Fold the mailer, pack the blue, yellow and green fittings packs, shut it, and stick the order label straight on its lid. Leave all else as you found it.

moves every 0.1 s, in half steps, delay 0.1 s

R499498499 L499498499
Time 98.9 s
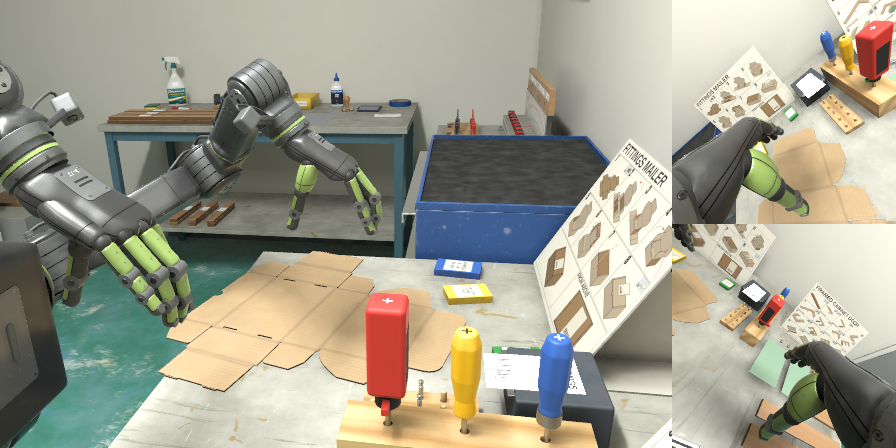C520 R448569384500600499598500481096t515488623i521606624m504606625r487607622l472604602e398540318 L497580460501600499402501519096t515512623i521394624m504394625r487393622l472396602e441573520

Lt500501499i500498499
Lt500508497i500491496m500495498r500498499
Lt499515492i500484491m500490494r500492495l499495497
Lt500520487i500479485m500482487r500485490l499489492
Lt501516487i500484488m500482486r500483488l498483485
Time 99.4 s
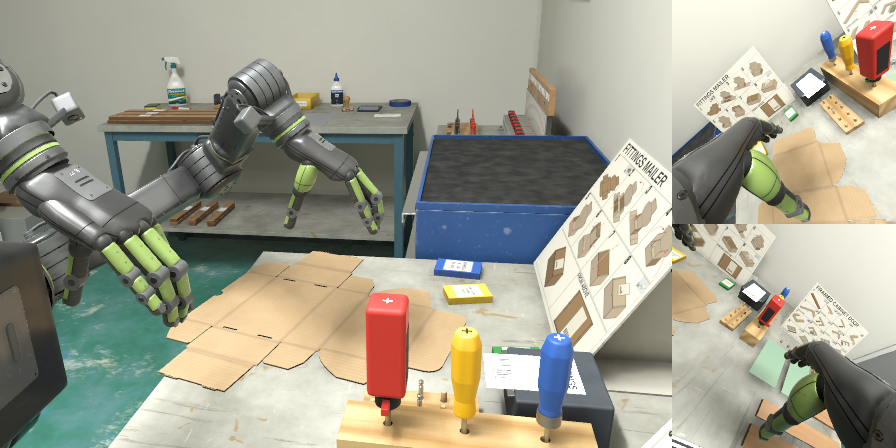C520 R448569384500600499598500481096t515488623i521606624m504606625r487607622l472604602e398540318 L497580460500600499402501519096t515520620i521388622m504389623r487390620l472394601e441573520

Lt500509491i500490490l499487488
Lm500493495r500492494
Li500498497m500497498r500494495l499496495
Lm500499499l499497496
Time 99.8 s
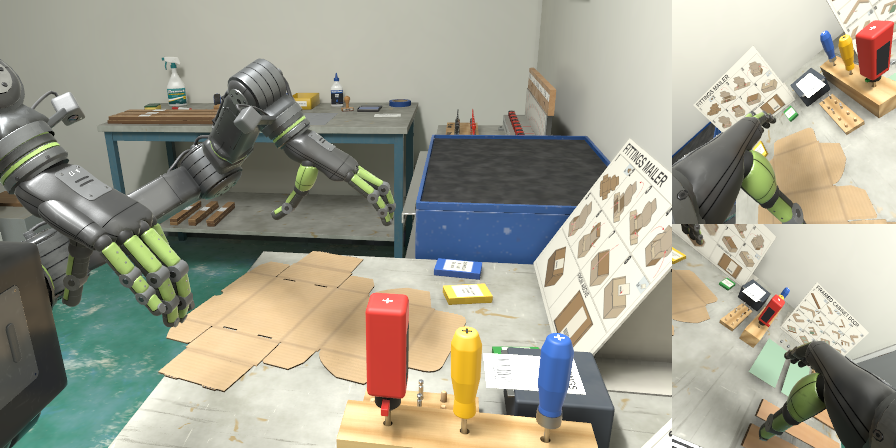C520 R448569384500600499598500481096t515488623i521606624m504606625r487607622l472604602e398540318 L497580460500600499402501519096t515536607i521371608m504371609r487373608l470378587e441573520

Rt500499499i500502499
Rt500492497i500509496m500505498r500503499
Rt498485492i500517490m500513492r500510495l499505497
Rt499481487i500521485m500518487r500513492l499511492
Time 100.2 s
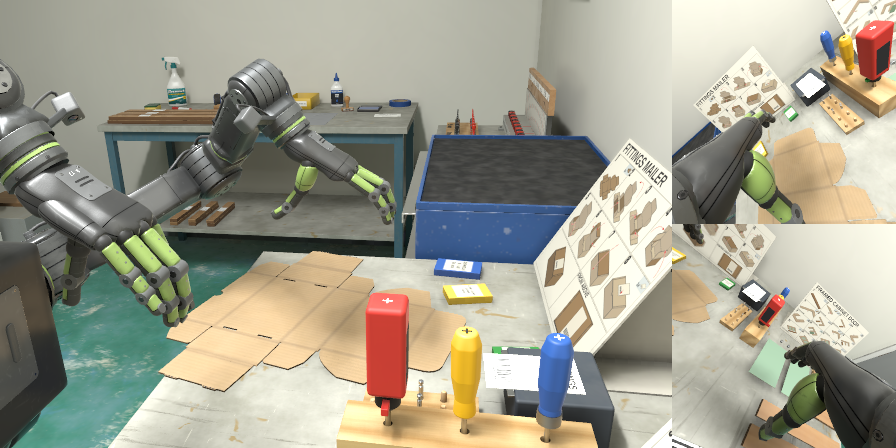C520 R448569384500600499598500481096t515486622i521607624m504608625r487607621l472604602e398540318 L497580460500600499402501519096t515536607i521370607m504370608r487369604l470377586e441573520

Rt499484487i500514488m500517486r500519485l498517485
Rt501490491i500509490m500512491l499513488
Rt501495495r500509492
Rl499505494
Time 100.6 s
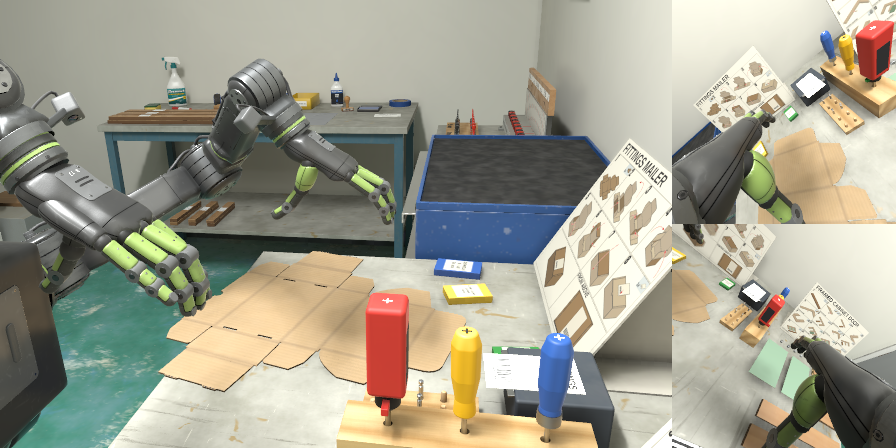C520 R448569384500600499598500481096t514465608i521627610m504628610r487627607l470620589e398540318 L497580460500600499402501519096t515536607i521370607m504370608r487369604l470377586e441573520

hold
R496496499t500500499 L496494499
R496486499e500488500 L496486499e500488500
R499474499e500476500 L499474499e500476500
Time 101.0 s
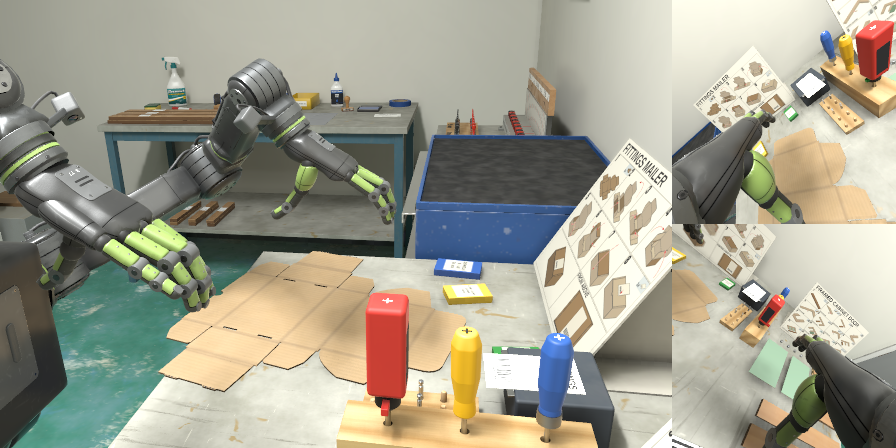C520 R448569384500600499598500481096t515464606i521630607m504630609r487630605l469625583e398540318 L497579460500600499402500519096t515536607i521370607m504370608r487369604l470377586e441573520

R499464499e500466500 L499462499e500464500
R499456499e500460500 L499454499e501460499
R496446499e499456501 L497446497e501454496
R496452499e499458501 L497452497e500456497
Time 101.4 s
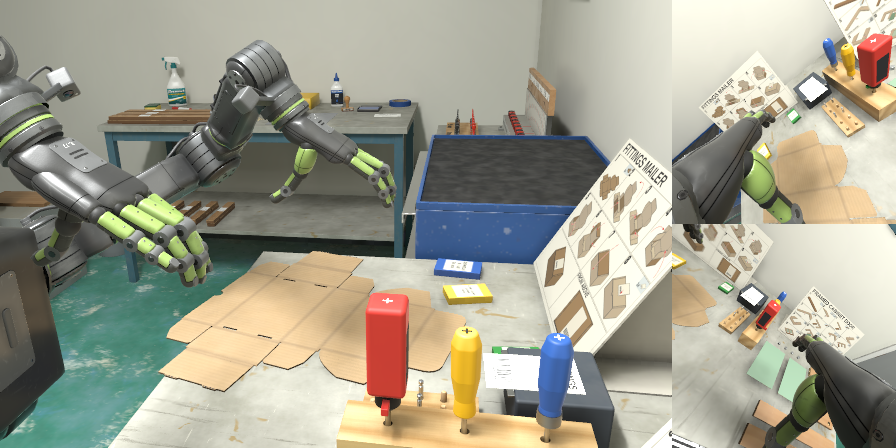C520 R448561384500600499598500481096t515464606i521630607m504630609r487630605l469625583e398533318 L497572460500600499402501519096t515536607i521370607m504370608r487369604l470377586e441566519

R499458499e500460500 L496456499e500460500
R499460499e500460500 L497458500e500460500
R499460499e501460499 L499460499e499462501
R496460499e501460499 L499458499e499460501
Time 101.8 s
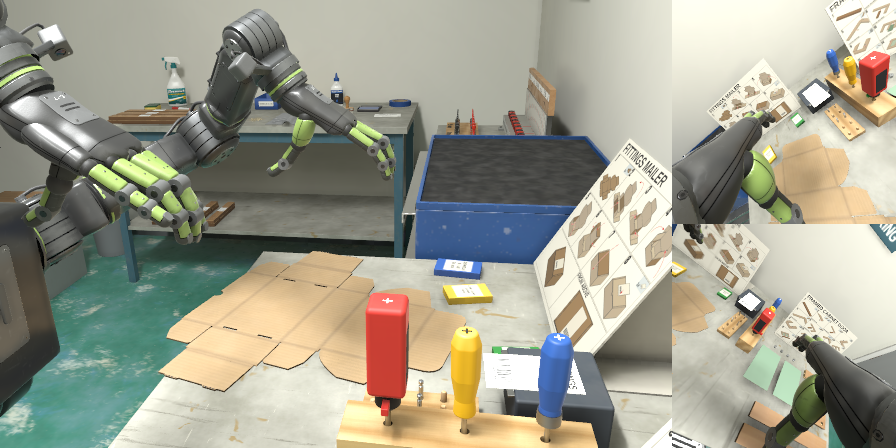C520 R448551384500600499598500481096t515464606i521630607m504630609r487630605l469625583e398524318 L497562460500600499402500519096t515536607i521370607m504370608r487369604l470377586e441557519

R496458499e499458499 L497456500e500458500
R497456497e500458500 L496454499e500458500
R497456497e500458500 L496456499e500458500
R497456500e500458500 L497456497e500458500
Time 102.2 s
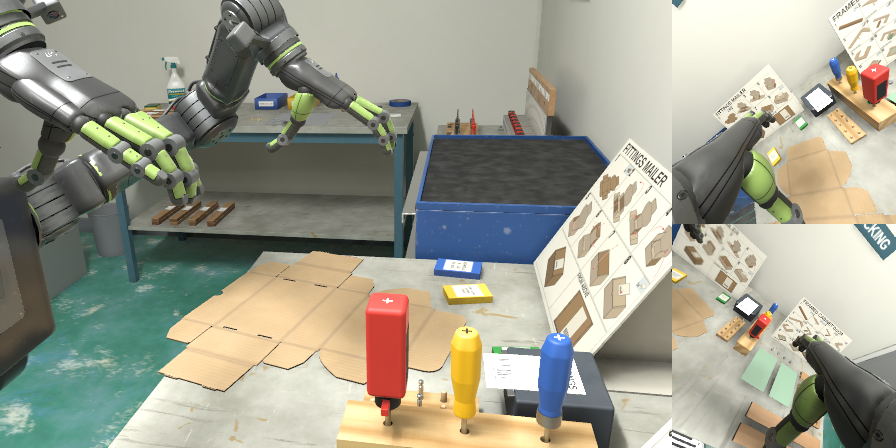C520 R448543384500600499598500481096t515464606i521630607m504630609r487630605l469625583e398515318 L497553460500600499402500519096t515536607i521370607m504370608r487369604l470377586e441548519

R497456500e500458500 L497454497e500458500
R496458499e500458500 L496456499e500458500
R497456497e500458500 L497456500e500460500
R497456497e500458500 L497456500e500460500
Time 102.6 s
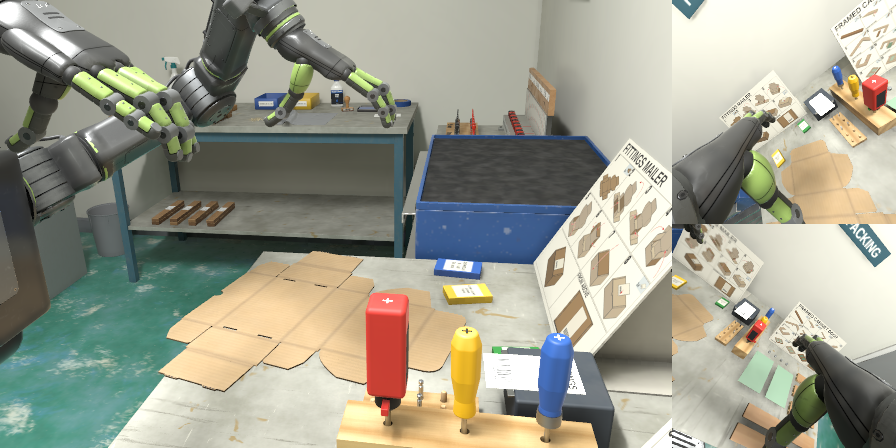C520 R448533384500600499598500481096t515464606i521630607m504630609r487630605l469625583e398506318 L497544460500600499402501519096t515536607i521370607m504370608r487369604l470377586e441538519

R497458500e500458500 L497456497e500458500
R497462500e501460499 L497462497e499460501
R496470499e501464496 L497470497e499466504
R497484497e501478496 L497484500e499480504
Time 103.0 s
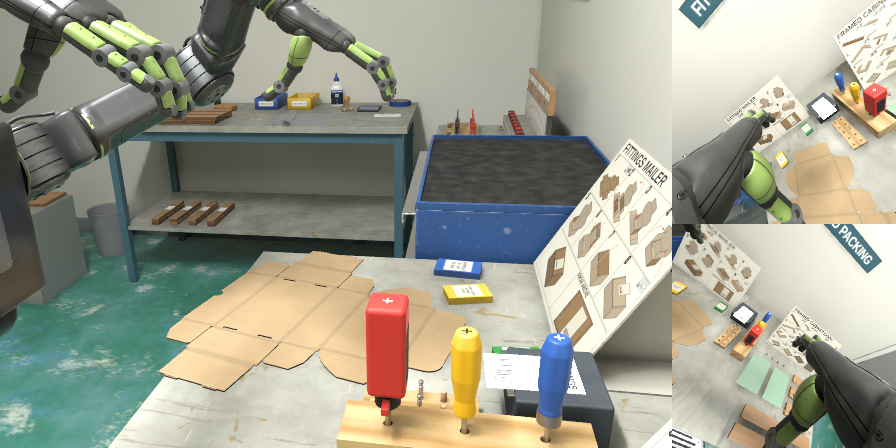C520 R448525384500600499598500481096t515464606i521630607m504630609r487630605l469625583e398497318 L497535460500600499402501519096t515536607i521370607m504370608r487369604l470377586e441529519

L497494500
hold
R496496499
hold
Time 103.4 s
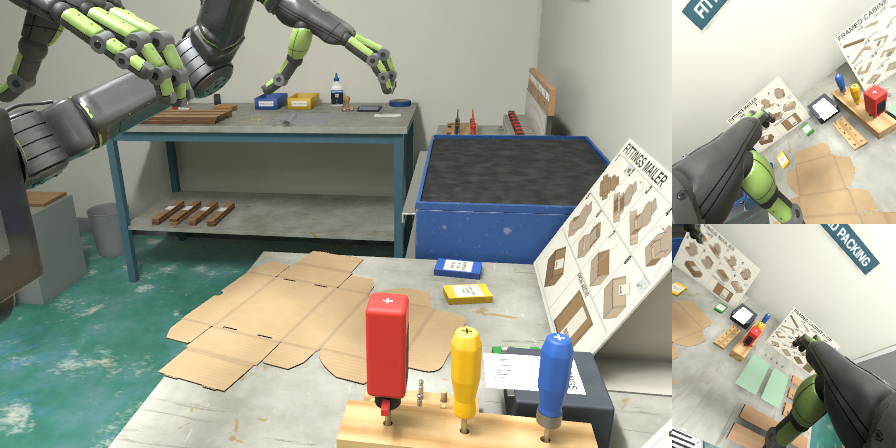C520 R448523384500600499598500481096t515464606i521630607m504630609r487630605l469625583e398494318 L497534460500600499402500519096t515536607i521370607m504370608r487369604l470377586e441527520

hold
B499501500
B496506500
B492513499
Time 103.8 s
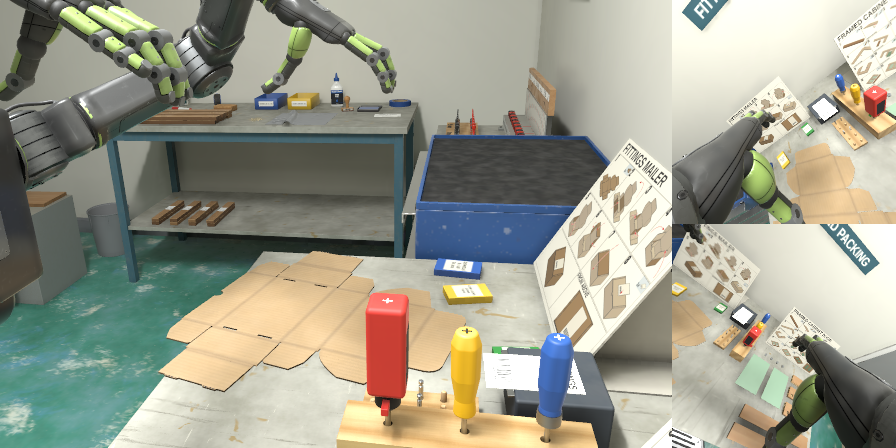C520 R448523384500600499598500481096t515464606i521630607m504630609r487630605l469625583e398494318 L497533460500600499402500519096t515536607i521370607m504370608r487369604l470377586e441527520

B488521498
B484528498
B479535498
B476541497
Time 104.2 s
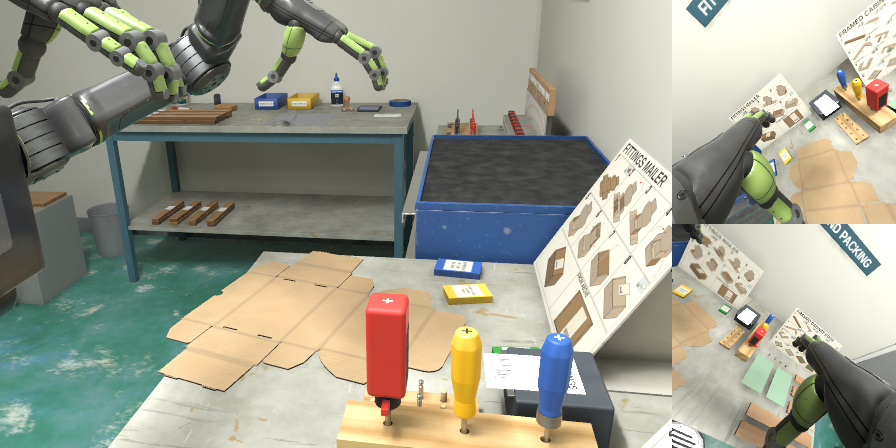C520 R444523391500600500598500480096t515464606i521630607m504630609r487630605l469625583e394494327 L494533467500600500402500520096t515536607i521370607m504370608r487369604l470377586e438527529

B473546496
B470550496
B468554496
B466557496
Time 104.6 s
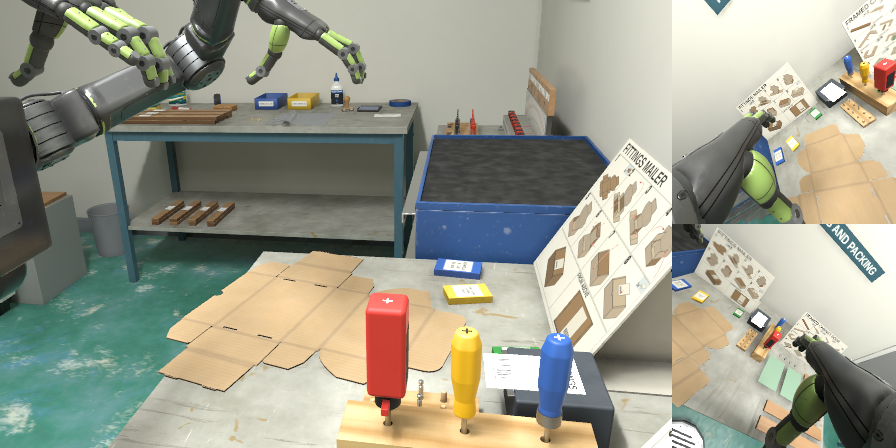C520 R437523413500600499598500479096t515464606i521630607m504630609r487630605l469625583e386494348 L487533488500600499402500521096t515536607i521370607m504370608r487369604l470377586e432527549

B465559496
B465560496
B465560496
B465560496
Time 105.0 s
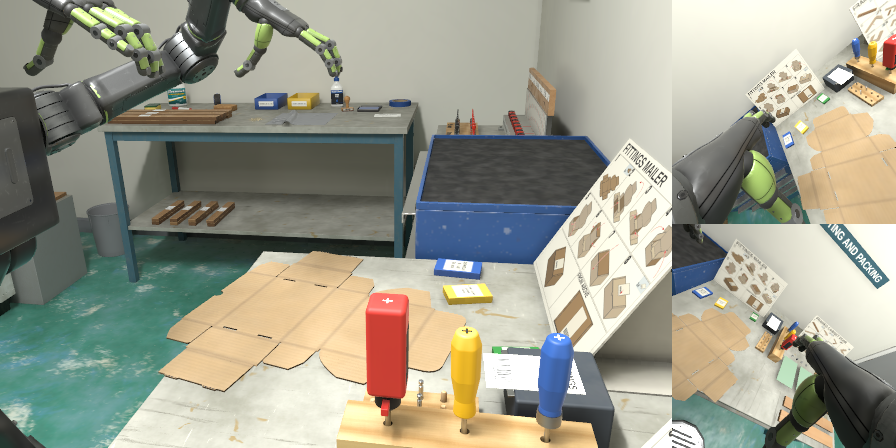C520 R427523440500600499598500478096t515464606i521630607m504630609r487630605l469625583e376494376 L478533515500600499402501522096t515536607i521370607m504370608r487369604l470377586e424527577

B466558496
B468555496
B470551496
B472547496
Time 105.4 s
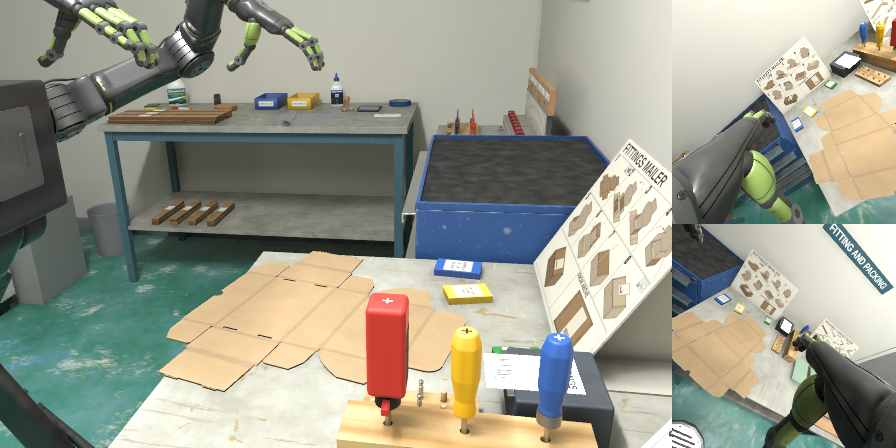C520 R418523468500600499597500477096t515464606i521630607m504630609r487630605l469625583e366494403 L470533542500600499403501523096t515536607i521370607m504370608r487369604l470377586e417527604

B475541497
B478536498
B482530498
B487523498
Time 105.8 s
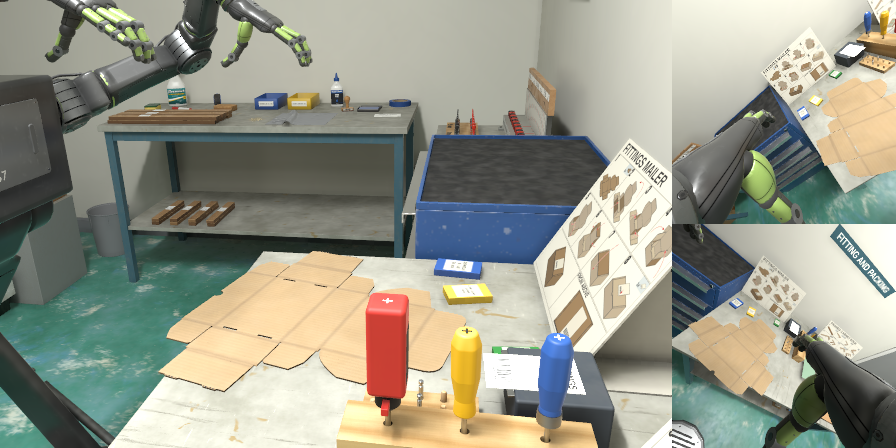C520 R411523488500600499597500476096t515464606i521630607m504630609r487630605l469625583e358494424 L464533561500600499403501524096t515536607i521370607m504370608r487369604l470377586e411527623

B491515499
B495508500
hold
hold
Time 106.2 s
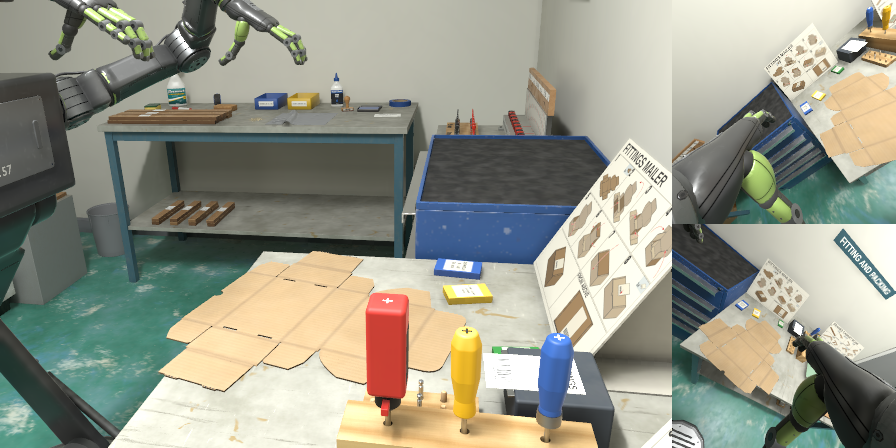C520 R408523496500600499597500476096t515464606i521630607m504630609r487630605l469625583e355494432 L462533569500600499403501524096t515536607i521370607m504370608r487369604l470377586e409527631

hold
hold
hold
hold
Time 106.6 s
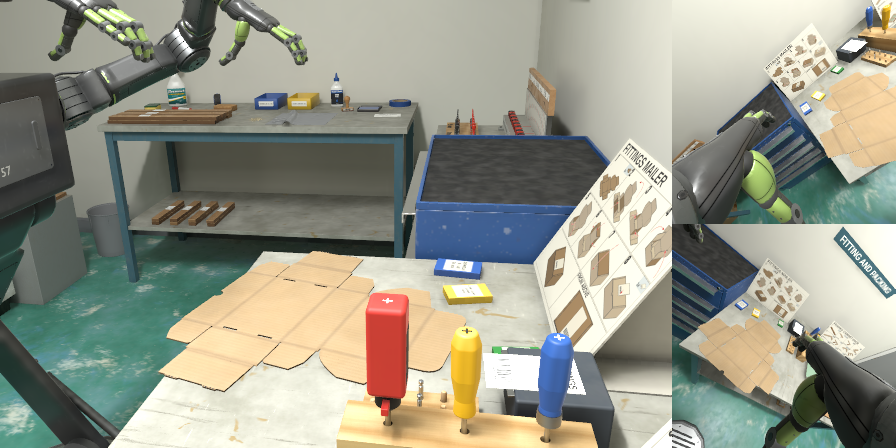C520 R409523495500600499597500476096t515464606i521630607m504630609r487630605l469625583e356494432 L462533568500600500403500524096t515536607i521370607m504370608r487369604l470377586e409527632

hold
hold
hold
hold
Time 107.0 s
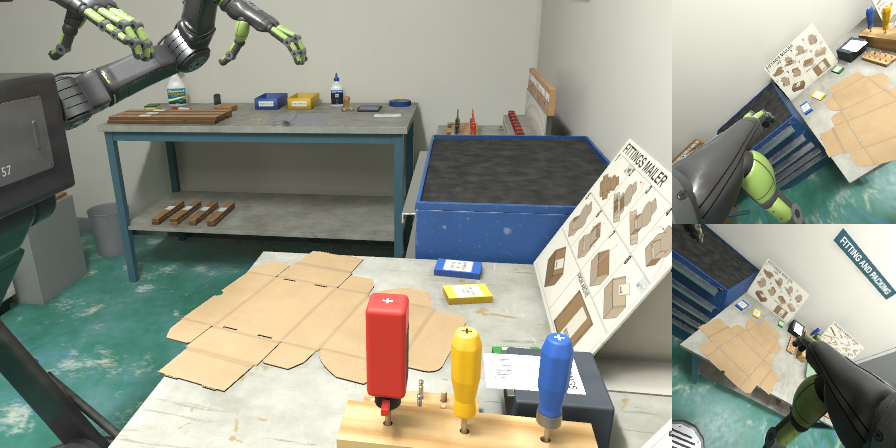C520 R408523496500600499597500476096t515464606i521630607m504630609r487630605l469625583e356494432 L462533569500600499403501524096t515536607i521370607m504370608r487369604l470377586e409527632

R497500503503500500500
R498504510507500502500
R501508516514500503500
R505512523520500506500
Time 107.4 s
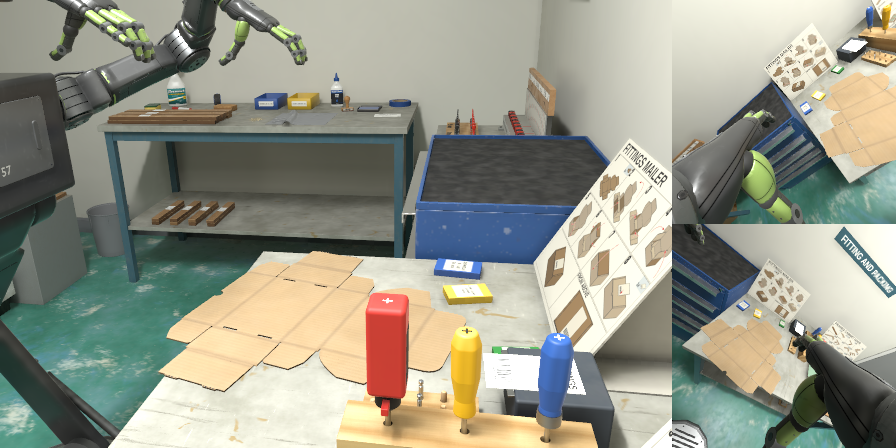C520 R409523497499600502597501476096t515464606i521630607m504630609r487630605l469625583e356494432 L462533569500600499403500524096t515536607i521370607m504370608r487369604l470377586e409527632

R507516527525502509500
R506518535531502512500
R506518541537504512500
R506518547542506515500
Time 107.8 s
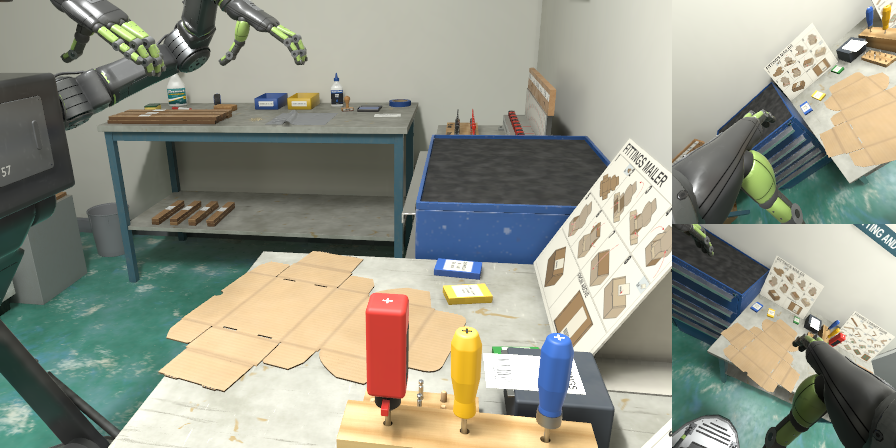C520 R410527504493598520596512476096t515464606i521630607m504630609r487630605l469625583e360498431 L462533569500600499403501524096t515536607i521370607m504370608r487369604l470377586e409527632

R506516550546508519500e536542488
R506512552552510525500e540550487
R506508555557512528500e537554487
R509502555562516532500e534556487
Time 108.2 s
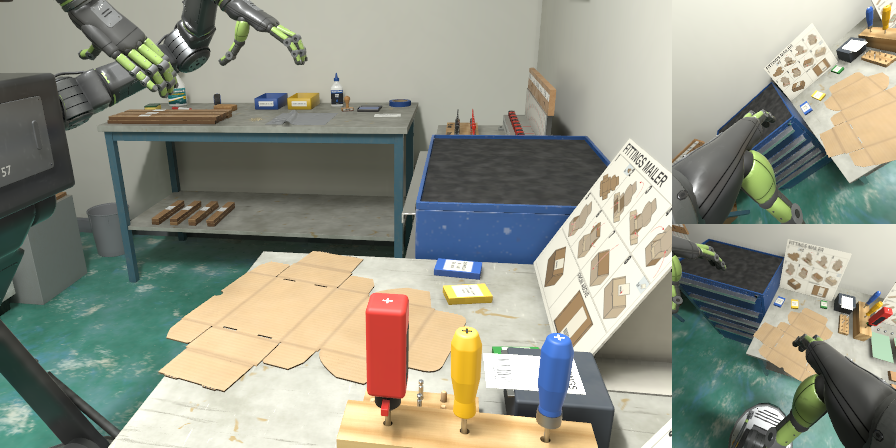C520 R412530516481583552591534478096t515464606i521630607m504630609r487630605l469625583e368506429 L462533569500600499403501524096t515536607i521370607m504370608r487369604l470377586e409527632

R512496553563520539500e536562488
R515486547567522547500e534568487
R519480540570524552500e531576486
R529476530571526557500e527580488
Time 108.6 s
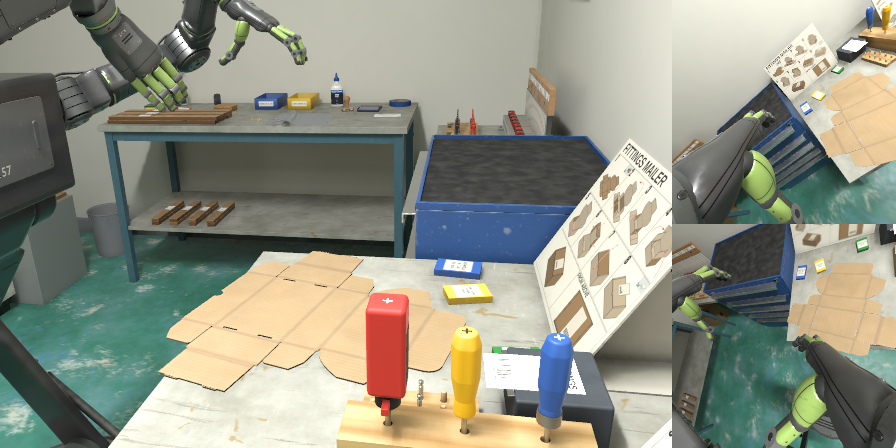C520 R414528530473542586574567491096t515464606i521630607m504630609r487630605l469625583e375519426 L462533569500600499403501524096t515536607i521370607m504370608r487369604l470377586e409527632

R539472518572528564500e523586489
R549470502574530571500e519592490
R562476487575530578500e514592495
R574484470576530582500e506596494 Le503502497
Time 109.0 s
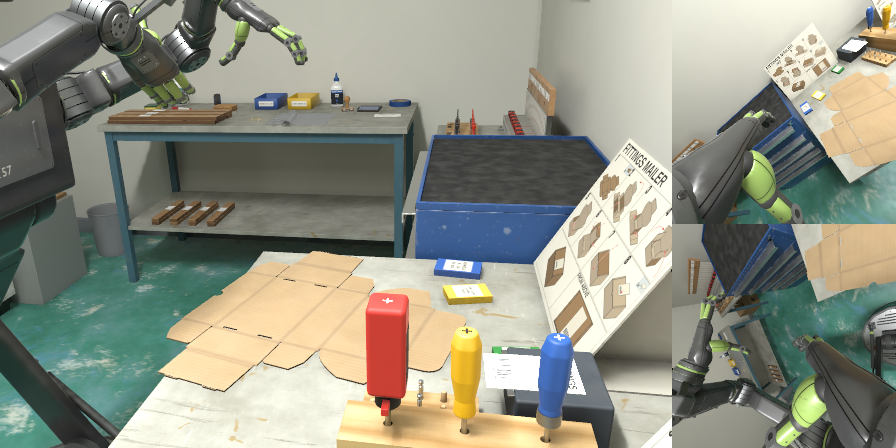C520 R424520535488480597535591523096t515464606i521630607m504630609r487630605l469625583e380537424 L462533569500600499403500524096t515536607i521370607m504370608r487369604l470377586e409527632

R584496452576530585500e500602497
R593514435577528589500
R599536421580528592500
R601562409582528594500e477604502
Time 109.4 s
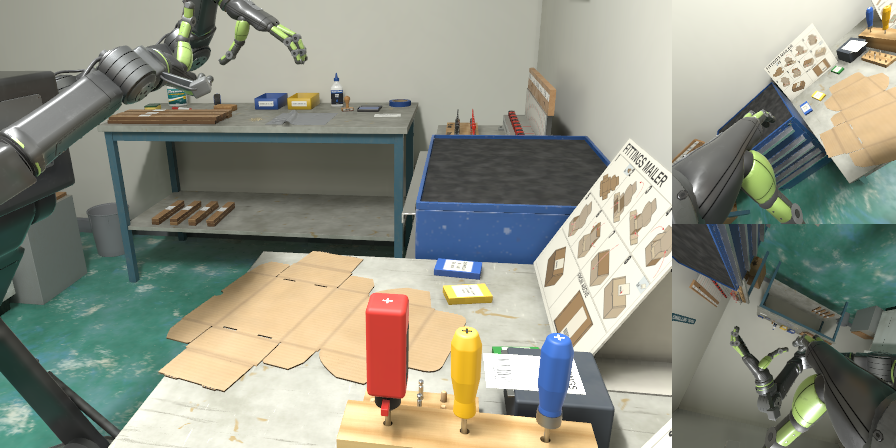C520 R445517525537437569490571570096t515464606i521630607m504630609r487630605l469625583e380558423 L462533569500600499403501524096t515536607i521370607m504370608r487369604l470377586e409526632

R597578399587528597500e473602507
R583574404590524594500
R562552423589518584500
R546540442589516575500
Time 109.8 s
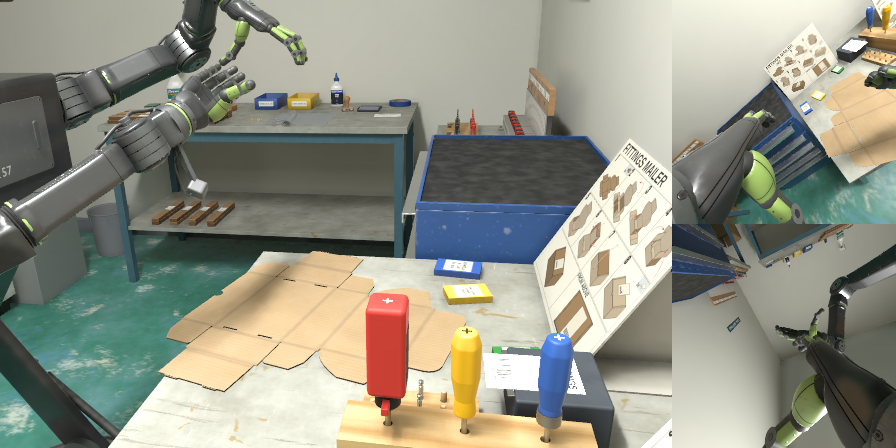C520 R468533502588456518480499598096t515464606i521630607m504630609r487630605l469625583e375577423 L462533569500600499403501524096t515536607i521370607m504370608r487369604l470377586e409527632

R536538448589514570500e498522510
R528544451588514563500e498514507
R521548452589516556500e497518508
R515552455589516553500e498518510
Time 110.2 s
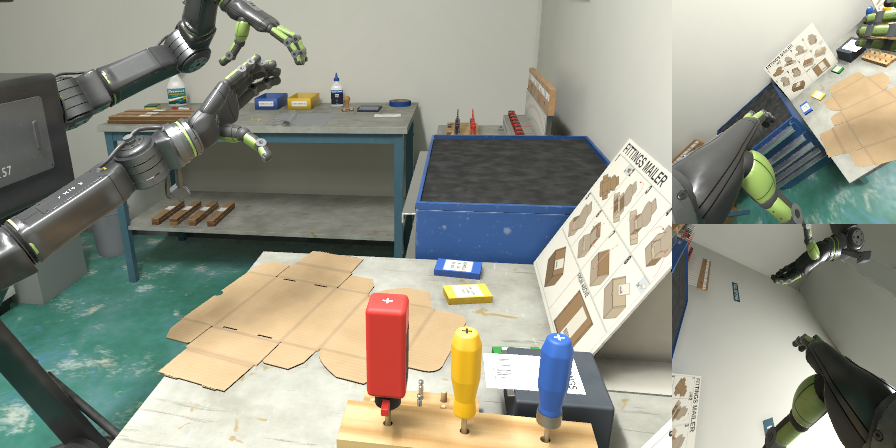C520 R478545489600506495508434575096t515464606i521630607m504630609r487630605l469625583e374582425 L462533569500600499403500524096t515536607i521370607m504370608r487369604l470377586e409527632

R511558451587520550500e497516508
R510558441577530545500e500514508
R510558427557538542500e503512511
R507558418535540542500e505510511
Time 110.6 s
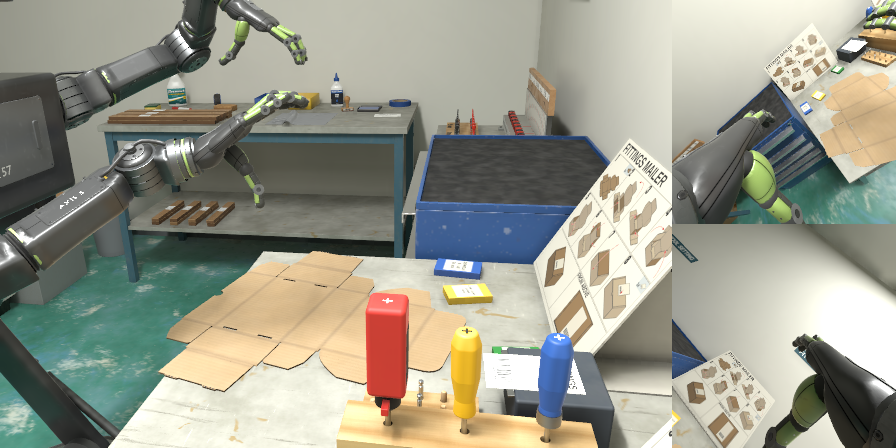C520 R481559477589546497546413518096t515464606i521630607m504630609r487630605l469625583e373586427 L462533569500600499403501524096t515536607i521370607m504370608r487369604l470377586e409527632

R500558417519536546500e505506511
R489562428513530548500e507504510
R479560443512524547500e507504510
R471560456510516545500e505506509
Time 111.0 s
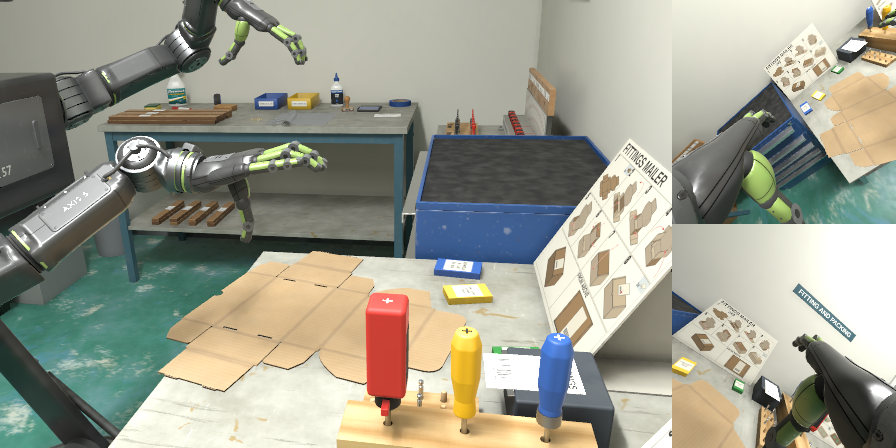C520 R481574460566574488573433486096t515464606i521630607m504630609r487630605l469625583e373588429 L462533569500600499403501524096t515536607i521370607m504370608r487369604l470377586e409527632

R467554465509512544500e505504509
R464548477509508541500e505502509
R464540485509504538500e505502509
R463536491509502533500e504502507 L497498500
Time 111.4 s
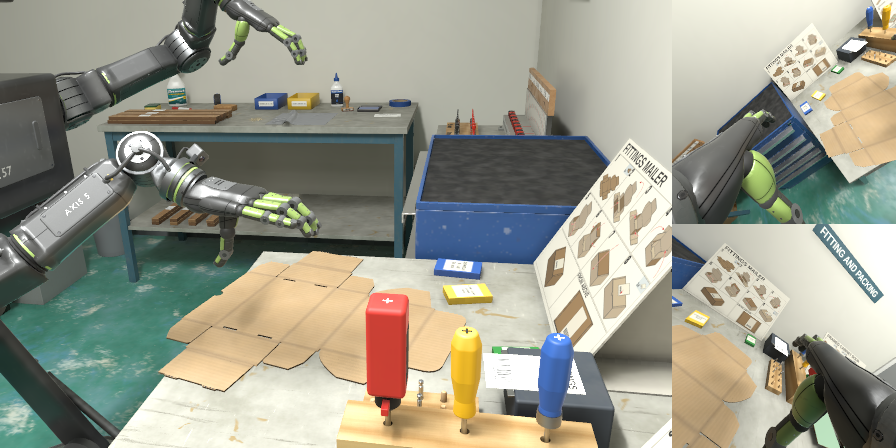C520 R474588453537593490589462474096t515464606i521630607m504630609r487630605l469625583e374589430 L462533569500600499403501524096t515536607i521370607m504370608r487369604l470377586e409527632

R466528494508500528500e503502506
R469522497507498524500e503502506
R475516499505498520500e504500504
R480510500504498516500e504500504
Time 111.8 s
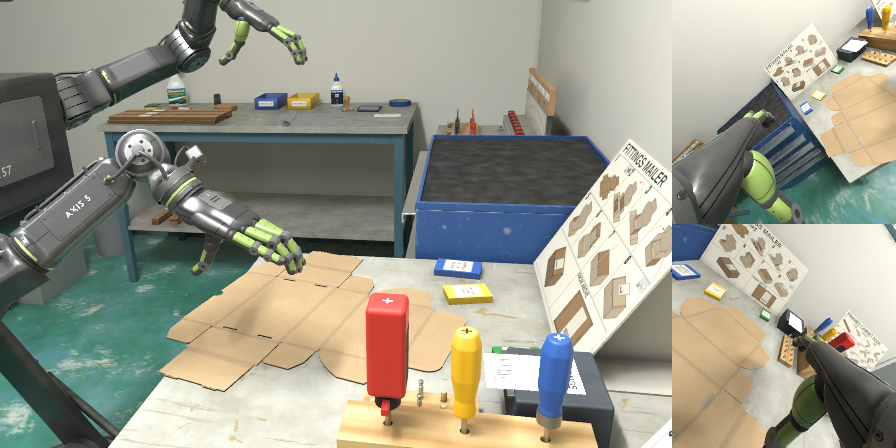C520 R466595452515599496595484473096t515464606i521630607m504630609r487630605l469625583e375590432 L462533569500600499403501524096t515536607i521370607m504370608r487369604l470377586e409527632

R486506500504498510500
R492502500
hold
hold
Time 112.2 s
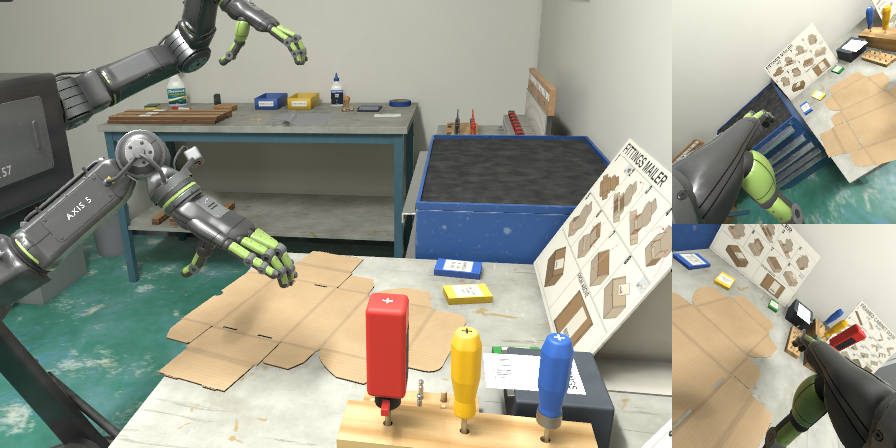C520 R463597452507600499596493474096t515464606i521630607m504630609r487630605l469625583e375590432 L462533569500600499403500524096t515536607i521370607m504370608r487369604l470377586e409527632

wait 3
R496496499
hold
hold
Rt500502502i500498502m500497502r500498502l501498503 L509520486500504500500t500498501i500502502m500502502r500503502l501500500
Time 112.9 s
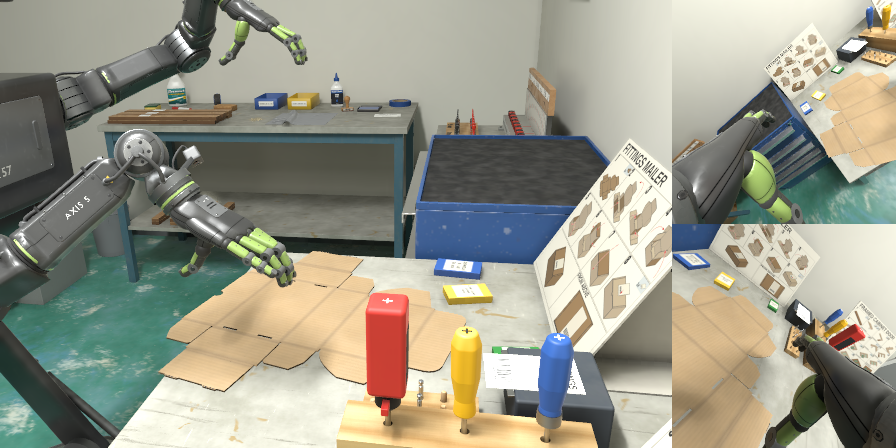C520 R462597452507600498596493474096t515464606i521630607m504630609r487630605l469625583e375590432 L462533569500600499403501524096t515536607i521370607m504370608r487369604l470377586e409527632

Rt500503503i500498501m500498501r500494505l502495506 L523544472499508499500t500496503m500501501r500506505l501503503
R499498499t500512508i500493504m500495502r500494505 L538562461500510497500t500497503i500504504m500504504r500505504
Rt500505505i500496504m500495504r500496504l501496505 L543572456500512497500t500497503i500505504m500505504r500504504l501504505
Rt500506506i500493507r500496504l501496504 L543576453499512499500t500498503i500505504m500505504r500504504e522530482
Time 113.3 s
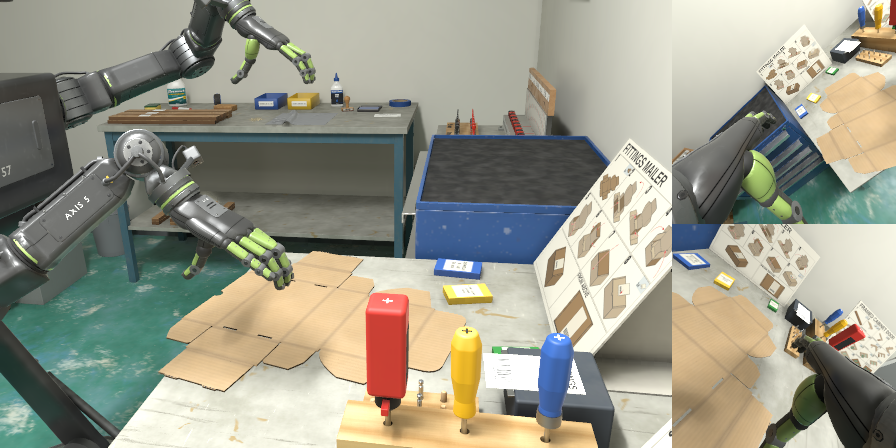C520 R462597452507600498596493474096t515471611i521625610m504626611r487625609l471621589e375590432 L468544563501600499405501530096t515532610i521374610m504373611r487374608l471382591e412531630

Rt500503503i500493506m500492507r500495504l501495505 L543576453497512497500t500494505i500505504m500505504r500505504l500504504e522528479
Rt500506504m500496504r500494504l501495504 L543576453499514496500t500491506i500504504m500505504r500506504e523530475
Rt500506504i500494504m500491507r500494504l500495504 L543576453499514496500t500494504i500510507m500510507r500506504l500504504
R497500500t500506503m500495503r500495503l500495504 L543576453497512497500t500492505i500506504m500505504r500505504l500504503
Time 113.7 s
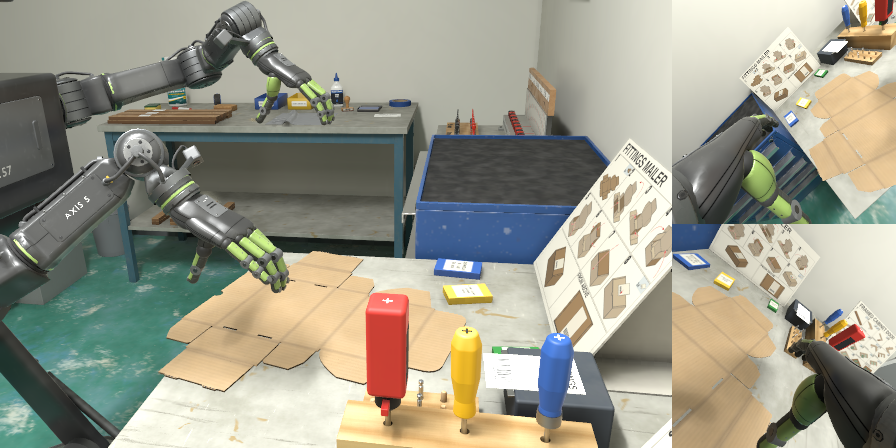C520 R462597452507600498596493474096t515477617i521618617m504620617r488619614l472614595e375590432 L479561552503600499408503540096t515525616i521380615m504380617r487380614l471386595e416537625

Rt500505503i500495503m500494503r500495503l500495504 L543576453497512497500t500494504i500507504m500505503r500505503l500505504
R499502499t500506503i500495503m500494503r500495503l500495504 L543576453499514496500t500494503i500505503m500505503r500505503l500504503
R499502499t500507504i500495503r500491505l500496503 L543576453499514496500t500494503i500505503m500505503r500505503l501505503
R499504499499500501500t500506503i500496503m500496503r500496503l500495503 L543576453500512497500t500493503i500505503m500505503r500504503l501505504
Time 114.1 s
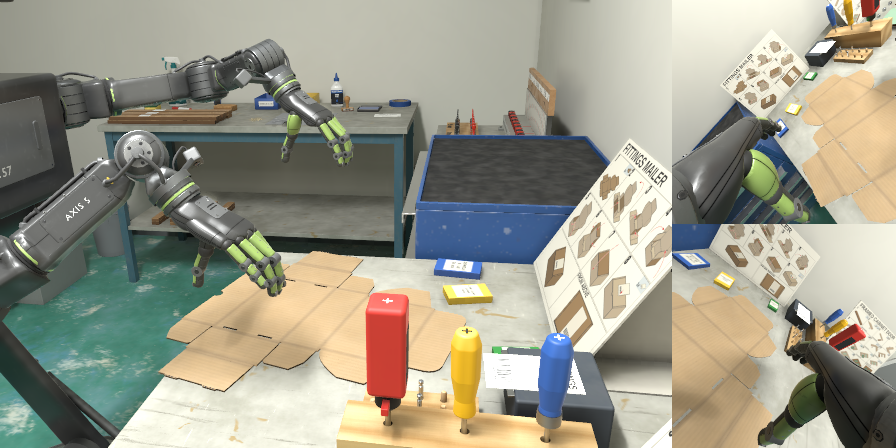C520 R463597452507600498596493474096t515484621i521611621m504611622r488612619l472607600e374590432 L489578542504600497413505549096t515517620i521389621m504388622r488387618l471391599e422545618

R499506499i500491504m500496502r500496502l500495503 L543576456500512497500t500496502i500505503m500510503r500510503l500505503e522532445
R499510499t500504502i500494503m500495502r500495501 L539574460499510496500t500497501i500505502m500505502r500506502l500503502e518530449
R500518497t500504501i500495502m500489501l500495503 L530568468497508497500t500492502i500510502m500509501r500510501l500505503
R503526497t500506501i500495501m500496500r500495500 L522562479499506499500i500503501r500506500l500505503
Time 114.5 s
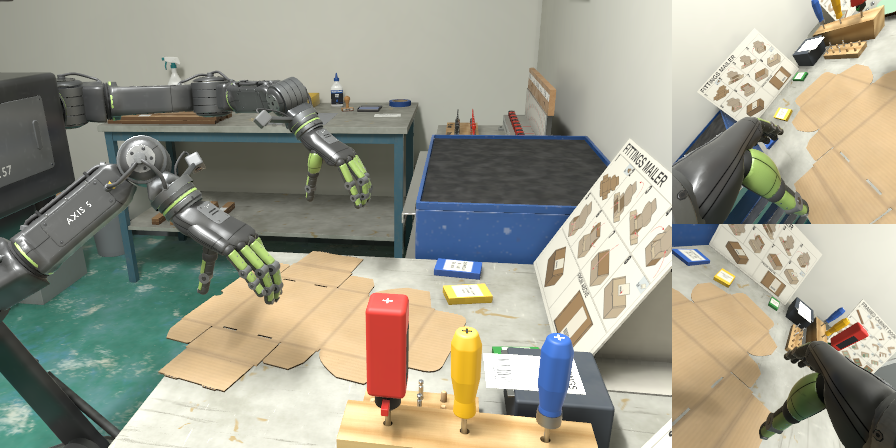C520 R463600451506600498596493474096t515490624i521604625m504605625r488605622l472602604e374590432 L498595533505600497417506556096t515511623i521396624m504396625r488396621l472397603e426552607

R503534497t500506501i500491500m500495500r500491500l500498501 L514556489t500493501i500507501m500505500r500505500l500505503
R504542496i500496500m500495500r500496500l500497502 L510552496t500495500m500505500r500505500l500502501
R504542496i500497499r500496500l500497501 L507546499t500496500m500505500l500503501
R501526499m500496500r500497500l500498501 L504528499i501500500m500501500
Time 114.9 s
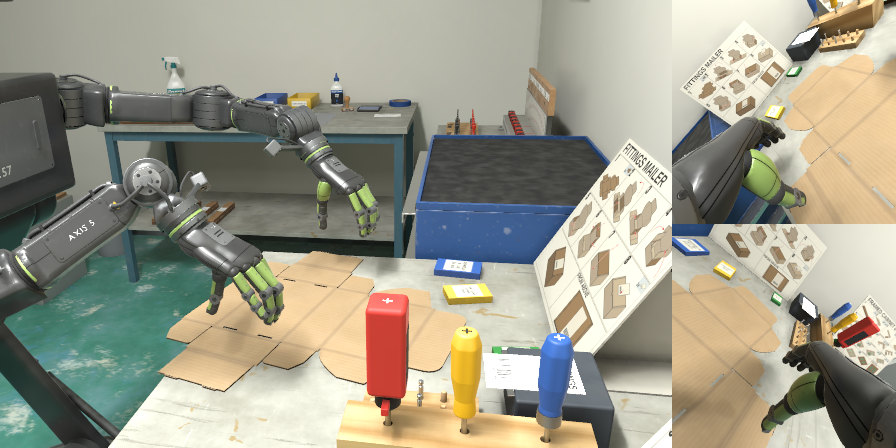C520 R464608450506600498596493474086t515496625i521596626m504597625r488597622l472597606e372593432 L502608530505600496419506558083t515502625i521404626m504404625r488404621l472403606e427559602

R500508500 Lt501487501i500506500m500504500
Rt500500499 Lt500499500i500502500m500501500
Rt500502499m500499500 Lt500492500i500503500m500504500
Rt500508501i500495501m500497500 Lt500506499i500498499m500499500l501502501
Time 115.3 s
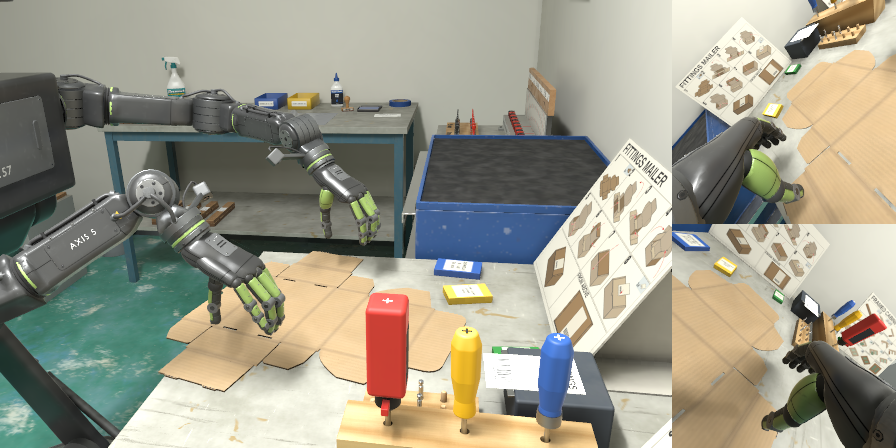C520 R465611450506600498596493474082t515497625i521594625m504594625r488594622l472596607e371595433 L503611530506600496419507558073t515496625i521408626m504407625r488405621l472405606e427561601

Rt500516501i500490501m500495500
Rt500499500i500501500m500501500 Li500498500
Rt500494499m500502500 L497498500l500499500
Rt500492499 L496498501
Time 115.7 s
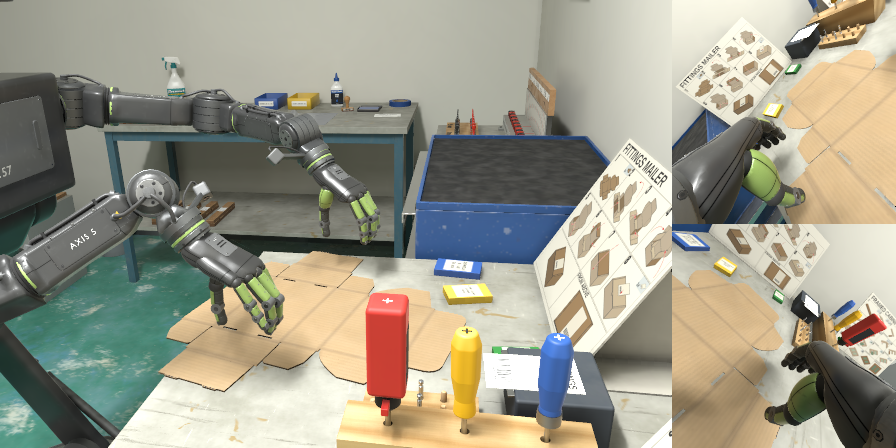C520 R465611450506600498596493474072t515505625i521590626m504592625r488594622l472596607e371595433 L503610530506600496419507558079t515500624i521406625m504406625r488405621l473406607e427561601

L494496500
hold
hold
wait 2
Le497522494
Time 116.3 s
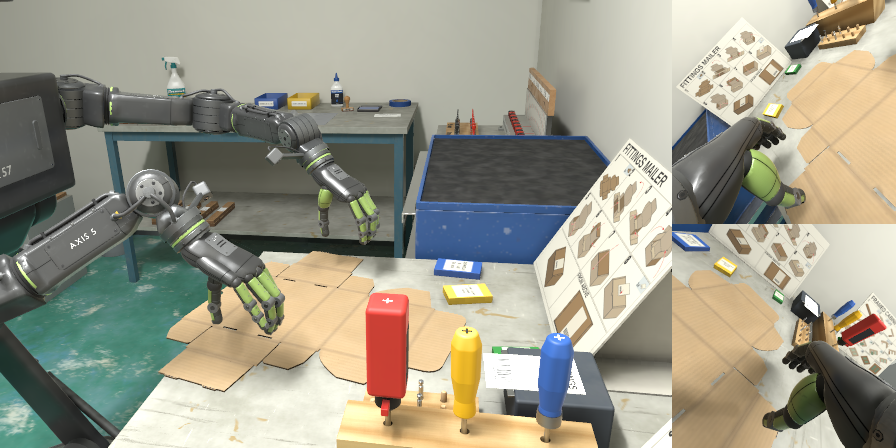C520 R465611450507600498596493474079t515500625i521594625m504593625r488594622l472596607e371595433 L502610530506600496419507558079t515500624i521406626m504406625r488405621l473405607e427561601

Le495540491
Le492546489
Le492546483
Le492544480
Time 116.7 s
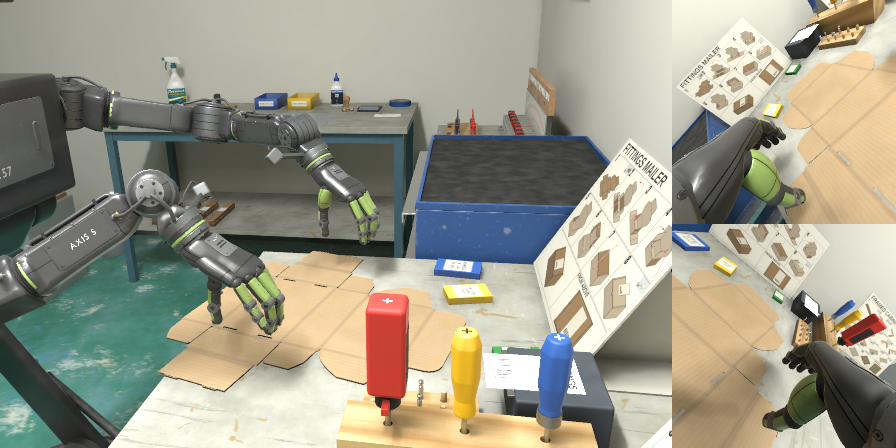C520 R465611450506600498596493474079t515500625i521594625m504593625r488594622l472596607e371595433 L502610530506600496419507558079t515500624i521406626m504406625r488405621l473405607e426567600

Le491542479
L497498503e491538479
Le491538473
Le489538469
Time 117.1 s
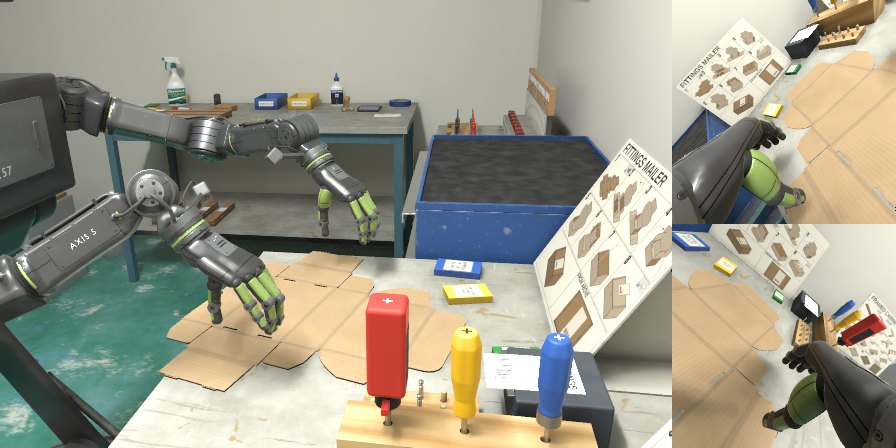C520 R465611450506600498596493474079t515500625i521594625m504593625r488594622l472596607e371595433 L502610530506600496419507558079t515500624i521406626m504406625r488405621l473405607e424577596

L497500500e489536466
Le489532466
L497500500500500500500e491526467
Le495512477
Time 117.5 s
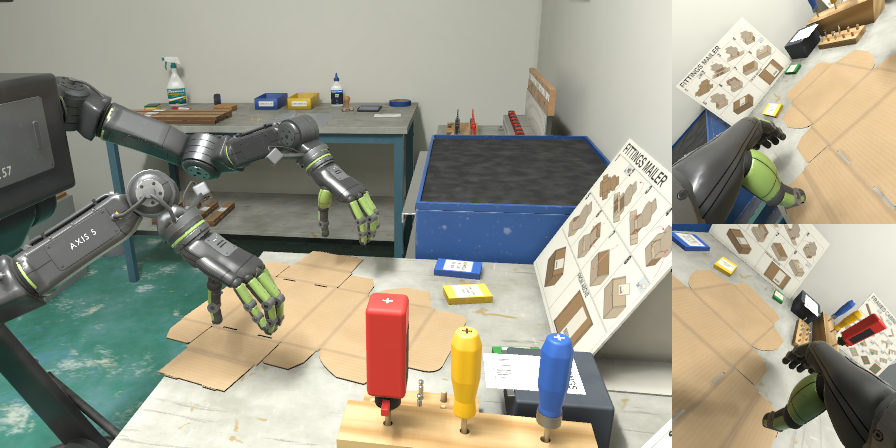C520 R465611450506600498596493474079t515500625i521594625m504593625r488594622l472596607e371595433 L502610530506600496419507558079t515500624i521406626m504406625r488405621l473405607e422585590

hold
hold
hold
hold
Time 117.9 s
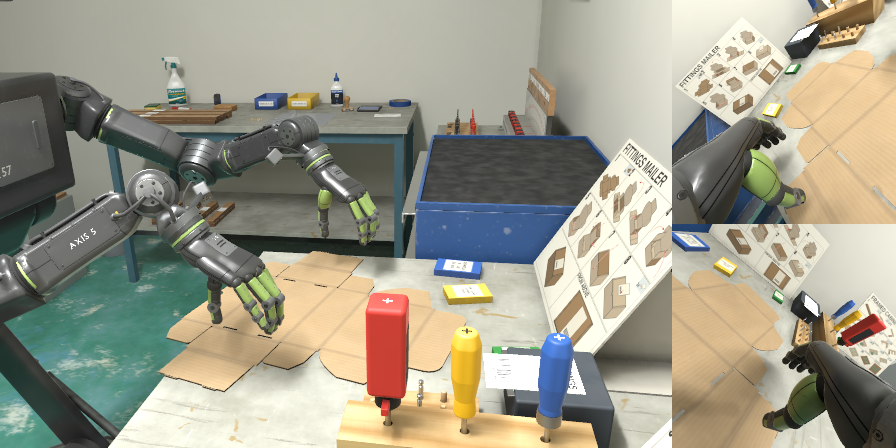C520 R465611450507600498596493474079t515500625i521594625m504593625r488594622l472596607e371595433 L502610530506600496419507558079t515500624i521406626m504406625r488405621l473405607e421587587

R506504497499500493500i500499500r500496500l500497501 L508504500494500494500t500498500i500499500r500504500l500503501
R514512492496500484500t500510501i500494501m500497500r500494500l500494502 L520512498490500487500t500489501i500504500m500503500r500506500l500504502
R519518490495500480500t500504500i500495500m500495500r500496500l500497501 L521520496489500486500t500495500i500504500m500505500
R519518490495500480500t500508500i500491500m500490500r500496500l500493501 L523518495488500484500t500496500i500509500m500511500r500505500l500507501
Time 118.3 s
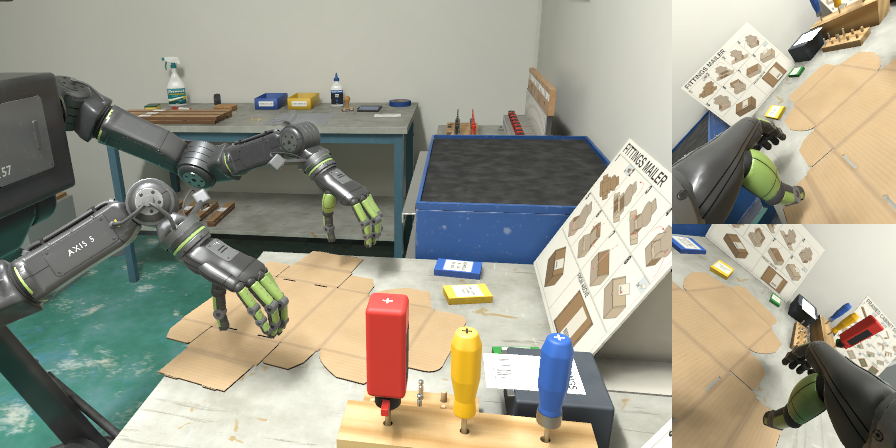C520 R467613449514599496595486474072t515505625i521590626m504592625r488590622l472591608e370596433 L506613529512599492419514557071t515494625i521408626m504408625r488410621l472408608e420588588

R517518492495502483500t500505499i500497499m500495500r500495500 L523516495488500484500t500498500i500504500m500505500r500505500l500505501
R517516492495502483500t500507500i500496500m500495500l500493500 L521518496489502483500t500496500i500508500m500505500r500505500l500502500
R517516492496500482500t500503500i500495500m500495500r500495500l500496500 L521518496489502483500i500504500m500505500r500505500l499498499
R517518492496500482500t500503500m500495500r500495500l500494500 L521520496489500486500t500492500i500509500m500506500r500505500l499503498
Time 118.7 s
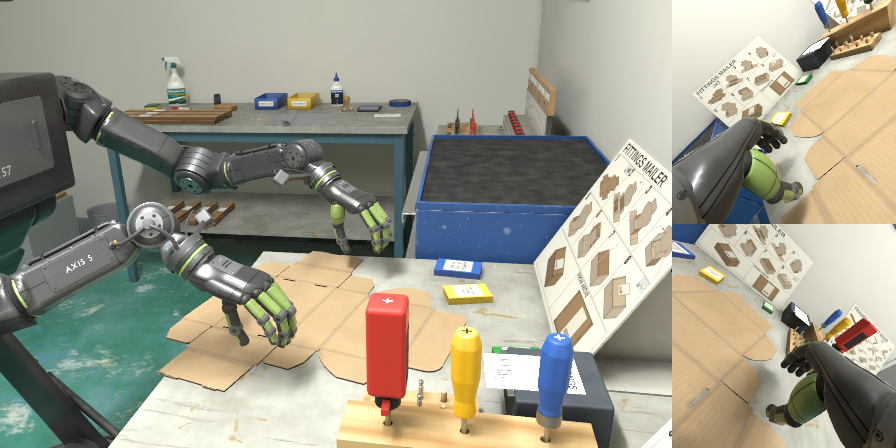C520 R472617447527596492592472474058t515511625i521584625m504584625r488585622l472583609e367600433 L511617528523596483422528556060t515491625i521416626m504416625r488416621l474417611e418592588

R513520493495500486500t500503500i500495500m500495500r500495500l500495500 L516518496492500489500t500491500i500504500m500505500r500505500l499504498
R507520496496500490500t500509500i500495500m500495500r500495500l500494500 L510520499495500491500t500492500i500505500m500505500r500505500l499504498
R503522497t500504500i500495500m500495500r500495500l500496500 L504522501t500497500i500506500m500505500r500505500l500502499
R497522500500500497500t500508500i500495500m500495500r500495500l500494500 L499522501t500497500m500505500r500505500l500505500
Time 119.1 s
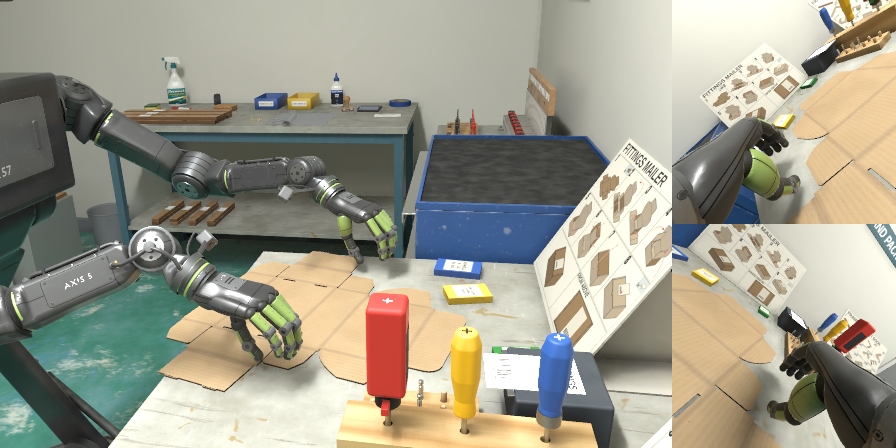C520 R475622445535593490589463475045t515518625i520577625m504577625r488578622l472576609e364603435 L515621527530593478425537555044t515482625i521423626m504423625r488422621l472422609e417594586

R494520503t500504500i501495500m500495500r500495500 L494520503t500496500i500506500m500505500r500505500l500506500
R493516501t500504500i501495500m500495500r500495500l500495500 L493516504t500496500i500506500m500505500r500505500l500505500
R493514501t500505500i500495500m500495500r500495500 L493514504t500495500i500506500m500505500r500505500l500505500
R493516501t500505500i500495500m500495500r500495500 L494514503t500495500m500505500r500505500
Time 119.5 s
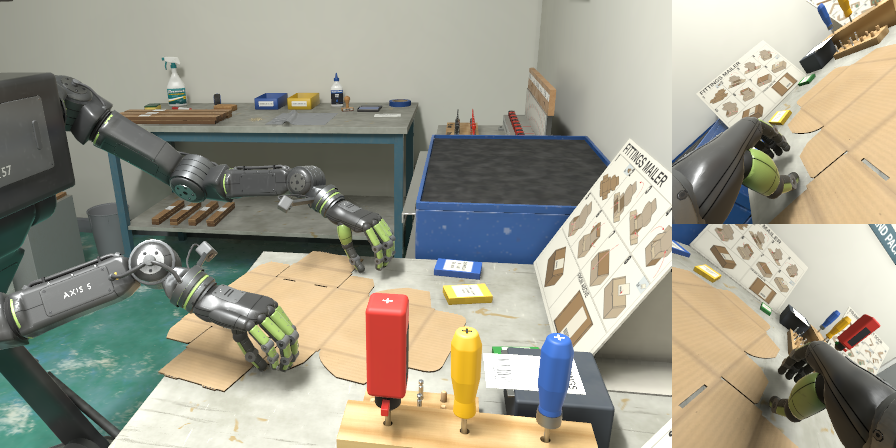C520 R475626445536593490589462475033t515523625i521571625m504571625r488572622l472570609e362605436 L515626528530593478425537555032t515478625i521431626m504430625r488429621l472428609e415595586

Rt501512497i500494499m500497499 L494512503t500495499i500504499m500501500
Rt502523493i499487497m500493498 Lt501485496i500508498m500504499
Rt499497500i499500500m500499500 Lt500501500i500499500m500501500
Ri500504501m500501501
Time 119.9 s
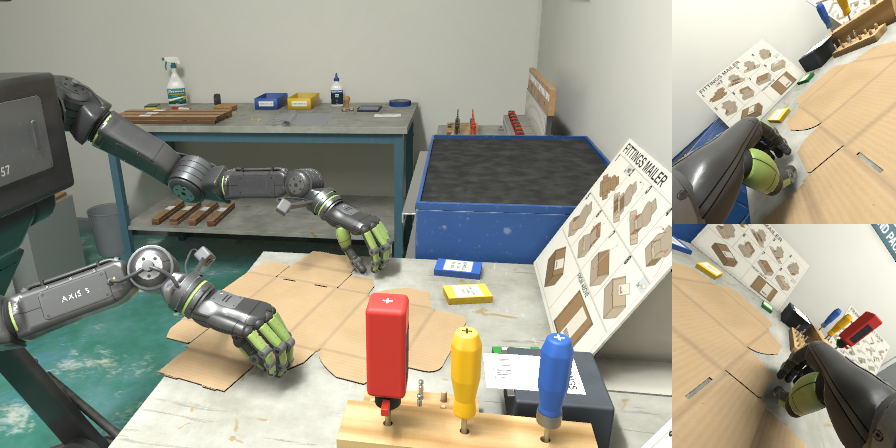C520 R474628445536593490589463474007t517541621i521560624m504564624r488568622l472569609e361606436 L514628528530593478425537555014t516465622i521438624m504434625r488433621l472431609e415596586

Rt499487503 Lt499510503
Rt500491502 Lt499510503
R494500503t500492502 Lt499510502
R493500507 L487500501t499510502
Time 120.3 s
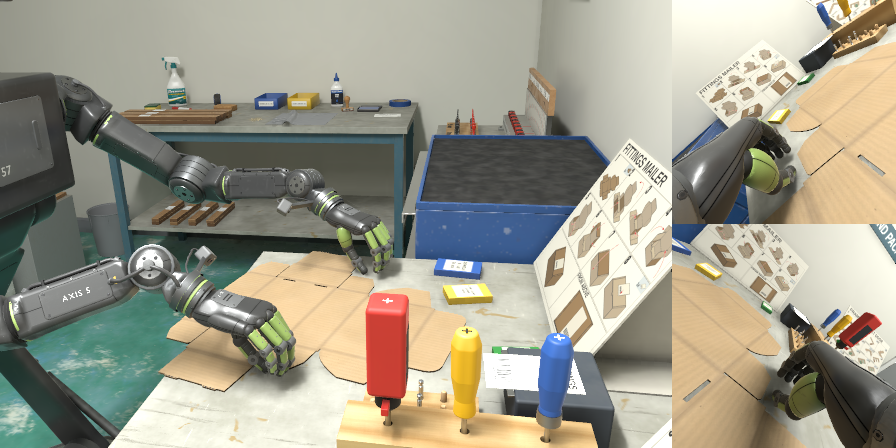C520 R474627445536593490589462475021t515531623i521566625m504566625r488568622l472569609e361606436 L514627527531593478425538555020t515469624i521434625m504434625r488433621l472431609e415596586

R491500511t499492502 L476498501t499510502
R490500515 L466496505500498500500t499510502
R487500515t500493502 L459498509500496500500
R483500517500498500500 L444500517500492500500
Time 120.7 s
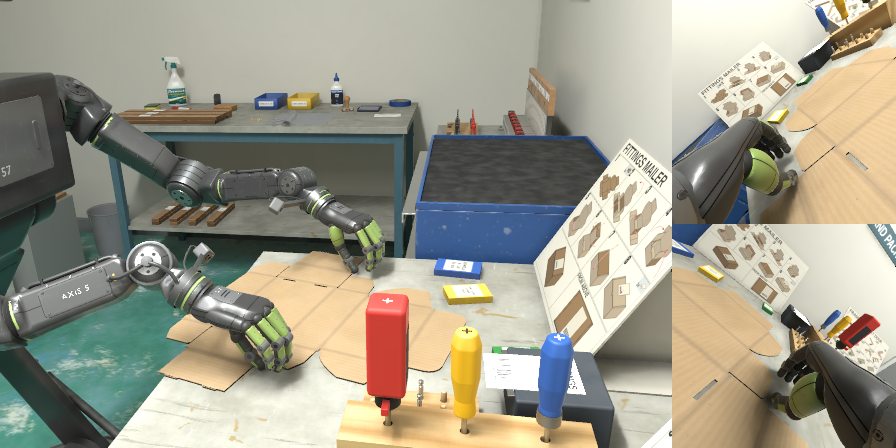C520 R473627447536593490589462475024t514527624i521566625m504566625r488568622l472569609e361607436 L509626528531593478425538554026t514475625i521433625m504434625r488433621l472431609e412599589

R477500517500496500500t501494501 L432500524500488503500t501505500
R467500515500490503500 L426500527500486503500t501504500
R457500513500484503500 L426502527500484500500t501503500
R452502513500480500500t501496500e460494464 L426502527500484500500t501501500
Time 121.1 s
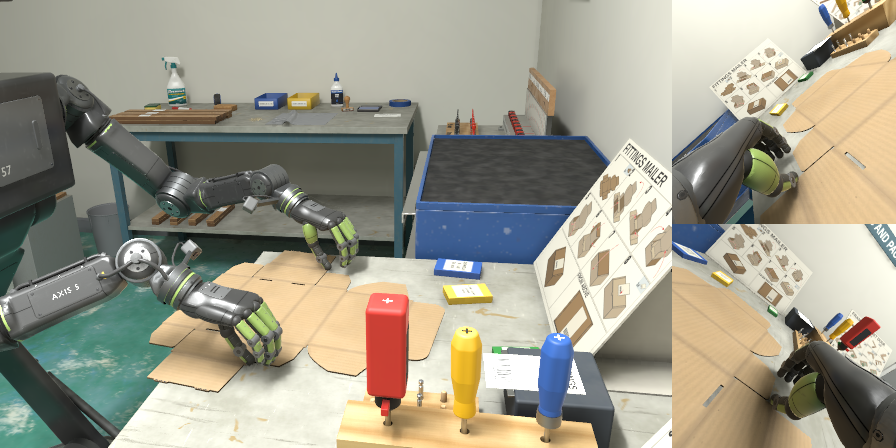C520 R468626451536593492591463480026t515525625i521566625m504566625r488568622l472569609e358608435 L495626533532593480420538547028t515477625i521433625m504434625r488433621l472431609e403608597

R454502513500482500500t500497500e461492465 L427500525501486501500
R462502512500484500500 L440500521501490501500t500501500
R471500511501488501500t499497500 L454500516500492500500t499500500
R484500507t499498500 L476500509t499500500
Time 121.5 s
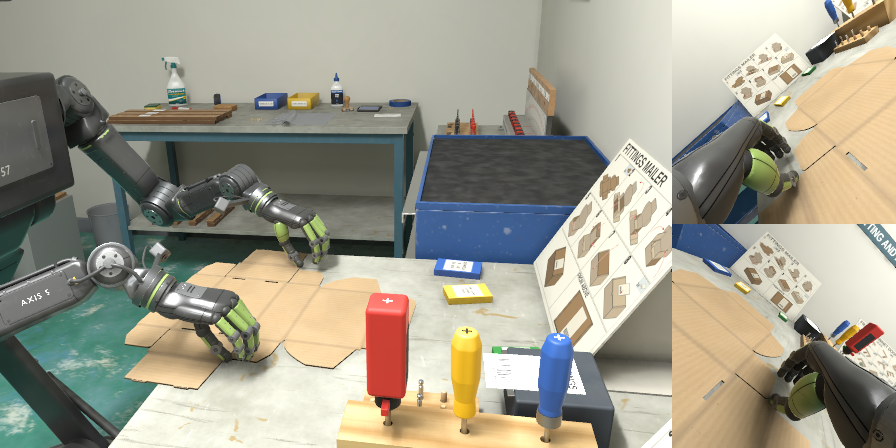C520 R459627453538593496592462491026t516526625i521566625m504566625r488568622l472569609e349606428 L482626537534593483416538540027t516476625i521433625m504434625r488433621l472431609e391616602

R494500503500498500500 Lt499499500
hold
Rt500499501
L497498500
Lt500499500
R499496499t500499500 L500494500
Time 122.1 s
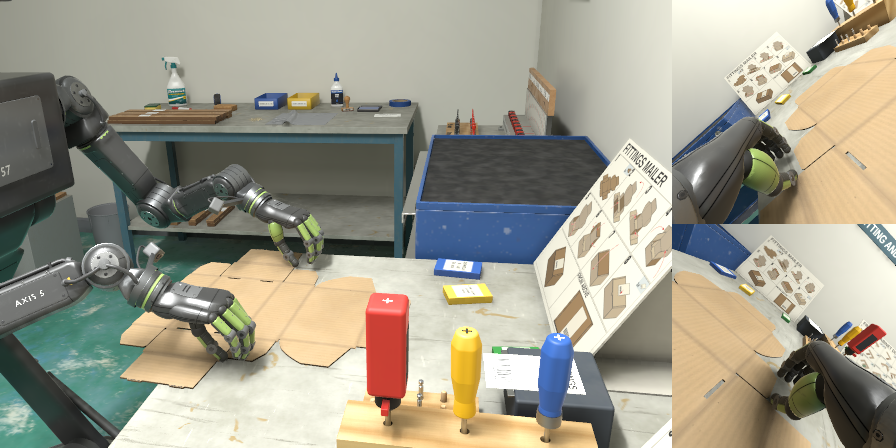C520 R458627454537593497592463492025t515526625i521566625m504566625r488568622l472569609e348606427 L480626538534593484416538539025t515474625i521433625m504434625r488433621l472431609e389617602

R503472497 L503472500
R499448501500502500500t500496500i500503500m500504500r500503500l501503500 L507452499501504501500t500501500i500499500m500499500r500499500l500499500
R470454529499510499500t500498500 L504456490507516504500t500501500
R437476558499516499500t500496499i500505500m500505500r500505500l500505500 L499472482511528506500t500502500i500498500m500498500r500498500l500498500
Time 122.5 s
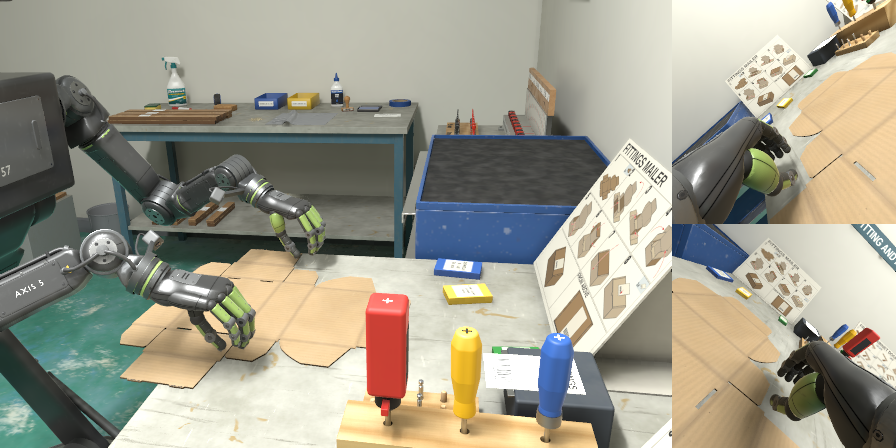C520 R457620454537593496592463491030t515524625i521568625m504568625r488569622l473571609e349605426 L481620537533593484417536541026t515474625i521433625m504433625r488432621l472431609e392615602

R422490572500518500500i500504500l500504500 L495486480511532509500t500501500
R419494575500520500500t500496500i500505500m500504500r500504500l500505500 L493492479511534509500t500502500i500498500m500498500r500498500l500498500
R419496575500520500500t500496500i500504500m500504500r500504500l500504500e491540548 L495494477511534509500t500501500
R421494573500520500500t500495500i500506500m500506500r500505500l500505500e495536552 L493494476511532509500t500502500i500498500m500498500r500498500l500498500
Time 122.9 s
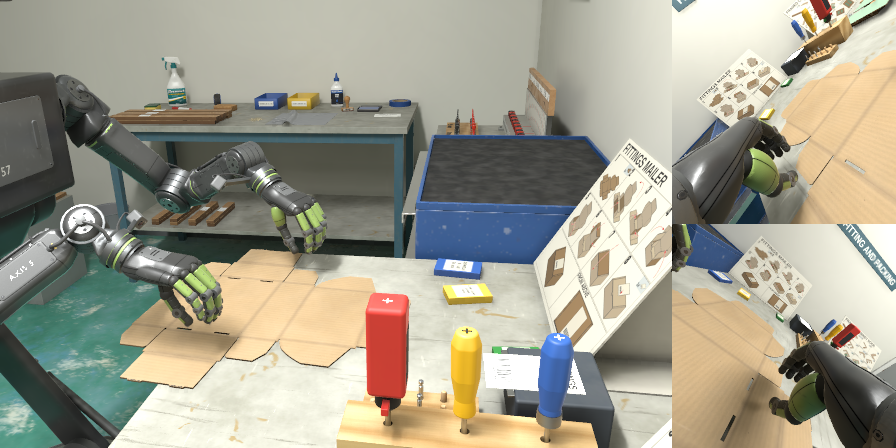C520 R441618469537593491590462478039t515520624i521574625m504573625r488574622l473577609e345612433 L480618533523596486427527563030t515476625i521431625m504431625r488430621l472429609e401608604

R421496573500520500500t500495500r500504500l500504500 L493494476511532506500i500499500
R419496575500520500500t500495500i500505500m500505500r500505500l500505500 L492496474511532506500t500502500i500498500m500498500r500498500l500498500
R419496575499520501500t500495500i500504500m500504500r500505500l500504500 L492496474511532509500i500499500
R424502573499518501500t500496500i500504500m500504500r500504500l500504500 L492496474511532509500t500502500i500498500m500498500l500498500
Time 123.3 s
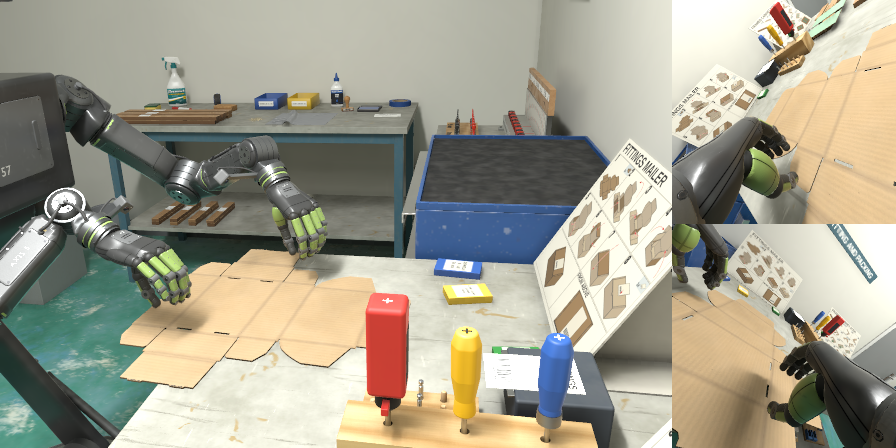C520 R424617485535593486586462465051t515514624i521580625m504580625r488580622l472582609e343620446 L479618528515598491444516581033t515477625i521429626m504429625r488428622l472427609e408602602

R441526560501514501500 L493496476511534509500i500499500r500499500
R464550540501510501500 L493496476511532509500t501502500i500498500m500498500r500498500l500498500
R494554520 L493494473513532507500i500499500
R514544503r500501500 L493494473513532507500t500502500i500498500m500498500r500498500l500498500
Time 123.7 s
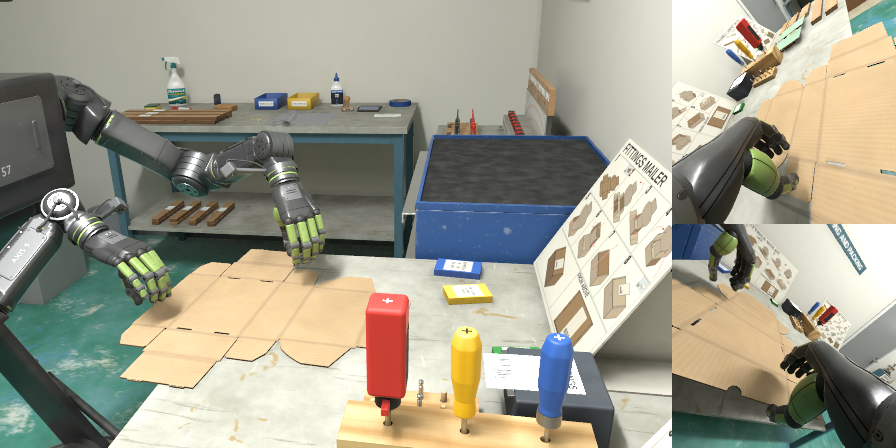C520 R414625496533593483582463457057t515511624i521583625m504583625r488583622l472586609e339626459 L477618523507600497464505593037t515479625i521427626m504427625r488426622l472424609e414596595

R514524497 L492496474513532507500
L492496474511532509500t500502500i500498500m500498500r500498500l500498500
L491496473511532509500m500499500r500499500
R497498500 L491496473513532507500t500502500i500498500m500498500r500498500l500498500
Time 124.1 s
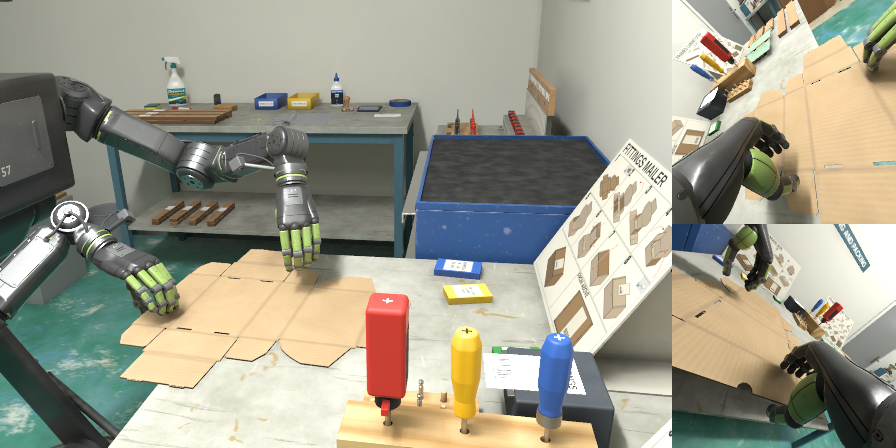C520 R417629495533593483582463457057t515511624i521583625m504583625r488584622l472586609e337626459 L476617518501600506488494599041t515481625i521425626m504425625r488424622l472422609e420588586

L489500471513532507500i500499500m500499500r500499500
L491504470510532507500t500502500i500499500m500499500r500499500
L489512466510528507500r500499500
L488522464508522506500
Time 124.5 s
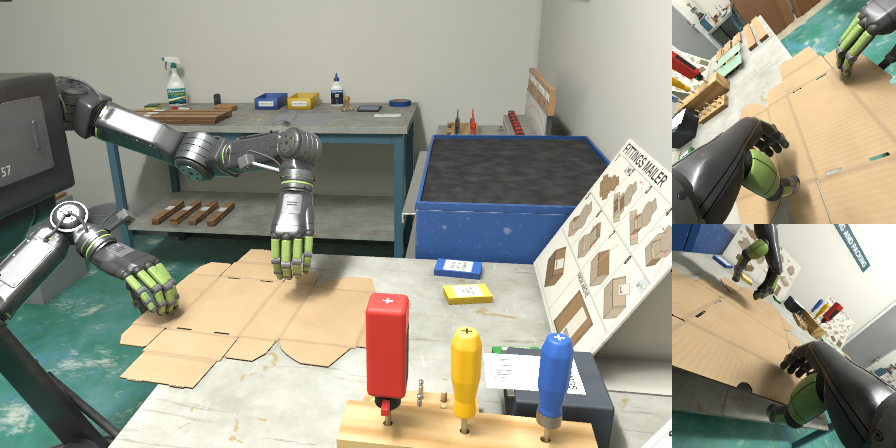C520 R417629495533593483582463457057t515511624i521583625m504583625r488584622l472586609e337626458 L474618512497599515513486598044t515483625i521424626m504423625r488423622l472421609e423580574

L488530467504512501500
L489530474501504499500
L492520486
hold
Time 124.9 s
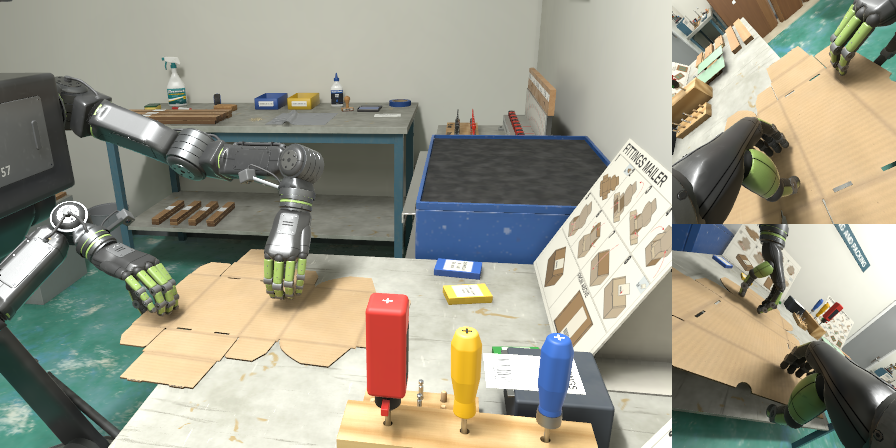C520 R416629495533593483582463457057t515511624i521583625m504583625r488584622l472586609e337626458 L472625505497598519521482596045t515483625i521423626m504423625r488422622l472421609e423576563

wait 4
R499498501
hold
hold
R499498501
hold
hold
L497504500
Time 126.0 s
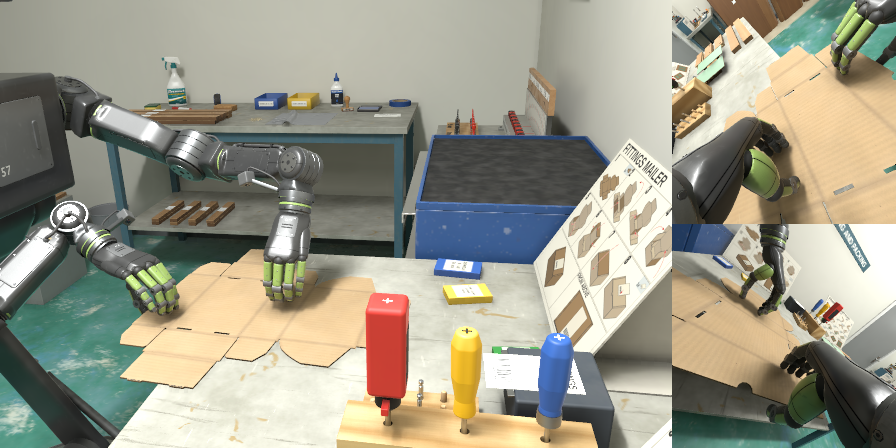C520 R417629496533593483582463457057t515511624i521583625m504583625r488584622l472586609e337626459 L472625505497598518521483596045t515483625i521423626m504423625r488422622l472421609e422576563

L497510500
L497512500
L499510501
L497512503m500499500
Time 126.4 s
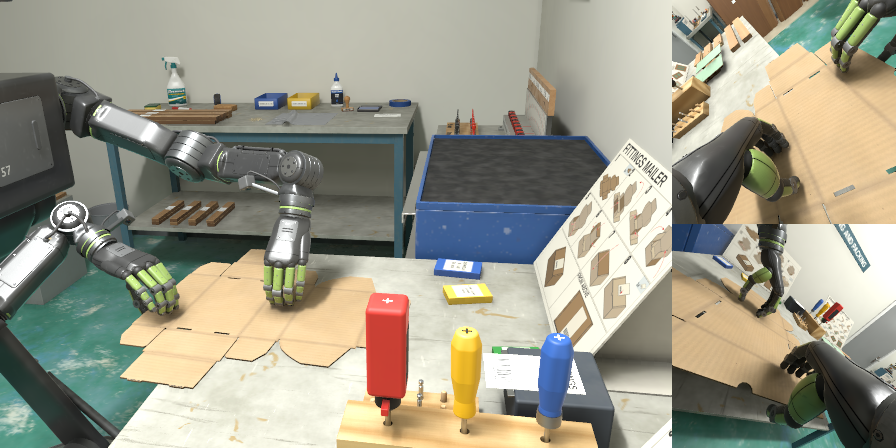C520 R417629496533593483582463457057t515511624i521583625m504583625r488584622l472586609e337626459 L472627505497598518521483596045t515483625i521423626m504424625r488422622l472421609e422577562

L497514503
Li500499500
Li500498500m499497501
Lm499496502
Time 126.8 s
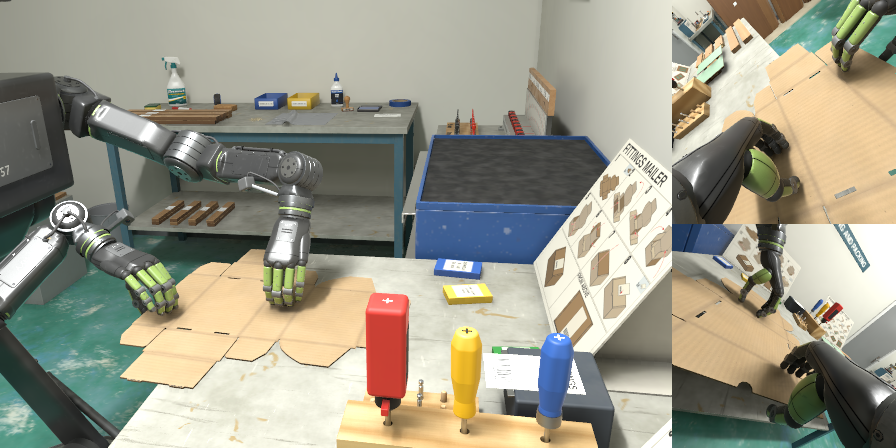C520 R416629496533593483582463457057t515511624i521583625m504583625r488584622l472586609e337626459 L472627504497599517521484597043t515483625i521425625m504426624r488422622l472421609e422577562

Li500497501m499495502
R503496500
R516490496 L499514504i500496501m500494502
R528480492 L499516504
R531458492 Lm500493503
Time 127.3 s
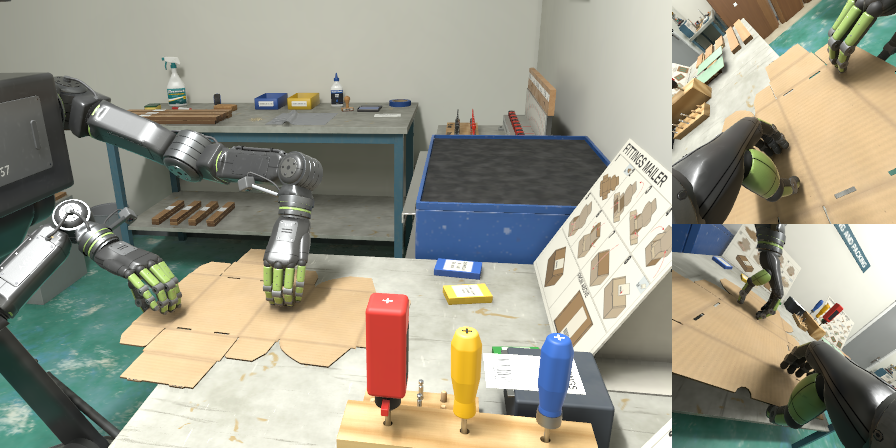C520 R419628495533593483582463457060t514508624i521583625m504583625r488584622l472586609e338626459 L472627504498599517521484597043t515483625i521425625m504425624r488422622l472421609e422577562

R528436492t502504500 Li500495501
R524420493t502506500 Lm500492503
R524414493t502508501e568480518
R531414492t503509501e576474518 Lm499492502
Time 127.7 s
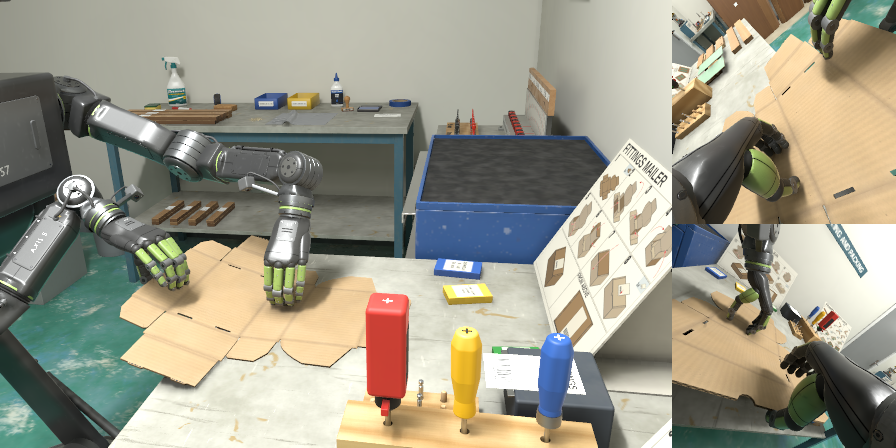C520 R424614494533593483583463457062t514506624i521583625m504583625r488584622l472586609e348624462 L473627504498599516521484597044t515483625i521424626m504425625r488422622l472421609e422577562

R537416489t503508501e576468518 Li501495500m499491502
R546422487t503507500
R553426485 Li501494500
R557432484 Lm500491503
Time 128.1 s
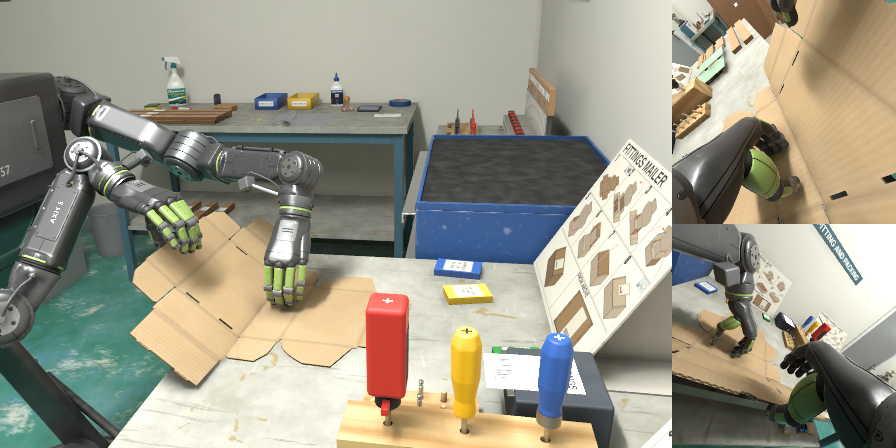C520 R432597491533593483583463458056t515512625i521583625m504583625r488584622l472586609e364617466 L473627504498599516521484597044t515483625i521424625m504424625r488422622l472421609e422577562

R560440484 Lm500490503
R553452485t501502500
R540464487t500501500
R520480492 Lm499489503
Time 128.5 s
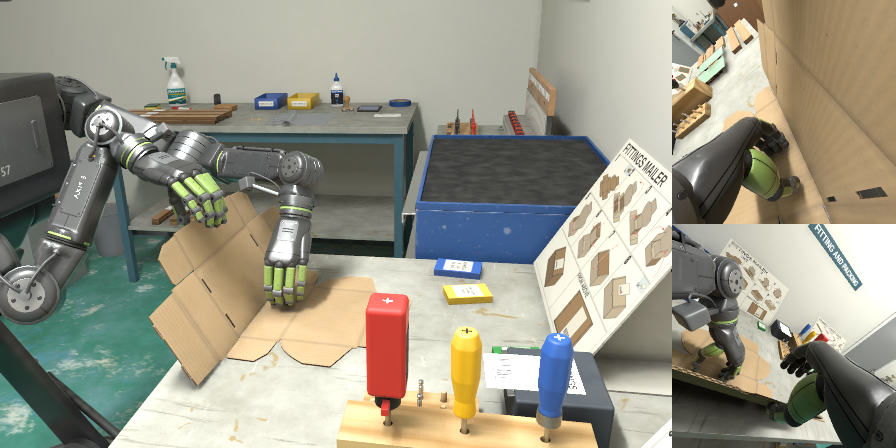C520 R444586488532593483583463458055t516513625i521583625m504583625r488584622l472586609e376609468 L473627504498599516521484597045t515483625i521423625m504424625r488422622l472421609e422577562

Rt500501500
Rt499500500
R497500500 Lm499489503
R486510503 Li500495501m499488504
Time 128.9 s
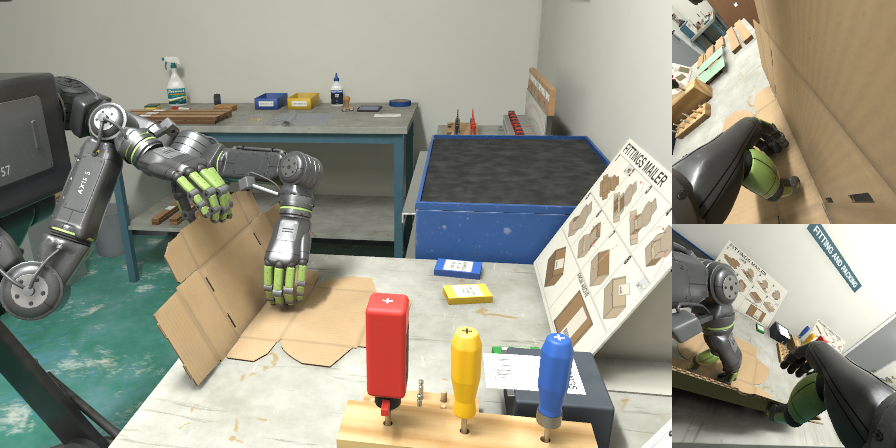C520 R446584488533593483583463458057t516511625i521583625m504583625r488584622l472586609e378607468 L473627505498599516521484597045t515483625i521423625m504424625r488422622l472421609e422577562

R470522506
R456534509t500501500e469528491
R449542513e459532489 Lm499488503
R450548512t500500499e453534492
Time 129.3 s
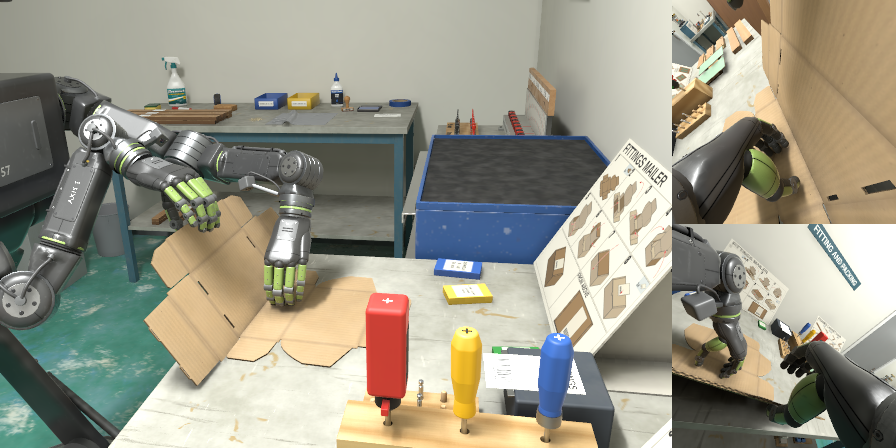C520 R439590490533593483582463458057t515511625i521583625m504583625r488584622l472586609e373611467 L473627505498599516521485597045t515483625i521422626m504424625r488422622l472421609e422577562

R455550510e451532492 L496516501m499487503
R462544509
R473532507
R487516504 Li500497500
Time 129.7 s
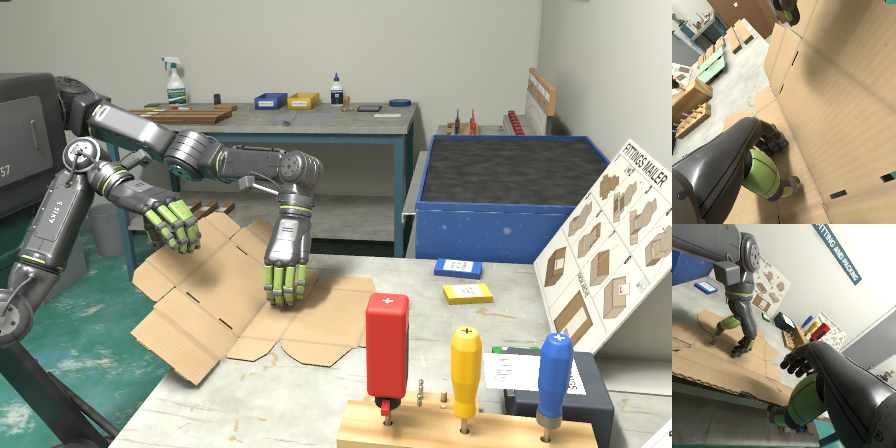C520 R430600492533593483582463457057t515511624i521583625m504583625r488584622l472586609e363618466 L473627505498599516521484597046t515484625i521422626m504424625r488422622l472421609e422577562

Rt500500501 Lm499487503
hold
Lm499486503
hold
Li501498500
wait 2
R500500497 Li500499500m499485503
hold
R500500497
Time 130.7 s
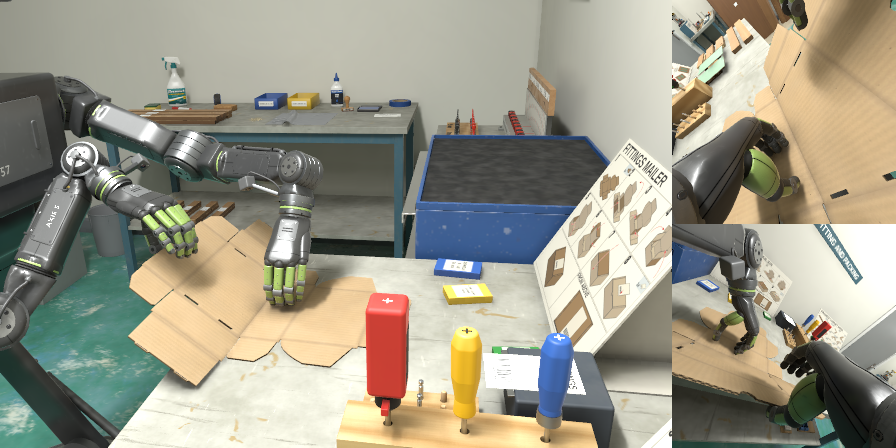C520 R429601492533593483582463457058t515510625i521583625m504583625r488584622l472586609e361619465 L473627505498599517521484597046t515484625i521421625m504424625r488422622l472421609e422577562

Li499500500
Li500501500
Rt500502499 Lm499484503
R494510497 L493506504l500499500
R486528497 L489488505m499483503
R476548498 L481478507500500500500t500504500i500497500m500480501r500496500l500496500
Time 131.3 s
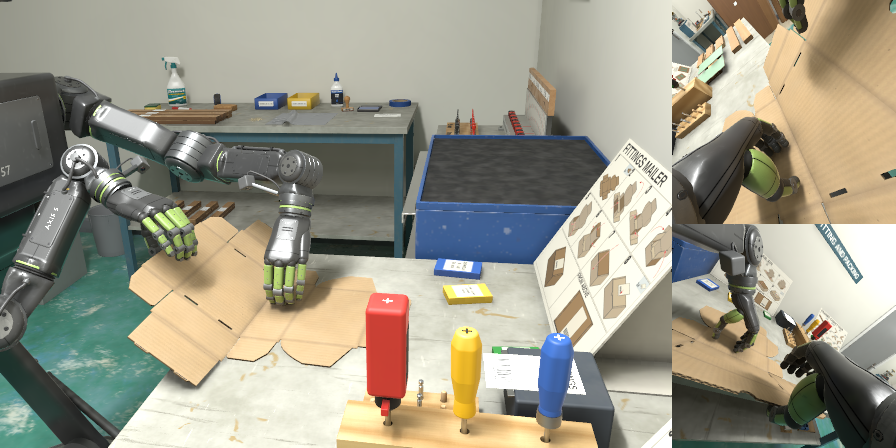C520 R428603492533593483582463457057t515511624i521583625m504583625r488584622l472586609e360619465 L473627505498599517520484597047t515484625i521422625m503420626r488422622l472420609e422577563

R470560498t500500501 L471478511494502497500
R470566498t500499501e438518470 L463480516490502496500t500507500i500493500m501502498r500493500l500493500
R473566498e444512471 L463486519489502494500m501510499
R476562498 L466490519489502494500t500508500i500493500m500506499r500493500l501496500
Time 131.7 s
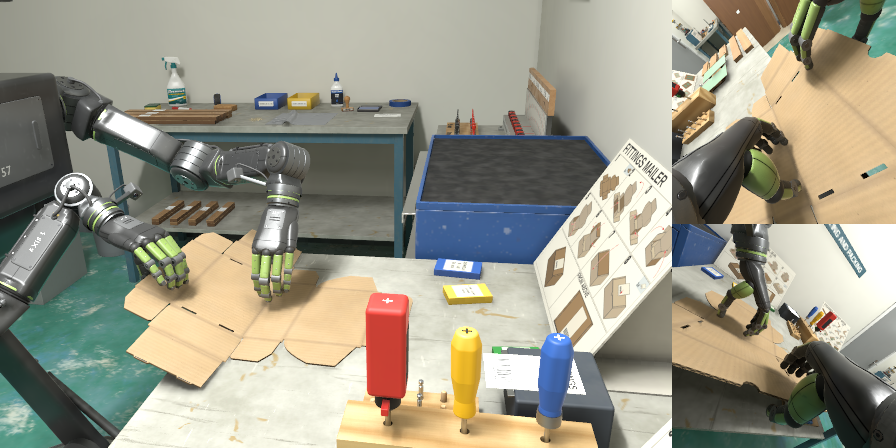C520 R423617491533593483582463457057t515511625i521583625m504583625r488584622l472586609e348624460 L466623507500599512521488597062t515489625i521417626m504407626r488416622l472414609e421584572

R477554500 L466492516489502497500
R479542501 L466492516487502496500t500507500i500493500m500495500r500493500l501495499
R480530500 L466492516489500494500m500496500l500494498
R484516501 L467506515490500496500t500505500i500495500m500496500r500495500l500494498
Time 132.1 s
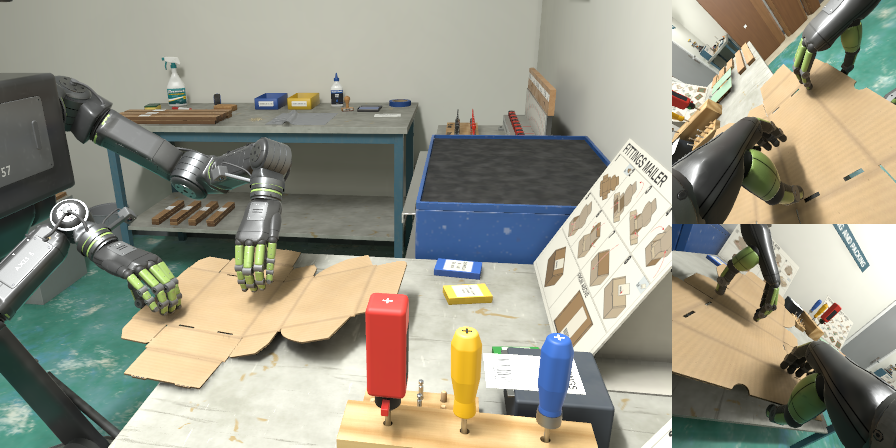C520 R418628491533593483582463457058t515510625i521583625m504583625r488584622l472586609e338625457 L459621510505600503522496597073t515497625i521409626m504408626r488409622l473409608e417593582

R493504501 L476528509492502497500
L486540505
L494534503
L499524501
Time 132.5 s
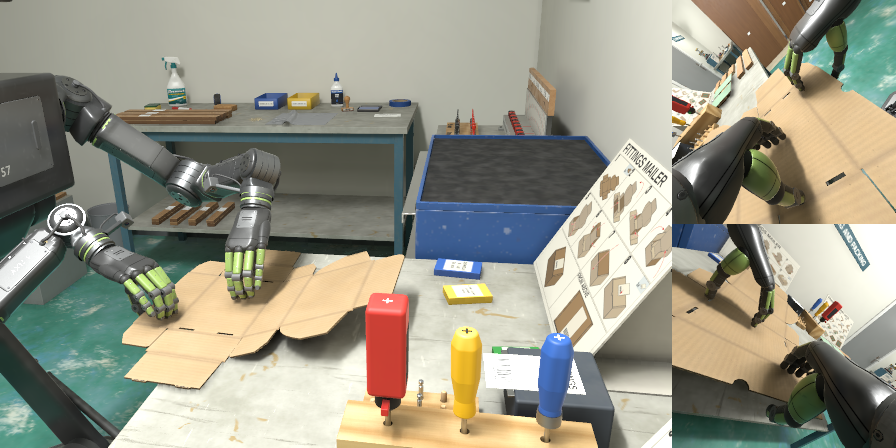C520 R417629491533593483582463457058t515510625i521583625m504583625r488584622l472586609e335626456 L455627512507600498523500597080t515501625i521405626m504406626r488405622l473405607e413599588

L497520500
L497520500m500499500
Lt501499500
hold
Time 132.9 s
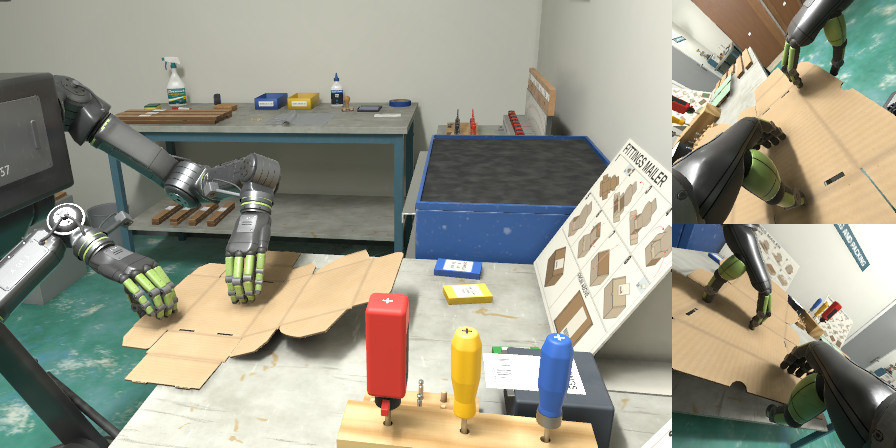C520 R417629492533593483582463457058t515510625i521583625m504583625r488584622l472586609e335626456 L455629512507600497523501597081t514502624i521406626m504407625r488405622l473405607e412600588

Lt501498500i500499500m500498500
R500500500
hold
Lt501497501m500498500
L499522501
L499530501t502497501m501499500
L499532501t502496500i499499499
Lt501496501i499499500r500503500l499502501
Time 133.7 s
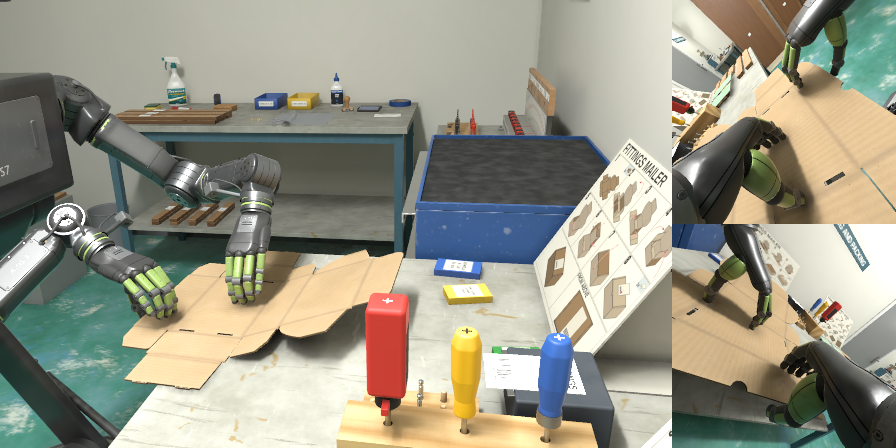C520 R417629492533593483582463457058t515510625i521583625m504583625r488584622l472586609e335626456 L455629512507600497523501597082t515503624i521406626m504404625r488405622l473405607e412600588

Lt501492501i500502500m500502500r500505500l499503501
Lt501491501i500503501
hold
Lt501492501
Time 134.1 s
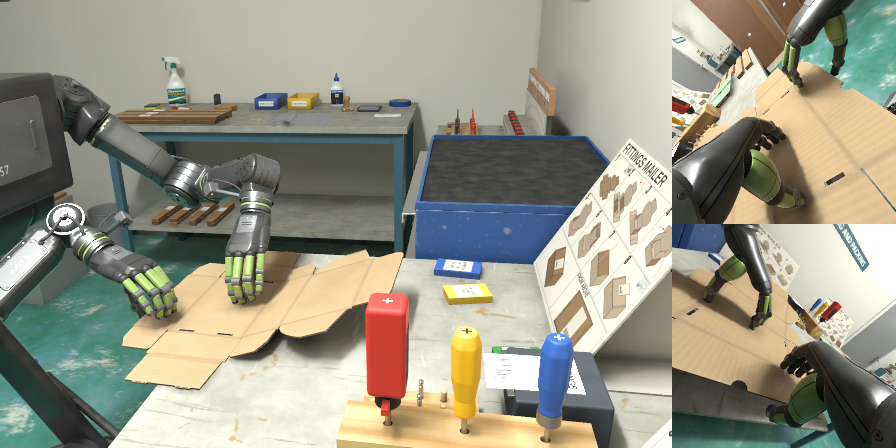C520 R417629492533593483582463457058t515510625i521583625m504583625r488584622l472586609e335626456 L455629512508600497523501597082t514503624i521406625m504405625r488410622l472408608e412600588

Lt501494501i500502500
R510496493500498500500 Lt501496501i500501500
R521488488500496500500 Lm499500500
R529476486500494500500 Lt501497500
R530460488501490501500e537488487 Li500499500m500499500
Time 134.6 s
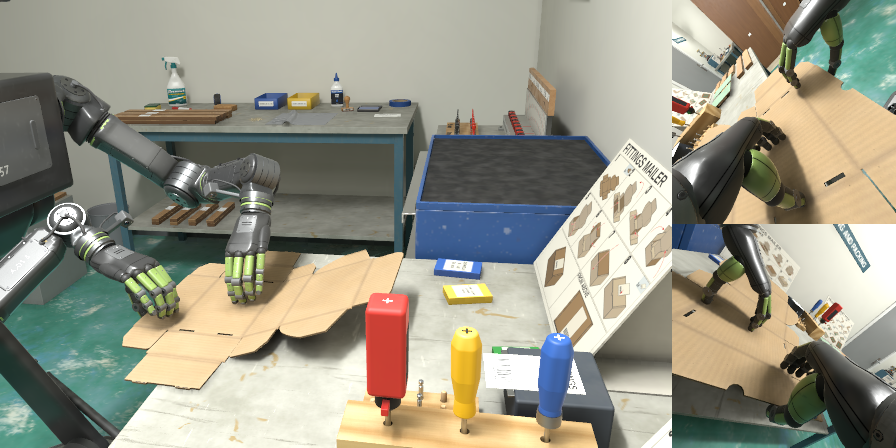C520 R418628491533593483583463459059t515509625i521583625m504583625r488584622l472586609e337625455 L455629512508600497523501597082t514503624i521407625m504406625r488410622l472408608e412600588

R534450489503490503500t501506500e546486487
R538448491501490501500t502509500
R543452492501490501500t503512500 L496532504t500498501
R550458491501490504500t504515500
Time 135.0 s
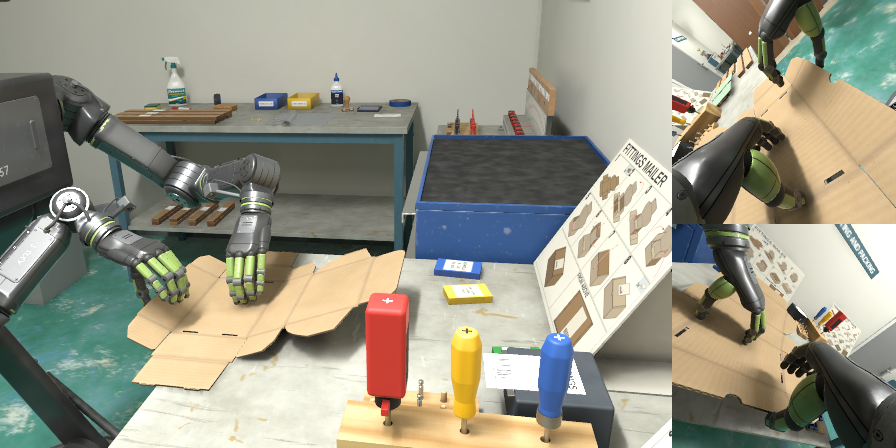C520 R424619489533594487587465465067t512501624i521583625m504583625r488584622l472586609e345623453 L456629511508600497522501597082t515503624i519406625m504405625r488410622l472408608e412600588

R557470490501490504500t504515500
R562484487501492501500t504515500
R562494487501492501500
R561506486501490501500t503510500
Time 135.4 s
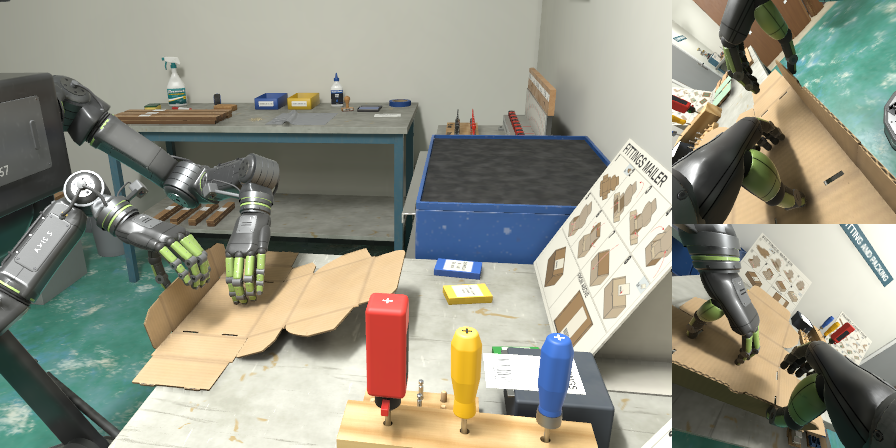C520 R435613487531594490590467471058t515510624i521583625m504583625r488584622l472586609e354619453 L455629511508600497522501597082t515503624i519406625m504405625r488410622l472408608e412600588

R551514490501492501500
R531522492501496501500t502507500
R518524496500496500500t501506500e496498490
R511526497t500504500e492500489
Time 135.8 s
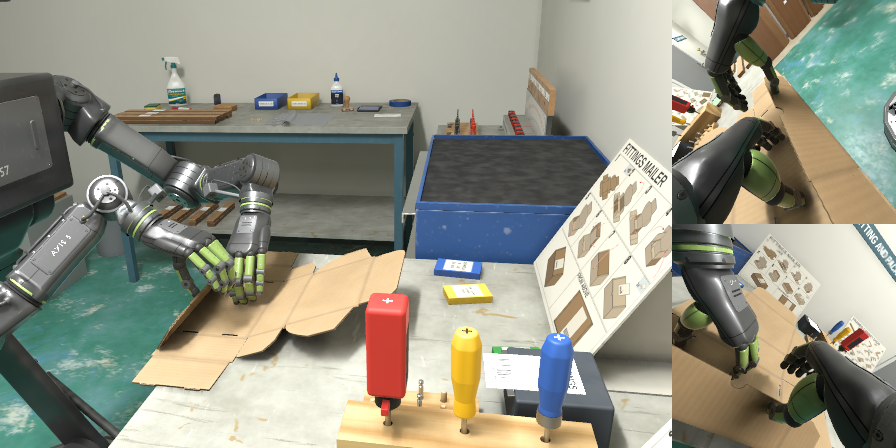C520 R445615485530595492592469476054t517514624i521583625m504583625r488584622l472586609e358617451 L455629511508600497522501597082t515503624i519406625m504405625r488410622l472408608e412600588

R506520500t500502500
R503516500t500501500 Lt500498500
Rt500499500
Rt500497501
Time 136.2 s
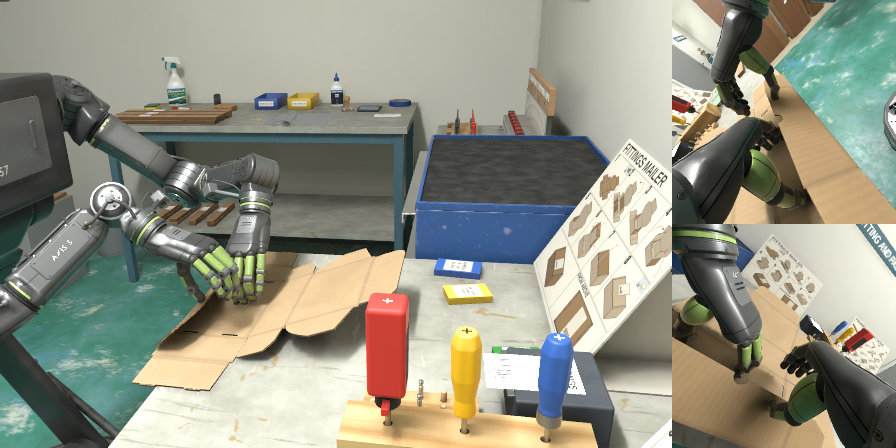C520 R446617485530595493592469477051t516517624i521583625m504583625r488584622l472586609e357617450 L455629511508600497522501597082t514503624i519406625m504405625r488410622l472408608e412600588

Rt500496501
Rt500496501
Rt500497500
Rt499497500
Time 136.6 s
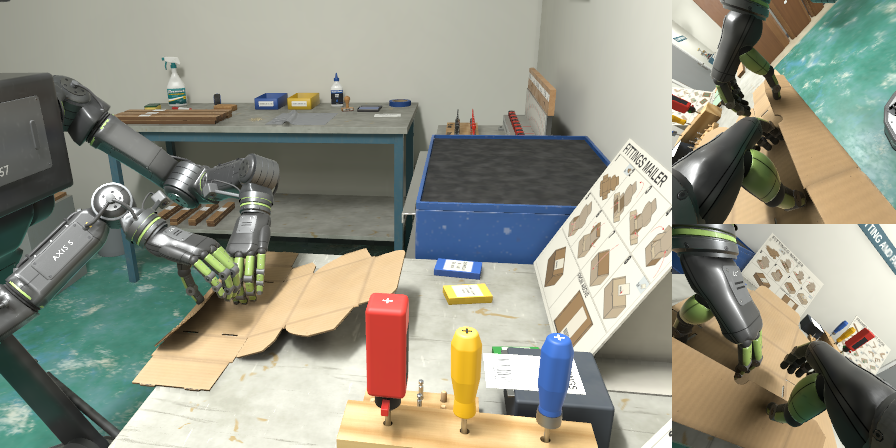C520 R446618485530595493592469477056t516513625i521583625m504583625r488584622l472586609e357617450 L455629511508600497522501597082t514503624i519406625m504405625r488410622l472408608e412600588

hold
Rt499498500
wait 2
Rt500498500
hold
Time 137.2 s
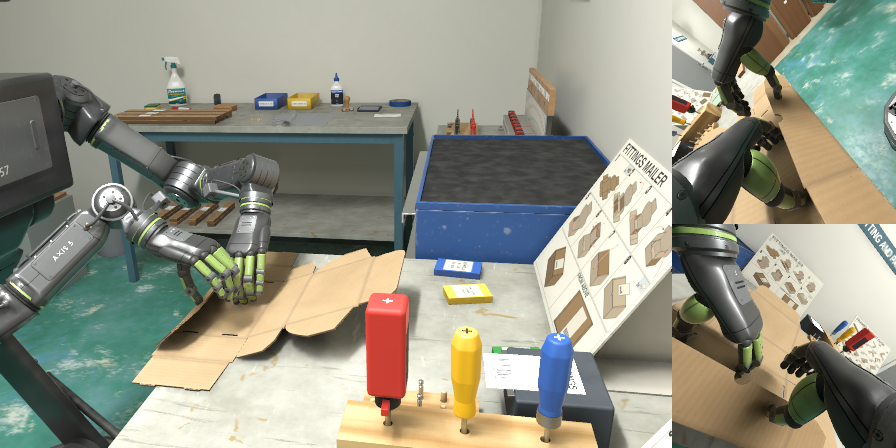C520 R446618485530595493592469477058t515510624i521583625m504583625r488584622l472586609e357617450 L455629511508600497522501597082t515503624i519406625m504405625r488410622l472408608e412600588

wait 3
Rt500500501
hold
hold
R496502499499498501500t500503500i500498500m500499500r500499500
R486488497500494503500t500508499i500495500m500498500
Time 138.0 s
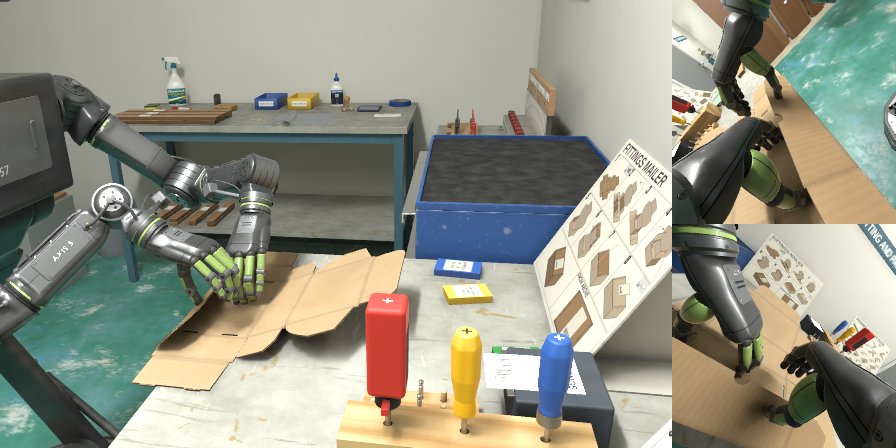C520 R446618485530595493592469477058t515510625i521583625m504583625r488584622l472586609e357617450 L455629511508600497522501597082t515503624i519406625m504405625r488410622l472408608e412600588

R473480492500492503500t501516498i500491499m500495499r500498500l500498500
R456478486500488503500t500519497i500490499m500494499r500493500l500493500 L497532506
R448490481501484504500t499497500i500503500m500499500r500498500l500498500
R450508474501482507500t498489501m500502501
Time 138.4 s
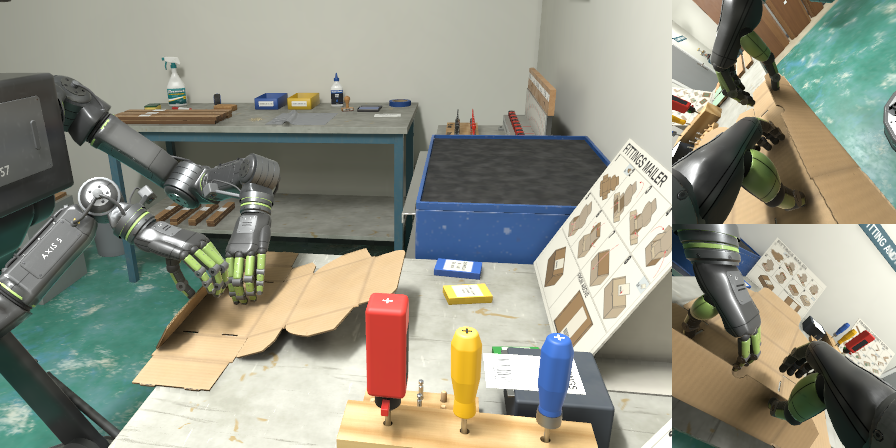C520 R440615484528596495594471483039t516523623i521574624m504578625r488581622l472582609e355616446 L455629511508600497522501597083t515503624i519406625m504405625r488410622l472408608e412600588

R454522469500480508500t498487502i500505501m500502501r500501500l500501500
R457528467500480508500t499495500
R464528471501482507500t500501500i500499500m500499500r500499500l500499500
R472524477501486507500t501503500
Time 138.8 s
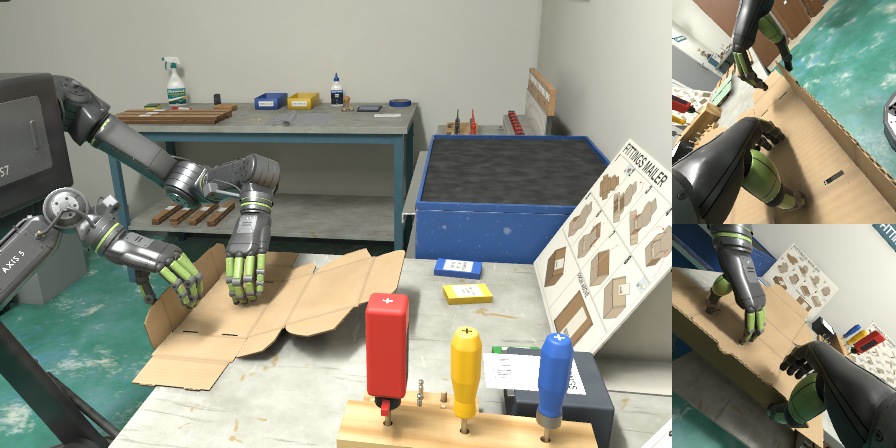C520 R429618477524597499597476496053t514512625i521579625m504580626r488580622l472582609e343615436 L455629511508600497522501597083t515503624i519406625m504405625r488410622l472408608e412600588

R483516486501490504500
R494506494
Rt500501500
hold
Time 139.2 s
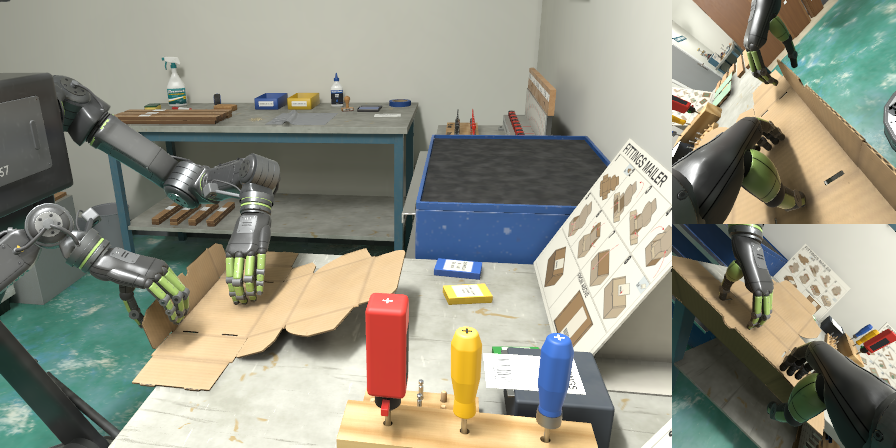C520 R425622474521598501598479504050t515514625i521579625m504579626r488579622l472581609e336613430 L455629511508600497522501597083t515503624i519406625m504405625r488410622l472408608e412600588

hold
hold
hold
R503502503
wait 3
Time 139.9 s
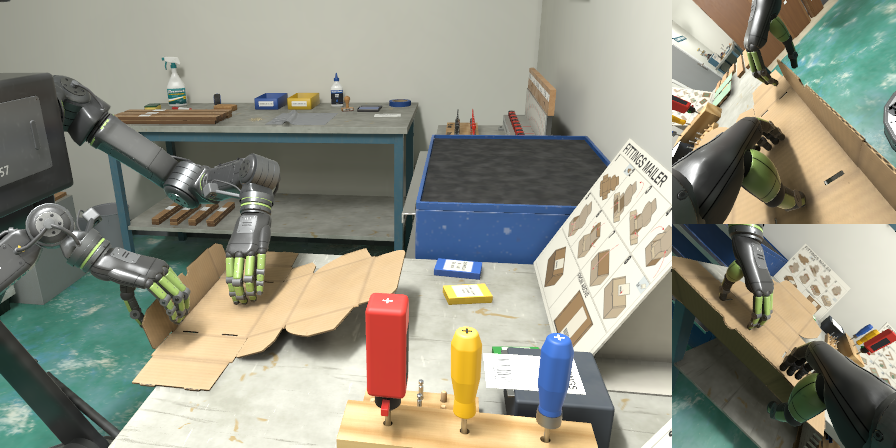C520 R425622474521598501598479503049t515515625i521579625m504579626r488579622l472581609e336613431 L455629511508600497522501597083t515503624i519406625m504405625r488410622l472408608e412600588

R512506486499484501500t500501500i500499500m500499500r500499500l500499500
R522510474499468501500r500498500l500498500
R529504475500464500500t500508499i500496500m500498499
R533498485501464501500t500503500i500497500m500497500r500497500l500497500
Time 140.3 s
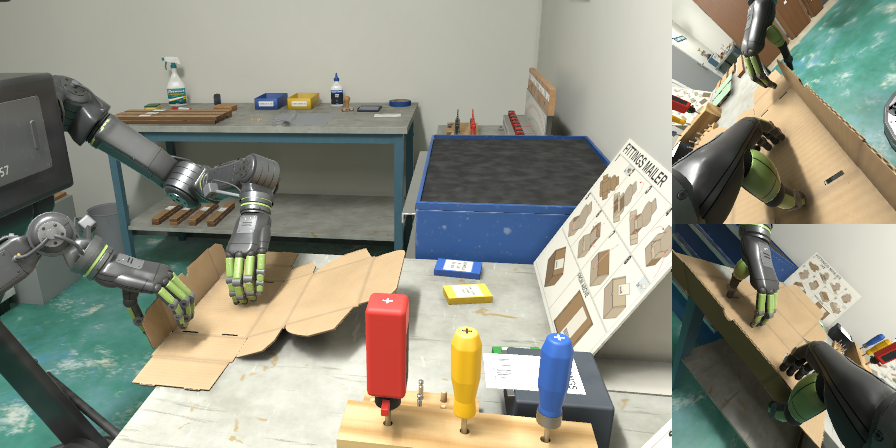C520 R428624471520598503596480518047t515516625i521578625m504578625r488578622l472580609e335610426 L455629511508600497522501597083t515503624i519406625m504405625r488410622l472408608e412600588

R537494495501464501500t500510498i500495499m500496499
R538494502501464499500t501517497i500492499m500495499r500494500l500495500
R538494511501464499500t501522495i500490499m500495499
R535494519500464500500t500513497i500495500m500498500
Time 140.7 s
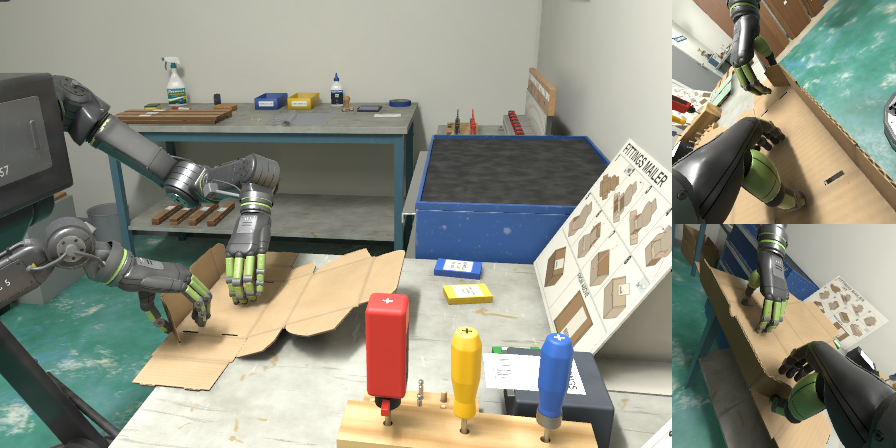C520 R435623470518598509588479544029t517528623i521570624m504573624r488573622l472576609e341603421 L455629511508600497522501597083t515503624i519406625m504405625r488410622l472408608e412600588

R531492529500462500500t498488502i500505501m500501501r500501500l501500500
R525494534501462501500t498483503i500505501m500500501r499500500l500499500
R519498540501464504500t498484503
R510502543503466509500t500496501i500501500m500501500r500497500l500497500
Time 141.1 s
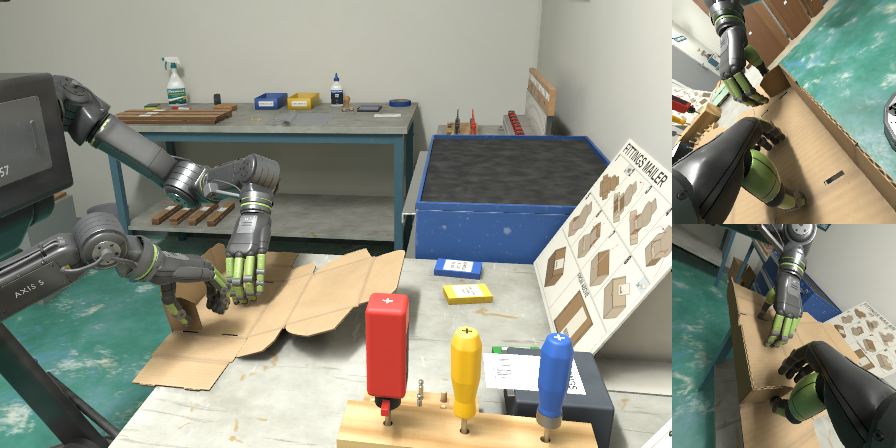C520 R441621477514598514572480566036t514520624i521571625m504572625r487572622l472574609e351600422 L455629511508600497523501597083t515503624i519406625m504405625r488410622l472408608e412600588

R503502544504466510500t502510499i500497500m500499500r500495500l500495500
R498502541505466511500t503522496i500492499m500497499
R489504541507466513500t504533491i500486497m500493498
R484504535507470513500t504534486i499483494m500490497r500502500l500502500
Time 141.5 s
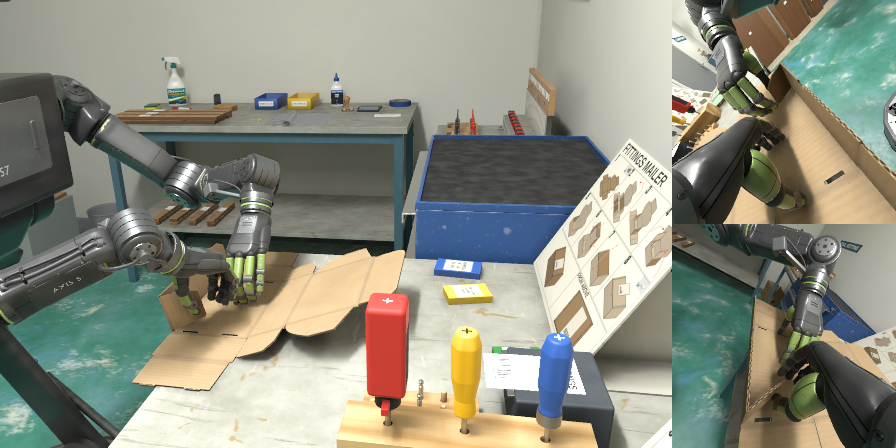C520 R441622486502598519554482582022t515531623i521565625m504570625r487567622l472569609e361598427 L455629511508600497523501597083t515503624i519406625m504405625r488410622l472408608e412600588

R488502522504482507500t499486503i500506501m500501501
Rt498474508m500504502
hold
R499504493500500500500t500473505i500507501m500505501r500504500l500504500
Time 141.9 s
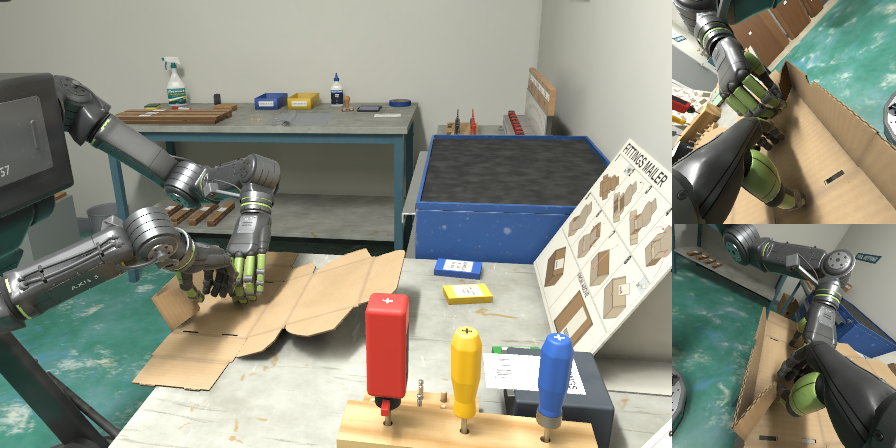C520 R439621491496597522545482588013t515540621i521567625m504568625r487570622l472571609e365598430 L455629511508600497523501597083t515503624i519406625m504405625r488410622l472408608e412600588

R503500475502498490500t500471504
R508492456507496479500t501468503
R514492439510496473500t502462502i500505500m500505500r500505500l500505500
R523494431510496473500t505465501i500503500m500503500r500503500l500503500
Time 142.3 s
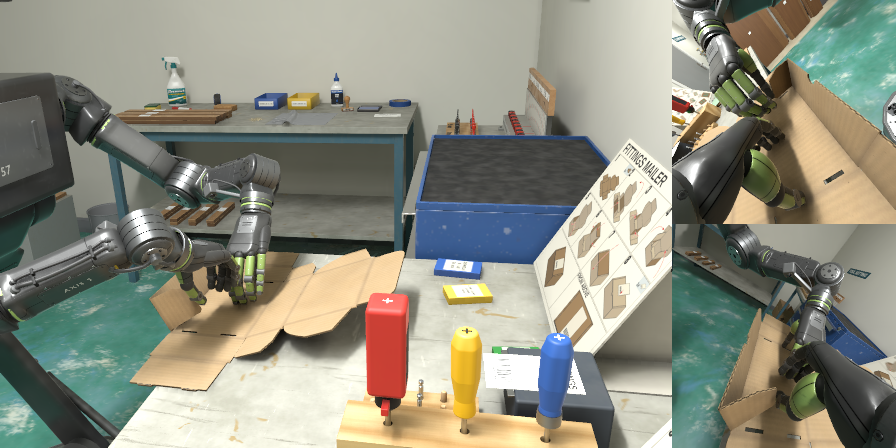C520 R441618486507596526540473588032t510526623i521573625m504572626r487574622l472575609e364598429 L455629511508600498523501597082t515502624i521405625m505404625r488410622l472408608e412600588

R537494426512496472500t508473498i500506500m500506500r500506500l500506500
R554490420510496471500t503495499i500507500m500507500r500506500l501506500
R562496423508496473500t499511501
R568502426506496477500t498505502m500504500r500505500l500504500
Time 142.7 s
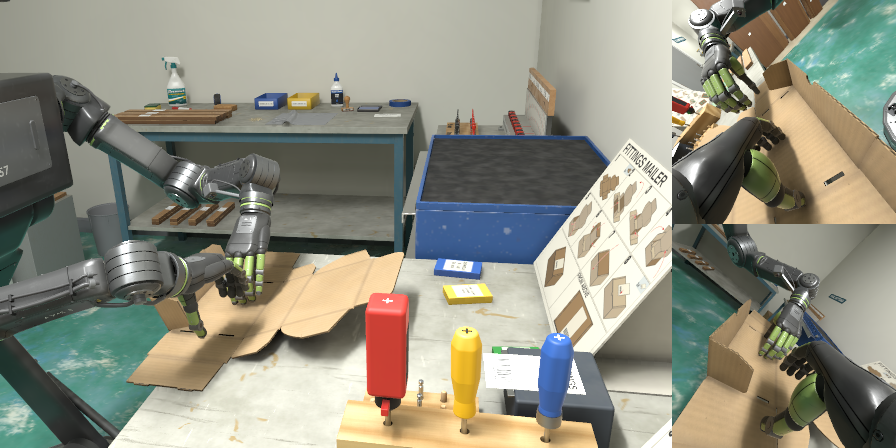C520 R451617470525590534530459586069t517497623i521580625m504580626r487581622l472583609e361598427 L455629511508600497523501597082t514503624i521406625m504405625r488410622l472408608e412600588

R571512429505498482500t499507504i500494500m500498499
R571518441503498483500t500505500i500502500m500502500
R557528476500500489500
R542534512t500501498
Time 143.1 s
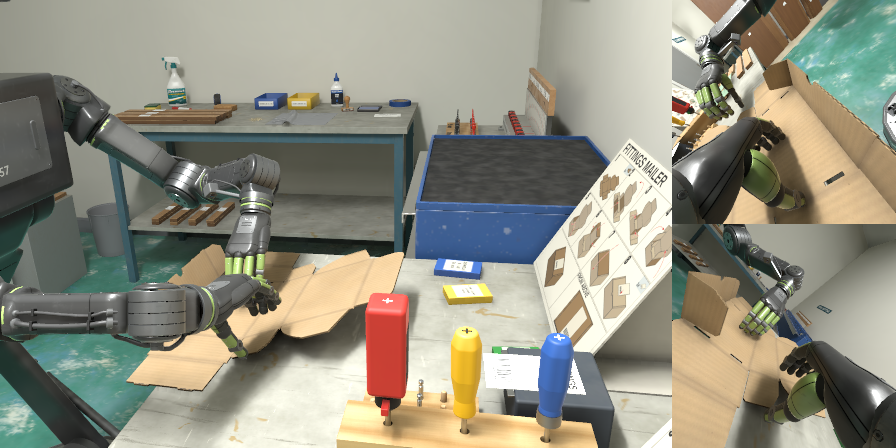C520 R466619456537585539521452585060t515507626i521581625m504582625r487585622l472586609e373592432 L455629511508600497523501597082t514503624i521406625m505405625r488410622l472408608e412600588

R526522536t500496499i500499500m500499500
R515500547499500501500t500510500i500489499m500492499r500496500l500497500
R499474537500500506500t501525498i500481498m500488498r500489500l500490500
R487458527501500510500t503533496i500480497m500488498r500493500l500494500
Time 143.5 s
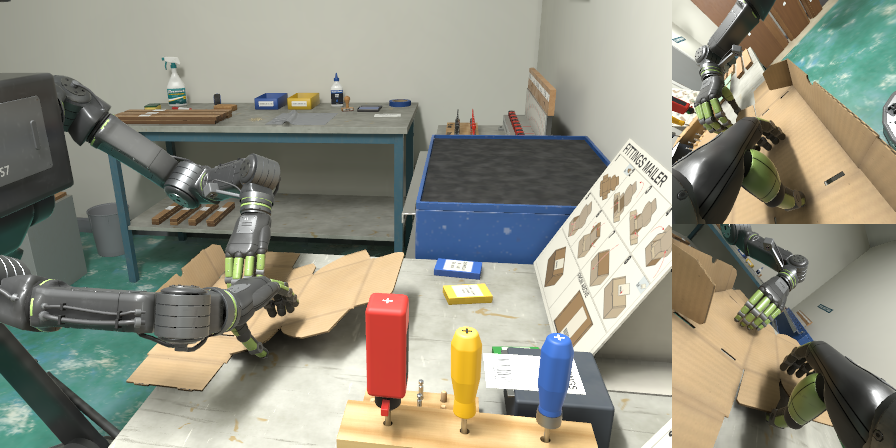C520 R471622463537585538522453585054t512508624i521576625m504579625r487582622l472583609e379590438 L455629511508600497523501597082t515503624i521406625m505405625r488410622l472408608e412600588

R482460528500502511500t505535492i499481496m500488498r500490499l500490500e483502480
R485468534500502511500t503517495i500492498m500494499
R491476539498500513500t500486503i500513503m500504502r500498500l500498500
R495488544497500514500t499480505i501513504m500503502r500498500l500499500
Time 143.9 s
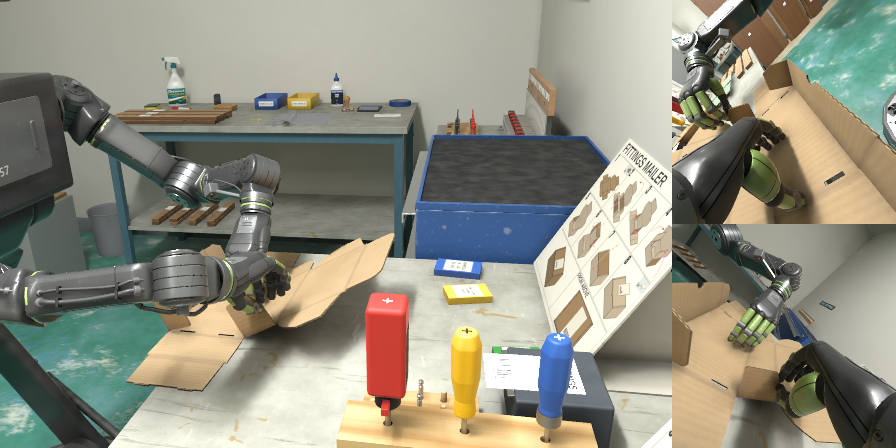C520 R467614469530588538526455585008t516539620i520557622m504566623r487571621l472572610e377590435 L455629511508600497523501597082t515503624i521406625m505405625r488410622l472408608e412600588

R500502550494502517500t499481505
R507516551491502517500t500495501i500498500m500496500r500495500l500496500
R513528548493500515500t501511498m500499500r500495500l500495500
R513536540494500511500t502514498m500501500
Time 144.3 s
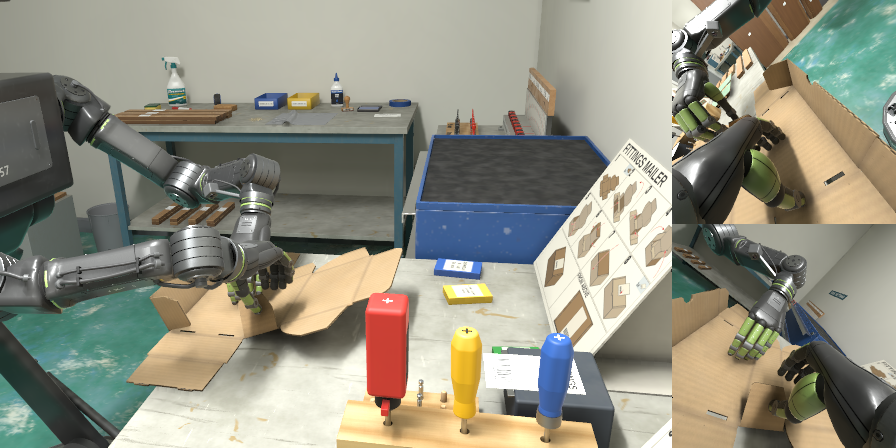C520 R467616480519592533531463587035t514518625i521568625m504568625r487568622l472570610e380590438 L455629511508600497523501597082t514503624i521406625m505405625r488410622l472408608e412600588

R511536529t501513498i500498500m500501500
R508530514t501508499i500498500m500499500
R506518506t500506498i500497499m500497499
Rt500506498i500496499m500497499
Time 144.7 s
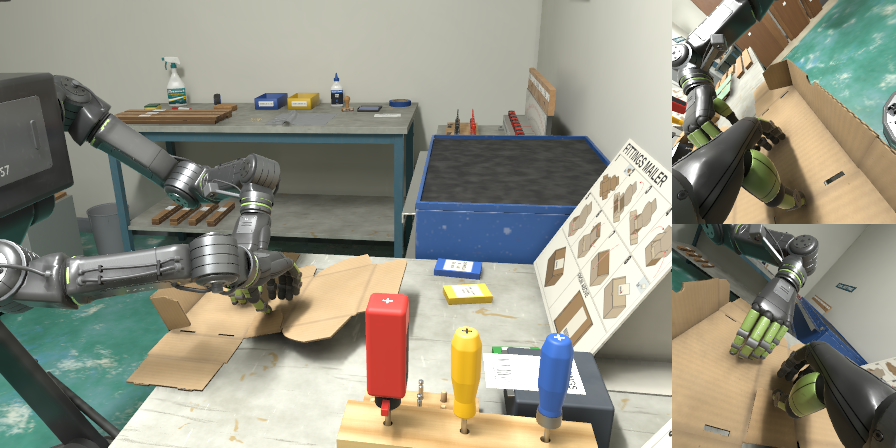C520 R469623485516594531533465588018t516534623i521565625m504568625r487565621l472568610e383590443 L455629511508600497523501597082t514503624i521405625m505405625r488410622l472408608e412600588

Rt500506498i500496499m500497499
Rt500505499m500498500
Rt501504499i500497499m500498500
Rt501504499i500497499m500498500
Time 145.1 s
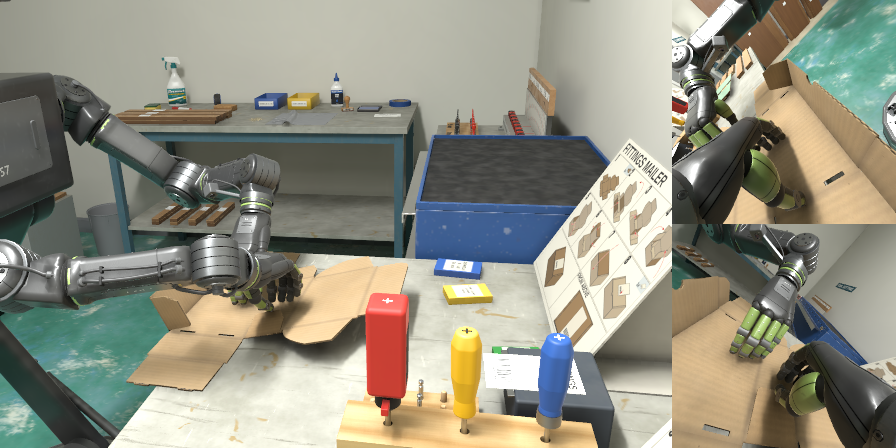C520 R470623485516594531533465588008t516540621i521561624m504565624r487565621l472568610e383590444 L455629511508600497523501597082t514503624i521405625m505405625r488410622l472408608e412600588

Rt499486504i500505502m500501501
Rt498482505
Rt498481504
Rt499487502
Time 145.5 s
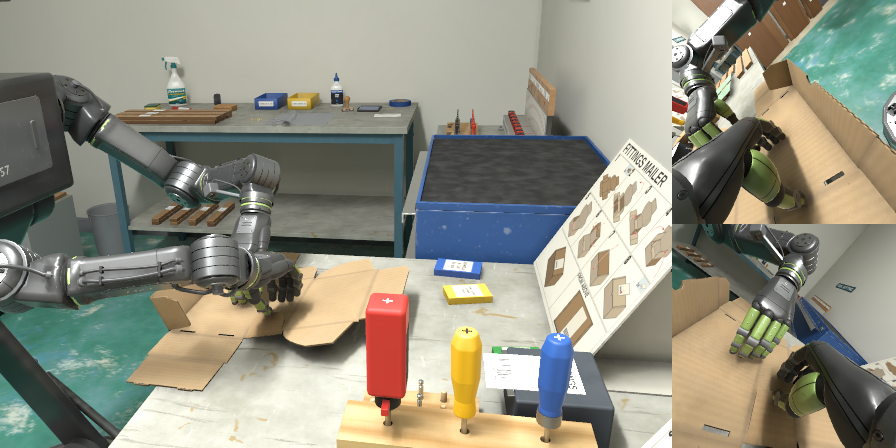C520 R470623485516594531533465588020t515530624i521564625m504565625r487565621l472568610e383590444 L455629511508600497523501597082t514503624i521405625m505405625r488410622l472408608e412600588

L498522507
Rt500495501 L500500508
Rt500498500 L498470510
Rt499499500 L497434511500498500500t501499500r500495500l500496498
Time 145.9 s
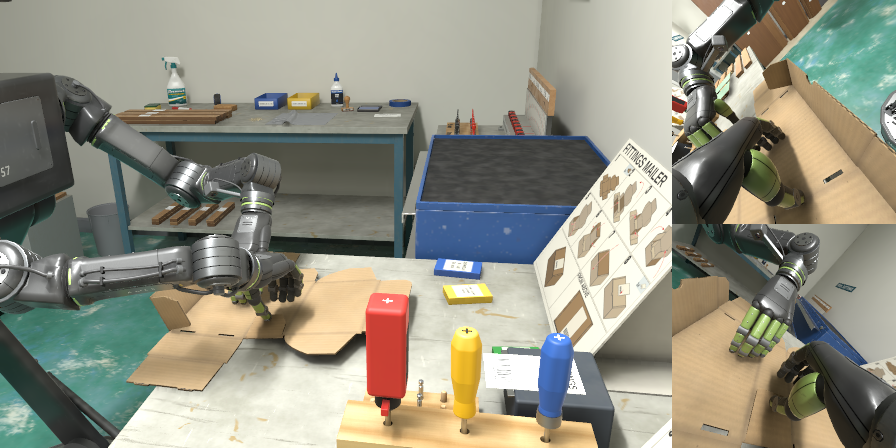C520 R470623485516594531533465588028t515523625i521565625m504565625r487565621l472568610e383590444 L455628512507600499523500597081t514501624i521405625m504404625r488410622l472408608e412600588

R490488501496500499500t499498500i500503500m500503501r500503500l501503500 L490422515497490500500t501495501i500504501m500503501r500497500l500497499
R480472500486498500500 L480440525496478499500t501488501i500507501m500504500
R472464499477496500500t500496499i500506500m500505500r500506500l500506500 L473464529494470500500t500498500i500503500r500502500l501502501
R465466504475494499500t501497499i500504500 L473482529493466501500t500492500i500504500m500502500
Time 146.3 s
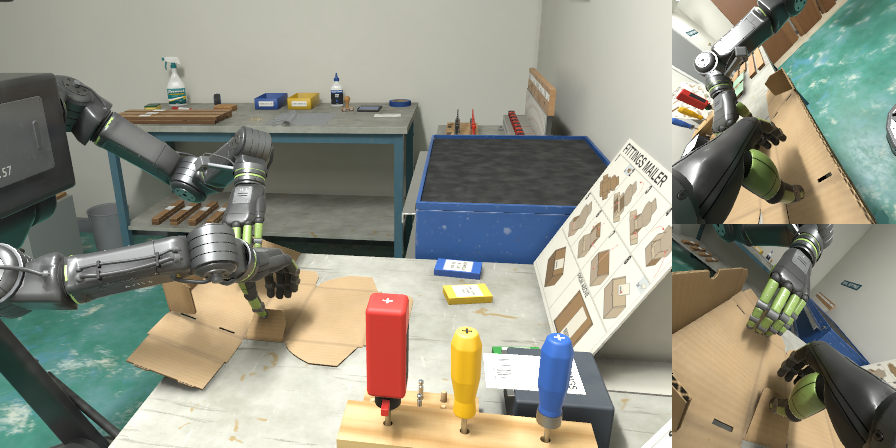C520 R468620484515596525532472590033t514521625i521568625m504568626r487568621l473570610e382590442 L453615516508600497512502599069t516493625i521410626m504408625r488407622l472405607e413598593

R453476509475494499500t501497499i500506500m500506500r500507500l500506500 L474492531493466501500t499502499i500501499m500503500r500503500l500503501
R445486514473492498500t501500500 L473496529494466500500t500492500i500504500m500503500l500502501
R437500519475492497500t500497500i500506500m500507500r501506500l500506500 L473494529493466498500t500502500i500501500m500503500r500503500l500503501
R433518526479492498500e475508477 L473494529492466500500m500502500r500503500
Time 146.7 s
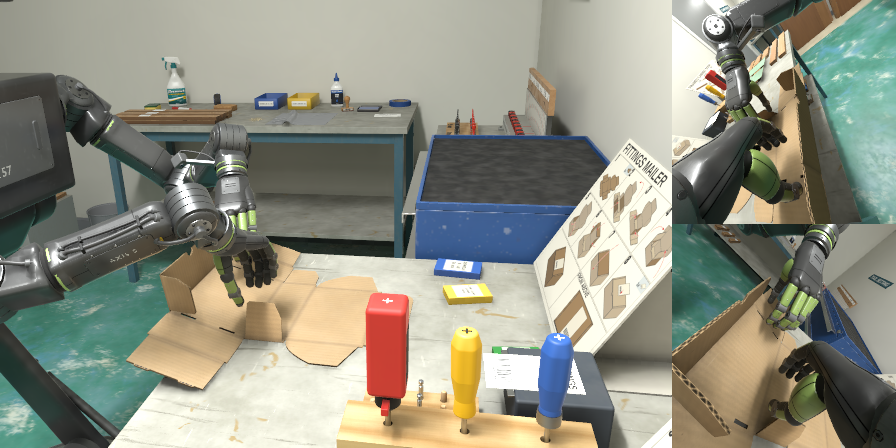C520 R458616486517598506527490596042t515518624i521574625m504574626r487575622l473577610e378589435 L447613522509599493486508599062t515490625i521413625m504411625r488410622l472408608e407603602

R443536524483494500500t500498500i500503500 L473496529493466501500t500500499i500501500m499500500r500504500l500503501
R467548512490496501500r500501500 L473496529494466500500t500489499i500505500m500502500l500502500
R487548504 L473496526494466500500t500497500i500502500r500504500l500504500
R497534500 L474496528493466501500t501484498i500510499m500508499
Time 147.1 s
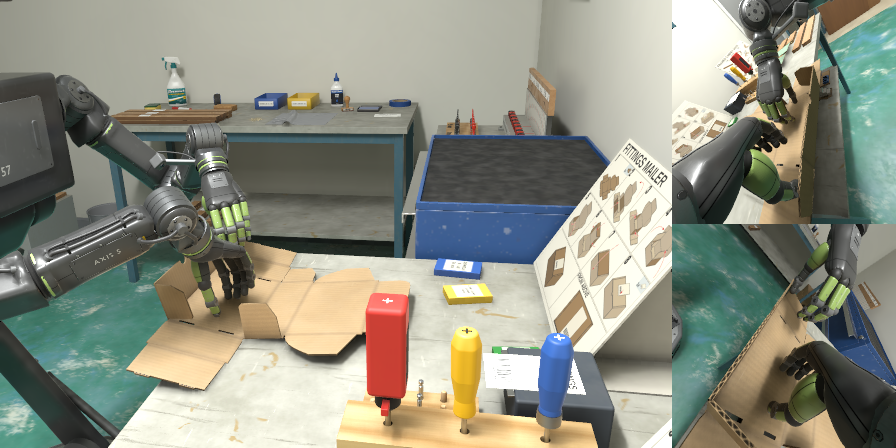C520 R448625489517599496523500597048t515515624i521578625m504579625r488579621l472580610e373592432 L441612528511599490462514591056t515486624i521416625m504413625r488414622l473413609e398608610

R500522500 L471496528493466501500t500502500i500503500m500505500r500504500l500503500
R500516500 L471494528494466500500t499500500i500502500m500501500
R499520499 L473496529494466500500t499506501m500502501r500503500l500503500
Ri500503501 L474498528494466500500m500503500
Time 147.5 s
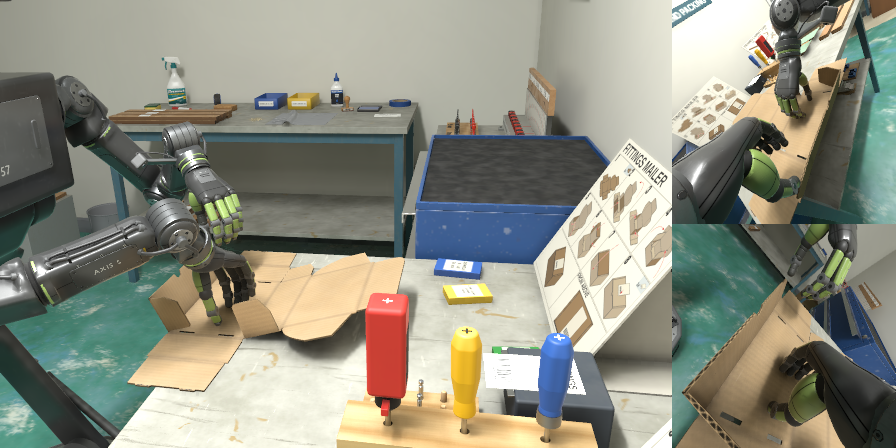C520 R448628490517598497523499597047t515515624i521576625m504579625r488579621l472580610e372594433 L435611534514598487440519578049t515484624i521421625m504418625r488418622l473417609e390611615

L483510522496470501500t500499500i500501500m500501500r500502500l500502500
Ri500504501 L497532514496478501500t501491499i500505500m500501500r500502500
Ri500505501 L511550506497486500500t500497500i500502500m500501500
L520556498t500502500i500499500m500502500
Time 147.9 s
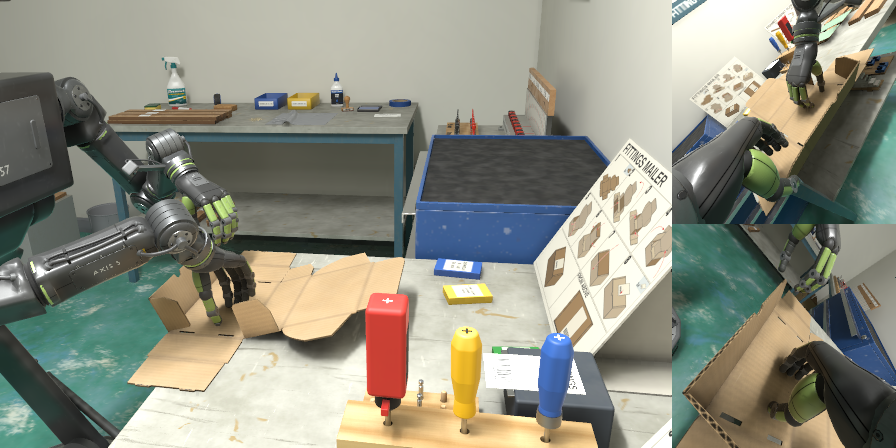C520 R448628490517598498523498597047t515515624i521576625m504579625r488579621l472580610e372594433 L433616539516598486425521563043t515480624i521423625m504420625r488421622l473419609e381615617

Rt501500500i501506501 L524550491500498500500i500498500
L521538488
Ri501507501 L514522489
hold
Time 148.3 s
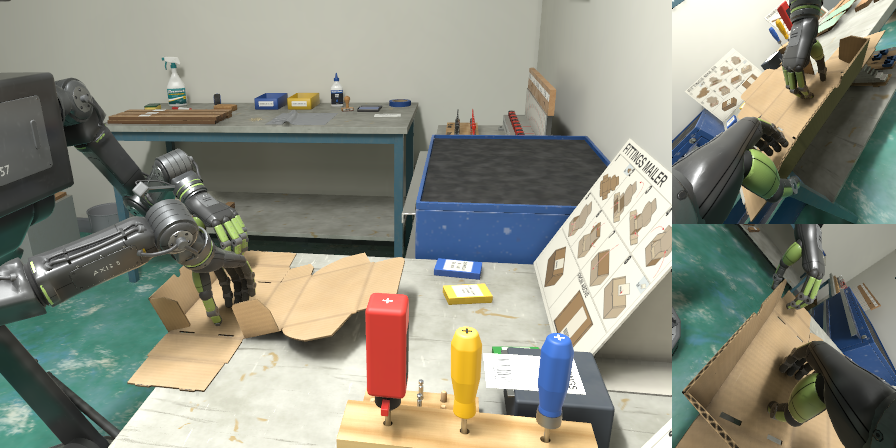C520 R448628489517598498523498597047t515515624i521576625m504579625r488579621l472580610e372594433 L437625537516598486424521562047t515484624i521422625m504422625r488421622l473419609e376617617

Ri500507501
Ri500508501 L501498501
hold
Ri500509501
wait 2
Ri500510501 L501500499
L503500500
L503500500
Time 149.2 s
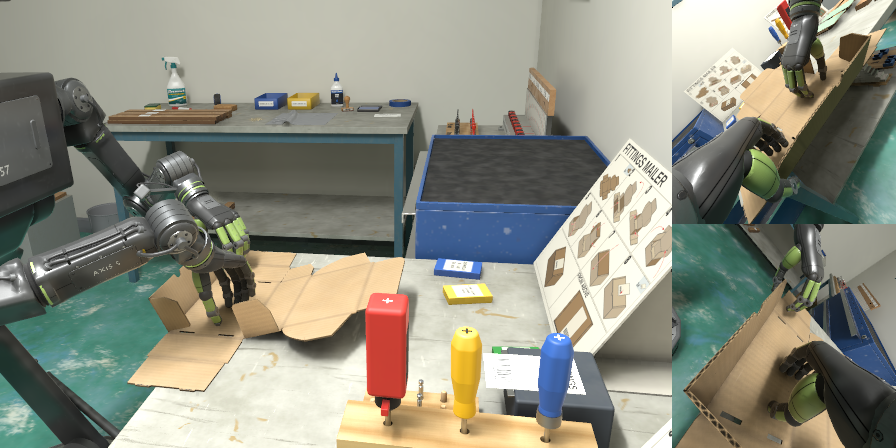C520 R448628489517598498523498597047t515516624i521577625m504579625r488579621l472580610e372594433 L438626536516598486424522562047t515484624i521422625m504422625r488421622l473419609e376618616

Ri500510501
Ri500511501
R499520499
hold
R499524499t500499500
R500528500
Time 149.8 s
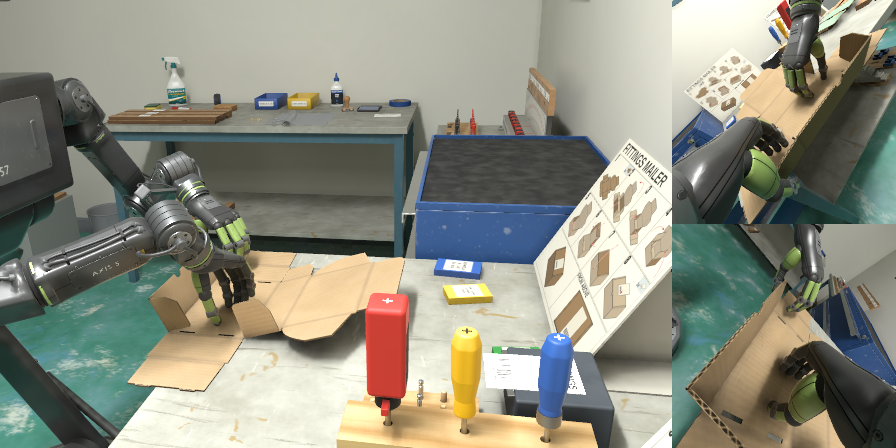C520 R448628489518598498523498597048t515516624i521577625m504579625r488579621l472580610e372594433 L438626536516598486424522562047t515484624i521422625m504422625r488421622l473419609e376618616

Ri501511501
hold
Ri501512500
R499528499t500499500
L506500500501502501500t500499500r500501500l500502500
Ri500512501 L514496497501512501500t500495500i500503500m500502500
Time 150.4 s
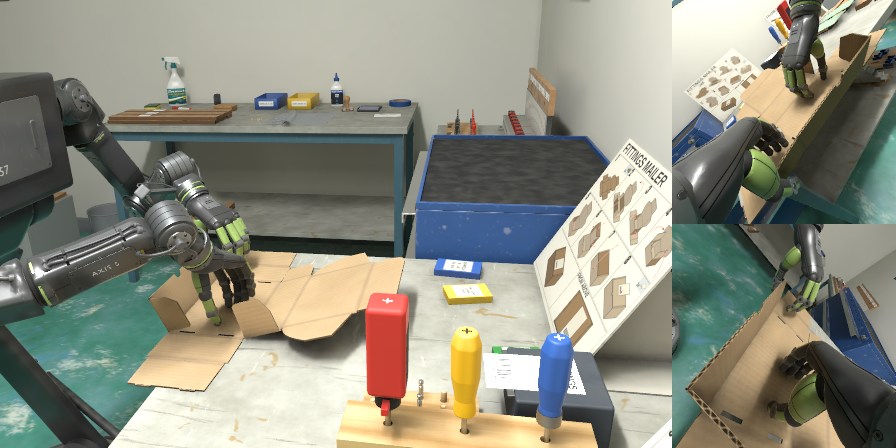C520 R448628489518598498523498597048t515516624i521578625m504579625r488579621l472580610e372594433 L438626536516598486424522562047t515484624i521422625m504422625r488421622l473419609e376618616

L526492492500526500500t500498500m500503500r500502500l500502500
L531488489500532500500t501492499i500505499
Ri501513501 L533488488500534500500t501483497i500508499m500505499r500506500l500506500
L530486479500534500500t501478495i500510498m500505498
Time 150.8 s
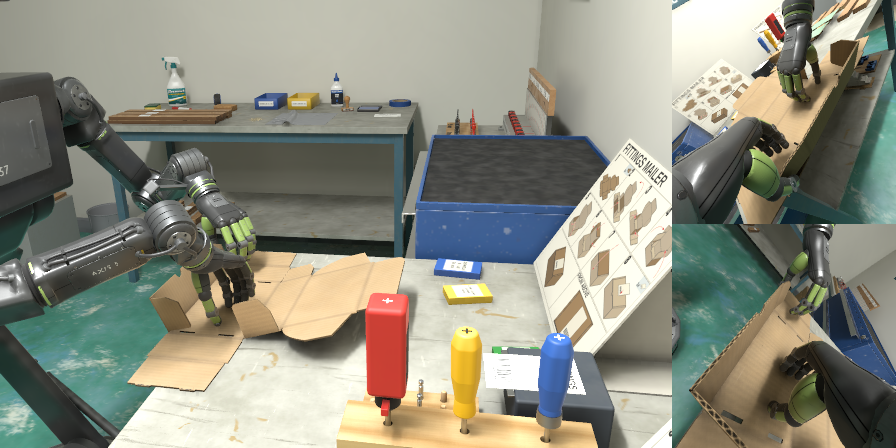C520 R448628489518598498523498597048t515516624i521578625m504579625r488579621l472580610e372594433 L442624535514598485435521573041t515481624i521425625m504424625r488423622l473421609e383614618

L526486472500534500500t501486497i500506499m500503499
L519486465499532501500t499511502i500496501m500499501r500499500l500499500
Rt500498501 L512490458499532501500t498517504i500495502m500500502r499500500l500499500
L504494458499532504500t498516503
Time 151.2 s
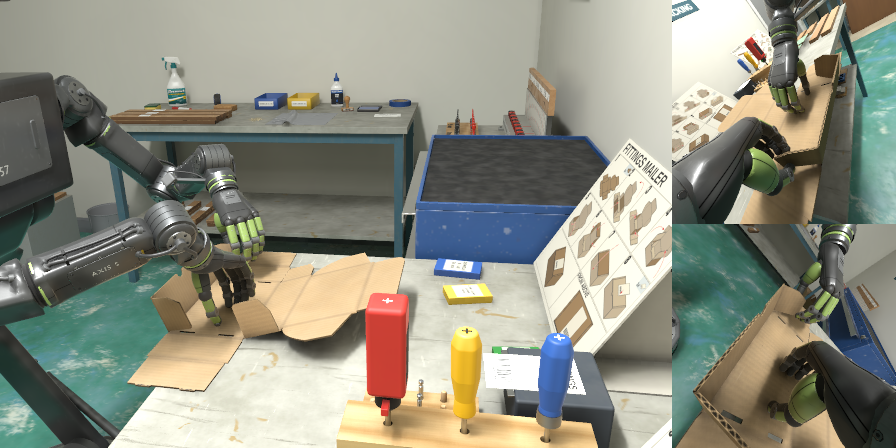C520 R448628489518598498523498597048t515516624i521578625m504579625r488579621l472580610e372594432 L447622529509598482455520587023t516468622i521432624m504428624r488428622l472426609e393609616

L495498457500532508500t500504501i500501500m500502500r500502500l500502500
Ri501514500 L488502459500532511500t501492499m500500499r501506500l500506500
L482504461500530511500t502483497i500504499m500501499
L477506467500530514500t503476494i500508498m500504499r500503500l500503500
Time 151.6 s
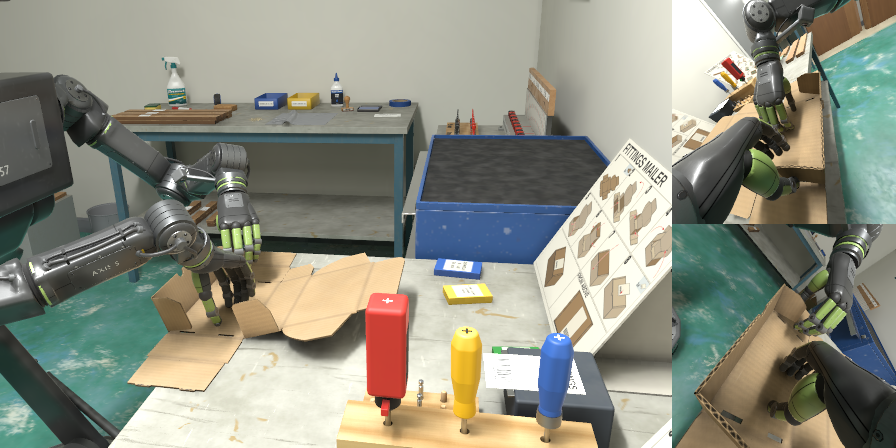C520 R448628489518598498523498597048t515516625i521578625m504579625r488579621l472580610e372594433 L446621520500598481477518595037t513482625i521430625m504429625r487430622l472428609e401606608

L474506473500528514500t504471490i500513496m500507498
L482504484500518508500t503478492i500511497m500507498r500497500l500498500
Rt499497500 L493502496t499518505i500493502m500498501
Ri500514501 Lr500498500l500498500
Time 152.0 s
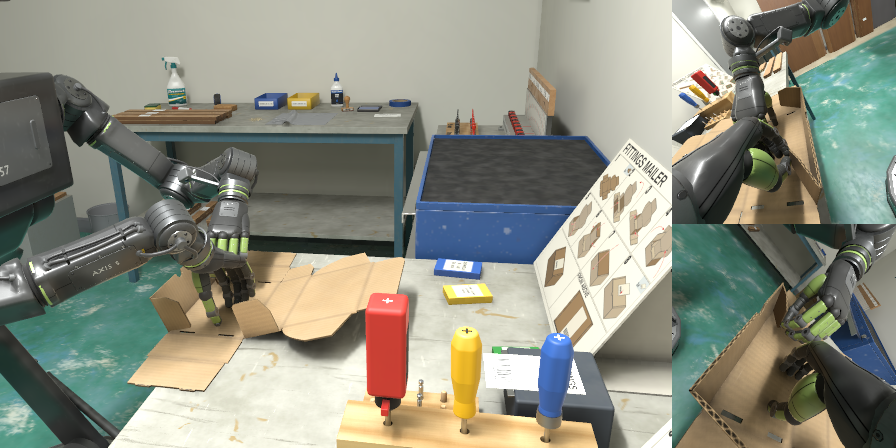C520 R448628489517598497523498597047t515516625i521578625m504579625r488579621l472580610e372594433 L441622514488598483494517598000t517452617i521442622m504435623r488432622l472431609e405605602

Rt499496500 L503500503497500500500t499525506i500489503m500494502r500497500l500497500
L517494514490502493500t500516502i500493501m500495501r500496500l500495500
L531490529485502484500t501511500l500496500
Ri500514500 L545486538479504478500t501511500i500494500m500494500r500495500l500494500
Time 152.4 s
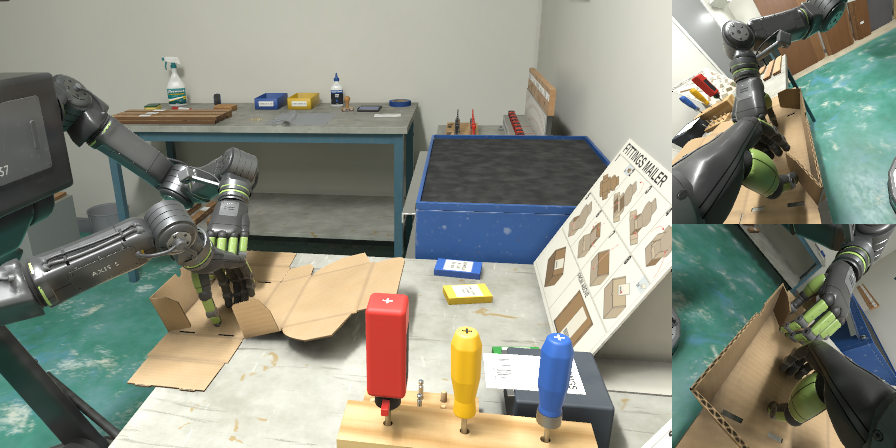C520 R448628489518598498523498597049t515515625i521578626m504579625r488579621l472580610e372594432 L441622515490597480495520598036t514480625i521429626m504429625r488428622l472427609e404605603

L554486542478504477500t501503500i500496500m500496500l500496500
L568488548478506477500i500494500m500494500r500494500l500494500
L581490550479506478500t500499500i500495500m500494500r500494500l500495500
L590496547481506480500t500501500i500495500m500495500r500495500l500495500
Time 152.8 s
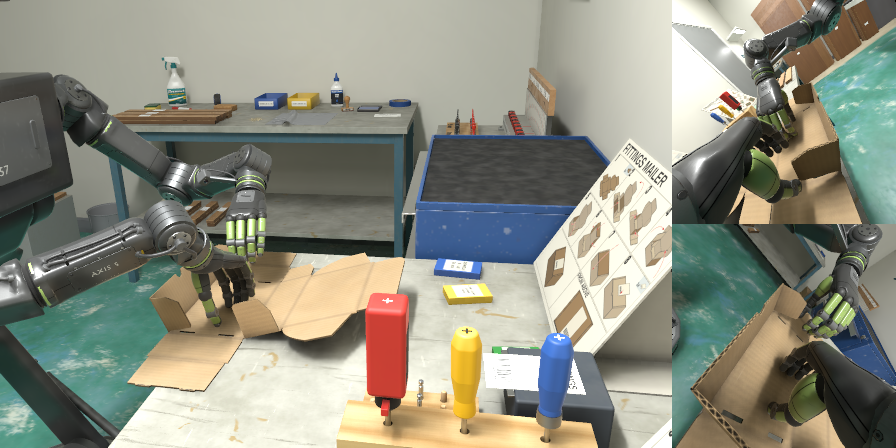C520 R448628489518598498523498597049t514514625i521578626m504579625r488579621l472580610e372594432 L453619523505593465504535594049t515487625i521423625m504423625r488423622l472420609e402605609

Rt501499500i501515500 L591504543483504483500t500503500i500496500m500496500r500496500l500496500
L591510537488502484500i500497500m500497500r500497500
L587518527489502486500
L564530503493500490500
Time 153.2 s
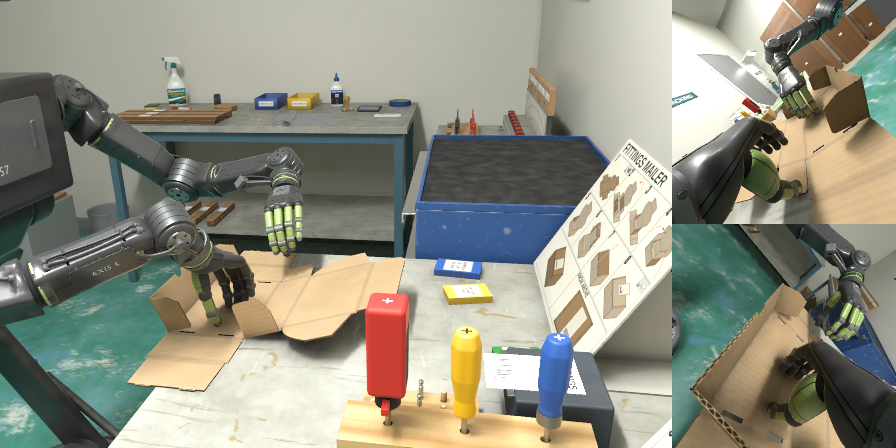C520 R448628489518598498523498597049t515514624i521578625m504579625r488579621l472580610e372594432 L473619533515587453512546588057t515489625i521417626m504417625r488417622l472414609e406602606

L536538477499500496500
Rt500500499 L512524458
L497502453t500497500i500503500m500504500r500504500l500503500
Ri500515500 L487480466503498503500t500490499i500505500m500503500
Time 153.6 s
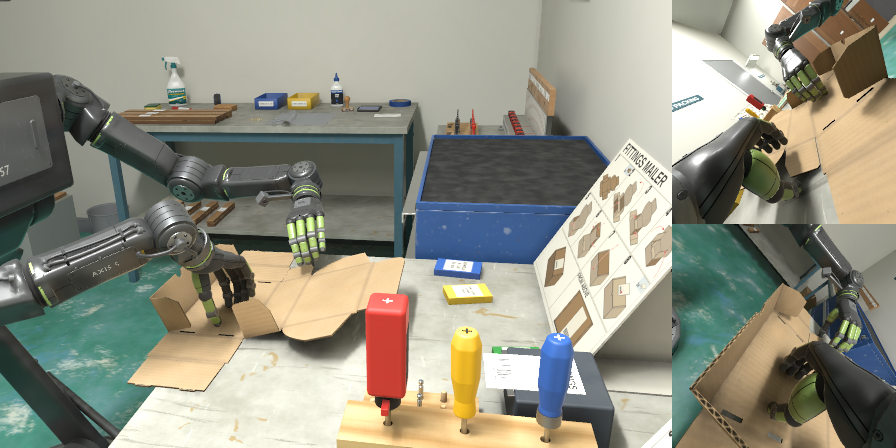C520 R448628489518598498523498597049t515514624i521578625m504579625r488579621l472580610e372594432 L483624529519585450514548587058t515490625i521417626m504416625r488416622l472414609e411600597

Rt500501501 L479460481503500509500t501476497i500511499m500506499r500505500l500505500
Rt500501501 L478456485504500510500t503465492i500516497m500507498
L476464478505500511500t503467490i499515497m500508498
L478474471507498510500t502483494i499507498m500504499
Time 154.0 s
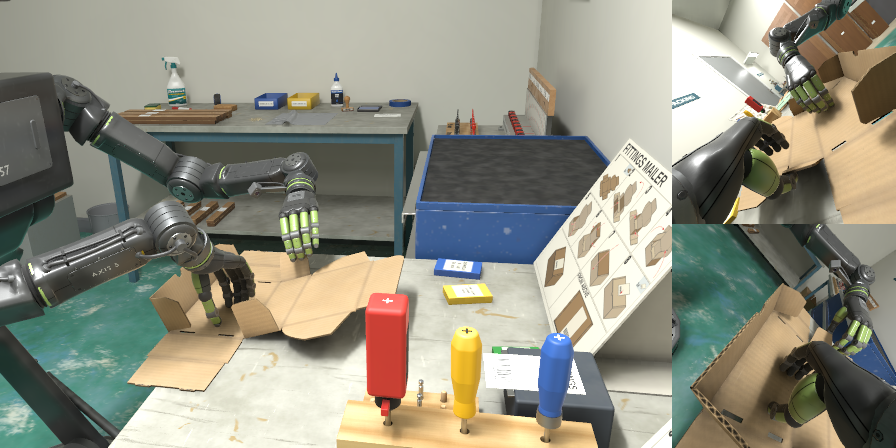C520 R448628489518598498523498597050t515515624i521579625m504579625r488579621l472580610e372594432 L479618523515587452512546588029t516470622i521429624m504423624r488421622l472419609e411599597

L481484466508498511500t501490497i500509498m500510499r500511500l500511500
Rt500501500 L482500459511500514500t500498501i500507500r500512500l500512500
Ri500513500 L484512452514500514500t500500502i500505500m500508500r500512500l501511500
L490528452513500510500t501498500i500506499m500505500r500507500l501507500
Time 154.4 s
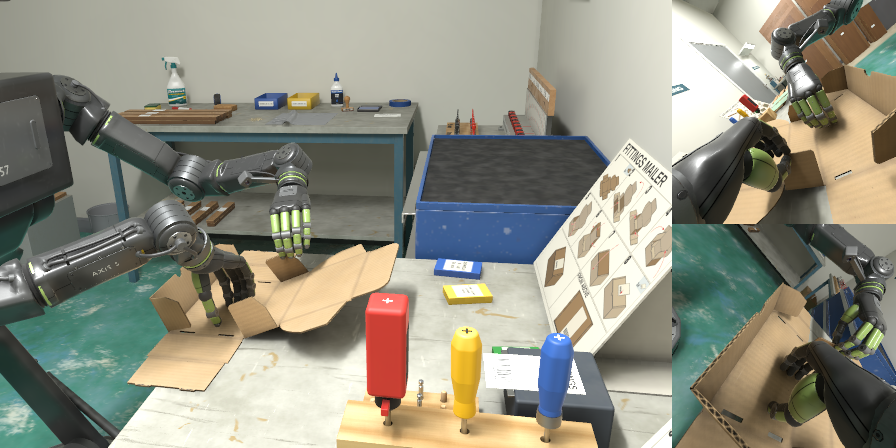C520 R448628489518598498523498597050t515515624i521580625m504579625r488579621l472580610e372594432 L474615516507591458507541591003t516454618i521438623m504434623r488430622l472429610e413598594

Ri500512500 L495538460510500507500t500502502i500502500m500501501
L501536472t498520506i501493503m500498502r500499500l500499500
L503532483501500501500
Ri501511501 L503518494t499518504
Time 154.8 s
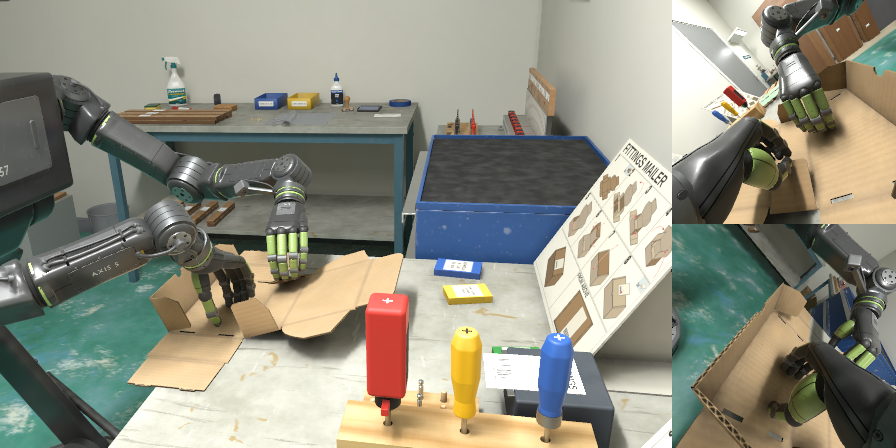C520 R448628489518598498523498597049t515515624i521580625m504579625r488579621l472580610e372594432 L472622507502594465505535594006t516459621i521440624m504436624r488436622l473435610e414597587

Ri501510501 Lt500510502
R501500501500500500500t501501501 L501500501
Lt500505501
Ri500503500 Lt500503501
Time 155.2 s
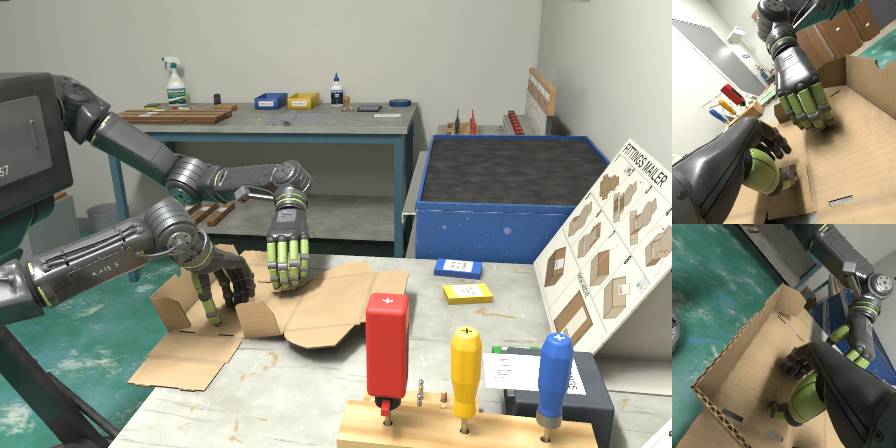C520 R448628489517598499523497597051t515516625i521585626m504579625r488579621l472580610e371594432 L472624506502594465505535594024t515474625i521435625m504435625r488435622l473433610e414597585

Rt499501500i499492500
Rt499501499i499490499 Lt499501500
Ri500497499
R494508500t501518497i500497500m500495499 L496498501t499500500
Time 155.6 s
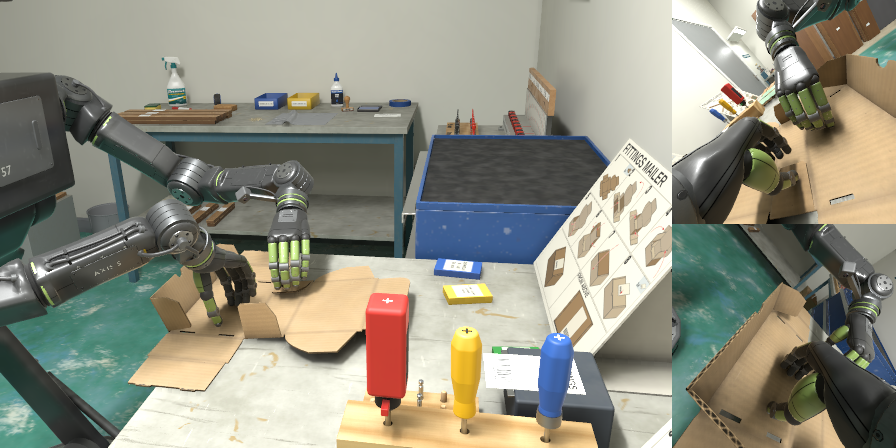C520 R449628489517598498523498597052t515515625i521583626m504579625r488579621l472580610e372594432 L473624506502594465505535594025t515475625i521435625m504435625r488435622l473433610e414597586

R490520501497500500500t502531493i500490500m500492498 L493496501t499499500
R490524501496500501500t503530492i500488499m500492498
Rt499485502i501497500m500504501 Lt501498499
R492524494 L498490507507504499500t501498499
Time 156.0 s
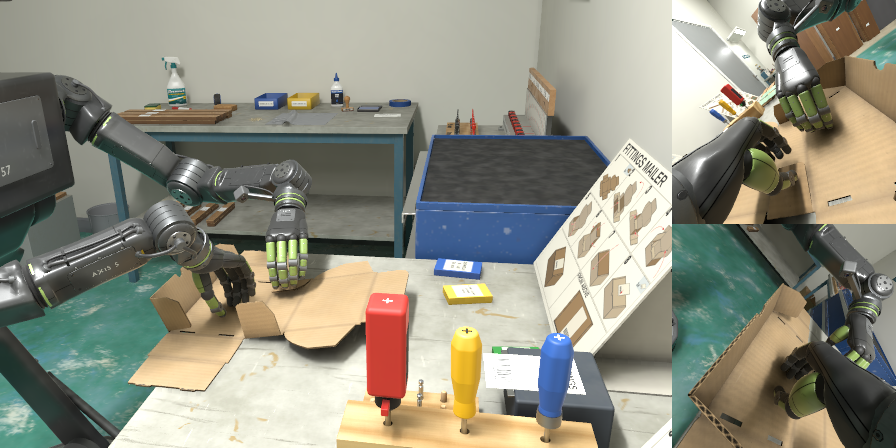C520 R448628490519598498523497597019t517541619i519579625m504571624r488579621l472580610e371594432 L472624507502594465505535594024t514474625i521435625m504435625r488435622l473433610e414598586

L497474517521510496500t501498499
Rt500487502m500502500 L497468528530514494500
Rt500487502i503498501m500501500 L496468534533514491500i500501500m500501500r500501499l500501500
Rt501486502 L496478537531514489500t500497500i500502500
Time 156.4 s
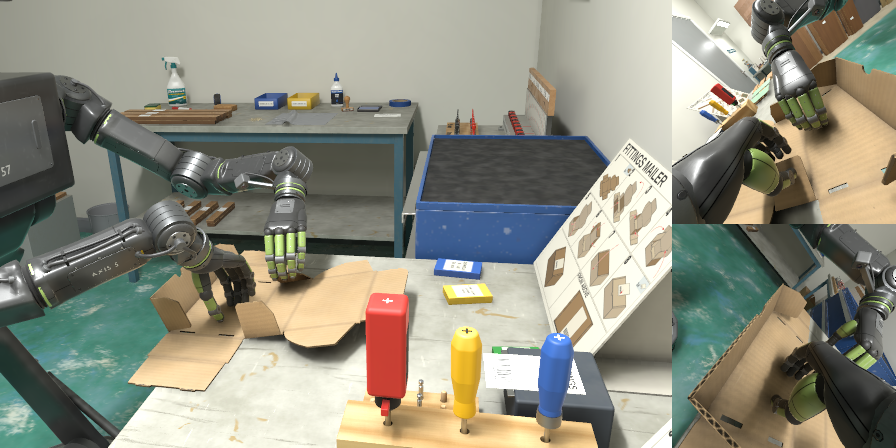C520 R448628490519598498524497597040t515524623i519579625m504578625r488579621l472580610e371595432 L472620511503597477511522597021t515471624i521435625m504435625r488435622l473433610e417593587

Rt501486501 L499488540527512488500t501488497i499507498m500503499r500501500
Rt501486501i503499501 L499496531520510489500t502479493i499512496m500505498
Ri503499501 Lt500498500i500502500m500501500
Rt502490500 Lt499510503i500494502m500498501
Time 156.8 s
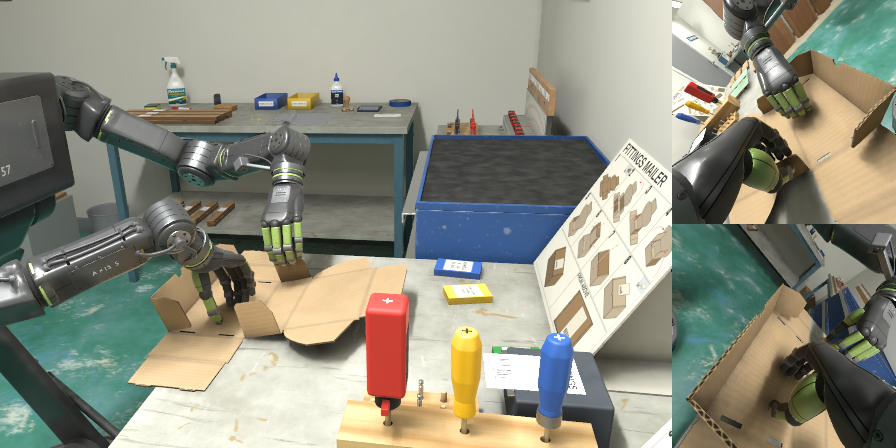C520 R448628490519598498524498597048t514515624i520578625m504578625r488579621l472580610e371594432 L472617520510599497521501598004t516460621i521443623m504438624r488436622l473434610e420588590

Rt502493500i503499500 Lt499514504i500493502
Rt502496500 L499498499t499507502i500496501
Rt502499500i503498500
Rt502500500 Lt500499500
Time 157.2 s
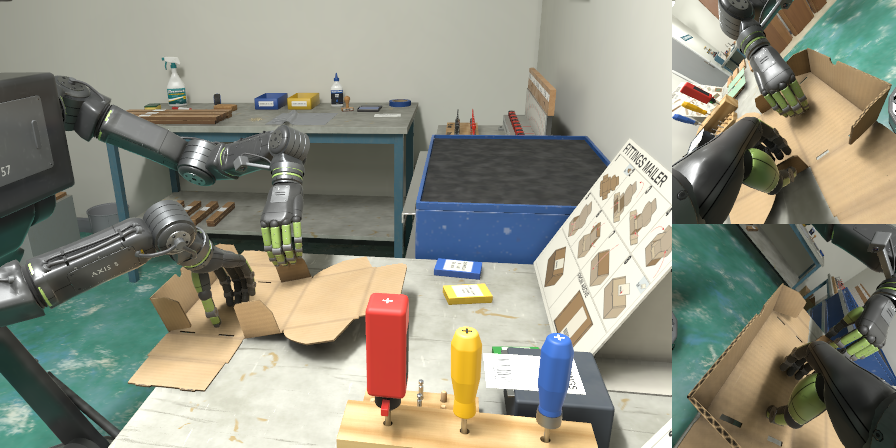C520 R448628490519598498524497597055t514510624i521579625m504578625r488579621l472580610e371594432 L472617520511599498521500598019t515471624i521436626m504437625r488436622l473434610e420587590

Rt502501500
Rt502502500
Rt502503500i503496500 L496498499
Rt502504500
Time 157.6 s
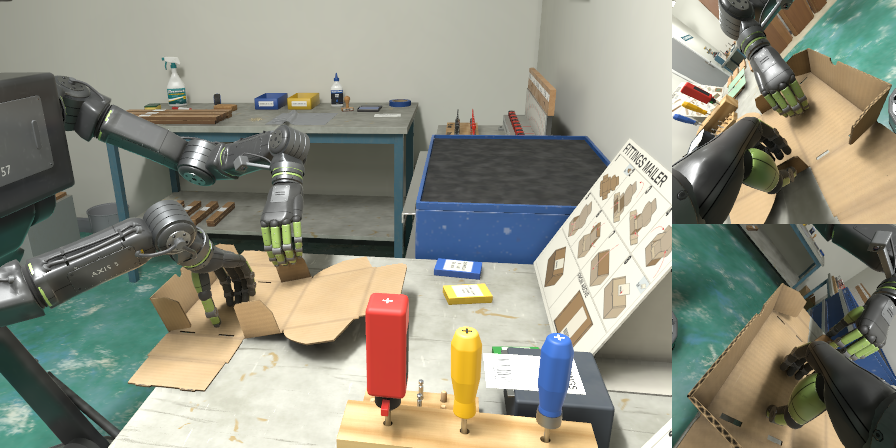C520 R448628490519598498524497597054t515510624i521580625m504578625r488579621l472580610e371594432 L472617520510599497521500598018t515470624i521436626m504437625r488436622l473434610e420587590

Ri503495501
Rt502505501
Rt502506501
Rt502506500i502494500 Lt500499500i500502500r500503500l500503500
Rt502507500 L501500501t501494499i500504499m500501500
L503502506t500495500i500506500m500504501r500505500l500506500
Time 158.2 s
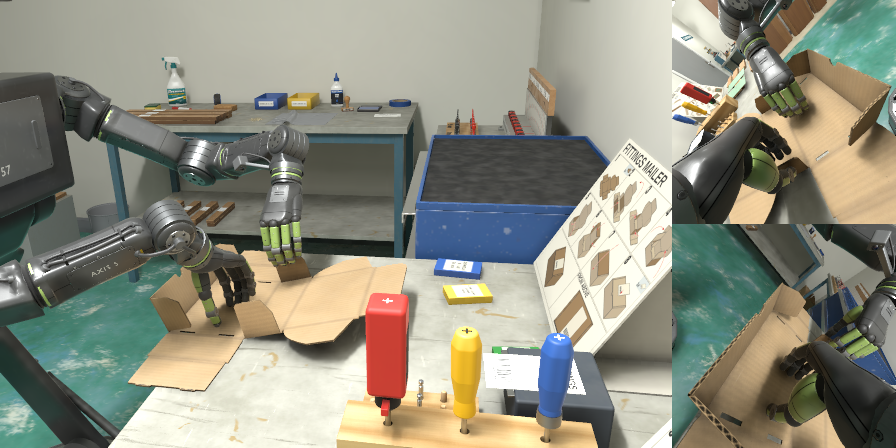C520 R448628489519598498524497597053t515512625i521580626m504578625r488579621l472580610e371594432 L471617520510599497521500598018t515469624i521437626m504437625r488437622l472435610e420588590

Rt502508500i502493500 L504500507t500496500m500504500r500504500
L503502509501498501500t500497500i500505500m500505500r500506500l500506499
Rt501509499i502492499 L503502509t500496500i500506500m500506500r500506500l500506499
L503502506t500496500i500506500m500505500r500506500l500506500
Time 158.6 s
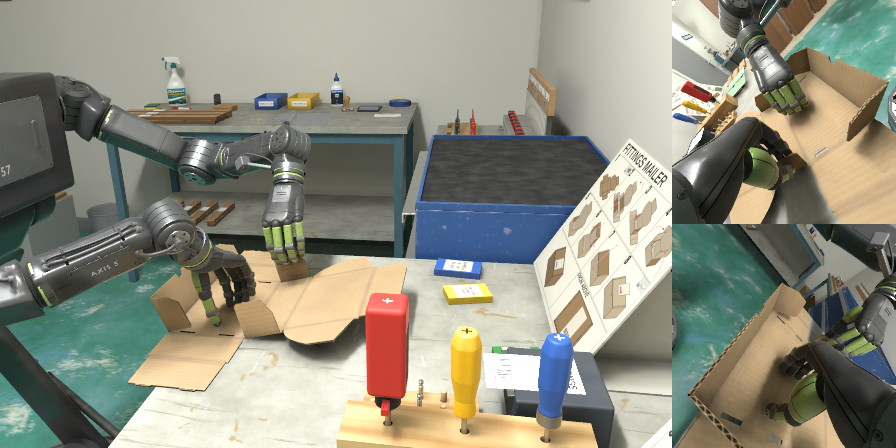C520 R448628489519598498524498597052t515513625i522580626m504578625r488579621l472580610e371594432 L472618521510599498521500598007t515464624i521443626m504441625r488443622l472441609e420587591

Rt501508499i501491499 Lt500496500i500505500m500505500r500504500
L500498500t500498499i500503499m500501499r500501499l500505500
Lt501491497i500505498m500501499r500502499
L496498501500502497500t501485494i499507496m500503498r500503499
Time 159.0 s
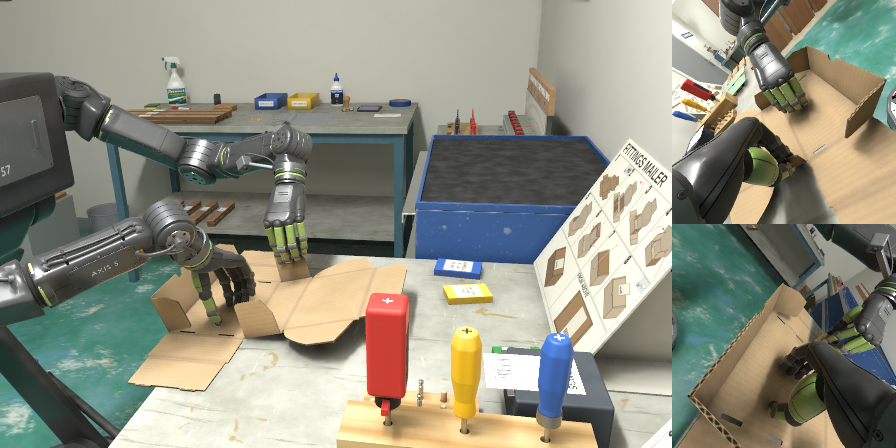C520 R448628490519598498524498597048t515516624i521580625m504578625r488579621l472580610e371594432 L473618522510599498520500598001t515463625i521448626m504446626r487447622l472448609e420587591

Ri501491500 L482498501500508492500t502481492i499507496
Rt502504500 L469498502502512487500t502482493
L462500501506510483500t502483494i500511496m500504499r501503499l501501500
Rt502503500 L462504498509502483500
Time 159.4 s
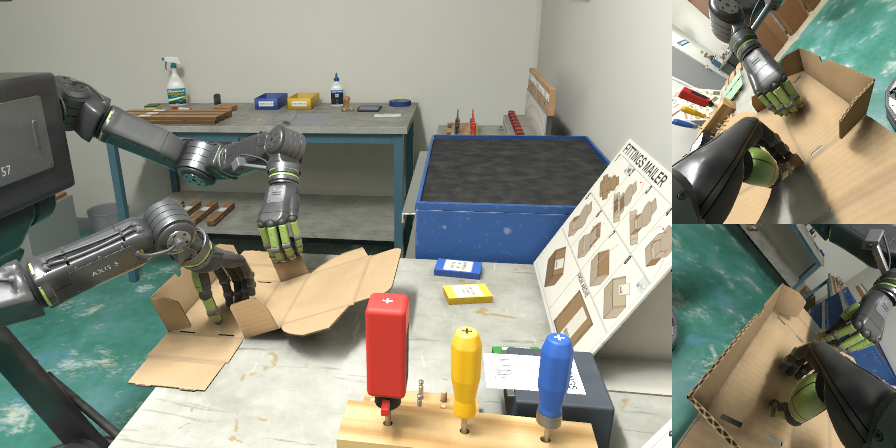C520 R448628490519598498524497597046t515517624i521579625m504578625r488579621l472580610e371594432 L470618522516599498525498597000t515460624i520447626m504447624r487448622l472450609e419589594

L465510495507490485500
Rt503503500 L465516492505480485500
Rt503502500 L466522494499474487500
L470528495492472489500
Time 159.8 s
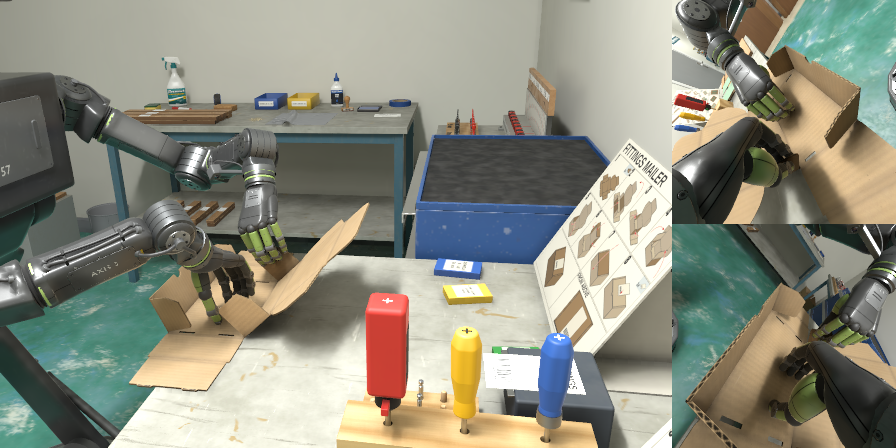C520 R448628490519598498523497597046t514517624i522578625m504578625r488579621l472580610e371594432 L463619522529596503519491598000t515461624i522447626m504448625r488449621l473451609e415593599

Rt503501500 L476532498485474490500
L480536500485480493500
L489540503490488498500
Rt503500500i500492500 L497540503497494503500t505483494l501503499
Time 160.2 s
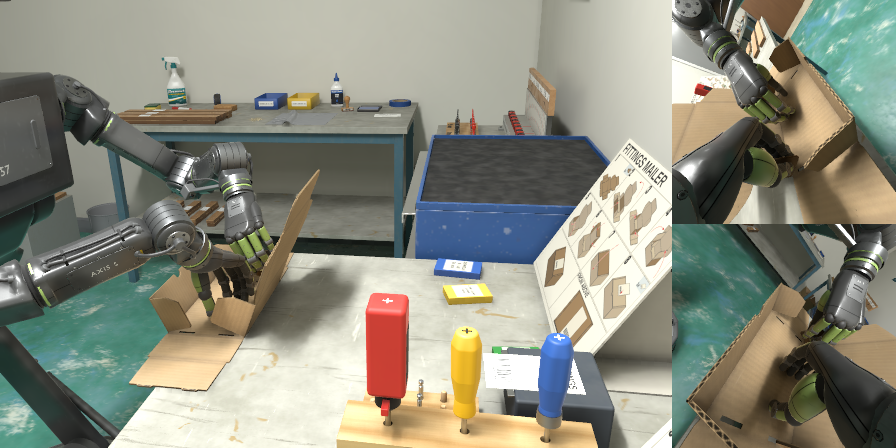C520 R448628490519598498523497597046t514517624i522578625m504578625r488579621l472580610e371594432 L458623520538593500502500600000t513461624i522448626m504448625r488449622l473449610e407601605

L503538500501496504500
L507538499503496503500
Rt504499500 L508538500503496503500i498512495l498500500
L507542502t501483494l498499500
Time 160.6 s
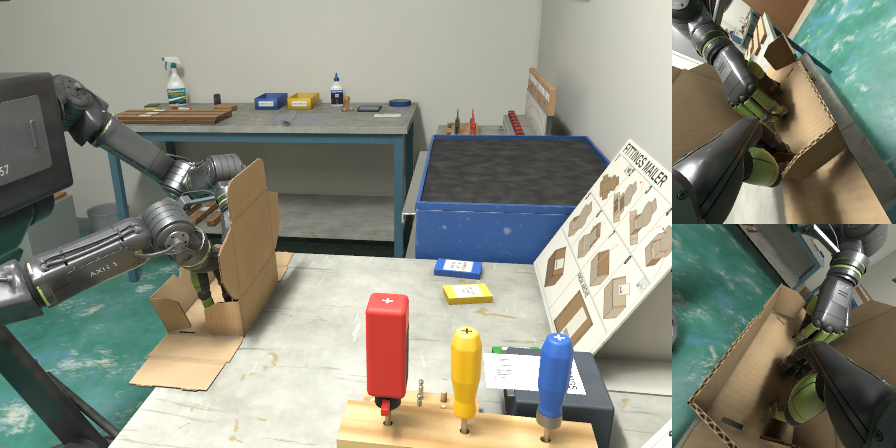C520 R447628490519598499523497597046t515517624i520578626m504578625r488579621l472580610e371595432 L457627520538593499500501600000t516460624i522447626m504448624r488450621l475452609e405603605

Rt503499501 L508542503
Rt503498501i502493499
L510542504
hold
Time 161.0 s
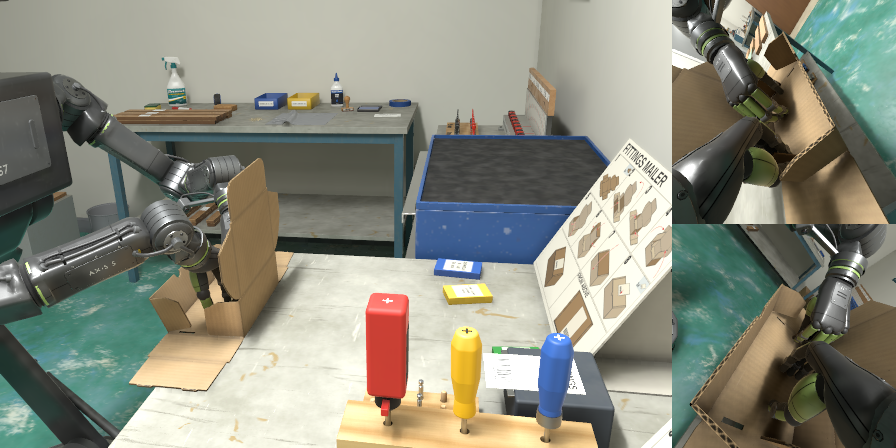C520 R447628490519598498524497597046t515517624i520577626m504578625r488579621l472580610e371595433 L457628519538592498499502600000t515462624i521449625m504449624r488451621l475452608e405604605

Rt503497501
Ri502495500
R499520490i502496500
R499500490t502496500
R496476490i501497500
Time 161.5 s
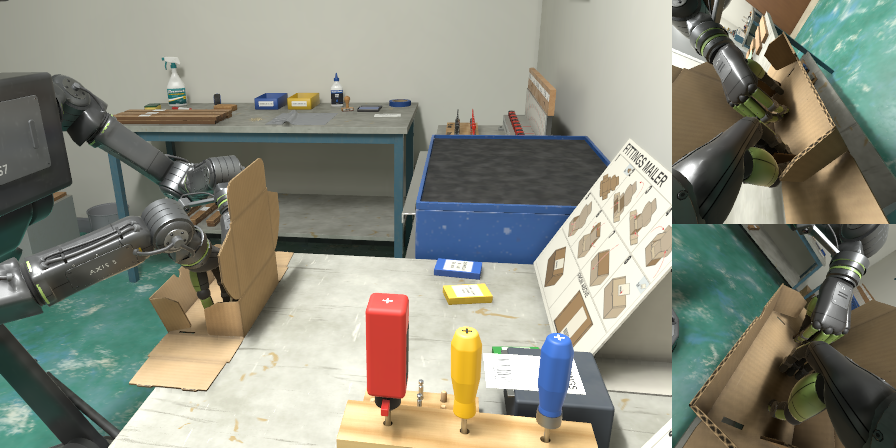C520 R447628490519598497523498597045t516517625i521576625m504578625r488579621l472580610e371594433 L457628519538593498499503600000t515462625i521449625m504449624r488451621l475452608e405604605

R500442494t499499500i500499500
R502424493501502501500t498500500i499505500m500501500r500501500l500501500
R499426484506510503500i499506500
R495440472511518506500i499505500m500502500r500502500l500502499
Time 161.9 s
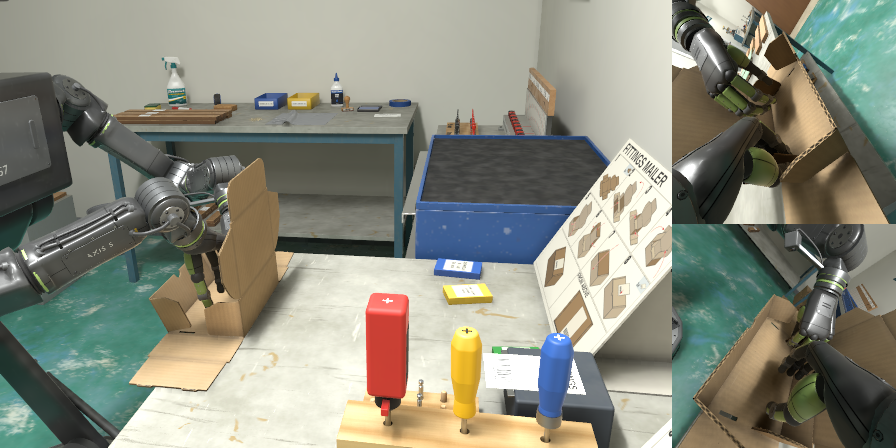C520 R446617488517598496524499597048t516514625i522575625m504578625r488579621l472581610e373590430 L457628519538593498499502600000t515462625i521449625m504450624r488451621l475452608e405604605

R491462462515524507500m500501500
R491482459517526509500t499499499i500502500m500502500r500502500l500502500
R492492457518528510500m500501500
R494492456520528509500t500498500i500502500m500501500l500501500
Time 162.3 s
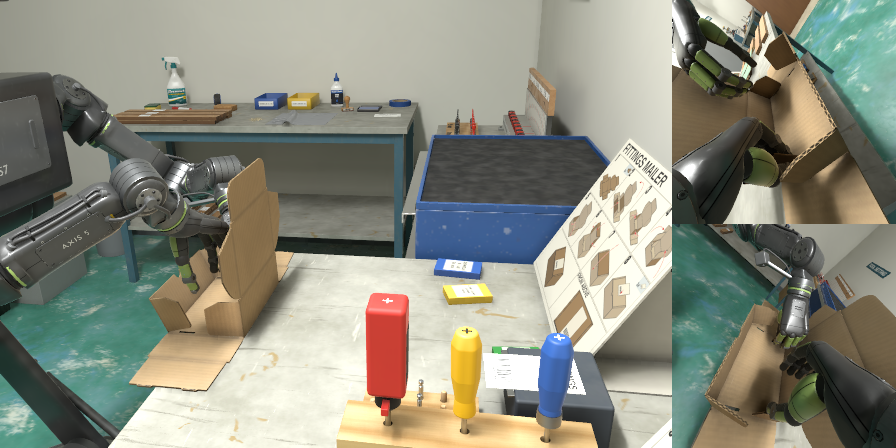C520 R443608481513599504540491591052t515514625i521580625m504580625r488581621l472583609e368589425 L457628519538593498499502600000t515462625i521449625m504450624r488451621l475452608e405604605

R491494456518528507500m500501500r500501500
R491494456517528509500t500498500i500502500m500502500r500502500l500501500
R491494456517528509500t500499500
R491494459518528507500t500499500i500502500l501502500
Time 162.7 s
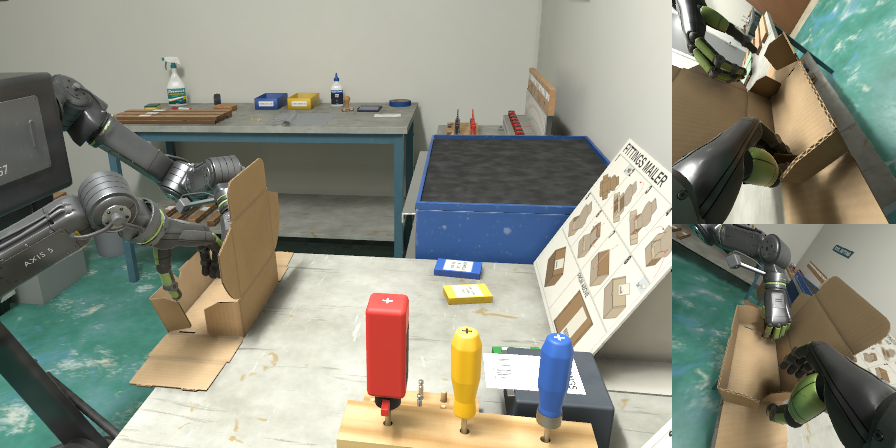C520 R440606472509598516559482579055t515512624i521582625m504582625r488582621l472584609e359590419 L457628519538593498499502600000t515462625i521449625m504450624r488451621l475452608e405604605

R491494459520528509500t500499500m500501500
R490494457518528510500t500499500m500502500r500501500
R490494457517528509500t500499500
R491496459518528507500t500498500i500501500r500502500l500501500
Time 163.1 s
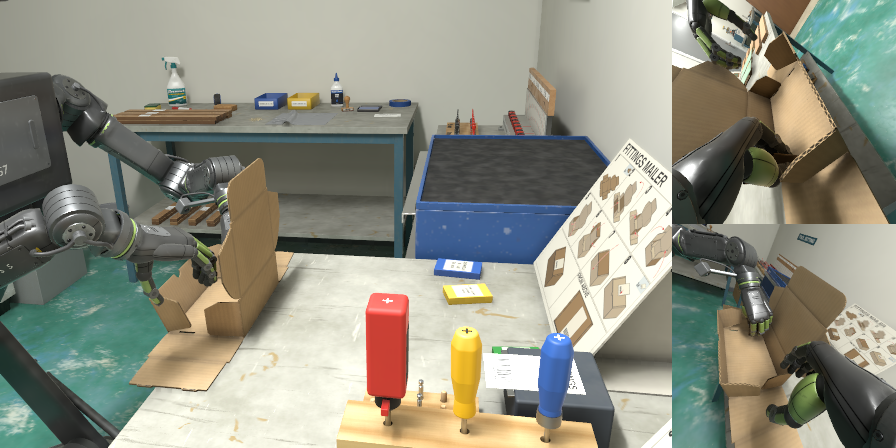C520 R436604464508596528575476561058t515511624i521583625m504583625r488583621l473586609e349590414 L457628519538593498499502600000t515462625i521449625m504450624r488451621l475452608e405604605

R488502462518528507500m500501500
R482508464517530506500t500498500i500502500m500501500r500502500l500502500
R478516468517530503500m500501500
R475522471517530503500t500498500i500502500m500502500r500502500l500501500
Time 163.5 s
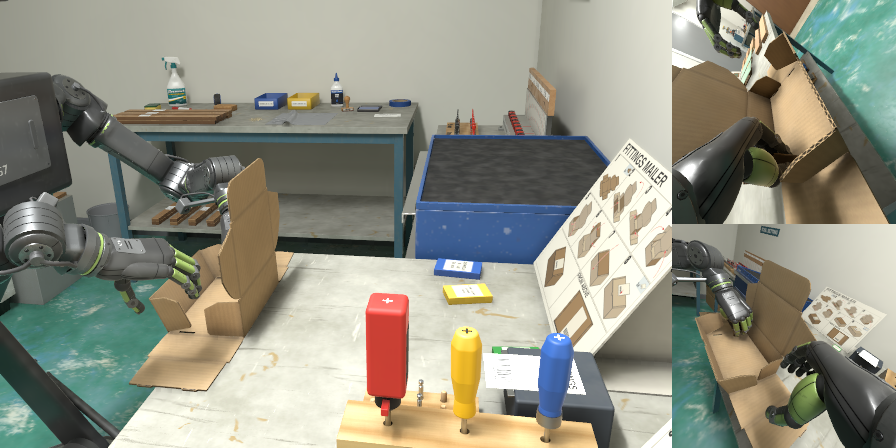C520 R432604455511592539588473540061t515509624i521584625m504585625r488585621l473588609e338590410 L457628519538593498499502600000t515462625i521449625m504450624r488451621l475453608e405604605

R471528475516530502500
R469530480517530500500t500498500i500502500m500502500r500502500l500501500
R469532480517530500500r500501500e422480491
R469532480517530500500t500498500i500502500m500502500r500501500l500501500
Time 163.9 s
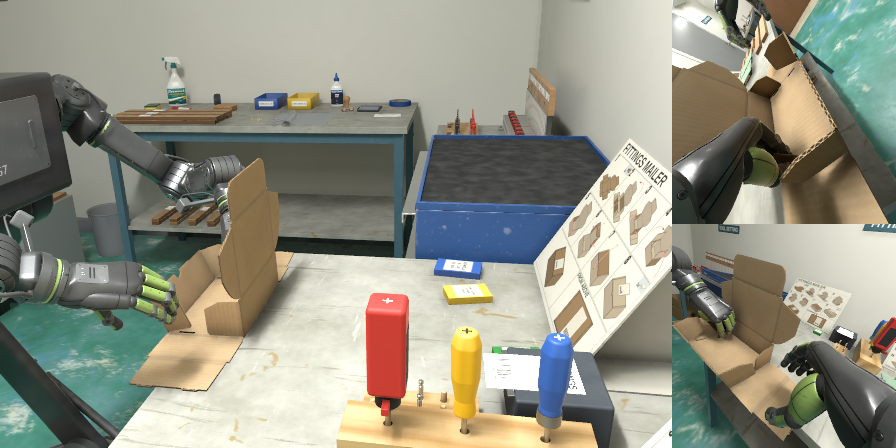C520 R425609450520586547594470515065t515507624i521587625m504587625r488587621l472589609e321589408 L457628519538593498499502600000t515462625i521449625m504450624r488451621l475452608e405604605

R469532480516530499500t500499500m500501500r500501500l500501500
R468532481517530500500t500498500i500502500m500502500r500502500l500501499
R469532482516530502500m500501500
R469532482516528502500t500498500m500502500r500502500l500503499
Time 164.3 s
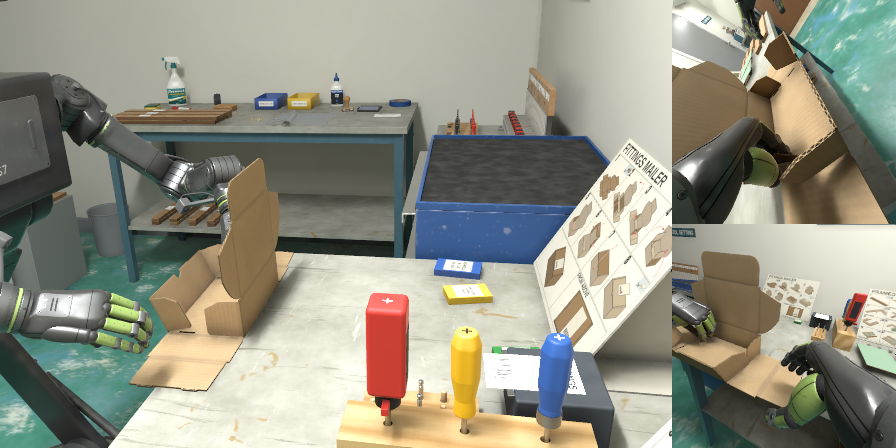C520 R418615445532579552594469489069t515505624i521589625m504588625r488589621l473590609e306584408 L457628519538593499499502600000t515462625i521449625m504450624r488451621l475452608e405604605

R469532482517528500500
R472530482514528500500
R486520488507518502500
hold
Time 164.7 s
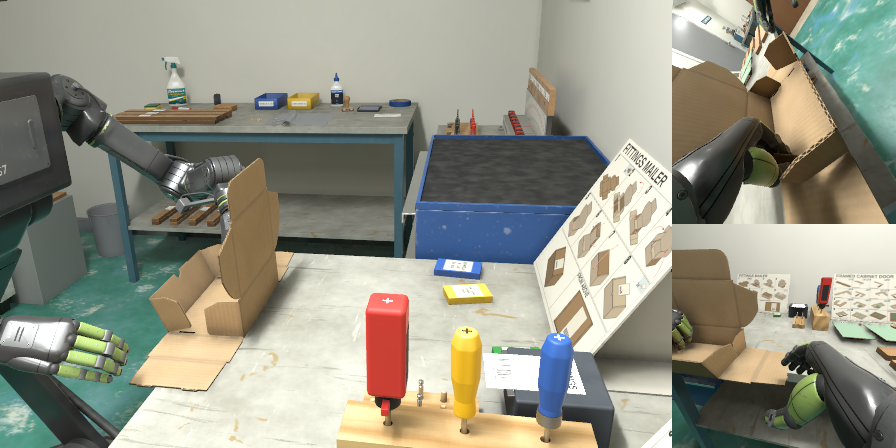C520 R410621441544573552589471465071t515504624i521589625m504590625r488591621l473592608e293589415 L457628519538593499499502600000t515462625i521449625m504450624r488451621l475452608e405604605

hold
R506502500
hold
hold
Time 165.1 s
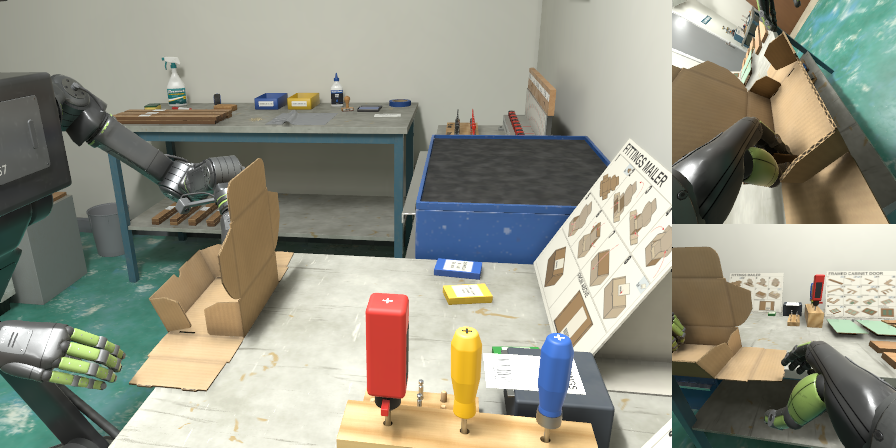C520 R409622440545573552588472462072t515504624i521589625m504590625r488591621l473593608e292590416 L457628519538593499499502600000t515462625i521449625m504450624r488451621l475452608e405604605

hold
hold
R507502502
R508502500
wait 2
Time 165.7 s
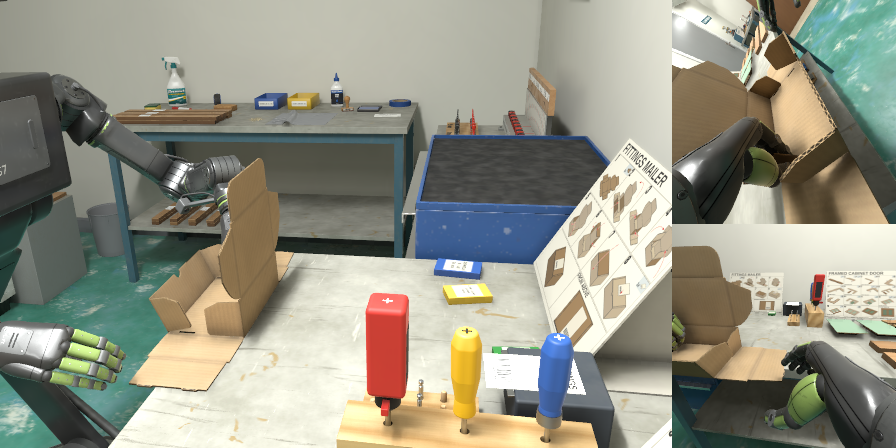C520 R410622440545573552588472463072t515504624i521589625m504590625r488591621l473593608e292590416 L457628519538593499499502600000t515462625i521449625m504450624r488451621l475452608e405604605

hold
Re496510510
Re494532525
Re494550539
Re498556547
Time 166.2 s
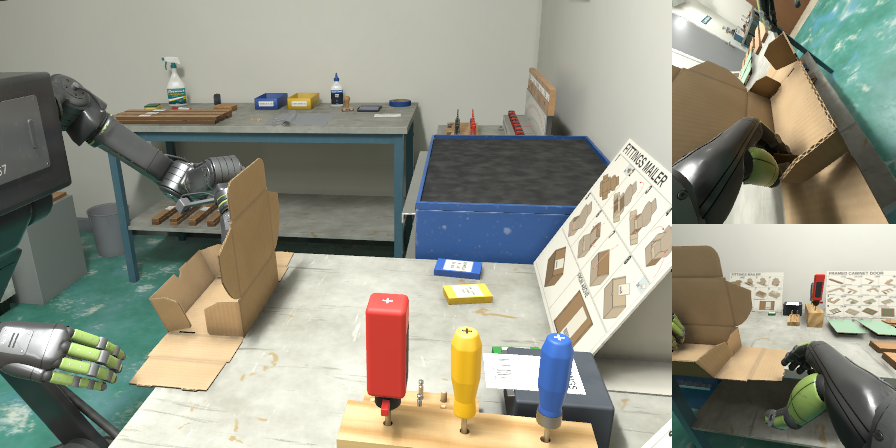C520 R410622440545573552588472462072t515504624i521589625m504590625r488591621l473593608e292593418 L457628519538593499499502600000t515462625i521450625m504450624r488451621l475452608e405604605

Re502554551
Re506552552
Re505538540
hold
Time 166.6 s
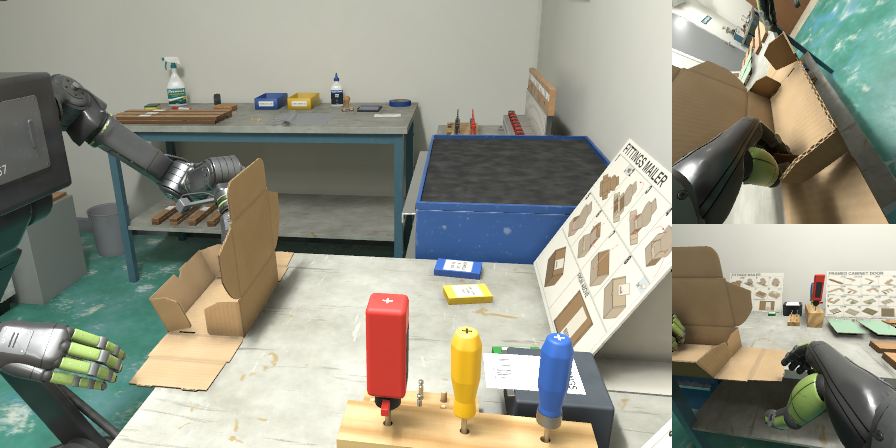C520 R410622440545573552588472463072t515504624i521589625m504590625r488591621l473593608e293605429 L457628519538593499499502600000t515462625i521450625m504450624r488451621l475452608e405604605

hold
R504504499501500499500t500499500i500502500m500501500r500501500
R496524490503502494500l500501500
R489546480506504489500t500498500i500502500m500502500r500502500l500502499
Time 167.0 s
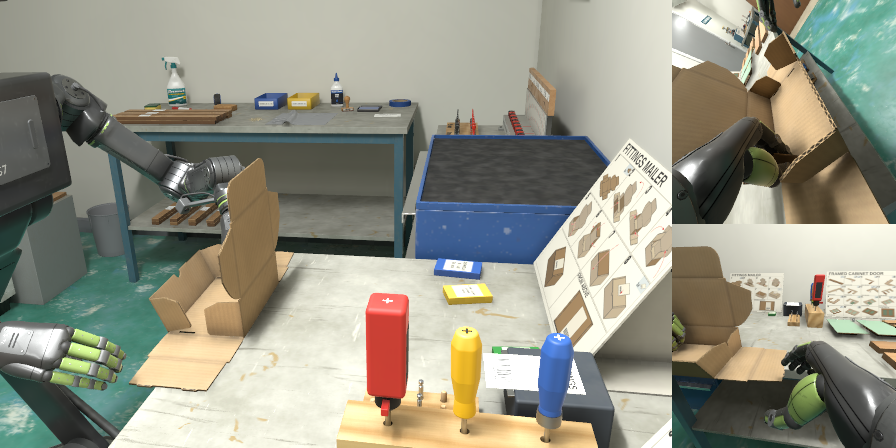C520 R410622440545572552588472463072t515503624i521590625m504590625r487591621l473593608e293607431 L457628519538593499499502600000t515462625i521450625m504450624r488451621l475452608e405604605

R491562479506504489500
R498568483503504492500
R506558492501502496500
R511542503
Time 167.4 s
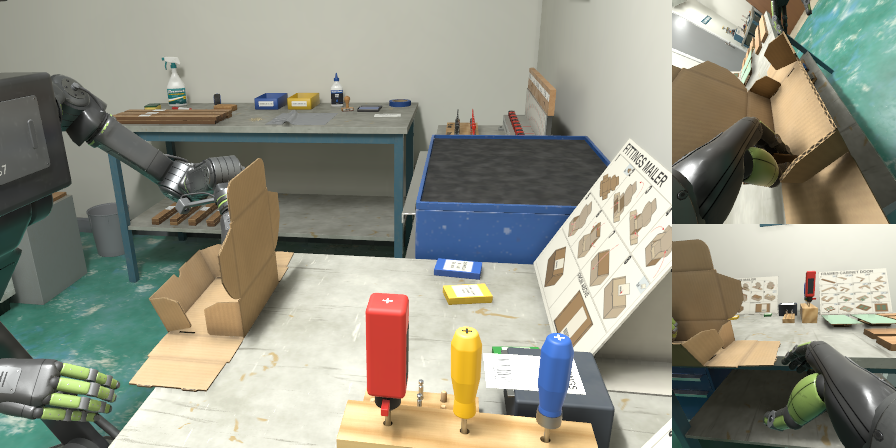C520 R407634436552567553585466459075t515502624i521592625m504592625r487593621l473592608e289609436 L457628519538593499499502600000t515462625i521450625m504450624r488451621l475452608e405604605

R517520520
R522506534
R526500542
R525498543
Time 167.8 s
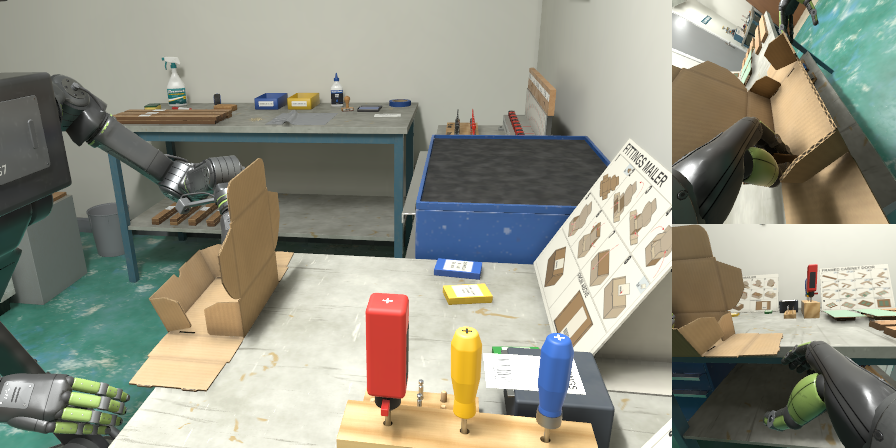C520 R410639440553566553584466459076t515502624i521592625m504592625r487593621l473592608e292612439 L457628519538593499499502600000t515462625i521450625m504450624r488451621l475452608e405604605

R520490541499500499500
R516482546497498497500t500499500i501501500m500501500r500501500
R515472547494500497500
R515462550493498498500t500497500i500504500m500503500r500503500l499505498
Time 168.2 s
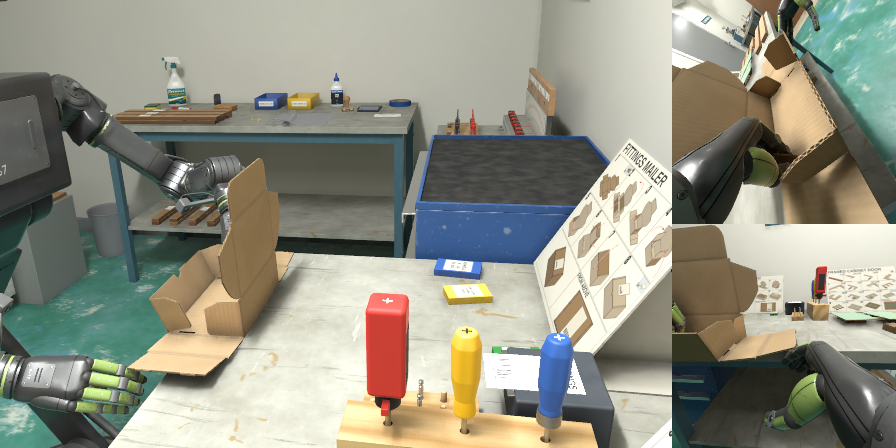C520 R413637449554566553584464459076t515502624i521592625m504592625r487593621l473592608e293615443 L457628519538593499499502600000t515462625i521450625m504450624r488451621l475452608e405604605

R518450544490496504500e520526539
R521444536484494510500t500496500i500506500m500504500r500504500l499506498
R531442529478492515500
R539444526476490518500t500496500i501505500m500503500r500503500l500504498
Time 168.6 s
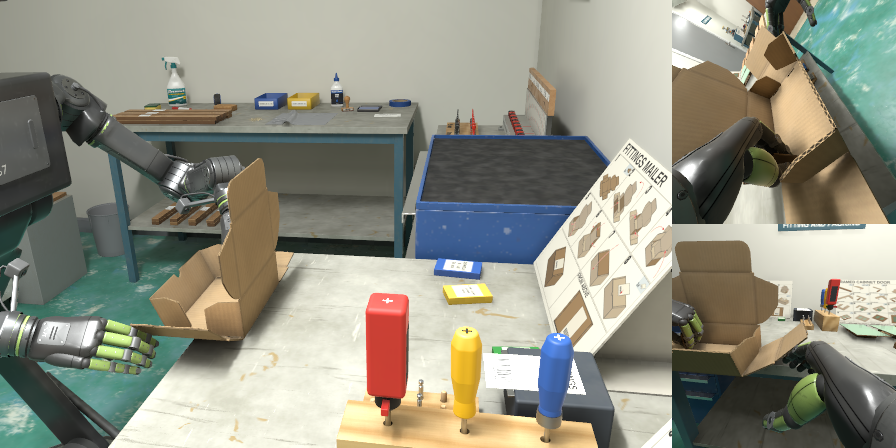C520 R416627458551571549586463464084t515498624i521597625m504596625r487596622l472596607e298620450 L457628519538593499499502600000t515462625i521449625m504450624r488451621l475452608e405604605

R545452529477496517500i501504500r500502500
R543462539476506512500m500502500r500502500
R534472545477516508500
R525480546480524505500i501501499
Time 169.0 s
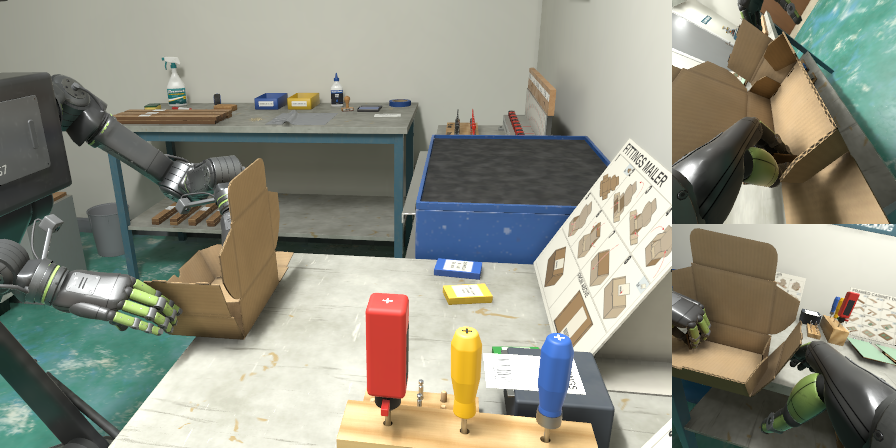C520 R423617465541584536590467472092t515494624i521602626m504599625r487599622l472600605e317624449 L457628519538593499498502600000t515462625i521450625m504450624r488451621l475452608e405604605

R517490550483526502500i502500499e537518564 L506542506506500506500
R513496551484526501500i502499499e526512550
R511502537487516501500i502501498e515506527
hold
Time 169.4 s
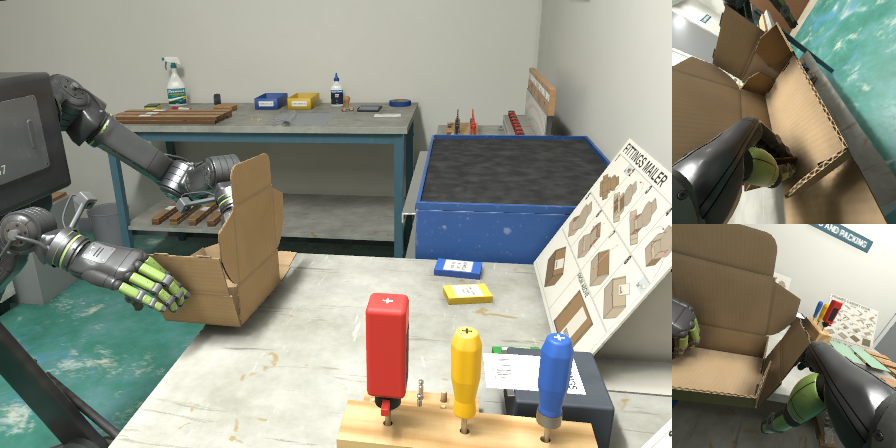C520 R426612471547587517582464456091t515494624i521599626m504599625r487600622l472600605e326628461 L457627519538593499498502600000t515465625i521452624m504451624r488451621l476453608e405603605

Ri501503497
hold
hold
hold
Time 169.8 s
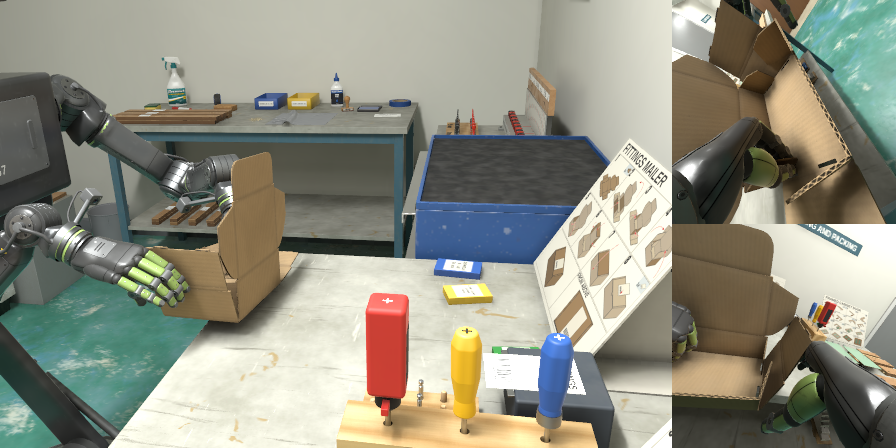C520 R426612472548586515581463454092t515494624i522601624m504599625r487600622l472600605e326628462 L457627519538592499498502600000t514466626i521453624m504451624r488451621l476453608e405604605

R504518501501484507500
R497522491507472507500i500500501
R489524480511472503500i501499501
R482522473514476500500t500502500i501496502m500499500r500498500l500499501
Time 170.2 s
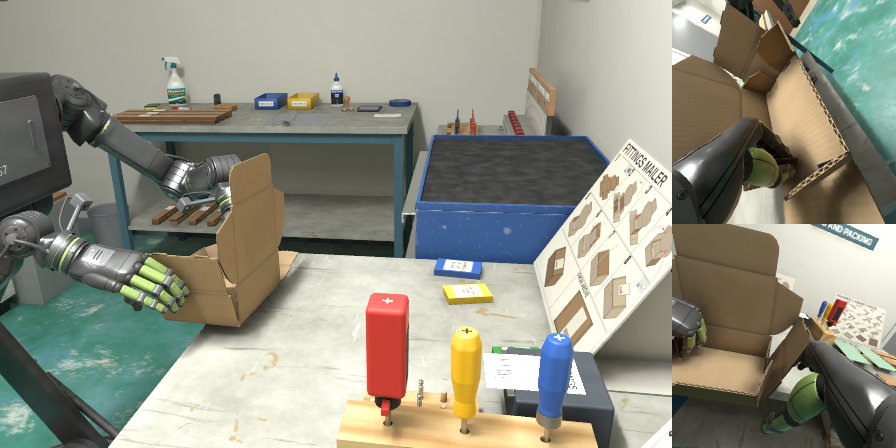C520 R425614471545586525586466462093t515494624i521603624m504599625r487600622l472600605e323627456 L457628519538593499498502600000t514466626i521453624m504451624r488451621l476452608e405604604

R475522471514484497500i501495501
R477520473513490496500r500499500
R486514483i501497501
hold
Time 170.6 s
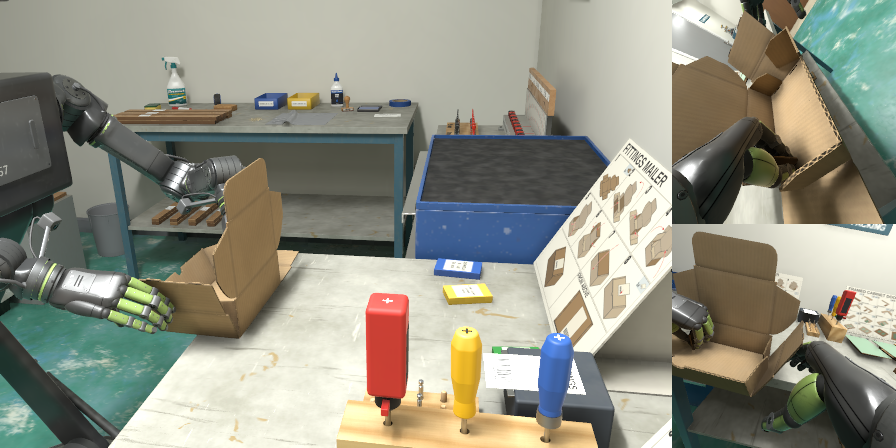C520 R420618465543581539589468468088t515496624i521598625m504599625r487598622l472597606e311622446 L457628519538593499498501600000t514465625i521452624m504451624r488451621l476452608e405604604

R504504499500500500500
hold
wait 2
Ri500501500
hold
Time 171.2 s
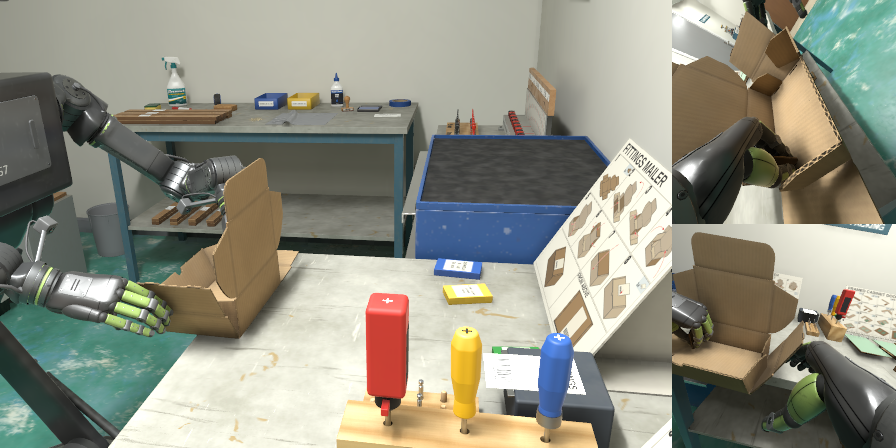C520 R419619465544581539589467468087t515496624i522597626m504599625r487599622l472597606e309621445 L457628519538593499498501600000t514465625i521452624m504451624r488451621l476452608e405604604

L504538507503500514500
L504538507502500523500
hold
Ri500500499
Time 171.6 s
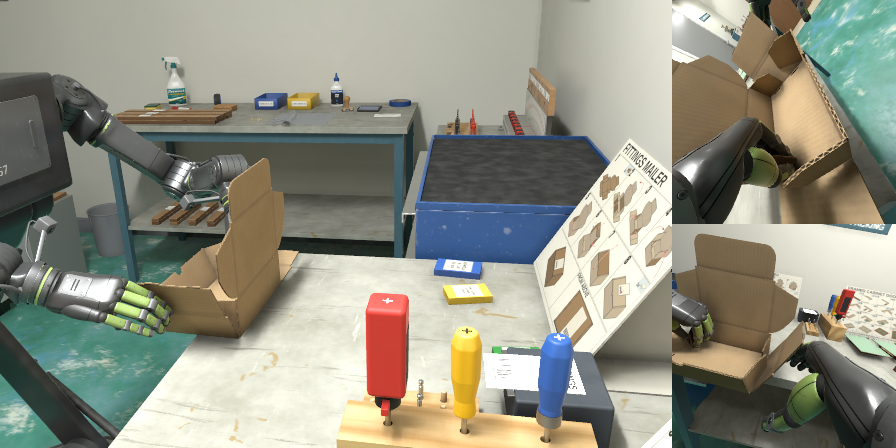C520 R419619465544581539589467468088t515496624i521598626m504599625r487599622l472597606e309621445 L458628519532595499499502600000t514464625i521451624m504451624r488451621l477452608e406603604

L503540506504498510500
hold
hold
Ri499501500 L503540506504500516500
L501538507502500520500
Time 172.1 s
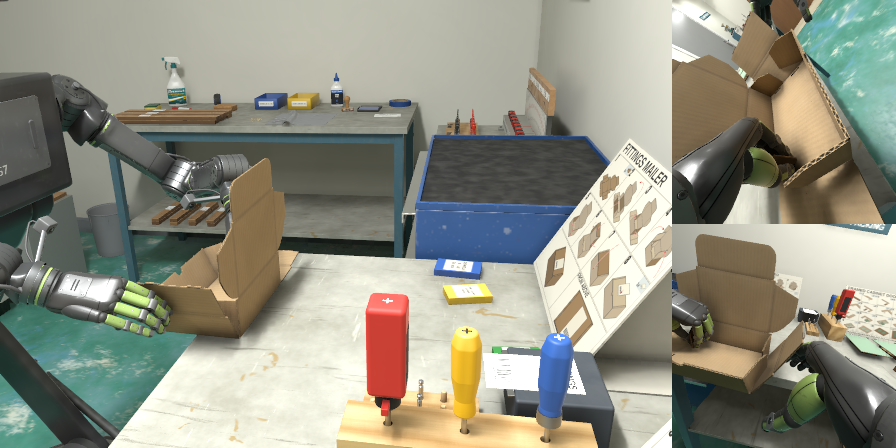C520 R419619465544581539589467468087t515496624i521598625m504599625r487599622l472597606e309621445 L458628519532595499498502600000t513464625i521451624m504451624r488451621l477452608e406603604

hold
L500538506504500513500
Ri501500501
hold
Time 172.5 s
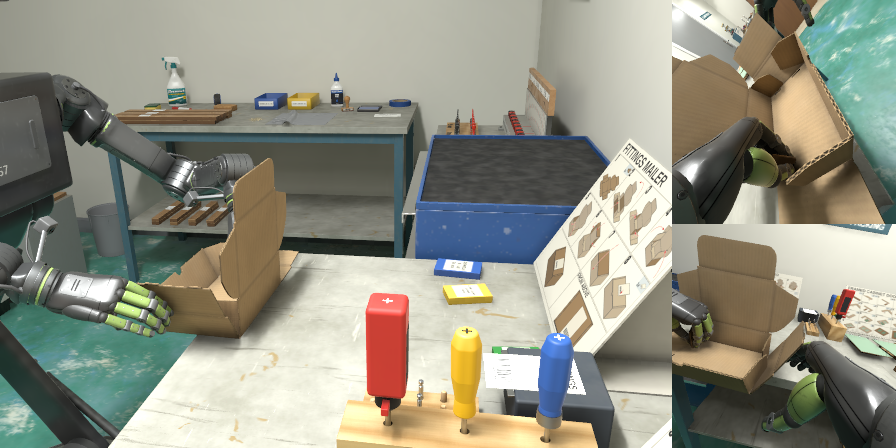C520 R419619465544581539589467468088t515496624i520598625m504599625r487599622l472597606e309621445 L457628519527596498499502600000t513464625i521451625m504450624r488451621l477452608e407602603

hold
Ri500499500
R506500503t500499500i501500500r500501500l500502499
R518490513494502503500i500501500
R531482526487506507500t500498500m500501500r500502500l500503499
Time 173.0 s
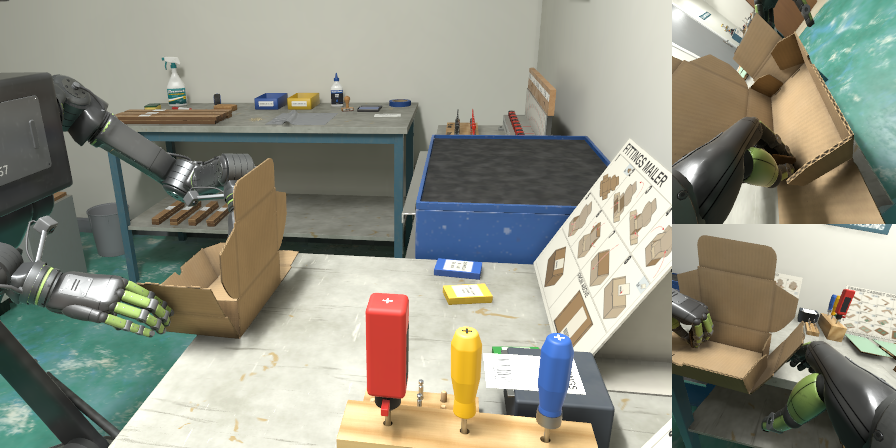C520 R419619465544581539589467468088t515496624i521598626m504599625r487599622l473597606e309621445 L457628519527596498499502600000t513464625i521451625m504450624r488451621l477452608e407602603

R535478536481516507500i500501500r500501500
R532480544480524505500i501502499
R522484546480530502500e555522577
R513488540484530501500e540512556
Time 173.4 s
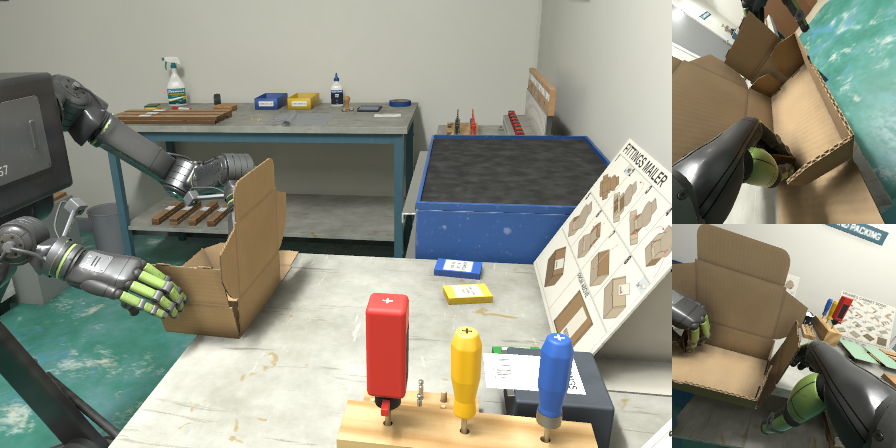C520 R425615472544587525587467462091t515494624i520599626m504599625r487600622l472600605e323626455 L457628519527596498499502600000t513464625i521451625m504450624r488451621l477452608e407602603

R509494524492520500500e522504526
Re508502506
hold
hold
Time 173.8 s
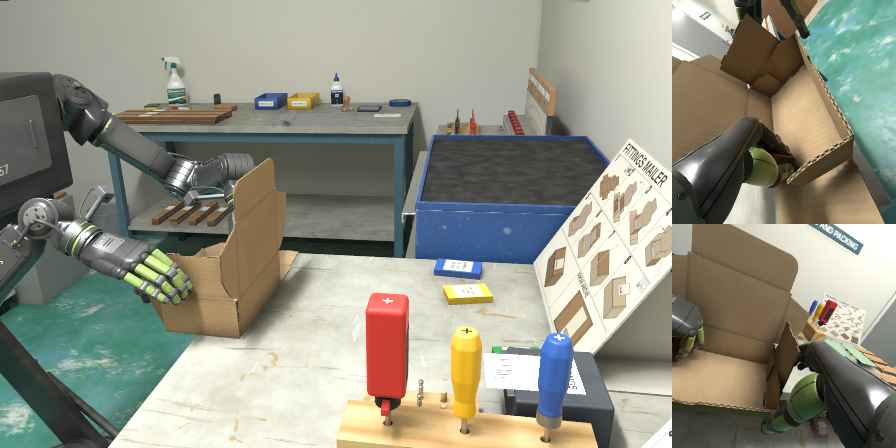C520 R427613477546588511580464452092t515494624i521600625m504599625r487600622l472600605e328628463 L457628519527596498499502600000t513464625i521451625m504450624r488451621l477452608e407602603

hold
Ri501500501
hold
R501502499
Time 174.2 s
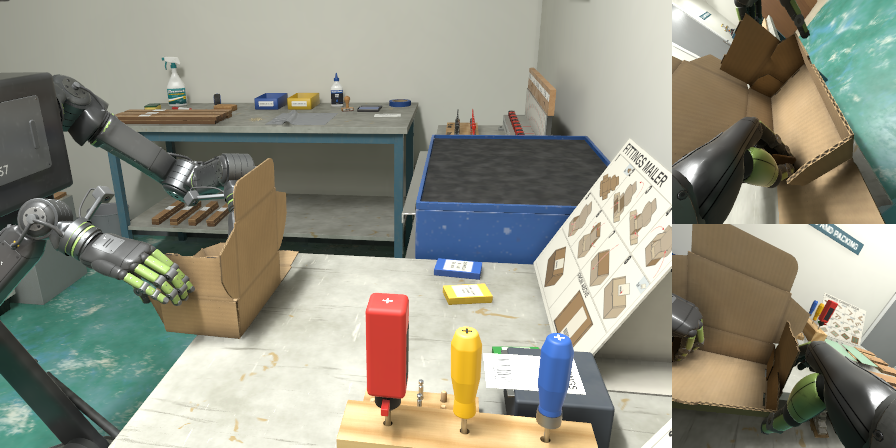C520 R427613477546588512580464452092t515494624i521601625m504599625r487600622l472600605e328628463 L457628519527596498499502600000t513464625i521451625m504450624r488451621l477452608e407602603

Ri501499500
hold
hold
R517500498497502500500i500498500e516496485
R530500496e530492471
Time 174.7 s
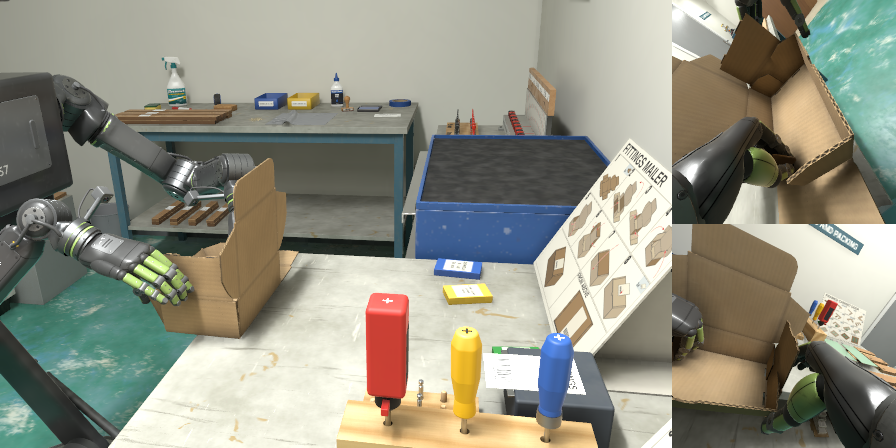C520 R426613477546588512580464452092t515494624i522601625m504599625r487600622l472600605e328628462 L457628519527596498499502600000t513464625i521451625m504450624r488451621l477452608e407602603

R537500495497502500500e534492481
R535500496497502500500e527494496
R528498503490494496500t501501500e513494490
R518496510483482491500i500501500
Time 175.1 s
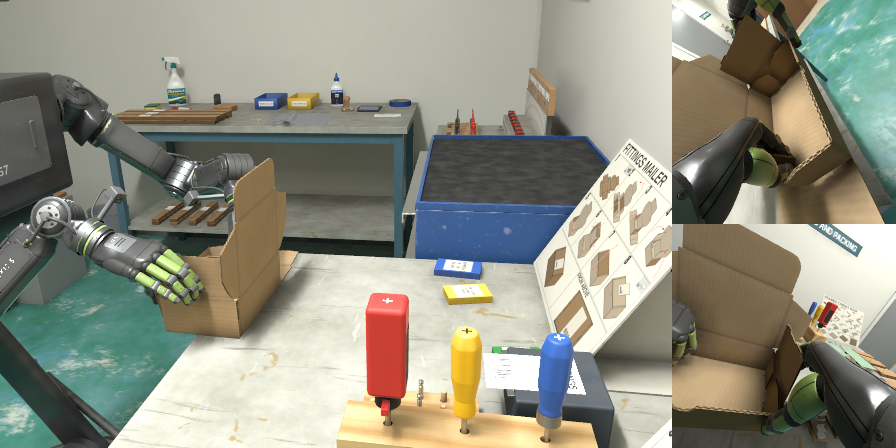C520 R432613476547588509579463452092t514492624i521598626m504599625r487600622l472600605e334626459 L457628519527596498499502600000t513464625i521451625m504450624r488451621l477452608e407602603

R511496512480476494500t502502501
R510498516480472500500t502503501
R512500519479472507500t501504501i503501500
R514504520477474514500t501505501
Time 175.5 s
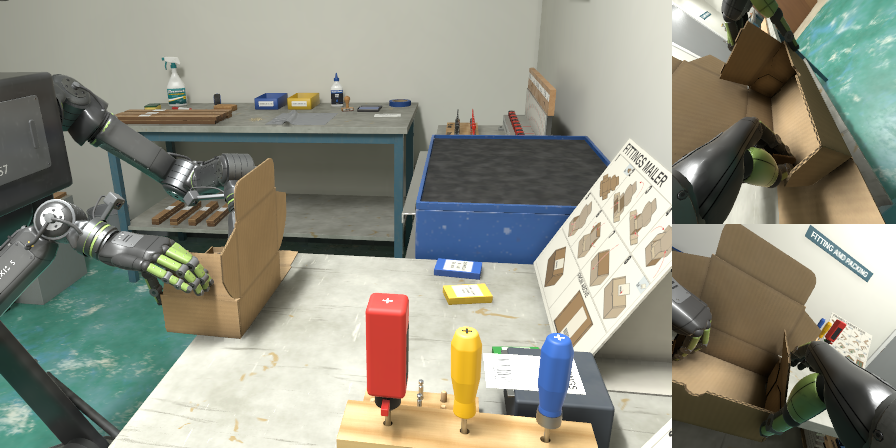C520 R434612478549587504584455470094t515491624i518599625m504600625r487600622l472600605e335624452 L458628519527596498499502600000t513464625i521451625m504450624r488451621l477452608e407602603

R515506519477480519500
R515510516477484525500t501506501i504500500
R515512516475488526500
R514510514477490528500t501507501
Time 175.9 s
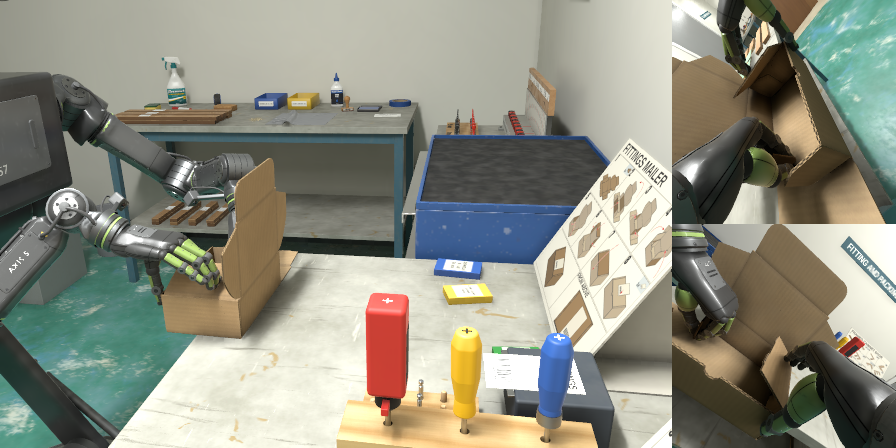C520 R436613481537593495592463490094t515491624i520600625m504600625r487600622l472600605e345621448 L458628519527596498499502600000t513464625i521451625m504450624r488451621l477452608e407602603

R511502506482490531500i502499500
R507492499488486531500t501506502
R504488496491484534500
R506488494491482534500t499505501i501497501
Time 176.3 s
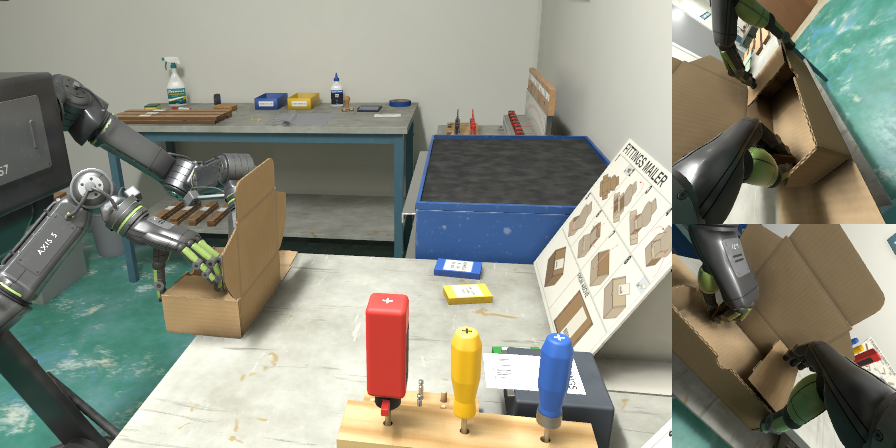C520 R437613482518597484598482502091t517495624i522601625m503600625r487600622l472600605e357616449 L458628519527596498499502600000t513464625i521450625m504450624r488451621l478452608e407602603

R507490493491478528500m501499500
R506492492491474522500t498501500i499495501r500495500l500501500
R506494492490470515500t499505500i499493501m500497500r500499500l500499501
R507498490488468511500t499497499i499498500m500499500r500499500l500497501
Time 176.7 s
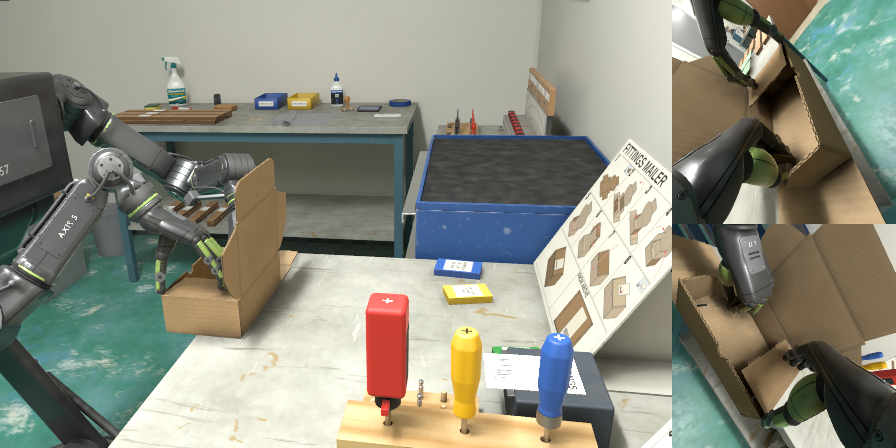C520 R437611480501598478598503519086t516499625i522600625m504599625r487599622l472601604e367609448 L458628519527596498499502600000t513464625i521451625m504450624r488451621l478452608e407602603

R509500489489466505500t500503500i499496501m500498500
R509500489491466503500t500511500i499492501m500495500r500498500l500498501
R509502492493466498500t501522500i500487501m500493500
R510504493494466494500t501521499i500486501m500493500r500496500l500497502
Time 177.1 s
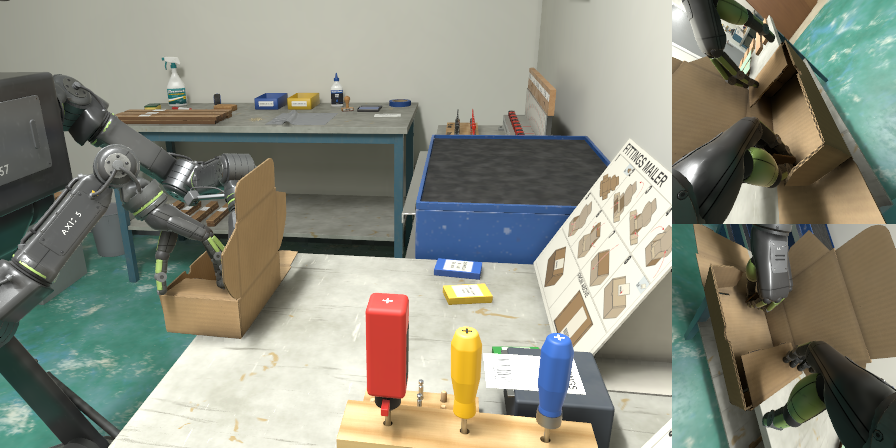C520 R438610478504596471590509542078t515503625i521596626m504596625r487597622l472597606e368606443 L458628519527596498499502600000t513464625i521451625m504450624r488451621l478452608e407602603

R510506493497466491500t499490499i501501499m500499500
R510506493499466490500t499485499i501503499m500499500r500495500l500496502
R509508495502468487500i501505499
R510508496503468486500t500497499i500501499r500495500l500496501
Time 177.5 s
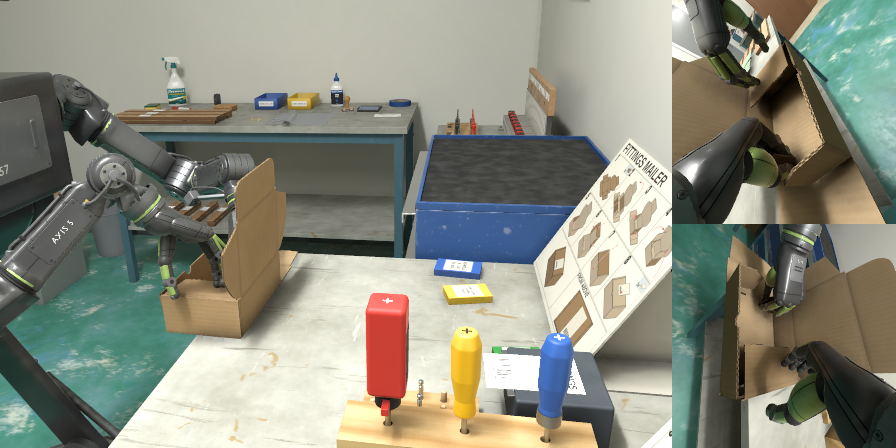C520 R440610477518594470577506564068t515507625i521589626m504591625r487593622l472594608e365605438 L458628519527596498499502600000t513464625i521451625m504450624r488451621l477452608e407602603

R511508497505468485500t500508500i500496500m500498500
R511510497506470483500t501520499i500490500m500495500r500495500l500496501
R511512497510472482500t502532496i500483500m500490500
R510516499513474482500t502532493i500480498m500487499r500494500l500494500
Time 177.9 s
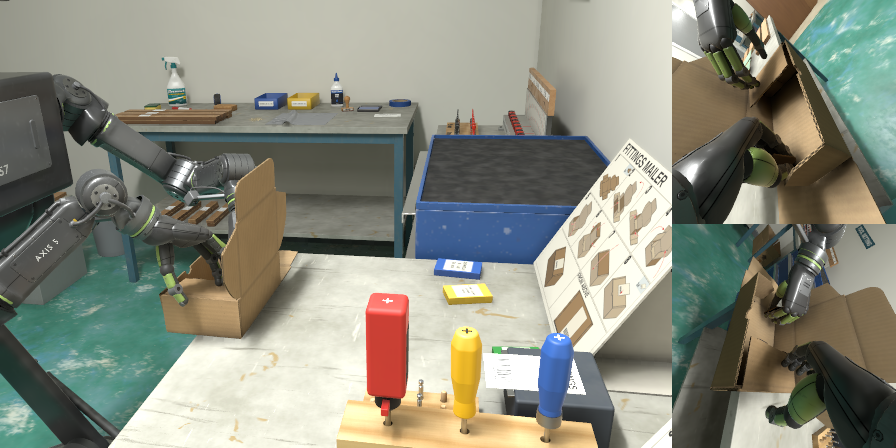C520 R442611477535591480560495580060t515513624i521586625m504588625r487587622l472589609e358606434 L458628519527596498499502600000t513464625i521451625m504450624r488451621l478452608e407602603

R510518499516478479500t499489501i501499500m500496500
R510522504519478479500t500483503i501503501m500497501r500493500l499497500
R514532506513478485500t501480503i501506501m500499501l500497500
R516530502503478489500t501497500i500498500m500495500r500495500l500494500
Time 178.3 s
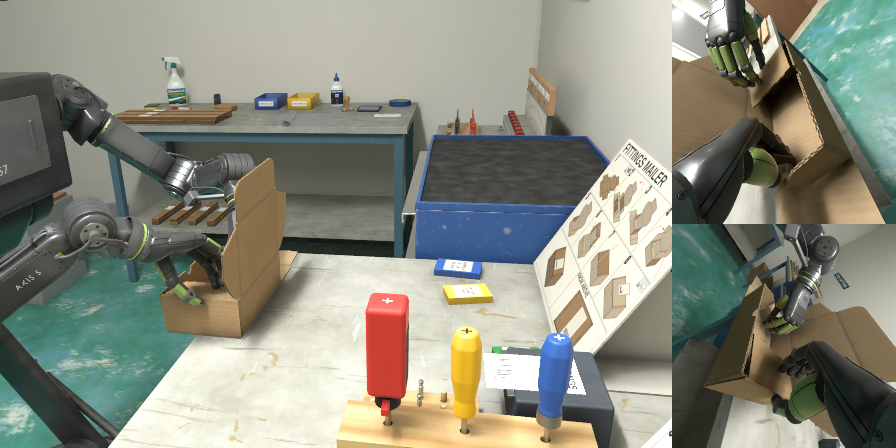C520 R444614477551586498542477588044t515520624i521577625m504579625r487581622l472583609e349609431 L458628519527596498499502600000t513464625i521451625m504450624r488451621l478452608e407602603

R513530499489482497500t501512498i500495499m500498499r500496500
R509530497479486504500t500512499m500500499r500495500l500495500
R507524496476490507500t500508499i500497500r500496500l500496500
R507520496479494507500i500497500m500499500r500497500
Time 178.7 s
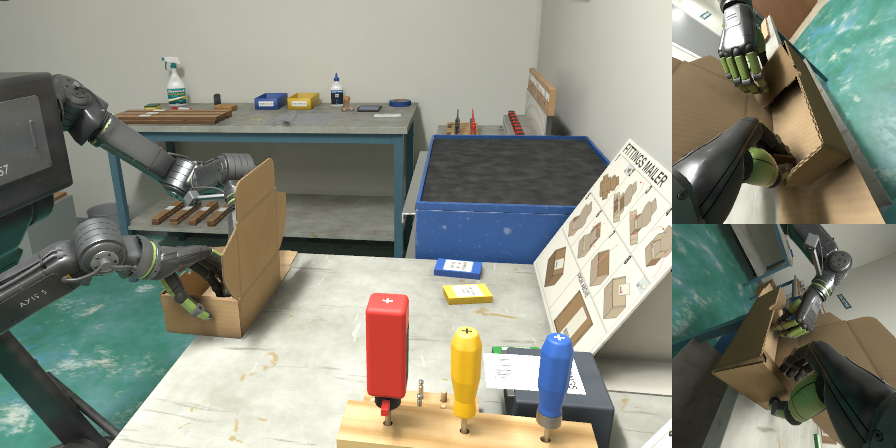C520 R446619477555583500529481594039t515522624i521575625m504576625r488575622l472577609e350608430 L458628519527596498499502600000t513464625i521451625m504450624r488451621l477452608e407602603

R504516496483498505500m500499500r500498500l500498500
R503512494487500504500i500497500m500499500l500498500
R503510494487500504500t501502500i500497500m500499500r500498500
R504508493487502504500t500503500
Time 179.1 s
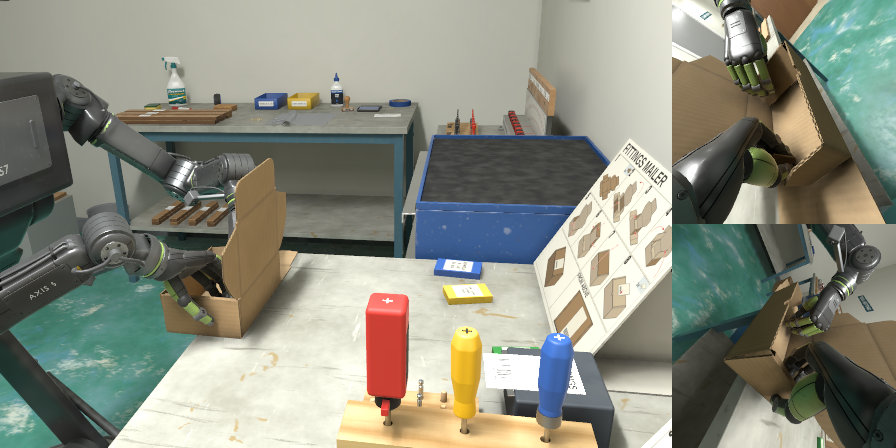C520 R447622476553585491526494596034t515525623i521573625m504575625r488571622l472573609e353606430 L458628519527596498499502600000t513464625i521451625m504450624r488451621l478452608e407602603

R503506494490502504500t500503500m500498500l500499500
R503504494490502504500i500498500r500499500l500498500
R504504496489502503500t500502500i500497500m500498500r500498500
R504504496490502501500l501498500
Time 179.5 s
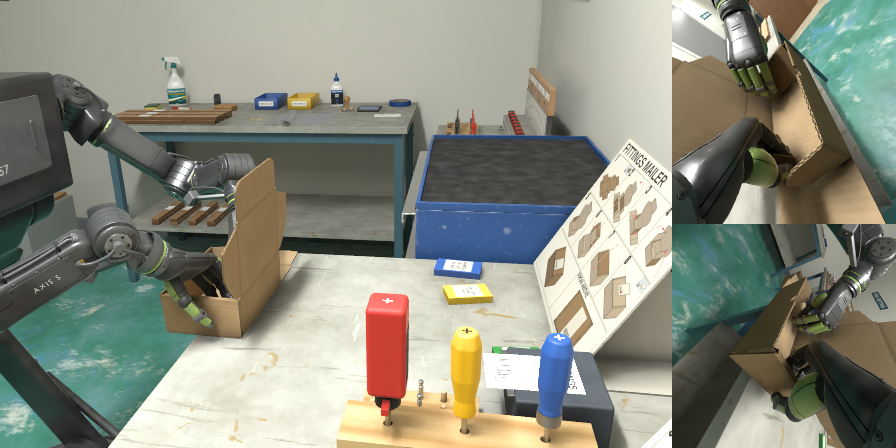C520 R447623475550585484528502596030t516528623i521572625m504573625r488570622l472572609e355605430 L458628519527596498499502600000t513464625i521450625m504450624r488451621l478452608e407602603

Rt500503500i500496500m500498500
R503502497499500501500t500504499i500496499m500498500r500499500l500498500
Rt500505499i500494499m500498500r500498500
Rt500505499i500494499m500498500l500498500
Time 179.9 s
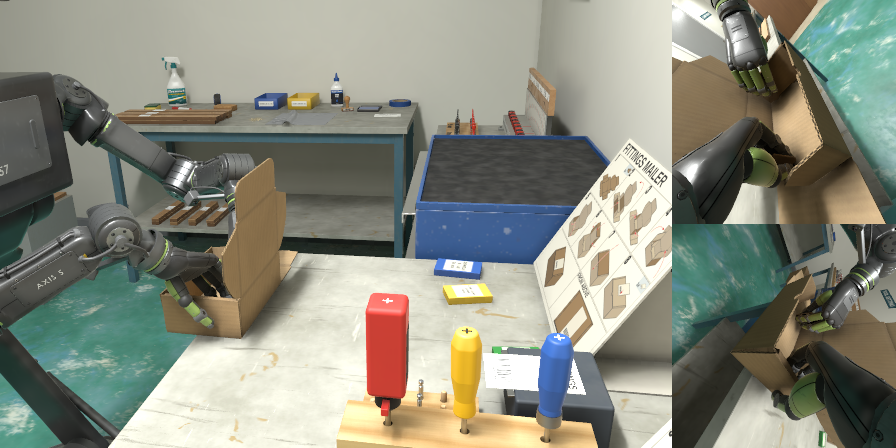C520 R446623475550584480528507596025t516531623i521571625m504571625r488568622l473569609e356604430 L458628519527596498499502600000t513464625i521450625m504450624r488451621l478452608e407602603

Rt500505499i500493499m500498500
Rt500506499i500493499m500497500r500499500 L500540506
Rt500507498i500491499r500498500l500499500
R503502497501498501500t501508497i500490498m500497499l500498500
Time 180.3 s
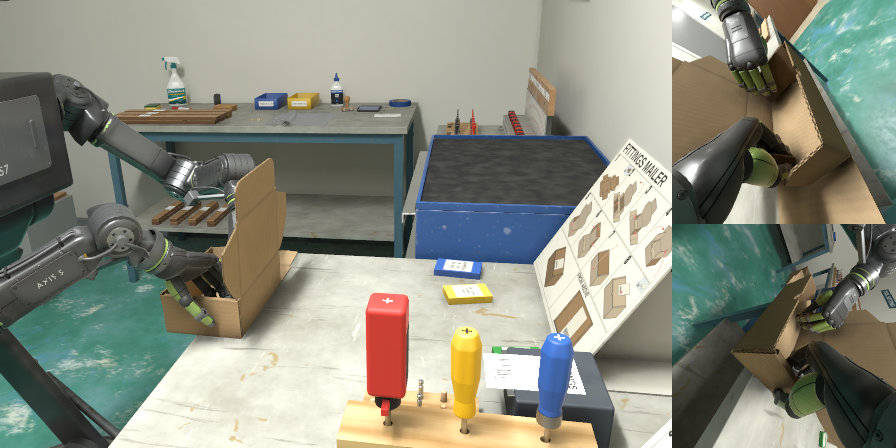C520 R446623474550584480528507596020t516534623i521569625m504568625r488566622l473568609e356604430 L458628519527596498499502600000t513464625i521451625m504450624r488451621l478452608e407602603

R501502496510492499500t501510497i500489498m500496499r500498500l500498500
R502502493521486496500t501511496i500488497l500498500
R502502493528484495500t501512496i500488497
R502502493530482496500t501513496i500487497m500496499r500497499
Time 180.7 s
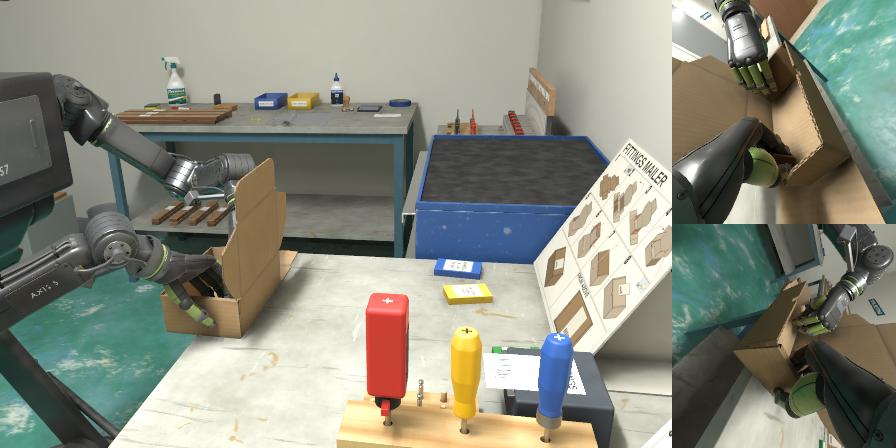C520 R446623474552585492521496598018t516536622i521569625m504567625r488564622l472565609e354605428 L458628519527596498499502600000t513464625i521451625m504450624r488451621l478452608e407602603

R502502493530482496500t501513496i500486497
R500502494527484496500t501514495i499486496m500495498r500496499l500499500
R501500496517490498500t502515495i499485496
R503500500507496499500t502516494i499484495m500494498l500499500
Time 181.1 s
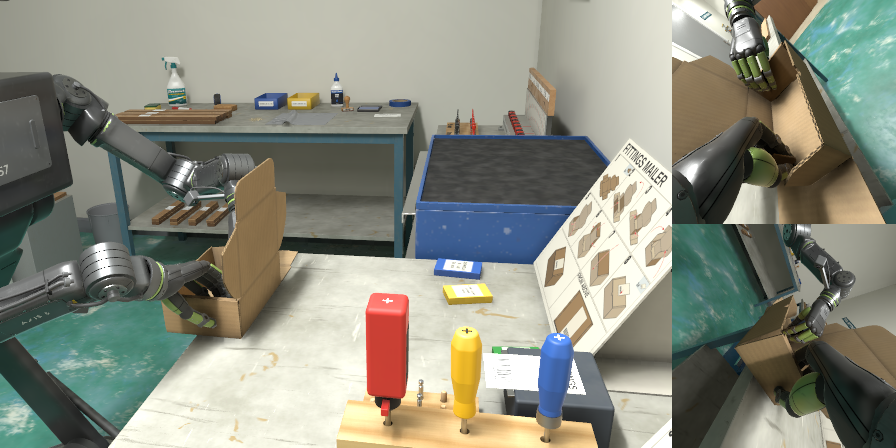C520 R446623474555582515509476597014t515538622i521567626m504566624r487564622l472564609e350606428 L458628519527596498499502600000t513464625i521451625m504450624r488451621l478452608e407602603

Rt502516494r501495498l500499500
Rt502518493i500485495m500495499
Rt502519493m500495499l500499500
Rt503520492i500486496l500498500
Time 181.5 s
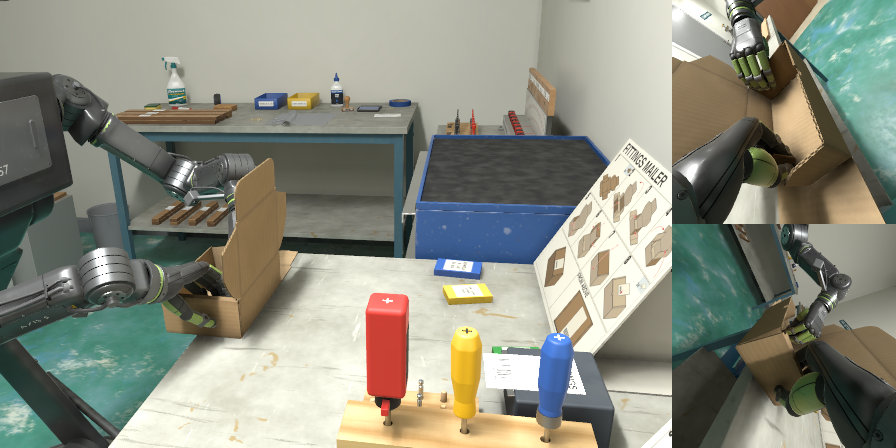C520 R446623473555582516508475596010t516539622i521563625m504563624r488562621l472564609e350606428 L458628519527596498499502600000t513464625i521451625m504450624r488451621l478452608e407602603

Rt503521491i499486496m500495499l501498500
Rt503522490i499487495m500495498r500496499l501497499
R503500506497502500500t503523489i499487495l501496499
R501500507487508504500t502519492i500490496m501497499l500497499
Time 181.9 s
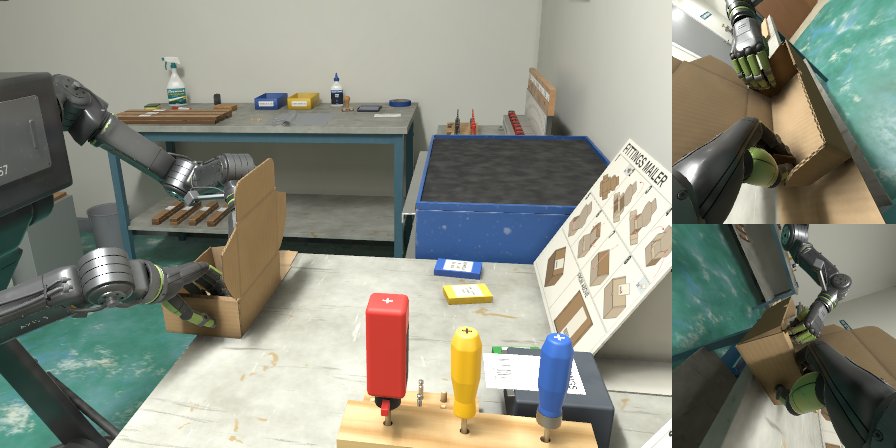C520 R446623473555582516508475597005t516540622i520559624m504560624r488561621l472564609e350606428 L458628519527596498499502600000t513464625i521451625m504450624r488451621l478452608e407602603

R503500509479512507500t502514495i500494498m501499500r500498500
R504500510476516507500t501510497i500496499m500500501
R503502511474516508500t501507498i500497499m500501501r500499500l501499500
R503502511474516508500t501506499i500498500m500501501l501500500
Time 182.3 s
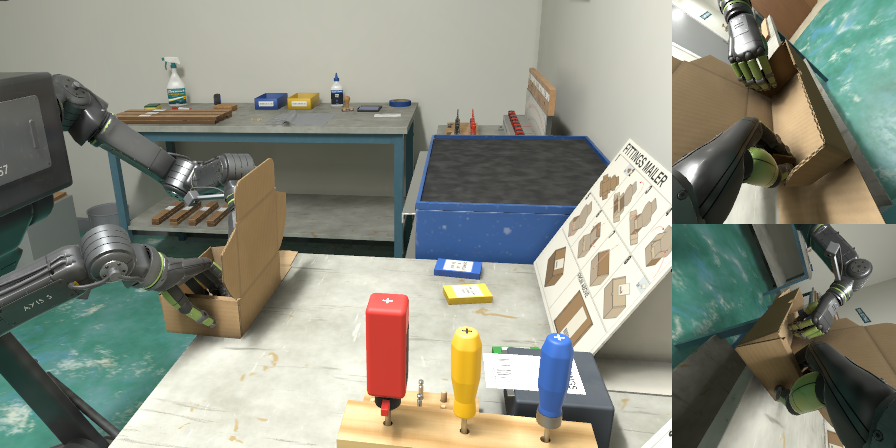C520 R446623474552585498518491598006t515539623i521559625m504561624r487560621l472561609e352604427 L458628519527596498499502600000t513464625i521451625m504450624r488451621l478452608e407602603

R504502510474516508500t502505499i500499500
R503502509474516508500t502505499
R503502509477516508500t502507498i500498499m500498499l500501500
hold
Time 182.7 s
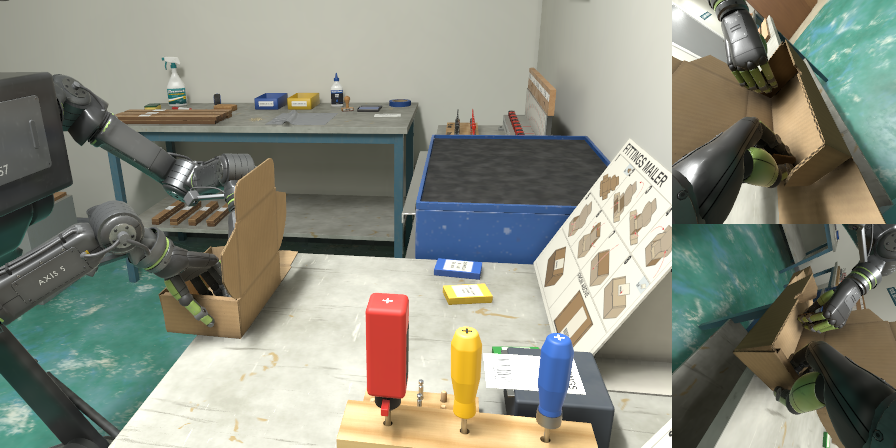C520 R446623474546586476529511595008t515537624i521559625m504561625r488560621l473562609e357603428 L458628519527596498499502600000t513464625i521451625m504450624r488451621l478452608e407602603

hold
R503502503499500501500t502506498i500499500l500501500
Rt503506498
hold
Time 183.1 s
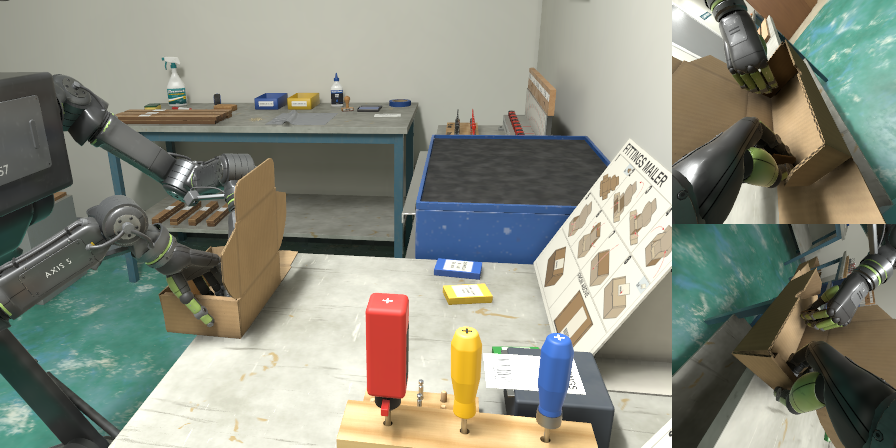C520 R446623474544585472532515594008t514537624i521559625m504560624r488560621l473563609e359602430 L458628519527596498499502600000t513464625i521451625m504450624r488451621l478452608e407602603

Rm500500501l500501500
Rt503513496i500496499m500499500
Rt505525489i500489496m500495498r500498499
Rt507537479i499482493m500491496r500496499l500499500
Ri499482492
Rt507536478i499482492
Rr501496499
hold
Rl500499500
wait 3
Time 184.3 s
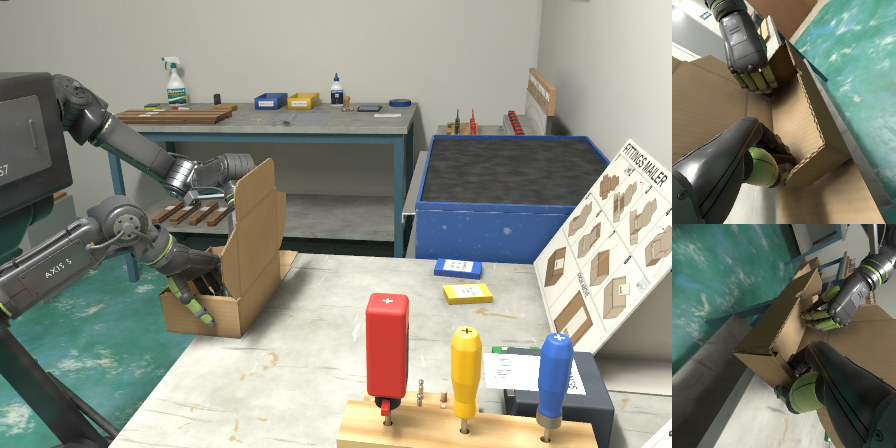C520 R446623474544585472531515594004t515540623i520558625m504559624r488559621l473562609e359602429 L458628519527596498499502600000t513464625i521451625m504450624r488451621l478452608e407602603

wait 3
R503502503504498499500
R501500501514492497500
R501500499523488495500
R501500499527486493500
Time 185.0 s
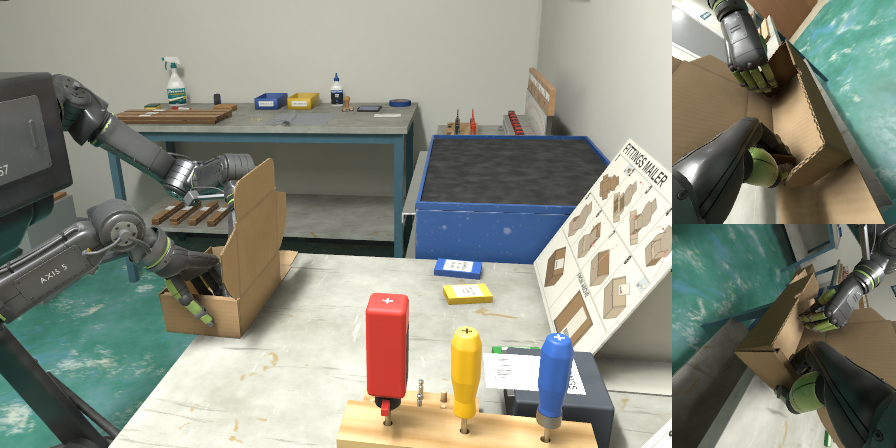C520 R446623474546586479528508596004t515540623i520558625m504559624r488559621l473562609e357602429 L458628519527596498499502600000t513464625i521451625m504450624r488451621l478452608e407602603

R501500499530484494500
R501500499530482494500
R503498500530484494500t508534480i500481492m501491496r500494498
R503498500530484494500
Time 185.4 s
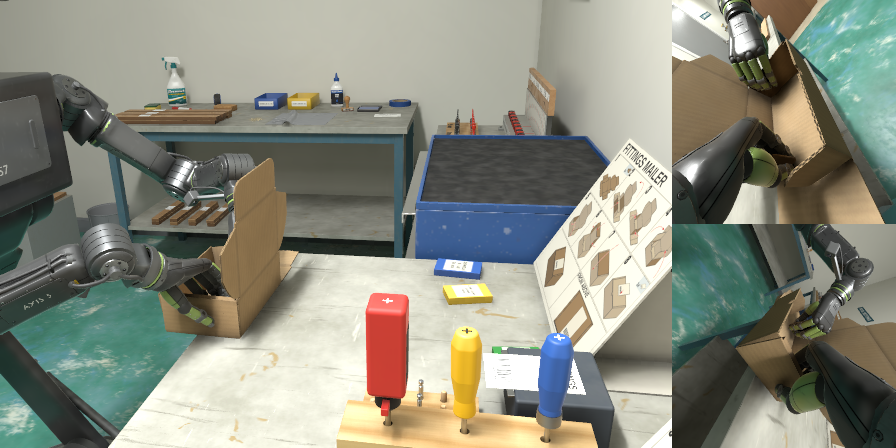C520 R445623473552586503515487598003t515541622i520559625m504560625r488560622l473562609e352603426 L458628519527596498499502600000t513464625i521451625m504450624r488451621l478452608e407602603

R504498499530484494500
R504498499530484494500
R504498499527486493500t507533481i498479491m500490495r501492497
R503498500519492493500i499481492
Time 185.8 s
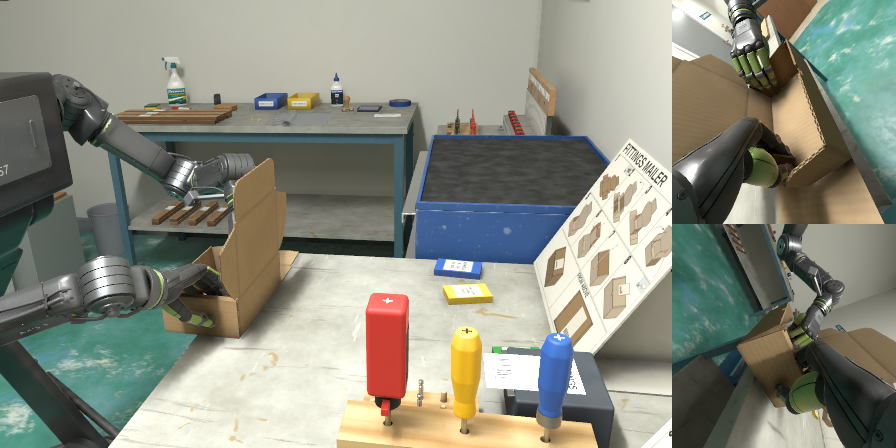C520 R445623473553581525504468595004t516540622i521559625m505559625r487560622l473564609e350605428 L458628519527596498499502600000t513464625i521451625m504450624r488451621l478452608e407602603

Rt506528486i501486495m499495497r501494498
Rt506530485i502485495m500494497
Rt506534482i499483494
Rt506536480i499482493m500492496r500493497
R501500501509494497500
hold
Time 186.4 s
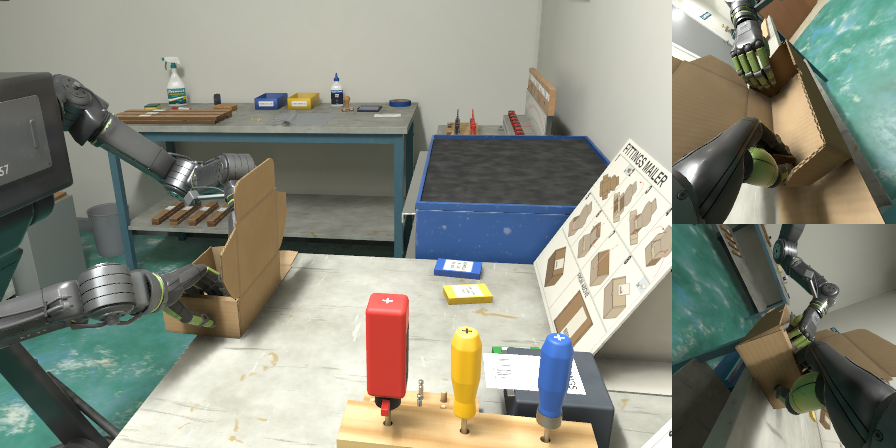C520 R446623473554579528503465594005t516539623i521559625m504559625r487559622l473565609e350606428 L458628519527596498499502600000t513464625i521451625m504450624r488451621l478452608e407602603

Rt506535480i499483493m501493496
Rt506534482i499484494r501493497
Rt506536480i499482493
R501500501506498497500t506534482i499484494l499497500
R503502503496504493500t506536480i499483493r501492497
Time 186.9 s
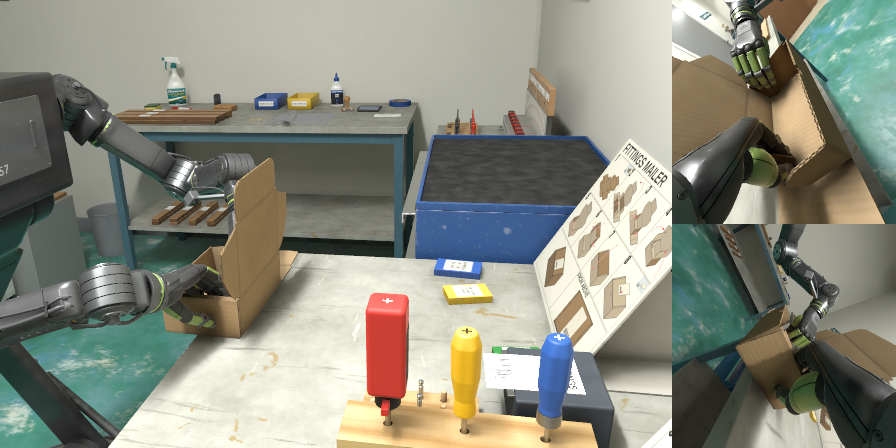C520 R446623473554580528503466594005t516539623i521558624m505558625r487559622l473565609e350606428 L458628519527596498499502600000t513464625i521451625m504450624r488451621l478452608e407602603

R503504506486510488500
R504504507480514488500m500492496l500495499
R505506509478516488500r501491496
R508508509478516488500
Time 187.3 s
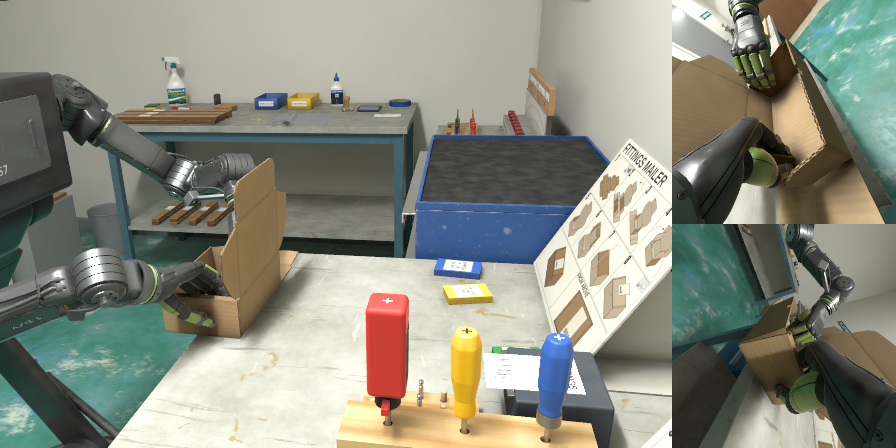C520 R446623473560579511509479597004t516541622i519559624m505559625r487560623l472563609e348606427 L458628519527596498499502600000t513464625i521451625m504450624r488451621l478452608e407602603

R510508507478518488500
R510510507476518490500
R513512507476518490500
R511514506480514488500
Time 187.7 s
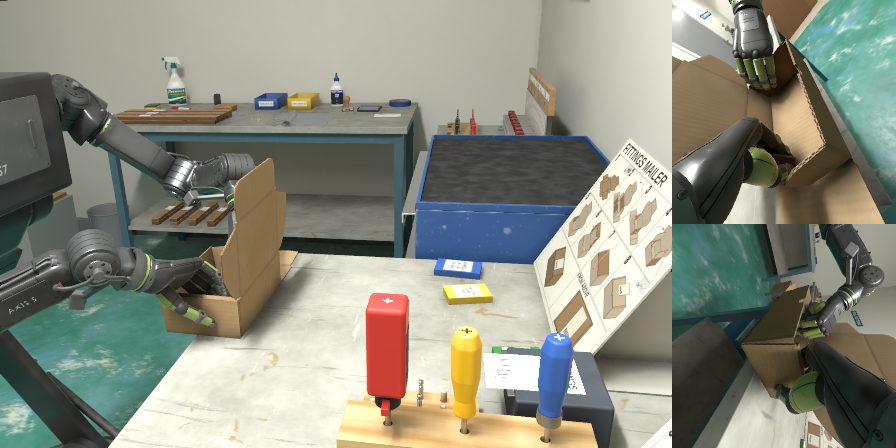C520 R446623474566574490520496598004t517540623i519558624m504559624r487559622l472561609e346607427 L458628519527596498499502600000t513464625i521451625m504450624r488451621l478452608e407602603

R510518504488510487500t505534480l501499500
R511522503493506487500
R510526502496502490500t504535480i500481492m500491496r501494498l500499500
hold
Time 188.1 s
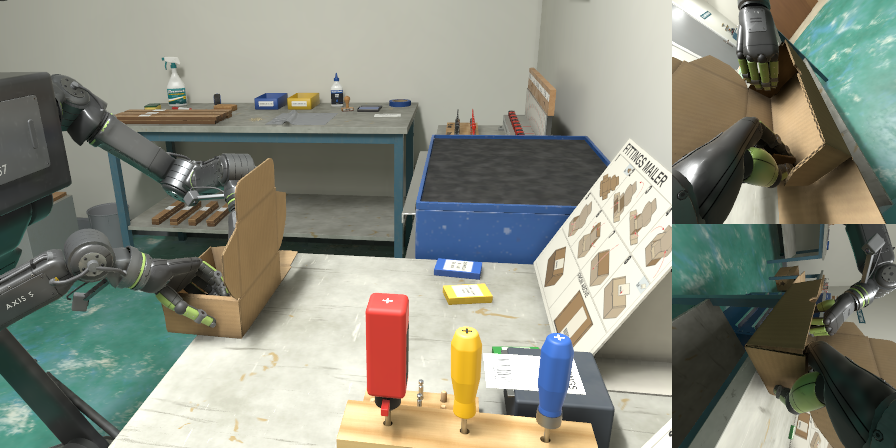C520 R446624474572567480526501597004t516539623i519557624m504558624r487559622l473559609e344609429 L458628520527596498498502600000t513464625i521451625m504450624r488451621l477452608e407602603

hold
R514520500499502501500
hold
R511520500
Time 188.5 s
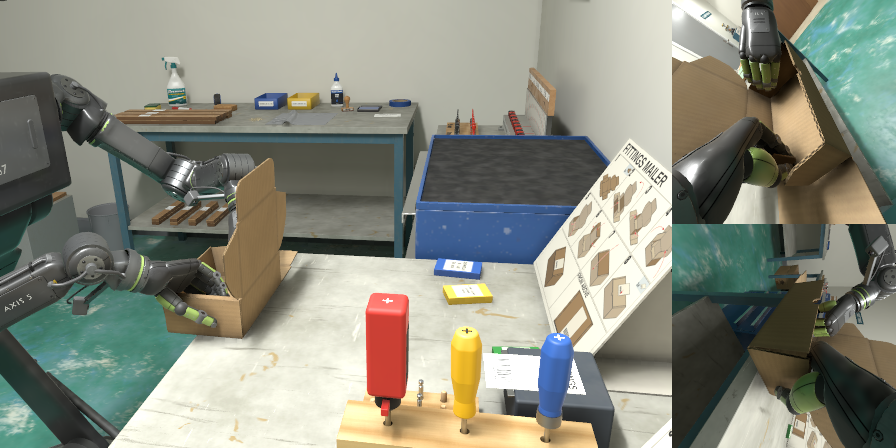C520 R446624474573565479526502597004t514539623i516556623m504558624r487558622l473559609e343610429 L458628520527596498498502600000t513464625i521450625m504450624r488451621l477452608e407602603

L499538504505500509500
hold
hold
R511522500
R511524500
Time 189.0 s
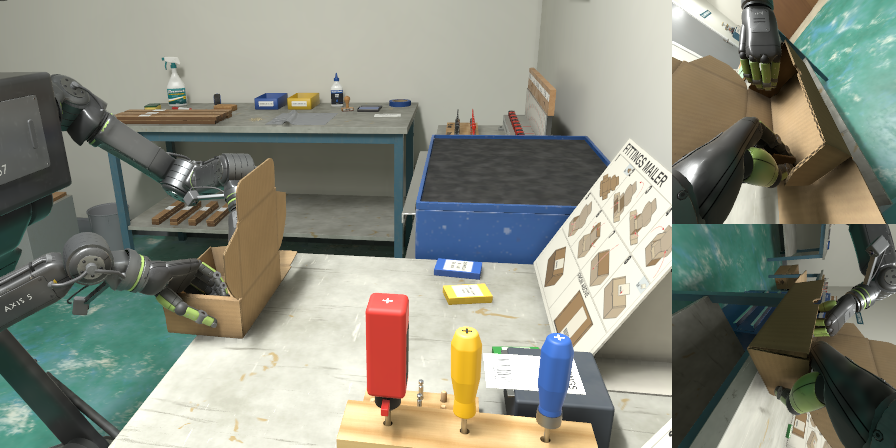C520 R446624474573565479526501597004t514539623i516556623m504558624r487558622l473559609e343610429 L458628520527596499498502600000t513464625i521450625m504450624r488451621l477452608e407602603

R511528500
hold
R511528500
hold
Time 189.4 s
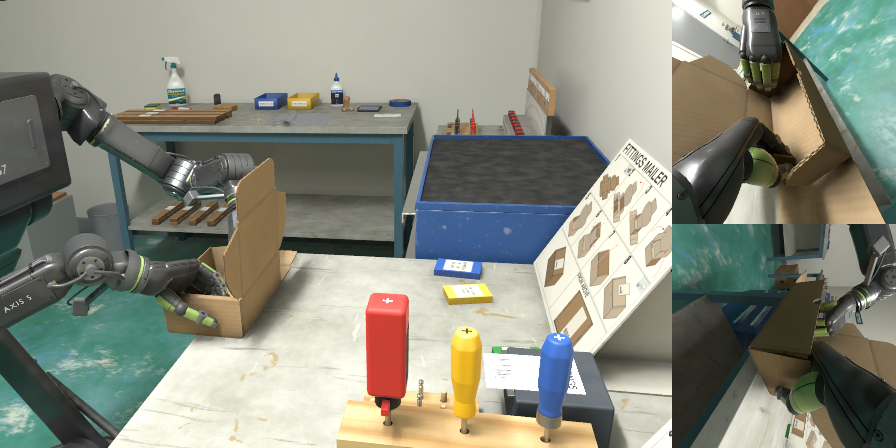C520 R446624474573565479526501597004t513539623i516556623m504558624r487558622l473559609e342610429 L458628520527596499498502600000t513464625i521450625m504450624r488451621l477452608e407602603

R511528500
hold
Rt506533483i503484494m501493497r501494498l500499500
Rt505526488i504488496m501495498r501495498
Rt504519493i503492498m500497499r501496499
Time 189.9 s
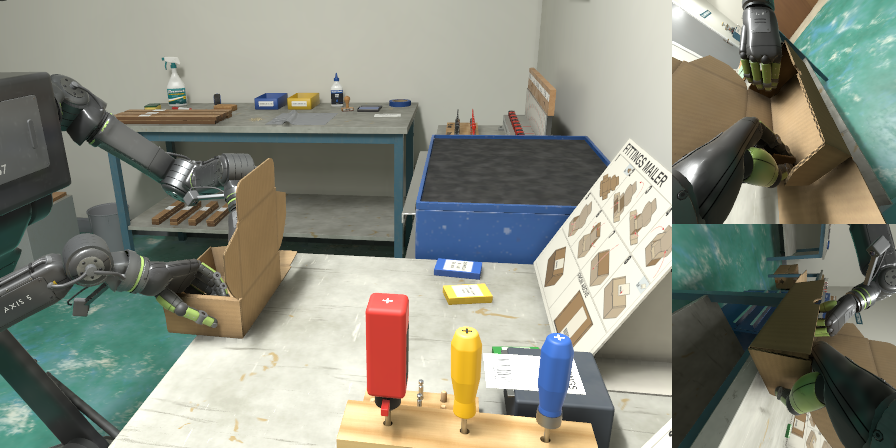C520 R446624474574564479526501597004t513538623i517556623m504558624r487558622l473558609e342610429 L458628520527596499498502600000t513464625i521450625m504450624r488451621l477452608e407602603

Rt503516494i502494498m500499499r501497499
Rt503513496i500495499
Rt504511497i500497499m500501500r500498499
Rt504510497
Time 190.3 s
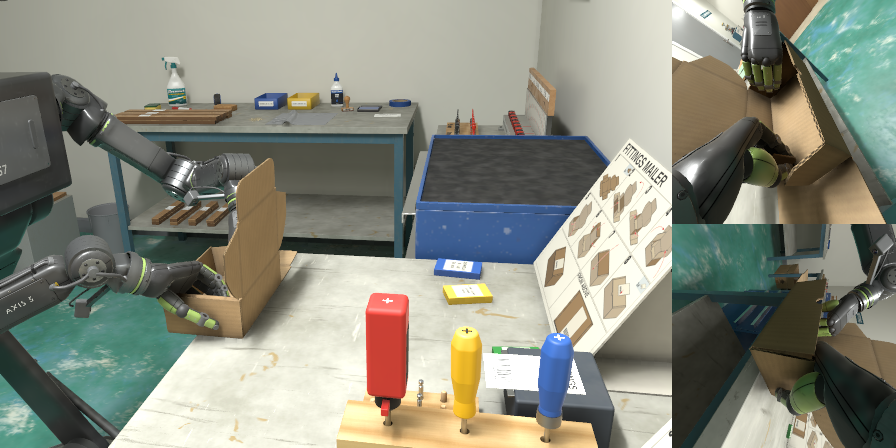C520 R447625474573565479526501596006t512537623i520556624m504558624r488557622l473558609e342610429 L458628520527596498498502600000t513464625i521450625m504450624r488451621l477452608e407602603

Rt504509498i500498500r500499500
Ri500499500l500501500
Rt504508498
Rm500501501
Rt503510497 Lt505476490i499510496m501502499r500501499
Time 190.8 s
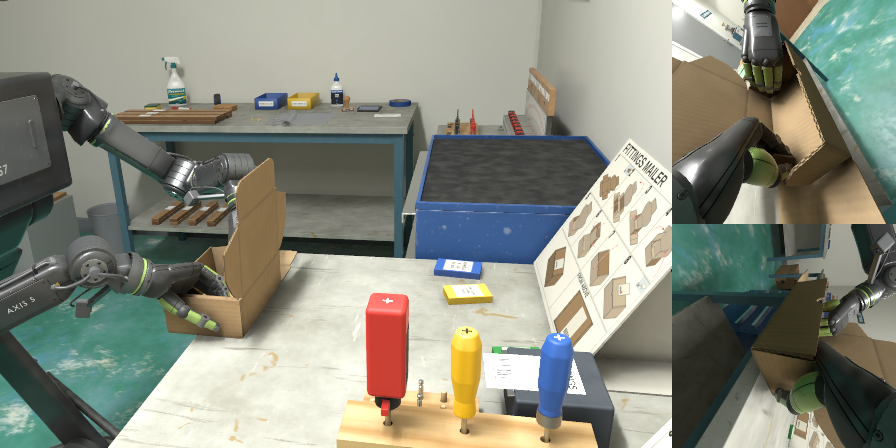C520 R447626474573566479526501596007t512536624i520556624m504558624r488557622l473559609e343610430 L458628520527596498498502600000t513464625i521450625m504450624r488451621l477452608e407602603

R507508496499498501500t504512496i500497499m500499500 Lt507463482i498517492m501505497r500503499
R507500496501496501500t503509497i500498499 Lt508457476i498521489m501507496r500503499
R509492495503496503500t501503500i500499500m500500499
R509484495503496503500t499498500i500501500m500502500r500501500l500501500 Lt508458475m500507496r501503499l495500501
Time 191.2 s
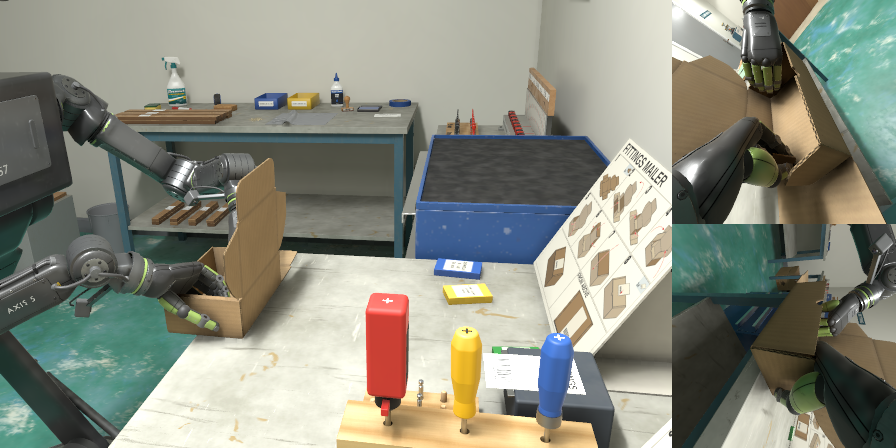C520 R447626474572566481525501597007t513536624i520557624m504558624r488557622l473559609e343609429 L458628520526596498498502600000t513463625i521450625m505451623r488452620l478452608e407602603

R506478494503496503500t498496500i500503500m500504500r500503500l500504500
R503474494503496509500t498499500i500500499m500501501r500501500l500501500 Lt506467484i499516492m500505497l497500500
R497458497505498520500t500498500i500501500m500502500r500502500l500502500 L497534508t502488496i500506498m500502499r500501500l499500500
R494446500506500530500t500493500i500506500m500506500r500508500l500507500 L496528510t500501500i500499500m500499500r499499500l500498500
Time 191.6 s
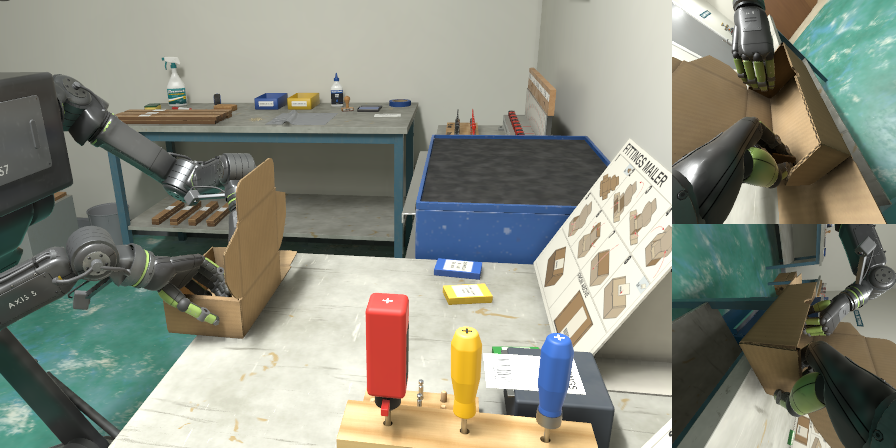C520 R447621473570569484522500598012t512533624i521560625m504561624r488560622l473561609e346606426 L458628520526597499498502600000t513462624i520450625m505451623r488452621l477452608e407602603

R493438501508500534500t501487500i500515500m500511500r500509499l499514500 L493520513t500503500i501497500m500497500r499496500l499495501
R491442505508500537500t502494500i500508500m500504501l500507500 L488506514504502504500t500499500i500499500m501500500r500499499l500499500
R493456521508500537500t502490500i500510501m500509501r500511500l500510500 L487482518500508503500t500501500i501498500m501498500r500498500l501498500
R495472538508500537500t502495500i500504500m500506500r500508500l500506500 L488454522497512500500t501505500i501492500m500494500r500492500l499494500
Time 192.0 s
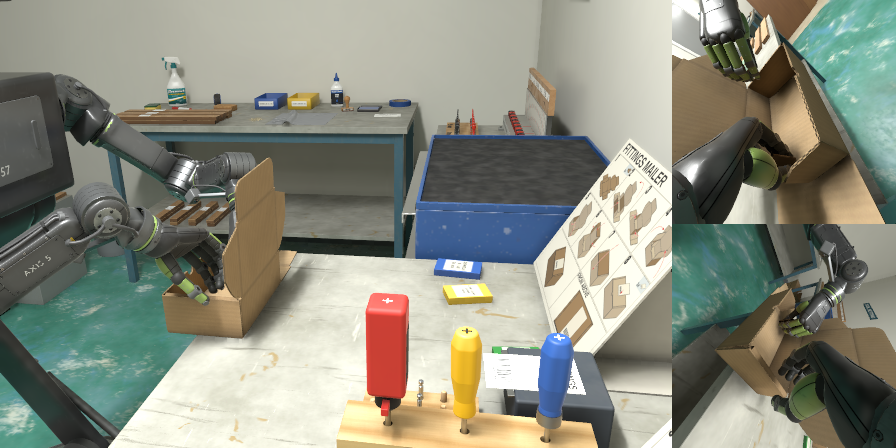C520 R445610474551585489521500598032t513524624i521571625m504569625r488568621l472572609e357598425 L457628521524597499499501600002t513465625i520448625m505449624r487450621l477449609e407602604

R499490551506502535500t501491500i500507500m500509500r500509500l500508500 L493434521494512497500t502514499i500483500m499486500r499485501l498484501
R503510555506502533500t500496500i500503500m500504500r500504500l500504500 L493434518494512497500t502504499i500493500m499493501r500491501l497490501
R505542551507504527500t500495500i500504500m500504500r500504500l500504500 L494436520493510498500t501509500i500488501m499486502r501489500l497483500
R506570541505506520500 L494440523491504503500t501503500i500494500m499492501r500492500l498493500
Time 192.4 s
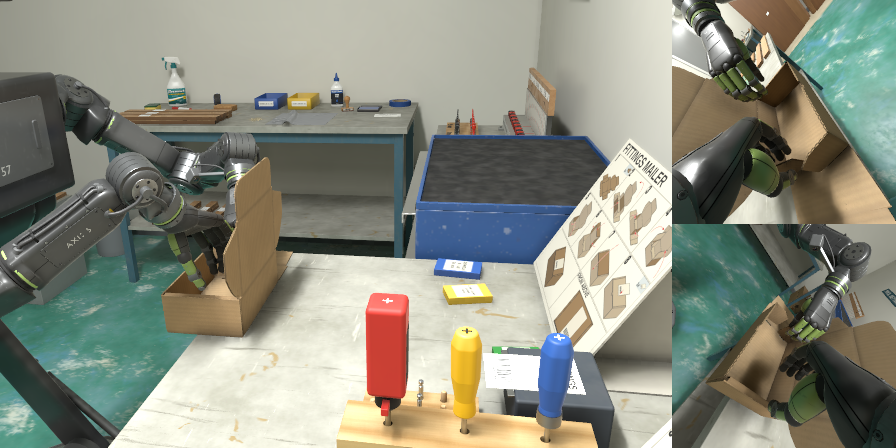C520 R445608484527596494522500598047t515516624i521578625m504578625r488579622l473580609e370594431 L455617525525597494508504600022t514474624i521435625m505438624r487438621l475437610e409598609

R504580524504504510500 L494458525490492510500t500507500i500491500m499489500r500489500l499489499
R500570508503502503500 L497474528487480515500t500502500i500497500m500496500r500495500l499496500
R497550503 L499486528487474518500t500505500i500495500m500495500r500494500l499493500
R497532500 L499492525488472520500t500505500i500495500m500495500r500495500l500495500
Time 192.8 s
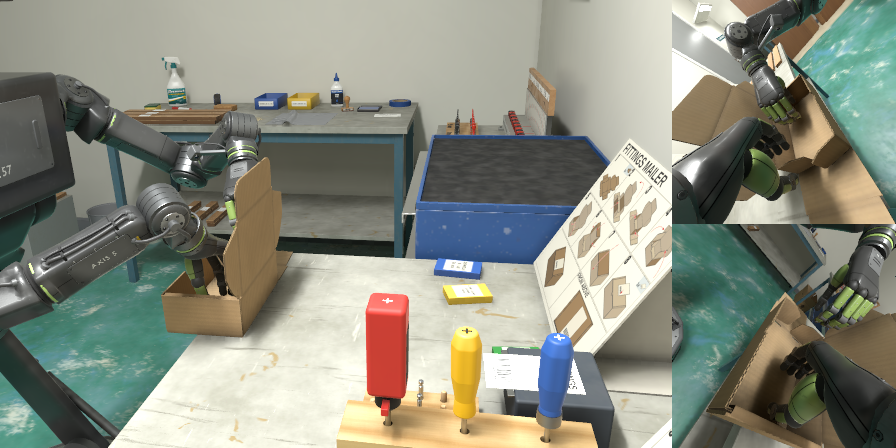C520 R445624490517599496524500597052t515513624i521580625m504580625r488581622l472582609e370599437 L454607530520597487502513599037t515479624i521427625m504427625r487427621l473425609e408596614

R499522499 L499494525488472520500r500495500l500496500
R499518499 L499494525487472518500t500504500i500496500m500496500r500496500l500496500
L501494527487472518500
R499518496i501502501 L502494526487472518500t500503500i500497500m500497500r500497500l500497500
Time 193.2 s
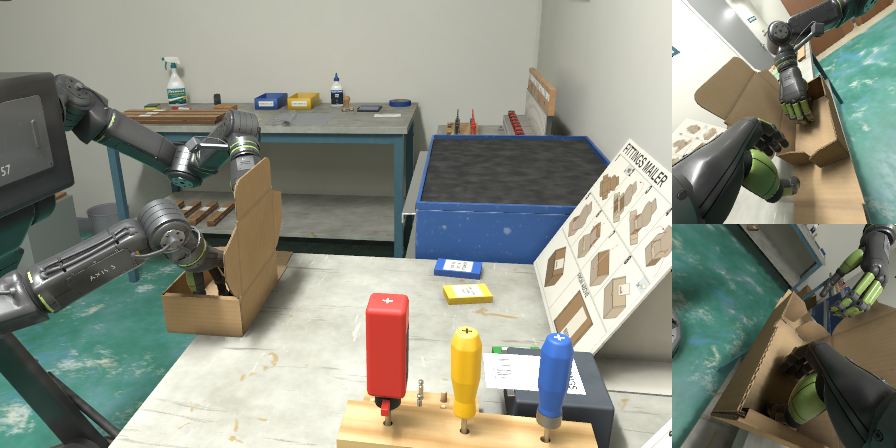C520 R445628490518598497524498597052t515513624i521579625m504580625r488581622l472583609e369601437 L454606536509598481479521596048t515484624i521422625m504422625r487421621l472419609e403597619

L502494526488474520500
L501496524488474520500t501503500i500497500m500497500r500497500l500497500
Rt501501500i501503501 L499498525487472518500
L498498527486472517500t500503500i500497500m500497500r500497500l500498500
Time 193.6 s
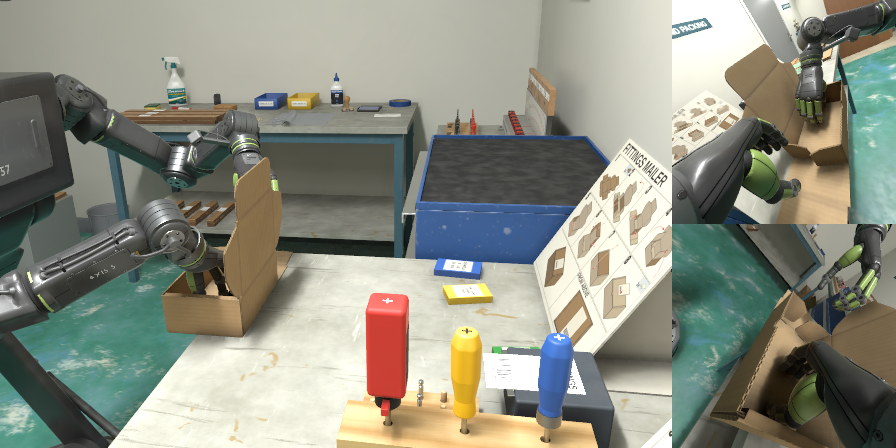C520 R446628490518598498524498597052t515513624i521578625m504580625r488581622l472583609e369601438 L454605541500596472457525587054t515487624i521419625m504418625r487418621l472416609e399599624

Ri500504501 L495500530486472517500
Rt500502501 L492504530487472515500t500503500i500497500m500497500r500497500l500498500
L488510531487472512500i500498500
Ri500505501 L484516532486470511500t500502500i500498500m500498500r500498500l501498500
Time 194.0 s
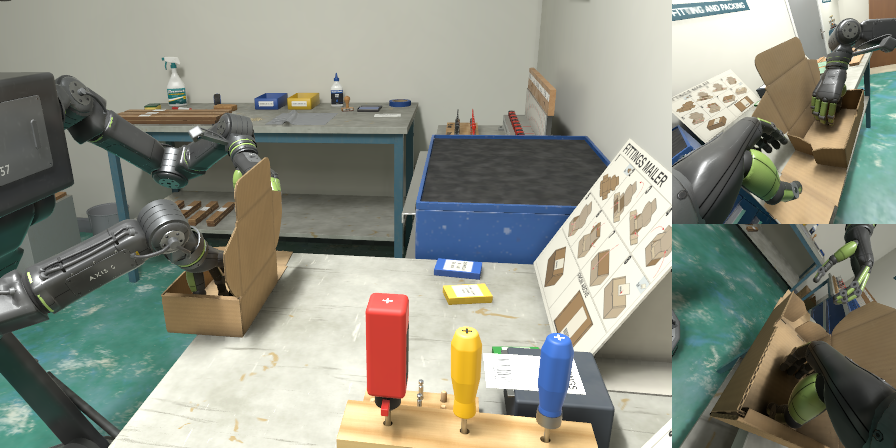C520 R446628490518598498524498597052t515513624i521579625m504580625r488581622l472583609e369601437 L453605547495592461437527572060t515491624i521416625m504415625r487415621l472413609e391600630

L480524534484468510500
L478530535486468508500t500502500i500498500m500499500r500498500l500499500
L475530535486470508500r500499500
Ri501505501 L474530533486470505500t500502500i500498500m500498500r500498500l500499500
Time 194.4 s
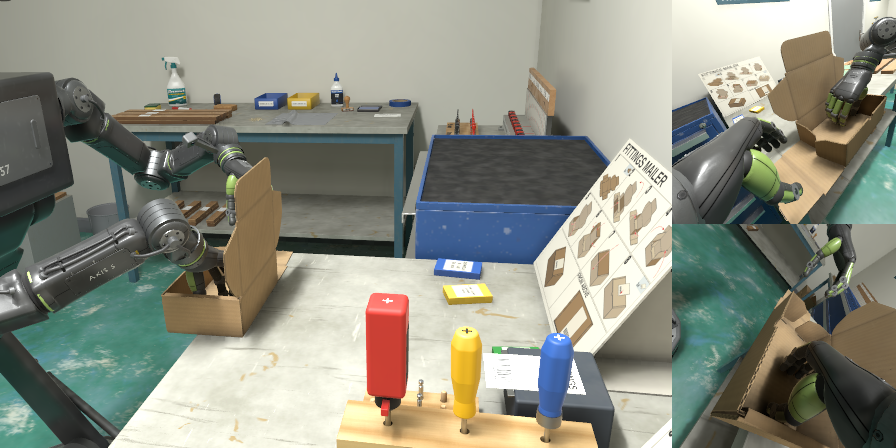C520 R445628490518598497524498597051t515514625i521579625m504580625r488581622l472583609e369601437 L449610554499586450420529552064t515493624i521413626m504413625r487413621l473411609e376603636

Ri501506501 L472532535486468505500i500499500
L472532535484468507500t500502500i500499500m500498500l500498499
Rt500501499 L474532533484470507500i500499500r500499500
L475532535487470507500t500502500i500498500m500498500r500498500l500497499
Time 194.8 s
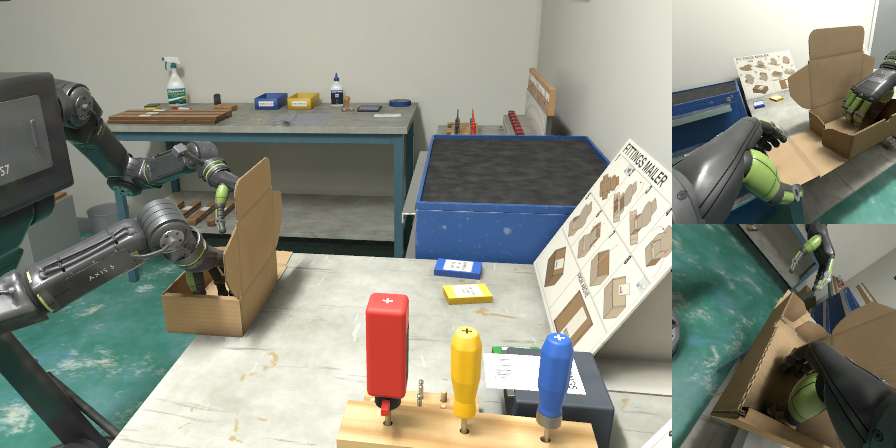C520 R445628490518598498524498597051t515514625i521579626m504580625r488581622l472583609e369601437 L443616561508580440409530528068t515494624i521412626m504412625r487411621l473411609e357608638

L474532533487468507500
Rt500499500i501507500 L475530532486470505500
L485518520491482503500
hold
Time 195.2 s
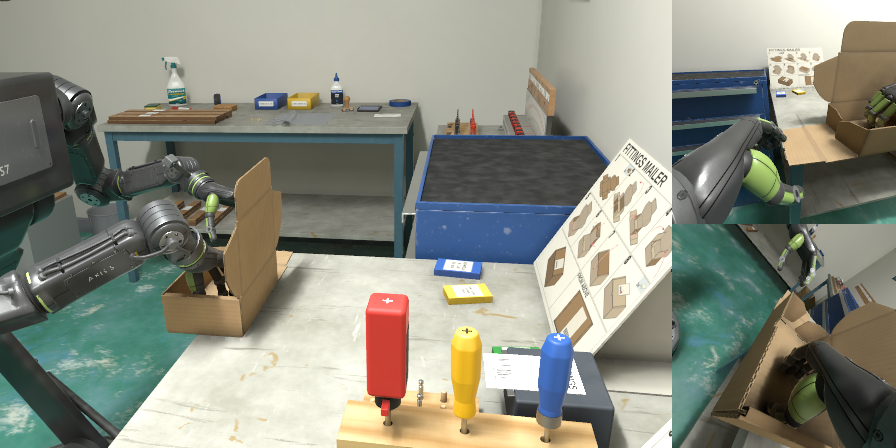C520 R445628490518598498524497597050t515515624i521579626m504580625r488581622l472583609e369601437 L438622569519573435404528503071t515496624i521410626m504410625r487409621l473408608e337612632

Ri501507500
Rt500498500
L501500499
hold
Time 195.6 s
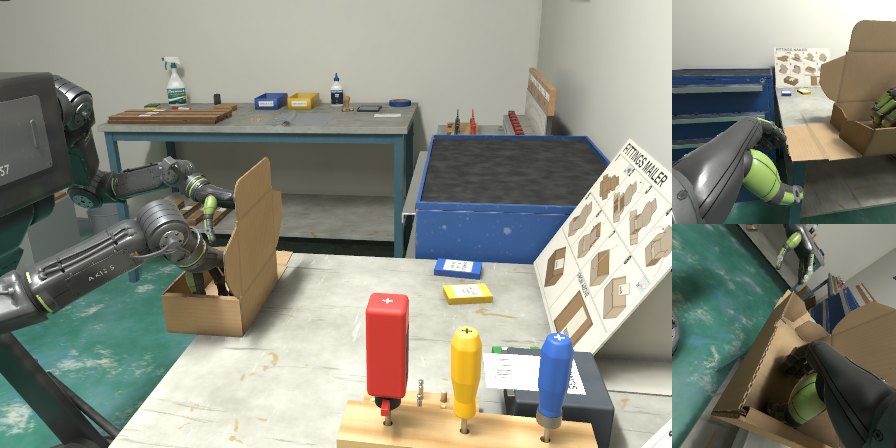C520 R445628490518598498525498597050t515515624i521579625m504580625r488581622l472583609e369601437 L437623570521573434404528501071t515496624i521410626m504410625r487409621l473408608e336612631

Rt500497501i501508501
hold
hold
Rt500496500 L504502499
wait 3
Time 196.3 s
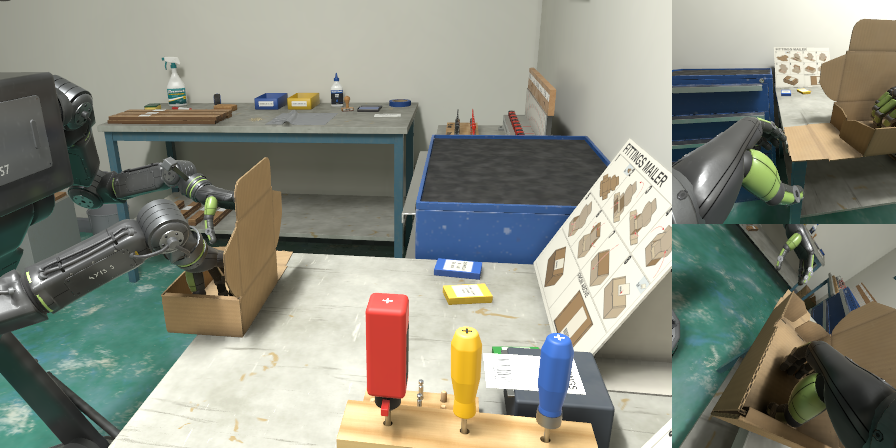C520 R445628490518598498525498597052t515513624i521579625m504580625r488581622l472583609e369601437 L437623570521573434404528501071t515496624i521410626m504410625r487409621l473408608e336612631

R499524499i501509500
R499528499
hold
hold
Rt501498501
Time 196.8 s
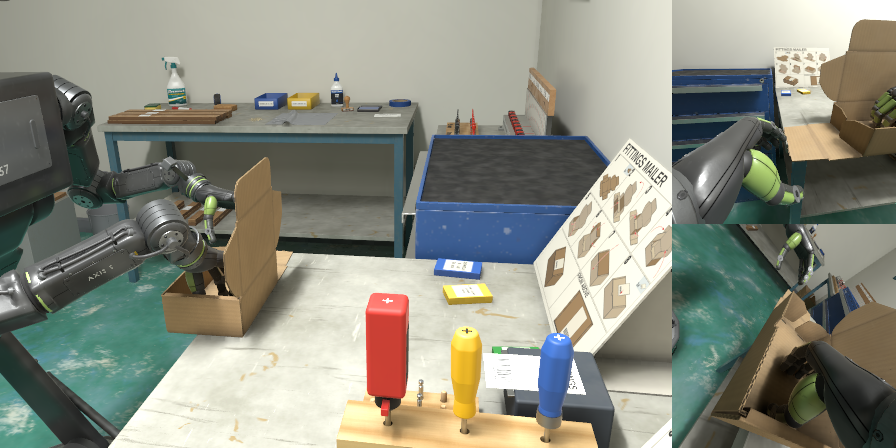C520 R445628490518598498525498597052t514513624i521579625m504580625r488581622l472583609e369601438 L437623570521573434404528501071t515496624i521410626m504410625r487409621l473408608e336612631

Rt501499501i501510501
hold
R500528497497500503500 Le496514482
Rt502499500 Le495526463
Le495526460
Ri501511500
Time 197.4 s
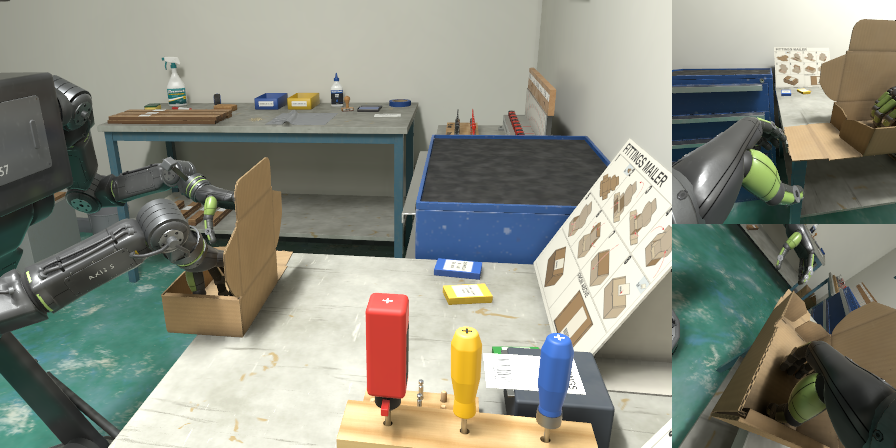C520 R445628490518598497525498597052t515513625i521579625m504580625r488581622l472583609e369601438 L437623570521573434404528501071t515496624i521410626m504410625r487409621l473408608e335615627

hold
L501500499
R499528499i501511501
hold
Lt500502500i500499500m500499500r500499500l500498499
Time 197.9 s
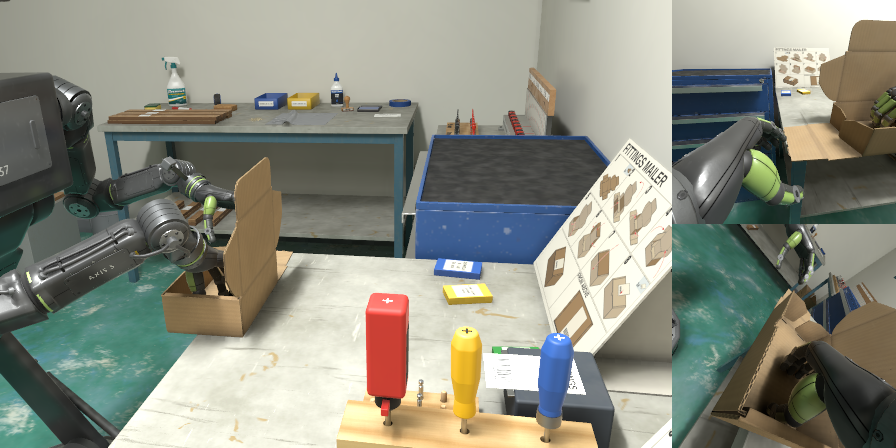C520 R445628490518598497525498597052t515513625i521580625m504580625r488581622l472583609e369601438 L437623570521573435404528501071t515496624i521410626m504410625r487409621l473408608e335617624

L494518506496498499500
Rt502499500 L484540515492494494500t500502500i500498500m500498500r500498500
L481558518492490491500
Ri501512500 L487568512493492493500
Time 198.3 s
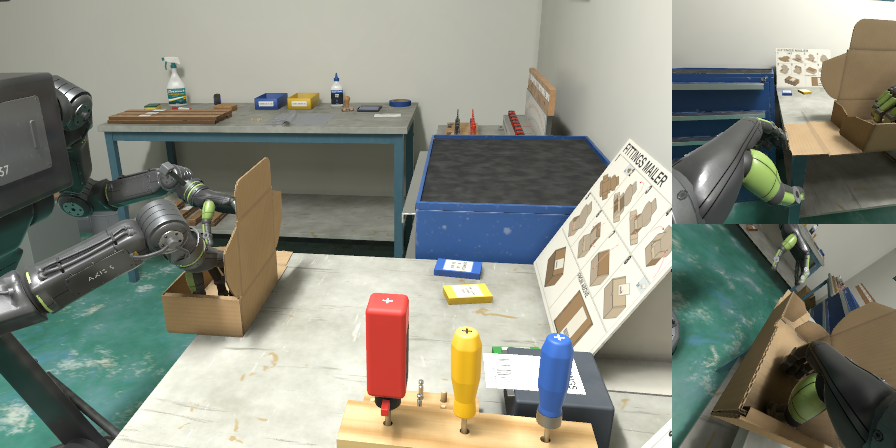C520 R445628490518598498524498597052t515513625i521579626m504580625r488581622l472583609e369601437 L435627571524570433405530498074t515498624i521409626m504409625r487408621l473409608e329615624

Rt502500500 L497562506496496496500
L506546500
L509526483
L508510465
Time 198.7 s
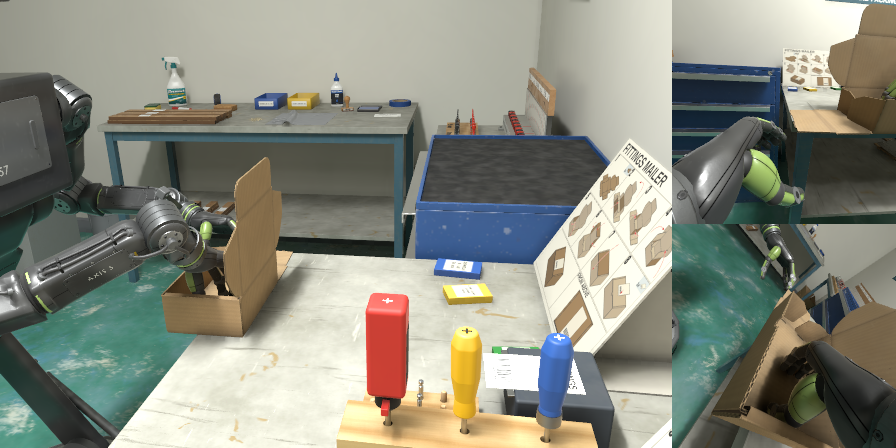C520 R445628490519598498524497597052t515513624i521580625m504580625r488581622l472583609e369601437 L434639573529567431406534493075t515498624i521408626m504408625r487407621l473409609e325613624

L507500455
L507498452
Ri501512500 L504492455500500500500
L499484456500500497500t500499500i500501500m500501500r500501500l499498499
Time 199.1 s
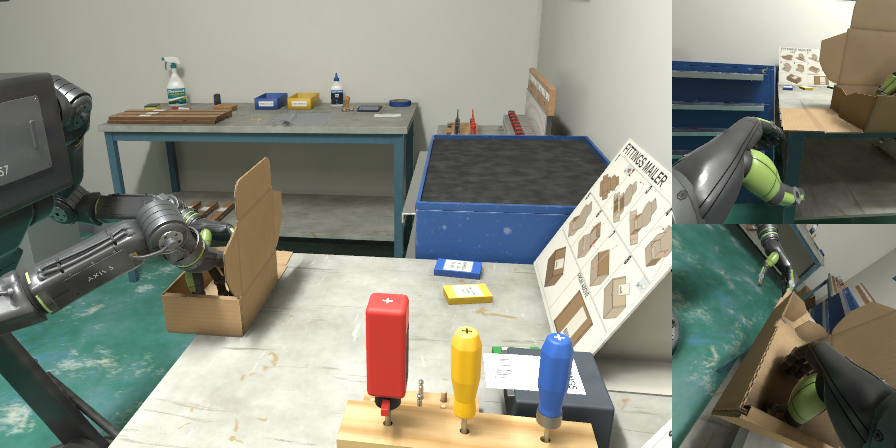C520 R445628490519598498524497597052t515513624i521580625m504580625r488581622l472583609e369601437 L435640564529567431406534493075t515498624i521408626m504408625r487407621l473409609e325618616

L498474455501500496500
L498464449504500493500t500498500i500502500m500503500r500503500l499500500e498512463
L505452451510502493500t500493500i500502500m500502500r500503500e516512482
L515444458517506495500t501480500i500509500m500505500r500504500l499500500e541514494
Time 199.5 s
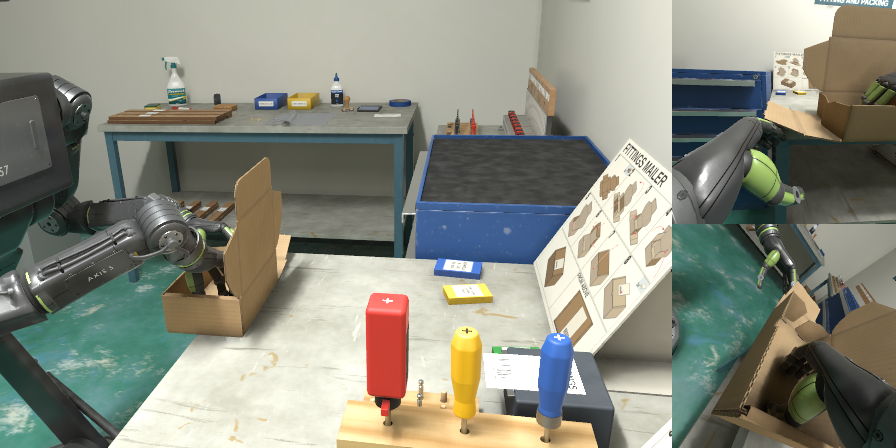C520 R445628490518598498524498597052t515514624i521580625m504580625r488581622l472583609e369601437 L434635554531567432407537493073t515497624i521409626m504409625r487409621l473411609e324622606

L529442464521510496500t502470497i500515500m500509500r500503500e568518499
Rt503499501 L537444467526514498500t502465492i500520498m500513499r500503500l500500499e592520498
L540450470527520496500t499513500i501495499m500500501e603514506
Ri501512501 L539458471524526493500t498517503i501495500m500503501r500509500l500502500
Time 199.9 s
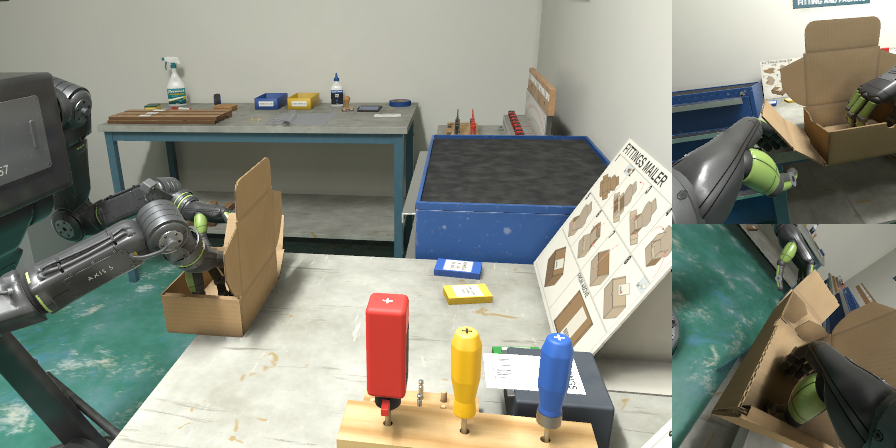C520 R445628490519598498524498597052t515514624i521580625m504580625r488581622l472583609e369601437 L438623546530575441409541505029t517467622i520426625m504419625r487413621l473414610e338626605

L536466471521528491500t499524503i501485500m500495500r500501500l499498499
Ri501509500 L532468472520528489500t500506500i501494500m500501499r500503500l499500499
Rt501502500i500503500 L526470475519528488500t500506500i501491500m500497500r500497500l499495499
Rt501512499i500493500m500497500 L520474478517528486500i500494500
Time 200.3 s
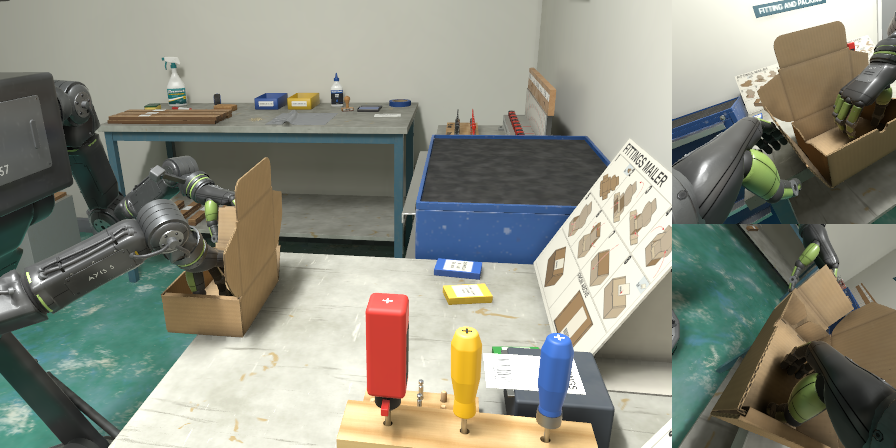C520 R446628490518598498524498597055t515513625i521585626m504580625r488581622l472583609e369601438 L445615540525583450415543530056t515487624i521416625m504418625r487417621l473418611e359624610

Rt502523496i499486499m500494499 L516476479516526485500
Rt503531493i500482498m500493499 L515478478516526482500t500501500i500498500l500502500
Rt503521495m500496499 L513482479515526480500i501500500l500502500
Rt499485503i501495501m500502501r500497500l500497500 L512488480515528480500i501501501l500499499
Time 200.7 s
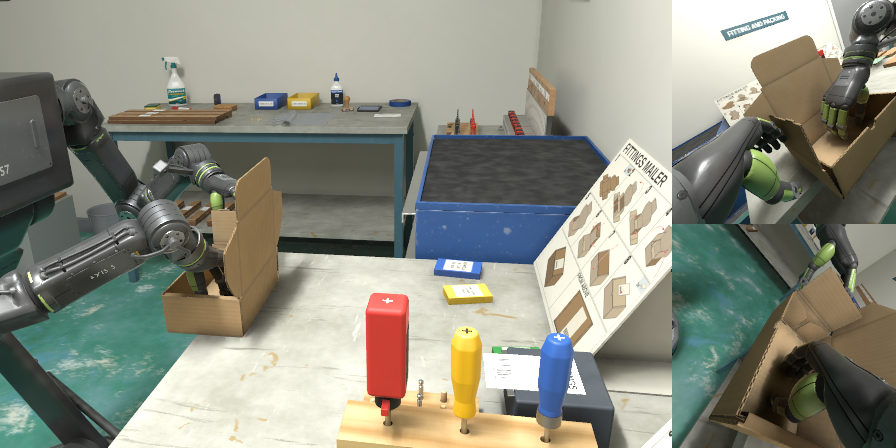C520 R446628491518598499524497597031t516532622i520582625m504574624r488581622l472583609e369601438 L449610536525586456429547552061t515490624i521411625m504416626r487415621l473414610e373620614

Rt498474505i501500501m500507501r500501500l500501500 L510492482513526479500i500502501
Rr500501500l500501500 L507494482512526478500t500499500i500501500m500501500r500501500l500499499
Rt499483501 L507498482510526479500t500496500
Rt500483501 L507500482510526479500t501488499i500503499m500504499l500501500
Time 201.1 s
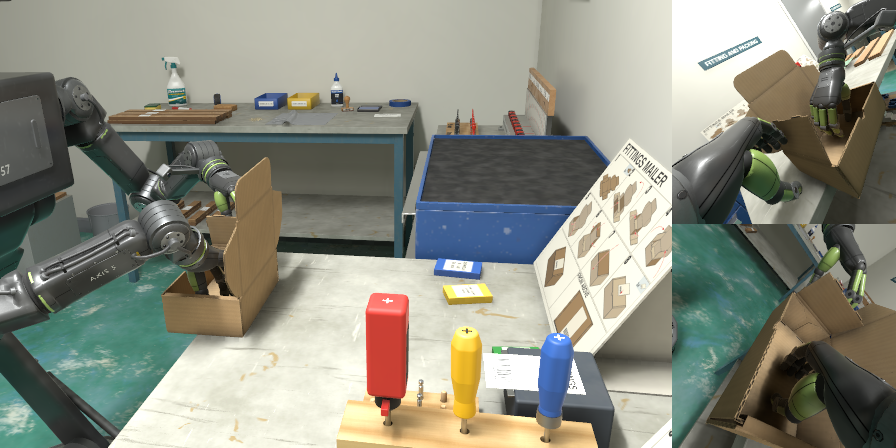C520 R446628492519598499524496597041t515525623i521581625m504579625r488581622l473583609e369602438 L451608533531586460449551569059t515490624i520416626m504416626r487415621l473414609e380614619

Rt500484501i500498501 L509502480510526479500t500499500i501501500m500501500r500501500
Rt501487501 L507504479510526476500i501500500r500501500l500501500
Rt502488501 L506506477509526475500r500501500
Ri500497500 L506510477508526476500t500499500i501499501m500502500r500502500l500502500
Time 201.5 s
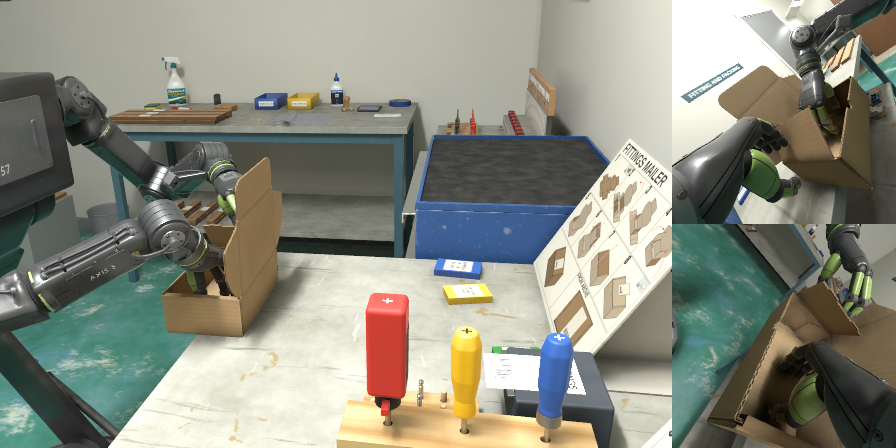C520 R446628491519598499524497597053t513513624i521581625m504580625r488581622l473583609e369601438 L453608530538584460472552581051t515486624i520421625m504418625r487417621l473415609e386610622

Rt503493500 L505516473510518479500t500495500i501501501m500501500r500503500l500502500
Rt503495500 L501526466515508480500t501489499i501504500m500503499r500504500l500503500
L501532466519508485500t500499500i500499500m500502500
Rt503499501i501496501 L503532475524512488500t500502500i500499500m500502500r500502500l500502500
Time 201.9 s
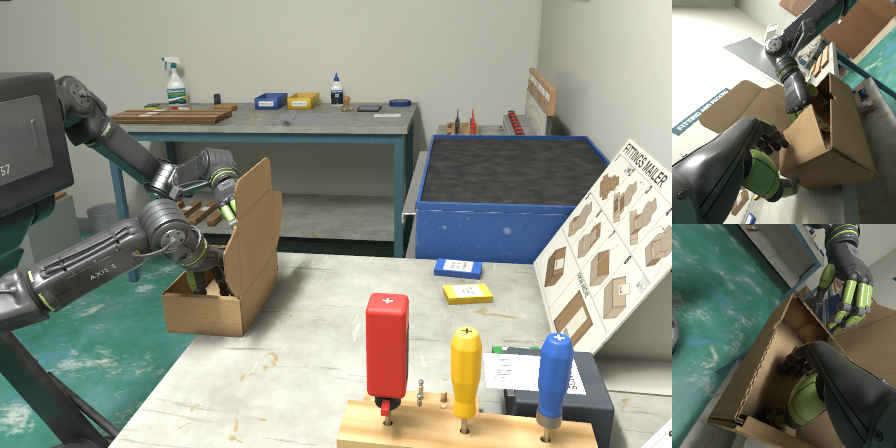C520 R446628491518598498524497597058t514508624i521582625m504580625r488581622l473583609e369601438 L454612525546580461492548587045t515482624i521424625m504420625r487420621l473418609e389609620

Rt503500501 L505528485527516491500m500502500
Rt503502500 L506526492528520492500i501500500m500502500r500502500l500502500
Rt503503500i501494500 L507526496530518494500t501492500i501504500r500506500l500506500
Rt503504500i501493500 L507524496528516495500
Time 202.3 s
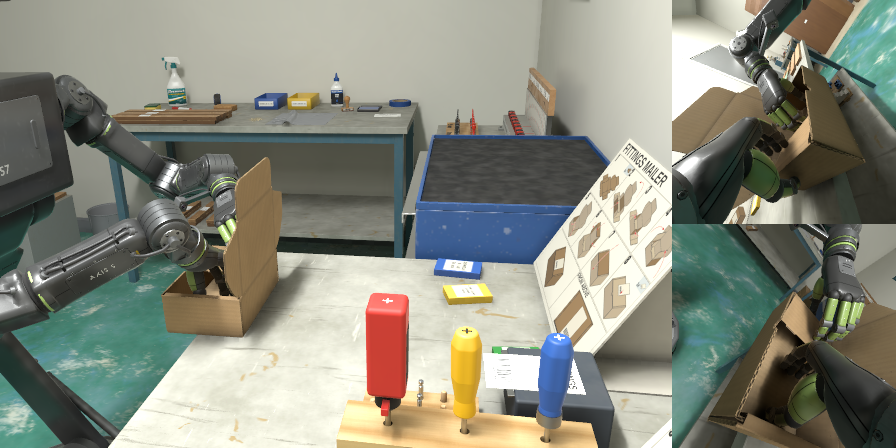C520 R446628491518598498524497597059t515507625i521583626m504580625r488581622l473583609e369601438 L455618522549582471506531595046t515484624i521422625m504422625r487422622l473420609e395606617

Rt502505500 L506522497526512495500t500493499i500504499m500502499r500505500l500504500
Rt502506500i500492500 L504520501521506496500t500494499i500504500m500503500r500504500l500503500
Rt502508500 L504516501517502498500t500494499i500504500m500503500l500503500
Rt502509500i500491499 L504510501514500500500t501494499i500505500
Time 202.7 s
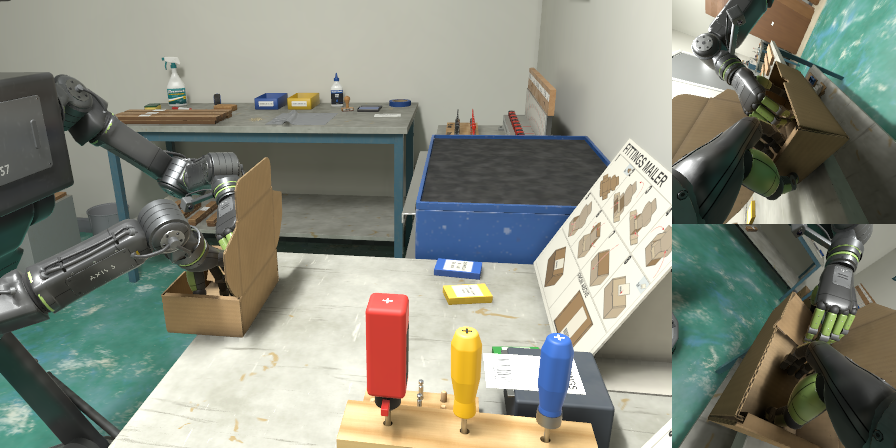C520 R446628491519598498524497597059t515508624i521583626m504580625r488581622l473583609e369601438 L456622522550585482515512598037t515477624i521426625m504425625r487429622l472426609e400603615

Rt502510500 L503506503513500499500t501493499i500506499m500503499r500502500l500503500e506502489
Rt502511500i500490499 L503506503511500497500t501493499i500506499m500503500r500502500
Ri500489500 L503506503510498499500t501493499i500506499m500504500r500503500l500502500
Rt503512500i500488500 L503504503510498499500t501492499i500506499m500504500l500502500
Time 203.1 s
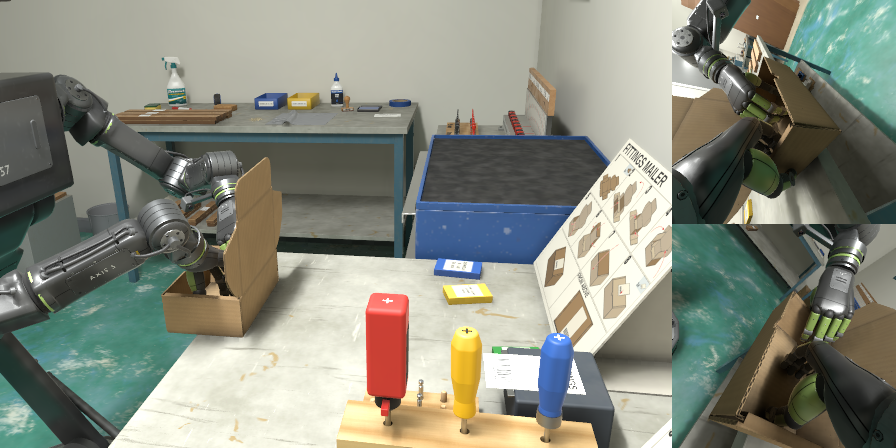C520 R446628491518598498525498597059t515508624i521584625m504580625r488581622l473583609e369601438 L456624523551585490515502599027t515472623i521431625m504428625r487431622l472430609e402603613

Rt503512500i500487500 L503502503511498497500t501492498i500507499m500504499r500503500l500503500
L503502503511498497500t501491498i500509498m500504499r500503500l500503500
Rt502510499i500486499 L504504501t501491498i500511498l500503500
Lt501490497i500512497m500503499
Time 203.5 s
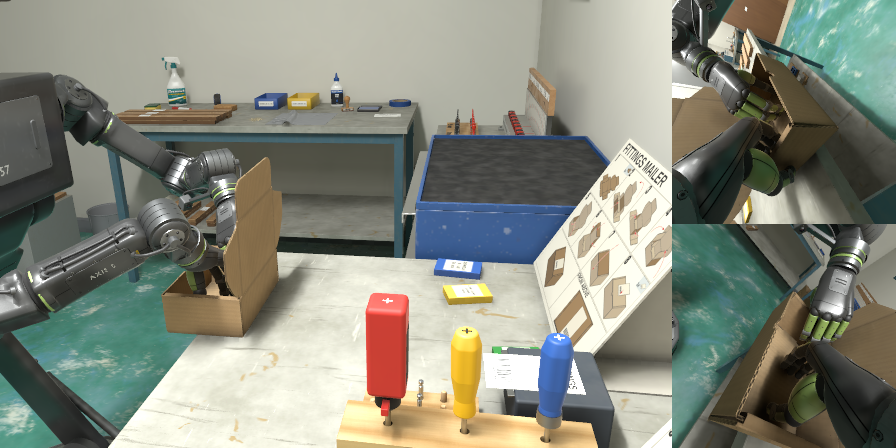C520 R446628491518598498525498597052t515514625i521582626m504580625r488581622l473583609e369601438 L457624524553585497514494599021t515468623i521431625m504433624r487435622l472433609e404602611

L504504504503500500500t501488496i500513497m500503499r500501500
Rt502504500 Lt501487496
Rt501502500 Lt501486496i499514497m500503500
Lt501486495
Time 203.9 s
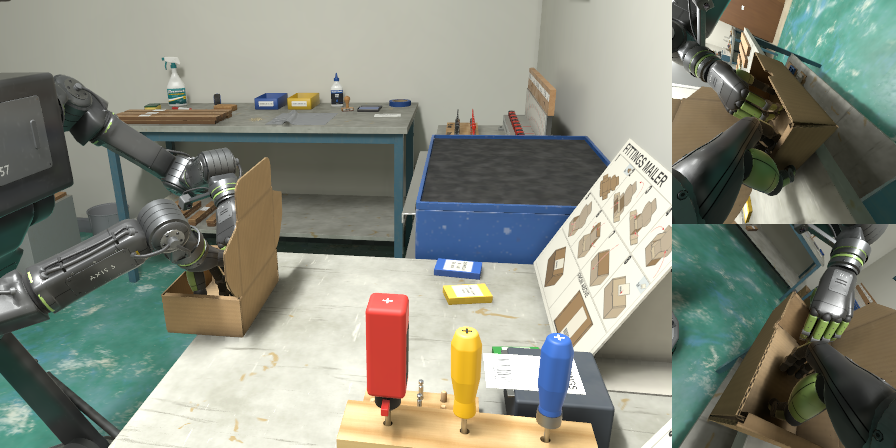C520 R446628491518598498525497597046t516519624i521578625m504580625r488581622l473583609e369601438 L457624524553585498514493599019t516467623i521432625m504434624r487436621l472435609e404602611

Rt501500500i501491499 Lt501485495i500515496m500504499
Rt501499500i501492499 Lt501484494
Rt500498501i501492500 L504504504494504503500t501483494i500516496
Rt500497501i501493500 L504504507481512507500t501482493i499516495
Rt500496501 L503504509473516507500t501481493i499517495m501504498
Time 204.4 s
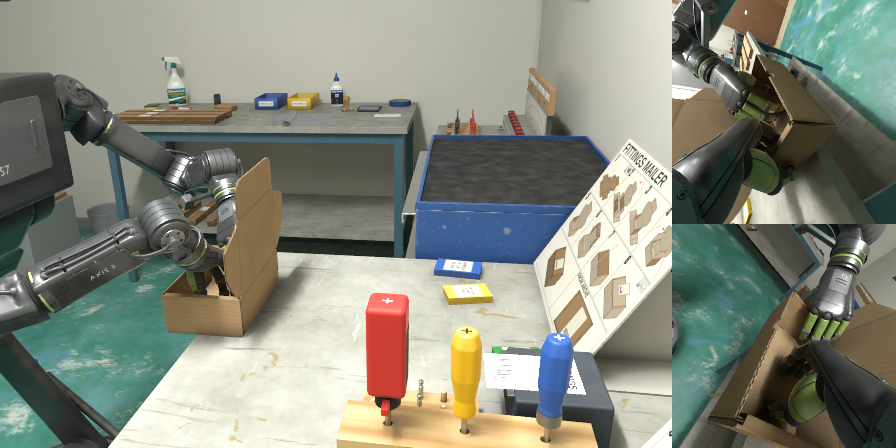C520 R446628491518598498525497597046t516518624i521578625m504580625r488581622l473583609e369601438 L457624524552585493517498598018t516467623i521433625m504435624r487437621l472435609e404602612

Ri501494500 L504504507472516505500t502479492i500520494m501507498r500502500l500503500
Rt499495501i501495500 L503504506473516507500
Rt499494501i501496500 L503502506472518508500t502479492i499522492m500509497r501505498
Rt499494501i501497500 L500502503479514507500
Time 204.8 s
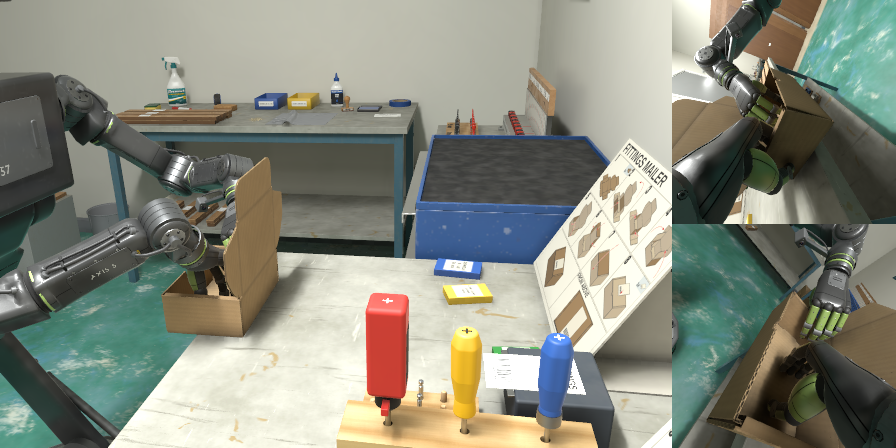C520 R446628491518598498525498597047t516517624i521577625m504580625r488581622l473583609e369601438 L457625525545584470529518594013t516463622i522435625m504436625r487437622l472437609e400602618

Rt499493501 Lt502479492i499520493m500509497r500505498l500501500
Ri501499500 Lt503480492r500504499l501504499
Rt498492500 L499498493t503479491m500506498
Ri501500500 Lt504477490i499515494r500504499
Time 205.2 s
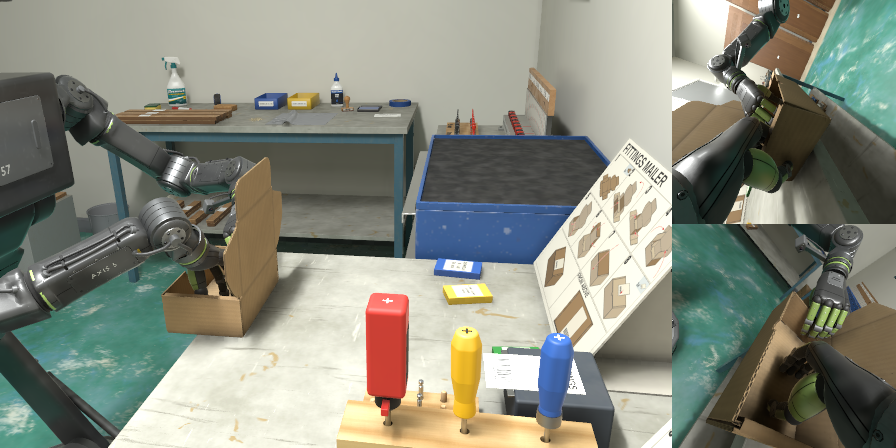C520 R446628491518598497525498597047t516517625i521577625m504580625r488581622l473583609e369601438 L457625526542583463532525591004t515460621i521442624m504441623r488440621l472437609e398603619

Rt498490500i501500500 Lt504476489
Rt497490500i500501501 L500500494499500499500t504475488i500516493r500504499
Rt497489500i500502501 L500502492503494492500
L499504490510488485500t504474487i500517492m501507497r501505498
Ri501502501 L499506490515486480500
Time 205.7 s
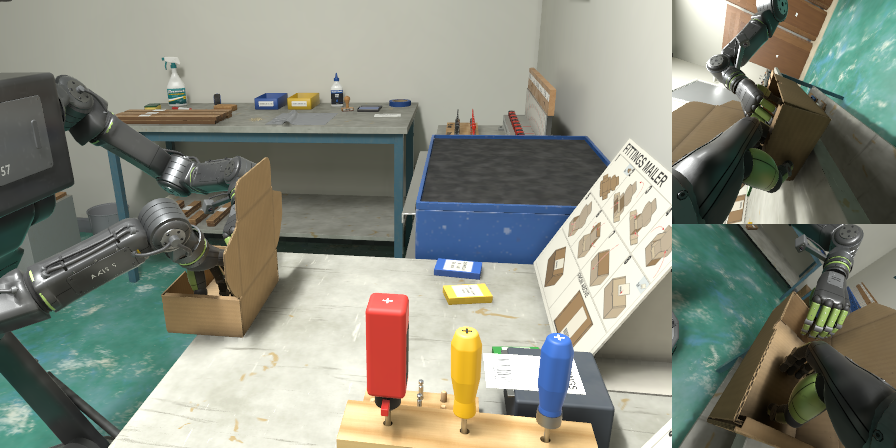C520 R446628491518598498525498597053t514511624i521577625m504580625r488581622l473583609e369601438 L457625526545582465531522592004t515460621i521442624m504441623r487440621l472438609e398603619

Ri501503501 L500506489515484478500
Rt501497500 L500508489515484478500
Rt501499500i502503501 L503510489515484478500
Rt502500501i502503501 L504514490513486479500
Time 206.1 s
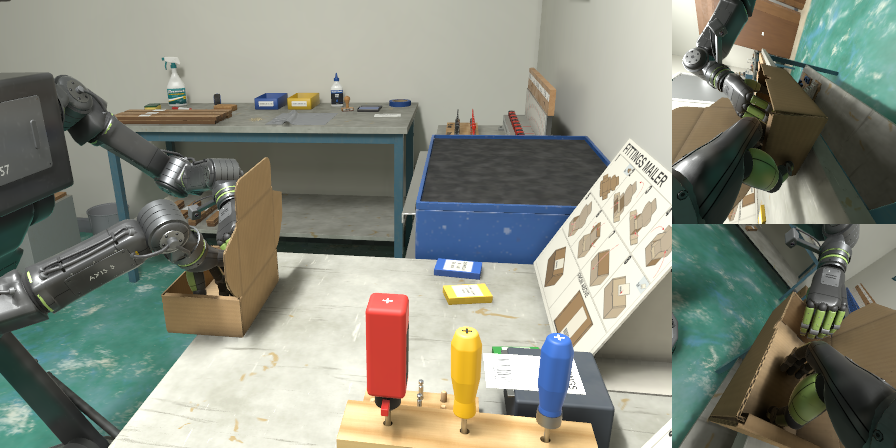C520 R446628491519598498525497597055t513509624i520578625m504580625r488581622l473583609e369602438 L457625526560577480524507597003t515461622i521443623m505442623r488441621l473440609e397604619

Rt502501501i502504501 L506516492510488482500t504472486i499515494m500505497
L507520493505494485500
Rt503501500 L506524494500498489500
Rt503502500 L507524496499500493500t505469483m500504498r500502500
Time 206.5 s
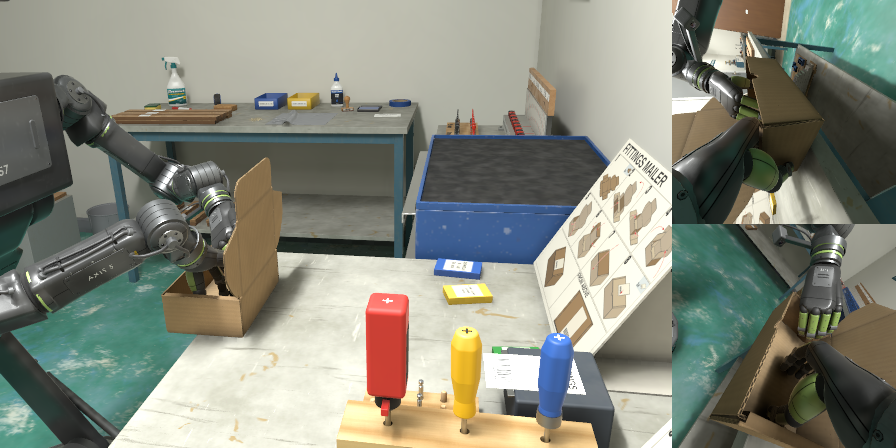C520 R446628491519598498525497597055t513510625i520579625m504580625r488581622l473583609e369601438 L457625525572569489516498599003t515462622i521444623m505442623r488442620l473441608e394607617

Rt504502500 L509522495500500497500
Rt504503500
Lr500504499
Rt504504500i503503501
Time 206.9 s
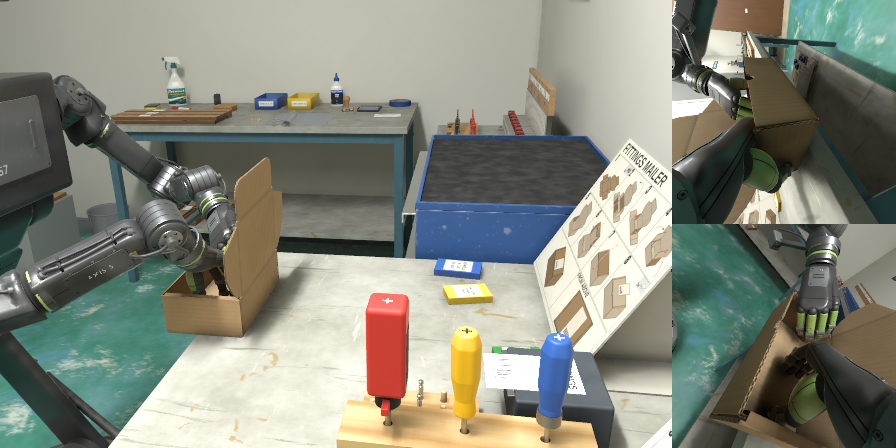C520 R446628491519598498525497597055t513511625i521580625m504580625r488581622l473583609e369601438 L457625525575565489516498599003t514461622i521444623m505442623r488442621l473441608e393608617

hold
Rt505505500
R497520494i502503500 Lt505474488i499511496m500503499
R497508494 Lt504478490i499509496m500502499r501503499
R507500496t503504499 L511516495t504480492i499508497m500501500l500499501
R523494495 L516512496t504482493i499507498m500501500r500502499
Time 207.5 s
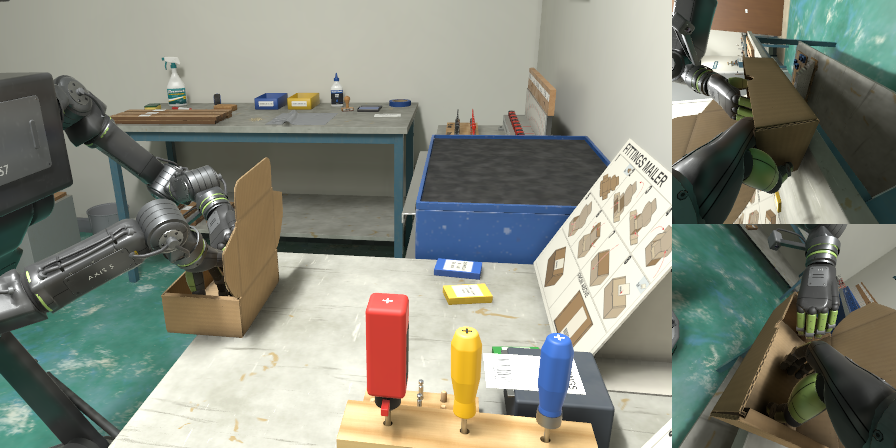C520 R445628490518598497525498597052t517514625i522582625m504580625r488581622l473583609e369601437 L457625525575566489516498599004t514462622i521443623m504442623r487442621l473441608e393608617

R535492494t498499500 L526510495t504484494i499506498m500501500
R541492494t497497500i499499500 L534510492t504485494l500501500
R541494494i498498500 L535510494t504486495i500507498
R540494495500498500500 L535510494
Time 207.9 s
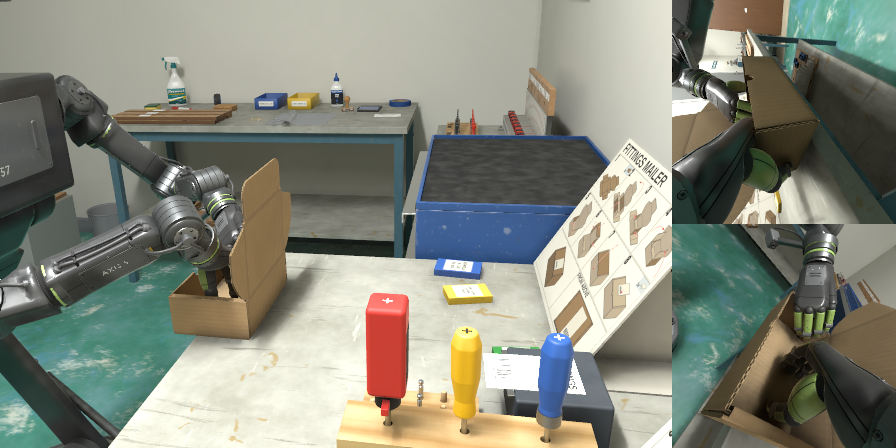C520 R452627489517598496525499597052t516515624i523583626m504580625r488581622l473583609e374598440 L462625523574566489517498599005t513461622i520442623m504441623r487441621l473440609e395607615

R538494494i499498500 L535510494t504485495i500509498m500503499r501502499l500501500
R535498494 L537510495501502501500
R526506495 L537510495
R510512499 L537510495r500501500l500501500
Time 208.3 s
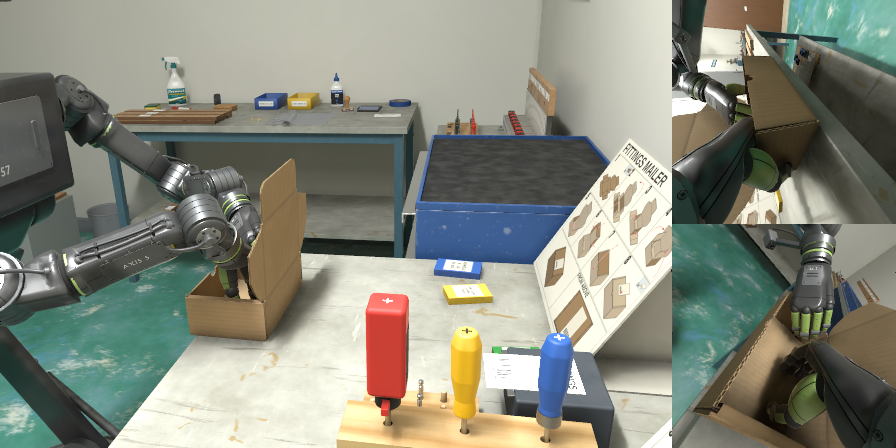C520 R461626488517599496524500597052t515514624i521580626m504580625r488581622l473583609e380594444 L470625522574566488517498598005t513462622i521442624m504441623r488441621l473441609e400605612

R501516499 L526510495
R499518499 Li500508497
R497520497
Ri501501500
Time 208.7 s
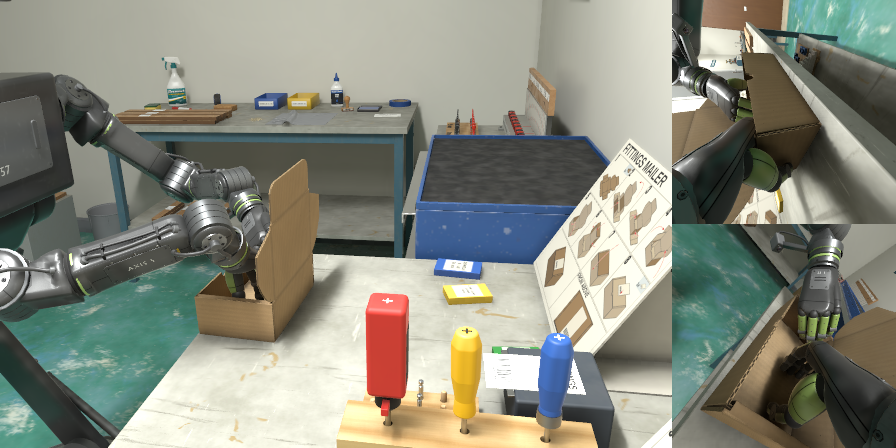C520 R462628488518598497524498597051t515514624i520579625m504580625r488581622l473583609e381594445 L475625521574566488518498598005t513462622i521443624m504441623r487441621l473441609e403604610

hold
hold
R497524497t499500501
R497530497i501502501
hold
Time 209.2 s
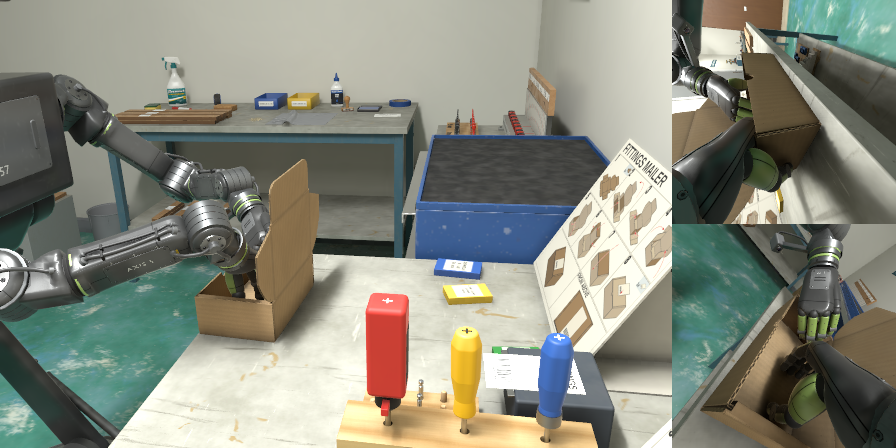C520 R462628488518598498524498597052t515513624i520579625m504580625r488581622l473583609e381594445 L475625521574566488518498598005t513462622i521443624m504441623r487441621l473441609e403604609

hold
Ri502503501
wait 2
R494532497i502504501 L501512501 B501500500
R490532498 L497512503 B503500500
R483532500 L490512504 B507500500
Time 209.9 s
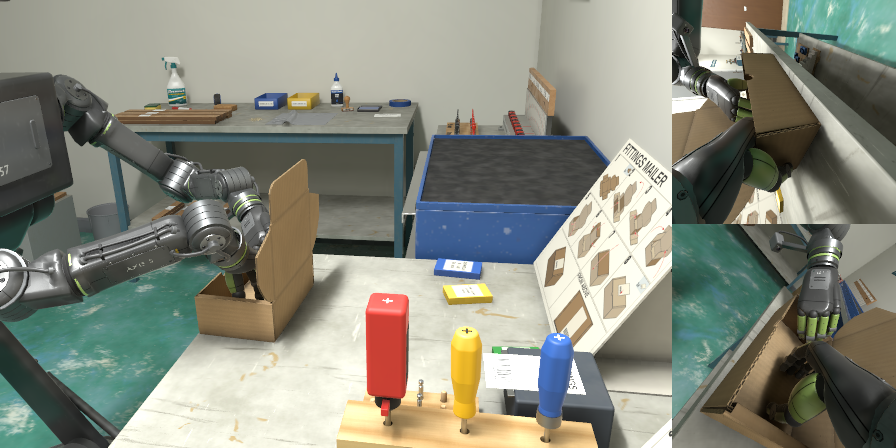C520 R462628488518598497524498597051t515513625i521579625m504580625r488581622l473583609e381594445 L474625521575566488518498598005t513462622i521443624m504441623r487441621l473441609e403604609

R476532501i502505501 L484512507 B510500500
R474532502 L481512507 B512500500
R472532502 L481510507 B513500500
R473532504i502505501 L481510507 B512500500
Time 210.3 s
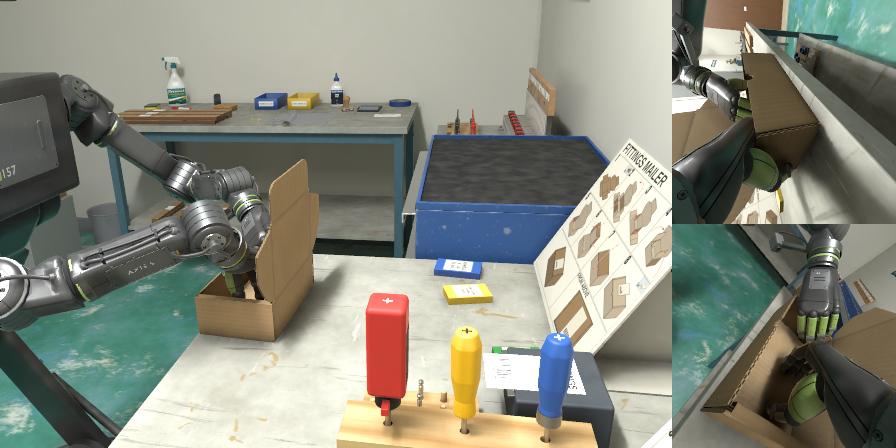C520 R463628488519598498524498597051t516514625i521579625m504580625r488581622l473583609e382596442 L474625521575566488518498598005t513462622i521443624m504441623r487441621l473441609e405605611

R477532502 L486512505 B510500500
R483532500t498500500i502506500 L490512504 B508500500
R489532500 L497510503
R494532497
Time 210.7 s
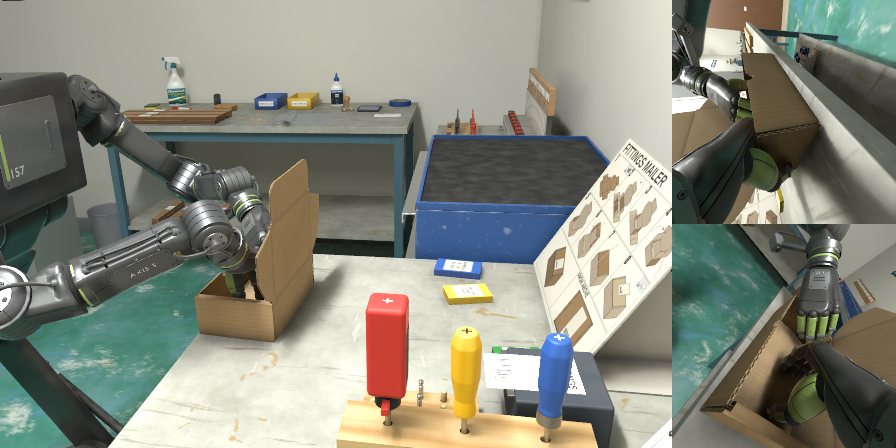C520 R463628488518598498524498597051t516514624i521579625m504580625r488581622l473583609e384598440 L475625521574566488518498598005t513462623i521443624m504441623r487441621l473441609e407606612

Rt497500500i501506501
R497532497497498503500i501506501
Ri502506501
hold
Ri502507501
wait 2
R504502499500500500500t497499500 L504496501500504503500t506475489i499513495m500505499r500503499l499501500
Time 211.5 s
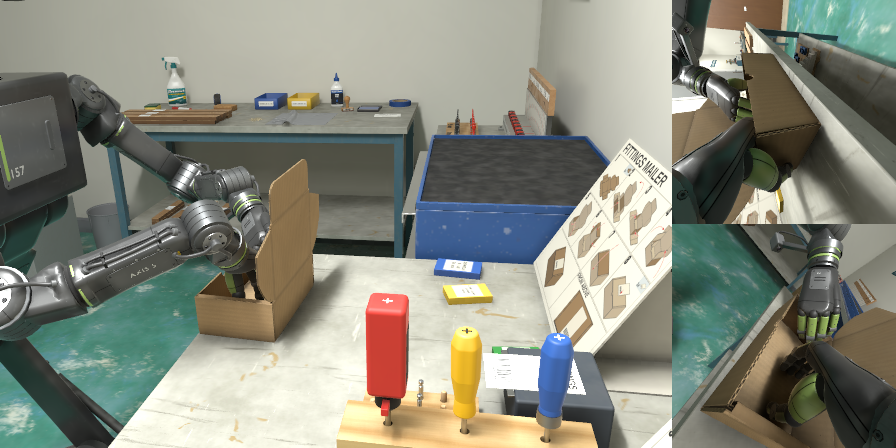C520 R463628488519598497524498597051t515514624i521579625m504580625r488581622l473583609e383598439 L474625521574566488518498598005t513462623i521443624m504441623r487441621l473441609e407606612

L506490503499506504500t505480492i499510496m500504499r500502499
Rt500499500 L507488502497506503500t501493498i500504499m500501499r500501500
Rt502500500i499500500 L500482503497508503500t499501500i501500500m500500499r500499500l500499500
Ri500499500 L497476503499508504500t499503500i500498500m500497500r500497500l500497500
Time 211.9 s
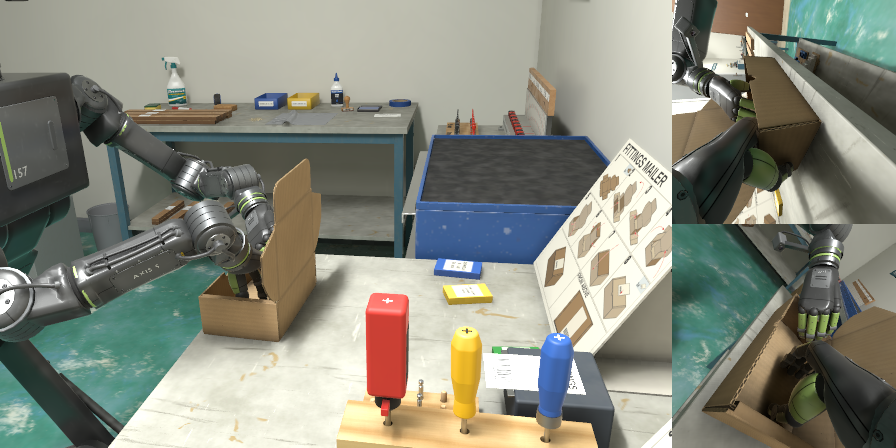C520 R464628488519598498524497597055t513513624i522585626m504580625r488581622l473583609e384598439 L476625521572568485521498598005t514462623i520442624m504441624r487441621l472442610e408604613

Ri500498500 L497470503500506508500t499500500i500501500m500500499r501500500l501500500
Ri500497500 L493458501502504520500t499501500i500499500m500498500r500498500l500498500
Ri500496499 L489444503506502530500t500506500i500495499m500495500r500493500l500493500
Ri499495499 L487436504509500536500t501513501i500486500m500489502r500490500l498485500
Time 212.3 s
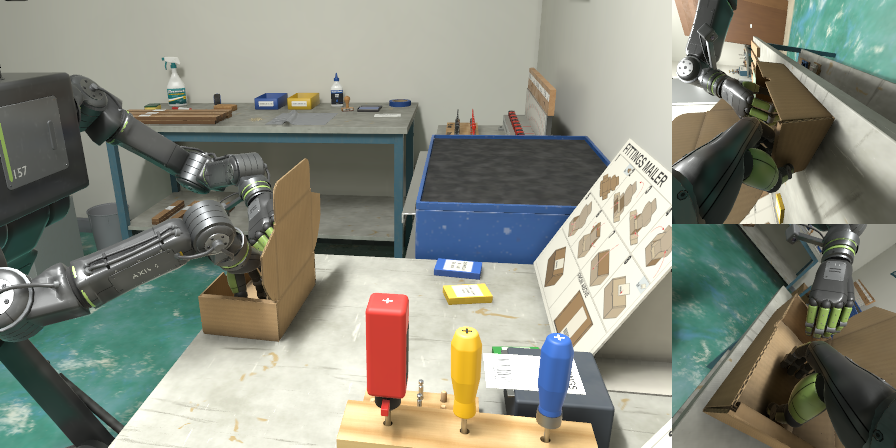C520 R463628488519598498524497597055t514513624i522584626m504580625r488581622l473583609e383598439 L475619522566573482526500597009t513464623i521440625m504440623r488439621l473440610e412599614

Rt501501500 L489436505508500537500t501508501i500492501m500495502r500494500l500492500
Ri500497500 L493434515499498534500t501512501i500490501m500490501r500491500l501489499
L497436528489496532500t501506500i500496500m500495500r500495500l501495499
Ri500498500 L501440538484494532500t501509500i500493500m500492500r500492500l500492500
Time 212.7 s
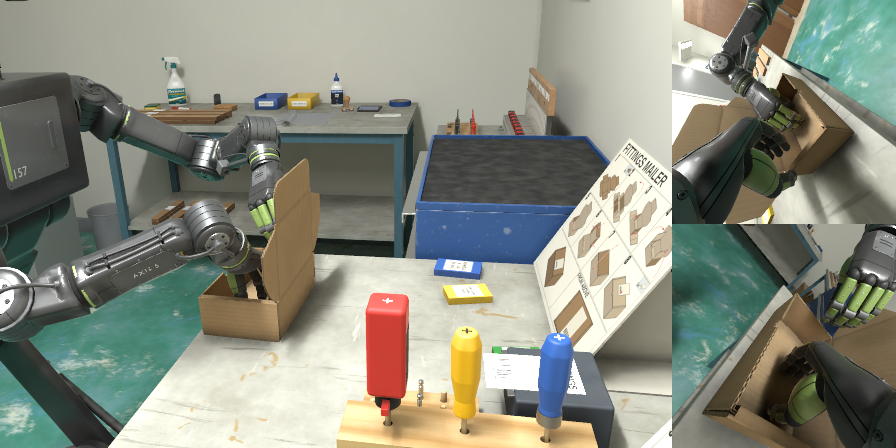C520 R464628488519598498524498597053t514513624i521580625m504580625r488581622l473583609e383598439 L472606524544588486525503597031t514476624i521429625m504430625r487429621l472427610e421590611

L503442544480494531500t500504500i500497500m500496500r500496500l500497500
Rt501502500 L503444544478494529500t500506500i500495500m500494500r500494500l500495500
Ri500498501 L503444541480494528500t500505500i500496500l500496500
Rt502502500 L506446535480492528500t500506500i500495500m500495500r500495500l500496500
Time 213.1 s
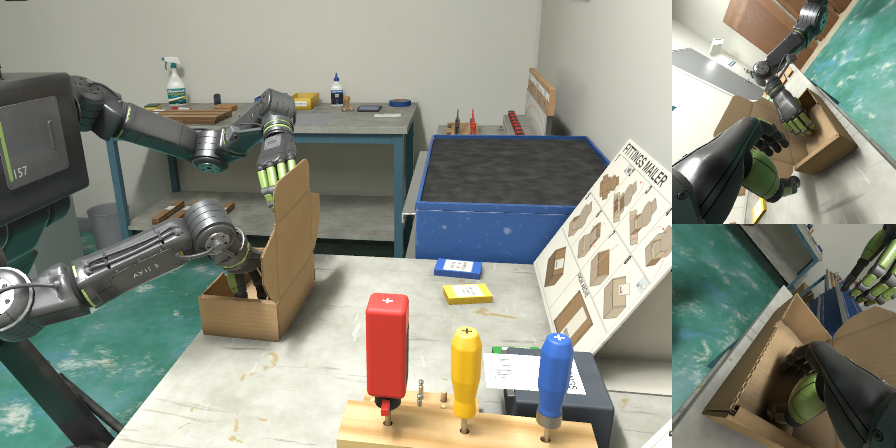C520 R463628488519598498524498597053t515513624i521580625m504580625r488581622l473583609e383598439 L472593532524594474518522596047t515484624i521422625m504422625r487421621l473419609e421586615

R496502499 L509450527480492528500t500505500i500495500m500496500r500496500l500496500
Rt500499500 L515458513478492529500t500504500i500496500m500496500r500496500
Rt499499500 L520464500477490528500t500504500i500496500m500496500r500496500l500496500
L523472489478490526500
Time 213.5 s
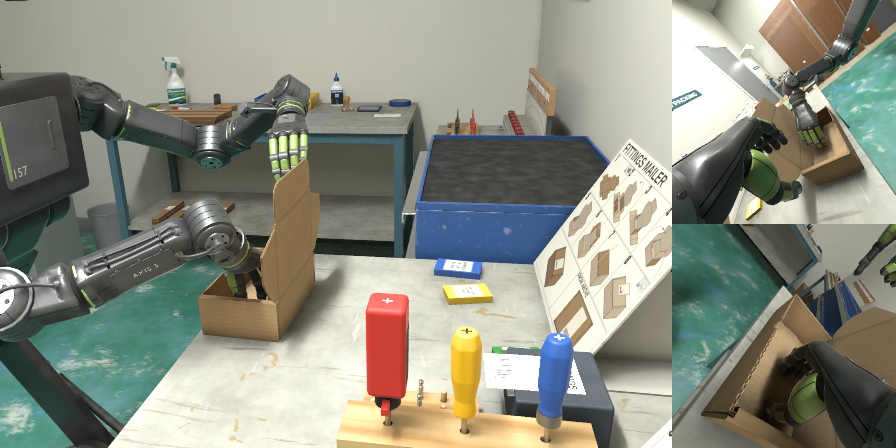C520 R463628488519598498524498597051t516514624i521579626m504580625r488581622l473583609e383598439 L474583538505591459505540591059t515490624i521416625m504416625r487416621l473413609e422584615

Ri500501500 L526474484478490524500t500504500i500496500m500496500r500496500
L526474478477488525500l500498499
L526476478477488525500t500504500i500496500m500496500r500497500l500497499
Ri501501499 L526478478477488525500r500498500
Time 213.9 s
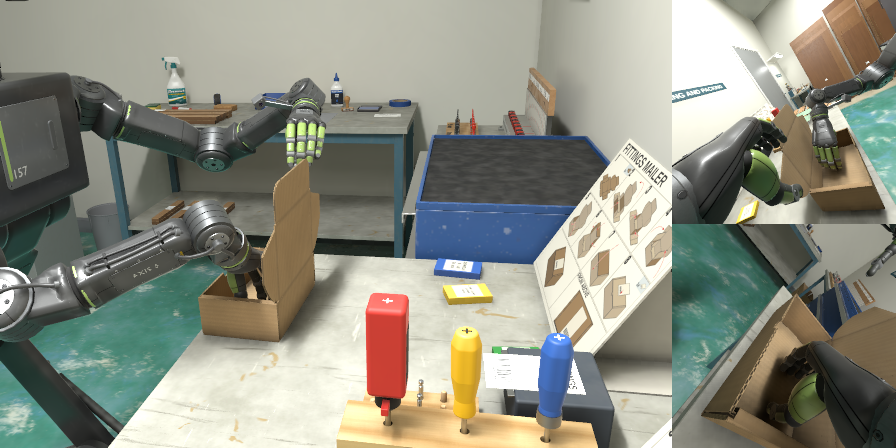C520 R463628488519598498524497597051t515514624i521579626m504580625r488581622l473583609e383598439 L480576535492582444489555583068t515494624i521412625m504412625r487411622l473411609e424585610

L526476478477488525500t500503500i500497500m500497500r500497500l499495498
Ri501501500 L526476478477488525500
Ri500501500 L523482475477488525500t500503500i500497500m500497500r500497500l500497499
L516494459478488521500
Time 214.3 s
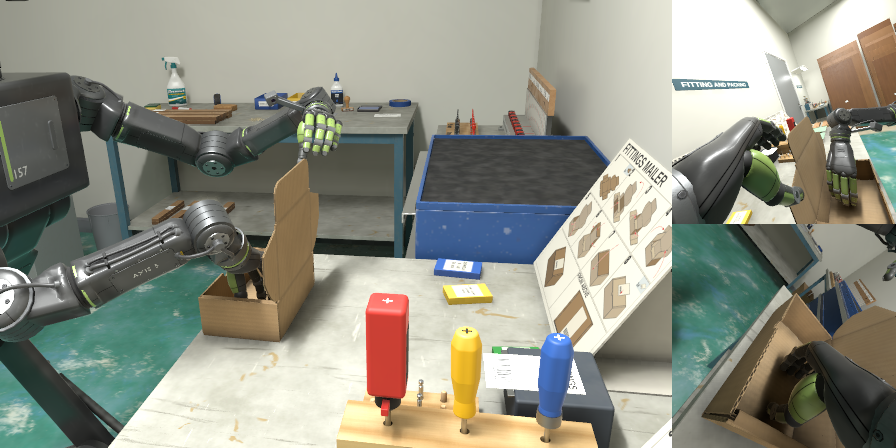C520 R463628488519598497524498597052t515514624i521579625m504580625r488581622l473583609e383598439 L485571529483569429470565570074t515498624i521408625m504408625r487408622l473408608e426586604

Ri500502500 L507512441481490518500
L494532425488494511500
L483546422t501499500r500501500l500501500
L481538440496508490500t501493500i500503500m500502500
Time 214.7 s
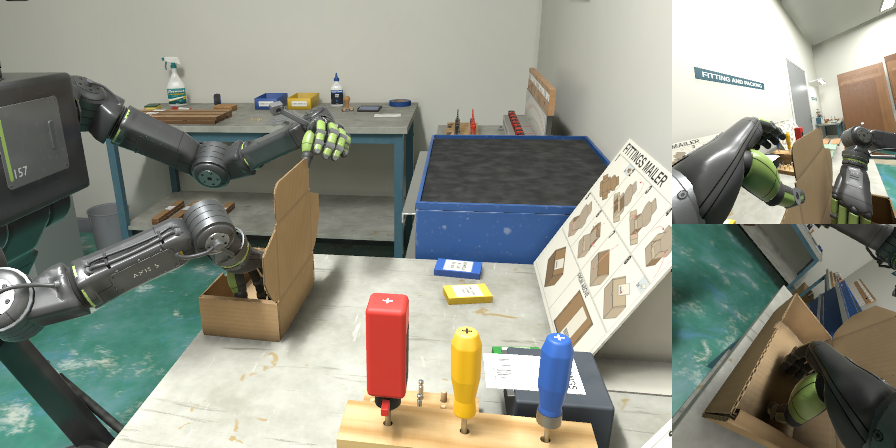C520 R463628488519598497524498597051t515514624i521580625m504580625r488581622l473583609e383598439 L488573517479556420457568559079t514500624i521406625m504406625r487406622l473405607e425592596

Ri500501501 L488520467492516477500t500497500i500504500m500504500r500503500l500502501
Rt501499500 L493506487489520471500t500487500i500507500m500504500
L494502497492522472500t500499500i500503500m500503500r500503500l500503501
L493498501492522472500t500502500l500502501
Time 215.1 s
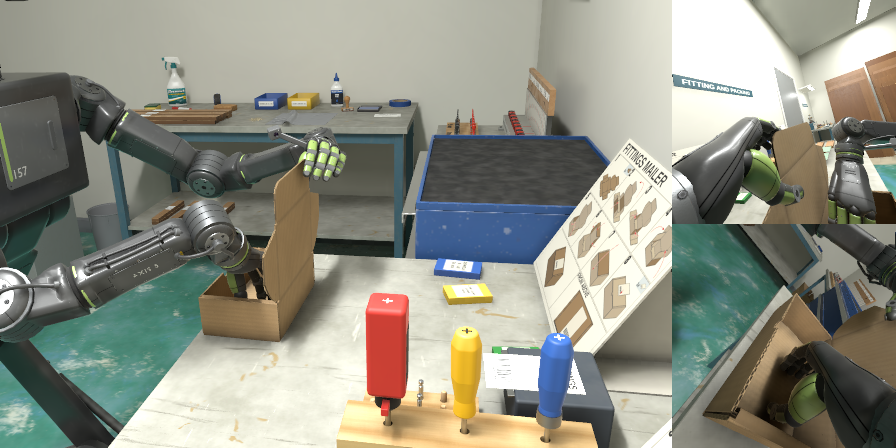C520 R463628488519598498524498597052t515514624i521580625m504580625r488581622l473583609e383598439 L485579508479555419472576559068t515493624i521411625m504410625r487409622l473407608e425594588

L490496501491522470500t500504500m500502500r500502500l500502501
L487496501492522472500l500501500
Rt499500500 L486496503495522472500t499500500m500501500r500502500
L484498501499522470500t498493500i500504500m500501500
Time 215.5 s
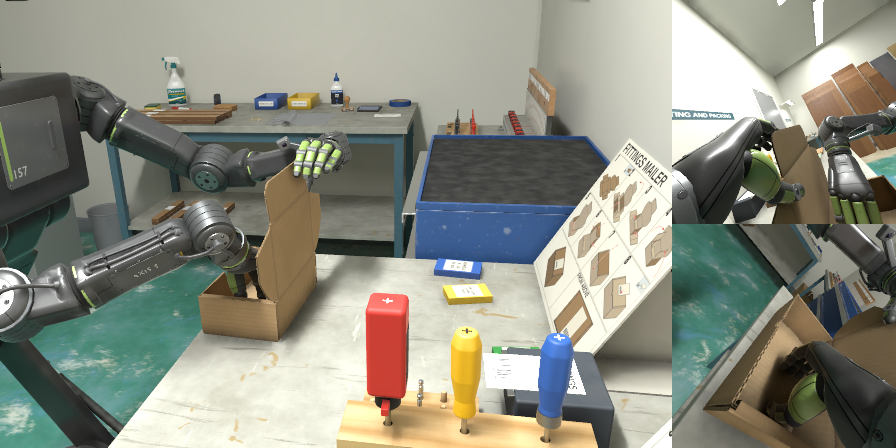C520 R463628488519598498524497597053t516514624i521582626m504580625r488581622l473583609e383598439 L484579509477555420499583556067t517494625i521412625m504412625r487411622l473410609e428588582

L484498501503520469500t498485499i500508500m500503500r500502500l500501500
Ri500498500 L486500500509520469500t499476497i500513499m500506499
Ri500497499 L484502498515520472500i501514499m500507499
L485502495518518472500t497493499i501508500m500504500
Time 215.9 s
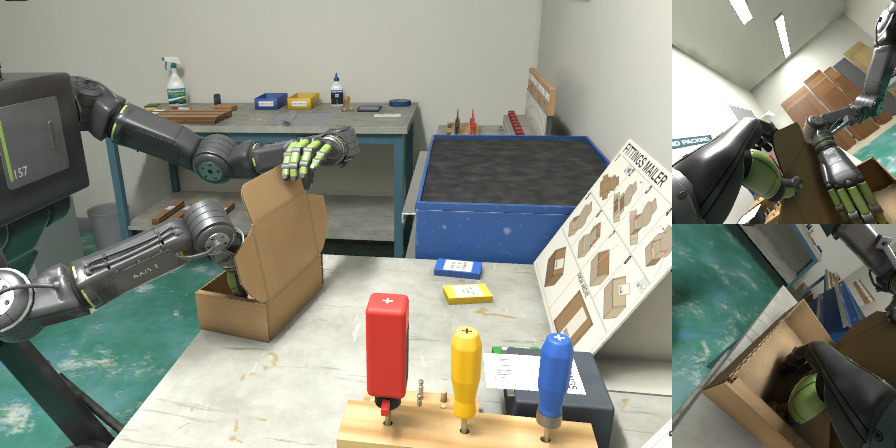C520 R463628488519598498524497597053t515513624i521582626m504580625r488581622l473583609e383598439 L481580509478561424525579556051t519482624i519415625m504415625r487413622l473411609e432582579

Ri501497500 L485506493522514471500t496502500i501505500m500500501
L485506490523510469500t496506501i501503500
L486508488525506471500t495511501i502499500m500496500e507484510
L486510486526504472500t495513501i502496501m500496500e504488510
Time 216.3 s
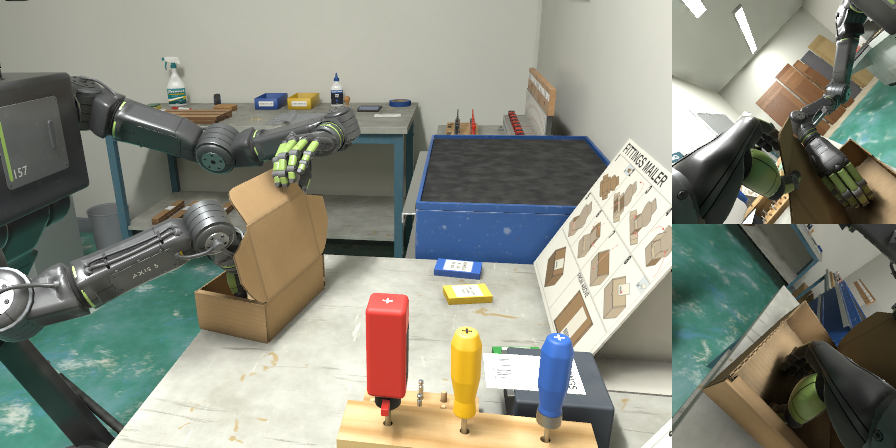C520 R463628488519598498524498597052t514513624i521580625m504580625r488581622l473583609e383598439 L479581509485575436546563563046t520479623i518418625m504418625r487413622l473411609e434577579

L488512487529502472500t495511500
L489514486530500474500t494511500i502497501
Ri501500500 L490516487530498477500t493510499i503499500m500499500
L495514491522500485500t492508499
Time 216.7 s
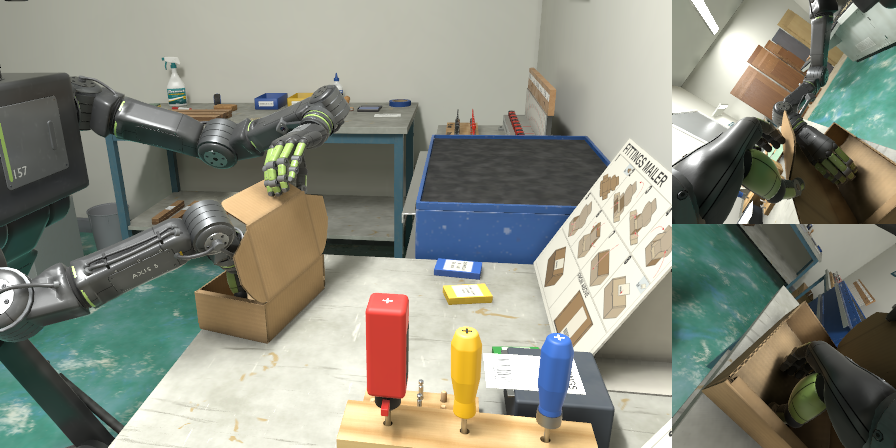C520 R463628488519598498524498597052t514513624i521579625m504580625r488581622l473583609e383598439 L478582507500587451556540572061t520489625i518412625m504414625r487413622l473411609e434574581

Lt492506499i504502500
Rt501500500 Li504502501
L499508501t492509499i505498501m500496500r500496500l500499500
L502504517t492509499i505498501
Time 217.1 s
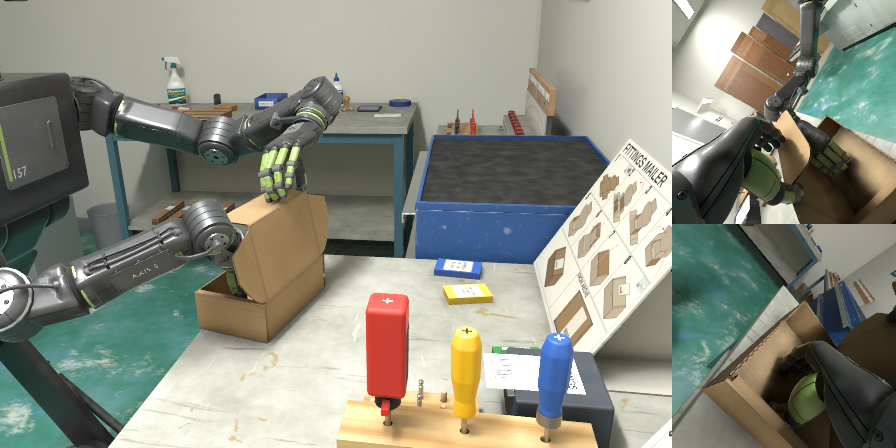C520 R463628488519598498524497597052t515514624i521580625m504580625r488581622l473583609e383598439 L477583506506591458558531576066t517494624i519411625m504414625r487413622l473411609e435573581

L505500534t493512499i505496501m500494500r500494500l500497499
L509492553t494510498i504498500m500495500r500495500l500496499
L510488568i502501500r500497500
L512484585t500501500i499502501m500499500l499497499
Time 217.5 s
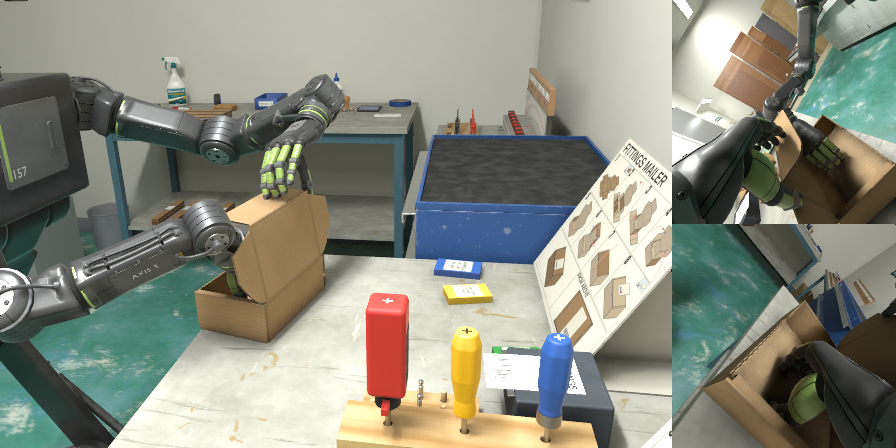C520 R463628488519598498524497597051t515514624i521580625m504580625r488581622l473583609e383598439 L479582512506591459558530576084t511504624i524402625m504407625r487407622l473408608e435573584

L514480592t505487502i497506501m500503500
Rt501499500 L512482582t506478503i497511502m500505500
L509486561t504472501i499515502m500507500
L502490531t502506499i500499499m500497500
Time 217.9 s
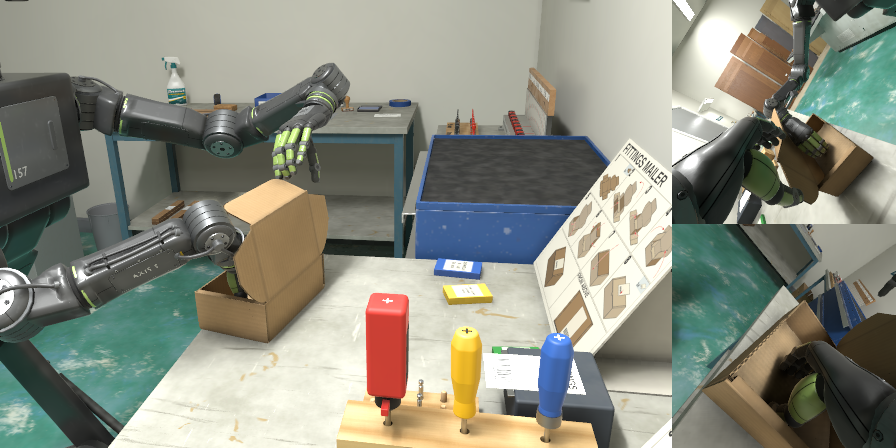C520 R463628488519598498524498597052t515514624i522580625m504580625r488581622l473583609e383598439 L482579531506591459558530576071t513495625i521407626m504409625r487406622l472406607e434571594

hold
Rt500499501i499500501
hold
hold
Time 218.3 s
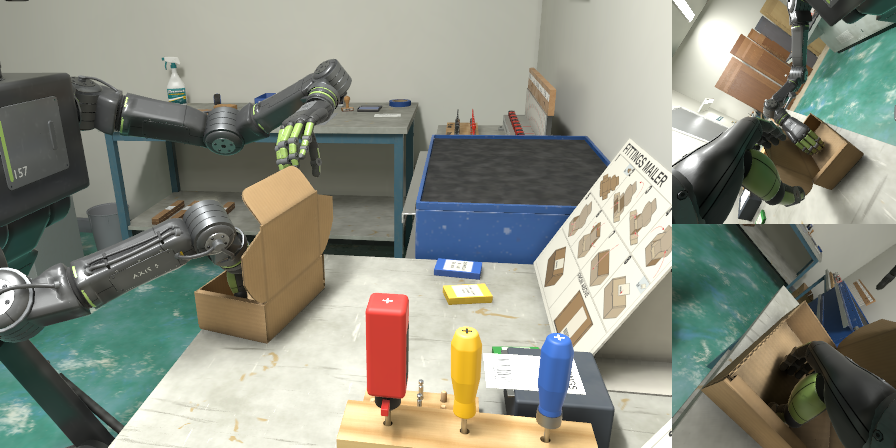C520 R463628488519598498524497597052t515513624i521579625m504580625r488581622l473583609e383598439 L482578535506591459558530576077t515499624i521407625m504407625r487406622l472406607e434570596

Ri500501500
hold
hold
hold
Rt500500499i501502499 L494496500
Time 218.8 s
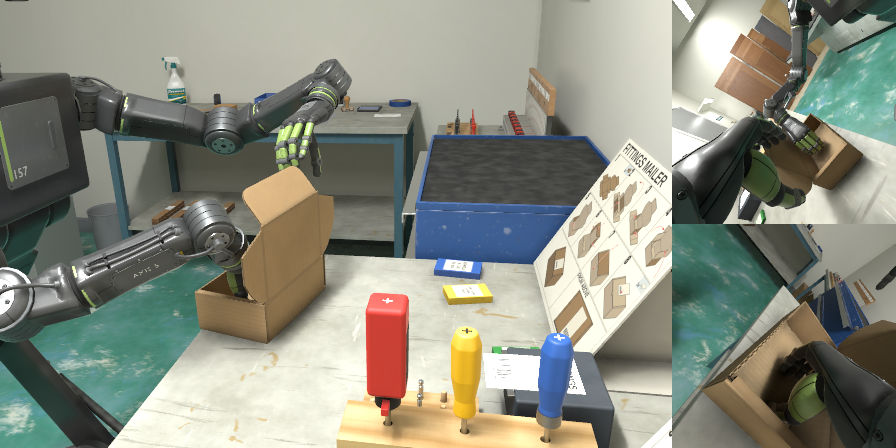C520 R463628488519598498524498597052t515513625i521579626m504580625r488581622l473583609e383598439 L482578535506591460558530576079t515500624i521406625m504406625r487406622l472406607e434570596

hold
hold
hold
Ri500501501
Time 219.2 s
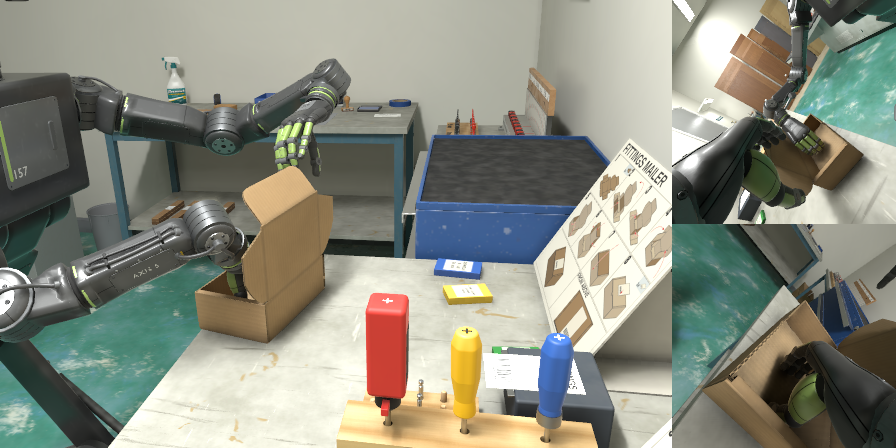C520 R463628488519598497524498597052t515514624i521580625m504580625r488581622l473583609e383598439 L482578535506591460558530576079t515500624i521406625m504406625r487406622l472406607e434571596

R496502499500498500500
R499504499500488500500
R501508496499476501500
R503508497499470501500
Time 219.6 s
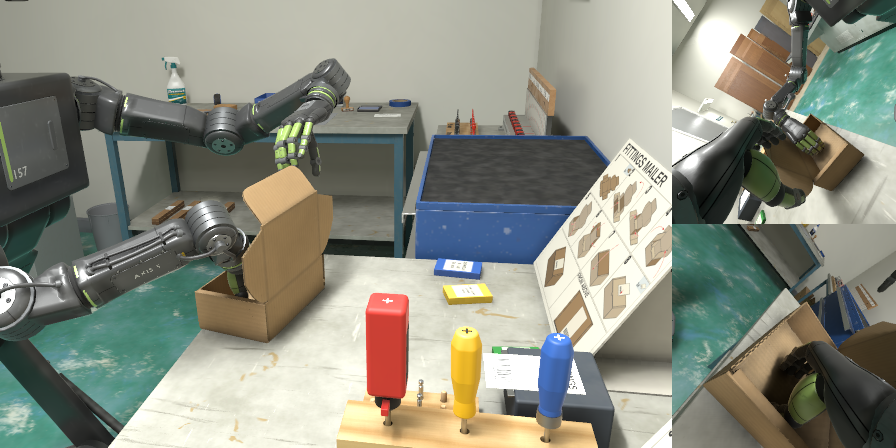C520 R464628488519598499518497598052t515513624i521581625m504580625r488581622l473583609e384598439 L482578535506591460558530576079t515500624i521406625m504406625r487406622l472406607e434571596

R500508497499470501500
R497508497499482501500i501499500
R497508497t499500501
R496508499500498500500
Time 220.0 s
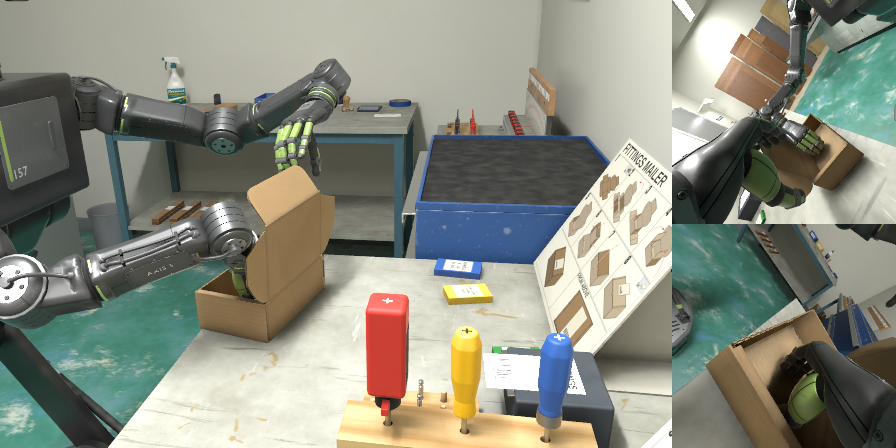C520 R465628488519598502502498600053t516513624i520582625m504580625r488581622l473583609e388595441 L482578535506591460558530576079t515500624i521406625m504406625r487406622l472406607e434571596

Ri501498500
R497508497
hold
R497510497t499500500
R497516497i500498500
R497522497
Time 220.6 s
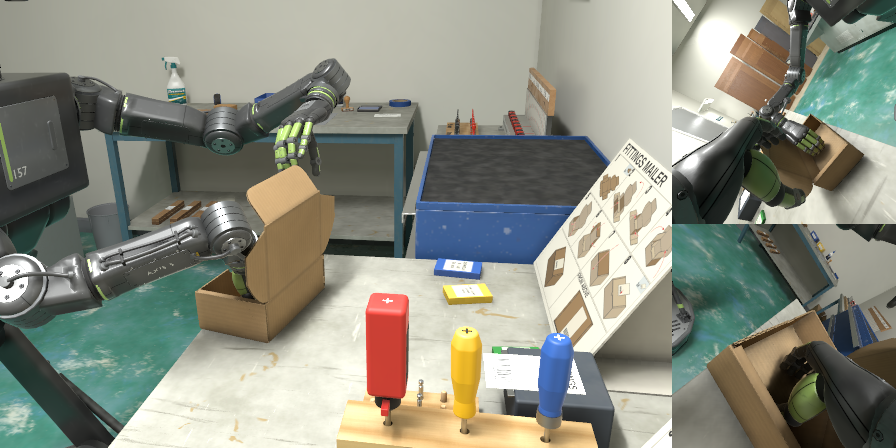C520 R464628488519598502502498600052t516513625i521581625m504580625r488581622l473583609e388594441 L482578535506591460558530576079t515500624i521406625m504406625r487406622l472406607e434571596

hold
Rt498501500
hold
hold
hold
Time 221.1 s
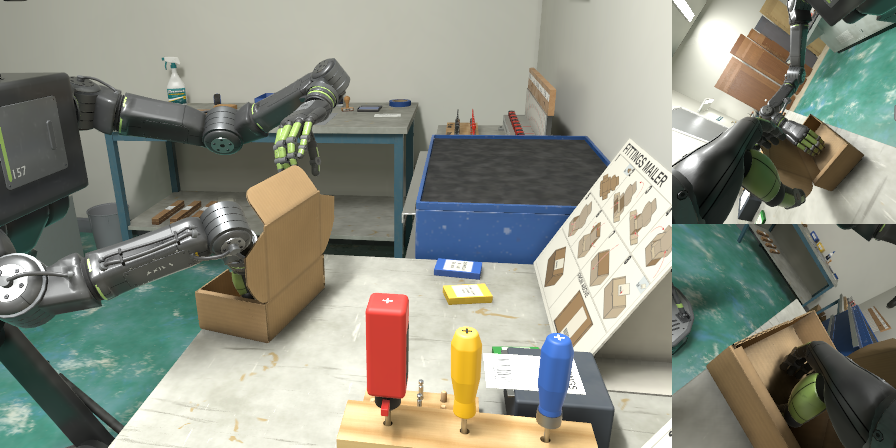C520 R464628488519598502502498600053t515513624i521580625m504580625r488581622l473583609e388594442 L482578535506591460558530576079t515500624i521406625m504406625r487406622l472406607e434570596

Rt498502500
R497522497499498501500 L499500499 B500501498
L496500501500498500500 B501504496
R497522497500496503500i500498500 L493498504500496500500 B501506493
R496522499 L493498507500496500500 B502508490
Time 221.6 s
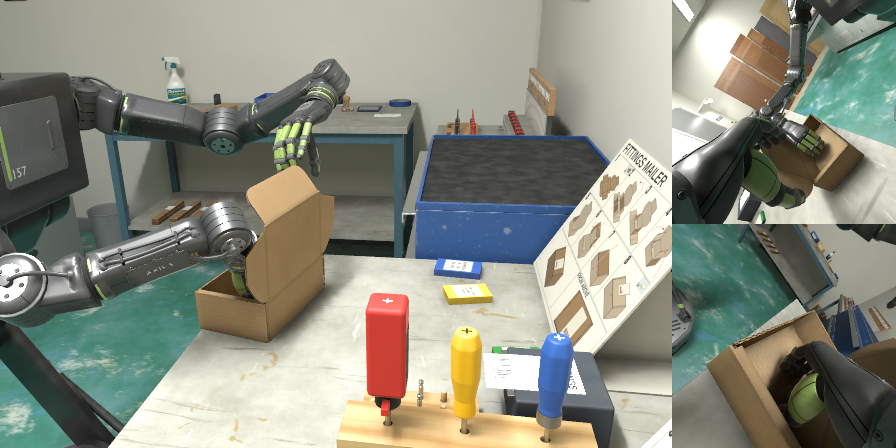C520 R464628488519598502502498600053t515513624i521581625m504580625r488581622l473583609e388594442 L481578535506591460558530576079t515500624i521406625m504406625r487406622l472406607e435571596

R496522499500494500500 L491498505500496500500 B502510487
R496522499500492500500 L489500505500494500500 B502512486
R496522499499494501500 L487500507500492500500 B502513484
R494522500500494503500 L486498508500492500500e490512527 B503514483
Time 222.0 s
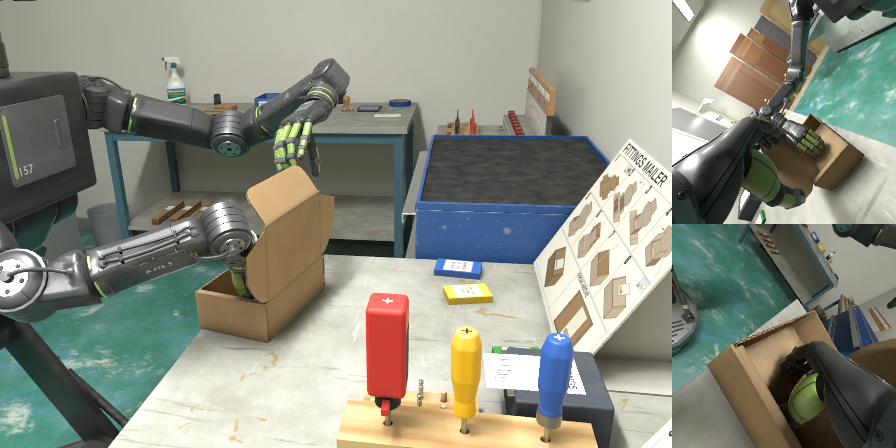C520 R464628488519598502501498600052t515513624i521581625m504580625r488581622l473583609e387594445 L482578535506591460558529576079t515500624i521406625m504406625r487406622l472406607e437574600

R494522500501492501500i501497500 L484498507500494500500e491508525 B503515482
R496522499500492500500i501496500 L486498508500494500500 B503515482
R494522500499492501500 L486500508500494500500 B503515482
R494522500500492503500 L486498505500492500500 B503515482
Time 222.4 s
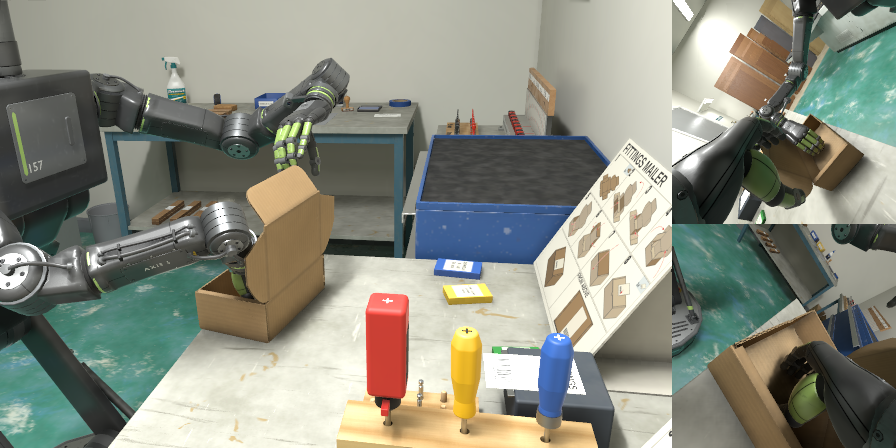C520 R464628488519598501502498600052t515514624i521581625m504580625r488581622l473583609e386593448 L482578535506591460558529576079t515500624i521406625m504406625r487406622l472406607e442576605

R496522499501492501500i501496501 L487498504500492500500 B503514483
R494522497500492500500 L489498505500494500500 B502512485
R494522497499494501500 L489500503500496500500 B502511487
R493522496499494501500i500496500 L487498501500496500500 B502509488
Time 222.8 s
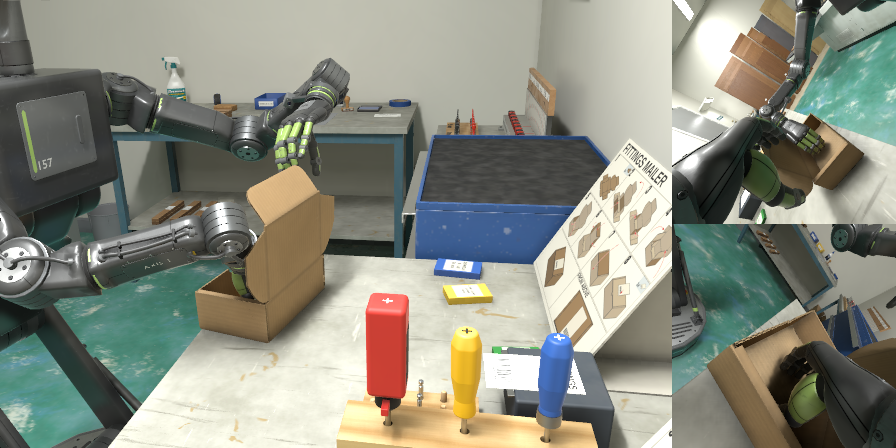C520 R464628488519598502502498600052t515513624i521581626m504580625r488581622l473583609e386593452 L482578535507591459558530576079t515500624i521406625m504406625r487406622l472406607e447578609

Ri500495500 L491498503 B502507491
R494522494499498501500t499501500 L496500501501498501500 B501505494
R494522494
L497498497
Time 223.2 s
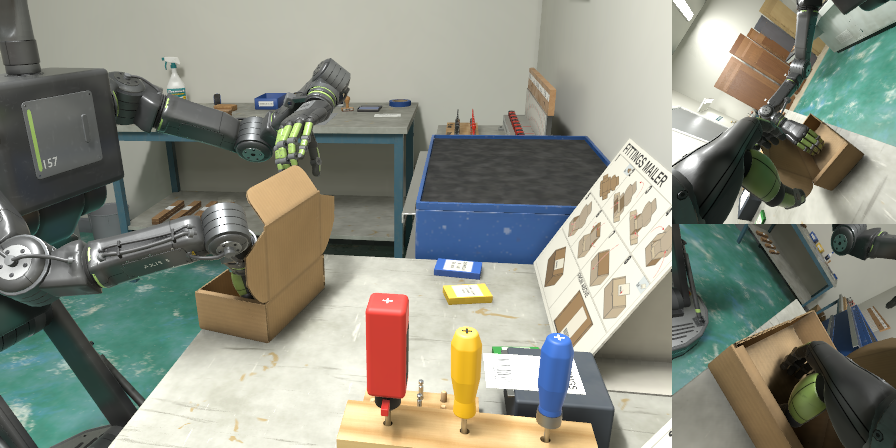C520 R464628487519598502502497600052t515514624i521581626m504580625r488581622l473583609e385592454 L482578534506591460558530576079t515500624i521406625m504406625r487406622l472406607e450579611

Ri501494500
hold
hold
hold
R497488500500504500500i501493499
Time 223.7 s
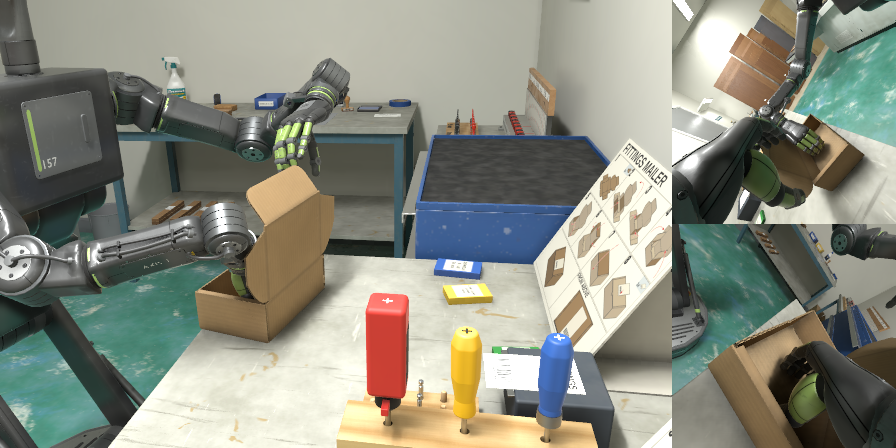C520 R464628487519598502502497600052t515514624i521581626m504580625r488581622l473583609e385593454 L482578534506591460558530576079t515500624i521406625m504406625r487406622l472406607e450579611

R497478500500510500500
R496478501500518500500t501499500i500499499
R489486505499528501500i499504500
R487490507497532500500i499505501
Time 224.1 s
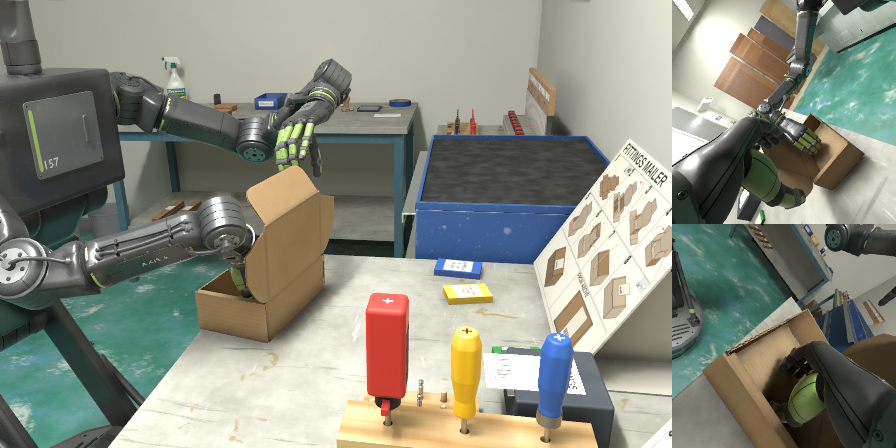C520 R465625487519598501510497599048t514515624i522575625m504580625r488581622l473583609e384593453 L482578534506591460558530576079t515500624i521406625m504406625r487406622l472406607e450579611

R489492505497532500500
R490496504499532501500
R491500503500532503500
R494506503499522501500
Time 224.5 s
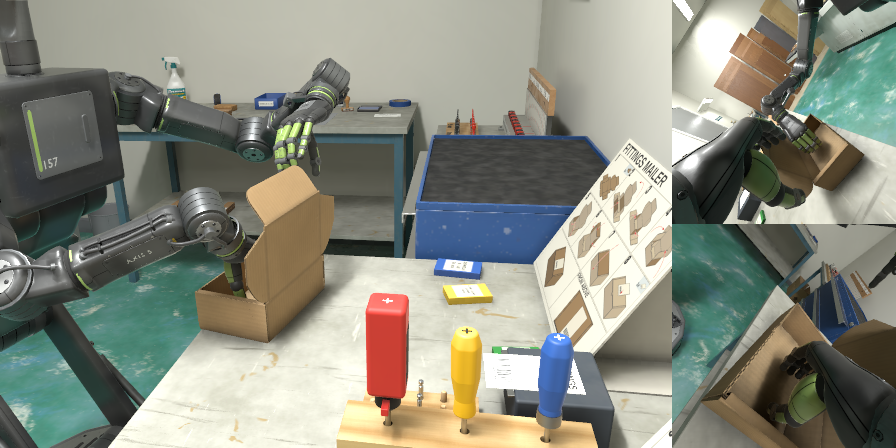C520 R462624488517598495534499594052t515513624i521580626m504580625r488581622l473583609e379597451 L482578534506591460558530576079t515500624i521406625m504406625r487406622l472406607e449579612

R496512501500512500500
R497514500
R497514500500502500500
R497510500
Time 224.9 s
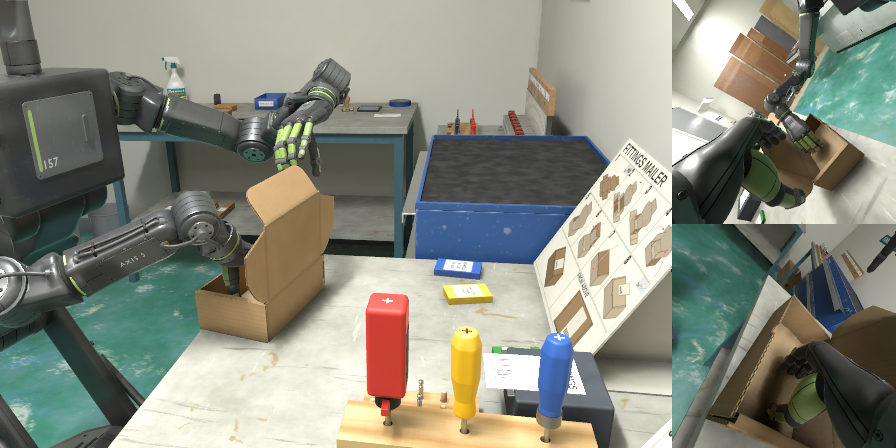C520 R462626489515599493544500590052t515513624i521580626m504580625r488581622l473583609e376599451 L482578534506591460558530576079t515500624i521406625m504406625r487406622l472406607e449579612

hold
hold
R497508500
R497514500
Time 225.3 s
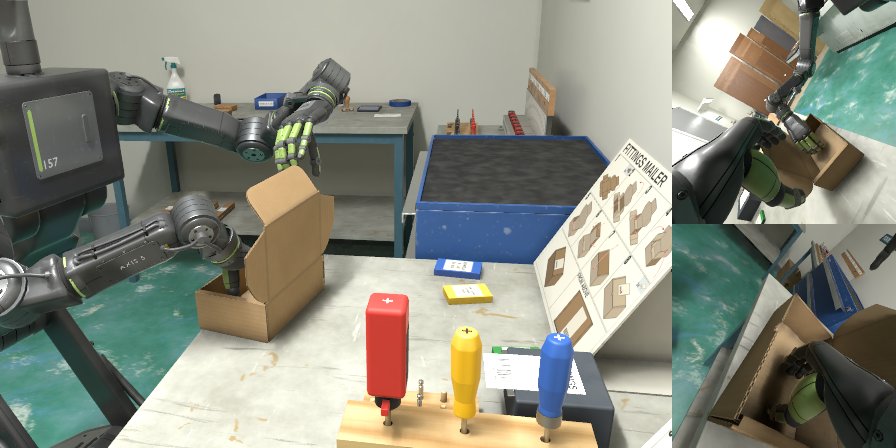C520 R462627489516599493545499589052t515513624i521579626m504580625r488581622l473583609e376600451 L482578534506591460558530576079t515500624i521406625m504406625r487406622l472406607e449579612

Ri501502500
hold
hold
R497520497i501503500
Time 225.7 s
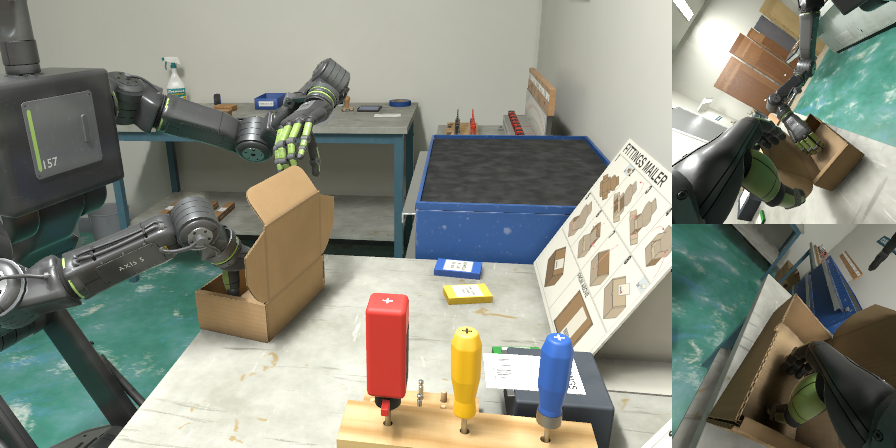C520 R462628489516598494545498589051t515513624i521579625m504580625r488581622l473583609e376600451 L482578534506591460558530576079t515500624i521406625m504406625r487406622l472406607e450579611

R496526499
hold
Ri500504501
R496526496i501504501
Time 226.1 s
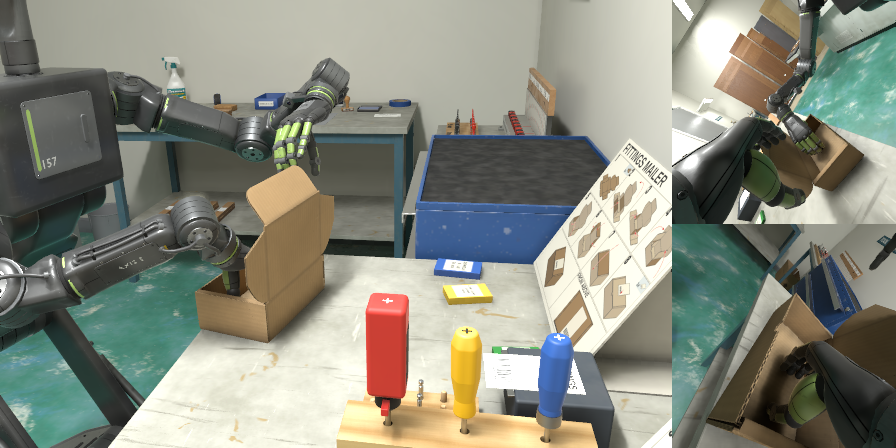C520 R462628489517598493545498589052t515513624i521578624m504580625r488581622l473583609e376600452 L481578534506591460558530576079t515500624i521406625m504406625r487406622l472406607e450579611

hold
Ri501505501
hold
Rt500501501i501506502 L500498497499498501500
L507494493496492513500
L514490489492488524500
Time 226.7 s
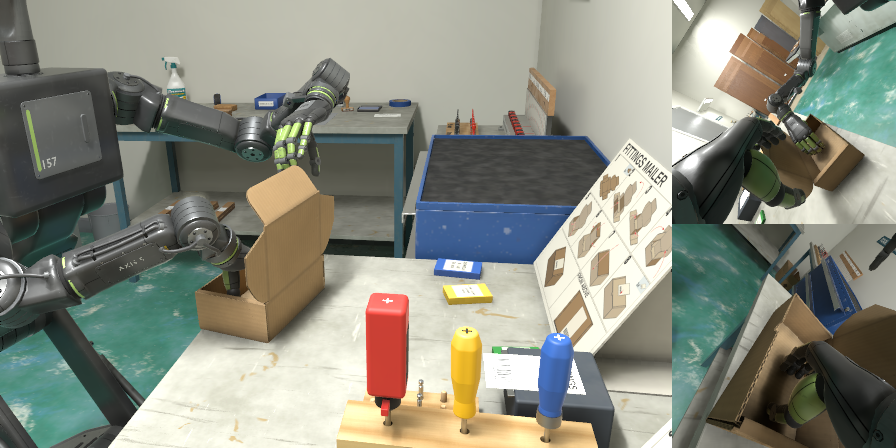C520 R462628489517598494545498589052t515513624i521579625m504580625r488581622l473583609e376600452 L482578534506591459558530576079t515500624i521406625m504406625r487406622l472406607e449580611

Ri501507501 L520488486488484528500
L520490486488482528500
L519490488490482529500
L519488488488484528500
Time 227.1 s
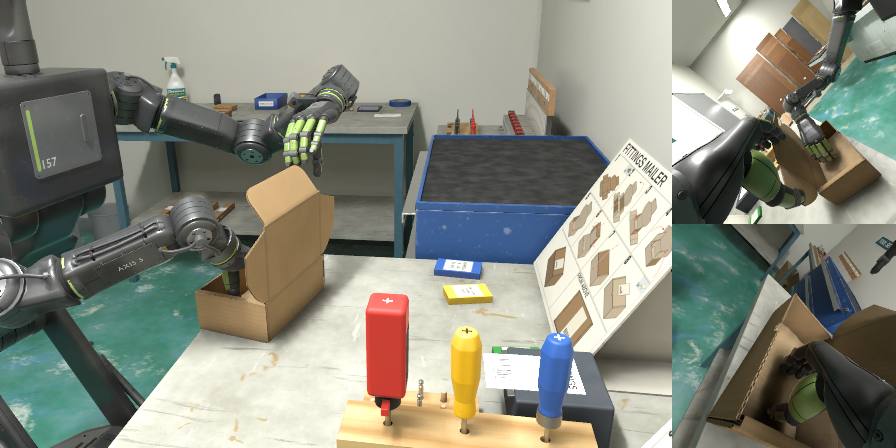C520 R462628489517598494545498589051t515514625i521579626m504580625r488581622l473583609e376600452 L485575531493588453542546579079t515500624i521406625m504406625r487406622l472406607e450581609

Ri501508500 L519490488488484528500
L520490486490482529500
Rt499500499 L519492488490482529500
Ri501508500 L519492488488484528500
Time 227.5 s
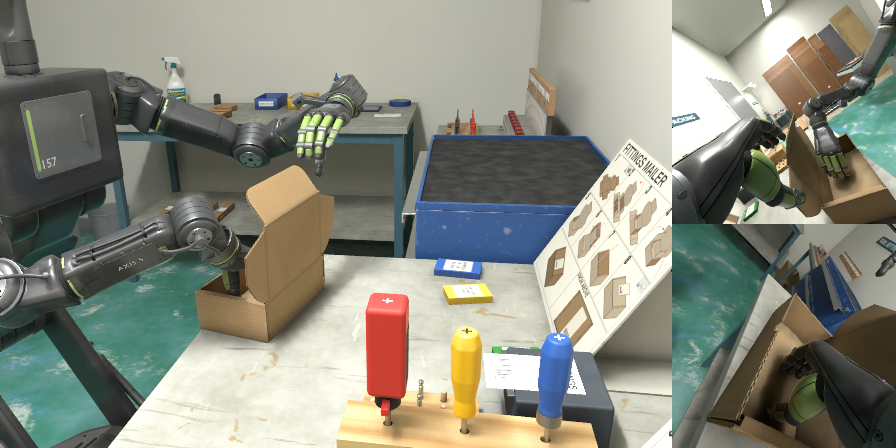C520 R462628489517598494545498589051t515514625i521579625m504580625r488581622l473583609e376600451 L488573528481580444520559578079t515500624i521406625m504406625r487406622l472406607e449582607

L519490488488484528500
Rt499500500 L517490486490482527500
Ri501508501 L516492485490482527500
L514494483488482528500
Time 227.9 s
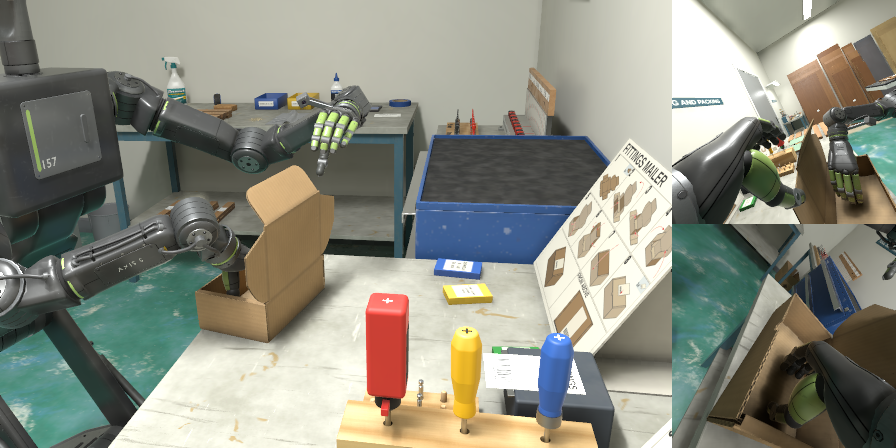C520 R462628489517598494545498589051t515514624i521580625m504580625r488581622l473583609e376600451 L492571525473570434496568574079t515500624i521406625m504406625r487406622l472406607e448585605

L512500475490482529500
Rt499499501i501509501 L505508465490484527500
L490528446494490517500
L477544430496496507500
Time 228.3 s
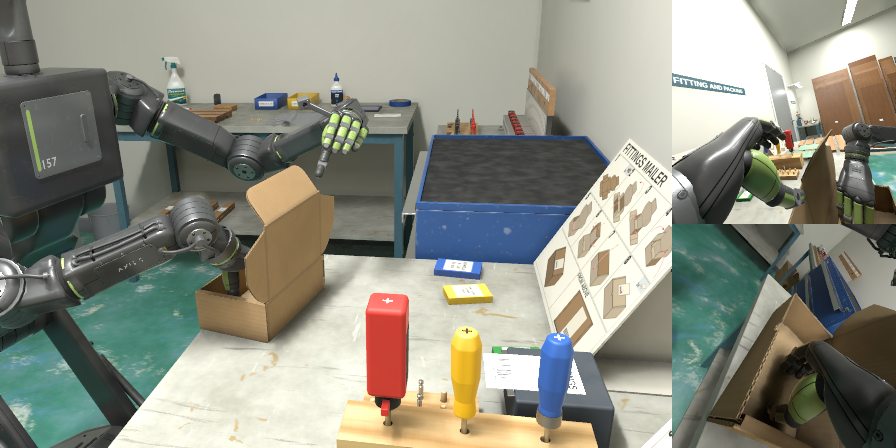C520 R462628489517598494545498589051t515514624i521579625m504580625r488581622l473583609e376600451 L494570519468558425473570566079t515500624i521406625m504406625r487406622l472406607e446590604

L474544436499498501500
L480534453e490516484
Rt499498500 L491518476
hold
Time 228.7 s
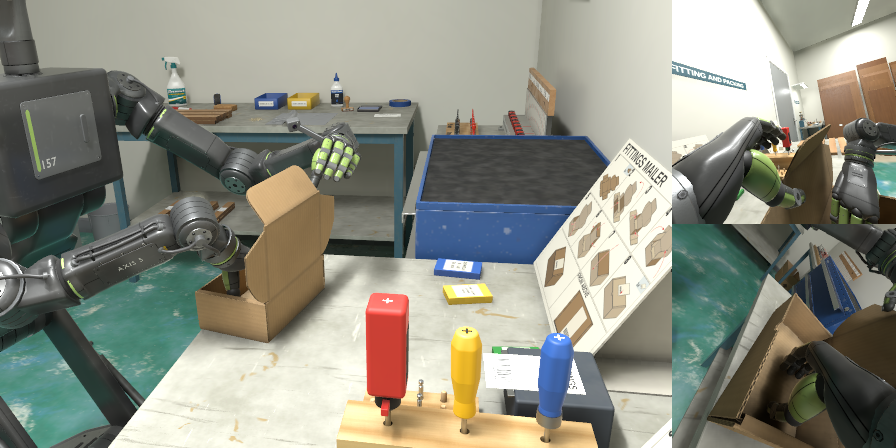C520 R462628489517598494545498589051t515515625i521580625m504580625r488581622l473583609e376600451 L489579507468556424469570564079t515500624i521406625m504406625r487406622l472406607e442596598

L500500500
Rt499497500
hold
Ri501510500
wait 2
L503500500
Ri501510501 L504502501
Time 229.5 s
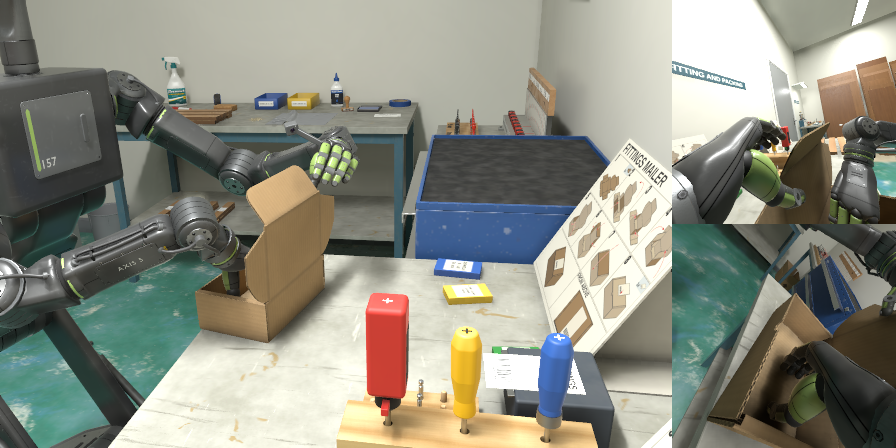C520 R462628489517598494545498589051t515514624i521580625m504580625r488581622l473583609e376600451 L489579506468556424469570564079t515500624i521406625m504406625r487406622l472406607e442596598

Rt499496500
hold
hold
L499498501493510490500t500498500i500501500m500501500r500501500l500499500
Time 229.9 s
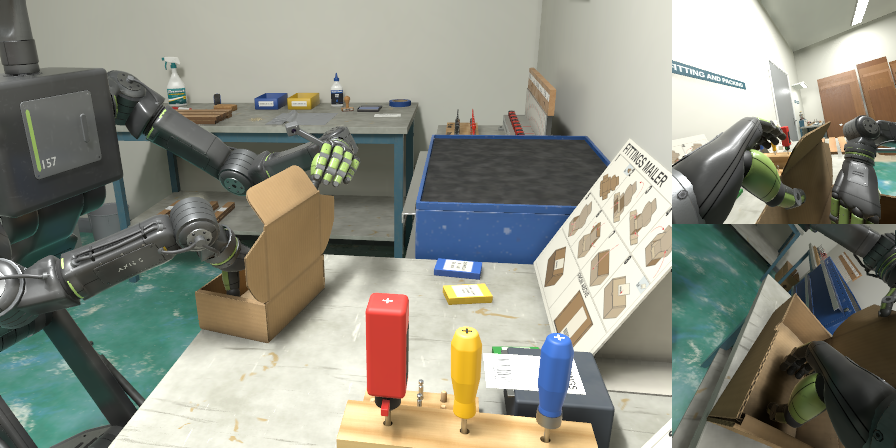C520 R462628489517598494545497589052t515513624i521579625m504580625r488581622l473583609e376600452 L490580506468556424469570564079t515500624i521406625m504406625r487406622l472406607e442596598

Ri501511500 L496498501488518479500m500501500r500503500l500501500
L496498501486522474500t500492501i500505501m500502500
L496498501486522474500t500497500i500504500m500504500r500503500l500502501
L494500503488522473500t500491500i500505500m500502500
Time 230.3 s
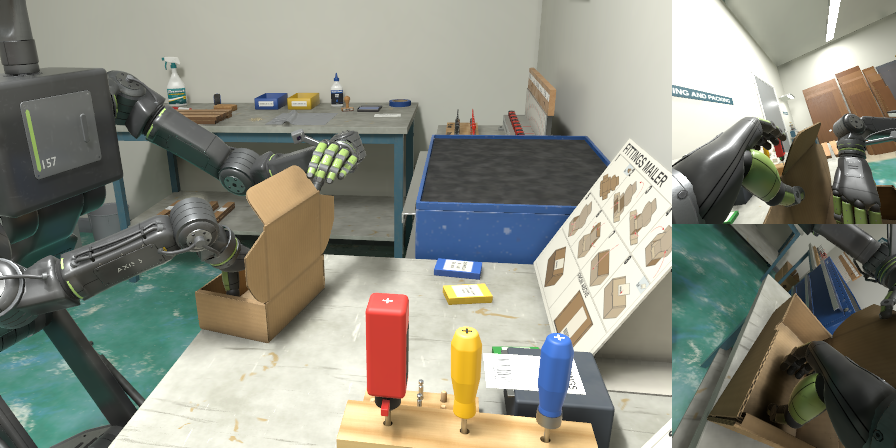C520 R462628489517598494545497589053t514512624i521580625m504580625r488581622l473583609e376600451 L489580506466555423489578561072t515496624i521410626m504408625r487409622l473407608e443595593

Rt500499501 L493500501488522473500t500499500i500502500m500503500r500503500l500503501
L493498501488522473500r500502500l500502501
Rt500500501 L493500501491522473500t500501500m501500500r500502500l500502501
L491500503496520470500t499501500m500502500
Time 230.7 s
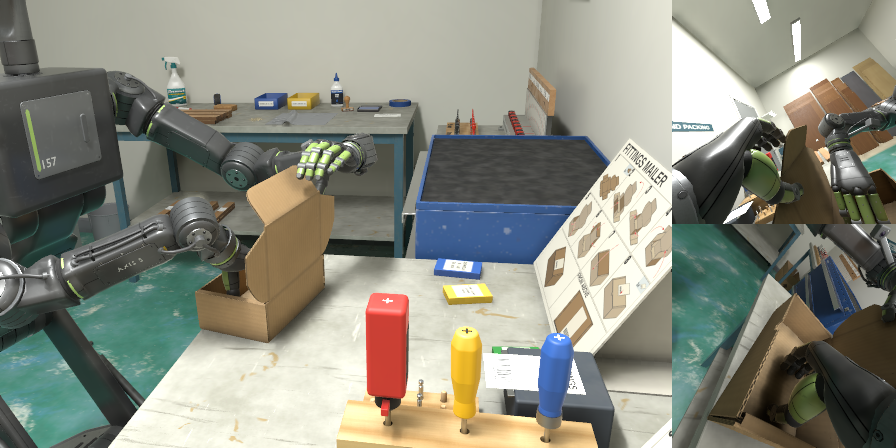C520 R462628489517598494545498589054t514512625i521580625m504580625r488581622l473583609e376600451 L487580507465555424515583553066t516493625i521412626m504411625r487411622l473409609e446590587

L490502501502520470500i500499500m500501500r500502500l500502500
Rt501500500i500510501 L489502500505520470500t500493500i500503500m500502500
Rt501501500 L490504498508518470500t500483499i500508500m500504500
L489504497512516469500t500473496i500513499m500507499
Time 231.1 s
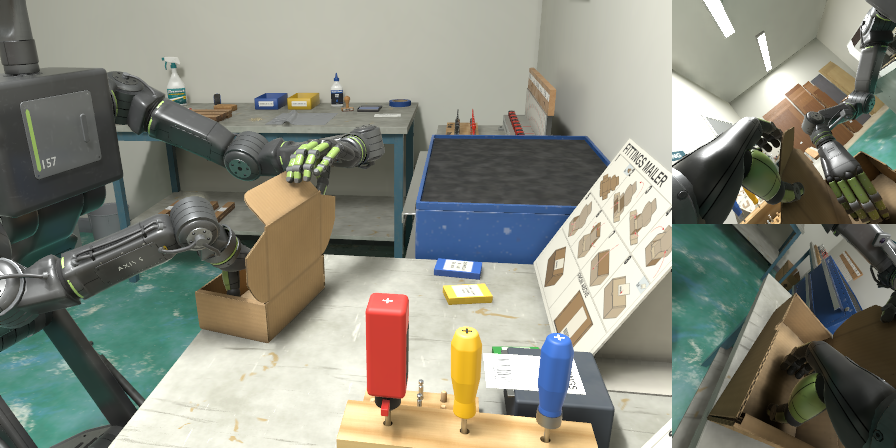C520 R462628489517598494545498589053t514512625i521580625m504580625r488581622l473583609e376600451 L485580507467563430540577550062t517490625i521414626m504413625r487413622l473414610e449583583

L487506496518512469500t499483497m500507499
L489506494519508468500t498499500i500505500m500502500
Rt502502499i501510500 L490508493519504468500t498502501i500506500m500503500r500504500l499498499
L492508491520500469500t498505501i500503500m500500501r500503500
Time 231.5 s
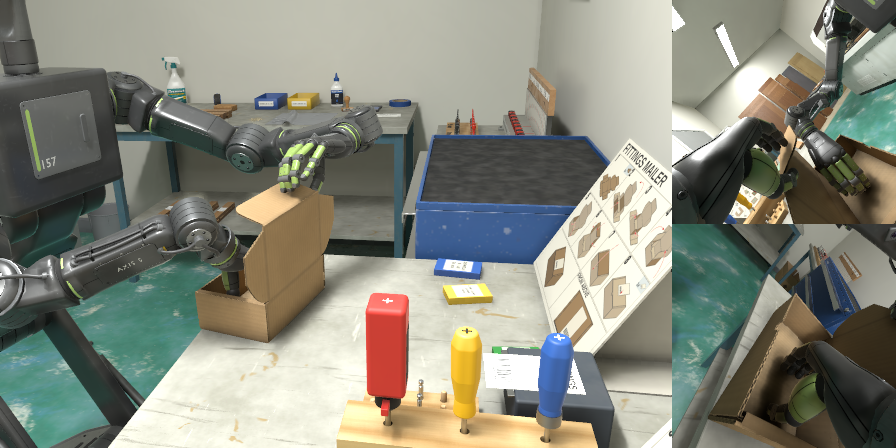C520 R462628489517598494544498590053t514512625i521580626m504580625r488581622l473583609e376600451 L483582507479577440560558554040t518475623i520420625m504419625r487414622l474415610e451579583

L490508490522498471500t497510501i501497500m500497500r500500501l499496499
L490508487525498471500t497514500i501493500m500494500r500497500l498493498
L492510489525496474500t497512500m500495500l499495499
Rt502502500 L496508493514498483500t496509500i501496500e504490507
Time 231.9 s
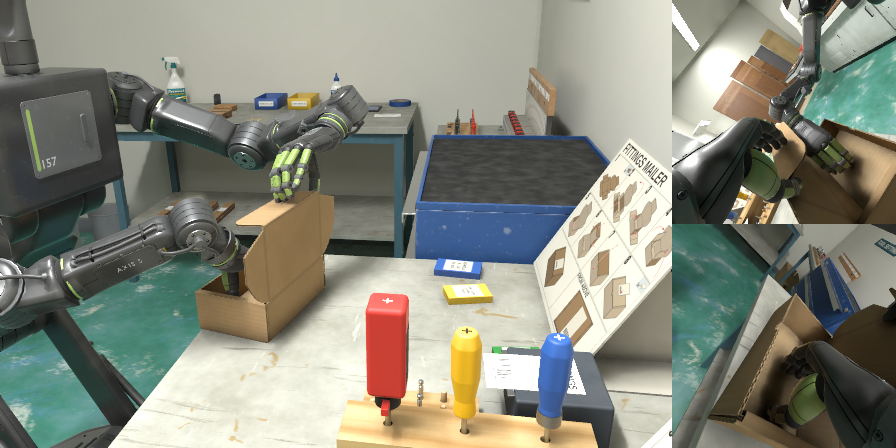C520 R462628489517598495544497590053t515513624i521580626m504580625r488581622l473583609e376600451 L482584505497589454570535563058t518489624i520415625m504416625r487414622l473412610e451577584

Lt496506500i501498500
Rt502502501 Lm500499501
L504502501t495508499i500495500m500495501r500496500l500497499
Ri501509500 L508500514t494508499m500494501
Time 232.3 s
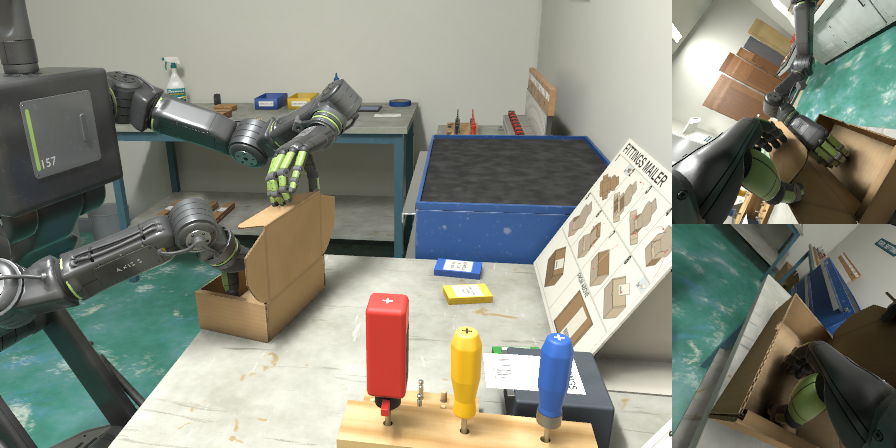C520 R462628488517598495545497589052t515514624i521581626m504580625r488581622l473583609e376600451 L481584505501590457571529564066t517494624i521412625m504414625r487413622l472411609e452576585

L512496533t495510499i500493500m500492500r500494500l500496498
Ri501508500 L519492551t495510499i500495500m501493500l500496498
L526488564m500497500r500497500
Rt502500500i501507500 L531484581i501502501m500501500
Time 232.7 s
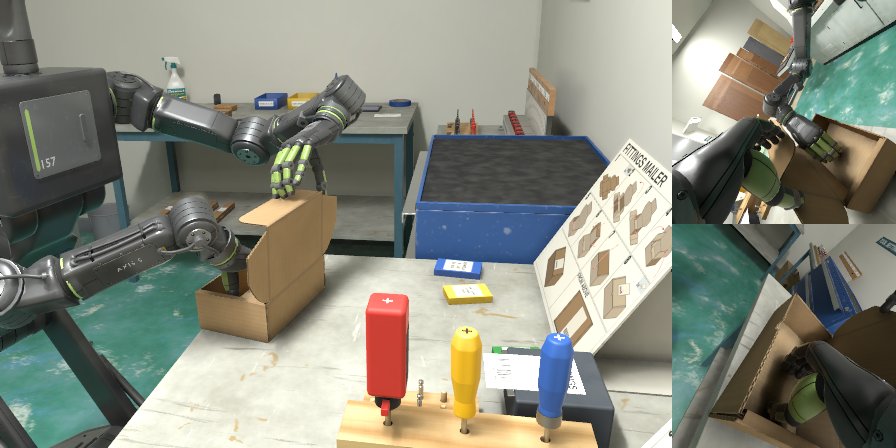C520 R462628488517598494545498589052t515514624i521582625m504580625r488581622l473583609e376600451 L484583513502590457571529564085t513503624i521401624m504404625r487407622l473408608e452576589

L534480590t501494501i501506501m500502500
Ri501507501 L528482578t503481502i500511502m500504500
Ri501507501 L520486556t504471501i500515502m500506500
L511492529501500499500t502503500i500499500m500499500
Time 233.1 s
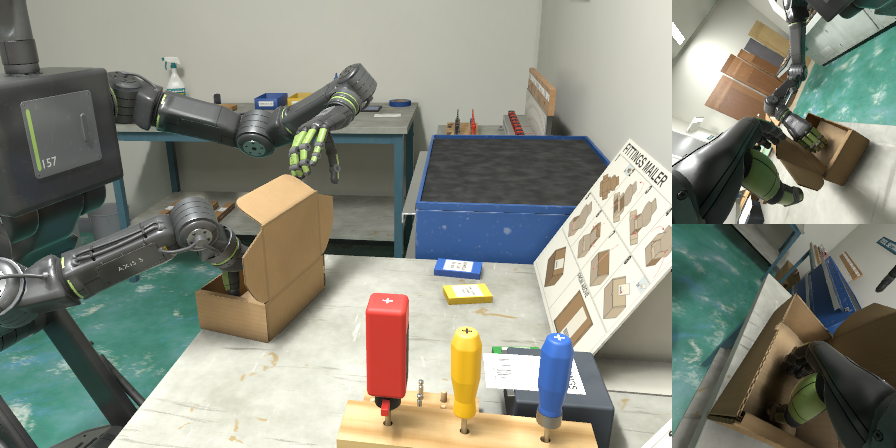C520 R462628489517598494545498589053t515513624i521580625m504580625r488581622l473583609e376600451 L490579530502590457571529564069t514493625i521409626m504407625r487406622l473408608e453573598

L503496509m500498500
Lt500515499m500497500
Rt502502500 Li500498499
hold
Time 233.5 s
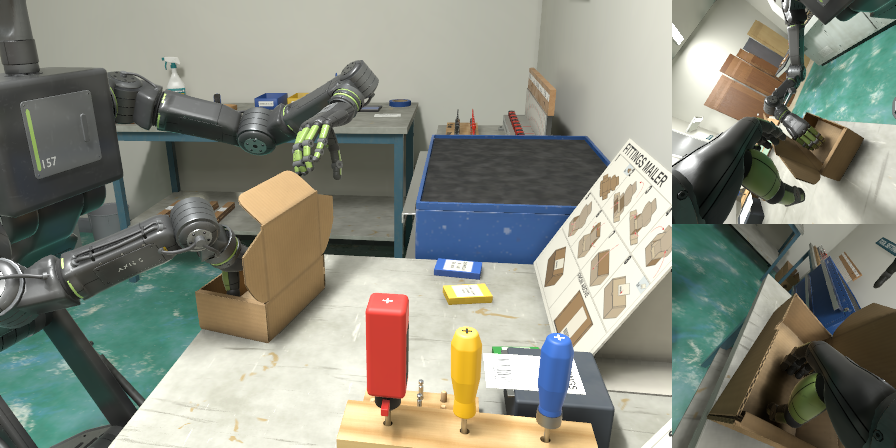C520 R462628489517598494545498589053t515513624i521580625m504580625r488581622l473583609e376600451 L491579532502591458571528565078t515499625i521406626m504406625r487406622l473408608e454572600

L500500500l499497499
L501500501500498503500i500501500
Rt502503501i501507501 L500504506501486510500t500499500m500501500
L500506508501476516500t500499500m500500499r500501500l499500500
L501508513502470517500t500494501i500504501m500502500l500501500
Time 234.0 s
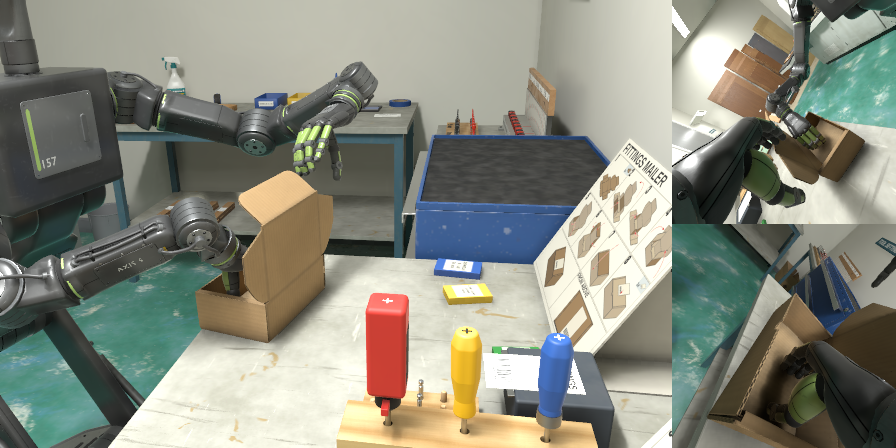C520 R462628489517598494545498589052t515513625i521581626m504580625r488581622l473583609e376600451 L491579533501591459565531569078t515500625i521407625m504407625r487406622l472405607e453573601

Ri500507500 L501508513502470520500t500501500i500501500m500501500r500502500
L500510511502470520500t500493500i500504500m500502500
Rt502503499 L503510511502470520500t500500499i500500499m500502500r500502500l500501501e488516537
L503508511502470520500t500492500i500504500m500504500e487516535
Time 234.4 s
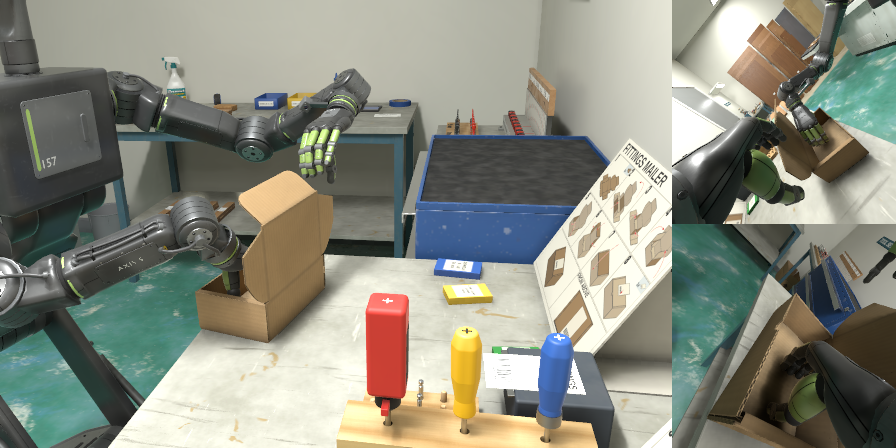C520 R462628489517598494545498589052t515513625i521580625m504580625r488581622l473583609e376600451 L491581535497592460542538582071t515495625i521410625m504408625r487408622l472406607e451578607

L500508511502470520500t500502500i500499500m500502500r500502500l500502501e485518534
L500508511502470520500t500502500i500499500r500501500e484518532
L500510511502470520500t500503500i500499500r500502500l500501501
L503508511502468517500i500501500r500501500
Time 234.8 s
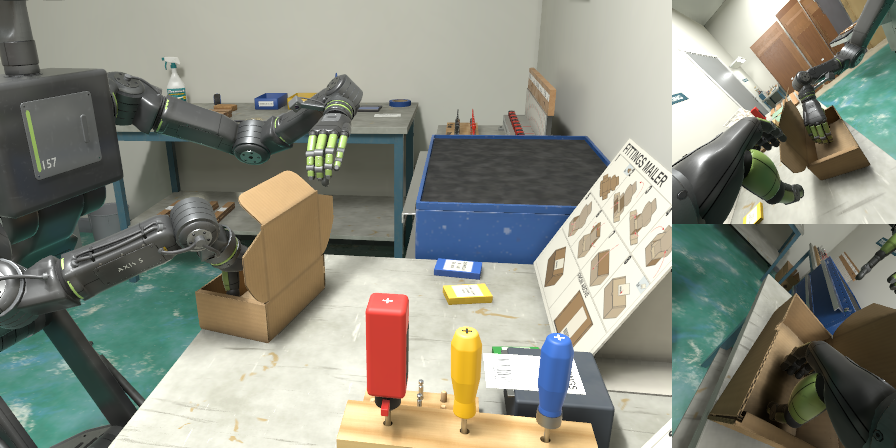C520 R462628489517598494545498590052t515514624i521580625m504580625r488581622l473583609e376600451 L491583538492591460517541590070t515495625i521410625m504411625r487410622l473408608e448582614

L503508511502468517500r500502500l500501500
Ri501507501 L500510511502470520500t500494500i500504500m500502500r500501500
Rt501501501 L500510511502470520500t500498500i500502500r500502500l499500500
L501510513502470520500t500492500i500506500m500503500r500501500
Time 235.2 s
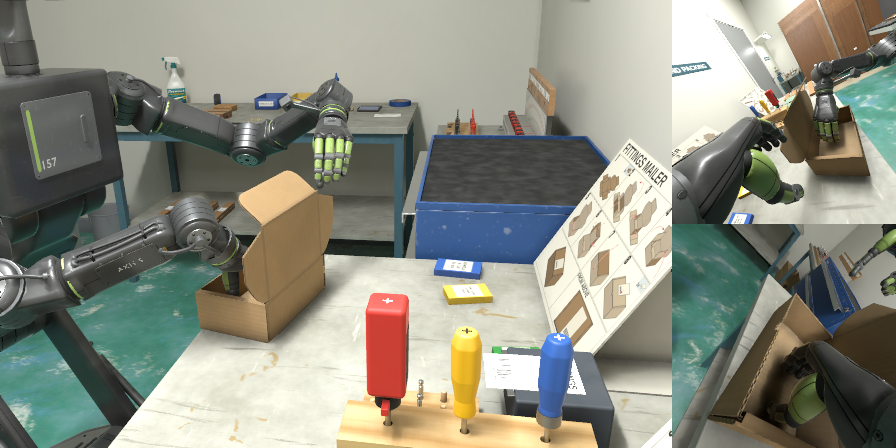C520 R462628489517598494545498589051t516514624i521580625m504580625r488581622l473583609e376600451 L491586540489591460489539591065t515493625i521413625m504412625r487411622l473412610e444585621

L501508513502470520500t500501500i500501500m500500501r500502500
L501510510502470520500i500499500m500501500r500501500
Rt501500500 L501510510502470517500t500502500i500499500m500501500r500502500l499497499
Rt501500500 L501510510502470517500r500501500
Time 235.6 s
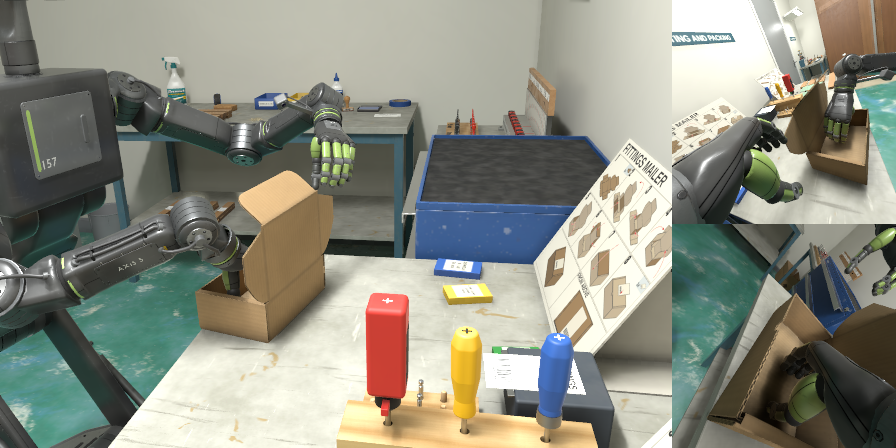C520 R462628489517598494545498589051t516514625i521580626m504580625r488581622l473583609e376600451 L491588543485589458463535586063t515492625i521414625m504413625r488413622l473413610e441586627

Rt500499500 L503510509502470520500t500501500r500501500l500500499
L503510509502470520500t500494500i500504500m500502500r500501500
L504510507502470520500t500498500i500501500r500502500l500500499
L504510504500470520500t500491500i500505500m500503500l499498499
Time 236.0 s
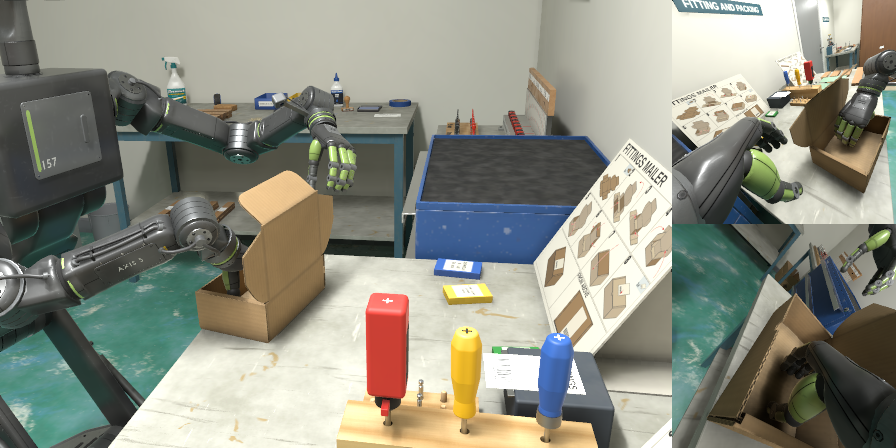C520 R462628489517598494545498589051t516514624i521580626m504580625r488581622l473583609e376600451 L492590545482588455440526576059t515490625i521417625m504415625r488414622l474416611e438586632

L506512503500470520500t500502500i499500500m500501500l499498499
L509512497500470520500t500502500i500499500
Rt500499500i502508500 L513514490500470520500
L520518478495470518500l499496498
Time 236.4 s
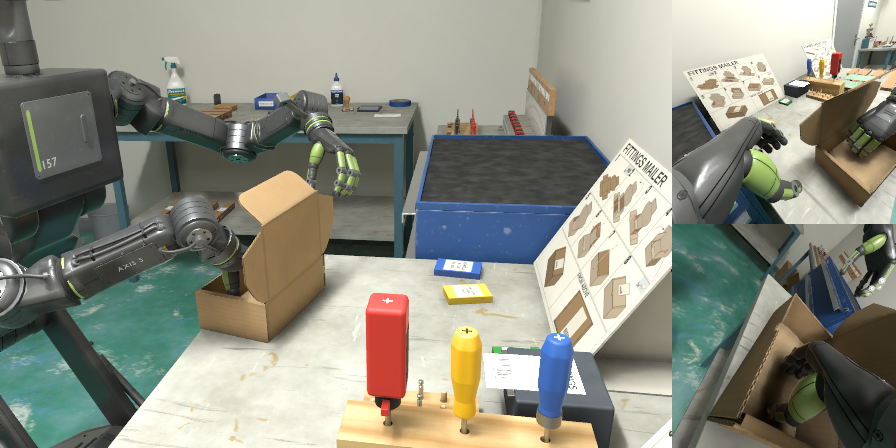C520 R462628489517598494545498589051t515514624i521579626m504580625r488581622l473583609e376600451 L493592545480585450421516560058t515489625i521417625m504416625r488416622l474418611e436586634

Rt499499500 L525520462491472517500l499496498
L515518449491478514500l499496498
Ri501508500 L498516441494484508500
L483512444
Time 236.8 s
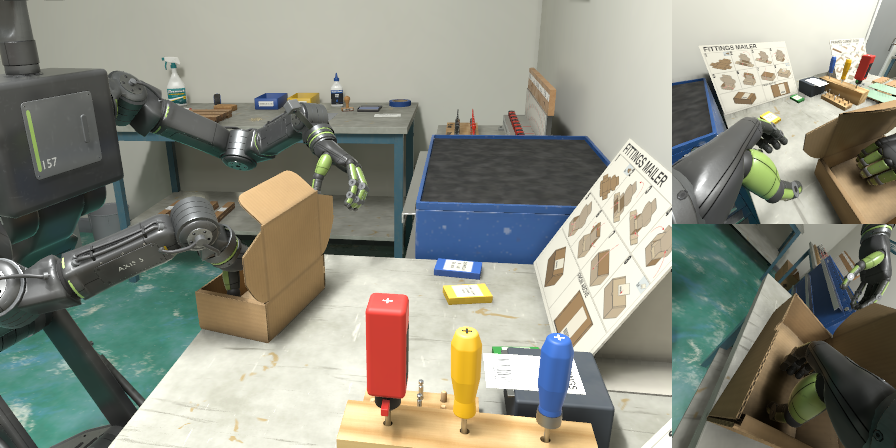C520 R462628489517598494545498589051t516514624i521580625m504580625r488581622l473583609e376600451 L497596536480579442410509543058t515490625i521417625m504416625r488416622l474417611e438590629

L468508456500498497500
Ri501508501 L458508479502498490500
Rt499498500 L450508503505498485500
L447508509508496476500
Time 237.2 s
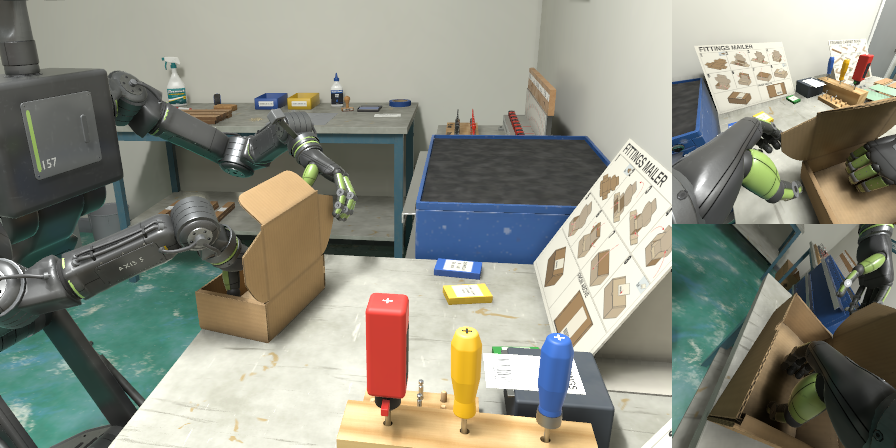C520 R462628489517598494545498589051t515514624i521580625m504580625r488581622l473583609e376600451 L489599529485580442410513541058t515490625i521416625m504416625r488416622l474417611e437593625

L449508502510496471500i500501500
Rt499498501 L452508488511496468500
Ri502509501 L457508478509494466500i500504500
L462508470506494466500i501504500
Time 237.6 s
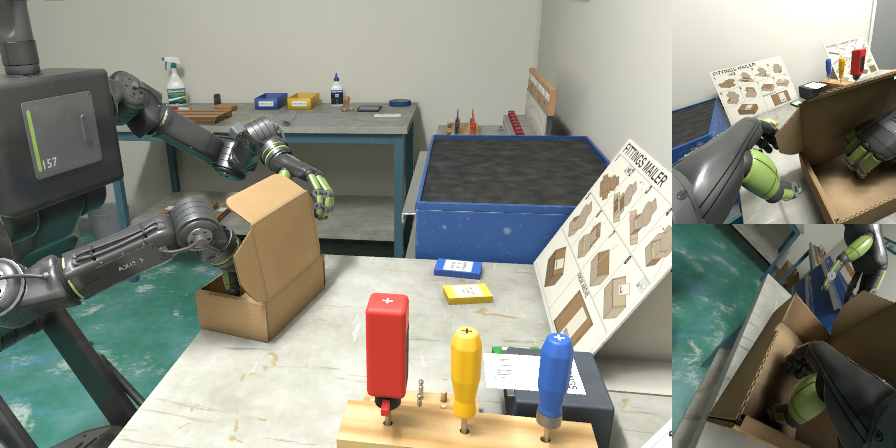C520 R462628489517598494545498589052t515514624i521579625m504580625r488581622l473583609e376600451 L480600529506585447413531539060t515490625i520414625m504416625r488416622l474417611e431597630

Rt498498500i502510501 L470508463506494466500i501504500
R496528499497498503500 L475510457506492466500
L484510454506490466500i502502501
L494512450508488468500
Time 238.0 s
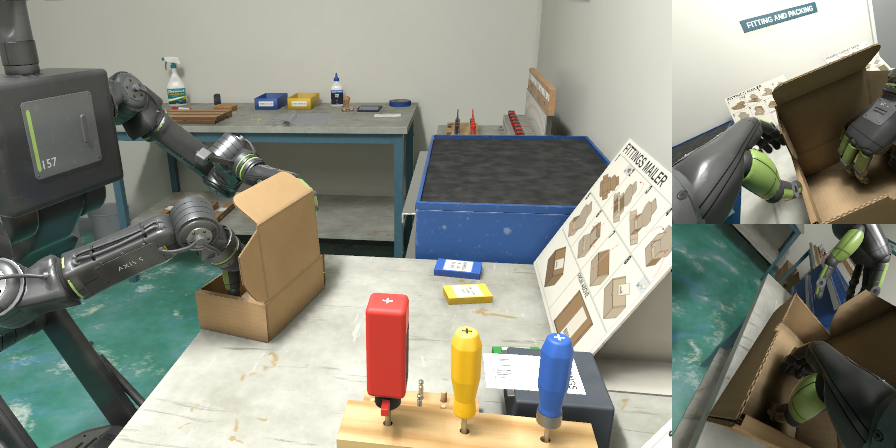C520 R462628489517598494545498589052t514513625i521579625m504580625r488581622l473583609e376600451 L475602522531582452421551535058t515490625i520418625m504416625r488416622l474417611e426606624

L502512451508488468500
Rt500499500 L509508455508490473500
L513506462506492480500i501499500
Ri502510500 L518506469503492486500i501498500
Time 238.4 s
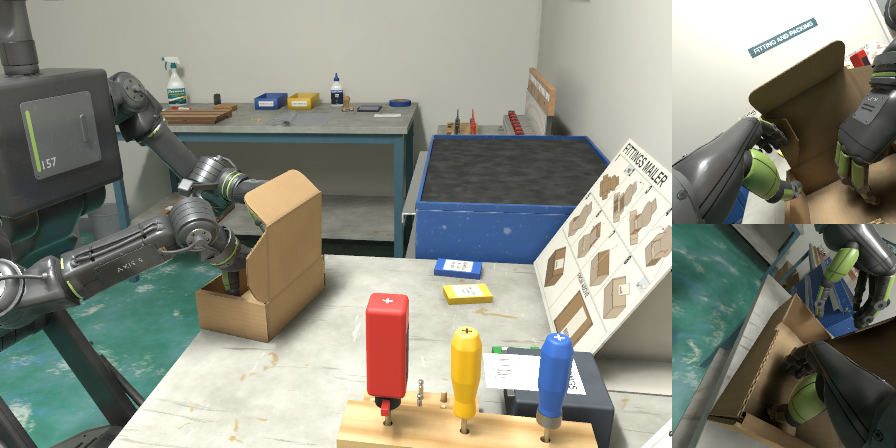C520 R462628489517598494545497589052t514514624i521580626m504580625r488581622l473583609e376600451 L476603513552574459431566531057t515490625i521420626m504416625r488416622l474417611e422614611

L520504475503494489500i501497500
Rt500498500 L522502482503496492500i501496500
L520502486i500496499
L513502493501498499500i500495499
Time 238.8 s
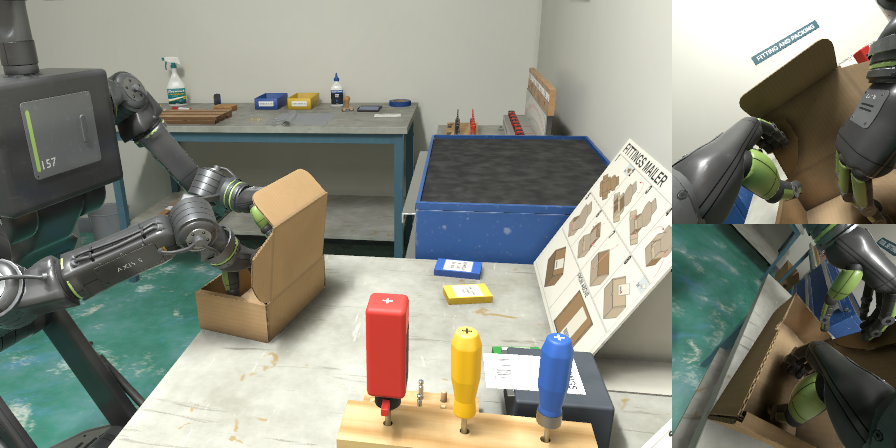C520 R462628489517598494545498589052t514514624i521581625m504580625r488581622l473583609e376600451 L480603509560571462435570529057t515490625i522420626m504416625r488416622l474417611e421616604

Le506494500
Rt501498500 Li500495500
L501498501i500495500
Rt501497500 L490498507501502504500
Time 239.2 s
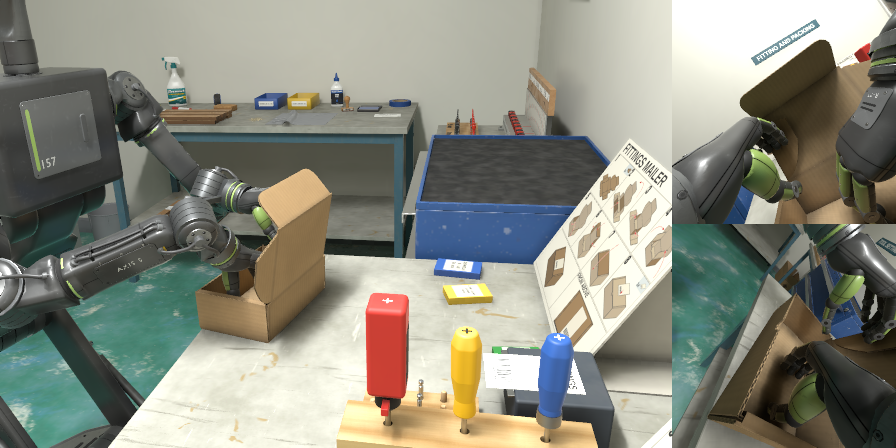C520 R462628489517598494545498589052t514514624i521581625m504580625r488581622l473583609e376600451 L481603508560571463435571529058t515490625i522418625m504416625r488416622l474417611e422615603

L476496515501502510500i500495501
L461494520503502514500
Rt501497501i501509501 L453494526504504516500t500501499i500497500m500499500r500499500
L451494527505506517500
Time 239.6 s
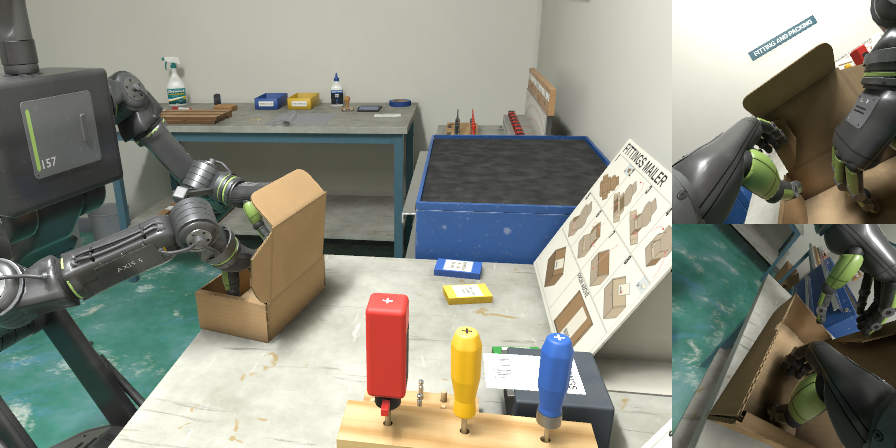C520 R462628489517598494545497590052t515514624i521580625m504580625r488581622l473583609e376600451 L474602512554575463431565531060t515490625i521413626m504416625r488416622l474417611e421615605

L453492529507508519500i500501500l499497498
L461490529512514516500i500503500l499496499e518482527
L470490529515520513500t500499500i500504500m500501500r500501500l499497498e528472537
Ri502509500 L480490528515524510500t500494500i500502500l499498498e530466543
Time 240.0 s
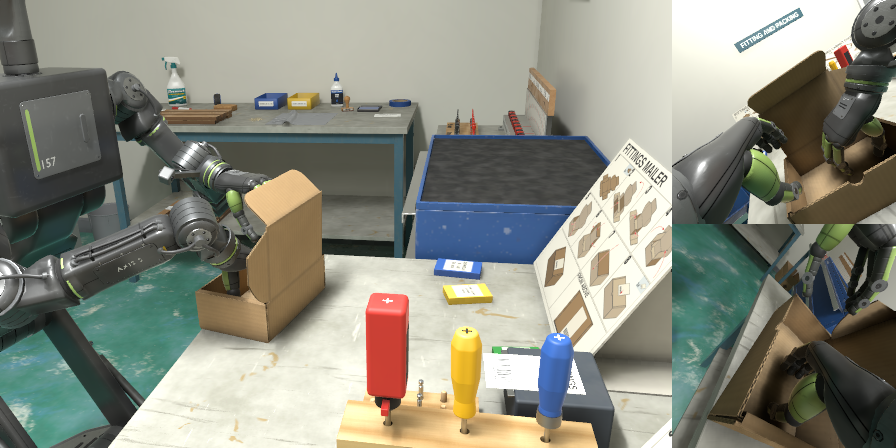C520 R462628489517598494544498590052t514514625i521580626m504580625r488581622l473583609e376600451 L464601518542584465427554541061t515491624i521415625m504416625r488415622l473416611e422614610

L485492525515524507500t500499500i500502500l499498499
Rt502497500 L493492515510516504500l500500499
Ll500499499
hold
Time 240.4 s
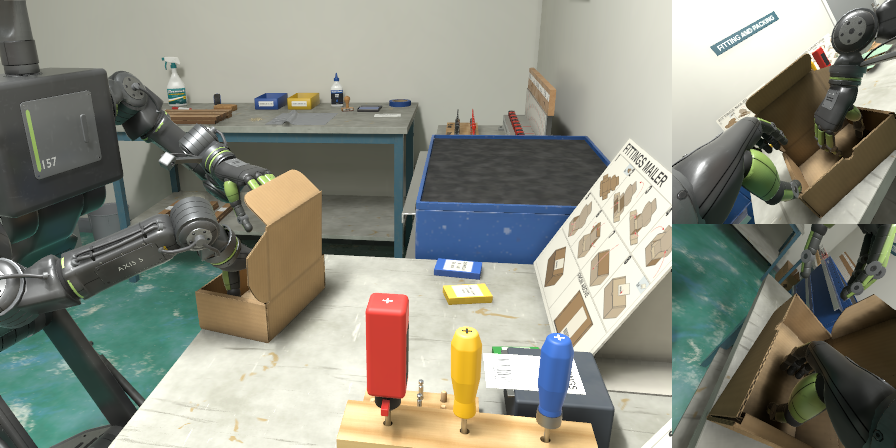C520 R462628489517598494545498590052t515513625i521580625m504580625r488581622l473583609e376600451 L461600523534588468431547556057t515489624i521417625m504416625r488416622l473415610e427607618

hold
hold
hold
R492502500496500501500 L503504492506514497500m500501500r500501500l500501500
R484474501494500497500 L505508482514526495500t500498500r500502500
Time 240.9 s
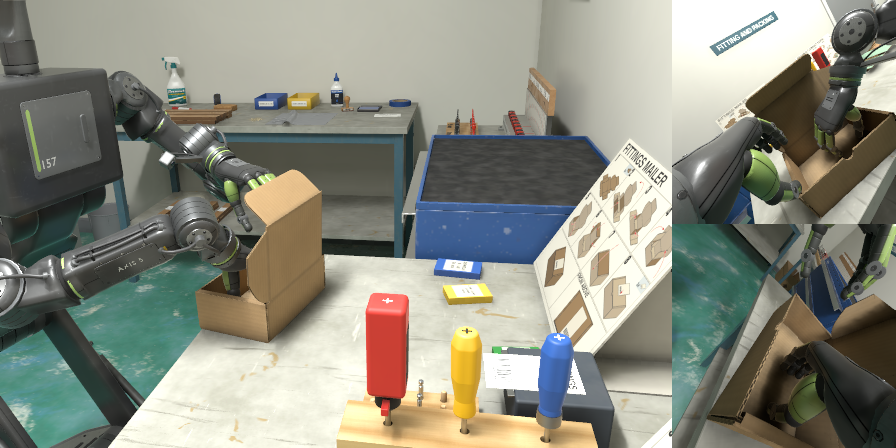C520 R462628489517598494545498590053t515513625i521581625m504580625r488581622l473583609e376600451 L461600522533589467432546557058t515489624i521417625m504416625r488416622l473414609e428607618

R477442502492502486500t500501500i501505500 L506510477517532495500t500499500i500501500m500501500
R468420498488504476500t499502500i499495500 L500508477516532493500t500499500l499501500
R461418494489504471500i498492500 L496506479516532493500t500494500i500503500m500502500
R462424487493508476500t499502500i499501500l500501500 L499506479516532493500t500499500i500501500m500501500r500501500
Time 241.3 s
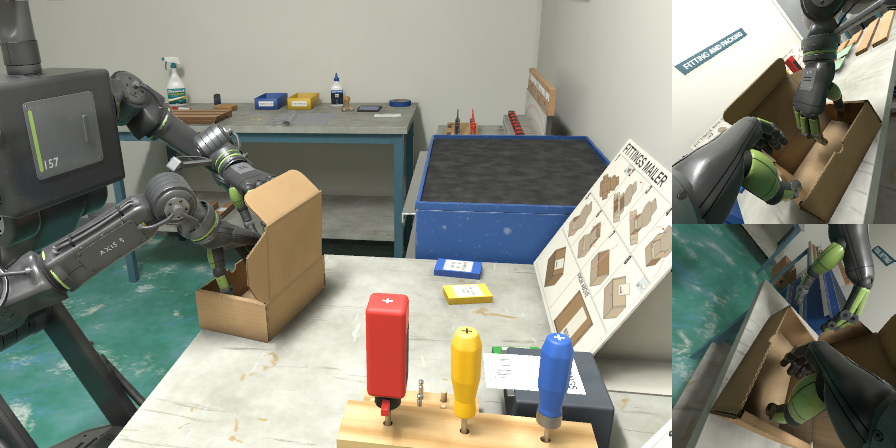C520 R457615488529595487546498589056t516513625i522585626m504580625r488581622l473583609e372600447 L462603518530591471449541576055t515488624i521418625m504417625r488418622l473416609e433602619

R465446464506514492500t500509499i499500500m500499500 L505508479516532493500i500501500m500501500
R469468444517520506500t500499500i500498500m500501500r500501500l500501500 L506510477516530493500t500501500m500501500r500501500l500501500
R469480436524524513500 L505512479516530493500r500501500
R467482434525524515500t500494500m500502500r500502500l500501500 L503512480516532493500t500499500i500501500r500501500
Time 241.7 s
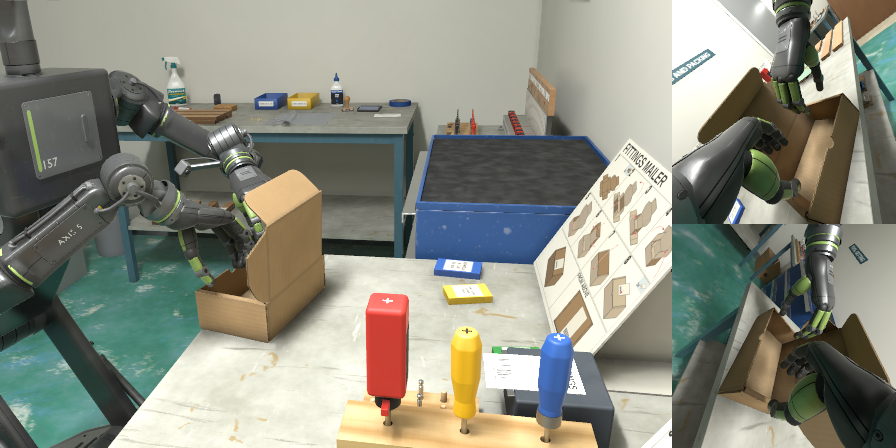C520 R450605479531594489556491582051t515516624i521583626m504580625r488581622l473584609e364598440 L463605513529593476471532590053t515487624i521419625m504419625r488418622l472417609e438596618

R467482434524524513500r500501500 L505510482514532492500m500501500
R469484436524524513500t500498500i500501500m500502500r500501500l500501500 L505512482513532490500
R470486437522524515500 L506514483513530490500
R473484437522524515500 L509514486514530489500t500499500r500501500l500501500
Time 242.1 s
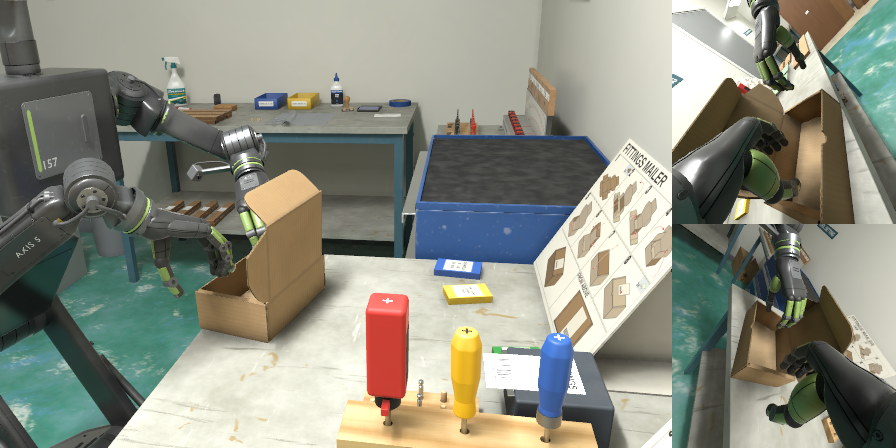C520 R443602465521598502572483568056t515511624i521582626m504582625r488583621l472585609e355597435 L465608509529593480495522597051t515486624i521420625m504420625r488419622l472417609e443591614

R477484444524526513500 L509514486513532488500i500501500m500501500
R484484457522526512500r500501500 L507516487513532488500
R492484469521528507500 L507516487513530488500
R499486476520530506500 L509518489513530488500t500499500r500501500l500501500
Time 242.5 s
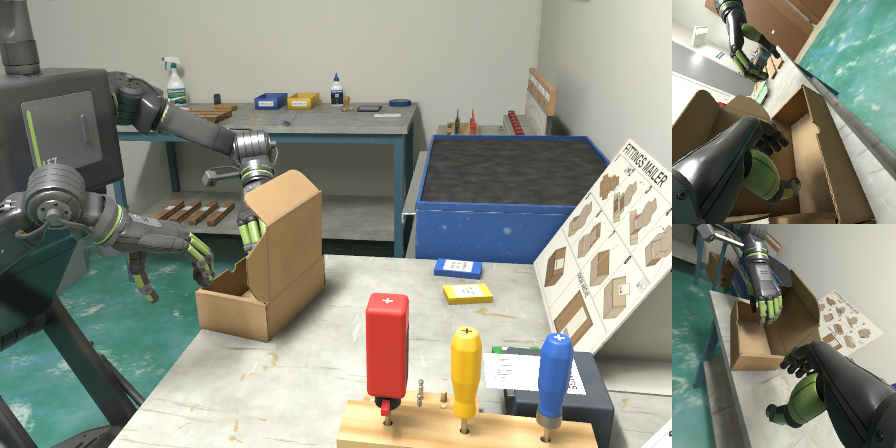C520 R439599455513598517585480549057t515511625i521583626m504583625r487583621l472585609e349595432 L467612506534593483520511597050t515485624i521421625m504421625r488420622l472418609e446587610

R503486480520530506500 L507530490512528489500i500501500
R506486483520530506500 L506542492509522492500
R507486487520530506500 L503554497504512496500
R507486490518530507500 L500560500501504499500
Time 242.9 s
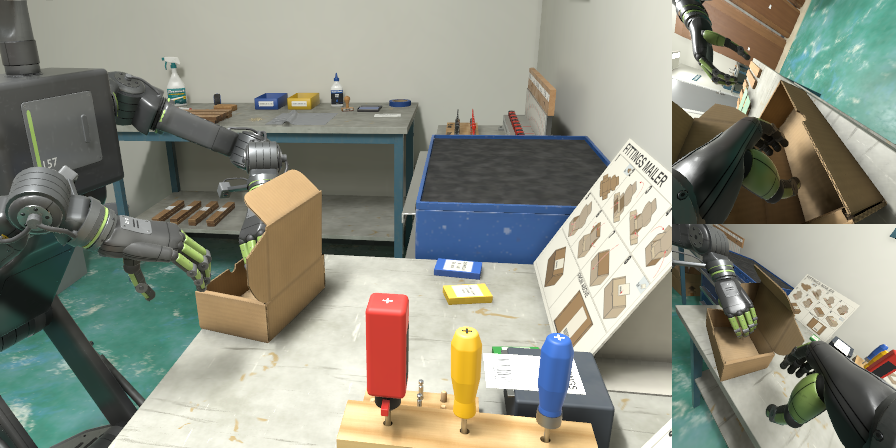C520 R440596450514595529594478525057t515511625i521583626m504583625r487583621l472585609e347595431 L469620503537591483538502593048t515485624i521421625m504421625r488421622l472419609e448586605

R509486492517530506500 L499546501
R511486492518530505500 L500528503
R513490493520530503500 L499520501
R516492493520530503500 L499520504
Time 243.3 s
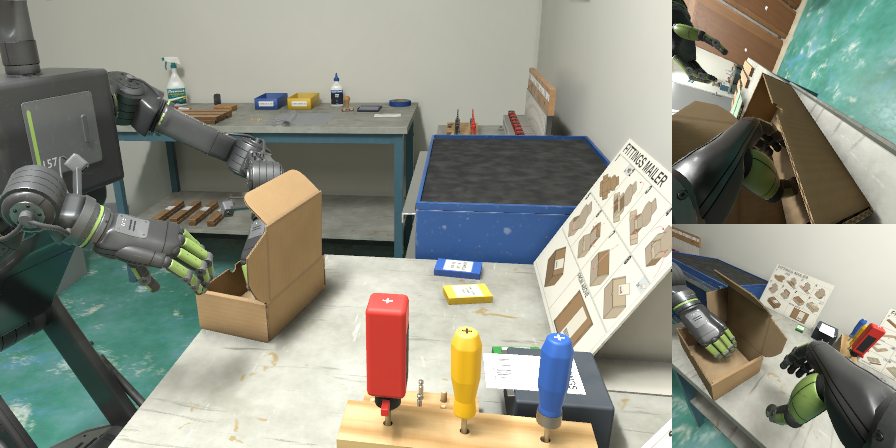C520 R442593448517590539598481500057t515511625i521583626m504583625r487583621l472585609e346596432 L469628503537591483538502592048t515485624i521422625m504421625r488421622l472419609e446590605

R521494493518530505500 L500520506
R528496492518530505500 Lt500500501i501497501
R541506497520530503500 L501520504t501501501i502497501
R552514500521528502500
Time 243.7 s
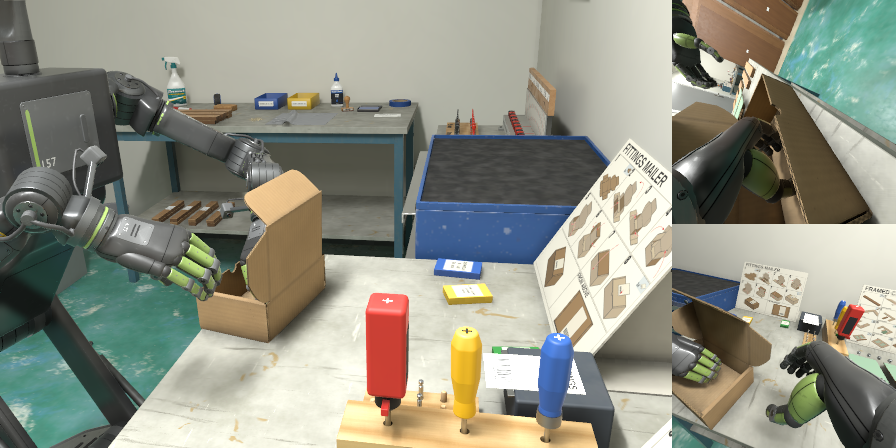C520 R448592447525584547596486476057t515511625i521583626m504583625r487583621l472585609e348597433 L469628503537591482538503592047t514484624i520423625m504421625r488421622l472419609e445591605

R551516501518522502500
R541514502513518502500 Li502496501
R524506502506510500500
Li502495501
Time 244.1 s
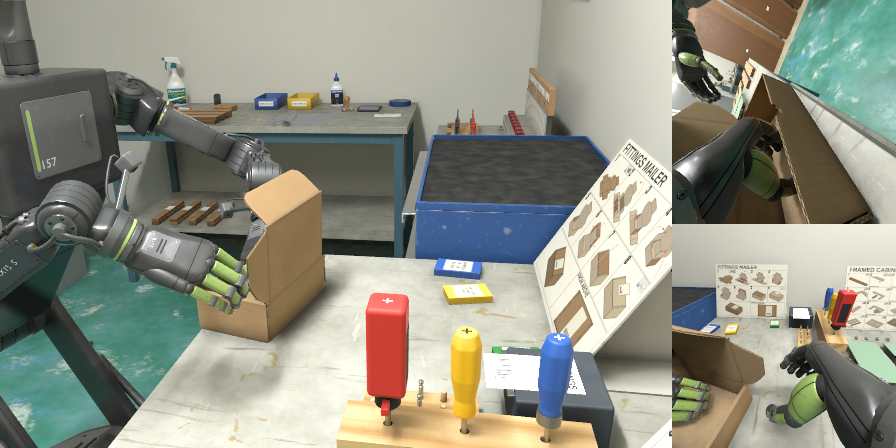C520 R458596447531579553591491460057t515511625i521583626m504583625r487584621l472585609e355600437 L469628503538591482538503592047t515484625i520423625m504421625r488421622l472419609e445591605

hold
R499500501 Lt501502500i503494501
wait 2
Lt500502500i502493501
Li502493501
R497498500
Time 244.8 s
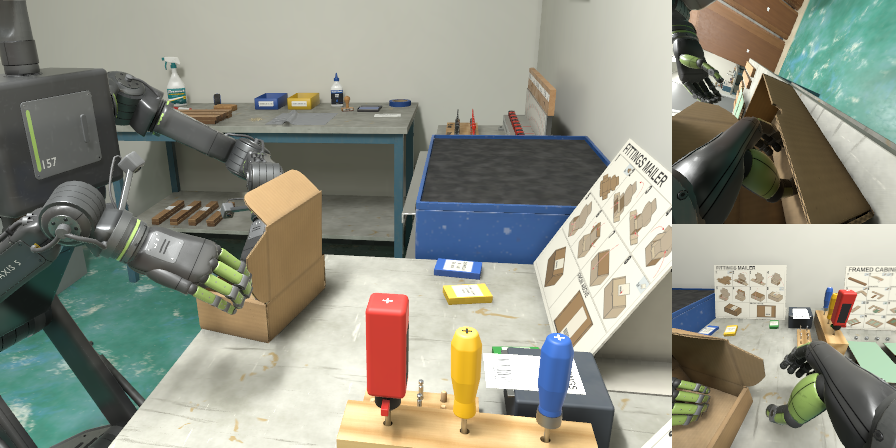C520 R458596447532579553591491459057t515511625i521583626m504583625r487584621l472585609e355600438 L469628503537591481538503592048t515485624i521423625m504421625r488421622l472419609e445591605

R496496501 Li502492501
hold
Li502491501
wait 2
L500524506i502491501
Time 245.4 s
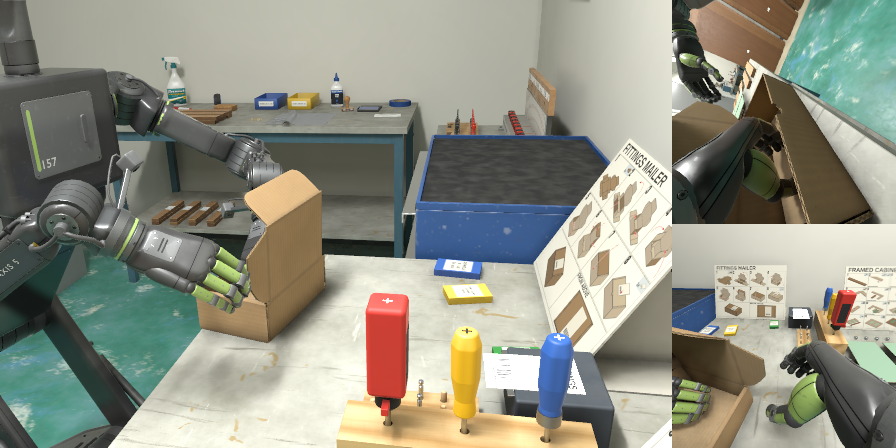C520 R457595448531579553591491460057t515511625i521583626m504583625r487584621l472585609e355600438 L469628503537591481538504592048t515485624i521423625m504421625r488421622l472419609e445591605

L499528504i502490501
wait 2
Lt501502500
Li503489501
R501500501
R507502516
R514506531 Li503488501
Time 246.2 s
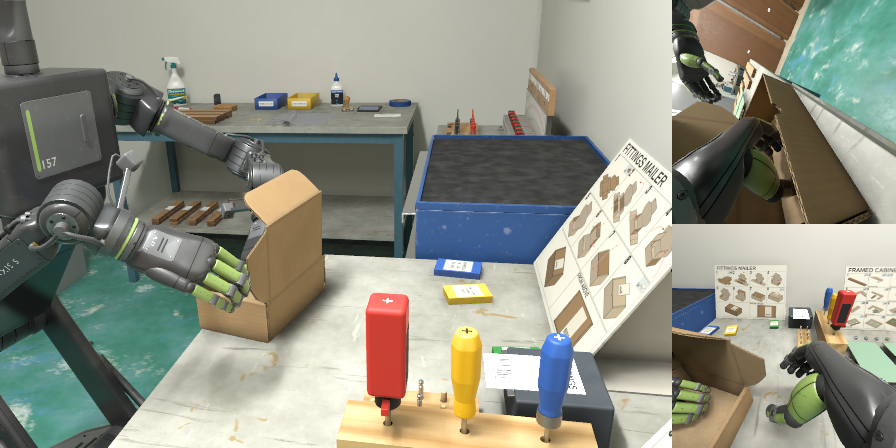C520 R457595448532579553591491460057t515511625i521583626m504583625r487584621l472585609e355600438 L469628503537591481538504592048t515485624i521423625m504421625r488421622l472419609e445591605

R519508546
R517510553
R495508547494500497500 Lt501503501
R468508536487502493500e470526512
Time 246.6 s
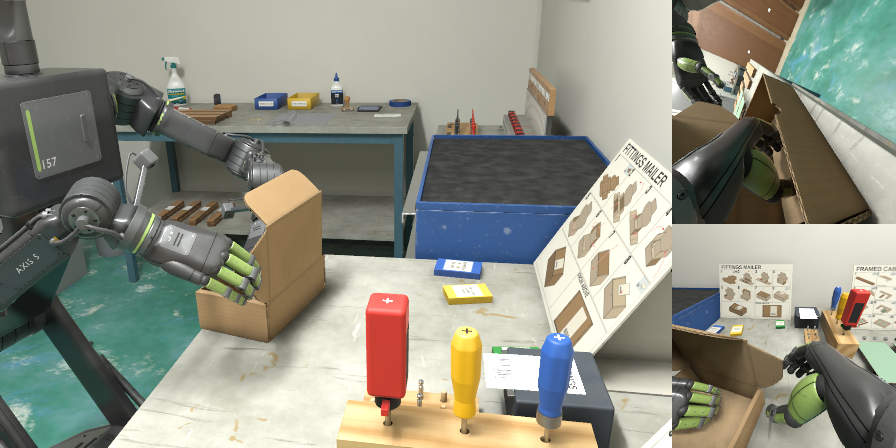C520 R461597457532579553591491460057t515511625i521583626m504583625r487584621l472585609e358602441 L469628503537591481539504592048t515485624i521423625m504421625r488421622l472419609e445591605

R458506535479502490500 Li504487500e501500496
R462506539472504488500 Lt502504500
R475504543469504485500i500498499
R485504548468504484500
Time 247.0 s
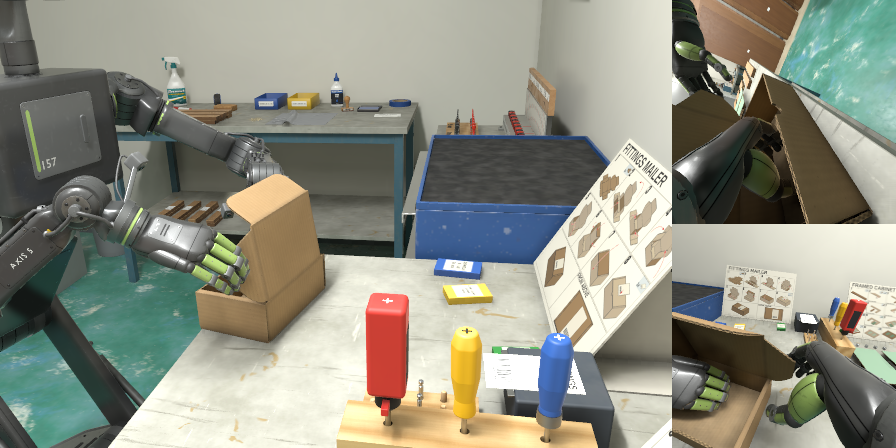C520 R453598464539583540589478459059t515511625i521586626m504583625r487584621l472585609e351608443 L469628503538591481538503592048t515485625i521423625m504421625r488421622l472419609e446590605

R496506551469504482500i501495500
R505506551471506481500i502495500 Li503486501
R512508547471508481500 L499528504t501503501
R520508544469508480500i502496500 Li503485501
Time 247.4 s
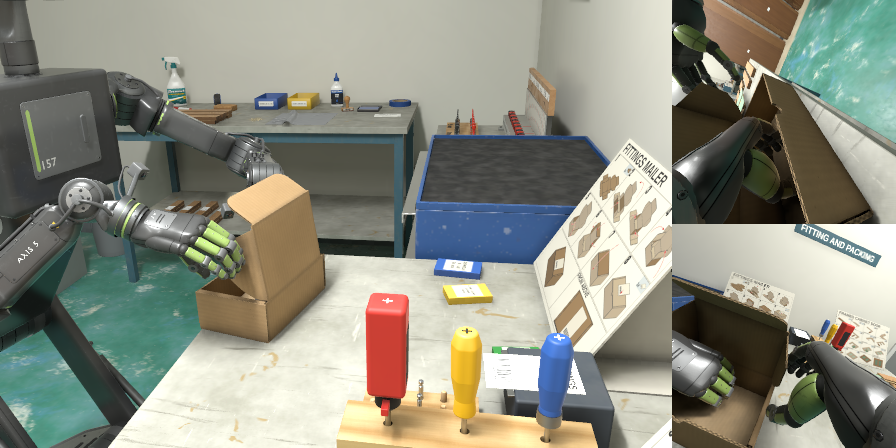C520 R452600473551584517582458462058t515511625i520584625m504583625r487584621l472585609e348614450 L469628503538591481538503592048t515485624i521423625m504421625r488421622l472419609e446590605

R530510540471510481500i502497500
R538510533472510482500
R541510522476510487500i502501501
R539508512482510490500 Lt502505500
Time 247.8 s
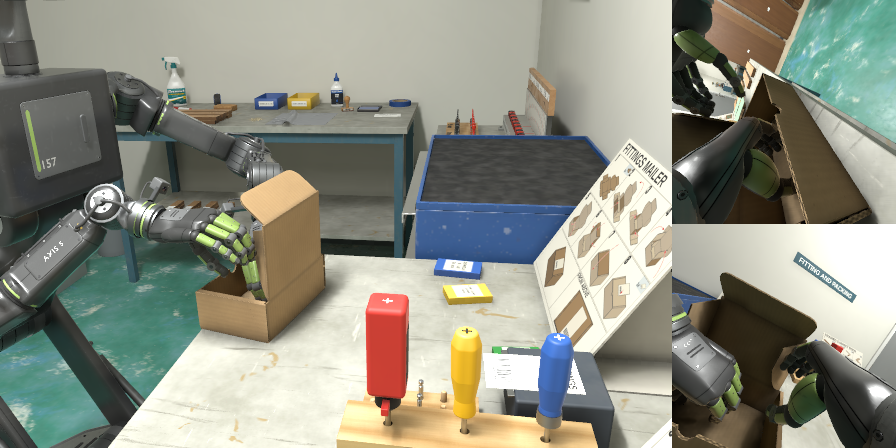C520 R458601480563577495572439467056t515511625i521580625m504583625r487584621l472585609e351620461 L469628503538591481538504592048t515484625i521422625m504421625r488421622l472419609e446590605

R535506505485508493500i501502501
R531506501489506494500i500503500 Lt502505500
R527504496493504496500 Li503486500
R523502492494502497500i500504500
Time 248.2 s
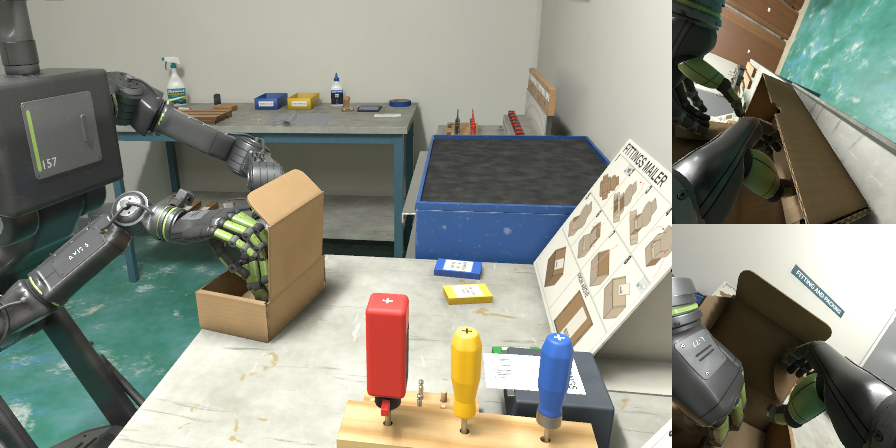C520 R465602482567572482566431470056t515511625i522580626m504583625r487584621l473585609e355621468 L469628503537591481538504592049t515485624i521421626m504421625r488421622l472419609e446590606

R514502492i500504500
hold
Ri499504500
R499500499t500499500i499505500m500501500r500501500l500501500
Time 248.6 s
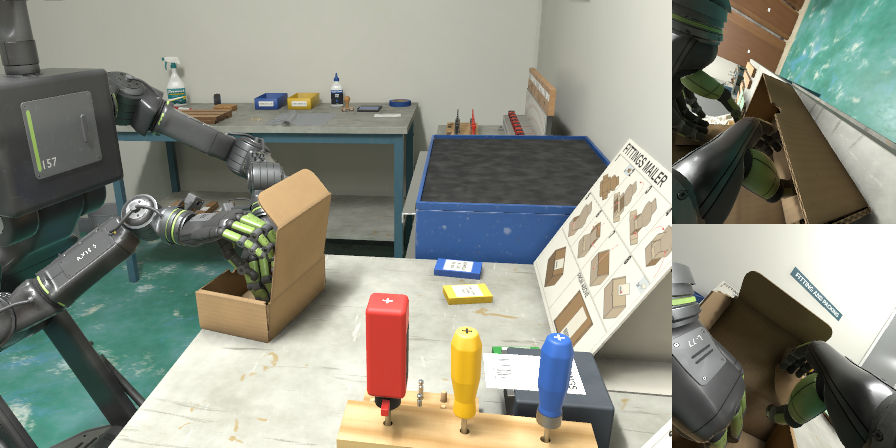C520 R468602481568570479565429472057t515511625i522581626m504583625r487584621l473585609e357621469 L469628503537591481538504592049t515485624i521421625m504421625r488421622l472419609e446590606

R484498504504500504500i499506500 Lt503504500
R467496509507500510500t500498500i500506499m500502500r500502500l500502500
R452494513510498513500i500505499
R442494517511496514500t500498500i500504499m500502500r500502500e482502493
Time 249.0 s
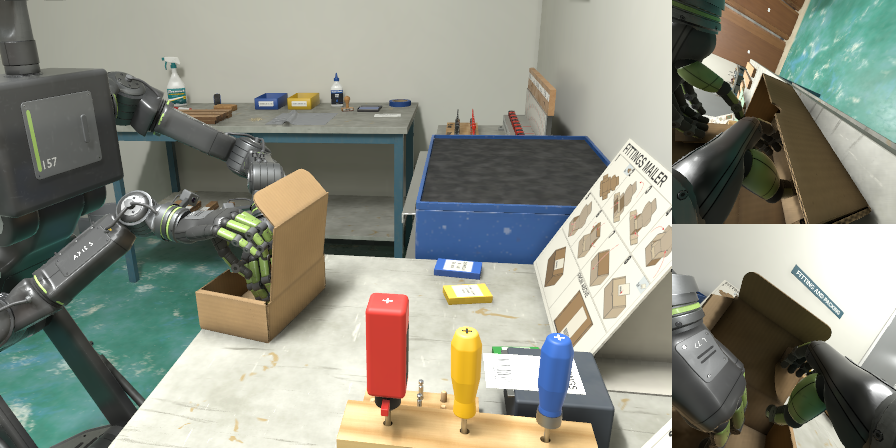C520 R465602483566573481567432470061t515510625i521586625m504584625r487585621l472587609e356621469 L469628503537591481539504592050t515486624i521421625m504421625r488421622l472419609e446590606

R438492513512496516500l500501500e480500488
R435492502511494517500t500498500i500502500m500502500r500502500 Lt503503501
R433486470511490520500i500499501 Li503487500
R430478439512488521500t500498500i500498501l500501500
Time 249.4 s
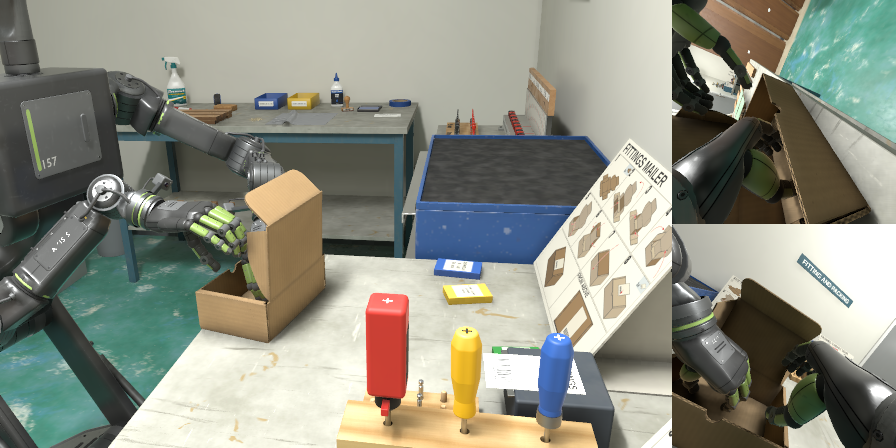C520 R451600486558581490575442467066t515508625i521590625m504586625r487587621l472589609e351622467 L469628503537591481539504592050t515486624i521421625m504421625r488421622l472419609e446590606

R432474421512486521500 Lt503503500
R439476420510484519500l500501500
R450478434508486514500i500499500 Lt502500500i502493500
R463484450507490513500 Lt501492499i500503500m500502499
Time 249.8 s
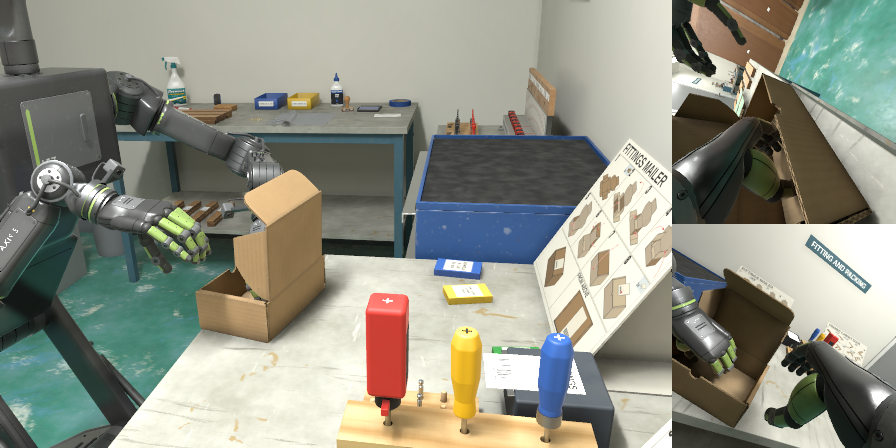C520 R436596472546589502586457472067t515506625i521588625m504587625r487588621l472590609e342615451 L469628503538591481539503592052t514487624i521418625m504421625r488421622l472419609e446590605

R481492474 Lt502484498i500508500m500504499
Lt503478496i500511499m500505499
R503500500 Lt502486498
Lt501498500i501506500m500501500
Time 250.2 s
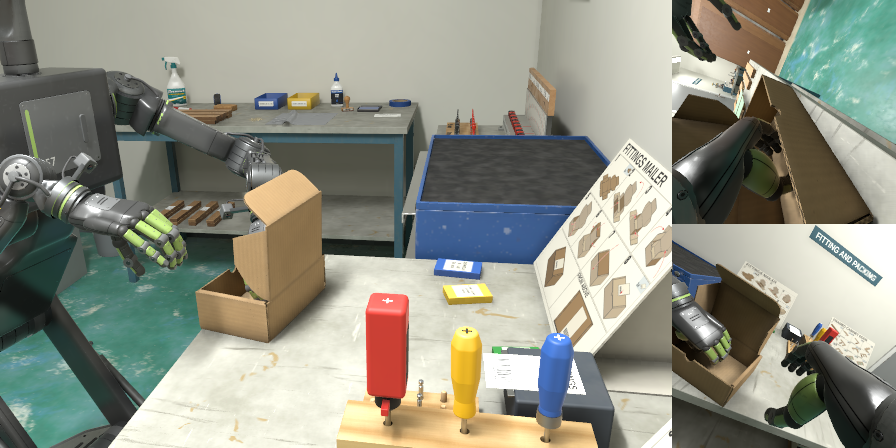C520 R430594465541591506589462474066t515506625i521587625m504587625r487588621l472590609e338611444 L468629502537591480539504592035t515474623i519422625m504425624r488421622l472419609e445590605

Lt499517503i501498501m500496501
Lt499520503i502497502
Lt500521503
Lt502518501
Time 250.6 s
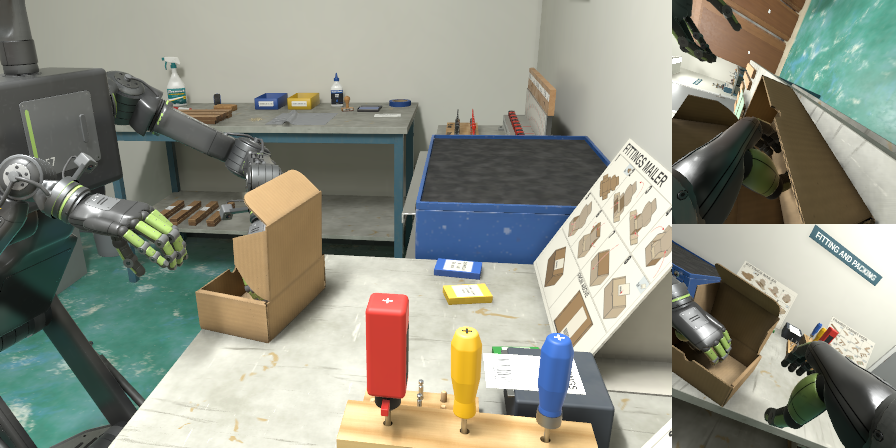C520 R430594465541591506589462474066t515506625i521587625m504587625r487588621l472590609e338611444 L468629502537591480539504592038t514476623i519423625m504423625r488421622l472419609e445590605

R504502501 Lt503513500i503497501
hold
R504502501 Lt504505500i503498501
Lt504502501i503498501
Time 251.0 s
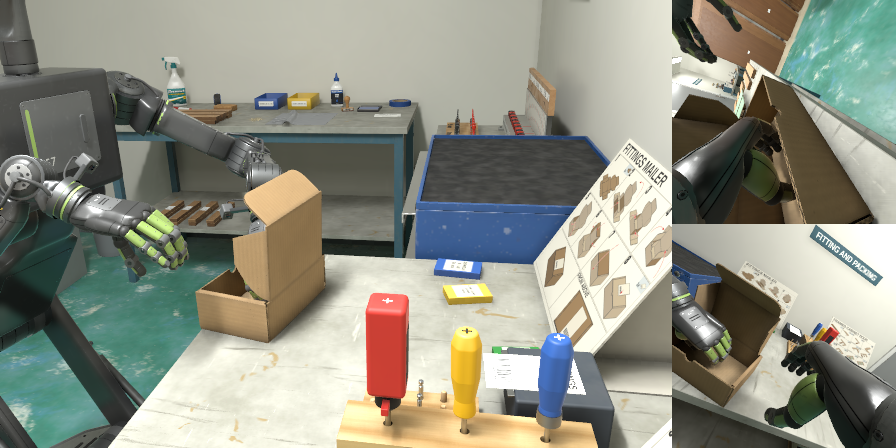C520 R430594465541591506589462474066t515506625i521587625m504587625r487588621l472590609e338611445 L469628502537591480539504592054t513491624i520422625m504422625r488421622l472419609e445590605

Lt504501501i503498501
Lt504500501
L501520510t504499500i503498501
L500504511t504498500
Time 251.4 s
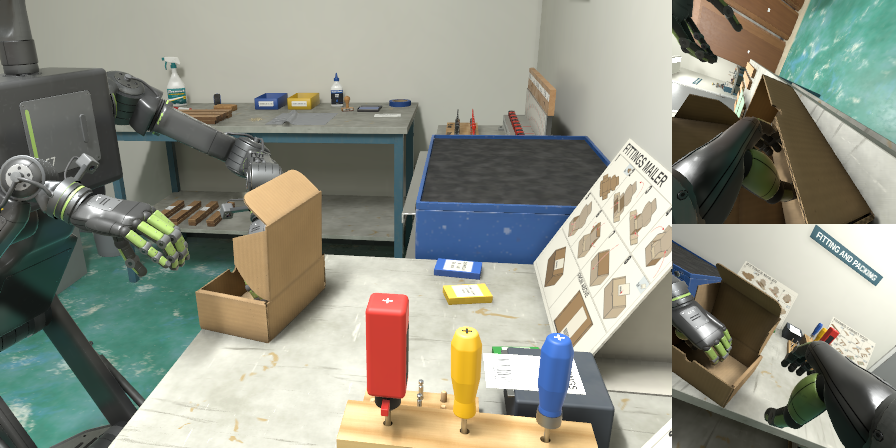C520 R431594465541591506589462474066t515506625i521587625m504587625r487588621l472590609e338611445 L469628503537591481539504592054t514491625i521421626m504422625r488421622l472419609e445590605

L496480513t504497500
L491450514503498500500t501497500i503501500
L490422518499494499500t498497500i500502499
L487410529497490497500t497497500i498502499
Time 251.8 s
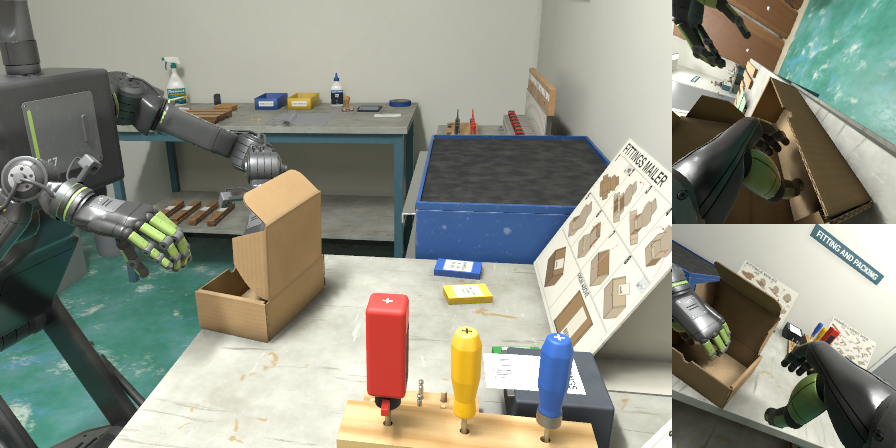C520 R431595465540591506589462474066t515506625i521587625m504587625r487588621l472590609e338611445 L468622505537591483537502593051t518487625i524420626m504422625r488421622l472419609e447588607

L488406542494486497500t498502499i497498499m500496500r500497500l500497500
L490414554496478499500t499502500
L493422562497472500500t500505500i499495500m500494500r500494500l500495500
L494428569500468500500i500496500r500496500
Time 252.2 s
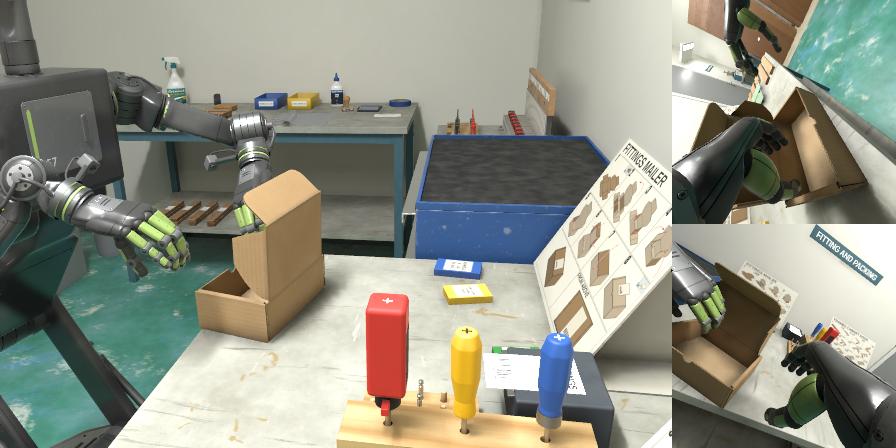C520 R431594465540591506589462474066t515506625i521587625m504587625r487588621l472590609e338611445 L466603515541590485524505597055t515488624i521419625m504418625r488418622l472416609e448581615

L496432573501464501500t500505500i500495500m500495500r500495500l501498501
L497434572500464503500i500496500
L500436569500464503500t500505500i500495500m500495500r500495500l500495499
L506442567501464501500t500504500
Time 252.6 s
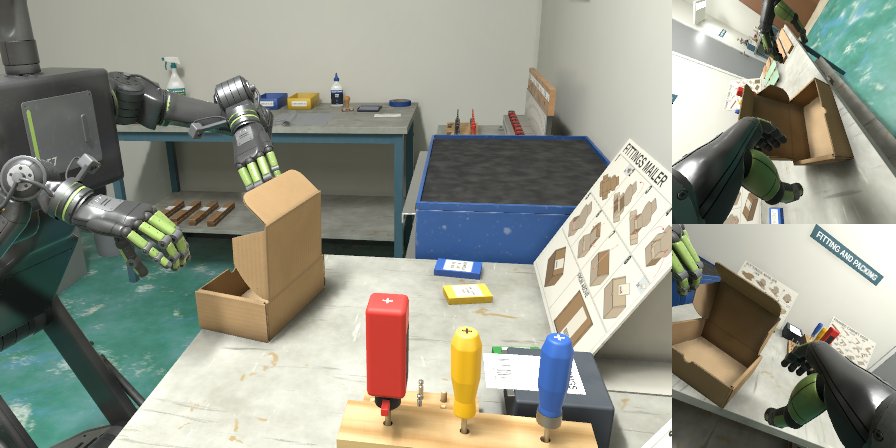C520 R431594465540591506589462474066t515506625i521587625m504587625r487588621l472590609e338611445 L465588531542591495498506600065t515493625i521413625m504413625r488412622l473412610e447574625

L519452560501464501500t500506500i500495500m500495500r500495500l499494498
L533464552500464503500
L550478541500466503500t500505500i500495500m500495500r500495500l500496498
L569494531501466501500
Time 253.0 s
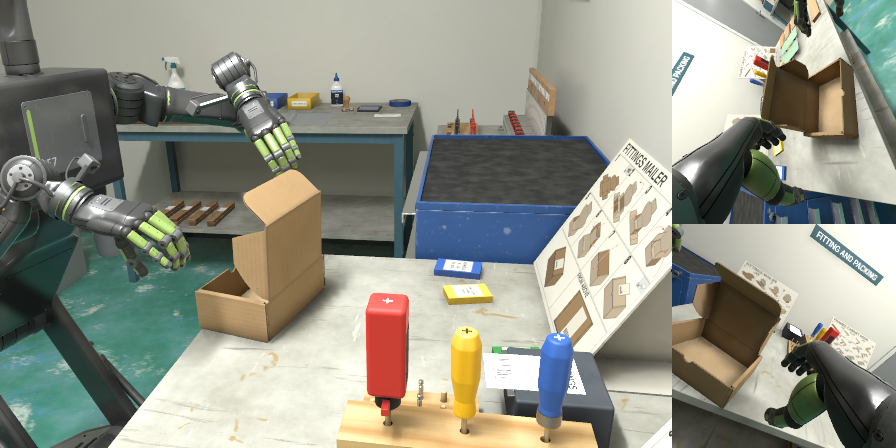C520 R431594465540591506589462474066t515506625i521587625m504587625r487588621l472590609e338611445 L471579543540591507471506596077t515499625i521407625m504407625r488407622l472405607e446568631

L575504520501468501500t500504500i500496500m500496500r500496500l500496498
L563508514500474500500l499496498
L544504508500482500500
L518500505
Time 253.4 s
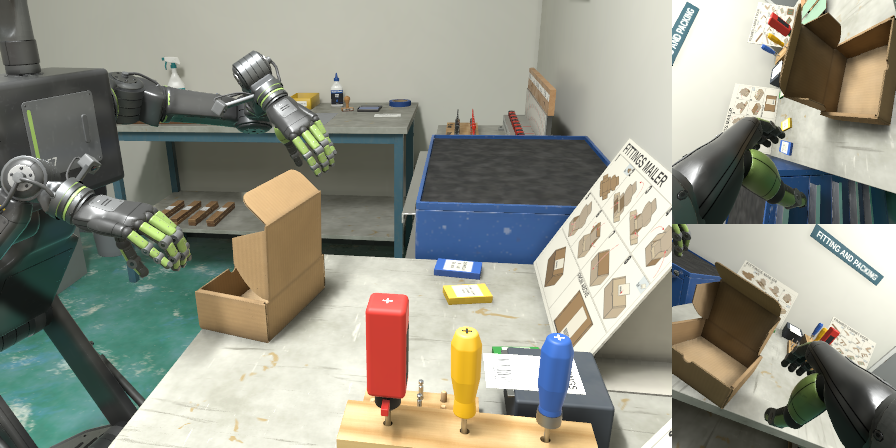C520 R431595465540591506589462474066t515506625i521587625m504587625r487588621l472590609e338611445 L486580548537592515451505587086t515504625i521402625m504403625r488402622l473405607e447567630

L501498501
hold
hold
hold
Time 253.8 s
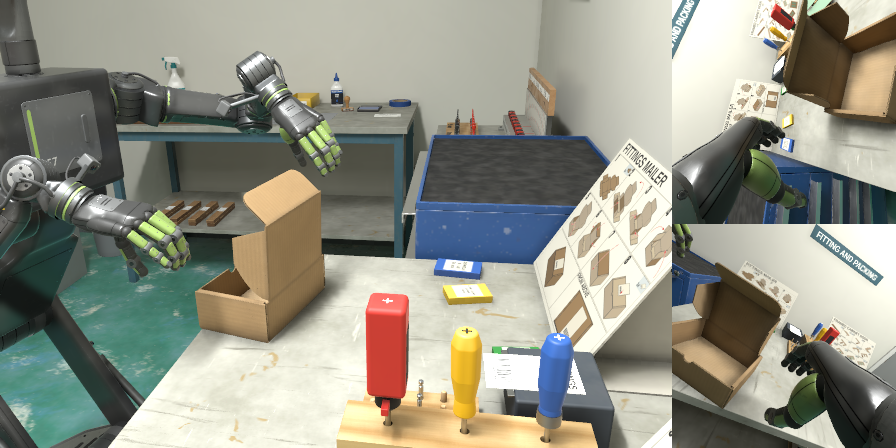C520 R431594465540591506589462474066t515506625i521587625m504587625r487588621l472590609e338611445 L487580548536592516450505586087t515504625i521402625m504403625r488402622l473405607e447567629

hold
L496498499
hold
L496496499
L497496500
hold
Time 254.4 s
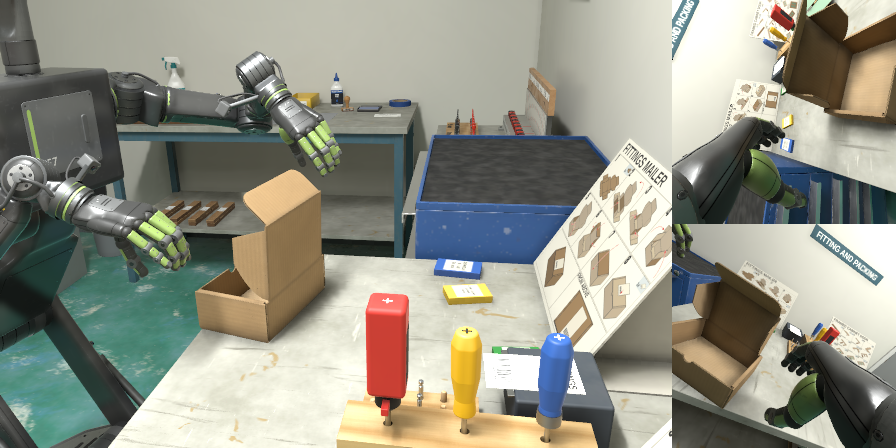C520 R431594465540591506589462474066t515506625i521587625m504587625r487588621l472590609e338611445 L487580548536592516450505586087t515504625i521402625m504403625r488402622l473405607e447567629

hold
B507501492
B520502477
B533504462
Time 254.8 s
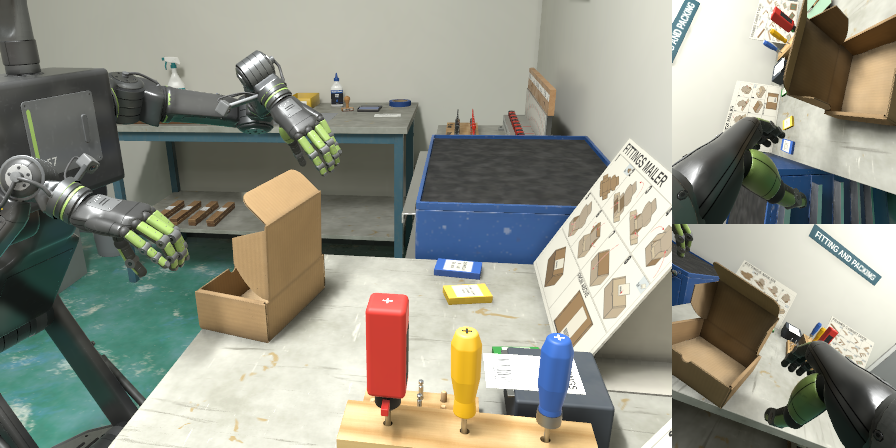C520 R430594464541591505588462473066t515506625i521587625m504587625r487588621l472590609e338611444 L488579546537592515451505587087t515504625i521402625m504403625r488402622l473405607e449567628

B542504453
B543504451
B538504457
B526503469
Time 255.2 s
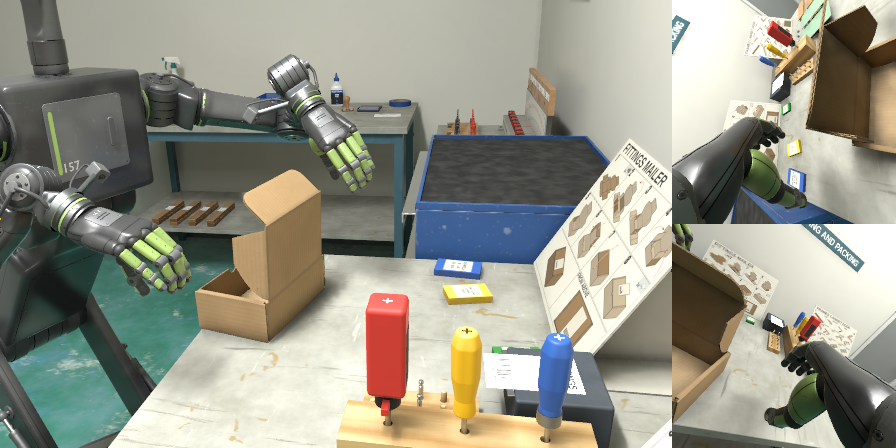C520 R437595446540591500584463461066t515506625i521587625m504587625r487588621l472590609e340611441 L505581519538592510464504593087t515504625i521402625m504403625r488402622l473405607e473567608

B512501486
hold
hold
hold
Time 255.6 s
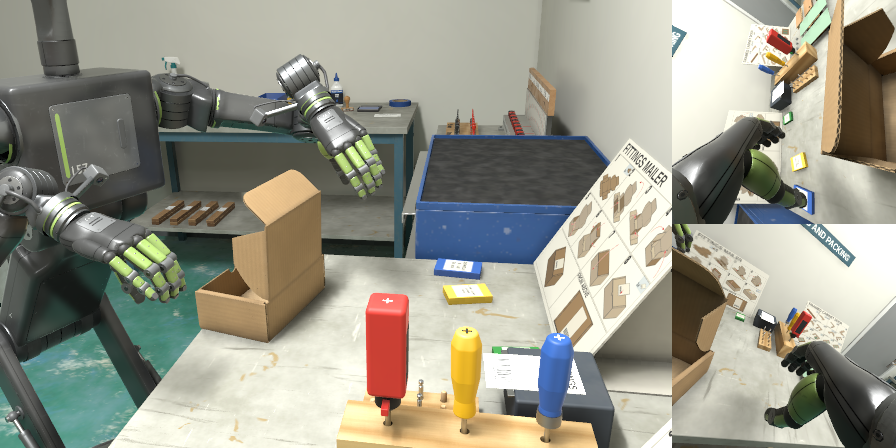C520 R435594442541591498582462458066t515506625i521587625m504587625r487588621l472590609e340611439 L506579512539592509468505595087t515504625i521402625m504403625r488402622l473405607e484567599

hold
R509502495501500501500
hold
hold
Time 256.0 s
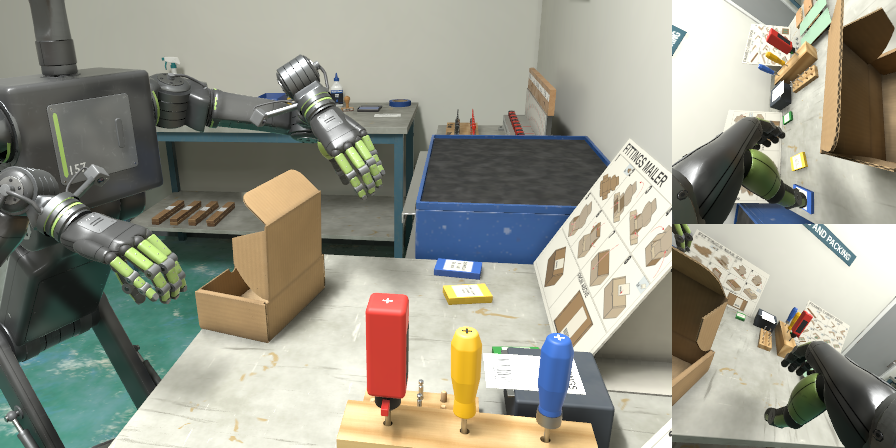C520 R436595441540591499583463458066t515506625i521587625m504587625r487588621l472590609e341611439 L507580511539592509468505594087t515504625i521402625m504403625r488402622l473405607e483567599

R493496504
hold
L500500500t500501500i500499500m500498500r500498500l499495498
L515508505500492500500
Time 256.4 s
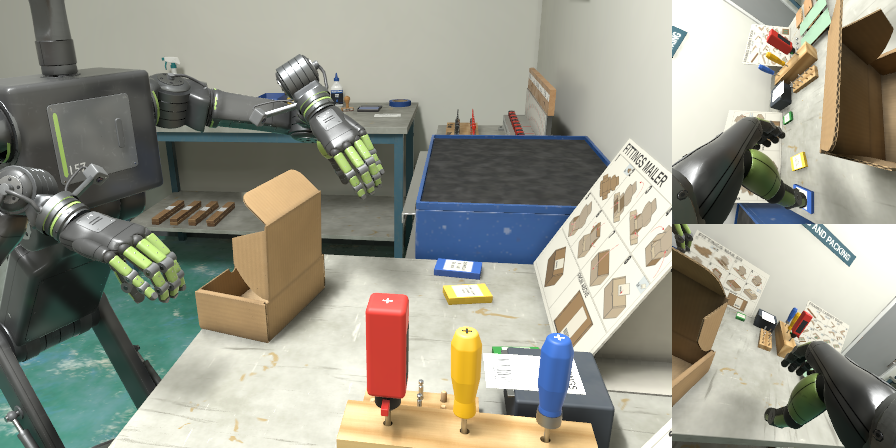C520 R436594441541591499583463458066t515506625i521587625m504587625r487588621l472590609e341611439 L507580512539592509468505594087t515504625i521402625m504403625r488402622l473405607e483567599

R500498500 L534518512500484500500t500503500i500497500m500496500r500496500l499495497
L551526518500476500500i500497500
R499498501 L560532520501470501500t500504499i500496500m500496500r500496500l500496498
L565534521500468503500
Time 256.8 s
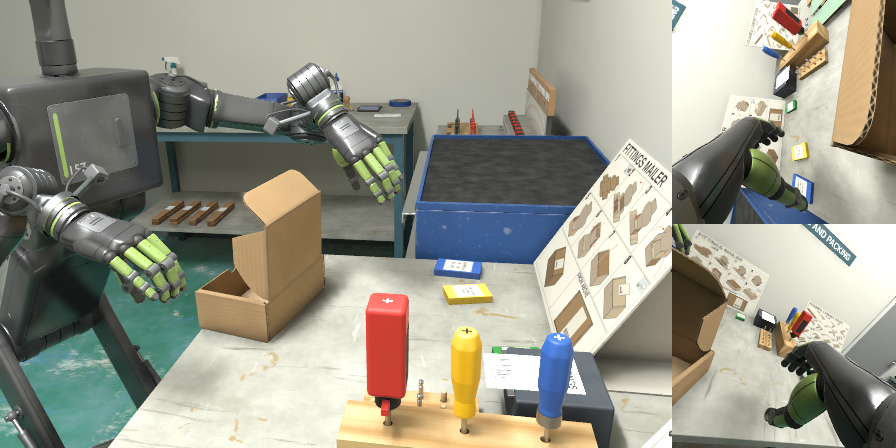C520 R436594441541591499583463458066t515506625i521587625m504587625r487588621l472590609e341611439 L515585514537592514455505589094t515508624i521398625m504399625r487398622l473402606e483569600

L566534523500468500500t500504499i500497499m500496500r500496500l499494497
L565534524500470500500
L563534522500470500500t500503499i500497499m500497499r500498499l500498499
L565534521500468500500t500503499i500497499m500497499r500497498l500498498
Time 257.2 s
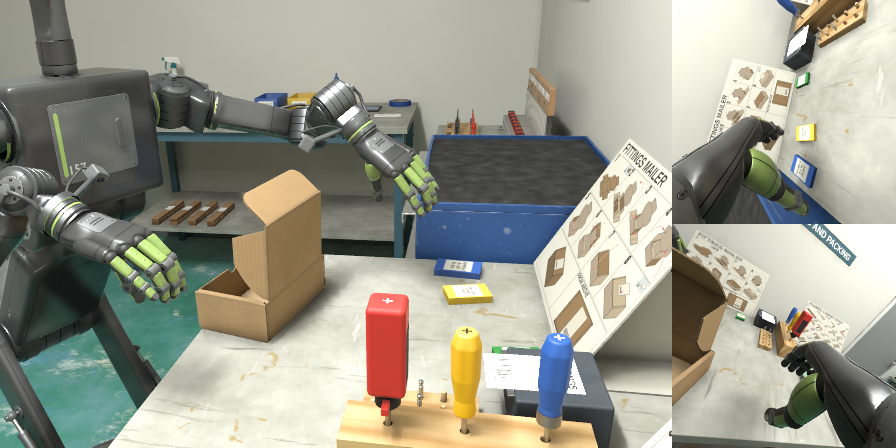C520 R436594441541591499583463458066t515506625i521587625m504587625r487588621l472590609e341611439 L530593520531592522435504576096t515512623i521395624m504394625r487393622l472396602e483571598

L565534521500468500500t500503498i500496498m500495498r500495497l500496497
L565534521500468500500t500505498i500496498m500496498
L565534521500468500500t500503498m500497498r500497499l500495497
L565534521500470500500t500504498i500496498m500497498r500497498l499494496
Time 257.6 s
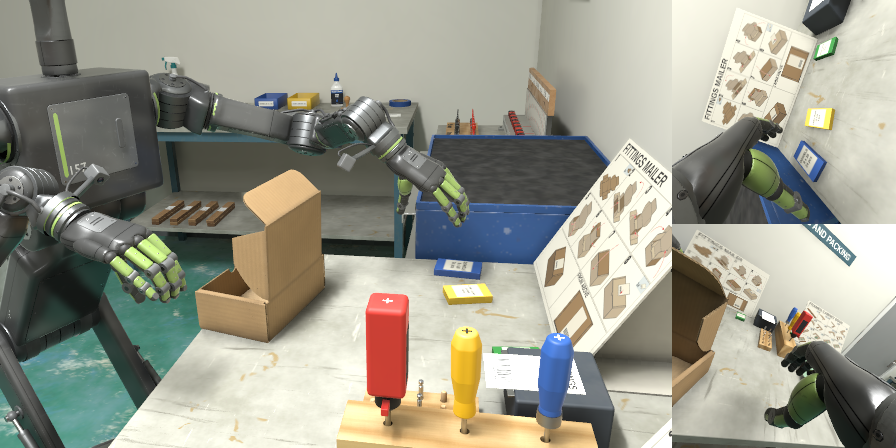C520 R436594441541591499583463458066t515506625i521587625m504587625r487588621l472590609e341611439 L545601524524593529419503558096t515517621i521390622m504389623r487389619l473395601e483573593

L563532522501470499500t500500499i500499499m500499499r500499499l500497498
L553526518501474499500t500504498i500497498m500497499r500497498l500496497
L539520512500482500500t500503498m500497499
L521510507500490500500m500498499
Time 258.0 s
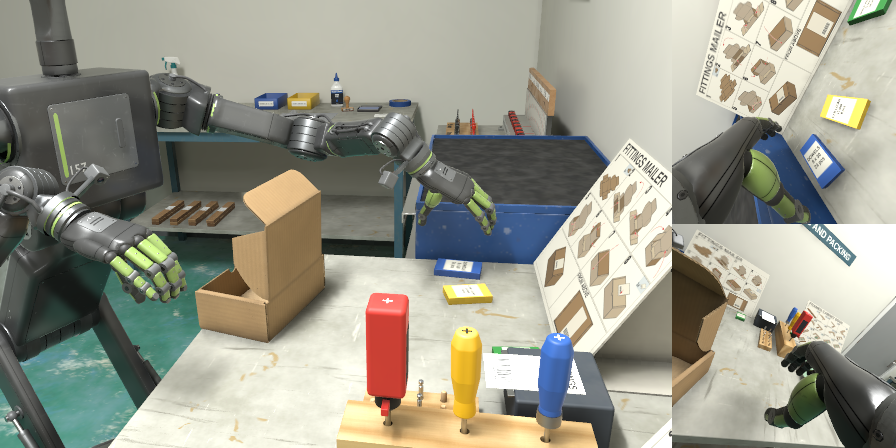C520 R436594441541591499583463458066t515506625i521587625m504587625r487588621l472590609e341611439 L557608529517593534408502540096t515520619i521387620m504386621r487386617l472389598e484574585

hold
hold
hold
hold
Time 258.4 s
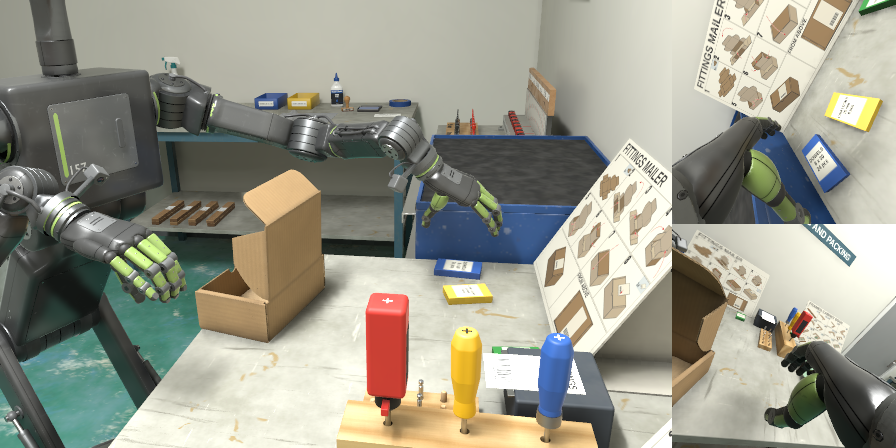C520 R436594441541591499583463458066t515506625i521587625m504587625r487588621l472590609e341611439 L559609529516593534407502537096t515521618i521386620m504385621r487385617l472388596e484574583

L497518500500498500500t500499500i500501500m500501500r500501501l500501501
L499540499t500498501i500502501r500502502l500502502
L500558500500498500500t500495502i500504501m500502500
L499562501499496499500t500496502i500504502m500504502r500504502l500503502e493520496
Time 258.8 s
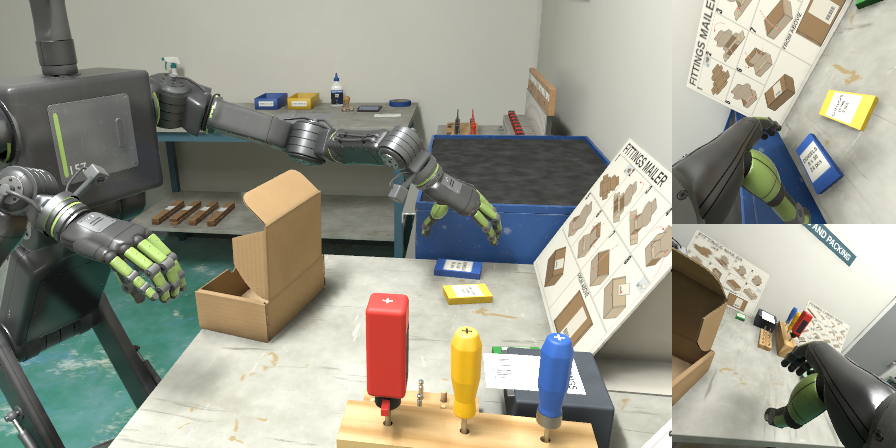C520 R436594441541591499583463458066t515506625i521587625m504587625r487588621l472590609e341611439 L559615529515593534407502536096t515520619i521387620m504386621r487386618l472389598e483576582

L497552503i500501500m500500501
L497536503t500499501i500501501m500502502r500505502l500503502
L497528500t500498502i500502502m500504503l499503502
L497526500t500498502r500502501
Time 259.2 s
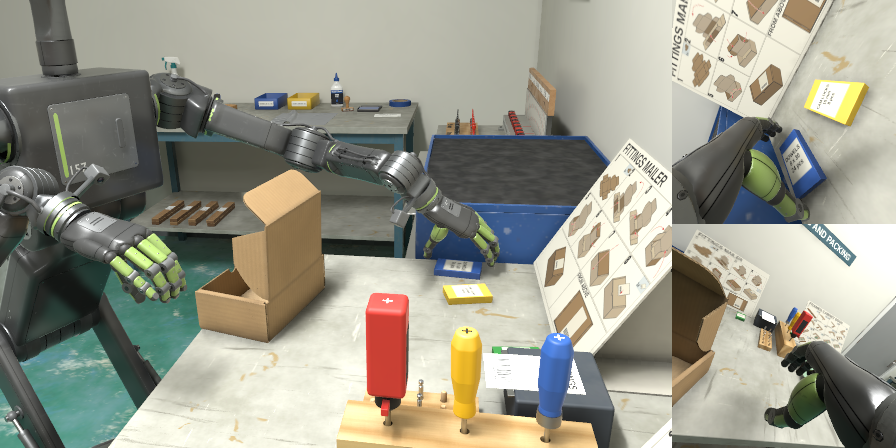C520 R436594441541591499583463458066t515506625i521587625m504587625r487588621l472590609e341611439 L559625529515593534406502535096t515516621i521390621m504389623r487391620l472393600e482580582

L497514500t500498500i500501500m500501500l500501501
Lt500498501i500502501m500501500
hold
Lt500490502i500511502m500512501r500511501l500509505
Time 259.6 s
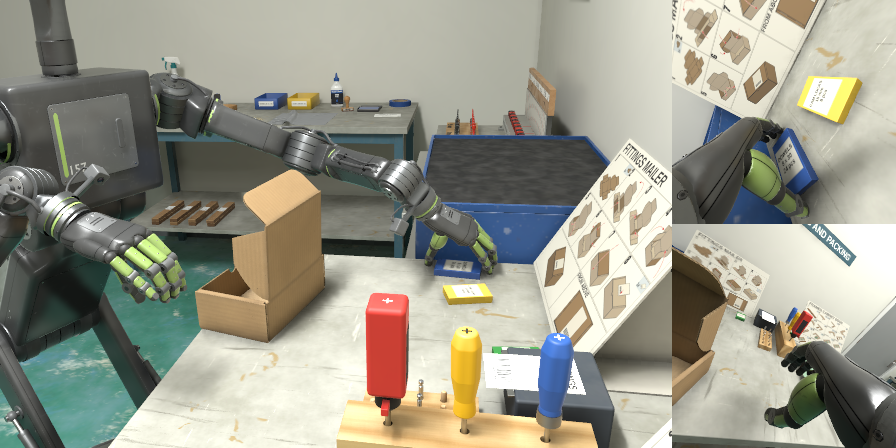C520 R436594441541591499583463458066t515506625i521587625m504587625r487588621l472590609e341611439 L559629529515593534406502535096t515514622i521392623m504392624r487392621l472394601e481582581

L499498501t500488502i500512502l500510505
Lt500491501m500512501r500512500l500508504
Lt500499500i500502500r500505500l500501501
Lt500495501i500503501m500501500r500505500l500504502
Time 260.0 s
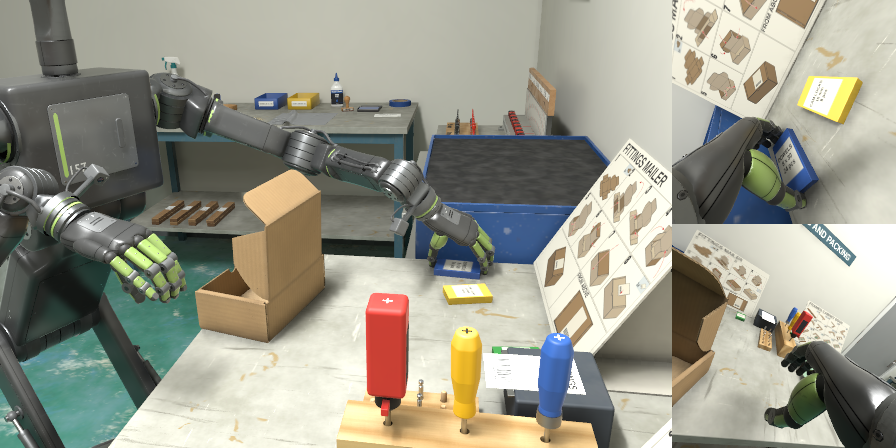C520 R436594441541591499583463458066t515506625i521587625m504587625r487588621l472590609e341611439 L559629529515593534406502535087t515505624i521402625m504404625r487405621l472404606e481582582

Lt500489502i500505501
Lt500484502i500507501m500501500
Li500508501m500503500
L499490501t501488501m500504500
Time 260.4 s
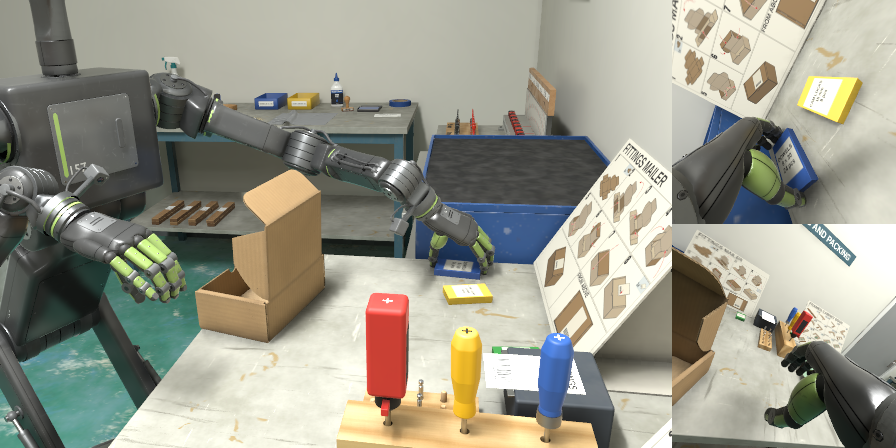C520 R436594441541591499583463458066t515506625i521587625m504587625r487588621l472590609e341611439 L559629529515593534406503535085t515503625i521402625m504403625r487408622l472407608e481582582

L499476501
L500460500
L497448500
L494438497
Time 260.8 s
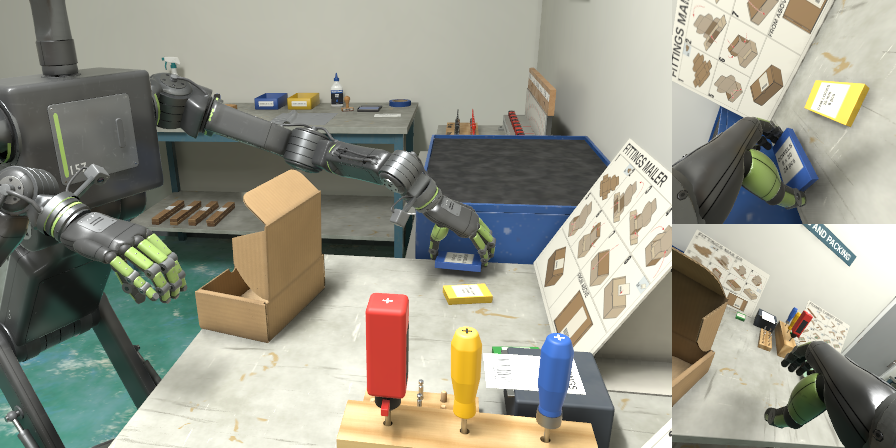C520 R436594441541591499583463458066t515506625i521587625m504587625r487588621l472590609e341611439 L560623529515593534406503535085t515503624i521403625m504403625r487408622l472407608e482580582

L489430494500504500500
L475430485500512500500
L457436472500524500500
L443444461500530500500e504482518
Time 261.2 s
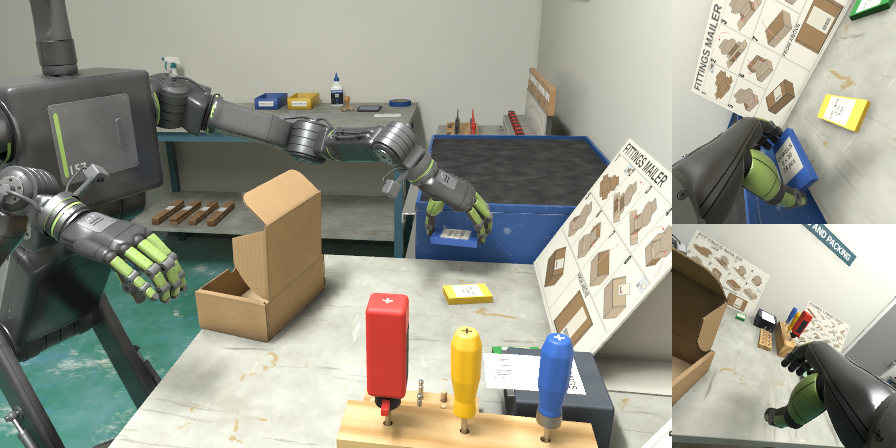C520 R436594441541591499583463458066t515506625i521587625m504587625r487588621l472590609e341611439 L556609527517593533409503541085t515503624i521403625m504403625r487408622l472407608e483576584

L439452459501532501500
L437456458501534501500
L439456459500534500500
L439454459500534500500
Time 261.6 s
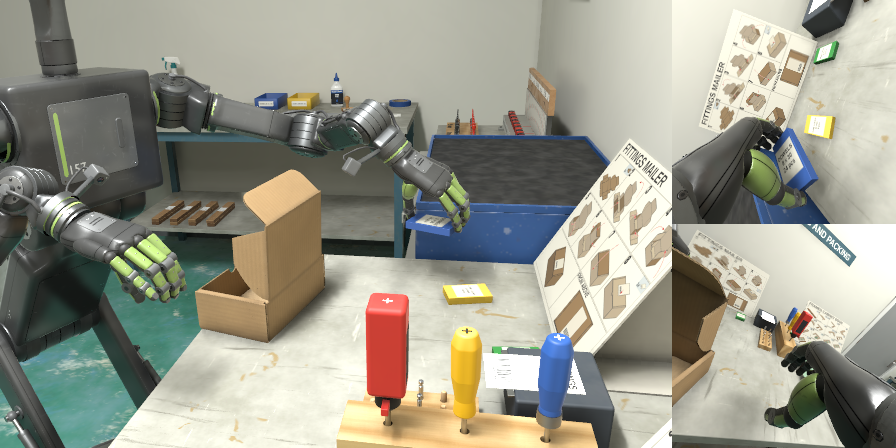C520 R436594441541591499583463458066t515506625i521587625m504587625r487588621l472590609e341611439 L543599517525593528422502562085t515503624i521403625m504403625r487408622l472407608e484573587

L437454458500534500500
L437456458499532501500
L437456458499532501500
L437454458500534500500
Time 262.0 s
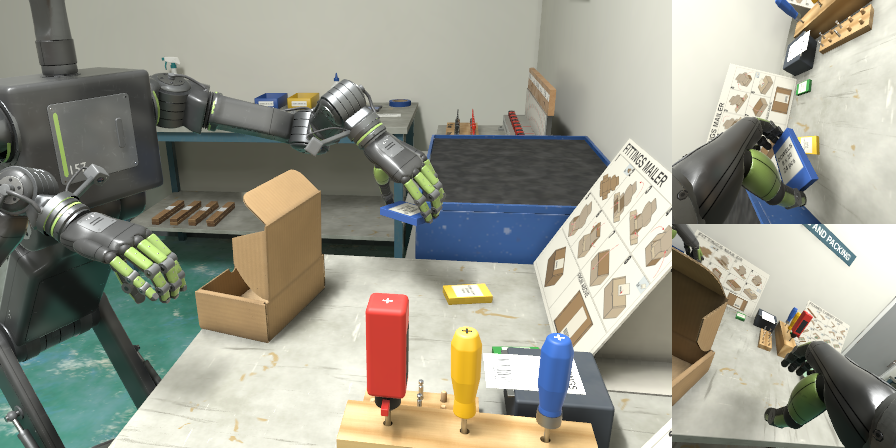C520 R436594441541591499583463458066t515506625i521587625m504587625r487588621l472590609e341611439 L530590508531593521440502580085t515503624i521403625m504403625r487408622l472407608e484571587

L439456459500534500500
L446460464499530501500
L455468471499524501500
L471478484500516500500
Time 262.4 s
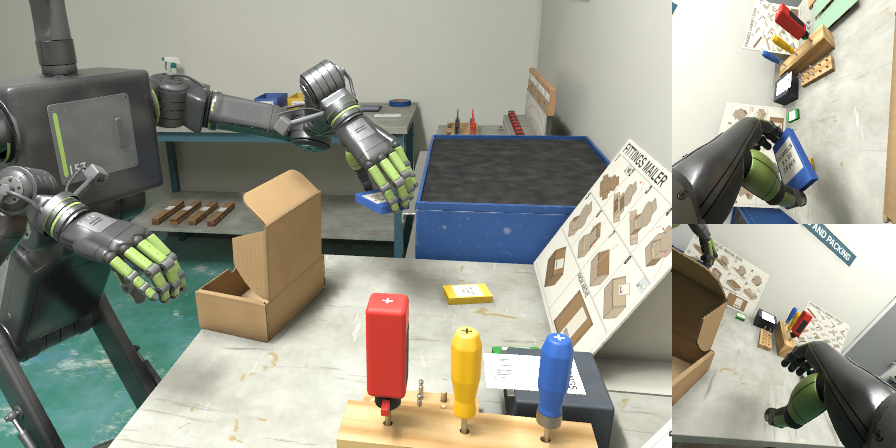C520 R436594441541591499583463458066t515506625i521587625m504587625r487588621l472590609e341611439 L518581499535593513460502592085t515503624i521403625m504403625r487408622l472407608e485569584

L486488494
Lt499488501
hold
hold
hold
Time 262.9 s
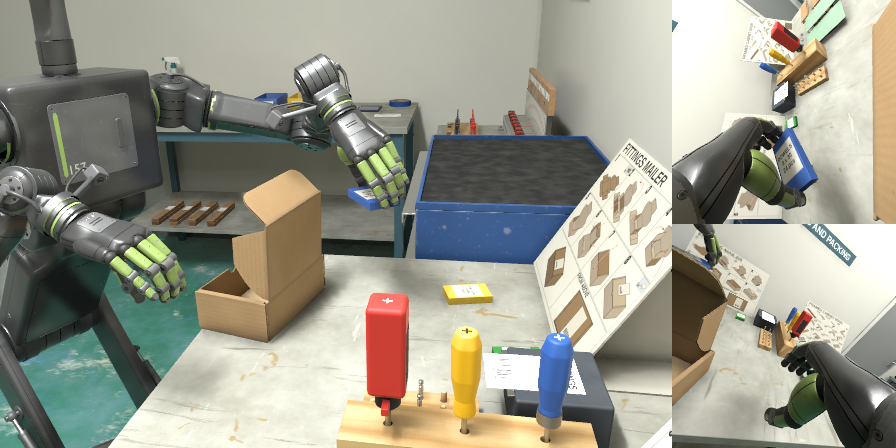C520 R436594441541591499583463458066t515506625i521587625m504587625r487588621l472590609e341611439 L515579497536593511465502594085t514503624i521403625m504403625r487408622l472407608e486568582

B499500501
B492500511
L499498501 B478498528
Lt501488501 B465497545
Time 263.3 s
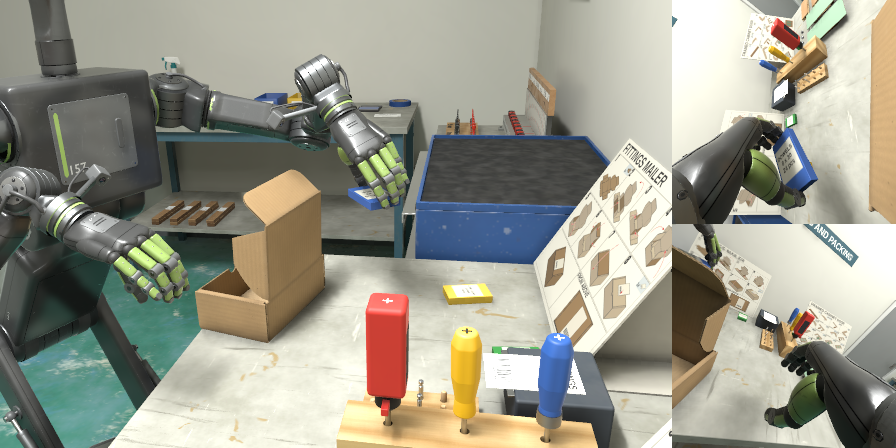C520 R437595443540592500584463459066t515506625i521587625m504587625r487588621l472590609e341611439 L515580501535593512463502593085t514503624i521403625m504403625r487408622l472407608e484568584

B457496554
B457496553
B464497544
B478499528
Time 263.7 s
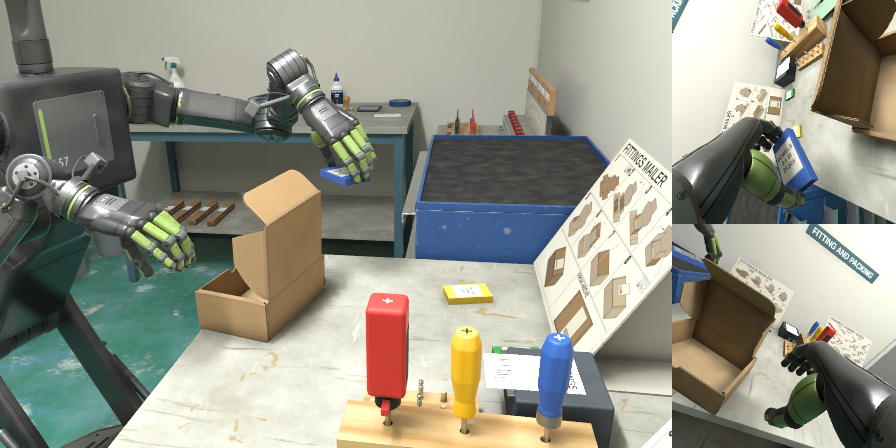C520 R433594465541591505589462473066t515506625i521587625m504587625r487588621l472590609e341611444 L501579535534593517449503586085t515503624i521403625m504403625r487408622l472407608e462568609

hold
hold
hold
hold
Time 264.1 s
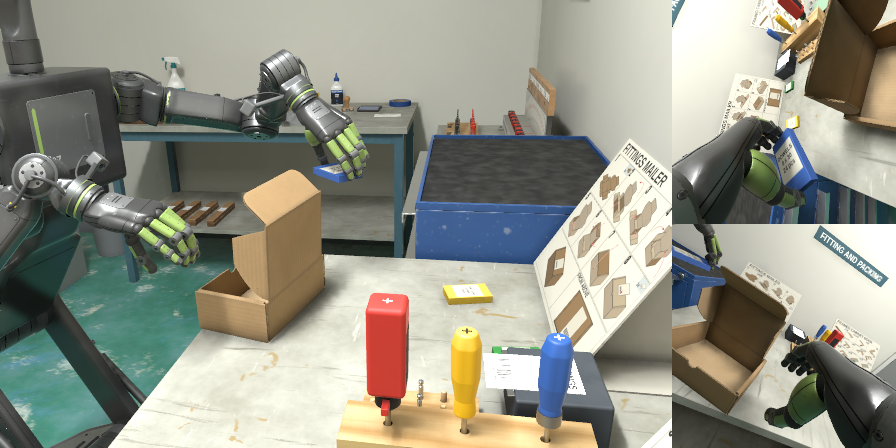C520 R435595468540591507590463476066t515506625i521587625m504587625r487588621l472590609e341611446 L501580539533593518446502584085t515503624i521403625m504403625r487408622l472407608e453568616

hold
hold
hold
hold
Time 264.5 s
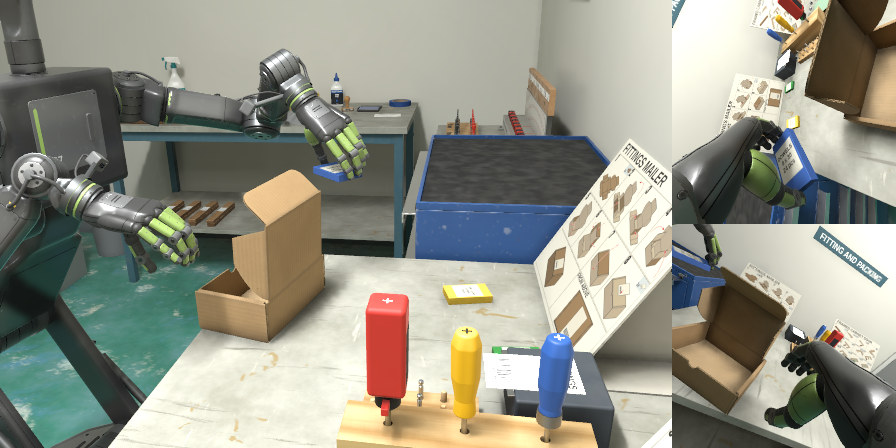C520 R434594468540591507589463476066t515506625i521587625m504587625r487588621l472590609e341611446 L500579540533593518446503584085t515503624i521403625m504403625r487408622l472407608e454568616

hold
hold
L473512509500510500500
L446528516500520500500t502489501i499508501
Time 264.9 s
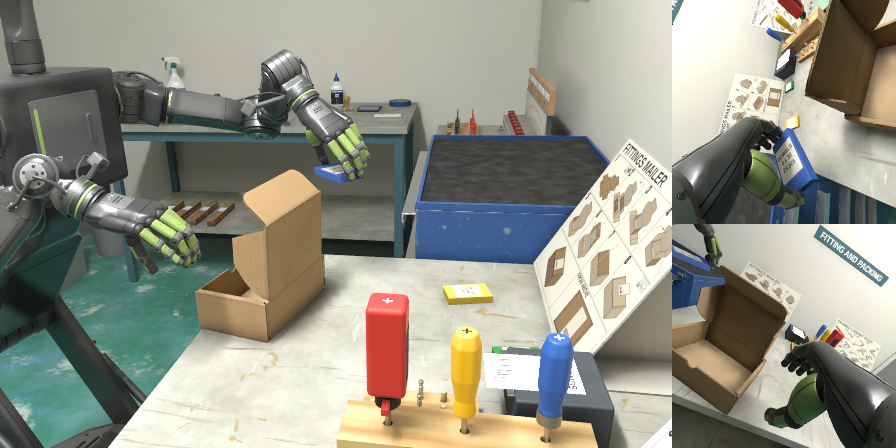C520 R434595468540591507590463476066t515506625i521587625m504587625r487588621l472590609e341611446 L500580539533593518447502585085t515503624i521403625m504403625r487408622l472407608e454568616

L429542521500528500500
L419550520500532500500
L413554511500534500500
L411550497500534500500t499488501
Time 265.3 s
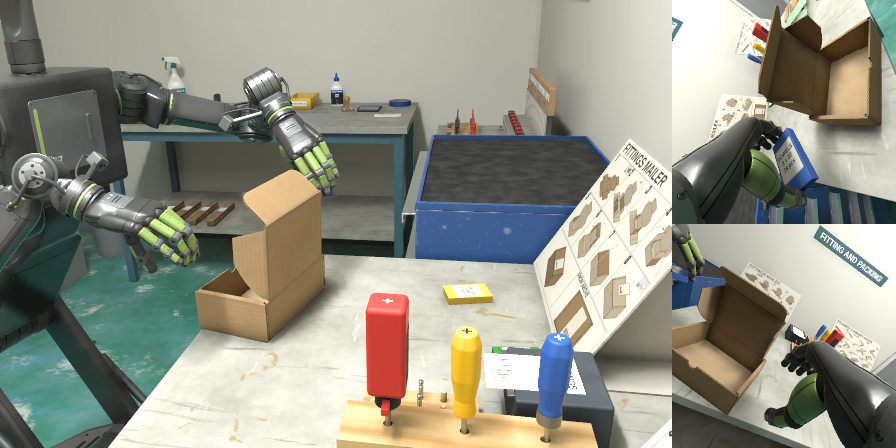C520 R434594468540591507590463476066t515506625i521587625m504587625r487588621l472590609e341611446 L484590543537592511467502594085t516503624i521403625m504403625r487408622l472407608e448573628

L413544478499532501500
L416538459499532501500
L432530438500532500500
L448522420501532501500
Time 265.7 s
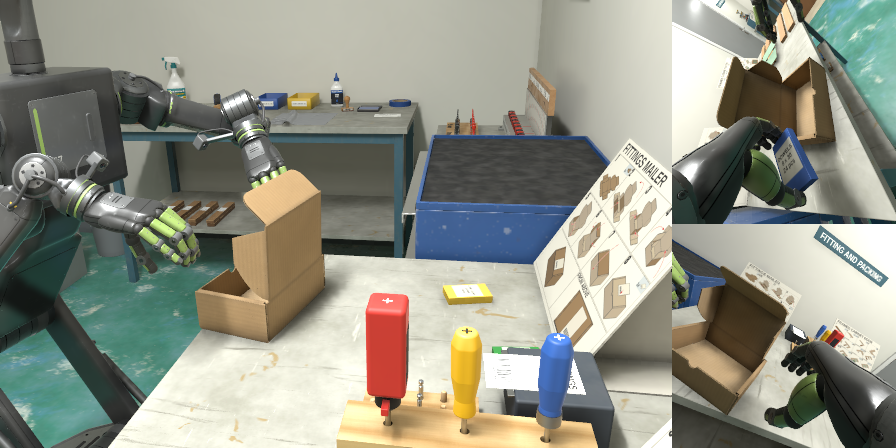C520 R434594468540591507590463476066t515506625i521587625m504587625r487588621l472590609e341611446 L466600536538593501491503600085t515503624i521403625m504403625r487408622l472407608e444579632

L471514409501530501500
L491510401500530500500
L505504398497528500500
L510500404499526501500
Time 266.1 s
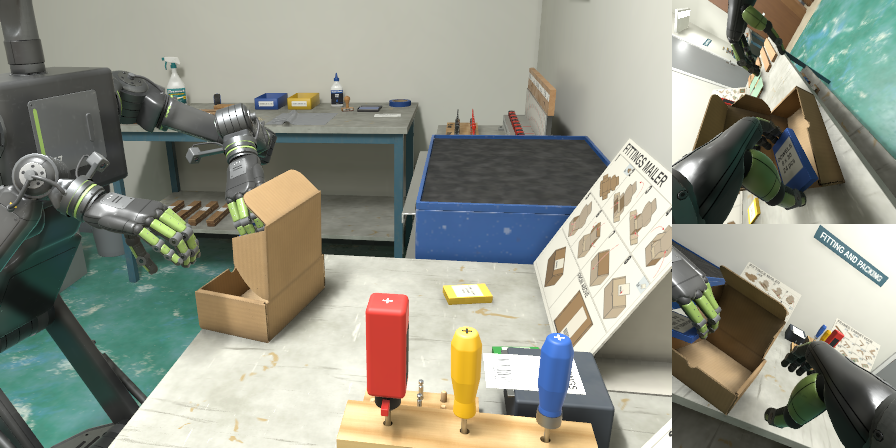C520 R434595468540591507590463476066t515506625i521587625m504587625r487588621l472590609e341611446 L461604516537593493514502599085t515503624i521403625m504403625r487408622l472407608e448583615

L513498421500522500500
L510498441499518499500
L503498469
hold
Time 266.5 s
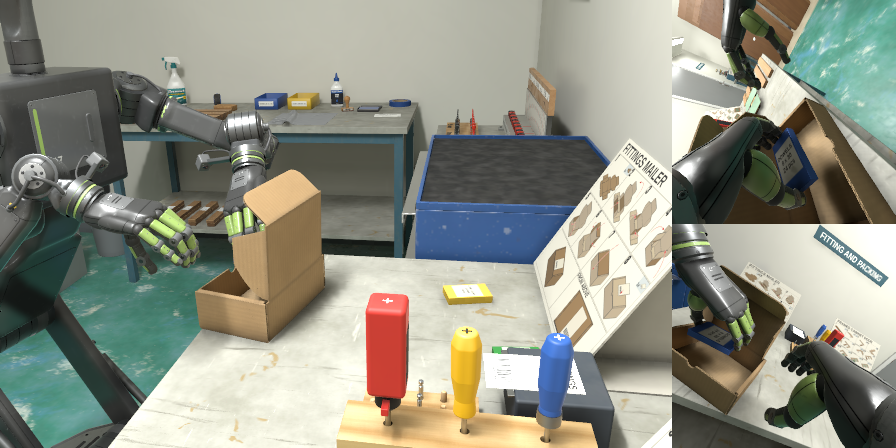C520 R434595468540591507590463476066t515506625i521587625m504587625r487588621l472590609e341611446 L464604499535593488529502596085t515503624i521403625m504403625r487408622l472407608e451582599

hold
hold
hold
hold
hold
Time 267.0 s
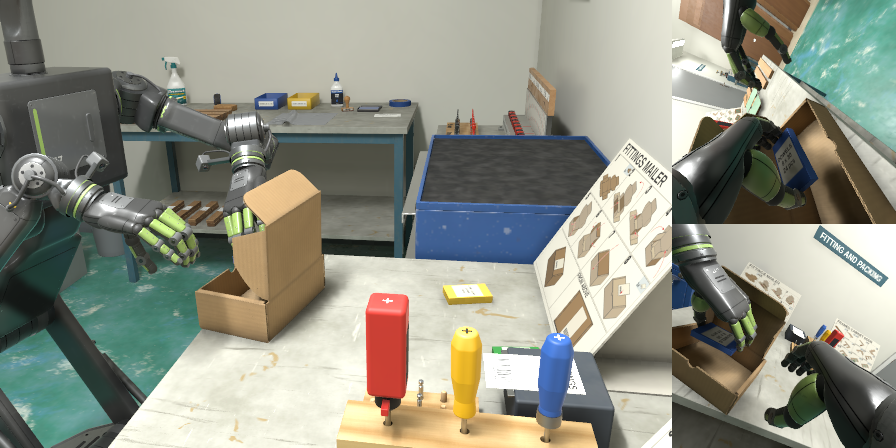C520 R434595468540591507590463476066t515506625i521587625m504587625r487588621l472590609e341611446 L464604499535593487529502596085t515503624i521403625m504403625r487408622l472407608e451582598

hold
L499498504
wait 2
L500496503
hold
L499500501
L503516500
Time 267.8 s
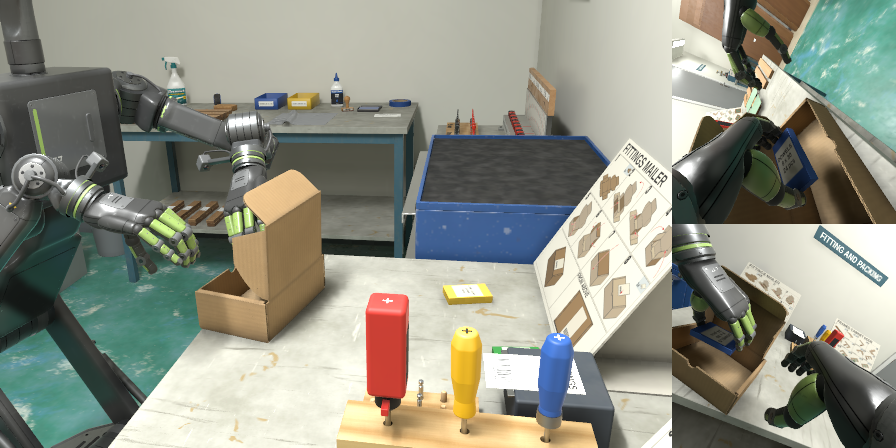C520 R434594468540591507590463476066t515506625i521587625m504587625r487588621l472590609e341611446 L464604499535593487529502596085t515503624i521403625m504403625r487408622l472407608e451582598

L509536497
L513552496500502500500
L511560495
L511560495
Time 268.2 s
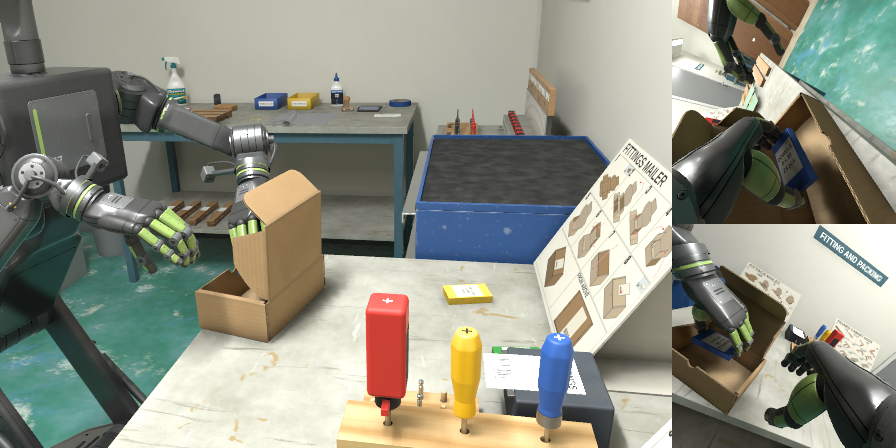C520 R434594468540591507590463476066t515506625i521587625m504587625r487588621l472590609e341611446 L466611499535593487529502596085t515503624i521403625m504403625r487408622l472407608e450585599

L511554495
L507540499
L503530500t499488501i501508501
L501522501
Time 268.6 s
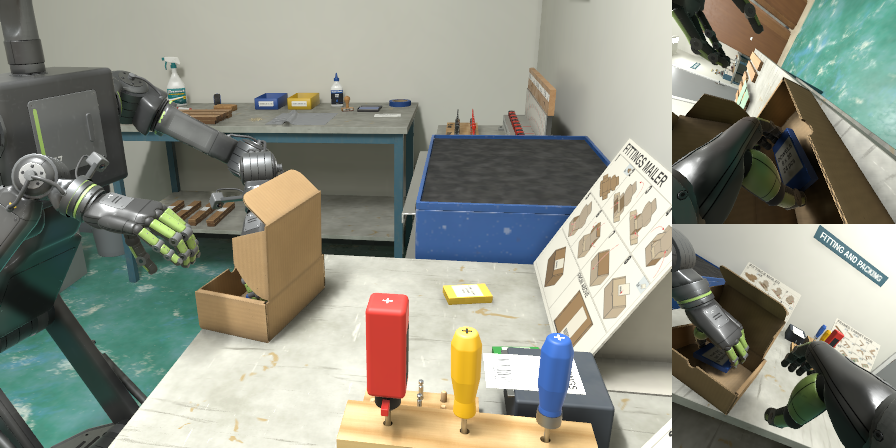C520 R434595468540591507590463476066t515506625i521587625m504587625r487588621l472590609e341611446 L468623497535593487530502596085t515503624i521403625m504403625r487408622l472407608e447590598

L501520501
L501512501
hold
hold
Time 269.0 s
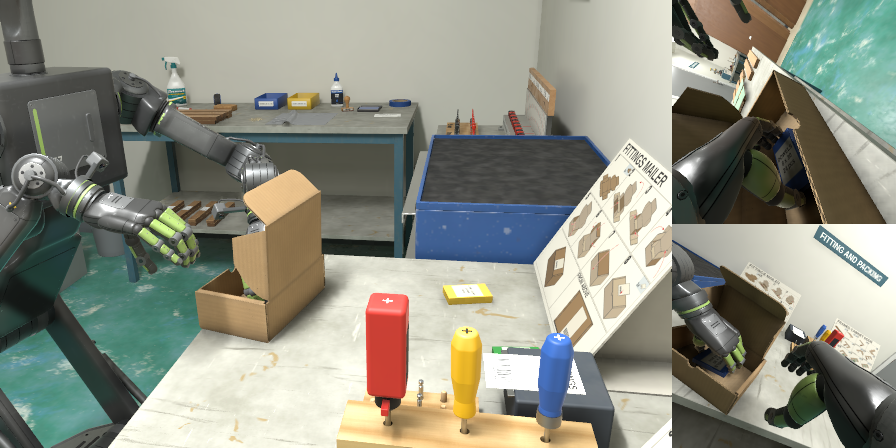C520 R434594468540591507590463476066t515506625i521587625m504587625r487588621l472590609e341611446 L469628497535593487530502596085t514503624i522403625m504403625r487408622l472407608e446592598

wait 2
Lt501488501i499508501
Le494508497
Le483524491
Le476534487
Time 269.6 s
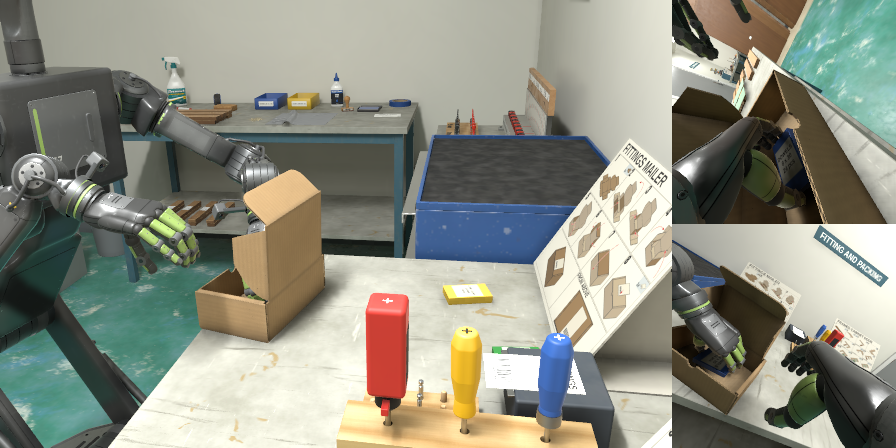C520 R434594468540591507590463476066t515506625i521587625m504587625r487588621l472590609e341611446 L469627497535593487530502596085t514503624i521403625m504403625r487408622l472407608e446592598

Le479532487
hold
Lt502488501
hold
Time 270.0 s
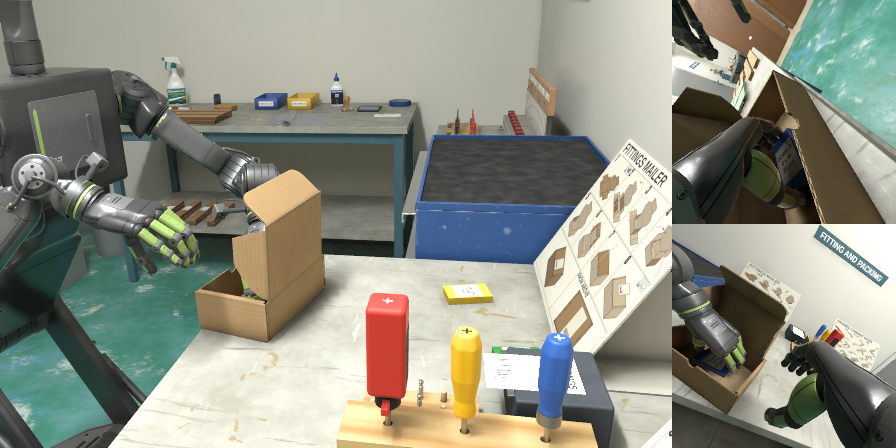C520 R434595468540591507590463476066t515506625i521587625m504587625r487588621l472590609e341611446 L469628497535593487530502595085t514503624i521403625m504403625r487408622l472407608e442598596

hold
R511482503494492500500i500501500m500501500r500501500 Lt500491501i500506501m500503500
R524466502490484498500t500499500m500502500r500502500l500501500 Lt500497500i500502500m500501500
R537454501484480498500 Lt500501500i500499500m500499500r500499500l500499500
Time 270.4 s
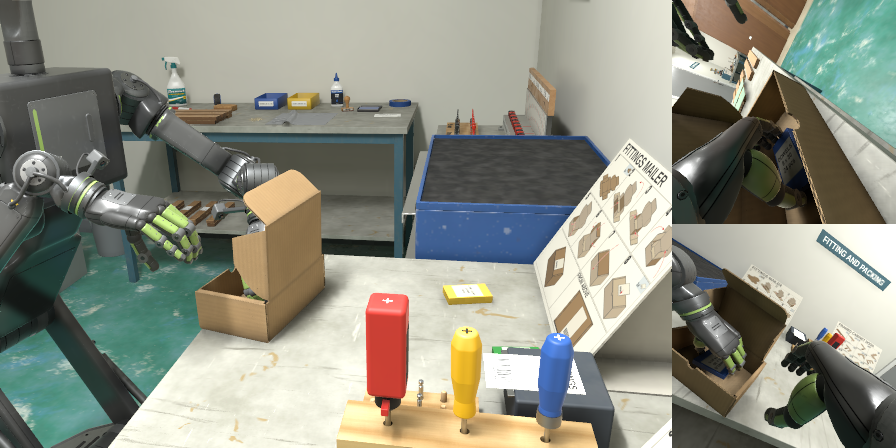C520 R436592468540591506590462480067t515506625i521588625m504588625r487588621l472590609e343610445 L469627497536593487530502596085t516503624i521403625m504403625r487408622l472407608e442598596

R544446502482476498500t500498500i500501500
R547440502480474497500t500499500 Lt500502500i500498500m500497500r500497500l500497499
R545440504482474495500t500499500i500501500m500501500r500501500l500502499 L497498503499500501500t500499500i500500501m500499500r500499500l500498499
R544442502483474497500 Lt500507499i500494499m500493500r500489500l500492496
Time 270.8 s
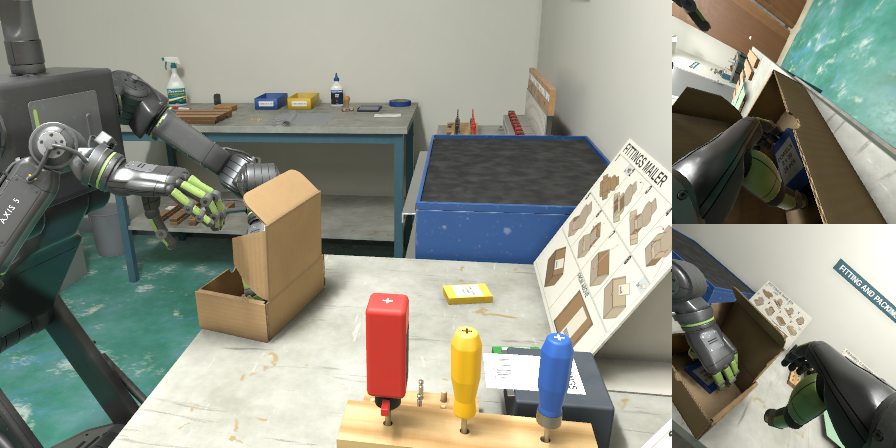C520 R446581468541591501591459502069t515505625i521589625m504589625r487589621l473590609e356602440 L469627497535593487530502596090t516506624i521400625m504401625r487407622l472406608e442598596

R544442502482472498500t500499500i500501500r500501500 L499494504t500505500i500496500m500496500r500491500l500492496
R544442502480472497500 L497482503t500506499i500495499m500495500r500490500l499491496
R545440501482474495500t500499500i500501500m500501500r500501500l499504499 L496464504m500497500r500495500
R545442501483474497500t500499500 L489440505m500497500r500496499l500497498
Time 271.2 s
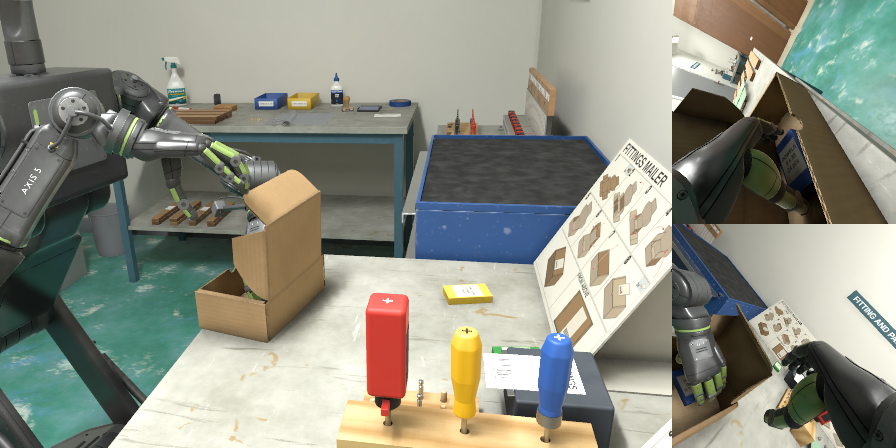C520 R456569468542590497588460527071t515504625i521590625m504590625r487590621l473589609e368591437 L468625497535593487530503595096t515512623i521395624m504395625r487395622l472396603e442598596

R544444502483474497500 L481422512
R535452502483480497500 L475414524501498501500i500498499l500498499
R525462503489484497500 L472418538500494503500t499498501i499500500m500502500r500502500l499500500
R511480503 L478444563496488507500i500499500
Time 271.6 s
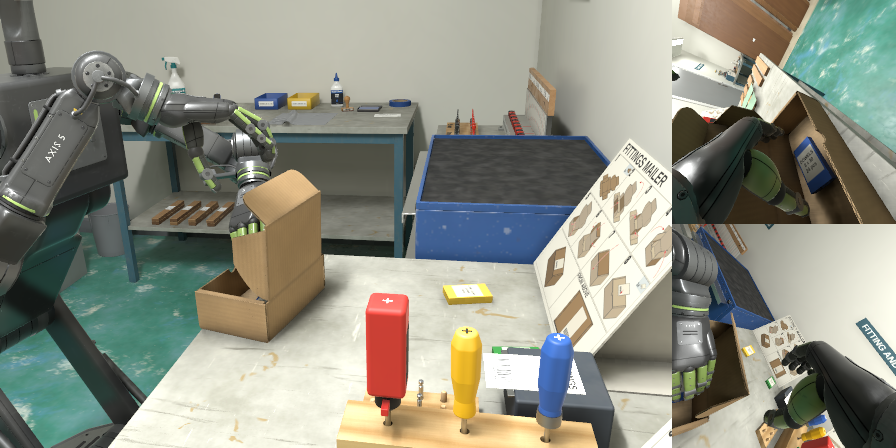C520 R465558468545589493581463546072t515503625i521590625m504590625r487591621l472592608e378580437 L464609501535593487528503596096t516513623i521396625m504393625r487393621l472396603e446593597

R503492503499498499500 L481474590493482510500t500496501i500501500m500504500r500504501l500502501
L487490604491478511500t500497501
L494492606491476514500t500497501i500503500m500505500r500505500
L506490605491474514500t500495501i500497499m500501500l500503502
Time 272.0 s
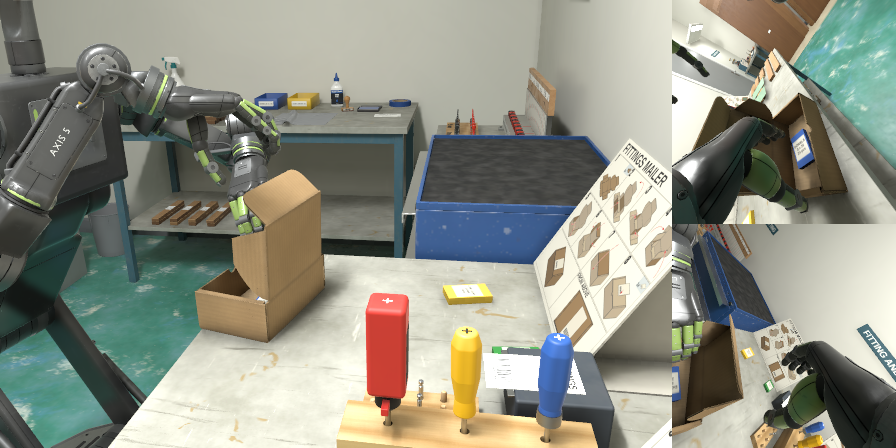C520 R466556468545589493579463549072t515503625i521590625m504590625r487591621l472592608e380577437 L461603520530594486514510598095t515509624i521401626m504397625r487397622l472398603e444593613

L518486599491472514500t500491502i500498500m500501501r500504500l500504502
L529484597490472515500t500496500i500498499m500504500r500503500
L541482594488472517500t500498499i500505499r500505500
R497498500 L551478590490472515500i500502499m500504500r500504500l500501501
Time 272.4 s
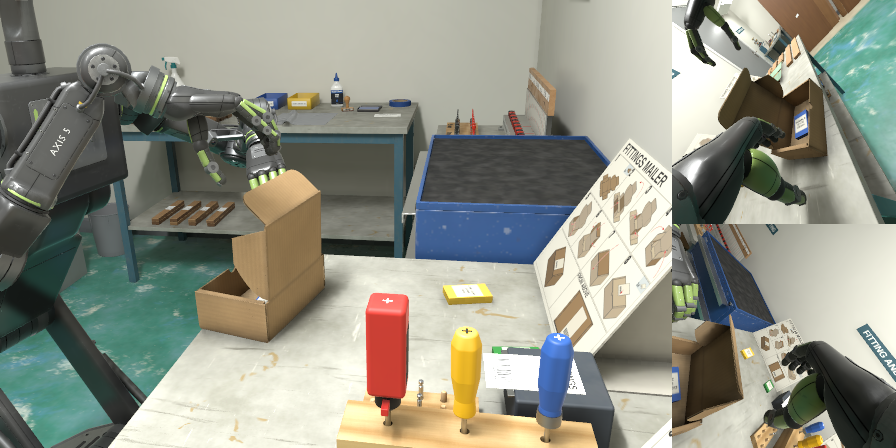C520 R466556468545589493579463549072t515503625i521590625m504590625r487591621l472592608e380578437 L465600541522596484492518598085t515502625i521402626m504401625r487402622l472402605e435590636

L555478586490470515500t500498499i500502499m500505500r500505500
L556478585490470515500t500495500i500504500m500505500r500504500
L554478582490472515500t500494500m500505500r500505500l500507503e469472543
L544480569491476514500i500505500m500505500l500502501
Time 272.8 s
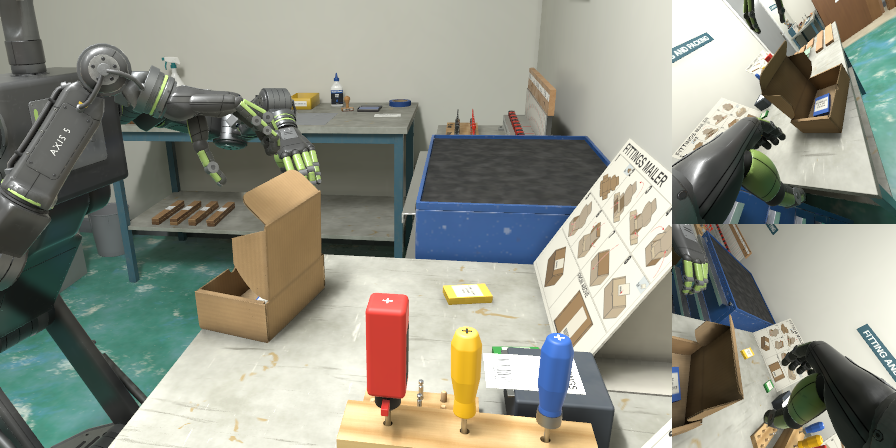C520 R466556468545589493579463549072t515503625i521590625m504590625r487591621l472592608e380578437 L478596560514597479468524592076t515498624i520407625m504407625r487408621l472403606e427582651

L532486550493482510500t500497500i500501500m500501500l500505502
L516492526497490503500t500492500i500504500m500502500
Lt500498500i500501500m500501500
Lt500502500
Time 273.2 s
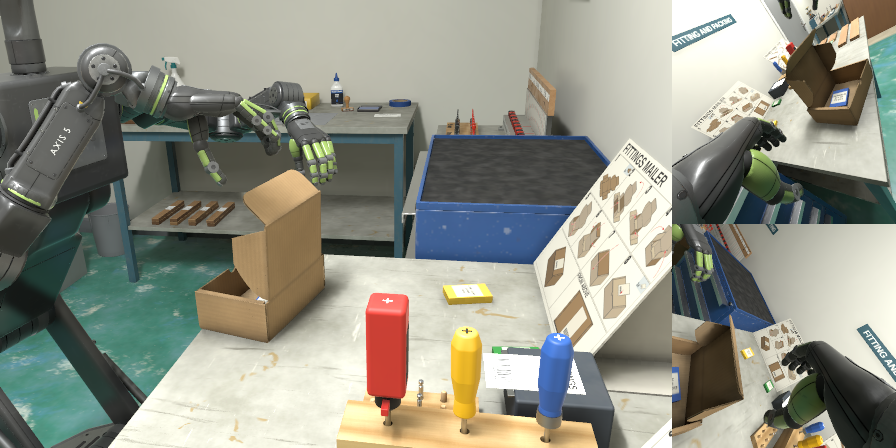C520 R466556468545589493579463549072t515503625i521590625m504590625r487591621l472592608e380577437 L484593569511597476457526586066t515492624i520411626m504410625r488411621l472409609e423578656

hold
Lt500502500
hold
R496496499
R492496497 L497498497
R492496497 L496498496
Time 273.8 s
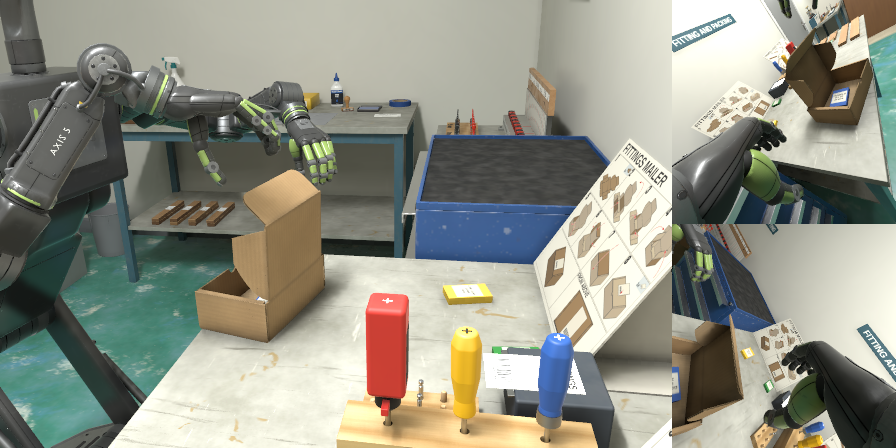C520 R466556468545589493579463549072t515503625i521590625m504590625r487591621l472592608e380577437 L484594569511597477457526587068t515495624i520411625m504411625r488411621l472409609e423578656

hold
R496498499
hold
hold
B503498505
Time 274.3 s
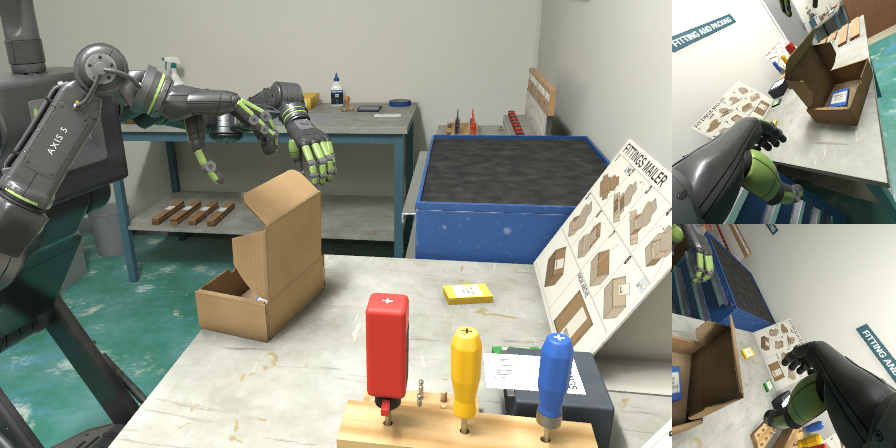C520 R465556468545589493579463549072t515503625i521590625m504590625r487591621l472592608e379577437 L483594569511597477457526587068t515495624i520411625m504411625r488411621l472409609e424578656

B512493516
B524486532
L504500493501500501500 B536480547
B545476559
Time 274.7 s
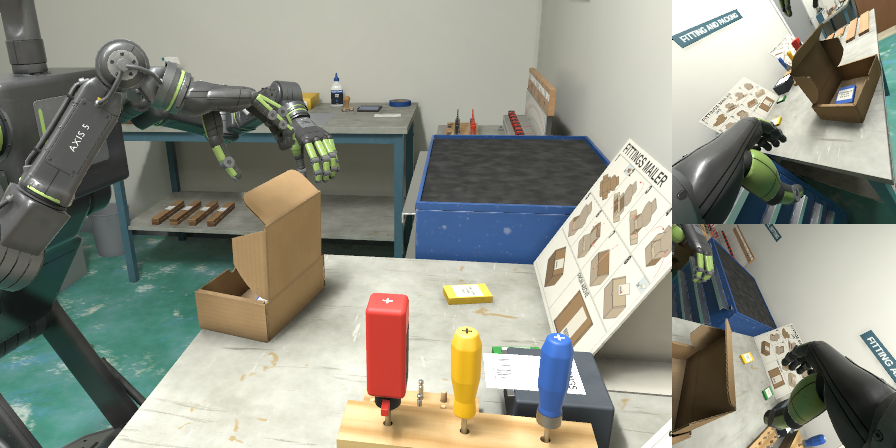C520 R474555471546589496576463554072t515503625i521590625m504590625r487591621l472592608e388577434 L486593572513596477452526583068t515495624i520411625m504411625r488411621l472409609e422578655

B551474566
L501500499 B553473569
B552473568
B548475563
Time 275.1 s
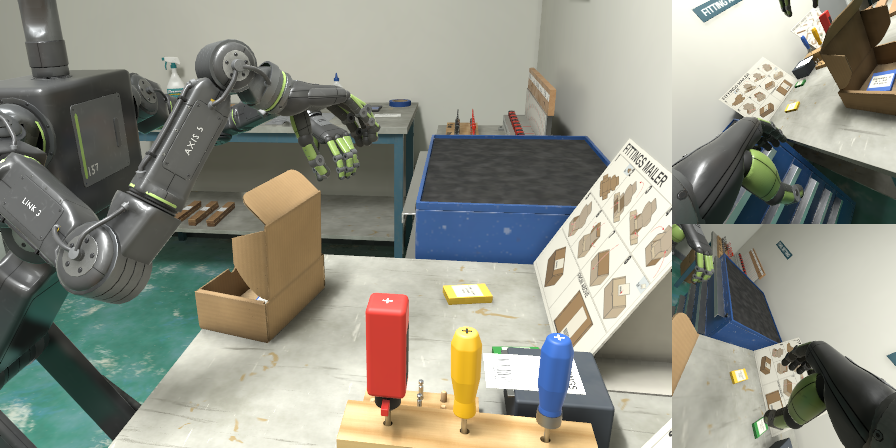C520 R506556477546589505564463568072t515503625i521590625m504590625r487591621l472592608e426577426 L497594579517597481436525572068t515495624i520411625m504411625r488411621l472409609e417578649

B541479554
B531484541
B520489526
B508495511
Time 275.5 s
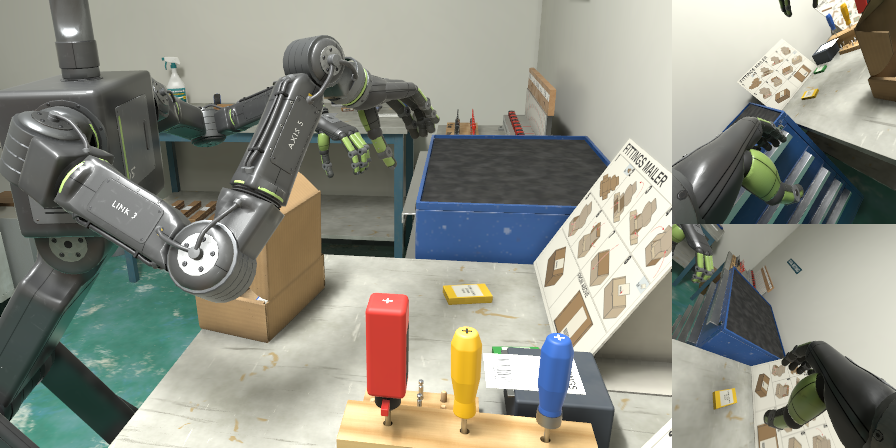C520 R527556488544589512553463577072t515503625i521590625m504590625r487591621l472592608e459577425 L503594587519597484426525562068t515495624i520411625m504411625r488411621l472409609e412578644

hold
hold
hold
L504500499
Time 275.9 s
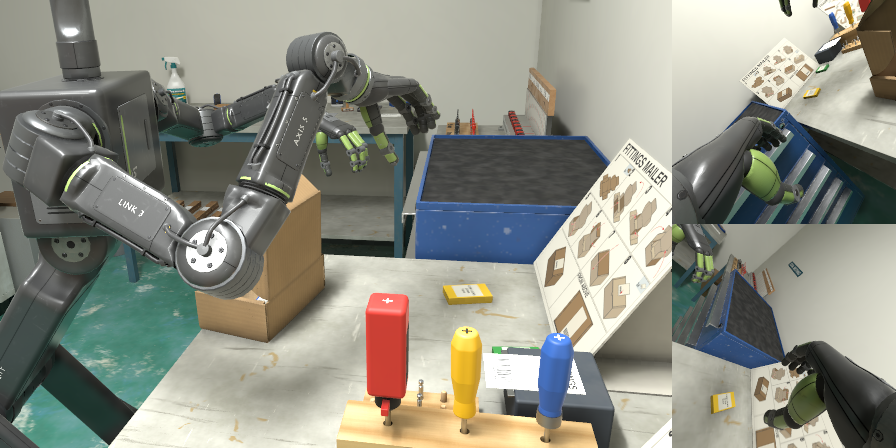C520 R526555489545589512552463577072t515503625i521590625m504590625r487591621l472592608e462577425 L501593588520597484425526561068t515495624i520411625m504411625r488411621l472409609e411577643

hold
hold
hold
hold
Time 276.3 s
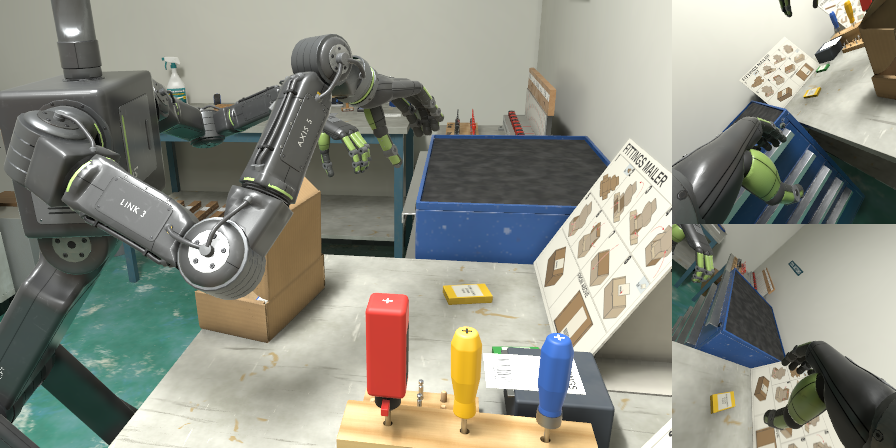C520 R528556489544589512552463577072t515503625i521590625m504590625r487591621l472592608e462577425 L503594588520597484425525561068t515495624i520411625m504411625r488411621l472409609e412578643

hold
R508516503497494497500t500499500i500501500m500501500r500501500l500501500
R520538506492486494500
R527554510489482494500t500499500i500501500
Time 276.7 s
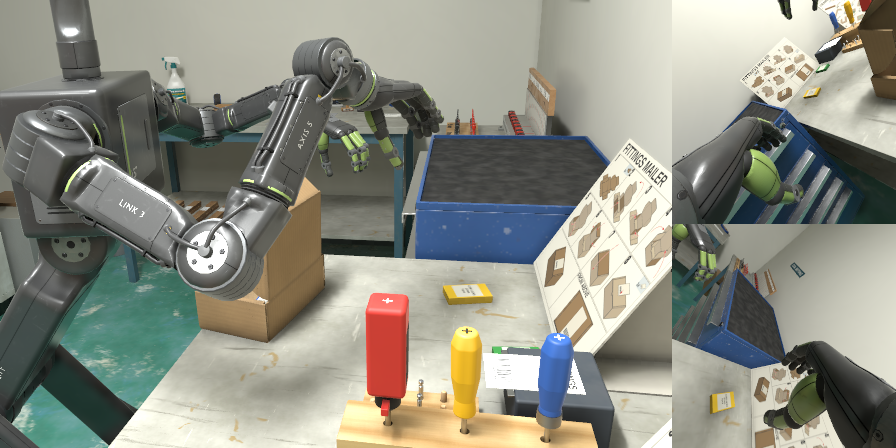C520 R529558490545588512549464579073t515503625i521591626m504591625r487591622l472593608e462578425 L502593588520597484425526561068t515495624i520411625m504411625r488411621l472409609e412578643

R532560513487480493500t500499500i500501500m500501500r500501500l500501500
R534564515486478491500
R532564513486476491500t500499500i500501500m500501500r500501500l500501500
R532564513486476491500
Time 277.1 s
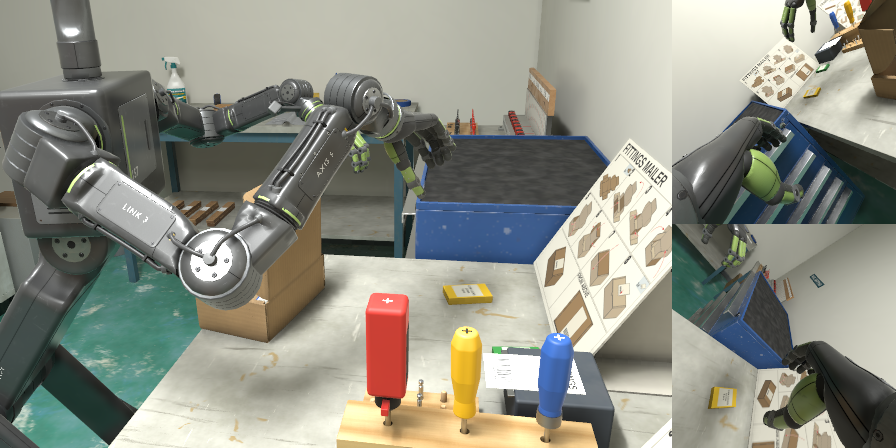C520 R537572493548587510534471589075t515502625i521592626m504592625r487592622l473593608e461582427 L502593588520597484425526561068t515495624i520411625m504411625r488411621l472409609e412578643

R532564513487478490500t500499500i500501500m500501500r500501500
R534562512487478490500
R532564513486478491500t500499500i500501500m500501500r500501500l500501500
R532564513486478491500
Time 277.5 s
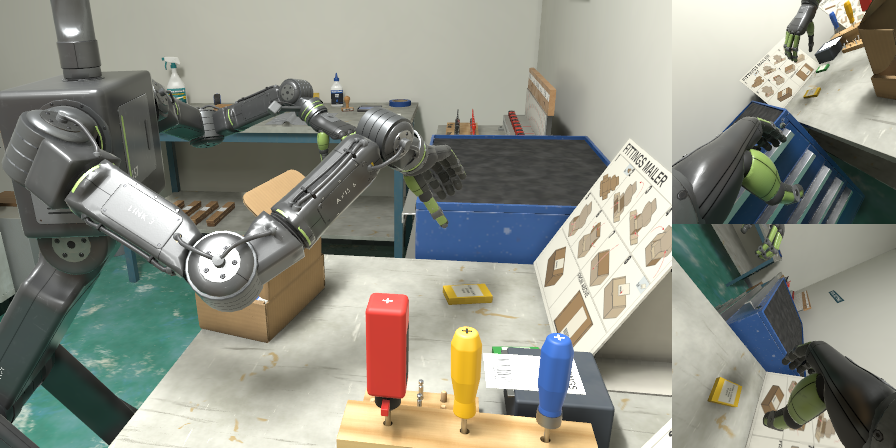C520 R545586496552585510516478596077t515501625i521592626m504593625r487593622l472594607e462585431 L502593588520597484425526561068t515495624i520411625m504411625r488411621l472409609e412578643

R532564513486476491500t500499500i500501500m500501500r500501500
R534562512485476490500
R534560512487478490500
R527550510489482491500
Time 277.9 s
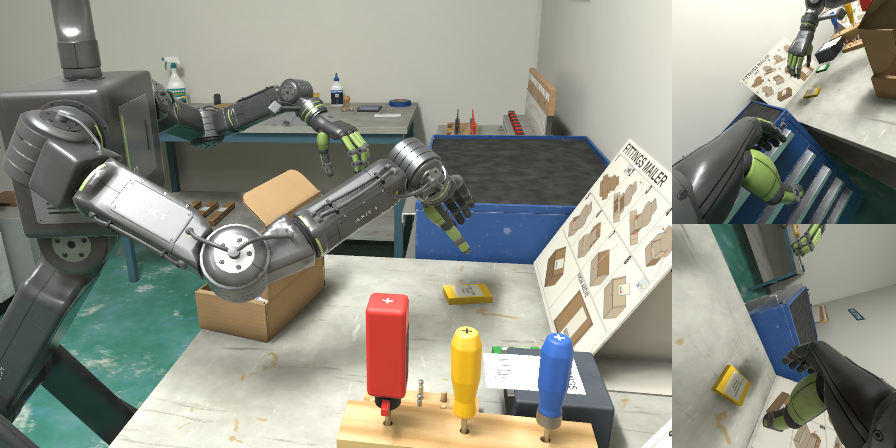C520 R553601500556582510498489599079t515500625i521593626m504593625r487594622l473594608e464585438 L502593588520597484425526561068t515495624i520411625m504411625r488411621l472409609e412578643

R517538506492486494500
R507518502
R501502499499498499500
hold
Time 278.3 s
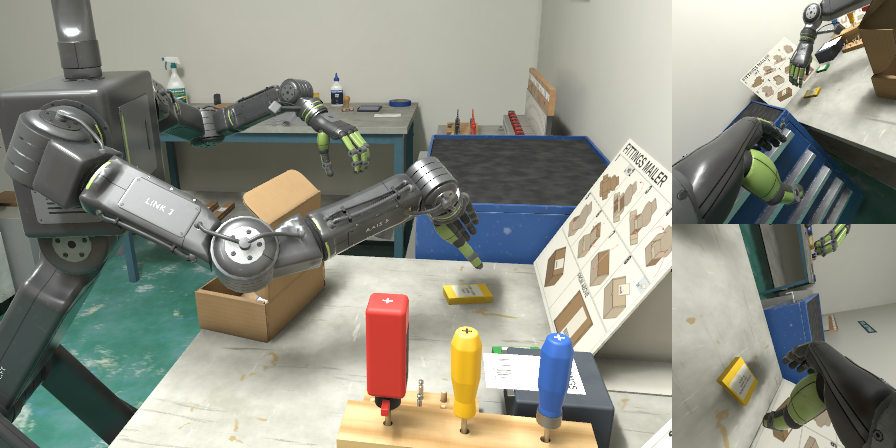C520 R557608501558581511489494599079t515500625i521593626m504594625r487594622l473594608e466584443 L502593588520597484425526561068t515495624i520411625m504411625r488411621l472409609e412578643

hold
hold
R499518499t500499500i500501500m500501500l500502499 L524490499507502499500t500501500r500499500l500499500
R501540499 L551482501516504496500t500502500i501498500m500498500r500498500l500498499
R504560499500498500500 L574476501521506493500
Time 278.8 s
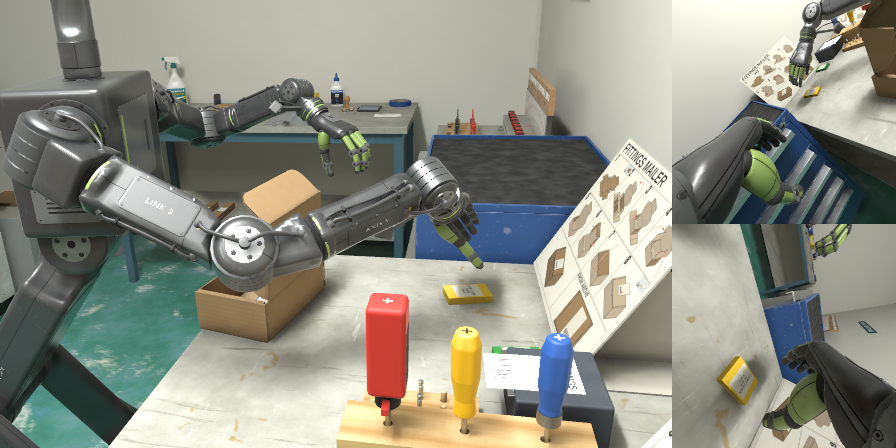C520 R557609501558581511489494599079t515500625i521594626m504594625r487594622l473594608e466584444 L504593589520597486425525562069t515495624i520411625m504411625r488411621l472409609e414578642

R504564499500496500500m500499500r500498500l499500500 L585472502526508492500t500503500i500497500m500497500r500498500l500497499
R501552499t500504500i500498500m500498500 L589470503527510493500r500498500
R497534497i500496500m500495500r500496500l499499500 L588470505527508493500t500503500i500498500m500498500r500497500l499496498
R496528499t500504500i500496500m500496500 L586470503527508491500r500498500
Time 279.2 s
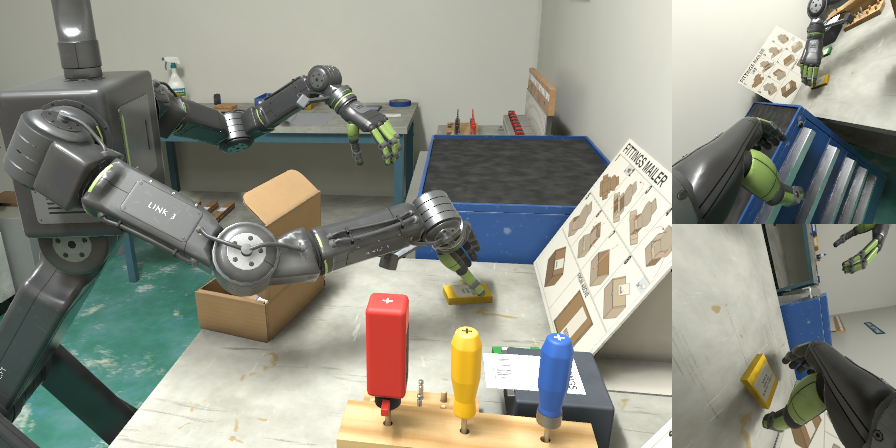C520 R558622501557581512488494599079t515500625i521594626m504593625r487593622l473592608e465588447 L523588590524597502430516570074t515498624i521408626m504408625r487408622l473408608e434579633

R496526499t500502500i500499500m500499500 L581472503526508489500
R496514499t500507500i500497500m500498500 L551480501516504493500
Rt500501500i500499500m500499500 L516492499506502497500
Rt500505500i500497500m500498500 L497498500501500499500
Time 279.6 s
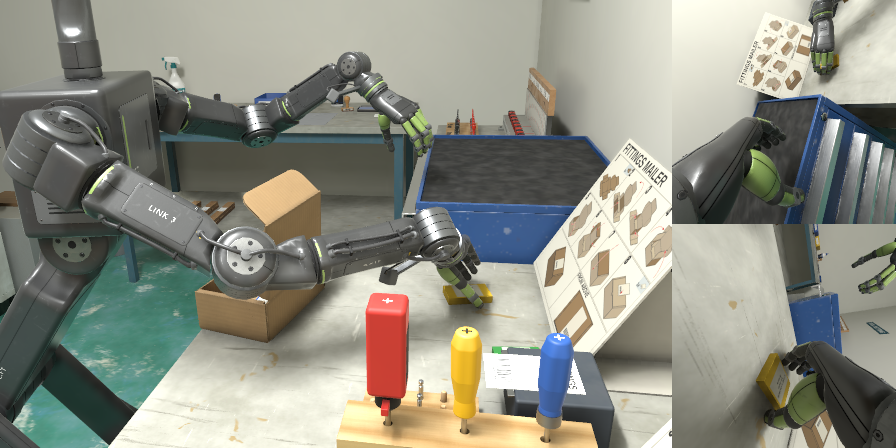C520 R558628501557581512488494599070t515505625i521590626m504590625r487590622l473588609e465589448 L539583592529594516434507575077t515499624i521407626m504407625r487406622l473409608e449573624

Rt500504500i500495500m500494500r500494500l500497500
Rt500510500i500489500m500488500r500488500l500491500
Rt500510500i500489500m500488500r500488500l499492499
Rt500501500i500500499m501500500r500495500l499497498
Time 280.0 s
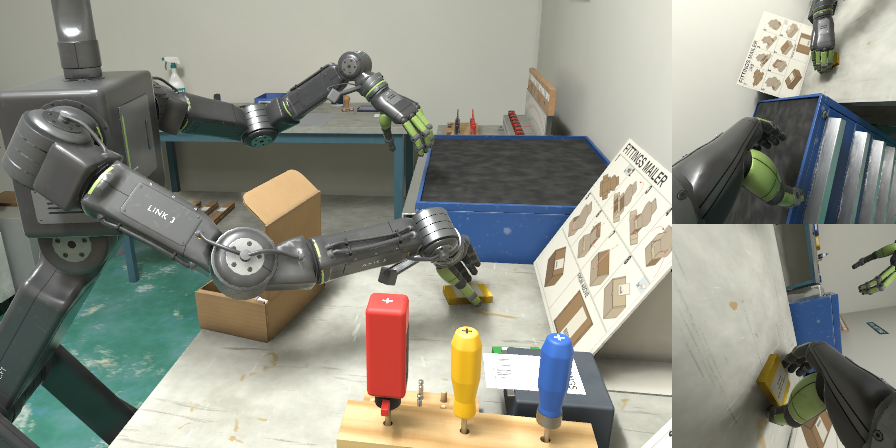C520 R558628501558581512488494599057t515511625i521583626m504583625r487584622l473583611e465590448 L539583592529594517434507575077t515500624i521407626m504407625r487406622l473409608e449573624

Rt500505499i500498500m500501500r500497500l499499499
Rt501509499i500496500m500500499
R499494499t501511499i500494500m500497500r500497500l500498500 L501496499t500501500i500499500m500499500r500499500l499496498
R499482499t501510499i500492499m500496500r500497500l500497500 L518490499506502497500
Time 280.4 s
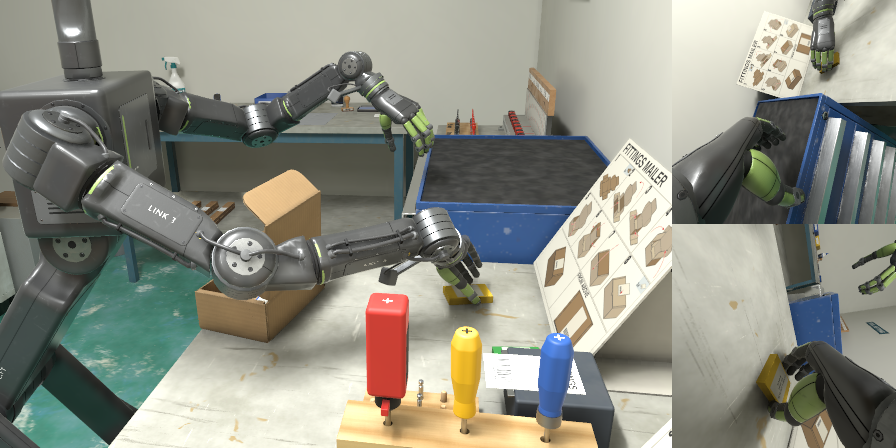C520 R558628501558581512488494599049t515517624i521581626m504579625r487577622l472578609e465589448 L539583592529594517434507575077t515500624i521407626m504407625r487406622l473409608e449573624

R497466500i500491499r500497500l500497500 L535486499511504497500
R497448497t500510499i500490499m500497500r500497500l500497500 L526490498
R494436494t500511498 L507494499504500499500
R483428486500504500500
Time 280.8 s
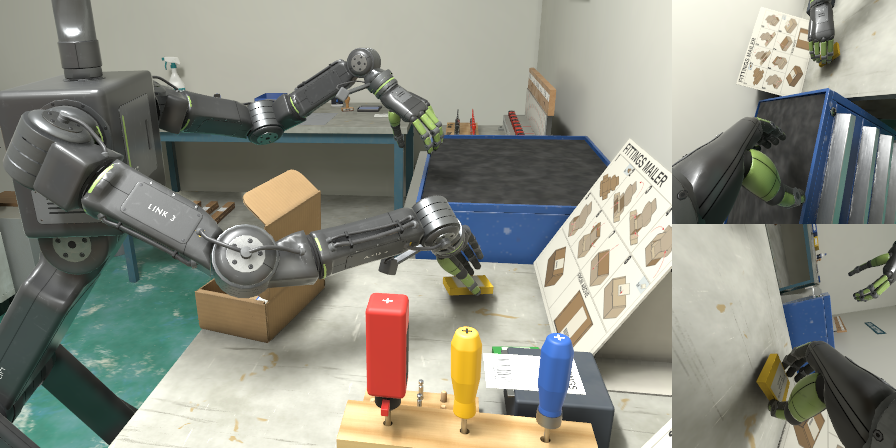C520 R558622501558581512488494599046t515518625i521580626m504576625r487573622l472575609e465588447 L545581592530593521436504577079t515500624i521406626m504406625r487406622l473409608e453571621

R468430472500510500500
R450450451500518500500
R433470434500522500500
R427478426500524500500
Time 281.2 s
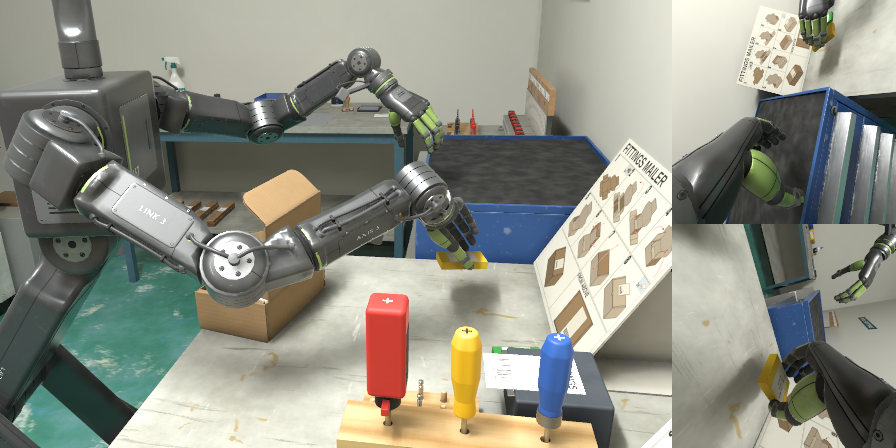C520 R552608495558581507495495600046t514518624i522580626m504576625r487572622l472574609e462588437 L545581593531593522436504576079t515500624i521406626m504406625r487406622l473409608e453571621

R426478429500524500500
R426478429500524500500t502511498m500497499
R426478429500524500500
R428478431500524500500
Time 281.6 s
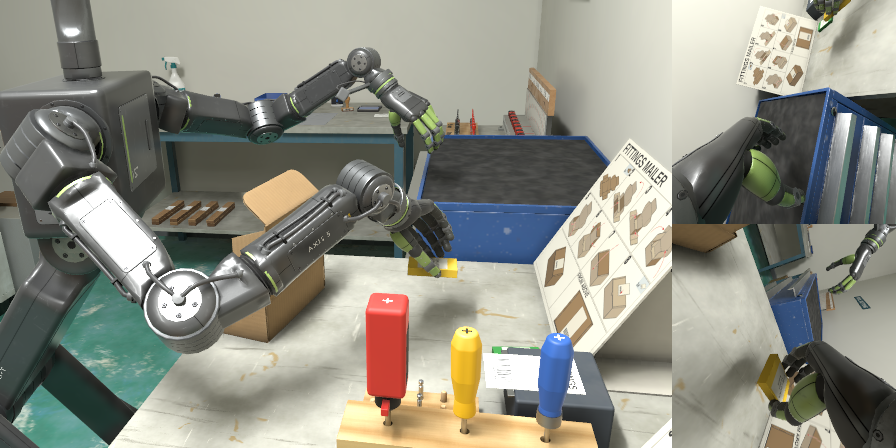C520 R536604479559581496514495599046t514518624i522580626m504576625r487572622l472574609e448593419 L545581593531593522436504576079t515500624i521406626m504406625r487406622l473409608e453571621

R428478431500524500500
R428478428500524500500
R428478428500524500500
R428478428500524500500
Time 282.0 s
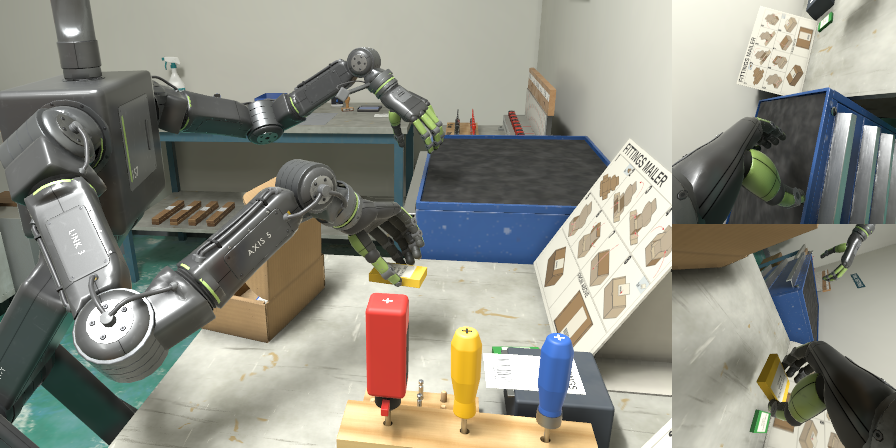C520 R520600463558580486531494595046t515518624i522580626m504576625r487572622l472574609e433592404 L545581593531593522436504576079t515500624i521406626m504406625r487406622l473409608e453571621

R431480431500524503500
R443482444500520503500
R458486460500514500500
R476492478500508500500
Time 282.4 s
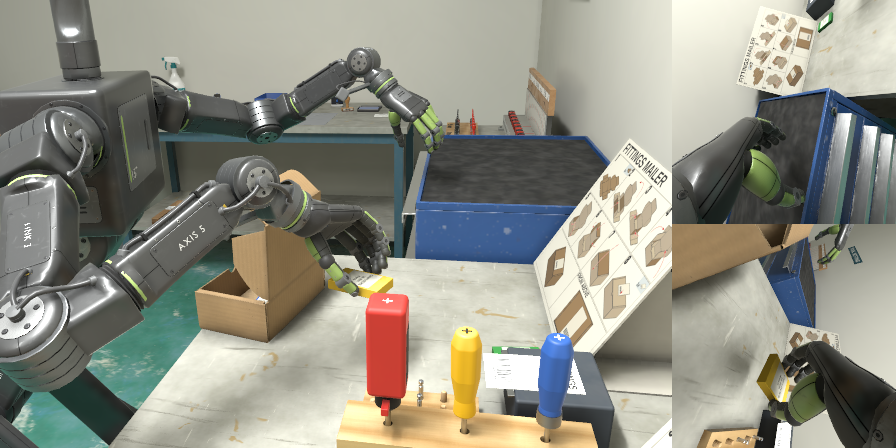C520 R506596448554581476547494588046t515518624i522580626m504576625r487572622l472574609e417584392 L545581592531593522436504576079t515500624i521406626m504406625r487406622l473409608e453571621

hold
hold
hold
hold
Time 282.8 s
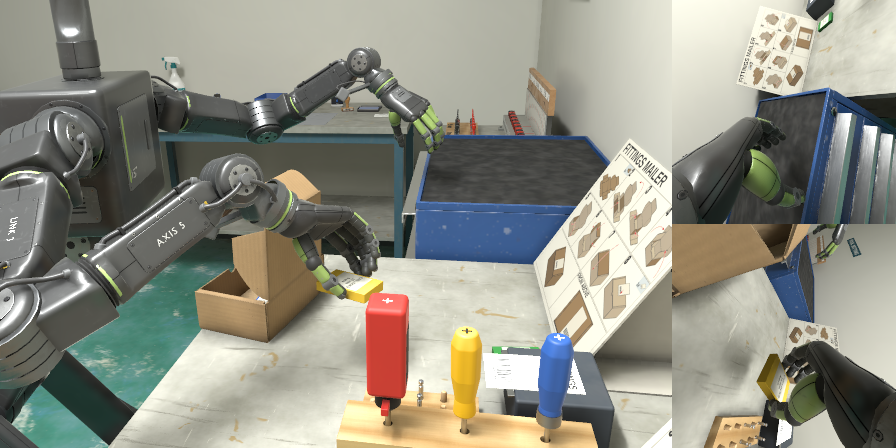C520 R503595445553581475550494586046t515518624i522580626m504576625r487572622l472574609e414581390 L545581593531593522436503576079t515500624i521406626m504406625r487406622l473409608e453571621

hold
hold
L499498501
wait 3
B500500498
B500501490
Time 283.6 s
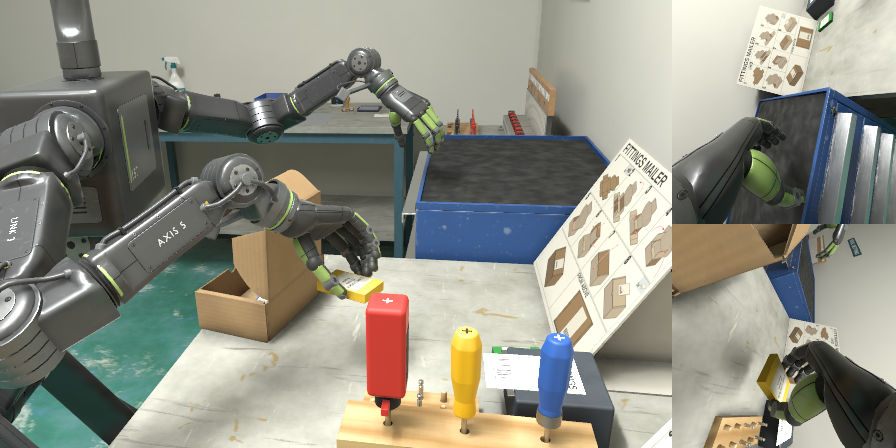C520 R503595445553581475550494586046t515518624i522580626m504576625r487572622l472574609e414581390 L545581593531593522436503576079t515500624i521406626m504406625r487406622l473409608e453571621

B500502479
B499503468
B499503459
L496496501 B499504450
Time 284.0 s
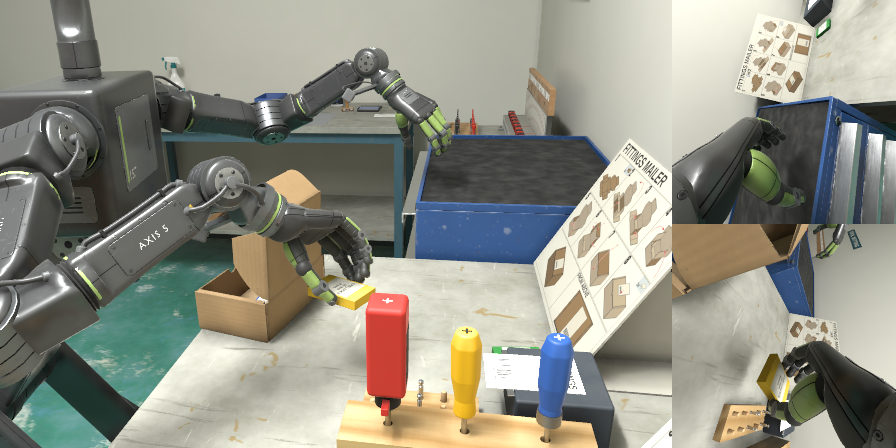C520 R499595440551581472555494583046t515518624i522580626m504576625r487572622l472574609e406581389 L549581584532593520440504580079t515500624i521406626m504406625r487406622l473409608e459571617

B499505442
R497498500 L499498501 B499505435
B499506430
Rt501511499i498490499 B499506425
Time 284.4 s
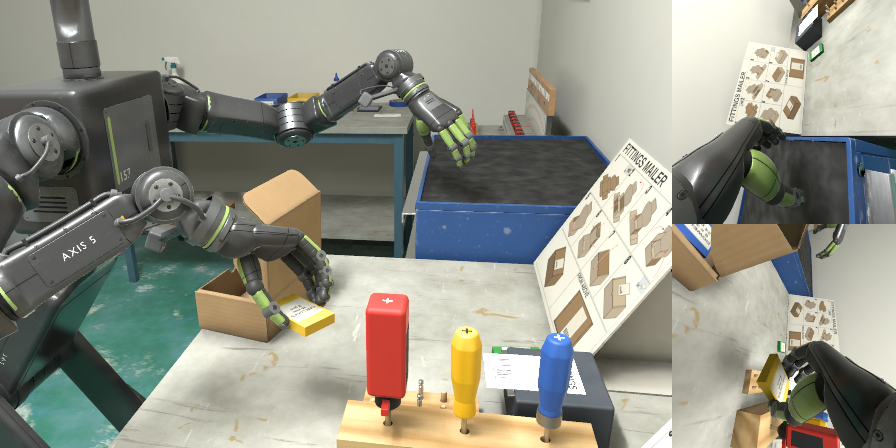C520 R484595423546581463568494573046t515518624i522580626m504576625r487572622l472574609e384581389 L558581557535593514455503589079t515500624i521406626m504406625r487406622l473409608e475571605

B499507422
B499507421
B499507422
B499506424
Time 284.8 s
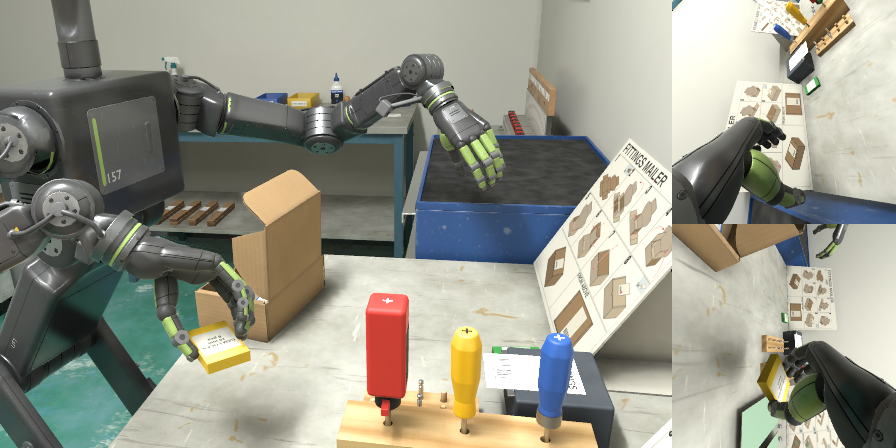C520 R459595406536581454583494555046t515517624i520579626m504576625r487572622l472574609e354581396 L563581519537593506477503597079t515500624i521406626m504406625r487406622l473409608e493571585

B499506427
B499505432
B499505438
B499505445
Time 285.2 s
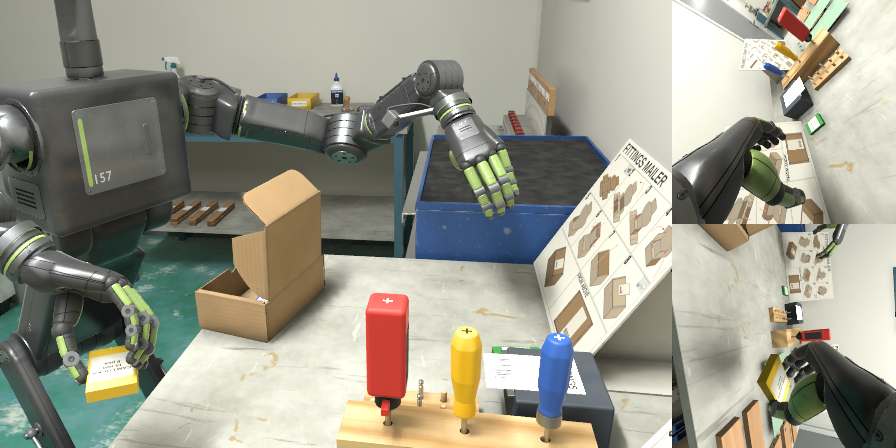C520 R433595395525581447593494535046t515517625i520579626m504576625r487572622l472574609e328581409 L559581482538593497499503600079t515500624i521406626m504406625r487406622l473409608e506571562

B499504453
B499503463
B499502473
B500501483
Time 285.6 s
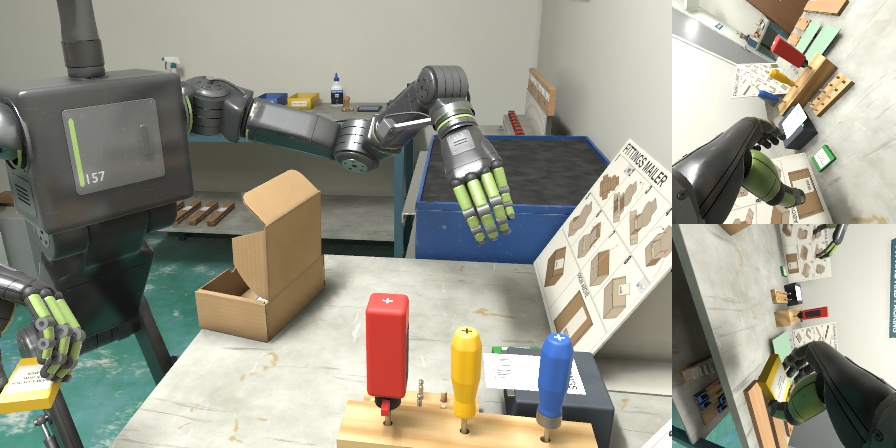C520 R414595391517581444598494521046t515517625i520579626m504576625r487572622l472574609e313581420 L552581460537593492513503599079t515500624i521406626m504406625r487406622l473409608e511571546

hold
hold
hold
hold
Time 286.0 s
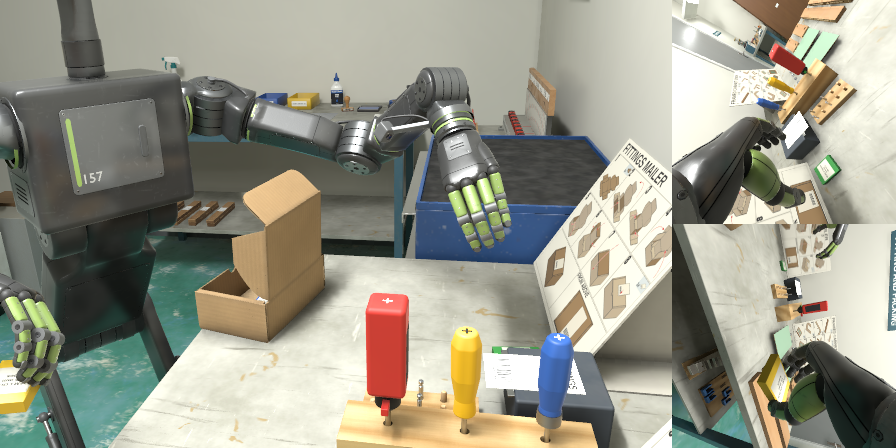C520 R411595391515581443598494518046t515517625i520579626m504576625r487572622l472574609e310581423 L550581455537593491516503599079t515500624i521406626m504406625r487406622l473409608e511571543

hold
hold
L500500500
L506514497
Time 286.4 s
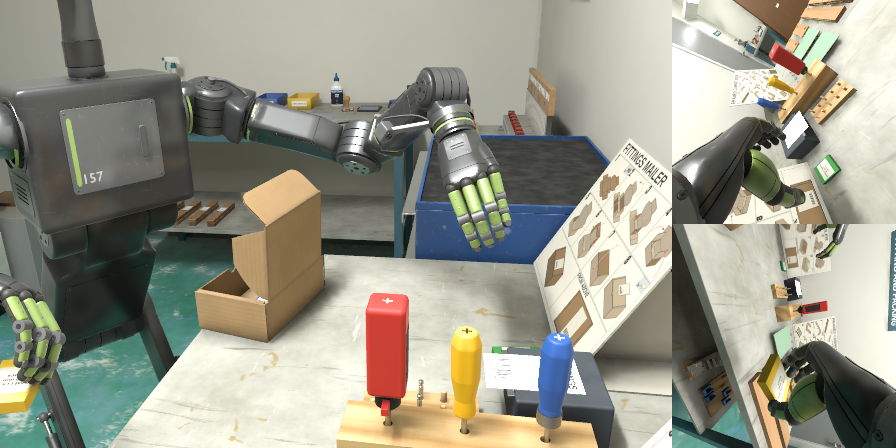C520 R411595391515581443598494518046t515517625i520579626m504576625r487572622l472574609e310581423 L550581455537593491516503599079t515500624i521406626m504406625r487406622l473409608e511571543

L513532493
Rt500511498i500491499m501498500 L521548491
L524554488500498500500
L524558485
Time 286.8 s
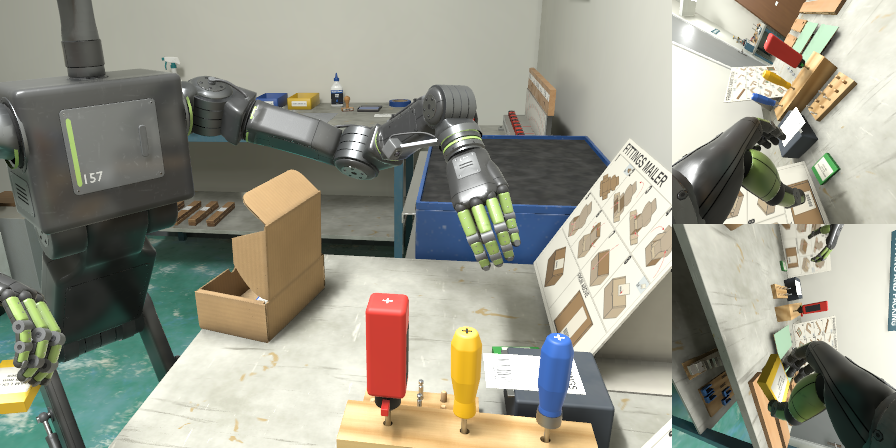C520 R411595391515581443598494518046t515517624i520579626m504576625r487572622l472574609e310581423 L554589453536593491516503599079t515500624i521406626m504406625r487406622l473409608e511573542

L526558486
L526560486
L524556488
L520546489497498500500
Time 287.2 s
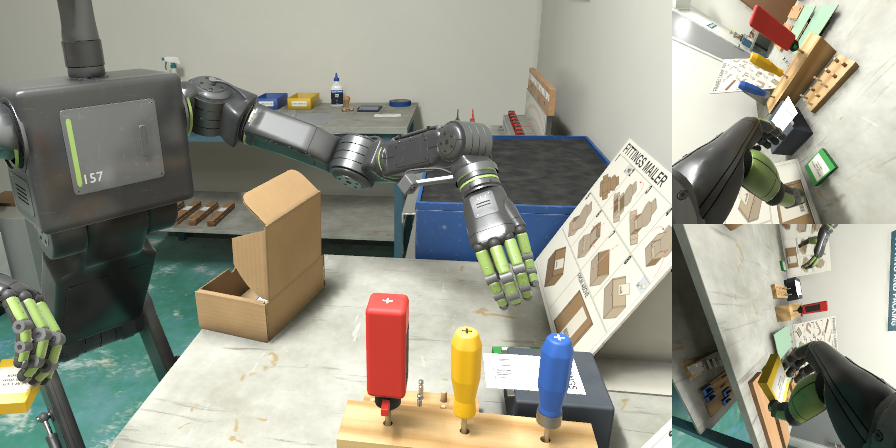C520 R411595391515581443598494518046t515517624i521579626m505576625r487572622l472574609e310581423 L560602449536593491515503599079t515500624i521406626m504406625r487406622l473409608e509576537

L514534492
L506516497
L501502501
hold
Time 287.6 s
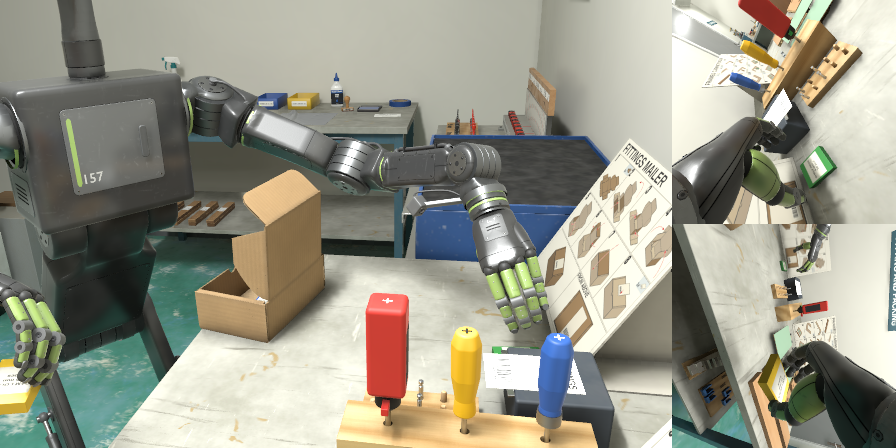C520 R411595391515581443598494518046t515517624i521579626m505576625r487572622l472574609e310581423 L563609447537593491514504599079t515500624i521406626m504406625r487406622l473409608e507578534

hold
L500518503t500497500i500501500m500501500r500501500l499497499
L501540501500502500500t500492501i500503500m500502500r500503500l500499500
L504558501t500498500i500501500m500501500
L504562501t500495500i500503500m500502500r500504500l500502501
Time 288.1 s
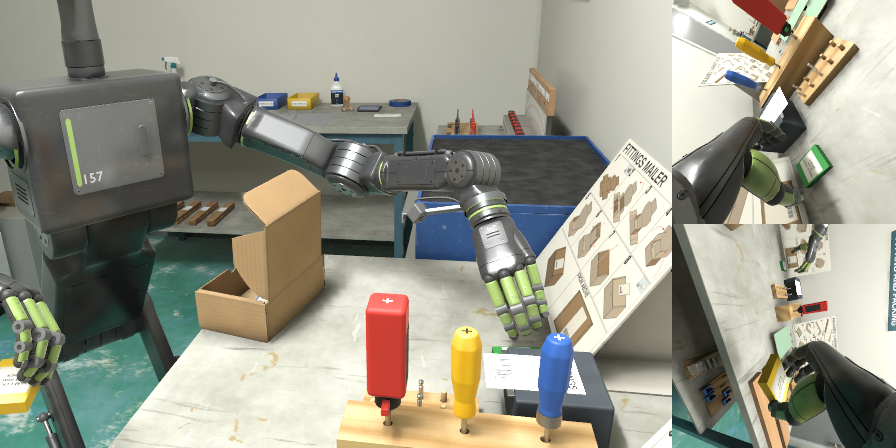C520 R411595391515581443598494518046t515517624i521579626m505576625r487572622l472574609e310581423 L563613448536593491515504599075t515497625i521408626m504407625r487407622l472407608e506580534

L503552503t500501500i500501500m500501500
L500536503t500496500i500503500m500502500r500504500l500503501
L499528501t500498500i500504500m500505500r500503500l500503501
L497526503i500504500
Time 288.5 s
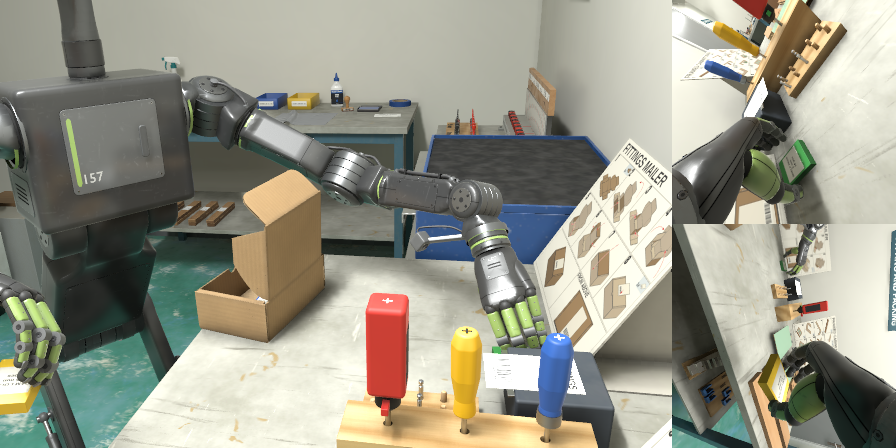C520 R411595391515581443598494518046t515517624i521579626m505576625r487572622l472574609e310581423 L564625448536593491515504599070t515495625i521410626m504409625r487411622l473410609e504583533

L497516503t500498500i500502500m500501500
Lt500502500i500499500m501500500
Lt501497500i500502500m500501500
Lt501493500i500504500m500503500r500505500l500505500
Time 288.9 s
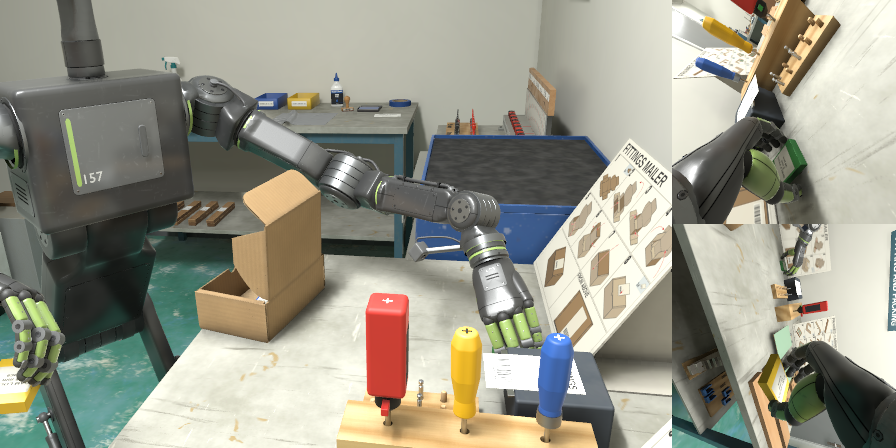C520 R410595391515581443598494518046t515517624i521579626m505576625r487572622l472574609e310581423 L564628448537593491515504599065t514493625i521413626m504412625r487413622l473412609e504585532

Lt501489500i500506500m500503500
Rt502511499i500491499m499498499 Lt502488500i500505500m500504500r500505500l500504499
Lt502489499i500506499m500505499r500505500l500503499
L499498501t502490498i500507499m500506499r500506500l500505500
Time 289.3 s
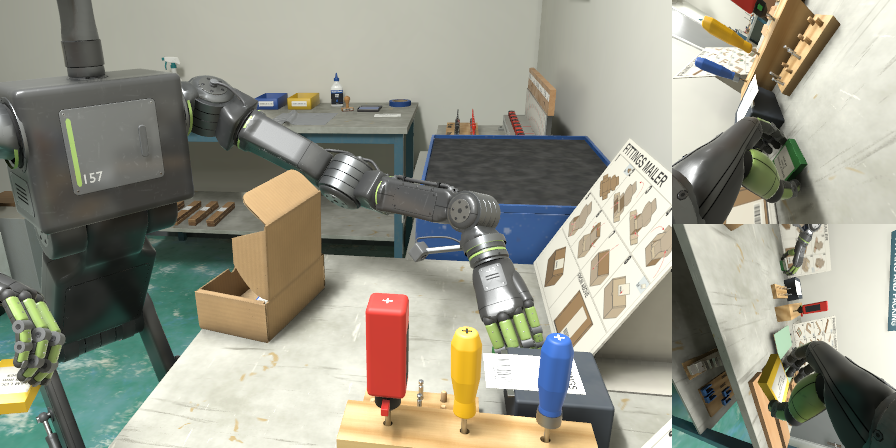C520 R411595391515581443598494518046t515517624i521579626m504576625r487572622l472574609e310581423 L564628448537593491515504599054t514486625i521418626m504416625r488418622l473417609e504585532

L499486501t502491499i500507500m500506500r500507500l499506500
L499468501t501492499i500507500m500505500l499505500
L501450501i500508499m500504500r500504500l500504500
L499438504t500491499i500509499m500504500r500503500l500503500
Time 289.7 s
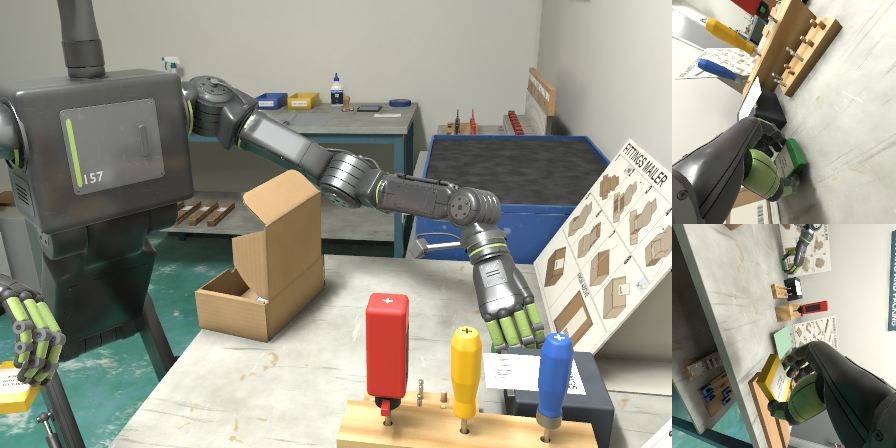C520 R411595391515581443598494518046t515517625i521579626m504576625r487572622l472574609e310581423 L564626447537593491515504599044t515481624i521422625m504422625r488425622l472424609e504584533

L490430507500502500500t500490499
L479424512r500502500
L457430522500504500500t501489498i499507499e515490544
L434440533500508500500
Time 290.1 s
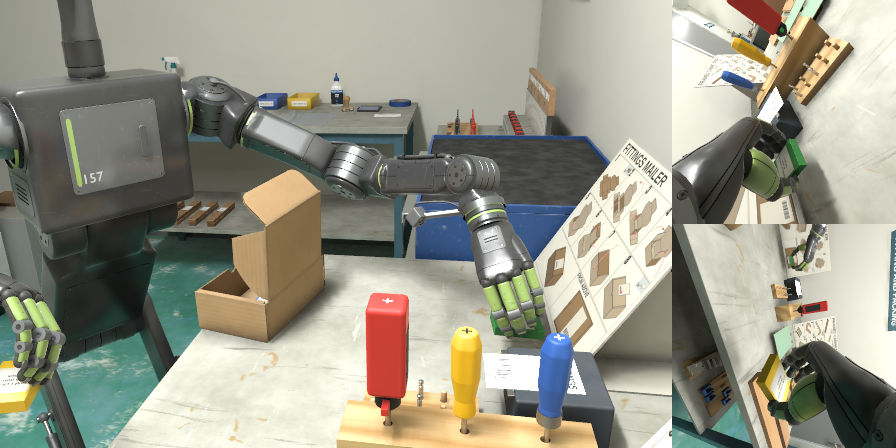C520 R411595391515581443598494518046t515517625i521579626m504576625r487572622l472574609e310581423 L561612449537593490516504599043t514482624i522423625m504423625r488429622l472426609e507580536

L424450540500508500500
L421450539500508500500
L420452538501508501500
L421454537500508503500
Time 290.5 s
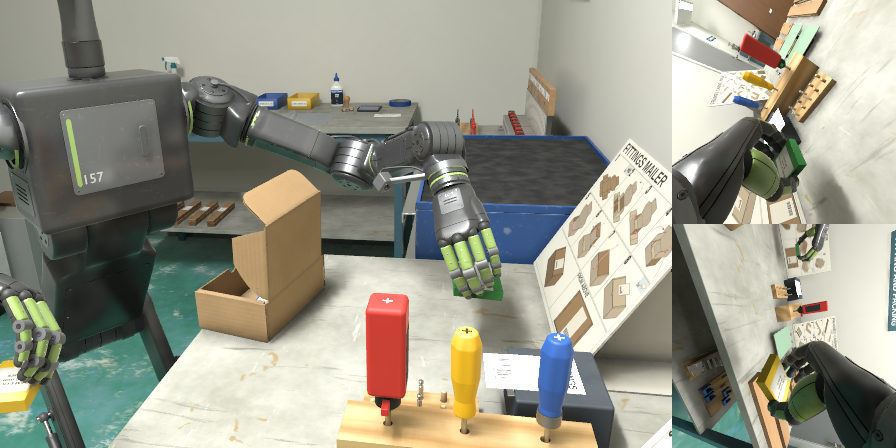C520 R411595391515581443598494518046t515517625i521579626m504576625r487572622l472574609e310581423 L546600456537592488522504598043t514481624i521423625m504423626r488429622l472427609e509581549

Rt500511499m501498500 L436460531499508501500
L451470524500506500500
L474484514501504501500
L491494505
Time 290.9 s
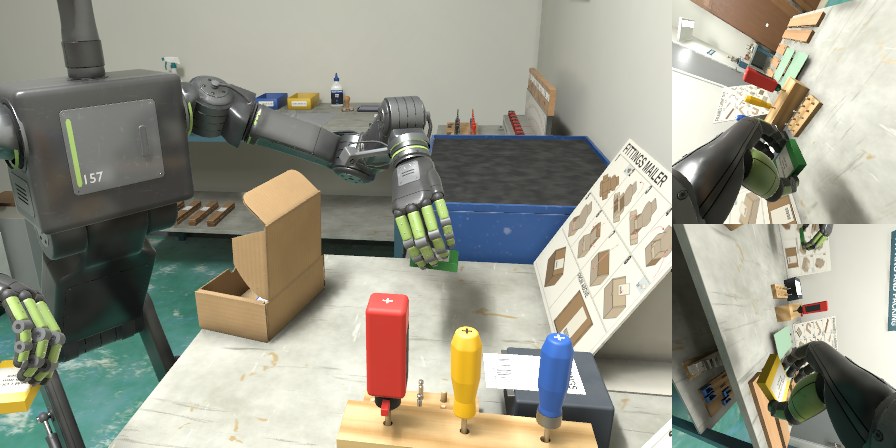C520 R411595391515581443598494518046t515517625i521579626m504576625r487572622l472574609e310581423 L532592462536592486527504596043t514481624i521423625m504423626r488429622l472427609e509579557

hold
hold
hold
hold
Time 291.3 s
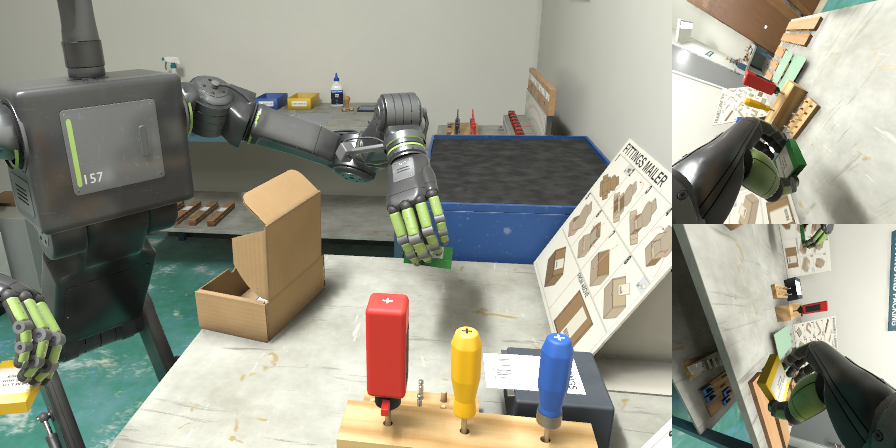C520 R411595391515581443598494518046t515517625i521579626m504576625r487572622l472574609e310581423 L531591463535593486528504596043t514481624i521423625m504423626r488429622l472427609e509579557

B497500504
B488499515
B475497531
B463496546
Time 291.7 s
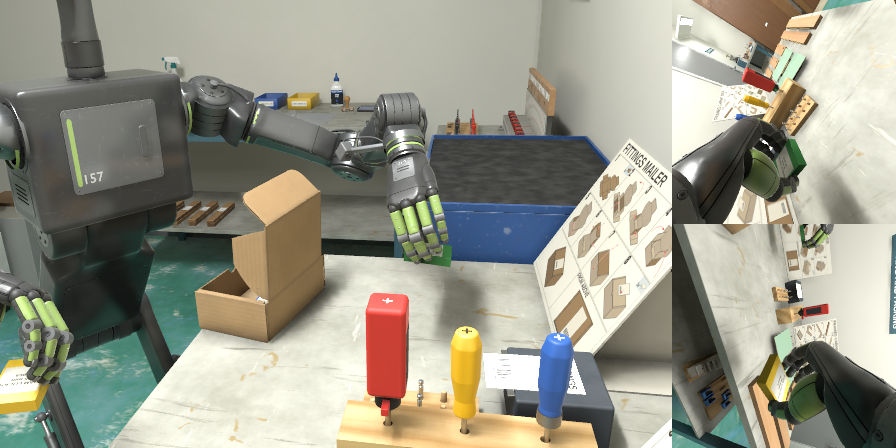C520 R413596393517581444598494521046t515517625i521579626m504576625r487572622l472574609e310581423 L531592468535593488525503597043t514481624i521423625m504423626r488429622l472427609e507579561

B454494557
B447493565
B445493569
B447493568
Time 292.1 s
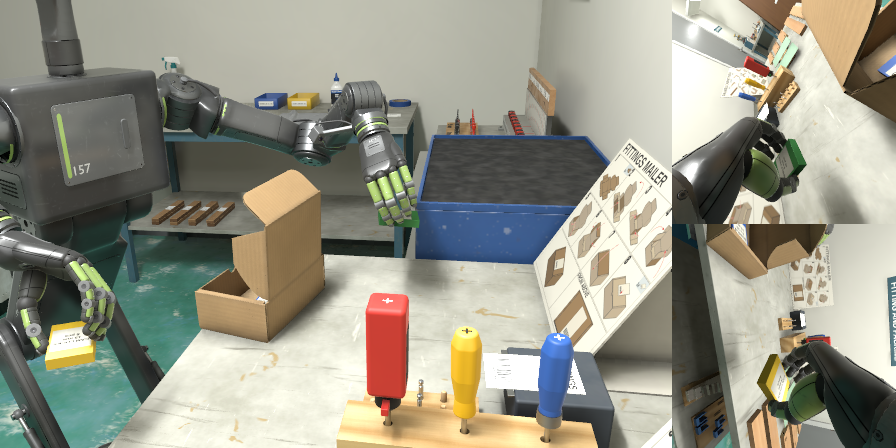C520 R419595414527581447592494538046t515517625i521579626m504576625r487572622l472574609e313581424 L522591510537593494507504600043t514481624i521423625m504423626r488429622l472427609e485579593

B451493562
B458494553
B468496541
B480498525
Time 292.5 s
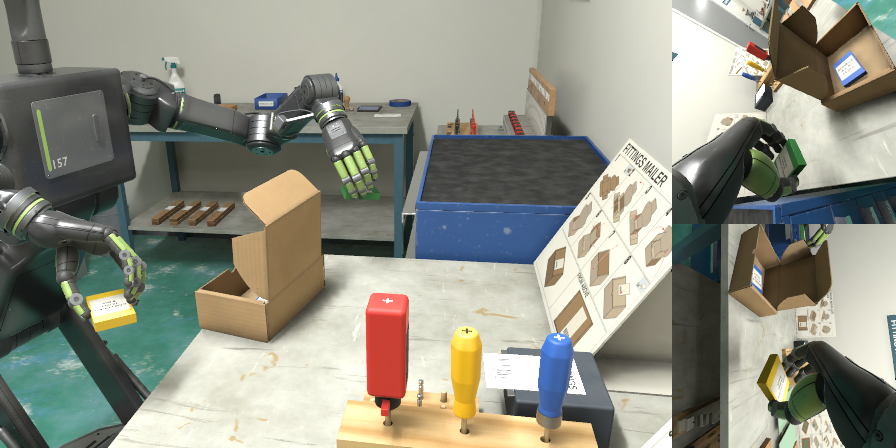C520 R422595434536581453584494554046t515517625i521579626m504576625r487572622l472574609e318581425 L506591546538593500489504599043t514481624i521423625m504423626r488429622l472427609e454579623

Lt501490499m500504499
hold
hold
Rt502511498
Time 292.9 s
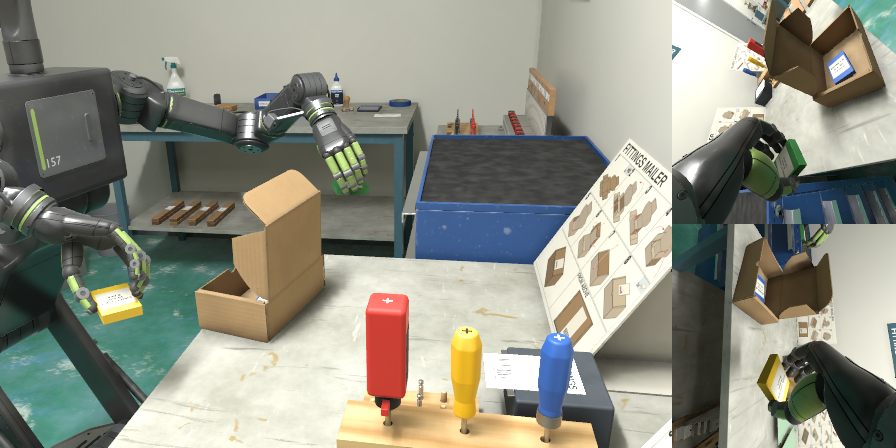C520 R423595437537581454583494556046t515517625i521579626m504576625r487572622l472574609e318581426 L504592551538593501487504599043t514482624i521423625m504424625r488429622l472427609e446579629

hold
hold
hold
hold
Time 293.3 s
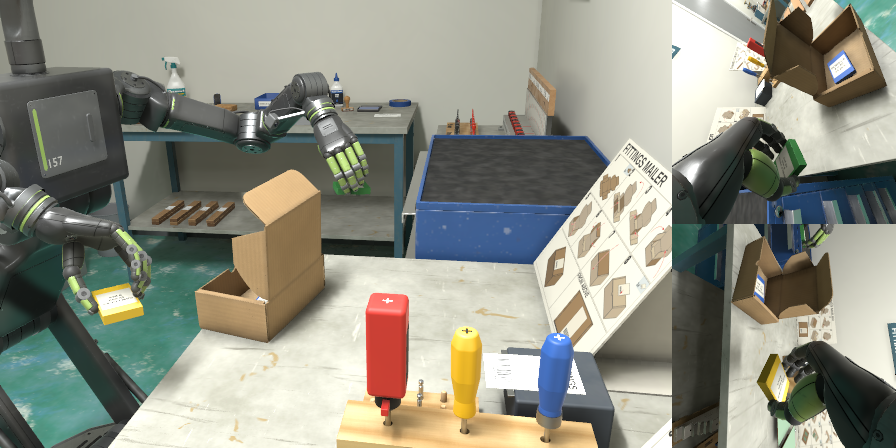C520 R423595437537581454582494556046t516517625i521579626m504576625r487572622l472574609e318581426 L504591552538593501487504599043t514482624i521423625m504424625r488429622l472427609e446579630

hold
hold
R508498526500494500500 L469502505500502500500
R519500551500488500500 L436506509500504500500
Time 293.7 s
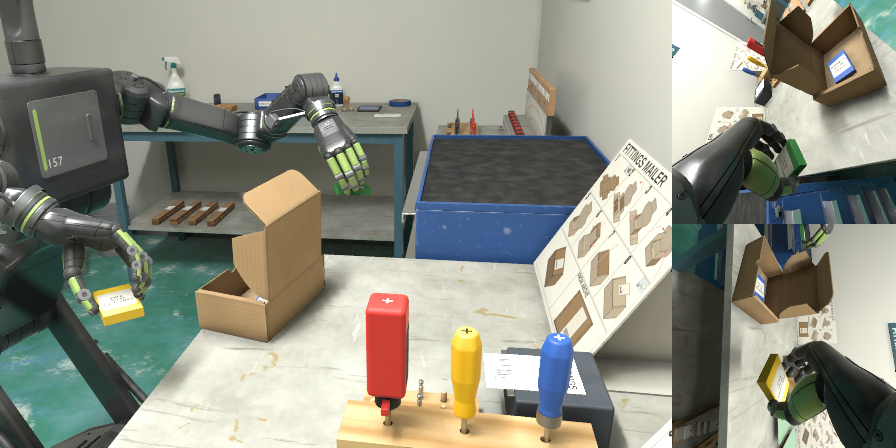C520 R423595437537581454582494557046t516517625i521579626m504576625r487572622l472574609e318581426 L503592551538593502487504599043t514482624i521423625m504424625r488429622l472427609e446579629

R527502571500484500500 L413510511500506500500
R532504583500482500500 L402512511500508500500
R536504587500480500500 L397514511500508500500
R536504587500478500500 L398514509500508500500
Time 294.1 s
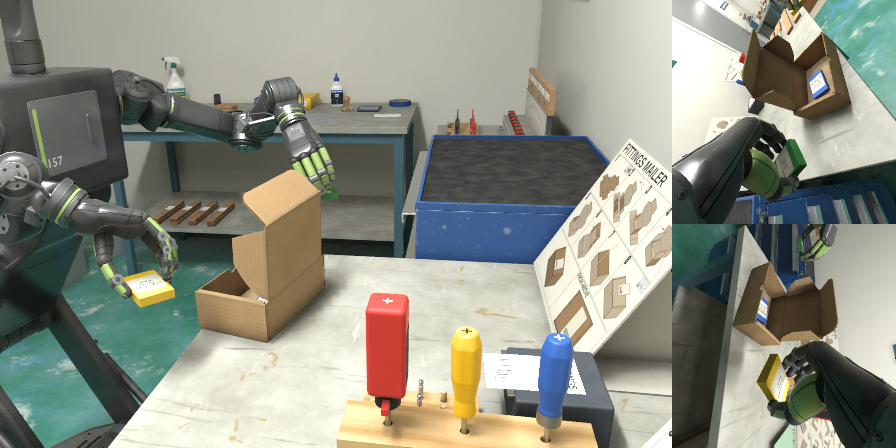C520 R430596454542581459575495566046t516517625i521579626m504576625r487572622l472574609e329588427 L484594553538592500492504600043t514482624i521423625m504424625r488429622l472427609e440580639

R535504586500480500500 L414510508500508500500
R537504584501480499500 L436506506
R544506583501482499500 L465504504
R548508579500484500500 L489500503499502501500
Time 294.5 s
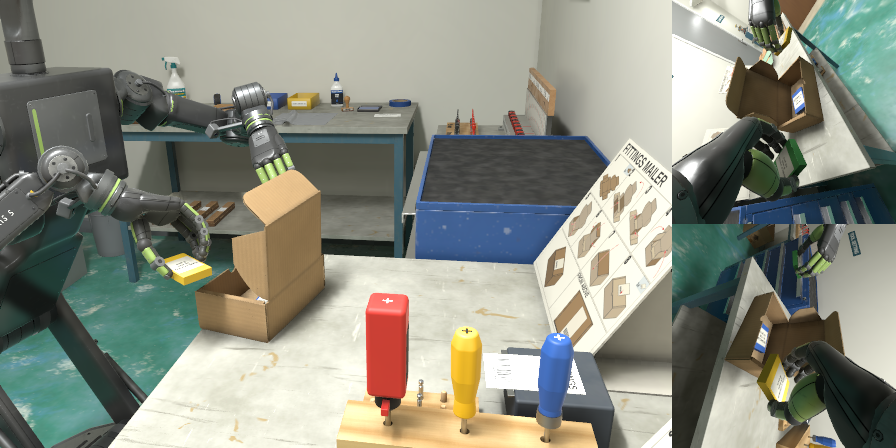C520 R439597473548581466563494577046t516517625i521579626m504576625r487572622l472574609e345594432 L468597555538592498496504600043t514482624i521423625m504424625r488429622l472427609e434579647

R554510576500486500500 L499498501
R557512573501488499500
R559514568501490499500
R561514561500492500500e563512551
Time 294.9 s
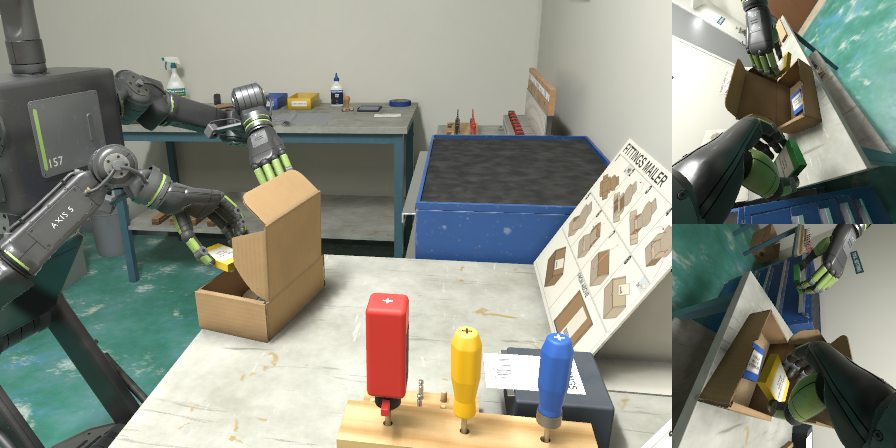C520 R452600489551581471555495583046t516517625i521579626m504576625r487572622l472574609e362598441 L467597555537593497497504600043t514482624i521423625m504424625r488429622l472427609e433579648

R551512551499492499500
R539508538
R518502519501498499500 Lt500490498
R503498503t500511499
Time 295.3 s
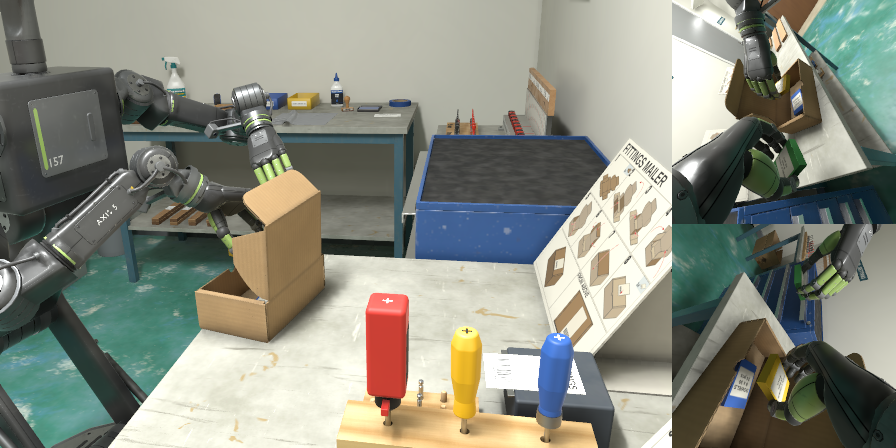C520 R463603500552581473552495585046t516517625i521579626m504576625r487572622l472574609e374600450 L467597555537593497497504600043t514482624i521423625m504424625r488429622l472427609e433579648

hold
hold
R497498500
hold
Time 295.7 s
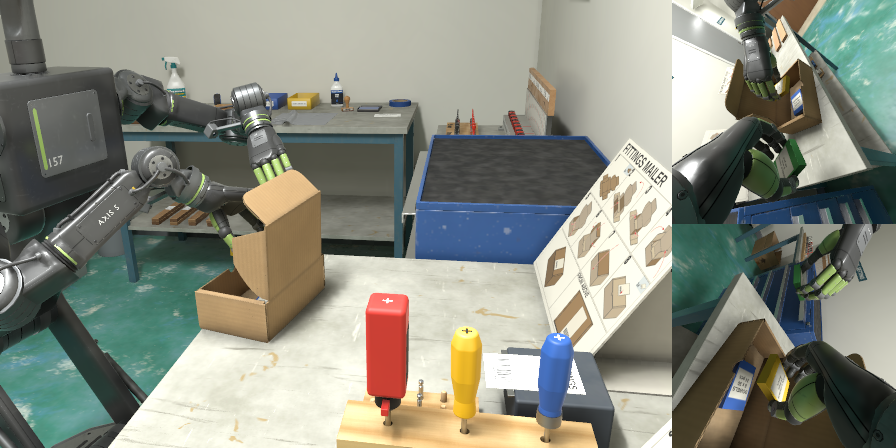C520 R463603500552581473552495586046t515517625i521579626m504576625r487572622l472574609e374600451 L467597555538593497497504600043t514482624i521423625m504424625r488429622l472427609e433579648

hold
hold
L497498497
hold
hold
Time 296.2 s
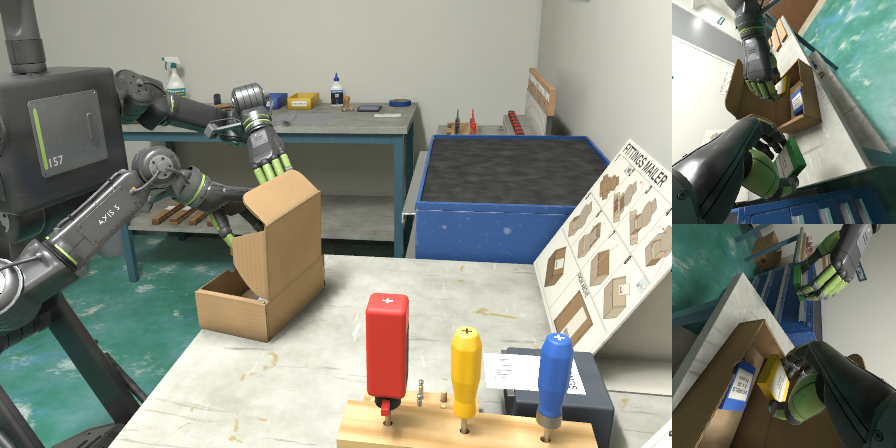C520 R463603500552581473552495586046t515517625i521579626m504576625r487572622l472574609e374600451 L467597555537593497497504600043t514482624i521423625m504424625r488429622l472427609e433579648

hold
R501514496
R507532493
R512546489
R513552490500498500500
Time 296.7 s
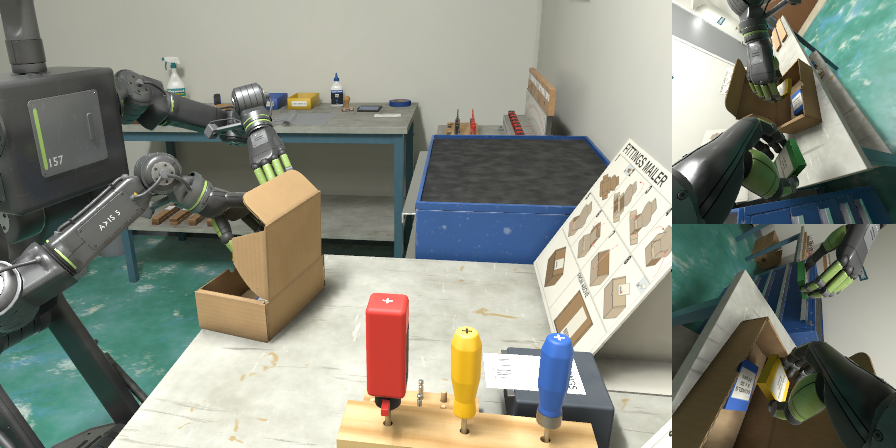C520 R464607499552581473552495585046t515517625i521579626m504576625r487572622l472574609e373601451 L467597555537593497497504600043t514482624i521423625m504424625r488429622l472427609e433579648

R511550492
R507542493
R503532494
R500524497
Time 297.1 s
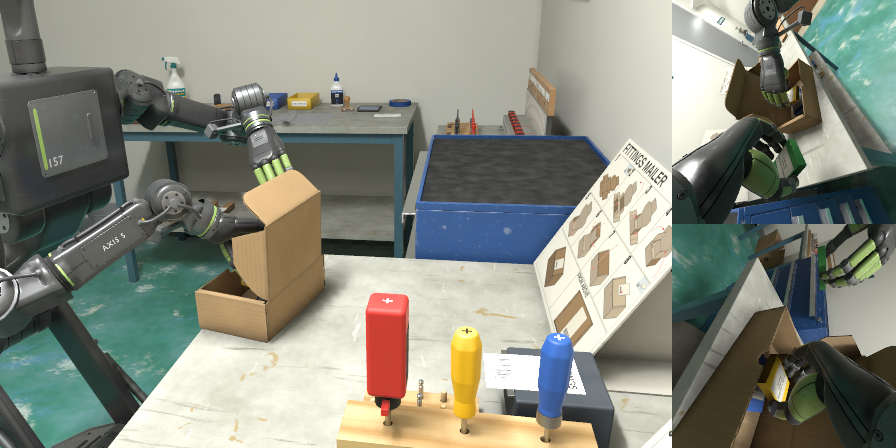C520 R467618497552581474551495586046t515517625i521579626m504576625r487572622l472574609e370604452 L467597555537593497497504600043t514482624i521423625m504424625r488429622l472427609e433579648

R500518497
R500518497
R499510499
hold
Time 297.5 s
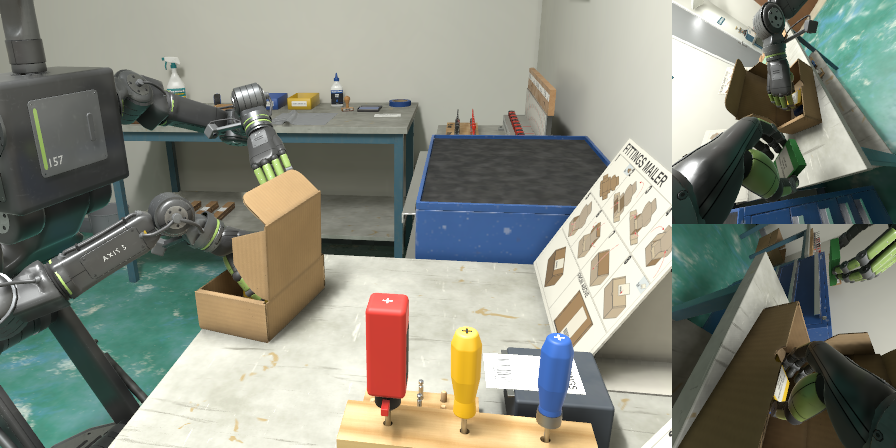C520 R468623497552581474551495586046t515517625i521579626m504576625r487572622l472574609e369605452 L467597555537593497497504600043t514482624i521423625m504424625r488429622l472427609e433579648

R497498500
hold
hold
Rt501506500i500495500m500499500
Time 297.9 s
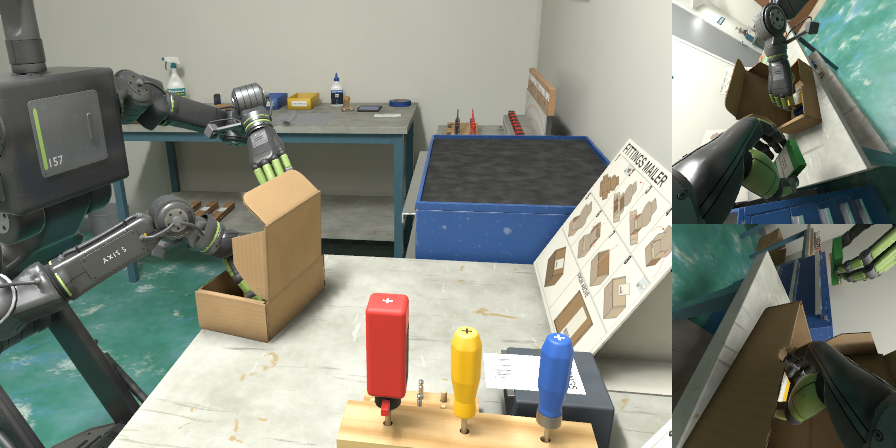C520 R468623497552581474551495586046t515517625i521579626m504576625r487572622l472574609e368606453 L467597555537593497497504600043t514482624i521423625m504424625r488429622l472427609e433579648

Rt500501500i500499500m500499500
Rt500498500i500502500m500502500r500502500l500502500
Rt500496500i500504500m500505500r500505500l500505500
Rt500489499i500510500m500512500r500514500l500513500
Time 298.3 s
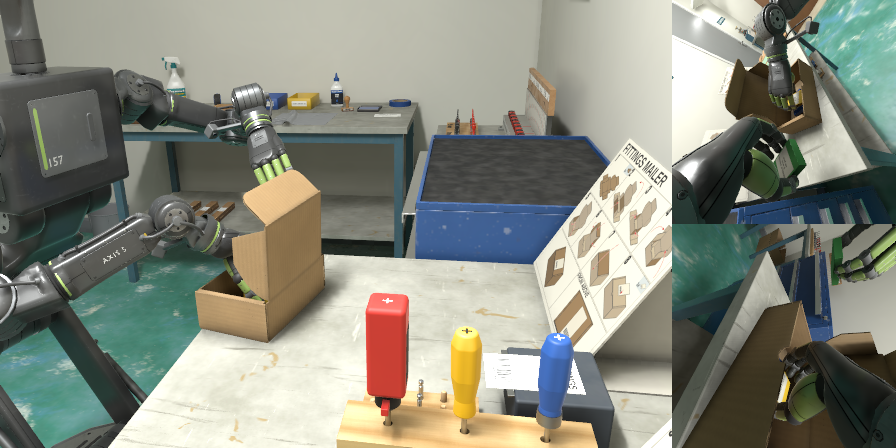C520 R467623497552581474551495586049t515515625i521581626m504576625r487573622l473575609e368606453 L467597555537593497497504600043t514482624i521423625m504424625r488429622l472427609e433579648

Rr500514500
Rt500494499i500503499
hold
R497488500m500501500l500503500
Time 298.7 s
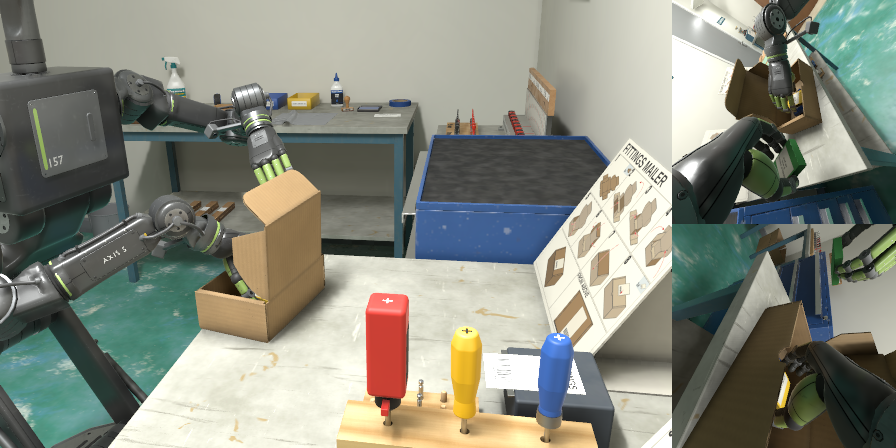C520 R467623497552581474551495586068t515506624i521589625m504587625r487588622l472588609e368606453 L467597555537593497497504600043t514482624i521423625m504424625r488429622l472427609e433579648

R496474501
R490452504t500499500i500501500m500502500r500502500l500503499 L492500486
R481432507 L482506461
R466424499503502500500t500499500 L472512436501502499500
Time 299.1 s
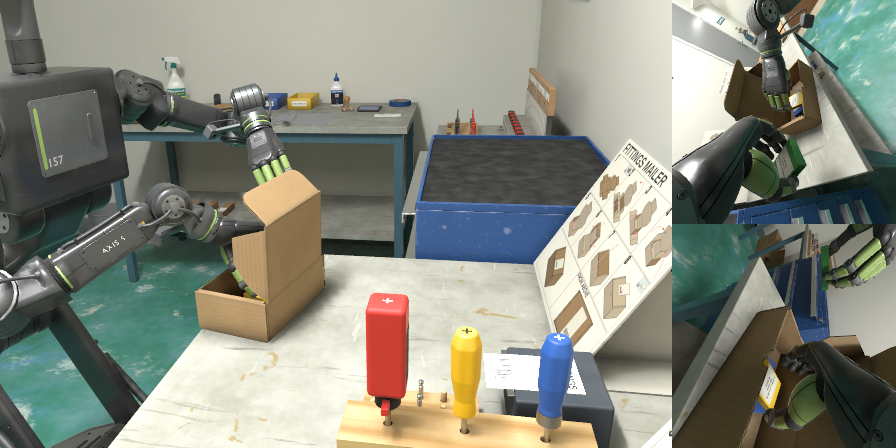C520 R466616498553581474551495586069t515505624i521588625m504589625r487589622l473590609e370604452 L467598553538593497497504600043t514482624i521423625m504424625r488429622l472427609e433579647

R449428485507508502500 L468518417
R436444465513514504500 L468518406500506500500
R426466446518520507500 L472514402500510500500
R422480436522522509500e427506465 L481508402500516500500
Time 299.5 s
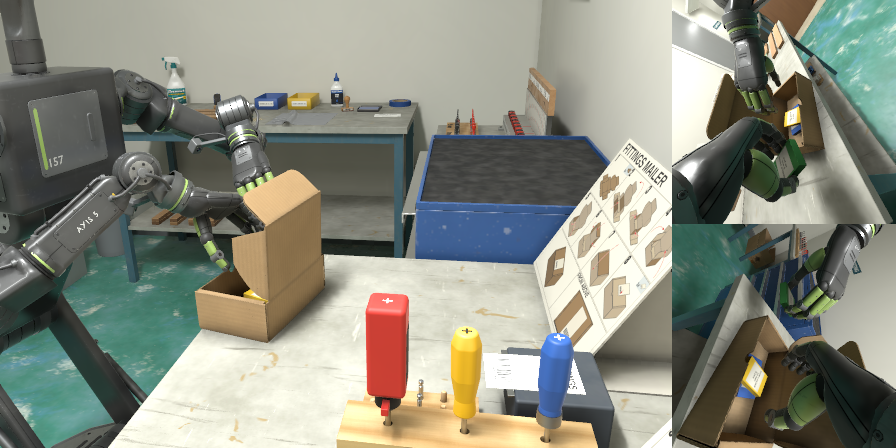C520 R455603493549584476557490581070t515505624i521589625m504589625r487590622l473588609e368601446 L461602535537593496500504600043t514482624i521423625m504424625r488429622l472427609e440589630

R419484433522524509500 L491506401500520500500
R421484435522524509500l499503499 L498504402499524499500
R424484432522524509500 L503502402499526499500
R426484429522524509500 L509508411499524501500
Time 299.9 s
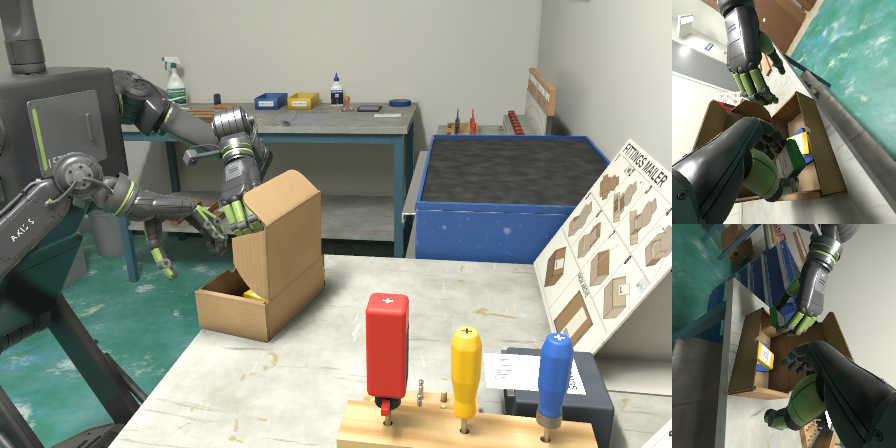C520 R437600479540590483571481567070t515505624i521589625m504589625r487590622l473589609e350601438 L459604513537593491516503599043t514482624i521423625m504424625r488429622l472427609e446592610

R432484424524524508500 L513522427497520500500
R446484418524524508500e416472479 L518538449499514499500t502490499m500504498
R465482412522524509500e438474485 L520552475
R482482406524526510500m500499500r500499500e461476488 L519552493
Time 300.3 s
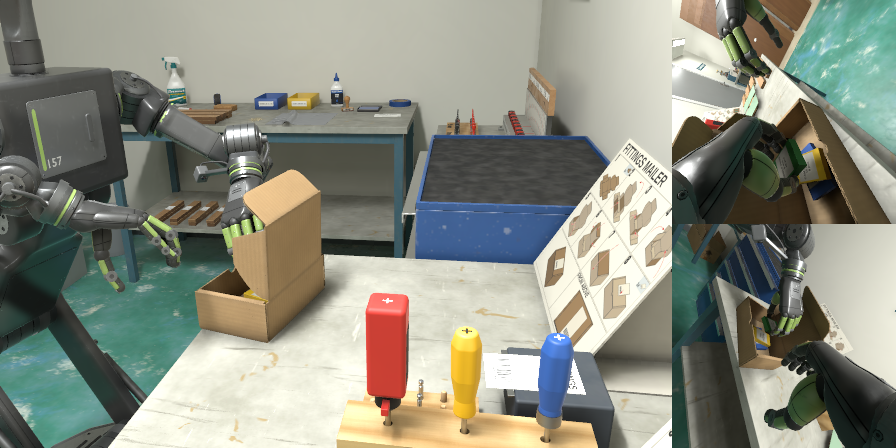C520 R424597461532594494583475549070t515505624i521589625m504589625r487590622l473589609e329595432 L463610498535593487529503596043t514482624i521423625m504424625r488429622l472427609e447592596

R498484402524526510500 L511538500
R505486410520522509500 L506528500
R507488427514518506500 L501524501
R505492453510512504500 L500516503
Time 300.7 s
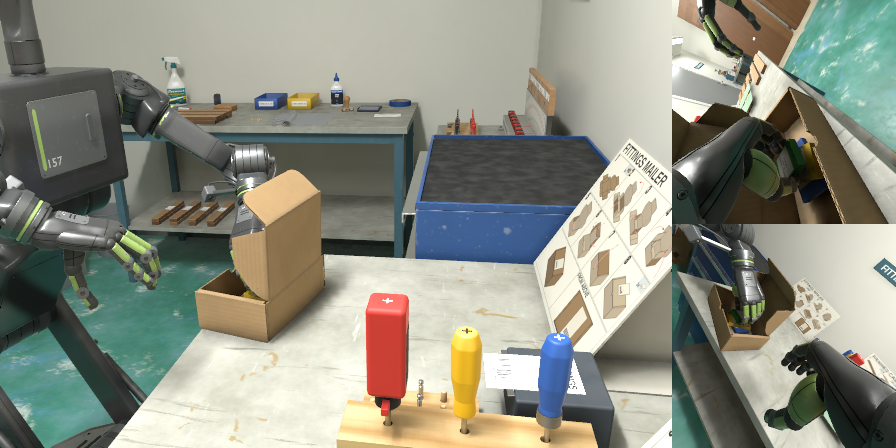C520 R423594441526597505592474530070t515505624i521589625m504589625r487589622l473589609e323590429 L465619497535593486528503596043t515482624i521423625m504425624r488429622l472427609e445596596

R502494482 L501506504
Lt500489498m501501500
R499498504499500499500
hold
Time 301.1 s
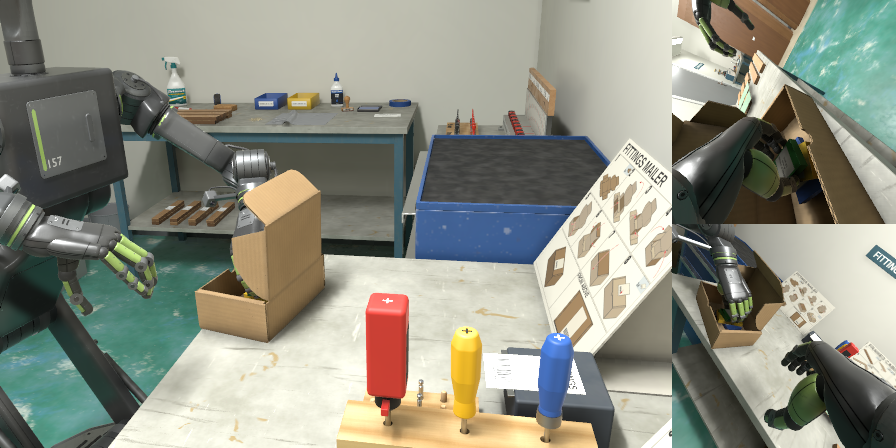C520 R424594437525597507593474525069t515505624i521589625m504589625r487589622l473589609e324589429 L465620497535592486529503596043t514482624i521423625m504425624r488429622l472427609e444597597

hold
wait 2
R501498504
R501498507 L501498504
hold
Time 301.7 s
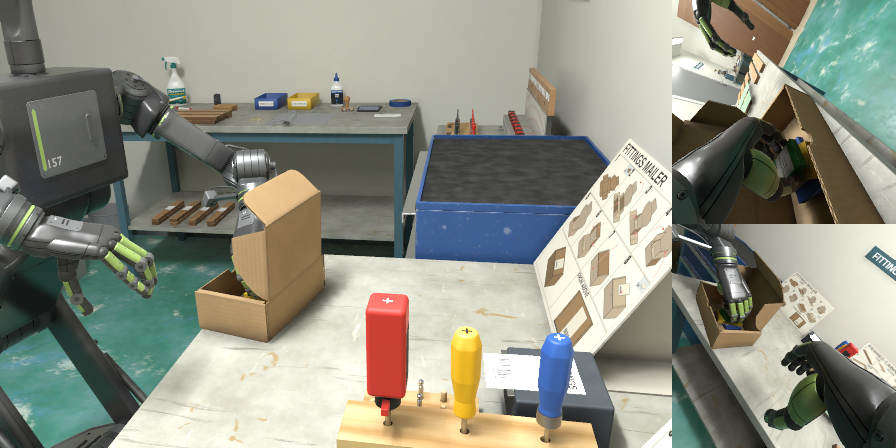C520 R424594437525597507593474525069t515505624i521589625m504589625r487589622l473589609e324589429 L465620497535592486528503596043t514481624i521423625m504424624r488429622l472427609e444597597

hold
hold
R515484519500506503500t500501500i500499500m500499500r500499500l500501500 Lt501495499i500504499m500501500
R533470537500510506500t500502500i500498500r500498500l499500500 Lt500499500i500501500m500501500
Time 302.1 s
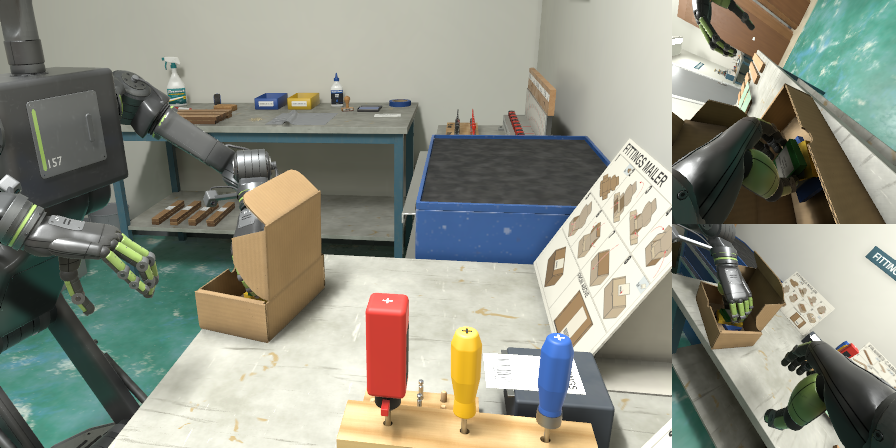C520 R424594437525597507593474525069t515505624i521589625m504589625r487589622l473589609e324590429 L466620497535592486528503596043t514481624i521423625m505424624r488429622l472427609e444597597

R548458553500514508500t500507500i500496500m500499500 L499484504t500502500i500498500m500498500r500498500l500498500
R557450562500518511500t500502500i500498500r500498500l500499500 L494466506t500501500i500499500
R558448563500520511500t500506500i500496500m500498500 L484444510t500502500i500497500m500496500r500496500l500496500
R557448565501518510500t500501500i500498500m499500500r500498500l500498500 L473430518499500501500t500503500i500498500m500498500r500495500l500496500
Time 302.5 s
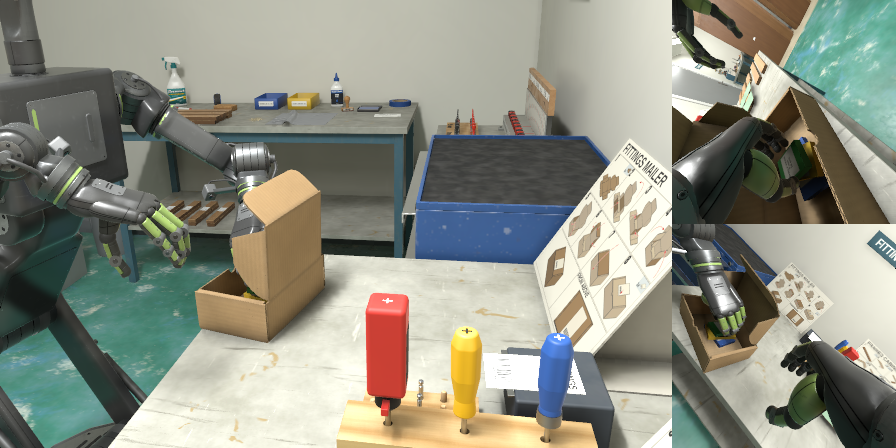C520 R435585449518598505597481514063t515509624i521586625m504588625r487587622l472588609e341587427 L465616498535593486528503596046t514483624i521421625m504423624r488428622l472425609e445595597

R557448565501518510500m500497500 L472438543497498506500t501507500i500495500m500495501r500488500l500489500
R558448566500518511500t500500501i500499500m500496500r500497500l500498500 L479454573498494510500t501504500i500499500m500498501r500493500l500493500
R558448566500518511500t500505500i500497500m500499500 L488474592497492514500t501502500r500496500
R558448566501518510500t500501500i500499500r500497500l500498500 L497486600497490517500t501498500i499500500m500499501r500502500l500502500
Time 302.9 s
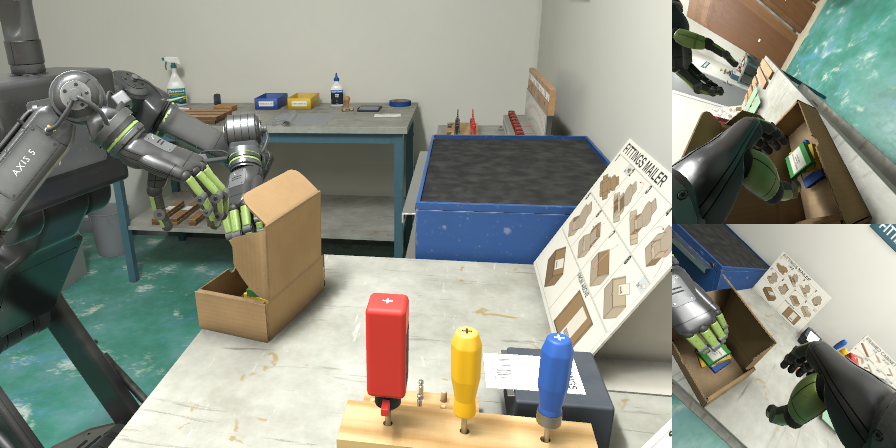C520 R448574462510599503600490500058t515511625i521583625m504584625r487584622l473586609e367580431 L460604509531594486525506597055t514489624i521418625m504418625r487418622l472415609e447592603

R559450568501518510500t500506499i500496500m500499500e594440546 L506490602497486517500t501492500i500503500m500501500
R559456568500520511500t500501500i500498500m500496500r500498500l500498500e581428544 L518484597497484514500t500497500i500503500m500503500r500502500l500503500
R561464566500520511500t500507500i500496500m500498500e570418544 L538476583498480510500t501491499i500505500l500502500
R562470565501520510500t500499500i500499500m500496500r500498500l500498500e568426557 L558472563500476508500t500499500m500504500r500503500l500503500
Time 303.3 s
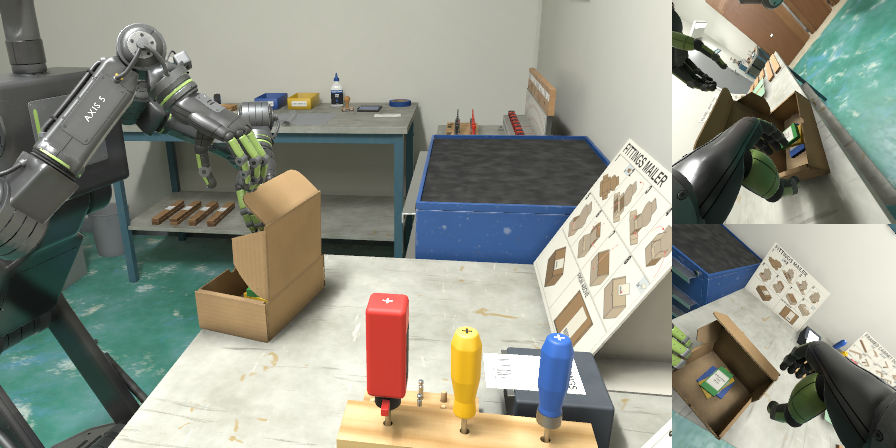C520 R461564477501600503599499486051t515515624i521580625m504582625r487582622l473583609e387567441 L462602530522597486514511598048t515484624i521421625m504420625r488420622l473418609e443590624

R564478566503520511500t500505500i500497500m500498500r500498500e564436569 L577482534500476511500t500491499i500505500m500502500
R565488571501520513500t500499500i500499500m500496500r500497500l500497500e554426570 L590494507497478514500t499499500i500504500m500504500r500504500l500505500e513494476
R567494569500520511500t500504500i500498500m500499500l500498500e545416573 L591512482495486518500i500501500m500501500r500505500
R562502565501520510500t500499500i500499500m500497500r500498500l500498500e539426581 L580534465494494523500t501490498i500507499m500504499r500507500l500506500
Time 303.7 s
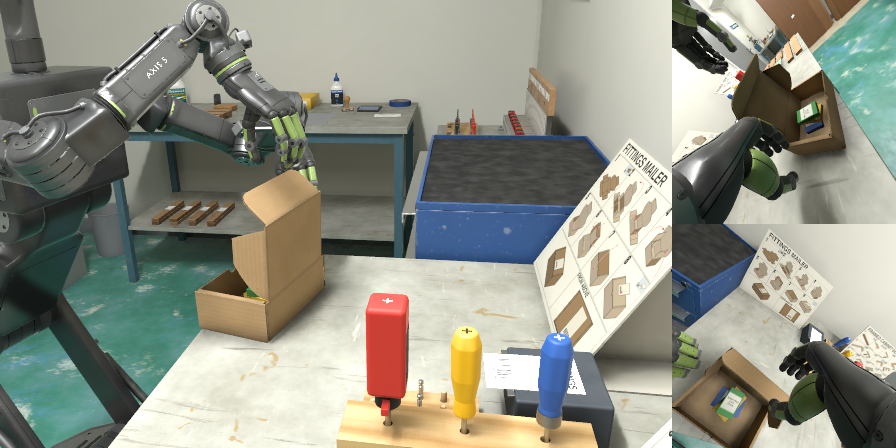C520 R475561493491600504595510471046t515518624i521577625m504579625r487579622l473581609e401550455 L480599536515598487496513599038t515478624i521426625m504424625r488424622l473423609e443586627

R553498555501518507500t500504500i500498500m500499500e534442584 L573538455492498524500t500498501i500505500m500504500r500504500
R536498540503512506500t500498500i500500501m500498500e523462570 L566542450492500524500t500499501i500504500m500509500r500505500l500505500
R517498520501506501500i500501500 L559544449493502521500t499500501i500503500m500504500r500505500l500505500
R501498504500502500500i500501500 L548548446494502520500i500503500m500504500
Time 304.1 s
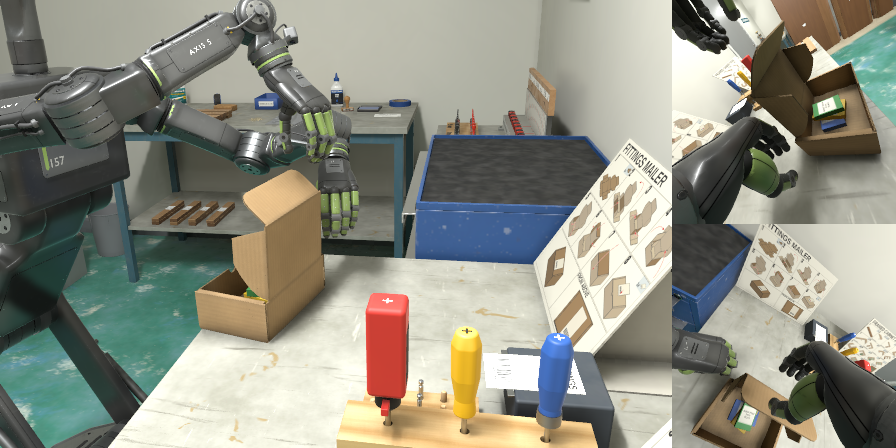C520 R486561504485599506590516461043t515519624i521576626m504577625r487578622l473579609e408537471 L496608527496598482491517598029t515475624i521431625m504431625r488430622l473429609e448588612

R497498497 L522544442497504514500t501493499i500504500m500501500
R496498499 L498542443500506508500t502481495i500509498m500505499
L488540447503506506500t500495499i500502499m500501500
L485536453503504506500t499506502i500497501
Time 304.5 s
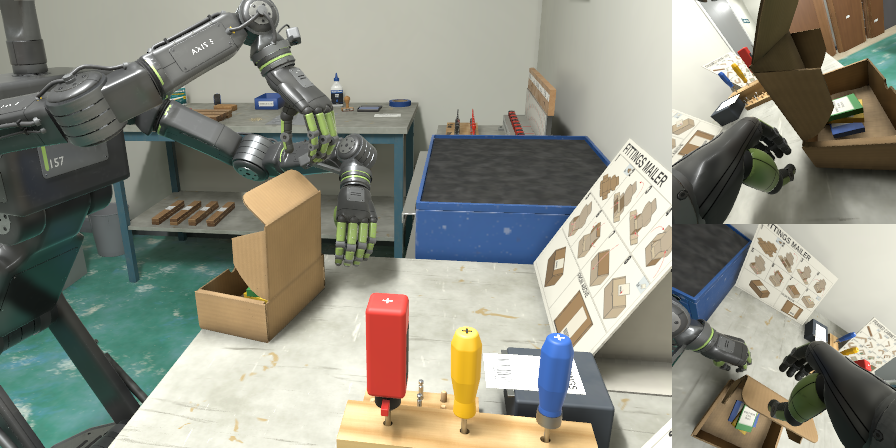C520 R486561504485599506590516460045t515517624i521577625m504577625r487578622l473579609e408537473 L500618515485597481493518598010t516462622i521439624m505435624r488434622l473431609e450587595

L480526461t499511503
L474514473501502501500i500498501
L471506481
L472502485
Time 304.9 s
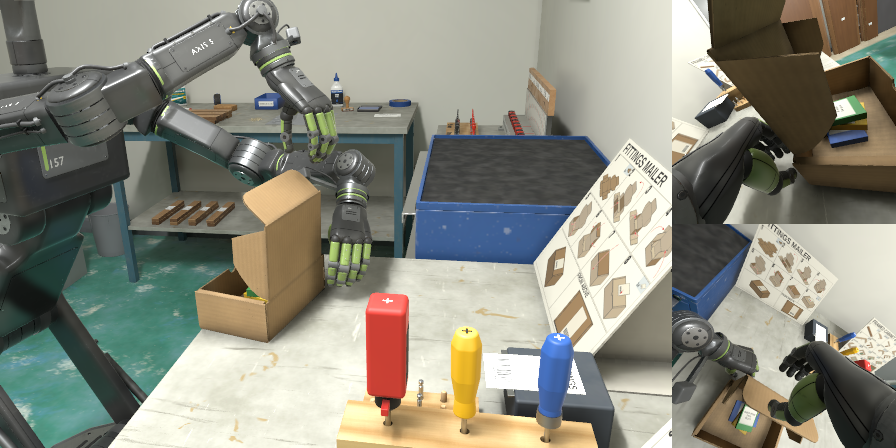C520 R486561504485599506590516460045t515517624i521577625m504577625r487578622l473579609e408537473 L496623508482597483494517598023t515472624i521434626m504434625r488434622l473431609e449587588

L482500493
hold
hold
hold
hold
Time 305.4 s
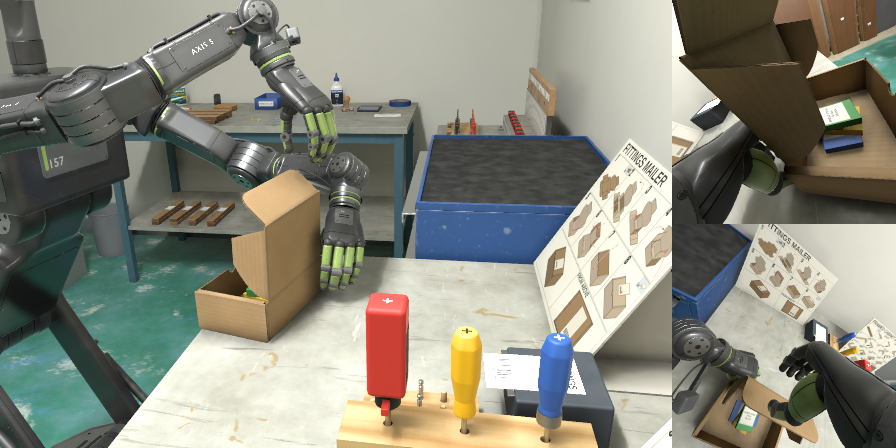C520 R486561504485599506590516460045t515517624i521577625m504577625r487578622l473579609e408537473 L494624506482597483494517598023t515472625i521434626m504434625r488434622l473431609e448589588

L496496499
R493496496 L494496497
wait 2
R496498499
hold
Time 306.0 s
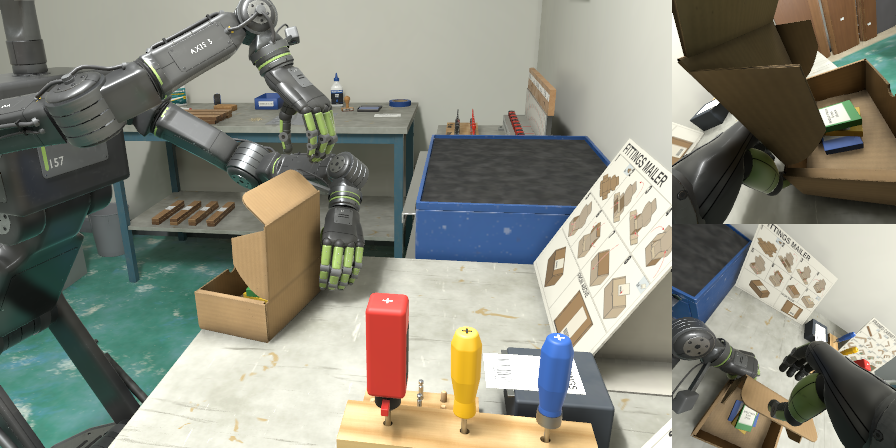C520 R486561504485599506590516460045t515517624i521577625m504577625r487578622l473579609e408537473 L493624506482597483494517598023t515472625i521434626m504434625r488434622l473431609e448589588

hold
R496510499
R496526501e495506489
R491540503e495510483
R486544505
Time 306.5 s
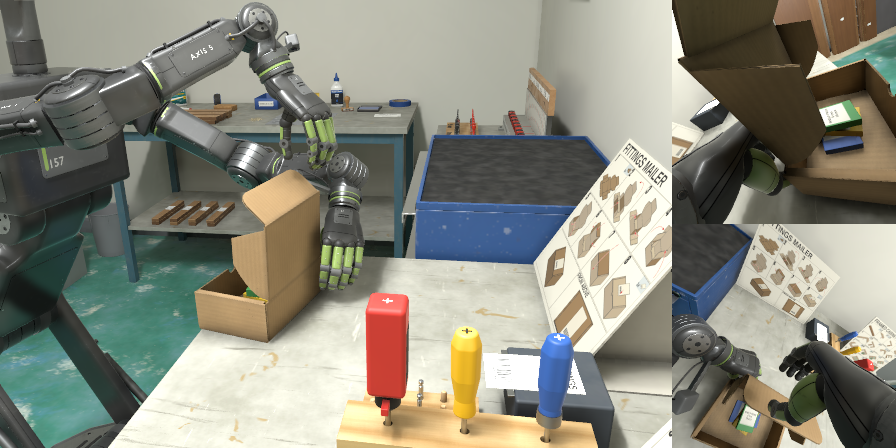C520 R486565504485599506590516460045t515517624i521577625m504577625r487578622l473579609e408537471 L493624506482597483494517598023t515472625i521434626m504434625r488434622l473431609e448589588

R480538508
R474526508t500499500m500501500
R473522509
R473524509i500501500r500501500l500501500
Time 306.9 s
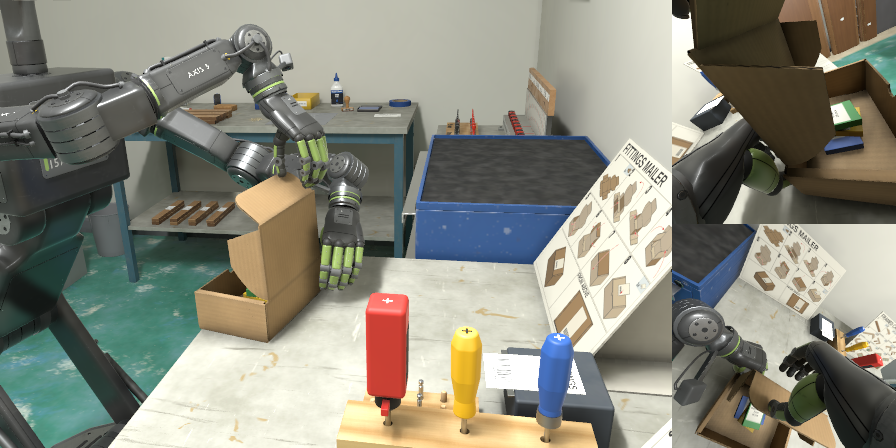C520 R482573506486599506590516460046t515517624i521577625m504577625r487578622l473579609e407542467 L493624506482597483494517598023t515472625i521434626m504434625r488434622l473431609e448589588

R473524509500500497500t500499500
R474526508497500494500
R479528507493500487500
R481532507489500477500t499501500i500499500m500499500r500499500l500499500
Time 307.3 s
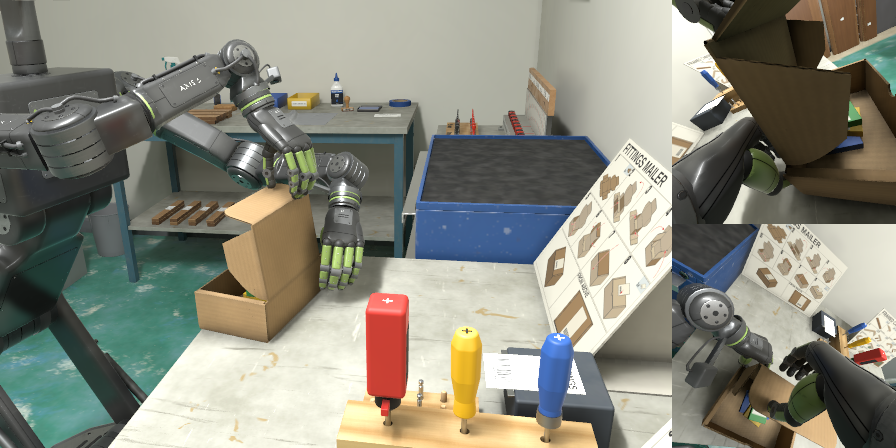C520 R477578508489599504591512460047t515516624i521578625m504577625r487578622l473580609e406546463 L493624506482597483494517598023t515472625i521434626m504434625r488434622l473431609e448589588

R481536507488500470500t500505500i500498500
R477542508486500469500t500510499i500495500m500498500r500498500l500498500
R473544509486500471500t501517497i500492499m500496499e489526483
R469546511488500476500t500498500i500501500m500500501l499500500e492526489
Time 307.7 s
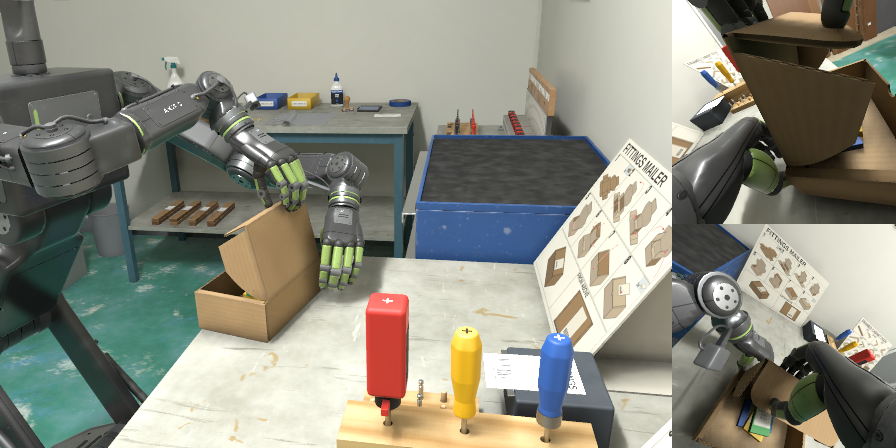C520 R474586509510599495591489460041t515520624i521575625m504576625r487577622l473579609e403552458 L493624506482597483494517598023t515472625i521434626m504434625r488434622l473431609e448589588

R467548512491500479500t500495501m500501500e494528494
R470554512490500481500t500493501e494534494 L497500500
R476546509490500481500t500495501e496532499
R477546508492500483500l500499500e497530503
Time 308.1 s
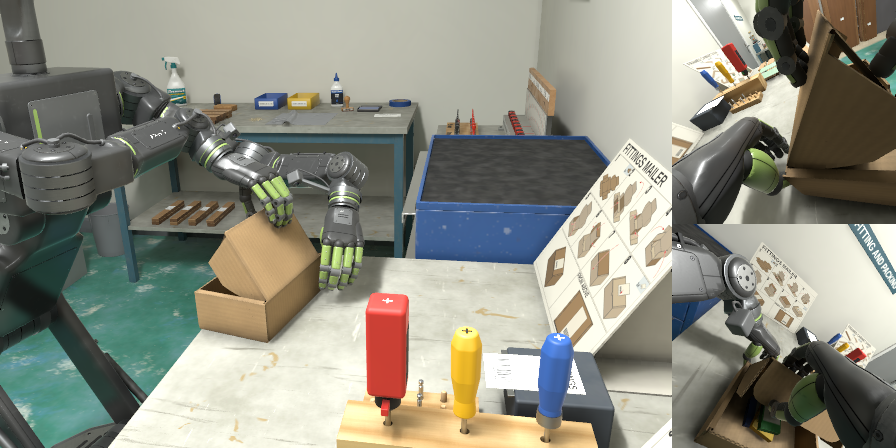C520 R468596512526596488588471461046t515516624i521577625m504577625r487576622l472579609e401557456 L493624506482597483494517598023t515472625i521434626m504434625r488434622l473431609e448589588

R480540505493500484500t500509499i500497500m500499500r500495500l500495500e497526503
R483536505495500489500t501512499e499524504
R482530504500500500500r500499500e499518504
R476524501505500511500t501508499r500499500
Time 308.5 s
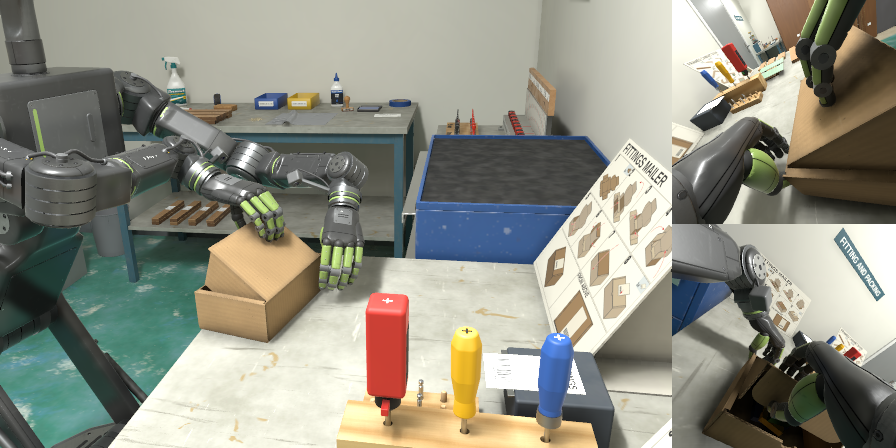C520 R464604513536592484584461463045t515517625i521576625m504577625r487574622l472575609e401563457 L493624506482597483494517598023t515472625i521434626m504434625r488434622l473431609e448589588

R470514498507500516500t500502500i500499500
R466508496505502517500t500498500i500499500m500498500r500499500
R466510499504502513500t500496500i500501500m500500499r500501500l500503500
R473518501503500509500t500497500i500503500m500501500r500504500l500505500
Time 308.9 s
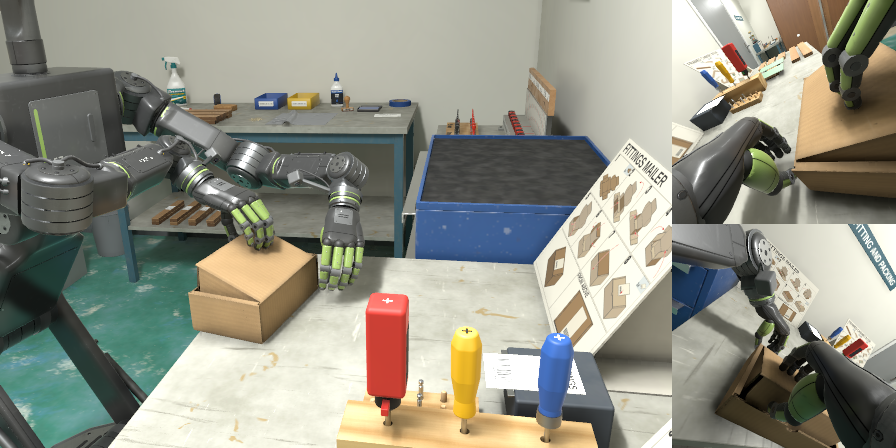C520 R458607514526596488588471462051t515514625i522578626m504580626r487575622l472574609e400565455 L493624506482597483494517598023t515472625i521434626m504434625r488434622l473431609e448589588

R482524501503500506500t500497500i500503500m500502500r500505500l500505500
R489524500r500503500l500503500
R493524498
R496524499
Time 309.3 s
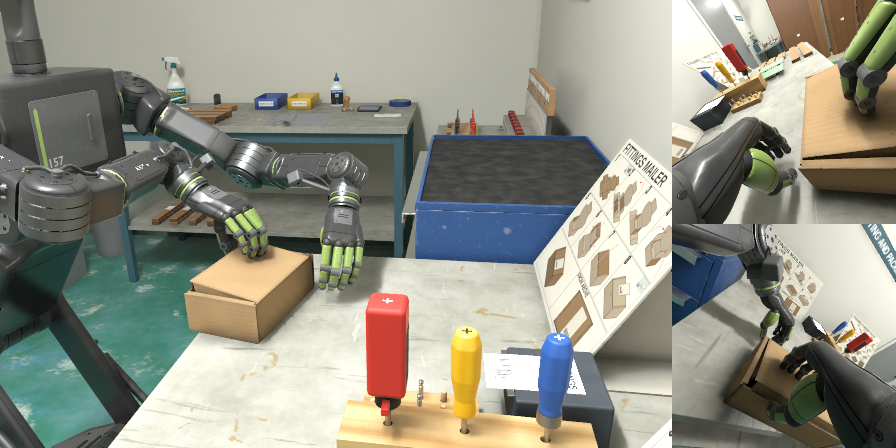C520 R455611514524596490588474461057t515511625i522582626m504584625r487579622l472580609e399568455 L493624506482597483494517598023t515472625i521434626m504434625r488434622l473431609e448589588

R497516497
Rm499498500
hold
R499500499m499497500
Rm500497499
hold
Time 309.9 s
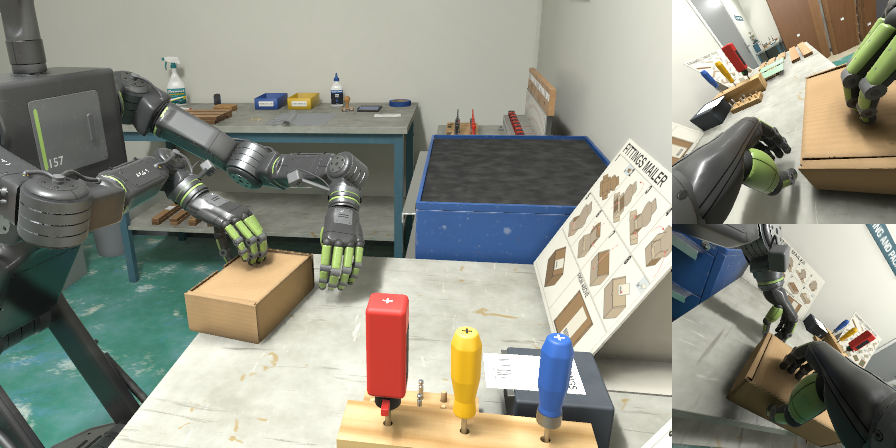C520 R455614514524597490588474461057t515511625i522582626m504583625r487579622l472580609e398570455 L493624506482597483494517598023t515472625i521434626m504434625r488434622l473431609e448589588

hold
R499494499e503486500 L497490500e501490499
R499478499e503472500 L497476500e501476499
R499460499i499500500m500500501r500504500l500504500e500462500 L499460499e501462499
R497452500m500501501l500505500e500458500 L497452500e501458499
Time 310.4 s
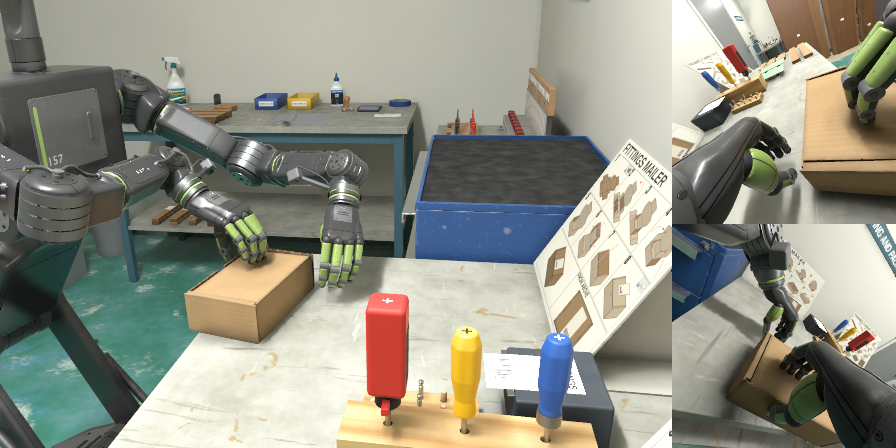C520 R455612514524597489588474461056t515511625i522582626m504581624r487579622l472580609e398567455 L493622506482597483494517598023t515472625i521434626m504434625r488434622l473431609e449587588

R497454500e500460500 L497454500e500460497
R497464500m500501500e500466500 L497464500e499464496
R497480500e499478501 L496480499e499474496
Le499488496
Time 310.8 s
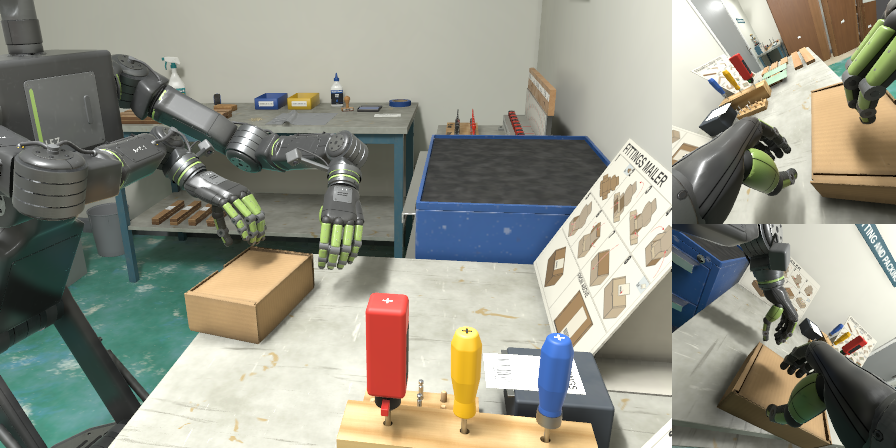C520 R455603514524597489588474461056t515511625i521582626m504582625r487583622l472585609e399558455 L493613506482597483494517598023t515472625i521434626m504434625r488434622l473431609e449579588

L497500500
hold
hold
Rr500499500
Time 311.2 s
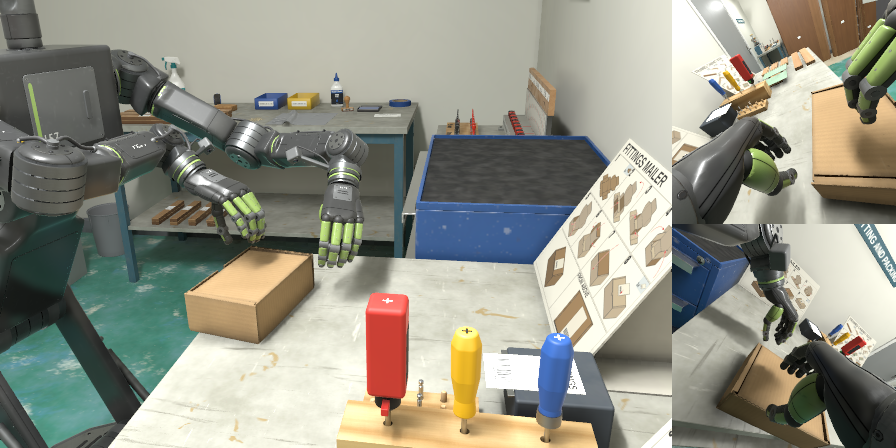C520 R455603514523597489588474461057t515511625i521582626m504582625r487583622l472585609e398557455 L493612506482597483494517598023t515472625i521434626m504434625r488434622l473431609e449577588

Rt500499500i500503500m500501500
R499498499t500493501i500510501m500506501r500503500l500501500
Rt500484500i500516500m500514501r500510501l500506499
Rt500481498i500515499m500520500r500517500l500510497
Rt500485497i500513498m500517499r500518499l500513495
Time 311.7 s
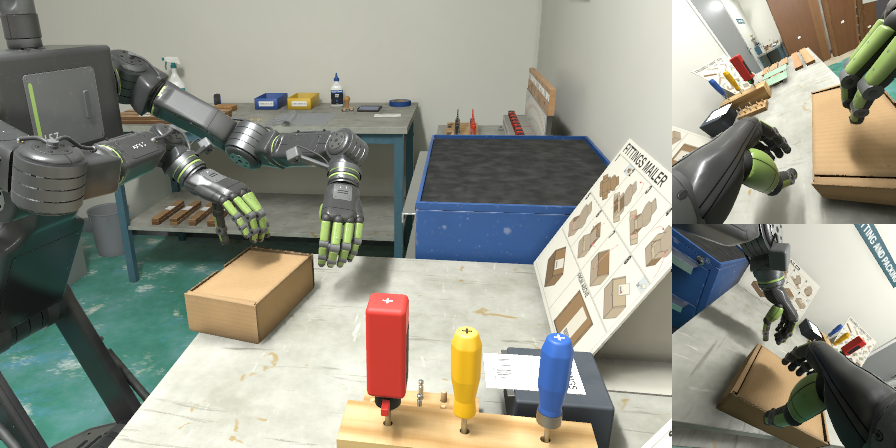C520 R455603514523597489588474461080t515499625i521595626m504593626r487590623l472589609e398557455 L493612506482597483494517598023t515472625i521434626m504434625r488434622l473431609e449577588

Rr500514499l500511495
Ri500504499
hold
hold
Rl500501500
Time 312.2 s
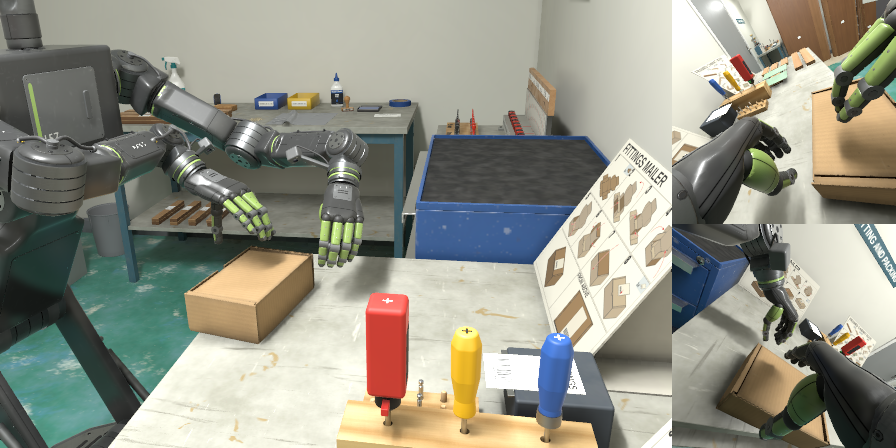C520 R455603514523597489588474461096t515488623i521606624m504606625r487607622l472602603e398557455 L493612506482597483494517598023t515472625i521434626m504434625r488434622l473431609e449577588

hold
Rl500502499
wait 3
R496490490497500497500t500502501i500498501m500498500r500497500l500499501 L498480518500500497500
R493482481496498493500t500505502i500495501m500495500r500494500l500497502 L499462540499502496500t500501500i500499500r500499500l500499500
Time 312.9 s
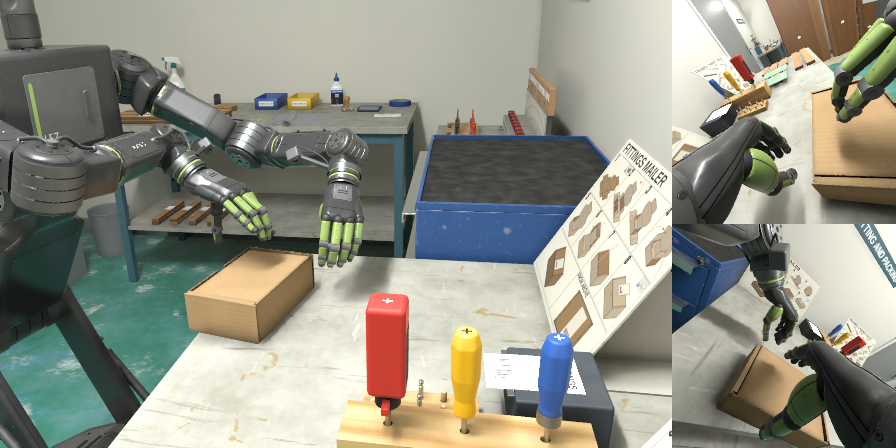C520 R455603514523597489588474461096t515488623i521606624m504606625r487607622l472604602e398557455 L493612506482597483494517598023t515472625i521434626m504434625r488434622l473431609e449577588

R492480477496498493500 L497452561500504494500
R492480477496498493500t500507501m501500500r500495500l500496502 L491452575502506490500t500502500i500498500m500498501r500498500l500498500
R493480476496498493500t500511502i500497501m500500501 L490452582502508490500
R493480476496498493500t500504500i500495500m500495500r500496500l500497501 L488454583502508490500t500502500i500498500r500498500l500498500
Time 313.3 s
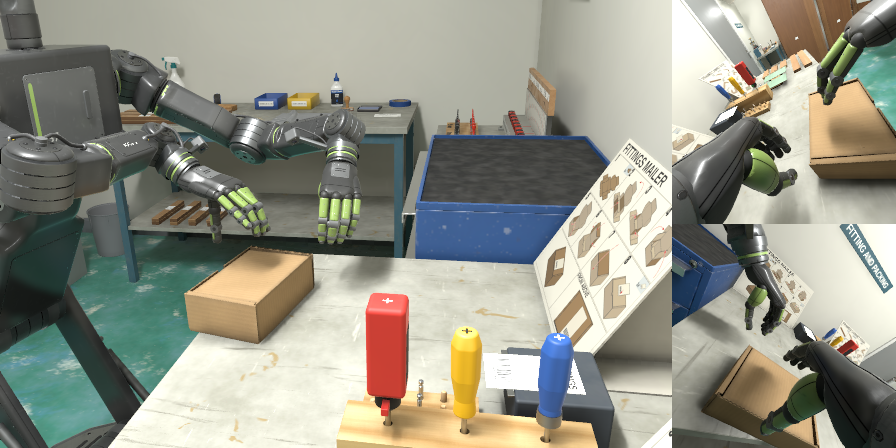C520 R454599509528595487587469463093t515494625i521601625m504602625r487601622l472600604e396555451 L493604518486598483498517599025t515473625i521433626m504433625r488432622l473430609e449577600

R495482474496498493500t500501499m500496500r500496500l500499500 L488454580502508490500l500499500
R493482476497498491500t500500499i500497500m500496500r500496500l500496502 L488454580502510490500t500502500i500498500m500498500r500498500l500499500
R493480476497498491500t500502500i500497500m500495500r500496500e485484478 L490454582502510490500r500499500l500499500
R492480474496498493500t500504500i500495500r500496500l500495503 L489454578502508490500r500499500
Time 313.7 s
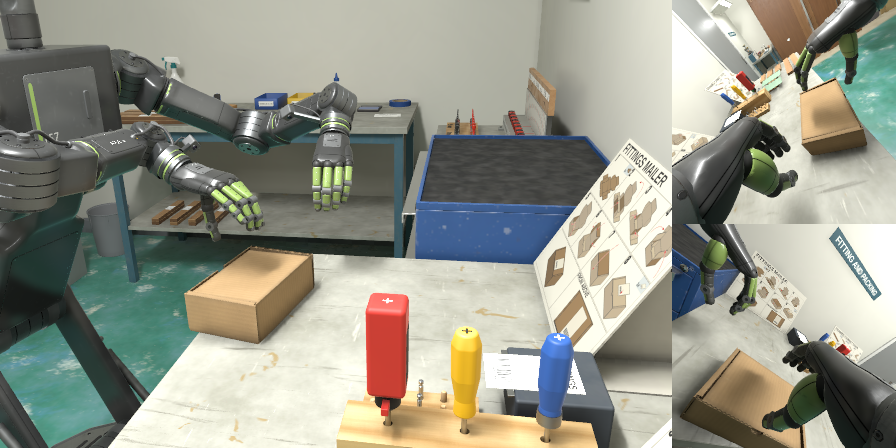C520 R453595504534593485586463465083t515499625i521595625m504598626r487596622l472597606e393553446 L491594536493599485505516599029t515475624i521431626m504431626r488430622l473429609e448575615

R493480476496496493500t500504500m500496500r500496500 L490460565502506493500l500499500
R493482476496498493500t500503500i500496500m500495500r500496500l500496501 L493472548500504494500
R493482476496498493500t500503500i500496500m500495500r500496500l500498501 L495484524500502497500
R493482476496498493500t500503500m500495500
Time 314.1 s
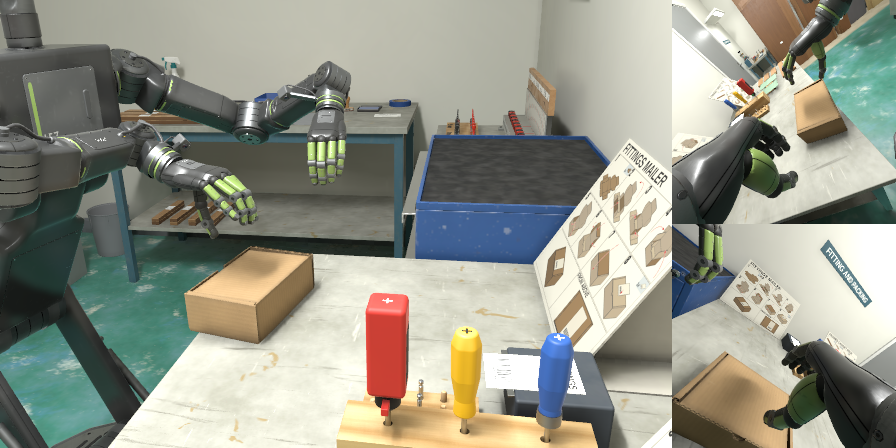C520 R453591499539590483585457468073t515503625i521590625m504592626r487591622l473590609e389550441 L490586550499599485511515598031t515476625i521430626m504430626r488429622l473428609e446572626

R495488483t500504500m500499500
Rt500502500m500498500
Rt500505500i500497500m500498500
Rt500500499i501500500m500499500
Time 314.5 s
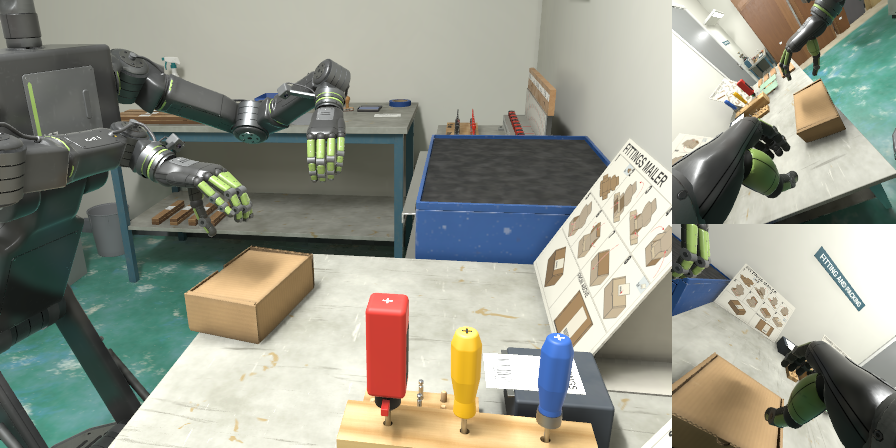C520 R452589495542589482583454470066t515507625i521587625m504588626r487588622l473590609e387549439 L490586551499599486511514598031t515476625i521430626m504430626r488429622l473427609e445571626

Rt500499500i500501500
hold
B501498503
B504491511
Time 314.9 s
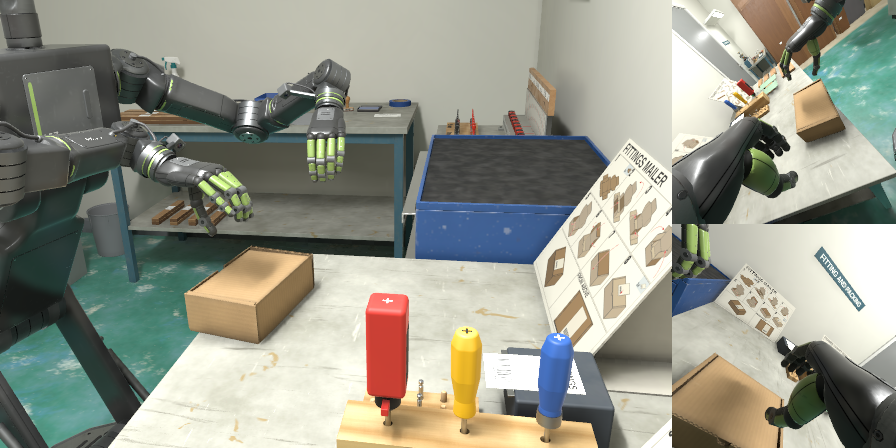C520 R452589496542589481583454470065t515507624i521587626m504587626r487588622l473590609e387549439 L490586551499599486511514598031t515476625i521430626m504430626r488429622l473427609e445571626

B509482522
B515472534
B520463544
B524456553
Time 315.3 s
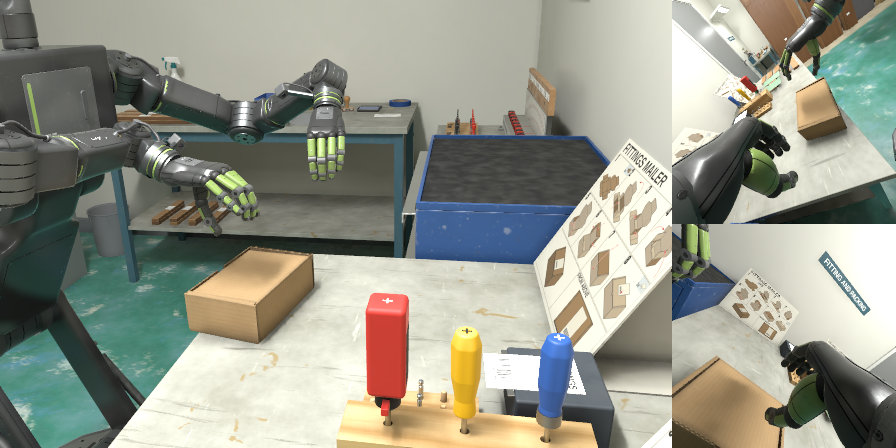C520 R456589495543589484585454475066t515507625i521587625m504587626r487588622l473590609e394549433 L490586553500599485505515599031t515476625i521430626m504430626r488429622l473427609e441571624

B527451560
B530447567
B532444570
B533443572
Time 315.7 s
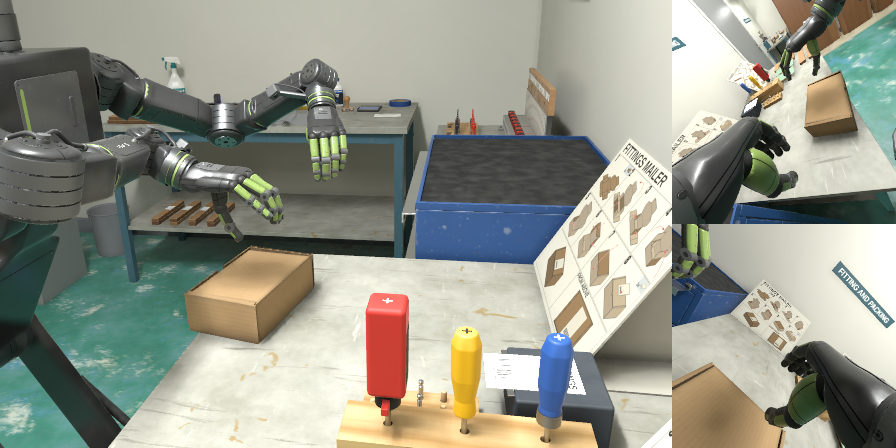C520 R467589490545589492588454491066t515507625i521587625m504587626r487588622l473590609e417549420 L490585553502599486487514598031t515476625i521430626m504430626r488429622l473427609e429571616

B533443571
B532444569
B530448565
B527453559
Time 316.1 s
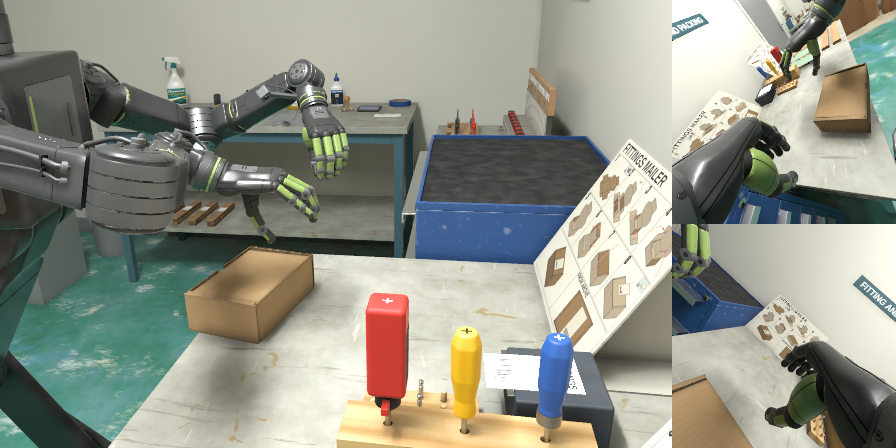C520 R481589489546589502588454510066t515507625i521587625m504587626r487588622l473590609e447549409 L490586556505599487466514593031t515476625i521430626m504430626r488429622l473427609e417571603

B522460550
B518467541
B513475531
B508484520
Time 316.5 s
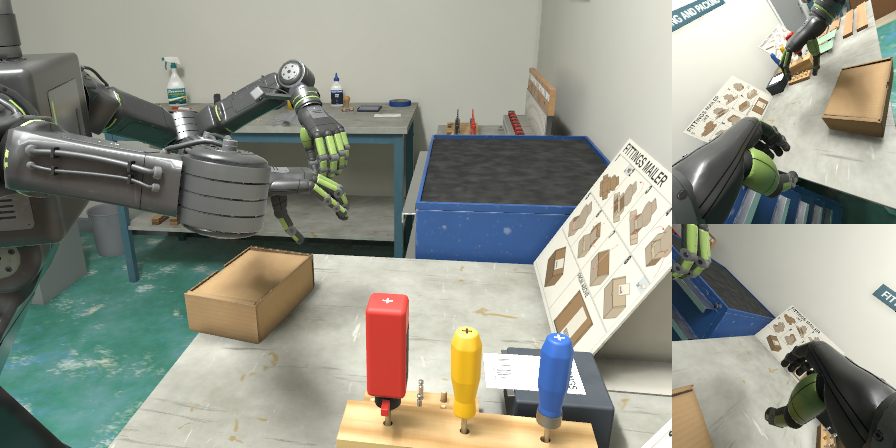C520 R491589489545589509586454523066t515507625i521587625m504587626r487588622l473590609e470549406 L490586557507599488452514587031t515476625i521430626m504430626r488429622l473427609e410571593

hold
hold
hold
hold
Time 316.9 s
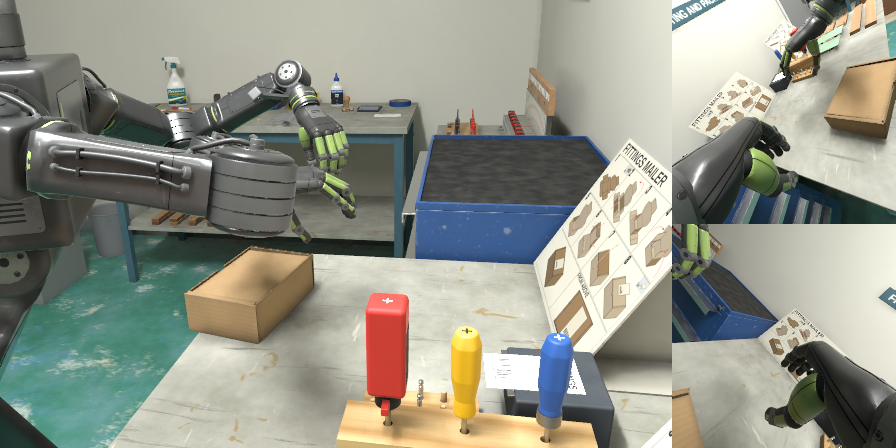C520 R493589490545589511585454526066t515507625i521587625m504587626r487588622l473590609e476549406 L490586557508599488449514585031t515476625i521430626m504430626r488429622l473427609e408571591

hold
hold
hold
hold
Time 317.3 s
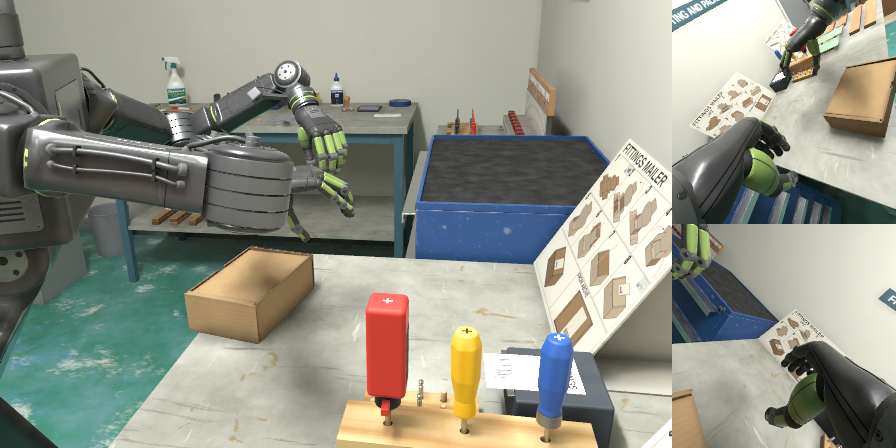C520 R493589491545589511585454526066t515507625i521587625m504587626r487588622l473590609e475549406 L490586558508599488449514585031t515476625i521430626m504430626r488429622l473427609e409571591

hold
hold
Re495530491
Re485566490
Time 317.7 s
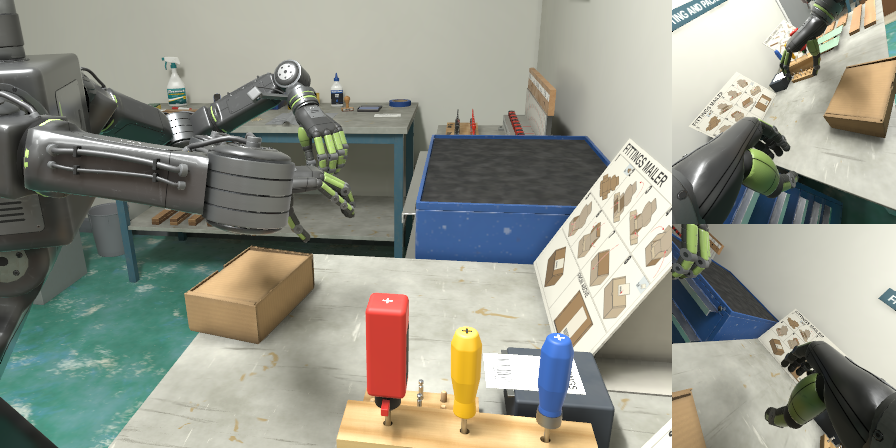C520 R493589491545589511585454527066t515507625i521587625m504587626r487588622l473590609e475549406 L489586558508599488449514585031t515476625i521430626m504430626r488429622l473427609e408571591

Re479580490
Re476576495
Re473574498
Re469574502
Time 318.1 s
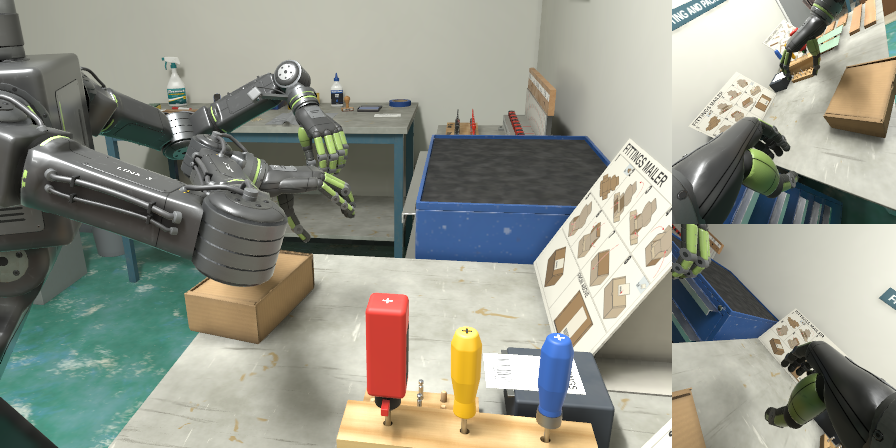C520 R493589491545589511585454526066t515507625i521587625m504587626r487588622l473590609e471564404 L490586558508599488449514585031t515476625i521430626m504430626r488429622l473427609e408571591

Re466572505
R497500497e463570511
Re459570515
Re456568518
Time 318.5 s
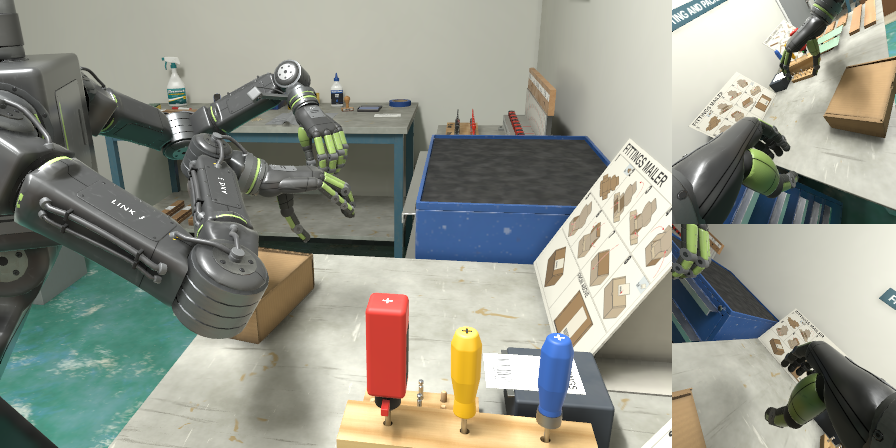C520 R493589491545589511585454526066t515507625i521587625m504587626r487588622l473590609e464580406 L490586558508599488449514585031t515476625i521430626m504430626r488429622l473427609e408571591

R499498499e454562522
Re466540516
hold
hold
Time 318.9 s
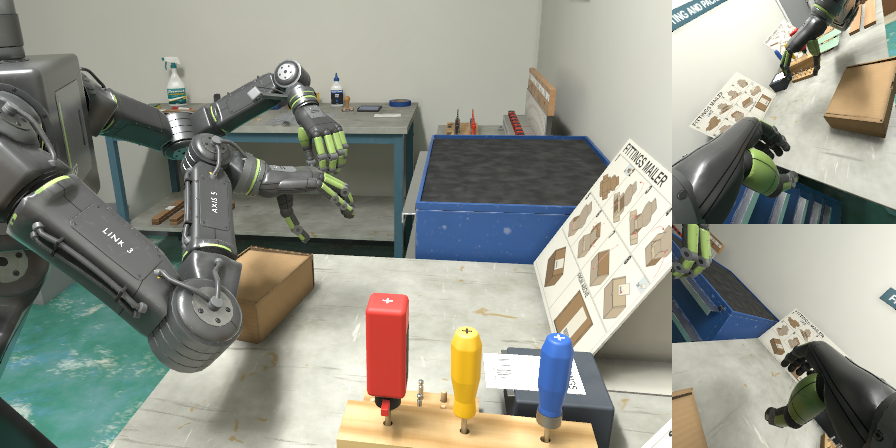C520 R493589491545589511585454526066t515507625i521587625m504587626r487588622l473590609e455592410 L489586558508599488449514585031t515476625i521430626m504430626r488429622l473427609e409571591

hold
hold
R509500478500502497500r500498500l500499500
R519504457500506497500t500505500i500498500m500498500r500496500l500497500
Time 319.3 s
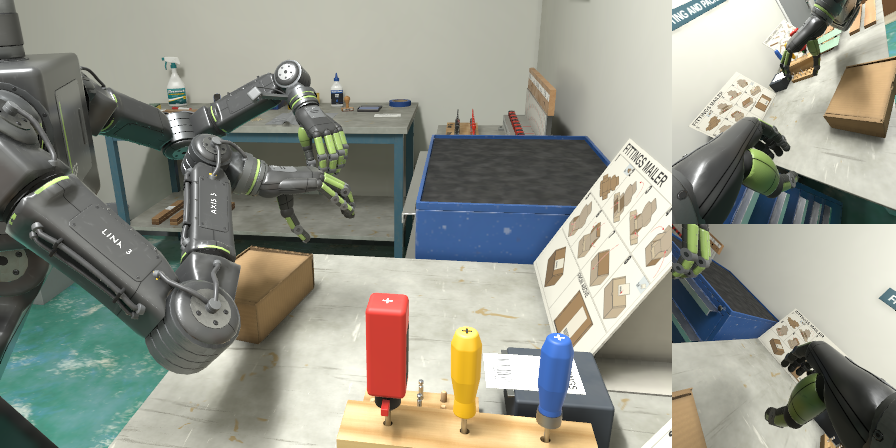C520 R493589490545589511585454526066t515507625i521587625m504587626r487588622l473590609e455592410 L490586558508599488449514585031t515476625i521430626m504430626r488429622l473427609e408571591

R528508440501510496500t500503500i500496500m500497500l500497500
R534510431502512493500t500504500i500498500m500498500r500496500l500496500
R535510427502514493500i500496500m500496500
R535510427502514493500t500504500i500498500m500499500r500496500l500497500e484490440
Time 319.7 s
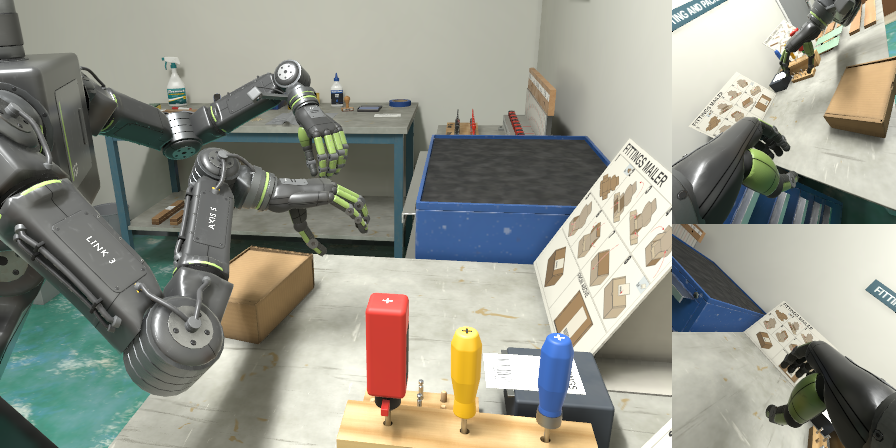C520 R500591477549587508585450519059t515511625i521584625m504585626r487583622l473585609e452592399 L490586558508599488449514585031t515476625i521430626m504430626r488429622l473427609e408571591

R537508429502514493500i500496500m500496500e486486442
R535510427500514494500t500503500i500498500m500498500r500496500l500497500e483486444
R535510427500514494500t500509499i500495499m500496499e480484447
R537508429502512493500t500504500i500495500m500495500r500496500l500496500
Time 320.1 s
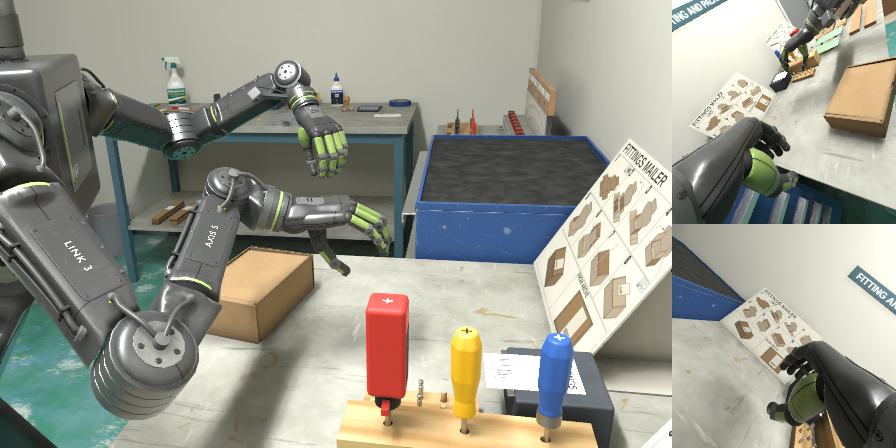C520 R509594462554584503584446510051t515515625i521580625m504581626r487579622l473581609e448590386 L490586558508599488449514585031t515476625i521430626m504430626r488429622l473427609e409572591

R537508429502512493500t500501500i500499500m500499500
R537510429500514494500t500504499i500497500m500498500r500496500l500496500
R537510429500514492500t500502500i500496500m500496500
R537510429500514492500t500503500i500498500m500498500r500497500l500496500
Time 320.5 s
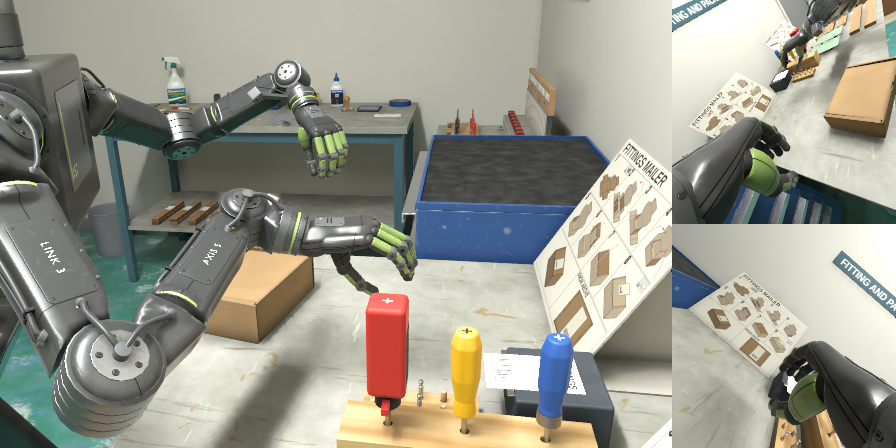C520 R518596446557582498582443501042t515520624i521576625m504577625r487575622l473577609e443586376 L490586558508599488449514585031t515476625i521430626m504430626r488429622l473427609e409571591

R535510427502514493500i501497500m500496500r500498500e484478466
R535510427500512494500t500503500m500499500r500496500l500496500
R537508429500512494500t500508498i500495499m500497499
R535508433502514493500t500504500i500496500m500495500r500497500l500497500 L499498499
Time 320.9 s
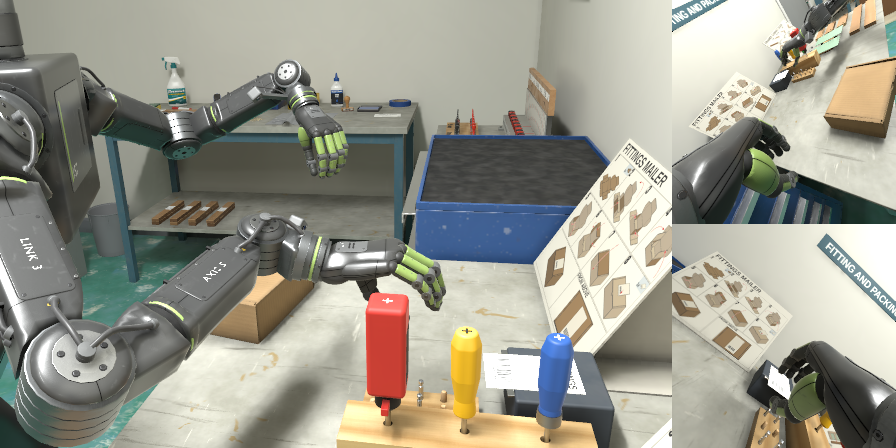C520 R526598430561579493579439493035t515523624i521572625m504574625r487571622l473573609e439582368 L490586558508599488449514585031t515476625i521430626m504430626r488429622l473427609e409571591

R528508445502512493500i500496500
R521504458500508494500t500496501i500501501m500499501
R510500476t500504500i500499500m500499500
Rt500499500i500501500
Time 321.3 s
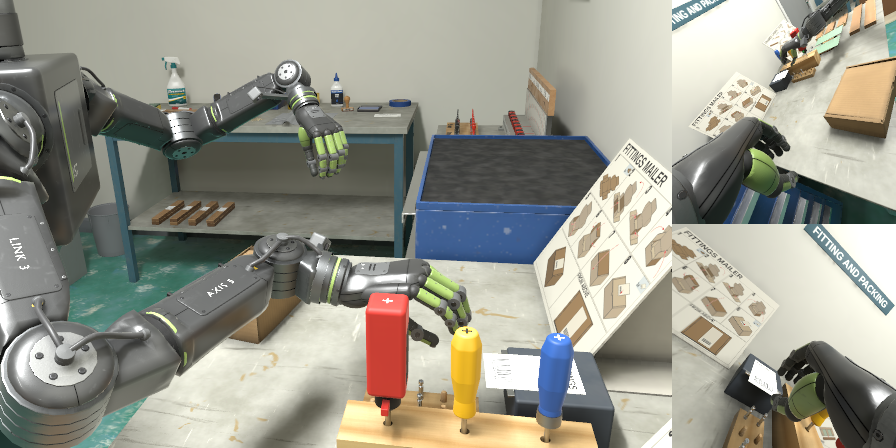C520 R532600419564576489575435487030t515525624i521569625m504570626r487569622l473570609e436580365 L490586558508599488449514585031t515476625i521430626m504430626r488429622l473427609e409571591

Rt500506499i500496499m500497499
Rt500499500i500499500m500499500
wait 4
R499498501
hold
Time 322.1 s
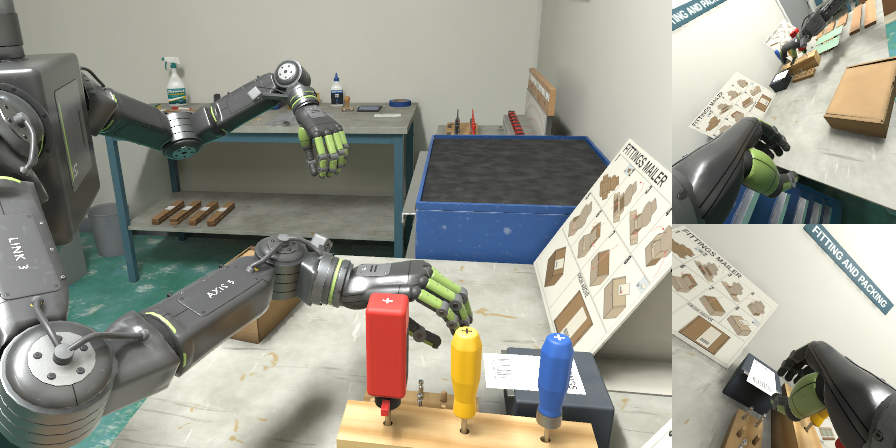C520 R532600419564576489575435487027t515526624i521568625m504568625r487569622l473570609e436580365 L490586558508599488449514585031t515476625i521430626m504430626r488429622l473427609e409571591

R499498501
hold
hold
R504512499500500494500r500499500
R510528499497500486500l499499500
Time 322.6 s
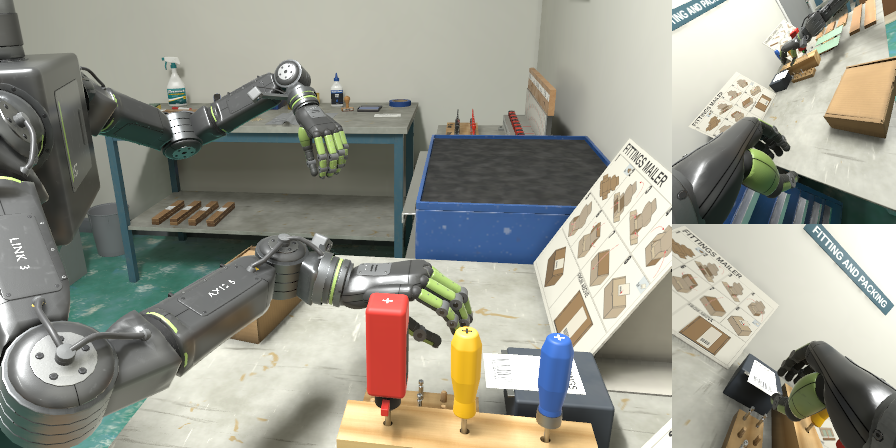C520 R533600419564576489575435487027t515526624i521568625m504568625r487569622l473570609e436580365 L490586558508599488449514585031t515476625i521430626m504430626r488429622l473427609e409571591

R516542499498500480500t500504499i500498499m500499499e495528518
R518546499498500477500t500499500i500501500m499500500r500499500l500498500
R521538499498498480500t500504499i500498500m500499500r500499500
R524526499496498484500t500501501i500498501m500497501r500498500l500498500
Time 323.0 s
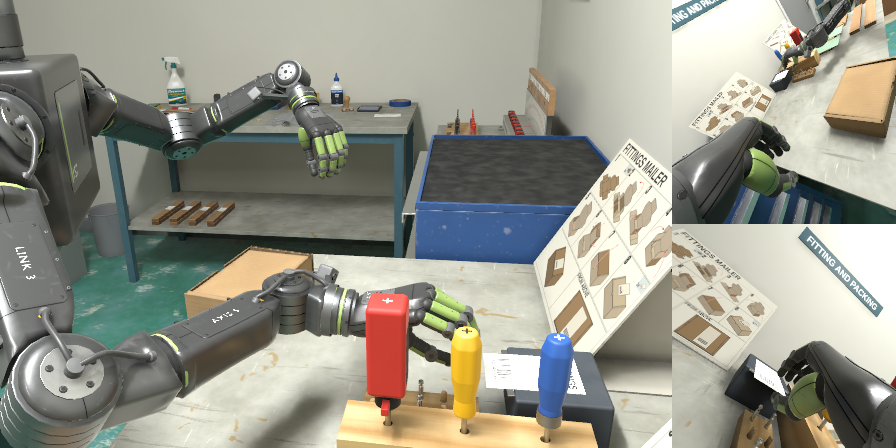C520 R537608419573567487566426488024t515528624i521567625m504567625r487568622l472569609e435586368 L490586558508599488449514585031t515476625i521430626m504430626r488429622l473427609e409572591

R526514495497500489500t500503500i500499500m500499500
R527506493499500493500t500501501i500498500m500497500r500498500l500498500
R527504493499500493500t500503499i500497499
R524502496499500493500t500500501i500498500r500499500
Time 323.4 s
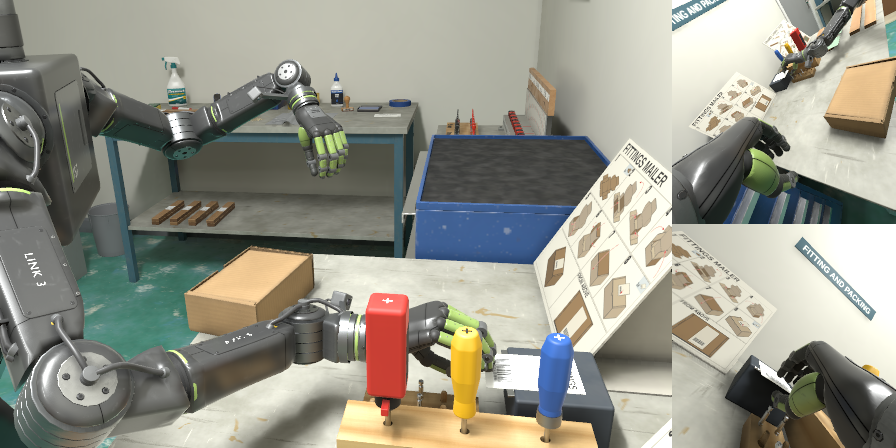C520 R543612418579560486559420490021t515530624i521565625m504565625r487565622l472567609e436590373 L490586558508599488449514585031t515476625i521430626m504430626r488429622l473427609e409572591

R514500497t500505499i500498500
Rt500499500i500502500
Ri500501500
hold
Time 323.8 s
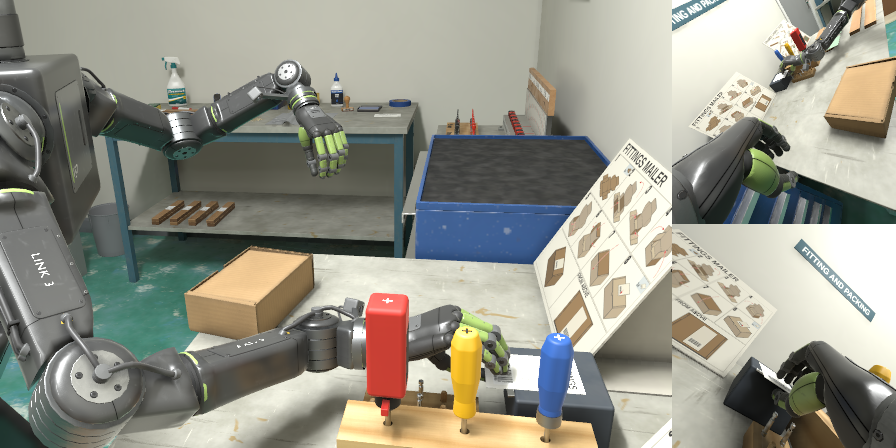C520 R547613418580558486557418491016t515533624i521563625m504564625r487565622l473566609e437590375 L490586558508599488449514585031t515476625i521430626m504430626r488429622l473427609e409572591

hold
hold
Rt500504500i500496500m500495500r500495500l500495500
hold
Ri500496500m500495500r500494500l500495500
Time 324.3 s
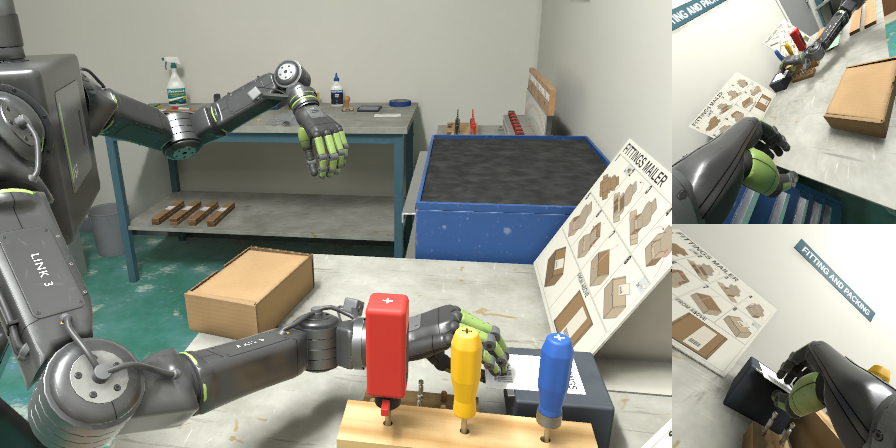C520 R546613418580558486557418490015t515532624i521562625m504561625r487562622l473564609e437590375 L490586558508599488449514585031t515476625i521430626m504430626r488429622l473427609e409572591

Rt500503500i500496500m500495500r500494500l500495500
Rt500503500i500496500m500495500r500494500l500495500
Rt500503500i500496500m500495500r500494500l500494500
Rt500503500i500496500l500495500
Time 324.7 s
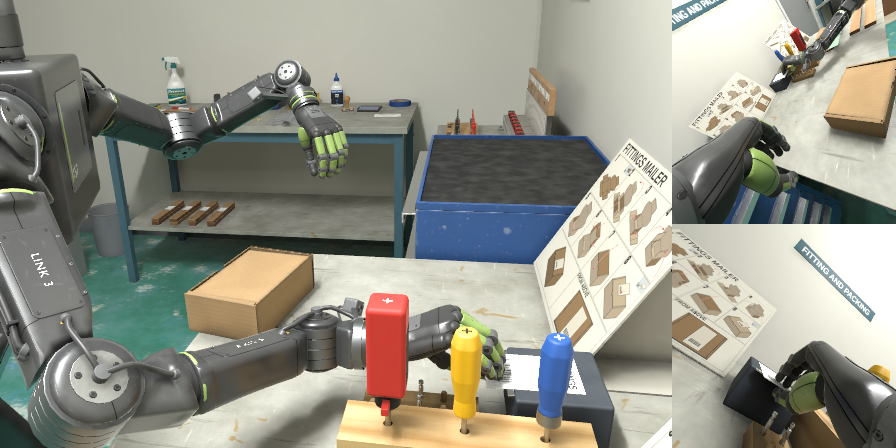C520 R546613418580558486557418490006t515535624i521557625m504555626r487554622l473557609e437590375 L490586558508599488449514585031t515476625i521430626m504430626r488429622l473427609e409572591

Rt500504500i500496500m500500499
Rt500505500i500495500m500500499
Rt500504499i500499500m500497499r500497499l500497500
Rt501511496i499496498m500495499
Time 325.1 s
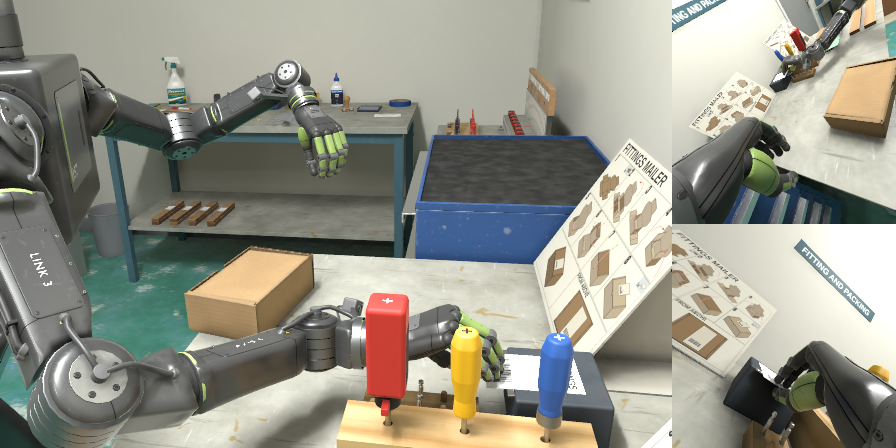C520 R546613418580558486557418491004t515536625i521554626m504555625r487552622l473553609e437590375 L490586558508599488449514585031t515476625i521430626m504430626r488429622l473427609e409572591

Rt502517493i499493496m500494498
R500494497t502518493i499492496m501494497 L506500486501502499500
R500486497t502515494m501493497r501497499 L518502464504506499500
R501480499r501496498 L531504440507510499500
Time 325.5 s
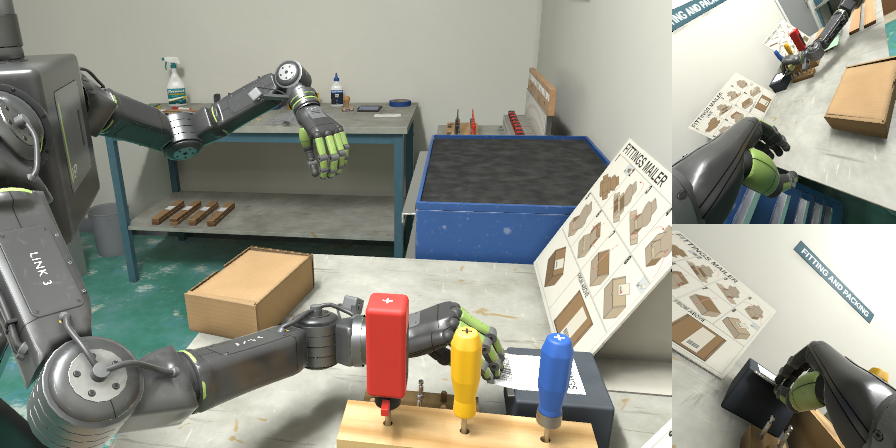C520 R546612418581558486557418491000t515540623i521553625m504554625r487551622l473550609e437590375 L491586556508599488450514586031t515476625i521430626m504430626r488429622l473427609e409572590

R501474499 L541506422510514499500
R494464500500500497500t501512496 L546508415511514497500
R487448501499500493500i500492497e504484487 L546508415511514497500
R483440502500500492500r500500501e502482484 L544508416510516496500
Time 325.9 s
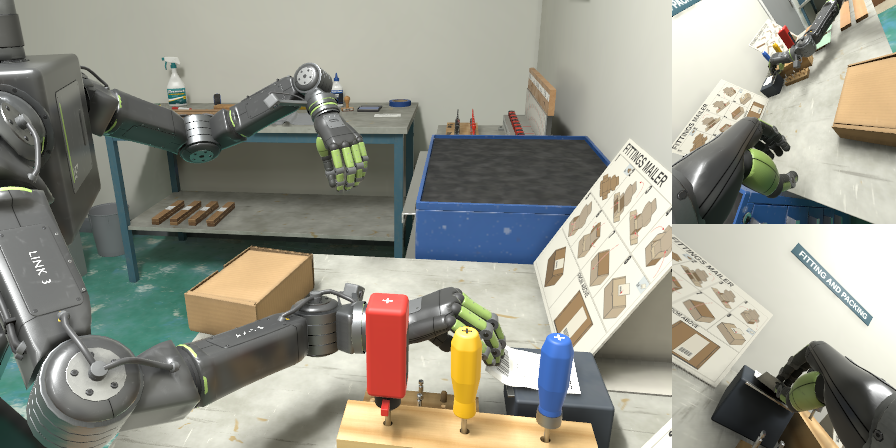C520 R546605417581557486556418491000t515542623i520553624m504552625r488548620l473550609e438589373 L500588539508600495459508591031t515476625i521430626m504430626r488429622l473427609e421572582

R482436504500500489500e500486486 L546508415510516496500
R480438508497500489500e499490490 L540508423509514497500
R474440516497500489500r500499499e500492494 L531504440507510499500
R467454538500498492500 L519502462506506497500
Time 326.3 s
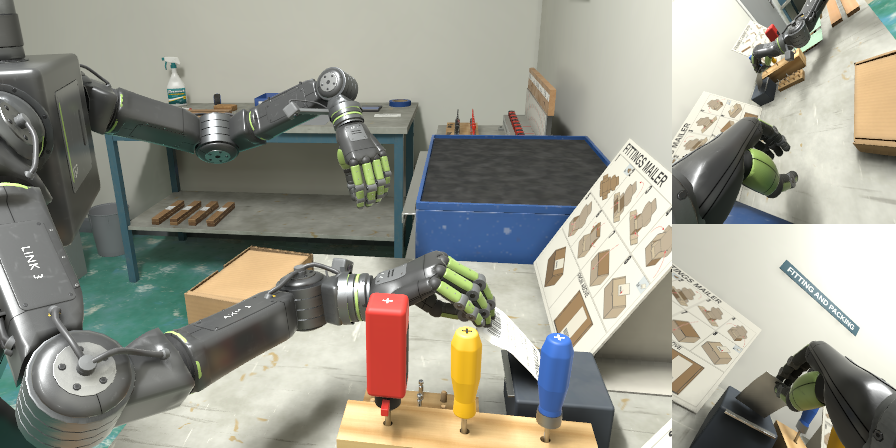C520 R543592419585550485549413492000t516542623i521553625m504552625r488549622l473550609e437585370 L510590522509600501470501595031t515476625i521430626m504430626r488429622l473427609e434569569

R458478566499494496500
R452496585499492499500
R449502591499494499500e506534541
R450504590500494500500e509532544 L499498501
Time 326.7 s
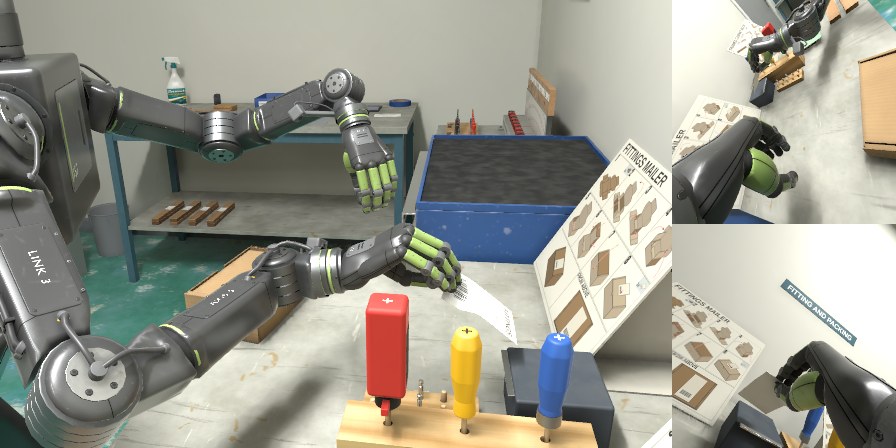C520 R534588433587548488547412494000t516542623i521553625m504552625r488547620l473550609e438588373 L512591519510599503471500596031t515476625i521430626m504430626r488429622l473427609e437568565

R453504587500492500500e508532548
R453504587500492500500e503534552
R450506587500494500500e502534557
R455504580501494499500e503528552
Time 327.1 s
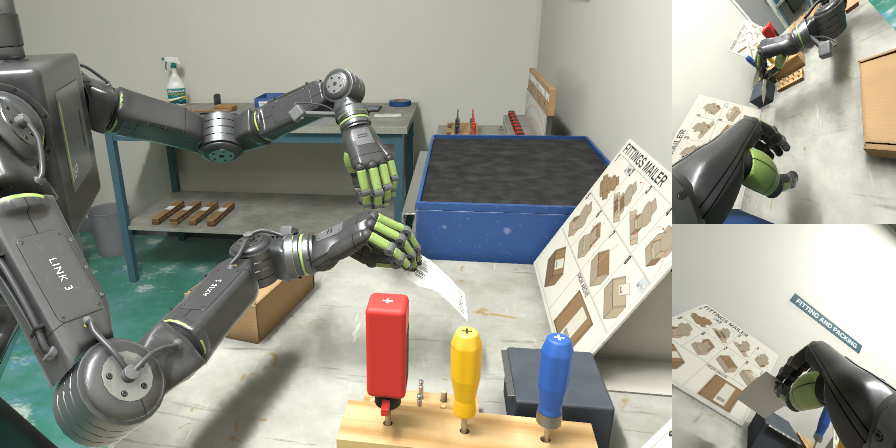C520 R524590452588548493547412497000t516542623i521553625m504552625r488547620l473550609e439596384 L512591519510599503471500596031t515476625i521430626m504430626r488429622l473427609e438568565

R465502562501494499500
R477500539500496500500
R488500517
hold
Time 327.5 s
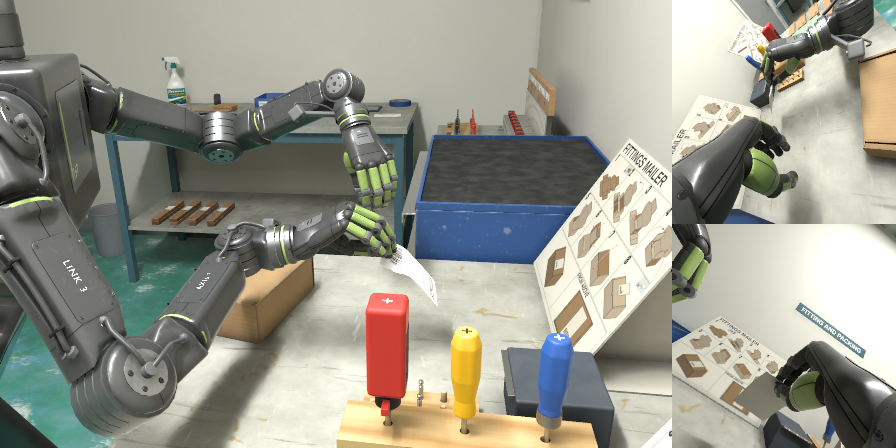C520 R517590464588547496547412498000t516542623i521553625m504552625r488547620l473550609e439601393 L512591519510599503471500596031t515476625i521430626m504430626r488429622l473427609e438568565

Rt500510496m500494497
hold
hold
hold
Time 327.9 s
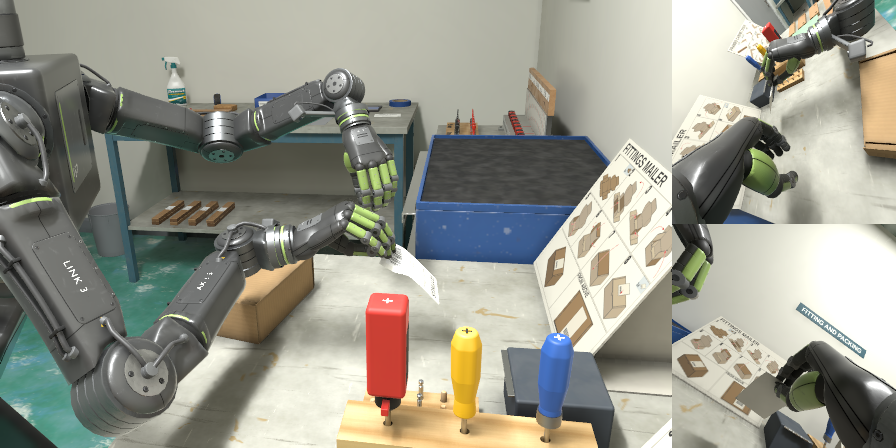C520 R517590464588547496547412498000t516542623i521553625m504552625r488547620l473550609e439601393 L512591519510599503471500596031t515476625i521430626m504430626r488429622l473427609e438568565

L497498503
hold
hold
hold
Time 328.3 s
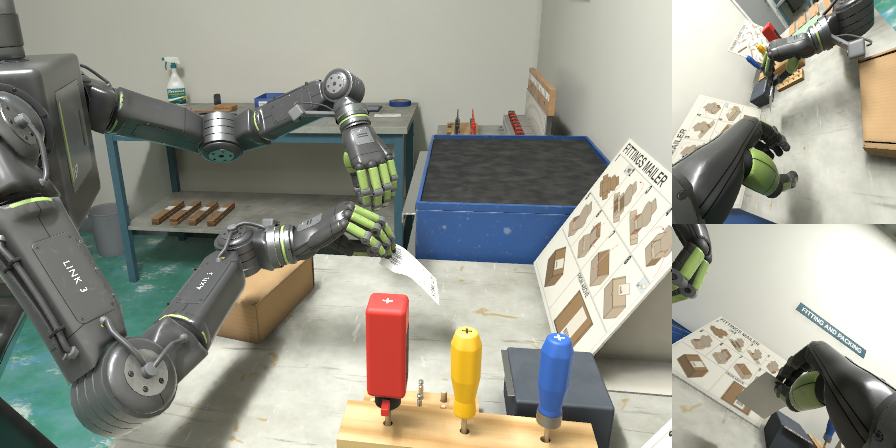C520 R517590464588547496547412498000t516542623i521553625m504551625r488547620l473550609e439601393 L512591520510599503471500596031t515476625i521430626m504430626r488429622l473427609e437568565

B499502497
B495508490
B490518480
B485528469
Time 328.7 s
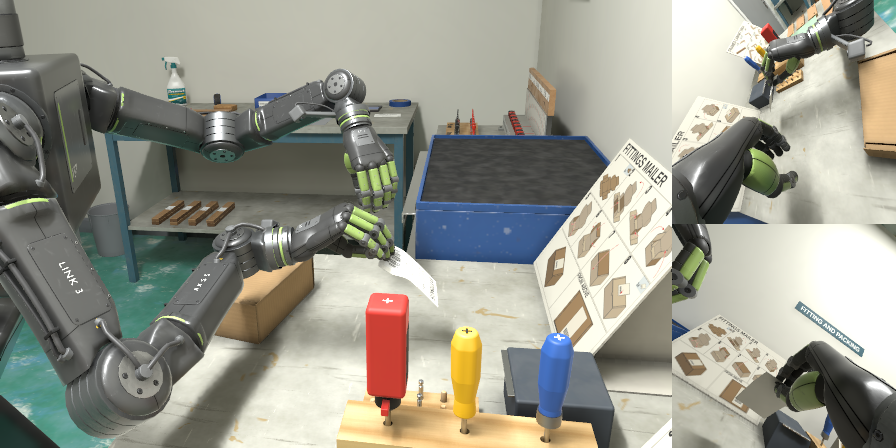C520 R516591462588548494548412497000t516542623i521553625m504551625r488547620l473550609e437601393 L512591518510599503473500596031t515476625i521430626m504430626r488429622l473427609e438568566

B480536460
B476543452
B474549445
B472554439
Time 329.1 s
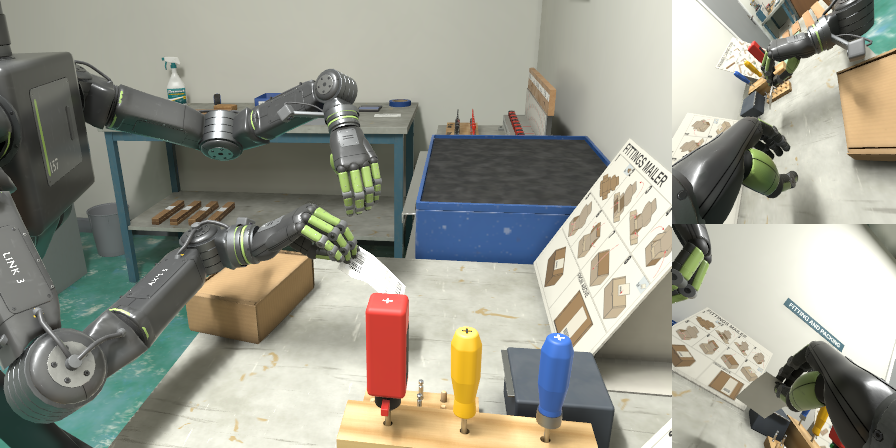C520 R501590460586547483546412491000t516542623i521553625m504551625r488547620l473550609e416601400 L504591516510599501486500599031t515476625i521430626m504430626r488429622l473427609e437568571

B470558435
B469560433
B470560433
Rt500509497 B471558435
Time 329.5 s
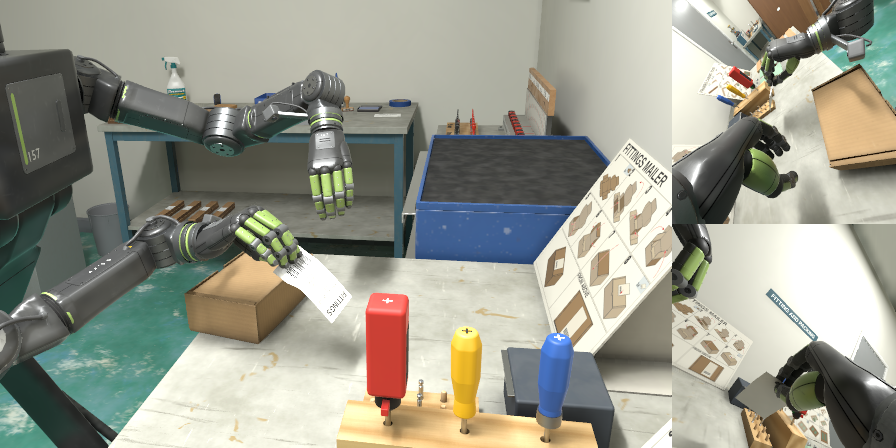C520 R479590458581547466544412482000t516542623i521553625m504551625r488547620l473550609e385601416 L493591512511599499506500600031t515476625i521430626m504430626r488429622l473427609e438568579

B472555439
B474550444
B477544450
B480537458
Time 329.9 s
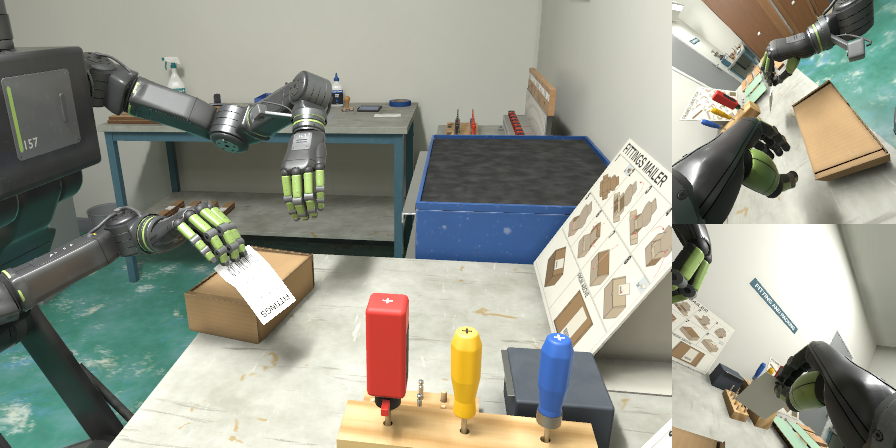C520 R459590461574547452540412474000t515541623i521552625m504551625r488547620l473550609e358601436 L483591512510599497524500597031t515476625i521430626m504430626r488429622l473427609e441568587

B484528467
B489519477
B494510488
hold
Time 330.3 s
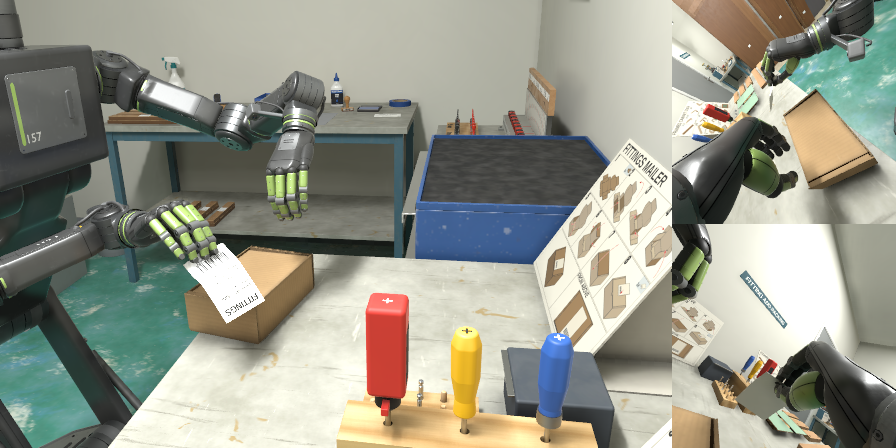C520 R449590464569547445537412471000t515541623i521552625m504551625r488547620l473550609e345601450 L477591512510599496532500595031t515476625i521430626m504430626r488429622l473427609e443568591

hold
hold
Rt499510496i499491496m501494496l500499500
hold
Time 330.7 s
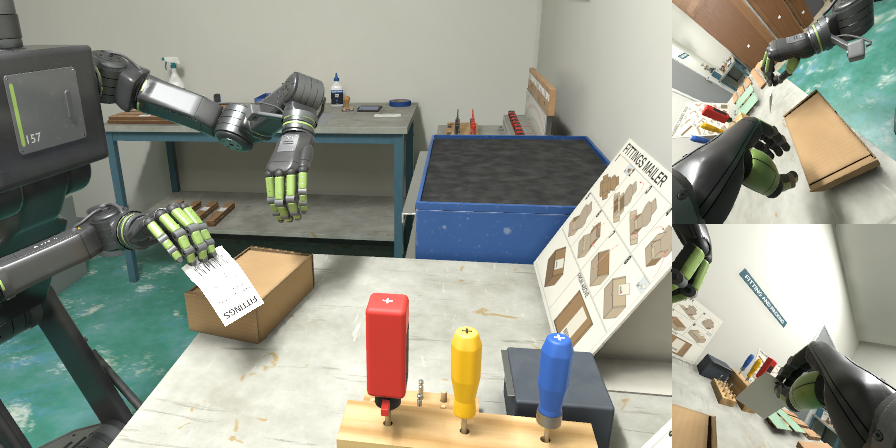C520 R449591462569548446537412471000t515541623i521552625m504551625r488547620l473550609e344601451 L477591510510599497532500595031t515476625i521430626m504430626r488429622l473427609e443568591

hold
hold
hold
hold
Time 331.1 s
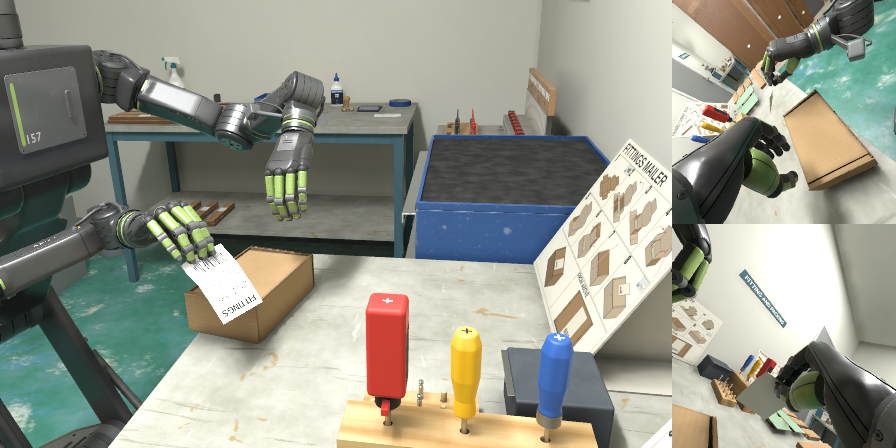C520 R449590463569547446537412471000t515541623i521552624m505551624r488547620l473550609e344601451 L477591511510599496532500595031t515476625i521430626m504430626r488429622l473427609e443568592

hold
R500498520500496500500
R503498541500490500500
R506498558500486500500
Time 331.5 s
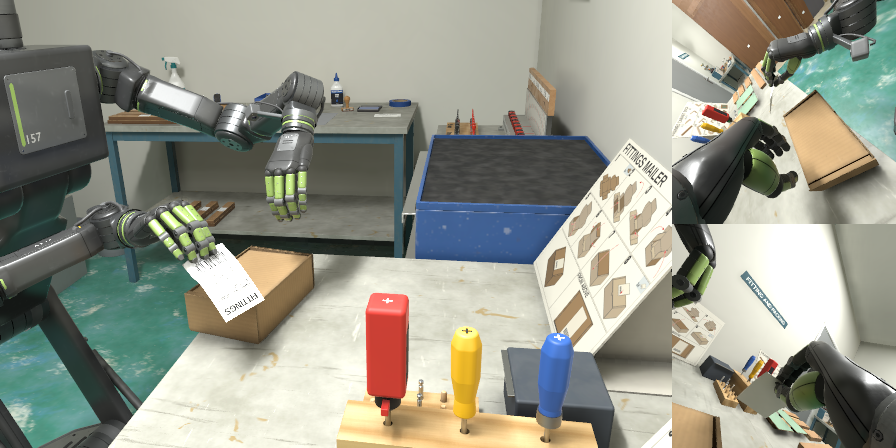C520 R449591466570548447538412471000t515541623i521552624m505551624r488547620l473550609e344601451 L477591511510599497532500595031t515476625i521430626m504430626r488429622l473427609e443568592

R507498565500484500500 L497498500
R509498569499484499500e519506517 L492500483
R509498569499482499500 L485502464
R509498567500482500500 L480502450
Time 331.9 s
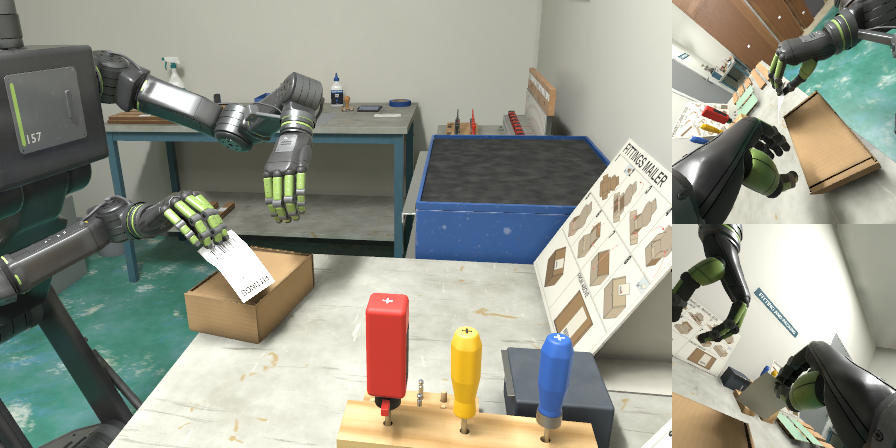C520 R452590480576547455541412477000t515541623i521552624m505551624r488547620l473550609e347603455 L476591508510599496533500595031t515476625i521430626m504430626r488429622l473427609e443568590

R507498565501484499500 L474504441
R505498557501486499500 L470506440
R503500541500490500500 L471504444
R502498523e511498503 L477502453
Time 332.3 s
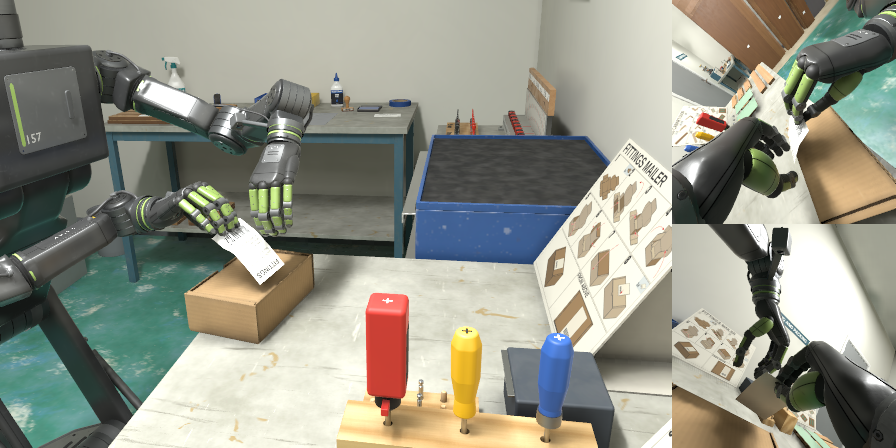C520 R454590493581547464543412481000t515541623i521552624m505551624r488547620l473550609e350605460 L471592496510599497533500595031t515476625i521430626m504430626r488429622l473427609e442568581

R500498508500498500500 L482502464
L490500481
R497498500
hold
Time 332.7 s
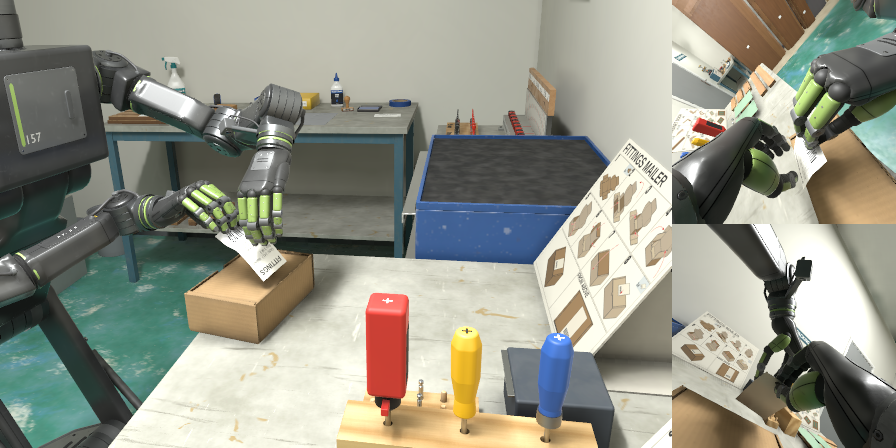C520 R454590495581547466543412482000t515541623i521552624m505551624r488547620l473550609e352605461 L468593489510599497532500595031t515476625i521430626m504430626r488429622l473427609e440567575

hold
hold
hold
R499512501
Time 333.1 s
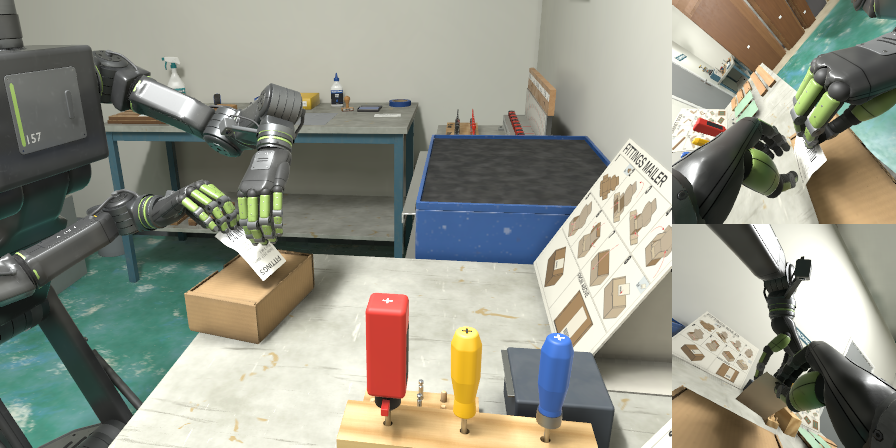C520 R454590495581547466543412482000t515541623i521552624m505551624r488547620l473550609e351604461 L469593490510599496532500595031t515476625i521430626m504430626r488429622l473427609e440567575

R499526504500498500500
R493528507
R489526505 L499500501
R486524505 L497516503
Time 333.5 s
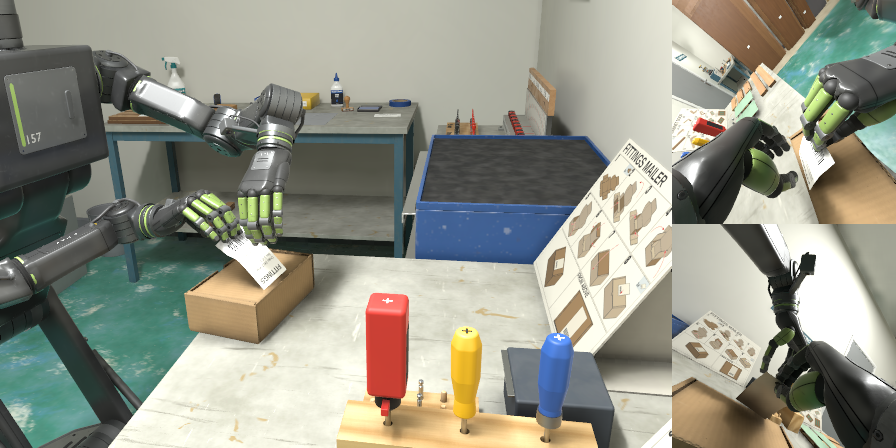C520 R453596496582547466543412482000t515541623i521552624m505551624r488547620l473550609e350605461 L469593489510599496533500595031t515476625i521430626m504430626r488429622l473427609e440567575

R484524507 L497534503
R484524507 L499542504
R487522507 L500538503500498500500
R487522507 L499522501
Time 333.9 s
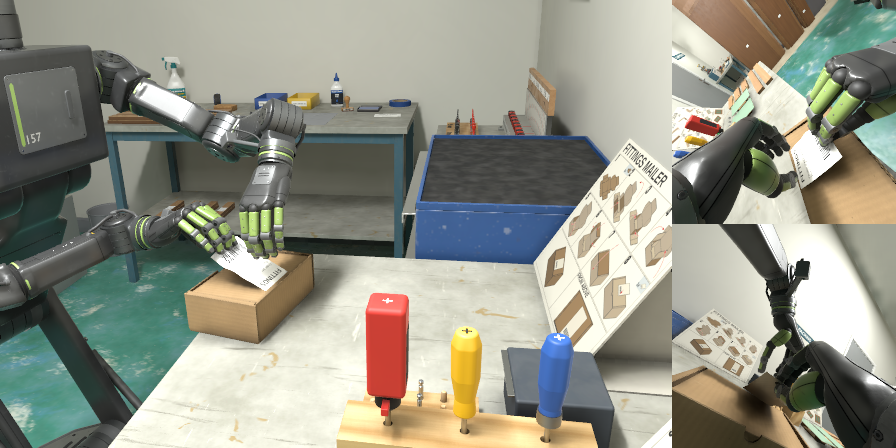C520 R451601497582547466543412482000t515541623i521552624m505551624r488547620l473550609e346607462 L469601490510599496532500595031t515476625i521430626m504430626r488429622l473427609e439570576

R487520507e494500500
R486518505 L497498503
R487516504
R493512504
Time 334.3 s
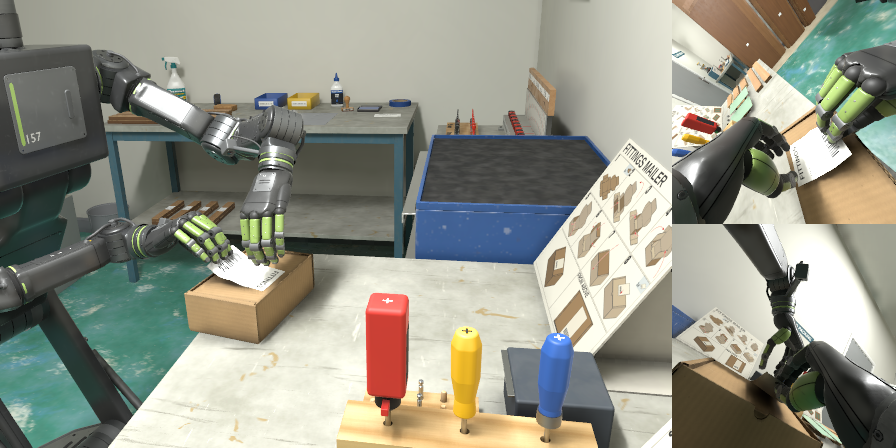C520 R448606498582547466543412482000t515541623i521552624m505551624r488547620l473550609e345607462 L469603490510599497532500595031t515476625i521430626m504430626r488429622l473427609e438572576

R497504503t500509497m500493497
hold
hold
hold
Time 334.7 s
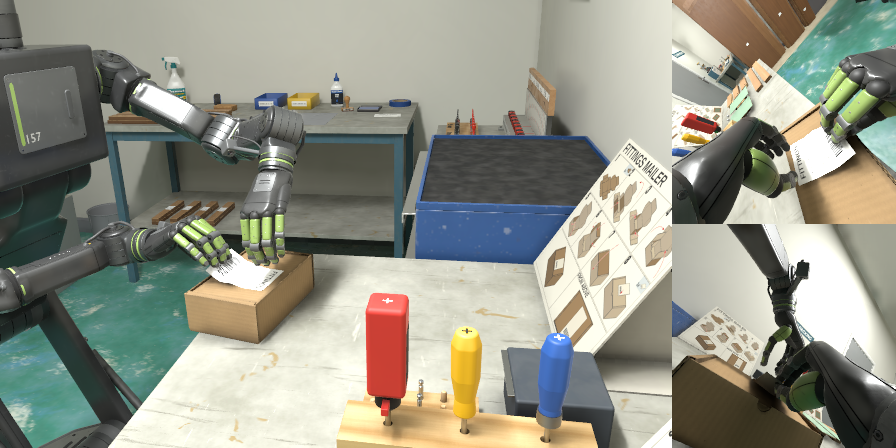C520 R448607498582547466543412482000t515541623i521552624m504551625r488547620l473550609e344608463 L469603490510599497532500595031t515476625i521430626m504430626r488429622l473427609e438572577

R499496499500496500500 L497510500
R501498496500492500500 L497524500
L499530501
L499528501
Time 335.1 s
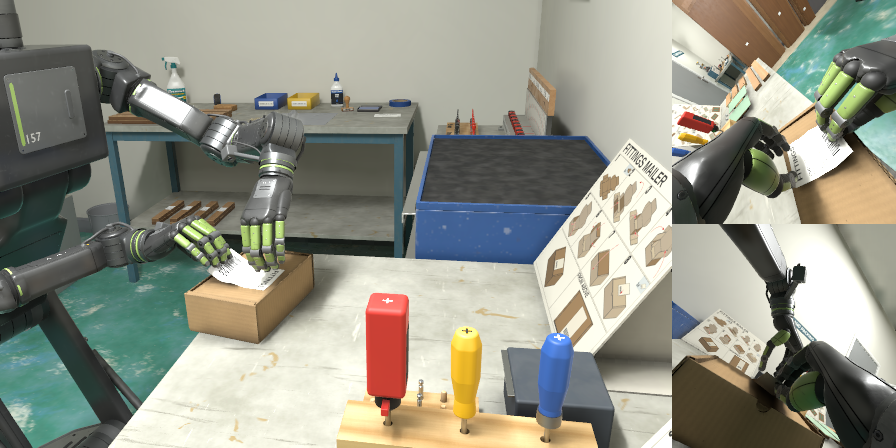C520 R448607498583547469544412483000t515541623i521552624m504551625r488547620l473550609e343607461 L469606490510599497532500595031t515476625i521430626m504430626r488429622l473427609e438573576

L497522500
L497518503
L497516503
L499514501
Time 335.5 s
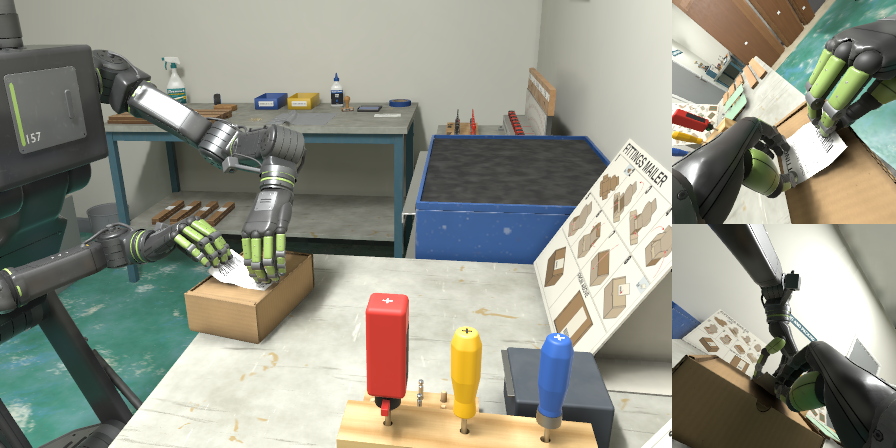C520 R448607498583547469544412483000t515541623i521552624m504551625r488547620l473550609e343607460 L469611490510599497532500595031t515476624i521430626m504430626r488429622l473427609e437575577

L499514501
hold
Lt501500500i500499500
hold
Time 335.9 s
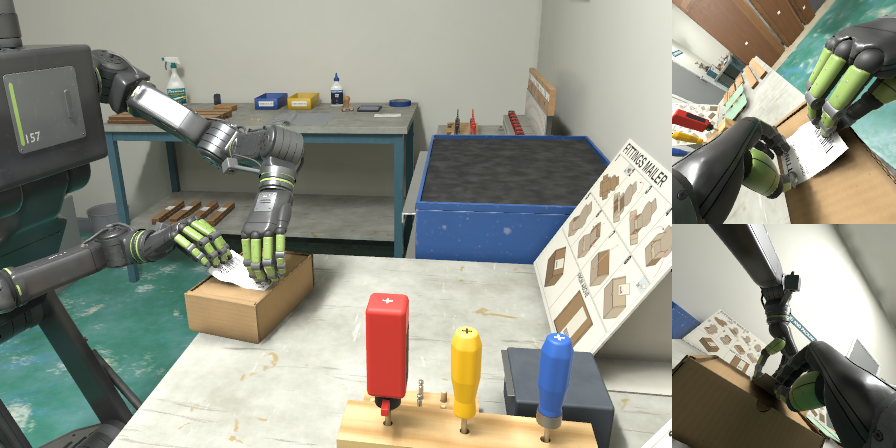C520 R448607498583547469544412483000t515540623i521551624m504551625r488547620l473550609e343607461 L468611490510599496532500595031t515477624i521431625m504430626r488429622l473427609e436575576

hold
hold
Rt500505498i500496499m500497498
Rt501500500i500499500m500499500
Rt500498500i500502500m500502500r500502500l500502500 Li500498500
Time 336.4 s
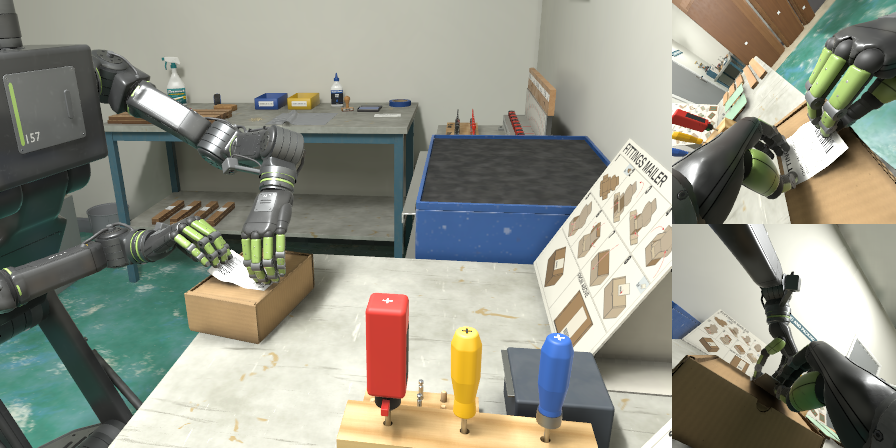C520 R448607498583547469544412483000t515540623i521552625m504551625r488547620l473550609e343607461 L468611490510599496532500595032t515477624i521430625m504430626r488429622l473427609e437575576

Rt500496500i500504500m500504500r500505500l500505500
R500498500t499493500i500508500m500510500r500508500l499512501
Rt499492500r500509500l500512500 Li500498501
Rt499492501i500505501r500509501
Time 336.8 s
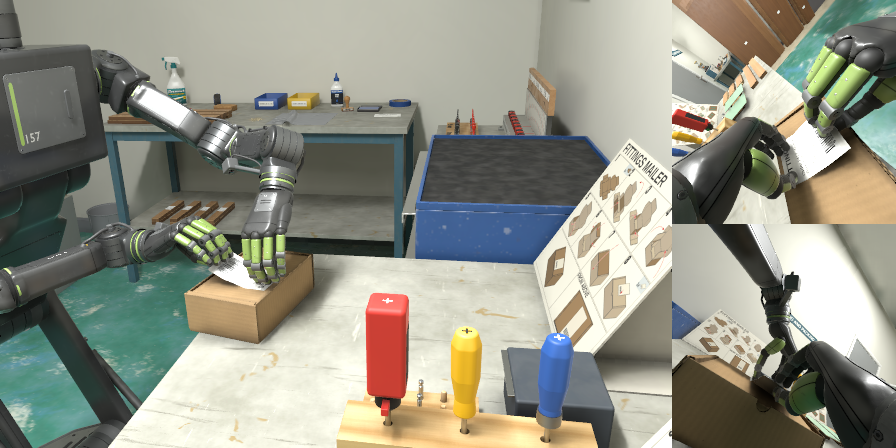C520 R448607498583547469544412483009t516534624i521558624m504558625r488554620l472558610e343607461 L469611490510599497532500595032t515477624i521430625m504430626r488429622l473427609e437575576

Rt499494501l500504499
R493498501r500504501
R483496505
R474494511
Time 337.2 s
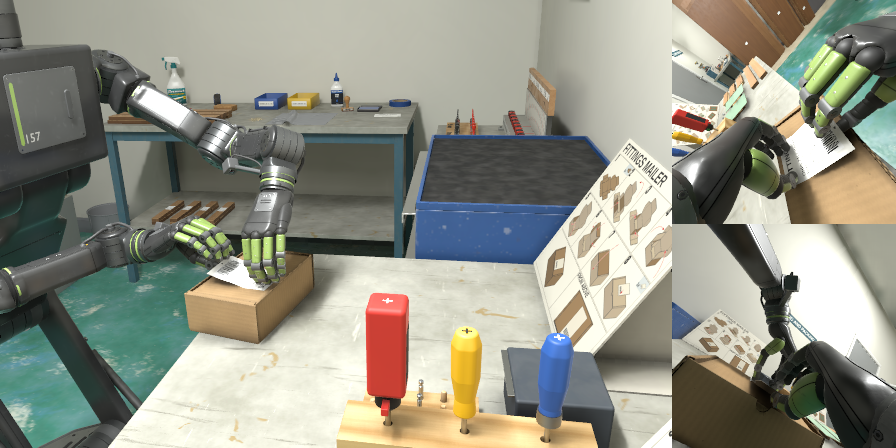C520 R448607498583547469544412483019t516527625i521561625m504561625r488562621l472564609e343607461 L469611490510599496532500595032t515477624i521430625m504430626r488429622l473427609e437575576

R469492514t498501500
R467490515
R469492514t499502499
R467490504i500502500m500501500r500501500l500501500 Lt498501501
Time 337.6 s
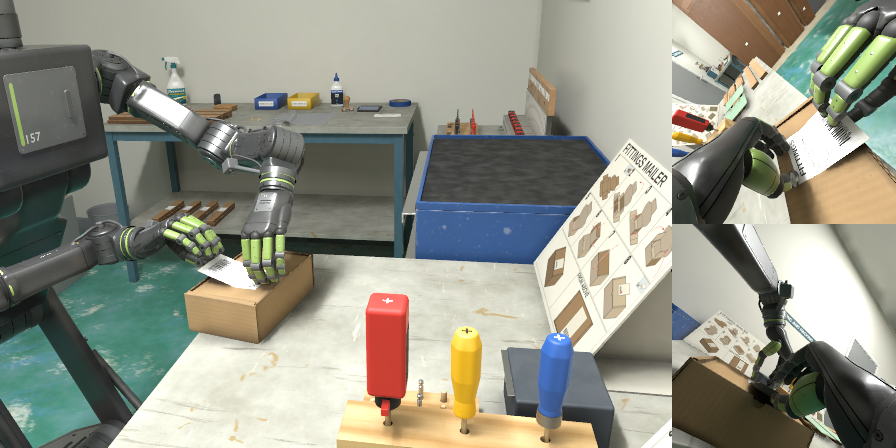C520 R442606500583547469544412483019t514527625i521561625m504561625r488562621l472564609e340608461 L468611489510599496532501595031t516476624i521430625m504430626r488429622l473427609e437575576

R461482488t501502499e475490471
R455478471t501499499i500502500m500503500r500502500l500502500 L500504503t499501500
R456478460m500502500 L500490503t499502500
R461478460t501497500i500502500m500502500r500502500l500502500 L484480510t499502500
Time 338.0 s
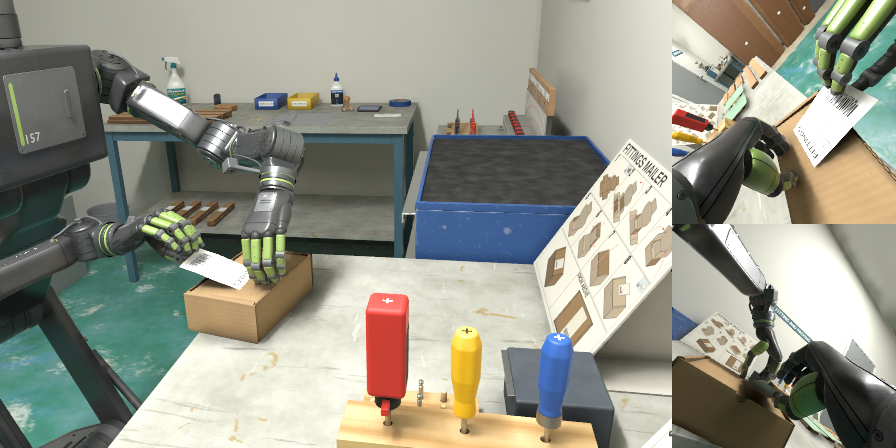C520 R434603496583547469544412483020t515529624i521563625m504563625r488564621l472566609e335606456 L468611490510599497532500595031t515476625i521429626m504430626r488429622l473427609e437575576

R468480470 L456480520i500501500
R478486483 L449496524
L464508518
Rt500500501 L483516508
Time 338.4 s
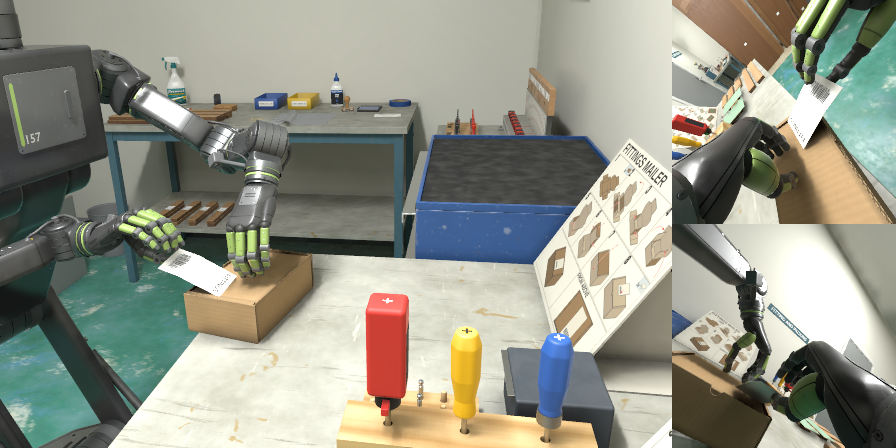C520 R428600490583547469544412483024t515526624i521565625m504565625r488565621l472567609e327602449 L461609493510599497532500595032t515477625i521429626m504430626r488429622l473427609e436578582

L497520503
L501514501
R499498501t500501500 L500510503
Lt500499500
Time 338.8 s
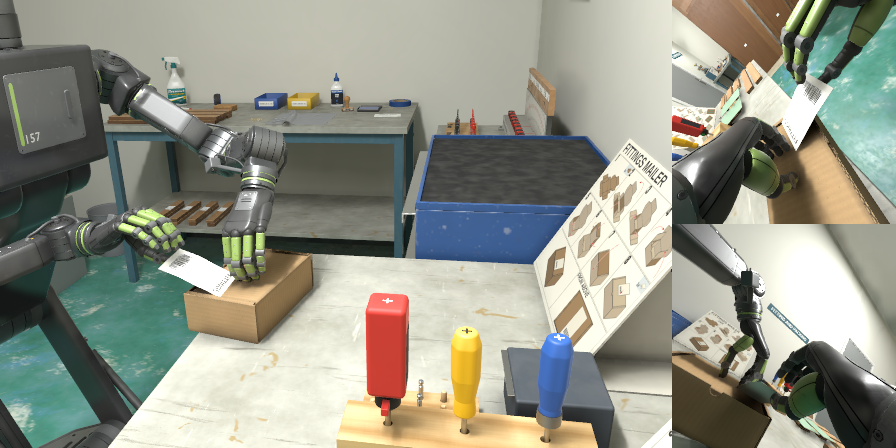C520 R428600490583547469544412483024t515526625i521565625m504565625r488565621l472567609e327602449 L459612493510599496532501595032t515477625i521430626m504430626r488429622l473427609e435580583

Rt500501500
L500502503i500499500
L500486503t501499500
L484478510
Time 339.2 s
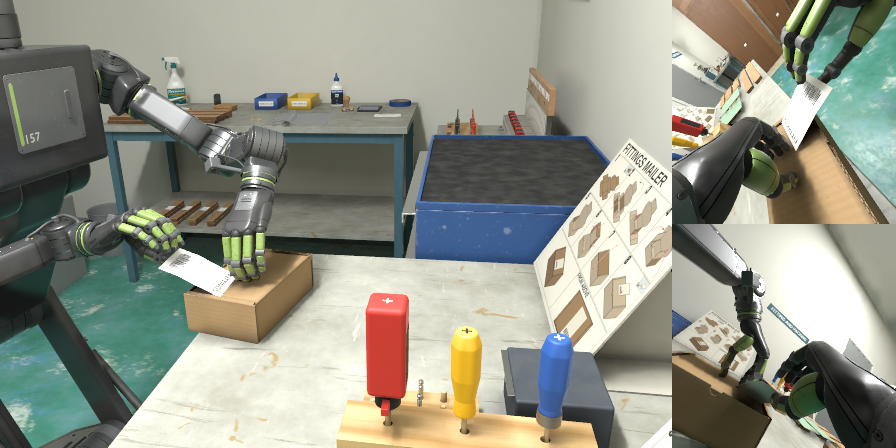C520 R428600490583547469544412483023t515527625i521565625m504565625r488565621l472567609e327602449 L460612493510599497532500595032t515477625i521430626m504430626r488429622l473427609e435580583

L456480520e502506531
L449496524
Rt499501499 L466510516
L486516505
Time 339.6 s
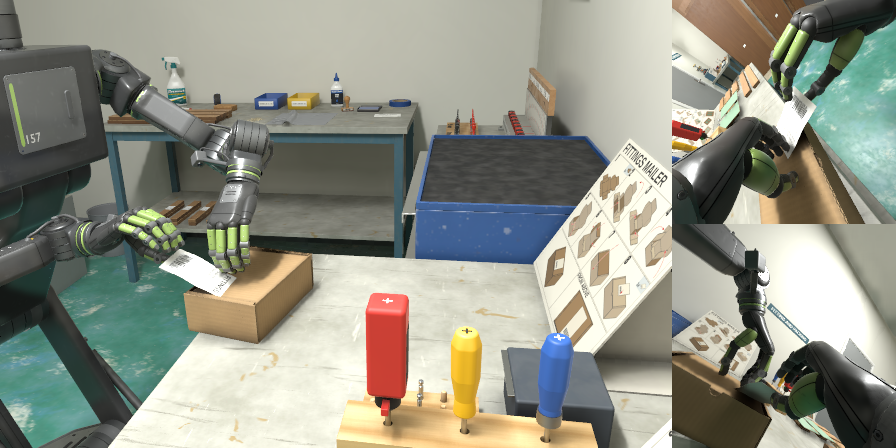C520 R428600490583547469544412483023t515527625i521565625m504565625r488565621l472567609e327602449 L452610497510599496532500595032t515477625i521429626m504430626r488429622l473427609e435582588

L496520501
L499516501
hold
Rt500501500
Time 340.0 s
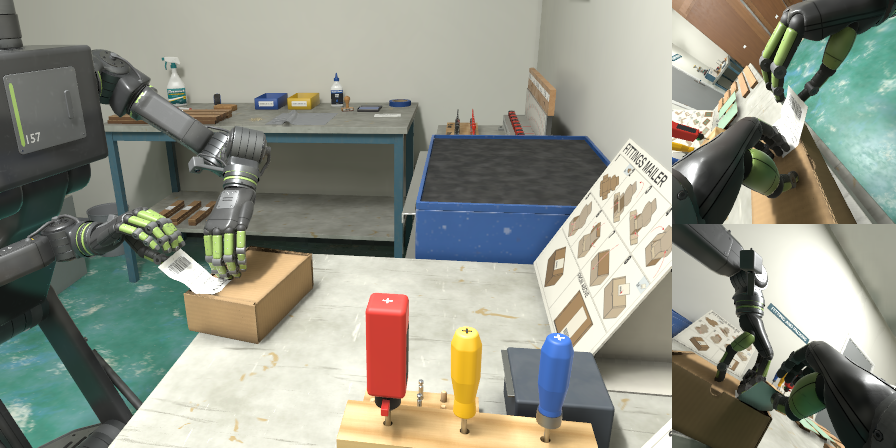C520 R428600490583547469544412483023t515527624i521565625m504565625r488565621l472567609e327602449 L451612497510599496532501595031t515477625i521431625m504430626r488429622l473427609e434583589

hold
hold
Rt500502500i500499500m500499500r500499500l500499500 Lt500501500
R497502503t500503500i500498500r500494500l500494500
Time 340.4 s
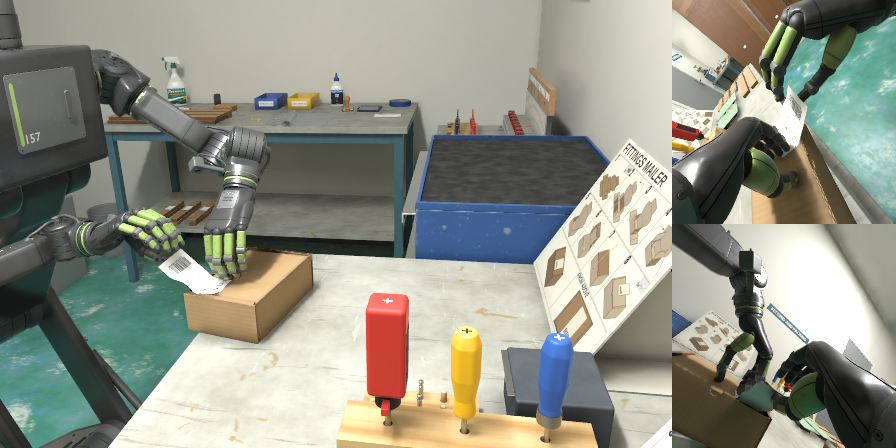C520 R428600490583547469544412483024t515527624i521565625m504565625r488565621l472567609e327602449 L451612497510599496532501595031t515476624i521431625m504430626r488429622l473427609e434583589

R497504503t500507498i500496499m500498499 Li500498501
R497506503t501512497i500494498m500497499r500497500l500497500 Lt499501500
R499506501t501507498i500496499r500497500l500497500
R499508501t501506499i500497500r500498500l500498500
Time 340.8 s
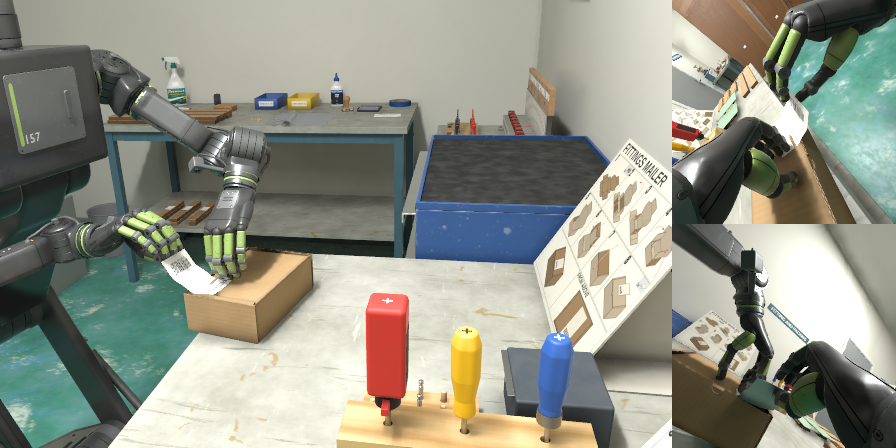C520 R428601490583547469544412483010t516536622i521559624m504562624r488560622l472562609e327602449 L451612497510599496532501595031t515477624i521431625m504430626r488429622l473427609e434583589

R499506501t499497502i500500501m500497501r500495500l500495500
R497504503t499497502i500499501r500495500l500495500 Li501497501
R497504503t499499502i500498501m500496501r500495500l500495500 Lt501500500
Rt500503501i500496500m500495500r500496500l500496500
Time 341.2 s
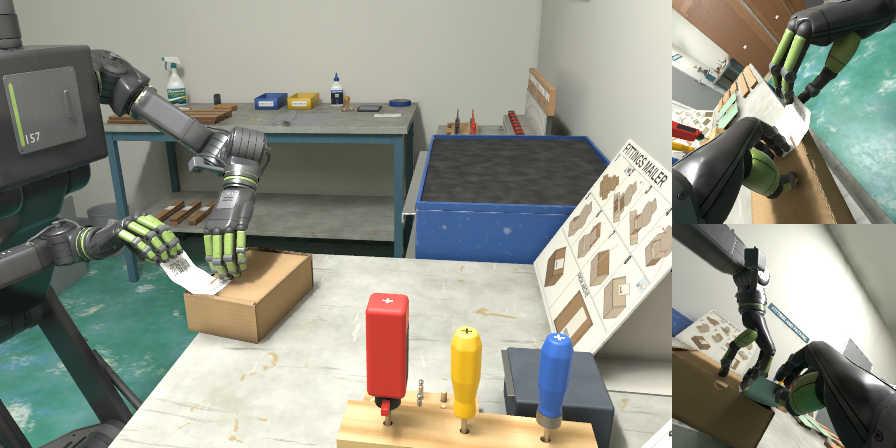C520 R428602490583547469544412483009t515535624i521558625m504559625r488554622l472556609e327602450 L451612497510599495532501595032t515477624i521431625m504430626r488429622l473427609e434584589

Rt500504500i500495500m500495500
Rt500505500i500495500m500494500
Rt500505500i500495500 Li500497500
Ri500498500m500498499r500498500l500499500 Li500496500
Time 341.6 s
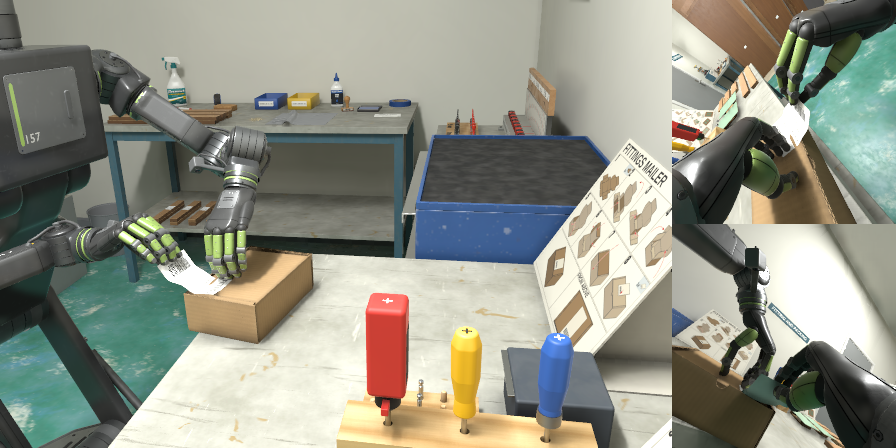C520 R427603490583547469544412483001t515538625i521553626m504554626r488551622l472553609e327602450 L451612497510599495532501595032t515477624i521430626m504430626r488429622l473427609e434584589

Rt501506498i500498499m500498498r500496500l500496500
Rt501510496i500496497m500496497 L500506503
Rt501511495i499494497m500495497 L499496501t499500500
L500484503i500497501
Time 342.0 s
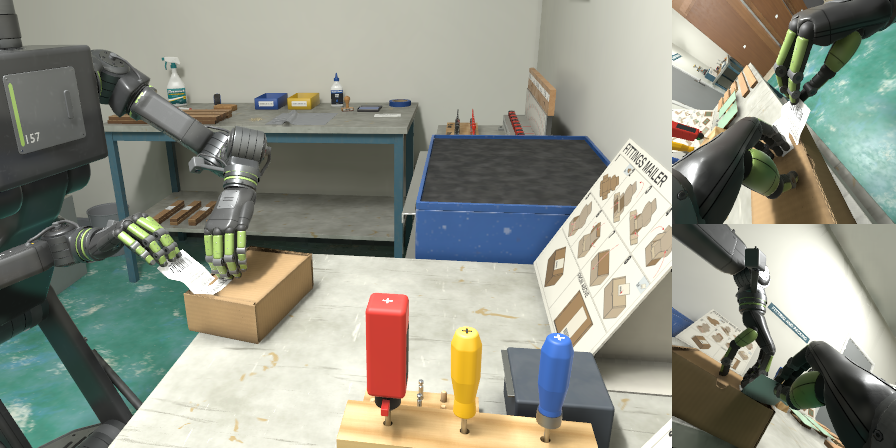C520 R427603490583547469544412483000t515540624i521552625m504554625r488548622l472550609e326602450 L451612497510599496532501595032t515476624i521429625m504430626r488429622l473427609e434583589

L508476511i500499501
Ri500494498m501497499 L518476522i500502500
Rt501510497 L530486532i500503499
L539492540
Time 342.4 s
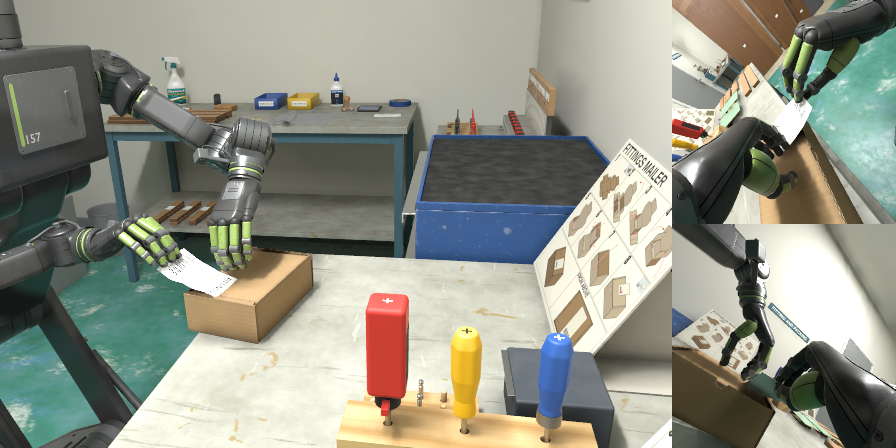C520 R428603490583547469544412483000t515541624i521552625m504552625r488547622l472549609e326602450 L454608500510599496532500595032t515476624i521428626m504430626r488429622l473427609e436582590

L543498542i500501500
L539500538
L522508523
L507512510t501500500
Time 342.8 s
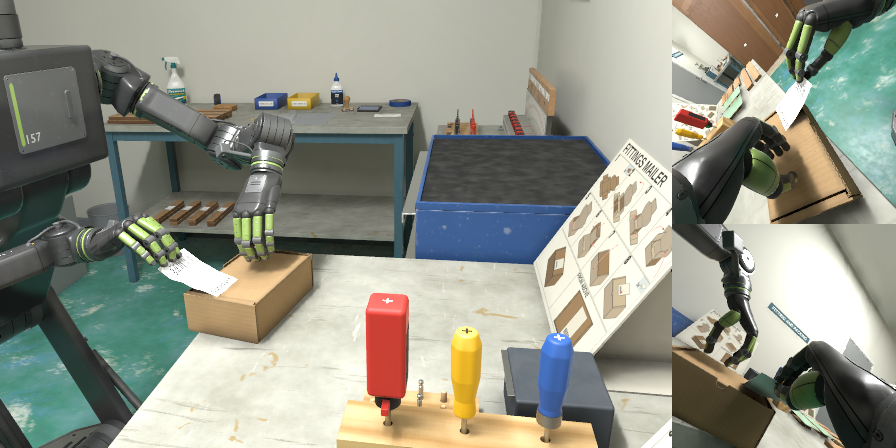C520 R428603490583547469544412483000t515541624i521552625m504553625r488547622l472549609e326602450 L463608508510599497532500595032t514476624i521430625m504430626r488429622l473427609e437580596

L500516503
L499516501501500499500
L497518500
L497516500
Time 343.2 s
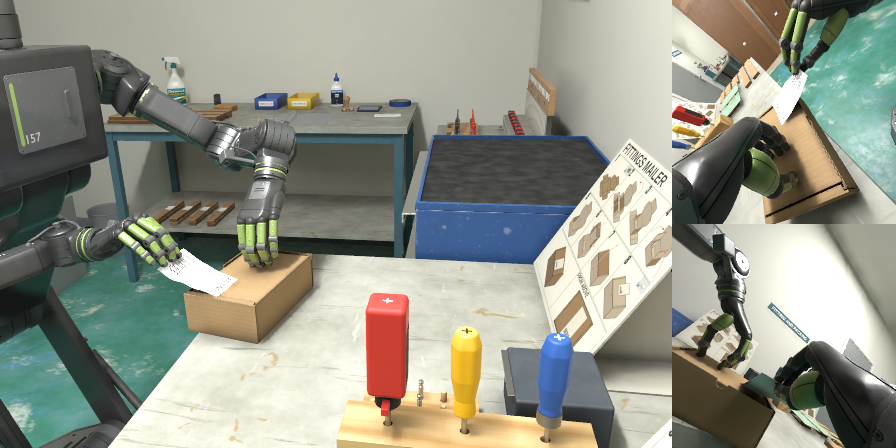C520 R428603490583547469544412483000t515541624i521552625m504553625r488547622l472549609e326602450 L463612508510599497532500595031t515476624i521430625m504430626r488429622l473427609e436581596

L499516504
hold
Li500498500
Li500498501
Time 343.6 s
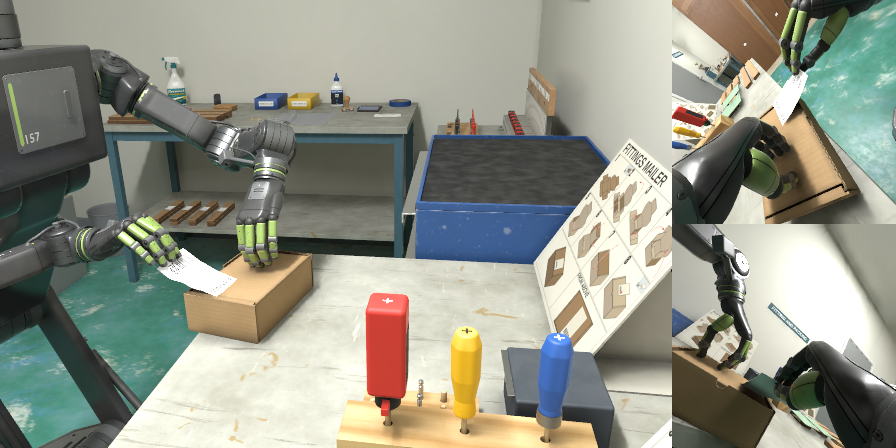C520 R427603490583547469544412483000t515541624i521552625m504553625r488547622l472549609e327602450 L463612508510599496532500595031t515477624i521431625m504430626r488429622l473427609e436581596

Li500497501
Lt500500501
hold
R503494500
R503490500 Li500497501
R503488500
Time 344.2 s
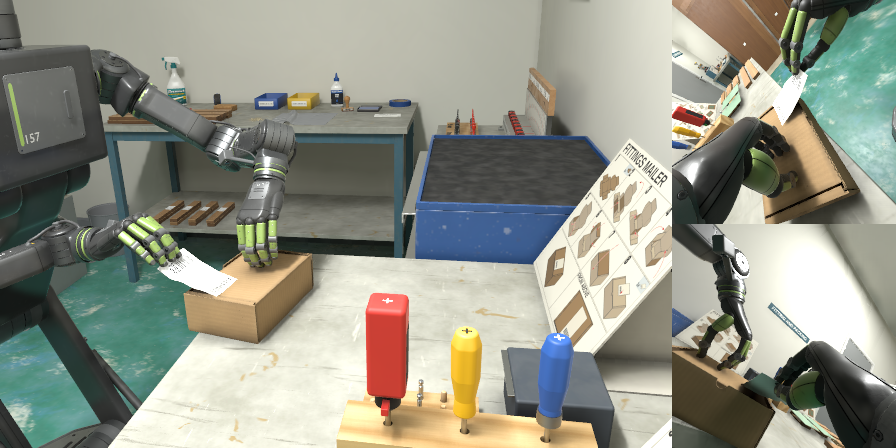C520 R428602490583547469544412483000t515541624i521552625m504553625r488547622l472549609e327602450 L463612508510599497532500595030t515476625i521431625m504430626r488429622l473427609e436581596

R504488499 Lt500501500i500496501
R504488499
R503488500 Li501496501
R501488499 Lt500501500
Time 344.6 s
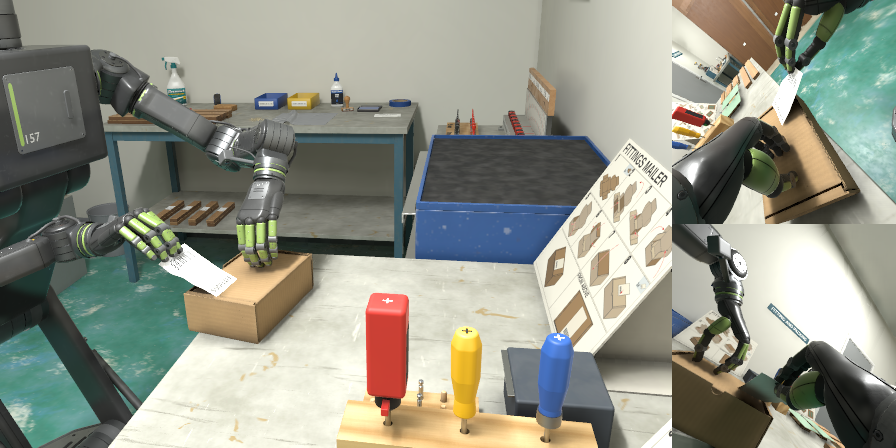C520 R428600490583547469544412483000t515541624i521552625m504553625r488547622l472549609e328602450 L463612508510599496532500595031t515476625i521431625m504430626r488429622l473427609e436581596

R503488497e509494492 Li501495501
R503488497
R503488500 L497518503t499502500
hold
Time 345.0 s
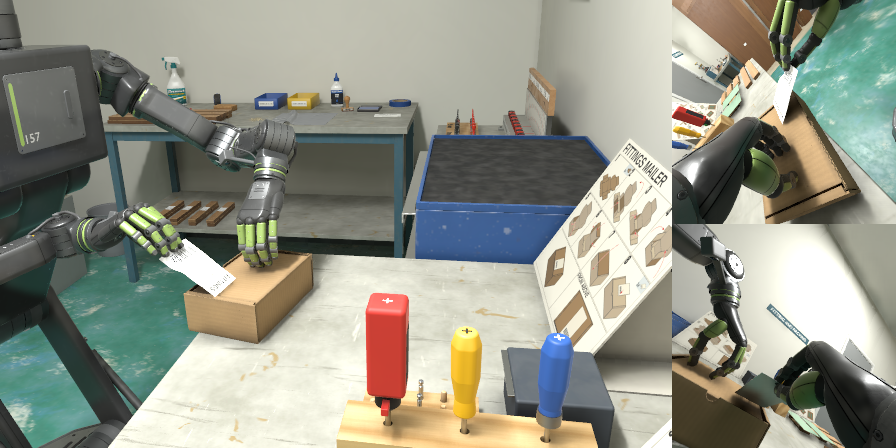C520 R429598490583547469544412483000t515541624i521552625m504553625r488547622l472549609e329601448 L463612508510599496532500595031t515476624i521431625m504430626r488429622l473427609e436581596

R500496500 Li500494501
R500498500i499493498m500498500
hold
Li500493501
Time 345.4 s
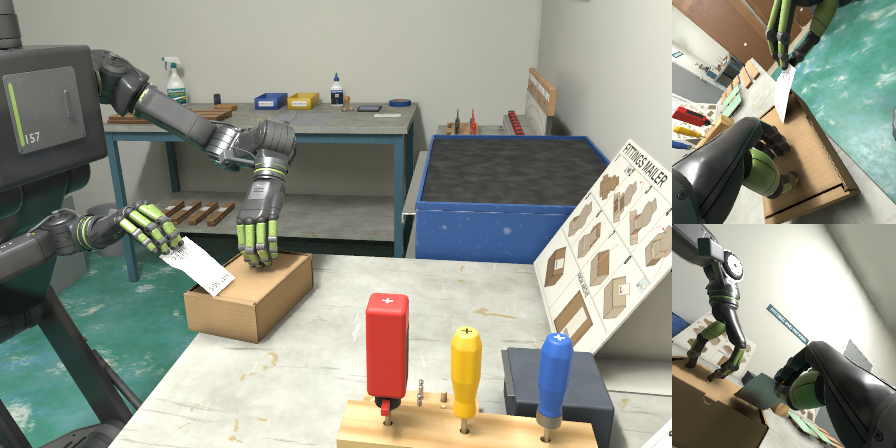C520 R429597490583547469544412483000t515541624i521552625m504553625r488547622l472549609e329601448 L463612508510599496532500595031t515477624i521431625m504430626r488429622l473427609e436581596

hold
hold
R501500499
Li501493501
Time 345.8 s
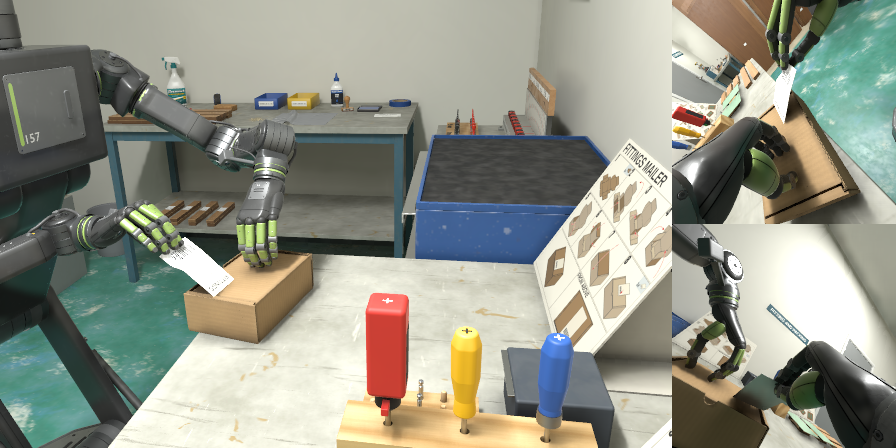C520 R429597490583547469544412483000t515540624i521551625m504553626r488547622l472549609e329601448 L463612508510599496532500595031t515476624i521431625m504430626r488429622l473427609e436581596

Li501492501
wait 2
R508484503 L500494500t499502501
R521470507 L501472496
R544470514 L506452492t500500501i500497501
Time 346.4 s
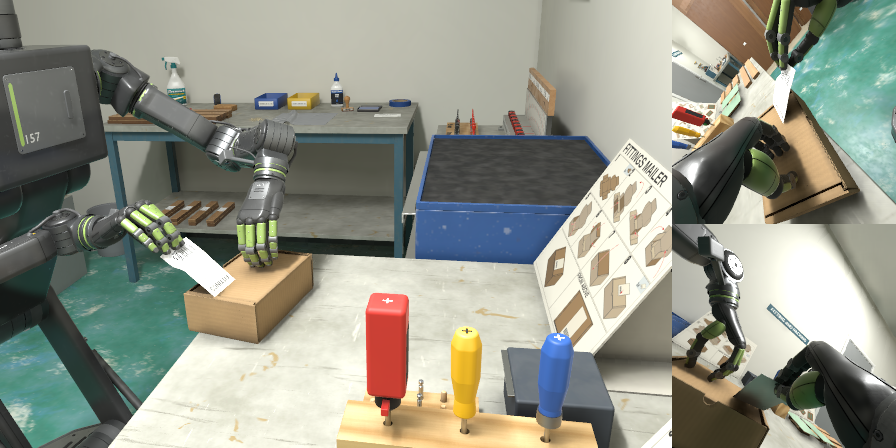C520 R430596490583547469544412483000t515540624i521551625m504553626r488547622l472549609e330602449 L463612509510599497532499595034t515477624i521427625m504430626r488429622l473427609e436581596

R562478518500502500500 L514442492500500500500t501499500i500504500
R573486521500504500500e571508534 L528440492i499506499
R575492523 L538442485
R565496518499502499500 L532454472
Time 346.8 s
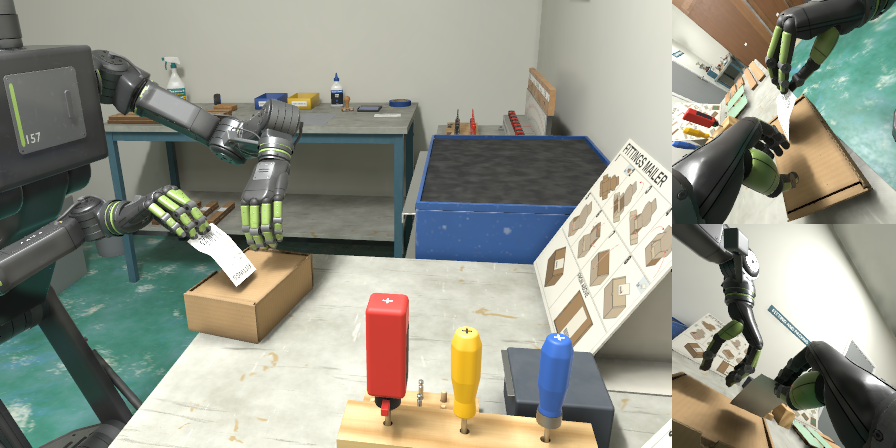C520 R443591493582547468544412482000t515540624i521551625m504553626r488547622l472549609e342604454 L467601506510599497532499595033t515477625i521427626m504430626r488429622l473427609e440575592

R546496511 L516466459i500501500
R523496506500502500500 L495480449
L481492446
L480498453
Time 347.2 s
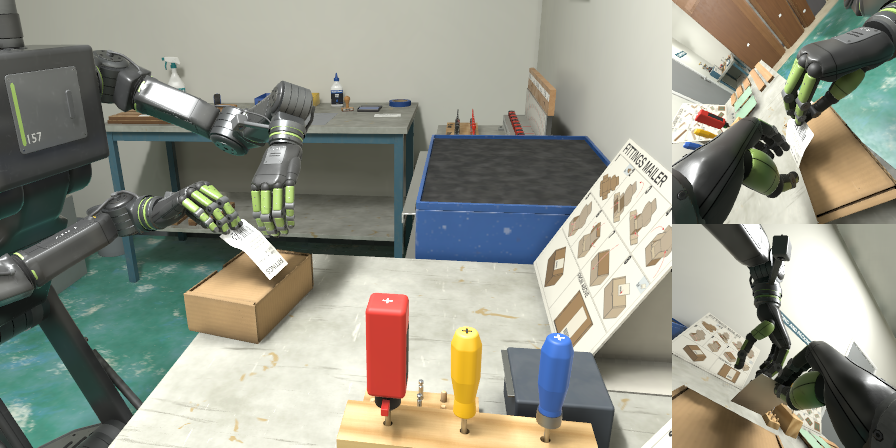C520 R454591496582547467544412482000t515540624i521551625m504553626r488547622l472549609e351604460 L472593498509600497532499595032t515477625i521429625m504430626r488429622l473427609e442568582

L484498466
R499498501 L492498483
hold
L499498501
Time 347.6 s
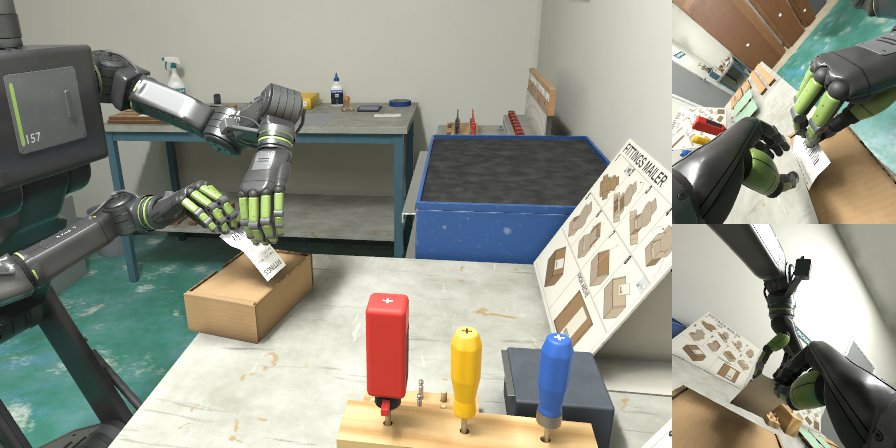C520 R454591495582547466543412482000t515540624i521551625m504553626r488547622l472549609e351604460 L469593490510599498532499595032t515477625i521430625m504430626r488429622l473427609e440567576

hold
hold
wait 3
R496498501
hold
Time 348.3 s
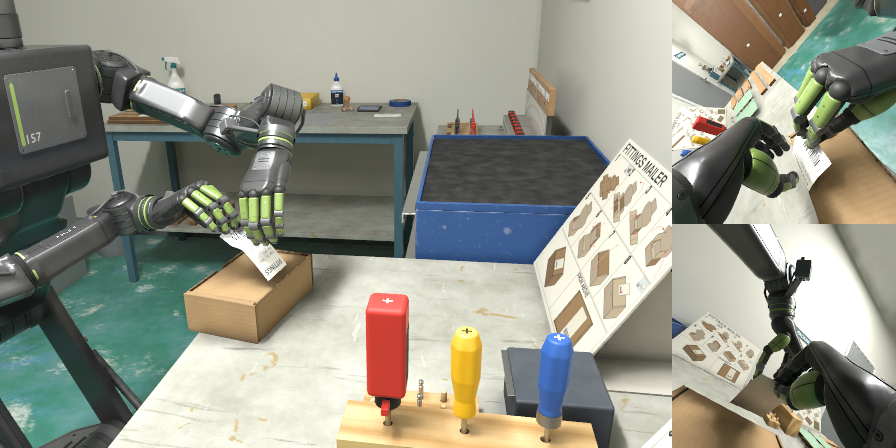C520 R454591496582547466543412482000t515540624i521551625m504553626r488547622l472549609e351604460 L469593490510599497532499595032t515477625i521430625m504430626r488429622l473427609e440567576

hold
hold
R493510498
R489524497
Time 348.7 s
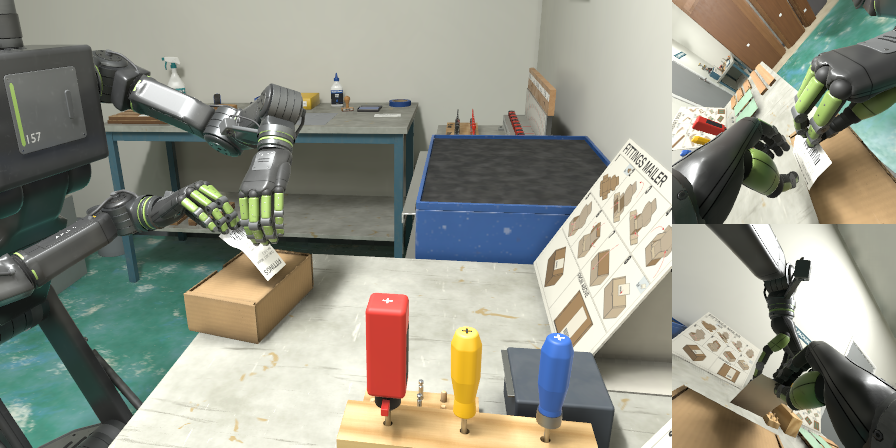C520 R454591496582547466543412482000t515540624i521551625m504553626r488547622l472549609e351604460 L469593490510599497532499595032t515477625i521430625m504430626r488429622l473427609e440567576

R486528500
R486526503 L499500501
R486524505e493502498 L497516503
R484524507 L496534501
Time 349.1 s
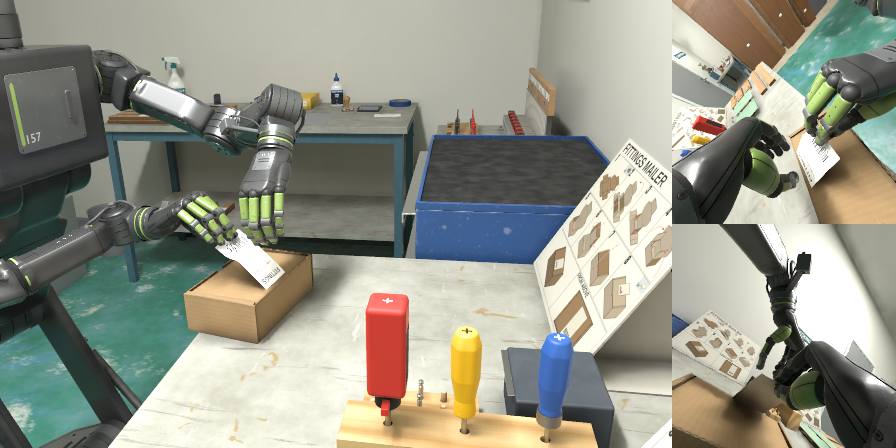C520 R451596495582547466543412482000t515540624i521551625m504553626r488547622l472549609e348605460 L469594490510599497532499595032t515477625i521430625m504430626r488429622l473427609e440567576

R486522505 L496542501
R486524505 L496538501
R486522505 L496522501
R487520507
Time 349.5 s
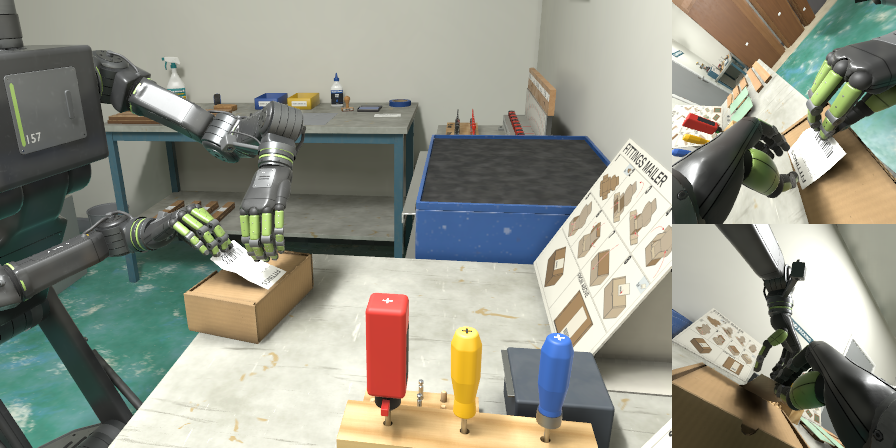C520 R449602496582547466543412482000t515540624i521551625m504553626r488547622l472549609e345606460 L468602490510599497532499595032t515477625i521430625m504430626r488429622l473427609e439571576

R487520507 L499498501
R487518507
R491512503
hold
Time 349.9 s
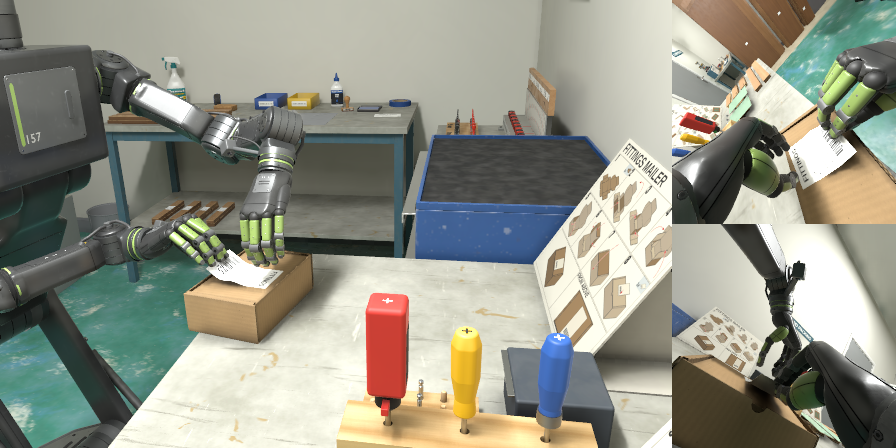C520 R446607497582547466543412482000t515540624i521551625m504553626r488547622l472549609e343607461 L468603490510599497532499595032t515477625i521430625m504430626r488429622l473427609e439571576

R499498501
hold
hold
R504498499500504500500 L496510501
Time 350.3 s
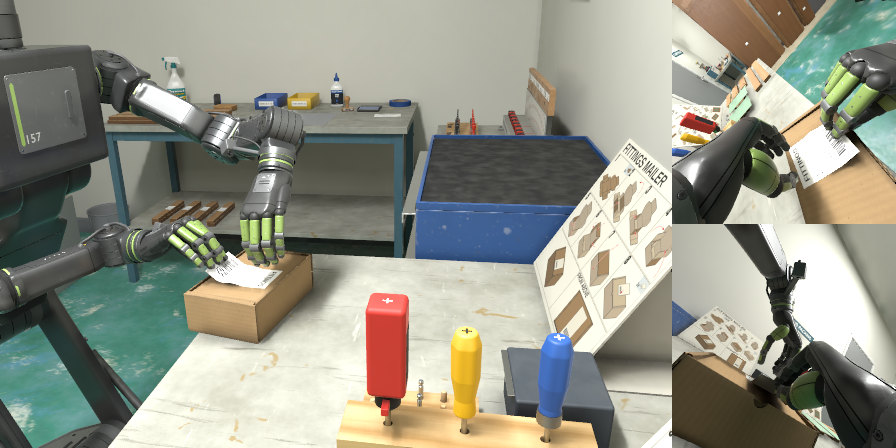C520 R446607497582547466543412482000t515540624i521551625m504553626r488547622l472549609e342608461 L468603490510599497532499595032t515477625i521430625m504430626r488429622l473427609e439571576

R507498496500508500500 L493522504
R506498497i500493497r500498499 L491526505
L493524504
L494522503
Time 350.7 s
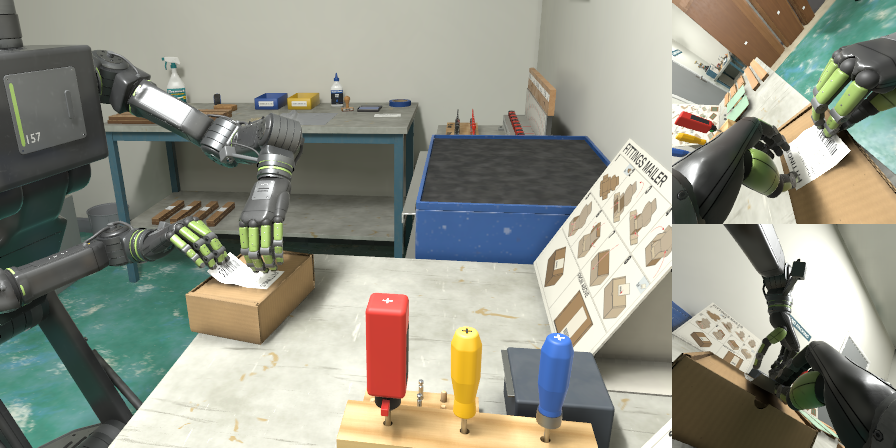C520 R447607497580547464543412480000t515540624i521551625m504553626r487548622l472549609e343608463 L468607491510599498532499595032t515477625i521430625m504430626r488429622l473427609e438574577

L496518501
L499516501
L499516501
L499520501
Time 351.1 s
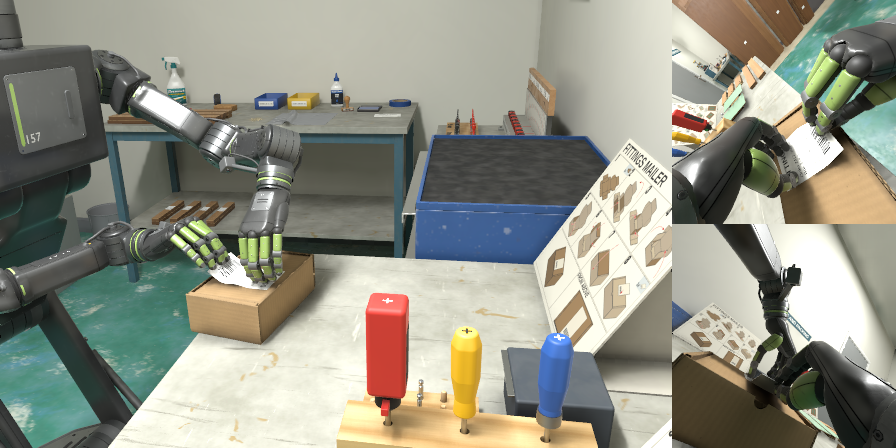C520 R447607497580547464543412480000t515540624i522551625m504553626r487547622l472549609e343608463 L467611491510599497532500595032t515477625i521430625m504430626r488429622l473427609e437576578

L499526504
hold
Lt500498500i501498501
Lt500498499i501497501
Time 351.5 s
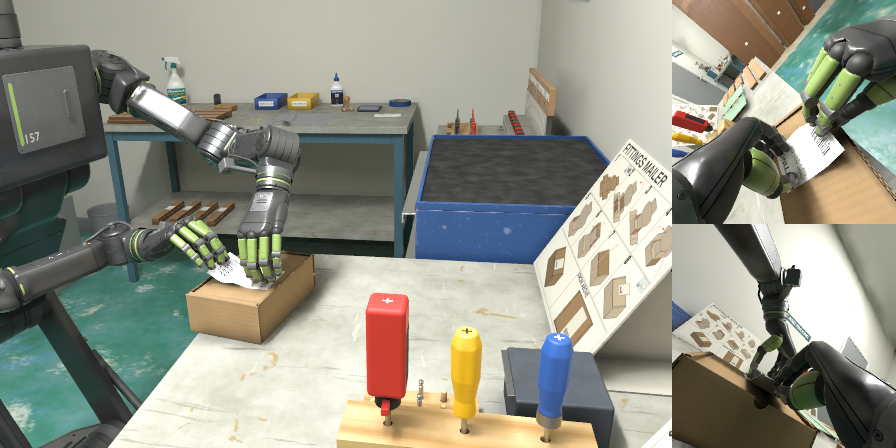C520 R447607497580547463543412481000t515540624i522551625m504553626r487546621l472549609e344608463 L467611490511599496532500595032t515478625i521431625m504430626r488429622l473427609e436576577

hold
hold
Lt501497500i500496502
Rt501507498i499495498
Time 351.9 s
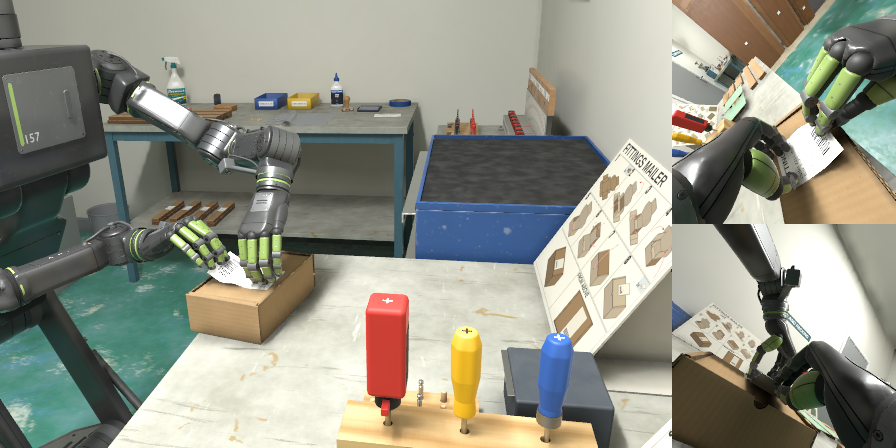C520 R447607497580547464543412480000t515540624i522551625m504553626r487546621l472549609e344608463 L467611490510599496532500595032t515478624i521431625m504430626r488429622l473427609e436576577

Rt500503499i500498499m500499499
Rt500499500i500501500m500501500r500501500l500501500 L500526506t501496500i501495501
Rt500497500i500503500m500504500r500504500l500504500 Li501494501
Rt500495500i500505500m500506500r500506500l500505500 Lt501496500
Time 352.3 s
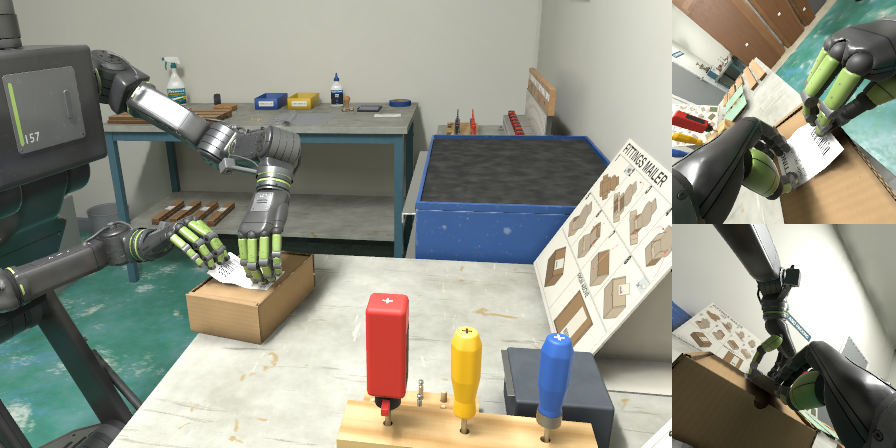C520 R447607497580547464543412481000t515539624i522551625m504553626r487546621l472549609e344608463 L467611490510599496532501595032t515478624i521432625m504430626r488429622l473427609e436576577

Rt501491500i500509500m500508500r500515501l499511500 Li500494501
Rt501491500r500511500l500508500
Rt502493500r500508500l500507500
Rl500505500 Lt501497500
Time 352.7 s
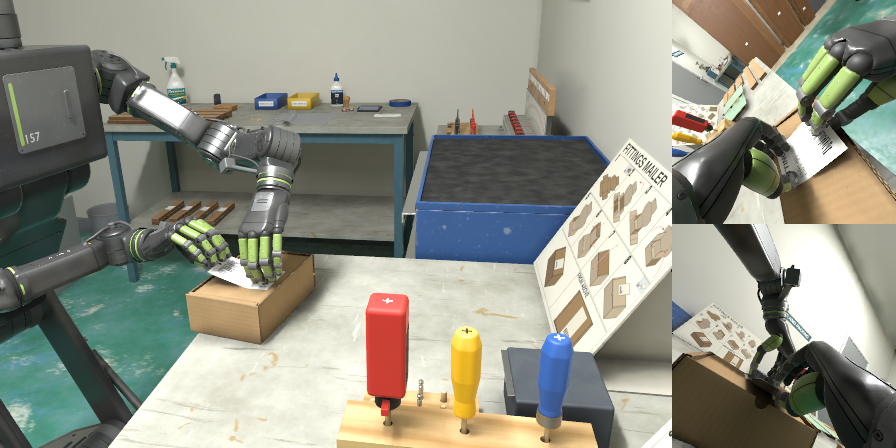C520 R447607497580547464543412481015t514531624i522560625m504561626r487559622l472560609e344608463 L467611491510599496532501595031t515477624i521430625m504430626r488429622l473427609e436576577

R496498501i499501500l500503500
R494498503 Li500494501
R491498503t501501499
R490498504t501502499
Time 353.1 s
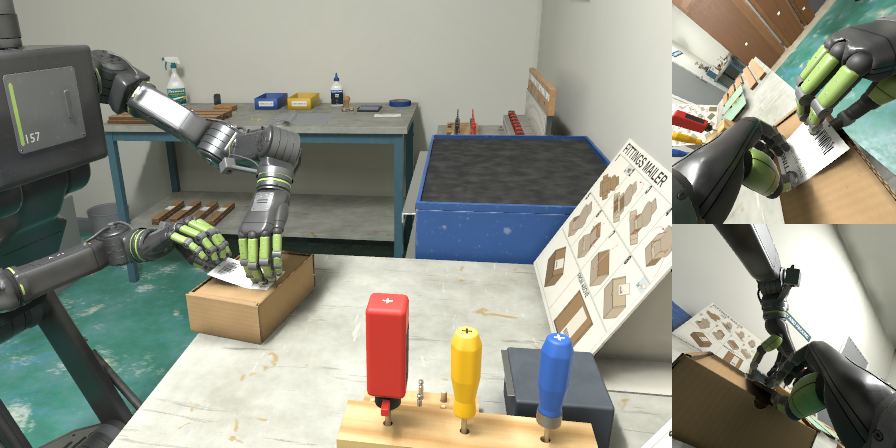C520 R447607497580547463543412481020t515527625i521561625m504562626r487562621l472564609e344608463 L467611491510599496532500595031t515477624i521430625m504430626r488429622l473427609e436576577

Rt501503499 Li500494501
R493498504500500500500
Rt500502500
Rt500502500
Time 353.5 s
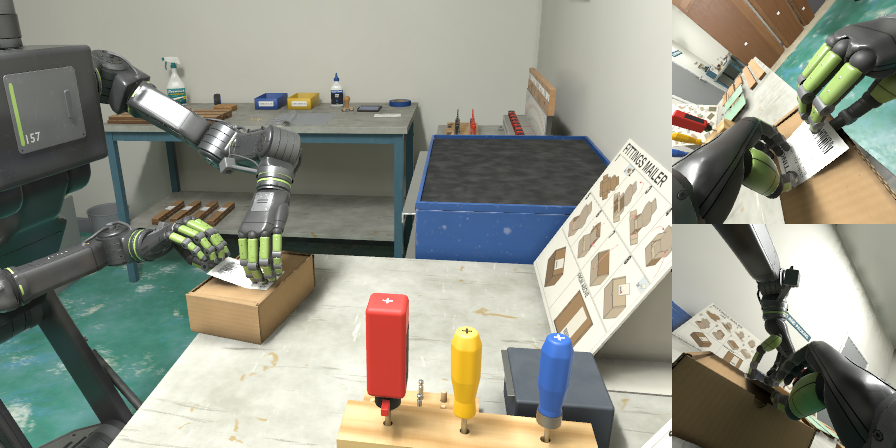C520 R446607497580547463543412481018t516529624i521562625m504562626r487562621l472564609e343608463 L467611491510599496532500595031t515476624i521430625m504430626r488429622l473427609e437576577

Rt500502500 Li500494501
Rt500502500
hold
hold
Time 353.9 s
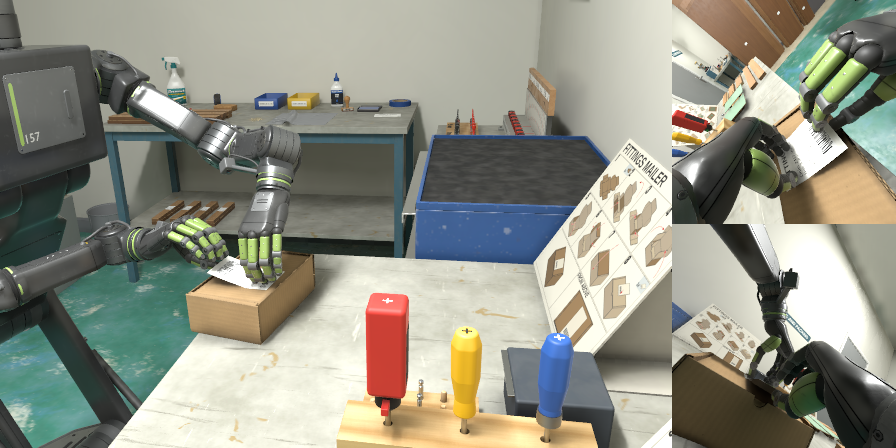C520 R445607498580547463543412481016t516531624i521562625m504562626r487562621l472564609e343608463 L467611491510599496532500595031t515476624i521430625m504430626r488429622l473427609e436576577

R501500496 Lt501498500
R503502494
hold
Li500494502
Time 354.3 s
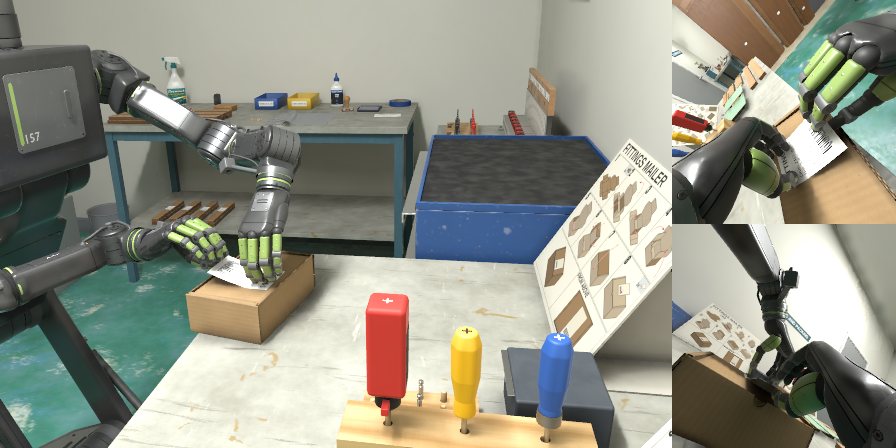C520 R446607497580547463543412481015t516532624i521562625m504562626r487562621l472564609e343608463 L467611491510599496532500595031t515476624i521430625m504430626r488429622l473427609e436576577

hold
hold
R491498503 Lt501498500
R481496507 Li500493501
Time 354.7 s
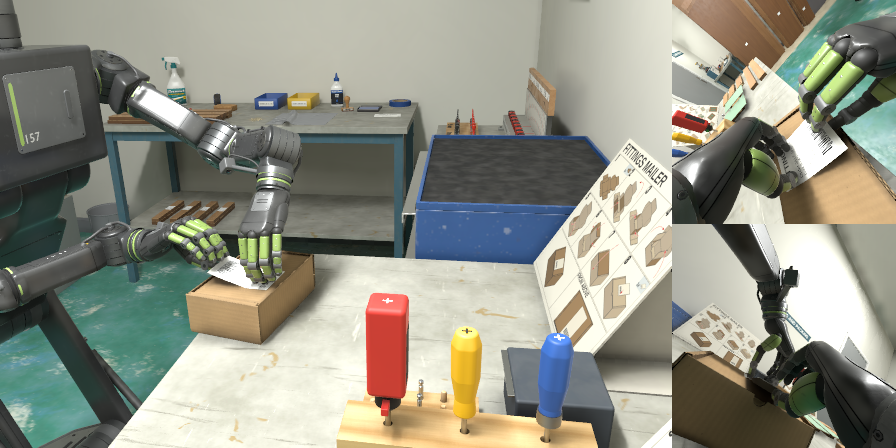C520 R446607497580547463543412481015t516532624i521562625m504562626r487562621l472564609e343608463 L467611491510599496532501595031t515477625i521431626m504430626r488429622l473427609e436576577

R474496508
R473496507t499499500i500501500r500501500l500501500e489500494 Li500492501
R469490497
R462482481t500498500i500502500m500502499r500502500l500502500
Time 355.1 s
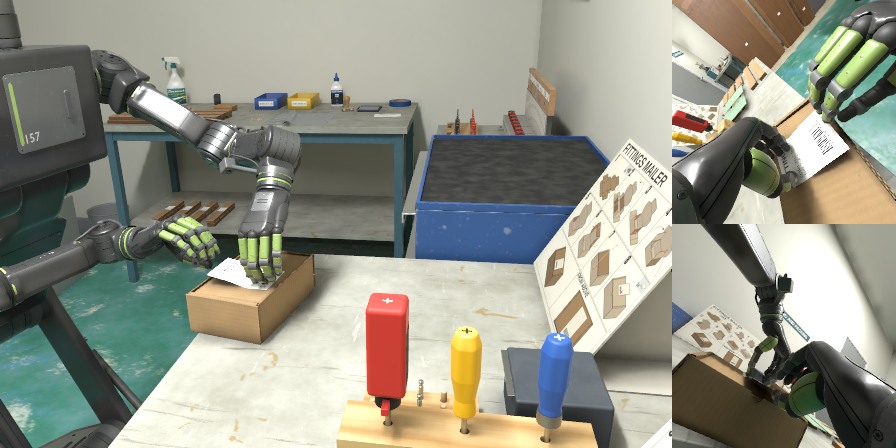C520 R441607499580547463543412481015t515532624i521562625m504562626r487562621l472564609e340609462 L467611491510599496532501595031t515476624i521430626m504430626r488429622l473427609e436576577

R455478465
R454474455t500498500i500502500m500502500r500502500l500502500 Lt502499500
R461476457
R471484467 Li501492501
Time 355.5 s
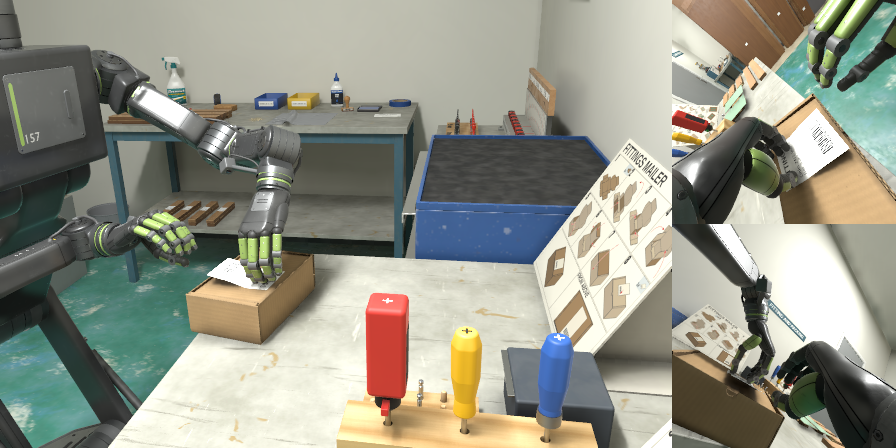C520 R431602493580547463543412481019t515530624i521564625m504564625r487564621l472566609e332606455 L467611491510599496532501595031t515476624i521430625m504430626r488429622l473427609e436576577

R486492483 Lt502499500
R497496494
hold
hold
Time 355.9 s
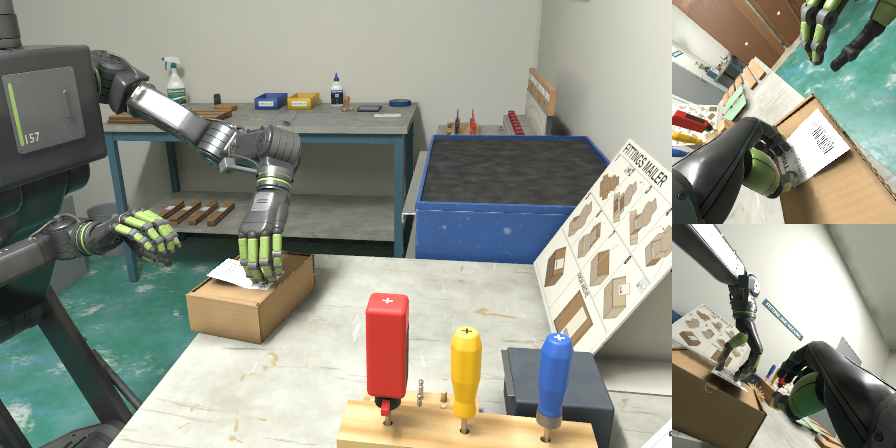C520 R427600488580547463543412481021t515529624i521565625m504564625r487565621l472567609e328603451 L467611491510599496532500595031t515476624i521430625m504430626r488429622l473427609e437576577

L499526501
hold
L499524501t501500500i500492501
L499512501
L497498503
L484488507
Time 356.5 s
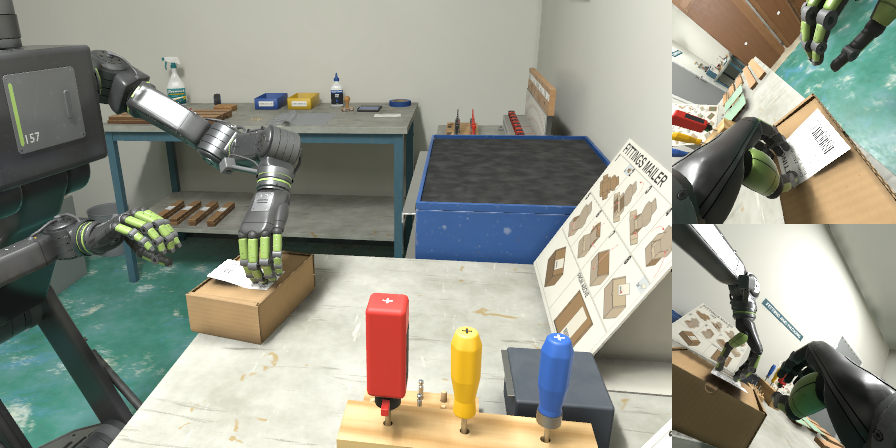C520 R427600488580547463543412481021t515529624i521565625m504564625r487565621l472567609e328603451 L467611491510599497532500595031t515476624i521430625m504430626r488429622l473427609e437576577

L471482511
L460486516t499500500i500504500
L461498518i500507499
L474510511
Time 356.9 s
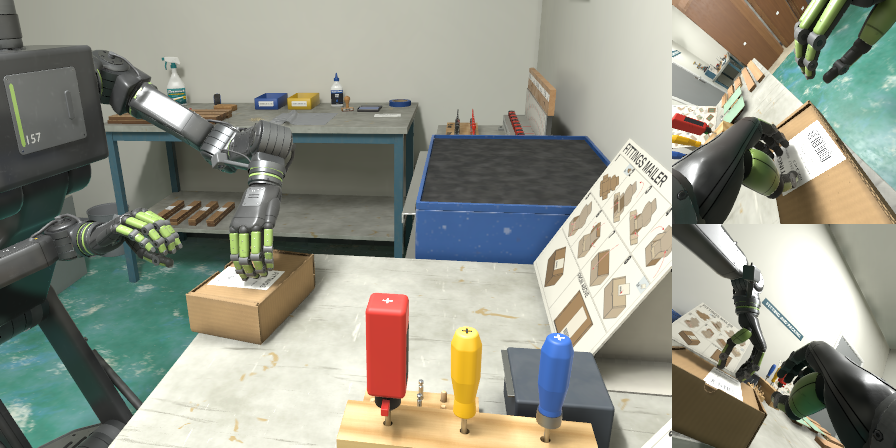C520 R428600488580547463543412480021t515529624i521565625m504564625r487565621l472567609e328603451 L462609492510599497532499595035t516476624i521423626m504430626r488429622l473427609e436578581

R499500501 L490516504
L499518501i500501500
L500516500
L500516503
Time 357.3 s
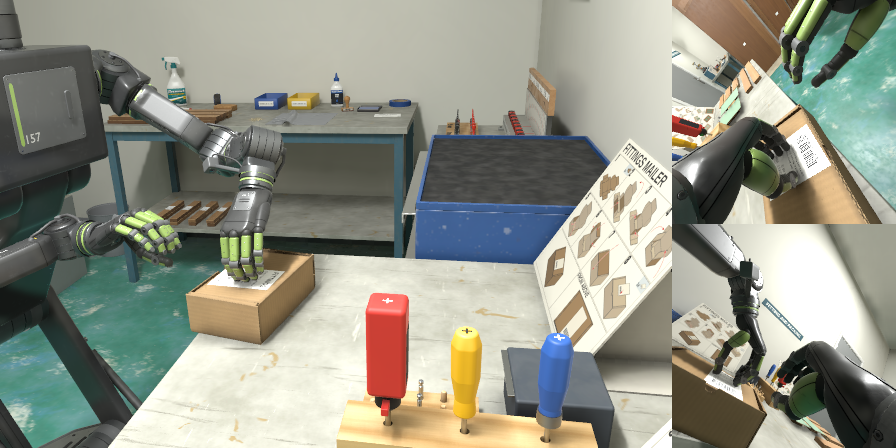C520 R427600488580547463543412481021t515529624i521565625m504564625r487565621l472567609e328603451 L459612493510599497532500595031t515477624i521430625m504430626r488429622l473427609e435580583

hold
hold
L501512504
L501498504i499499501
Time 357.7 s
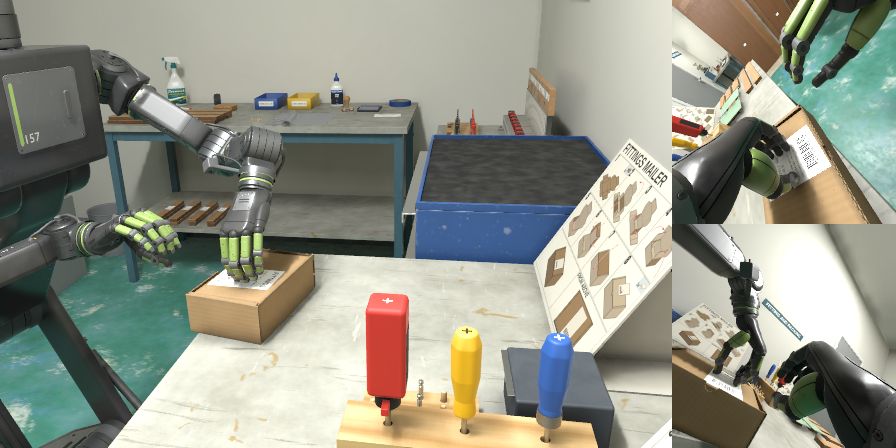C520 R427600488580547463543412481021t515529624i521565625m504564625r487565621l472567609e328603451 L459612493510599497532500595032t515477624i521431625m504430626r488429622l473427609e435580583

L496484507
L470480515e504500521
L446486522
L454504519i501500499
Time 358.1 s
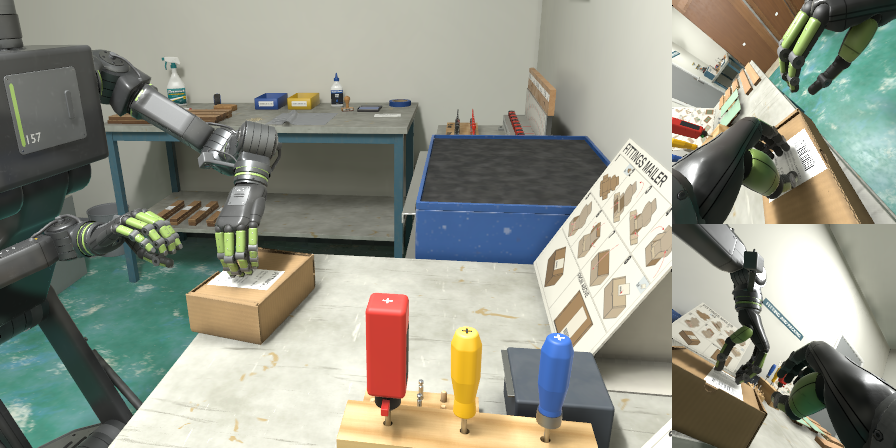C520 R428600488580547463543412480021t515529624i521565625m504564625r487565621l472567609e328603451 L455610495510599497532499595032t515476624i520429626m504430626r488429622l473427609e436580585

L479514509
L494520503
L500520500
L501512501
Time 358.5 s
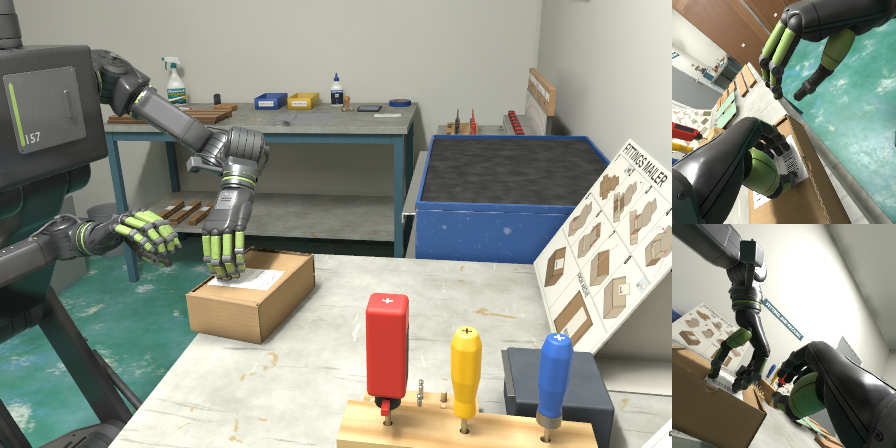C520 R427600488580547463543412481021t515529624i521565625m504564625r487565621l472567609e328603451 L450612497510599497532500595032t515477624i521430625m504430626r488429622l473427609e434583589

L500512503i500499501
hold
hold
R492492486 L500500503i499498501
R482486470e482476467 L500484506m500499500l500499500
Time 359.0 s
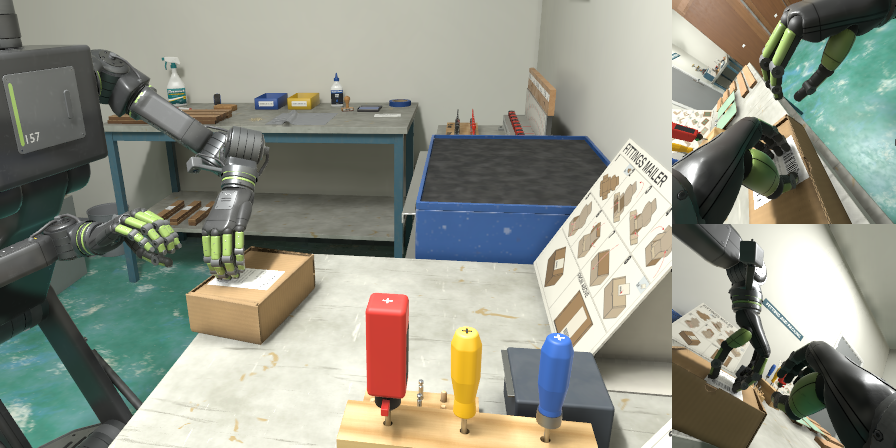C520 R427600488580547463543412481021t515529624i521565625m504564625r487565621l472567609e328603451 L450612497510599497532500595032t515477624i521431625m504430626r488429622l473427609e434583588

R473482457e474464456 L504466516500496500500i499498501
R468478453 L504454530497492500500t500502500i500498500m500498500r500498500l500498500
R471480458 L506458552494486500500i501499499
R479484470 L508466572492482500500t500503500i501499499m500498499r500498500l500498500
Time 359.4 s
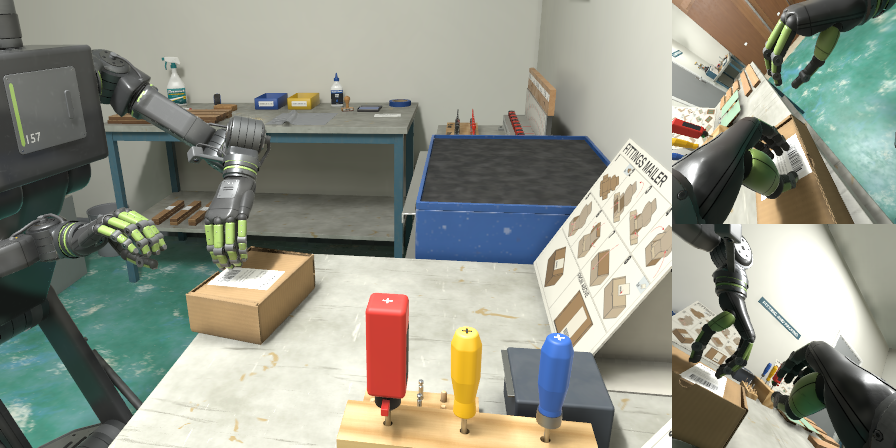C520 R423597479580547463543412480021t515529624i521565625m504564625r487565621l472567609e322597443 L451606500510599497529500596033t515477624i520428626m504429626r488429622l473426609e436582591

R489490486 L513472579490480501500m500499500
L514472581491478503500t500502500i500498500m500498500r500498500l500498500
L514474578493478501500
L513472577493480501500t500502500i500498500m500498500r500498500l500498500
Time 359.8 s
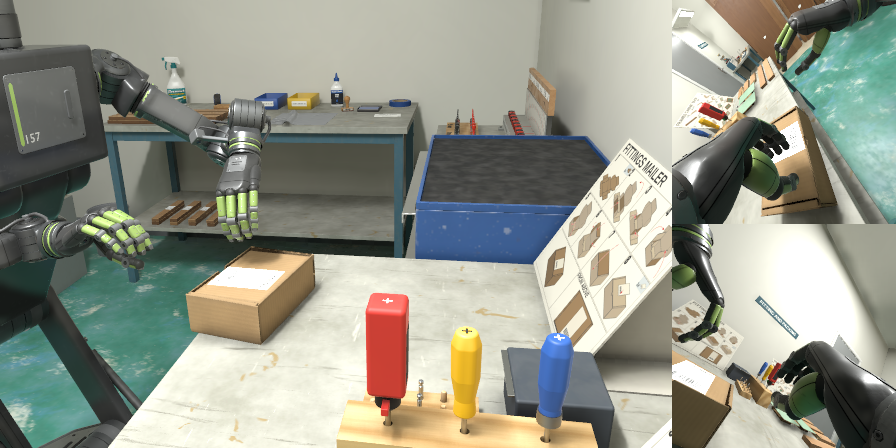C520 R420595475580547464543412481021t515529624i521565625m504564625r487565621l472567609e319593439 L454600515510599491515507599038t515480624i521427625m504427625r487426622l473424609e434583608

L511472578493480501500
L510472577493480501500t500502500i500498500m500498500r500498500l500498500
L511474578493478501500t500502500
L511474575493480501500t500502500i500498500m500498500r500498500l500498500
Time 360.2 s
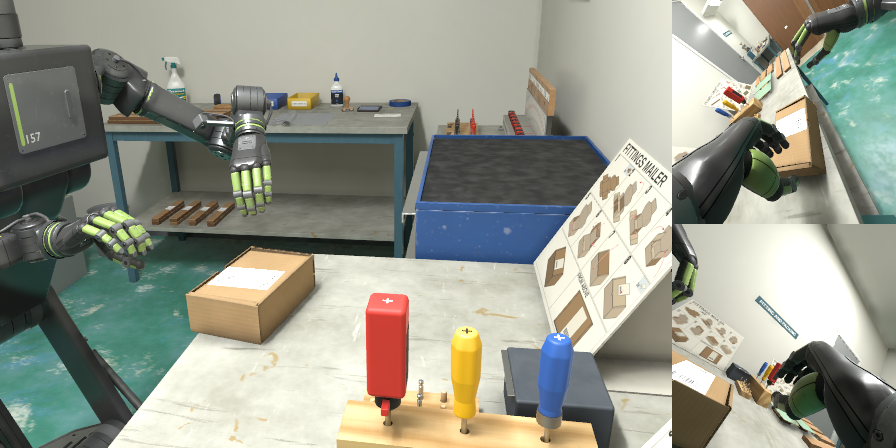C520 R420595475580547463543412481021t515529624i521565625m504564625r487565621l472567609e319593439 L456594532511599487499513599042t515481624i521425625m504425625r487424622l473422609e430581626

L510478562493484501500
L506482544496488501500
L502490523499492501500
L498496507500498500500
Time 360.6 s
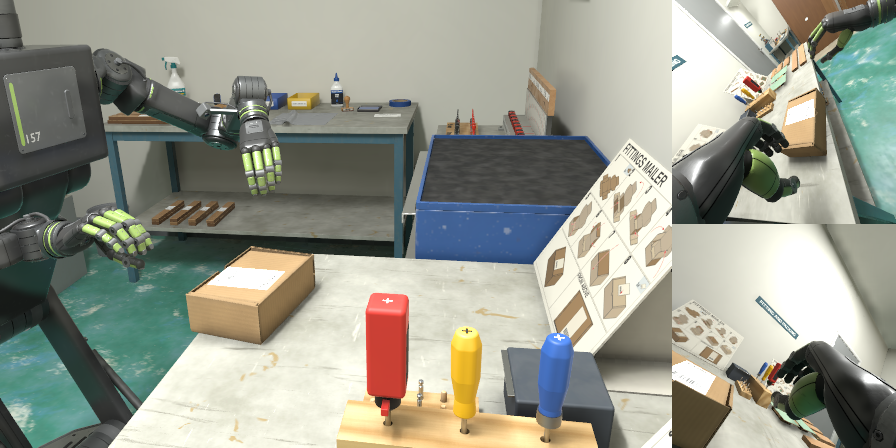C520 R420595475580547463543412481021t515529624i521565625m504564625r487565621l472567609e319593439 L459590545512598484486518597045t515483624i521423625m504423625r487423622l473420609e424578639

hold
hold
hold
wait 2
R496498501
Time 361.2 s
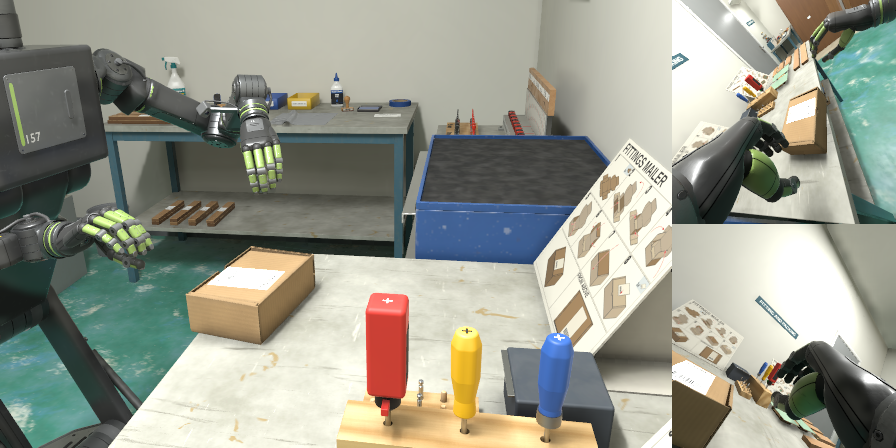C520 R420595475580547463543412481021t515529624i521565625m504564625r487565621l472567609e319593439 L459589546512598484486518597045t515483624i521423625m504423625r487423622l473420609e424577640

R494496503
hold
hold
hold
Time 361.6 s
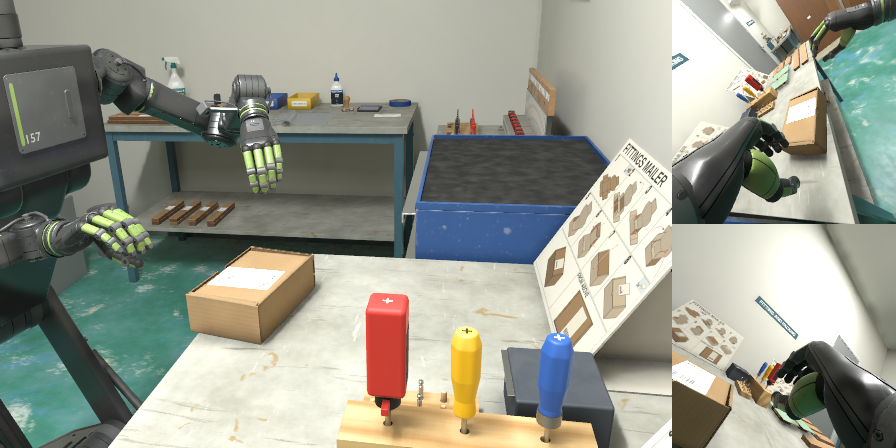C520 R419595475580547463543412481021t515529624i521565625m504564625r487565621l472567609e319593439 L459589546512598484486518597045t515483624i521423625m504423625r487423622l473420609e424577640

hold
hold
hold
hold
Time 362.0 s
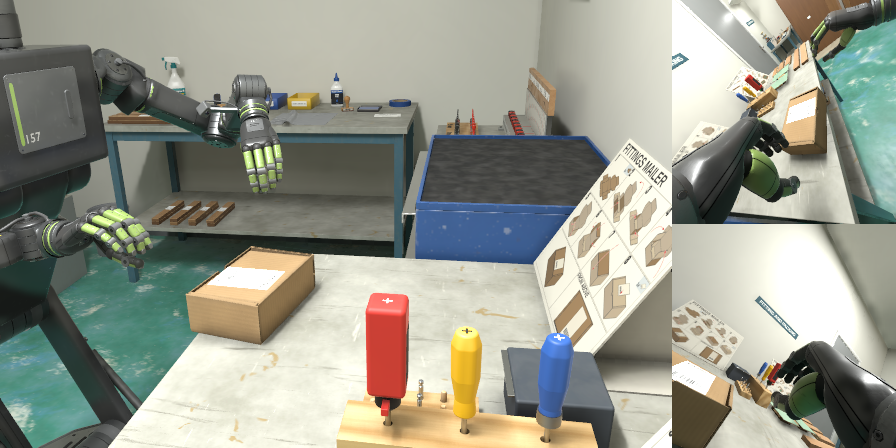C520 R420595475580547463543412481021t515529624i521565625m504564625r487565621l472567609e319593439 L459589546512598484486518597045t515483624i521423625m504423625r487423622l473420609e424577640

hold
hold
hold
hold
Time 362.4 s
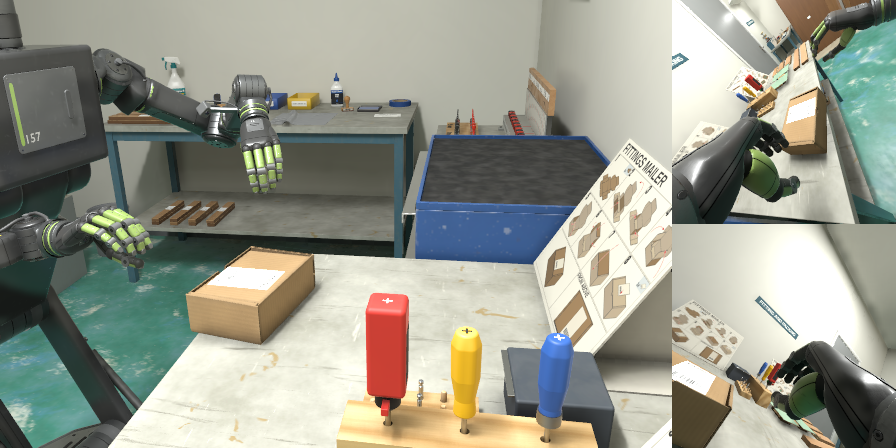C520 R420595475580547463543412481021t515529624i521565625m504564625r487565621l472567609e319593439 L459589546512598484486518597045t515483624i521423625m504423625r487423622l473420609e424577640

done
